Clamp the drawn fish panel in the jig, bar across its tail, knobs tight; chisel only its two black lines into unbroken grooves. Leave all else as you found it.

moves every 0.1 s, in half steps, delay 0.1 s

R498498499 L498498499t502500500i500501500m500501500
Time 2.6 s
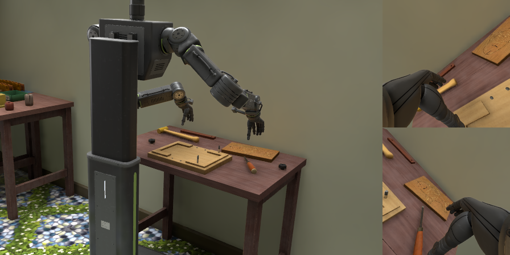C516 R579633693500600500546500589080t513490603i518589604m503590605r489590602l476588586e536566609 L502635749500600500454500411081t513510603i518411604m503410605r489410602l476412586e417603714

Lt500486501i500502500m500514500
Lt499485501i500504501m500515500
Li500507501
R496498499 Li500507501
L496500499t500499500i500506500
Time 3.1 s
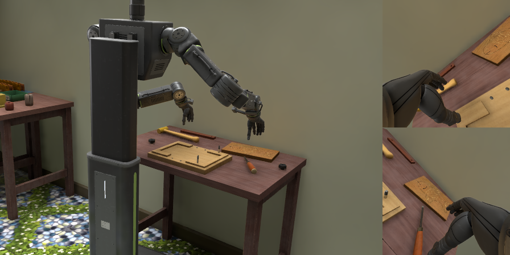C516 R579633693500600500546500589080t513490603i518589604m503590605r489590602l476588586e536566609 L502635749500600500454500411062t512496604i518418605m503425605r489410602l476412586e417603714

Li500506500
Li500505500
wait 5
L496498499
hold
hold
L497498498
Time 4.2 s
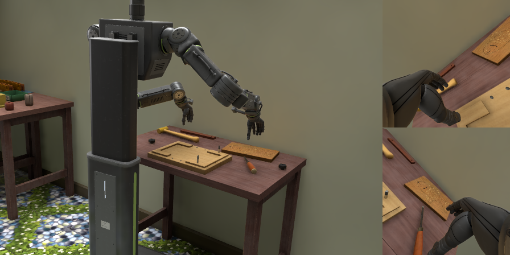C516 R578633693500600500546500589080t513490603i518589604m503590605r489590602l476588586e536566609 L502635749500600500454500411057t512495604i518426606m503425605r489410602l476412586e417603714

hold
Rt502500500i500499500m500499500
Rt500514501i500498500m500486500
Rt500515501i500496501m500485500
Ri500493501
Ri500493501
Ri500494500
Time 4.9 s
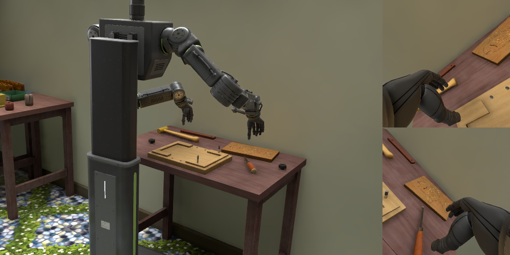C516 R578633693500600500546500589063t513504605i518584605m503575605r489590602l476588586e536566609 L502635749500600500454500411057t512495604i518426606m503425605r489410602l476412586e417603714

Ri500494500
Ri500495500
hold
hold
hold
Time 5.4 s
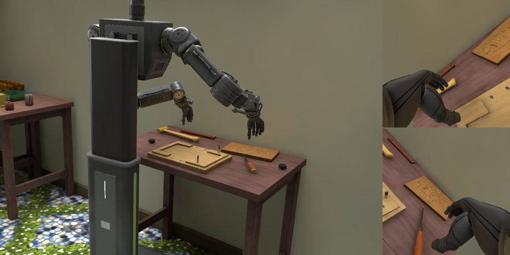C516 R578633693500600500546500589057t513505604i518574606m503575605r489590602l476588586e536566609 L502635749500600500454500411057t512495604i518426606m503425605r489410602l476412586e417603714

hold
hold
R496496499
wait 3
R494492523 L496492517501504496500e492500526
R491486552 L495484535500510493500e484498552
R488476591500498500500 L494474564501518491500e478494570
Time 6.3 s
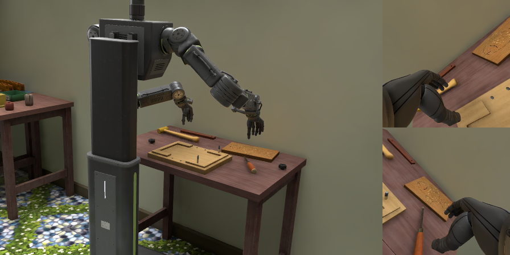C516 R578633695500600500546500589057t513505604i518574606m503575605r489590602l476588586e536566609 L502635750501600500453501412057t512495604i518426606m503425605r489410602l476412586e416603715

R486468622 L494468583500520493500e480490574
R485464638500496500500 L493464595499520494500
R486462643501496498500 L493462598499516497500
R485462641 L493460598500512500500
R484462640503496499500 L493460595501506503500e507468578
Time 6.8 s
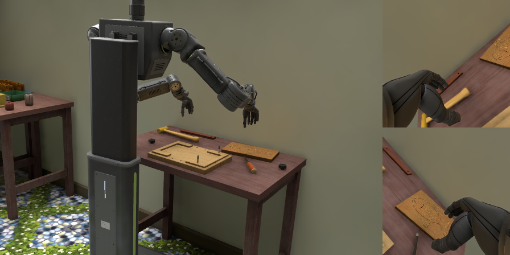C516 R576626722500600499544501590057t513505604i518574606m503575605r489590602l476588586e544575627 L501628769505600499441502419057t512495604i518426606m503425605r489410602l476412586e413601730

R483462641 L493460595498502506500e507458592
R481462643 L493460598500496507500e507446602
R483462644500496500500 L493460598500488507500e509440599
R483462644 L493460598500482507500e512434591
R483462641501496498500 L493460595501476506500e516432582
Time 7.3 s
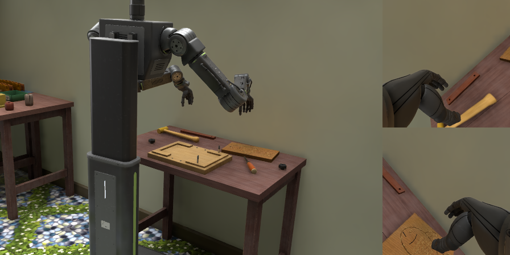C516 R573619754500600499542501591057t513505604i518574606m503575605r489590602l476588586e547583656 L501619791500600499443499418057t512495605i518426606m503425605r489410602l476412586e415591750

R483462641 L493460595499472504500e520430572
R481462640503496499500 L490460595502466501500e522428564
R482462638 L491460594501464498500e523430555
R482468617 L491466579503466495500e521438544
R486476590501498498500 L495474560503472495500e517452531
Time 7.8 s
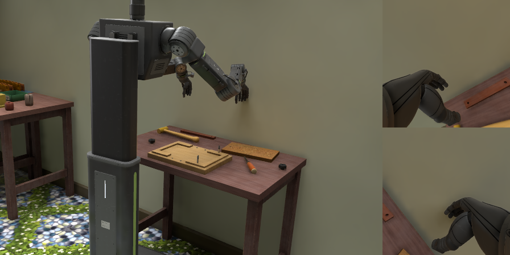C516 R570611784499600499541502591055t513505604i518574606m503570606r489582604l476583588e544578688 L499611812498600499464498407057t512495605i518426606m503425605r489410602l476412586e419576766

R494482571m501513499 L499486540e512470518
R503508514497500501500m502514499 L502510511497502501500 B500500500
R505512511
hold
Rm501513500
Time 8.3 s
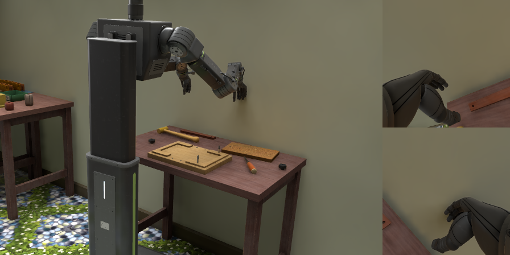C516 R569610786500600501545499589051t513505604i518574606m504563605r490578605l477581589e542577694 L499609815500600499469499405057t512495605i518426606m503425605r489410602l476412586e421571769

hold
hold
R504508515
hold
R504508512
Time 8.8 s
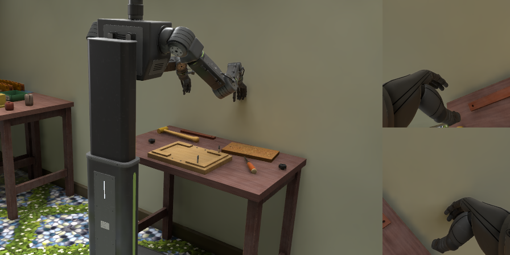C516 R569610786501600501544499590052t513505604i518574606m504565606r490579605l477581589e542577694 L499609814500600500469499405057t512495605i518426606m503425605r489410602l476412586e420571769

R503506509
R502506508
R502506508
R501506506
R501504506
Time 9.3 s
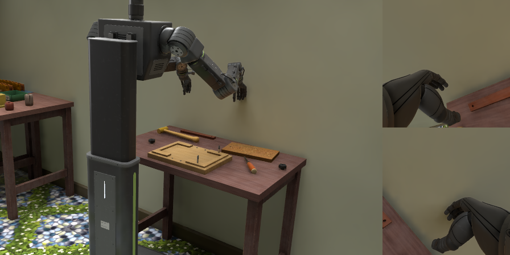C516 R568610785500600500544500590053t513505604i518574606m504568606r490581605l477583588e542577693 L499609815499600499469499405057t512495605i518426606m503425605r489410602l476412586e420571769

R499504504
R499504502
R491504492
R483502479
R477502470499498502500
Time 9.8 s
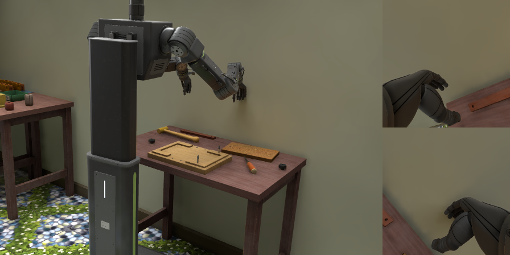C516 R568610785500600499543501590057t513505604i518574606m504574605r489585604l476586587e542578692 L500610816499600499469499405057t512495605i518426606m503425605r489410602l476412586e420571769

R476500464
R482498470
hold
hold
R497500501
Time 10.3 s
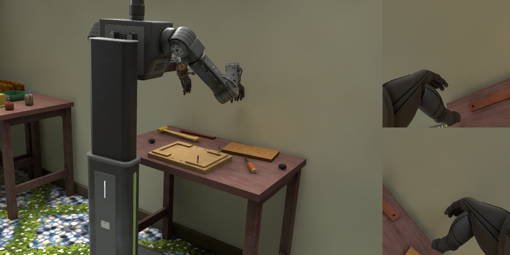C516 R564610779500600499543501590057t513505604i518574606m505576605r489590602l476588586e543581686 L499609815499600499469499405057t512495605i518426606m503425605r489410602l476412586e420571769

hold
B499499499
B497492497
B492480493
B486467489
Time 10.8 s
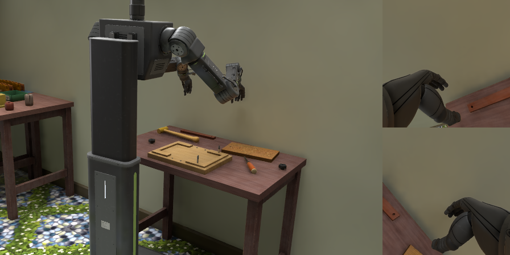C516 R566610778500600498543502590057t513505604i518574606m505576605r489590602l476588586e544581685 L501610814500600499468499405057t512495605i518426606m503425605r489410602l476412586e421571769

B481457485
B478449483
B476443481
B475441480
B475442479
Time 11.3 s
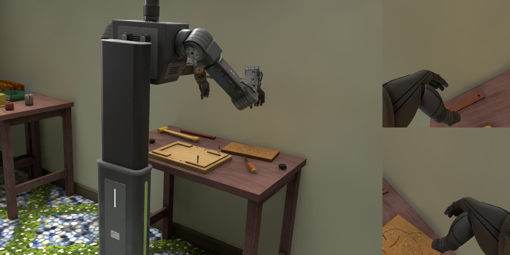C516 R590610748499600499549501587057t513505604i518574606m505576605r489590602l476588586e560581659 L528609788499600499463499407057t512495605i518426606m503425605r489410602l476412586e442571750

B476445481
B479451483
B483460486
B488472490
B493484494
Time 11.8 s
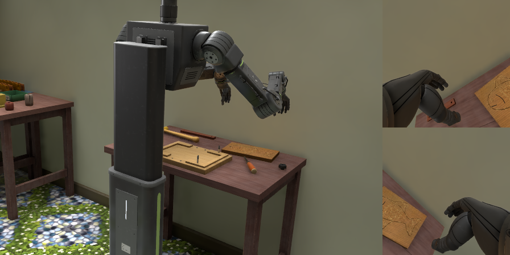C516 R612610716499600499554501584057t513505604i518574606m505576605r489590602l476588586e577581628 L552609760499600500457499410057t512495605i518426606m503425605r489410602l476412586e465571726

hold
hold
hold
hold
hold
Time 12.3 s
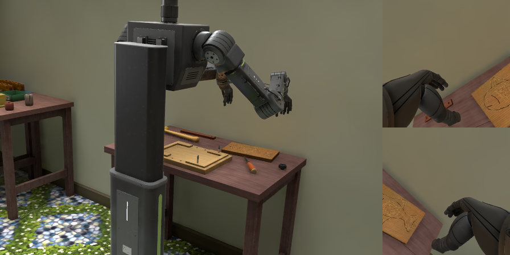C516 R613610715499600499554502584057t513505604i518574606m505576605r489590602l476588586e579581624 L553610759499600499456499410057t512495605i518426606m503425605r489410602l476412586e469571723

hold
hold
hold
hold
hold
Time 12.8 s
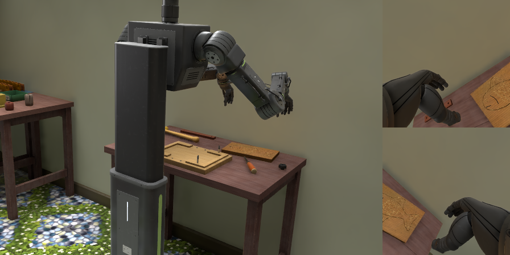C516 R614610713499600499554501584057t513505604i518574606m505576605r489590602l476588586e580581623 L554610758499600499456499410057t512495605i518426606m503425605r489410602l476412586e469571722

hold
hold
R498500499 L497500498
R498508499e499508504 L498508499e503508499
R497520501e499520504 L497520501e503520499
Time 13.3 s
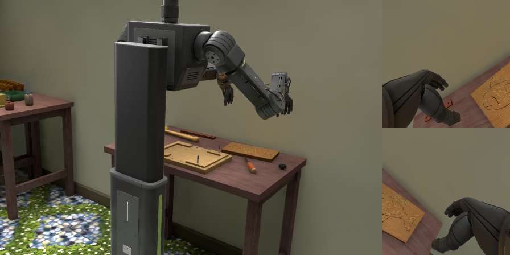C516 R614611713499600499554501584057t513505604i518574606m505576605r489590602l476588586e580581624 L554610758499600499456499410057t512495605i518426606m503425605r489410602l476412586e469571722

R497532498e499536504 L498534499e504534501
R497544498e499544504 L498546499e503546499
R497556498e498552503 L497556498e504552498
R498560499e498552503 L497560498e502554497
R498556499e498552503 L497556498e504552498
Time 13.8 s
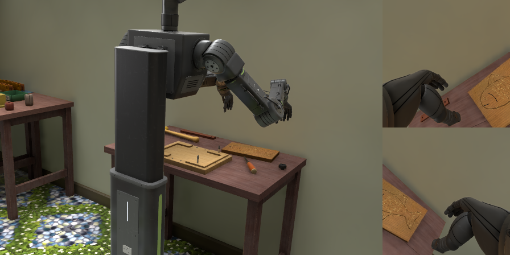C516 R613620713499600499554501584057t513505604i518574606m505576605r489590602l476588586e579588623 L554619758499600499456499410057t512495605i518426606m503425605r489410602l476412586e469579722

R498550499e499550504 L497552501e504550498
R497548501e499550504 L497548501e503550499
R497550501e499550504 L498550499e503550499
R498550499e499550504 L498550499e503550499
R498548499e501550503 L498548499e503550499
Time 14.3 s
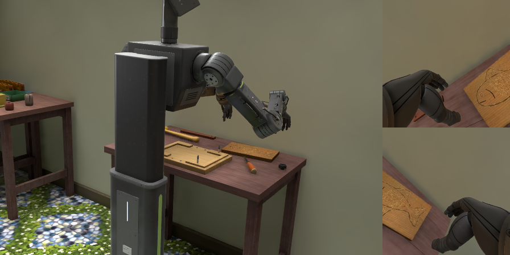C516 R613632714499600499554501584057t513505604i518574606m505576605r489590602l476588586e579600624 L554631758499600499456499410057t512495605i518426606m503425605r489410602l476412586e469590722

R497550498e501550503 L497550498e503552499
R497550498e501550503 L497550498e503552499
R497550498e499550504 L496550499e503550499
R498548499e499548504 L497548501e503548499
R498544499e499548504 L498546499e503546499
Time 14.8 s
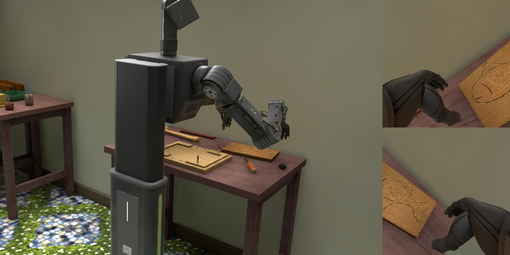C516 R613644713499600499554501584057t513505604i518574606m505576605r489590602l476588586e579612623 L554643758499600499456499410057t512495605i518426606m503425605r489410602l476412586e469602722

R498546499e499548504 L498546499e503548499
R498546499e499548504 L498546499e503548499
R497548501e499548504 L498548499e503548499
R497542501e501546506 L498542499e502546501
R498532499e504544505 L498532499e503542502
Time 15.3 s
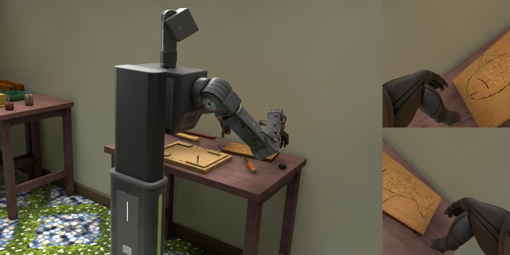C516 R613654714499600499554501584057t513505604i518574606m505576605r489590602l476588586e579622623 L554654758499600499456499410057t512495605i518426606m503425605r489410602l476412586e469613722

R498518499e502530504 L497520498e503528502
L497508498
hold
R497500498
hold
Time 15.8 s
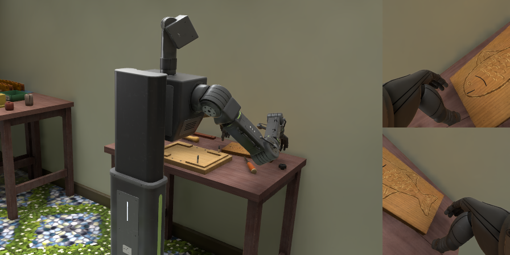C516 R614658714499600499554501584057t513505604i518574606m505576605r489590602l476588586e580628624 L554657758499600499456499410057t512495605i518426606m503425605r489410602l476412586e469619723

hold
hold
R503454507500498500500 L498498503500498500500
R506416519e532454524 L498498506e504490505
R520414545501496498500e532440549 L499496509501496498500e503484509
R532456563501496498500 L498496510501496498500e503484509
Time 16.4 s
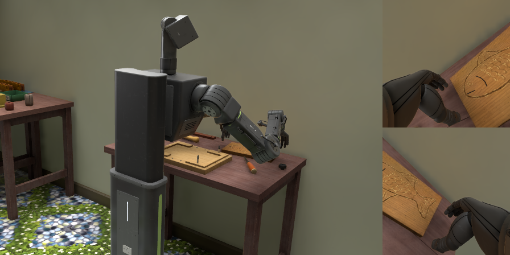C516 R614652715499600499554501584057t513505604i518574606m505576605r489590602l476588586e581626625 L554657758499600499457499410057t512495605i518426606m503425605r489410602l476412586e469618723

R532522563 L498496510501494498500e505488506
R523570548503496499500 L499496509
R510570524 L499496504
hold
hold
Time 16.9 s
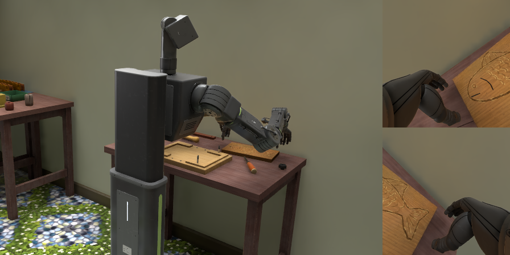C516 R620655726499600500551501586057t513505604i518574606m505576605r489590602l476588586e582619636 L554657760500600500460500408057t512495605i518426606m503425605r489410602l476412586e469616724

hold
R498500499
hold
hold
hold
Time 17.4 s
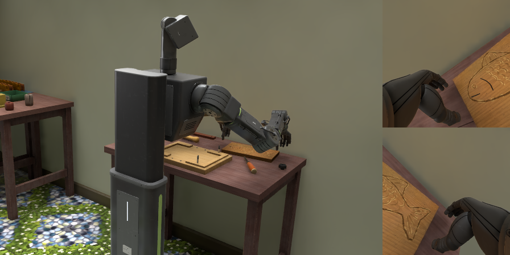C516 R620656726500600500551500586057t513505604i518574606m505576605r489590602l476588586e581620636 L554656760500600500460500408057t512495605i518426606m503425605r489410602l476412586e470616724

R497532501 L496534499
R496564502 L494566501500498500500
R496580502 L494580501
R496566502 L498566499
R491538503 L506538495
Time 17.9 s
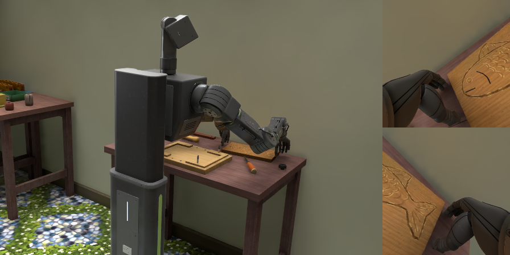C516 R620667727499600500551500586057t513505604i518574606m505576605r489590602l476588586e579621638 L554667761500600499461499408057t512495605i518426606m503425605r489410602l476412586e470619722

R482516505 L512516489
R475502507 L518502488501500498500
R474498509 L519500486
R479498510t502499500 L518500488t503501500
R483498507500498500500 Lt508501501i506501500
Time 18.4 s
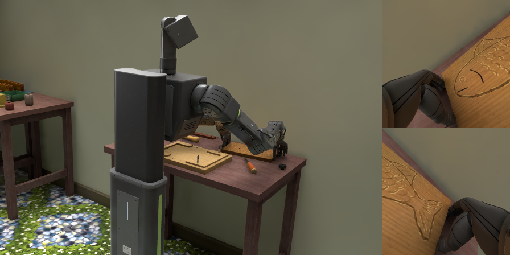C516 R618670728500600500552500585057t508506604i514575605m504576605r489590602l476588586e577623638 L556670760500600500461500408057t507495604i514425605m503426605r489410602l476412586e473620720

R485500507 Lt515502501i508502500
Lt521502500i508503500m501500501
Lt525501499
R485496507 L511498488t527500497i508503500
R483484507 L512484489
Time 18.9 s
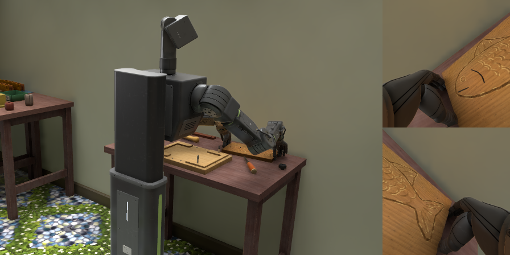C516 R618670728500600500552500585057t505506604i512576605m504576605r489590602l476588586e577623639 L556670760500600500461500408057t511497605i517427605m504426605r489410602l476412586e473620719

R483464507 L512466489
R483436507 L512436489e507472517
R481414506 L514410487t496497501i498495501m499500499e507452529
R478400507 L512396486t494496501i496495500e507436539
R481402506 L511400488t495495501i496494500e508430537
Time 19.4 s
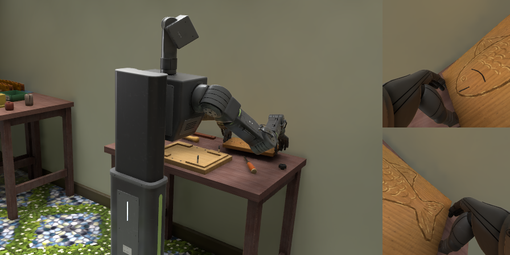C516 R618660728500600500552500585057t505507604i512576605m503576605r489590602l476588586e579622638 L557660760500600500461500408057t509495604i515426605m504426605r489410602l476412586e472617723

R485430504 L508428491t504497502i503496500e509448526
Lt514500502i508499501
Lt523503500i508504501
R487492505
Lt511501500i505505500
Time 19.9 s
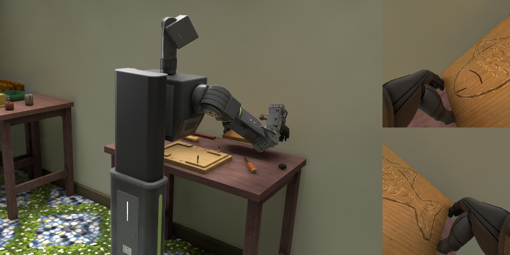C516 R618650728500600500552500585057t506506604i513576605m504576605r489590602l476588586e581619638 L557650760500600500462500408057t507494605i514424605m503425605r489410602l476412586e471608728

Lt512500500i507504499
Lt514500500i508503499 B493504500
Lt517500500i507503499 B482511501
Lt518500500i507503500 B469519501
Lt519500499i507502501 B459525501
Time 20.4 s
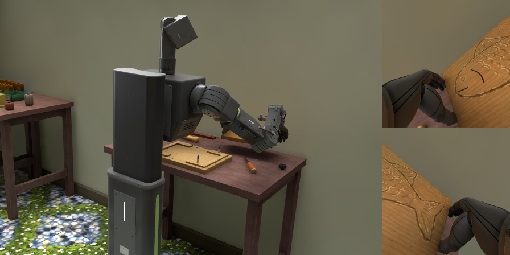C516 R614651726499600499552501585057t505506604i512576605m504576605r489590602l476588586e578619636 L553651758499600500462499408056t510495605i517427604m503426605r489410602l476412586e468608727

B452529502
B448532502
B448532502
B452529501
B459525502
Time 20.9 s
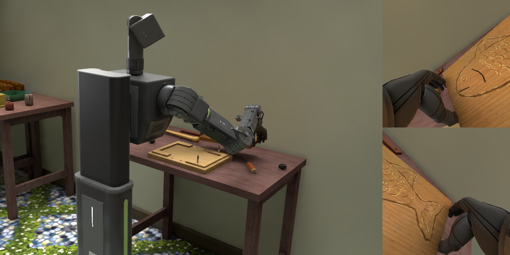C516 R584649715500600500552500585057t505506604i512576605m503576605r489590602l476588586e551618626 L522650746500600500462500407057t512496604i518427605m503426605r489410602l476412586e440608715

B469519501
B481512501
hold
hold
hold
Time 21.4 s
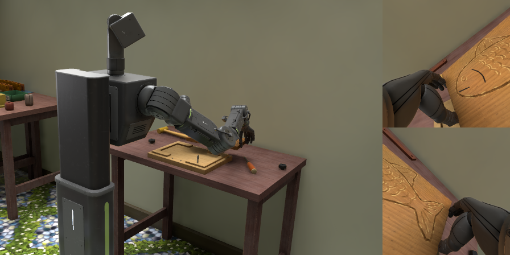C516 R571649710500600499552500586057t505506604i512576605m503576605r489590602l476588586e536618620 L509650741500600500462500407057t512496604i518428605m503426605r489410602l476412586e425608709

hold
hold
hold
hold
hold
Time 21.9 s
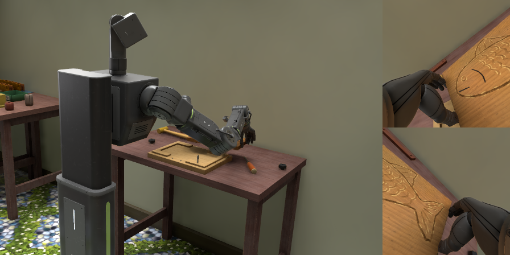C516 R572649710500600500552500586057t505506604i512576605m503576605r489590602l476588586e536618620 L510650741500600500462500407057t513496604i518427605m503426605r489410602l476412586e425608709

hold
hold
hold
R448494491501500498500 L482490480498506499500e478490514
R418496475503502499500 L453490473499510497500e444480532
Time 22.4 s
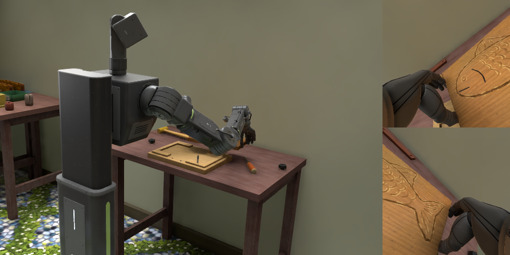C516 R572650710500600500552500585057t505506604i512576605m503576605r489590602l476588586e536618620 L510650741500600500462500407057t513496604i518427605m503426605r489410602l476412586e425608709

R391494464503504499500 L430490468499514497500e418470541
R386492460502504501500e497528454 L422490465498516499500e415460538
R386494460502506501500e511510456 L422490465497516501500e418454534
R389496460500506500500e528490459 L425492465497516501500e422450529
R391498461502504501500e546464466 L431498467497514501500e429456522
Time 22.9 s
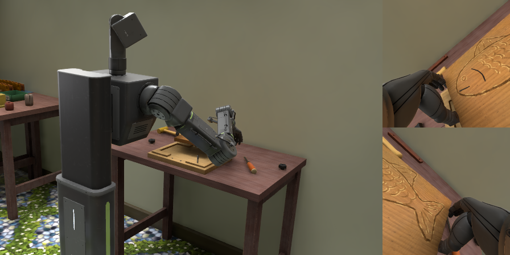C516 R553649701501600501558499582057t504506603i512576605m503576605r489590602l476588586e536625610 L493649737500600501454501411057t514496604i518428605m503426605r489410602l476412586e407602717

R395500462501504503500e556440475 L438502470498512499500e436470512
R411514467e541450487 L453514473497510498500
R429528475501500503500e519474496 L472524478
R452544489501498503500e504492501 L490538483497506501500
R470550498e501496506 L505542486
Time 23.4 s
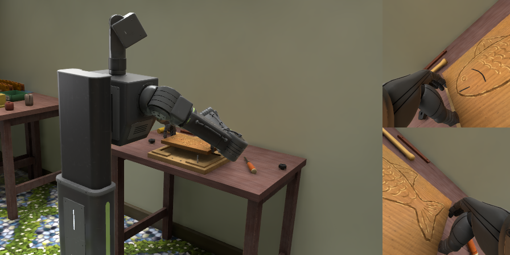C516 R537653694501600501562499578057t505506604i512576605m503576605r489590602l476588586e545617603 L480653733501600500449501414057t514497604i518428605m503426605r489410602l476412586e392597719

R479538502e500498507 L511530488
L512514486
R482500505
hold
hold
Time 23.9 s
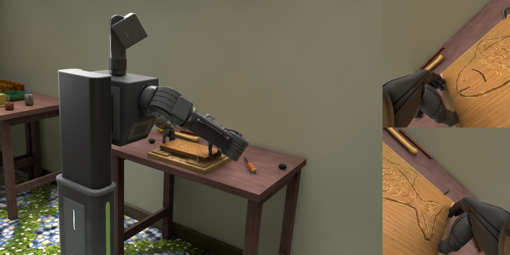C516 R536659693500600500563500578057t505506604i512576605m503576605r489590602l476588586e545617602 L479659733500600500448500415057t514497604i518428605m503426605r489410602l476412586e392599719

hold
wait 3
R483498507501494498500 L511496491
R480502511 L510500492
R480508511 L510506492
R480510508 L510508490499502497500
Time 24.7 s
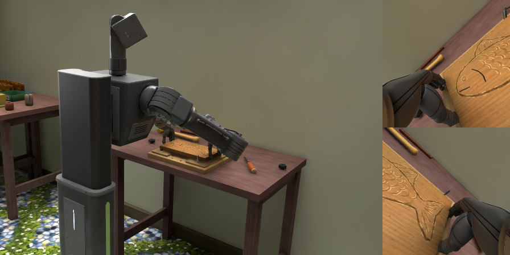C516 R535660693501600500563500578057t505506604i512576605m503576605r489590602l476588586e545617602 L479660734500600500448500415057t514497604i518428605m503426605r489410602l476412586e392600718

R481512506 L511510488
R482512505 L511510488
L512506489
Rm502503500 Lt502497500i499496500
R483506507m502505499 Lt501497500i498494500m501500501
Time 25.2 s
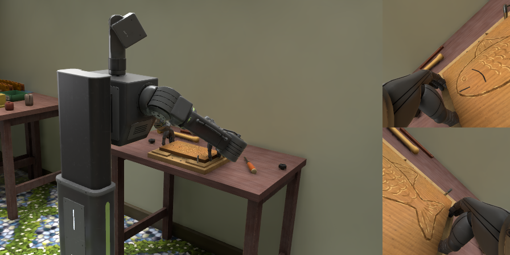C516 R535662694501600500563499578057t505507603i512576605m503577605r489590602l476588586e544618603 L479662734501600501448501415057t514497604i518428605m503426605r489410602l476412586e392601718

Rm502507499 Li499493500
Li504493500m502501502
R485504504t506498501i502498501m502503500 Lt505503501i503498500m501497501r500510501l500507504
R492504502t502499500i502499500m501499500 L502506497t506510501i504492500m500490501r500506500l500505503
R497504498t500499500i501500500m500497500 L494506501t507517498i506485498m500483499r500499500l500499499
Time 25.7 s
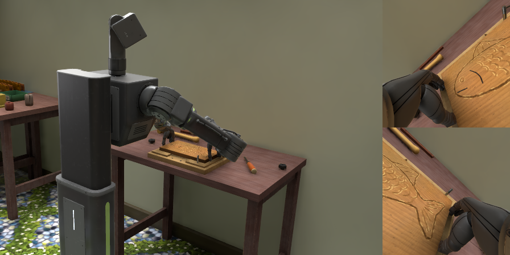C516 R535662694500600500562500578061t504507603i511578605m503583604r489590602l476588586e544618603 L480662733501600501448501415058t508495604i513425605m503425605r490416603l476416588e393601718

R505504493t500498500i501501500m500498500 L489506505t509521496i505483497m500480499r500493499l500495497
R510504490t500497500i501502500m501500500 L484506509t509517495i506486496m500480498
R514504487t499496500i500504500m501501500 L483504510t507511495i506492496m500486498
R517500485t499491500i500507500m501504500 L480498511t504504498i501500500
R519480484t502484499i502510499m501507501 L483474510t499496502i498504502m500503501
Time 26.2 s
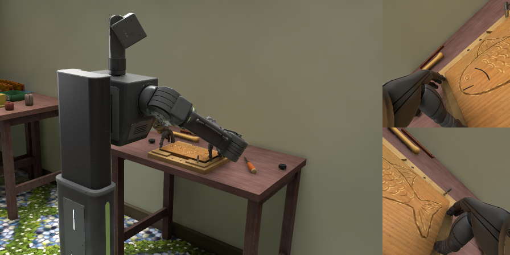C516 R536662693500600500561500579065t507504603i512580605m503583604r489590602l476588586e545617601 L477663735501600500447501415081t517518600i521406602m504401603r489410602l477414587e390601718

R516452484t505481497 L484446509t497493504m500508502
R514414487t506490499i502505499e528452495 L485414507t497494503i498504502m500509502e480454511
R511396488t504499501i502502500e538426502 L484398506t497496502
R506420492i503501500e531436504 L489420505
R502458494 L493458503
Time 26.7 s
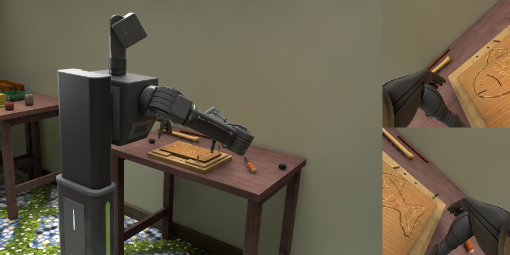C516 R540648690501600501561499579080t512487602i515590604m504590605r489590602l476588586e550610599 L474648737501600500447501415081t514511603i518411604m504410605r489410602l477414587e385594719

Lt499500500
Ri501500500
hold
hold
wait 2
R500500500 L499500497
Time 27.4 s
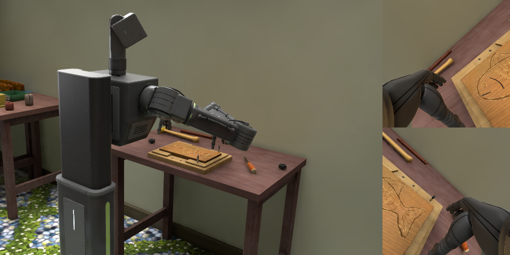C516 R540645690501600501561499579080t512489603i518587605m504590605r489590602l476588586e552606599 L473645738501600500447501415081t513511603i518411604m504410605r489410602l477413586e384592720

R501500498
hold
L501498498
hold
hold
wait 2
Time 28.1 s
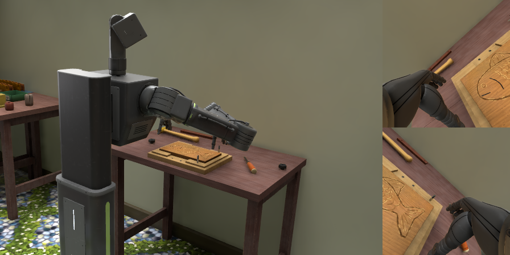C516 R540646690501600501561499579080t512489603i518587605m504590605r489590602l476588586e552606599 L474645738501600500447501415081t513511603i518411604m504410605r489410602l477413586e385592720

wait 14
Ri501502499r500491501l500498501
Ri502502499m501500500r500464495l502480506
Rr502447473l505455497
Rr502458456l506449473
Ri501503499m501500501l503470461
Rl502491470
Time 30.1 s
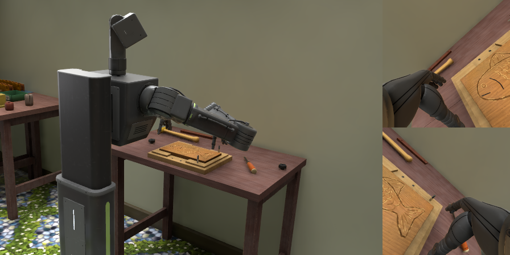C516 R540646690501600501561499579080t512489603i519586605m505590605r491534568l482534572e552606599 L474645738501600500447501415081t513511603i518411604m504410605r489410602l477413586e385592720

Rl500500489
Rr500501496l501500496
Rr500500498 B503500504
Rr500500498 B511500514
Rr500500499 B521500528
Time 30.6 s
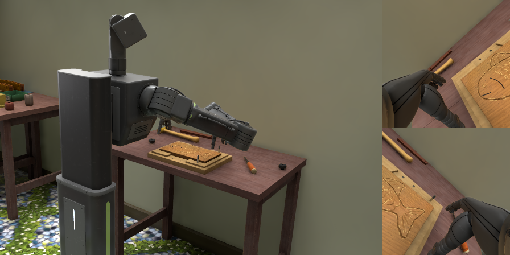C516 R540645691501600501560499580080t513489603i520587605m505590606r491533557l482532551e552606599 L473645738501600500448501415081t513511603i518411604m504410605r489410602l477413586e385592720

Rl500500499 B532500542
B541501554
B548502562
B552502568
L495498497 B554502571
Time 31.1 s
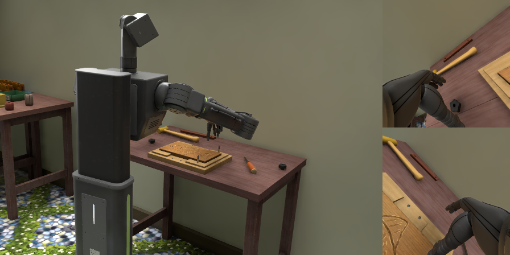C516 R533646727500600501545499589080t513489603i520588605m505590606r491533556l482533550e560606634 L458646761501600500464500407081t513511603i518411604m504410605r489410602l477413586e376592726

B554502572
B551503568
B546502562
B539501552
B531501541
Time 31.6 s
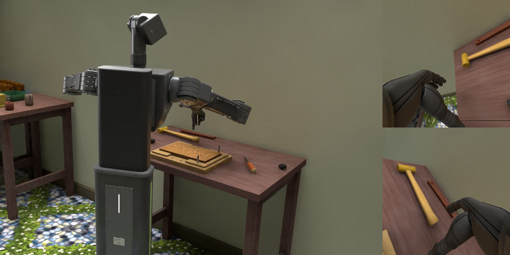C516 R512646772500600500522499598080t513489603i520588605m505590606r491533556l482532550e561606689 L431646787501600500488500401081t513511603i518411604m504410605r489410602l477413586e359592733

B521501527
B510500513
hold
hold
hold
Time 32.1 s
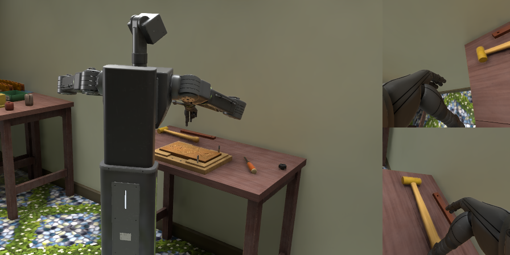C516 R504645782500600501515499599080t513489603i520588605m505590606r491533556l482532550e558606708 L422645792501600501494501400081t513511603i518411604m504410605r489410602l477413586e352592734

hold
hold
hold
hold
hold
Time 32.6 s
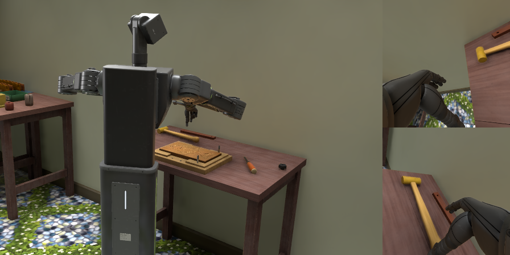C516 R504646783500600501515499599080t513489603i520588605m505590606r491533556l482532550e558606708 L422646792501600500494500400081t513511603i518411604m504410605r489410602l477413586e353592734

hold
hold
R505498513500504500500t500509501i500496500m500495499e495492511 L482488490500502500500
R513496534500510500500t500515501i500490500m500490499e491478523 L459476482500504500500
R523494558500516500500t500515501i500490500m500488500e484464537 L428458470500508500500
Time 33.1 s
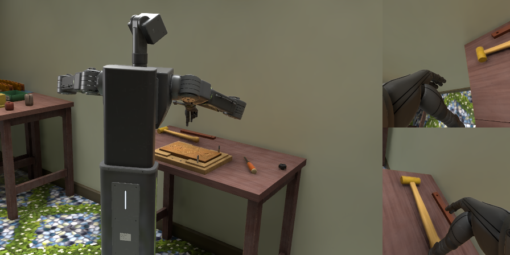C516 R505646784500600501516499599078t513495604i520584606m505586605r491533556l482532550e557605708 L421645792501600501494501400081t513511603i518411604m504410605r489410602l477413586e352592734

R530494577500522500500t500507500i500493499m500487500e477456547 L408446461500510500500
R535494587500524500500t500505500m500494500e466460552 L396438457500512500500
R537494591500526500500i500496500m500495500e458472551 L393436455499512502500
R538496589503526499500i500496500m500497500e450486548 L393436455499514502500
R535506583503526499500t500502500i500501500m500499500e445496545 L393436455499514502500
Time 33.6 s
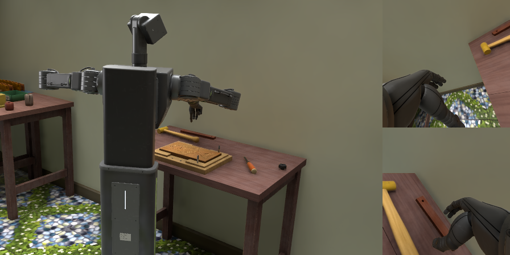C516 R511645801500600499533501595053t513507604i520573605m505573605r491533556l482532550e552598718 L400633784501600501486501401081t513511603i518411604m504410605r489410602l477413586e336584718

R528528565503526499500t500510500i500497500m500496500r500501498 L393436455499512502500
R520550545500526500500t500501500i500498500m500499500r500501499 L395438454499512502500
R512560525500522500500t500498500 L411446460498510499500
R508556513501516498500 L431458469498508499500
R504536505501510498500 L461474483
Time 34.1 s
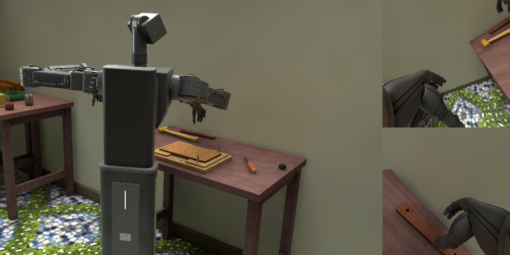C516 R516653814500600499550501587048t513510605i520571606m505570605r491534555l482532550e541599726 L378620775500600500477500403081t513511603i518411604m504410605r489410602l477413586e324577695

L484486491499502502500
R501504498
L501498498
hold
hold
hold
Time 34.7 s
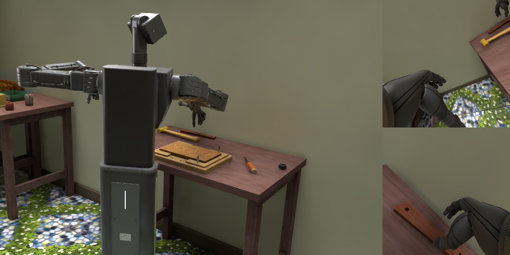C516 R517656814500600500552500585049t513509605i520571606m505570605r491534555l482532550e538601726 L374618773500600500475500403081t513511603i518411604m504410605r489410602l477413586e323576690

hold
hold
R504498498
L502498497
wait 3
R509532494
R514562490502502501500
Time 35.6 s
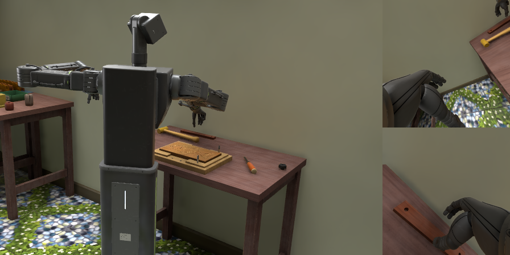C516 R517656814500600500552500585049t513509605i520571606m505570605r491534555l482532550e539601726 L374618773500600500475500403081t513511603i518411604m504410605r489410602l477413586e323576690

R514578490
R510566492
R503542495
hold
hold
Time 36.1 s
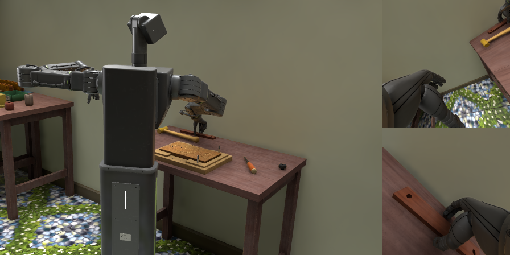C516 R519670813500600500553500585049t513509605i520571606m505570605r491534555l482532550e536607725 L374618773500600500475500403081t513511603i518411604m504410605r489410602l477413586e323576690

hold
Rt501507500i498495500m498496500
Rt501510500i499497500m498497501
Rt501510500i499497500m498497501
Rt501509500i500497501m499497501
Rt501509500
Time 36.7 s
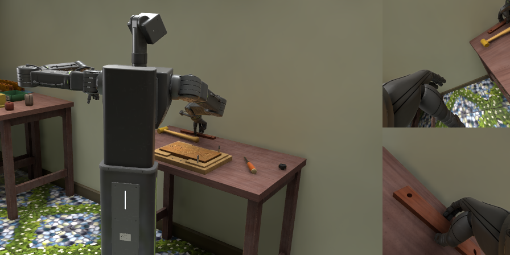C516 R519670813500600500553500585038t514517605i518567606m503568606r491534555l482532550e536607725 L374618773500600500475500403081t513511603i518411604m504410605r489410602l477413586e323576690

Rt501511498i500496500m500497501
Rt501510499i500495500m500497501
Rt501507499i500494500
Rt500505499i500494499m500496500
Rt499501499
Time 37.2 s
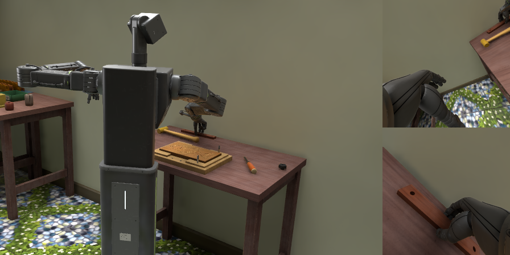C516 R519670813500600500553500585028t515524605i518565607m503565607r491534555l482532550e536607725 L374618773500600500475500403081t513511603i518411604m504410605r489410602l477413586e323576691

Rt498498500
Rt498498500
Rt498499499m500498500
hold
R502486497
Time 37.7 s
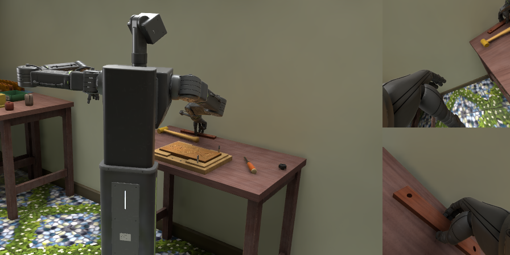C516 R519670813500600500553500585030t513519605i518562606m503563607r491534555l482532550e536607725 L374618773500600500475500403081t513511603i518411604m504410605r489410602l477413586e323576691

R502468497e511480505
R501438498t501506500
R501414498t501507500i500497499
R499398497t501508500i500496499
R501396498t502510499m500498500
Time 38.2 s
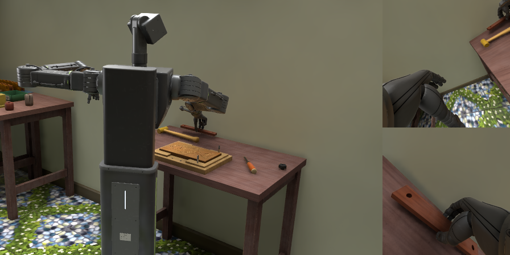C516 R519661813500600500553500585029t512520605i519561606m503563607r491534555l482532550e540603725 L374618773500600500475500403081t513511603i518411604m504410605r489410602l477413586e323576690

R501426498t502511499
Rt501509499m500497500
hold
hold
hold
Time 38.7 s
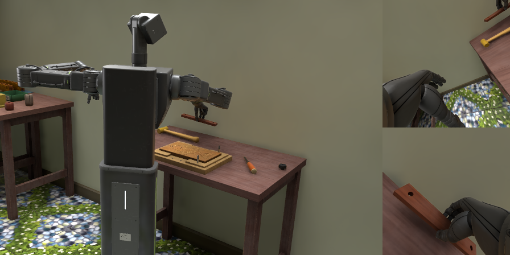C516 R519648813500600500553500585028t513522606i519562605m503564608r491534555l482532550e543598725 L374618773500600500475500403081t513511603i518411604m504410605r489410602l477413586e323576690

R501496496 L501496498
R501488496e498486503 L501488498e501490503
R501476498e498474503 L501476498e501478503
R501462498e495460504 L502462497e501462503
R501450498e496452502 L502450497e501452503
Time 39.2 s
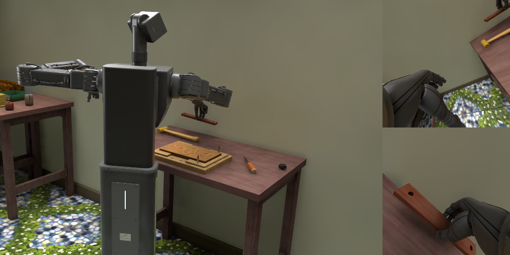C516 R519645813500600500553500585028t513522606i519562605m503563608r491534555l482532550e543596725 L374615773500600500475500403081t513511603i518411604m504410605r489410602l477413586e323574691

R501438496e498444503 L502438497e501446503
R502432497e498442503 L501432498e501446503
R502436497e498444503 L501436498e501446503
R501440498e496444502 L501440498e501446503
R501444498e496446502 L501444498e501446503
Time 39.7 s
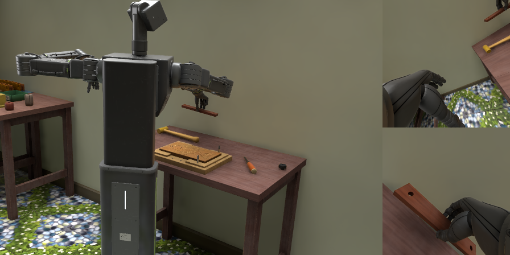C516 R519632813500600500553500585028t513522606i519562605m503563608r491534555l482532550e543584725 L375602773500600500475500403081t513511603i518411604m504410605r489410602l477413586e323563691

R501444498e496446502 L502444497e501446503
R502446497e496446502 L501446496e501446503
R501442496e496444502 L501442496e501446503
R501444496e496444502 L501444498e501446503
R501442498e495444504 L501442498e501444503
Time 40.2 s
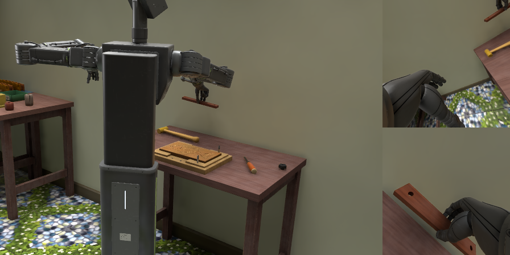C516 R519620813500600500553500585028t513522606i519562605m503563608r491534555l482532550e543572725 L374590773500600500475500403081t513511603i518411604m504410605r489410602l477413586e323551690

R501442498e495444504 L501444498e501444503
R501444498e495444504 L501444498e501444503
R502442497e496444502 L502444497e501446503
R502442497e496444502 L502442497e501446503
R502446497e496446502 L502446497e501446503
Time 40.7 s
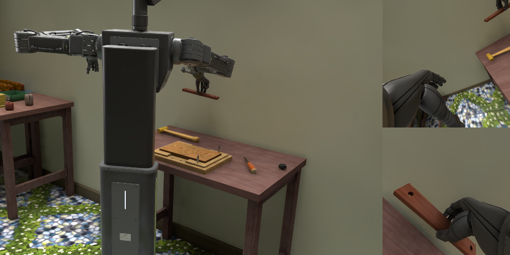C516 R519607813500600500553500585028t513522606i519562605m503563608r491534555l482532550e543559725 L374578773500600500475500403081t513511603i518411604m504410605r489410602l477413586e323538691

R501456496e493450503 L502456497e501446503
R499470497e493464503 L501468498e501460503
R501482498
hold
R501496498
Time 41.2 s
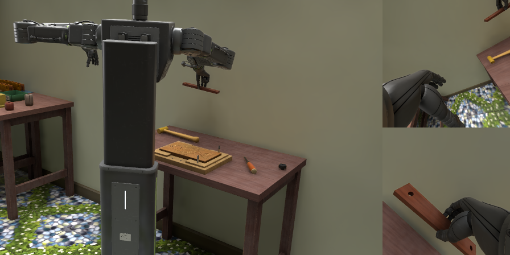C516 R519600813500600500553500585028t513522606i519562605m503563608r491534555l482532550e543550725 L374570773500600500475500403081t513511603i518411604m504410605r489410602l477413586e323528691

hold
hold
R504506473500492500500
R506516446498482499500
R512532409499470497500
R516540382499460497500
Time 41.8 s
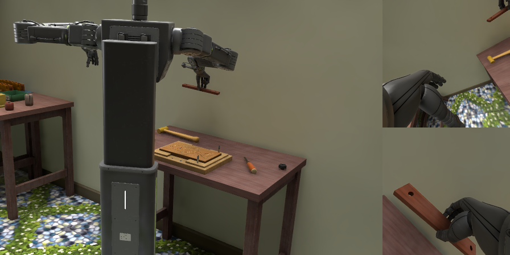C516 R519602808500600500548500588028t513522606i519562605m503563608r491534555l482532550e546551723 L374570774500600500475500403081t513511603i518411604m504410605r489410602l477413586e323528691

R518548364498454499500e593506404
R516550360498452499500e587498399
R515552359498452499500e575492399
R515554359497452498500e566488397
R515552359497452498500
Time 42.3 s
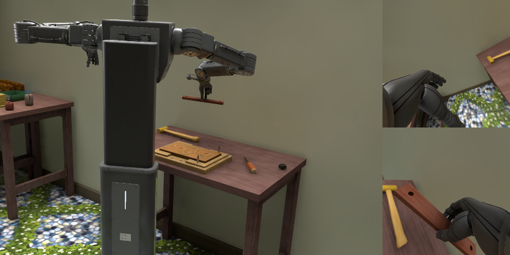C516 R522613780503600501515499599028t513522606i519562605m503563608r491534555l482532550e565552702 L375570773500600500475500403081t513511603i518411604m504410605r489410602l477413586e323528691

R515552359497452498500
R515552359497450498500
R515552359497450498500
R515552359498452499500
R515552359498452499500
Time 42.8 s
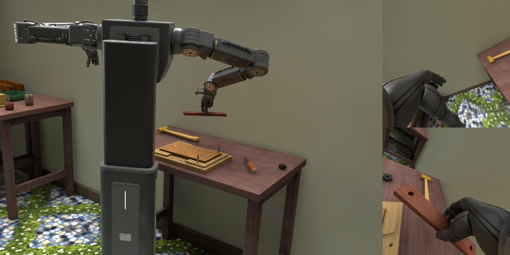C516 R525624749505600501478500598028t513522606i519562605m503563608r491534555l482532550e575548680 L375570773500600500475500403081t513511603i518411604m504410605r489410602l477413586e323528691

R515552359498452499500 L499498497
R515552359497452498500
R515552359497452498500
R515552362498450496500
R515554362497450498500
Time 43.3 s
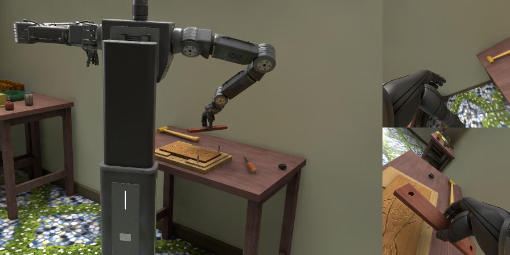C516 R528636719506600502445502583028t513522606i519562605m503563608r491534555l482532550e579541664 L375570773500600500475500403081t513511603i518411604m504410605r489410602l477413586e323528691

R512556370498452499500
R509560399498460499500
R507558434498470499500
R504542469498482499500
hold
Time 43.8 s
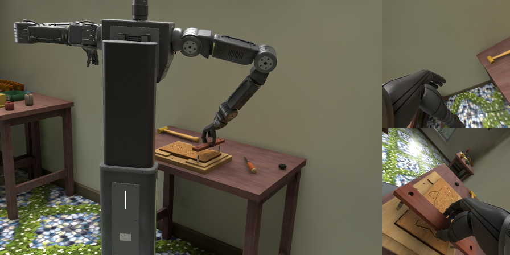C516 R530648698507600503422503563028t513522606i519562605m503563608r491534555l482532550e579541659 L375570773500600500475500403081t513511603i518411604m504410605r489410602l477413586e323528691

hold
hold
hold
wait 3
R499500497
hold
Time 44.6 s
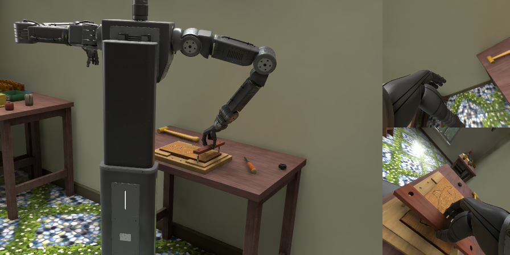C516 R531650697507600503421504561028t513522606i519562605m503563608r491534555l482532550e578542659 L375570773500600500475500403081t513511603i518411604m504410605r489410602l477413586e323528691

hold
hold
R501498498
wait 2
Re499504484
hold
Re498506482
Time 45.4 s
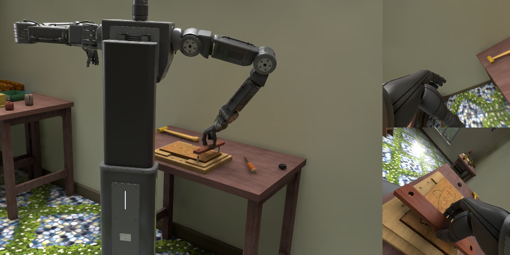C516 R531650697507600503421503561028t513522606i519562605m503563608r491534555l482532550e578543659 L375570773500600500475500403081t513511603i518411604m504410605r489410602l477413586e323528691

Re499506484
Re499504484
Re497508483
hold
Re497506483
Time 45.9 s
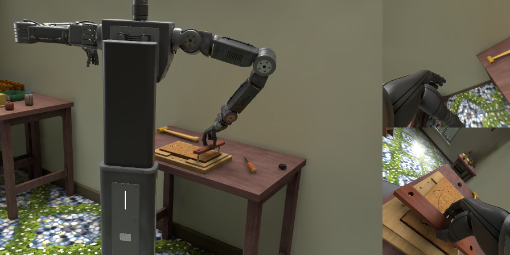C516 R531650697507600503421504561028t513522606i519562605m503563608r491534555l482532550e578544655 L375570773500600500475500403081t513511603i518411604m504410605r489410602l477413586e323528691

hold
Re495508482
hold
hold
hold
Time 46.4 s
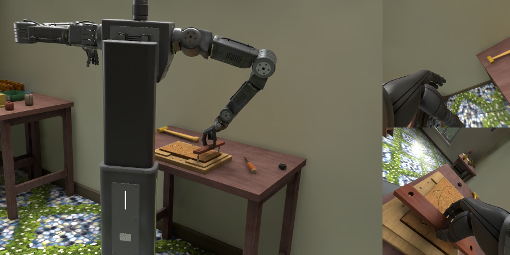C516 R531650697507600503421504561028t513522606i519562605m503563608r491534555l482532550e577545652 L375570773500600500475500403081t513511603i518411604m504410605r489410602l477413586e323528691

hold
R498502499501498498500
R497506501504498498500
R497510501
R497512498504500498500
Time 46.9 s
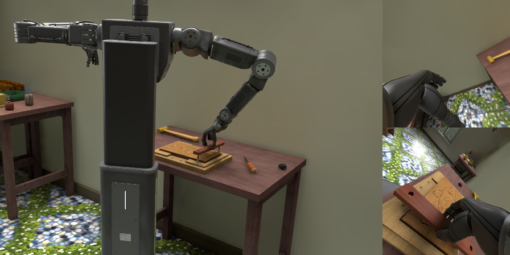C516 R530651697508600504421503561028t513522606i519562605m503563608r491534555l482532550e577546652 L375570773500600500475500403081t513511603i518411604m504410605r489410602l477413586e323528691

R497516498
R498518499
R501522498
R501524498
R501526498
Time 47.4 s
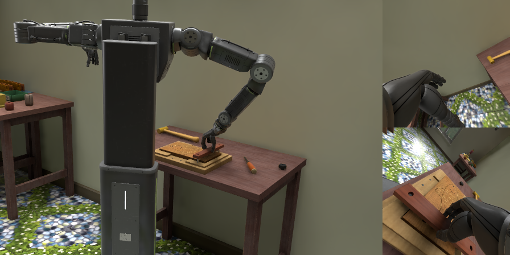C516 R530655697508600505421503561028t513522606i519562605m503563608r491534555l482532550e576550650 L375570773500600500475500403081t513511603i518411604m504410605r489410602l477413586e323528691

R500526500
R500518500
R498508499
hold
Rt499498499
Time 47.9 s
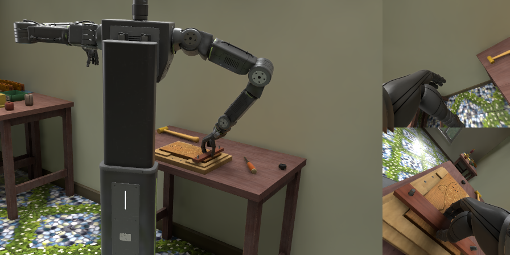C516 R530659697508600505421503561028t513522606i519562605m503563608r491534555l482532550e574554651 L375570773500600500475500403081t513511603i518411604m504410605r489410602l477413586e323528691

hold
Ri500497500m500498500
Rt500502500i500499500m500501500
Ri500502500
Rt501501501i500503500m500503500
Rt500499500i500503500m500503500
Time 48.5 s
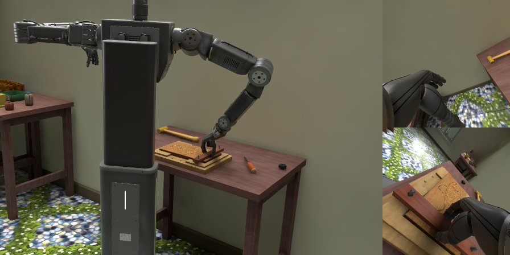C516 R530659697508600505421503561030t512519605i519562606m502563608r491534555l482532550e574554651 L375570773500600500475500403081t513511603i518411604m504410605r489410602l477413586e323528691

Rt500498500i500503500m500504500
Rt500494499i500506500m500506499
Rt500489499i500510500m501510498
Rt500488499i501512500m502509498
Ri501507500m502503499
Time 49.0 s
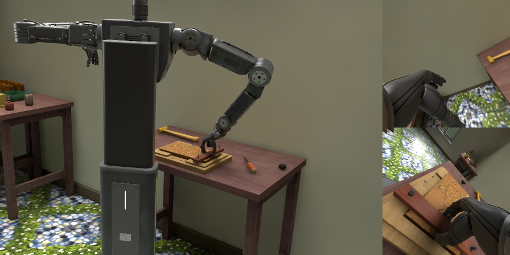C516 R530659697508600505421503561044t512513605i519570606m503570606r491534555l482532550e574554651 L375570773500600500475500403081t513511603i518411604m504410605r489410602l477413586e323528691

Rt500496500i501501500
Rt500499500i500497500m501498500
Ri500496500
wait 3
R499496497
R499474497
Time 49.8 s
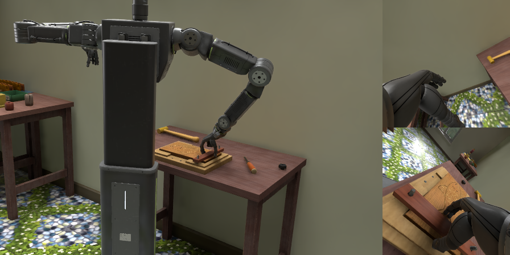C516 R530659697508600505421503561055t512505605i520573606m505573605r491534555l482532550e574554651 L375570773500600500475500403081t513511603i518411604m504410605r489410602l477413586e323528691

R501448498
R501428498
R499428497
R497448498
hold
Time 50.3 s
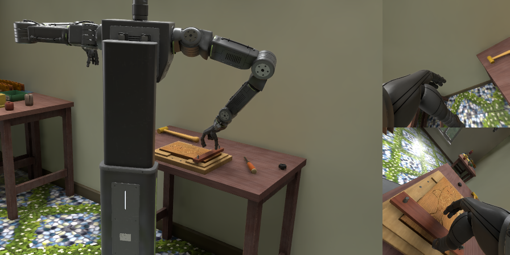C516 R530649697509599505421504561055t512505605i520573606m505573605r491534555l482532550e577545650 L375570773500600500475500403081t513511603i518411604m504410605r489410602l477413586e323528691

hold
hold
hold
R483500515500504500500t500501500i500501500m500499500
R458498536500508500500t501506500i500498500m500497500
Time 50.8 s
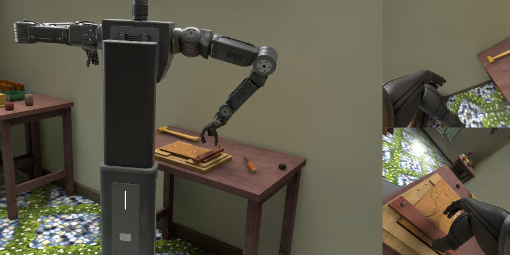C516 R530645697508600505421503561055t512506605i520573606m505573605r491534555l482532550e577542650 L375570773500600500475500403081t513511603i518411604m504410605r489410602l477413586e323528691

R424498567501514503500t500501500i500501500m500499500e477582491
R401496587499520504500t500506500i500497500m500497500e459618489
R387496600499522504500t500498500i500499500m500501500
R382494603499524504500
R381494605499524504500
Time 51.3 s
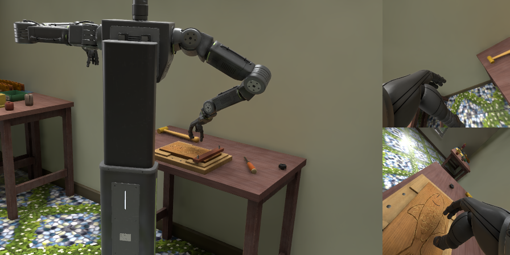C516 R512645714507600503429503571049t513509605i520571606m505571605r491534555l482532550e571561649 L375570773500600500475500403081t513511603i518411604m504410605r489410602l477413586e323528691

R384494604499524504500
R384494604499524504500
R384494604501524506500
R384496604501524506500
R383496602501524503500
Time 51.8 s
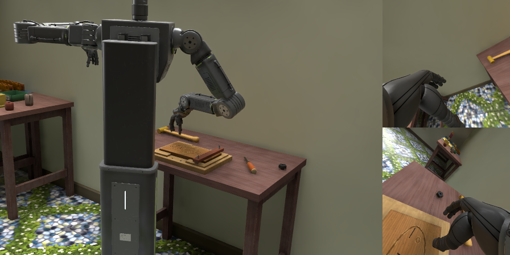C516 R486645738504600501443501582052t513507605i520571606m505572605r491534555l482532550e548591659 L375570773500600500475500403081t513511603i518411604m504410605r489410602l477413586e323528691

R385496603501524503500
R386498601501526503500
R396514594501526506500e383516585
R412532578501524506500e406502576
R442554552502520504500e435496552
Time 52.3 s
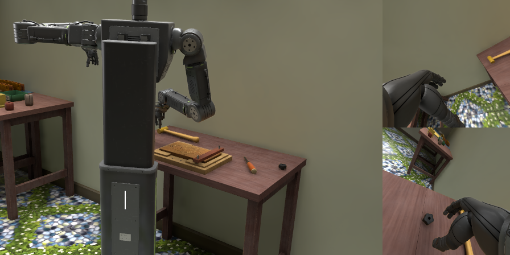C516 R461645761502600499460501592052t513507605i520571606m505572605r491534555l482532550e518602679 L374570773500600500475500403081t513511603i518411604m504410605r489410602l477413586e323528691

R472564527501516503500
R493550507
hold
hold
hold
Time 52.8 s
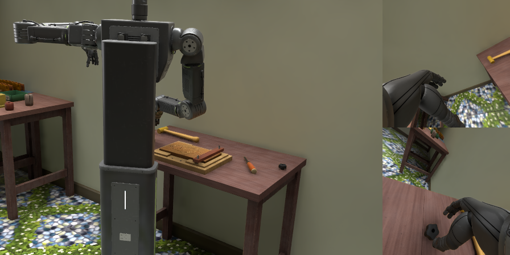C516 R455655766500600499468501595052t513507605i520571606m505572605r491534555l482532550e508602685 L374570773500600500475500403081t513511603i518411604m504410605r489410602l477413586e323528691

R504502498
hold
hold
hold
R501532498500502500500
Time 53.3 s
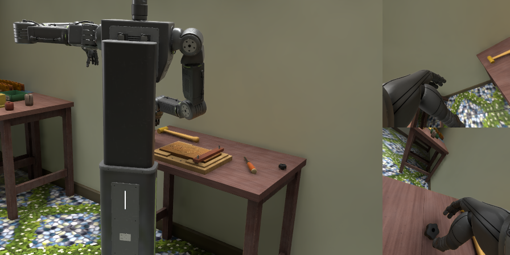C516 R455655766500600500468500595052t513507605i520571606m505572605r491534555l482532550e509602685 L374570773500600500475500403081t513511603i518411604m504410605r489410602l477413586e323528691

R501562498
R501576498
R501564498
R501540498
R501518498
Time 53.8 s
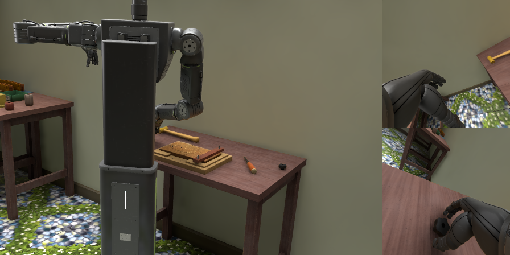C516 R455668766500600499469501595052t513507605i520571606m505572605r491534555l482532550e505601686 L374570773500600500475500403081t513511603i518411604m504410605r489410602l477413586e323528691

hold
hold
hold
Rt500504500i500496500m500495500
hold
Rt500504500i500496500m500495500
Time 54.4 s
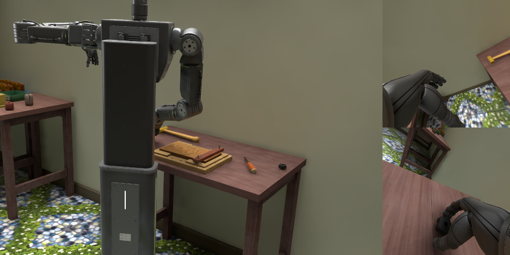C516 R455669766500600499469501595048t513509605i520569606m505569606r491534555l482532550e504601686 L374570773500600500475500403081t513511603i518411604m504410605r489410602l477413586e323528691

Rt500504500i500495500m500495500
Rt500504500i500495500m500495500
Rt500504500i500494500m500495500
Rt500504500i500494500m500494500
Rt500505500i500494500m500494500
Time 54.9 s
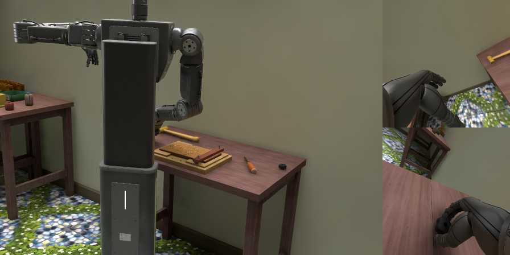C516 R455669766500600499469501595034t513514605i520561606m505562606r491534555l482532550e504601686 L374570773500600500475500403081t513511603i518411604m504410605r489410602l477413586e323528691

Rt500500499i500493500m500497500
Rt500507499i500496499m500497499
Rt501515497i499495498m500495498r500500498l500500498
Rt501516497l501500498
Rt501514498m500495498r500500498l501500498
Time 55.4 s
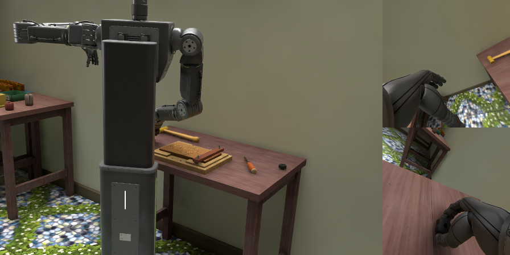C516 R455669766500600499469501595030t513516604i520558605m505559606r492534554l482533549e504601686 L374570773500600500475500403081t513511603i518411604m504410605r489410602l477413586e323528691

Rt501514498i499492499m500493498r500500498l501500498
Rr500500498
Ri499492498r500500498l500500498
R501490498
R501474498r500500498l500500498
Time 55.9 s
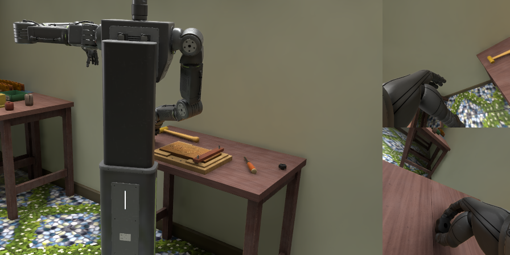C516 R455669766500600499469501595030t512516605i520558606m505559606r492534551l483533546e504601686 L374570773500600500475500403081t513511603i518411604m504410605r489410602l477413586e323528691

R501450498
R501422498t502514497r500500498l500501498
R501402498
R502390497t502516496m500492497r500501498e525498503
R502408497t502518496i499491498l500501499e525494513
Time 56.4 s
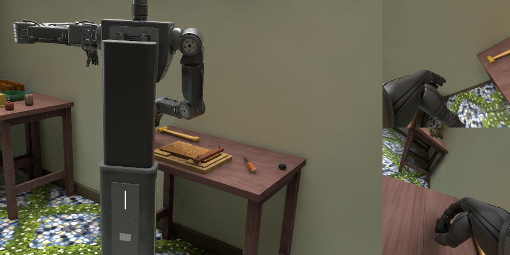C516 R455654767500600500469500595030t513516605i520558605m505559606r492534549l482534543e507602685 L374570773500600500475500403081t513511603i518411604m504410605r489410602l477413586e323528691

R502444497t502520496i499490498m500491497e518494513
R501478498500500500500r500501499l500501500e509496508
Rl500501500
Rt501516496i499492497m499492497r499501500
Rt501514497i499493498m499493498r499501500
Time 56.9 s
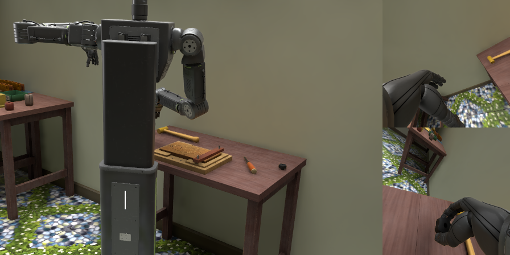C516 R455645766500600500469500595029t513516605i520558606m506559605r492535547l482535543e511601686 L374570773500600500475500403081t513511603i518411604m504410605r489410602l477413586e323528691

B499498495
B497494482
B493488463
B490482447
B489479439
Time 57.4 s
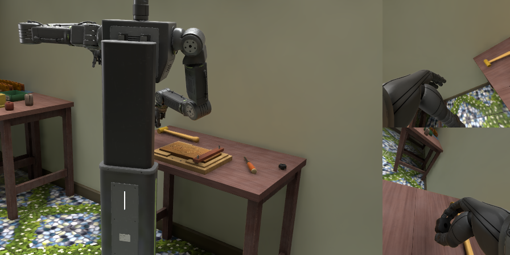C516 R466645764501600500476501597029t513516605i520558605m505559605r491536547l482535543e515601682 L385570777500600500469500405081t513511603i518411604m504410605r489410602l477413586e328528696

B489480441
B491483449
B494488465
B497495484
hold
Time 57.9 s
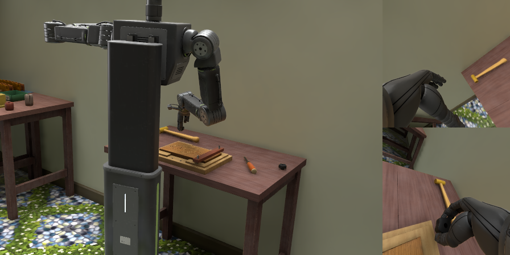C516 R494645752500600500493500600029t513516605i520558605m505559605r491536547l482535543e528601662 L418570779499600500452500412081t513511603i518411604m504410605r489410602l477413586e347528711

hold
hold
hold
hold
hold
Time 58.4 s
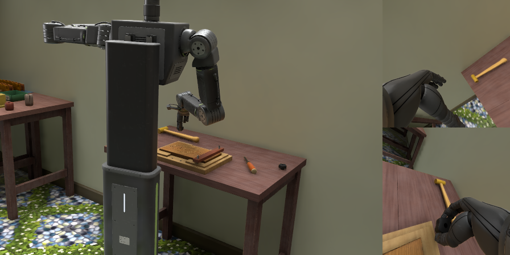C516 R493645753500600500493500600029t513516605i520558605m505559605r491536547l482535543e528601662 L417570779500600500452500412081t513511603i518411604m504410605r489410602l477413586e347528712

hold
hold
hold
hold
hold
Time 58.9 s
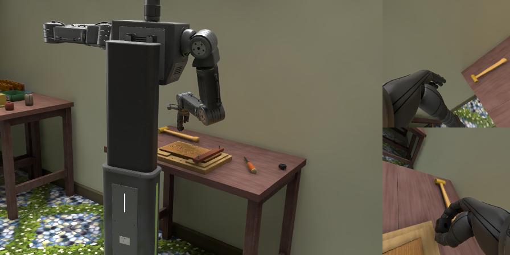C516 R493645753500600500493500600029t513516605i520558605m505559605r491536547l482535543e528601662 L417570779500600500452500412081t513511603i518411604m504410605r489410602l477413586e347528712

R515498489500488500500
R529498476500472500500
R551498462500452500500
R566498451500438500500t501515497
R576496446500430500500t501517496i498491498m500492497
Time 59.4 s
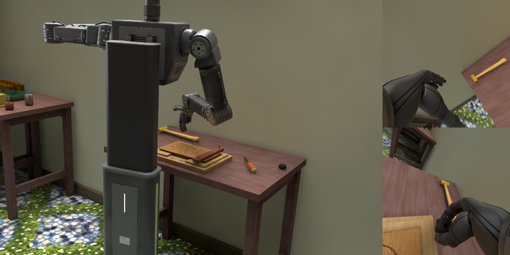C516 R499645749501600500475500597029t513516605i520558605m505559605r491536547l482535543e536600659 L417570779500600500452500412081t513511603i518411604m504410605r489410602l477413586e347528712

R579496443499426502500t501519496m500491497
R580496444499424502500t502519495i498490497
R579496445499424502500
R579496445499426502500
R579496443499426502500
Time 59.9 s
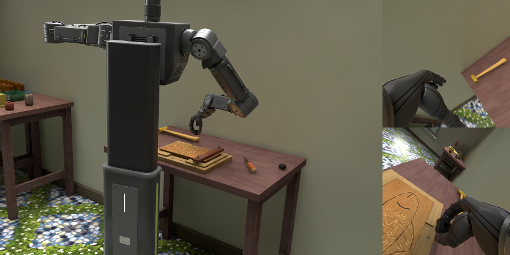C516 R515645737501600500427501568029t513516604i519558605m505559605r491536547l482535543e561588656 L417570779500600500452500412081t513511603i518411604m504410605r489410602l477413586e347528712

R579496443499426502500
R579496443499424502500
R578496444499424502500
R578498444499424502500
R574504446499424502500e516476516
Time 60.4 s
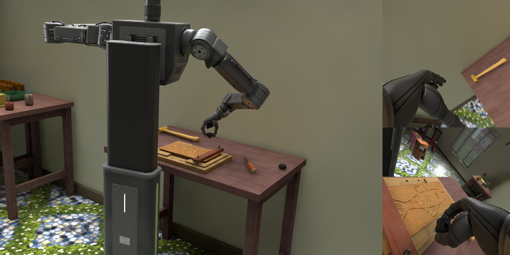C516 R532644724500600500402500518029t513516604i519558605m505559605r491536547l482535543e571578654 L417570779500600500452500412081t513511603i518411604m504410605r489410602l477413586e347528712

R566512451499426502500e517470529
R547524464500436500500t500519496i499490498e510474538
R530532477500452500500e500482542
R515524489500472500500
R506512495498486499500t501516496i499492498m500492497
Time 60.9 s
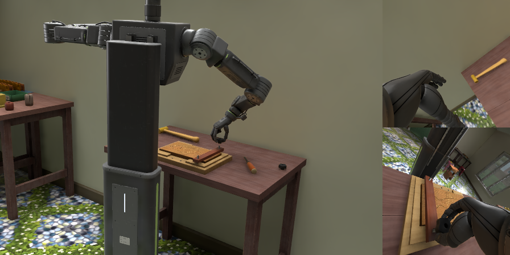C516 R544649716499600500404500471029t512516605i519558606m505559605r491536547l482535543e574573659 L417570779500600500452500412081t513511603i518411604m504410605r489410602l477413586e347528712

Rt502515497i500493498m500493497
Rt502514497
Rm500493498
Rt501514497
hold
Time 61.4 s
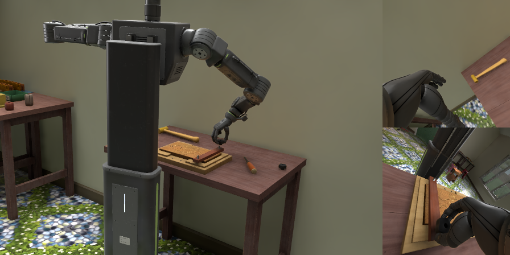C516 R544650716500600500405500468029t512516604i520558605m505559605r491536547l481535543e574573662 L417570779500600500452500412081t513511603i518411604m504410605r489410602l477413586e347528712

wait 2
R498502499
R494504501e500498507
R494508501e499496512
R494508501e499494512
R497512501e496498509
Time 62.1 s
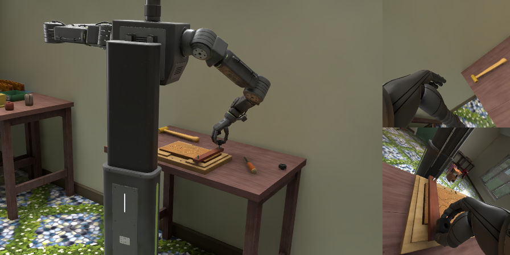C516 R543651716500600500405500468029t512516604i520558605m505559605r491536547l482535543e574572663 L417570779500600500452500412081t513511603i518411604m504410605r489410602l477413586e347528712

R498514499
R499516497
R499516497
hold
hold
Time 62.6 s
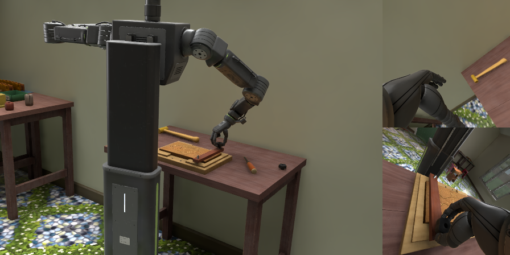C516 R543654717500600500405500468029t512516604i520558605m505559605r491536547l481535543e573573664 L417570779500600500452500412081t513511603i518411604m504410605r489410602l477413586e347528712

Rt502515497i498493498
Rt503517496i498492498m500492497
Rt503519496i498491498m500491497
R501502498500508500500
R499502497500546500500i499490498
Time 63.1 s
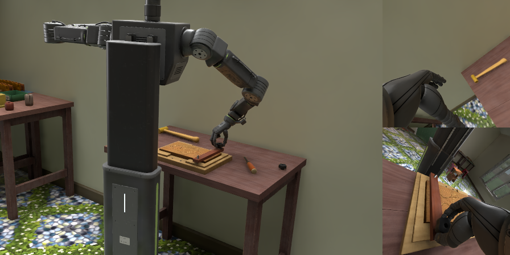C516 R543654716500600500405500468029t513516604i520558605m505559605r491536547l482535543e572573664 L417570779500600500452500412081t513511603i518411604m504410605r489410602l477413586e347528712

R499502497500588500500t502519495
R501502498503618499500
R502502497503628499500e533482411
R502502497502626501500
R502502497500622500500
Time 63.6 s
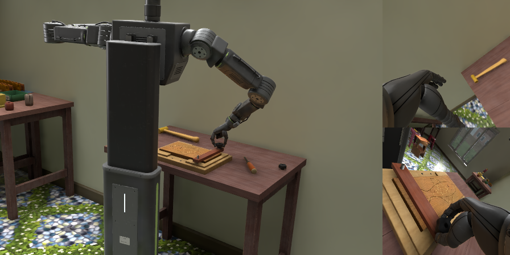C516 R543654717501600500407501537029t513517604i520558606m505559605r491536547l481535543e577572651 L417570779500600500452500412081t513511603i518411604m504410605r489410602l477413586e347528712

R499502497501616503500e497510427
R498500496503612502500e468544412
R497500498503612502500
R498500499503620499500
R502500497503614499500
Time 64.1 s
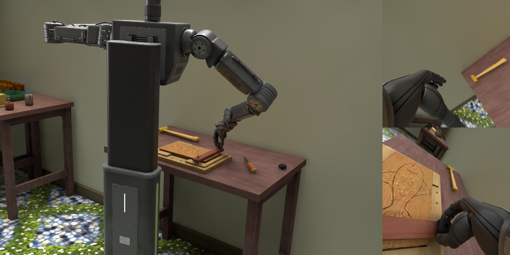C516 R542654717499600499468501595029t511517604i520557606m505559605r491536547l481535543e575576634 L418570779500600500452500412081t513511603i518411604m504410605r489410602l477413586e347528712

R503500495501578498500t506519496m500490497
R503500495501538498500
hold
hold
hold
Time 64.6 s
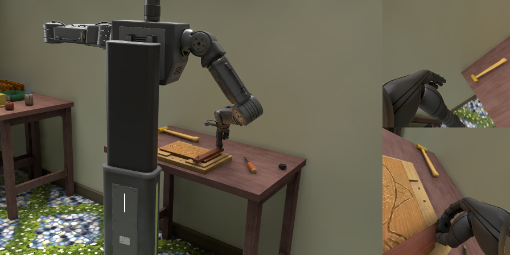C516 R543654717500600500510500599029t512517604i520558606m506560605r491536547l481535543e560588624 L417570779500600500452500412081t513511603i518411604m504410605r489410602l477413586e347528712

Rt503511498i499493498m500493498
Rt500502500i500499500m500499500
Rt499499500i500501500m500501500
Rt499499500i500501500m500501500
Rt500498500i500501500m500502500
Rt500497500i500502500m500502500
Rt500493500i499509500m500507500r500500501l500499502
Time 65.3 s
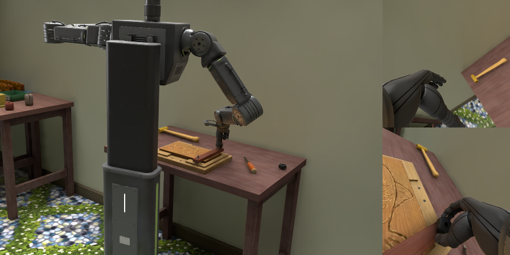C516 R543654717500600500511500599034t512515604i521561606m506563606r491536547l481535543e560588624 L417570779500600500452500412081t513511603i518411604m504410605r489410602l477413586e347528712

Rt500491500i499514499m500510500r501497503l501498503
Rt501494500i499509499m500507499r500498505l501498505
Ri500503499r500499503l500500503
Ri500499500r500500502l500500502
Rr500500502l500500501
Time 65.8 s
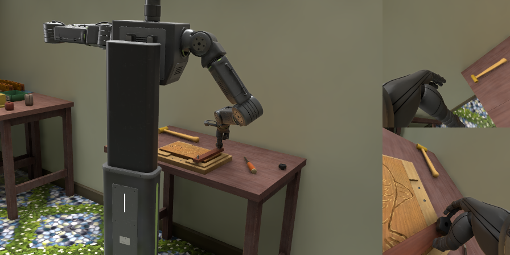C516 R543654717500600500511500599053t513507604i520572605m506572605r492534552l482533548e560588624 L417570779500600500452500412081t513511603i518411604m504410605r489410602l477413586e347528712

Rr500499502l500500501
Rr500500502l500500501
Rr500500502l501500501
hold
R499484497l500500501
R499450497
R499428497
R501444498
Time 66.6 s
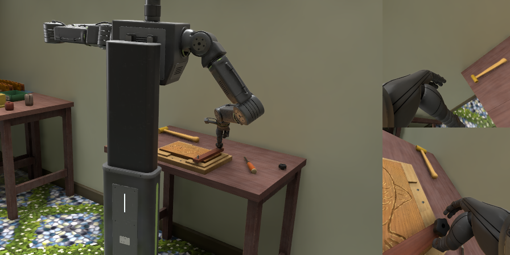C516 R543650717500600500511500599053t513507604i520572605m506572605r492533555l482533550e561587624 L417570779500600500452500412081t513511603i518411604m504410605r489410602l477413586e347528712

hold
R501494498
hold
hold
R524498490500508500500
R551498482500514500500
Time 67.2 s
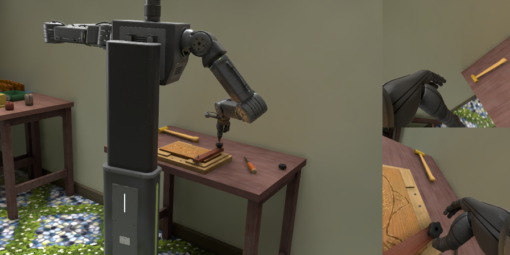C516 R543645717500600500511500599053t513507604i520572605m506572605r492533555l482533550e564585623 L417570779500600500452500412081t513511603i518411604m504410605r489410602l477413586e347528712

R588498471500524500500
R614500462500530500500
R632500457500536500500
R637498456501538498500
R637498456501538498500
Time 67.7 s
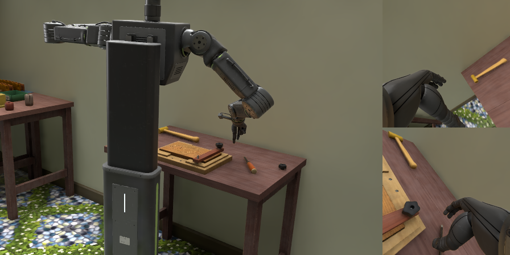C516 R565644710499600500531500595053t513507604i520572605m506572605r492533555l482533550e568578617 L417570779500600500452500412081t513511603i518411604m504410605r489410602l477413586e347528712

R638498455499538497500
R637498454498536499500
R636498455500538500500
R636498455500538500500
R634502457501538498500
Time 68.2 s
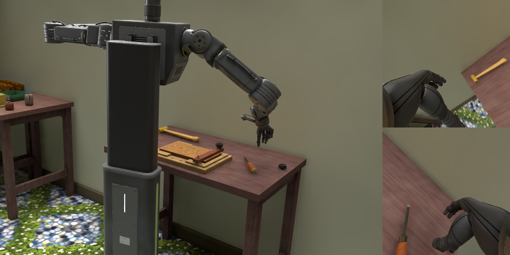C516 R595644700499600500557500582053t513507604i520572605m506572605r492533555l482533550e573570612 L417570779500600500452500412081t513511603i518411604m504410605r489410602l477413586e347528712

R622518461499538497500
R600538467498536499500
R566556478498532499500
R535562488498524499500
R511546495
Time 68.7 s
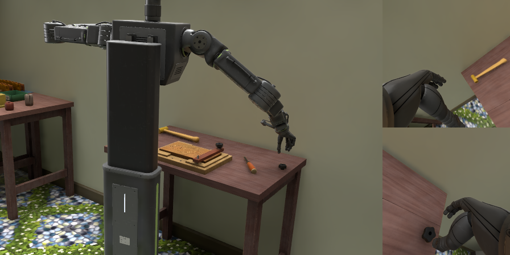C516 R618651692499600500576501565053t513507604i520572605m506572605r492533555l482533550e573571616 L417570779500600500452500412081t513511603i518411604m504410605r489410602l477413586e347528712

R498524499501506498500
R496506499501502498500
hold
R498500499
hold
hold
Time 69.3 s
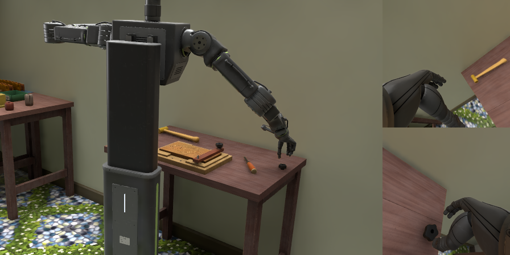C516 R619655692500600500579500561053t513507604i520572605m506572605r492533555l482533550e570576618 L417570779500600500452500412081t513511603i518411604m504410605r489410602l477413586e347528712

hold
hold
R499532497
R498562496
R497576498500498500500
R498566499
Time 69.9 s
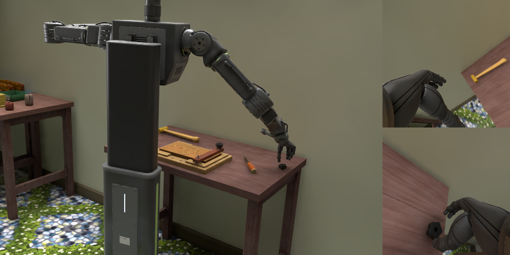C516 R618662692500600500579500561053t513507604i520572605m506572605r492533555l482533550e569579621 L417570779500600500452500412081t513511603i518411604m504410605r489410602l477413586e347528712

R498542499
hold
hold
hold
hold
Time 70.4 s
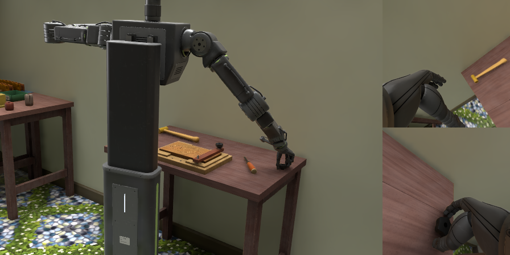C516 R618669692500600500578500562053t513507604i520572605m506572605r492533555l482533550e566583626 L417570779500600500452500412081t513511603i518411604m504410605r489410602l477413586e347528712

Rt500503500i500497500m500497500
Rt500505500i500495500m500495500
Rt500505500i500495500
Rt500505500i500495500m500495500
Rt500504500i500495500m500495500
Rt500504500i500495500m500495500
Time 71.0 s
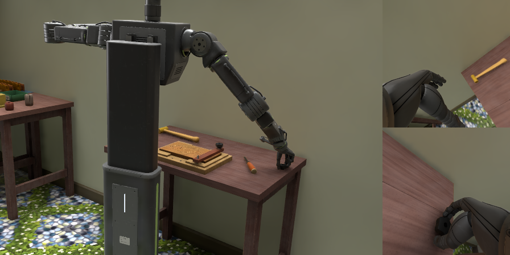C516 R618669692500600500579500562042t513512604i520566605m506567605r492533555l482533550e566583626 L417570779500600500452500412081t513511603i518411604m504410605r489410602l477413586e347528712

Rt500504500i500495500m500496500
Rt500504500i500495500m500496500
Rt500501500i500495500m500496500
Rt500499500i500500499m500498500
Rt500507499i500497499l501500500
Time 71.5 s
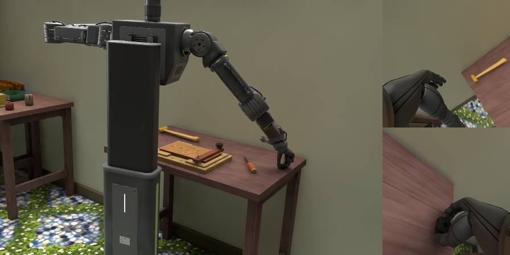C516 R618669692500600500579500562032t513515605i520560606m506560605r492533555l482533550e566583626 L417570779500600500452500412081t513511603i518411604m504410605r489410602l477413586e347528712

Rt501516497i499494499m499496499r500500498l501500498
Rt501520495i499491498m499493497
Rt501518496r500500497
Rt501518496i499489498m500491497l500500498
Rr500500498
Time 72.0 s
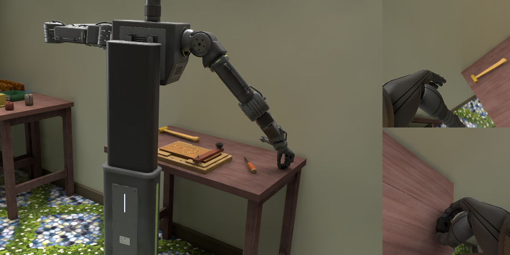C516 R618669692500600500579500562029t513518604i520559605m505560605r492533553l482533548e566583626 L417570779500600500452500412081t513511603i518411604m504410605r489410602l477413586e347528712

R500496500t502518496r500500498l501500498
R500482500
R501464498r500500498l500500498
R499434497
R499410497
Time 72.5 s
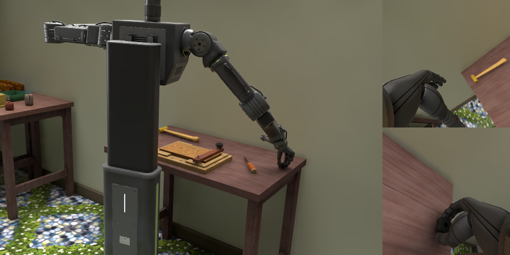C516 R618667692500600500579500562029t512517604i520559606m505560605r492533550l482533545e567582624 L417570779500600500452500412081t513511603i518411604m504410605r489410602l477413586e347528712

R498394499r500501498l500501499
R498394499e537436460
R498426499e527452475
R498462499e517472490
hold
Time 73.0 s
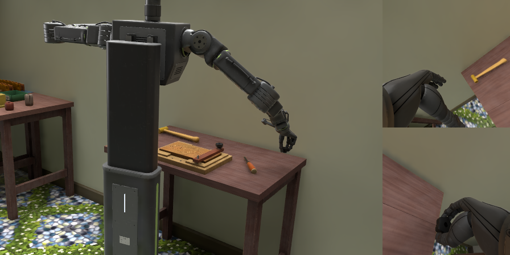C516 R618647692500600500579500562029t512517604i520559606m505560605r492534548l482534544e573571615 L417570779500600500452500412081t513511603i518411604m504410605r489410602l477413586e347528712

R498498499r500501499l500501499
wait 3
Rr499501500
hold
hold
Re509488504
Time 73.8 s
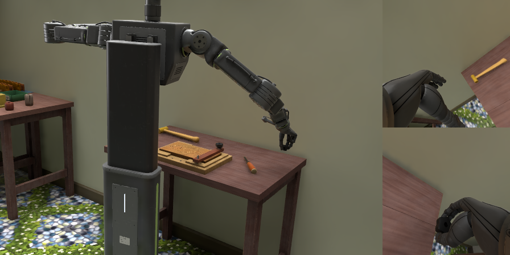C516 R618645692500600500579500562029t512517604i520559606m505560605r491535547l482535543e574570614 L417570779500600500452500412081t513511603i518411604m504410605r489410602l477413586e347528712

Re528464509
R498498499e541444518
Re545438524
R499498497e539440527
Re534446528
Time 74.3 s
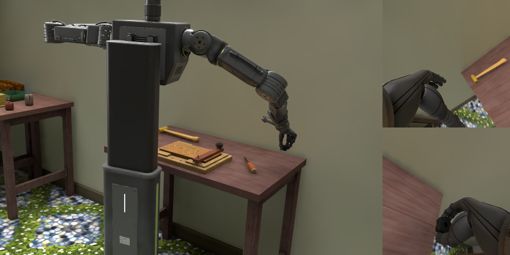C516 R618646692500600500579500562029t512517604i520559606m505560605r491536547l481535543e579562617 L417570779500600500452500412081t513511603i518411604m504410605r489410602l477413586e347528712

Re528454527
Re523460526
Re519466525
Rt503519495i498490497m500492498r500501500e516470523
Re513474524
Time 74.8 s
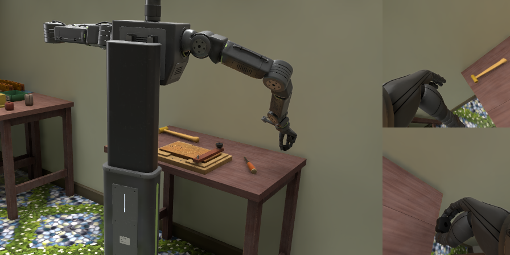C516 R618645692500600500579500562029t513517604i520559606m505560605r491536547l481535543e585552622 L417570779500600500452500412081t513511603i518411604m504410605r489410602l477413586e347528712

R496500495500498500500e511478520
R483498493500486500500e507480507
R464500492499470502500
R442498489499448502500
R426498488500432500500
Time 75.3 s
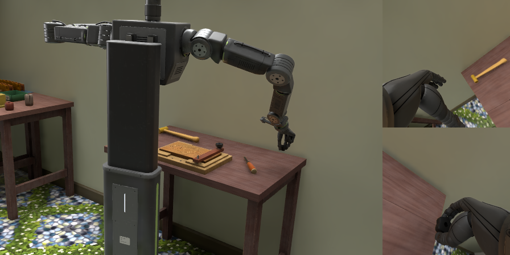C516 R615645692500600500571500570029t514517604i519559605m505560605r491536547l481535543e587547625 L417570779500600500452500412081t513511603i518411604m504410605r489410602l477413586e347528712

R415498485500422500500
R413498486500420500500
R411498485500420500500
R413498486502420501500
R411498485501420503500
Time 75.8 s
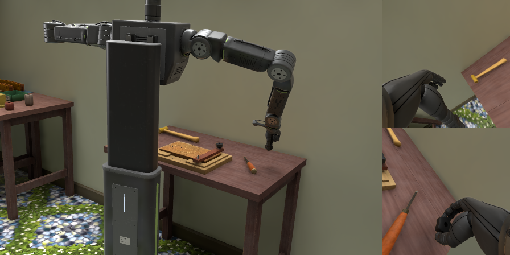C516 R597645689501600500521500598029t514517604i519559605m505560605r491536547l481535543e588543621 L417570779500600500452500412081t513511603i518411604m504410605r489410602l477413586e347528712

R413498486501418503500t501518495
R413498486499418502500
R414498484500418500500
R414498484500420500500
R414498484500420500500
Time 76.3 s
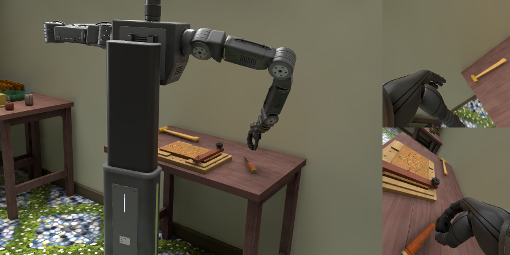C516 R578645687500600500461500592029t513517604i519559605m505560605r491536547l481535543e588541623 L417570779500600500452500412081t513511603i518411604m504410605r489410602l477413586e347528712

R413498486499420502500
R411498487499418502500
R413498489500418500500
R413498489500418500500
R413498489500420500500e503518546
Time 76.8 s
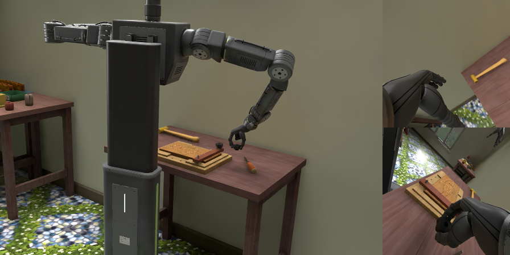C516 R559645684500600500415500552029t513517604i519559605m505560605r491536547l481535543e589543627 L417570779500600500452500412081t513511603i518411604m504410605r489410602l477413586e347528712

R413498489499420502500
R414496487500420500500
R414496487500420500500t500518496
R414498487500420500500
R414498487499420502500
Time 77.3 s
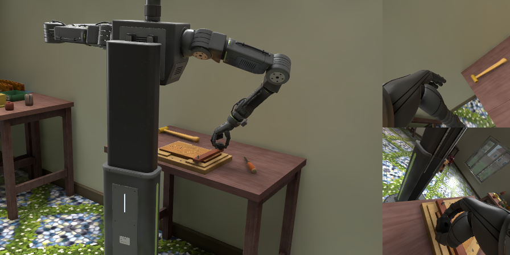C516 R540644681500600500400500493029t512517604i519559605m505560605r491536547l481535543e589548638 L417570779500600500452500412081t513511603i518411604m504410605r489410602l477413586e347528712

R413498486499420502500
R414500487500422500500
R421508487500422500500e464540597
R432518489500424500500e458540595
R452528491500434500500e458536582
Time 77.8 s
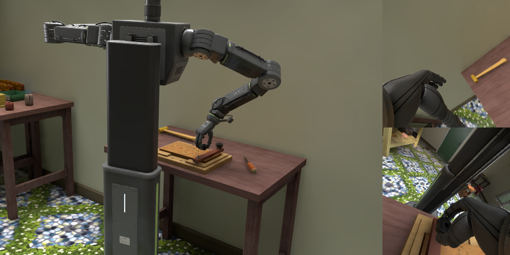C516 R521645679500600500422500437029t512517604i519559605m505560605r491536547l481535543e584557656 L417570779500600500452500412081t513511603i518411604m504410605r489410602l477413586e347528712

R472532495500452500500t503519496
R488522496500472500500
hold
hold
hold
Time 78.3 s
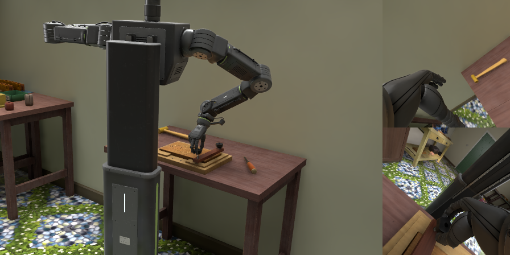C516 R516650678500600500443500418029t512517604i519559605m505560605r491536547l481535543e577563668 L417570779500600500452500412081t513511603i518411604m504410605r489410602l477413586e347528712

hold
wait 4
R502504497
R502510497
R502514497
R499516497
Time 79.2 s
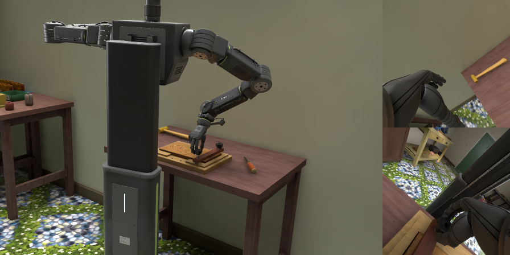C516 R516651678500600500443500418029t512517605i519559605m505559605r491536547l481535543e577563668 L417570779500600500452500412081t513511603i518411604m504410605r489410602l477413586e347528712

R499518497
R499518497
R501512498
hold
hold
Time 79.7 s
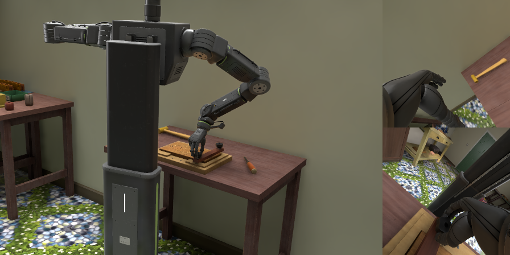C516 R516654678500600500443500418029t513517605i519559605m505559605r491536547l481535543e576565669 L417570779500600500452500412081t513511603i518411604m504410605r489410602l477413586e347528712

R499502497502544501500
R499502497502590501500
R501502498500624500500
R501502498500632500500
R501502498500632500500e528482407
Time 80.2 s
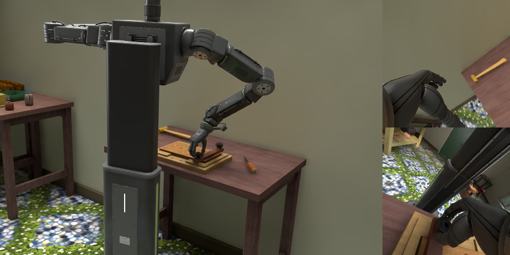C516 R516655678500600500415500448029t513517605i519559605m505559605r491536547l481535543e580564659 L417570779500600500452500412081t513511603i518411604m504410605r489410602l477413586e347528712

R501502498502630501500
R501502498502614501500
R501502498501594503500
R499502497501582503500
R498500499503572502500
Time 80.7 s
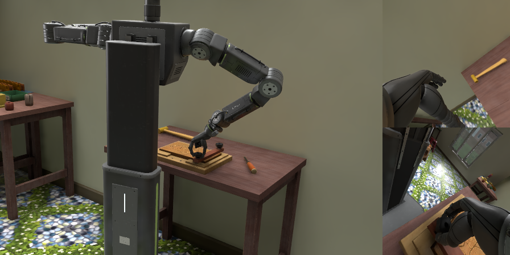C516 R516655678501600499406501535029t512517605i519559605m505559605r491536547l481535543e583563638 L417570779500600500452500412081t513511603i518411604m504410605r489410602l477413586e347528712

R497500501503564499500
R500500500503558499500
R501500498501554498500t504520495i499493498m500493497
R503502499501554498500
R504502498501546498500
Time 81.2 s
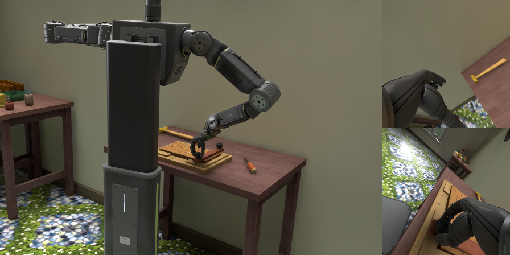C516 R516654678499600500433499574029t512516605i519557605m505558605r491536547l481535543e571572612 L417570779500600500452500412081t513511603i518411604m504410605r489410602l477413586e347528712

R505502496501530498500
hold
hold
hold
R501500498i499490498m500491497
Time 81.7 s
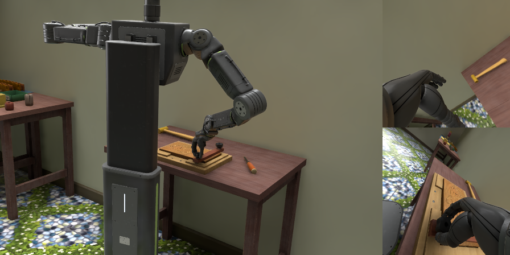C516 R516655678500600500450500586029t513517604i520559605m506560605r491536547l481535543e558577600 L417570779500600500452500412081t513511603i518411604m504410605r489410602l477413586e347528712

Rt501510498i499494499m500495499
Rt500501500i500499500m500499500
Rt500499500i500501500m500501500
Rt500499500i500502500m500501500
Rt500498500i500502500m500502500
Rt500498500i500502500m500503500
Rt500493500i500507500m500508500r500500501l500500501
Rt500491500i500510500m500510500r500498505l501498504
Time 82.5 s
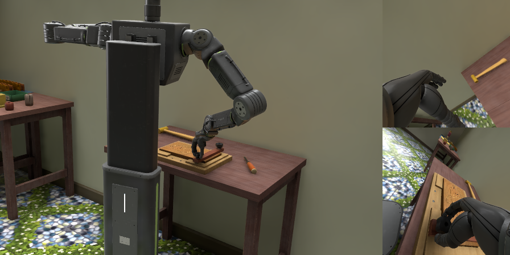C516 R516655678500600500450500587035t513514604i520562605m506563605r491536547l481535543e558577600 L417570779500600500452500412081t513511603i518411604m504410605r489410602l477413586e347528712

Rt500493500r500499503l500499503
Rr500499505l500498504
Rr500499504l500500503
hold
Rl501500501
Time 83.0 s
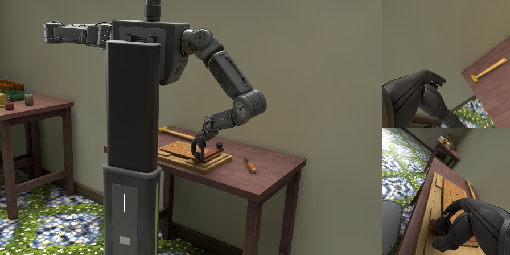C516 R516655678500600500450500587054t513506604i520572605m506573605r491534553l481533548e558577600 L417570779500600500452500412081t513511603i518411604m504410605r489410602l477413586e347528712

Rr500500501
R499500502l500500501e492504497
R495498507l500500501e487508498
R493496510e481514499
R491494513e481516499
R486496510e472518495
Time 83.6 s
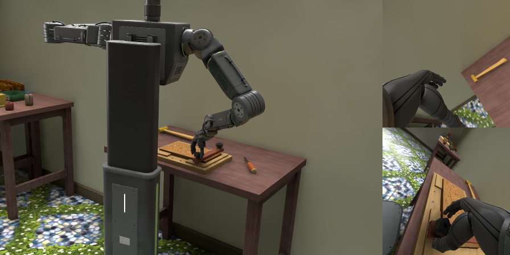C516 R516654679500600500450500587054t513506604i520572605m506573605r491534555l482533550e556578599 L417570779500600500452500412081t513511603i518411604m504410605r489410602l477413586e347528712

R476498503e457520488
R466498501e444524483
R462498505t501503500e435530484
R465498515t501505500e434532493
R473498528t501507500e439534504
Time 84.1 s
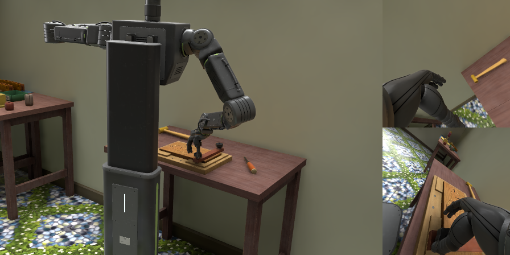C516 R511654681500600500450500587058t512501604i520572605m506573605r491534555l482533550e547583597 L417570779500600500452500412081t513511603i518411604m504410605r489410602l477413586e347528712

R485500536t500508500e446534514
R499500540t499508500e456532518
R513500538t497507501e466526520
R527500531t495505500e477520518
R537500521t494502500e485512511
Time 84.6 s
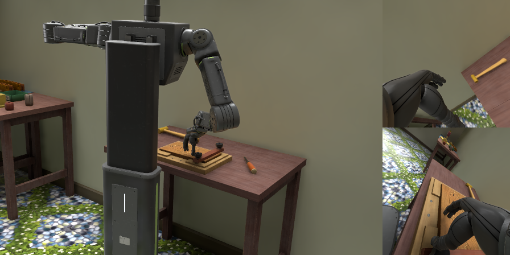C516 R507654688500600500450500587051t517509604i520572605m506573605r491534555l482533550e535589599 L417570779500600500452500412081t513511603i518411604m504410605r489410602l477413586e347528712

R541500507t495498500e489504502
R539500493t496496500e496496492
R535500478t497493500e506488485
R526500469t499493500
R517500461t501491500
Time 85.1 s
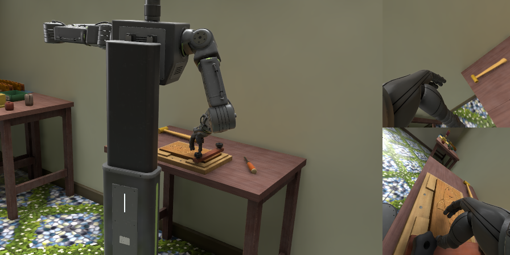C516 R515654690500600500450500587046t510513604i520572605m506573605r491534555l482533550e534590599 L417570779500600500452500412081t513511603i518411604m504410605r489410602l477413586e347528712

R502500458t503491500
R490500459t504492500
R477500467t505494500
R468500476t506497500
R462500488t505500500
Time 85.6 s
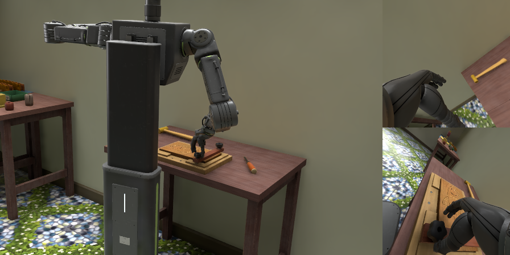C516 R515654682500600500450500587057t510502604i520572605m506573605r491534555l482533550e534586593 L417570779500600500452500412081t513511603i518411604m504410605r489410602l477413586e347528712

R462500503t504502500e472510502
R467500516t500504500e475516512
R476498527
R487498533t498504500
R498498538
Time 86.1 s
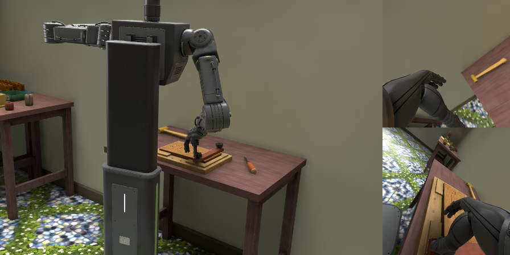C516 R508654683500600500450500587058t515502604i520572605m506573605r491534555l482533550e527588594 L417570779500600500452500412081t513511603i518411604m504410605r489410602l477413586e347528712

R513500538t497506500
R526500533t494506500
R538500522
R543500508t492500500e539498510
R543502494t493497500
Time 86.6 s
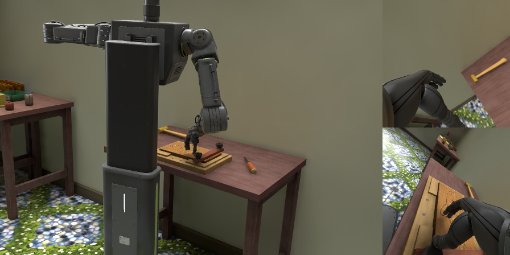C516 R509654690500600500450500587048t516511604i520572605m506573605r491534555l482533550e527592600 L417570779500600500452500412081t513511603i518411604m504410605r489410602l477413586e347528712

R539502478t494494500
R530502467t497492500
R517500461t500493500
R501500460t502494500
R489498463t503496500
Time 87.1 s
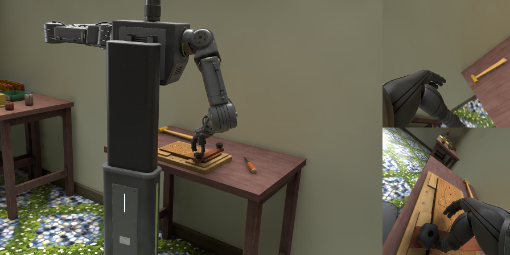C516 R517654686500600500450500587053t508507604i520572605m506573605r491534555l482533550e534588597 L417570779500600500452500412081t513511603i518411604m504410605r489410602l477413586e347528712

R477498470t504498500
R469500478t504500500
R464500489t505502501
R463500504t504503501e473508503
R467500516t504505501
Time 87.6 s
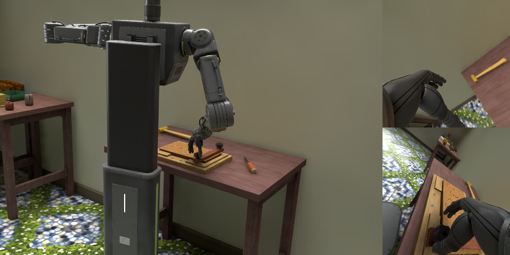C516 R512654681500600500450500587059t510500604i520572605m506573605r491534555l482533550e530586592 L417570779500600500452500412081t513511603i518411604m504410605r489410602l477413586e347528712

R475500526t502506500
R486500534
R498498538t499506500
R513498538t498506500
R527498531t496505500
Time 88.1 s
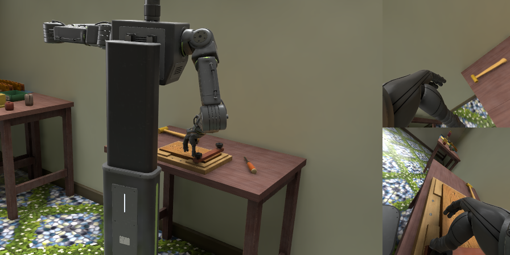C516 R507654686500600500450500587055t517504604i520572605m506573605r491534555l482533550e525590596 L417570779500600500452500412081t513511603i518411604m504410605r489410602l477413586e347528712

R537500521t494503500
R543500508t493500500e538500509
R543502494t493497500e540490498
R538502480t495494500
R529500469t497491500
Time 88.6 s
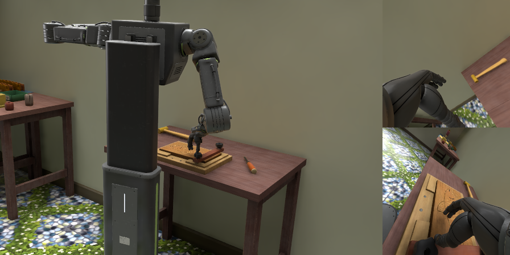C516 R513654691500600500450500587046t513514605i520572605m506573605r491534555l482533550e530591600 L417570779500600500452500412081t513511603i518411604m504410605r489410602l477413586e347528712

R517500461t499490500
R502500458t501492499
R490500459t503493499
R478500465t505495500
R468500476t506497500
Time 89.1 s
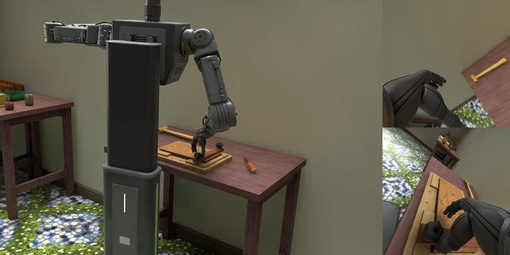C516 R516654683500600500450500587055t507504604i520572605m506573605r491534555l482533550e533587594 L417570779500600500452500412081t513511603i518411604m504410605r489410602l477413586e347528712

R464500489t505500500
R463500504t504502500e473510503
R467500516t503503501
R475500526t501504501
R486498534t500505501
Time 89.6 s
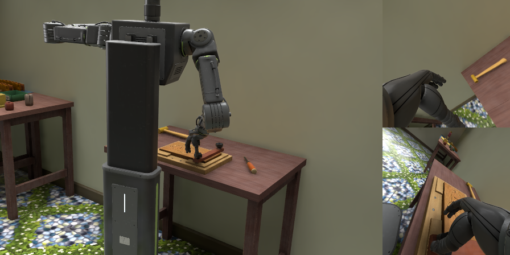C516 R509654682500600500450500587058t514502604i520572605m506573605r491534555l482533550e527587593 L417570779500600500452500412081t513511603i518411604m504410605r489410602l477413586e347528712

R499498536t499505500
R514498536t497505500
R526500530
R537500521t493503500
R543500508t492500500e538498509
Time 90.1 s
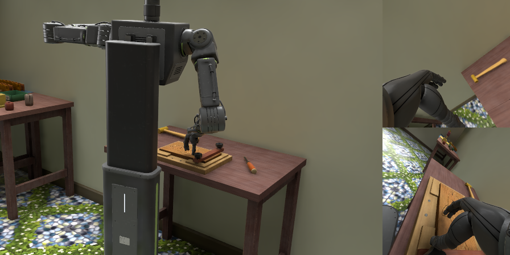C516 R508654689500600500450500587051t518508605i520572605m506573605r491534555l482533550e525592599 L417570779500600500452500412081t513511603i518411604m504410605r489410602l477413586e347528712

R543502494t492497500
R539502478t494494499
R530500467t497492499
R517500461t500492499
R503500461
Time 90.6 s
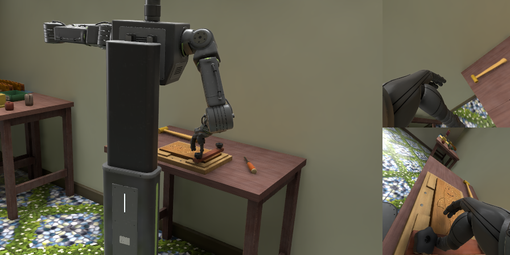C516 R516654688500600500450500587050t508510604i520572605m506573605r491534555l482533550e532590598 L417570779500600500452500412081t513511603i518411604m504410605r489410602l477413586e347528712

R488500460t503494500
R483500469t504497501
Rt505499501
R494500491t504501501
Rt504502501
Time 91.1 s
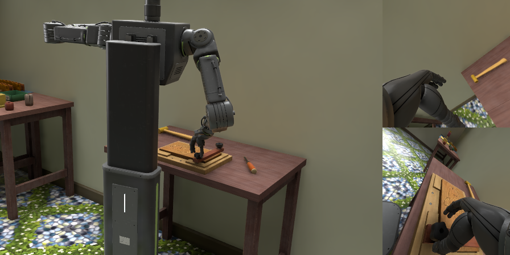C516 R515654681500600500450500587058t511502604i520572605m506573605r491534555l482533550e531586592 L417570779500600500452500412081t513511603i518411604m504410605r489410602l477413586e347528712

Rt503503500
Rt500503500
Rt499504500
hold
Rt499504500
R502500501t499504500
Rt499505500
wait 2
R507498490t499506500e513492495
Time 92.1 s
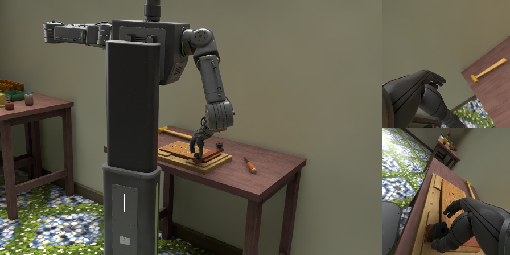C516 R515654681500600500450500587055t513504604i520572605m506573605r491534555l482533550e530586592 L417570779500600500452500412081t513511603i518411604m504410605r489410602l477413586e347528712

R513498482e520484489
hold
R507500490t500501500
Rt500497500
hold
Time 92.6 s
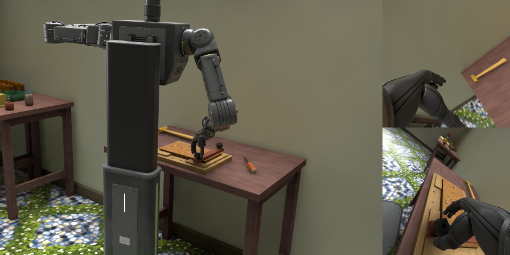C516 R516654679500600500450500587050t512509605i520572605m506573605r491534555l482533550e533584591 L417570779500600500452500412081t513511603i518411604m504410605r489410602l477413586e347528712

hold
R505476503500490500500
R513456516500480500500
R535452548500466500500
R558466581500456500500
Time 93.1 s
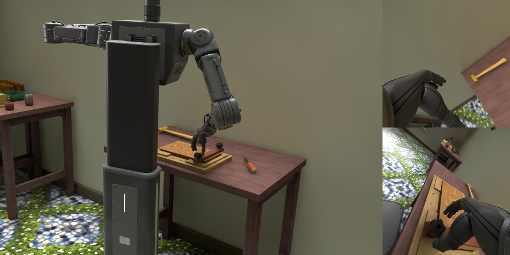C516 R517649680500600500444500583053t512507605i520572605m506573605r491534555l482533550e536583592 L417570779500600500452500412081t513511603i518411604m504410605r489410602l477413586e347528712

R576480608500450500500
R587490621499448502500
R589496625500448500500
R586498622500450500500
R567506600502458501500e539502637
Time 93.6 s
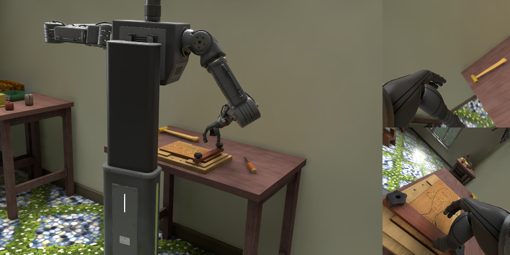C516 R534647705500600500417500556053t512506605i520572605m506573605r491534555l482533550e557588618 L417570779500600500452500412081t513511603i518411604m504410605r489410602l477413586e347528712

R548518572502468501500e528494607
R527538538503482499500e511498566
R513550514501492498500
R503540502
hold
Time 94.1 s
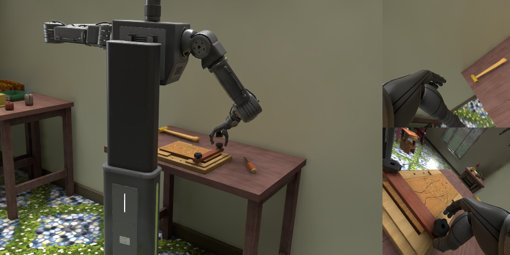C516 R543654717500600500408500539053t512506605i520572605m506573605r491534555l482533550e562589639 L417570779500600500452500412081t513511603i518411604m504410605r489410602l477413586e347528712

hold
R499500497
hold
R499498497
R491496503
R482492505
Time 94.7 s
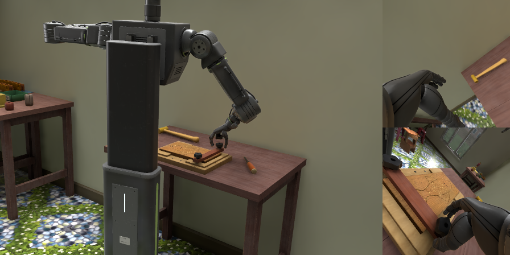C516 R543655717500600500408500539053t512506605i520572605m506573605r491534555l482533550e561589640 L417570779500600500452500412081t513511603i518411604m504410605r489410602l477413586e347528712

R475494497
R473496483
R468498480
R461498485t502504500
R460500499t502506500
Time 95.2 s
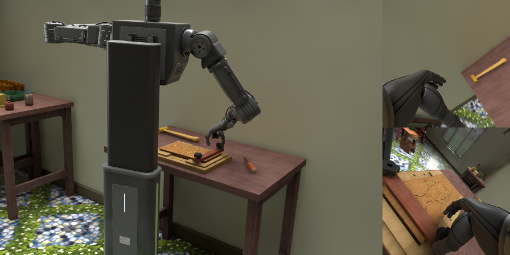C516 R537654716500600500408500539058t511501604i520572605m506573605r491534555l482533550e560590638 L417570779500600500452500412081t513511603i518411604m504410605r489410602l477413586e347528712

R462498513t502508500
R470498526t500509500
R481498535
R494498540t495507500
R509500540t492503500
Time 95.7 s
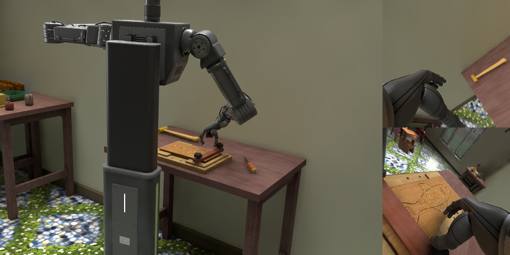C516 R530654719500600500408500540050t519509604i520572605m506573605r491534555l482533550e558592641 L417570779500600500452500412081t513511603i518411604m504410605r489410602l477413586e347528712

R523500533t491500500
R535500524t492497500 L502498497
R538500509t496495500
R539498496t499494500
R534498482t502496500
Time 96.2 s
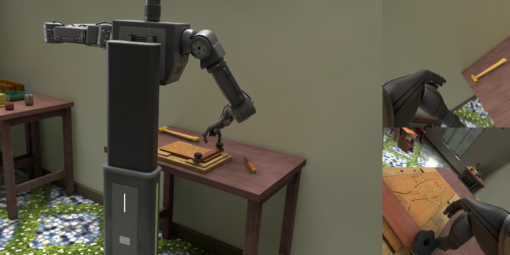C516 R536654725500600500408500539050t509510604i520572605m506573605r491534555l482533550e558592647 L417570779500600500452500412081t513511603i518411604m504410605r489410602l477413586e347528712

R529498472t504496500
R517500465t504498500
R506500460
R491500460t505498501
R480500462t506499501
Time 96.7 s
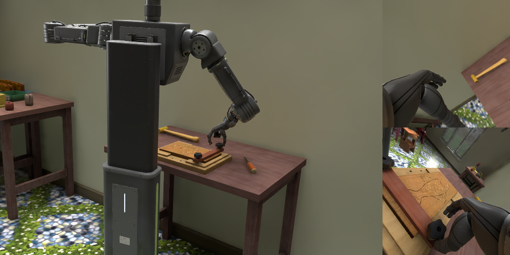C516 R540654720500600500408500539055t508505604i520572605m506573605r491534555l482533550e561590643 L417570779500600500452500412081t513511603i518411604m504410605r489410602l477413586e347528712

R469500471t507502501
R461498485
R460498502t504505500
R464498514t501505500
R473500525t499504500
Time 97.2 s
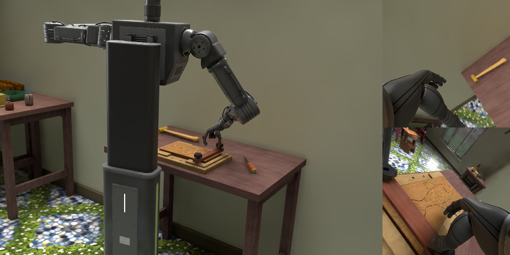C516 R533654716500600500408500539056t517504605i520572605m506573605r491534555l482533550e560590638 L417570779500600500452500412081t513511603i518411604m504410605r489410602l477413586e347528712

R483500532t497504500
R497500537t495503500
R511498537t493502500
R523500533t491499500
R535500524t491496500
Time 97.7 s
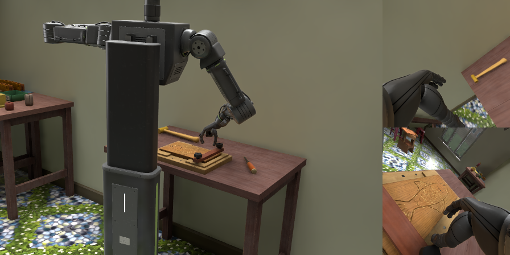C516 R531654723500600500408500539048t517512605i520572605m506573605r491534555l482533550e557592644 L417570779500600500452500412081t513511603i518411604m504410605r489410602l477413586e347528712

R540500508t493494499
R542500495t496492499
R537500482
R529498472t501496500
R517498465t503500500
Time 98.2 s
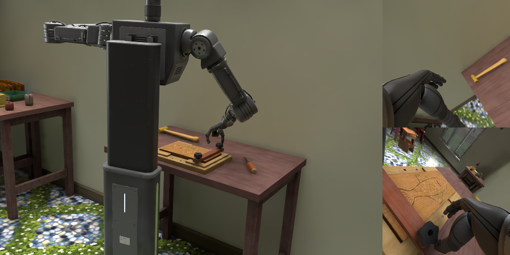C516 R539654724500600500408500539054t509505604i520572605m506573605r491534555l482533550e559591647 L417570779500600500452500412081t513511603i518411604m504410605r489410602l477413586e347528712

R506498460t504501501
R492500463
R481500465t505502501
R469500474t506503500e489506478
R463500484t507505500
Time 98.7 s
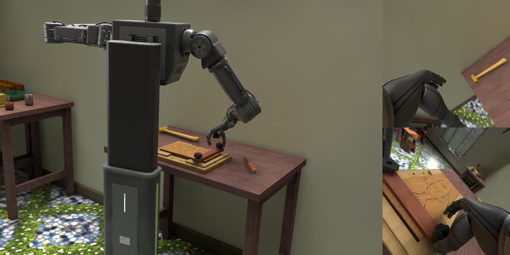C516 R539654716500600500408500539057t510502604i520572605m506573605r491534555l482533550e561589640 L417570779500600500452500412081t513511603i518411604m504410605r489410602l477413586e347528712

R460500499t505507500
R461498514
R469498527t501508501
R479498534t499507501
R494498537t496506500
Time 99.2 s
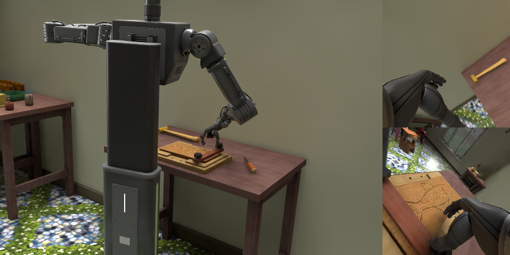C516 R531654718500600500408500539053t519506605i520572605m506573605r491534555l482533550e558591640 L417570779500600500452500412081t513511603i518411604m504410605r489410602l477413586e347528712

R508500537t493503500
R523500533t492500500
R533500526t493497500
R539500510t494494500
R541498497t496492500
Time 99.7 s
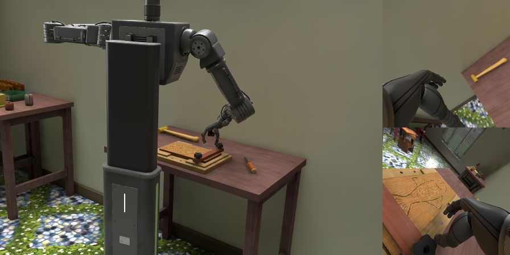C516 R534654725500600500408500539046t512514605i520572605m506573605r491534555l482533550e557592647 L417570779500600500452500412081t513511603i518411604m504410605r489410602l477413586e347528712

R536500483t500494500
R528498473t502494500
R517500465t503497500
R506498460t504498500
R491500460
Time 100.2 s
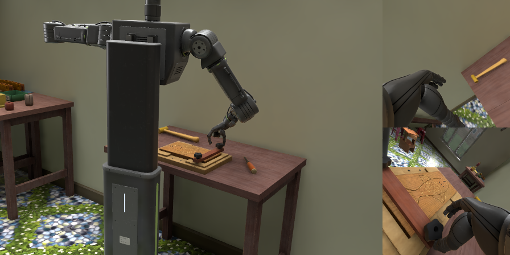C516 R540654721500600500408500539055t509505605i520572605m506573605r491534555l482533550e560590644 L417570779500600500452500412081t513511603i518411604m504410605r489410602l477413586e347528712

R479500464t505500500
R468500473t506502500
R461498485t506504500
R461498500t504506500
R464498514t502507500
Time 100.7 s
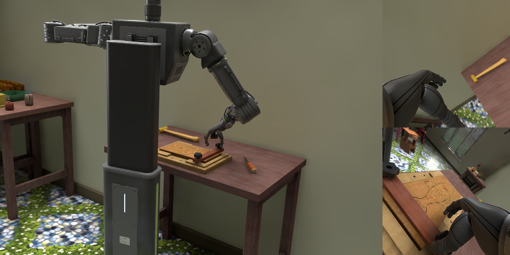C516 R535654715500600500408500539058t515501604i520572605m506573605r491534555l482533550e560590638 L417570779500600500452500412081t513511603i518411604m504410605r489410602l477413586e347528712

R472498527t500507500
R482498534t498507500
R494498537t496506500
R508500537t493503500
R523500533t492500500
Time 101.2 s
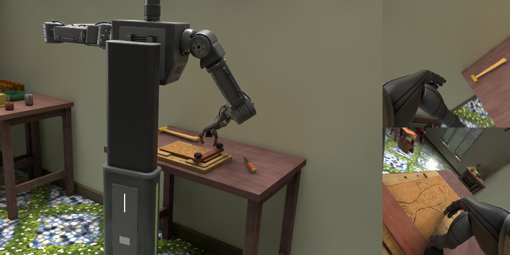C516 R530654721500600500408500539049t519510604i520572605m506573605r491534555l482533550e557592643 L417570779500600500452500412081t513511603i518411604m504410605r489410602l477413586e347528712

R533500526t492498500
R541500511t493495500
R543500498t495493501
R539500483t500495500
R529498472t502496500
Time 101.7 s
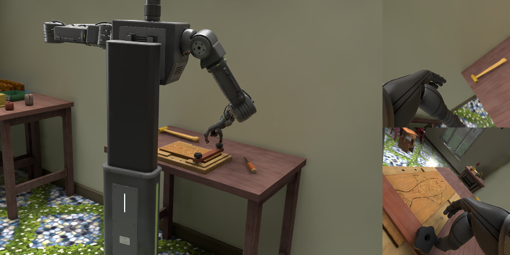C516 R538654725500600500408500539052t509508604i520572605m506573605r491534555l482533550e558591647 L417570779500600500452500412081t513511603i518411604m504410605r489410602l477413586e347528712

R518498464t503499500
R507498461t504499500
R513500467
R517500475t506500500
R517500485
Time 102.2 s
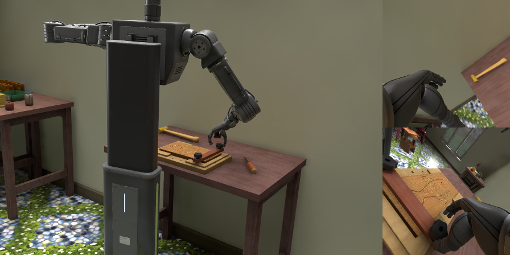C516 R541654718500600500408500539055t512505604i520572605m506573605r491534555l482533550e561589641 L417570779500600500452500412081t513511603i518411604m504410605r489410602l477413586e347528712

Rt501501500
Rt499500500
hold
hold
R499502497t499504500i500497500m500497500
R498504496t499506500i500495500m500495500
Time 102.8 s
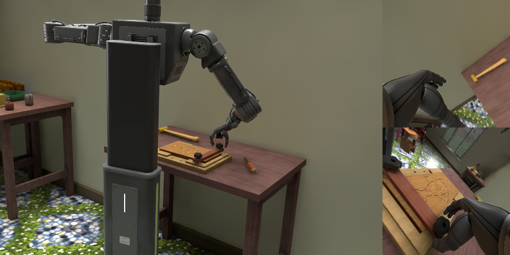C516 R543654717500600500408500539054t513506604i520572605m506573605r491534555l482533550e562589640 L417570779500600500452500412081t513511603i518411604m504410605r489410602l477413586e347528712

Ri500495500
Rt500505500i500495500m500495500
Rt500504500i500495500m500495500
Rt500504500i500495500m500495500
Rt500504500i500495500m500495500
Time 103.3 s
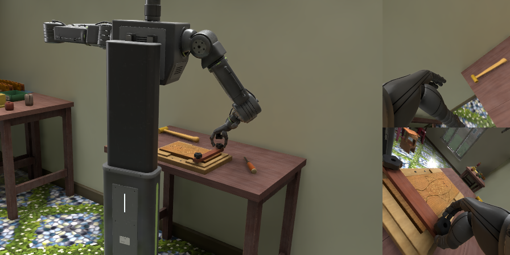C516 R543655717500600500408500539039t513513604i520565605m506566605r491534555l482533550e561589640 L417570779500600500452500412081t513511603i518411604m504410605r489410602l477413586e347528712

R501500498500506500500t500504500i500495500m500495500
R499500497500538500500t500499500i500495500m500495500e487510469
R498500499500576500500i500499500m500495500
R499500497500602500500t501507499i499497499m499497499
R501498498502606501500t502521496i499491498m499492497r500500498l501500498
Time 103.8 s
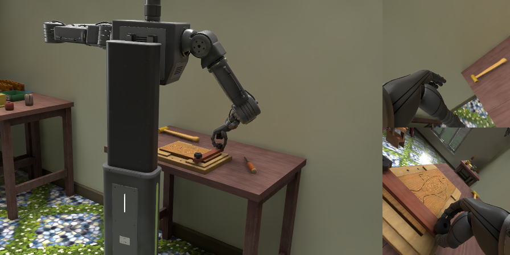C516 R543655717500600499417500556033t512514604i520559606m506559605r491534555l482533550e560590636 L417570779500600500452500412081t513511603i518411604m504410605r489410602l477413586e347528712

R502498497503576499500t503531491i498486496m499487495
Rt504532489i498484495m499485494r500500497
Rt504532489i498483495m499483493l500500498
Rt503524493i499487496m500486495r500500498
Rt502522494i498488497m501487496r500500498l500500498
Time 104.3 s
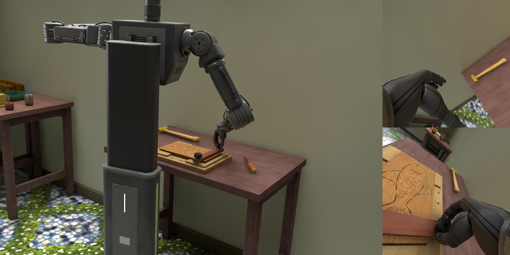C516 R543655717500600500454500589028t512517604i520558605m504559605r491534552l482533547e553593626 L417570779500600500452500412081t513511603i518411604m504410605r489410602l477413586e347528712

R501498498500508500500r500500498
R497498501502544501500r500500498l500501498e440526481
R499498502502580501500e363554473
R501498498500574500500t502525492i499487496m499487495r500501498l500501498
Rt503530491i499487496m499487495
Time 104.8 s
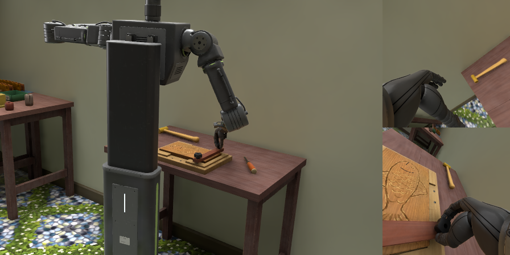C516 R543655717499600500474500597029t512516605i520557605m506558605r492534550l482534544e544597623 L417570779500600500452500412081t513511603i518411604m504410605r489410602l477413586e347528712

Rt504532489i498485495m499485493
R502498497500504500500t505533488m499483493r500501499
R502498497t505530490i498487496m499485494
Rt504524494i498490497m499488496r500501499
Rt502518496i498492498m500491497
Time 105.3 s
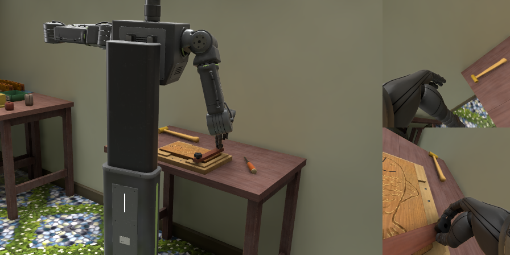C516 R543655717500600500493500600028t512517604i520557605m505559605r492535548l482535543e534600622 L417570779500600500452500412081t513511603i518411604m504410605r489410602l477413586e347528712

Rt500506499i499497499m500497499
Rt499500500i501500500m501500500r500499500
Rt500499500i500501500m500501500
Rt500499500i500501500m500501500
R499500497t500498500i500502500m500502500
Rt500495499i500506499m500505499r500500501l500500501
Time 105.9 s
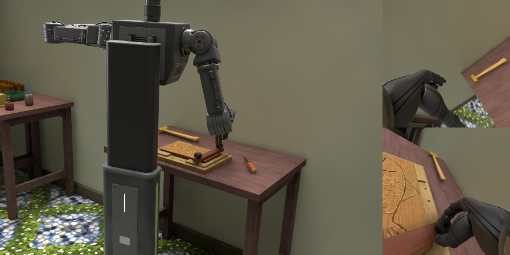C516 R543655717500600500493500600033t512514605i520560606m505561606r492535547l482535543e534600622 L417570779500600500452500412081t513511603i518411604m504410605r489410602l477413586e347528712

Rt500493499i500510499m500509499r500500503l501498502
Rt501496500i500508500m500507500r500499503l500498504
Rr500499505l500500503
Rl500500502
Ri499500500r500500503l500500501
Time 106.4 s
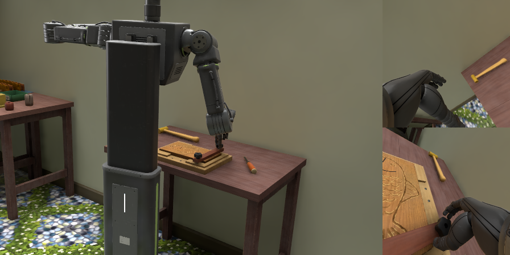C516 R543655717500600500493500600048t512508604i521570605m505570606r492533552l482533547e533600622 L417570779500600500452500412081t513511603i518411604m504410605r489410602l477413586e347528712

Rr500500502l500500501
Rl500500501
Rr500500501l501500502
hold
R501498498500496500500e494502501
R502500497500480500500l500500501e504500505
R501500498500458500500
R501500498500428500500
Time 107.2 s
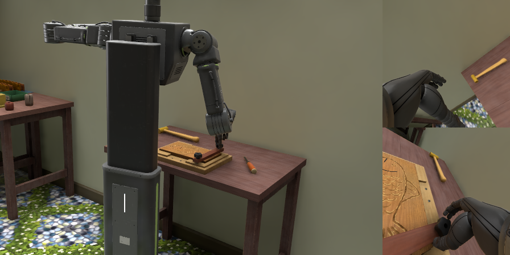C516 R543655717500600500490500599048t513509604i520570605m505570606r492533555l482533550e533601622 L417570779500600500452500412081t513511603i518411604m504410605r489410602l477413586e347528712

R501498498500404500500
R503500495500388500500
R505498496502384501500
R502498497501382503500e577462590
R500496500501382503500e576452604
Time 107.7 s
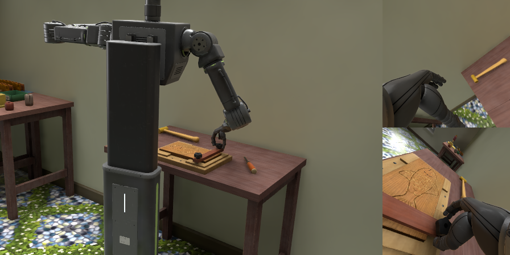C516 R543655717501600500428501570048t513509604i520570605m505570606r492533555l482533550e553594631 L417570779500600500452500412081t513511603i518411604m504410605r489410602l477413586e347528712

R501496498499382502500e574440614
R504498498500384500500e562434621
R505498496500384500500e542436622
R505498496500386500500e523438621
R505496496497402501500e510446604
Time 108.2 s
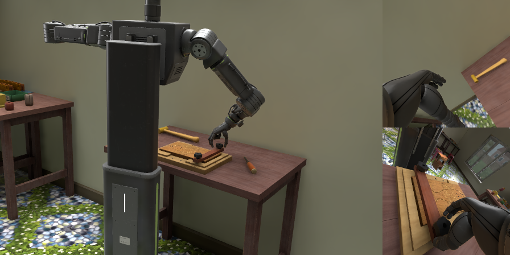C516 R542655717500600501401500488048t513509604i520570605m505570606r492533555l482533550e567582655 L417570779500600500452500412081t513511603i518411604m504410605r489410602l477413586e347528712

R505496496498424499500e502454584
R505498496498456499500
R502498497
R499500497500494500500
hold
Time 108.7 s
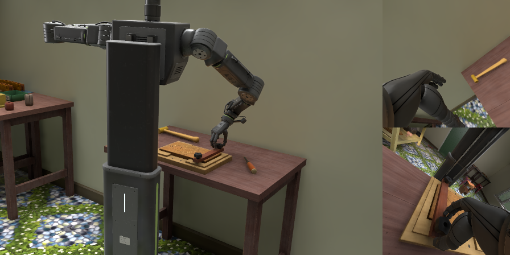C516 R543655717500600500420500440048t513509604i520570605m505570606r492533555l482533550e569574670 L417570779500600500452500412081t513511603i518411604m504410605r489410602l477413586e347528712

hold
R501498498t500503500i500497500m500497500
Rt500505500i500495500m500495500
Rt500505500i500495500m500495500
Rt500505500i500495500m500494500
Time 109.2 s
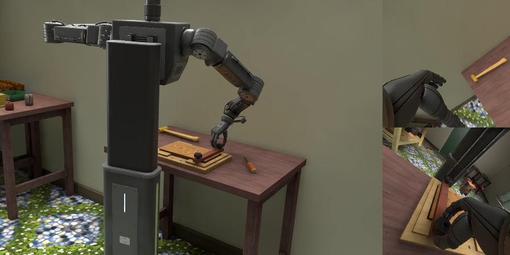C516 R543655717500600500420500440042t513512604i520566605m505566606r492533555l482533550e569574670 L417570779500600500452500412081t513511603i518411604m504410605r489410602l477413586e347528712

Rt500504500i500495500m500494500
Rt500504500i500495500m500494500
Rt500501500i500495500m500494500
Ri500499500m500498499
Rt501513497i500495498m500494497r500500499l500500499
Rt502526493i499489497m499488495r500500498l500500498
Rt503533489i498485496m499484494r500500497
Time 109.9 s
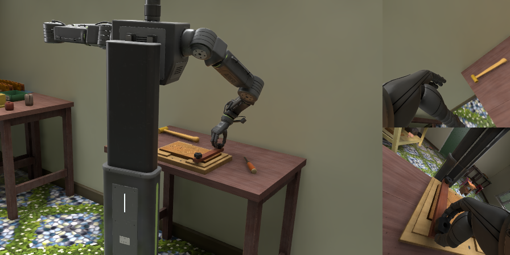C516 R543655717500600500420500440031t513516604i520560605m505560605r492533555l482533550e569574670 L417570779500600500452500412081t513511603i518411604m504410605r489410602l477413586e347528712

Rt502528491i498487497m499486495l501500498
Rt501522494i499489498m500488496r500500498l501500498
Rr500500498
R499500497500506500500r500500498l500500498
R499500497500538500500r500500498e520484489
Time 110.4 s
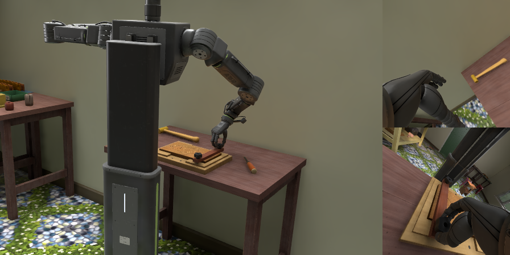C516 R543655717500600500420500440029t513518604i520559605m505559605r492533551l483533546e569574670 L417570779500600500452500412081t513511603i518411604m504410605r489410602l477413586e347528712

R499500497500576500500
R499500497500602500500t502524493i498488497m500487496r500501498l500500498
R501500498501606503500t502527491i498487496m499486495
R501498498501576503500t503530489i498485495m499484494l500501498
Rt503532488m499483493r499501499
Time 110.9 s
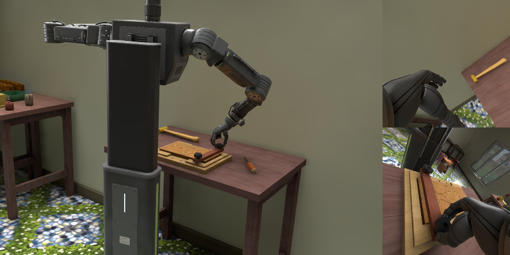C516 R543655717500600500400500495028t512518604i520558605m505559605r492534548l482533544e575571661 L417570779500600500452500412081t513511603i518411604m504410605r489410602l477413586e347528712

R500498500500512500500t504531488
Rt504528490i498487496m500485494l500501500
Rt503522493i498490497m500487495r500501499
R499498497500506500500t503527491i498487496m499485494
R499500497500538500500t503522494i498489497m499488496r500501499
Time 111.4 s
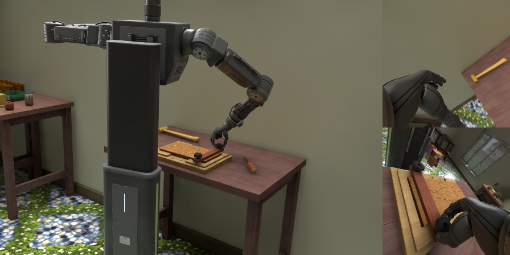C516 R543655717500600500400500505029t513518604i520559605m506559605r491535547l482535543e576571657 L417570779500600500452500412081t513511603i518411604m504410605r489410602l477413586e347528712

R499500497501576498500e523484453
R501500498501602498500
R502500497502606501500t503526492i498488497m500486495
R499498497502576501500t503529490i498486496m500485494
R499498497t503532488i498484495m499483493
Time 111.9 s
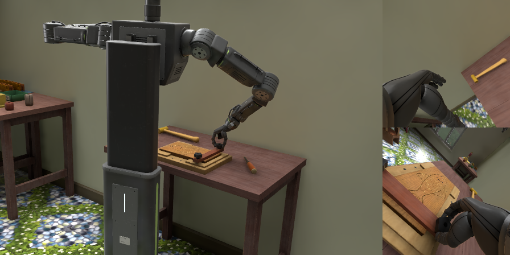C516 R543655717501600500420501561028t513518604i520559605m505559605r491536547l482535543e580568649 L417570779500600500452500412081t513511603i518411604m504410605r489410602l477413586e347528712

R499498497502512501500m499483493
Rt503524493i498488497m500487495
Rt503522494i498489498m500488496
R501500498500504500500i498489497
R499500497500520500500
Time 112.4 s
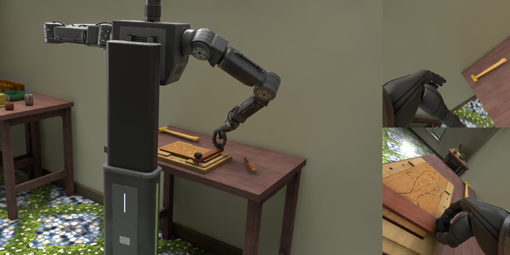C516 R543655717500600500427500568029t513518604i520559605m505559606r491536547l482535543e581567646 L417570779500600500452500412081t513511603i518411604m504410605r489410602l477413586e347528712

R499500497500542500500e495510475
R497498498500556500500e481532450
R493498503502558501500t503524493i498488497m500487495e451572420
R494498501502556501500t504528491i498487496m500486494e415602402
R498498499502554501500t505532488i498487496m500486494e382616399
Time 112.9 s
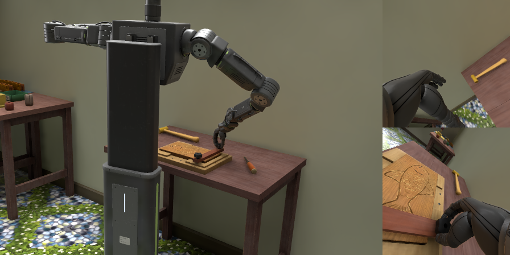C516 R543655717500600500452500588029t511516604i519557605m505558605r491536547l482535543e578571639 L418570779500600500452500412081t513511603i518411604m504410605r489410602l477413586e347528712

R502498497501552498500t507535487e363610413
R502498497501550498500e353598432
R503498495499540497500m499486494e381568457
hold
hold
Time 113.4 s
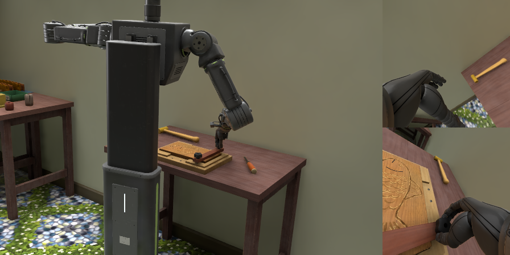C516 R543655717500600500486500599028t512517604i519558605m506559605r491536547l482535543e552593622 L417570779500600500452500412081t513511603i518411604m504410605r489410602l477413586e347528712

Rt505532488i499485495m499484494
hold
Rt505531489
Rt503523494i498489497m500488496
Rt503523493
R499496497t503525492i498488496m500487495
Rt503523493i498489497m500488496
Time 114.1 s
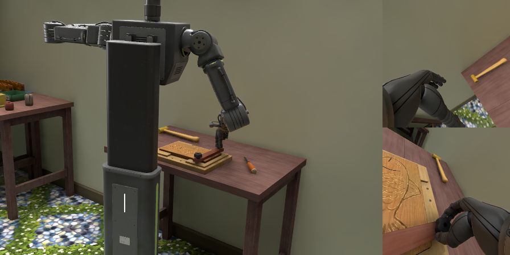C516 R543655717500600500487500599029t513518604i520559605m505559606r491536547l482535543e548595621 L417570779500600500452500412081t513511603i518411604m504410605r489410602l477413586e347528712

hold
Rt504527491i498487496m500486494
Rt504530490i498485496m499484494
Rt504531488i499484495m499483493
Rt502521494i499489497m500489496
Rt500505499i500498499m501497499
Rt500499500i499501500m501501500
Rt500499500i499501500m500501500
Rt500498500i500502500m500502500
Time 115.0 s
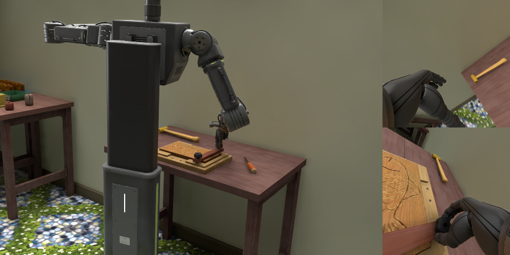C516 R543655717500600500487500599033t513516604i519561605m506561606r491536547l482535543e548595621 L417570779500600500452500412081t513511603i518411604m504410605r489410602l477413586e347528712

Rt500498500i500502500m500502500
Rt500494500i500506500m500507500r500500501l500500501
Rt500493500i500508500m500508499r500497503l500500503
Rt500495500i500506500r500498505l500499503
Rt500498500m500502500r500499503l501498504
Rr500500502l500499502
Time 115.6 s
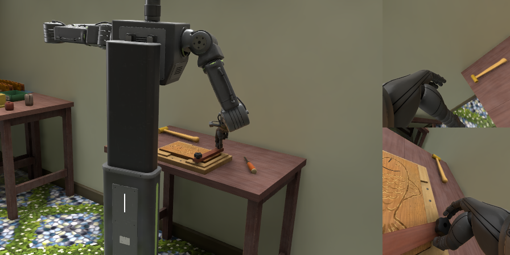C516 R543655717500600500487500599048t513509604i519569605m506570605r492534551l481534546e548594621 L417570779500600500452500412081t513511603i518411604m504410605r489410602l477413586e347528712

Ri501500500r500500502
Rl500500501
Rr500500502
Rr500500502l501500501
Rl501500501
R499500497500494500500r500500502e502500501
R499500497500478500500r500500501l500500501e510496507
R499500497500454500500e529488518
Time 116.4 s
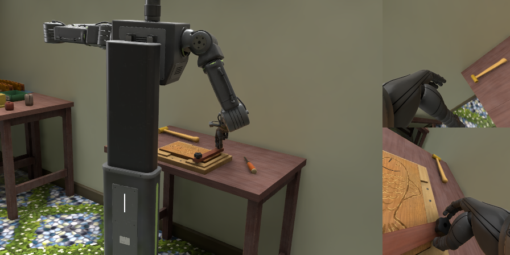C516 R543655717500600500487500599048t513508604i520569605m506570606r492534555l482533549e548595621 L417570779500600500452500412081t513511603i518411604m504410605r489410602l477413586e347528712

R501500498500424500500
R501500498500402500500l500499501
R504498498500390500500e574464573
R504498498499388502500
R501496498501386503500
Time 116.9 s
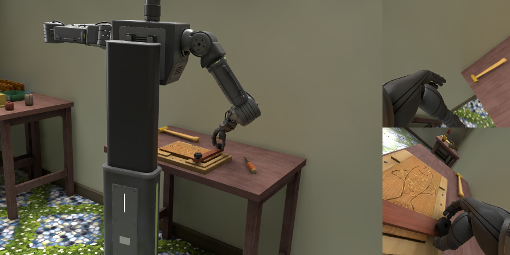C516 R543655717501600500436501577048t513508604i520569605m506570606r492534555l482533550e561589630 L417570779500600500452500412081t513511603i518411604m504410605r489410602l477413586e347528712

R499496497501386503500
R497496498501384503500e523474608
R499498497499384502500e526460618
R501498498498384499500e523448621
R504498498498392499500e514446614
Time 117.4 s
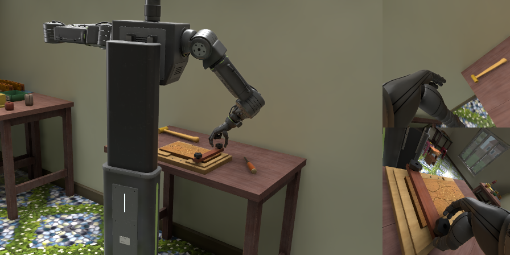C516 R542655717500600501400500500048t513508604i520569605m506570606r492534555l482532551e567584651 L417570779500600500452500412081t513511603i518411604m504410605r489410602l477413586e347528712

R502498497498408499500e507448599
R504498498498432499500e503456577
R502498497498462499500
R502498497
R501498496
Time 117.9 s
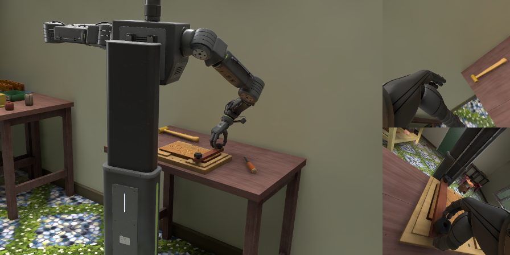C516 R543655717500600500419500441048t513508604i520569605m506570606r492534555l482532551e569574670 L417570779500600500452500412081t513511603i518411604m504410605r489410602l477413586e347528712

hold
R501498498500500500500
Rt500504500i500496500m500496500
Rt500506500i500495500m500495500
Ri500495500m500495500
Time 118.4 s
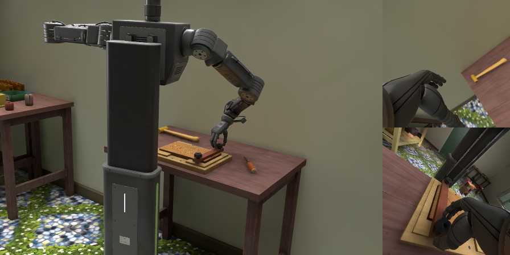C516 R543655717500600500420500440044t513510604i520567605m506567606r492534555l482532551e569574670 L417570779500600500452500412081t513511603i518411604m504410605r489410602l477413586e347528712

Rt500504500i500495500m500494500
Rt500504500i500495500m500494500
Rt500504500i500495500m500494500
Rt500499500i500495500m500494500
Rt500502500i499499500m500498499
Rt501515497i499494499m499493497r500500499l501501498
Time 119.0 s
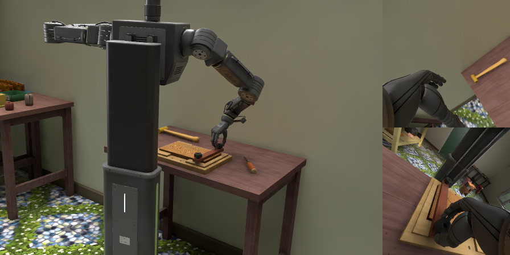C516 R543654717500600500420500440032t513514605i520560606m506559606r492534555l482532551e569574670 L417570779500600500452500412081t513511603i518411604m504410605r489410602l477413586e347528712

Rt502528492i498489497m499488495r500500497
Rt503533488i498485495m499484493l501500498
Rt503531489i498485495r500500498l500500498
Rt504532489i498483495m500483494r500500498l500500498
Rm500483493r500500498l500500498
R499498497500512500500t504532488r500500498l500500498e506494499
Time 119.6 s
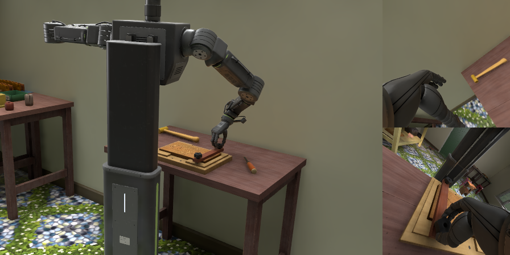C516 R543655717500600500420500440028t512518604i520559605m505558605r492534552l482533547e569574670 L417570779500600500452500412081t513511603i518411604m504410605r489410602l477413586e347528712

R499500497500546500500e524482483
R499500497500582500500r500500498l500501498
R499498497502606501500
R499498497502602501500
R499498497502568501500m500484494r500501499l500501499
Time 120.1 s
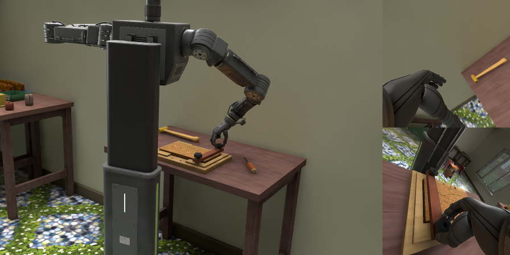C516 R543655717500600500401500484028t512517604i520559605m504558605r492533549l482534544e574571664 L417570779500600500452500412081t513511603i518411604m504410605r489410602l477413586e347528712

hold
R501498498
hold
Rm500483493r500501499l500500499
R499498497500512500500
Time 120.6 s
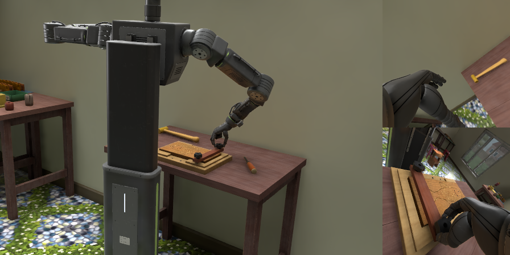C516 R543655717500600500400500505028t511518604i520559605m504559606r492534548l482535543e577571657 L417570779500600500452500412081t513511603i518411604m504410605r489410602l477413586e347528712

R499500497500548500500
R499500497500584500500
R501500498500606500500
R502498497502602501500
R501498498502568501500t508532488r499501499
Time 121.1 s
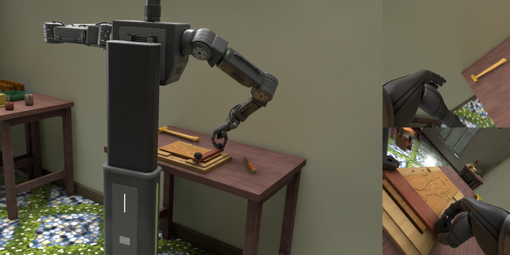C516 R543655717501600499414501551028t509518604i520558605m504559606r492535547l481535543e579569650 L417570779500600500452500412081t513511603i518411604m504410605r489410602l477413586e347528712

hold
hold
hold
hold
R502500497500532500500t511537484i497481493m500480491
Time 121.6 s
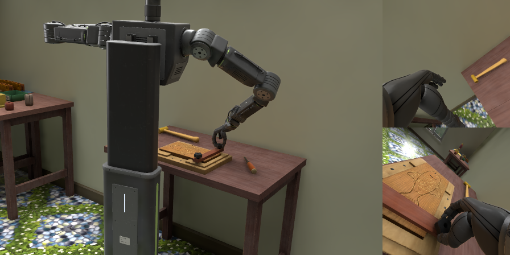C516 R543655717500600500426500568028t509518604i520558605m505559606r491536547l481535542e581567646 L417570779500600500452500412081t513511603i518411604m504410605r489410602l477413586e347528712

R499500497500558500500t512541480i497478492m500477490e494510467
R499498497502556501500t512542479m499477489
R501498496502532501500m496476489
Rt515543478m494476488
hold
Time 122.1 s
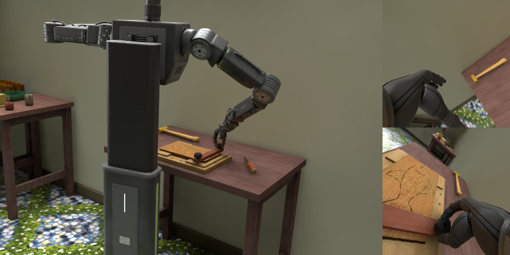C516 R543655717500600500448500585027t506519604i521557605m509560606r491536547l481535542e580569641 L417570779500600500452500412081t513511603i518411604m504410605r489410602l477413586e347528712

R501498498t517542478i496478491
R500498500500504500500m505478490
R496498502500516500500e470542462
R493498503502532501500e431586423
R492498497502546501500e391614400
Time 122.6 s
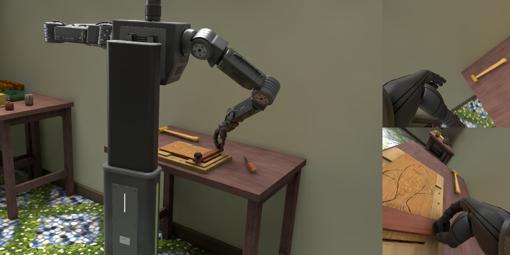C516 R543655717500600500451500587028t512516604i520557605m509557605r491536547l481535542e579570640 L418570780500600500452499412081t513511603i518411604m504410605r489410602l477413586e347528712

R498498492501548498500i498480492e383604412
R500498490499534497500
Rt517545477m494478489
R499498494500506500500t518544477i494480492m494476488
hold
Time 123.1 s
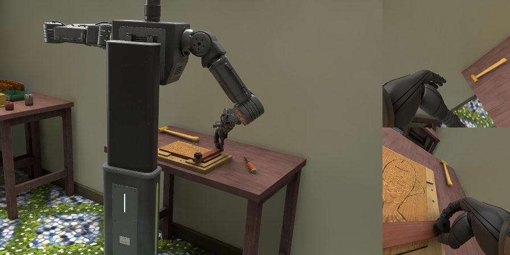C516 R543655717501600500473500596027t507518604i524556605m510558606r491536547l481535542e562587625 L417570780500600500452500412081t513511603i518411604m504410605r489410602l477413586e347528712

hold
Rt518544477i496478491m500477489
R497498501500514500500e457528488
R496496502500542500500e368572469
R497498498500560500500e311590467
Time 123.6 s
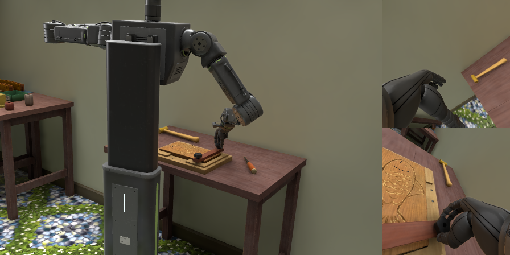C516 R543655717500600500476500597027t510517604i523557605m505558606r491536547l481535542e560588625 L417570779500600500452500412081t513511603i518411604m504410605r489410602l477413586e347528712

R497498493500550500500
hold
Rt515544476i493478491
hold
R501498496500504500500
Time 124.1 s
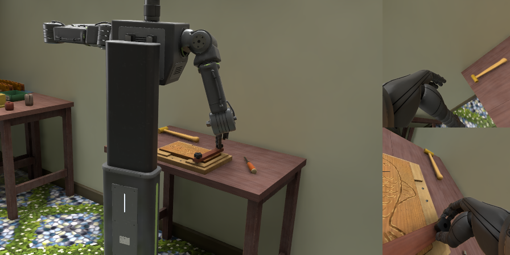C516 R543655717500600500500500600027t512518604i520557605m504559606r491536547l481535542e537599620 L417570780500600500452500412081t513511603i518411604m504410605r489410602l477413586e347528712

Ri498478491
hold
R502498497500498500500t510528490i499486496m500485494e493502503
R502498497500484500500t501505499i499498499m500497499e504500505
R502498497500476500500t499499500i499501500m500501500
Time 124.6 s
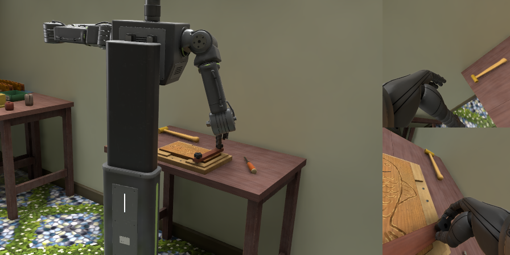C516 R543655717500600500498500600028t513518604i519558605m504559606r491536547l481535542e536599620 L417570779500600500452500412081t513511603i518411604m504410605r489410602l477413586e347528712

R502500497500482500500t500499500i499501500m500501500e511498505
Rt500499500i499501500m500501500
R502500497t500498500i499502500m500502500
R502500497500500500500t499493499i500507500m501507499r500499502l500499502
Rt500490499i501514499m501511499r500499503
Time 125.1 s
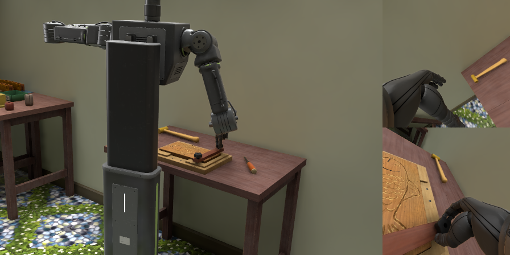C516 R543655717500600500489500599035t513515604i518562605m503562606r491536547l481535543e538599621 L417570779500600500452500412081t513511603i518411604m504410605r489410602l477413586e347528712

Rt500493500i501511500m501507499r500498506l501499505
Rt500497501i501504500r500500504l501500503
Rt500500501i501498500m501500500r500500502l500500502
Rt500501500r500500502l500500501
R501498498500492500500i501500500r500499503l501499503e503500502
R501498498500474500500t500507499i500497500m500496499l501499502e513498509
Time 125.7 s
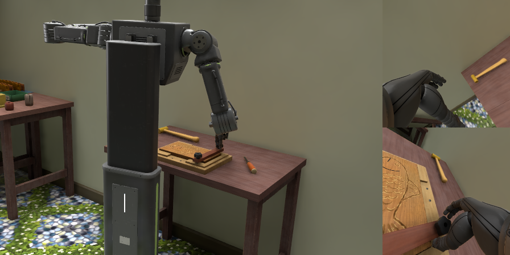C516 R543655717500600500489500599051t513507605i520571605m505571605r491534553l481534547e538599621 L417570779500600500452500412081t513511603i518411604m504410605r489410602l477413586e347528712

R501498498500450500500t500501500i500498500m500499500l501499502
R500498500500422500500i500499500l500500501
R501500498500400500500t500498500
R502500497500390500500
R505498496499386502500
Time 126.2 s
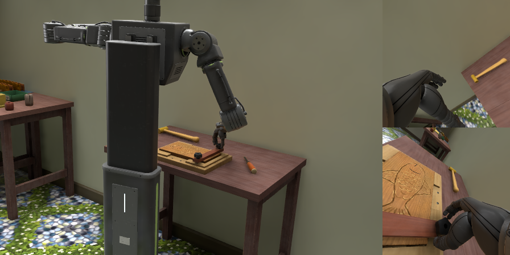C516 R543655717501600500449501586048t513509604i520569605m505569605r491534555l482533550e550595626 L417570779500600500452500412081t513511603i518411604m504410605r489410602l477413586e347528712

R501496498501386503500e560466593
R498496499501384503500e563456606
R498498499501384503500e560444614
R502498497500384500500e549438622
R505498496498386499500e534436623
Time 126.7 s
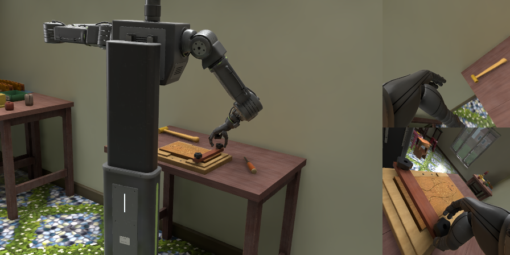C516 R542655717500600501401500516048t513509604i520570605m505570605r491534555l482533550e565586646 L417570779500600500452500412081t513511603i518411604m504410605r489410602l477413586e347528712

R507498497498394499500e517442616
R507496497498412499500e506452597
R504496498498434499500e500462570
hold
R502498497500484500500
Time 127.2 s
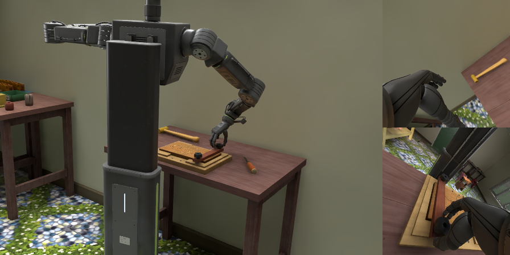C516 R543655717500600501416500445048t513509604i520570605m505570605r491534555l482533550e569575668 L417570779500600500452500412081t513511603i518411604m504410605r489410602l477413586e347528712

hold
hold
R499500497
hold
hold
hold
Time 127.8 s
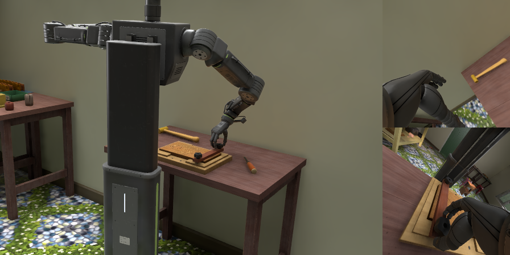C516 R543655717500600500420500440048t513509604i520570605m505570605r491534555l482533550e569574670 L417570779500600500452500412081t513511603i518411604m504410605r489410602l477413586e347528712

R499500497
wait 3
Rt500505500i500495500m500495500
Rt500506500
Ri500495500m500495500
Rt500504500i500495500m500495500
Rt500504500i500495500m500495500
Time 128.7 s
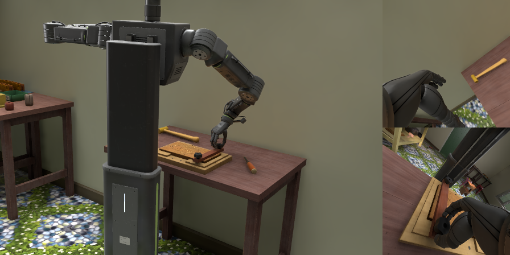C516 R543655717500600500420500440037t513514604i520564605m505564605r491534555l482533550e569574670 L417570779500600500452500412081t513511603i518411604m504410605r489410602l477413586e347528712

Rt500499500i500495500m500495500
Ri500495500m500495500
Ri500498500m500499500
R501500498t501511499i499496499m500496498l500500499
Rt502522496i499491498m500491497r500500498l501500498
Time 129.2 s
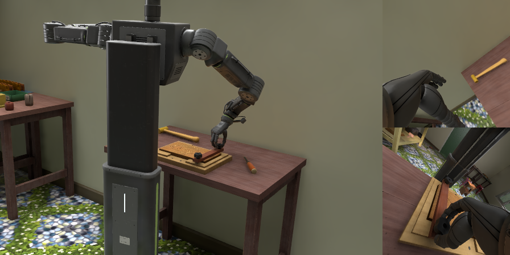C516 R543655716500600500420500440033t513513604i520559605m505559606r491534555l482533550e569574670 L417570779500600500452500412081t513511603i518411604m504410605r489410602l477413586e347528712

Rt502530491i498486496m499487495
Rm499486495r500500497l501500498
Rt503530490i498483495m499484494l501500498
Rm500484494r500500498
Rt504531489r500500498l500500498
Rr500500498l500500498
R501500498500516500500t504532488i497483494r500500498e506492499
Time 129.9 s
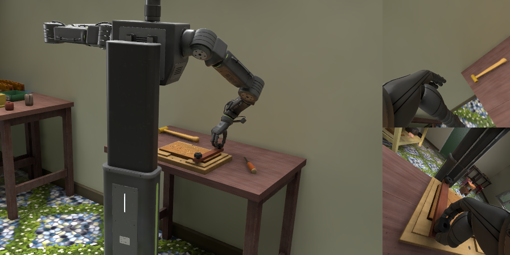C516 R543655717500600500420500440028t512517604i521558605m505558605r492533551l483533546e569574670 L417570779500600500452500412081t513511603i518411604m504410605r489410602l477413586e347528712

R501500498500550500500r500501498l500501498e523482482
R499500497500586500500
R499500497500606500500
R500498500501600503500t511532489i498485495m499483493r500501499l500501499
R501498503501566503500t517532489m498482493
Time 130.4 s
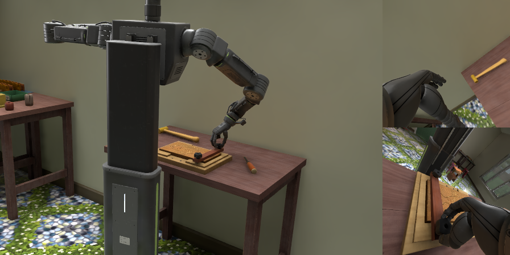C516 R543655716501600500403501476027t502518603i521556605m506559605r492534549l482534544e574571664 L417570779500600500452500412081t513511603i518411604m504410605r489410602l477413586e347528712

R498498506502532501500t521532489i497488496m498481492r500501499
R500498507t522532488m498480491
Rt523532488r500501499
Rt524533488
R500498507503496499500t516520496i498493498m497487496
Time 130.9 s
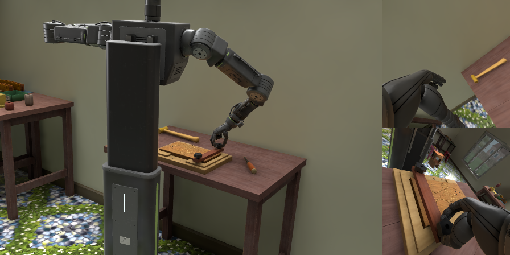C516 R543655716500600499400500503025t501519603i522554604m508560605r492535547l482535543e576571658 L417570779500600500452500412081t513511603i518411604m504410605r489410602l477413586e347528712

R499498504501474498500t502503500i499498500m499497500
R499498504501462498500t498499500i500501500m500501500r500499500
R498498506500470500500t498499499
R499498504t498499499i500501499m500502499
R499498502500496500500t499499499i499501499m500502499
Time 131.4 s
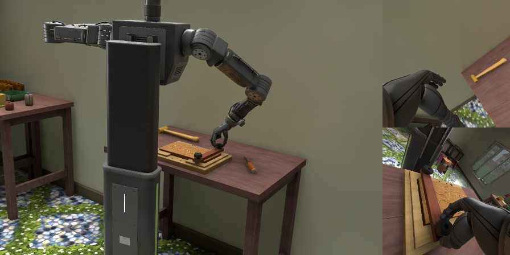C516 R543655716500600500401500486030t501516603i522557605m509561606r492535547l482535543e575571661 L417570779500600500452500412081t513511603i518411604m504410605r489410602l477413586e347528712

Rt503494501i499507500m499507500r500500501l500500501
Rt508491501i499514500m498511500r500499505l500499503
R501500498t509493501i498514500m498507500r500499504l501498503
Rt507497501i498507500m498503500l501499504
Rt505499500i499501500r500500502l500500503
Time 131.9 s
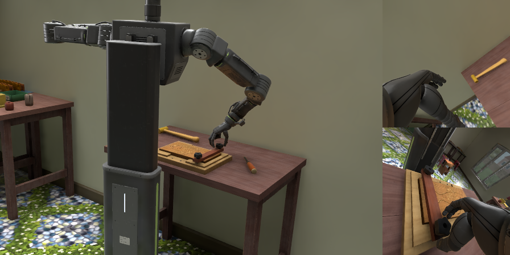C516 R543655717500600500401500485050t507508604i521570605m507571605r492534551l482533546e575571662 L417570779500600500452500412081t513511603i518411604m504410605r489410602l477413586e347528712

Rt503500500m499499500l500500503
R499490494500496500500t502501500i500498500r500500502
R495468489500486500500m500499500r500500502
R482450473500474500500m500499500l500500501
R461450441500460500500r500500502
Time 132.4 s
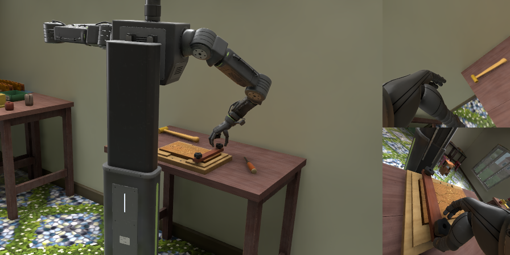C516 R543653716500600500402500482049t512508604i520570605m505570605r492534554l482533549e575570662 L417570779500600500452500412081t513511603i518411604m504410605r489410602l477413586e347528712

R438464406500452500500
R423482383500446500500
R415494370499444502500
R411498368499442502500
R417504377499446502500e494512491
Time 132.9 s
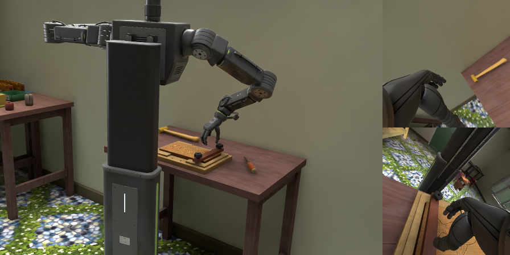C516 R530646698501600501414501449049t512508604i520570605m505570605r492534556l482533550e579567655 L417570779500600500452500412081t513511603i518411604m504410605r489410602l477413586e347528712

R433514403499456502500
R455528435499468502500
R476546464499482502500
R491550484
R499536494
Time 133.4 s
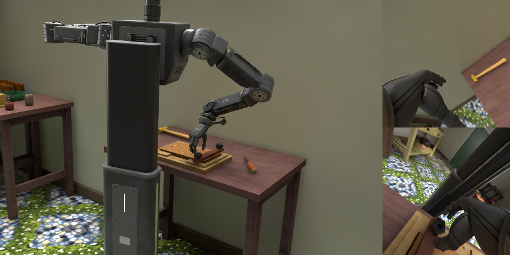C516 R516650679500600500434500425049t512508604i520570605m505570605r492534556l482533550e577571655 L417570779500600500452500412081t513511603i518411604m504410605r489410602l477413586e347528712

hold
hold
hold
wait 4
R503498499
hold
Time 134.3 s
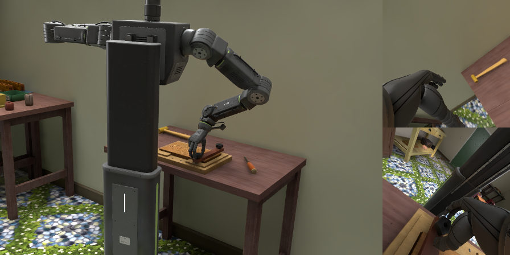C516 R516655678500600500434500425049t512508604i520570605m505570605r492534556l482533550e575573655 L417570779500600500452500412081t513511603i518411604m504410605r489410602l477413586e347528712

hold
R499500497
hold
Rt500505500i500495500m500496500
Rm500495500
Rt500505500i500495500m500495500
Rt500504500i500495500m500495500
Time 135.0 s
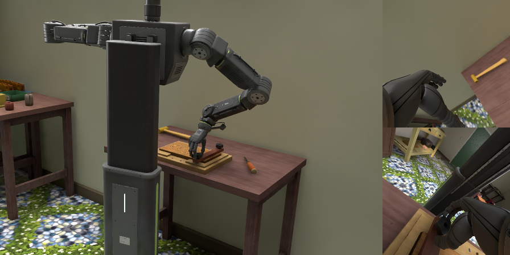C516 R516655678500600500434500425041t513512604i520566605m505566605r492534556l482533550e575573655 L417570779500600500452500412081t513511603i518411604m504410605r489410602l477413586e347528712

Rt500504500m500495500
Rt500504500i500496500m500495500
Rt500499500i500497500m500495500
Ri500496500m499500500
Rt500504499i499500500m500498499
Rt501517497i499494499m500492497r500500498l500500498
Rt502524494i499490498m500489496l501500498
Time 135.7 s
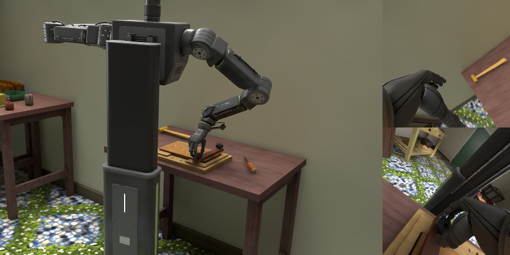C516 R516655678500600500434500425033t513515604i520560605m505560605r492534556l482533550e575573655 L417570779500600500452500412081t513511603i518411604m504410605r489410602l477413586e347528712

Rr500500497
Rt501522494i499489497m499488496l501500498
Rr500500498
Ri498489497r500500498l500500498
hold
R500500500500514500500r500500498l500500498
R500500500500550500500
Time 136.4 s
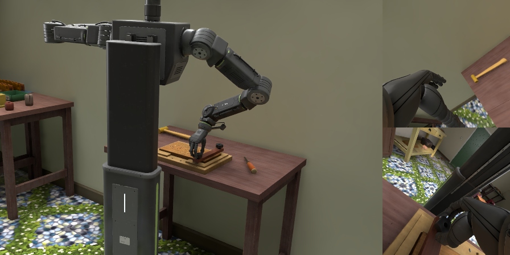C516 R516655678500600500434500425029t513517604i520559605m504559605r492534551l483533546e575573655 L417570779500600500452500412081t513511603i518411604m504410605r489410602l477413586e347528712

R500500500500586500500r500500498l500500498
R501500498500606500500t502525493i499488497m500487496r500501498l500501499
R501498498500598500500l500501499
R500498500500564500500t503524493i498489497
R500500500t504523493r499501499l500501499
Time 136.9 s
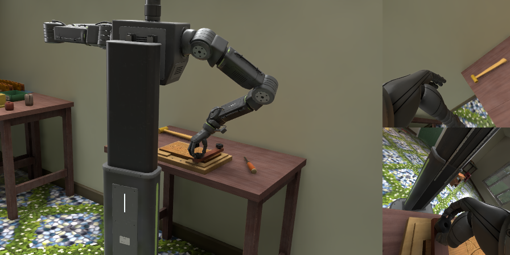C516 R516655678500600500404500472028t511518604i521558605m505560605r492534548l482534544e579570643 L417570779500600500452500412081t513511603i518411604m504410605r489410602l477413586e347528712

Rt505525493i498488497m500485495
Rt505528491i498486496m500484494
Rt505531488i498485495m499483493r500501499
R501500498502514501500
R501500498502550501500
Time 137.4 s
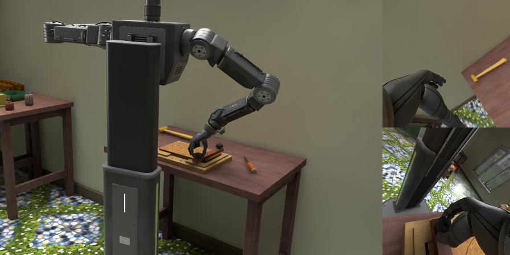C516 R516655678500600500401500485028t512518604i520559605m506559605r491535547l482535543e580569640 L417570779500600500452500412081t513511603i518411604m504410605r489410602l477413586e347528712

R501500498501586498500t504530489
R499500497501606498500
R501498498502598501500
R501498498501564503500
hold
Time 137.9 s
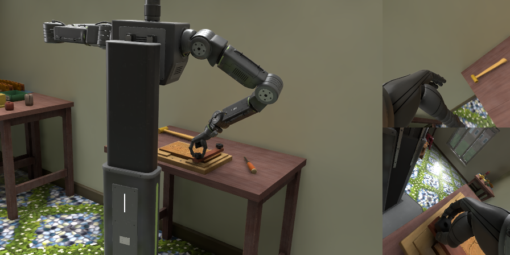C516 R516655678501600500409501540028t512518604i520559605m505559605r492536547l482535543e580567629 L417570779500600500452500412081t513511603i518411604m504410605r489410602l477413586e347528712

hold
hold
hold
R498500499501520498500
R497500501500542500500
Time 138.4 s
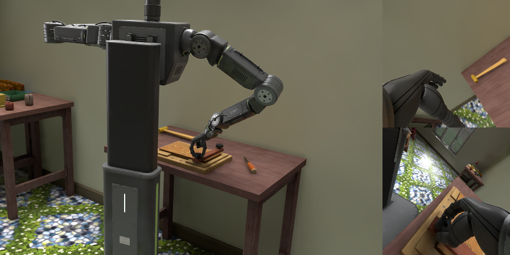C516 R516655678500600500414500552028t512518604i520559605m504559605r492536547l482535543e579567625 L417570779500600500452500412081t513511603i518411604m504410605r489410602l477413586e347528712

R494498501502558501500e443534407
R495498504502568501500
R496498502503582499500t504532488i498487496m500485494
R501498498501586498500
R506498495499564497500t506535488i498491497m500489495
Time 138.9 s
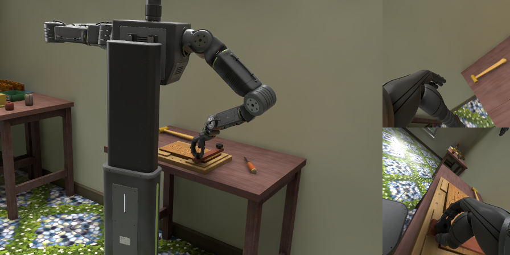C516 R515655679499600500442499582028t511515604i520555604m505556605r492536547l482535543e564575605 L418570779500600500452500412081t513511603i518411604m504410605r489410602l477413586e347528712

hold
Ri498487496m500484493
R503500499500504500500
hold
hold
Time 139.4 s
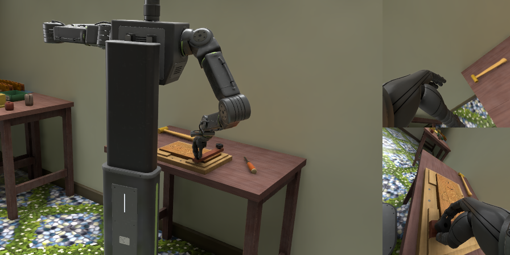C516 R516655678500600500467500594028t512518604i520558605m506559605r492536547l482535543e544580592 L417570779500600500452500412081t513511603i518411604m504410605r489410602l477413586e347528712

Rt503523493i498490497m499488496
Rt501507499i499497499m500496499
Rt500499500i500501500m500501500
Rt500499500i500501500m500501500
Rt500499500i500502500m500502500
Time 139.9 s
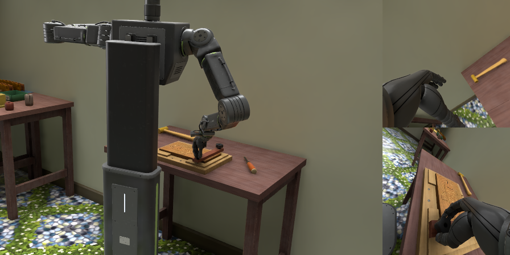C516 R516655678500600500468500595031t512516604i520559605m506560605r492536547l482535543e543580592 L417570779500600500452500412081t513511603i518411604m504410605r489410602l477413586e347528712

Rt500498500i500502500m500502500
Rt501494499i500506500m500506499r500500501l500500501
Rt501492500i500510501m500508500r500499503l500499503
Rt501495500i500507500
Rr500499505l500499504
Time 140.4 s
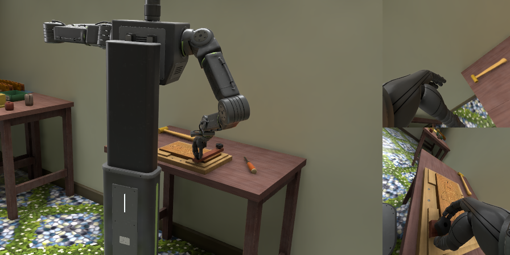C516 R516655678500600500468500595047t512509604i520569606m506568605r492535549l482534545e543580592 L417570779500600500452500412081t513511603i518411604m504410605r489410602l477413586e347528712

Rm499501500
Rt500501500r500500503l500500502
Rr500500502l500500501
Rl500500501
Rr500500501
Rr500500501l501500501
R501498498500494500500e502500501
R501500498500476500500r500499501e531498514
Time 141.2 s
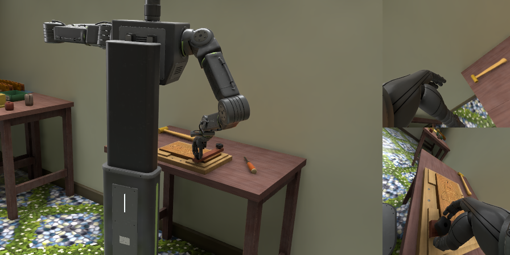C516 R516655678500600500468500595048t513509604i520570605m505570605r492534555l482533549e543580592 L417570779500600500452500412081t513511603i518411604m504410605r489410602l477413586e347528712

R501500498500450500500e565492536
R500500500500418500500l500499501e603486569
R500500500500394500500
R503500499500378500500
R507500497500374500500
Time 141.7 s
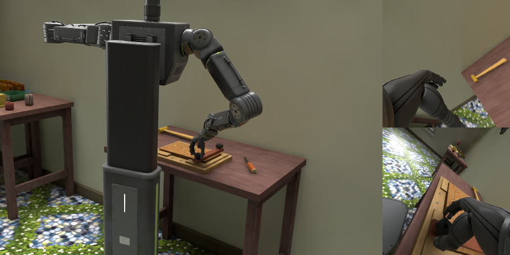C516 R515655678500600500431500572048t513509604i520570605m505570605r492533556l482533550e558578602 L417570779500600500452500412081t513511603i518411604m504410605r489410602l477413586e347528712

R507498497499372502500
R504496498499372502500
R499496497499372502500
R498496499499372502500e505522615
R498498499499372502500e512504637
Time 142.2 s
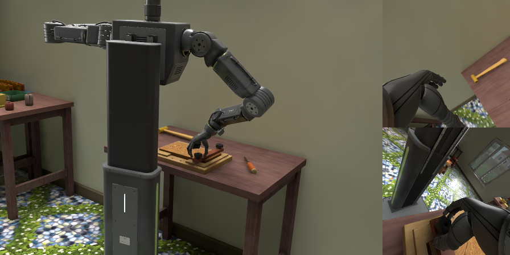C516 R516655678501600501401501485048t513509604i520570605m505570605r492533556l482532550e570579626 L417570779500600500452500412081t513511603i518411604m504410605r489410602l477413586e347528712

R502498501498372499500e513488653
R503498499498372499500e503476658
R504498501498376499500e492470652
R504498498498394499500e485468633
R504500498498420499500e483472605
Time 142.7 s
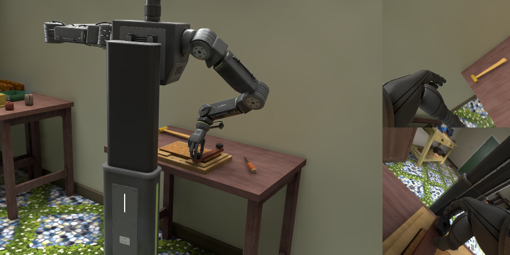C516 R516655678499600501456500410048t513509604i520570605m505570605r492533556l482532550e572577656 L417570779500600500452500412081t513511603i518411604m504410605r489410602l477413586e347528712

R502500497499454497500
hold
R501498498500494500500
hold
hold
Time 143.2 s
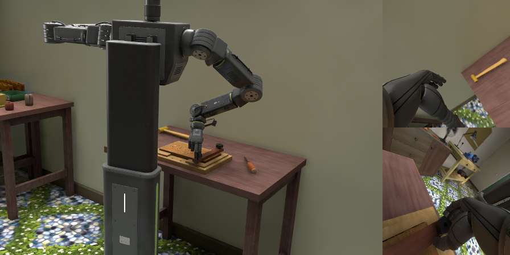C516 R516655678500600500491500400048t513509604i520570605m505570605r492533556l482532550e570574670 L417570779500600500452500412081t513511603i518411604m504410605r489410602l477413586e347528712

R501500498t500504500i500496500m500497500
Rt500506500i500495500m500495500
Ri500495500m500495500
Rt500504501i500495501m500495500
Rt500504501i500495501m500495500
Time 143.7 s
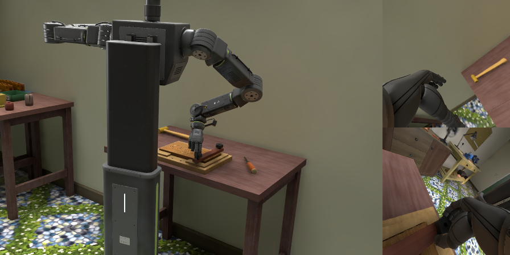C516 R516655678500600500491500400039t513514604i520565605m505566605r492533556l482532550e570574670 L417570779500600500452500412081t513511603i518411604m504410605r489410602l477413586e347528712

Rt500504500i500495500m500495500
Rt500502500i500493500m500495500
Rt500503499i499497499m500499499
Rt501516497i499492498m500494498r500501498l500501499
Rt502528491i498487496m500488495r500500497l501500498
Rt503533487i498483495m500485494l501500498
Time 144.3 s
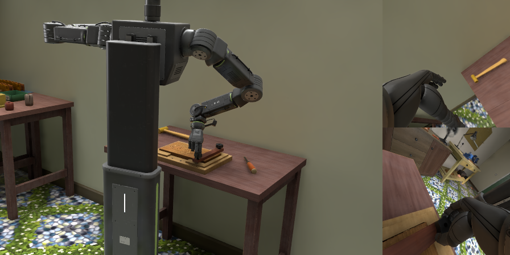C516 R516655678500600500491500400030t513517605i520560605m505560605r492534555l482533550e570574670 L417570779500600500452500412081t513511603i518411604m504410605r489410602l477413586e347528712

Rt503532488r500500498l501500498
Rt503532488i498482494m500484494r500500498l500500498
Rr500500498l500500498
R499498497500508500500r500500498l500500498e502492504
R499498497500542500500e518474503
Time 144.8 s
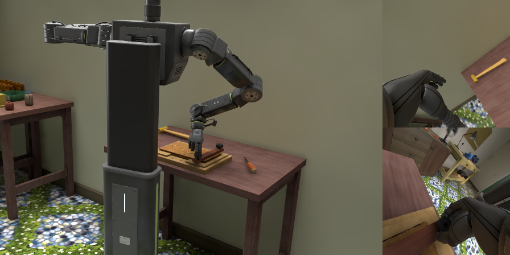C516 R516655678500600500491500400028t514518605i521559605m506560605r492533551l482533546e570574670 L417570779500600500452500412081t513511603i518411604m504410605r489410602l477413586e347528712

R501500498500578500500i497483495r500500498l500501498e533466484
R501498498500604500500t501524492i497487497m499489496r500500498
R499498497500604500500t504526491m498487495l500501498
R499498497500572500500t505525492m498487496r500501499
Rt506528491i497485496m499486495l500501499
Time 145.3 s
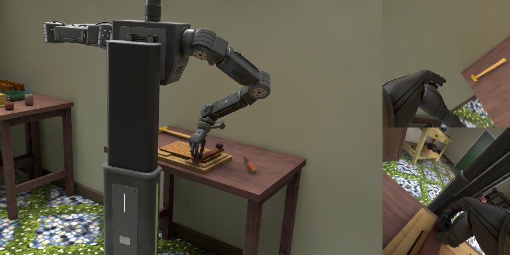C516 R517655678500600500436500423028t511518604i521558605m505560605r492534549l482534544e576569663 L417570779500600500452500412081t513511603i518411604m504410605r489410602l477413586e347528712

R499498502502510501500t507531488i497484495m500484494
Rt507533488i497483495r499501499
hold
R500498500500508500500
R498500499500542500500
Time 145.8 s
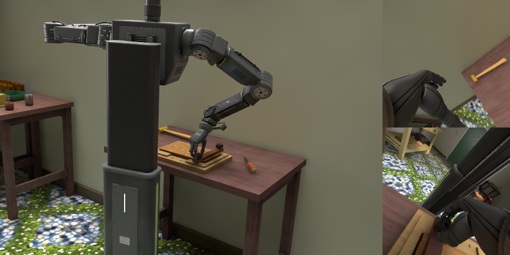C516 R517655678500600500429500430028t512519604i521559606m506560605r491535547l482535543e578568660 L417570779500600500452500412081t513511603i518411604m504410605r489410602l477413586e347528712

R498500499500578500500
R498498499500604500500
R500498500502604501500
R500498500502572501500
hold
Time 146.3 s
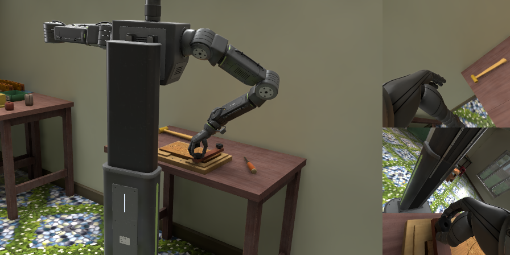C516 R516655678500600500402500483028t512519604i521559606m506560605r491535547l482535543e581566648 L417570779500600500452500412081t513511603i518411604m504410605r489410602l477413586e347528712

Rt507532487i497483494r500501499
hold
hold
R500498500500538500500
R500500500500578500500
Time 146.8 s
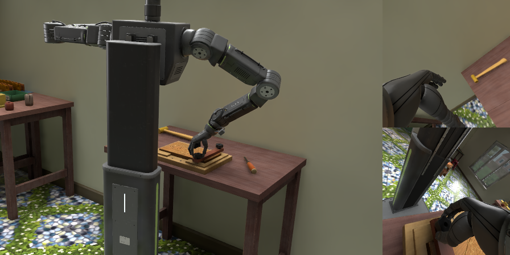C516 R516655678500600500400500492028t513519604i521559606m506560605r491536547l482535543e582565644 L417570779500600500452500412081t513511603i518411604m504410605r489410602l477413586e347528712

R498500499500606500500
R498498499502606501500
R501498498502576501500
hold
hold
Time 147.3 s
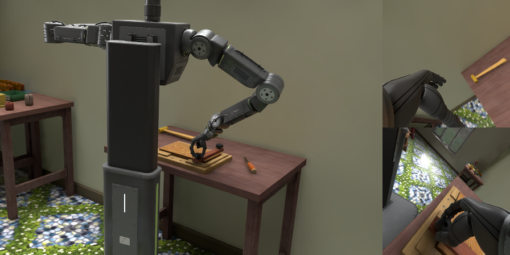C516 R516655678500600500416500555028t513519604i520559605m506560605r491536547l482535543e581566628 L417570779500600500452500412081t513511603i518411604m504410605r489410602l477413586e347528712

hold
R500498500500502500500
hold
hold
hold
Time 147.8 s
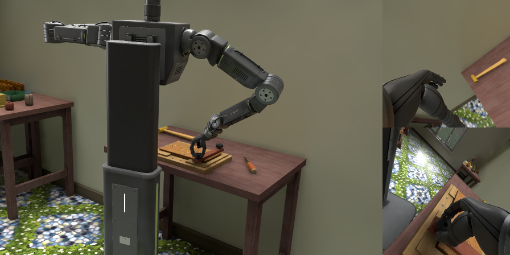C516 R516655678500600500418500557028t514519604i520559605m506560605r491536547l482535543e580566626 L417570779500600500452500412081t513511603i518411604m504410605r489410602l477413586e347528712

R497498501500518500500
R496498502500536500500
R496498502500550500500
R499498502500556500500
R498496503503570499500
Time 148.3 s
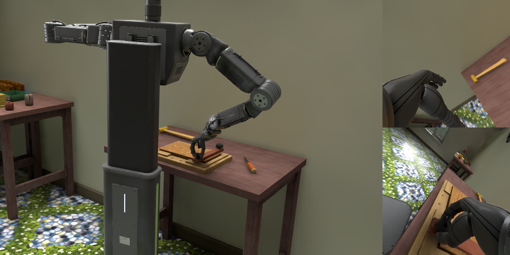C516 R516655678499600500432499573028t514517604i520557605m506558605r491536547l482535543e574570617 L418570779500600500452500412081t513511603i518411604m504410605r489410602l477413586e347528712

R499496502501588498500e275566340
R504498498499578497500i498487496m499488495e281550373
R508498496498550496500
Rt514535487m498485494
Rt516533488m498482493
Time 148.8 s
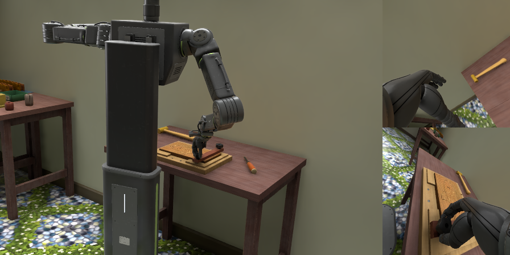C516 R515655678500600500473500596027t505519603i521556605m507561605r491536547l482535543e538581590 L416570779500600500453500412081t513511603i518411604m504410605r489410602l477413586e347528712

Rt518533487i497486495
Rt516530490i497487496m498483494
R506498502500490500500t507514498i498494499m498492498e508502506
R505498503500476500500t499499500i499500500m499499500e531498514
R505498503500476500500t499499500i499500500m499500500
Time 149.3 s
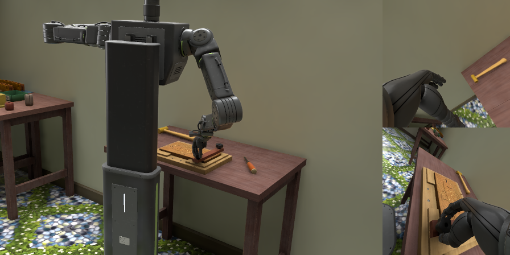C516 R516655678500600500470500595028t506519604i523558606m507562606r491536547l482535543e537581590 L417570779500600500452500412081t513511603i518411604m504410605r489410602l477413586e347528712

R504500501500484500500t499499499i499501499m500501499
Rt499499499i499501499m500502499
Rt499497499i499502499m500504499
Rt503491500i499508500m500509500r500499503l500500502
Rt505491501i499512500m499509500l500499503
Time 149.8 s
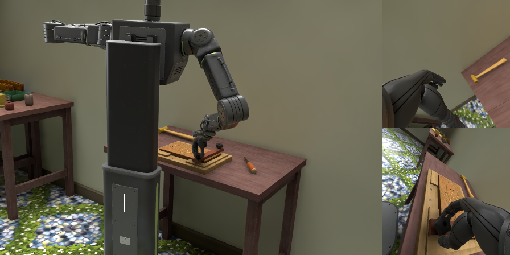C516 R517655678500600500461500592036t505515603i522562605m507566605r491536547l482535543e542580592 L417570779500600500452500412081t513511603i518411604m504410605r489410602l477413586e347528712

Rt506494501i497509500m499504500r500499505l501498505
Ri498503500m499500500
Rt503500500i499499500l500500502
Rr500500502l500500501
Rl500500501
R500500500500494500500t500501500i500499500m500499500r500500502l500500501
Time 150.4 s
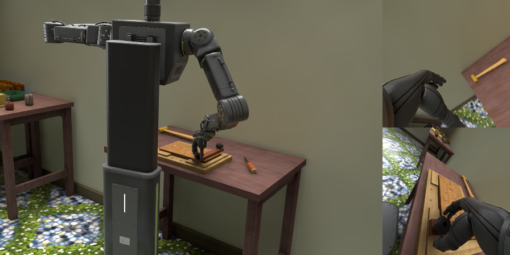C516 R516655678500600500461500592051t512508604i520571605m505571605r492534553l482533548e542580592 L417570779500600500452500412081t513511603i518411604m504410605r489410602l477413586e347528712

R500500500500476500500t500501500l500500501e532498517
R500500500500450500500i500499500m500499500e563496536
R500498500500416500500r500499501
R501498498500394500500l501500501e630478604
R507500497500380500500
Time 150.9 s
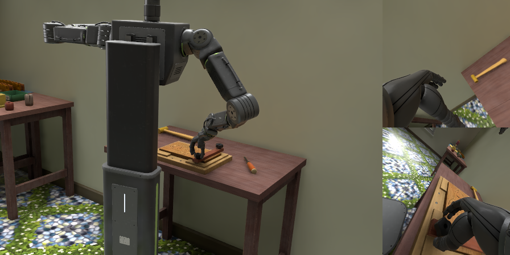C516 R516655679501600501432500573049t512508604i520570605m505570605r492534555l482533549e552580597 L417570779500600500452500412081t513511603i518411604m504410605r489410602l477413586e347528712

R507500497499376502500
R504498498499376502500
R499496497499376502500
R499498497499374502500e508524608
R498498499499374502500e513512626
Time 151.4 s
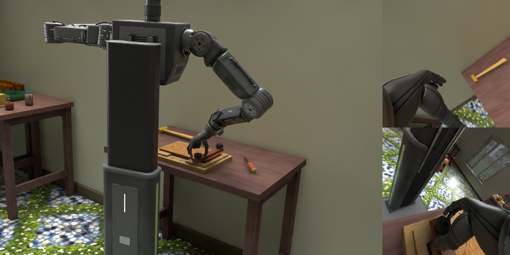C516 R516655678500600501401501490049t512509604i520570605m505570605r492533556l482533550e568579621 L417570779500600500452500412081t513511603i518411604m504410605r489410602l477413586e347528712

R500498500498374499500e519496642
R500498500498374499500e516484652
R503498499498374499500e507474655
R504498498498382499500e495466652
R504498498498400499500e487464632
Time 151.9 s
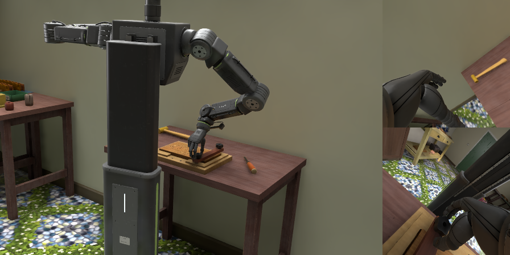C516 R516655679499600501451500413049t512509604i520570605m505570605r492533556l482533550e572579650 L417570779500600500452500412081t513511603i518411604m504410605r489410602l477413586e347528712

R505498496499426497500e484470601
R504500498498458499500
hold
hold
R502498497500498500500
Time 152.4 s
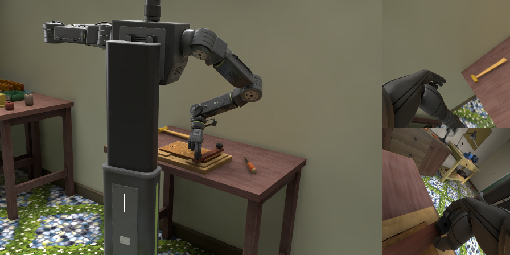C516 R516655678500600500491500400049t512509604i520570605m505570605r492533556l482533550e570574669 L417570779500600500452500412081t513511603i518411604m504410605r489410602l477413586e347528712

hold
hold
Rt500504500i500496500m500496500
Rt500505500i500495500m500495500
R499500497t500505500i500495500m500495500
Rt500505500i500495500m500495500
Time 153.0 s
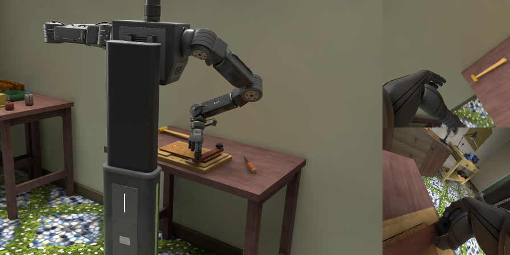C516 R516655678500600500492500400043t512511604i520567605m505567605r492533556l482533550e570573670 L417570779500600500452500412081t513511603i518411604m504410605r489410602l477413586e347528712

Ri500495500m500495500
Rt500504500i500495500m500495500
Rt500504500i500496500m500495500
Rt500501500i500499500m500499500
Rt501513498i499494499m500494498r500501499l500500499
Rt502525493i498488497m499488496r500500497l500500498
Rt503531489i498485496m499485494
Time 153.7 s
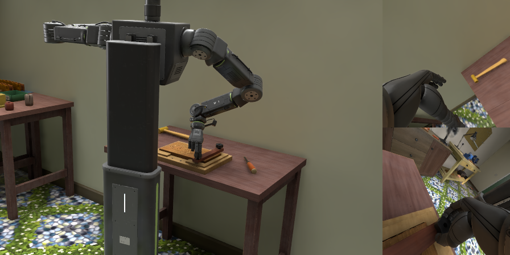C516 R516655678500600500492500400031t513517604i520560605m505561605r492534555l482533550e570574670 L417570779500600500452500412081t513511603i518411604m504410605r489410602l477413586e347528712

Rl501500498
Rt503531488i498483495m500483493r500500498l501500498
Rr500500498
R499500497500512500500r500500498l500500498e505492503
R499500497500546500500e520474499
R499500497500582500500m499483494r500500498l500500498e535466481
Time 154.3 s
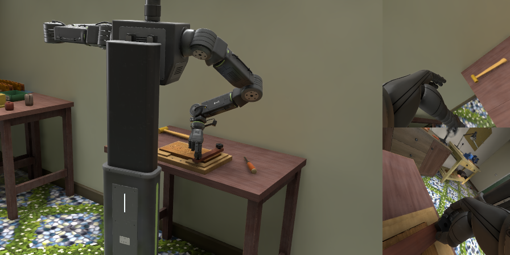C516 R516655678500600500490500400028t513519604i520559605m505560605r492533551l483533546e570573670 L417570779500600500452500412081t513511603i518411604m504410605r489410602l477413586e347528712

R498500499500606500500
R497498501502604501500
R496498502502572501500t514532489i497487496m499481493r500501498l500501499
Rt519531489m499481492
Rt522531489i497487496l500501499
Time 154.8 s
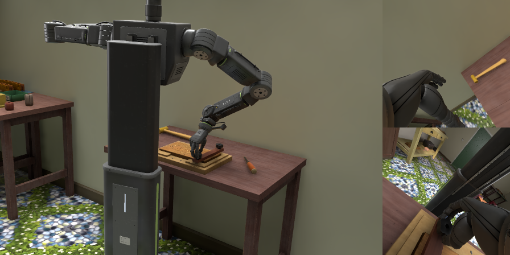C516 R517655678500600500433500426025t499520602i521556605m506560605r492533549l482534544e577568661 L418570779500600500452500412081t513511603i518411604m504410605r489410602l477413586e347528712

Rt523531488r500501499l500501499
hold
R499498502502496501500t516521494i497491497m498487495
R499498502502476501500t504505499i499498499m499497499
R499498502500462500500t499499500i499500500m500501500r500499501l500499501
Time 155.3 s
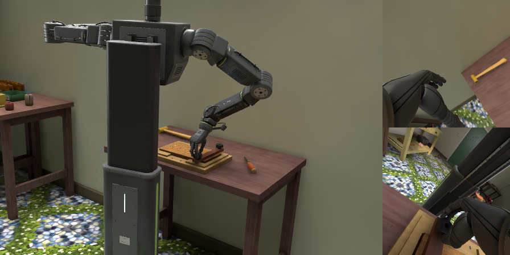C516 R517655678500600500431500428025t501521603i522556605m506560605r492535547l482535543e577568660 L417570779500600500452500412081t513511603i518411604m504410605r489410602l477413586e347528712

R499498502501468498500t499499500i499501500
Rt499499500i500501500m501502500
Rt499498500i500501500m500502500
Rt503493501i499505500m500506500r500500501l500500501
Rt507489501i499512500m499510500r500500503l501499503
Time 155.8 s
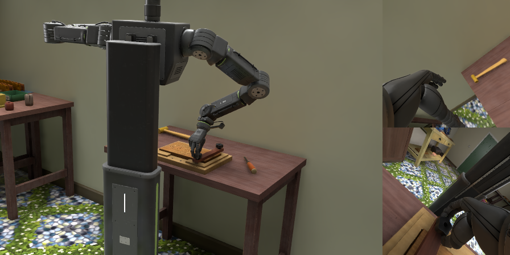C516 R516655678500600500445500416031t500518603i523561605m507563606r492534548l482534544e576569664 L417570779500600500452500412081t513511603i518411604m504410605r489410602l477413586e347528712

Rt509491501i498511500m499507500r500499503
Rt508495501i498505500m499502500r499501504
R499500497l500500501
Rt503500500r500501503l500500501
Rl500500501
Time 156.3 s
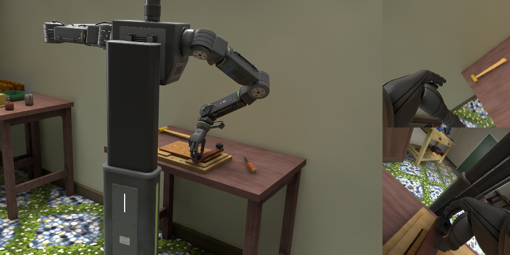C516 R516655679500600500445500416051t511507604i520571605m505571606r491534553l482533547e575569664 L417570779500600500452500412081t513511603i518411604m504410605r489410602l477413586e347528712

Rl500500501
Rr500500501l500500501
R499500497l500500501
Rl500500501
Rl500500501
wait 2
R502476497l501500501
R502452497
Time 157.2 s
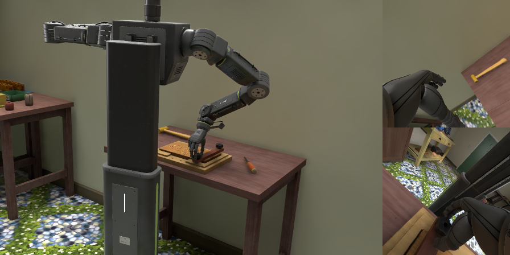C516 R516655678500600500445500416050t512508604i520571605m505571606r492534555l482533550e575569664 L417570779500600500452500412081t513511603i518411604m504410605r489410602l477413586e347528712

R501432498
R499434497
R499454497
hold
R501494498
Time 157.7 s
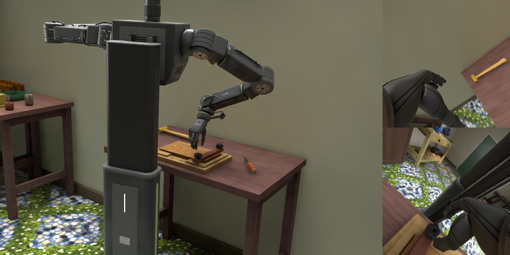C516 R516643678500600501445501416050t512508604i520571605m505571606r492534555l482533550e579564662 L417570779500600500452500412081t513511603i518411604m504410605r489410602l477413586e347528712

hold
hold
B500501503
B501505514
B502510529
B503516543
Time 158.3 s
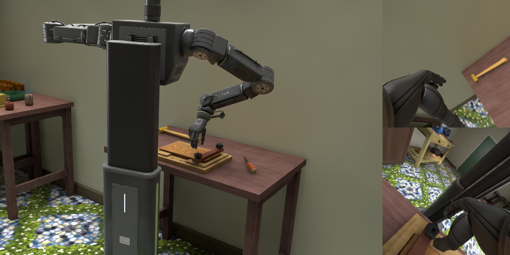C516 R516642679500600500446500416050t512508604i520571605m505571606r492534555l482533550e579563665 L415570779500600500454500411081t513511603i518411604m504410605r489410602l477413586e345528710

B503521555
B503524565
B504526572
B504527575
B504528575
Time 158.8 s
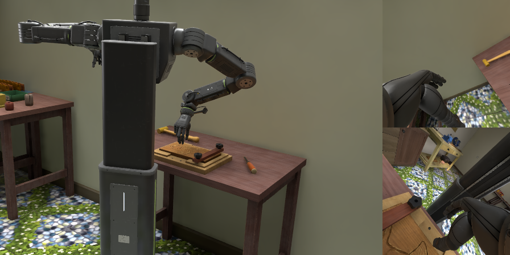C516 R497642695500600500465500406050t512508604i520571605m505571606r492534555l482533550e562563693 L377570772500600500473500404081t513511603i518411604m504410605r489410602l477413586e324528690

B503526571
B503523565
B503520555
B503516542
B502510527
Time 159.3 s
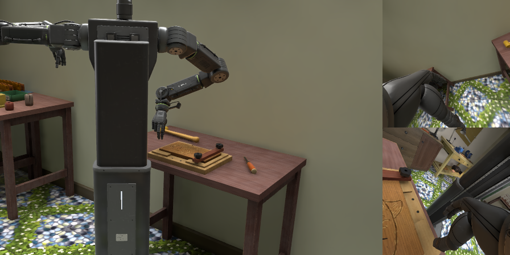C516 R470642708500600500489500401050t512508604i520571605m505571606r492534555l482533550e534563722 L336570753500600500497500400081t513511603i518411604m504410605r489410602l477413586e305528661

B500504512
hold
hold
hold
hold
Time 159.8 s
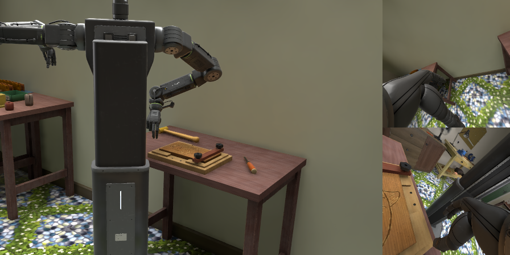C516 R466642710500600500494500400050t512508604i520571605m505571606r492534555l482533550e528563727 L329570748500600500502500400081t513511603i518411604m504410605r489410602l477413586e301528655

hold
hold
hold
hold
hold
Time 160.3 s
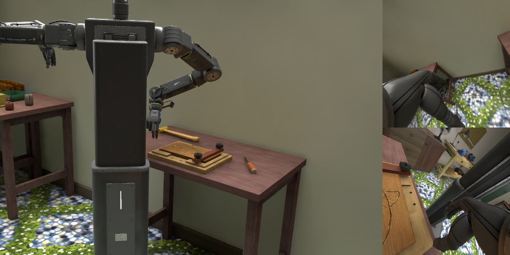C516 R465642710500600500494500400050t512508604i520571605m505571606r492534555l482533550e528563727 L329570748500600500502500400081t513511603i518411604m504410605r489410602l477413586e301528655

R497500498499504502500
R483500500495514504500
R461500504492532509500e492502504
R435500513485552514500e489502509
R408498531482574519500e484502513
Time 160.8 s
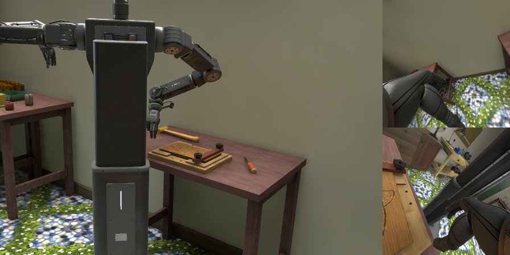C516 R462643710498600498486497401050t512508604i520571605m505571606r492534555l482533550e527564727 L329570748500600500502500400081t513511603i518411604m504410605r489410602l477413586e301528655

R387496558476596520500e479506512
R372492597474618523500e476506513
R370490641472638522500e475506515
R384492692472656519500e473506515
R417498737471670514500e470508516
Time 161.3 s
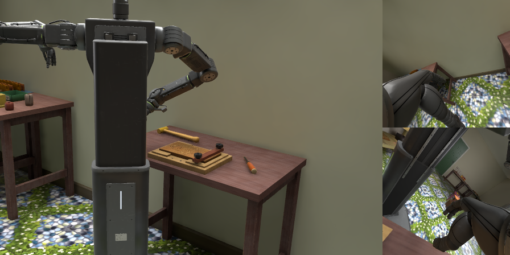C516 R437642725478597489425476438050t512508604i520571605m505571606r492534555l482533550e523565730 L329570748500600500502500400081t513511603i518411604m504410605r489410602l477413586e301528655

R467508769470682511500e468508514
R528518780472688505500e468508514
R589530768471690499500
R641538732473686493500
R675542679471678490500
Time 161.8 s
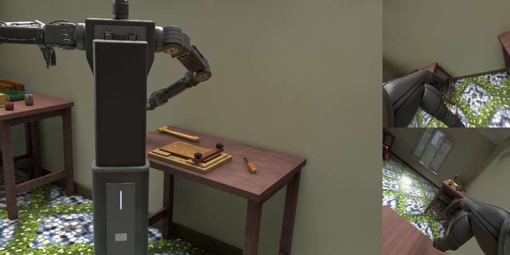C516 R432644782468594507428471563050t512508604i520571605m505571606r492534555l482533550e515566735 L329570748500600500502500400081t513511603i518411604m504410605r489410602l477413586e301528655

R689542621471664485500e468508512
R683538566470648484500e470506511
R662532522473630483500e470504511
R634524493473608483500e472506509
R601514477477584484500e475502507
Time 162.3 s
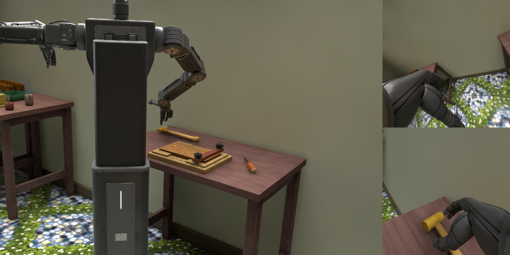C516 R471653808490599510534494594050t512508604i520571605m505571606r492534555l482533550e510567737 L329570748500600500502500400081t513511603i518411604m504410605r489410602l477413586e301528655

R569508475482560487500e481502506
R538504480488536492500e485500504
R517502490
hold
R502498497
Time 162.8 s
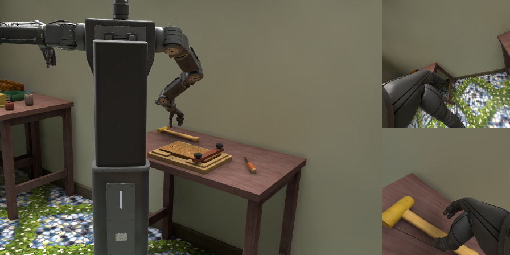C516 R485656804500600500571500571050t512508604i520571605m505571606r492534555l482533550e507567738 L329570748500600500502500400081t513511603i518411604m504410605r489410602l477413586e302528655

hold
hold
Rt501504501i500496500m500496500
Rt501507500i500497500m500497499
Rt500501500i500499500m500499500
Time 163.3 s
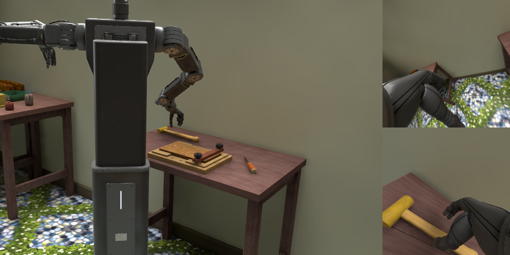C516 R485656804500600500571500571046t512510605i520569605m505569606r492534555l482533550e506567738 L329570748500600500502500400081t513511603i518411604m504410605r489410602l477413586e301528655

Rt500503500i500498500m500498500
Rt501513498i499492499m500492498r500500499l500500498
Rt500501500i500499500m500499500r500499500l500500499
Rt500497500l500500501
Rr500500501l500500501
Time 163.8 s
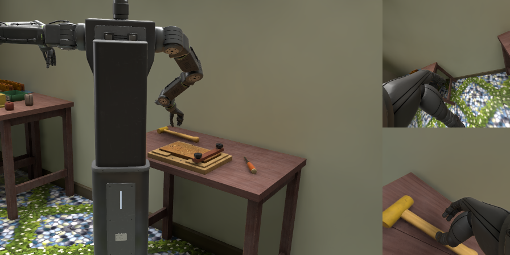C516 R485656804500600500571500571035t513517604i519565605m505564605r492534555l482533549e506567738 L329570748500600500502500400081t513511603i518411604m504410605r489410602l477413586e301528655

Ri500501500
hold
Rt500499500
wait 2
R506530495502502501500
R510562492
R510576492
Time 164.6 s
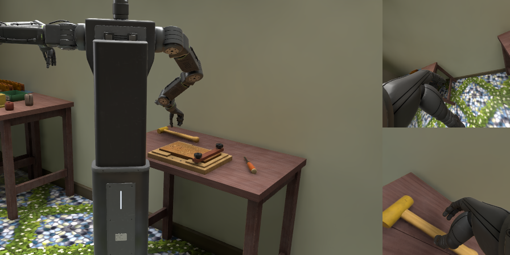C516 R486657804500600500571500570042t513512604i520567605m505567605r492534556l482533550e506568738 L329570748500600500502500400081t513511603i518411604m504410605r489410602l477413586e301528655

R506564495
R504540498
R502518497
hold
hold
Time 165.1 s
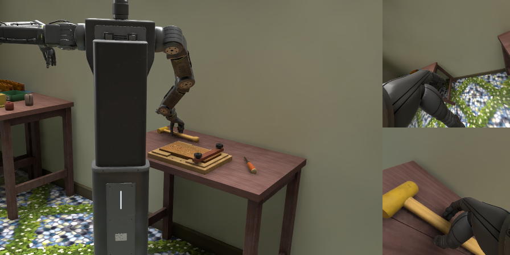C516 R487669803500600500571500570042t513512604i520567605m505567605r492534556l482533550e497575735 L329570748500600500502500400081t513511603i518411604m504410605r489410602l477413586e302528655

hold
Rt501506500i498494500m498495500
Rt502516500i499492501m498490501
Ri499492501m498490501
Ri500491500m499489500
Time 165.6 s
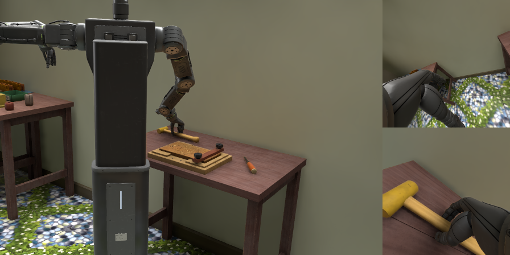C516 R487669803500600500571500570026t514522605i518561606m503560606r492534556l482533550e497575735 L329570748500600500502500400081t513511603i518411604m504410605r489410602l477413586e301528655

Rt500508499i499489499m500488498
Rt501511499i499491499m501487498
R501498498500502500500t501516497i499489499m501487497
Rt501522495i499489498m501485495
Rt501525492i499487496
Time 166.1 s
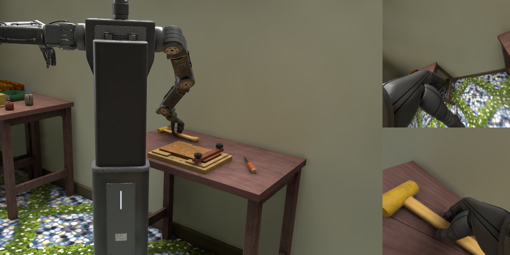C516 R487669803500600500572500570017t514523606i518552607m503553608r492534556l482533550e497575735 L329570748500600500502500400081t513511603i518411604m504410605r489410602l477413586e301528655

Rm501486494
Rt500524492
hold
hold
R503486499500492500500
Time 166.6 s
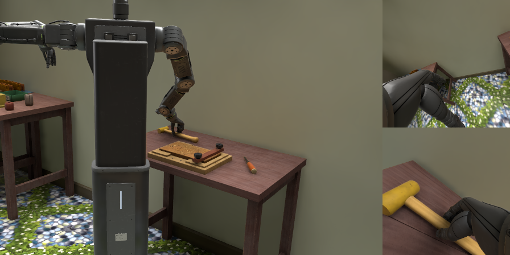C516 R487669803500600500572500569016t514523606i517552607m504553608r492534556l482533550e496575735 L329570748500600500502500400081t513511603i518411604m504410605r489410602l477413586e302528655

R503474502500482500500
R507474505500466500500
R507486505500454500500e542478502
R507494507500446500500e535482502
R503498509500442500500e526484501
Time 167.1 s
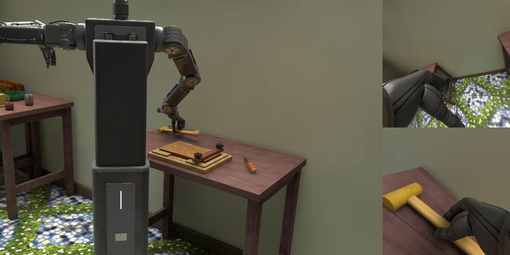C516 R487666804500600500556500583015t516524606i517553607m504551607r492534556l482533550e504572736 L329570748500600500502500400081t513511603i518411604m504410605r489410602l477413586e302528655

R499498512500442500500e520488499
R492496512502440501500e513490502
R489496512502442501500e507490505
R486496513502442501500
R482498512500442500500
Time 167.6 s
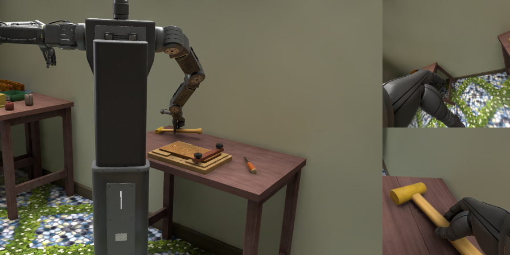C516 R486666807500600500514500599014t518524606i517553607m504550607r492534556l482533550e508569736 L329570748500600500502500400081t513511603i518411604m504410605r489410602l477413586e301528655

R479498512500444500500
R484498509500462500500
hold
hold
hold
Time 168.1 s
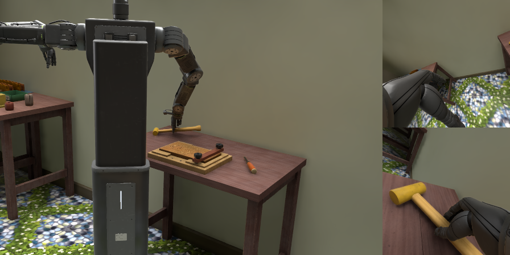C516 R483666810500600500484500599014t518524606i517553607m504550607r492534556l482533550e505567738 L329570748500600500502500400081t513511603i518411604m504410605r489410602l477413586e302528655

hold
hold
R501498496500498500500
R501496496
R501496496
hold
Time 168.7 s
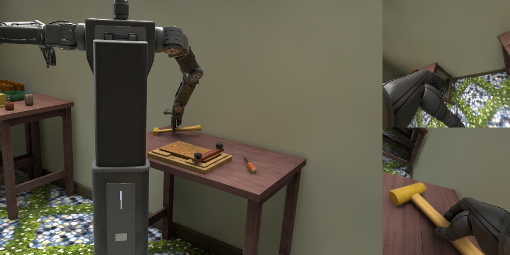C516 R483666810500600500484500599014t518524606i517553607m504550607r492534556l482533550e505567739 L329570748500600500502500400081t513511603i518411604m504410605r489410602l477413586e302528655

hold
L502500497
L501504498
R501496496e513502502 L501512498e499514504
Re522502503 L501518498e499524504
Re528504505 L502526497e501532503
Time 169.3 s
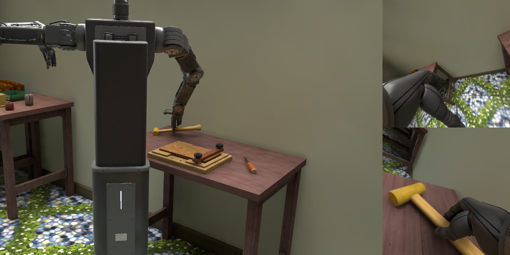C516 R483665809500600500484500599014t518524606i517553607m504550607r492534556l482533550e505567739 L329572748500600500502500400081t513511603i518411604m504410605r489410602l477413586e302529655

Re528506505 L502530497e501536503
Re528508505 L502538497e501540503
Re530508506 L501542498e499546504
Re530510506 L501546498e499550504
Re528512505 L501548498e499552504
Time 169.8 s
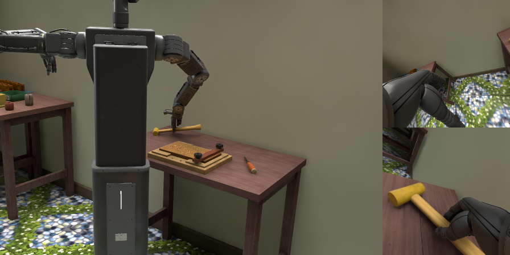C516 R483665809500600500484500599014t517524606i517553607m504550607r492534556l482533550e512569739 L329580748500600500502500400081t513511603i518411604m504410605r489410602l477413586e302537655

Re527512504 L502550497e501552503
Re525512503 L501548498e501552503
Re522514503 L501548498e501552503
Re520514502 L499546497e501550503
Re517514500 L501544496e501546503
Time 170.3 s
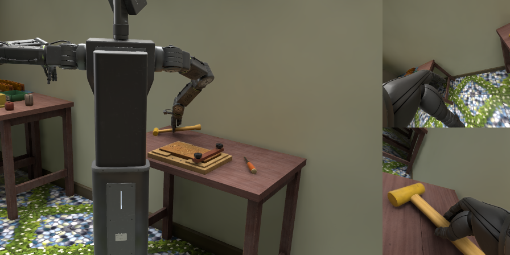C516 R483665809500600500484500599014t517524606i517553607m504550607r492534556l482533550e519571740 L329591748500600500502500400081t513511603i518411604m504410605r489410602l477413586e301548655

Re514512500 L501538498e501540503
Re510512500 L501532498e499534504
R501500498e507510500 L501526498e499528504
L502520497e501522503
L502512497e501514503
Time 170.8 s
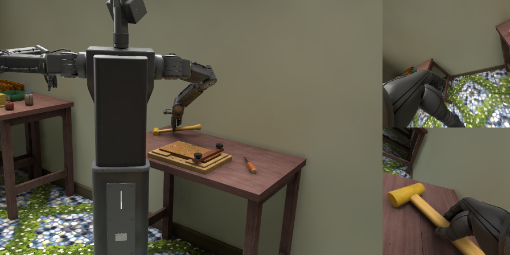C516 R483665809500600500484500599014t517524606i517553607m504550607r492534556l482533550e523574739 L329599748500600500502500400081t513511603i518411604m504410605r489410602l477413586e301557655

hold
hold
hold
R486502500500480500500
R471502504499460502500
R462502505501450503500e463482525
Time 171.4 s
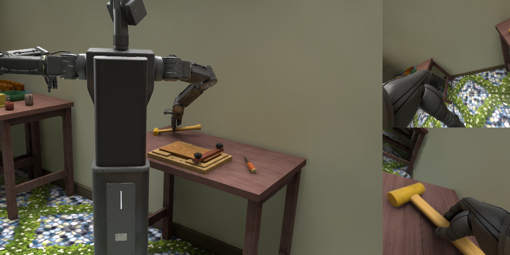C516 R483665809500600500481500598014t517524606i517553607m504550607r492534556l482533550e523575739 L329600748500600500502500400081t513511603i518411604m504410605r489410602l477413586e302558655

R459502503499450502500e452476530
R463500504503456499500e452480527
R468496504503462499500e484518506
R472494502503466499500
R473498496500466500500
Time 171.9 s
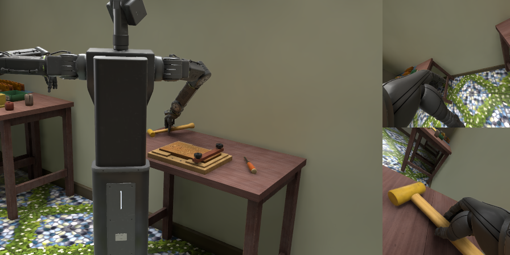C516 R474666812500600500448500586014t517524606i517553607m504550607r492534556l482533550e515571745 L329600748500600500502500400081t513511603i518411604m504410605r489410602l477413586e301558655

R465496495500458500500
R454498493502450501500
R442498489501442503500
R439500487502440501500
R448508488502450501500
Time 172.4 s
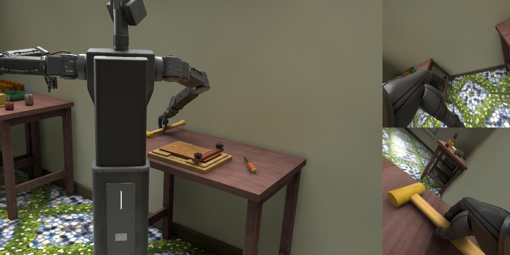C516 R466666811500600500424500565014t517524606i517553607m504550607r492534556l482533550e515583741 L329600748500600500502500400081t513511603i518411604m504410605r489410602l477413586e301558655

R465522491502466501500
R483522493502482501500
R495514497 L501498498
hold
hold
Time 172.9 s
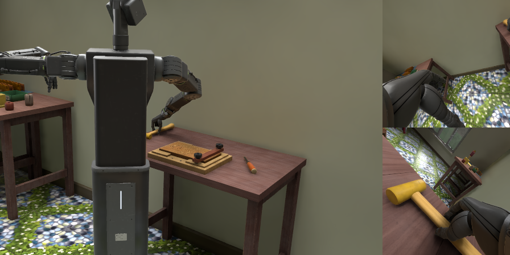C516 R458669810499600500410499544014t516524606i517553607m504551608r492534556l482533550e507590742 L329600748500600500502500400081t513511603i518411604m504410605r489410602l477413586e301558655

hold
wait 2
R500498500
R502498501
hold
hold
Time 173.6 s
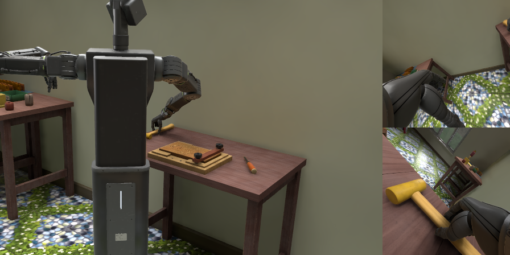C516 R458669810499600500410499544014t516524606i517553607m504551608r492534556l482533550e506591742 L329600748500600500502500400081t513511603i518411604m504410605r489410602l477413586e301558655

hold
R501498498t496503499i500491498m500492497
Rt499501500i500498500m500498500
Rt500501500i500501500m500501500
Rt500501500i500503500m500503500
Rt500500499i499503499m500503499
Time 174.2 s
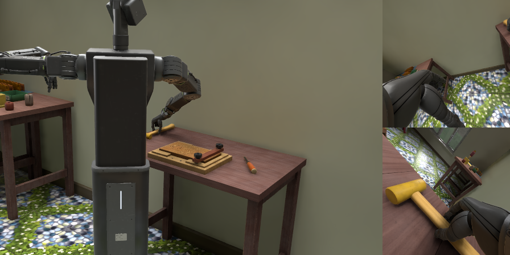C516 R458669810499600500410499544018t516522606i517553607m504552608r492534556l482533550e506591742 L329600748500600500502500400081t513511603i518411604m504410605r489410602l477413586e301558655

Rt500499499i499503499m500503499
Rt499495499i500505499m500506499
Rt498492499i502508499m501509499
Rt497489499i502511499m501513498
Rt498493500i502509500m501509499
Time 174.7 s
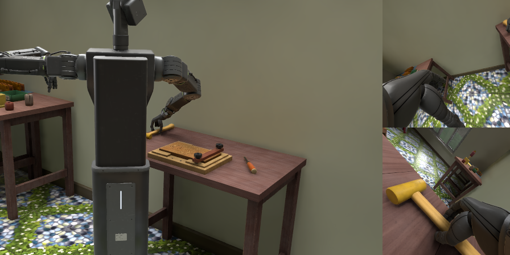C516 R458669810499600501410499544032t515516605i517561606m504561606r492534556l482533550e506591742 L329600748500600500502500400081t513511603i518411604m504410605r489410602l477413586e302558655

Rt498497500i502505500
hold
Ri501500500
hold
R501486498
R501452498e522464508
R501416498
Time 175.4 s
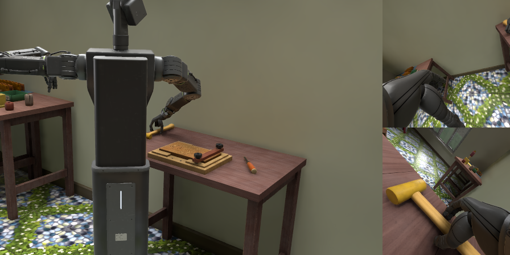C516 R458669810499600500410499544044t513511605i520568606m505568605r492534556l482533550e507590742 L329600748500600500502500400081t513511603i518411604m504410605r489410602l477413586e302558655

R503394495498500499500
R503398495
R502432497
R501468498
hold
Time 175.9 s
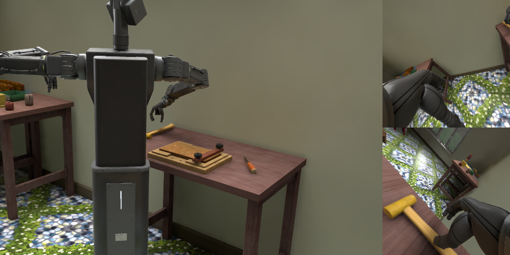C516 R458650810500600500410500544044t513511605i520568606m505568605r492534556l482533550e515578743 L329600748500600500502500400081t513511603i518411604m504410605r489410602l477413586e301558655

R501498498
hold
hold
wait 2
Li501500500r500511502l500502501
Li502500500m501500500r500536495l502521505
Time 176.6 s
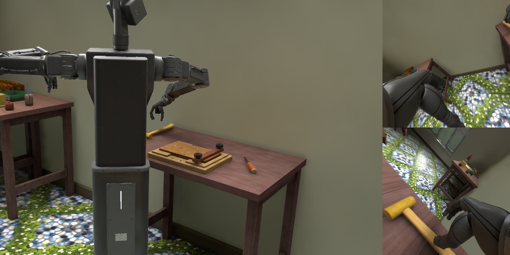C516 R458649810500600500410500544044t513511605i520568606m505568605r492534556l482533550e515577743 L329600748500600500502500400081t513511603i518411604m504410605r489410602l477414587e302558655

Lr502553472l505546494
Lm501500500r502541458l505549470
Lr502517462l503529462
hold
Ll500499489
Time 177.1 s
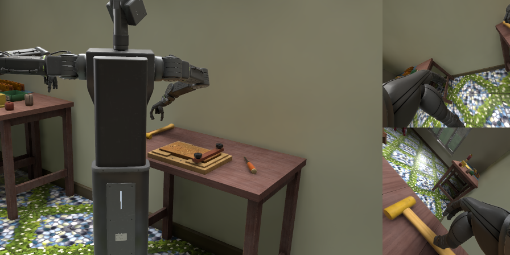C516 R458649810500600500410500544044t513511605i520568606m505568605r492534556l482533550e515577743 L329600748500600500502500400081t513511603i520411604m505410605r491466560l482469558e302558655

Ll501500497
R507482493500506500500 Lr500500499l501500498
R517458485500514500500
R540428467500528500500e566430478
R562408448500538500500 Ll500500499
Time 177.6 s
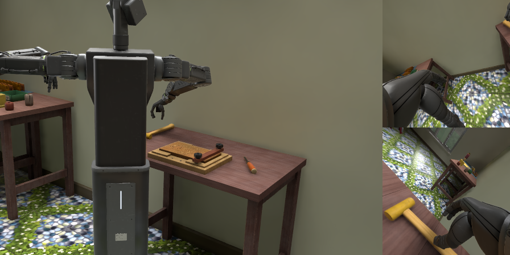C516 R460645809500600500412500548044t513511605i520568606m505568605r492534556l482533550e518575742 L329600748500600500502500400081t513511603i520411604m505410605r492466556l482468552e302558655

R581396432500546500500
R586392425499550502500 Ll500499499
R587392424499552502500
R587392427499552502500
R587392427500552500500
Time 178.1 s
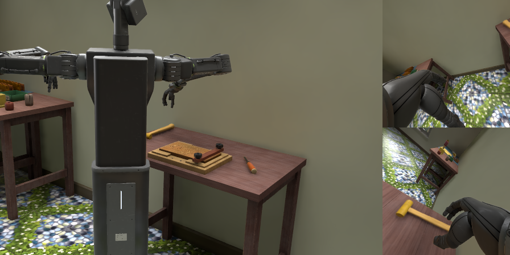C516 R477623794499600501435499576044t513511605i520568606m505568605r492534556l482533550e540557727 L329600748500600500502500400081t513511603i520411604m505410605r492466556l482467550e302558655

R587392427498550499500
R579406435498544499500
R562424448498536499500
R540452467497524501500
R520474485
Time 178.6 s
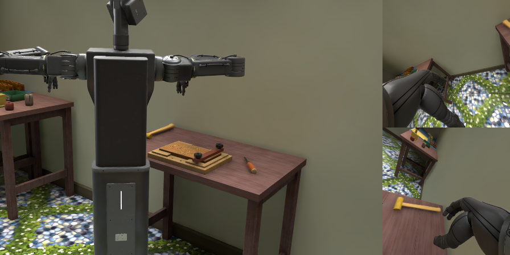C516 R493602781499600501464498593044t513511605i520568606m505568605r492534556l482533550e554556705 L329600748500600500502500400081t513511603i520411604m505410605r492466556l482467550e301558655

hold
hold
hold
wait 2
R501500496
hold
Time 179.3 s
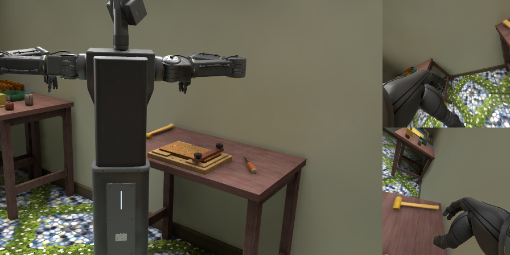C516 R495600779499600500467500594044t513511605i520568606m505568605r492534556l482533550e555556702 L329600748500600500502500400081t513511603i520411604m505410605r492466556l482467550e301558655

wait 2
B500500499
B498498494
B496494485
B494490475
B491487466
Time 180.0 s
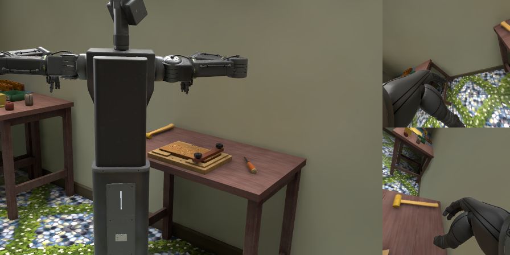C516 R499600777500600500469500595044t513511605i520568606m505568605r492534556l482533550e557556699 L333600751500600500499500400081t513511603i520411604m505410605r492466556l482467550e303558657

R507500497 B488484457
B486481448
B484478441
B482476434
B481474429
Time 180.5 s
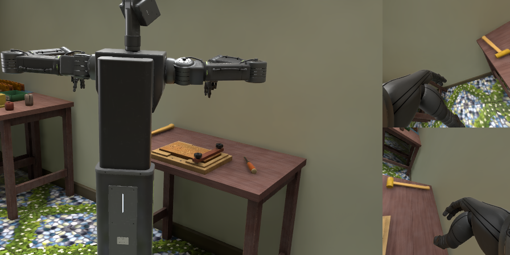C516 R532600757499600500487500599044t513511605i520568606m505568605r492534556l482533550e573556673 L363600761500600500481500402081t513511603i520411604m505410605r492466556l482467550e315558673

B480472424
B478471420
B477470417
B476469416
B477469416
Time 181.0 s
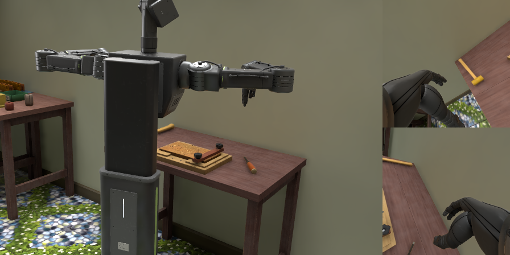C516 R575601715499600500516500599044t513511605i520568606m505568605r492534556l482533550e589556623 L414600767500600500454500411081t513511603i520411604m505410605r492466556l482467550e342558695

B477470417
B478471419
B478472423
B480473427
B481475432
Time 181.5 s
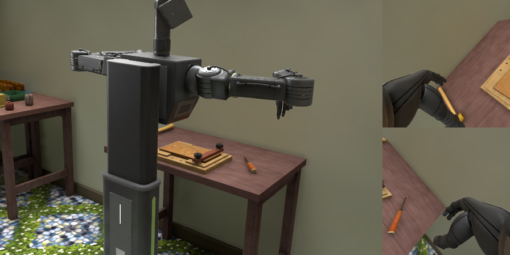C516 R604601660499600501544500590044t513511605i520568606m505568605r492534556l482533550e591556568 L465600757500600500430499428081t513511603i520411604m505410605r492466556l482467550e376558710

B483477438
B485480445
B488483453
B490486462
B493489472
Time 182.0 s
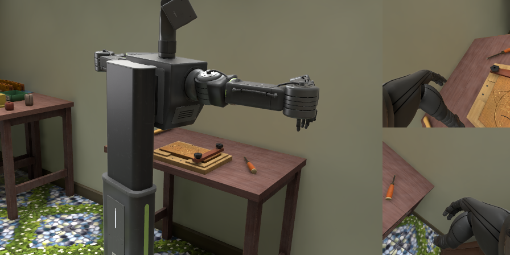C516 R614601618499600501561500579044t513511605i520568606m505568605r492534556l482533550e582556529 L498600741500600500417500444081t513511603i520411604m505410605r492466556l482467550e403558714

B495493481
B498497491
hold
hold
hold
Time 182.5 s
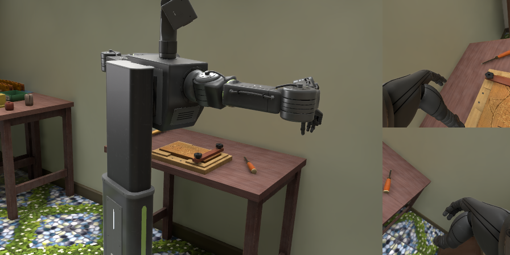C516 R615601609500600501565500576044t513511605i520568606m505568605r492534556l482533550e578556518 L505600737500600500415500448081t513511603i520411604m505410605r492466556l482467550e410558714

hold
hold
L520510485502504501500t500496501i500507501m500504500
R499498497 L543524474502508501500t500491501i500512501m500510500
R499500497 L575544455504512501500t500489501i500514501m500512500
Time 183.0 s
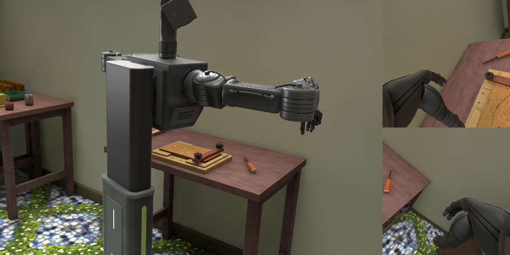C516 R615600609500600501565500576044t513511605i520568606m505568605r492534556l482533550e578556519 L506601736499600500414500449081t513508604i519416605m505413605r492466556l482467550e411558714

R501500496 L599558442504516501500t500487500i500512500m500512500
R502500494 L614566430506518502500t500488500i500511500m500512500
R500498493 L616568427506518502500t500488500i500510500m500512500
R500498493500502500500 L616568427507518500500t500494500i500504500m500507500e626544529
R499498494 L616566427507520500500t500496500i500503500m500505500
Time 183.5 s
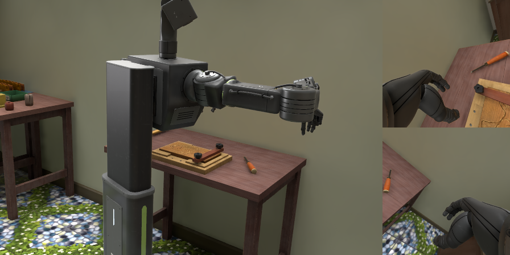C516 R615601608500600501565500576044t513511605i520568606m505568605r492534556l482533550e577556518 L529614723498600504408500460043t513489605i519435606m505432605r492466556l482467550e431566723

R499498494 L618566428507520500500t500497500m500503500
R499498494 L618568428507520500500t500491499i500506499m500505499r500500499l500500499
R499498494 L618568428507520500500t500499500i500501500m500501500r500500499l500500499
R499498494 L618568428507520500500t500501500r500501500l501500500
R499498494 L617568430507518500500t500502500r500500501l500500501e629542461
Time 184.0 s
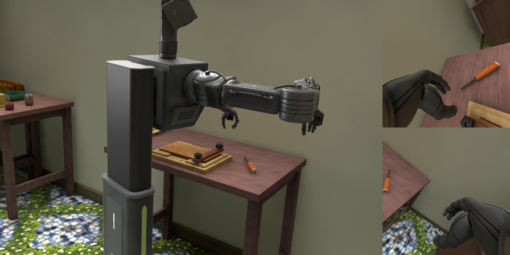C516 R615600607500600501566500575044t513511605i520568606m505568605r492534556l482533550e577557517 L555629707498600509403500474033t513484604i519438605m505437605r492466555l482467550e460577724

R499498494 L614570430507518500500
R499498494 L605576436507520500500
R499498494498502499500 L590584443506520499500
L561586462506516499500
R497496498 L534576480504512501500
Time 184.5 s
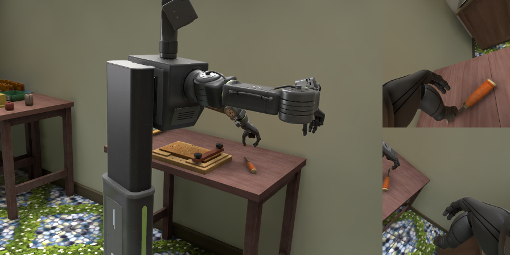C516 R616600606500600500566500575044t513511605i520568606m505568605r492534556l482533550e576557517 L579646693498599514401500488035t513485604i520437606m505436605r492466556l482467551e486586713

L512550494
L500524500501504498500
R497498501
hold
hold
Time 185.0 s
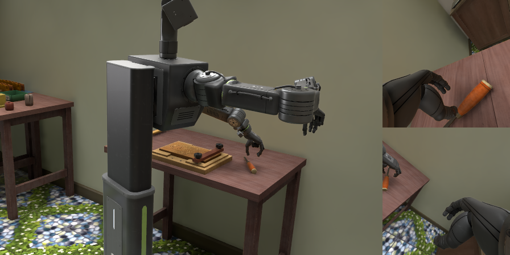C516 R616600606500600500566500575044t513511605i520568606m505568605r492534556l482533550e576557517 L582655691499599516400500493035t513485604i520437606m505436605r492466556l482467551e490591708

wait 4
R496498502 L496498502
L495498504
R496498502
hold
hold
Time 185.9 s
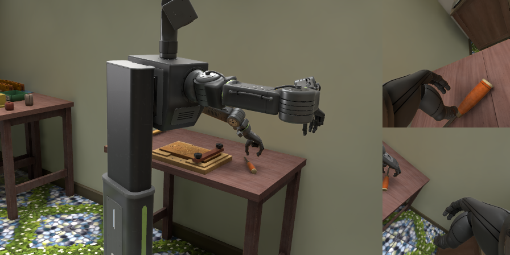C516 R616600606500600500566500575044t513511605i520568606m505568605r492534556l482533550e576557517 L581655692499599516400500493035t513485604i520437606m505436605r492466556l482467551e490591708

hold
L489530509500496500500
L480562518500494500500e494524491
L480578518500494500500
L488566511
L493542503
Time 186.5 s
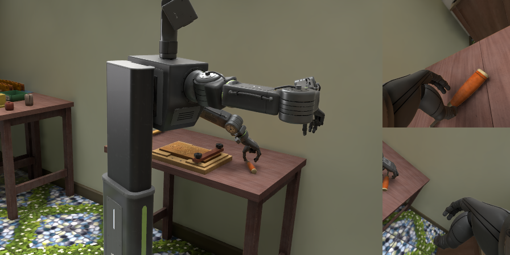C516 R616600606500600500566500575044t513511605i520568606m505568605r492534556l482533550e576557517 L579665694498599515401500490035t513485604i520437606m505436605r492466556l482467551e489594707

hold
R496498499
L497498501
hold
Lt501494500i498505500m499506500
Lt501486500i499508501m498509502
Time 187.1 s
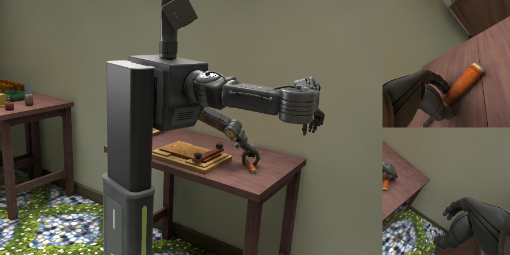C516 R616600606500600500566500575044t513511605i520568606m505568605r492534556l482533550e576557517 L579669695498599516401500490035t513485604i520437606m505436605r492466556l482467551e489597705

Li499508501m498509502
Li500508500m500511500
Lt501495500i499510499m500511498
Lt501492499i500509499m501514495
Lt500486498i500509499
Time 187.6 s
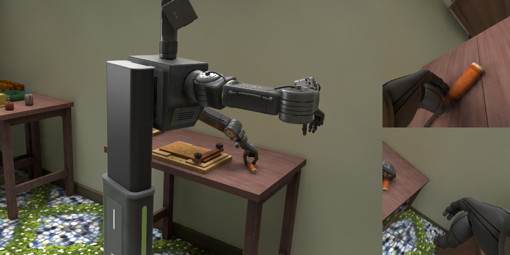C516 R616600606500600500566500575044t513511605i520568606m505568605r492534556l482533550e576557517 L579669695498599516401500490016t514476605i518446607m503448607r492466556l482467551e489597705

Lt500480495i500512497m501510496
Lt500475492
Lt500472490
Lt499471489i498511497
hold
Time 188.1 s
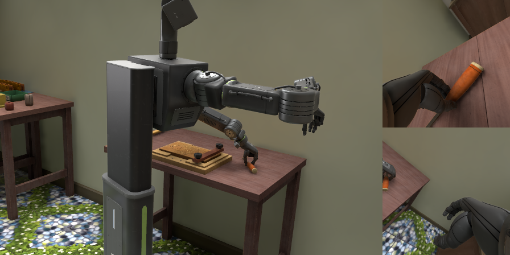C516 R616600606500600500566500575044t513511605i520568606m505568605r492534556l482533550e576557517 L579669695498599516401500490014t514476606i519448607m504450607r492466556l482467551e489597705

hold
L497482501
L497462501
L497432501
L497410501
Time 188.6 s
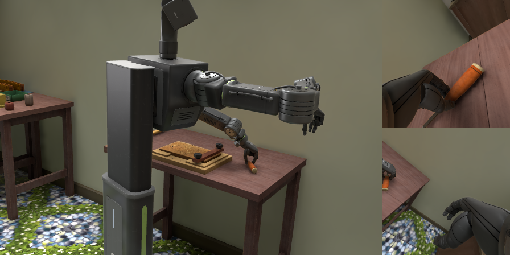C516 R616600606500600500566500575044t513511605i520568606m505568605r492534556l482533550e576557517 L579666695498599516401500490014t513473606i518446608m503448608r492466556l482467551e488596706

L498392499e497448529
L498394499e498446528
L498424499
hold
L497488501
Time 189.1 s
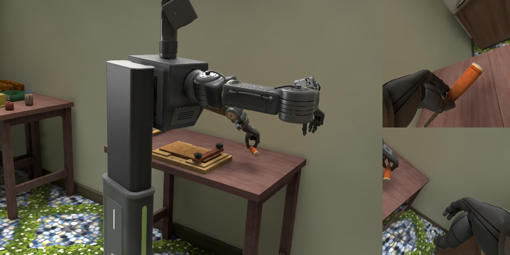C516 R616600606500600500566500575044t513511605i520568606m505568605r492534556l482533550e576557517 L579646694499599516401500490014t513473606i518446608m503448608r492466556l482467551e487586712

hold
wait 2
Rt500498500i500503500m500501500
Rt500491501i499510501m500507501r500497509l500499503
Rt500484500i498516500m499514501r498509534l501500521
Rt500482498i498514499m499518500r497535545l498520538
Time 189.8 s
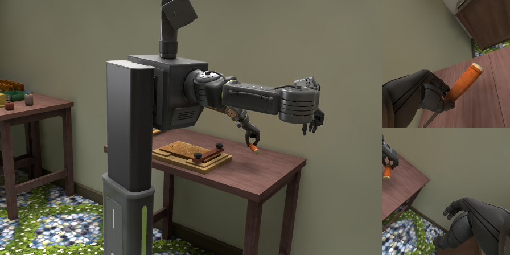C516 R616600606500600500566500575050t512508605i520572606m505570606r492533558l482533551e576557517 L579645695498599516401500490014t513473606i518446608m503448608r492466556l482467551e487586712

Ri499511498m499515499r496558532l493549532
Rr499547511l493550514
Rr501520500l497530499
Rr501507499l500512496
R495498504502500501500t500506501i500497501m500497500r501499499l501499500 L496498499498500499500
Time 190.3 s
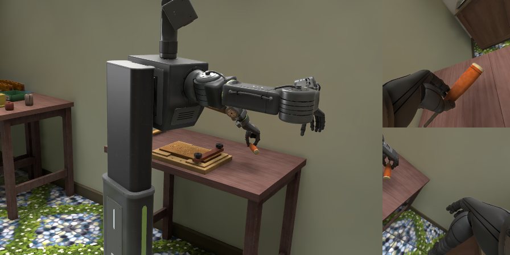C516 R616600606500600500566500575080t512490603i518588605m504590606r489587603l476582589e576557517 L579645694498599516401500490014t513473606i518446608m503448608r492466556l482467551e487586712

R487498515512500508500t500508501i500495501m500495500r500496499 L492488497489496495500
R474496533523502516500t500507501i500495501r500496500 L489478495476490488500
R457496558537504528500i500498500m500496500r500495500 L484464489459482479500
R444496578549504539500i500501499m500496500 L477454487446476472500
R436498589557504544500t500501500i500503499m500496500r500497500 L474448485440474468500
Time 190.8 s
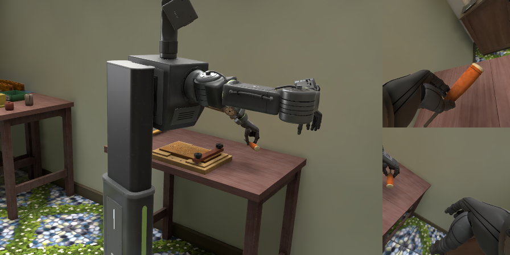C516 R612600611492599512567497574071t513498605i518579607m504585606r490583602l477578590e577557517 L578642693504600504401504484014t513473606i518446608m503448608r492466556l482467551e483587714

R435498591560506547500i500504498m500497500 L473448483436474466500e425520516
R433498590560506547500i500504498 L475448480436474466500
R435500591559506545500t500504501i500506499 L475450480435474467500
R440502583555506540500t501518500i500498500m500496499 L476454481440476471500
R445502576550506537500t500499500i500502499m499499500 L477462484448478474500
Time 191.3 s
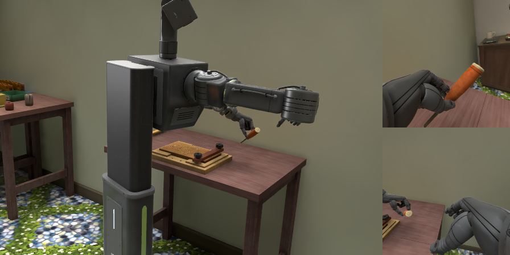C516 R598599633463577552572489568068t513500605i517581607m504580606r490580602l477578590e580558521 L574630688531587461409514460014t512473606i518446608m503448608r492466556l482467551e466592717

R446502567545504534500t500494499i500500499 L480466486455482476500
R449502560540502530500i500500499 L483470486459484479500
R455502554535502527500i500499499 L485472487462484481500
R460500550533502526500 L486474485465486481500
R460502555535504527500 L484472484463484479500
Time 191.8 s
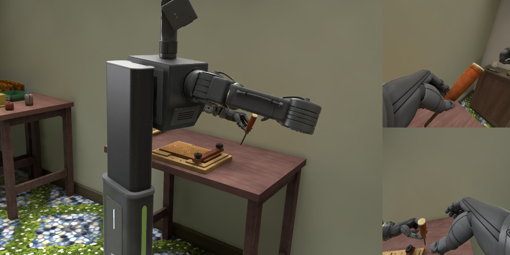C516 R587599649449545573577486562067t513500605i517580606m503579606r490580602l477579590e584570529 L571622684551562440419512443014t512473606i518446608m503448608r492466556l482467551e456600714

R449504570544506535500 L482466477454480475500
R447506577549508539500 L480462476448478474500
R449504570545508536500 L480466479451480476500
R462502551535506527500 L485474487463484479500
R478502528 L491486492
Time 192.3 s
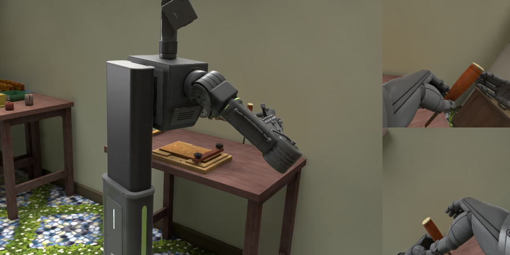C516 R576598664445507583582487555068t513499605i518580605m503579606r490580602l477579590e574605541 L568614680568530433430503429014t512473606i518446608m503447608r492466556l482467551e448613704

L496494495492496494500
L499498497
hold
R496498499
hold
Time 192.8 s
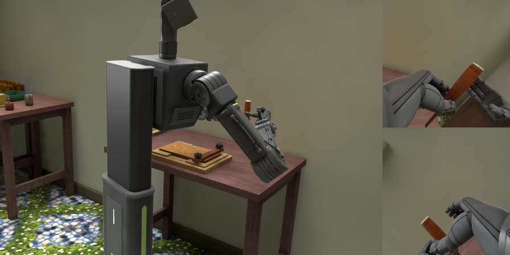C516 R574598668446496584584488553068t513499605i518580605m503579606r490580602l477579590e569613546 L567612679572520434433500426014t512473606i518446608m503447608r492466556l482467551e446617699

hold
hold
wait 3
R499500497
L499498497
hold
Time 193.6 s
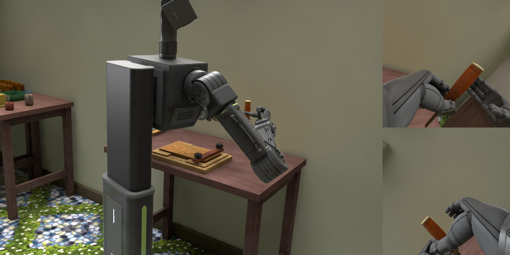C516 R574598668446496584584488553068t513499605i518580605m503579606r490580602l477579590e569613546 L567612679572520434433500426014t512473606i518446608m503447608r492466556l482467551e446617699

hold
R498498499
hold
R497498501
R485498519 L497498501502500501500
R468496543 L497496501
R456494564
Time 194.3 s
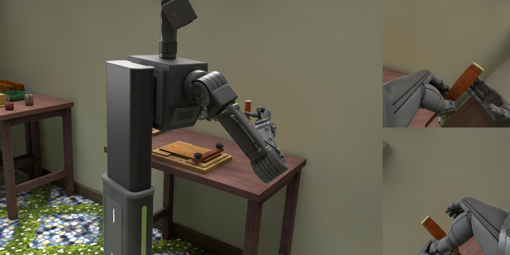C516 R574598669446496584584488553068t513499605i518580605m503579606r490580602l477579590e569613546 L567612679572520434433500426014t512473606i518446608m503447608r492466556l482467551e446617699

R451494571e479534576 L496496502502500501500
R454496566500500500500e480528571 L497498501
R459496556e480522564
R465496547e481520555
R470496540e481516548
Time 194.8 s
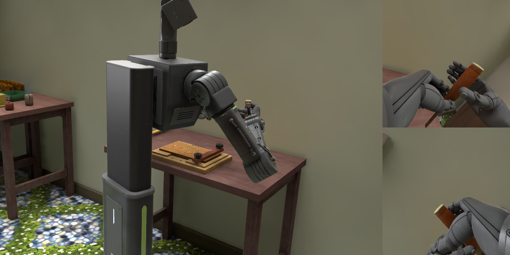C516 R564598683446496584584488553068t513499605i518580605m503579606r490580602l477579590e564620561 L567611679572522434433500426014t512473606i518446608m503447608r492466556l482467551e446617699

R479496527e486510534
Re493504517
R496498502
hold
hold
hold
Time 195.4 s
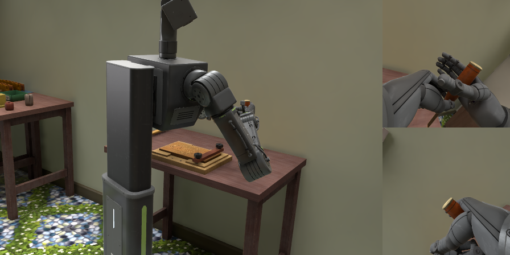C516 R560597689446496584584488553068t513499605i518580605m503579606r490580602l477579590e561622568 L567611679572522434433500426014t512473606i518446608m503447608r492466556l482467551e446617699

Rt500503500i500497500m500497500r500497500l499501500
Rt502512500i500484500m500484500r500483500
Ri501486502m500488502r498485501
Ri501481498m500482496r499482498
Ri501482497m501483495r500483496
Ri500482496m501483494r501483495
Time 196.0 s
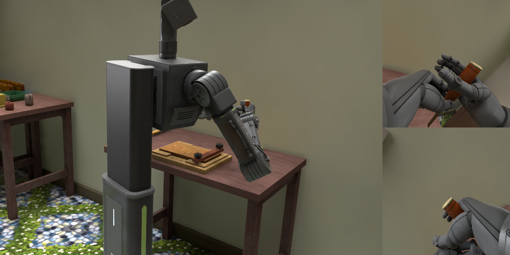C516 R560597689446496584584488553036t515511605i518559605m503560604r488560602l476580590e561622568 L567611679572522434433500426014t512473606i518446608m503447608r492466556l482467551e446617699

Ri499483493m501484492r502484493
Ri498484492m500485491r502485492
Ri498485491m500486490r502486491
Ri499488491m501488489r502488489
Ri499492492m500489488r502489488
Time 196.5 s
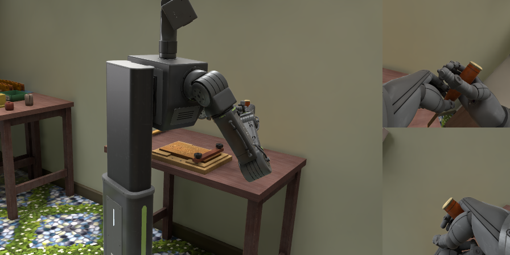C516 R560597689446496584584488553010t515511605i517532594m504535591r491534589l476580590e561622568 L567611679572522434433500426014t512473606i518446608m503447608r492466556l482467551e446617699

Ri499496494m500491487r501490488
Ri500498494m500493487r501492487
Ri500500496m500500494r500499494
Ri500499495m500499492r500497490
Ri500498494m500500493r500498491
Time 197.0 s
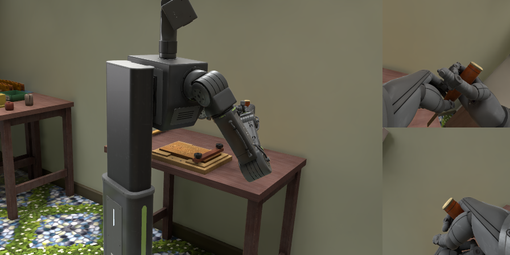C516 R560597689446496584584488553001t515511605i516526584m504525573r493523572l476580590e561622568 L567611679572522434433500426014t512473605i518446608m503447609r492466556l482467551e446617699

Ri500498494m500500493r500499491
Ri500499494m500502494r500501494
Ri500500495m500502495r500502495
Ri500501495m500502495r500502495
Ri500501495m500503495r500503496
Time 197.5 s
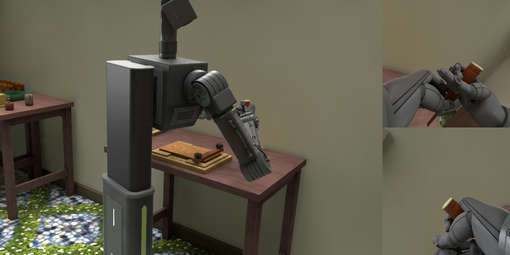C516 R560597689446496584584488553002t515511605i516524574m504526563r493523560l476580590e561622568 L567611679572522434433500426014t512473605i518446608m503447609r492466556l482467551e446617699

Ri500501495m500503496r500503496
Ri500501495m500503496r499503496
Ri500501495m501503496r499503496
Ri500501495m501503496r499503496
Ri500502495m501503496r499503496
Ri500502495m500503495r500503496
Ri500502495r500504496 Lt498498499i499510498m500510496
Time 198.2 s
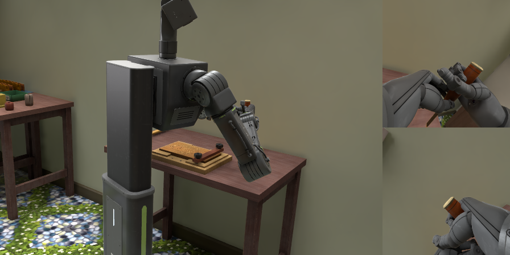C516 R560597689446496584584488553004t515511605i516527563m505529559r492526554l476580590e561623568 L567611679572522434433500426014t512473605i518446608m503447609r492466556l482467551e446617699

Lt499499500i500503500m500504499
Lt500499500i500499500m500499500
Rt494500499i501503496m500503496 Lt500499500i500498500m500498500
Rm499503496 Lt500501500i499498500m500498500
Lt500502499i499498499m500498499
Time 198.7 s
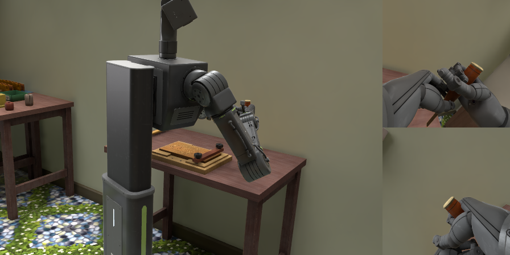C516 R560597689446496584584488553006t513511604i516530559m505530558r492526554l476580590e561623568 L567611679572522434433500426018t511475606i518444608m503445609r492466556l482467551e446617699

Rt498500500m499503495 Lt501505499i499495498m500496498
Lt501508499i500491497m501494497
Rm500502494 Lt501512500i501490498m501491498
Lt501514500i502489499m502488499
Lt500509500i502493500
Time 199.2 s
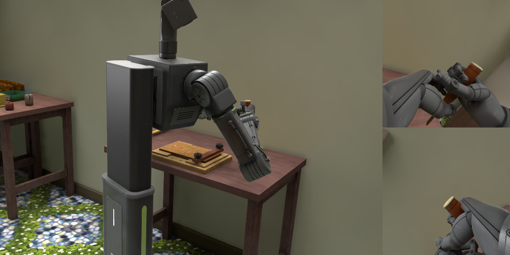C516 R560597689446496584584488553006t509511604i517531559m504530558r492527554l476580590e561623568 L567611679572522434433500426034t512483605i518435605m504438606r492466556l482467551e446617699

Li501497500
Li501499500m500499499
hold
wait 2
L493498503
L467498526
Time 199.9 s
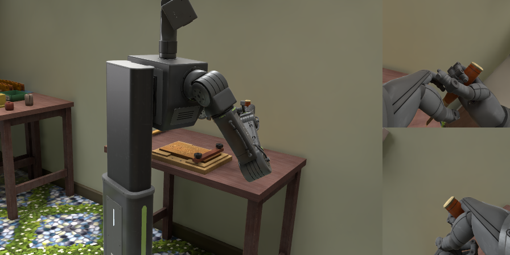C516 R560597689446496584584488553006t509511604i517531559m504530558r492527554l476580590e561622568 L567611679572522434433500426050t512492605i520429605m505429605r492466556l482467551e446617699

L438498552i501500500
L417498571
L414498575
L440498551i499500500
L471498524
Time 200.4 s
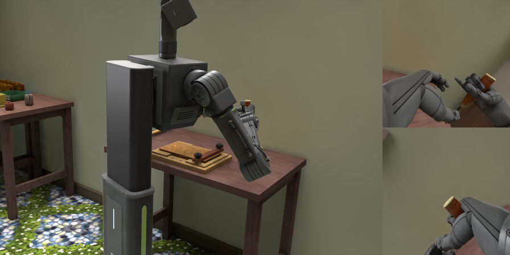C516 R560597689446496584584488553006t509511604i517531559m504530558r492527554l476580590e561622568 L553611692572522434433500426050t512492605i521429605m505429605r492466556l482467551e433606706

L493500503
hold
hold
hold
hold
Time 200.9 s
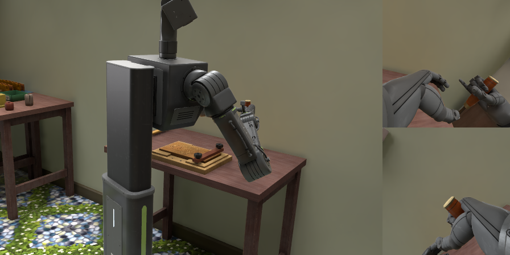C516 R560597689446496584584488553006t509511604i517531559m504530558r492527554l476580590e561622568 L551611693572522434433500426050t512492605i520429605m505429605r492466556l482467551e429602708

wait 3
Rt495501500i500503496m501504497l499497501
Rl497487504
Rl498483504
Rm500503495r499503496l499482503
Rm500502494l503484500
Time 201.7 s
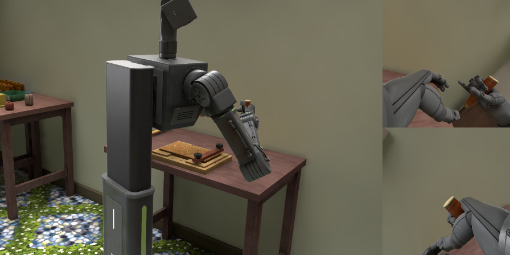C516 R560597689446496584584488553006t504512604i517531559m505531559r492527554l473568594e561622568 L551611693572522434433500426050t512492605i520429605m505429605r492466556l482467551e429602708

Rm500502493r499503495l505484499
Rm499501492l506485497
Rl506486496
Rr500503496l506486494
Rl506487493
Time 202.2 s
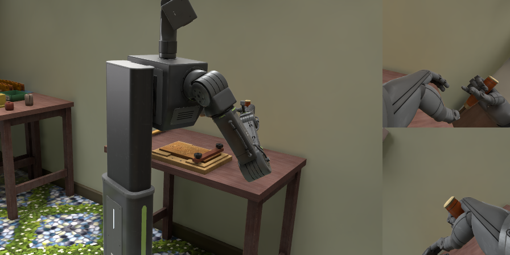C516 R560597689446496584584488553005t504512604i517531559m504529557r492526553l479542592e561622568 L551611693572522434433500426050t512492605i520429605m505429605r492466556l482467551e429602708

Rm500503494l505487492
Rt496501499m500504498r500504498l503494495
Rl502495495
Rm501505499r499505499l502496495
Rm501504497l502495494
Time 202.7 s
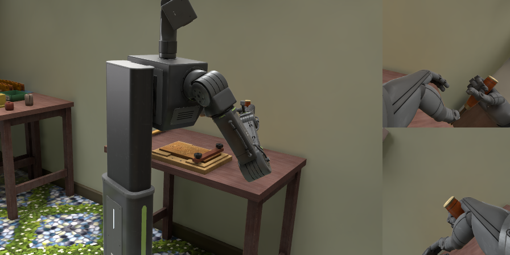C516 R560597689446496584584488553005t501513603i517531559m504530558r493526554l484529584e561622568 L551611693572522434433500426050t512492605i520429605m505429605r492466556l482467551e429602708

Rl503495493
R499498497m500502495l504495493
Rm499502493r498503497l505496492
hold
hold
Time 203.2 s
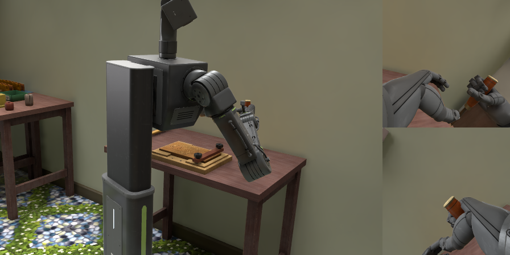C516 R560597689446496584584488553005t500513603i517532559m505530558r492527555l486524576e561622568 L551611693572522434433500426050t512492605i520429605m505429605r492466556l482467551e429602708

Li500499500
Lt500504500i500495501m500497501r500501504
Lt500511500i499488500m500491501r500500519l502503510
Lt500516499i498487500m499485501r498480541l500492531
Lt501514498i498488498m498485499r497450540l494465539
Lr497450524l493447524
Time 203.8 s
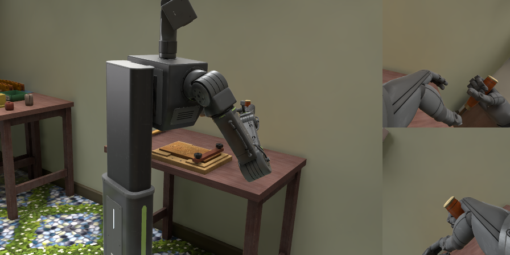C516 R560597689446496584584488553004t500513603i517531559m504530558r491526554l487524575e561622568 L551611693572522434433500426071t512503605i519418606m505420606r491465579l483470565e429602708

Lr500465504l495455503
Lr501485498l500481496
Ll500492496
hold
Lr500499500 B500501500
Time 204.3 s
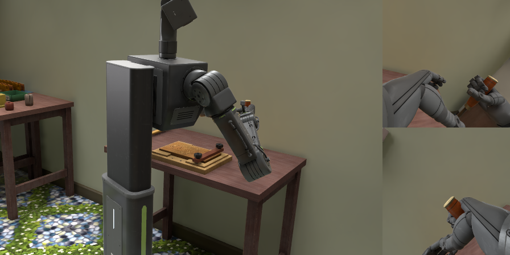C516 R560597689446496584584488553005t500513603i517531559m504530558r491526554l487524575e561622568 L551611693572522434433500426081t513510603i517411604m503411605r489411602l477416588e429602708

Lr500499500 B501508500
R499498497 B503519500
B505531500
B507542500
R493500507 B508551500
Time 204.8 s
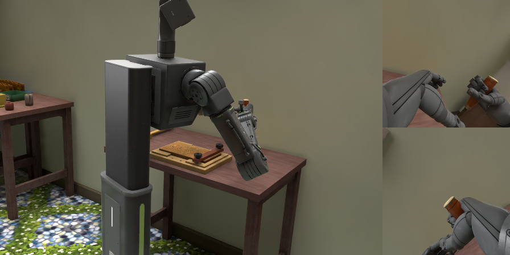C516 R558597694446495584584488553005t500513603i517531559m504530558r491526554l487524575e558622574 L548611698572522434433500426081t513510603i517411604m503411605r490410602l476413586e426602715

B509558500
B509562501
L498498496 B510563501
B510562500
B509559500
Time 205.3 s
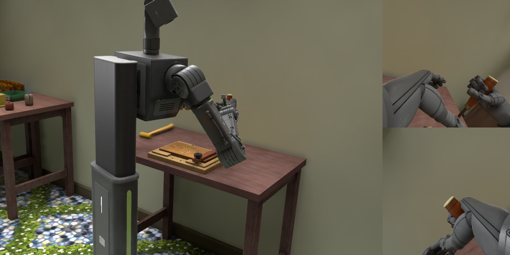C516 R541597721446496584584488554005t500513603i517531559m504530558r491526554l487524575e542622600 L532611726572522434433500426081t513510603i517411604m503411605r490410602l476413586e410602741

B508553500
B507545500
B506535500
B504524500
B502512501
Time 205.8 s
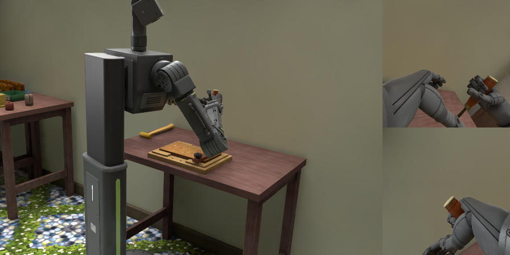C516 R527597744446496584584488553005t500513603i517531559m504530558r491526554l487524575e529622623 L518611749572521434433500426081t513510603i517411604m503411605r490410602l476413586e397602763

hold
hold
hold
hold
hold
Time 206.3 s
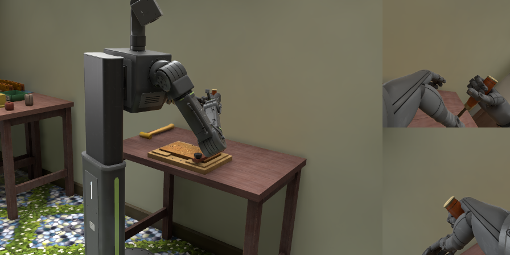C516 R526597746446496584584488554005t500513603i517531559m504530558r491526554l487524575e527622625 L517611750572522434433500426081t513510603i517411604m503411605r490410602l476413586e395602766

hold
hold
hold
hold
hold
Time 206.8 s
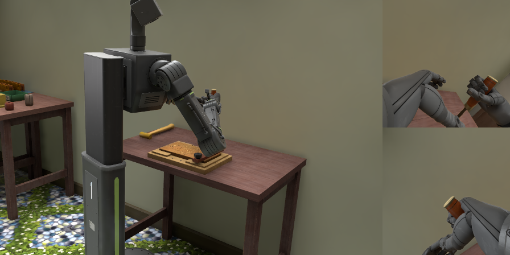C516 R526597747446496584584488554005t500513603i517531559m504530558r491526554l487524575e527622626 L517611751572522434433500426081t513510603i517411604m503411605r490410602l476413586e395602766

hold
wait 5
R509498484500504500500 L486506513510508502500t500491501i500508501m500505500r500505500l500503502
R520498470499506502500 L472514529520518502500t500485501i500513501m500511500r500510500l501507504
R531498458499510502500 L459520549529524503500t499485501i500514501m500513501r500512500l501509504
R535498453499510502500 L451524561532524503500t499487500i500512500m500513500r500512500l500509504e506358562
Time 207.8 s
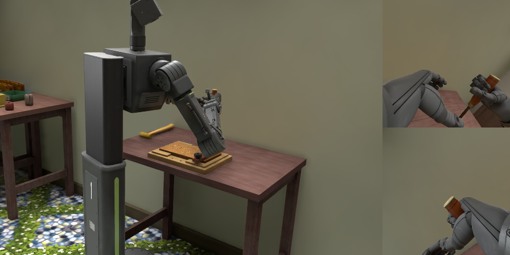C516 R528597745447496585585488552005t500513603i517531559m504530558r491526554l487524575e527623624 L515613752569526432429503429072t513502604i517419605m503416605r490415602l476416588e394595770

R536498452499512502500 L446524565533524506500t500494500i500504500m500512500r500512500l500508502e506384541
R540496445498512503500 L440530566539530507500t500495500i500504500m500505500r500505500l500508501
R548496434498516503500 L429536575548538509500i500501500m500499500r500505500
R557496425498518503500 L420544588555544509500t500489499i500506500m500501500
R560496420498520503500 L415548595558548511500t500499500i500502500m500503500r500502500
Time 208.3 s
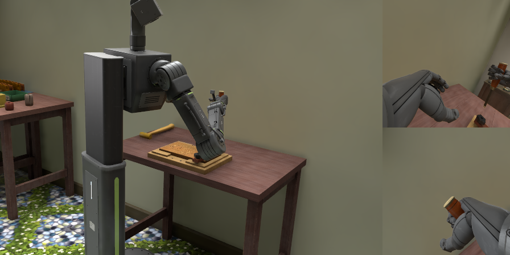C516 R537597734455497589589491544005t500513603i517531559m504530558r491526554l487524575e526622613 L503619767553546429416519449047t513490604i517430606m503430605r490430602l477430592e395571779

R561496418497520505500 L415550595560548512500t501493499i500505499m500504499
R561498418497520505500 L415548595560548512500t500505500i500499500m500501500
R563496420498520506500 L416548593561548510500t500504500
R563496420498520503500e489478439 L416548593559548509500
R563496420498520503500e488476440 L415548592559548509500
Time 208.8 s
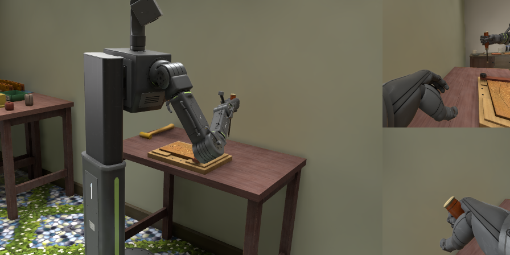C516 R551596716469498595595495531005t500513603i517531559m504530558r491526554l487524575e522619598 L483631789525578443404525492042t513487604i517433605m503432605r490432602l477430592e396566780

R564496418498520503500e487474442 L416548590559548509500
R564498418499520504500e483476447 L423558583562550509500
R564496418498522503500e484476450 L435574569562550509500
R556498427498520503500e485480458 L454582549556546507500
R547498440498516503500e488484468 L475580526546536507500
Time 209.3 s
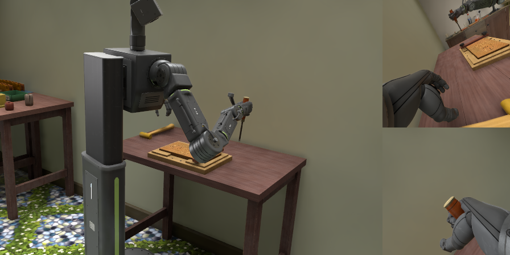C516 R565596699484499599599498516005t500513603i517531559m504530558r491526554l487524575e519613585 L465644810505598478408513536044t513489604i517432606m503432605r490432602l477430592e402567782

R531498458498510503500 L489562509531524504500
R518498478499506502500 L497536501518514503500
hold
R501500496
hold
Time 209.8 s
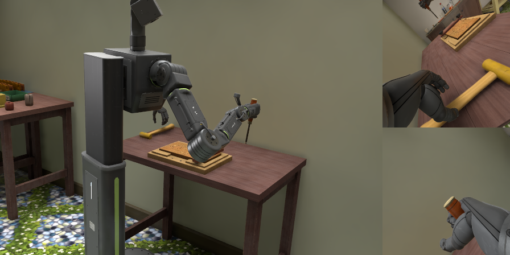C516 R572596690491500600600500509005t500513603i517531559m504530558r491526554l487524575e518611580 L461656815500600500416500554044t513489604i517432606m503432605r490432602l477430592e405571782

hold
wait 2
R498498499
L498504499
L501530498500498500500
L504560498
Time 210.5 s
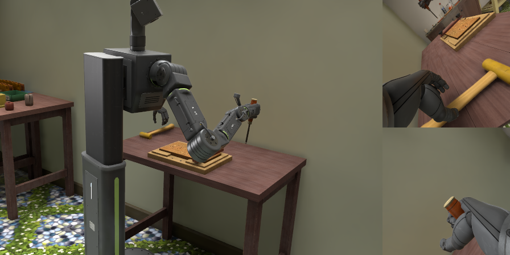C516 R572596690491500600600500509005t500513603i517531559m504530558r491526554l487524575e518611580 L461657815500600500416500554044t513489604i517432606m503432605r490432602l477430592e405571782

L504574498500498500500
L501566498
L501540498
L499518497
hold
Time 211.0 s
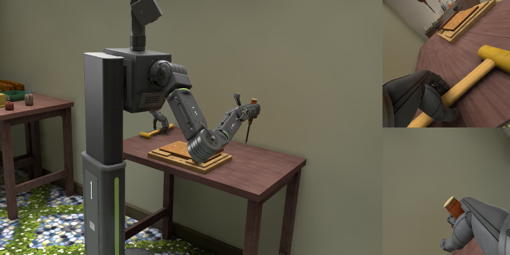C516 R572596690491500600600500509005t500513603i517531559m504530558r491526554l487524575e518611580 L462669815500600500415500553044t513489604i517432606m503432605r490432602l477430592e412581780

hold
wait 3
L498498499
L500498500i501500500m500501500
hold
hold
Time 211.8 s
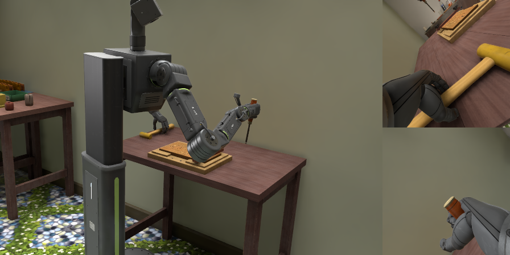C516 R572596690491500600600500509005t500513603i517531559m504530558r491526554l487524575e518611580 L462670815500600500415500553044t513489604i518432606m503432605r490432602l477430592e413581780

L498498499
Li499500500
hold
Lt500495500i500505500m500505500r500505500l500506500
hold
Lt500495500i500505500m500505500r500505500l500505500
Lt500496500i500506500m500505500r500505500l500505500
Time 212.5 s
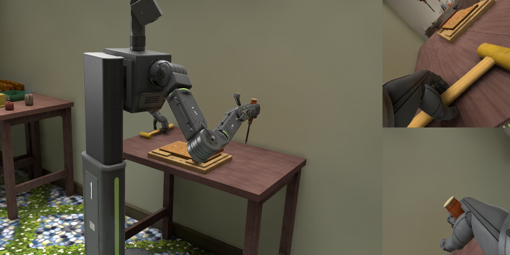C516 R572596690491500600600500509005t500513603i517531559m504530558r491526554l487524575e518611580 L462670815500600500415500553035t513485604i518437606m503437605r490436602l477435592e413581780

Lt500497500i500506500m500505500r500505500l500505500
Lt500497500i500506500m500505500r500505500l500505500
Lt500496500i500506500m500505500r500505500l500505500
Li500506500m500505500r500505500l500505500
Lt500496500i500506500m500505500r500505500l500505500
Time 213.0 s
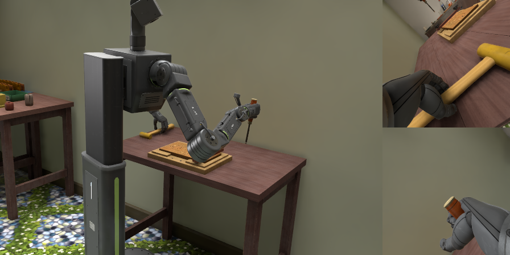C516 R572596690491500600600500509005t500513603i517531559m504530558r491526554l487524575e518611580 L462670815500600500415500553022t513480604i518445606m503445605r490444602l477443592e413581780

Lt500496500i500507500m500505500r500505500l500505500
Lt500501500i500507499m500506500r500505500l500505500
Lt500492498i500506498m500502499r500501499l500507500
Lt502473491i499512495m500505497r500503499
Lt505459480i498519490m501507495r500505498l501502499
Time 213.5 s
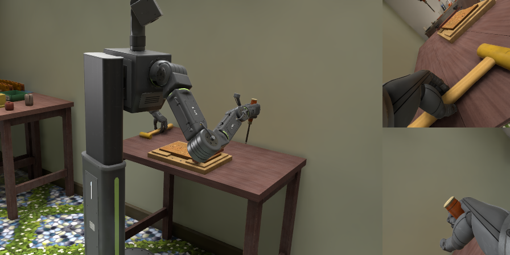C516 R572596690491500600600500509005t500513603i517531559m504530558r491526554l487524575e518611580 L462670815500600500415500553016t513480605i518452606m503450605r490449602l476451592e413581780

Lt506457476i498521489m501509495l502504499
Lt505458476i498522488m501510495r501505498
Lt503460477i497523488m500509496r501505498l501504499
Lt503461478l501505499
Lm500509496
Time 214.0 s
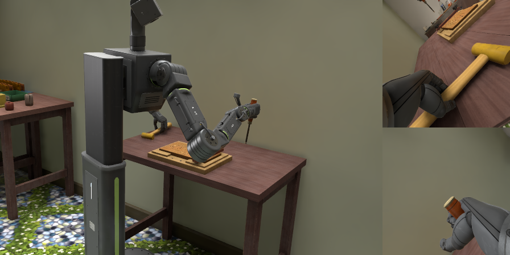C516 R572596690491500600600500509005t500513603i517531559m504530558r491526554l487524575e518611580 L462670815500600500415500553010t515474603i517451605m504452604r490451601l476451592e413581780

hold
L499488497t502462478i499524488l503505499
L499472494
L496456492
L492448490
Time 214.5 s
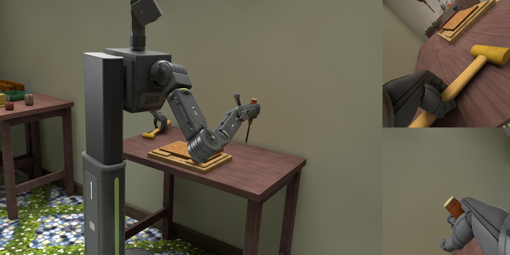C516 R572596690491500600600500509005t500513603i517531559m504530558r491526554l487524575e518611580 L462668815500600500415500553009t515474603i518451605m504454604r490452601l477452592e412580781

L492446487t501463479m500506497l502505498
L491448484t502470483i498528486m500505498r500501500l501504498
L490450483
L486452481l499501500
L484454477
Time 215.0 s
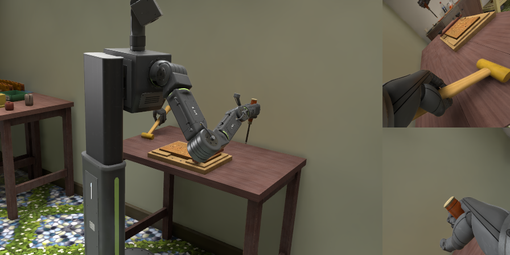C516 R572596690491500600600500509005t500513603i517531559m504530558r491526554l487524575e517611580 L460657812500600501415500553000t512467601i518452605m504462600r490455600l478457590e403571781

L484454474
L487462476
L491476484
hold
Lt505470484m500501500r500501500l499501500
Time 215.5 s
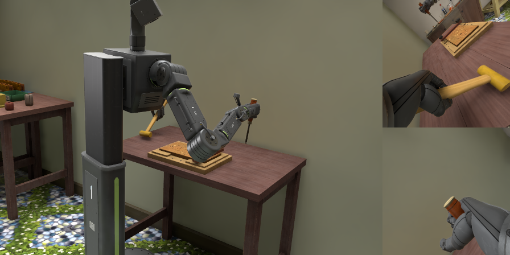C516 R572596690491500600600500509005t500513603i517531559m504530558r491526554l487524575e518611580 L457649808500600501415500553000t512467601i518452605m504462600r490455600l477456591e394566780

hold
hold
L499496497
Lt506470483r500501500l499502500
L499494497
hold
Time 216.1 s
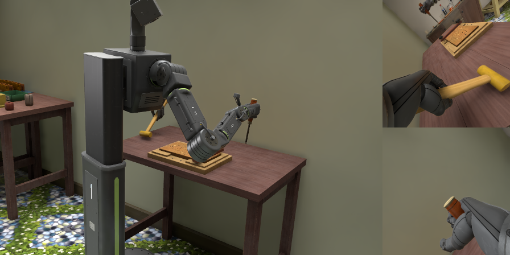C516 R572596690491500600600500509005t500513603i517531559m504530558r491526554l487524575e518611580 L457649808500600501415500553000t512467602i518452605m503462601r490456600l476457591e394566780

hold
hold
Lt502484493i499515494m501504495r501508494l502502498
Lt497508500i500510495m501511490r502515490l504506496
Lt496512500m501513488r502514489l503505497
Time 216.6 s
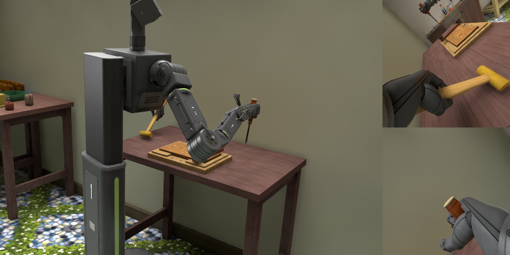C516 R572596690491500600600500509005t500513603i517531559m504530558r491526554l487524575e518611580 L457649808500600501415500553000t512468602i518452605m504463599r491462596l477460590e394566780

Lt496511499i499509496m500513487r502512488l502503498
Lt498503498i499506497m500509488r501511487
Lt500493499i499504498m500510486r501508489
Lt501490500i500504497m500510486r500504491
Li500505496m501509485r500501494
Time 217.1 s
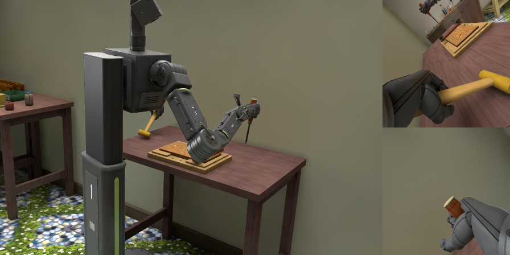C516 R572596690491500600600500509005t500513603i517531559m504530558r491526554l487524575e518611580 L457649808500600501415500553000t509480602i517462601m504475587r493481577l480464587e394566780

hold
hold
L502512501507500497500i499503498m500502493r500500494
L505526506513500492500t500491499i498504497r501500494
L509538511520500489500i498505496
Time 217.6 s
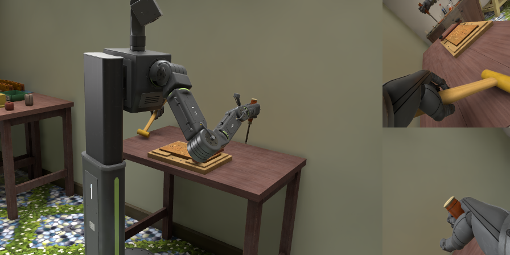C516 R572596690491500600600500509005t500513603i517531559m504530558r491526554l487524575e518611580 L458650808501600503415500553000t510479603i518464598m505476584r493481571l480464587e394566780

L510540514521500488500i497505495r501500497e509516501
L510540514522500486500i498504497r500500497e509518501
L508540513522500486500i499502498e507520500
L507542515524500487500e507522497
L507540515521500488500r500500498
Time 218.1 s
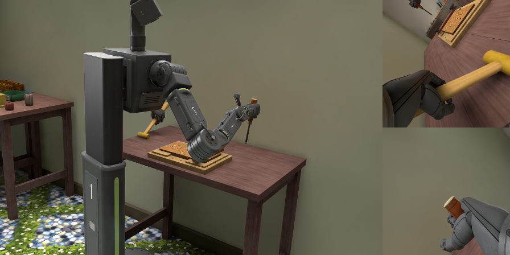C516 R572596690491500600600500509005t500513603i517531559m504530558r491526554l487524575e518611580 L460659812512598518415500553000t510478603i515470593m505475582r494480568l480464587e395569780

L504528508516500491500r500500497
Lr500499497
Lr500499497
Lr501499497
Lr501499497
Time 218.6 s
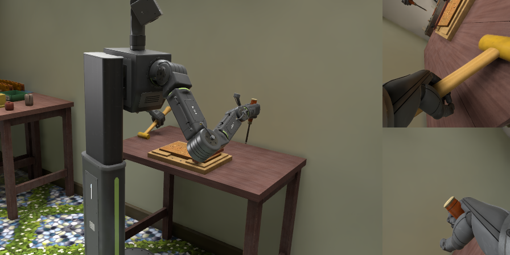C516 R572596690491500600600500509005t500513603i517531559m504530558r491526554l487524575e517611580 L461664814516595526415500553000t510477603i515470593m505476581r494479564l480464587e396573779

Lt500500501i500500498m500498496r499496498l502500498
Li500502495m500502492r498498496l506507493
Lt500500501i500503495m500502492l507510491
Li501503494m500502491l504510490
Li501502494l502509489
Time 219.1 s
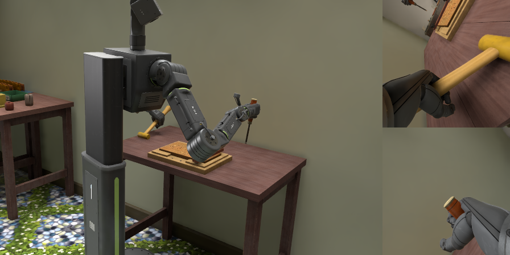C516 R572596690491500600600500509005t500513603i517531559m504530558r491526554l487524575e517611580 L461664814516595526415500553000t510479604i515473588m505476574r492477560l486471580e396573779

Li500502495m500499494l501509489
Lt499498500i500501495m500499494l500508488
Lt496497499i500501495m500498495l501506489
Li500501495m500498495r500499499l502502494
Lt498496499i500500495m500498495r500499498l502500498
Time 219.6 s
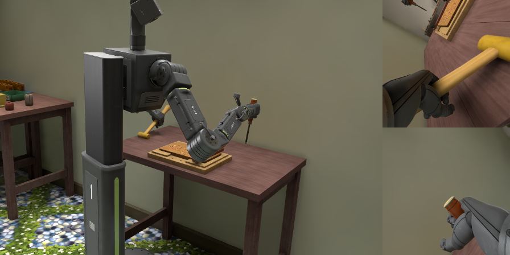C516 R572596690491500600600500509005t500513603i517531559m504530558r491526554l487524575e517611580 L461664814516595526415500553000t508478604i516475579m505474564r492478559l484483564e396573779

Lt500497499i500500495m500498495l502499501
hold
Li500500495m500498495
Lt500501500i500500494m500498494
Lt494506500i500499495r500497496l501494502
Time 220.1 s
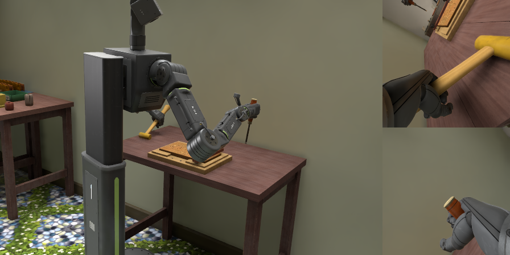C516 R572596690491500600600500509005t500513603i517531559m504530558r491526554l487524575e517611580 L461664814516595526415500553000t507475603i516475572m505472561r492477558l485482565e396573779

Lt494501500i500499495m500498494l502494501
Li500498495m500498494l502496500
Li500498495m500498494l502498500
Li500498495m499498494
Li500498496m499497495
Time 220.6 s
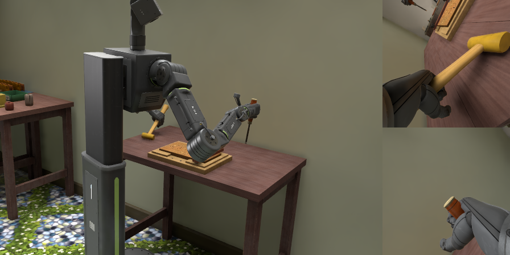C516 R572596690491500600600500509005t500513603i517531559m504530558r491526554l487524575e517611580 L461664814516595527415500553000t501476603i516472563m505471558r493474556l486477565e396573779

Li501498496
hold
Li501497496m500496496
hold
hold
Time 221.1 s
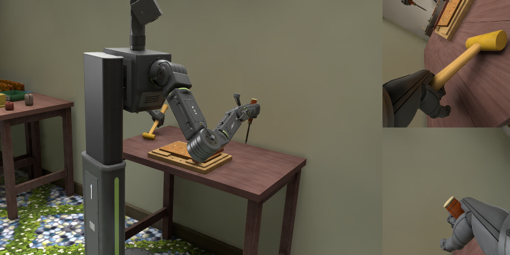C516 R572596690491500600600500509005t500513603i517531559m504530558r491526554l487524575e517611580 L461664814516595527415500553000t501476603i517469558m505469557r493474555l486476565e395573779

L499462497493498503500m500497495
L498428496488498506500
L497400493483500510500m499498494
L494392491482500512500m499498493
L496390492480500511500
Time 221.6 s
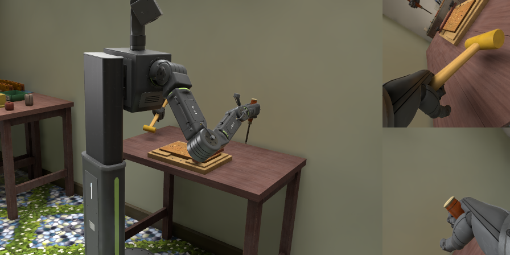C516 R572596690491500600600500509005t500513603i517531559m504530558r491526554l487524575e517611580 L461653814513597521415500553000t501476603i517468558m505469557r493474555l486476565e393568779

L496398492483500510500
L496430495487500508500
L498464496492500504500
hold
hold
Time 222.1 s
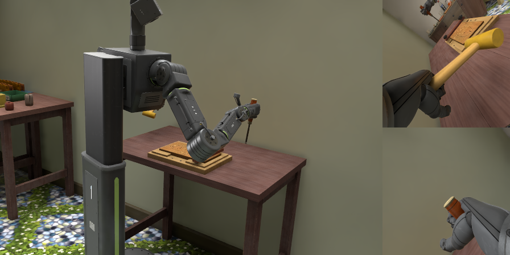C516 R572596690491500600600500509005t500513603i517531559m504530558r491526554l487524575e517611580 L460637813508599513415499553000t501476603i517469558m505469556r493474555l486476565e388561778

L499496497
hold
hold
B497502500
B489509500
B477518500
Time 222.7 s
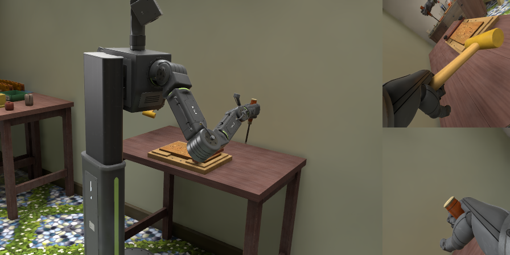C516 R572596690491500600600500509005t500513603i517531559m504530558r491526554l487524575e517611580 L460637813507599513415499553000t501476603i517469558m505469556r493474555l486476565e388561778

B466527500
B458533501
B453537501
B452537501
B455535500
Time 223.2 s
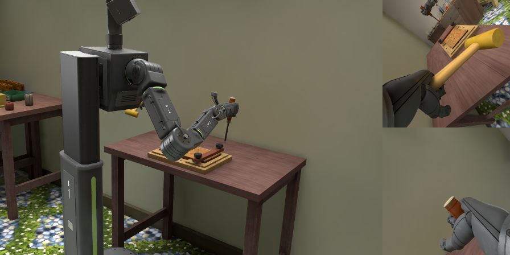C516 R545595690491500600600500509005t500513603i517531559m504530558r491526554l487524575e494611580 L433637812508599513415500552000t501476603i517469558m505469556r493474555l486476565e364561777

B461530500
B470523500
B482515500
hold
hold
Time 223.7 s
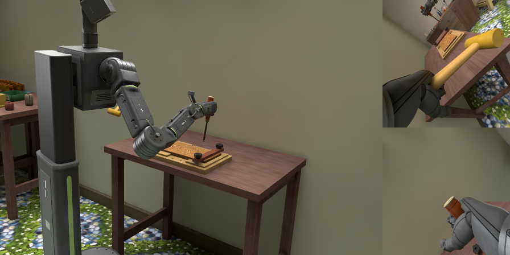C516 R524595689491500600600499509005t500513603i517531559m504530558r491526554l487524575e471611579 L412637811508599513415500553000t501476603i517469558m505469556r493474555l486476565e342561777

hold
hold
hold
hold
hold
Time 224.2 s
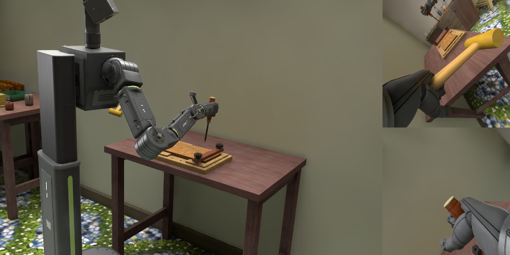C516 R526596689491500600600500509005t500513603i517531559m504530558r491526554l487524575e471611579 L414637811508599513415500553000t501476603i517469558m505469556r493474555l486476565e342561777

hold
hold
hold
hold
R491498503 L502490490507512497500
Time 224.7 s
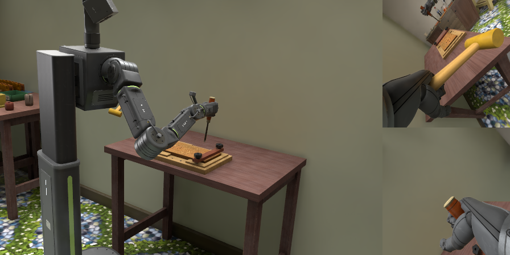C516 R526596689491500600600500509005t500513603i517531559m504530558r491526554l487524575e471611579 L414637811508599513415500553000t501476603i517469558m505469556r493474555l486476565e342561777

R485500511501498498500 L510484482515526493500
R478502521 L518478471522544489500
R473504528501496498500 L522474464527556485500
R468502532501496498500 L524472458533566481500
R464502534502496497500 L525470457534568480500
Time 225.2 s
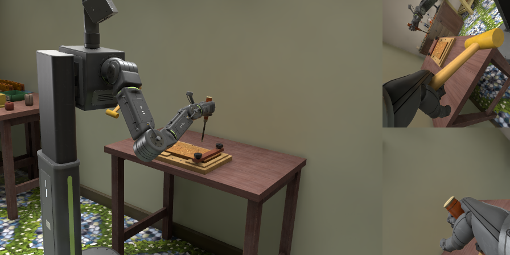C516 R522596694490499599599499510005t500513603i517531559m504530558r491526554l487524575e470614582 L417634807520595524432496573000t501476603i517469558m505469556r493474555l486476565e340561776

R464502534504496498500 L525470457534568480500
R466504535504496498500 L526470459534568480500
R466504535501494498500 L526470459533568477500
R466504535501494498500 L526470462533568477500
R464502534502496497500 L526472462534568475500
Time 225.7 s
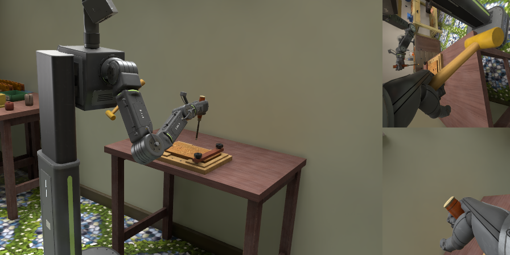C516 R514597702486498599599497514005t500513603i517531559m504530558r491526554l487524575e467620590 L424627798551581530476480595000t501476603i517468558m505469556r493474555l486476565e338561775

R464504534502496497500 L526472462534568475500
R466502532502496497500 L526472462533568474500
R467504533501496498500 L528470463533566474500
R467504533503496499500 L528472463534566472500
R466504535504496498500 L529472464533566470500
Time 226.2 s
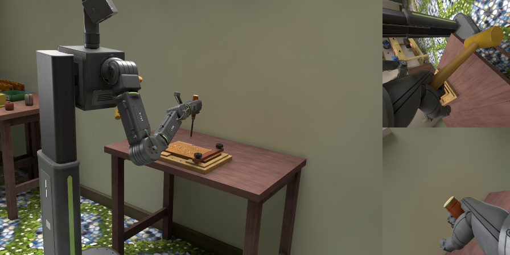C516 R507598710484496599599495516005t500513603i517531559m504530558r491526554l487524575e464625597 L431621790578560515517456588000t501476603i517468557m505469556r493474555l486476565e338561775

R464502534502494497500e491514530 L528472466533568470500e519494508
R466502532e494512530 L528470466533568470500
R466504532501496498500e492512529 L531470466533566470500
R467504533501496498500e487512533 L531472466532566468500
R467502533504496498500e486512534 L533472467531566466500
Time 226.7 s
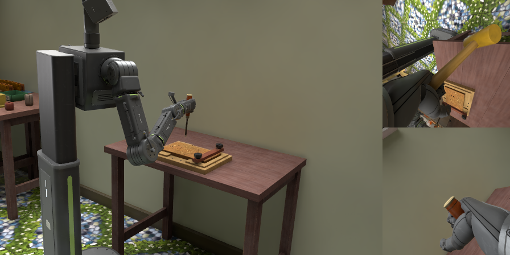C516 R499599719481495598598493519005t500513603i517531559m504530558r491526554l487524575e461629605 L438614782590539483542430558000t501476603i517468557m505470555r493474555l486476565e341560777

R467502533502494497500e484512533 L533472467531566466500
R466506532e484512533 L534472465531566466500
R470508530501496498500 L534470465531566463500
R472514527504496498500 L536470466531566463500
R477518523504496498500 L536468466529566462500
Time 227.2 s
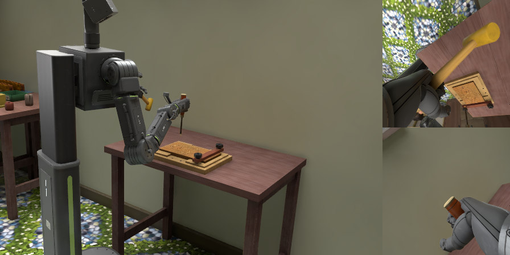C516 R492601727477494597597491522005t500513603i517531559m504530558r491526554l487524575e457632612 L445608774580523445539410518000t501476603i517468557m505470555r493474555l486476565e348560779

R480524518502496497500 L537468465529566462500
R484530513501496498500 L537468465527566461500
R487538508501494498500 L538468463526566459500
R492544504501494498500 L538468463526566459500
R495546504502496497500 L539468461524566458500e558494508
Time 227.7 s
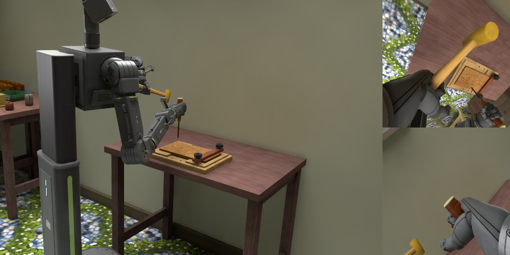C516 R488607731474492596596489525005t500513603i517531559m504530558r491526554l487524575e453633615 L452601766550517415511402486000t501476603i517468557m505470555r493474555l486476565e358561781

R496546502502496497500 L538468463524564458500
R496540499 L532472468521554463500
R497530498 L524476475515540471500
R497516498500498500500 L514486483508524481500
R498506499
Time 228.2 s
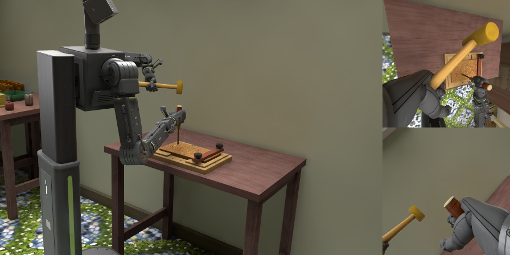C516 R488616732471491595595487527005t500513603i517531559m504530558r491526554l487524575e451634615 L459596759516521404477406475000t501476603i517467557m505470555r493474555l486476565e370560783

hold
hold
hold
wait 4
R498502496500496500500 L499478473501500491500
R496504495501492498500 L502456445500502486500
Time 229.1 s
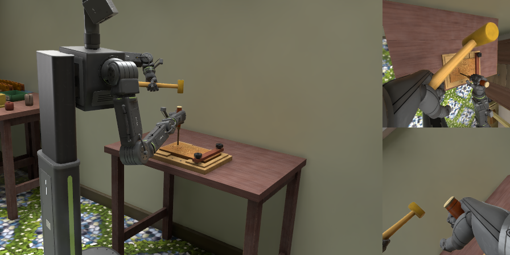C516 R487617732471492595595487528005t500513603i517531559m504530558r491526554l487524575e452633615 L459596758514521403474407476000t501476603i517467557m505470555r493474555l486476565e371561783

R496506492501490498500 L503424407500504476500
R496508492500490500500 L504404381500504468500
R499508494500492500500 L506390365501504464500
R498506496 L506386358499504463500
R499504497 L506384358497504462500e513464499
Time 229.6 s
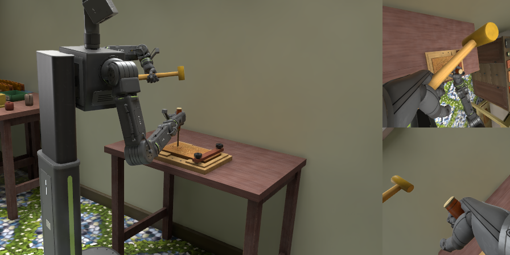C516 R487619731464491593593487534005t500513603i517531559m504530558r491526554l487524575e457632613 L460578736516518403456413477000t501476603i517467557m505470554r493474555l486476565e367557783

R499504497 L505388363497506462500
R498506499 L503404380498504467500
R497506498 L500426408498504474500
R497508498 L502456445
L502478477
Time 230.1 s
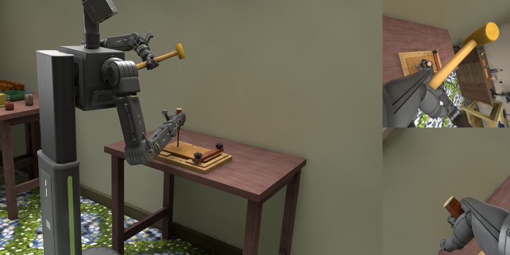C516 R486619731464491593593486535005t500513603i517531559m505530558r491526554l487524575e457632613 L461557710516513402437425479000t501476603i517467557m505470554r493474555l486476565e372549782

L502494494498500496500
R500506500
hold
L498520499503500502500
L489628502518498527500e506518502
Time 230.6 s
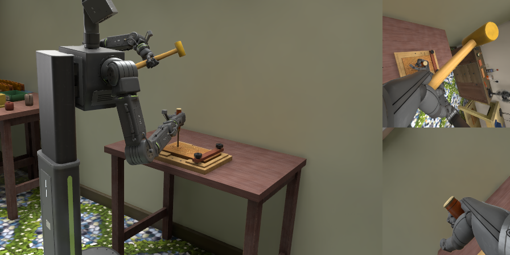C516 R486620731464492593593486535005t500513603i517531559m505530558r491526554l487524575e458632613 L461556709516512402436426481000t501476603i517467557m505470554r493474555l486476565e373549782

L479754505532498556500e533540501
R499506497 L481850504540498579500e583562496
L484842499540500579500e615574485
L492626497519500528500e547522496
L500364500493500468500m500496499e451462505
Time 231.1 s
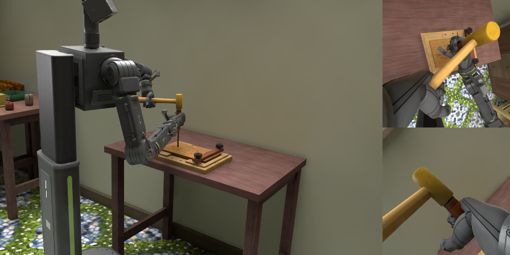C516 R486620732464492593593486535005t500513603i517531559m505530558r491526554l487524575e457631613 L458614710505537407473411463000t501476603i517468557m504470554r493474555l486476565e384559781

L510172500472498425500m501494500e398422510
L509150497468500420500i500499499m500494501e418430502
L499366497488502468500e470474498
L491630499512502528500m500496497e523526502
L490824500530500572500m500498494e584568498
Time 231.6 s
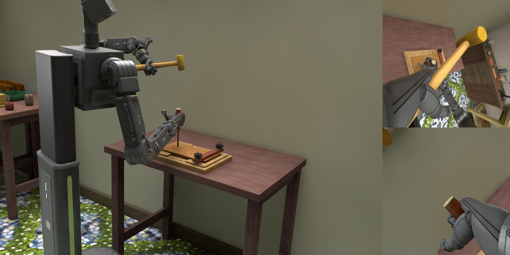C516 R486620731464492593593486535004t500513603i517531559m505530557r492526554l487524575e457631613 L459569710516522404443422473000t502477603i517467557m505464557r493474555l486476565e373549782

L490844498534500577500m500500492e617580486
L492626497515500527500m500504496e544528496
L497364498490500469500m500505495e448464505
L508170498471498426500m500504495e399422508
L512130494466500416500i500499499m500501494e420424500
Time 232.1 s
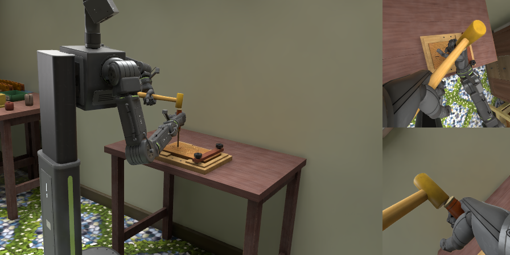C516 R486620732464492593593487535005t500513603i517531559m505530557r492526554l487524574e457631613 L459597710510532406461414467000t503478603i517466556m505469554r493474555l486476565e383557782

L512230494474502436500m500498495
L508360496m500496496
L504456498
L503488499
hold
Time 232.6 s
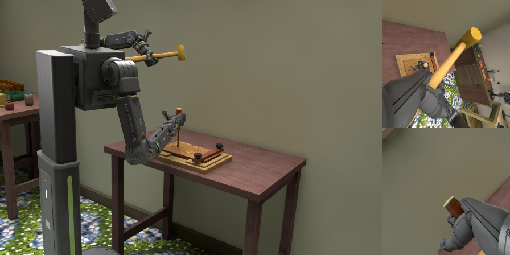C516 R486620731464492593593486535005t500513603i517531559m505530557r492526554l487524574e457631613 L461554709517514403435428478000t502478603i517466556m504468554r493474555l486476565e372547782

L499520497503500499500
L498640499522498503500
L493778500542498510500e514564505
Re494502501 L487874498551502535500e560588500
L483858496544504552500e597590489
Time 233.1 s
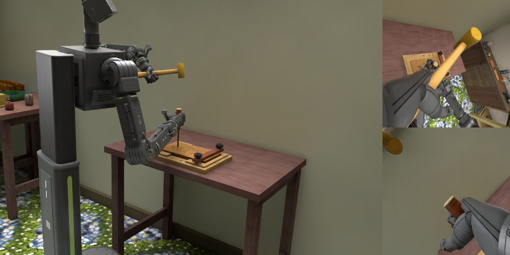C516 R486620731464492593593486535005t500513603i517531559m505530557r492526554l487524574e457631613 L461584710517528406438429468000t502478603i517466556m504468554r493474555l486476565e373552782

L491630496520502521500e538528497
Re494502501 L501364498493498468500m500498500e451462505
L511168498472498427500i500499499m501497499e407416504
L512148494468500420500i500499498m501496498e426424498
L501368496488502468500m501496497e470472498
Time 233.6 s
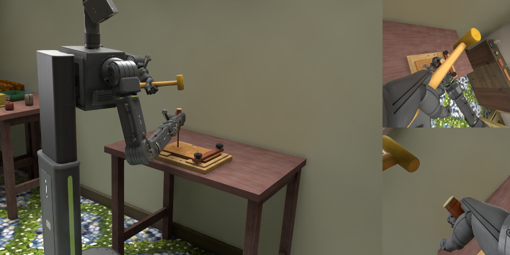C516 R486620731464492593593486535004t500513603i517531559m505530557r491526554l487524574e457632612 L461581710520528406432435466000t503478603i517465556m505466555r493474555l486476565e374555783

L490632500512500528500m500497495e524528500
Re496502502 L487830501530500572500m500498494e580578500
L487848498534500577500m499501498e611590491
L491628499515500527500m499502498e542534495
Re493500500 L498362499490500469500m499502497e451462505
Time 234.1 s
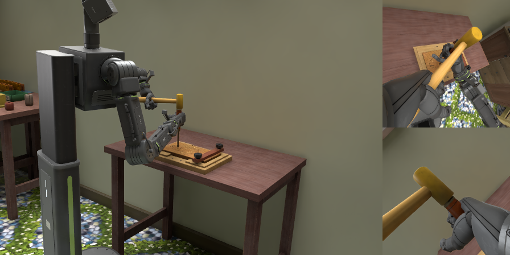C516 R486620732464492593593486535004t500513603i517531559m505530557r491526554l487524574e458632613 L459615710510541409450423460000t502477603i517465556m504466556r493474555l486476565e381561782

L511168498471498426500m500502495e404414504
L513148492468500420500m500500494e425426499
L503366495488502468500m501498494e468474500
L493632500512502528500m501497494e526530501
Re496504502 L487830501530500572500m500499499e580576500
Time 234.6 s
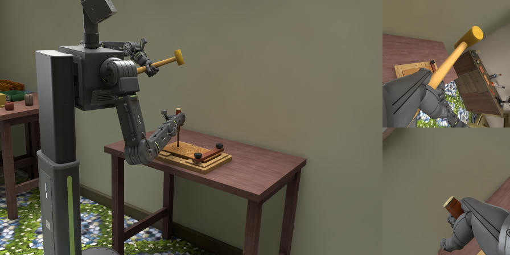C516 R486620731464492593593486535004t500513603i517531559m505530557r491526554l487524574e457631613 L461570709522524405427440468000t502478603i517465556m504467554r493474555l486476565e370550782

L486850500534500577500m500498500e611586491
L491628499515500527500m500497499e541530497
Re494500501 L498362499490500469500m500496498e451460505
L511168498471498426500m501497495e404420504
L516124491466500416500m501498494e422422500
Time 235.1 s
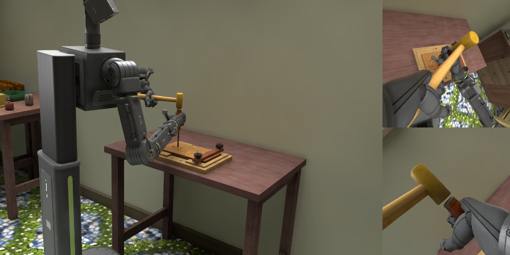C516 R486620732464492593593487535005t500513603i517531559m505530557r491527554l487524574e457632613 L460598710515535408441428463000t503478603i518464556m504465555r493474555l486476565e379559782

L513226492474500436500m501500493e459450496
L509358494485502465500m500502499
Lm499502498
Lm499502497
Lm499501496
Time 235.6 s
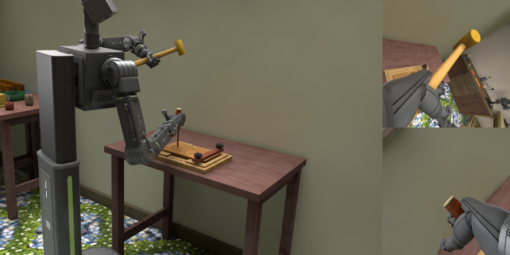C516 R486620731464492593593487535005t500513603i517531559m505530557r491527555l487524574e457631613 L462555709524515404420447472000t503478603i517465556m504466555r493474555l486476565e369548782

L497520498501500503500m499500495
L490636500506502526500m500499495
L482768502512502552500m501499494e523570506
L480868501523502576500e565592501
L481854496530502577500e598584492
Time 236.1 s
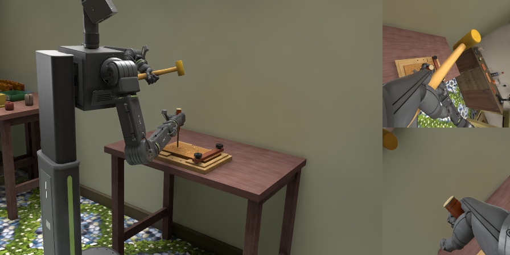C516 R486620731464492593593486535005t500513603i517531558m505530557r491527555l487524574e457631613 L461584709519522404431434471000t502478603i517465556m504466554r493474555l486476565e370554783

L488630496516502530500m500499499e538526497
L501362498492500470500e455462505
Rt497501499m500504497r501503496 L513166499471498426500e412422505
Rr502503495 L515146493468500420500i500499498m501499498e437430500
Rl502499496 L501364496488500468500m501499496e471476499
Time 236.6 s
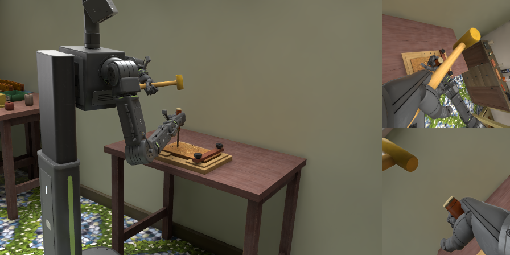C516 R486620731464492593593487535004t498514603i517531559m505530558r492527554l487524574e457632612 L461581709519520404430434472000t503478603i517465556m504466555r493474555l486476565e372557783

Rr501503495 L490630500513500526500m501499495e519526501
Rm499503495 L487828501530500572500m500500498e572570498
Rr499503496 L487848498534502577500m499500498e606582491
Rm499502494r498503496 L491628499515502527500m499500497e538526497
L500362500490500469500m499499496e453464504
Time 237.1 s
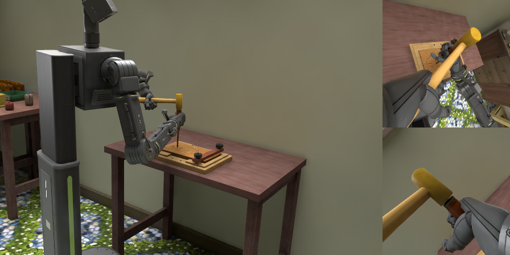C516 R486620732464492593593487535004t497514602i517532559m505530558r493526553l487523572e457631613 L459615709511534406448422466000t502478603i517464556m504466555r493474555l486476565e378562782

L511166498471498426500m500499495e412424505
L513146492468500420500m501499495e434434501
L502366494488500468500e474476499
L493632500511500527500e518528503
L489828502529500571500m500500499e572568498
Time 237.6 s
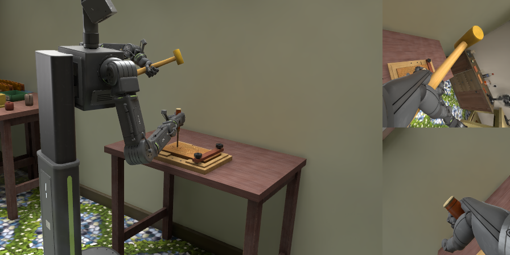C516 R486620731464492593593486535004t497514602i517532559m504530557r492526553l486523572e457631613 L461569709521516404424440474000t502478603i517464556m504466554r493474555l486476565e369553782

L486848500534500577500m500499499e603580491
L490628498517500529500e538526497
L498362499492500470500m501498497e453464504
L512168496471498426500m501498495e412422505
L517124493464500414500m501498495e438428498
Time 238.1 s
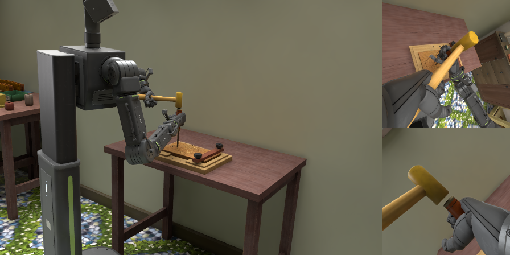C516 R486620731464492593593487535004t497514602i517532559m504530557r492526553l486523572e457631613 L460598709516528405439427469000t503478603i517464556m505466555r493474555l486476565e377561782

L513226492474502436500m501499494e467456499
L508356496485502465500
Lm499500499
hold
hold
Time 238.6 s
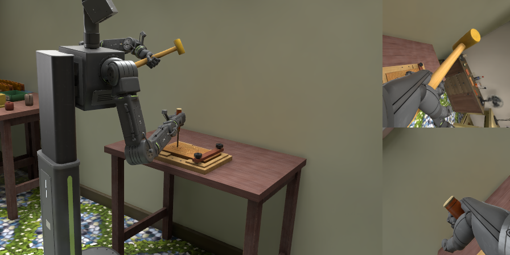C516 R486620731464492593593487535004t497514602i517532559m504530557r492526553l486523572e457631613 L462554709522507403418448478000t503478603i517464556m505466555r493474555l486476565e368551782

R499500497 L493512517503500502500m499500498
R499496497 L486530544506500509500m500500496
R499492497 L476554581511500520500m500500495
R498490499 L468570607513500526500m501499495
R498488499502498501500 L463580620516502530500
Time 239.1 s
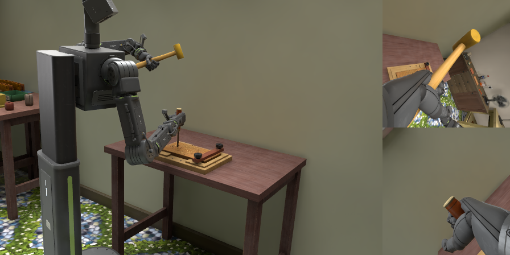C516 R486619731464492593593487535004t497514602i517532559m504530557r492526553l486523572e457631612 L460560718521512403422442476000t503478603i517464556m504467554r493474555l486476565e364554782

R498490499502494501500 L461584624516502533500m501499499
R499492497502490501500 L462586625518502534500e469510496
R502496497500486500500 L465584621518500534500e484504499
R502498497501484498500 L470570603517500529500m500499497e494500498
R502500497500484500500 L477554579512500521500m500499496
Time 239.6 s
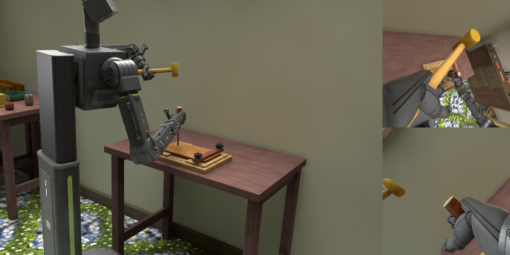C516 R486618731458491590591487540004t497514602i517532559m504530557r492526553l486523572e462630611 L452580746516527405439427469001t503478603i517464556m505466555r493474555l486476565e355558781

L486530544509502511500m500499495
R501498496500494500500 L493514517
hold
R499498497 Lm500500499
hold
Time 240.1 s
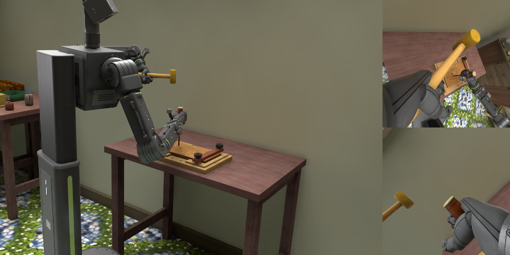C516 R486618731453491588588487546004t497514602i517532559m504530557r492526553l486523572e469627610 L449586754513532406444424466001t503478603i517464556m505466555r493474555l486476565e355558781

Lm500500498
Lm500499497
Lm500499496
Lm500499495
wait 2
R499500497500502500500 L506484477498500492500m500500499
R499502497500504500500 L514468451495500487500
R501504496501506498500 L524446417492500477500
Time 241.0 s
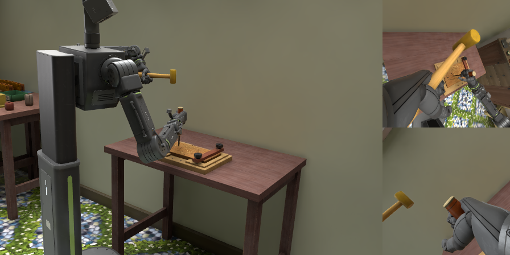C516 R486618731453491588588487546004t497514602i517532559m504530557r492526553l486523572e469627610 L450585753513532406444424466000t503478603i517464556m504466555r493474555l486476565e355558781

R501504496501506498500 L532430391489500470500m501499497
R502504497 L538420375487498466500m501499496
R501504498 L539416369485500465500m501498495e534488507
R501504498 L539416369485500465500m500498495e546480507
R499504497 L538418375485500465500
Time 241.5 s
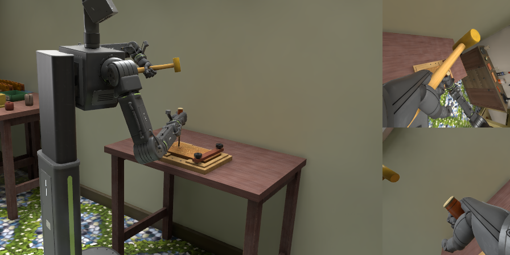C516 R487619731456491589589487543004t497514602i517532559m504530557r492526553l486523572e466628611 L457571731518521404430434472001t503478603i517464556m505466555r493474555l486476565e359557782

R497506498 L531432392487500469500
R495508497 L522446416490500476500m500500499
L514466449
Lm499501498
L502494494m499500497
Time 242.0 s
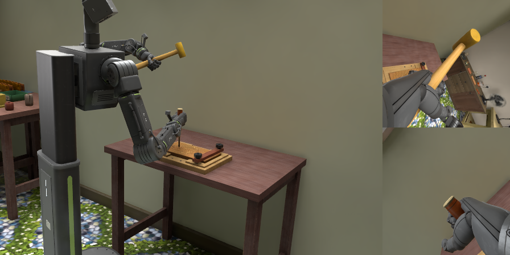C516 R486620731456491589589486543004t497514602i517532559m504530557r492526553l486523572e466629611 L463557710521509403419446478001t503478603i517464556m505466555r493474555l486476565e370552782

Lm499500495
Lm500499495
R499506497 L498520499503500502500
L490630500515500527500m501500499e504516501
L481756504529500557500m501499499e528542502
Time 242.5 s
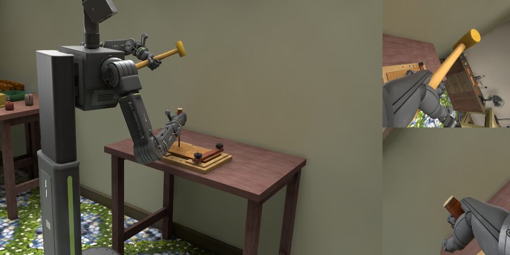C516 R486620731456492589589486543004t497514602i517532559m504530557r492526553l486523572e466628611 L463557709521508403419446478000t503478603i517464556m504466554r493474555l486476565e370552782

L479852502537502579500e573564497
L483846500539502578500m501498497e604572490
L491626499518500530500m501498496e541518497
Re496504499 L500362500492498470500m501498495e453462504
L511164498471498426500t500499500m500500494e411426506
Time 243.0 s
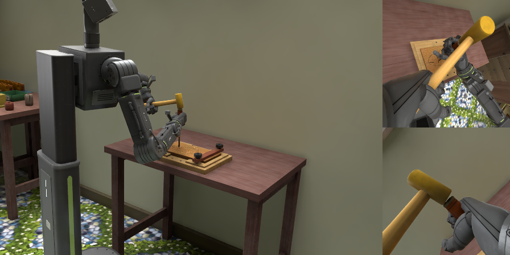C516 R487620732456492589589486543004t497514602i517532559m504530557r492526553l486523572e466628611 L460616710510534407448422466000t502477603i517464556m505465555r493474555l486476565e382564782

L512144494468500420500m499501499e431432501
L501364496488502468500m498501499e474476499
L490632500513502526500m498500498e519526501
Re497502501 L489828502529500571500m499500497e573568500
L488848499534500577500m500499496e603580491
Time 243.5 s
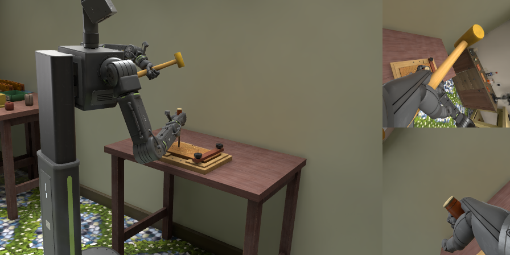C516 R486620731456492589589485543003t497514602i517531559m504530557r492526553l486524572e466628611 L462576709519520404427437473000t502478603i517464556m504466555r493474555l486476565e371554783

L491628499515500527500m501499495e539528496
L498362499490500469500m501500499e452464506
L511166498471498426500m502500498e411426506
L515122493466500416500e434430501
L513226492474502436500m502499497e467456499
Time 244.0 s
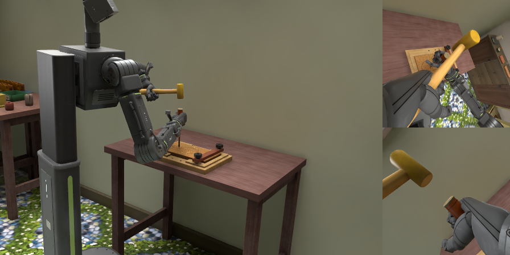C516 R486620731456492589589486543004t497514602i517532559m504530557r492526553l486524572e466628611 L462589710516525405435430471000t503478604i517464556m505467555r493474555l486476565e374557783

L509358494m501498496e491482499
Lt498499500m500498495
L503488499496500495500m498497495
hold
hold
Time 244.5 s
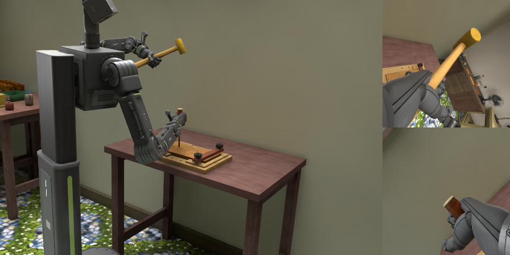C516 R486620731456492589589486543004t497514602i517532559m504530557r492526553l486524572e466628611 L464554709520508402418447478001t503479604i517464556m505466554r493474555l486476565e370551782

L490638500516500530500
L483780503530500565500e535544502
Re493502503 L482886502541500589500e582566498
L483858500541502582500m501501499e609568490
L491630499520502531500m502501499e544522496
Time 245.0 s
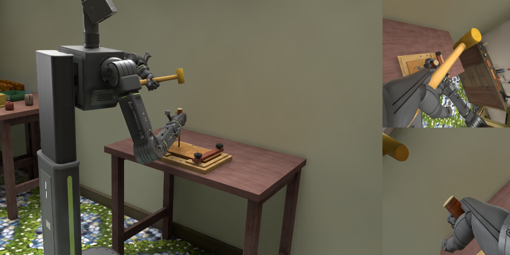C516 R486620731456492589589486543004t497514602i517532558m504530557r492526553l486524572e466628611 L462592710515525404436429471002t502479604i517464556m504466554r493474555l486476565e375558783

Re494504501 L500360500493500471500e453462504
L513166499471498426500m502500496e408422507
L513146495468500420500m501499496e431434501
L502366497488500468500m499498495e471476499
L492630502512500528500e518526503
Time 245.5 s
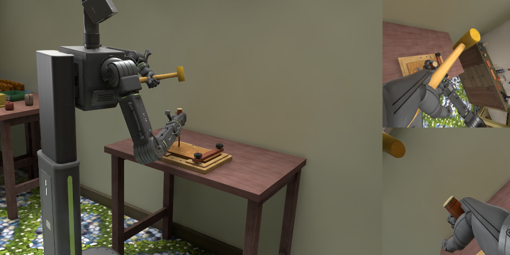C516 R486620731456492589589486543003t497514602i517532559m504530557r492526553l486524572e466629611 L462573710518520404427437473001t503479604i517464556m506467555r493474555l486476565e372553782

Re494502501 L487828501529500571500m499500499e574566498
L486848500534500577500m499499499e610576489
L490628498515502527500m499499498e542526495
Re496502502 L500362500490500469500m499498496e452464503
L511166498471498426500m499499494e409428505
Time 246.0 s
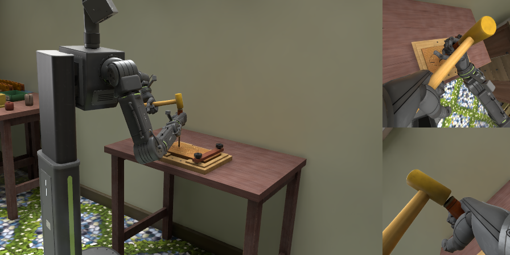C516 R487620732456492589589486543004t497514602i517532559m504530557r492526553l486523572e466628611 L460616710508536407450421465000t501478604i517464556m504466556r493474555l486476565e383562782

L515146493468500420500m500498494e428432502
L502366497488500468500m501498494
L492632502512500525500
L489830502530500572500m501500500e577568497
L487848498534502577500m501500499e609576490
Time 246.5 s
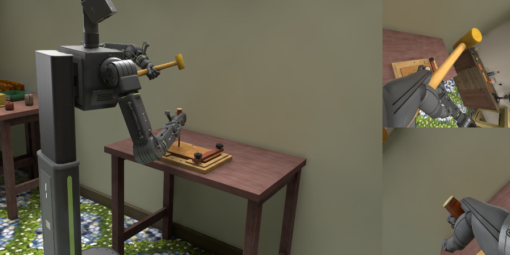C516 R486620731456492589589485543003t497514602i517532559m504530557r492526553l486524572e466628611 L462576710518521404428436472001t502479604i517464556m504466554r493474555l486476565e372553782

L491628499516502530500e544520496
Re494500501 L498362499490500469500m501499497e451464505
L511168498471498426500m500499495e405426507
L515124493465500413500m499498495e427432500
L513226492474500436500m499498494
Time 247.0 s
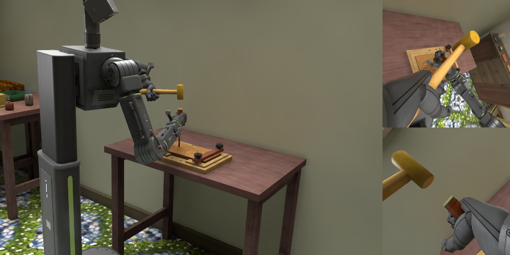C516 R486620731456492589589486543004t497514602i517532559m504530557r492526553l486523572e466628611 L462589710515526405436430470001t503479604i517464556m505466555r493474555l486476565e374555783

L509358494
Lm500500499
L501488498496502495500
Lm501499499
Lm501499498
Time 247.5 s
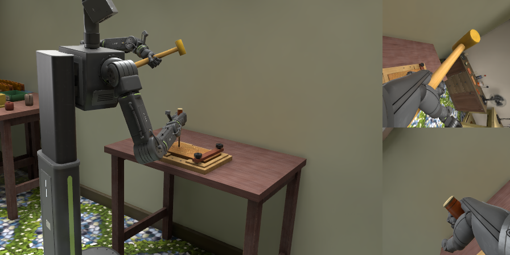C516 R486620731456492589589486543004t497514602i517532559m504530557r492526553l486524572e466628611 L464554709520510403419446477001t502479604i517464556m504467555r493474555l486476565e370550782

Lm501498497
L499522497502500504500m500498495
L494640501512498528500
L488772504526498557500e532546503
Re497504501 L483870503536498578500m499500499e577566497
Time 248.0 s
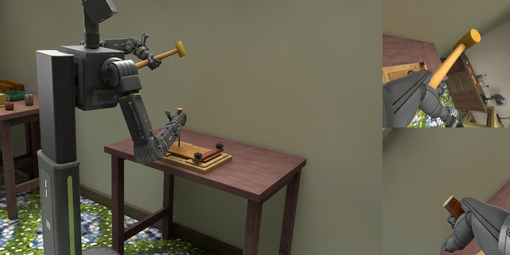C516 R486620731456492589589486543003t497514602i517532559m504530557r492526553l486524572e466628611 L463560709520512403421443477001t502479604i517464556m505466555r493474555l486476565e370551782

L486856500539500578500e606572491
L491630499518500527500m499500498e538522497
Re493500500 L500360500493498468500m500500496e452462503
L511164498471498426500m500500494e408426507
L512144494468500420500m501499494e428436502
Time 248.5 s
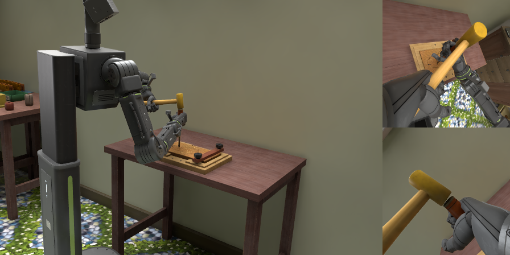C516 R487620732456492589589486543004t497514602i517532559m504530557r492526553l486523572e466628611 L462606710513531406443425467000t502478604i517464556m504467555r493474555l486476565e379560782

L501364496488502468500e471476499
L492632502512500528500e522524500
Re496500502 L489830502530500572500m500499500e576564499
L486850500534500577500m500498500e610578489
L490628498515500527500m500497499e538524497
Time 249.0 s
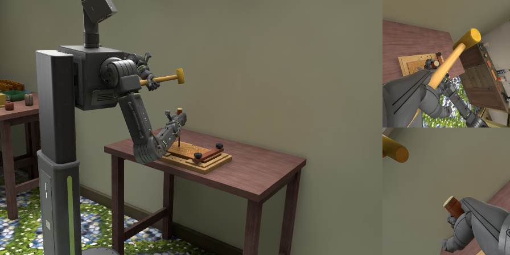C516 R486620731456492589589486543004t497514602i517532559m504530557r492526553l486524572e466628611 L462592710516526405436430470001t502479604i517464556m504467555r493474555l486476565e375557782

Re494504501 L498360499490500469500m500497497e451464505
L511164498471498426500m501499495e406424506
L513144495468500420500m501500494e430436500
L502366497488502468500e471478499
L492632502512502528500m500501499e520528502
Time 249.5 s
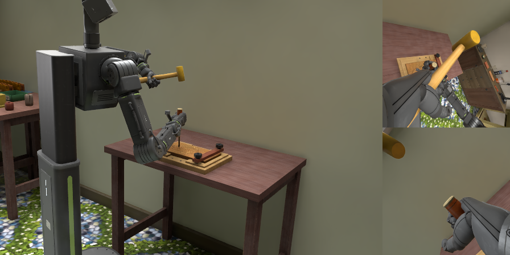C516 R486620731456492589589486543004t497514602i517532559m504530557r492526553l486523572e466629611 L463572710520518404426438473002t502479604i517464556m505465555r493474555l486476565e371552782

Re496502502 L489830502529500571500m499501499e579566499
L488850499534500577500m499501498e612578490
L490630498515500527500m499501496e541522497
L498362499492500470500m499501495e450466502
L509164497471498426500t500499500m500501494e403428506
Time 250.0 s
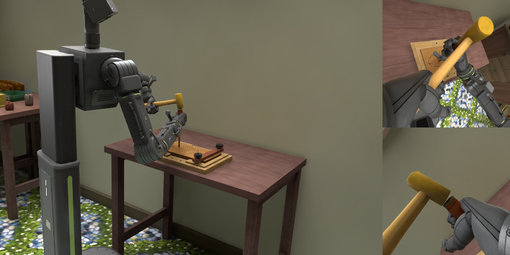C516 R487620732456492589589486543004t497514602i517532559m504530557r492526553l486523572e466628611 L461616710510535407448422465000t501478604i517464556m504466555r493474555l486476565e383562782

L515120493464500414500m501499494e431432498
L513224492474502436500m502498500
L508356496485502465500m502496500
Lm501495499
L501490498496500495500
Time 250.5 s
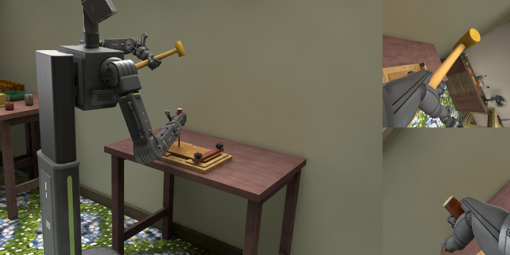C516 R486620731456492589589486543004t497514602i517532559m504530557r492526553l486523572e466628611 L464555709521510403418447477001t503479604i517464556m505466555r493474555l486476565e370549782

Lm500497496
Lm499499495
L500500500
R499500497 L495512518504500505500m499502499
R499494497 L487530540506500512500m500503498
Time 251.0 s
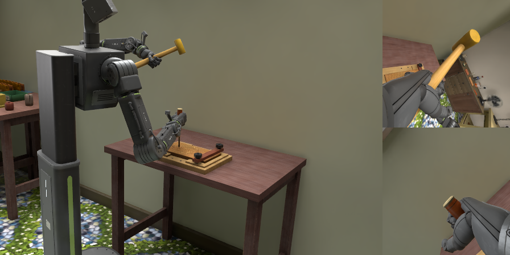C516 R486620731456492589589486543004t497514602i517532559m504530557r492526553l486523572e466628611 L464554709521508403417448478002t502479604i517464556m505465555r493474555l486476565e370550782

R499490497503498502500 L477552569511500520500m500503497
R498486499502494501500 L466570591513500526500m500502495
R497488498502488501500 L462580605516500530500m500501495
R497492498500482500500 L459586608517500531500m500499495
R498498496500478500500 L461586609519502533500m500498495
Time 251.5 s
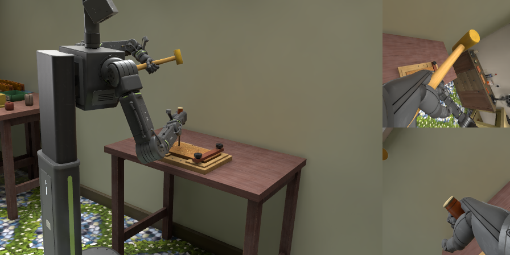C516 R486618731453491588588487546004t497514602i517532559m504530557r492526553l486523572e469627611 L459566725519517403427437474000t502479604i517464556m504468554r493474555l486476565e361555782

R498500496500476500500 L463584606519502533500
R499500494500474500500e543476501 L469572590515502527500e490502498
R499498494500476500500e555464504 L475556568512500521500
R496498495500482500500 L484530537508500513500
L493512514
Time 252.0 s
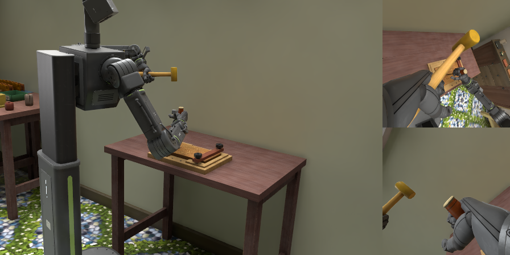C516 R485618731438490578578487561004t497514602i517532559m504530557r492526553l486523572e480621610 L452584747513531406442425467001t502479604i517464556m504467554r493474555l486476565e356557781

hold
L499498497
hold
R499500497498500499500
hold
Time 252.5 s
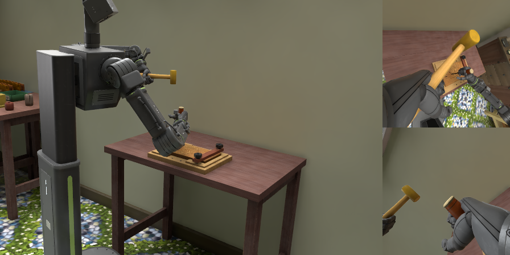C516 R485618730435490576576487564004t497514602i517532559m504530557r492526553l486523572e484618610 L451586749512533406445424466001t502479604i517464556m504467554r493474555l486476565e356557781

R499498497
hold
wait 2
R498500499500498500500 L505484479498500492500
R498502496500496500500 L514468459496500485500
R498504496500494500500 L526446428492500477500
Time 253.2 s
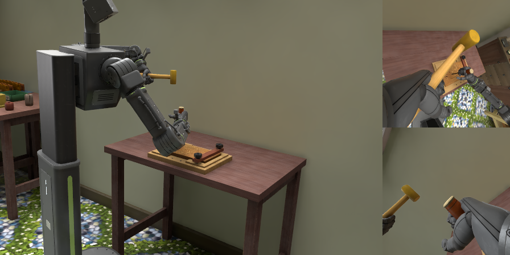C516 R485618730435491575576487564004t497514602i517532559m504530557r492526553l486523572e484618610 L451585749512533406444424466001t502479604i517464556m504467554r493474555l486476565e356557781

R499504494500494500500 L533430406491500472500
R498504496 L538418392487500466500
R498506496 L539416388485500465500
L539416388485500465500e545482505
R498504499 L536418391485500465500
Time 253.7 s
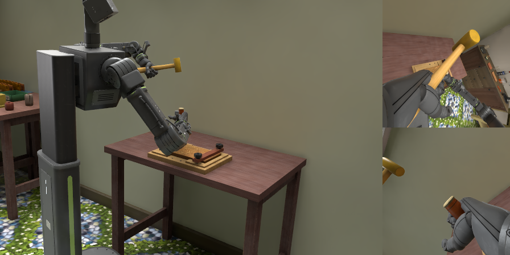C516 R485619730433491573574487566004t497514602i517532559m504530557r492526553l486523572e486617611 L459570729518522404430434472001t502479604i517464556m504467554r493474555l486476565e361555782

R497504498 L532430408487500469500
R497508498 L526446428490500476500
L515468457493498485500
hold
L501494496
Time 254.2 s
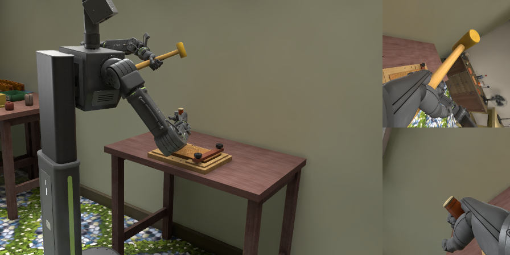C516 R484620730432491573573487566004t497514602i517532559m504530557r492526553l486523572e486617611 L465556711520510403419446478001t502479604i517464556m504467554r493474555l486476565e371551782

hold
hold
R499506497 L489630502518500527500
L481764504533498557500e530532502
Re494504501 L479872502542500583500e580556497
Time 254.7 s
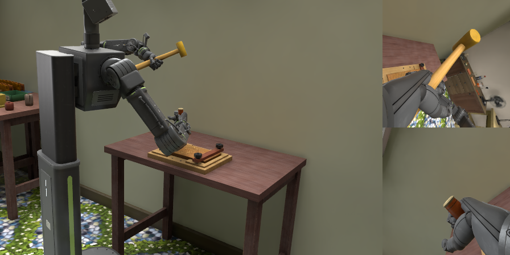C516 R484620730432492573573487567004t497514602i517532559m504530557r492526553l486523572e486617611 L465560710521512403420444476001t502479604i517464556m504467554r493474555l486476565e371551782

L483852500540500579500e609564490
L490626500518500530500e545522495
L500358500493498468500m500499500e449460504
L511164498472498425500e406426506
L512142494468500420500i500499498e427436500
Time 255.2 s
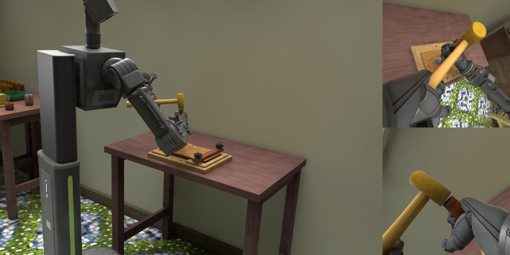C516 R485620730432492573573487567004t497514602i517532559m504530557r492526553l486523572e486617611 L463606711513534407444425465000t502478604i517464556m504467554r493474555l486476565e380558782

L502364497488502468500m500498498e471478499
L492632502511502527500m501498497e524524500
L489830502529500571500m501498495e580562500
L486850500534500577500m501498494e612574490
R501506498501500503500 L490628498517500529500m499501498e544524496
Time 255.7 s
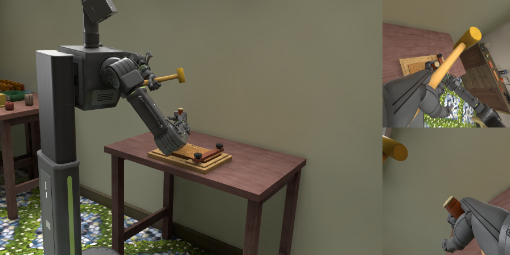C516 R484620730432492573573486567004t497514602i517532559m504530557r492526553l486524572e486617611 L463593711516528405436430468001t502478604i517464556m505466555r493474555l486476565e376555782

L498358499492500470500m499501498e449466504
L511162498471498426500e403430506
L515120493464500414500m499500497e425432499
R499506497 L512224494474502436500m500499496
L508356496483502464500m500498496
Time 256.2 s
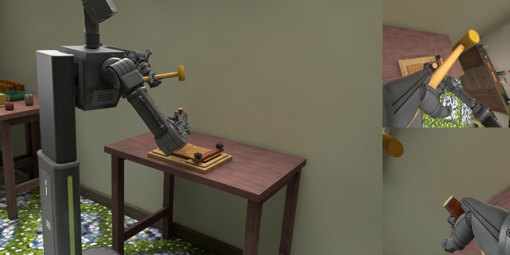C516 R484620730432492573573487567003t497514602i517532559m504530557r492526553l486524572e486616611 L464572711521520404426439471001t503479604i517463556m504467555r493474555l486476565e372551782

hold
hold
hold
L490640500516500530500
L484782501530500562500e539540503
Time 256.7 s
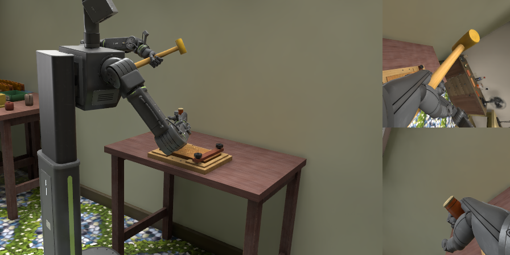C516 R484620730432492573573487567004t497514602i517532559m504530557r492526553l486524572e486616611 L465554710522510403418448476001t503479604i517464556m504467554r493474555l486476565e370549782

L483888500540500586500m501500499e590564499
L486862500539500581500m501499499e617566489
L491630499518500530500m502499498
L500360500493498468500m501498497
L510162500472498425500m501499495e398426507
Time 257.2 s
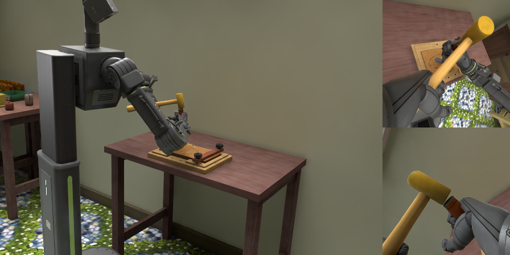C516 R485620730432492573573487567004t497514602i517532559m504530557r492526553l486523572e486616611 L463616711510537408449423463000t501478604i517464556m505466555r493474555l486476565e385560781

L512140496468500420500m500498495e422430500
L502364497488502468500m499499494
L493632500512502528500
L489832502530500572500m499500499e582568501
L486852500534500577500e614572489
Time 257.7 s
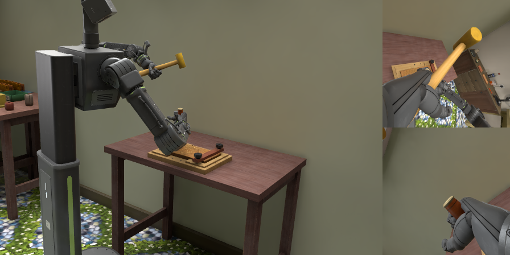C516 R484620730432492573573486567004t497514602i517532559m504530557r492526553l486524572e486617611 L464576711520522405428438470001t502478604i517464556m505466554r493474555l486476565e373551782

L488630499515500527500e544522496
L498360499490500469500m500499498e449464504
L511162498471498426500m501500496e401430507
L513142495468500420500m501499495e425436499
L502364497488502468500m501499494e471480499
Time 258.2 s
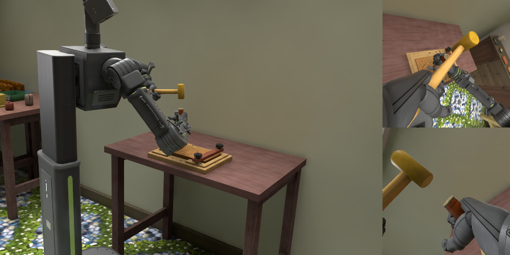C516 R484620730432492573573487567004t497514602i517532559m504530557r492526553l486524572e486617611 L464589711517528406435431468001t503478604i517463556m504466555r493474555l486476565e376553782

L492634502512502528500e523524502
L489832502530500572500m500500499e586566499
L487852501534500577500m499499499e617572489
L491628499515500527500e543524498
L498360499490498469500e446464504
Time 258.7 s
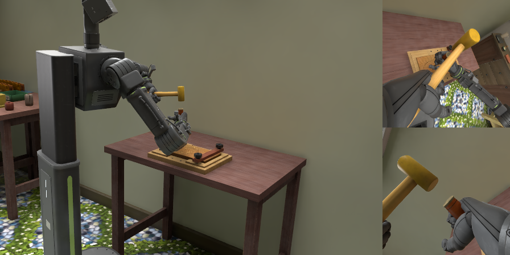C516 R484620730432492573573487567004t497514602i517532559m504530557r492526553l486524572e486617611 L463609711512535407445424464001t502478604i517464556m505466555r493474555l486476565e383558782

L511162498471498426500m500499495e401430507
L515120493467500414500m500499495e422434500
L512222494474502436500e461458497
L508356496m501500499
L504454498492502487500
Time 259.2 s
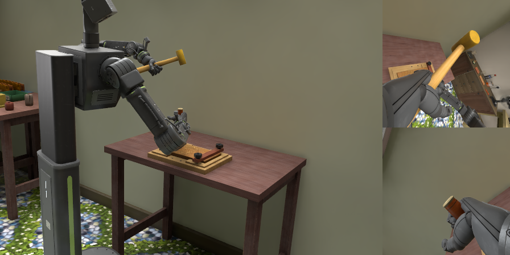C516 R484620730432492573573486567004t497514602i517532559m504530557r492526553l486524572e486616611 L465559710522515404421445473001t503479604i517463556m504466554r493474555l486476565e371548782

Lm502500498
Lm501499497
L498522499502500504500m501499496
L493640500511500530500m500498495
L486774503522500559500e537552503
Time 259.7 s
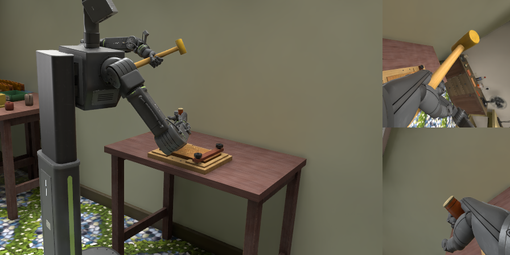C516 R484620730432492573573487567004t497514602i517532559m504530557r492526553l486524572e486616611 L465554710522511403418448476001t503479604i517463556m505466555r493474555l486476565e371548782

Re496506502 L483872500531500582500e584570498
L484858499535502580500m499500499e614568489
L491630499517502529500e546516497
L500360500492500470500m499500498e448464505
L510162500471498426500m499500496e403430506
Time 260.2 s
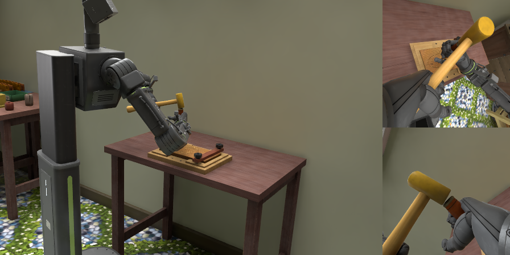C516 R485620730432492573573487567004t497514602i517532559m504530557r492526553l486524572e487617611 L463616711510534407448421466000t502478604i517464555m504466555r493474555l486476565e385561781

L511142495468500420500m500500496e424440501
L501364498488500468500m501499495e468480500
L492634502512500528500e520526502
L489832502529500571500m501499499e580562500
L488850499534500577500e614570489
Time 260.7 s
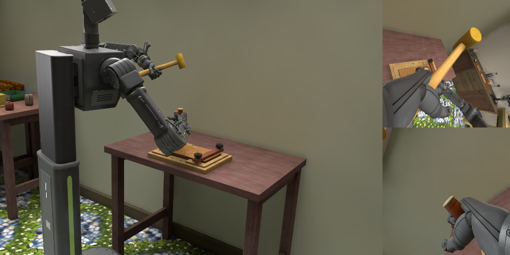C516 R484620730432492573573486567004t497514602i517532559m504530557r492526553l486524572e486617611 L464576711519519404428437473001t502479604i517464556m504467554r493474555l486476565e373552782

L490630498515500527500e544522496
L498360499490500469500m500498497e449466504
L511164498471498426500m500499495e403430506
L512142494468500420500m500499495e427442500
L502364497488502468500m500499495e471480499
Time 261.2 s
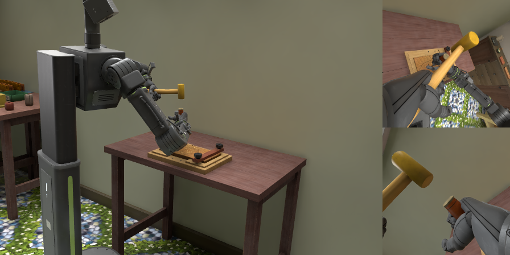C516 R484620730432492573573487567004t497514602i517532559m504530557r492526553l486524572e486617611 L464589711517524405435430470001t503478604i517463556m505466555r493474555l486476565e376554782

L492632502513502526500e523526502
L489832502530500572500m500500499e583564499
L487852498534500577500e614572489
L490632498514500529500e544522496
Re493504503 L500360500490500469500m500500497e449464504
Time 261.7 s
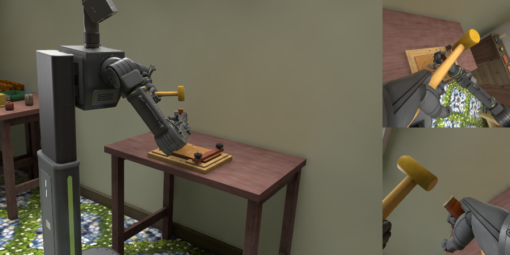C516 R484620730432492573573487567004t497514602i517532559m504530557r492526553l486523572e486616611 L463609711512532406445423467001t502478604i517463556m505466555r493474555l486476565e382559782

L510162500471498426500m500500495e401430507
L513120495467500414500m500499495e421438501
L509224494474502436500m500498495e463464497
L508356496e488488499
hold
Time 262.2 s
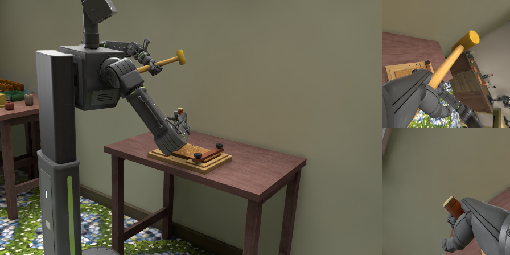C516 R484620730432493573573486567004t497514602i517532559m504530557r492526553l486524572e486617611 L465559710521512403420445476001t503479604i517464556m504467554r493474555l486476565e371549782

Lm500499500
hold
L497500501m501499499
R499500497 L493514517502500504500m501499498
R501496498 L487530540505500511500m501499496
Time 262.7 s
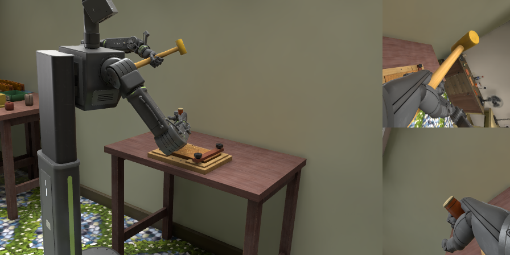C516 R484620730432492573573487567004t497514602i517532559m504530557r492526553l486523572e486617611 L466553710521508402418447478001t503479604i517464556m505466555r493474555l486476565e371549782

R501490498 L477554569511500520500m500499495
R498486499 L468570592513500526500
R497486498502494501500 L462582605517500531500m499500499
R497492498502486501500 L459586608519500533500
R499496497502482501500 L461586609519500533500e469508496
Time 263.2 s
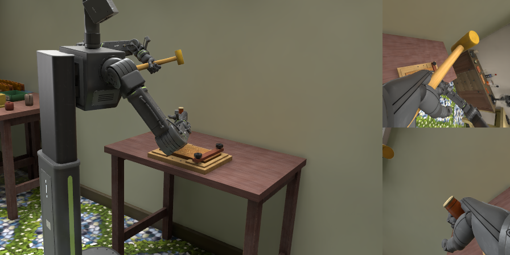C516 R484618730432491572573487567004t497514602i517532559m504530557r492526553l486523572e487616610 L461566726519517403427437474001t503479604i517464556m505466555r493474555l486476565e363554782

R499500497500480500500 L463584606517500531500m500499497e478506497
R502500497500480500500 L468572592515502527500m500498496e491506499
R501498496500480500500 L474554569512502521500m501498495e496504499
R499498497500486500500 L484532540508500513500m501498495
hold
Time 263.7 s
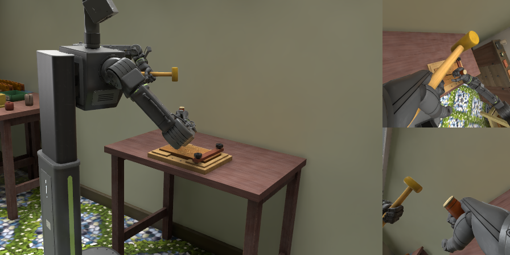C516 R484618730422490562563487577004t497514602i517532559m504530557r492526553l486523572e493611613 L454583748513531406442425467001t503479604i517463556m504466554r493474555l486476565e358556781

Lm500500499
hold
Lm499500499
Lm499500498
Lm499500497
Lm500499496
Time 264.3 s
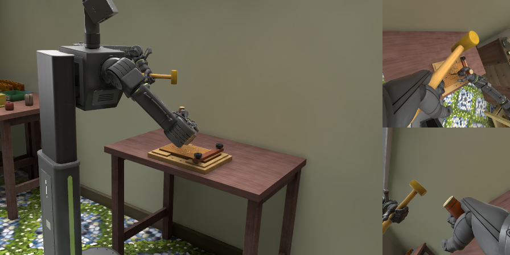C516 R484618730420490559560487579004t497514602i517532559m504530557r492526553l486523572e495609614 L453585750513533406445424466001t503479604i517463556m504466555r493474555l486476565e358556781

Lm501499495
hold
Lm500500499
L499496494
R499500497 L505484479500500493500m500499499
R499502497498502499500 L514468459496500485500m501498498
R499504497498504499500 L525444429492500477500m501498497
R499504497 L533428406489500470500m501498496
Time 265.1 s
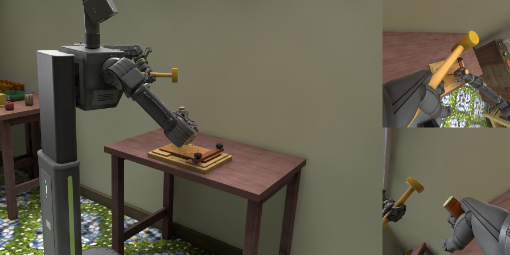C516 R484618730420491560561488579004t497514602i517532559m504530557r492526553l486523572e495610614 L455582746514531406442426467001t503479604i517463556m505466555r493474555l486476565e358556781

R499504497501502498500 L538418392487500466500m501499495
R499504497 L539416388485500465500e537484503
R498504499 L539416388485500465500m499501499
R498504499 L536418391485500465500
R497506498 L530428407487500469500m498500499
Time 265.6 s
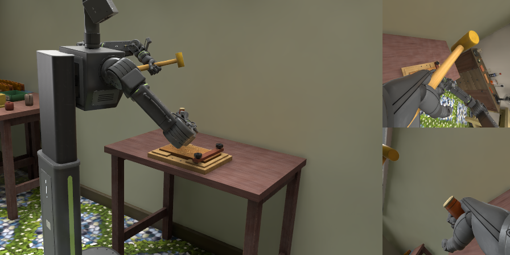C516 R484619730421491561561487578004t497514602i517532559m504530557r492526553l486523572e494610614 L463565723519517403426438474001t503479604i517463556m505466555r493474555l486476565e364553782

R495508497 L523444428490500476500m499499497
L512466457m499499496
Lm501499496
Lm502499495
L501498498
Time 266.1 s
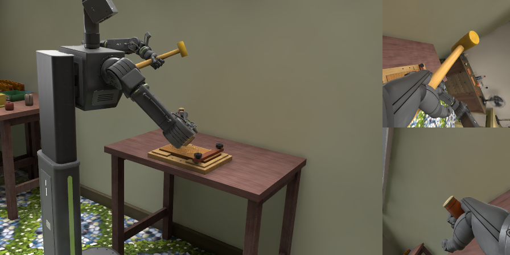C516 R484620729421492561561486578004t497514602i517532559m504530557r492526553l486523572e494611614 L467555711521509403419446478001t503479604i517463556m504466554r493474555l486476565e372550782

hold
R499506497 Lm499500500
L498520499503500502500m499500499
L489630502513500526500m499499499e503520502
L481760504526500554500m500499497e528536502
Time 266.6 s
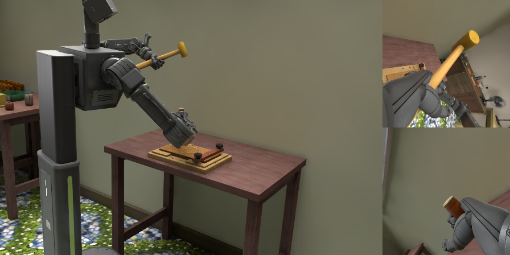C516 R484620730421493561561486578004t497514602i517532559m504530557r492526553l486523572e494610614 L467558711521510403420445478001t503479604i517463556m504466555r493474555l486476565e372550782

L479858502536500578500m500499496e580554497
L483850500537502577500m501499495e611564487
L491628499517500529500e544518496
L500360500492498470500m500500499e452466503
L508162498472498427500m500501499e405436507
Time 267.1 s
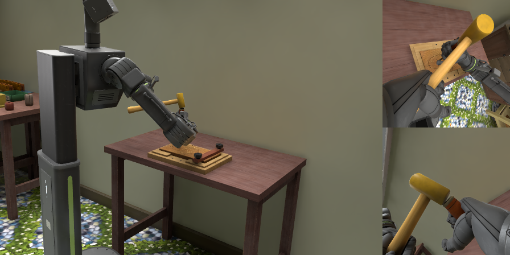C516 R484620730421492561561486578004t497514602i517532559m504530557r492526553l486523572e494610614 L464612712511532406446423467000t502478604i517464555m505466554r493474555l486476565e385560781

L511140495468500420500e426444502
L499362497488502468500m500500498e471480499
L492632502512502528500m500499497e524522500
L489830502530500572500m501498496e582558498
Re496504502 L488852499534500577500m501498495e613568488
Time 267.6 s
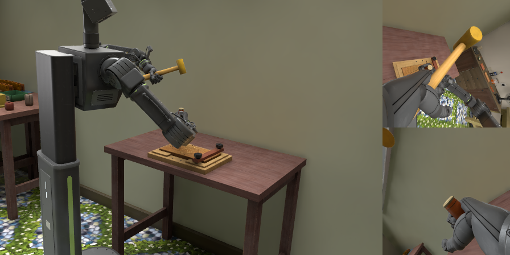C516 R484620729421492561561486578004t497514602i517532559m504530557r492526553l486524572e494610614 L465583712517522404431433472001t502478604i517464556m504466555r493474555l486476565e373552782

L491630499515500527500e544522496
Rt497501499m500504497r500504498 L498360499490500469500m500500499e448466505
Rr499505499l502499497 L508162498471498426500m499501499e399434508
Rr499505500 L513118495464500414500e427438500
L509222494474502436500m499499498e462464498
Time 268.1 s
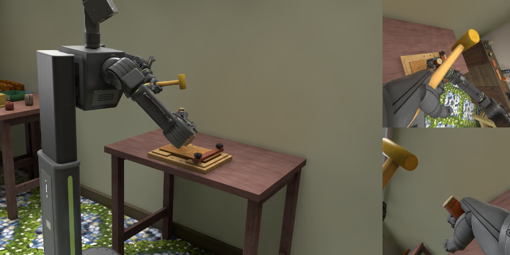C516 R484620730421493561561486578003t494515601i517532559m505530558r492526554l486524572e494610614 L466580712518520404430434473001t503479604i517463556m504467555r493474555l486476565e376554782

Rm500502494r499505499l502500497 L507356497485502465500m499499497e488488499
L504454498m500498496
Rm499502492r499504497l502500497 Lm501498495
hold
L497500501m501500499
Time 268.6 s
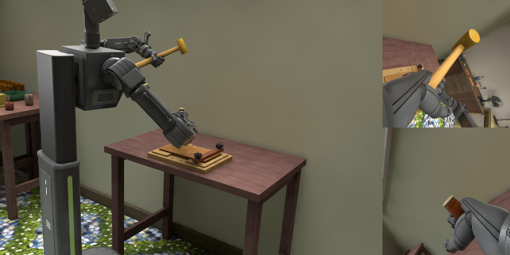C516 R484620730421493561561487578003t494515601i517532559m505530558r492527555l486524570e494610614 L467553711521507402418447479001t502479604i517463556m504466554r493474555l486476565e372549782

R499504497 L493514517502500504500
R499500497502500504500 L485530539506500509500
R498498499 L475554568511500520500m501499498
R498496499 L465572590513500526500m500499497
R498494499 L460582604517500531500m500498496
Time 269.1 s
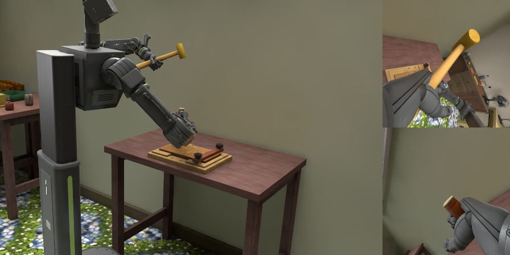C516 R484620730421492561562487578003t494515601i517532559m504530558r492527554l486524569e494610614 L464560719520512403422442477001t502479604i517463556m505466555r493474555l486476565e368552782

R497492498 L458586607517500531500
R497490498 L459586605519502533500e469506496
R499492497 L461584602517502531500m500500499
R501492498 L466570588515502527500
R502496497 L475554568512500521500m500500498
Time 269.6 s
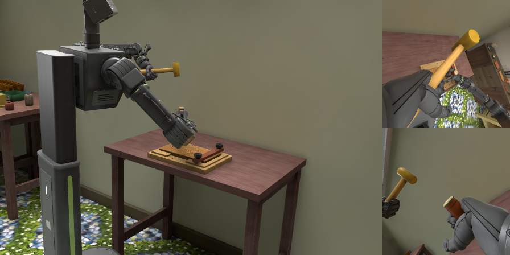C516 R484618730421491561562487578003t494515601i517532559m504530557r492527554l486524569e494610614 L456579743515527405438427470001t502479604i517463556m505466555r493474555l486476565e359555782

R501496498 L485532539508500513500m499500497
Lm499500496
R499498497 L497502501m500499495
hold
hold
hold
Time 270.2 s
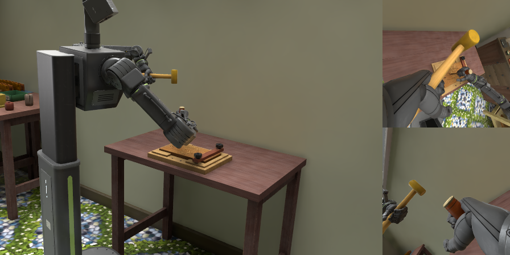C516 R484618730421491561562487578003t494515601i517532559m504530557r492527554l486524569e494610614 L453585750512532406445424467001t502479604i517463556m504467554r493474555l486476565e358556781

hold
R499500497 L505482479500500493500
R498502496 L512466457497500486500
R498504496498500499500 L524444427492500477500
R498504496 L533430406489500470500
R499504497 L538418392487500466500
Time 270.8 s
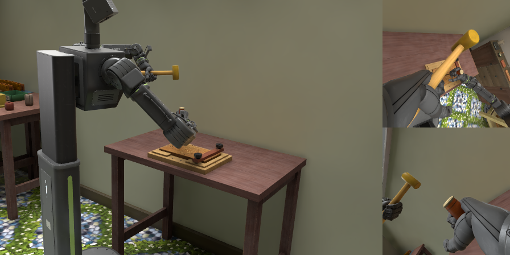C516 R484619730421491561562487578003t494515601i517532559m504530557r492527554l486524569e494610614 L456579742515528405439427469001t502479604i517463556m504467554r493474555l486476565e359556782

R499504497 L539416388485500465500e534484504
R498504499 L539414388485500465500
R497504498 L536418391485500465500
R494506498 L530428407487500469500
R494508498 L523444428490500476500
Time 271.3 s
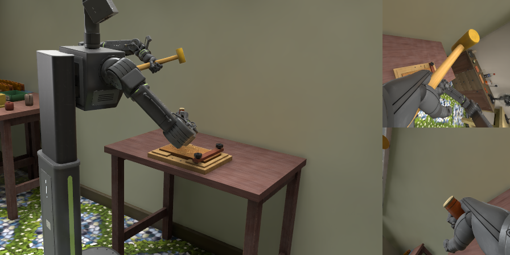C516 R484620730421491561562487578003t494515601i517532559m504530557r492527554l486524569e494610614 L465561718519514403423441476001t502479604i517463556m504467554r493474555l486476565e367552782

R494508498499500502500 L514466459493498485500
L505484482
hold
hold
hold
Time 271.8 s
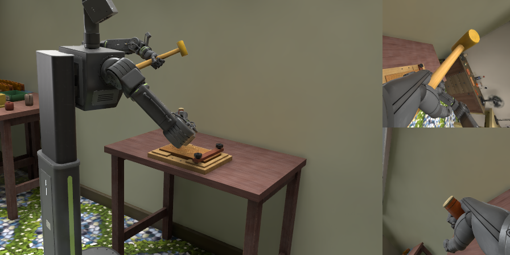C516 R483620730421493561561487578003t494515601i517532559m504530557r492527554l486524569e494610614 L467555711521508402419446478001t502479604i517463556m504467554r493474555l486476565e372550782

L490634500518500530500e509510501
L479770502536500561500e536524501
L476876503546500585500m500500499e584546498
Re493506503 L480854501543500578500m501499500e618560487
Re493508503 L490628500519500528500e545516495
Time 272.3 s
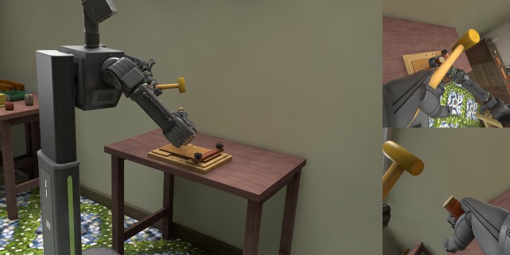C516 R483620730421493561561487578003t494515601i517532559m504530557r492527554l486524569e494610614 L464601712513531406441426467001t502479604i517463556m504467555r493474555l486476565e378554782

L500360500493500468500m501498498e452464503
L510162500472498427500m500499496e398430507
L511140495468500420500m500499495e420438500
L499364497488500468500m499499494e470484498
L492632502511502527500e523526502
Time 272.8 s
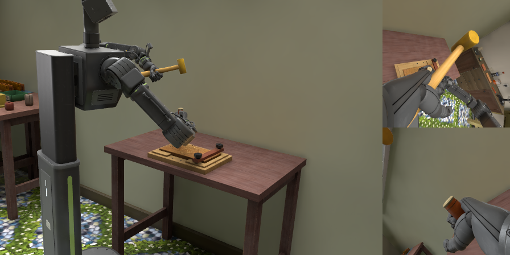C516 R483620729421493561561487578003t494515601i517532559m504530557r492527554l486524570e494610614 L466567712520519404424441472001t503479604i517463556m505466554r493474555l486476565e373549782

L489832502530500572500m500501499e590564497
Re493506500 L488852499534500577500e620570488
Re492506502 L490628498515500527500e547520496
L498360499490500469500m500500497e445464506
L510162500471498426500t501499500m500499496e398434507
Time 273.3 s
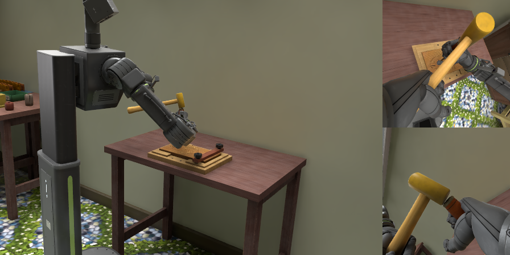C516 R484620730421493561561487578003t494515601i517532559m505530557r492527554l486524569e494610614 L464612712510537408447423464000t501477604i517464556m505467555r493474555l486476565e386558781

L511142495468500420500t499499500m500498495e420444500
L502364497488502468500e468480500
L492634502511502527500m500499499e523522502
L489832502530500572500e590562497
Re496506499 L487852498534500577500t500498500e620572488
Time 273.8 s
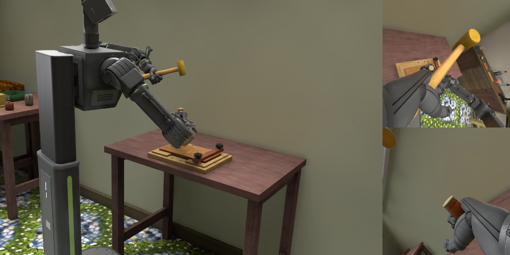C516 R483620729421493561561487578003t494515601i517532559m504530557r492527554l486524570e494611614 L465584712517526405432433470001t502479604i517464556m505466555r493474555l486476565e374550782

L491628499515500527500m500498497e545522495
L498358499490498469500m500498496e446464504
L510162500471498426500m500499495e395432508
L513118495466500416500m500499494e420440500
L511224495474502436500m500500499e458464498
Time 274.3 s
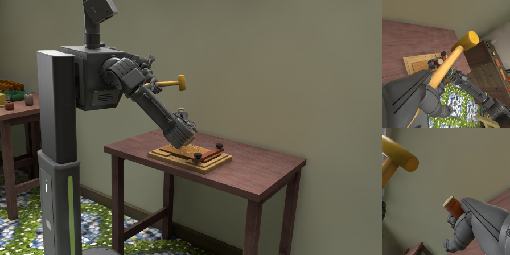C516 R483620729421493561561487578003t494515601i517532559m504530557r492527554l486524570e494611614 L465580712518525405431434470001t503478604i517463556m504466554r493474555l486476565e377552782

L508356496
hold
Lm501499498
Lm501499496
L496520499501500503500m501499495
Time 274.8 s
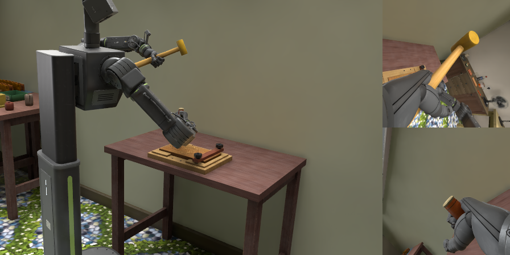C516 R483620730421493561561487578003t494515601i517532559m504530557r492527554l486524570e494610614 L467554711521512403419447476001t503479604i517463556m505466555r493474555l486476565e372547782

L492636502509500528500
L486772503521500558500m499500499e535550505
L484872501530500579500e586566499
Re496506502 L487858498534500577500e617566489
Re496506502 L491630499517500529500m499499497e545518495
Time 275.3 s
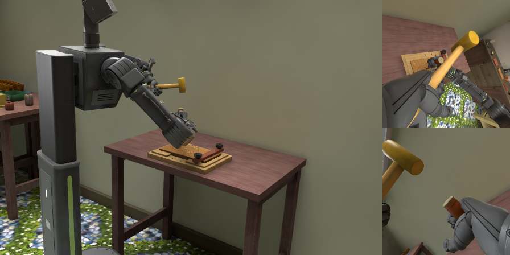C516 R483620730421493561561487578003t494515601i517532559m504530557r492527554l486524570e494610614 L465601712514528405441426469001t503479604i517463556m504466555r493474555l486476565e377554782

L500360500492498470500m500498496e452466503
L510162500472498427500m500498495e399434508
L509140497468500420500m501498495e424446501
L499364497488502468500m501500499e468480500
L492634502512502525500e520522502
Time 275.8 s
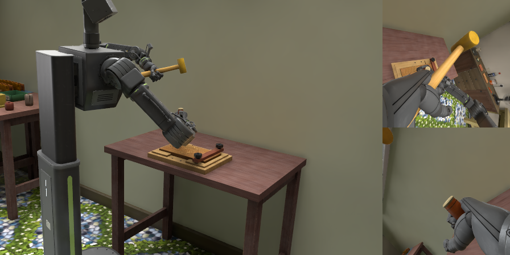C516 R483620729421493561561487578003t494515601i517532559m504530557r492527554l486524570e494610614 L466566712520515403424440475001t503478604i517463556m504466554r493474555l486476565e373550782

L490834500530500572500m501500498e587556497
Re493506503 L487852498534500577500t500498500e617568489
Re493508500 L490630498516500530500m501499496e544520496
L497360501490500469500m500498495e449466504
L510162500471498426500e401434507
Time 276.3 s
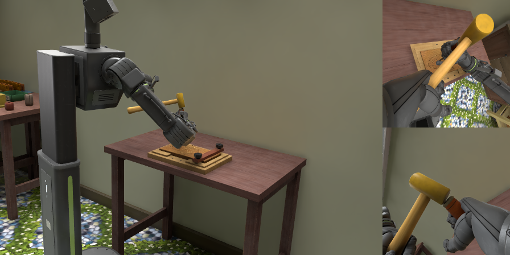C516 R484620730421493561561488578003t494515601i517532559m505530557r492527554l486524569e494610614 L465612712511533406447422466000t503477604i517464556m505466555r493474555l486476565e386559781

L512140496468500420500m499499499e424446501
L501364498488502468500m499499499e471488499
L492634502512502525500e520524502
L490834500529500571500m499499497e587556497
Re493504503 L487854498534500577500m500499496e620566488
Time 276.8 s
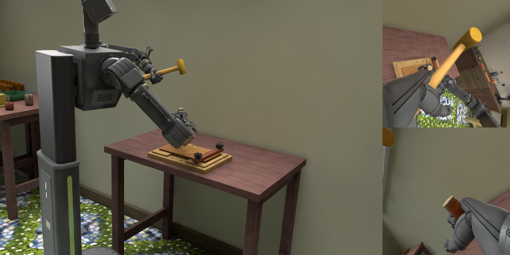C516 R483620729421493561561487578003t494515601i517532559m504530557r492527554l486524570e493611614 L465583712517522404431433472000t503478604i517463556m504466555r493474555l486476565e373551782

Re493506503 L490630498517500529500m501498495e545520495
L497360501492500470500e449468504
L510162500471498426500m501501499e401436507
L513118495464500414500e418442502
L511222495474502436500
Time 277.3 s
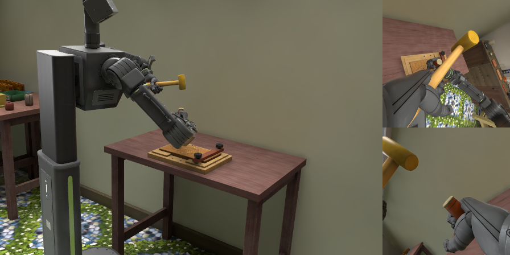C516 R483620729421493561561487578003t494515601i517532559m504530557r492527554l486524570e493611614 L466580712518521404430434472000t504478605i517463556m505467555r493474555l486476565e376552782

L507356497485502465500m500499497
L504454498m499498496
Lm499497495
hold
L497500501
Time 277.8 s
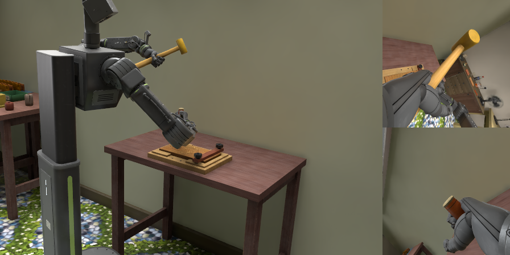C516 R483620730421493561561487578003t494515601i517532559m504530557r492527554l486524570e493611614 L467553711521508402418447478001t504478605i517463556m504466554r493474555l486476565e371548782

R499500497 L493514517502500504500m501500499
R501496498 L487530540506500512500
R501490498 L477554572511500520500m502500499
R498486499501496503500 L467572594513500526500m501499497
R497488498502490501500 L462582608516500530500m501498496
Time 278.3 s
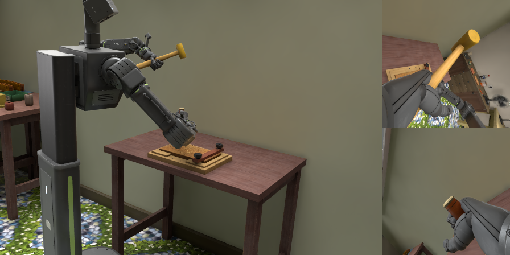C516 R484619729421492561561488578003t494515601i517532559m504530557r492527554l485524570e493611614 L465560720520513403423441476000t504478605i517463556m505467555r493474555l486476565e368550782

R497492498502482501500 L460586611517500531500m500498495
R499498494502478501500 L461586612519500533500e471510497
R501498496500476500500 L464584609519500533500e482502497
R501500496500478500500 L469572590515502527500m499500499
R501498496500478500500 L475554568512502521500m498499499
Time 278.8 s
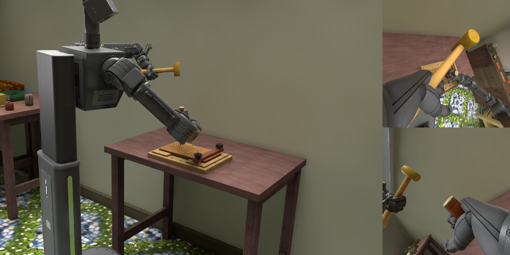C516 R483618729413491549550488586003t494515601i517532559m504530557r492527554l485524570e497607617 L457579745515528405439427469001t504478605i517463556m505466554r493474555l486476565e359555782

L484532537508502513500m498499498
R501498496498492499500 L491514516
Lm500498496
Lm501498495
R499498497501500498500
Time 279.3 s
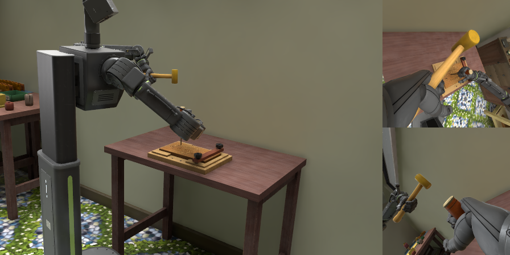C516 R484618728410491542543489590003t494515601i517532559m504530557r492527554l485524570e500604620 L454585752512533406445423467001t503478605i517463556m504466555r493474555l486476565e359555782

R498498499 Lm501500499
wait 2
Lm501500497
Lm501499496
Lm501499495
L501496496m500498495
R499500497 L505484479498498492500
R498502499500502500500 L512466457496500485500
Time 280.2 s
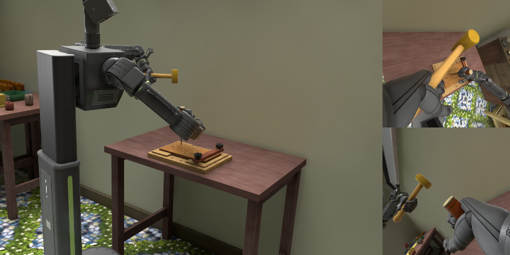C516 R483618728410492542543488590003t494515601i517532559m504530557r492527554l485524570e500604620 L454585752512533406445423467001t504478605i517463556m505466554r493474555l486476565e359555782

R497502498 L523444428492500477500m499500499
R497502498 L532428405489500470500
R498504496 L538418392487500466500m499499499
R499506497 L539414388487500466500m500499498
R499506497 L539414388485500465500m500498497e542478502
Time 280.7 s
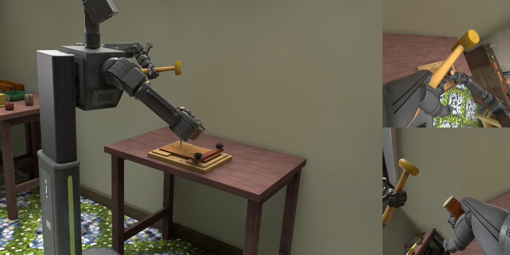C516 R483619728410491543543488589003t494515601i517532559m504530557r492527554l485524570e499605620 L460574737516524404434431471001t504478605i517463556m504466555r493474555l486476565e362554782

R498504499 L536416391485500465500m501498496e548476501
R495506497 L530428407487500469500
R492508497 L523444428490498476500
L515466457m500501499
Lm500501498
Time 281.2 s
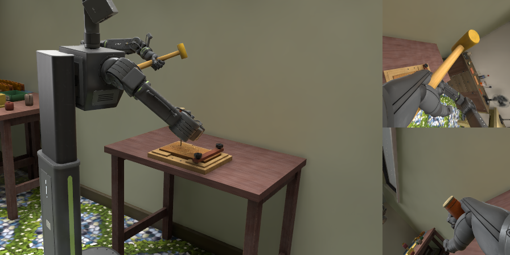C516 R483620728410492543543488589003t494515601i517532559m504530557r492527554l485524570e499605620 L467557715520511403420444478001t504478605i517463556m505466555r493474555l486476565e371549782

Lm499501497
L498498499499500497500m499500496
L498498499m500499495
Lm500498495
L498520499505500503500
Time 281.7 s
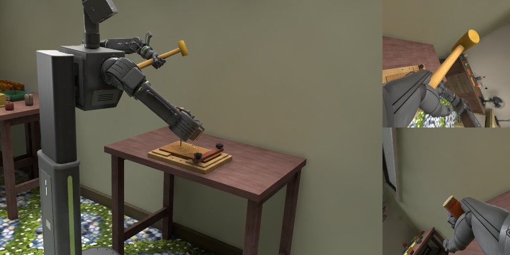C516 R482620728410493542543487589003t494515601i517532559m504530557r492527554l485524570e499605620 L468555713521508403419446478000t503478605i517463556m504467554r493474555l486476565e372549782

L486634503521500529500
L475764505538500561500m501500500e533520501
Re499502504 L473864503547500583500m501499500e588540495
L480852501545500580500m501499499e623552488
Re498502503 L491628499519500528500m501498497e548514494
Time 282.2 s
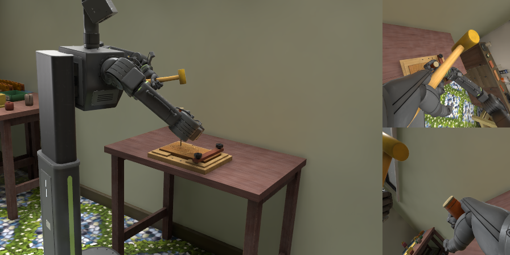C516 R482620728410493542543487589003t494515601i517532559m504530557r492527554l485524570e499605620 L465593713515529406437429468000t503478605i517463556m505466555r493474555l486476565e378553782

L502358501493498468500m500498496e446464504
L512162501471498426500m500499494e393430506
L511140495468500420500m499499494e414444501
L499364497488502468500m499501499e470484498
L492632502512502528500e525524503
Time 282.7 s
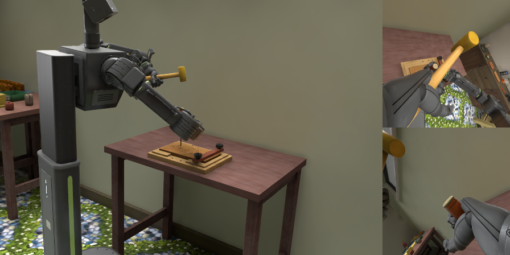C516 R482620728410493543543487589003t494515601i517532559m504530557r492527555l486524570e500605620 L466573713520523405428438470001t504478605i517463556m505466554r493474555l486476565e373548782

L489832502529500571500e592556498
L488852499534500577500t500498500m500499497e623570490
L490630498515500527500m501499496e548522494
L498360499490500469500m501498495e446468504
L511162498471498426500e393430506
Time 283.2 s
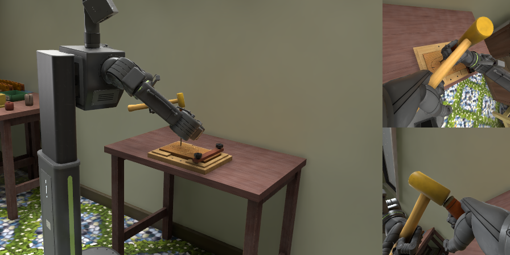C516 R483620729410493543543488589003t494515601i517532559m505530557r492527555l486524570e500605620 L464616713508540409450423462000t503477605i517464555m504466555r493474555l486476565e387557781

L513118495466500416500m500500499e415440500
L509222494474502436500e456466496
L508354496
Lm499498497
Lm499498496
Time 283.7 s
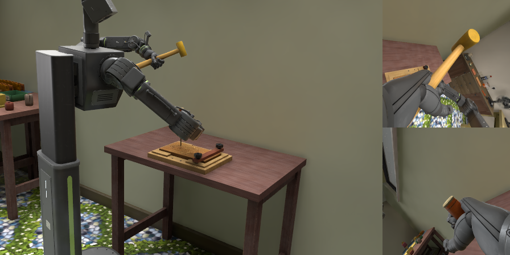C516 R482620728410493542543487589003t494515601i517532559m504530557r492527555l486524570e499605620 L467555713522515404420447473000t504478605i517463556m505467555r493474555l486476565e371545782

L498496499m500497496
L496520499501500503500
L492640502514500529500
L486776503529498559500e544536504
L484874501540500583500e603550496
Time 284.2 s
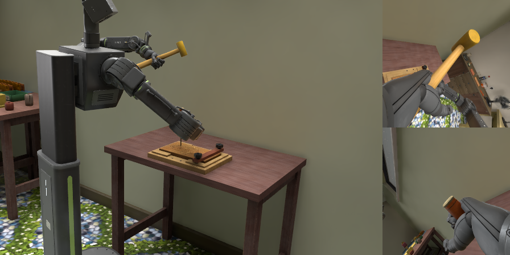C516 R482620728410493543543487589003t494515601i517532559m504530557r492527555l486524570e499605620 L467560713521516404422444474001t504478605i517463556m504466554r493474555l486476565e372547782

L486858500539500581500e631562486
L491630499518500530500e551516494
L500360500493498468500m500501499e446466504
L510162500472498425500m501502498e391430507
L512140496468500420500m501502498e414444501
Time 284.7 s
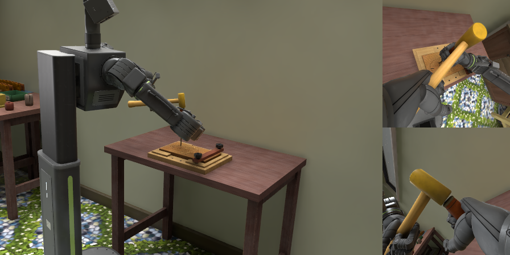C516 R483620729410493543543488589003t494515601i517532559m505530557r492527555l486524570e500605620 L466606713512537408445425463000t504477605i517463556m504466555r493474555l486476565e383554782

L501364498488502468500m501501497e470482498
L492632502511500527500m501500496e529526501
L489832502529500571500m500499495e596560496
L488852499534500577500m500498494e627566488
L491630499517500529500e547520496
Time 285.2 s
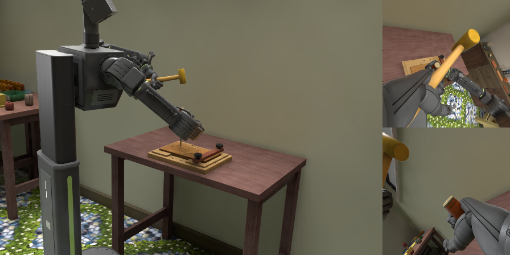C516 R482620728410493542543487589003t494515601i517532559m504530557r492527555l486524570e499605620 L466593713516531406437430466000t504477605i517464556m505467555r493474555l486476565e379551782

L498358499492498470500m500499500e446468504
L508162498471498426500e391436507
L511140495468500420500e412442500
L501364498487502466500m499498498e467482499
L492632502511502527500m499498497e529522501
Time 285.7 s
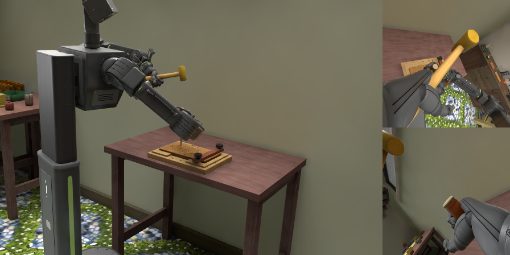C516 R482620728410493542543487589002t494515601i517532559m505530557r492527555l486524570e499605620 L467573713520524405428438469000t504478605i517463556m505466555r493474555l486476565e374547782

L489832502529500571500m499498495e594560497
L488854499534500577500m500498494e631572486
L491630499517500529500m501500499e549522495
L498358499492500470500m502500499e446464504
L510162500471498426500m502501498e387434509
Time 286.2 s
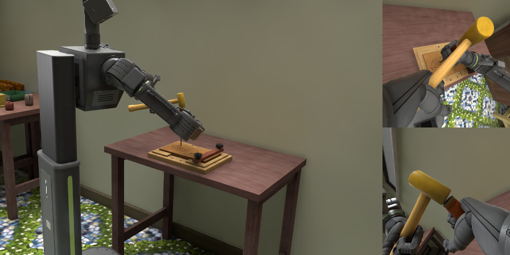C516 R483620729410493542543488589003t494515601i517532559m505530557r492527555l486524570e500605620 L465616713509540409450423461000t503477605i517464555m504465555r493474555l486476565e388556781

L513118495464500414500m502500497e410442501
L511222495474502436500m501500496
L508354496485502465500m499499495
Lm498499495
hold
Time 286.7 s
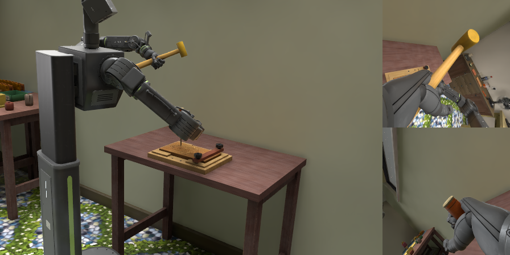C516 R482620728410493542543487589003t494515601i517532559m504530557r492527555l486524570e499605620 L468555713522516404420446473000t504478605i517463556m505467554r493474555l486476565e372545781

hold
L492638502514500529500
L486782503528500561500e548536504
L483890500538500585500e604554497
L484864499539500578500e632560485
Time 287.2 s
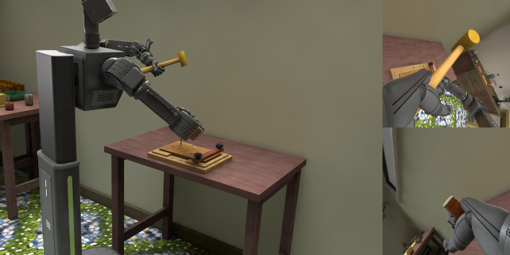C516 R482620728410493542543487589002t494515601i517532559m504530557r492527555l486524570e499605620 L467575713519523405428437470000t504478605i517463556m504467554r493474555l486476565e375548782

L490632500518500527500e548520494
L500362500492498470500m501499500e442468506
L512162501472498427500e389434509
L511142495470500421500e411446502
L501364498488502468500m501498498e467480499
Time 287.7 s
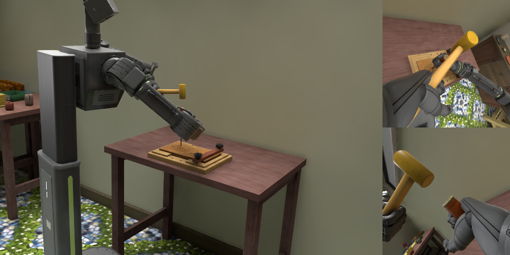C516 R483620728410493543543488589002t494515601i517532559m505530557r492527555l486524570e500605620 L467590713517530406436431466000t505478605i517463556m505466555r493474555l486476565e378549782

L492632502511502527500m501498496e529520501
L489832502529500571500m500498495e598558495
L487852498534500577500e627568488
L491630499517500529500m499501499e549520495
L498360499492498470500m499501498e446466504
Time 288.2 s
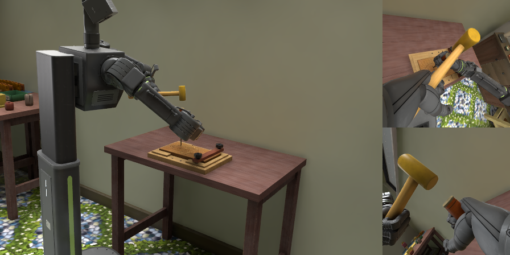C516 R483620729410493543543487589003t494515601i517532559m504530557r492527555l486524570e500605620 L466610713511537408446424463000t504477605i517463556m505466554r493474555l486476565e386554781

L510162500471498426500m498501497e387438509
L511142495468500420500m499500496e406448503
L501364498488502468500m500499496e463484501
L492634502511502527500m501498496e532524500
L489832502529500571500e597554497
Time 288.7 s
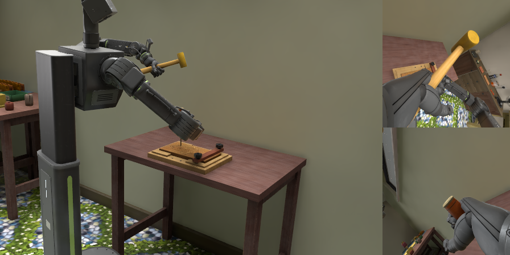C516 R482620728410493542543487589002t494515601i517532559m504530557r492527555l485524570e499605620 L467566713521522405425442470000t504478605i517464556m504467554r493474555l486476565e373545782

L488852499534500577500e631568486
L491630499517500529500e549518495
L498362499490500469500e443468505
L510164500471498426500m500500499e384436510
L513118495466500416500m501500499e406448503
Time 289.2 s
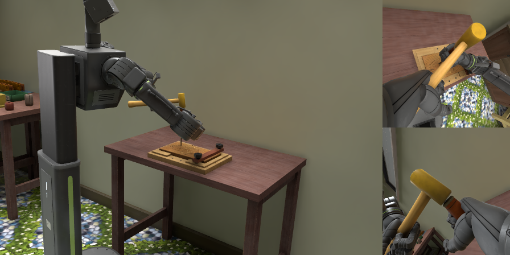C516 R483620729410493542543488589003t494515601i517532559m505530557r492527555l486524570e500604620 L466606713512537408445425463000t504477605i517463556m504466554r493474555l486476565e384552781

L511222495474502436500e451468497
L508356496m501499498e484488499
L504456498m501498497
Lm500498496
hold
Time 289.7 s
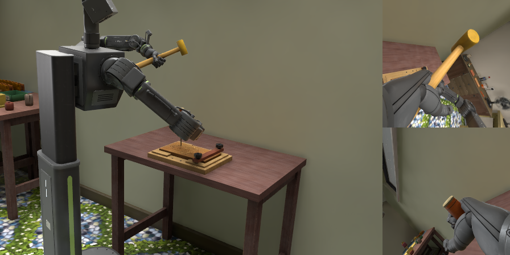C516 R483620728410493542543487589003t494515601i517532559m504530557r492527555l486524570e499605620 L468554713522515404419447473000t504478605i517463556m505466555r493474555l486476565e372544781

L497520498502500504500
L493640500516500530500
L486776503529500559500e552532502
L483876503539500581500e605550495
L483860500540500579500m500500499e632562485
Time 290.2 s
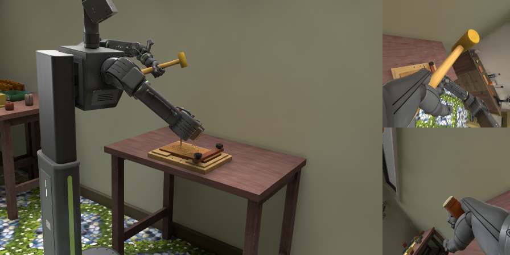C516 R482620728410493543543487589002t494515601i517532559m504530557r492527555l486524570e499605620 L468575713519524405428437470000t504478605i517463556m505466554r493474555l486476565e375548782

L490630500518500530500e551520494
L500360500492498470500m500500498e443464505
L512160501471498426500m500500496e387434509
L511140495468500420500m500499496e406446503
L501362498488500468500m500498495e464482499
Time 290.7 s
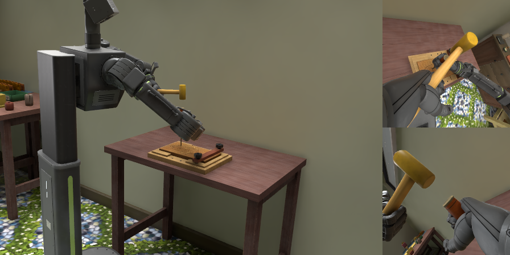C516 R483620728410493543543488589002t494515601i517532559m505530557r492527555l486524570e500605620 L467590713516531406436431466000t505478605i517463556m505467555r493474555l486476565e379548782

L492634502512500528500e532520500
L489832502530500572500m500500499e600554496
L486852500534500577500m500499499e635568484
L490630498515500527500e551522494
R498506496 L498360499490500469500m500498497e439468507
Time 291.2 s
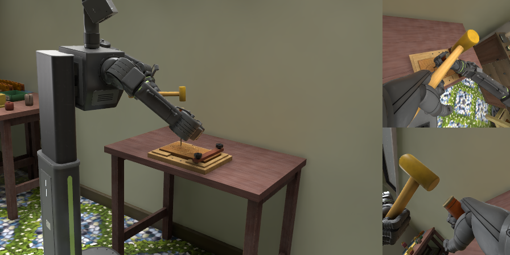C516 R483620729410493543543488589003t494515601i517532559m504530557r492527555l486524570e499605620 L466610713511539408447425462000t504477605i517463556m504467555r493474555l486476565e387553781

L510162500471498426500m500499495e381436510
L512140496468500420500m500499495e403446503
L501362498488502468500m501499495e467484499
L492632502512502528500e530522502
L489832502529500571500m500500499e600556496
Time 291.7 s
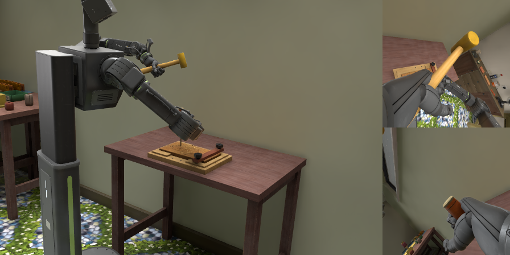C516 R482620728410493543543487589002t494515601i517532559m504530557r492527555l486524570e499605620 L467566713521522405425442469000t504478605i517463556m505466554r493474555l486476565e374544781

L488854499533500576500e634566486
L491630499515500527500e549518495
L498360499492500470500m499499497e442470506
L508162498472498427500m499500495e385436508
L513118495466500416500e404446502
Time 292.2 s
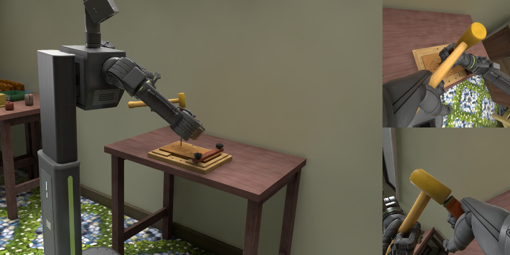C516 R483620729410493543543488589003t494515601i517532559m505530557r492527555l486524570e499604620 L467607713512538408445426462000t504477605i517463556m504466555r493474555l486476565e385551781

L511220495474502436500m501499495e448470498
L508354496e481490499
L504454498e494502501
L503488499496500495500m500499500e496504502
hold
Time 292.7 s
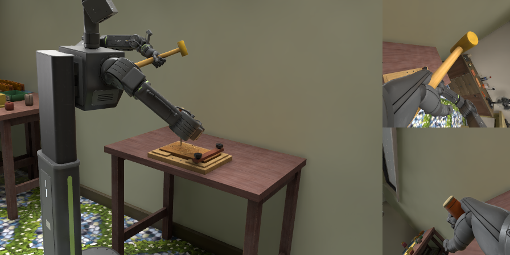C516 R483620728410493542543487589003t494515601i517532559m505530557r492527555l486524570e499605620 L469554713522516404420447473000t504478605i517463556m505467554r493474555l486476565e373543781

Lm500498499
L497522498502500504500m500498498
L492640502511500527500m501498496
L485774504520500555500m501498495e547544503
L483872503531500578500e596560498
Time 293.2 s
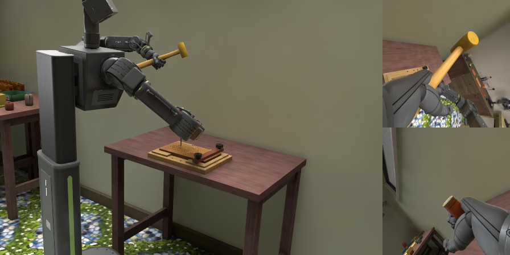C516 R483620728410493543543487589002t494515601i517532559m504530557r492527555l486524570e499605620 L468561713522517404422444472001t504478605i517463556m505466555r493474555l486476565e373545782

L484858499535500576500e628558487
L491630499517500529500m499501499e551518494
L500360500492498470500e446468504
L510162500472498427500m499502498e387436509
L509140497470500421500m499500497e411450502
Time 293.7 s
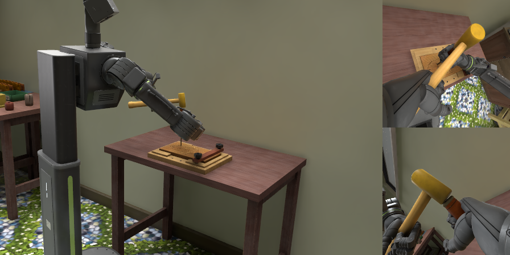C516 R483620729410493543543488589003t494515601i517532559m505530557r492527555l486524570e500605620 L467606713514534407444425465000t504477605i517463556m504467555r493474555l486476565e384553781

L499364497488502468500m500499496e463484501
L492634502511502527500m501498495e529520501
L490832500529500571500m501499499e597550497
L488852499534500577500m501499499e631564486
L491630499515500527500m501498498e547518496
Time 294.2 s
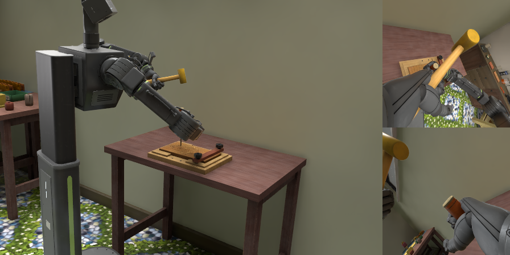C516 R482620728410493542543487589003t494515601i517532559m504530557r492527555l486524570e499605620 L467593713517529406436430468000t504477605i517464556m504467555r493474555l486476565e379550782

L498360499490500469500m501498497e443468505
L510162500471498426500m500498495e387442509
L509140497470500421500e408452502
L501364498488500468500m499499495e463486501
L492632502512502525500e529520501
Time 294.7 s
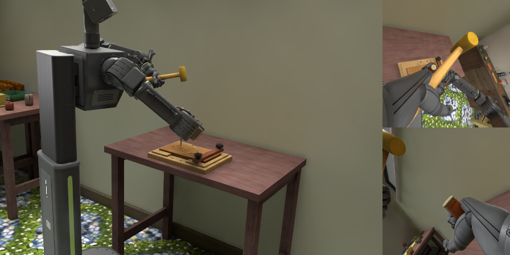C516 R482620728410493543543488589002t494515601i517532559m505530557r492527555l486524570e499605620 L468573713521521404427438471001t505478605i517463556m505466554r493474555l486476565e374547782

L490832500529500571500m500501499e597550497
L488852499534500577500e634560486
L491628499517500529500e549516495
L498358499492500470500m500500497e443468505
L508162498471498426500m500499496e385440508
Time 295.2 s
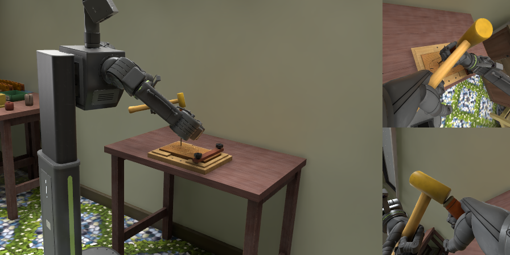C516 R483620729410493543543488589003t494515601i517532559m505530557r492527555l486524570e499604620 L466616713510538408449423462000t503477605i517464555m505466555r493474555l486476565e389554781

L512118496464500414500m500498495e407452501
L509222497474502436500
L507354497
Lm500500499
Lm500499499
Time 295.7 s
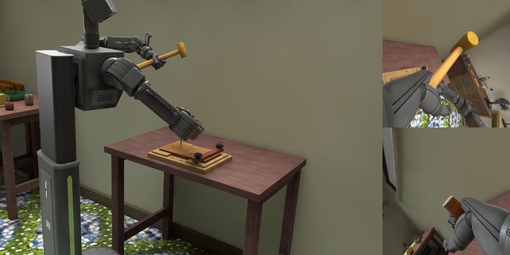C516 R482620728410493542543487589003t494515601i517532559m505530557r492527555l486524570e499605620 L469555713523513403419447474000t504478605i517463556m505467554r493474555l486476565e372545781

Lm500498499
L497500501m500497498
R499502497 L493518514502500504500m500497497
R499498497 L486544534505500511500m500498496
R499496497 L475576561511500520500m500498495
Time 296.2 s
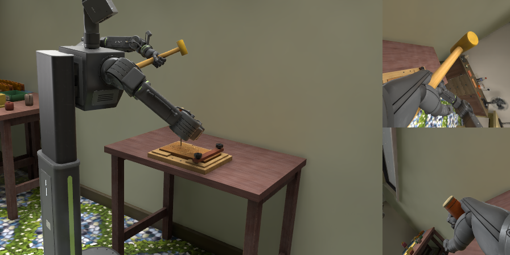C516 R483620728410493543543488589002t494515601i517532559m504530557r492527555l486524570e500605620 L468555713522511403419447475000t504478605i517463556m505466555r493474555l486476565e372546782

R498492499 L467600579513500526500
R497490498 L460614589516500530500e458530500
R497488498 L458620592517500531500m500501499e467526499
R498490499499494502500 L458620592519500533500e477522498
R502494501499490502500 L461618592517500531500e484522499
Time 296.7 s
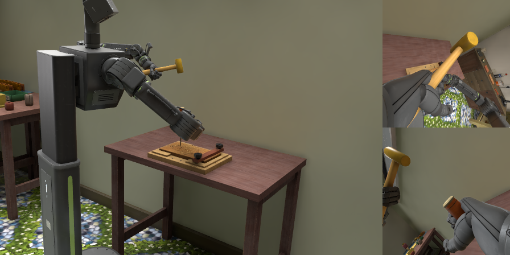C516 R483619728410492543543488589002t494515601i517532559m504530557r492527555l485524570e500604620 L462576731519523405430435470000t504478605i517463556m504466555r493474555l486476565e363553782

R503498502500486500500 L467602579515500527500m500499497e496516499
R504500501500486500500 L475578561512500521500m500499496
L484544533m501498496
R499498497500494500500 L492520512507502505500
R498496496501498498500
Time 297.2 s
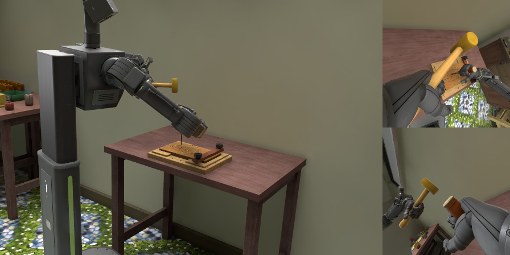C516 R483618729407491535536489593002t494515601i517532559m504530557r492527555l485524570e501602623 L456597747513535407444425464000t504478605i517463556m505466554r493474555l486476565e360556782

L498498496503500499500m499500499
R498498499
Lm499499498
Lm499499497
Lm500498496
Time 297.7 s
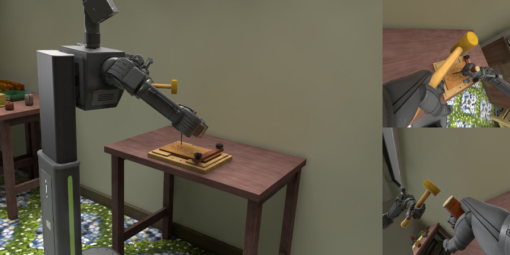C516 R483618729406491534535488593002t494515601i517532559m504530557r492527555l485524570e501602624 L455598747513536408445425463000t504478605i517463556m504467555r493474555l486476565e361556782

hold
Lm501498495
hold
L501494496
R498500496 L507478483498500492500m500500499
R497502498500502500500 L514454466495500487500
R497504498500504500500 L525422439492500477500
R498504499 L533398421489500470500m500500498
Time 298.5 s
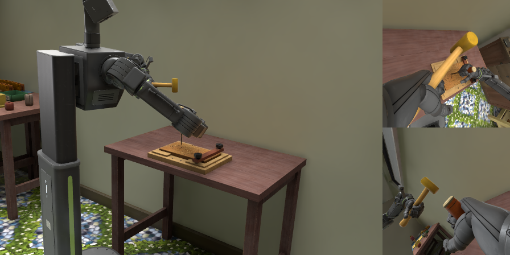C516 R483618729406491534535489593002t494515601i517532559m504530557r492527555l485524570e501602624 L457595745514535407443426464000t504478605i517463556m504466555r493474555l486476565e361556782

R499504497 L537382409487500466500m500499497
R499506497 L539378405485500465500m500499496e530474502
L539378405485500465500e539466500
R498504499 L539380408485500465500
R495506497 L532398422489500470500m500500499
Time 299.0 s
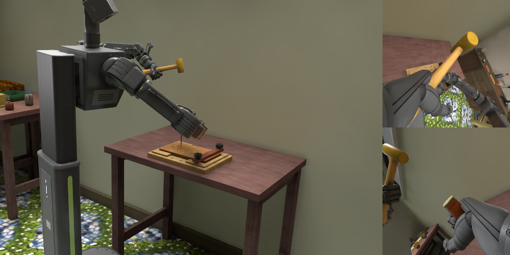C516 R483620729407491536536488592002t494515601i517532559m504530557r492527555l485524570e501603624 L465571726520521404427438471000t504478605i517463556m504466555r493474555l486476565e366551782

R492508497 L523420438490500476500
L513452463m500499498
Lm501499497
Lm501498496
Lm501498495
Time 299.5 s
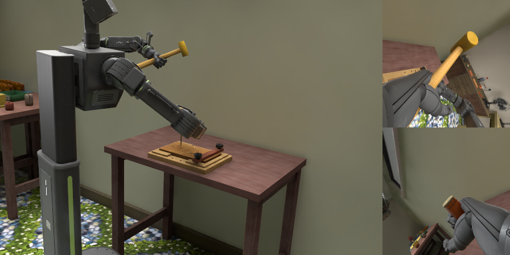C516 R482620729407493536536488592002t494515601i517532559m504530557r492527555l485524570e501603624 L470555714522512403419447475000t504478605i517463556m505466555r493474555l486476565e373546782

hold
L498520499503500502500
L489634502515500527500e512512501
L479766502528500558500e543528501
L476866500536500581500e596544496
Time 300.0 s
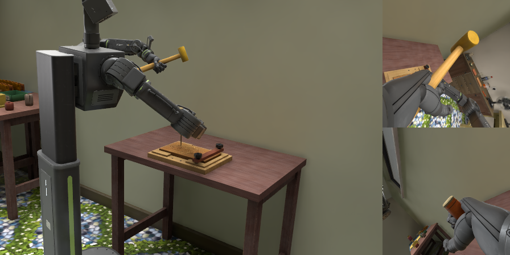C516 R482620729407493536536488592002t494515601i517532559m504530557r492527555l485524570e501603624 L469568714521518404424441473000t504478605i517463556m505466554r493474555l486476565e373547782

L481856499539500578500e630558485
L490630500518500530500e551514494
L499358502492500470500m499500500e443470505
L510160500472498427500m498501499e391438507
L509140497468500420500e412450500
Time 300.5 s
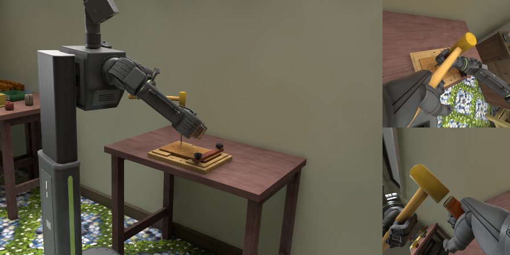C516 R483620729407493536536488592002t494515601i517532559m505530557r492527555l486524570e501603624 L467598715515532406440428466000t505478605i517463556m505466555r493474555l486476565e383552781

L499362497488502468500m499500498e463486501
L492632502512502525500m500500497e529522501
L490832500529500571500m501499496e597550497
L488852499533500576500t500498500m502498495e631562486
L491630499515500527500e547518496
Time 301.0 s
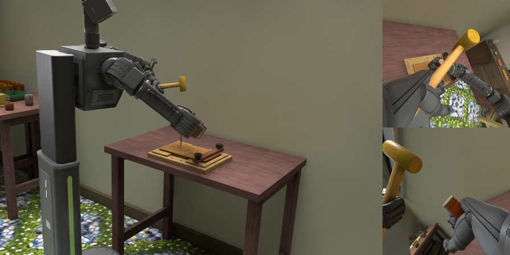C516 R482620729407493536536488592002t494515601i517532559m505530557r492527555l486524570e501603624 L467602715514532406441427466000t504477605i517464556m504466555r493474555l486476565e379550782

L498358499492500470500m500500499e446470504
R496506495 L508162498472498427500e388440507
L512118496466500416500m499500499e410448501
L508222496474500436500m499499498
L507354497485502465500m499499497
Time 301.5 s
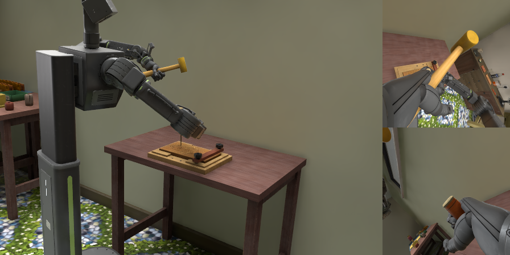C516 R482620729407494536536488592002t494515601i517532559m504530557r492527555l486524570e501603623 L468564714522518404423442472000t505477605i517463556m504467555r493474555l486476565e374546782

Lm500498496
Lm501498496
hold
L497520498502500504500m501500499
L491638499517500531500
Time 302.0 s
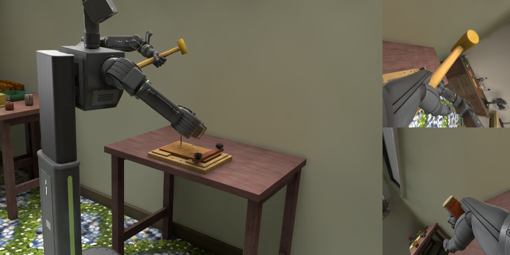C516 R482620729407493536536488592002t494515601i517532559m504530557r492527555l486524570e501603624 L469554714522512403418448475000t505477605i517463556m504466554r493474555l486476565e372545782

L486776503534498563500e556520500
L484876501543500586500m500499497e611534494
L484862501542500580500m500499496e641546483
L490632500518500530500m500498495e557512491
L499360502493498471500e441466505
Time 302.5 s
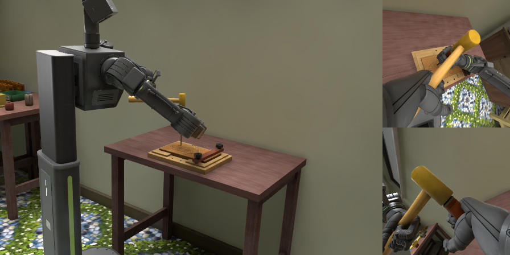C516 R482620729407493536536488592002t494515601i517532559m504530557r492527555l486524570e501603624 L466616714509540409449423461000t504477605i517464555m505466555r493474555l486476565e387552781

L510164500472498427500m500501499e382438508
L511142495470500421500e404450502
L501364498488502468500e464484499
L492632502511500527500m500499498e530524502
L489832502529500571500m500498497e605552495
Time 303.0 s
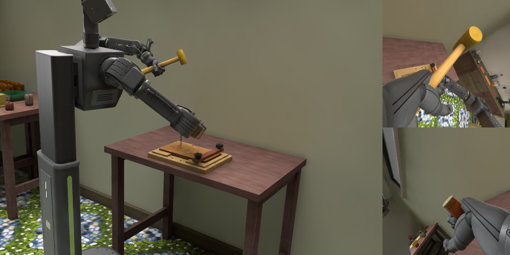C516 R482620729407493536536488592002t494515601i517532559m504530557r492527555l486524570e501603624 L468570714521524405427440469000t504477605i517463556m505467555r493474555l486476565e373543781

L486852500533500576500m500498496e637562485
L491630499515500527500
L498360499492498470500m500500499
L510162500472498427500m500501498e379440509
L511140495470500421500e401448502
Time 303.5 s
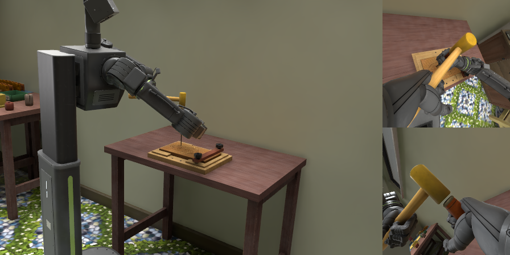C516 R483620729407493536536488592002t494515601i517532559m505530557r492527555l486524570e501603624 L467599715515535408441428463000t505477605i517463556m504466555r493474555l486476565e385550781

L501362498488502468500m501500497e461484500
L492632502511502527500m501500496e530520502
L489834502529500571500m501499495e604550497
L488854499533500576500m500499494e638560486
L491630499515500527500e556520493
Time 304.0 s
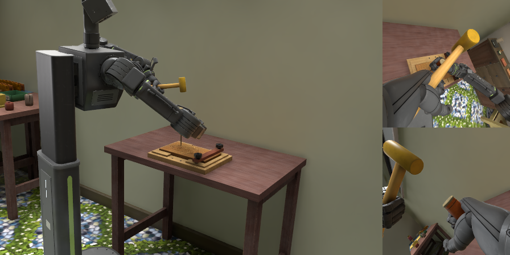C516 R482620729407493536536488592002t494515601i517532559m504530557r492527555l486524570e501603624 L467602715513536408442427463000t504477605i517463556m505467554r493474555l486476565e380547781

L498360499492500470500m500499500e441470505
L508162498472498427500m499500500e379444509
L512118494466500416500i500499498m499499500e400450501
L509222494474502436500m499498498e446472497
L507356497m500498497
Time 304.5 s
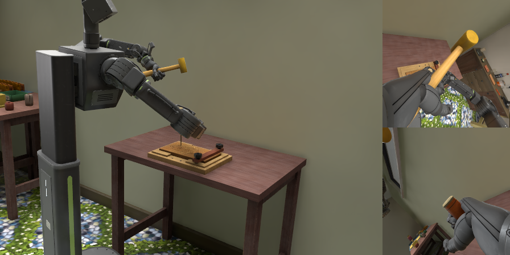C516 R482620729407494536536488592002t494515601i517532559m504530557r492527555l486524570e501603623 L468565714522522405425442469000t505477605i517463556m504467555r493474555l486476565e375544781

Lm501497496
L503488499m501498495
hold
L497520498502500504500m500501499
L492640502516500530500
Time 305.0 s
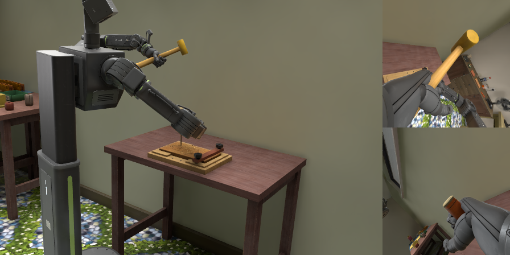C516 R482620729407493536536488592002t494515601i517532559m504530557r492527555l486524570e501603624 L469554714523515404420447473000t505477605i517463556m505466554r493474555l486476565e372543781

L485776504531498560500e558524501
L483874503541498582500m500499497e617540493
L483860500540500579500e647552480
L488632499519500528500m500498496e553514493
L500360500492498470500m500500499e442464503
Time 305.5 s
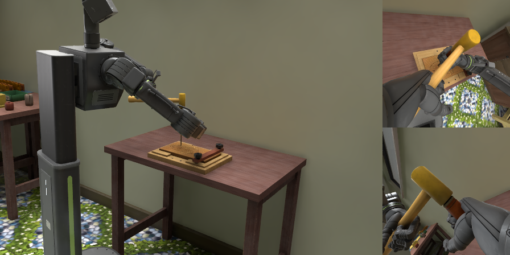C516 R482620729407493536536488592002t494515601i517532559m504530557r492527555l486524570e501603624 L466616715508542410450424459000t504477605i517463555m504466555r493474555l486476565e388550780

L510162500472498427500m500500498e377440510
L511142495468500420500e397452502
L501364498488502468500m501499497e461486500
L492632502512502528500m501499496e536520501
L489832502529500571500m501498496e610550496
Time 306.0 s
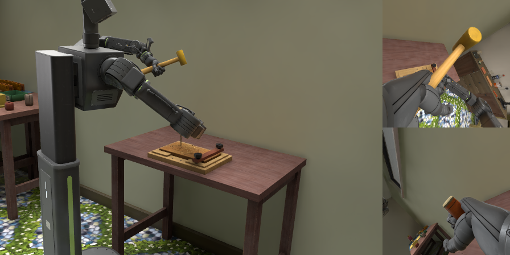C516 R482620729407494536536488592002t494515601i517532559m504530557r492527555l486524570e501603624 L468570714521526406427440467000t504477605i517463556m505466555r493474555l486476565e373542781

L487852501533500576500m500498495e642566484
L490630498515500527500e556518493
L498360499492500470500e441468505
L511162498472498427500m499501499e377440510
L512142496468500420500e397452502
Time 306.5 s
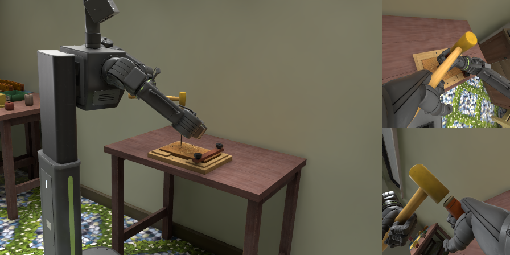C516 R483620729407493536536488592002t494515601i517532559m505530557r492527555l486524570e501603624 L467599715514537408442428462000t505477605i517463556m505466554r493474555l486476565e386548781

L501364498488502468500e458486500
L492632502511502527500e533520501
L489832502529500571500m500498498e610552496
L488852499533500576500m501498497e644566485
L491630499515500527500e555518494
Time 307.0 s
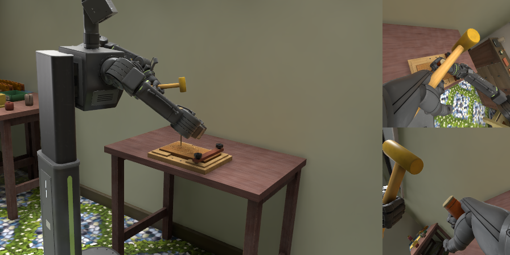C516 R482620729407493536536488592002t494515601i517532559m504530557r492527555l486524570e501604624 L467602715513538408443427462000t504477605i517463556m504466555r493474555l486476565e381546781

L498360499492500470500e438466506
L508162498472498427500m500501498e375438508
L513118495466500416500m499501498e394452502
L511222495474502436500m499501497e441474498
L507356497485502465500m499501496e477492498
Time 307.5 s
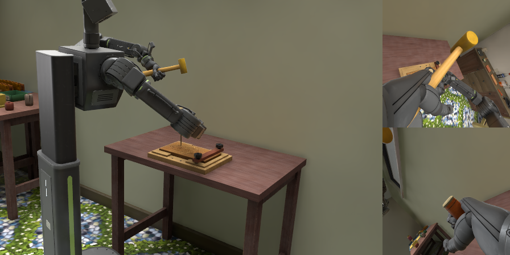C516 R482620729407494536536488592002t494515601i517532559m504529557r492527555l486524570e501603623 L468565714522524405425442468000t505477605i517463556m504467555r493474555l486476565e375542781

L504454498m500500496
Lm501499495
hold
R498504496 L497502501
R499492497 L492520512502500504500
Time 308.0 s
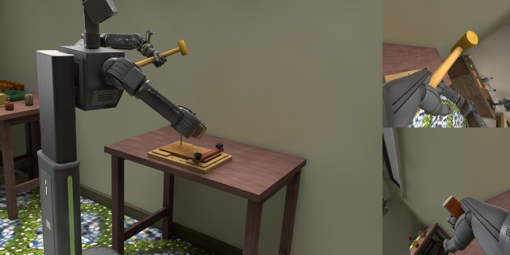C516 R482620729407493536536488592002t494515601i517532559m504530557r492527555l486524570e501603624 L469554714523517404420447471000t505477605i517463556m505467554r493474555l486476565e372541781

R499478497 L486544527506500512500
R498462499 L475574546511500520500
R497454498 L463600560513500526500
R497454498 L457614570516500530500
R497456498 L454620573517500531500e470526501
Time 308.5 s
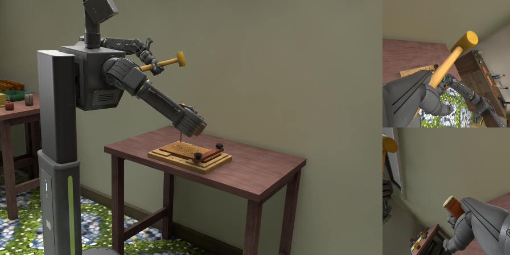C516 R482614729407492536537489592002t494515601i517532559m504529557r492527555l485524570e502602622 L465569723521525405428439468000t505477605i517463556m505467554r493474555l486476565e368545782

R498456499 L456622574517500531500
R501458498 L460618572517502531500
R504464498 L465600561515500527500
R506474499 L474576545512500521500
R504484498 L483546525509500511500
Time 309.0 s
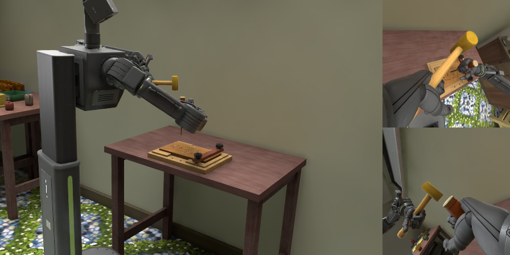C516 R483606729407492536537489592002t494515601i517532559m504529557r492527555l485524570e505597620 L456595739513539409444427461000t505477605i517463556m505467554r493474555l486476565e362552782

hold
hold
L498498499503500499500
hold
hold
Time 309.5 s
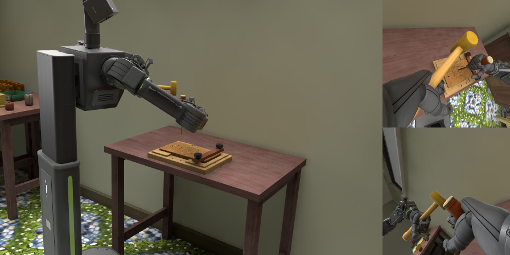C516 R483604729407491536537489592002t494515601i517532559m504529557r492527555l485524570e505597620 L455599741511542410447426459000t505477605i517463556m505467554r493474555l486476565e362553782

hold
B500499503
B501495510
B503490522
R499498497 B505484534
B506479545
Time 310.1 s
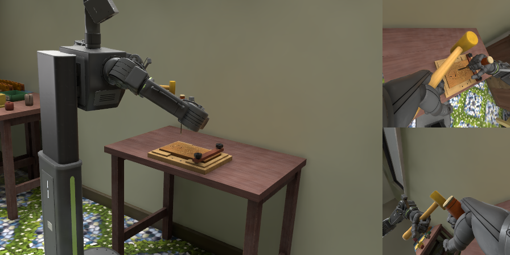C516 R482604731406492532533489594002t494515601i517532559m504529557r492527555l485524570e508597622 L453599743515542411449426457000t505477605i517463556m505467554r493474555l486476565e360553780

B507474554
B509470563
B510467570
B511465575
L501498498 B512463579
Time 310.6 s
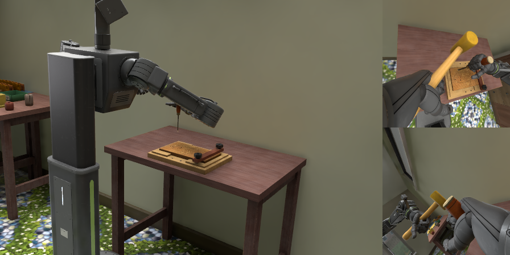C516 R477604741401491510511489599002t494515601i517532559m504529557r492527555l485524570e524597640 L446599746534542416459426446000t505477605i517463556m505467554r493474555l486476565e348553763

B512462581
B512462581
B512463579
B511465576
B510468571
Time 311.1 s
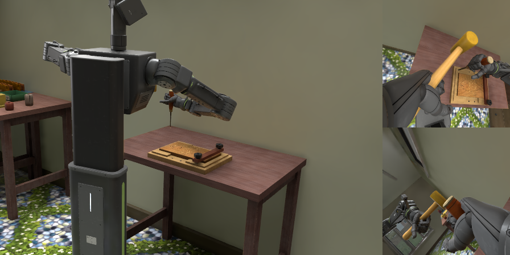C516 R466604752402491481482488598002t494515601i517532559m504529557r492527555l485524570e541597669 L435599748557542430477426437000t505477605i517463556m505467554r493474555l486476565e336553736

B509471564
B508474555
B506478545
B505483535
B503489524
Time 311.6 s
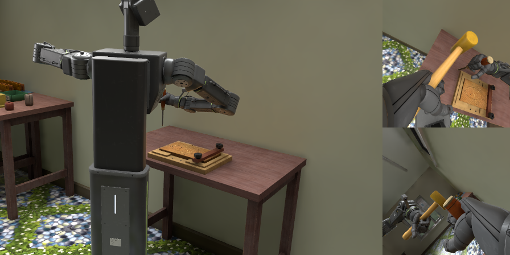C516 R457604758408491461462489592002t494515601i517532559m504529557r492527555l485524570e547597693 L428599748570542443490426433000t505477605i517463556m505467554r493474555l486476565e333553714

B501495512
L497498498500500500500 B500507484
B501513471
B501510479
hold
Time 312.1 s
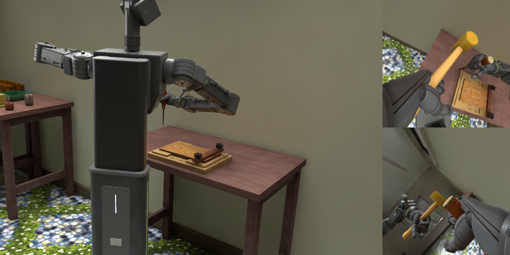C516 R458604759407491463464488593002t494515601i517532559m504529557r492527555l485524570e548597694 L429599748569542441489425434000t505477605i517463556m505467554r493474555l486476565e333553715

hold
hold
hold
hold
hold
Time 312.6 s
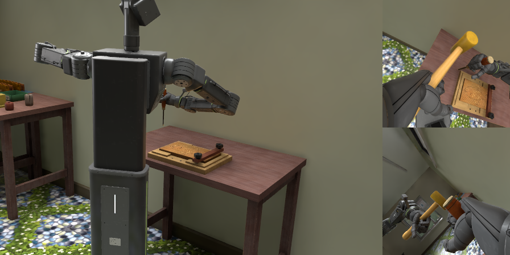C516 R458604759407491463464488593002t494515601i517532559m504529557r492527555l485524570e547597694 L429599749569542441489425434000t505477605i517463556m505467554r493474555l486476565e333553716

hold
hold
hold
L501496496500500500500
L499496497
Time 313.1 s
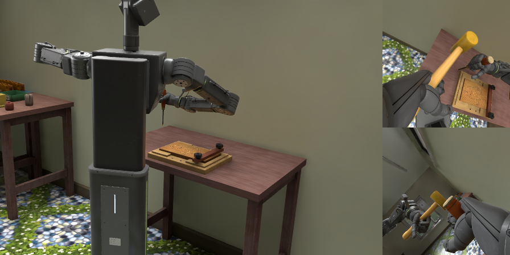C516 R458604759407491463464489593002t494515601i517532559m504529557r492527555l485524570e547597694 L428599749569542441489425434000t505477605i517463556m505467554r493474555l486476565e333553716

hold
hold
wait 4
R507486483500498500500 L506498492503506499500
R513474463500496500500 L511498484503512499500
R528474427500492500500 L520498470503520499500
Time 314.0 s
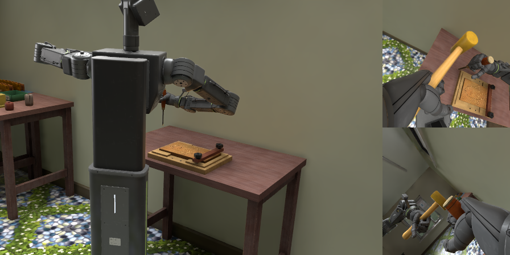C516 R458604758408491463464489593002t494515601i517532559m504529557r492527555l485524570e548596693 L428599749568542440489425435000t505477605i517463556m505467554r493474555l486476565e333553717

R542486398500488500500 L526498462504524498500
R551496377500486500500 L531498458504528498500
R554498372500486500500 L532498457504530498500
R552502376502484501500 L532498457503530499500
R546512384502484501500 L531500456503530499500
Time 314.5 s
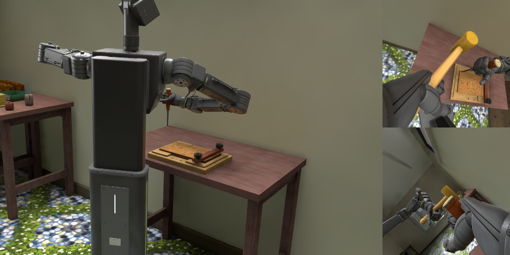C516 R466601737410492457457489590002t494515601i517532559m504529557r492527555l485524570e560591679 L434599741557542429477426437000t505477605i517463556m505467554r493474555l486476565e337553720

R536542406500484500500 L530500457502530497500
R525570432500486500500 L528498459502530497500
R516584460500486500500 L524498465502526497500
R508576478 L518498474503520499500
R502548490500492500500 L511498484
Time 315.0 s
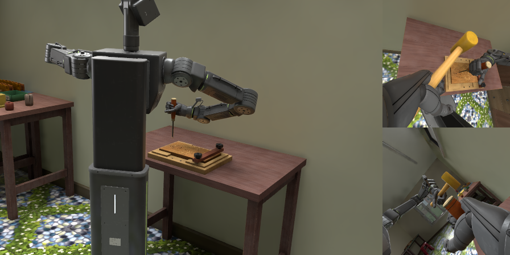C516 R474611719415491448449489585002t494515601i517532559m504529557r492527555l485524570e564589668 L440599732540542419463426444000t505477605i517463556m505467554r493474555l486476565e343554726

L504498491501504498500
R498504496
R498500496501500498500
hold
hold
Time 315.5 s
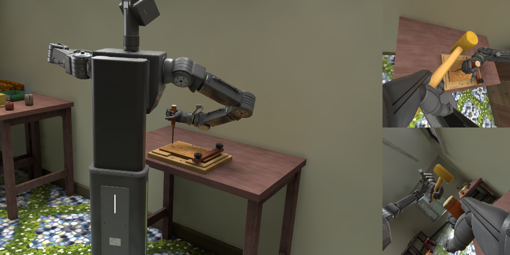C516 R474617717417491445446489583002t494515601i517532559m504529557r492527555l485524570e562592670 L441599730536543417460426445000t505477605i517463556m505467554r493474555l486476565e345554727

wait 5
R498498499
hold
R497498498
hold
hold
hold
R501502498500502500500 L508482488502500494500e498494499
R502504497500504500500 L519462479499500487500e498490499
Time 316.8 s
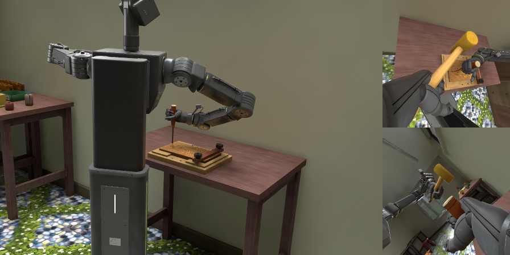C516 R474617717417491445446489584002t494515601i517532559m504529557r492527555l485524570e562592670 L441599730536542417460426445000t505477605i517463556m505467554r493474555l486476565e345554727

R502506497500506500500 L534436465498500479500e503486499
R502506497500508500500 L546418454497500473500
R504506498500508500500 L552406449497500469500
R504506498 L554400447497500466500
R502506497500504500500 L554400447497500466500
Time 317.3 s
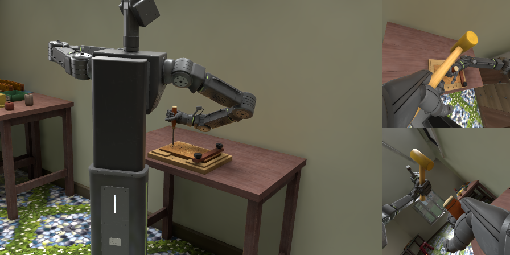C516 R475619717414491449450489586002t494515601i517532559m504529557r492527555l485524570e563592668 L450584721542534416449432447000t505477605i517463556m505467554r493474555l486476565e345551727

R499506497 L554402447496500468500e516486511
R498504499 L554402447496500468500e523480513
R498504499 L552406449496500468500e526484515
R498506496 L545418456496500471500e527486514
R497508493 L534438465497500476500
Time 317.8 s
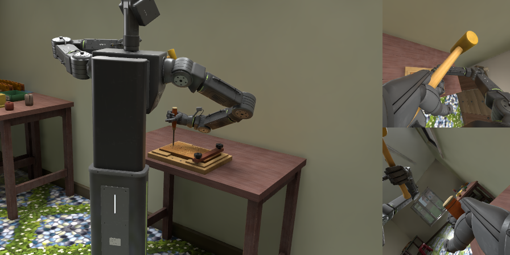C516 R475620717414491450451489587002t494515601i517532559m504529557r492527555l485524570e562593667 L462562710548521415434444449000t505477605i517463556m505467554r493474555l486476565e350547730

R497508493 L519462479
R498508496
hold
L500498500
hold
L498520499502500504500
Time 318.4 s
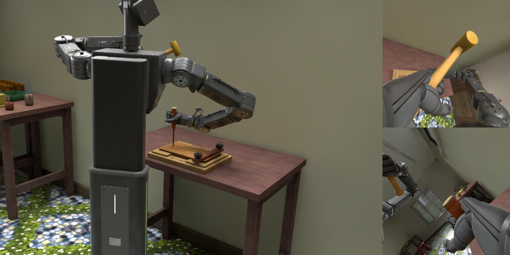C516 R474620717414493450451488586002t494515601i517532559m504529557r492527555l486524570e562592667 L466556707550516415430448450000t505477605i517463556m505467554r493474555l486476565e352545731

L488636499506500531500e505508506
L478770497510500563500e542514524
L475868495513500587500e604520550
L479856495514500585500e643528560
L488628496509500533500e556496521
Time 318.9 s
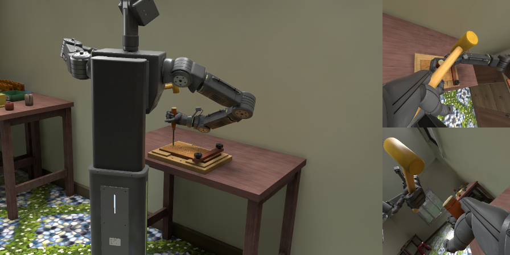C516 R474620717413493450451488587002t494515601i517532559m504529557r492527555l486524570e562592667 L463603706540535415453429448000t505477605i517463556m505467554r493474555l486476565e359548735

L500360500501500471500m500499500e437472471
L509164501495500426500e377460442
L509142497492502417500m500498500e406476450
L498364496498502464500m500498499e460494477
L490632500503500527500m500498497
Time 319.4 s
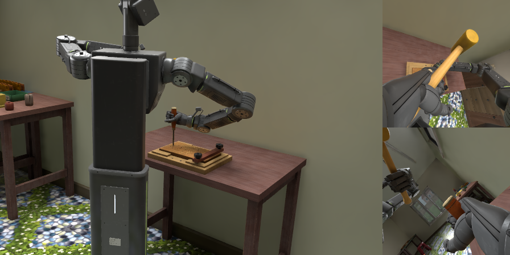C516 R474620716413493450451488587002t494515601i517532559m504529557r492528555l486524570e562592667 L464568706547523415436442449000t505477605i517463556m505466555r493474555l486476565e354545732

L489832502508500576500m500498496
L487852498511500583500t500499500m500498495e653534564
L491630496507500532500e559500524
L498360499500498468500m500501499e438472470
L510164500495498423500e376466441
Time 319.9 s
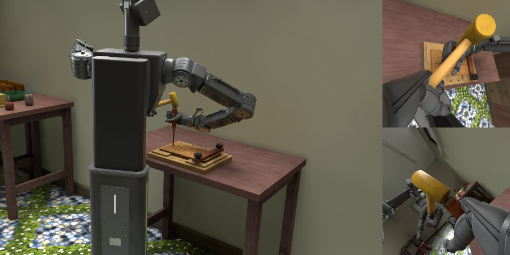C516 R475620717414493450451488586002t494515601i517532559m505529557r492528555l486524570e563592667 L462614707536540416459425447000t504477605i517463555m504465554r493474555l486476565e369550739

L512120496491502411500m501502498e400478448
L508222496493502432500m501501497
L504356498m501500496
L504454501496502485500m500499496
hold
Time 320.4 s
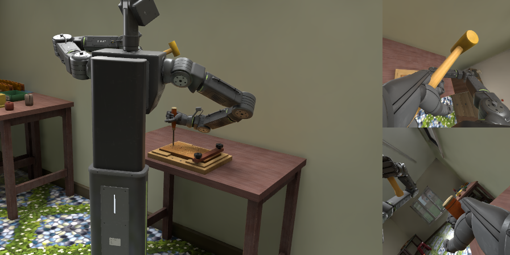C516 R475620717414493450451488586002t494515601i517532559m504529557r492528555l486524570e562592667 L464556706549517415431448450000t505478605i517463556m505467554r493474555l486476565e351544730

hold
L491638499506500533500e515504510
L484780501511500568500e550502530
L481886499516500593500e617512556
L482864497516500589500m500499500e655522564
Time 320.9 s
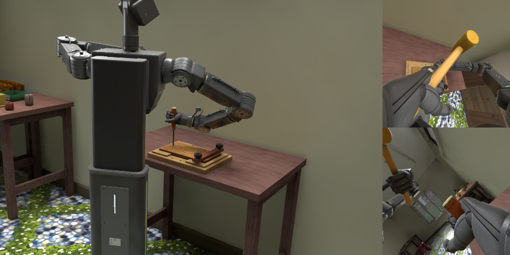C516 R474620717413493450451488587002t494515601i517532559m504529557r492528555l486524570e562592667 L464585706544529415443435449000t505478605i517463556m505467554r493474555l486476565e354546732

L490632498511500534500m500498499e562498523
L497362501502498470500m500497499e437472468
L509164501495498423500m500498497e374462440
L508144496492502417500m500498496e398478447
L498366496498502467500m499499495e462498478
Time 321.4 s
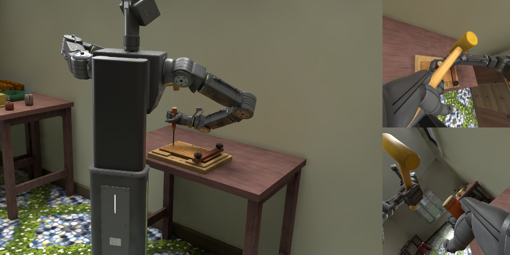C516 R474620717414493450451488587002t494515601i517532559m504529557r492528555l486524570e563592667 L464582707545530416444436448001t505478605i517463556m505465555r493474555l486476565e359545734

L490634500504502529500e531514519
L489832502506500575500m500501499e608528555
L488850499511500583500m501502499e657532565
L491630496507500532500m502502498e559502524
L498360499502500470500m502501497e436476470
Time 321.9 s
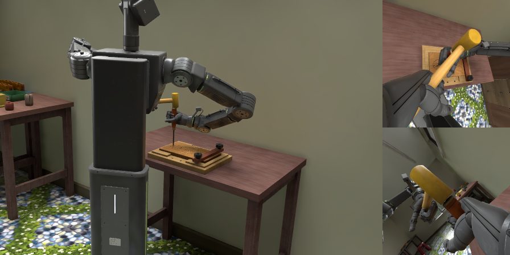C516 R475620717414493450451488587002t494515601i517532559m504529557r492528555l486524570e562592667 L462616706534542416462424447000t504477605i517463556m505467555r493474555l486476565e367548738

L508166498495498423500m501500495e370466439
L508144496493500415500m500498496e397482445
L498366496498502464500m498497496e460498477
L490634500502502528500e531512519
L490832500506500575500m499499500e612524556
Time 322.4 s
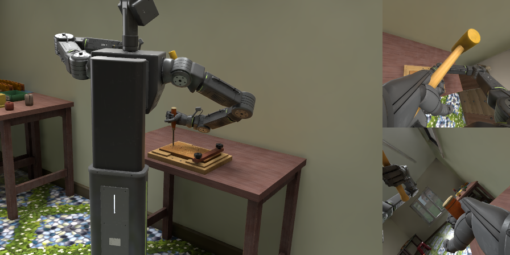C516 R474620716413493450451488587002t494515601i517532559m504529557r492528555l486524570e562592667 L463571706547526416438441448000t505477605i517463556m505467554r493474555l486476565e353543731

L488852499511500583500m500498499e661530565
L490630498507500532500m500497499e562502523
L498360499500500468500m500497497e431478469
L510164500493498422500t499500500m500498495e370468439
L511120495491502411500m501499495e394482446
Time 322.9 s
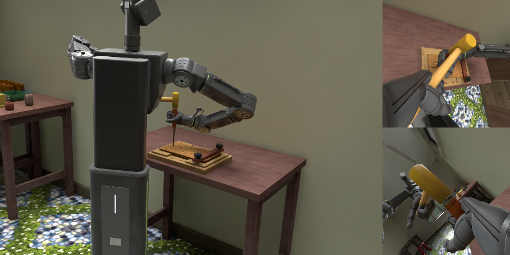C516 R475620717414493450451488586002t494515601i517532559m504529557r492528555l486524570e563592667 L463599707540536416453429447001t505477605i517463556m504465555r493474555l486476565e366546737

L508224496493502432500m501500494e444496469
L506358499
L504456501m500501500
hold
Lm499501499
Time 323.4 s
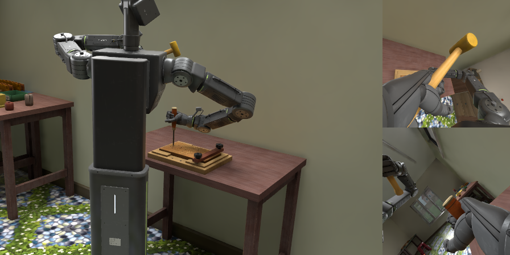C516 R475620717414493450451488587002t494515601i517532559m504529557r492528555l486524570e562592667 L465555706549518415431448450001t505478605i517463556m505466555r493474555l486476565e352542730

L497520498499500502500m499500498
L493636500496500527500m499500496
L489768502496500555500e542544531
L488868499499500579500m501500495e601544555
L488856496506500582500e638532561
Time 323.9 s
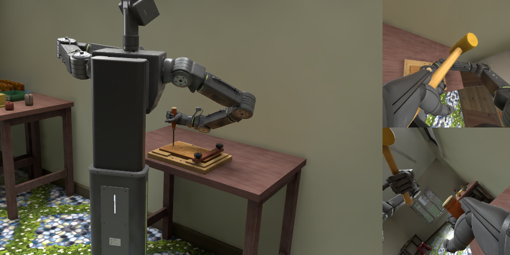C516 R474620717414493450451488586002t494515601i517532559m504529557r492528555l486524570e562592667 L464584707545523414442434452001t504478605i517463556m504466554r493474555l486476565e354547733

L491630496507500532500e553500522
L497360498502500470500m500500499e442476472
L506164499495500423500m500499500e382466445
L505144496492502417500e411478453
L497366498498502467500m500498499e465498481
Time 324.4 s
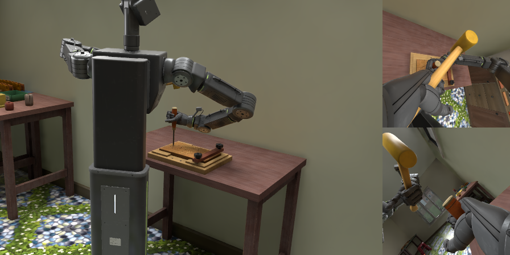C516 R475620717414493450451488587002t494515601i517532559m504529557r492528555l486524570e562592667 L464581706545521413441435453001t504478605i517463556m504467555r493474555l486476565e358548735

L492634502504500529500m500498497e526516515
L492832502506500575500m500498496e592526549
L490852498509500582500e643528560
L491632496507500532500m500501498e553500522
L498360499502500470500e439478472
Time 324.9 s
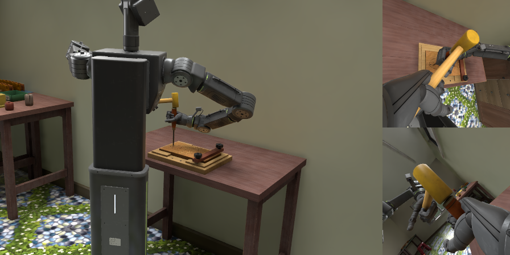C516 R475620717414493450451488587002t494515601i517532559m504529557r492528555l486524570e562592667 L463615706537533413459422453001t503478605i517463556m504465555r493474555l486476565e365552738

L507164500495498423500m500502497e385468445
L505144496492502417500m501501496e411480453
L497366498497502466500m501500496e465498481
L492634502502502528500m501498496e527518517
L492832502508500573500e600528549
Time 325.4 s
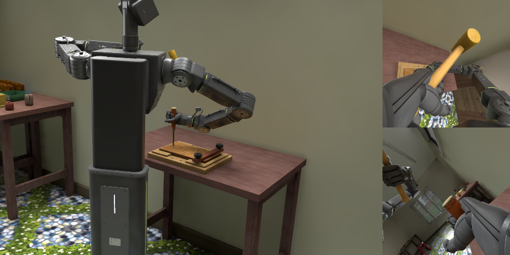C516 R474620716413493450451488587002t494515601i517532559m504529557r492528555l486524570e562592667 L464570706546517413435440453000t504478605i517463556m505467554r493474555l486476565e353546732

L491854496512500581500
L491632496507500532500m499499500
L497360498502500470500m499499499e442478472
L506164499494498425500e381466444
L508120496491500411500m499499497e414476452
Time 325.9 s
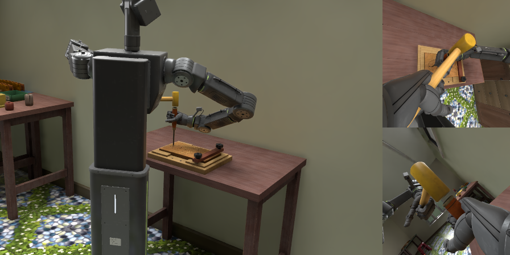C516 R475620717414493450451488587002t494515601i517532559m504529557r492528555l486524570e563592667 L464598707542528414450428452001t504478605i517463556m504466555r493474555l486476565e363550737

L505224496493502432500e455494474
L506358499m500499496
L504456501m501498495
hold
Lm501500500
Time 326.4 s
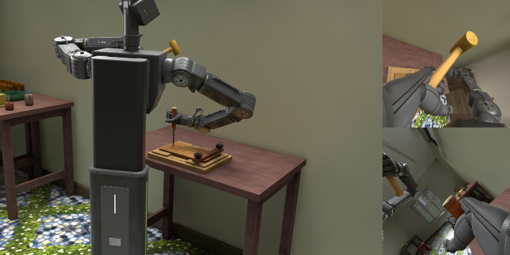C516 R475620717414493450451488587002t494515601i517532559m504529557r492528555l486524570e562592667 L465554706548509413428448455001t504478605i517463556m504466554r493474555l486476565e352546731

L497500501
R499502497 L486514520501500503500m501500499
R501498498 L472530544502500511500m500499498
R501494498 L454552577504502522500m500499496
R498492499 L439570599507502529500m499499495
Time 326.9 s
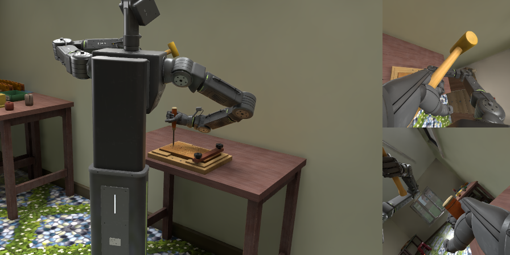C516 R475620717413493450451489587002t494515601i517532559m504529557r492528555l486524570e562592667 L462557711547510413430445455001t504478605i517463556m505466555r493474555l486476565e351548731

R497490498 L427582612508502535500m499499495e482514490
R497490498 L425586616508502535500e495506497
R496492502 L424584617508502537500m501500500
R497496505500502500500 L428582615508502535500
R494498508 L439570599508502530500m502499499
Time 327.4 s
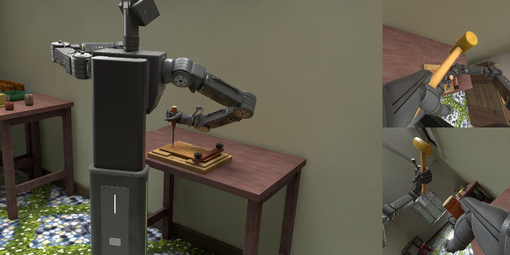C516 R474618717414491451452489587002t494515601i517532559m504529557r492528555l486524570e563592667 L447576736542525413445430454001t504478605i517463556m504467555r493474555l486476565e348552729

R494498508 L453556575507502525500m501498498
L470532543m500498497
Lm499498496
L496502502
hold
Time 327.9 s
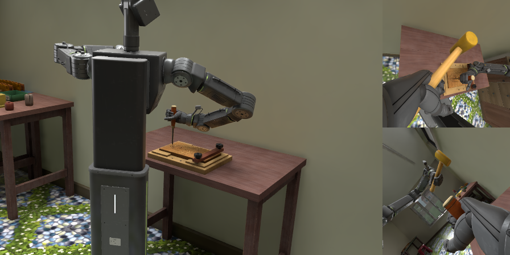C516 R474618719413491451452489587002t494515601i517532559m504529557r492528555l486524570e562592668 L439585749537533413455425452001t504478605i517463556m505466555r493474555l486476565e350553731

R499500497 Lm500501499
hold
Lm500501498
Lm500500497
Lm500500496
Lm500499495
hold
L501496496
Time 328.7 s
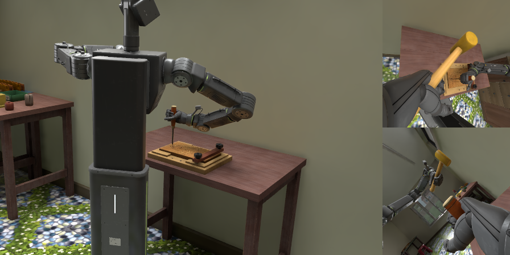C516 R474618719413491451452489587002t494515601i517532559m504529557r492528555l486524570e562593668 L439586749537533413455425452001t504478605i517463556m505467554r493474555l486476565e351553731

R501500498 L510484478500500493500m500499500
R501502498 L524466455500500486500
R501504498500498500500 L542444425497500476500e485492490
R502504497 L558426402497500469500m500499498
R501504498 L566416387495500465500m500499496
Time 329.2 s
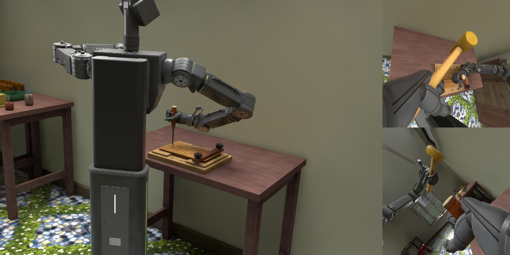C516 R474619719413491451452489587002t494515601i517532559m504529557r492528555l486524570e562593668 L445579741540529413449428453001t504478605i517463556m504466555r493474555l486476565e349552730

R499504497 L569412382495500462500m500499495
R499504497 L569412382495500462500m500499495
R499504497 L567416386495500462500e516490509
R498506496 L556428402496500468500m500500499e518486510
R496508495 L541444424495500475500
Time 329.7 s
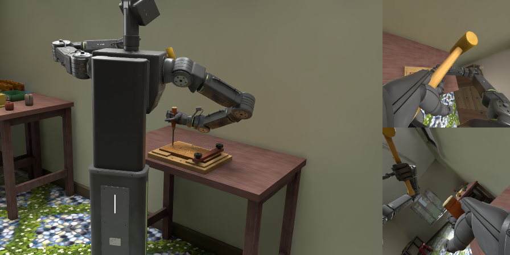C516 R474620719414491450451489587002t494515601i517532559m504529557r492528555l486524570e562593668 L460560716545514412431442456001t504478605i517463556m504466554r493474555l486476565e349550730

R496508495 L525466454
L511484481498500492500m500499498
Lm501499497
L500498500m501498496
hold
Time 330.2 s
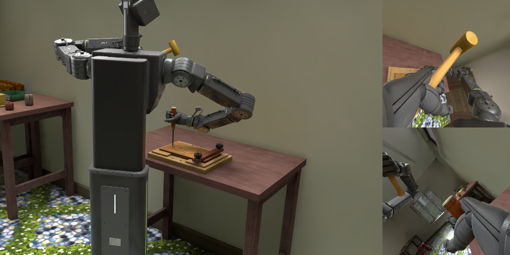C516 R474620718414492450451489587002t494515601i517532559m504529557r492528555l486524570e562593668 L464555709546508411427447457001t504478605i517463556m505466555r493474555l486476565e352548731

L498520499504500505500
L491640499515498535500m499500499e509494504
L484774499525498569500e541488521
L482872497527498591500m498501498e605496548
L483860496523500589500m499500497e648508561
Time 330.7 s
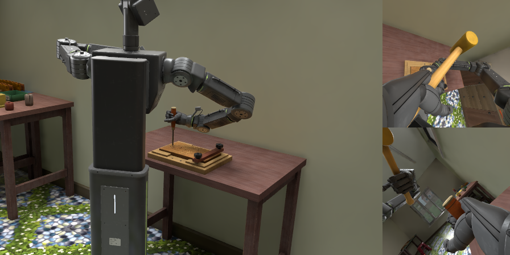C516 R474620718414493450451489587002t494515601i517532559m504529557r492528555l486524570e562593668 L463585709542526413442435452001t504478605i517463556m504466555r493474555l486476565e354548733

L490632498513500534500m499500496e560494522
L497360501503500471500m501499495e443472470
L507164500494498425500e376460441
R496506495499500502500 L506142495490500416500m502499500e403476447
L498364496497502466500m502498500e463500479
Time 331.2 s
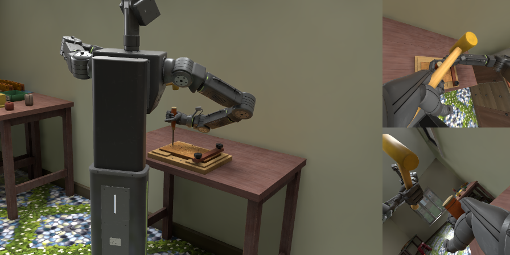C516 R474620718414493450451489587002t494515601i517532559m504529557r492528555l486524570e562593668 L463582709543529415442436449001t504478605i517463556m504467554r493474555l486476565e358546734

L490634500503502527500m502497500e527514517
R503506502 L491832503509500575500m501497498
R502506501 L490852498512500581500m499498496
L491630496507500532500m498499495e559504524
L498360496499500470500e440474471
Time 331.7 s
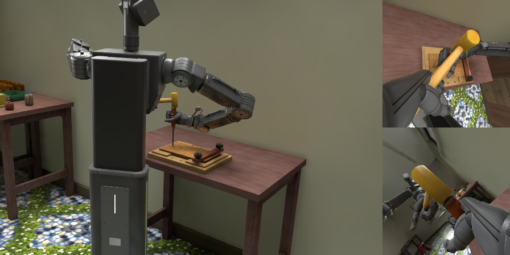C516 R474620718414493450451489586002t494515601i517532559m504529557r492528555l486524570e562593668 L462616709533541415459425448001t503477605i517463555m505465555r493474555l486476565e366549738

L508164498492500424500m499502498e377462442
L511118495491502411500m500503498e404478448
L506222495492502434500e447496471
L504356498495502462500m501501497e481504489
Lm501499497
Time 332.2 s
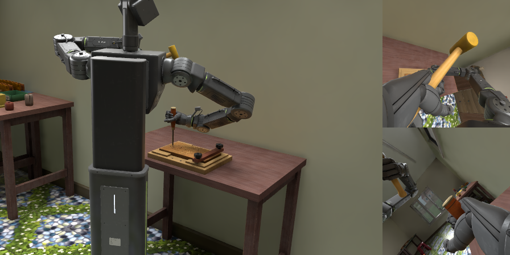C516 R474620718414493450451488586002t494515601i517532559m504529557r492528555l486524570e562593668 L464557708547519414431447451001t504478605i517463556m504468555r493474555l486476565e352543731

Lm501498497
hold
L497520498499500504500
L493638500501500530500
L490774500504500561500e547526530
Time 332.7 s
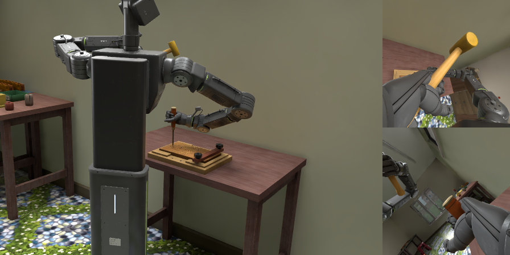C516 R474620718414493450451488586002t494515601i517532559m504529557r492528555l486524570e562593668 L464557708547516413430447452001t504478605i517463556m505467554r493474555l486476565e351544731

L488874499507500585500e608530555
L487860498512500584500e648526561
L491632496509500533500
L498360499503500471500m499500499
L507164500494498425500e381462444
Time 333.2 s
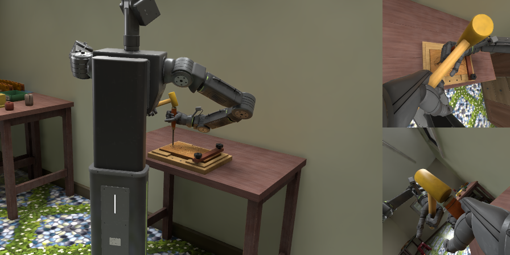C516 R474620719414493450451488586002t494515601i517532559m504529557r492528555l486524570e562593668 L463613708535536413457424451000t503477605i517463555m505466555r493474555l486476565e369552739

L505144496491500418500m498499498e409476452
L497366498497502466500m499498497e463494479
L492634502505502528500e523514516
L491832503509500575500m501497496e597528550
L490852498512500581500e640534561
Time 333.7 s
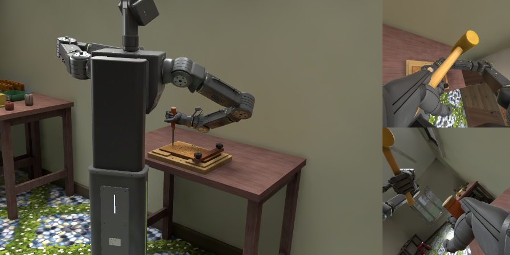C516 R474620718414493450451488586002t494515601i517532559m504529557r492528555l486524570e562593668 L463585708542526413442434452001t504478605i517463556m504466555r493474555l486476565e354547733

L491630496507500532500e553502522
L498360499500500468500e442476472
L507164500492498424500m500502499e381464444
L508144496489500417500m500503499e409476452
L498364496497502466500e465500481
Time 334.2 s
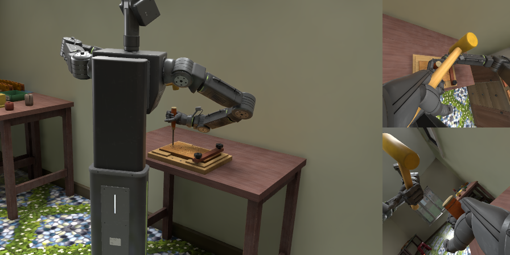C516 R474620718414493450451488586002t494515601i517532559m504529557r492528555l486524570e562593668 L464581708543525413441435452001t504478605i517463556m504466555r493474555l486476565e358547735

L490634500505502528500m501501497e523516516
L491832503509500575500m501500496e601530551
L488852499512500581500m501498496e640532561
L491630496507500532500e557504523
L498360499499500470500e439478472
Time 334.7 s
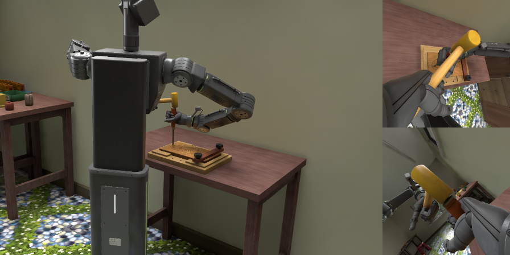C516 R474620718414493450451488586002t494515601i517532559m504529557r492528555l486524570e562593668 L462616708534537413459423451000t503478605i517463555m505467554r493474555l486476565e366550738

L508164498492498424500m499499499e381464444
L511120495491500411500m498498499e409480452
L506224495492502434500m498497499e453492473
L504356498493502464500m499497498e482504490
Lm500497497e494508498
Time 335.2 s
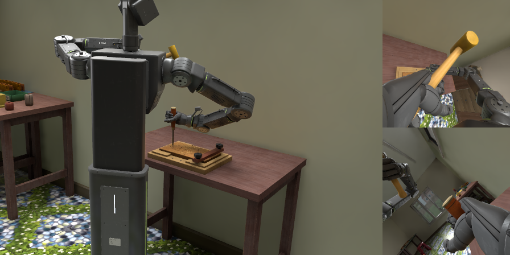C516 R474620718414493450451488586002t494515601i517532559m504529557r492528555l486524570e562593668 L464557708546515413430446453001t504478605i517463556m503466555r493474555l486476565e353545731

L502490501m501498496
hold
L497522498502500504500
L493640500511500534500m501501499e513502509
L486776503517500567500e549500527
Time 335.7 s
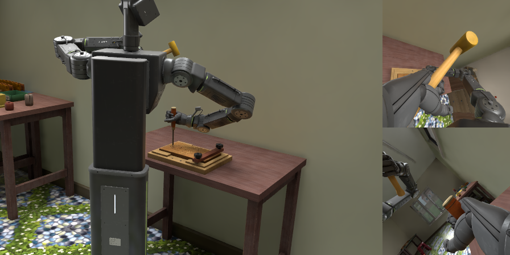C516 R474620718414493450451488586002t494515601i517532559m504529557r492528555l486524570e562593668 L464557708546513412429446454002t504478605i517463556m504465554r493474555l486476565e352546731

L483874500521500590500m501502498e614504552
L484862499520500587500m501501497e652514561
L490632498513500534500m500500496e557494523
L497362501501498471500m500499496e436474470
L507164500494498425500m499497495e371462440
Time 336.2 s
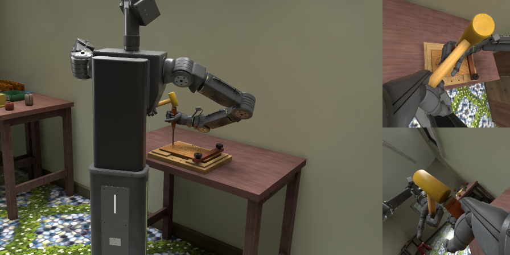C516 R474620719414493450451488586002t494515601i517532559m504529557r492528555l486524570e562593668 L462614709534540415459425449000t503477605i517463555m505467554r493474555l486476565e370549739

L508144496491500418500m499498500e400478448
L498364496497502466500m499497500e459500479
L492634502503502527500m500496499e526516518
L491832503509500575500m500496498e606526554
L488852499512500581500m500497496e651530563
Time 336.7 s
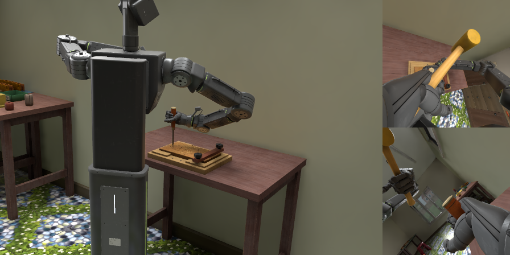C516 R474620718414493450451488586002t494515601i517532559m504529557r492528555l486524570e562593668 L463585709542529414444434450001t503478605i517463556m504465555r493474555l486476565e355544732

L491630496507500532500m501498495e562502523
L497360498500500468500e436478470
L508164498492498424500m500504498e373466441
L508144496492502417500m500505498e397482448
L498364496497502466500m500505498e459502479
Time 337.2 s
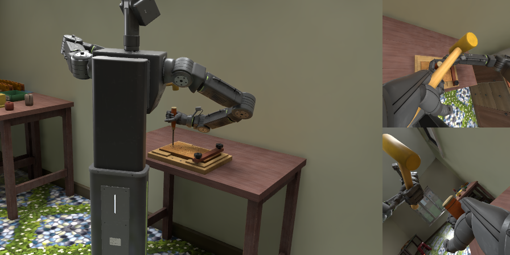C516 R474620718414493450451488586002t494515601i517532559m504529557r492528555l486524570e562593668 L463582708543528414443435450001t504478605i517463556m505466555r493474555l486476565e359545734

L492632502505502528500m500503497e529512518
L492832502509500575500m500499497e611524555
L488852499512500581500m500496497e655528564
L491630496507500532500e555504523
L497360498499500470500m500497500e433482471
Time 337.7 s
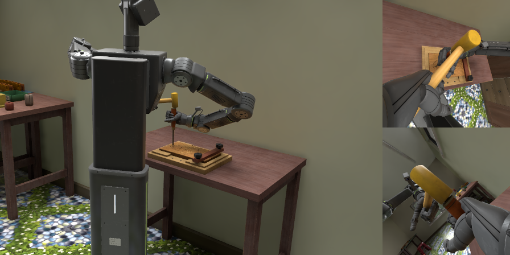C516 R474620718414493450451488586002t494515601i517532559m504529557r492528555l486524569e562593668 L462617708532540414460424449000t503478605i517463555m505468554r493474555l486476565e367548738

L507164497492498424500t499500500m500497499e371468440
L509120497491500411500m500496499e398478447
L506224495492502434500m500496497e444492469
L506356499m500497496
L504456501495502487500t499498500m500498495
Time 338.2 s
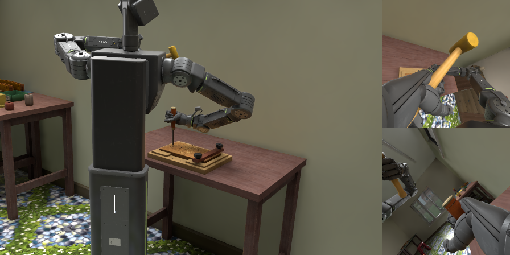C516 R474620718414493450451488586002t494515601i517532559m504529557r492528555l486524569e562593668 L464558708547519414431446451002t503479605i517463556m505465555r493474555l486476565e353542731

Lm500499494
hold
L496500499m500501500
R499502497 L487512515502500504500m500502500
R501498498 L475530536504500512500m500502499
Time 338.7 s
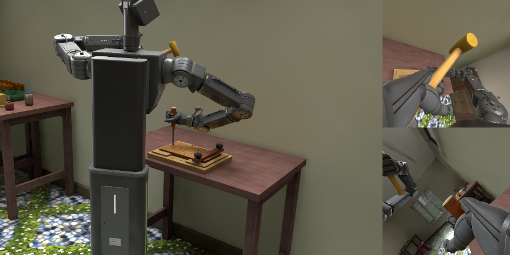C516 R474620718414493450451488586002t494515601i517532559m504529557r492528555l486524569e562593668 L464556708547515413429447453002t503479605i517463556m504466555r493474555l486476565e352543731

R501494498 L456552564505500521500m500501498
R498492499 L440570583505500528500m500500496
R497490498 L431580596507500532500m501499495e484512491
R497490498 L427584598508500535500m501498495
R497492501499498502500 L428584601509500536500m500499500
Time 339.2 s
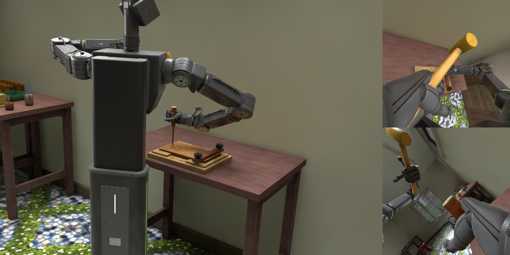C516 R474619718414491450451489587002t494515601i517532559m504529557r492528555l486524569e562593668 L453569725543526413440436451002t503479606i517463556m505467554r493474555l486476565e348547729

R497496505 L430582598509500536500m499499500
R495498507500496500500 L440570583508500530500m499499499
R494498505 L454554563506502523500m499499497
L473532535505502513500m500499496
Lm500499495
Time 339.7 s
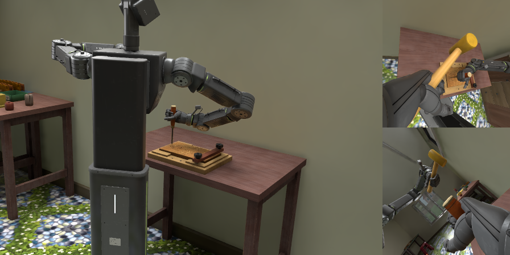C516 R473618720415491449450489586002t494515601i517532559m504529557r492528555l486524569e562593670 L440586744535538414456426449002t503479605i517463556m504466555r493474555l486476565e349549729

Lm501499495
hold
Lm500500499
L498498499
hold
Lm501499498
Lm501499497
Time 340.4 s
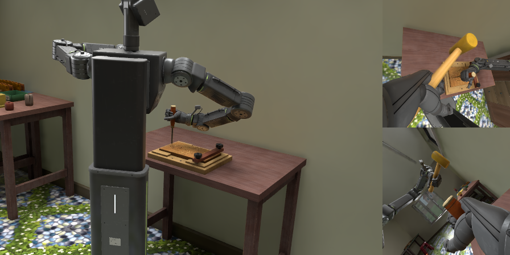C516 R473618720415491449450489586002t494515601i517532559m504529557r492528555l486524569e561593670 L439587745534540415457426448002t503479606i517463556m505466555r493474555l486476565e349549730

Lm501499496
hold
L501496496
R500500500 L511484481500500493500
R500502500 L523466463499500487500e492494494
R500504500 L542444436499500477500e493488493
R499506497 L555426417497500469500e493486493
R499506497 L564416403495500465500
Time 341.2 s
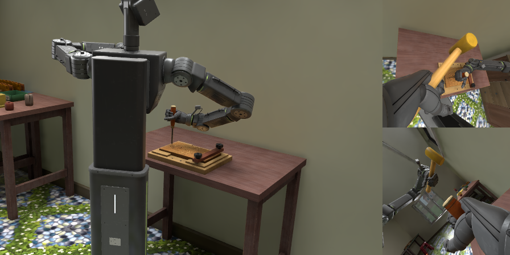C516 R473619720415491449450489586002t494515601i517532559m504529557r492528555l486524569e561593670 L443582740537537415453428449002t503479606i517463556m505466554r493474555l486476565e348548729

R499504497 L567412400495500462500
R498504499 L567412400495500462500
R498504499 L563414402495500462500
R498506496 L552426417496500468500
R497508493 L540444435495500475500
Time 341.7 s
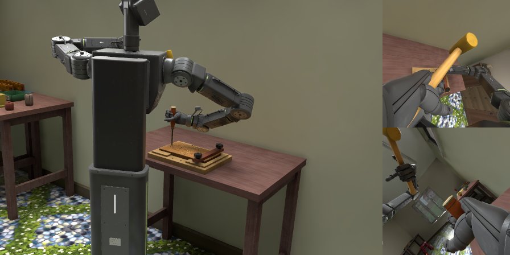C516 R473620720415491449450489586002t494515601i517532559m504529557r492528555l486524569e561594670 L458563719544523413436441452002t503479606i517463556m505466554r493474555l486476565e349546729

R497508493 L525466461497500483500
R498508496
hold
hold
hold
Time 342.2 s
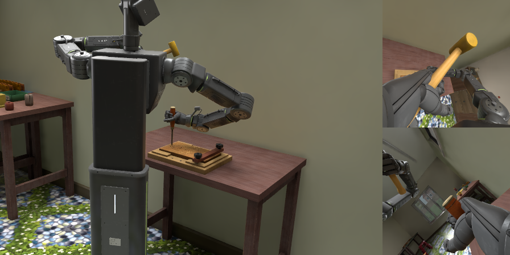C516 R473620719415493448449488585002t494515601i517532559m504529557r492528555l486524569e561594670 L464556710546515413429447453002t503479606i517463556m505466554r493474555l486476565e352545731

L491636499502500528500e510510507
L483776496502500560500e536526525
L480882494507500585500e591534551
L483860493512500584500e633534561
L489630495509500533500e548502521
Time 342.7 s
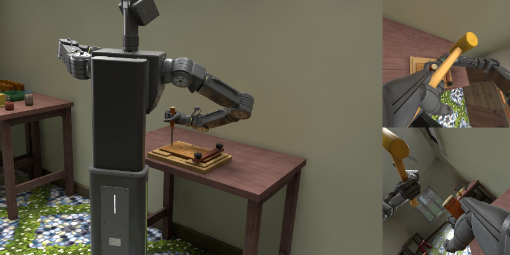C516 R473620719415493448449488585002t494515601i517532559m504529557r492528555l486524569e561594670 L462593710540527413446430454002t503479605i517463556m505466554r493474555l486476565e358550735

L498360499502500470500m499500499e444474471
L507164500494498425500e386460443
L507142497492502417500m498500498e414474452
L497364498497502466500m499499497e463496479
L492634502503502527500e523514516
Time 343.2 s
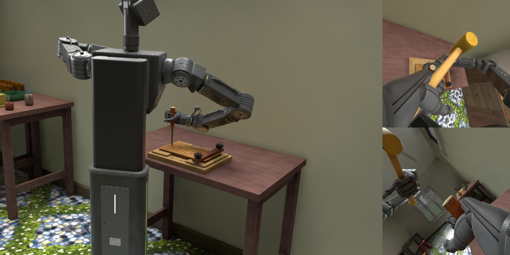C516 R473620719415493448449488585002t494515601i517532559m504529557r492528555l486524569e561594670 L462573709544521413437438453001t504478606i517463556m504467555r493474555l486476565e353546732

L492832502509500575500m501498496e594532550
L490852498512500581500m502497495e635534562
L491630496507500532500e550506523
L498360499499500470500m500500499e442476472
L507164500492498424500e386464443
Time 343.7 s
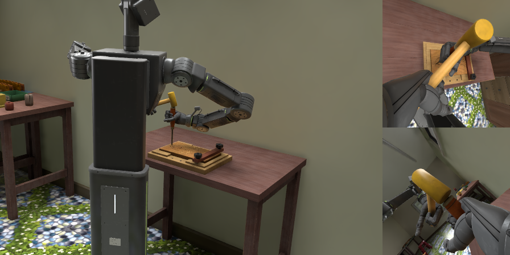C516 R473620720415493448449488585002t494515601i517532559m504529557r492528555l486524569e561594670 L461617709534536413459422452001t503478605i517463555m505465554r493474555l486476565e367552739

L508120496491500411500m499501499e410476450
L505224496492502434500e453490473
L504358498m499500497e484502491
L504456501495502487500m500499496e497510501
Lm500498496e499510502
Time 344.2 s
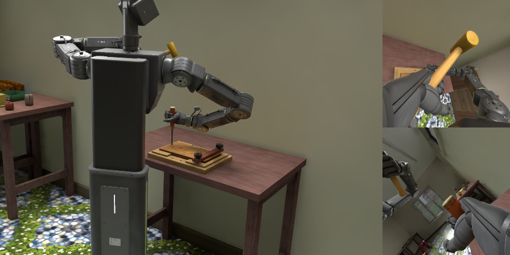C516 R473620719415493448449488585002t494515601i517532559m504529557r492528555l486524569e561594670 L463556709546513412429447455001t504478606i517463556m504467555r493474555l486476565e351545731

hold
L497520498502500504500m501499499
L493640500509500536500e512500508
L486776503519500571500m502499499e549494527
L484874501522500595500m501499498e613500554
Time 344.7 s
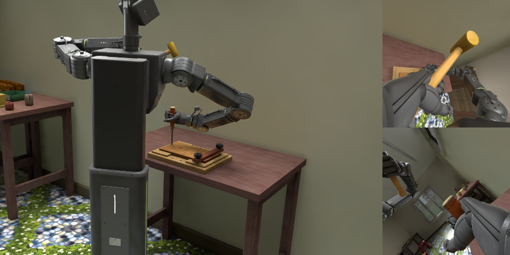C516 R473620719415493448449488585002t494515601i517532559m504529557r492528555l486524569e561594670 L463561709545514412431443455001t504478606i517463556m505466555r493474555l486476565e352547731

L486860500521500590500m501499497e654512563
L491632499512500535500m499499495e555494523
L497360501502498470500m499500499e437472468
L507162500494498425500m498501498e374458440
L506142495490500416500m498500498e401474446
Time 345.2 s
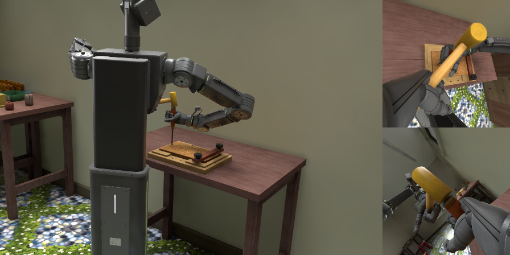C516 R473620720415493448449488585002t494515601i517532559m504529557r492528555l486524569e561594670 L462607710535537414457425450000t503478605i517463556m505466555r493474555l486476565e364547737

L498364496497502466500m499499497e463500479
L492634502503502527500m500499496e526516518
L491834503509500575500m501498496e608530555
L488854499514500582500m502498495e650532565
L491632496507500532500e559504524
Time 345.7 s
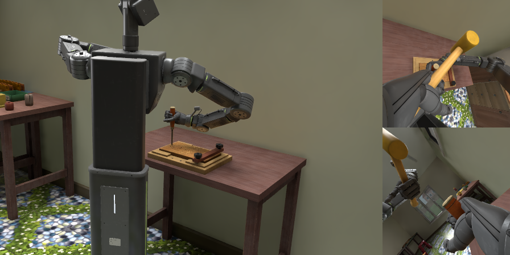C516 R473620719415493448449488585002t494515601i517532559m504529557r492528555l486524569e561594670 L462594710539532414449429451001t503478605i517463556m504466554r493474555l486476565e359546735

L498360496499500470500m500500499e436478470
L508162498492498424500e378466440
L508142496492502417500m499500499e403476447
L497364498497502466500e462498478
L492634502503502527500m499498498e526516518
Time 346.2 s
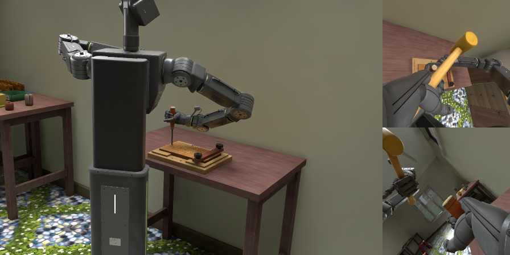C516 R473620719415493448449488585002t494515601i517532559m504529557r492528555l486524569e561594670 L462574709543525414440437451001t504478606i517463556m504467555r493474555l486476565e354543732

L492834502509500575500m500498497e605530556
L490854498512500581500m501497496e654532565
L491630496507500532500
L497360498499498470500
L507164500492498424500m500502499e374466440
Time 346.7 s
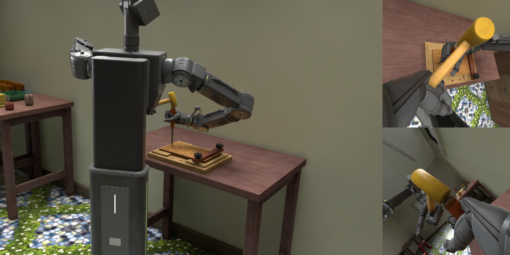C516 R473620720415493448449488585002t494515601i517532559m504529557r492528555l486524569e561594670 L461617710531540414462422450001t503478605i517463555m505465555r493474555l486476565e369549739

L509120497491502411500m500503498e401474446
L508222496492502434500e448488469
L505354496495502462500m500502497e482500487
Lm500500496
Lm500498496
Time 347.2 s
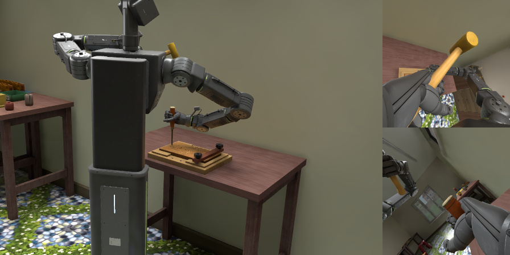C516 R473620719415493448449488585002t494515601i517532559m504529557r492528555l486524569e561594670 L463556709546518413431445453001t504479606i517463556m505468555r493474555l486476565e351542730

hold
L498522499501500503500m500499500
L493640500504500529500m500498500
L487776501508500562500m500498499e549522531
L486874500511500586500m500497498e607526557
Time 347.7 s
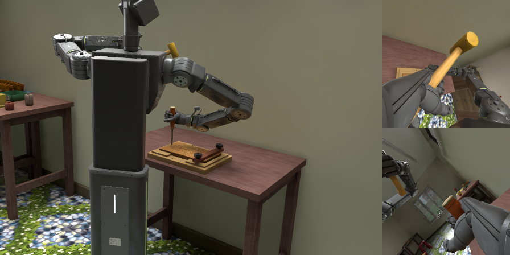C516 R473620719415493448449488585002t494515601i517532559m504529557r492528555l486524569e561594670 L463561709545518413432443453001t504479606i517463556m504466555r493474555l486476565e352544731

L485860497515500583500m501498496e651524563
L491632496509500533500m501498495e555500523
Rt497500499m500504497 L498362499502500470500m501499495e440476471
Rm500504498l502500498 L507164500494498425500m499502498e380466441
Rm500505498l501500497 L507142497492500417500m499502499e403474447
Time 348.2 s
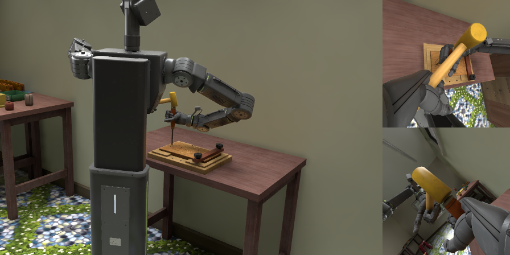C516 R473620720415493448449488585002t493515601i517532559m505530557r492528555l486524569e561594670 L462607710536535413456425451001t503478605i517463556m505465554r493474555l486476565e364548737

L497364498498502467500m498502498e462496478
L490634500505502528500e525514517
Rm500503495l501500498 L492832502509500575500m500500497e599528554
Rm500502494 L490852498512500581500m501498496e645532564
L492630497507500532500e559502524
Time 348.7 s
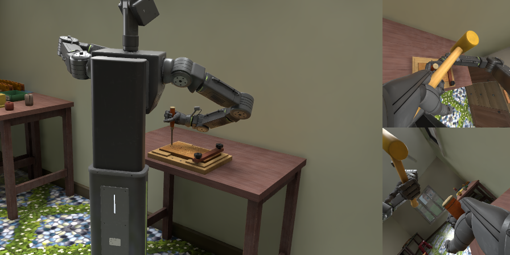C516 R473620719415493448449488585003t491516600i517532559m505531558r492528556l485525567e561594670 L462594710539530413448430452001t503478605i517463556m503467555r493474555l486476565e359547735

L498360499499500470500m501499499e440474471
L507164500492498424500e376466441
L505142496490502416500m501499499e403478447
L497364498497502466500m501498498e459502479
L492634502505502528500m501497497e526518518
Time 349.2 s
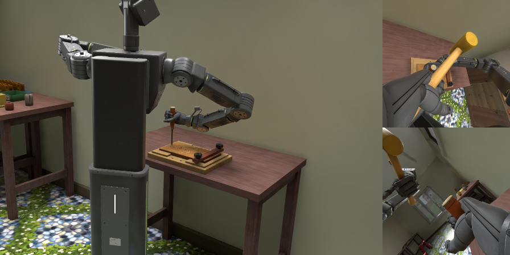C516 R473620719415493448449489585003t491515600i517532559m505530558r492528556l485525566e561594670 L462574709543523413439437452001t504478606i517463556m505467555r493474555l486476565e354544732

L492832502509500575500m500497496e603528555
L490852498512500581500m499498495e645528564
L491630496507500532500e555500523
L497362498499498470500e438478470
L507164500492498424500m500502499e378464440
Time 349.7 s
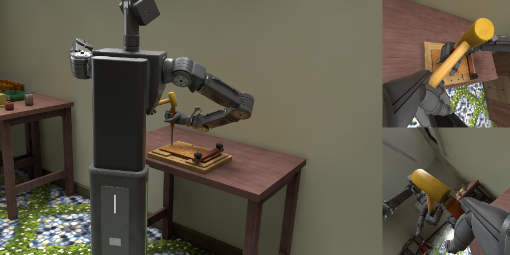C516 R473620720415493448449489585003t491515600i517532559m505530558r492528556l485525566e561594670 L461617710532538413461422451001t503478605i517463555m504465554r493474555l486476565e369549739

L509120497491502411500e403478447
L505222496492502434500m501501499e448492469
L504356498493502464500m501500498
Lm501499497
Lm501498496
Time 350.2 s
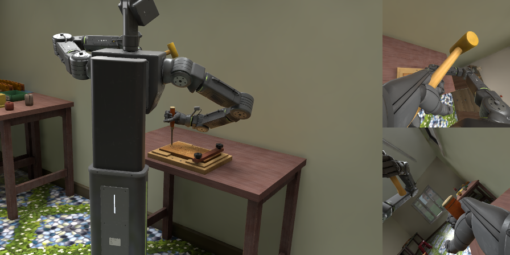C516 R473620719415493448449488585003t491515600i517532559m505530558r492528556l485525566e561594670 L463556709546516412430446454001t504479606i517463556m505467555r493474555l486476565e351543730

hold
R499504497 L497500501m499500499
R499492497 L488512514502500504500
R501478498 L476530535504500512500m498499498
R500466500 L458552561505500521500m499498497
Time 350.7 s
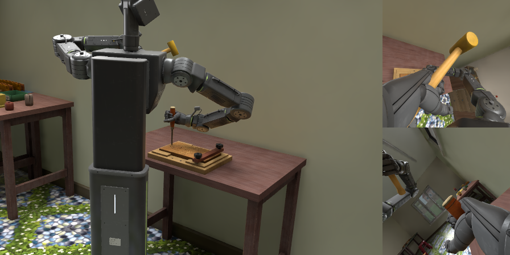C516 R473620719415493449449489586003t491515600i517532559m505530558r492528556l485525566e561594670 L463555710546514412429446455001t504479606i517463556m504467555r493474555l486476565e351544730

R498458499 L443570579507500529500
R495458497 L433580590507500532500m501498496e486512493
R498458496 L431584596508500535500e497504498
R499458497 L431586596509502536500
R499458497 L435584594509502536500
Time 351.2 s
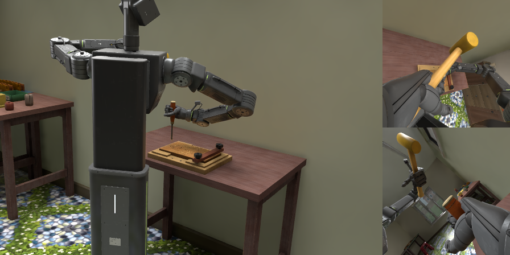C516 R473612719415491449450489586003t491515600i517532559m505530558r492528556l485525566e563590669 L451571728542525413442434453002t504479606i517463556m504466554r493474555l486476565e347547728

R500462500 L444570581508500530500
R501470503 L456554560506500523500
R500480500 L473530535505500513500
hold
R499496497
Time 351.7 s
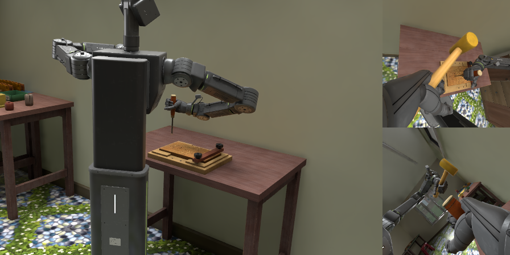C516 R473605720415491449450489586003t491515600i517532559m505530558r492528556l485525566e565587669 L440586744535536414457425451002t504479606i517463556m504466554r493474555l486476565e349549730

L499498497
hold
hold
hold
R503522492
R509544487500502500500
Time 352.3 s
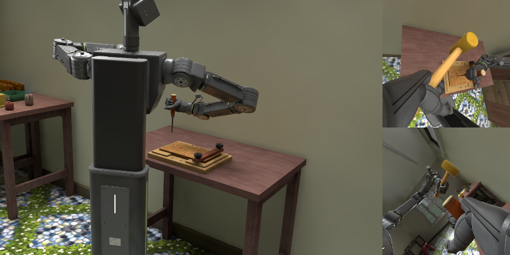C516 R473604720415491449450489586003t491515600i517532559m505530558r492528556l485525566e565587669 L439586745534538414457425450002t504479606i517463556m504466554r493474555l486476565e350549730

R511560484
R510558485
R505550489
R502538494501500498500
R501522496
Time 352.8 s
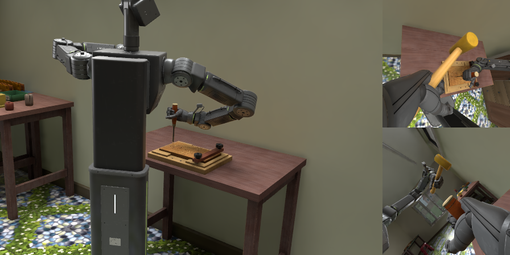C516 R475616718414490449450489586003t491515600i517532559m505530558r492528556l485525566e563590667 L440586745534538414457425450002t504479606i517463556m504466554r493474555l486476565e350548730

R499510497
hold
hold
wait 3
L512484479500500493500
R499502497 L526466459500500486500
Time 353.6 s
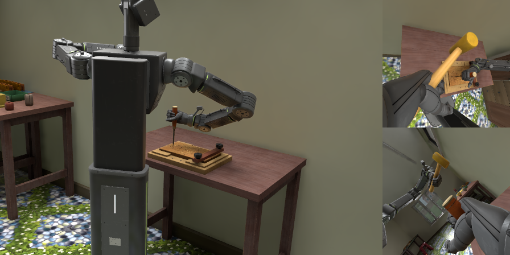C516 R475619718414491449450489586003t491515600i517532559m505530558r492528556l485525566e563592668 L439586745534538414457425450002t504479606i517463556m504466554r493474555l486476565e350549730

L546442430497500476500e490492493
R499504497 L560426410497500469500e496488495
R499504497 L569416397495500465500e499488497
R499506497 L571414394495500462500e506492502
R499504497 L571412394495500462500e513490506
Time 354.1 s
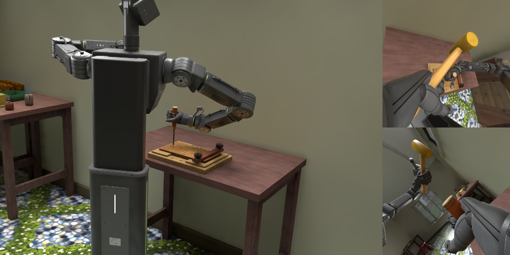C516 R475619717414491449450489586003t491515600i517532559m505530558r492528556l485525566e563592668 L450574730540530413446431452002t504479606i517463556m504466554r493474555l486476565e349546729

R498504499 L570414395495500462500e519488511
R498506496 L560426410496500468500
R496508495 L545442431495500475500
L526466459
R498508496
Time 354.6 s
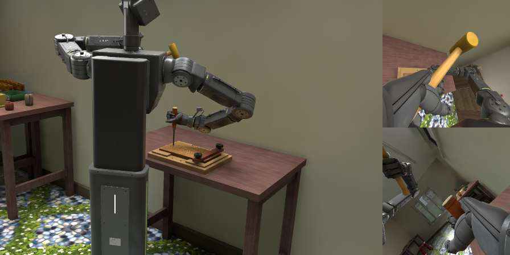C516 R475620717414492449450489586003t491515600i517532559m505530558r492528556l485525566e562592668 L464557709545516412430444455002t504479606i517463556m504466554r493474555l486476565e353543731

hold
R501506498497502501500
R501506498
hold
L499520497502500504500
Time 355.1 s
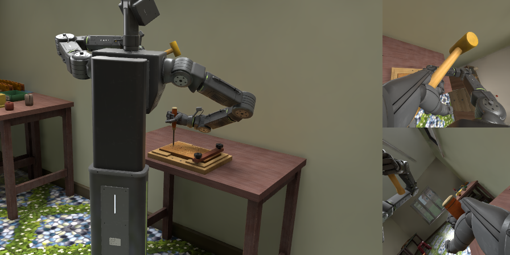C516 R475620717414494450451489586003t491515600i517532559m505530558r492528556l485525566e562592668 L466555707545514412429446455002t504479606i517463556m504466554r493474555l486476565e354543732

L492636497504500529500e509508508
L483770496508500562500e547514527
L482870495511500586500e610518552
L483858493514500585500e659520559
L490630498509500533500e558496521
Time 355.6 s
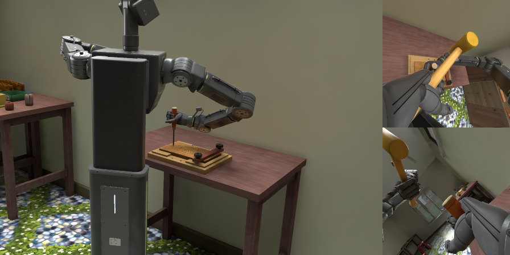C516 R475620717414494450451489586003t491515600i517532559m505530558r492528556l485525566e562592668 L464593707539527412447429454002t504479606i517463556m504466554r493474555l486476565e361546736

L497360501502500470500m500501500e433476471
L506164502494498425500m500502499e367468442
L505142496492500417500m501501498e397480448
L497364498497502466500m501500497e460502480
L493632500505502528500m501499496e526514518
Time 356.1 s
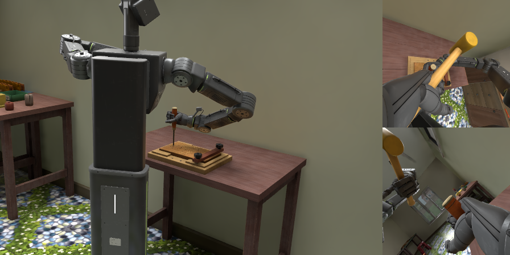C516 R475620717414494450451489586003t491515600i517532559m505530558r492528556l485525566e563592667 L464573707543522412438436454001t504478606i517463556m505467555r493474555l486476565e356543733

L492832502509500575500m500498496e607524552
L490852498512500581500m499497495e660524560
L491630496507500532500
L497360498502500470500
L506164499492498424500m500501500e367470442
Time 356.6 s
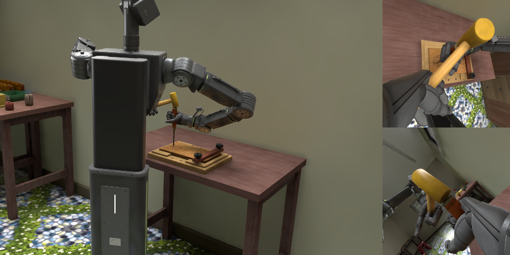C516 R475620717414493450451489586003t491515600i517532559m505530558r492528556l485525566e563592668 L463617707532536413461421452001t503478605i517463555m504465554r493474555l486476565e372548740

L507120497491500411500m501501500e396478447
L505222496491502433500
L504356498m502500498
L503456499m501499497
Lm500498496
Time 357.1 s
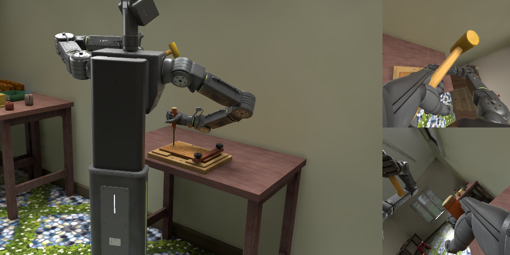C516 R475621717414494450451489586003t491515600i517532559m505530558r492528556l485525566e563592668 L465556706545514412429445455001t504478606i517463556m505467555r493474555l486476565e353542731

hold
L497520498502500504500m499500499
L494640501509500533500e519500511
L492776502517500567500m499499498e559498531
L488876499518500590500m499498497e629504556
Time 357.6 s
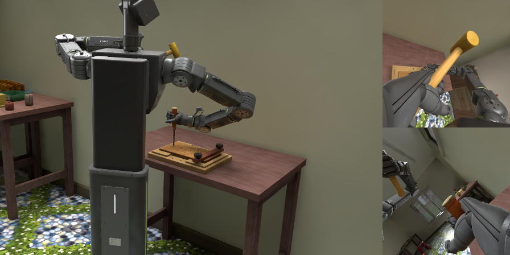C516 R475620717414494450451489586003t491515600i517532559m505530558r492528556l485525566e563592668 L465561707544515412432442456001t503478606i517463556m505467555r493474555l486476565e354543732

L485862497519500589500m499498496e668512560
L490632498511500534500m500498496e566494521
L497362501503498471500m501498495e433474471
L507164500494498425500m502501499e365468443
L505144496492500417500m502501499e388482447
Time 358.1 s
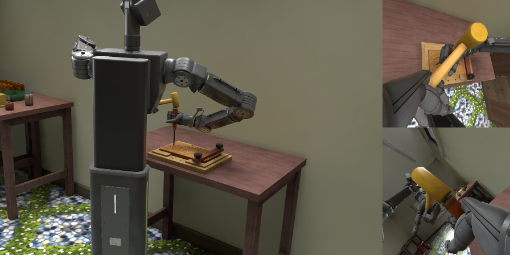C516 R476620717414493450451489586003t491515600i517532559m505530558r492528556l485525566e563592668 L464607707535536413457424451001t503478605i517463556m504466554r493474555l486476565e368544738

L497364498497502466500m502501499e456502479
L492634502503502527500m501500498e534514518
L492832502509500575500m500499497e616524554
L490854498512500581500m498498496e665526561
L491630496507500532500e563500522
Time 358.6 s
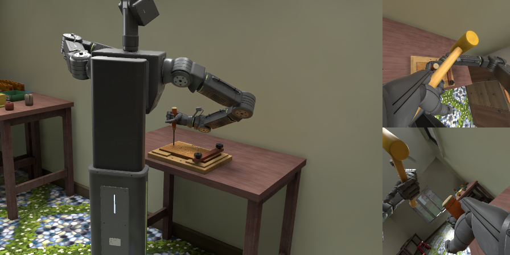C516 R475621717414494450451489586003t491515600i517532559m505530558r492528556l485525566e563592668 L464594707538531413449429452001t503478605i517463556m506467555r493474555l486476565e363544736

L497360498499500470500m499500499e434478472
L506164499492500424500e360468442
L505142496492502417500m501500498e390484448
L497364498497502466500m501499497e456504479
L493634500504500529500m502498496e532516520
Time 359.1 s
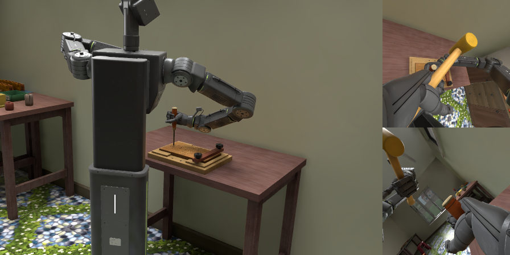C516 R475621717414494450451489586003t491515600i517532559m505530558r492528556l485525566e563592668 L465574707542525413439436453001t504478606i517463556m504467555r493474555l486476565e357541733

L493834500509500575500m501497496e618524555
L490854498512500581500m500497495e662526561
L491630496507500532500e563500522
L497360498500498468500e428478470
L507164500492498424500m499501499e365470443
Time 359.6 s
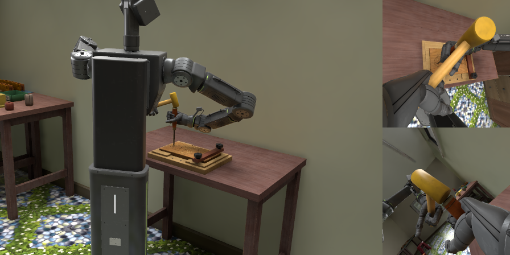C516 R475621717414493450451489586003t491515600i517532559m505530558r492528556l485525566e563592668 L463617707531539413462421451001t503477605i517463555m505465554r493474555l486476565e374546740

L508120496491502411500m499502500e388484447
L505222496492504434500e438498470
L506356499493502464500m499500498
L504456501m500499497
Lm501498496
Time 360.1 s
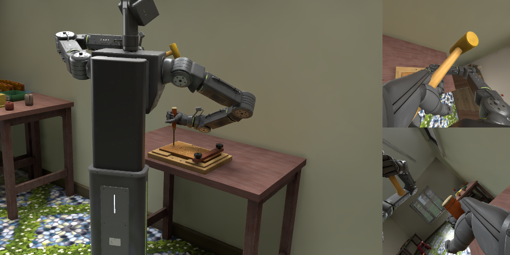C516 R475621717414494450451489586003t491515600i517532559m505530558r492528556l485525566e563592668 L465556707545517412431444454001t504479606i517463556m504467555r493474555l486476565e354541731

hold
L497520498501500503500m500500499
L493638500504500529500m500499499e516510511
L489774502508500562500m500499498e556514531
L487872498514500585500m500498497e622518555
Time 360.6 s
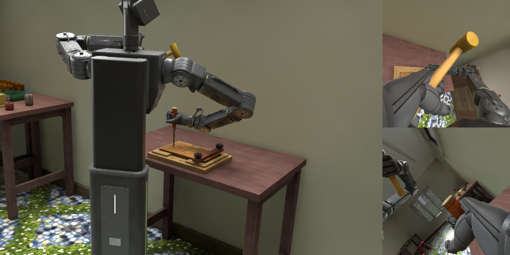C516 R475621717414494450451489586003t491515600i517532559m505530558r492528556l485525566e563592668 L465562707544517412433442455001t504479606i517463556m504467555r493474555l486476565e355542732

L485860497517500585500e663520559
L491630496510500531500m500498496e561496520
L497360501501500471500m501498495e434476472
L507162500494498425500m500501498e365466443
L505142496491502418500m500501499e389482450
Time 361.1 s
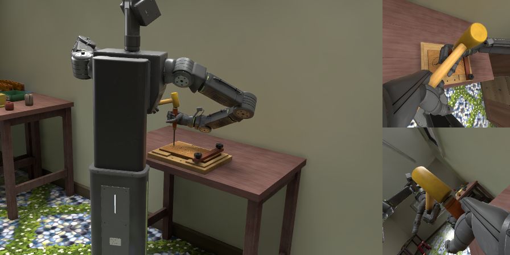C516 R476620717414493450451489586003t491515600i517532559m505530558r492528556l485525566e563592668 L465607707535535413456424452001t503478605i517463556m505466554r493474555l486476565e368545738

L495364497497502466500e456502479
L490634500503502527500m500500498e529514518
L492834502509500575500m500499497e614522552
L490854498512500581500m500499496e663526559
L491630496509500533500e563500522
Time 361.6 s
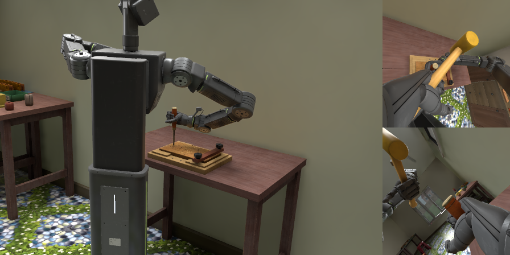C516 R475621717414494450451489586003t491515600i517532559m505530558r492528556l485525566e563592668 L464594707538529412448428453001t503478605i517463556m504467555r493474555l486476565e363544736

L497360498502498470500e433476471
L507162500492498424500m500500499e366470444
L505142496490502416500e392486449
L497364498497502466500m501498499e456504479
L492634502505502528500m501498498e534514518
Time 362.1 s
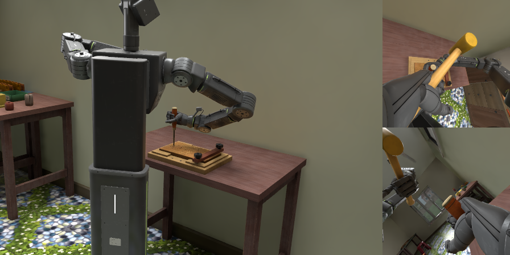C516 R475621717414494450451489586003t491515600i517532559m505530558r492528556l485525566e563592668 L465574707543523413439436453001t504478606i517463556m504467555r493474555l486476565e357541733

L492834502509500575500m501497497e619524553
L491854499512500581500m500497495e665526561
L491632496507500532500e560502522
L497360498499500470500m499501499e432480472
L506162499492498424500m499503499e362472443
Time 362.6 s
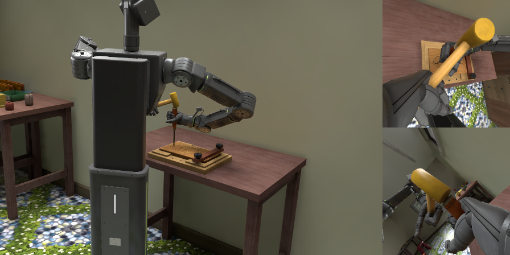C516 R475621717414493450451489586003t491515600i517532559m505530558r492528556l485525566e563592668 L464617707532538413461421452001t503477605i517463555m505465554r493474555l486476565e374547740

L507120497491500411500e388482447
L505224496492502434500m499501497e443498470
L506356499493502464500m500500496e478506490
L504456501m501499496e496512499
Lm502498496e499510502
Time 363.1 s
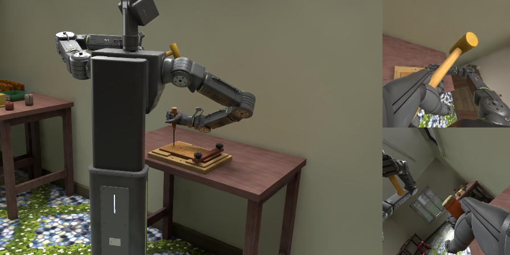C516 R475621717414494450451489586003t491515600i517532559m505530558r492528556l485525566e563592668 L465556706545516412430445455001t504478606i517463556m504467554r493474555l486476565e354541731

hold
R498502496 L496500499m500499500
R499492497 L487512515502500504500
R499478497 L476530535504500512500m498498499
R498464499 L458552561505500521500m499498497
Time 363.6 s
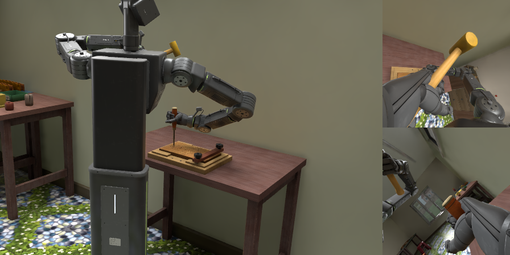C516 R475620717414493450451489586003t491515600i517532559m505530558r492528556l485525566e563592667 L465555708545513412430444456001t504478606i517463556m505466555r493474555l486476565e354542731

R497458498 L443570579507500529500m499498496
R497456498 L433580590507500532500m500499495e484510491
R498456499 L431586596508500535500m501499495
R499458497 L431586596509502536500
R499460497 L435584594509502536500m501500500
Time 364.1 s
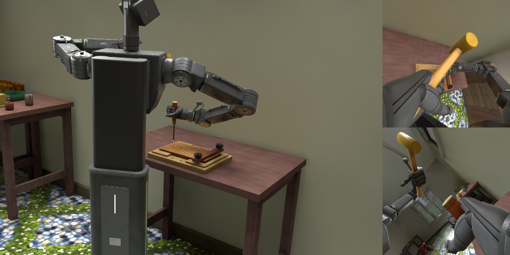C516 R475612717414492450451489586003t491515600i517532559m505530558r492528556l485525566e565588666 L454571725541525412442433454001t503478605i517463556m504466554r493474555l486476565e350545730

R500464500 L444570578508502530500
R501470503 L456554560506500523500m501500499
R502480501 L473532535505500513500m501500498
Lm500500496
hold
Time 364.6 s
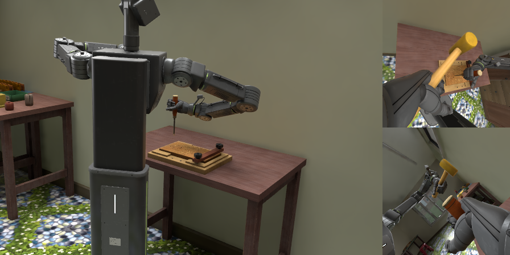C516 R475605718414492450451489586003t491515600i517532559m505530558r492528556l485525566e566584666 L443586742534536413457424452001t503478606i517463556m505466555r493474555l486476565e351548731

Lm499499495
hold
hold
Lm501499500
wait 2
Lm501499498 B500500497
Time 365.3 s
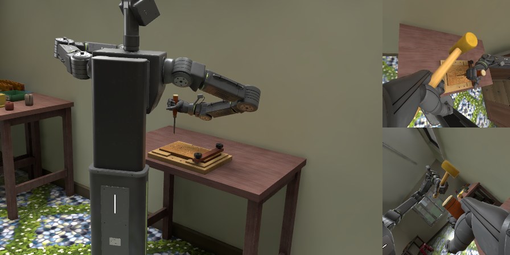C516 R476604718414492450451489586003t491515600i517532559m505530558r492528556l485525566e566584666 L442586742534537414458424451001t503478606i517463556m505466555r493474555l486476565e351548731

Lm500499496 B501501489
Lm499499495 B503502477
B504503465
Lm500500499 B505504454
B507505444
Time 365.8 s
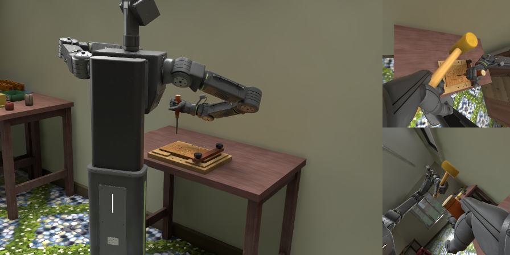C516 R479604716411492455456489589003t491515600i517532559m505530558r492528556l485525566e567584659 L448586743529537412455424453001t503478606i517463556m504466554r493474555l486476565e356548737

B508506436
Lm500499498 B508506429
Lm500499497 B509506424
Lm500499496 B510506420
Lm500499495 B510507419
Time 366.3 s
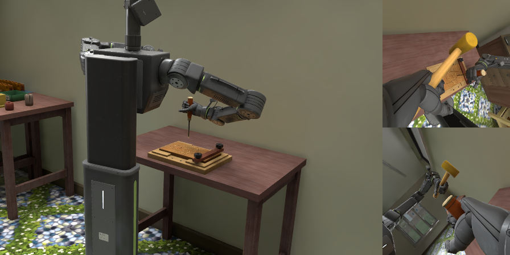C516 R494604710403492478479489597003t491515600i517532559m505530558r492528556l485525566e565584633 L469586743507537407445424465001t503478606i517463556m505466555r493474555l486476565e379548759

B509507421
Lm500500499 B509507424
B508506428
B507505435
Lm500499498 B507504443
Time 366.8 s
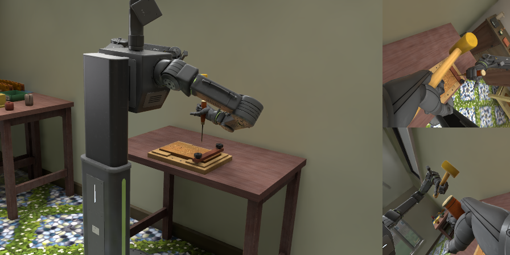C516 R508604698401492506507489599003t491515600i517532559m505530558r492528556l485525566e556584604 L494586736480537409438424482001t503478606i517463556m505466555r493474555l486476565e412548777

Lm500499497 B506504453
Lm500499496 B504503464
B502502476
B501501488
L496496499500500500500 B499499511
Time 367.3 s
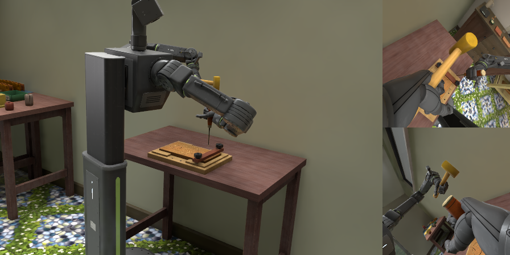C516 R515605689403491522522489597003t491515600i517532559m505530558r492528556l485525566e547584589 L508586729466537413436424492001t503478606i517463556m505466554r493474555l486476565e432548783

B498497525
L497498501 B499497522
hold
hold
hold
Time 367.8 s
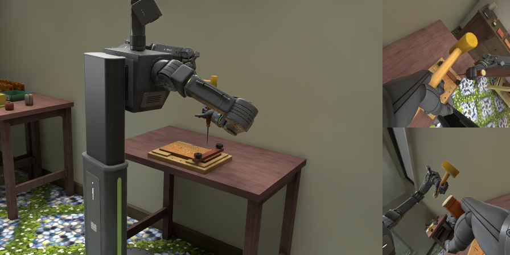C516 R514604691402492517518489598003t491515600i517532559m505530558r492528556l485525566e550584593 L504586732470537412437423490001t503478606i517463556m505466554r493474555l486476565e427547781

hold
hold
hold
hold
hold
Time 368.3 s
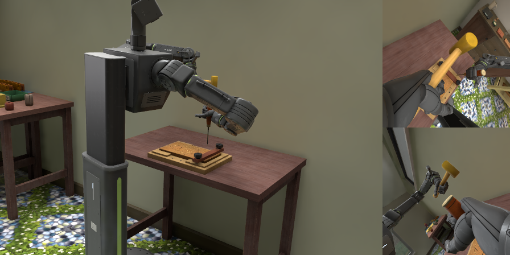C516 R514605691402492517518489598003t491515600i517532559m505530558r492528556l485525566e550584593 L505586732470537412437423490001t503478606i517463556m505466554r493474555l486476565e428547781

hold
L498498499500500500500
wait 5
L496496499
hold
R498498499 L495500504500496500500
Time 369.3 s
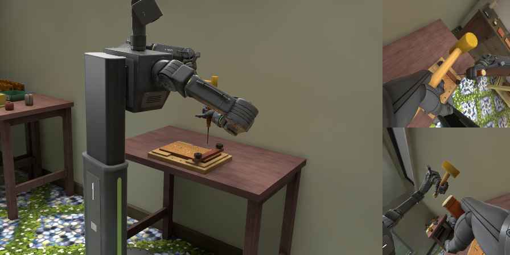C516 R514604691402492517518489598003t491515600i517532559m505530558r492528556l485525566e550584593 L505586731469536412438423490001t503478606i517463556m505466554r493474555l486476565e428547781

R506498499500506500500 L489506512497488505500
R514496497498510499500 L482516526491476513500
R522494496498518499500 L472526541484460523500
R529494493497522501500 L464534553481448531500
R533494494497524501500 L459538559478442536500
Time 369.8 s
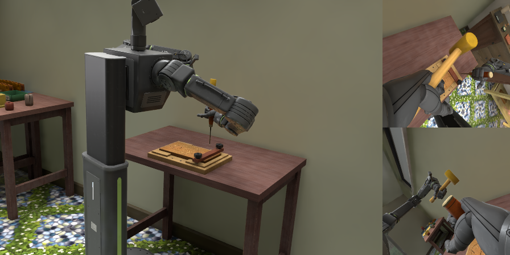C516 R517604691403492524525490596003t491515600i517532559m505530558r492528556l485525566e549583591 L502589736482528406448416485001t503478606i517463556m505466554r493474555l486476565e423549782

R535492495497524501500 L459538559477440537500
R535492495497524501500 L461540560475442539500e438514498
R537492496497526501500 L461538560475442539500e442512496
R535494495497526501500 L460538558475442539500e446508494
R535494495497526501500 L460538555475442539500
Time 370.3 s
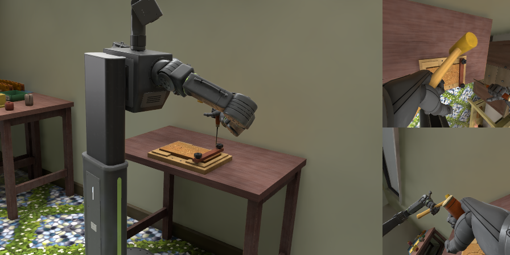C516 R526603691410492542543492590003t491515600i517532559m505530558r492528556l485525566e547579586 L495598750521510403484402487001t503478606i517463556m505466554r493474555l486476565e409553783

R533494494497526501500 L460538555474444541500
R535492495497526501500 L460536555472446541500
R535492495497526501500 L461536556472446541500
R535492495497524501500 L462536554472446541500
R535492495497524501500 L462536554470446543500
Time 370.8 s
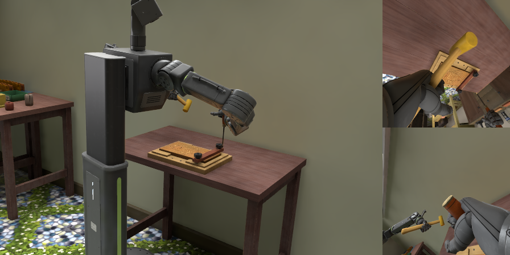C516 R534601691420493559560494580003t491515600i517532559m505530558r492528556l485525566e546575582 L488606763558503419518402509001t503478606i517463556m505466554r493474555l486476565e398556781

R536492493498524499500 L464534553470446543500
R535494495497526501500 L462534551469446544500
R535494495497526501500 L464532553469446544500
R533494494497526501500 L464532553469446544500e483500496
R535492495497526501500 L466532552468446543500e488498496
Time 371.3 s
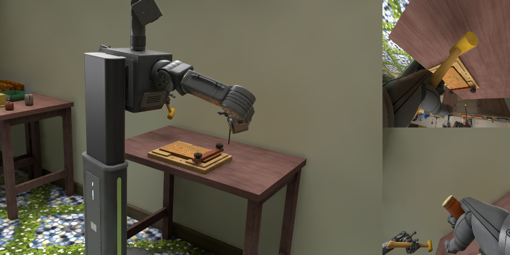C516 R543600690432494574574496567003t491515600i517532559m505530558r492528556l485525566e544571579 L481614777585511448538419544001t503478606i517463556m505466554r493474555l486476565e391558779

R535492495497526501500 L466532552468446543500e490502498
R535494495497526501500 L466532552466446542500e494510498
R535494495497526501500 L466532552466448542500
R535492495498524499500 L468530553466448542500
R534492497497524501500 L468530553465446544500
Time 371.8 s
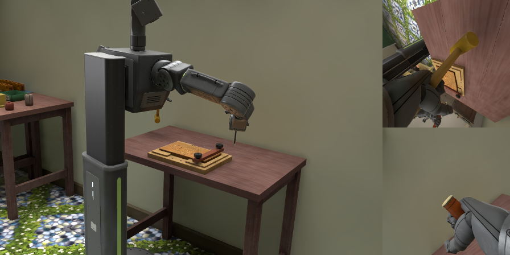C516 R552599690448496585585498552003t491515600i517532559m505530558r492528556l485525566e544567577 L474623790593531479535447578001t503478605i517463556m505466554r493474555l486476565e389559778

R534492497497526501500 L470530554463446543500
R535492495497526501500 L471530553463446543500e514512505
R535492495497526501500 L472532554463446543500
R535492495497526501500 L472534551462446541500
R534494497497526501500 L474536548463446540500
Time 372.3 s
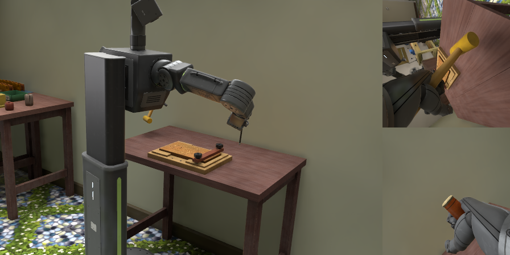C516 R560597690465498594594499535003t491515600i517532559m505530558r492528556l485525566e543566577 L467631803582558503510481598001t503478605i517463556m505466554r493474555l486476565e391561779

R535494495498526499500 L480542540463446540500
R534494497498526499500 L484548533463446540500
R535492495497526501500 L492558522461446539500
R532492496497524501500 L495560514462448537500
R527492497497520501500 L499552509470456530500
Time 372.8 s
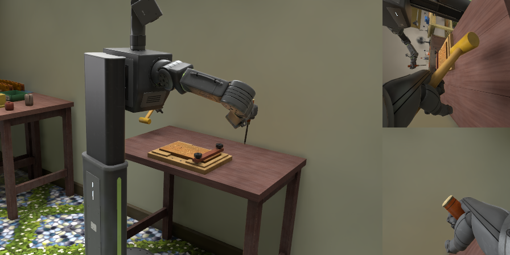C516 R569596689484499599599500516003t491515600i517532559m505530558r492528556l485525566e544566577 L463643812558581511471507595001t503478605i517463556m505466554r493474555l486476565e398565781

R519496496500514500500 L498540503477466523500
R509498497500508500500
R502498497500504500500 L498506499
L499498497499498502500
hold
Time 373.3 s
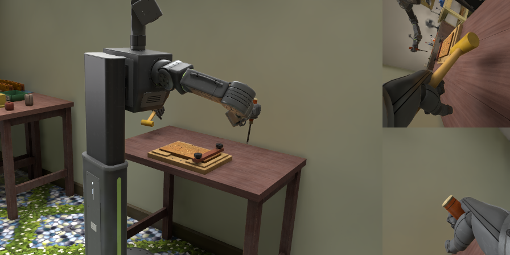C516 R573596689492500600600500508003t491515600i517532559m505530558r492528556l485525566e544567578 L463650813545589510452514587001t503478605i517463556m505466554r493474555l486476565e402568781

hold
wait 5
R501498496
hold
hold
hold
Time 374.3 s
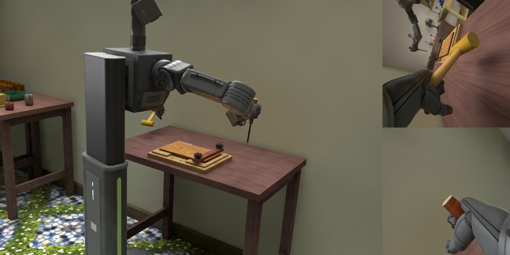C516 R573596689493500600600500507003t491515600i517532559m505530558r492528556l485525566e544567577 L463650813545589511452514586001t503478605i517463556m505466554r493474555l486476565e402568781

L495522497501500503500
L493546495
L492564494501498503500
L492564494502498504500
L493556495
L495544497
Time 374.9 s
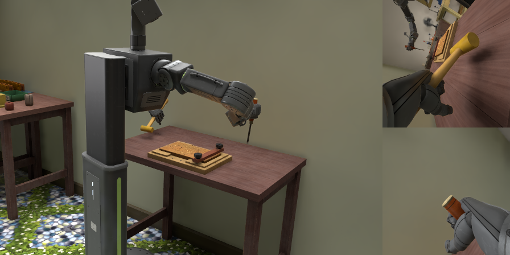C516 R573596689493500600600500507003t491515600i517532559m505530558r492528556l485525566e544567577 L462660812544589512451513586001t503478605i517463556m505466554r493474555l486476565e406575781

L497534498
L498528496
L498518496
hold
hold
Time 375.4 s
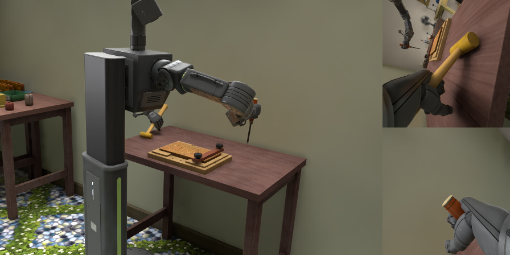C516 R573596689493500600600500507003t491515600i517532559m505530558r492528556l485525566e544567577 L462668812543589512451512586001t503478605i517463556m504466554r493474555l486476565e410581779

hold
Lt495509497i500503504m500501507r499498511l500495504
Lt495508497i500502505m500499510
Li501501506m501498510r500499510
Lt498504498i500501506m500499509r500500507
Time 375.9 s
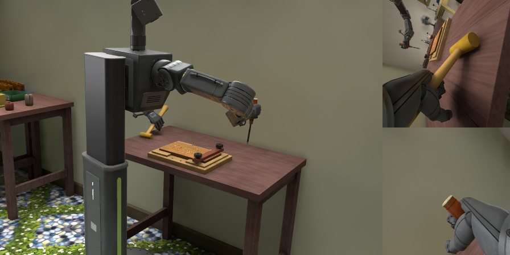C516 R573596689493500600600500507003t491515600i517532559m505530558r492528556l485525566e544567577 L462669812543590512451512586007t499485603i517465560m505466562r492472564l484472570e410582779

Lt499504498m500502504r500501506
L498500499t500502499i499503503m500504503r500501505
Li499504502m500504503r500501505
Li498505501m500503504r500500506
Li498505501m500502505r500500504
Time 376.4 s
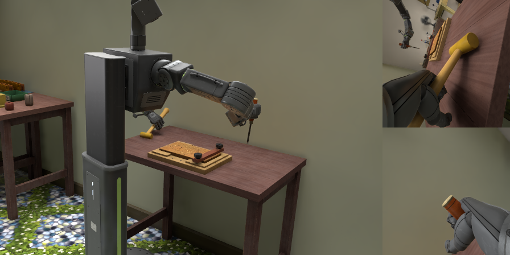C516 R573596689493500600600500507003t491515600i517532559m505530558r492528556l485525566e544567577 L461669812543590512451512586007t498489601i517469567m505470570r492474572l483471571e410582779

Li499504502m500502505
Li501501506m500501505
Lt500498499i501498507m500500502l501500500
Lt501497499i501498507m500500501
Lt501497499i500498504
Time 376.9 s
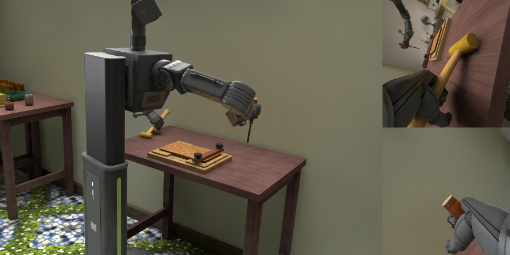C516 R573596689493500600600500507003t491515600i517532559m505530558r492528556l485525566e544567577 L461669812543590512451512586004t499488601i516472574m505471577r492474575l484471570e410582779

Lt501497498
L500500500t501497498
L499500502
hold
hold
hold
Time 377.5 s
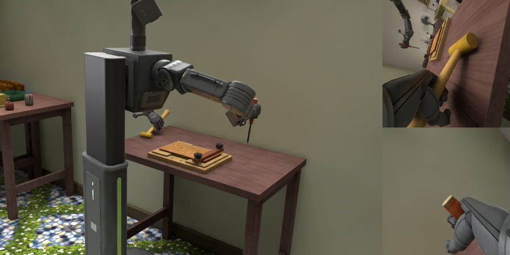C516 R573596689493500600600500507003t491515600i517532559m505530558r492528556l485525566e544567577 L461669812543590512451512586000t500483598i516471577m505471577r492474575l484471570e411582779

Lt500495503i500503503m500497508r499496508l500496506
Li501499506m499490512r499490512l498491509
Lt499492501i501498506m499490511r499490511l497491509
Lt498489498i501495508m499492509r500491509l498493507
Lt498489496i500495507m499496506r500493508l499495505
Li500495506m500498505r499494506l499496504
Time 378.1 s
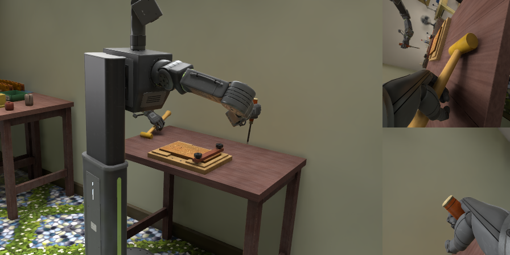C516 R573596689493500600600500507003t491515600i517532559m505530558r492528556l485525566e544567577 L462669812543590512451512586000t499475600i517469585m504461591r491464588l481462581e411582779

Li500497505m500498505r499496505l499497504
Li500500504m500497505r499496505l499497503
Lt500499500i500500503m500497505r500497504l499497503
Li500499503m500496504r500496504l499497503
Li500498504m500496505r500496504l499497503
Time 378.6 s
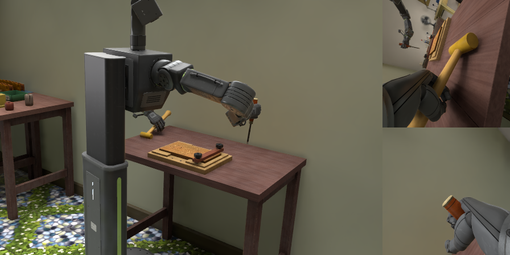C516 R573596689493500600600500507003t491515600i517532559m505530558r492528556l485525566e544567577 L461669812543590512451512586000t498468597i517464594m504457600r490456598l479456587e411582779

Ll499497503
Li499499503l499496503
Li500499502l499498501
Li500500499l500501499
Lt500501500m500500499
Lt500502500i500499499m500499499r500499499l501500499
Lt500503500i500498500m500498499r500498500l500498500
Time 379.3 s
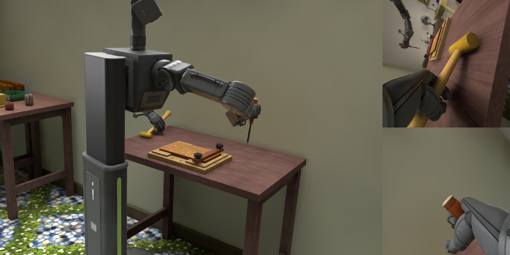C516 R573596689493500600600500507003t491515600i517532559m505530558r492528556l485525566e544567577 L461669812543590512451512586000t498469598i517462597m504453604r490452602l478453590e411582779

Lt500503500i501497500m500497500r500497500l500497500
Lt502508502i501491503m500491501r500492500l500492501
Lt509517505i501480506m500484501r500486500l499487502
Lt511526505i500474507m500481501r500482501l498479502
Lt514527503i500476505m500483501l499481500
Lt515522499i500486501r500488500l501488499
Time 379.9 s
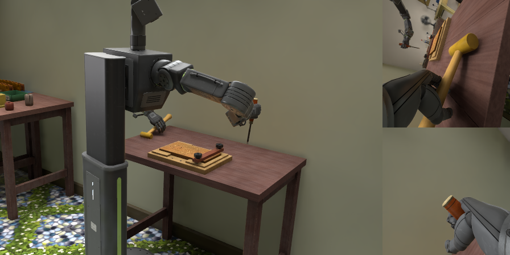C516 R573596689493500600600500507003t491515600i517532559m505530558r492528556l485525566e544567577 L461669812543590512451512586036t506488603i518441604m504436605r490437602l476436593e411582779

Lt509509500i500493500l501495499
Lt502496501
Lt500492501l500499500
Lt499490501
Lt499492501
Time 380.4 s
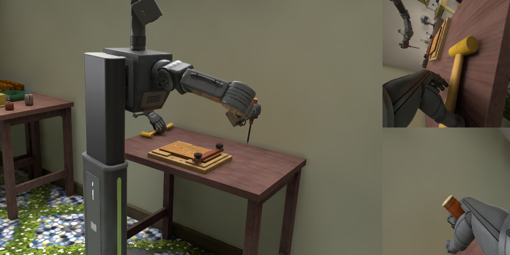C516 R573596689493500600600500507003t491515600i517532559m505530558r492528556l485525566e544567577 L461669812543590513451511586064t515503604i518426606m504426606r490425602l477424591e411582779

Lt499493501
Lt499494500
L499494497
L498464499
L498428499t499501500
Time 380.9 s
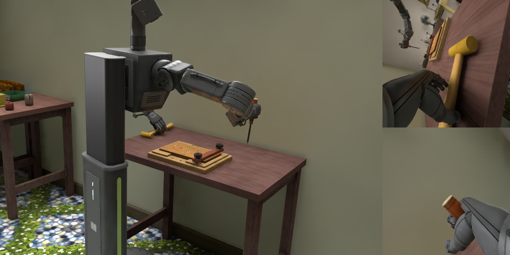C516 R573596689493500600600500507003t491515600i517532559m505530558r492528556l485525566e544567577 L462669812543590512451511586055t513494605i518426606m504426606r490425602l477424591e411582779

R497498498 L497402498
L498396496t500502500e438432501
L497394498t500502500
L498400499
L498430499
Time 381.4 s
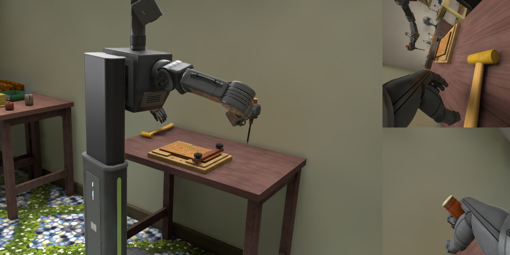C516 R573596689493500600600500507003t491515600i517532559m505530558r492528556l485525566e544567577 L461650812542590513451511586057t513495605i518426606m504426606r490425602l477424591e399568781

hold
hold
hold
hold
hold
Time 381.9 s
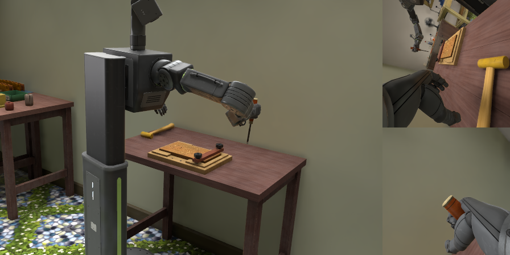C516 R573596689493500600600500507003t491515600i517532559m505530558r492528556l485525566e544567578 L461642812543590512451512586057t513496605i518426606m504426606r490425602l477424591e395564780

Lt500502500i500497500m500499500r500501500
Lt500506500i501492500m500495500r500514497l501506502
Lt500511500i501491500m501490500r501534483l504528498
Lt500512499i502489499m501487500r502538463l506543481
Lt500508498m501490499r501523460l504533463
Lr500506475l501513465
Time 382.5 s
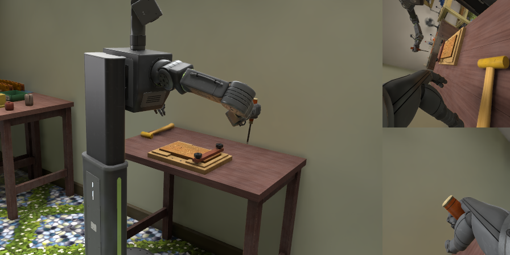C516 R573596689493500600600500507003t491515600i517532559m505530558r492528556l485525566e544567577 L461642812543590512451512586081t512508604i520413605m505414606r491464574l482463581e395564780

Lr501501492l500500479
Lt500501500r500500498l500498493
Lr500500498l500500497
Lr500500497
Ll500500499 B499495500
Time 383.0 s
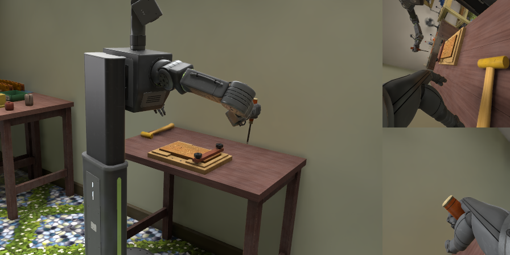C516 R573596689493500600600500507003t491515600i517532559m505530558r492528556l485525566e544567577 L461642812543590512451512586081t512511603i520411604m505411605r491466557l482467551e395564780

B497485498
Ll501500499 B495472497
B492460496
B490450495
B489442494
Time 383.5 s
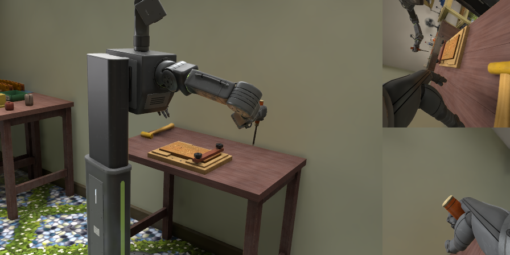C516 R580596677494500600600500506003t491515600i517532559m505530558r492528556l485525566e549566568 L469642801543590512452512587081t512511603i520411604m505411605r492466556l482467550e401564771

B488437494
B487435494
B487436494
B488439494
B489445494
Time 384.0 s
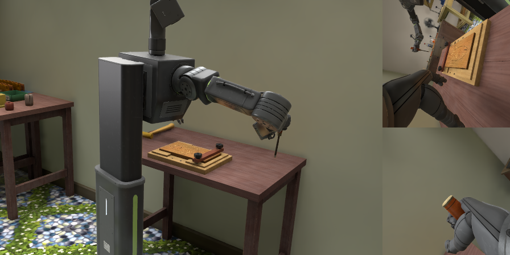C516 R598596644496500600600500504003t491515600i517532559m505530558r492528556l485525566e564567537 L490641771543590511453512588081t512511603i520411604m505411605r492466556l482467550e421564744

B491454495
B493464496
B496476498
B498488499
hold
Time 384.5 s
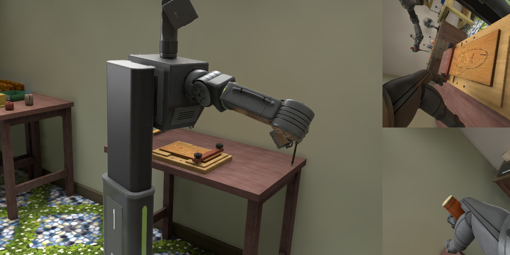C516 R608596624497500600600500503003t491515600i517532559m505530558r492528556l485525566e574567516 L503641753543590511455511588081t512510603i520411604m505411605r492466556l482467550e434564725

hold
hold
hold
hold
R492500509500498500500 L510490485489494502500t500496501i500504501m500505500
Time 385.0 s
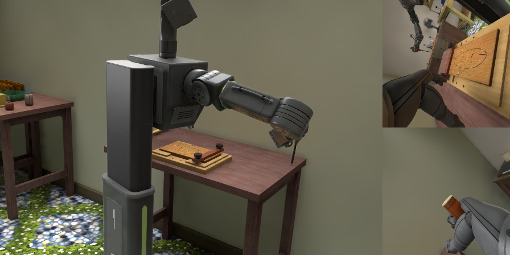C516 R608596625497500600600500503003t491515600i517532559m505530558r492528556l485525566e574567515 L502642753543590510455512588081t512510603i520411604m505411605r492466556l482467550e435564724

R480500525501494498500 L523486474477486506500t500490501i500509501m500511500
R464500545504490498500 L538478459460476509500t500489501i500513500m500513500
R456500557504486498500 L552470446448470512500t500488500i500511500m500513500
R450500565504486498500 L559466439438466513500t500489500i500511500m500512500
R448500568502484497500 L562464436435464513500t500488500i500510500m500511500
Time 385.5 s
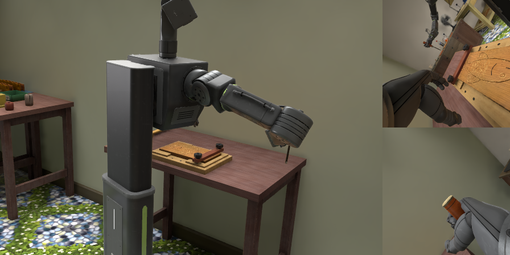C516 R602596633491498600600499509003t491515600i517532559m505530558r492528556l485525566e575573518 L509638745537593493441529575057t513496605i520426605m505427605r492466556l482467550e436564724

R448502568502484497500 L560466434435464513500t500494500i500503500m500503500
R448500568502484497500 L560464434437464514500t501480497i499510499m500509498r500500498l500500498
R446500567504484498500 L558466433438464513500t500498500i500503500m500502500r500499500l500499500
R448500568504484498500 L558466433436464512500t501490498i500507499m500507499r500500499e509502501
R448500568504484498500 L557468435436464512500t500506501i500498500m500498501r500500501l500500501e509504501
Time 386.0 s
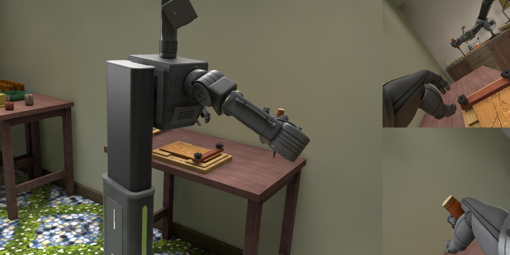C516 R590596649479496598598496520003t491515600i517532559m505530558r492528556l485525566e577588528 L523630730534585459421549536031t513481604i520437605m505437604r492466555l482467549e440564725

R448500568502484497500 L557468435435462513500e510506502
R448500568502484497500 L558470433437462514500
R448502568502484497500 L557470432437464514500
R446502567504484498500 L555470431437464514500
R448502568504486498500 L555470431435464513500
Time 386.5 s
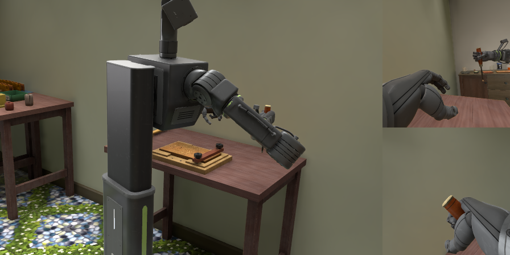C516 R579597665468494594595494532003t491515600i517532559m505530558r492528556l485525566e579598541 L536623715541562433412545488037t513485605i520436605m505436605r492466555l482467550e441565725

R448500568504486498500 L555470431436462512500
R448500568502484497500 L556470429436462512500
R449500567502484497500 L556470429438462513500
R450502565502486497500 L556470429438464513500
R457502555502488497500 L547476440448470512500e499576480
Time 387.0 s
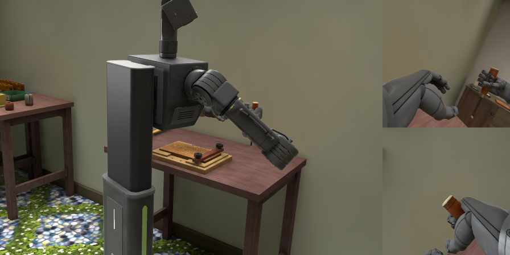C516 R567597681457492590590491543003t491515600i517532559m505530558r492528556l485525566e579606557 L550615699557530424418519446037t513485605i520436605m505436605r492466555l482467550e440572724

R466500542502490497500 L533482452460476509500e494576477
R480498522 L518488471477486506500e494554481
L506494485
hold
hold
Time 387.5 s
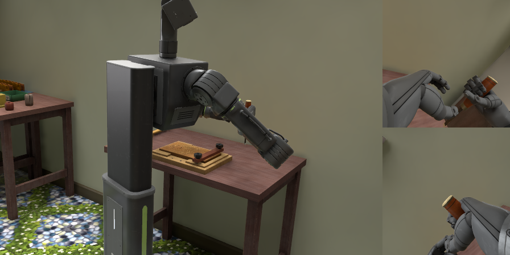C516 R562597688452491587587489547003t491515600i517532559m505530558r492528556l485525566e578608567 L555612692566516426425500434037t513485605i520436605m505436605r492466555l482467550e439585720

R501500498
Rt499501500m500504497l501503507
Rl499508510
Rm499503496l498508510
Rm499503495l498510509
Rm499502494l500512508
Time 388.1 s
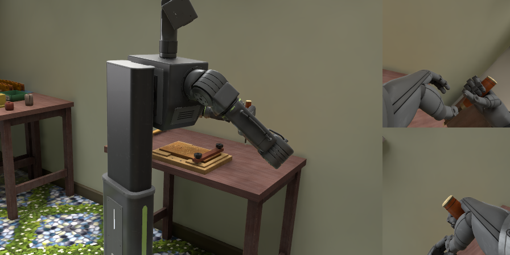C516 R562597688452492587587489547002t490516600i517532559m505530558r492528556l482531576e578608567 L556612692566516426425500433037t513485605i520436605m505436605r492466555l482467550e439585720

Rm499502494r500503495l501513507
Rm500502494l502514506
Rm501502494l501512504
Rl500508503
Rl500505502
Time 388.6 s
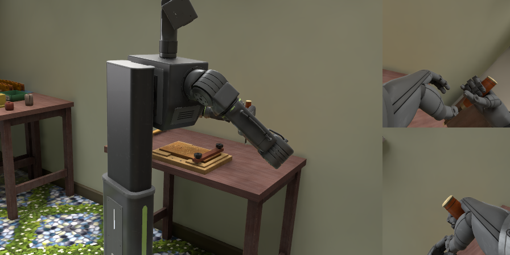C516 R562598688452492587587489547002t490516600i517532559m504530557r492528555l482550588e578608567 L556612692566516426425500433037t513485605i520436605m505436605r492466555l482467550e439585720

hold
hold
L521498473501500498500
L542498449502500497500
L554498435502498497500
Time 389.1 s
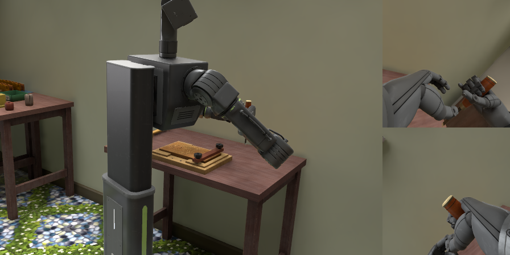C516 R562597688452492587587489547002t490516600i517532559m505530557r492528555l481555590e578608567 L557612690566516426425501433037t513485605i520436605m505436605r492466555l482467550e440586720

L554498440
R499498497 L545500449
L535500456
L519498472
hold
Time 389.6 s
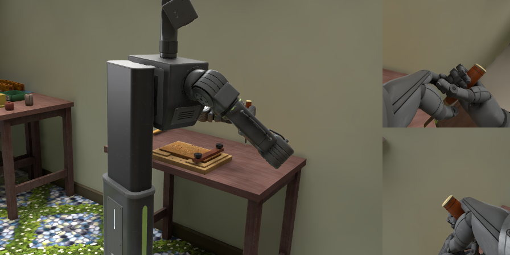C516 R562597688452492587587489547002t490516600i517532559m505530557r492528555l481555590e578608567 L568612678567516427426502433037t513485605i519436605m505436605r492466555l482467550e455585721

Li501500500
L499498497
hold
Lt501493500i498506500m499506500
Lt501485500i499508501m498509502
Li499508501m498509502
Li500508501m499510501
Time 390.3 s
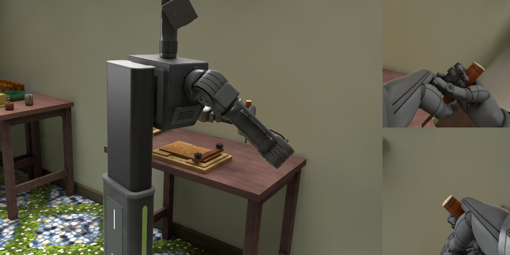C516 R562597688452492587587489547002t490516600i517532559m505530557r492528555l482555590e578608567 L568612677567515427426502433027t514479605i518439606m504441606r492466555l482467550e457585721

Lt501492499i500508500m500511498
Lt501489498i500510499m501512497
Lt501486497i500510499m501514495
Lt501483495i500511498
Lt501481493i499513497
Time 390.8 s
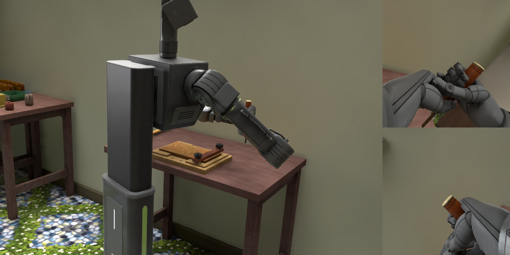C516 R562597688452492587587489547001t490516600i517532559m505530557r492528555l481555590e578608567 L568612677567516427426502433014t514475606i518447607m503449608r492466555l482467550e457585721

Lt500480493i499514496
Lt500479493
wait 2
Rt497489499i500498505m500500508r500501509l496509502
Ri501499506m500502511r500503511l499505502
Ri501504510m500503511r499503511l499504501
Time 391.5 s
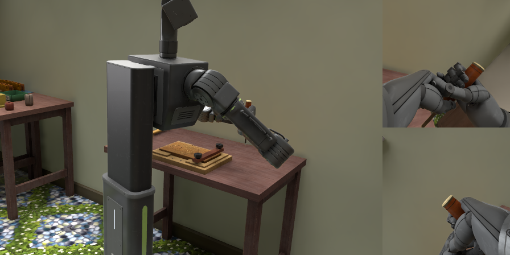C516 R562598688452492587588489547003t490514600i517531561m505529559r492528557l480557590e578608567 L569612677567516427426502433013t513475606i519449607m502449608r492466555l482467550e457585721

Ri501505511m500505512r498505511l500504501
Ri501506511m499506512r499506511
Ri500507510m499507511r500507511l500504501
Ri500509510m500509511r500509510l499504500
Ri499510509m500510510r499510510l499505500
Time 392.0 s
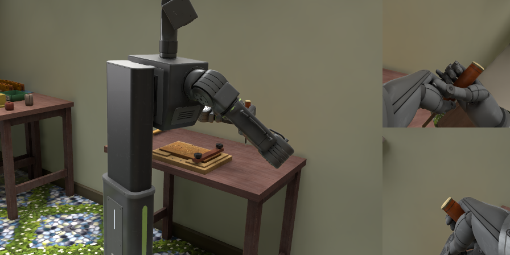C516 R562597688452492587587489547013t489511600i518537577m504536579r491536577l479565593e578608567 L568612677567515427426502432013t513475606i519449607m502450608r492466555l482467550e457585721

Ri500511508m500511509r500511509l500505500
Ri500508507m499513509r500512508l500504500
Ri500505505m499514507r500514507l500504499
Ri500503504m500514506r499512506
Ri500503504m500510505r500509505
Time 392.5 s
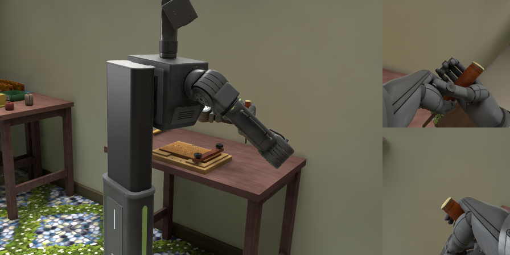C516 R562597688452492587587489547029t489511600i518551590m504555595r490554591l477573592e578608567 L568612677567515427426502432013t513475606i519449607m502450608r492466555l482467550e457585721

Rt513498503i500509510m500506507r499511509l500495500
Rt528494505i500521513m500508506r500511506l499503499
Rt527491504i500519509m500512505r500513504l499508498
R498498499502500501500t512493501i500512503r500510501l499511497
Rt500497500i500506500m500506501l500508497
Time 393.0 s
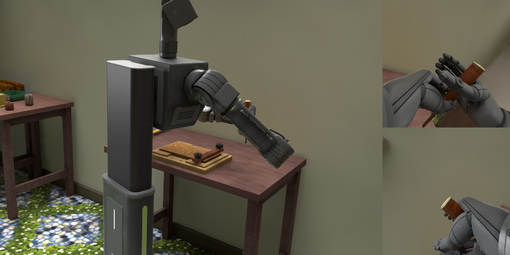C516 R562597688452492587587489547054t513504605i518571605m504571604r490572602l477573592e578608567 L568612677567515427426502433013t513475606i519449607m502450607r492466555l482467550e457585721

Rr500502500l500503499
Rt497500500l500501500
Rl500499500
R500500493
R513502470
R529504444l500498501
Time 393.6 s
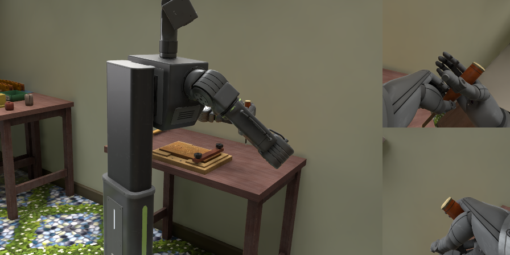C516 R562597688452492587587489547063t512501605i518577605m504577605r490578602l477579590e578608567 L568612677567516427426502433013t513475606i519449607m502450607r492466555l482467550e457585721

R541506424
R544506416l500499501
R544506416l500501500
R542506422
R528504446500500500500
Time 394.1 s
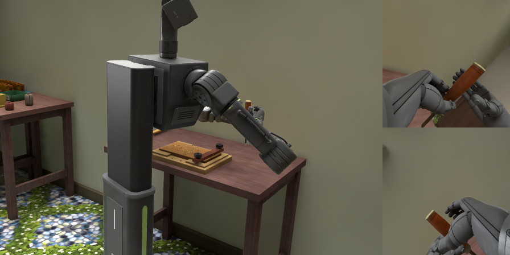C516 R570599673452491587587489547063t512501605i518577605m504577605r490578602l477578591e576607550 L569612677567516427426502433013t513475606i519449607m502450607r492466555l482467550e457585721

hold
hold
hold
hold
hold
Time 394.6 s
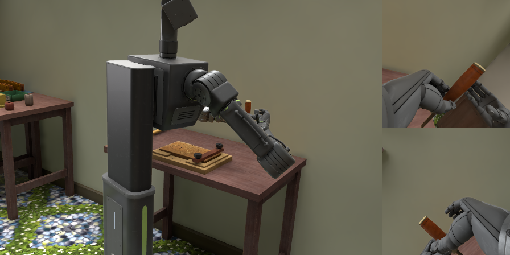C516 R574600666452492587587489547063t512501605i518577605m504577605r490578602l477579590e573607543 L569612677567516427426502433013t513475606i519449607m502450607r492466555l482467550e457585721

hold
R497498501
hold
hold
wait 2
R505492489498490489500 L503504502508510496500
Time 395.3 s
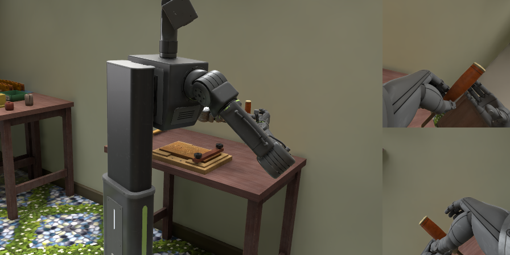C516 R574600666452491587587489547063t512501605i518577605m504577605r490578602l477579590e573607544 L569612677567516427426502433013t513475606i519449607m502450607r492466555l482467550e457585721

R515492479495482479500 L508510503516520494500
R528498466488478472500e425566496 L511518505522526496500e479594454
R537504457483478469500 L511526512527526499500e476634422
R534500455484478467500 L505532521529524501500e486630415
R534494451481474460500 L505536528533524501500e508586435
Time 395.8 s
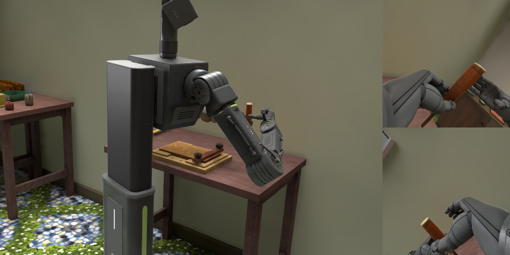C516 R578600662442504581579480558063t512501605i518577605m504577605r490578602l477579590e564615542 L570614677556523420417511445013t513475606i519449607m502450607r492466555l482467550e455598715

R541492444476472454500 L510536524540530501500
R549492436469472447500 L516538523548534504500
R552492432463474445500 L517540521553534508500
R549490429460480445500 L517542521556530510500
R547490428456486448500 L515542520559526514500
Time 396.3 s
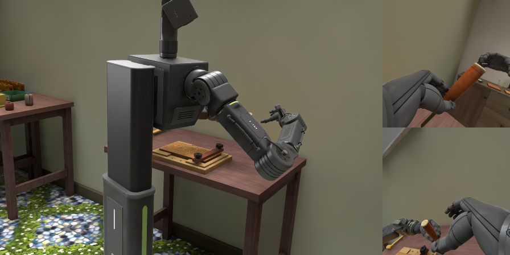C516 R587600649435541563556470577063t512501605i518577605m504577605r490578602l477579590e571605537 L573625683537550421407523471013t513475606i519449607m502450607r492466555l482467550e460608707

R546492430455492449500 L516542519560520515500
R545492431455498449500 L515542517561516518500
R545494431454506451500 L515544517561510518500
R545494431454512454500 L515544517562506519500
R545496431455516456500 L513546516564500520500
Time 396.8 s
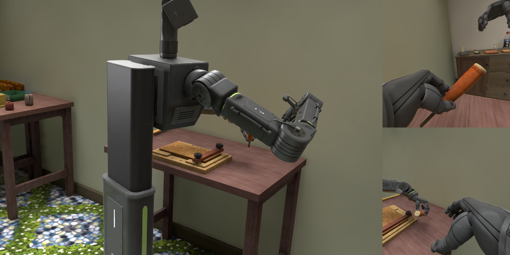C516 R598600632456581539542481589063t512501605i518577605m504577605r490578602l477579590e579586528 L576636688518583448402519496013t513475606i519449607m502450607r492466555l482467550e471601710

R545496431457522460500 L511548512564496520500
R545498431459526462500 L510550510562490519500
R545498431462532464500 L508552506562484519500
R540498438466530469500 L508546503556482517500
R533498450473528476500 L504538501547484513500
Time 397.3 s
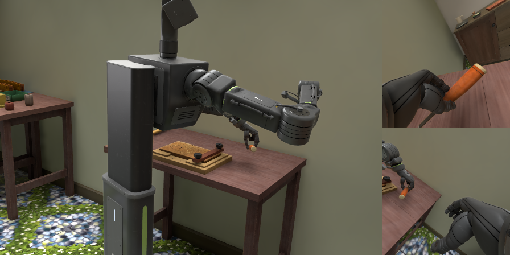C516 R610600616488598513554496584063t512501605i518577605m504577605r490578602l477579590e579571521 L579648692505600493400505498013t513475606i519449607m502450607r492466555l482467550e480597709

R521498466481520485500 L502526501531488507500
L500514500517492504500
hold
hold
hold
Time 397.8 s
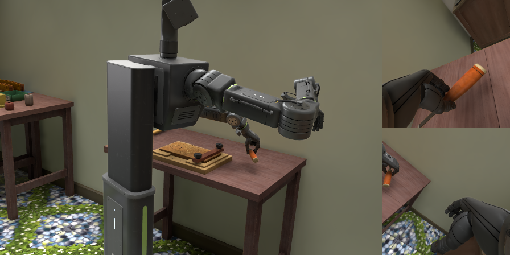C516 R616600608500600500565500576063t512501605i518577605m504577605r490578602l477579590e578568519 L580654694498599516401500489013t513475606i519449607m502450607r492466555l482467550e485599705

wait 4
L496498499
R496500499 L494498501
hold
hold
hold
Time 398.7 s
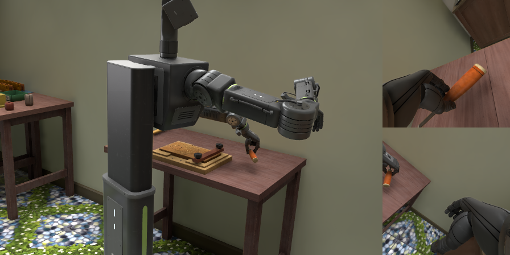C516 R615600608500600500565500576063t512501605i518577605m504577605r490578602l477579590e578568519 L579654694498599516401500489013t513475606i519449607m502450607r492466555l482467550e485600705

L496528502496498499500e503504495
L497556505494496498500
L497570505493496500500
L497566505494496498500
L495552504
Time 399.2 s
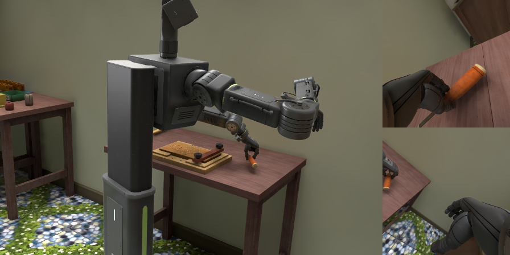C516 R615600608500600500565500576063t512501605i518577605m504577605r490578602l477579590e578568519 L579663694498599513401499488013t513475606i519449607m502450607r492466555l482467550e485602703

L496540502
L497522501
hold
hold
Lt498491497
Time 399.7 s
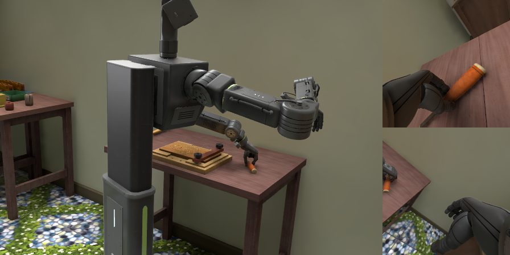C516 R615600608500600500565500576063t512501605i518577605m504577605r490578602l477579590e578568519 L579669694499599511401500487013t513475606i519450607m502450607r492466555l482467550e485605700

Lt499487496
Lt498499498i500496500m500495500
L496500499t496512498i500491501m500490500
Lt497512497i499491500m501491499
Lt499511498i498491500m500490499
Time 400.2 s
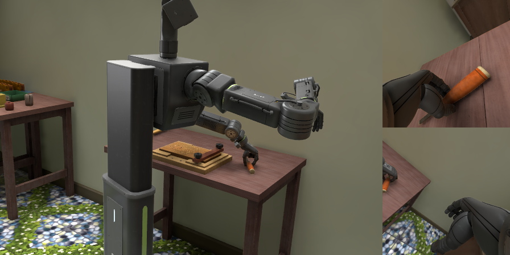C516 R615600608500600500565500576063t512501605i518577605m504577605r490578602l477579590e578568519 L579670694499599511401500487024t510483604i518448607m503445607r492466555l482467550e485605700

Lt499508499i499490499m500493500
Lt499503500i500486500m499496501
Lt500499501i503484501m499500501
Li505494502
L497500501t500498501i505506501
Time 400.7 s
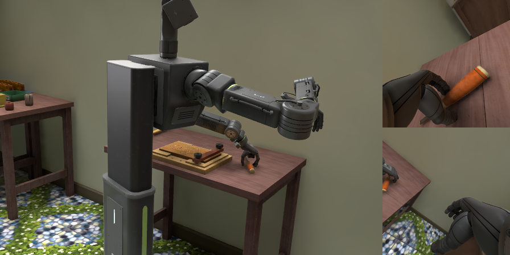C516 R615600608500600500565500576063t512501605i518577605m504577605r490578602l477579590e578568519 L579670694499599511401500487044t509491604i519431607m502438607r492466555l482467550e485605700

Li504509501
Li501510500
Li499508500
hold
R496498502
hold
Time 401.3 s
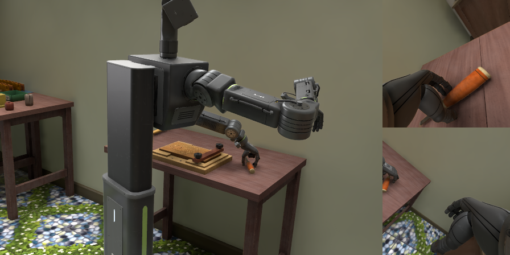C516 R615600608500600500565500576063t512501605i518577605m504577605r490578602l477579590e578568519 L579669694499599511401501487039t509490604i522438608m502438607r492466555l482467550e485605700

hold
Lt504494500i498500497m503499498
Lt504499500i498493496m503494498
Li498491495m503494499
Li498491497
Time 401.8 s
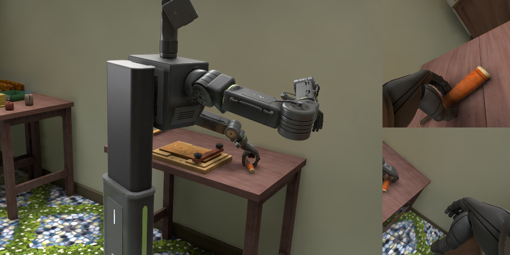C516 R615600609500600500565500576063t512501605i518577605m504577605r490578602l477579590e578568520 L579670694499599511401500487037t511487604i521438606m504436605r492466555l482467550e485605700

Li499497500
Li500501502
L498492499
L497462501
L497428501
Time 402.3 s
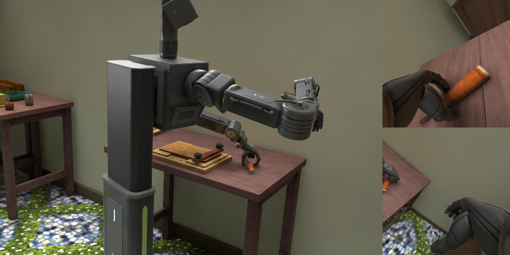C516 R615600609500600500565500576063t512501605i518577605m504577605r490578602l477579590e578568519 L579670694498599511401500487044t513489604i519431605m506432605r492466555l482467550e485605700

L497404501
L498398499e499458533
L497396501
L498402499
L497432501
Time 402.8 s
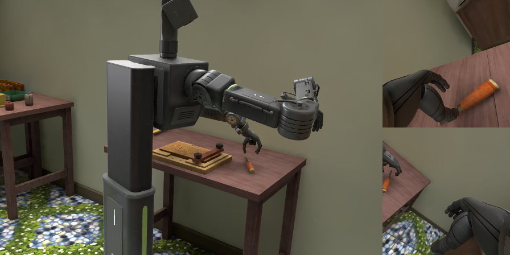C516 R615600609500600500565500576063t512501605i518577605m504577605r490578602l477579590e578568519 L579651694499599512401500487044t513489604i520432605m506432605r492466555l482467550e484598707

L498466499
L497490501
hold
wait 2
Rt500499500i500502500m500501500r500499500
Rt500495500i501506500m500504500r500486498l501494502
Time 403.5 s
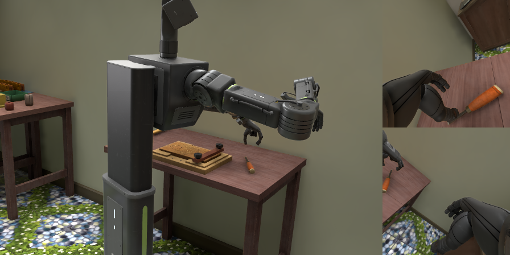C516 R615600609500600500565500576063t512501605i518577605m504577605r490578602l477579590e578568519 L579642694498599511401500487044t513489604i520432605m506432605r492466555l482467550e484595709

Rt500491499i502509500m501508500r501463483l503473500
Rt500491499m502510500r501461466l506455482
Rt500493499i501505499m502508500r501475458l504463461
Rl502484464
Rm500502500r501498491l499500478
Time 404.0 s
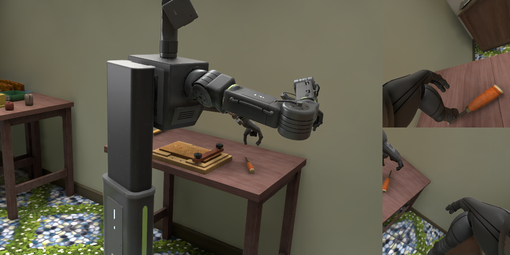C516 R615600609500600500565500576080t512490603i520588605m505589606r491534562l483531563e578568519 L579642694498599511401500487044t513489604i520432605m506432605r492466555l482467550e484595709

Rr501500498l500501495
Rr500500498l501500498
Rl501501499 B501502504
Rl500500499 B502505511
Rl500500499 B503508520
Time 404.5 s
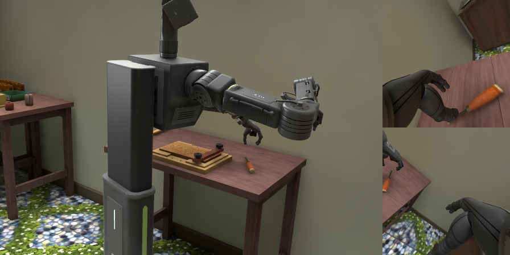C516 R615600610500600501564500577080t512489603i520589604m505590606r491534556l482533551e578568520 L578642695498599512401500486044t513489604i520432605m506432605r492466555l482467550e484595709

Rl500500499 B504511528
B505514535
B506517542
B507520550
B508522557
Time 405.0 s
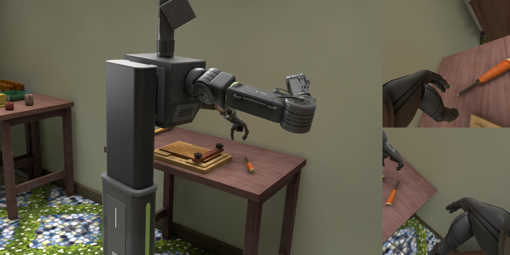C516 R610600634500600500554500584080t512489603i520589604m505590606r491534555l482533550e584568538 L563642715497599511403500474044t513489604i520432605m506432605r492466555l482467550e469595716

B508525562
B509527568
B510529573
B510531577
B510532580
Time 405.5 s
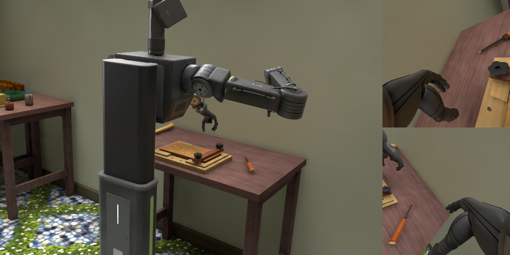C516 R591600680500600500532500595080t512489603i520589604m505590606r491534555l482533550e589568579 L526642747494599510413500451044t513489604i520432605m506432605r492466555l482467550e436595725

B510533583
B511534585
B511535586
B511535586
B511534586
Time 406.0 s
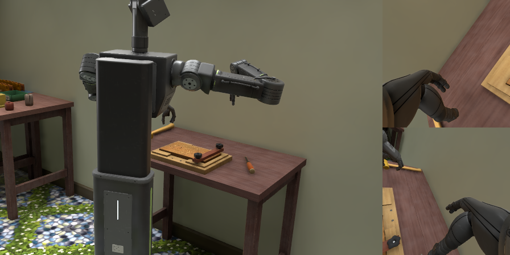C516 R552600729500600500502500600080t512489603i520589604m505590606r491534555l482533550e581568631 L470642772492599508432500427044t513489604i520432605m506432605r492466555l482467550e391595724

B511534585
B510533582
B510532579
B510530576
B510529572
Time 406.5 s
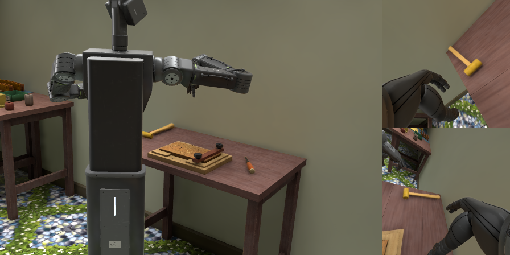C516 R501600763500600500472500596080t512489603i520589604m505590606r491534555l482533550e558568678 L409642780490599505456500410044t513489604i520432605m506432605r492466555l482467550e349595710

B509527567
B508524561
B507522555
B507519548
B506516541
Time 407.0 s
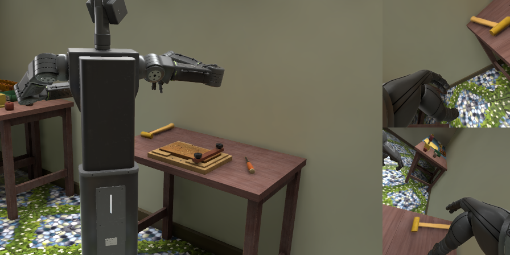C516 R457600777500600500451500587080t512489603i520589604m505590606r491534555l482533550e530568709 L364642773489599503478500402044t513489604i520432605m506432605r492466555l482467550e320595691

B505513534
B503510526
B502507518
B502504510
hold
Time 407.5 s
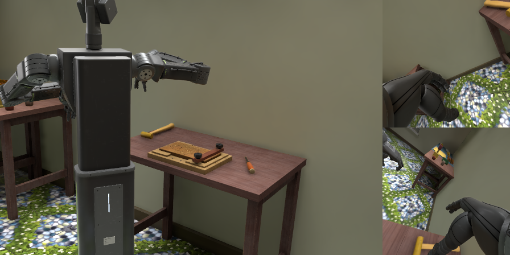C516 R437600780500600500442500582080t512489603i520589604m505590606r491534555l482533550e514568721 L345642767489599501488500401044t513489604i520432605m506432605r492466555l482467550e308595679

hold
hold
hold
hold
hold
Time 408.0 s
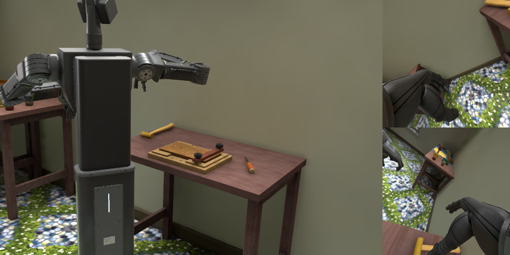C516 R437600781500600500442500582080t512489603i520589604m505590606r491534555l482533550e513568722 L345642767488599501488500401044t513489604i520432605m506432605r492466555l482467550e307595679

R504512508500498500500t500510502i500495501m500494500 L482488480501496498500
R512530521500494500500t500516502i500489501m500489500 L463474462501492498500
R519554535500490500500t500515501i500487501m500489500 L437454437501488496500
R527568545500488500500t500510500i500489500m500489500 L418442419501484496500
R530578552501488498500t500509500i500490500m500488500 L406434408499482494500
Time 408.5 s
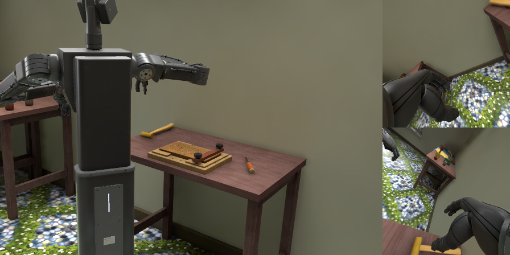C516 R439607785499600500439500579060t512505605i520576606m505578606r491534555l482533550e513569722 L337637760490599501493501400044t513489604i520432605m506432605r492466555l482467550e302594673

R532582556501488498500t500505500i500492500m500490500 L402432403499482494500
R531584558503486499500t500504500i500496500m500495500 L400432402499482494500e436448395
R532584559503486499500t500504499m500498499 L400432402499482494500e443440392
R532584559503486499500t501517497i500493499m500492498r500500498l500501499 L400430402499480494500
R532584556501486498500t500502500i500497500m500498500r501500500l501500500 L400430402499480494500
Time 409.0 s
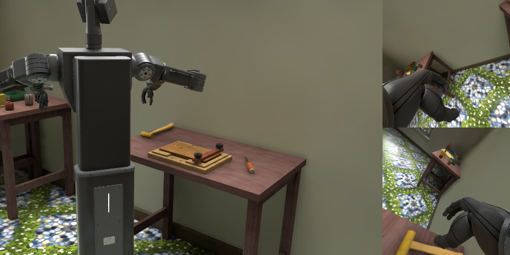C516 R446625798500600500431500572041t512514604i520567606m505567605r491534555l482533550e510578724 L316623740494600501507501400044t513489604i520432605m506432605r492466555l482467550e286584651

R531582558501486498500t500495501i500501500m500501501r500500501 L402430403499480494500
R530584555501486498500r500500501l500500501 L402430403499480494500
R526588547503488499500m500502500 L402430403499482494500
R521592536503488499500 L403432404499482494500
R513580524503490499500 L419442417501484496500
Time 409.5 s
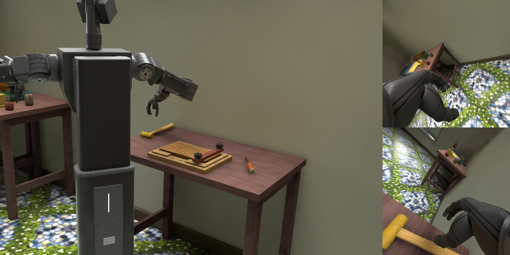C516 R453645810500600500424500565041t512512605i520566606m505566605r492534556l482533550e500590728 L294608719498600500522501402044t513489604i520432605m506432605r492466555l482467550e281570625

R505564513501490498500 L438454435501488496500
R503536507 L463472462499492497500
R501516503
hold
hold
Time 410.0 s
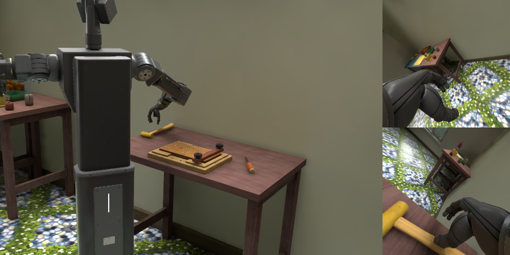C516 R454655813500600500421500561042t512512605i520567606m505567605r492534556l482533550e492596731 L284600709501600500529500404044t513489604i520432605m506432605r492466555l482467550e282560611

hold
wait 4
R503498499 L501500498
hold
R503498499
hold
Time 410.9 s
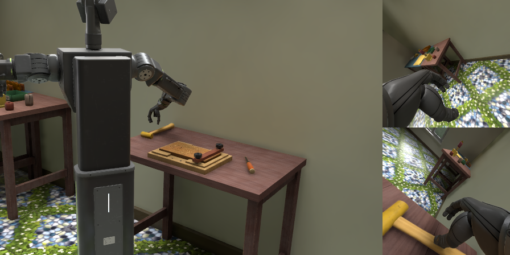C516 R454655813500600500421500561042t512512605i520567606m505567605r492534556l482533550e492596731 L284601709500600500529500404044t513489604i520432605m506432605r492466555l482467550e282561611

hold
R519530496500502500500
R535560495
R535576495
R519568496
R508542498
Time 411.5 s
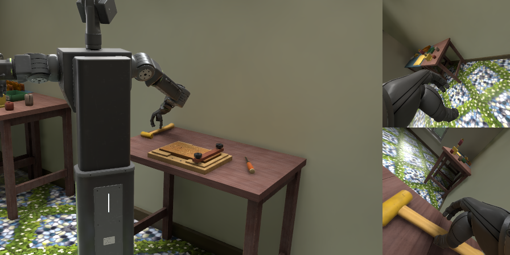C516 R458663813500600500421500561042t512512605i520567606m505567605r492534556l482533550e489599731 L284601709500600500529500404044t513489604i520432605m506432605r492466555l482467550e282561611

R502518497
hold
hold
R501498498
Rt501509500i498494500m498494500
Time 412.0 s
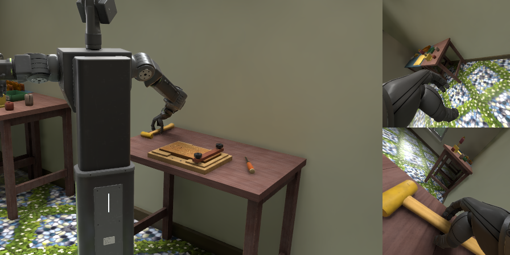C516 R459669813500600500421500562042t512512605i520567606m505567605r492534556l482533550e487601731 L284601709500600500529500404044t513489604i520432605m506432605r492466555l482467550e282561611

Rt502516500i499492502m498490502
Ri499492501m498490501
Ri500490500m500489500
Rt501508498i499488498m500487498
Rt501512497m500487498
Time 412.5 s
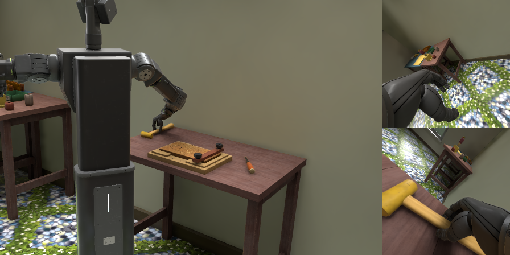C516 R459669813501600500421500561020t514524606i518557607m503558607r492534556l482533550e487601731 L284601709500600500529500404044t513489604i520432605m506432605r492466555l482467550e282561611

Rt501517495i499487497m500486496
Rt501521493i499486496m501484493
Rt501523493
Rt501527491
hold
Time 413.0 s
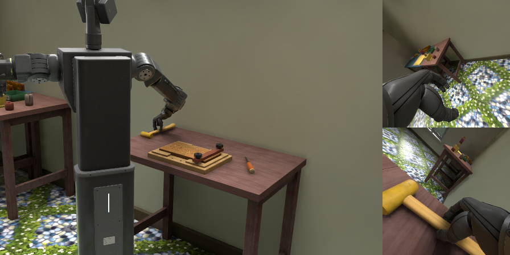C516 R459669813501600500421500561017t514522606i518550606m502552607r492534556l482533550e487601731 L284601709500600500529500404044t513489604i520432605m506432605r492466555l482467550e282561611

hold
R508486498500510500500
R518474498500520500500
R537474499502536501500
R552484499502548501500
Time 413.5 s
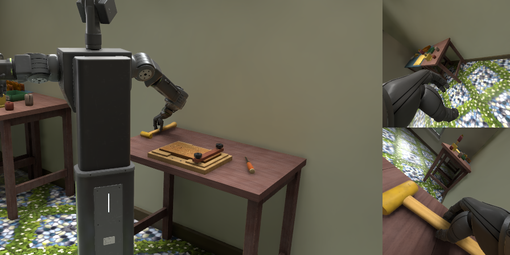C516 R461667813501600500424501565016t514522606i517551606m502552607r492534556l482533550e489600730 L284601709500600500529500404044t513489604i520432605m506432605r492466555l482467550e282561611

R556492500502558501500
R556496497500560500500
R549498495500560500500e536480479
R547498491501560503500e533482484
R542498488501562503500
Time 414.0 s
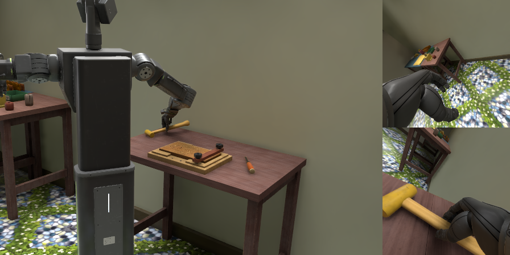C516 R472665813501600500457500590016t514522606i517551606m502551607r492534556l482533550e499597724 L284601709500600500529500404044t513489604i520432605m506432605r492466555l482467550e282561611

R539498486500562500500
R534498487500562500500
R531498487500562500500
R525498485502562501500
R520498485502562501500
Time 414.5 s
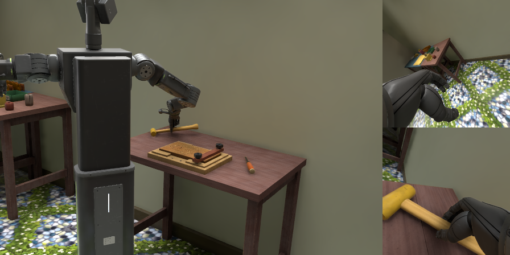C516 R480666810500600500501500600016t513522606i517551606m502551607r492534556l482533550e503596720 L284601709500600500529500404044t513489604i520432605m506432605r492466555l482467550e282561611

R513498485500562500500
R509498484500562500500
R504498488500562500500
R501500488501562498500
R494500491500560500500
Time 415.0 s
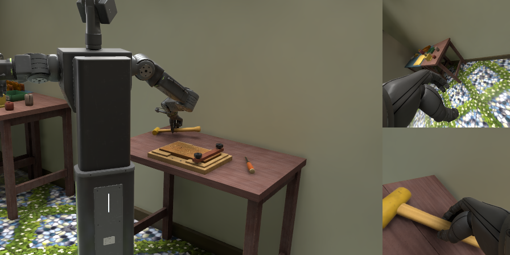C516 R483665807500600500546500589016t510523605i518550606m502552607r492534556l482533550e501601718 L284601709500600500529500404044t513489604i520432605m506432605r492466555l482467550e282561611

R491502492500558500500
R493512493500546500500
R495524494500532500500
R498522496
hold
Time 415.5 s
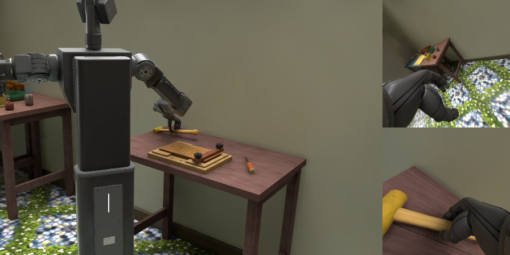C516 R482667806500600500576500565014t507524605i518549606m502552607r492534556l482533550e492607720 L284601709500600500529500404044t513489604i520432605m506432605r492466555l482467550e282561611

hold
hold
Rt503504499i499492497m501489495
Rt501501500i500497499m500496499
Rt500501500i500501500m500501500
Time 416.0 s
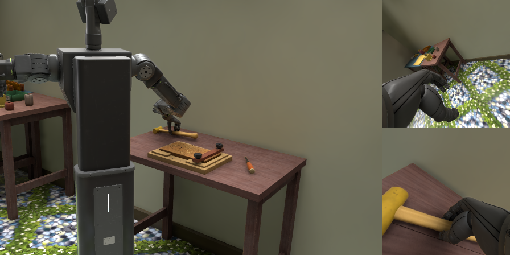C516 R482669806500600500578500563014t507522605i517548605m503551607r492534556l482533550e491608721 L284601709500600500529500404044t513489604i520432605m506432605r492466555l482467550e282561611

R499500497t500501500i500503501m500503501
Rt500501499i500503500m500503500
Rt501499500i500503500m500503500
Rt502496500i500507500m500506499
Rt504492500i501511500m501510499
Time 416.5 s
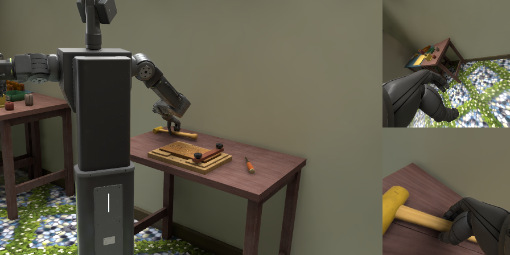C516 R482669805500600500578500563020t507521605i517552606m502556607r492534556l482533550e491608721 L284601709500600500529500404044t513489604i520432605m506432605r492466555l482467550e282561611

Rt504488499i501515499m501515497
Rt503492499i502511499m502510498
Rt502497500m502504499
Ri501501500m501499500
Rm501498500
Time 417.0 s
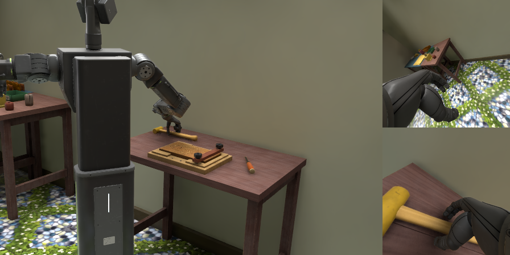C516 R482669805500600500578500563045t512510604i519568605m505569605r492534556l482533550e491608721 L284601709500600500529500404044t513489604i520432605m506432605r492466555l482467550e282561611

hold
R501492498
R501460498
R500422500e529468508
R499394502e554420528
R498392499e564382542
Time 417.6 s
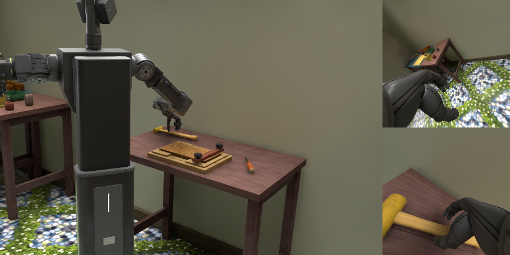C516 R482661806500600501578500563044t512511605i519567605m505568605r492534556l482533550e493606721 L284601709500600500529500404044t513489604i520432605m506432605r492466555l482467550e282561611

R505426496e549400534
R507464493e525444517
hold
R501496498
hold
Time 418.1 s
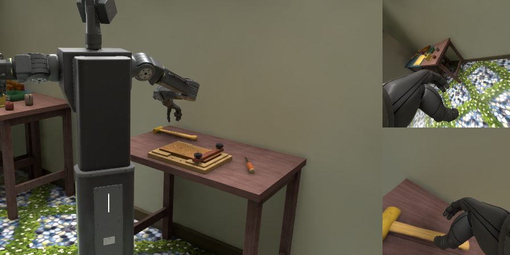C516 R482649806500600500578500563044t512511605i519567605m505568605r492534556l482533550e502590726 L284601709500600500529500404044t513489604i520432605m506432605r492466555l482467550e282561611

R498494496t500497500i500503500m500503500 Lt500503500i500498500m500497500
R486478481t500491500i500509500m500509500e515452513 Lt500508500i500492500m500492500
R475460463t500486500i500514500m500514500e525414520 Lt500514500i500487500m500487500
R471448451t501484499i500516499m500516500e528386522 Lt500516500i500484500m500484500
R473448445t501487498i500512499m500513500e518394520 Lt500514499m500486500
R474450446i500507499e511402515 Li500493499
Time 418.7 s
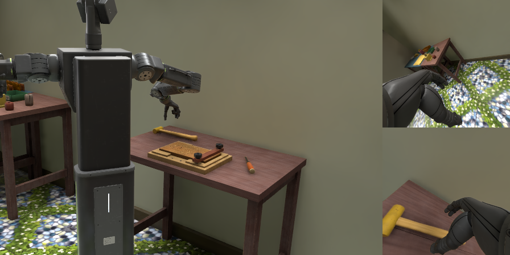C516 R478644801500600501577499563072t512497605i520582605m506582605r492534556l482533550e506578729 L284601709500600500529500404072t512503605i520418606m506419606r492466555l482467550e282561611

R475454449e506414512
R477460455e498422510 Le497502501
R489472470e496450509
hold
hold
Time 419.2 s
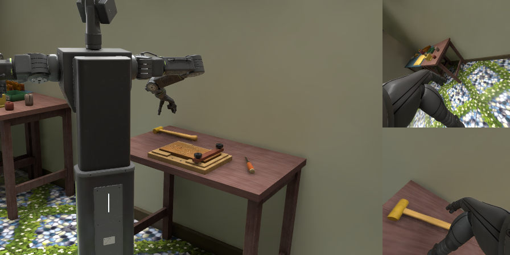C516 R472634791500600501578499563080t513490603i520589604m506589605r492534556l482533550e507560731 L284600709500600500529500404081t512510603i520412605m506411606r492466555l482467550e282561611

L503498499
hold
hold
hold
hold
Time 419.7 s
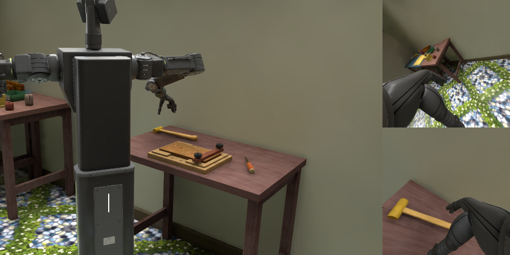C516 R473634791500600500578500563080t513490603i520589604m506589605r492534556l482533550e507559731 L284600709500600500529500404081t512510603i520412605m506411606r492466555l482467550e282561611

hold
hold
hold
hold
hold
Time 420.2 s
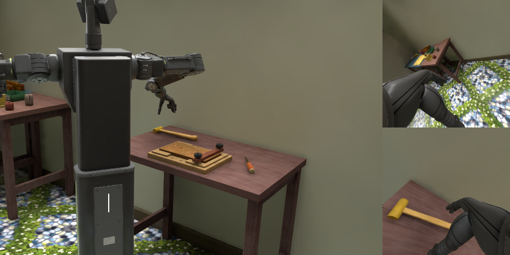C516 R472634791500600500578500563080t513490603i520589604m506589605r492534556l482533550e507559731 L284600709500600500529500404081t512510603i520412605m506411606r492466555l482467550e282561611

done
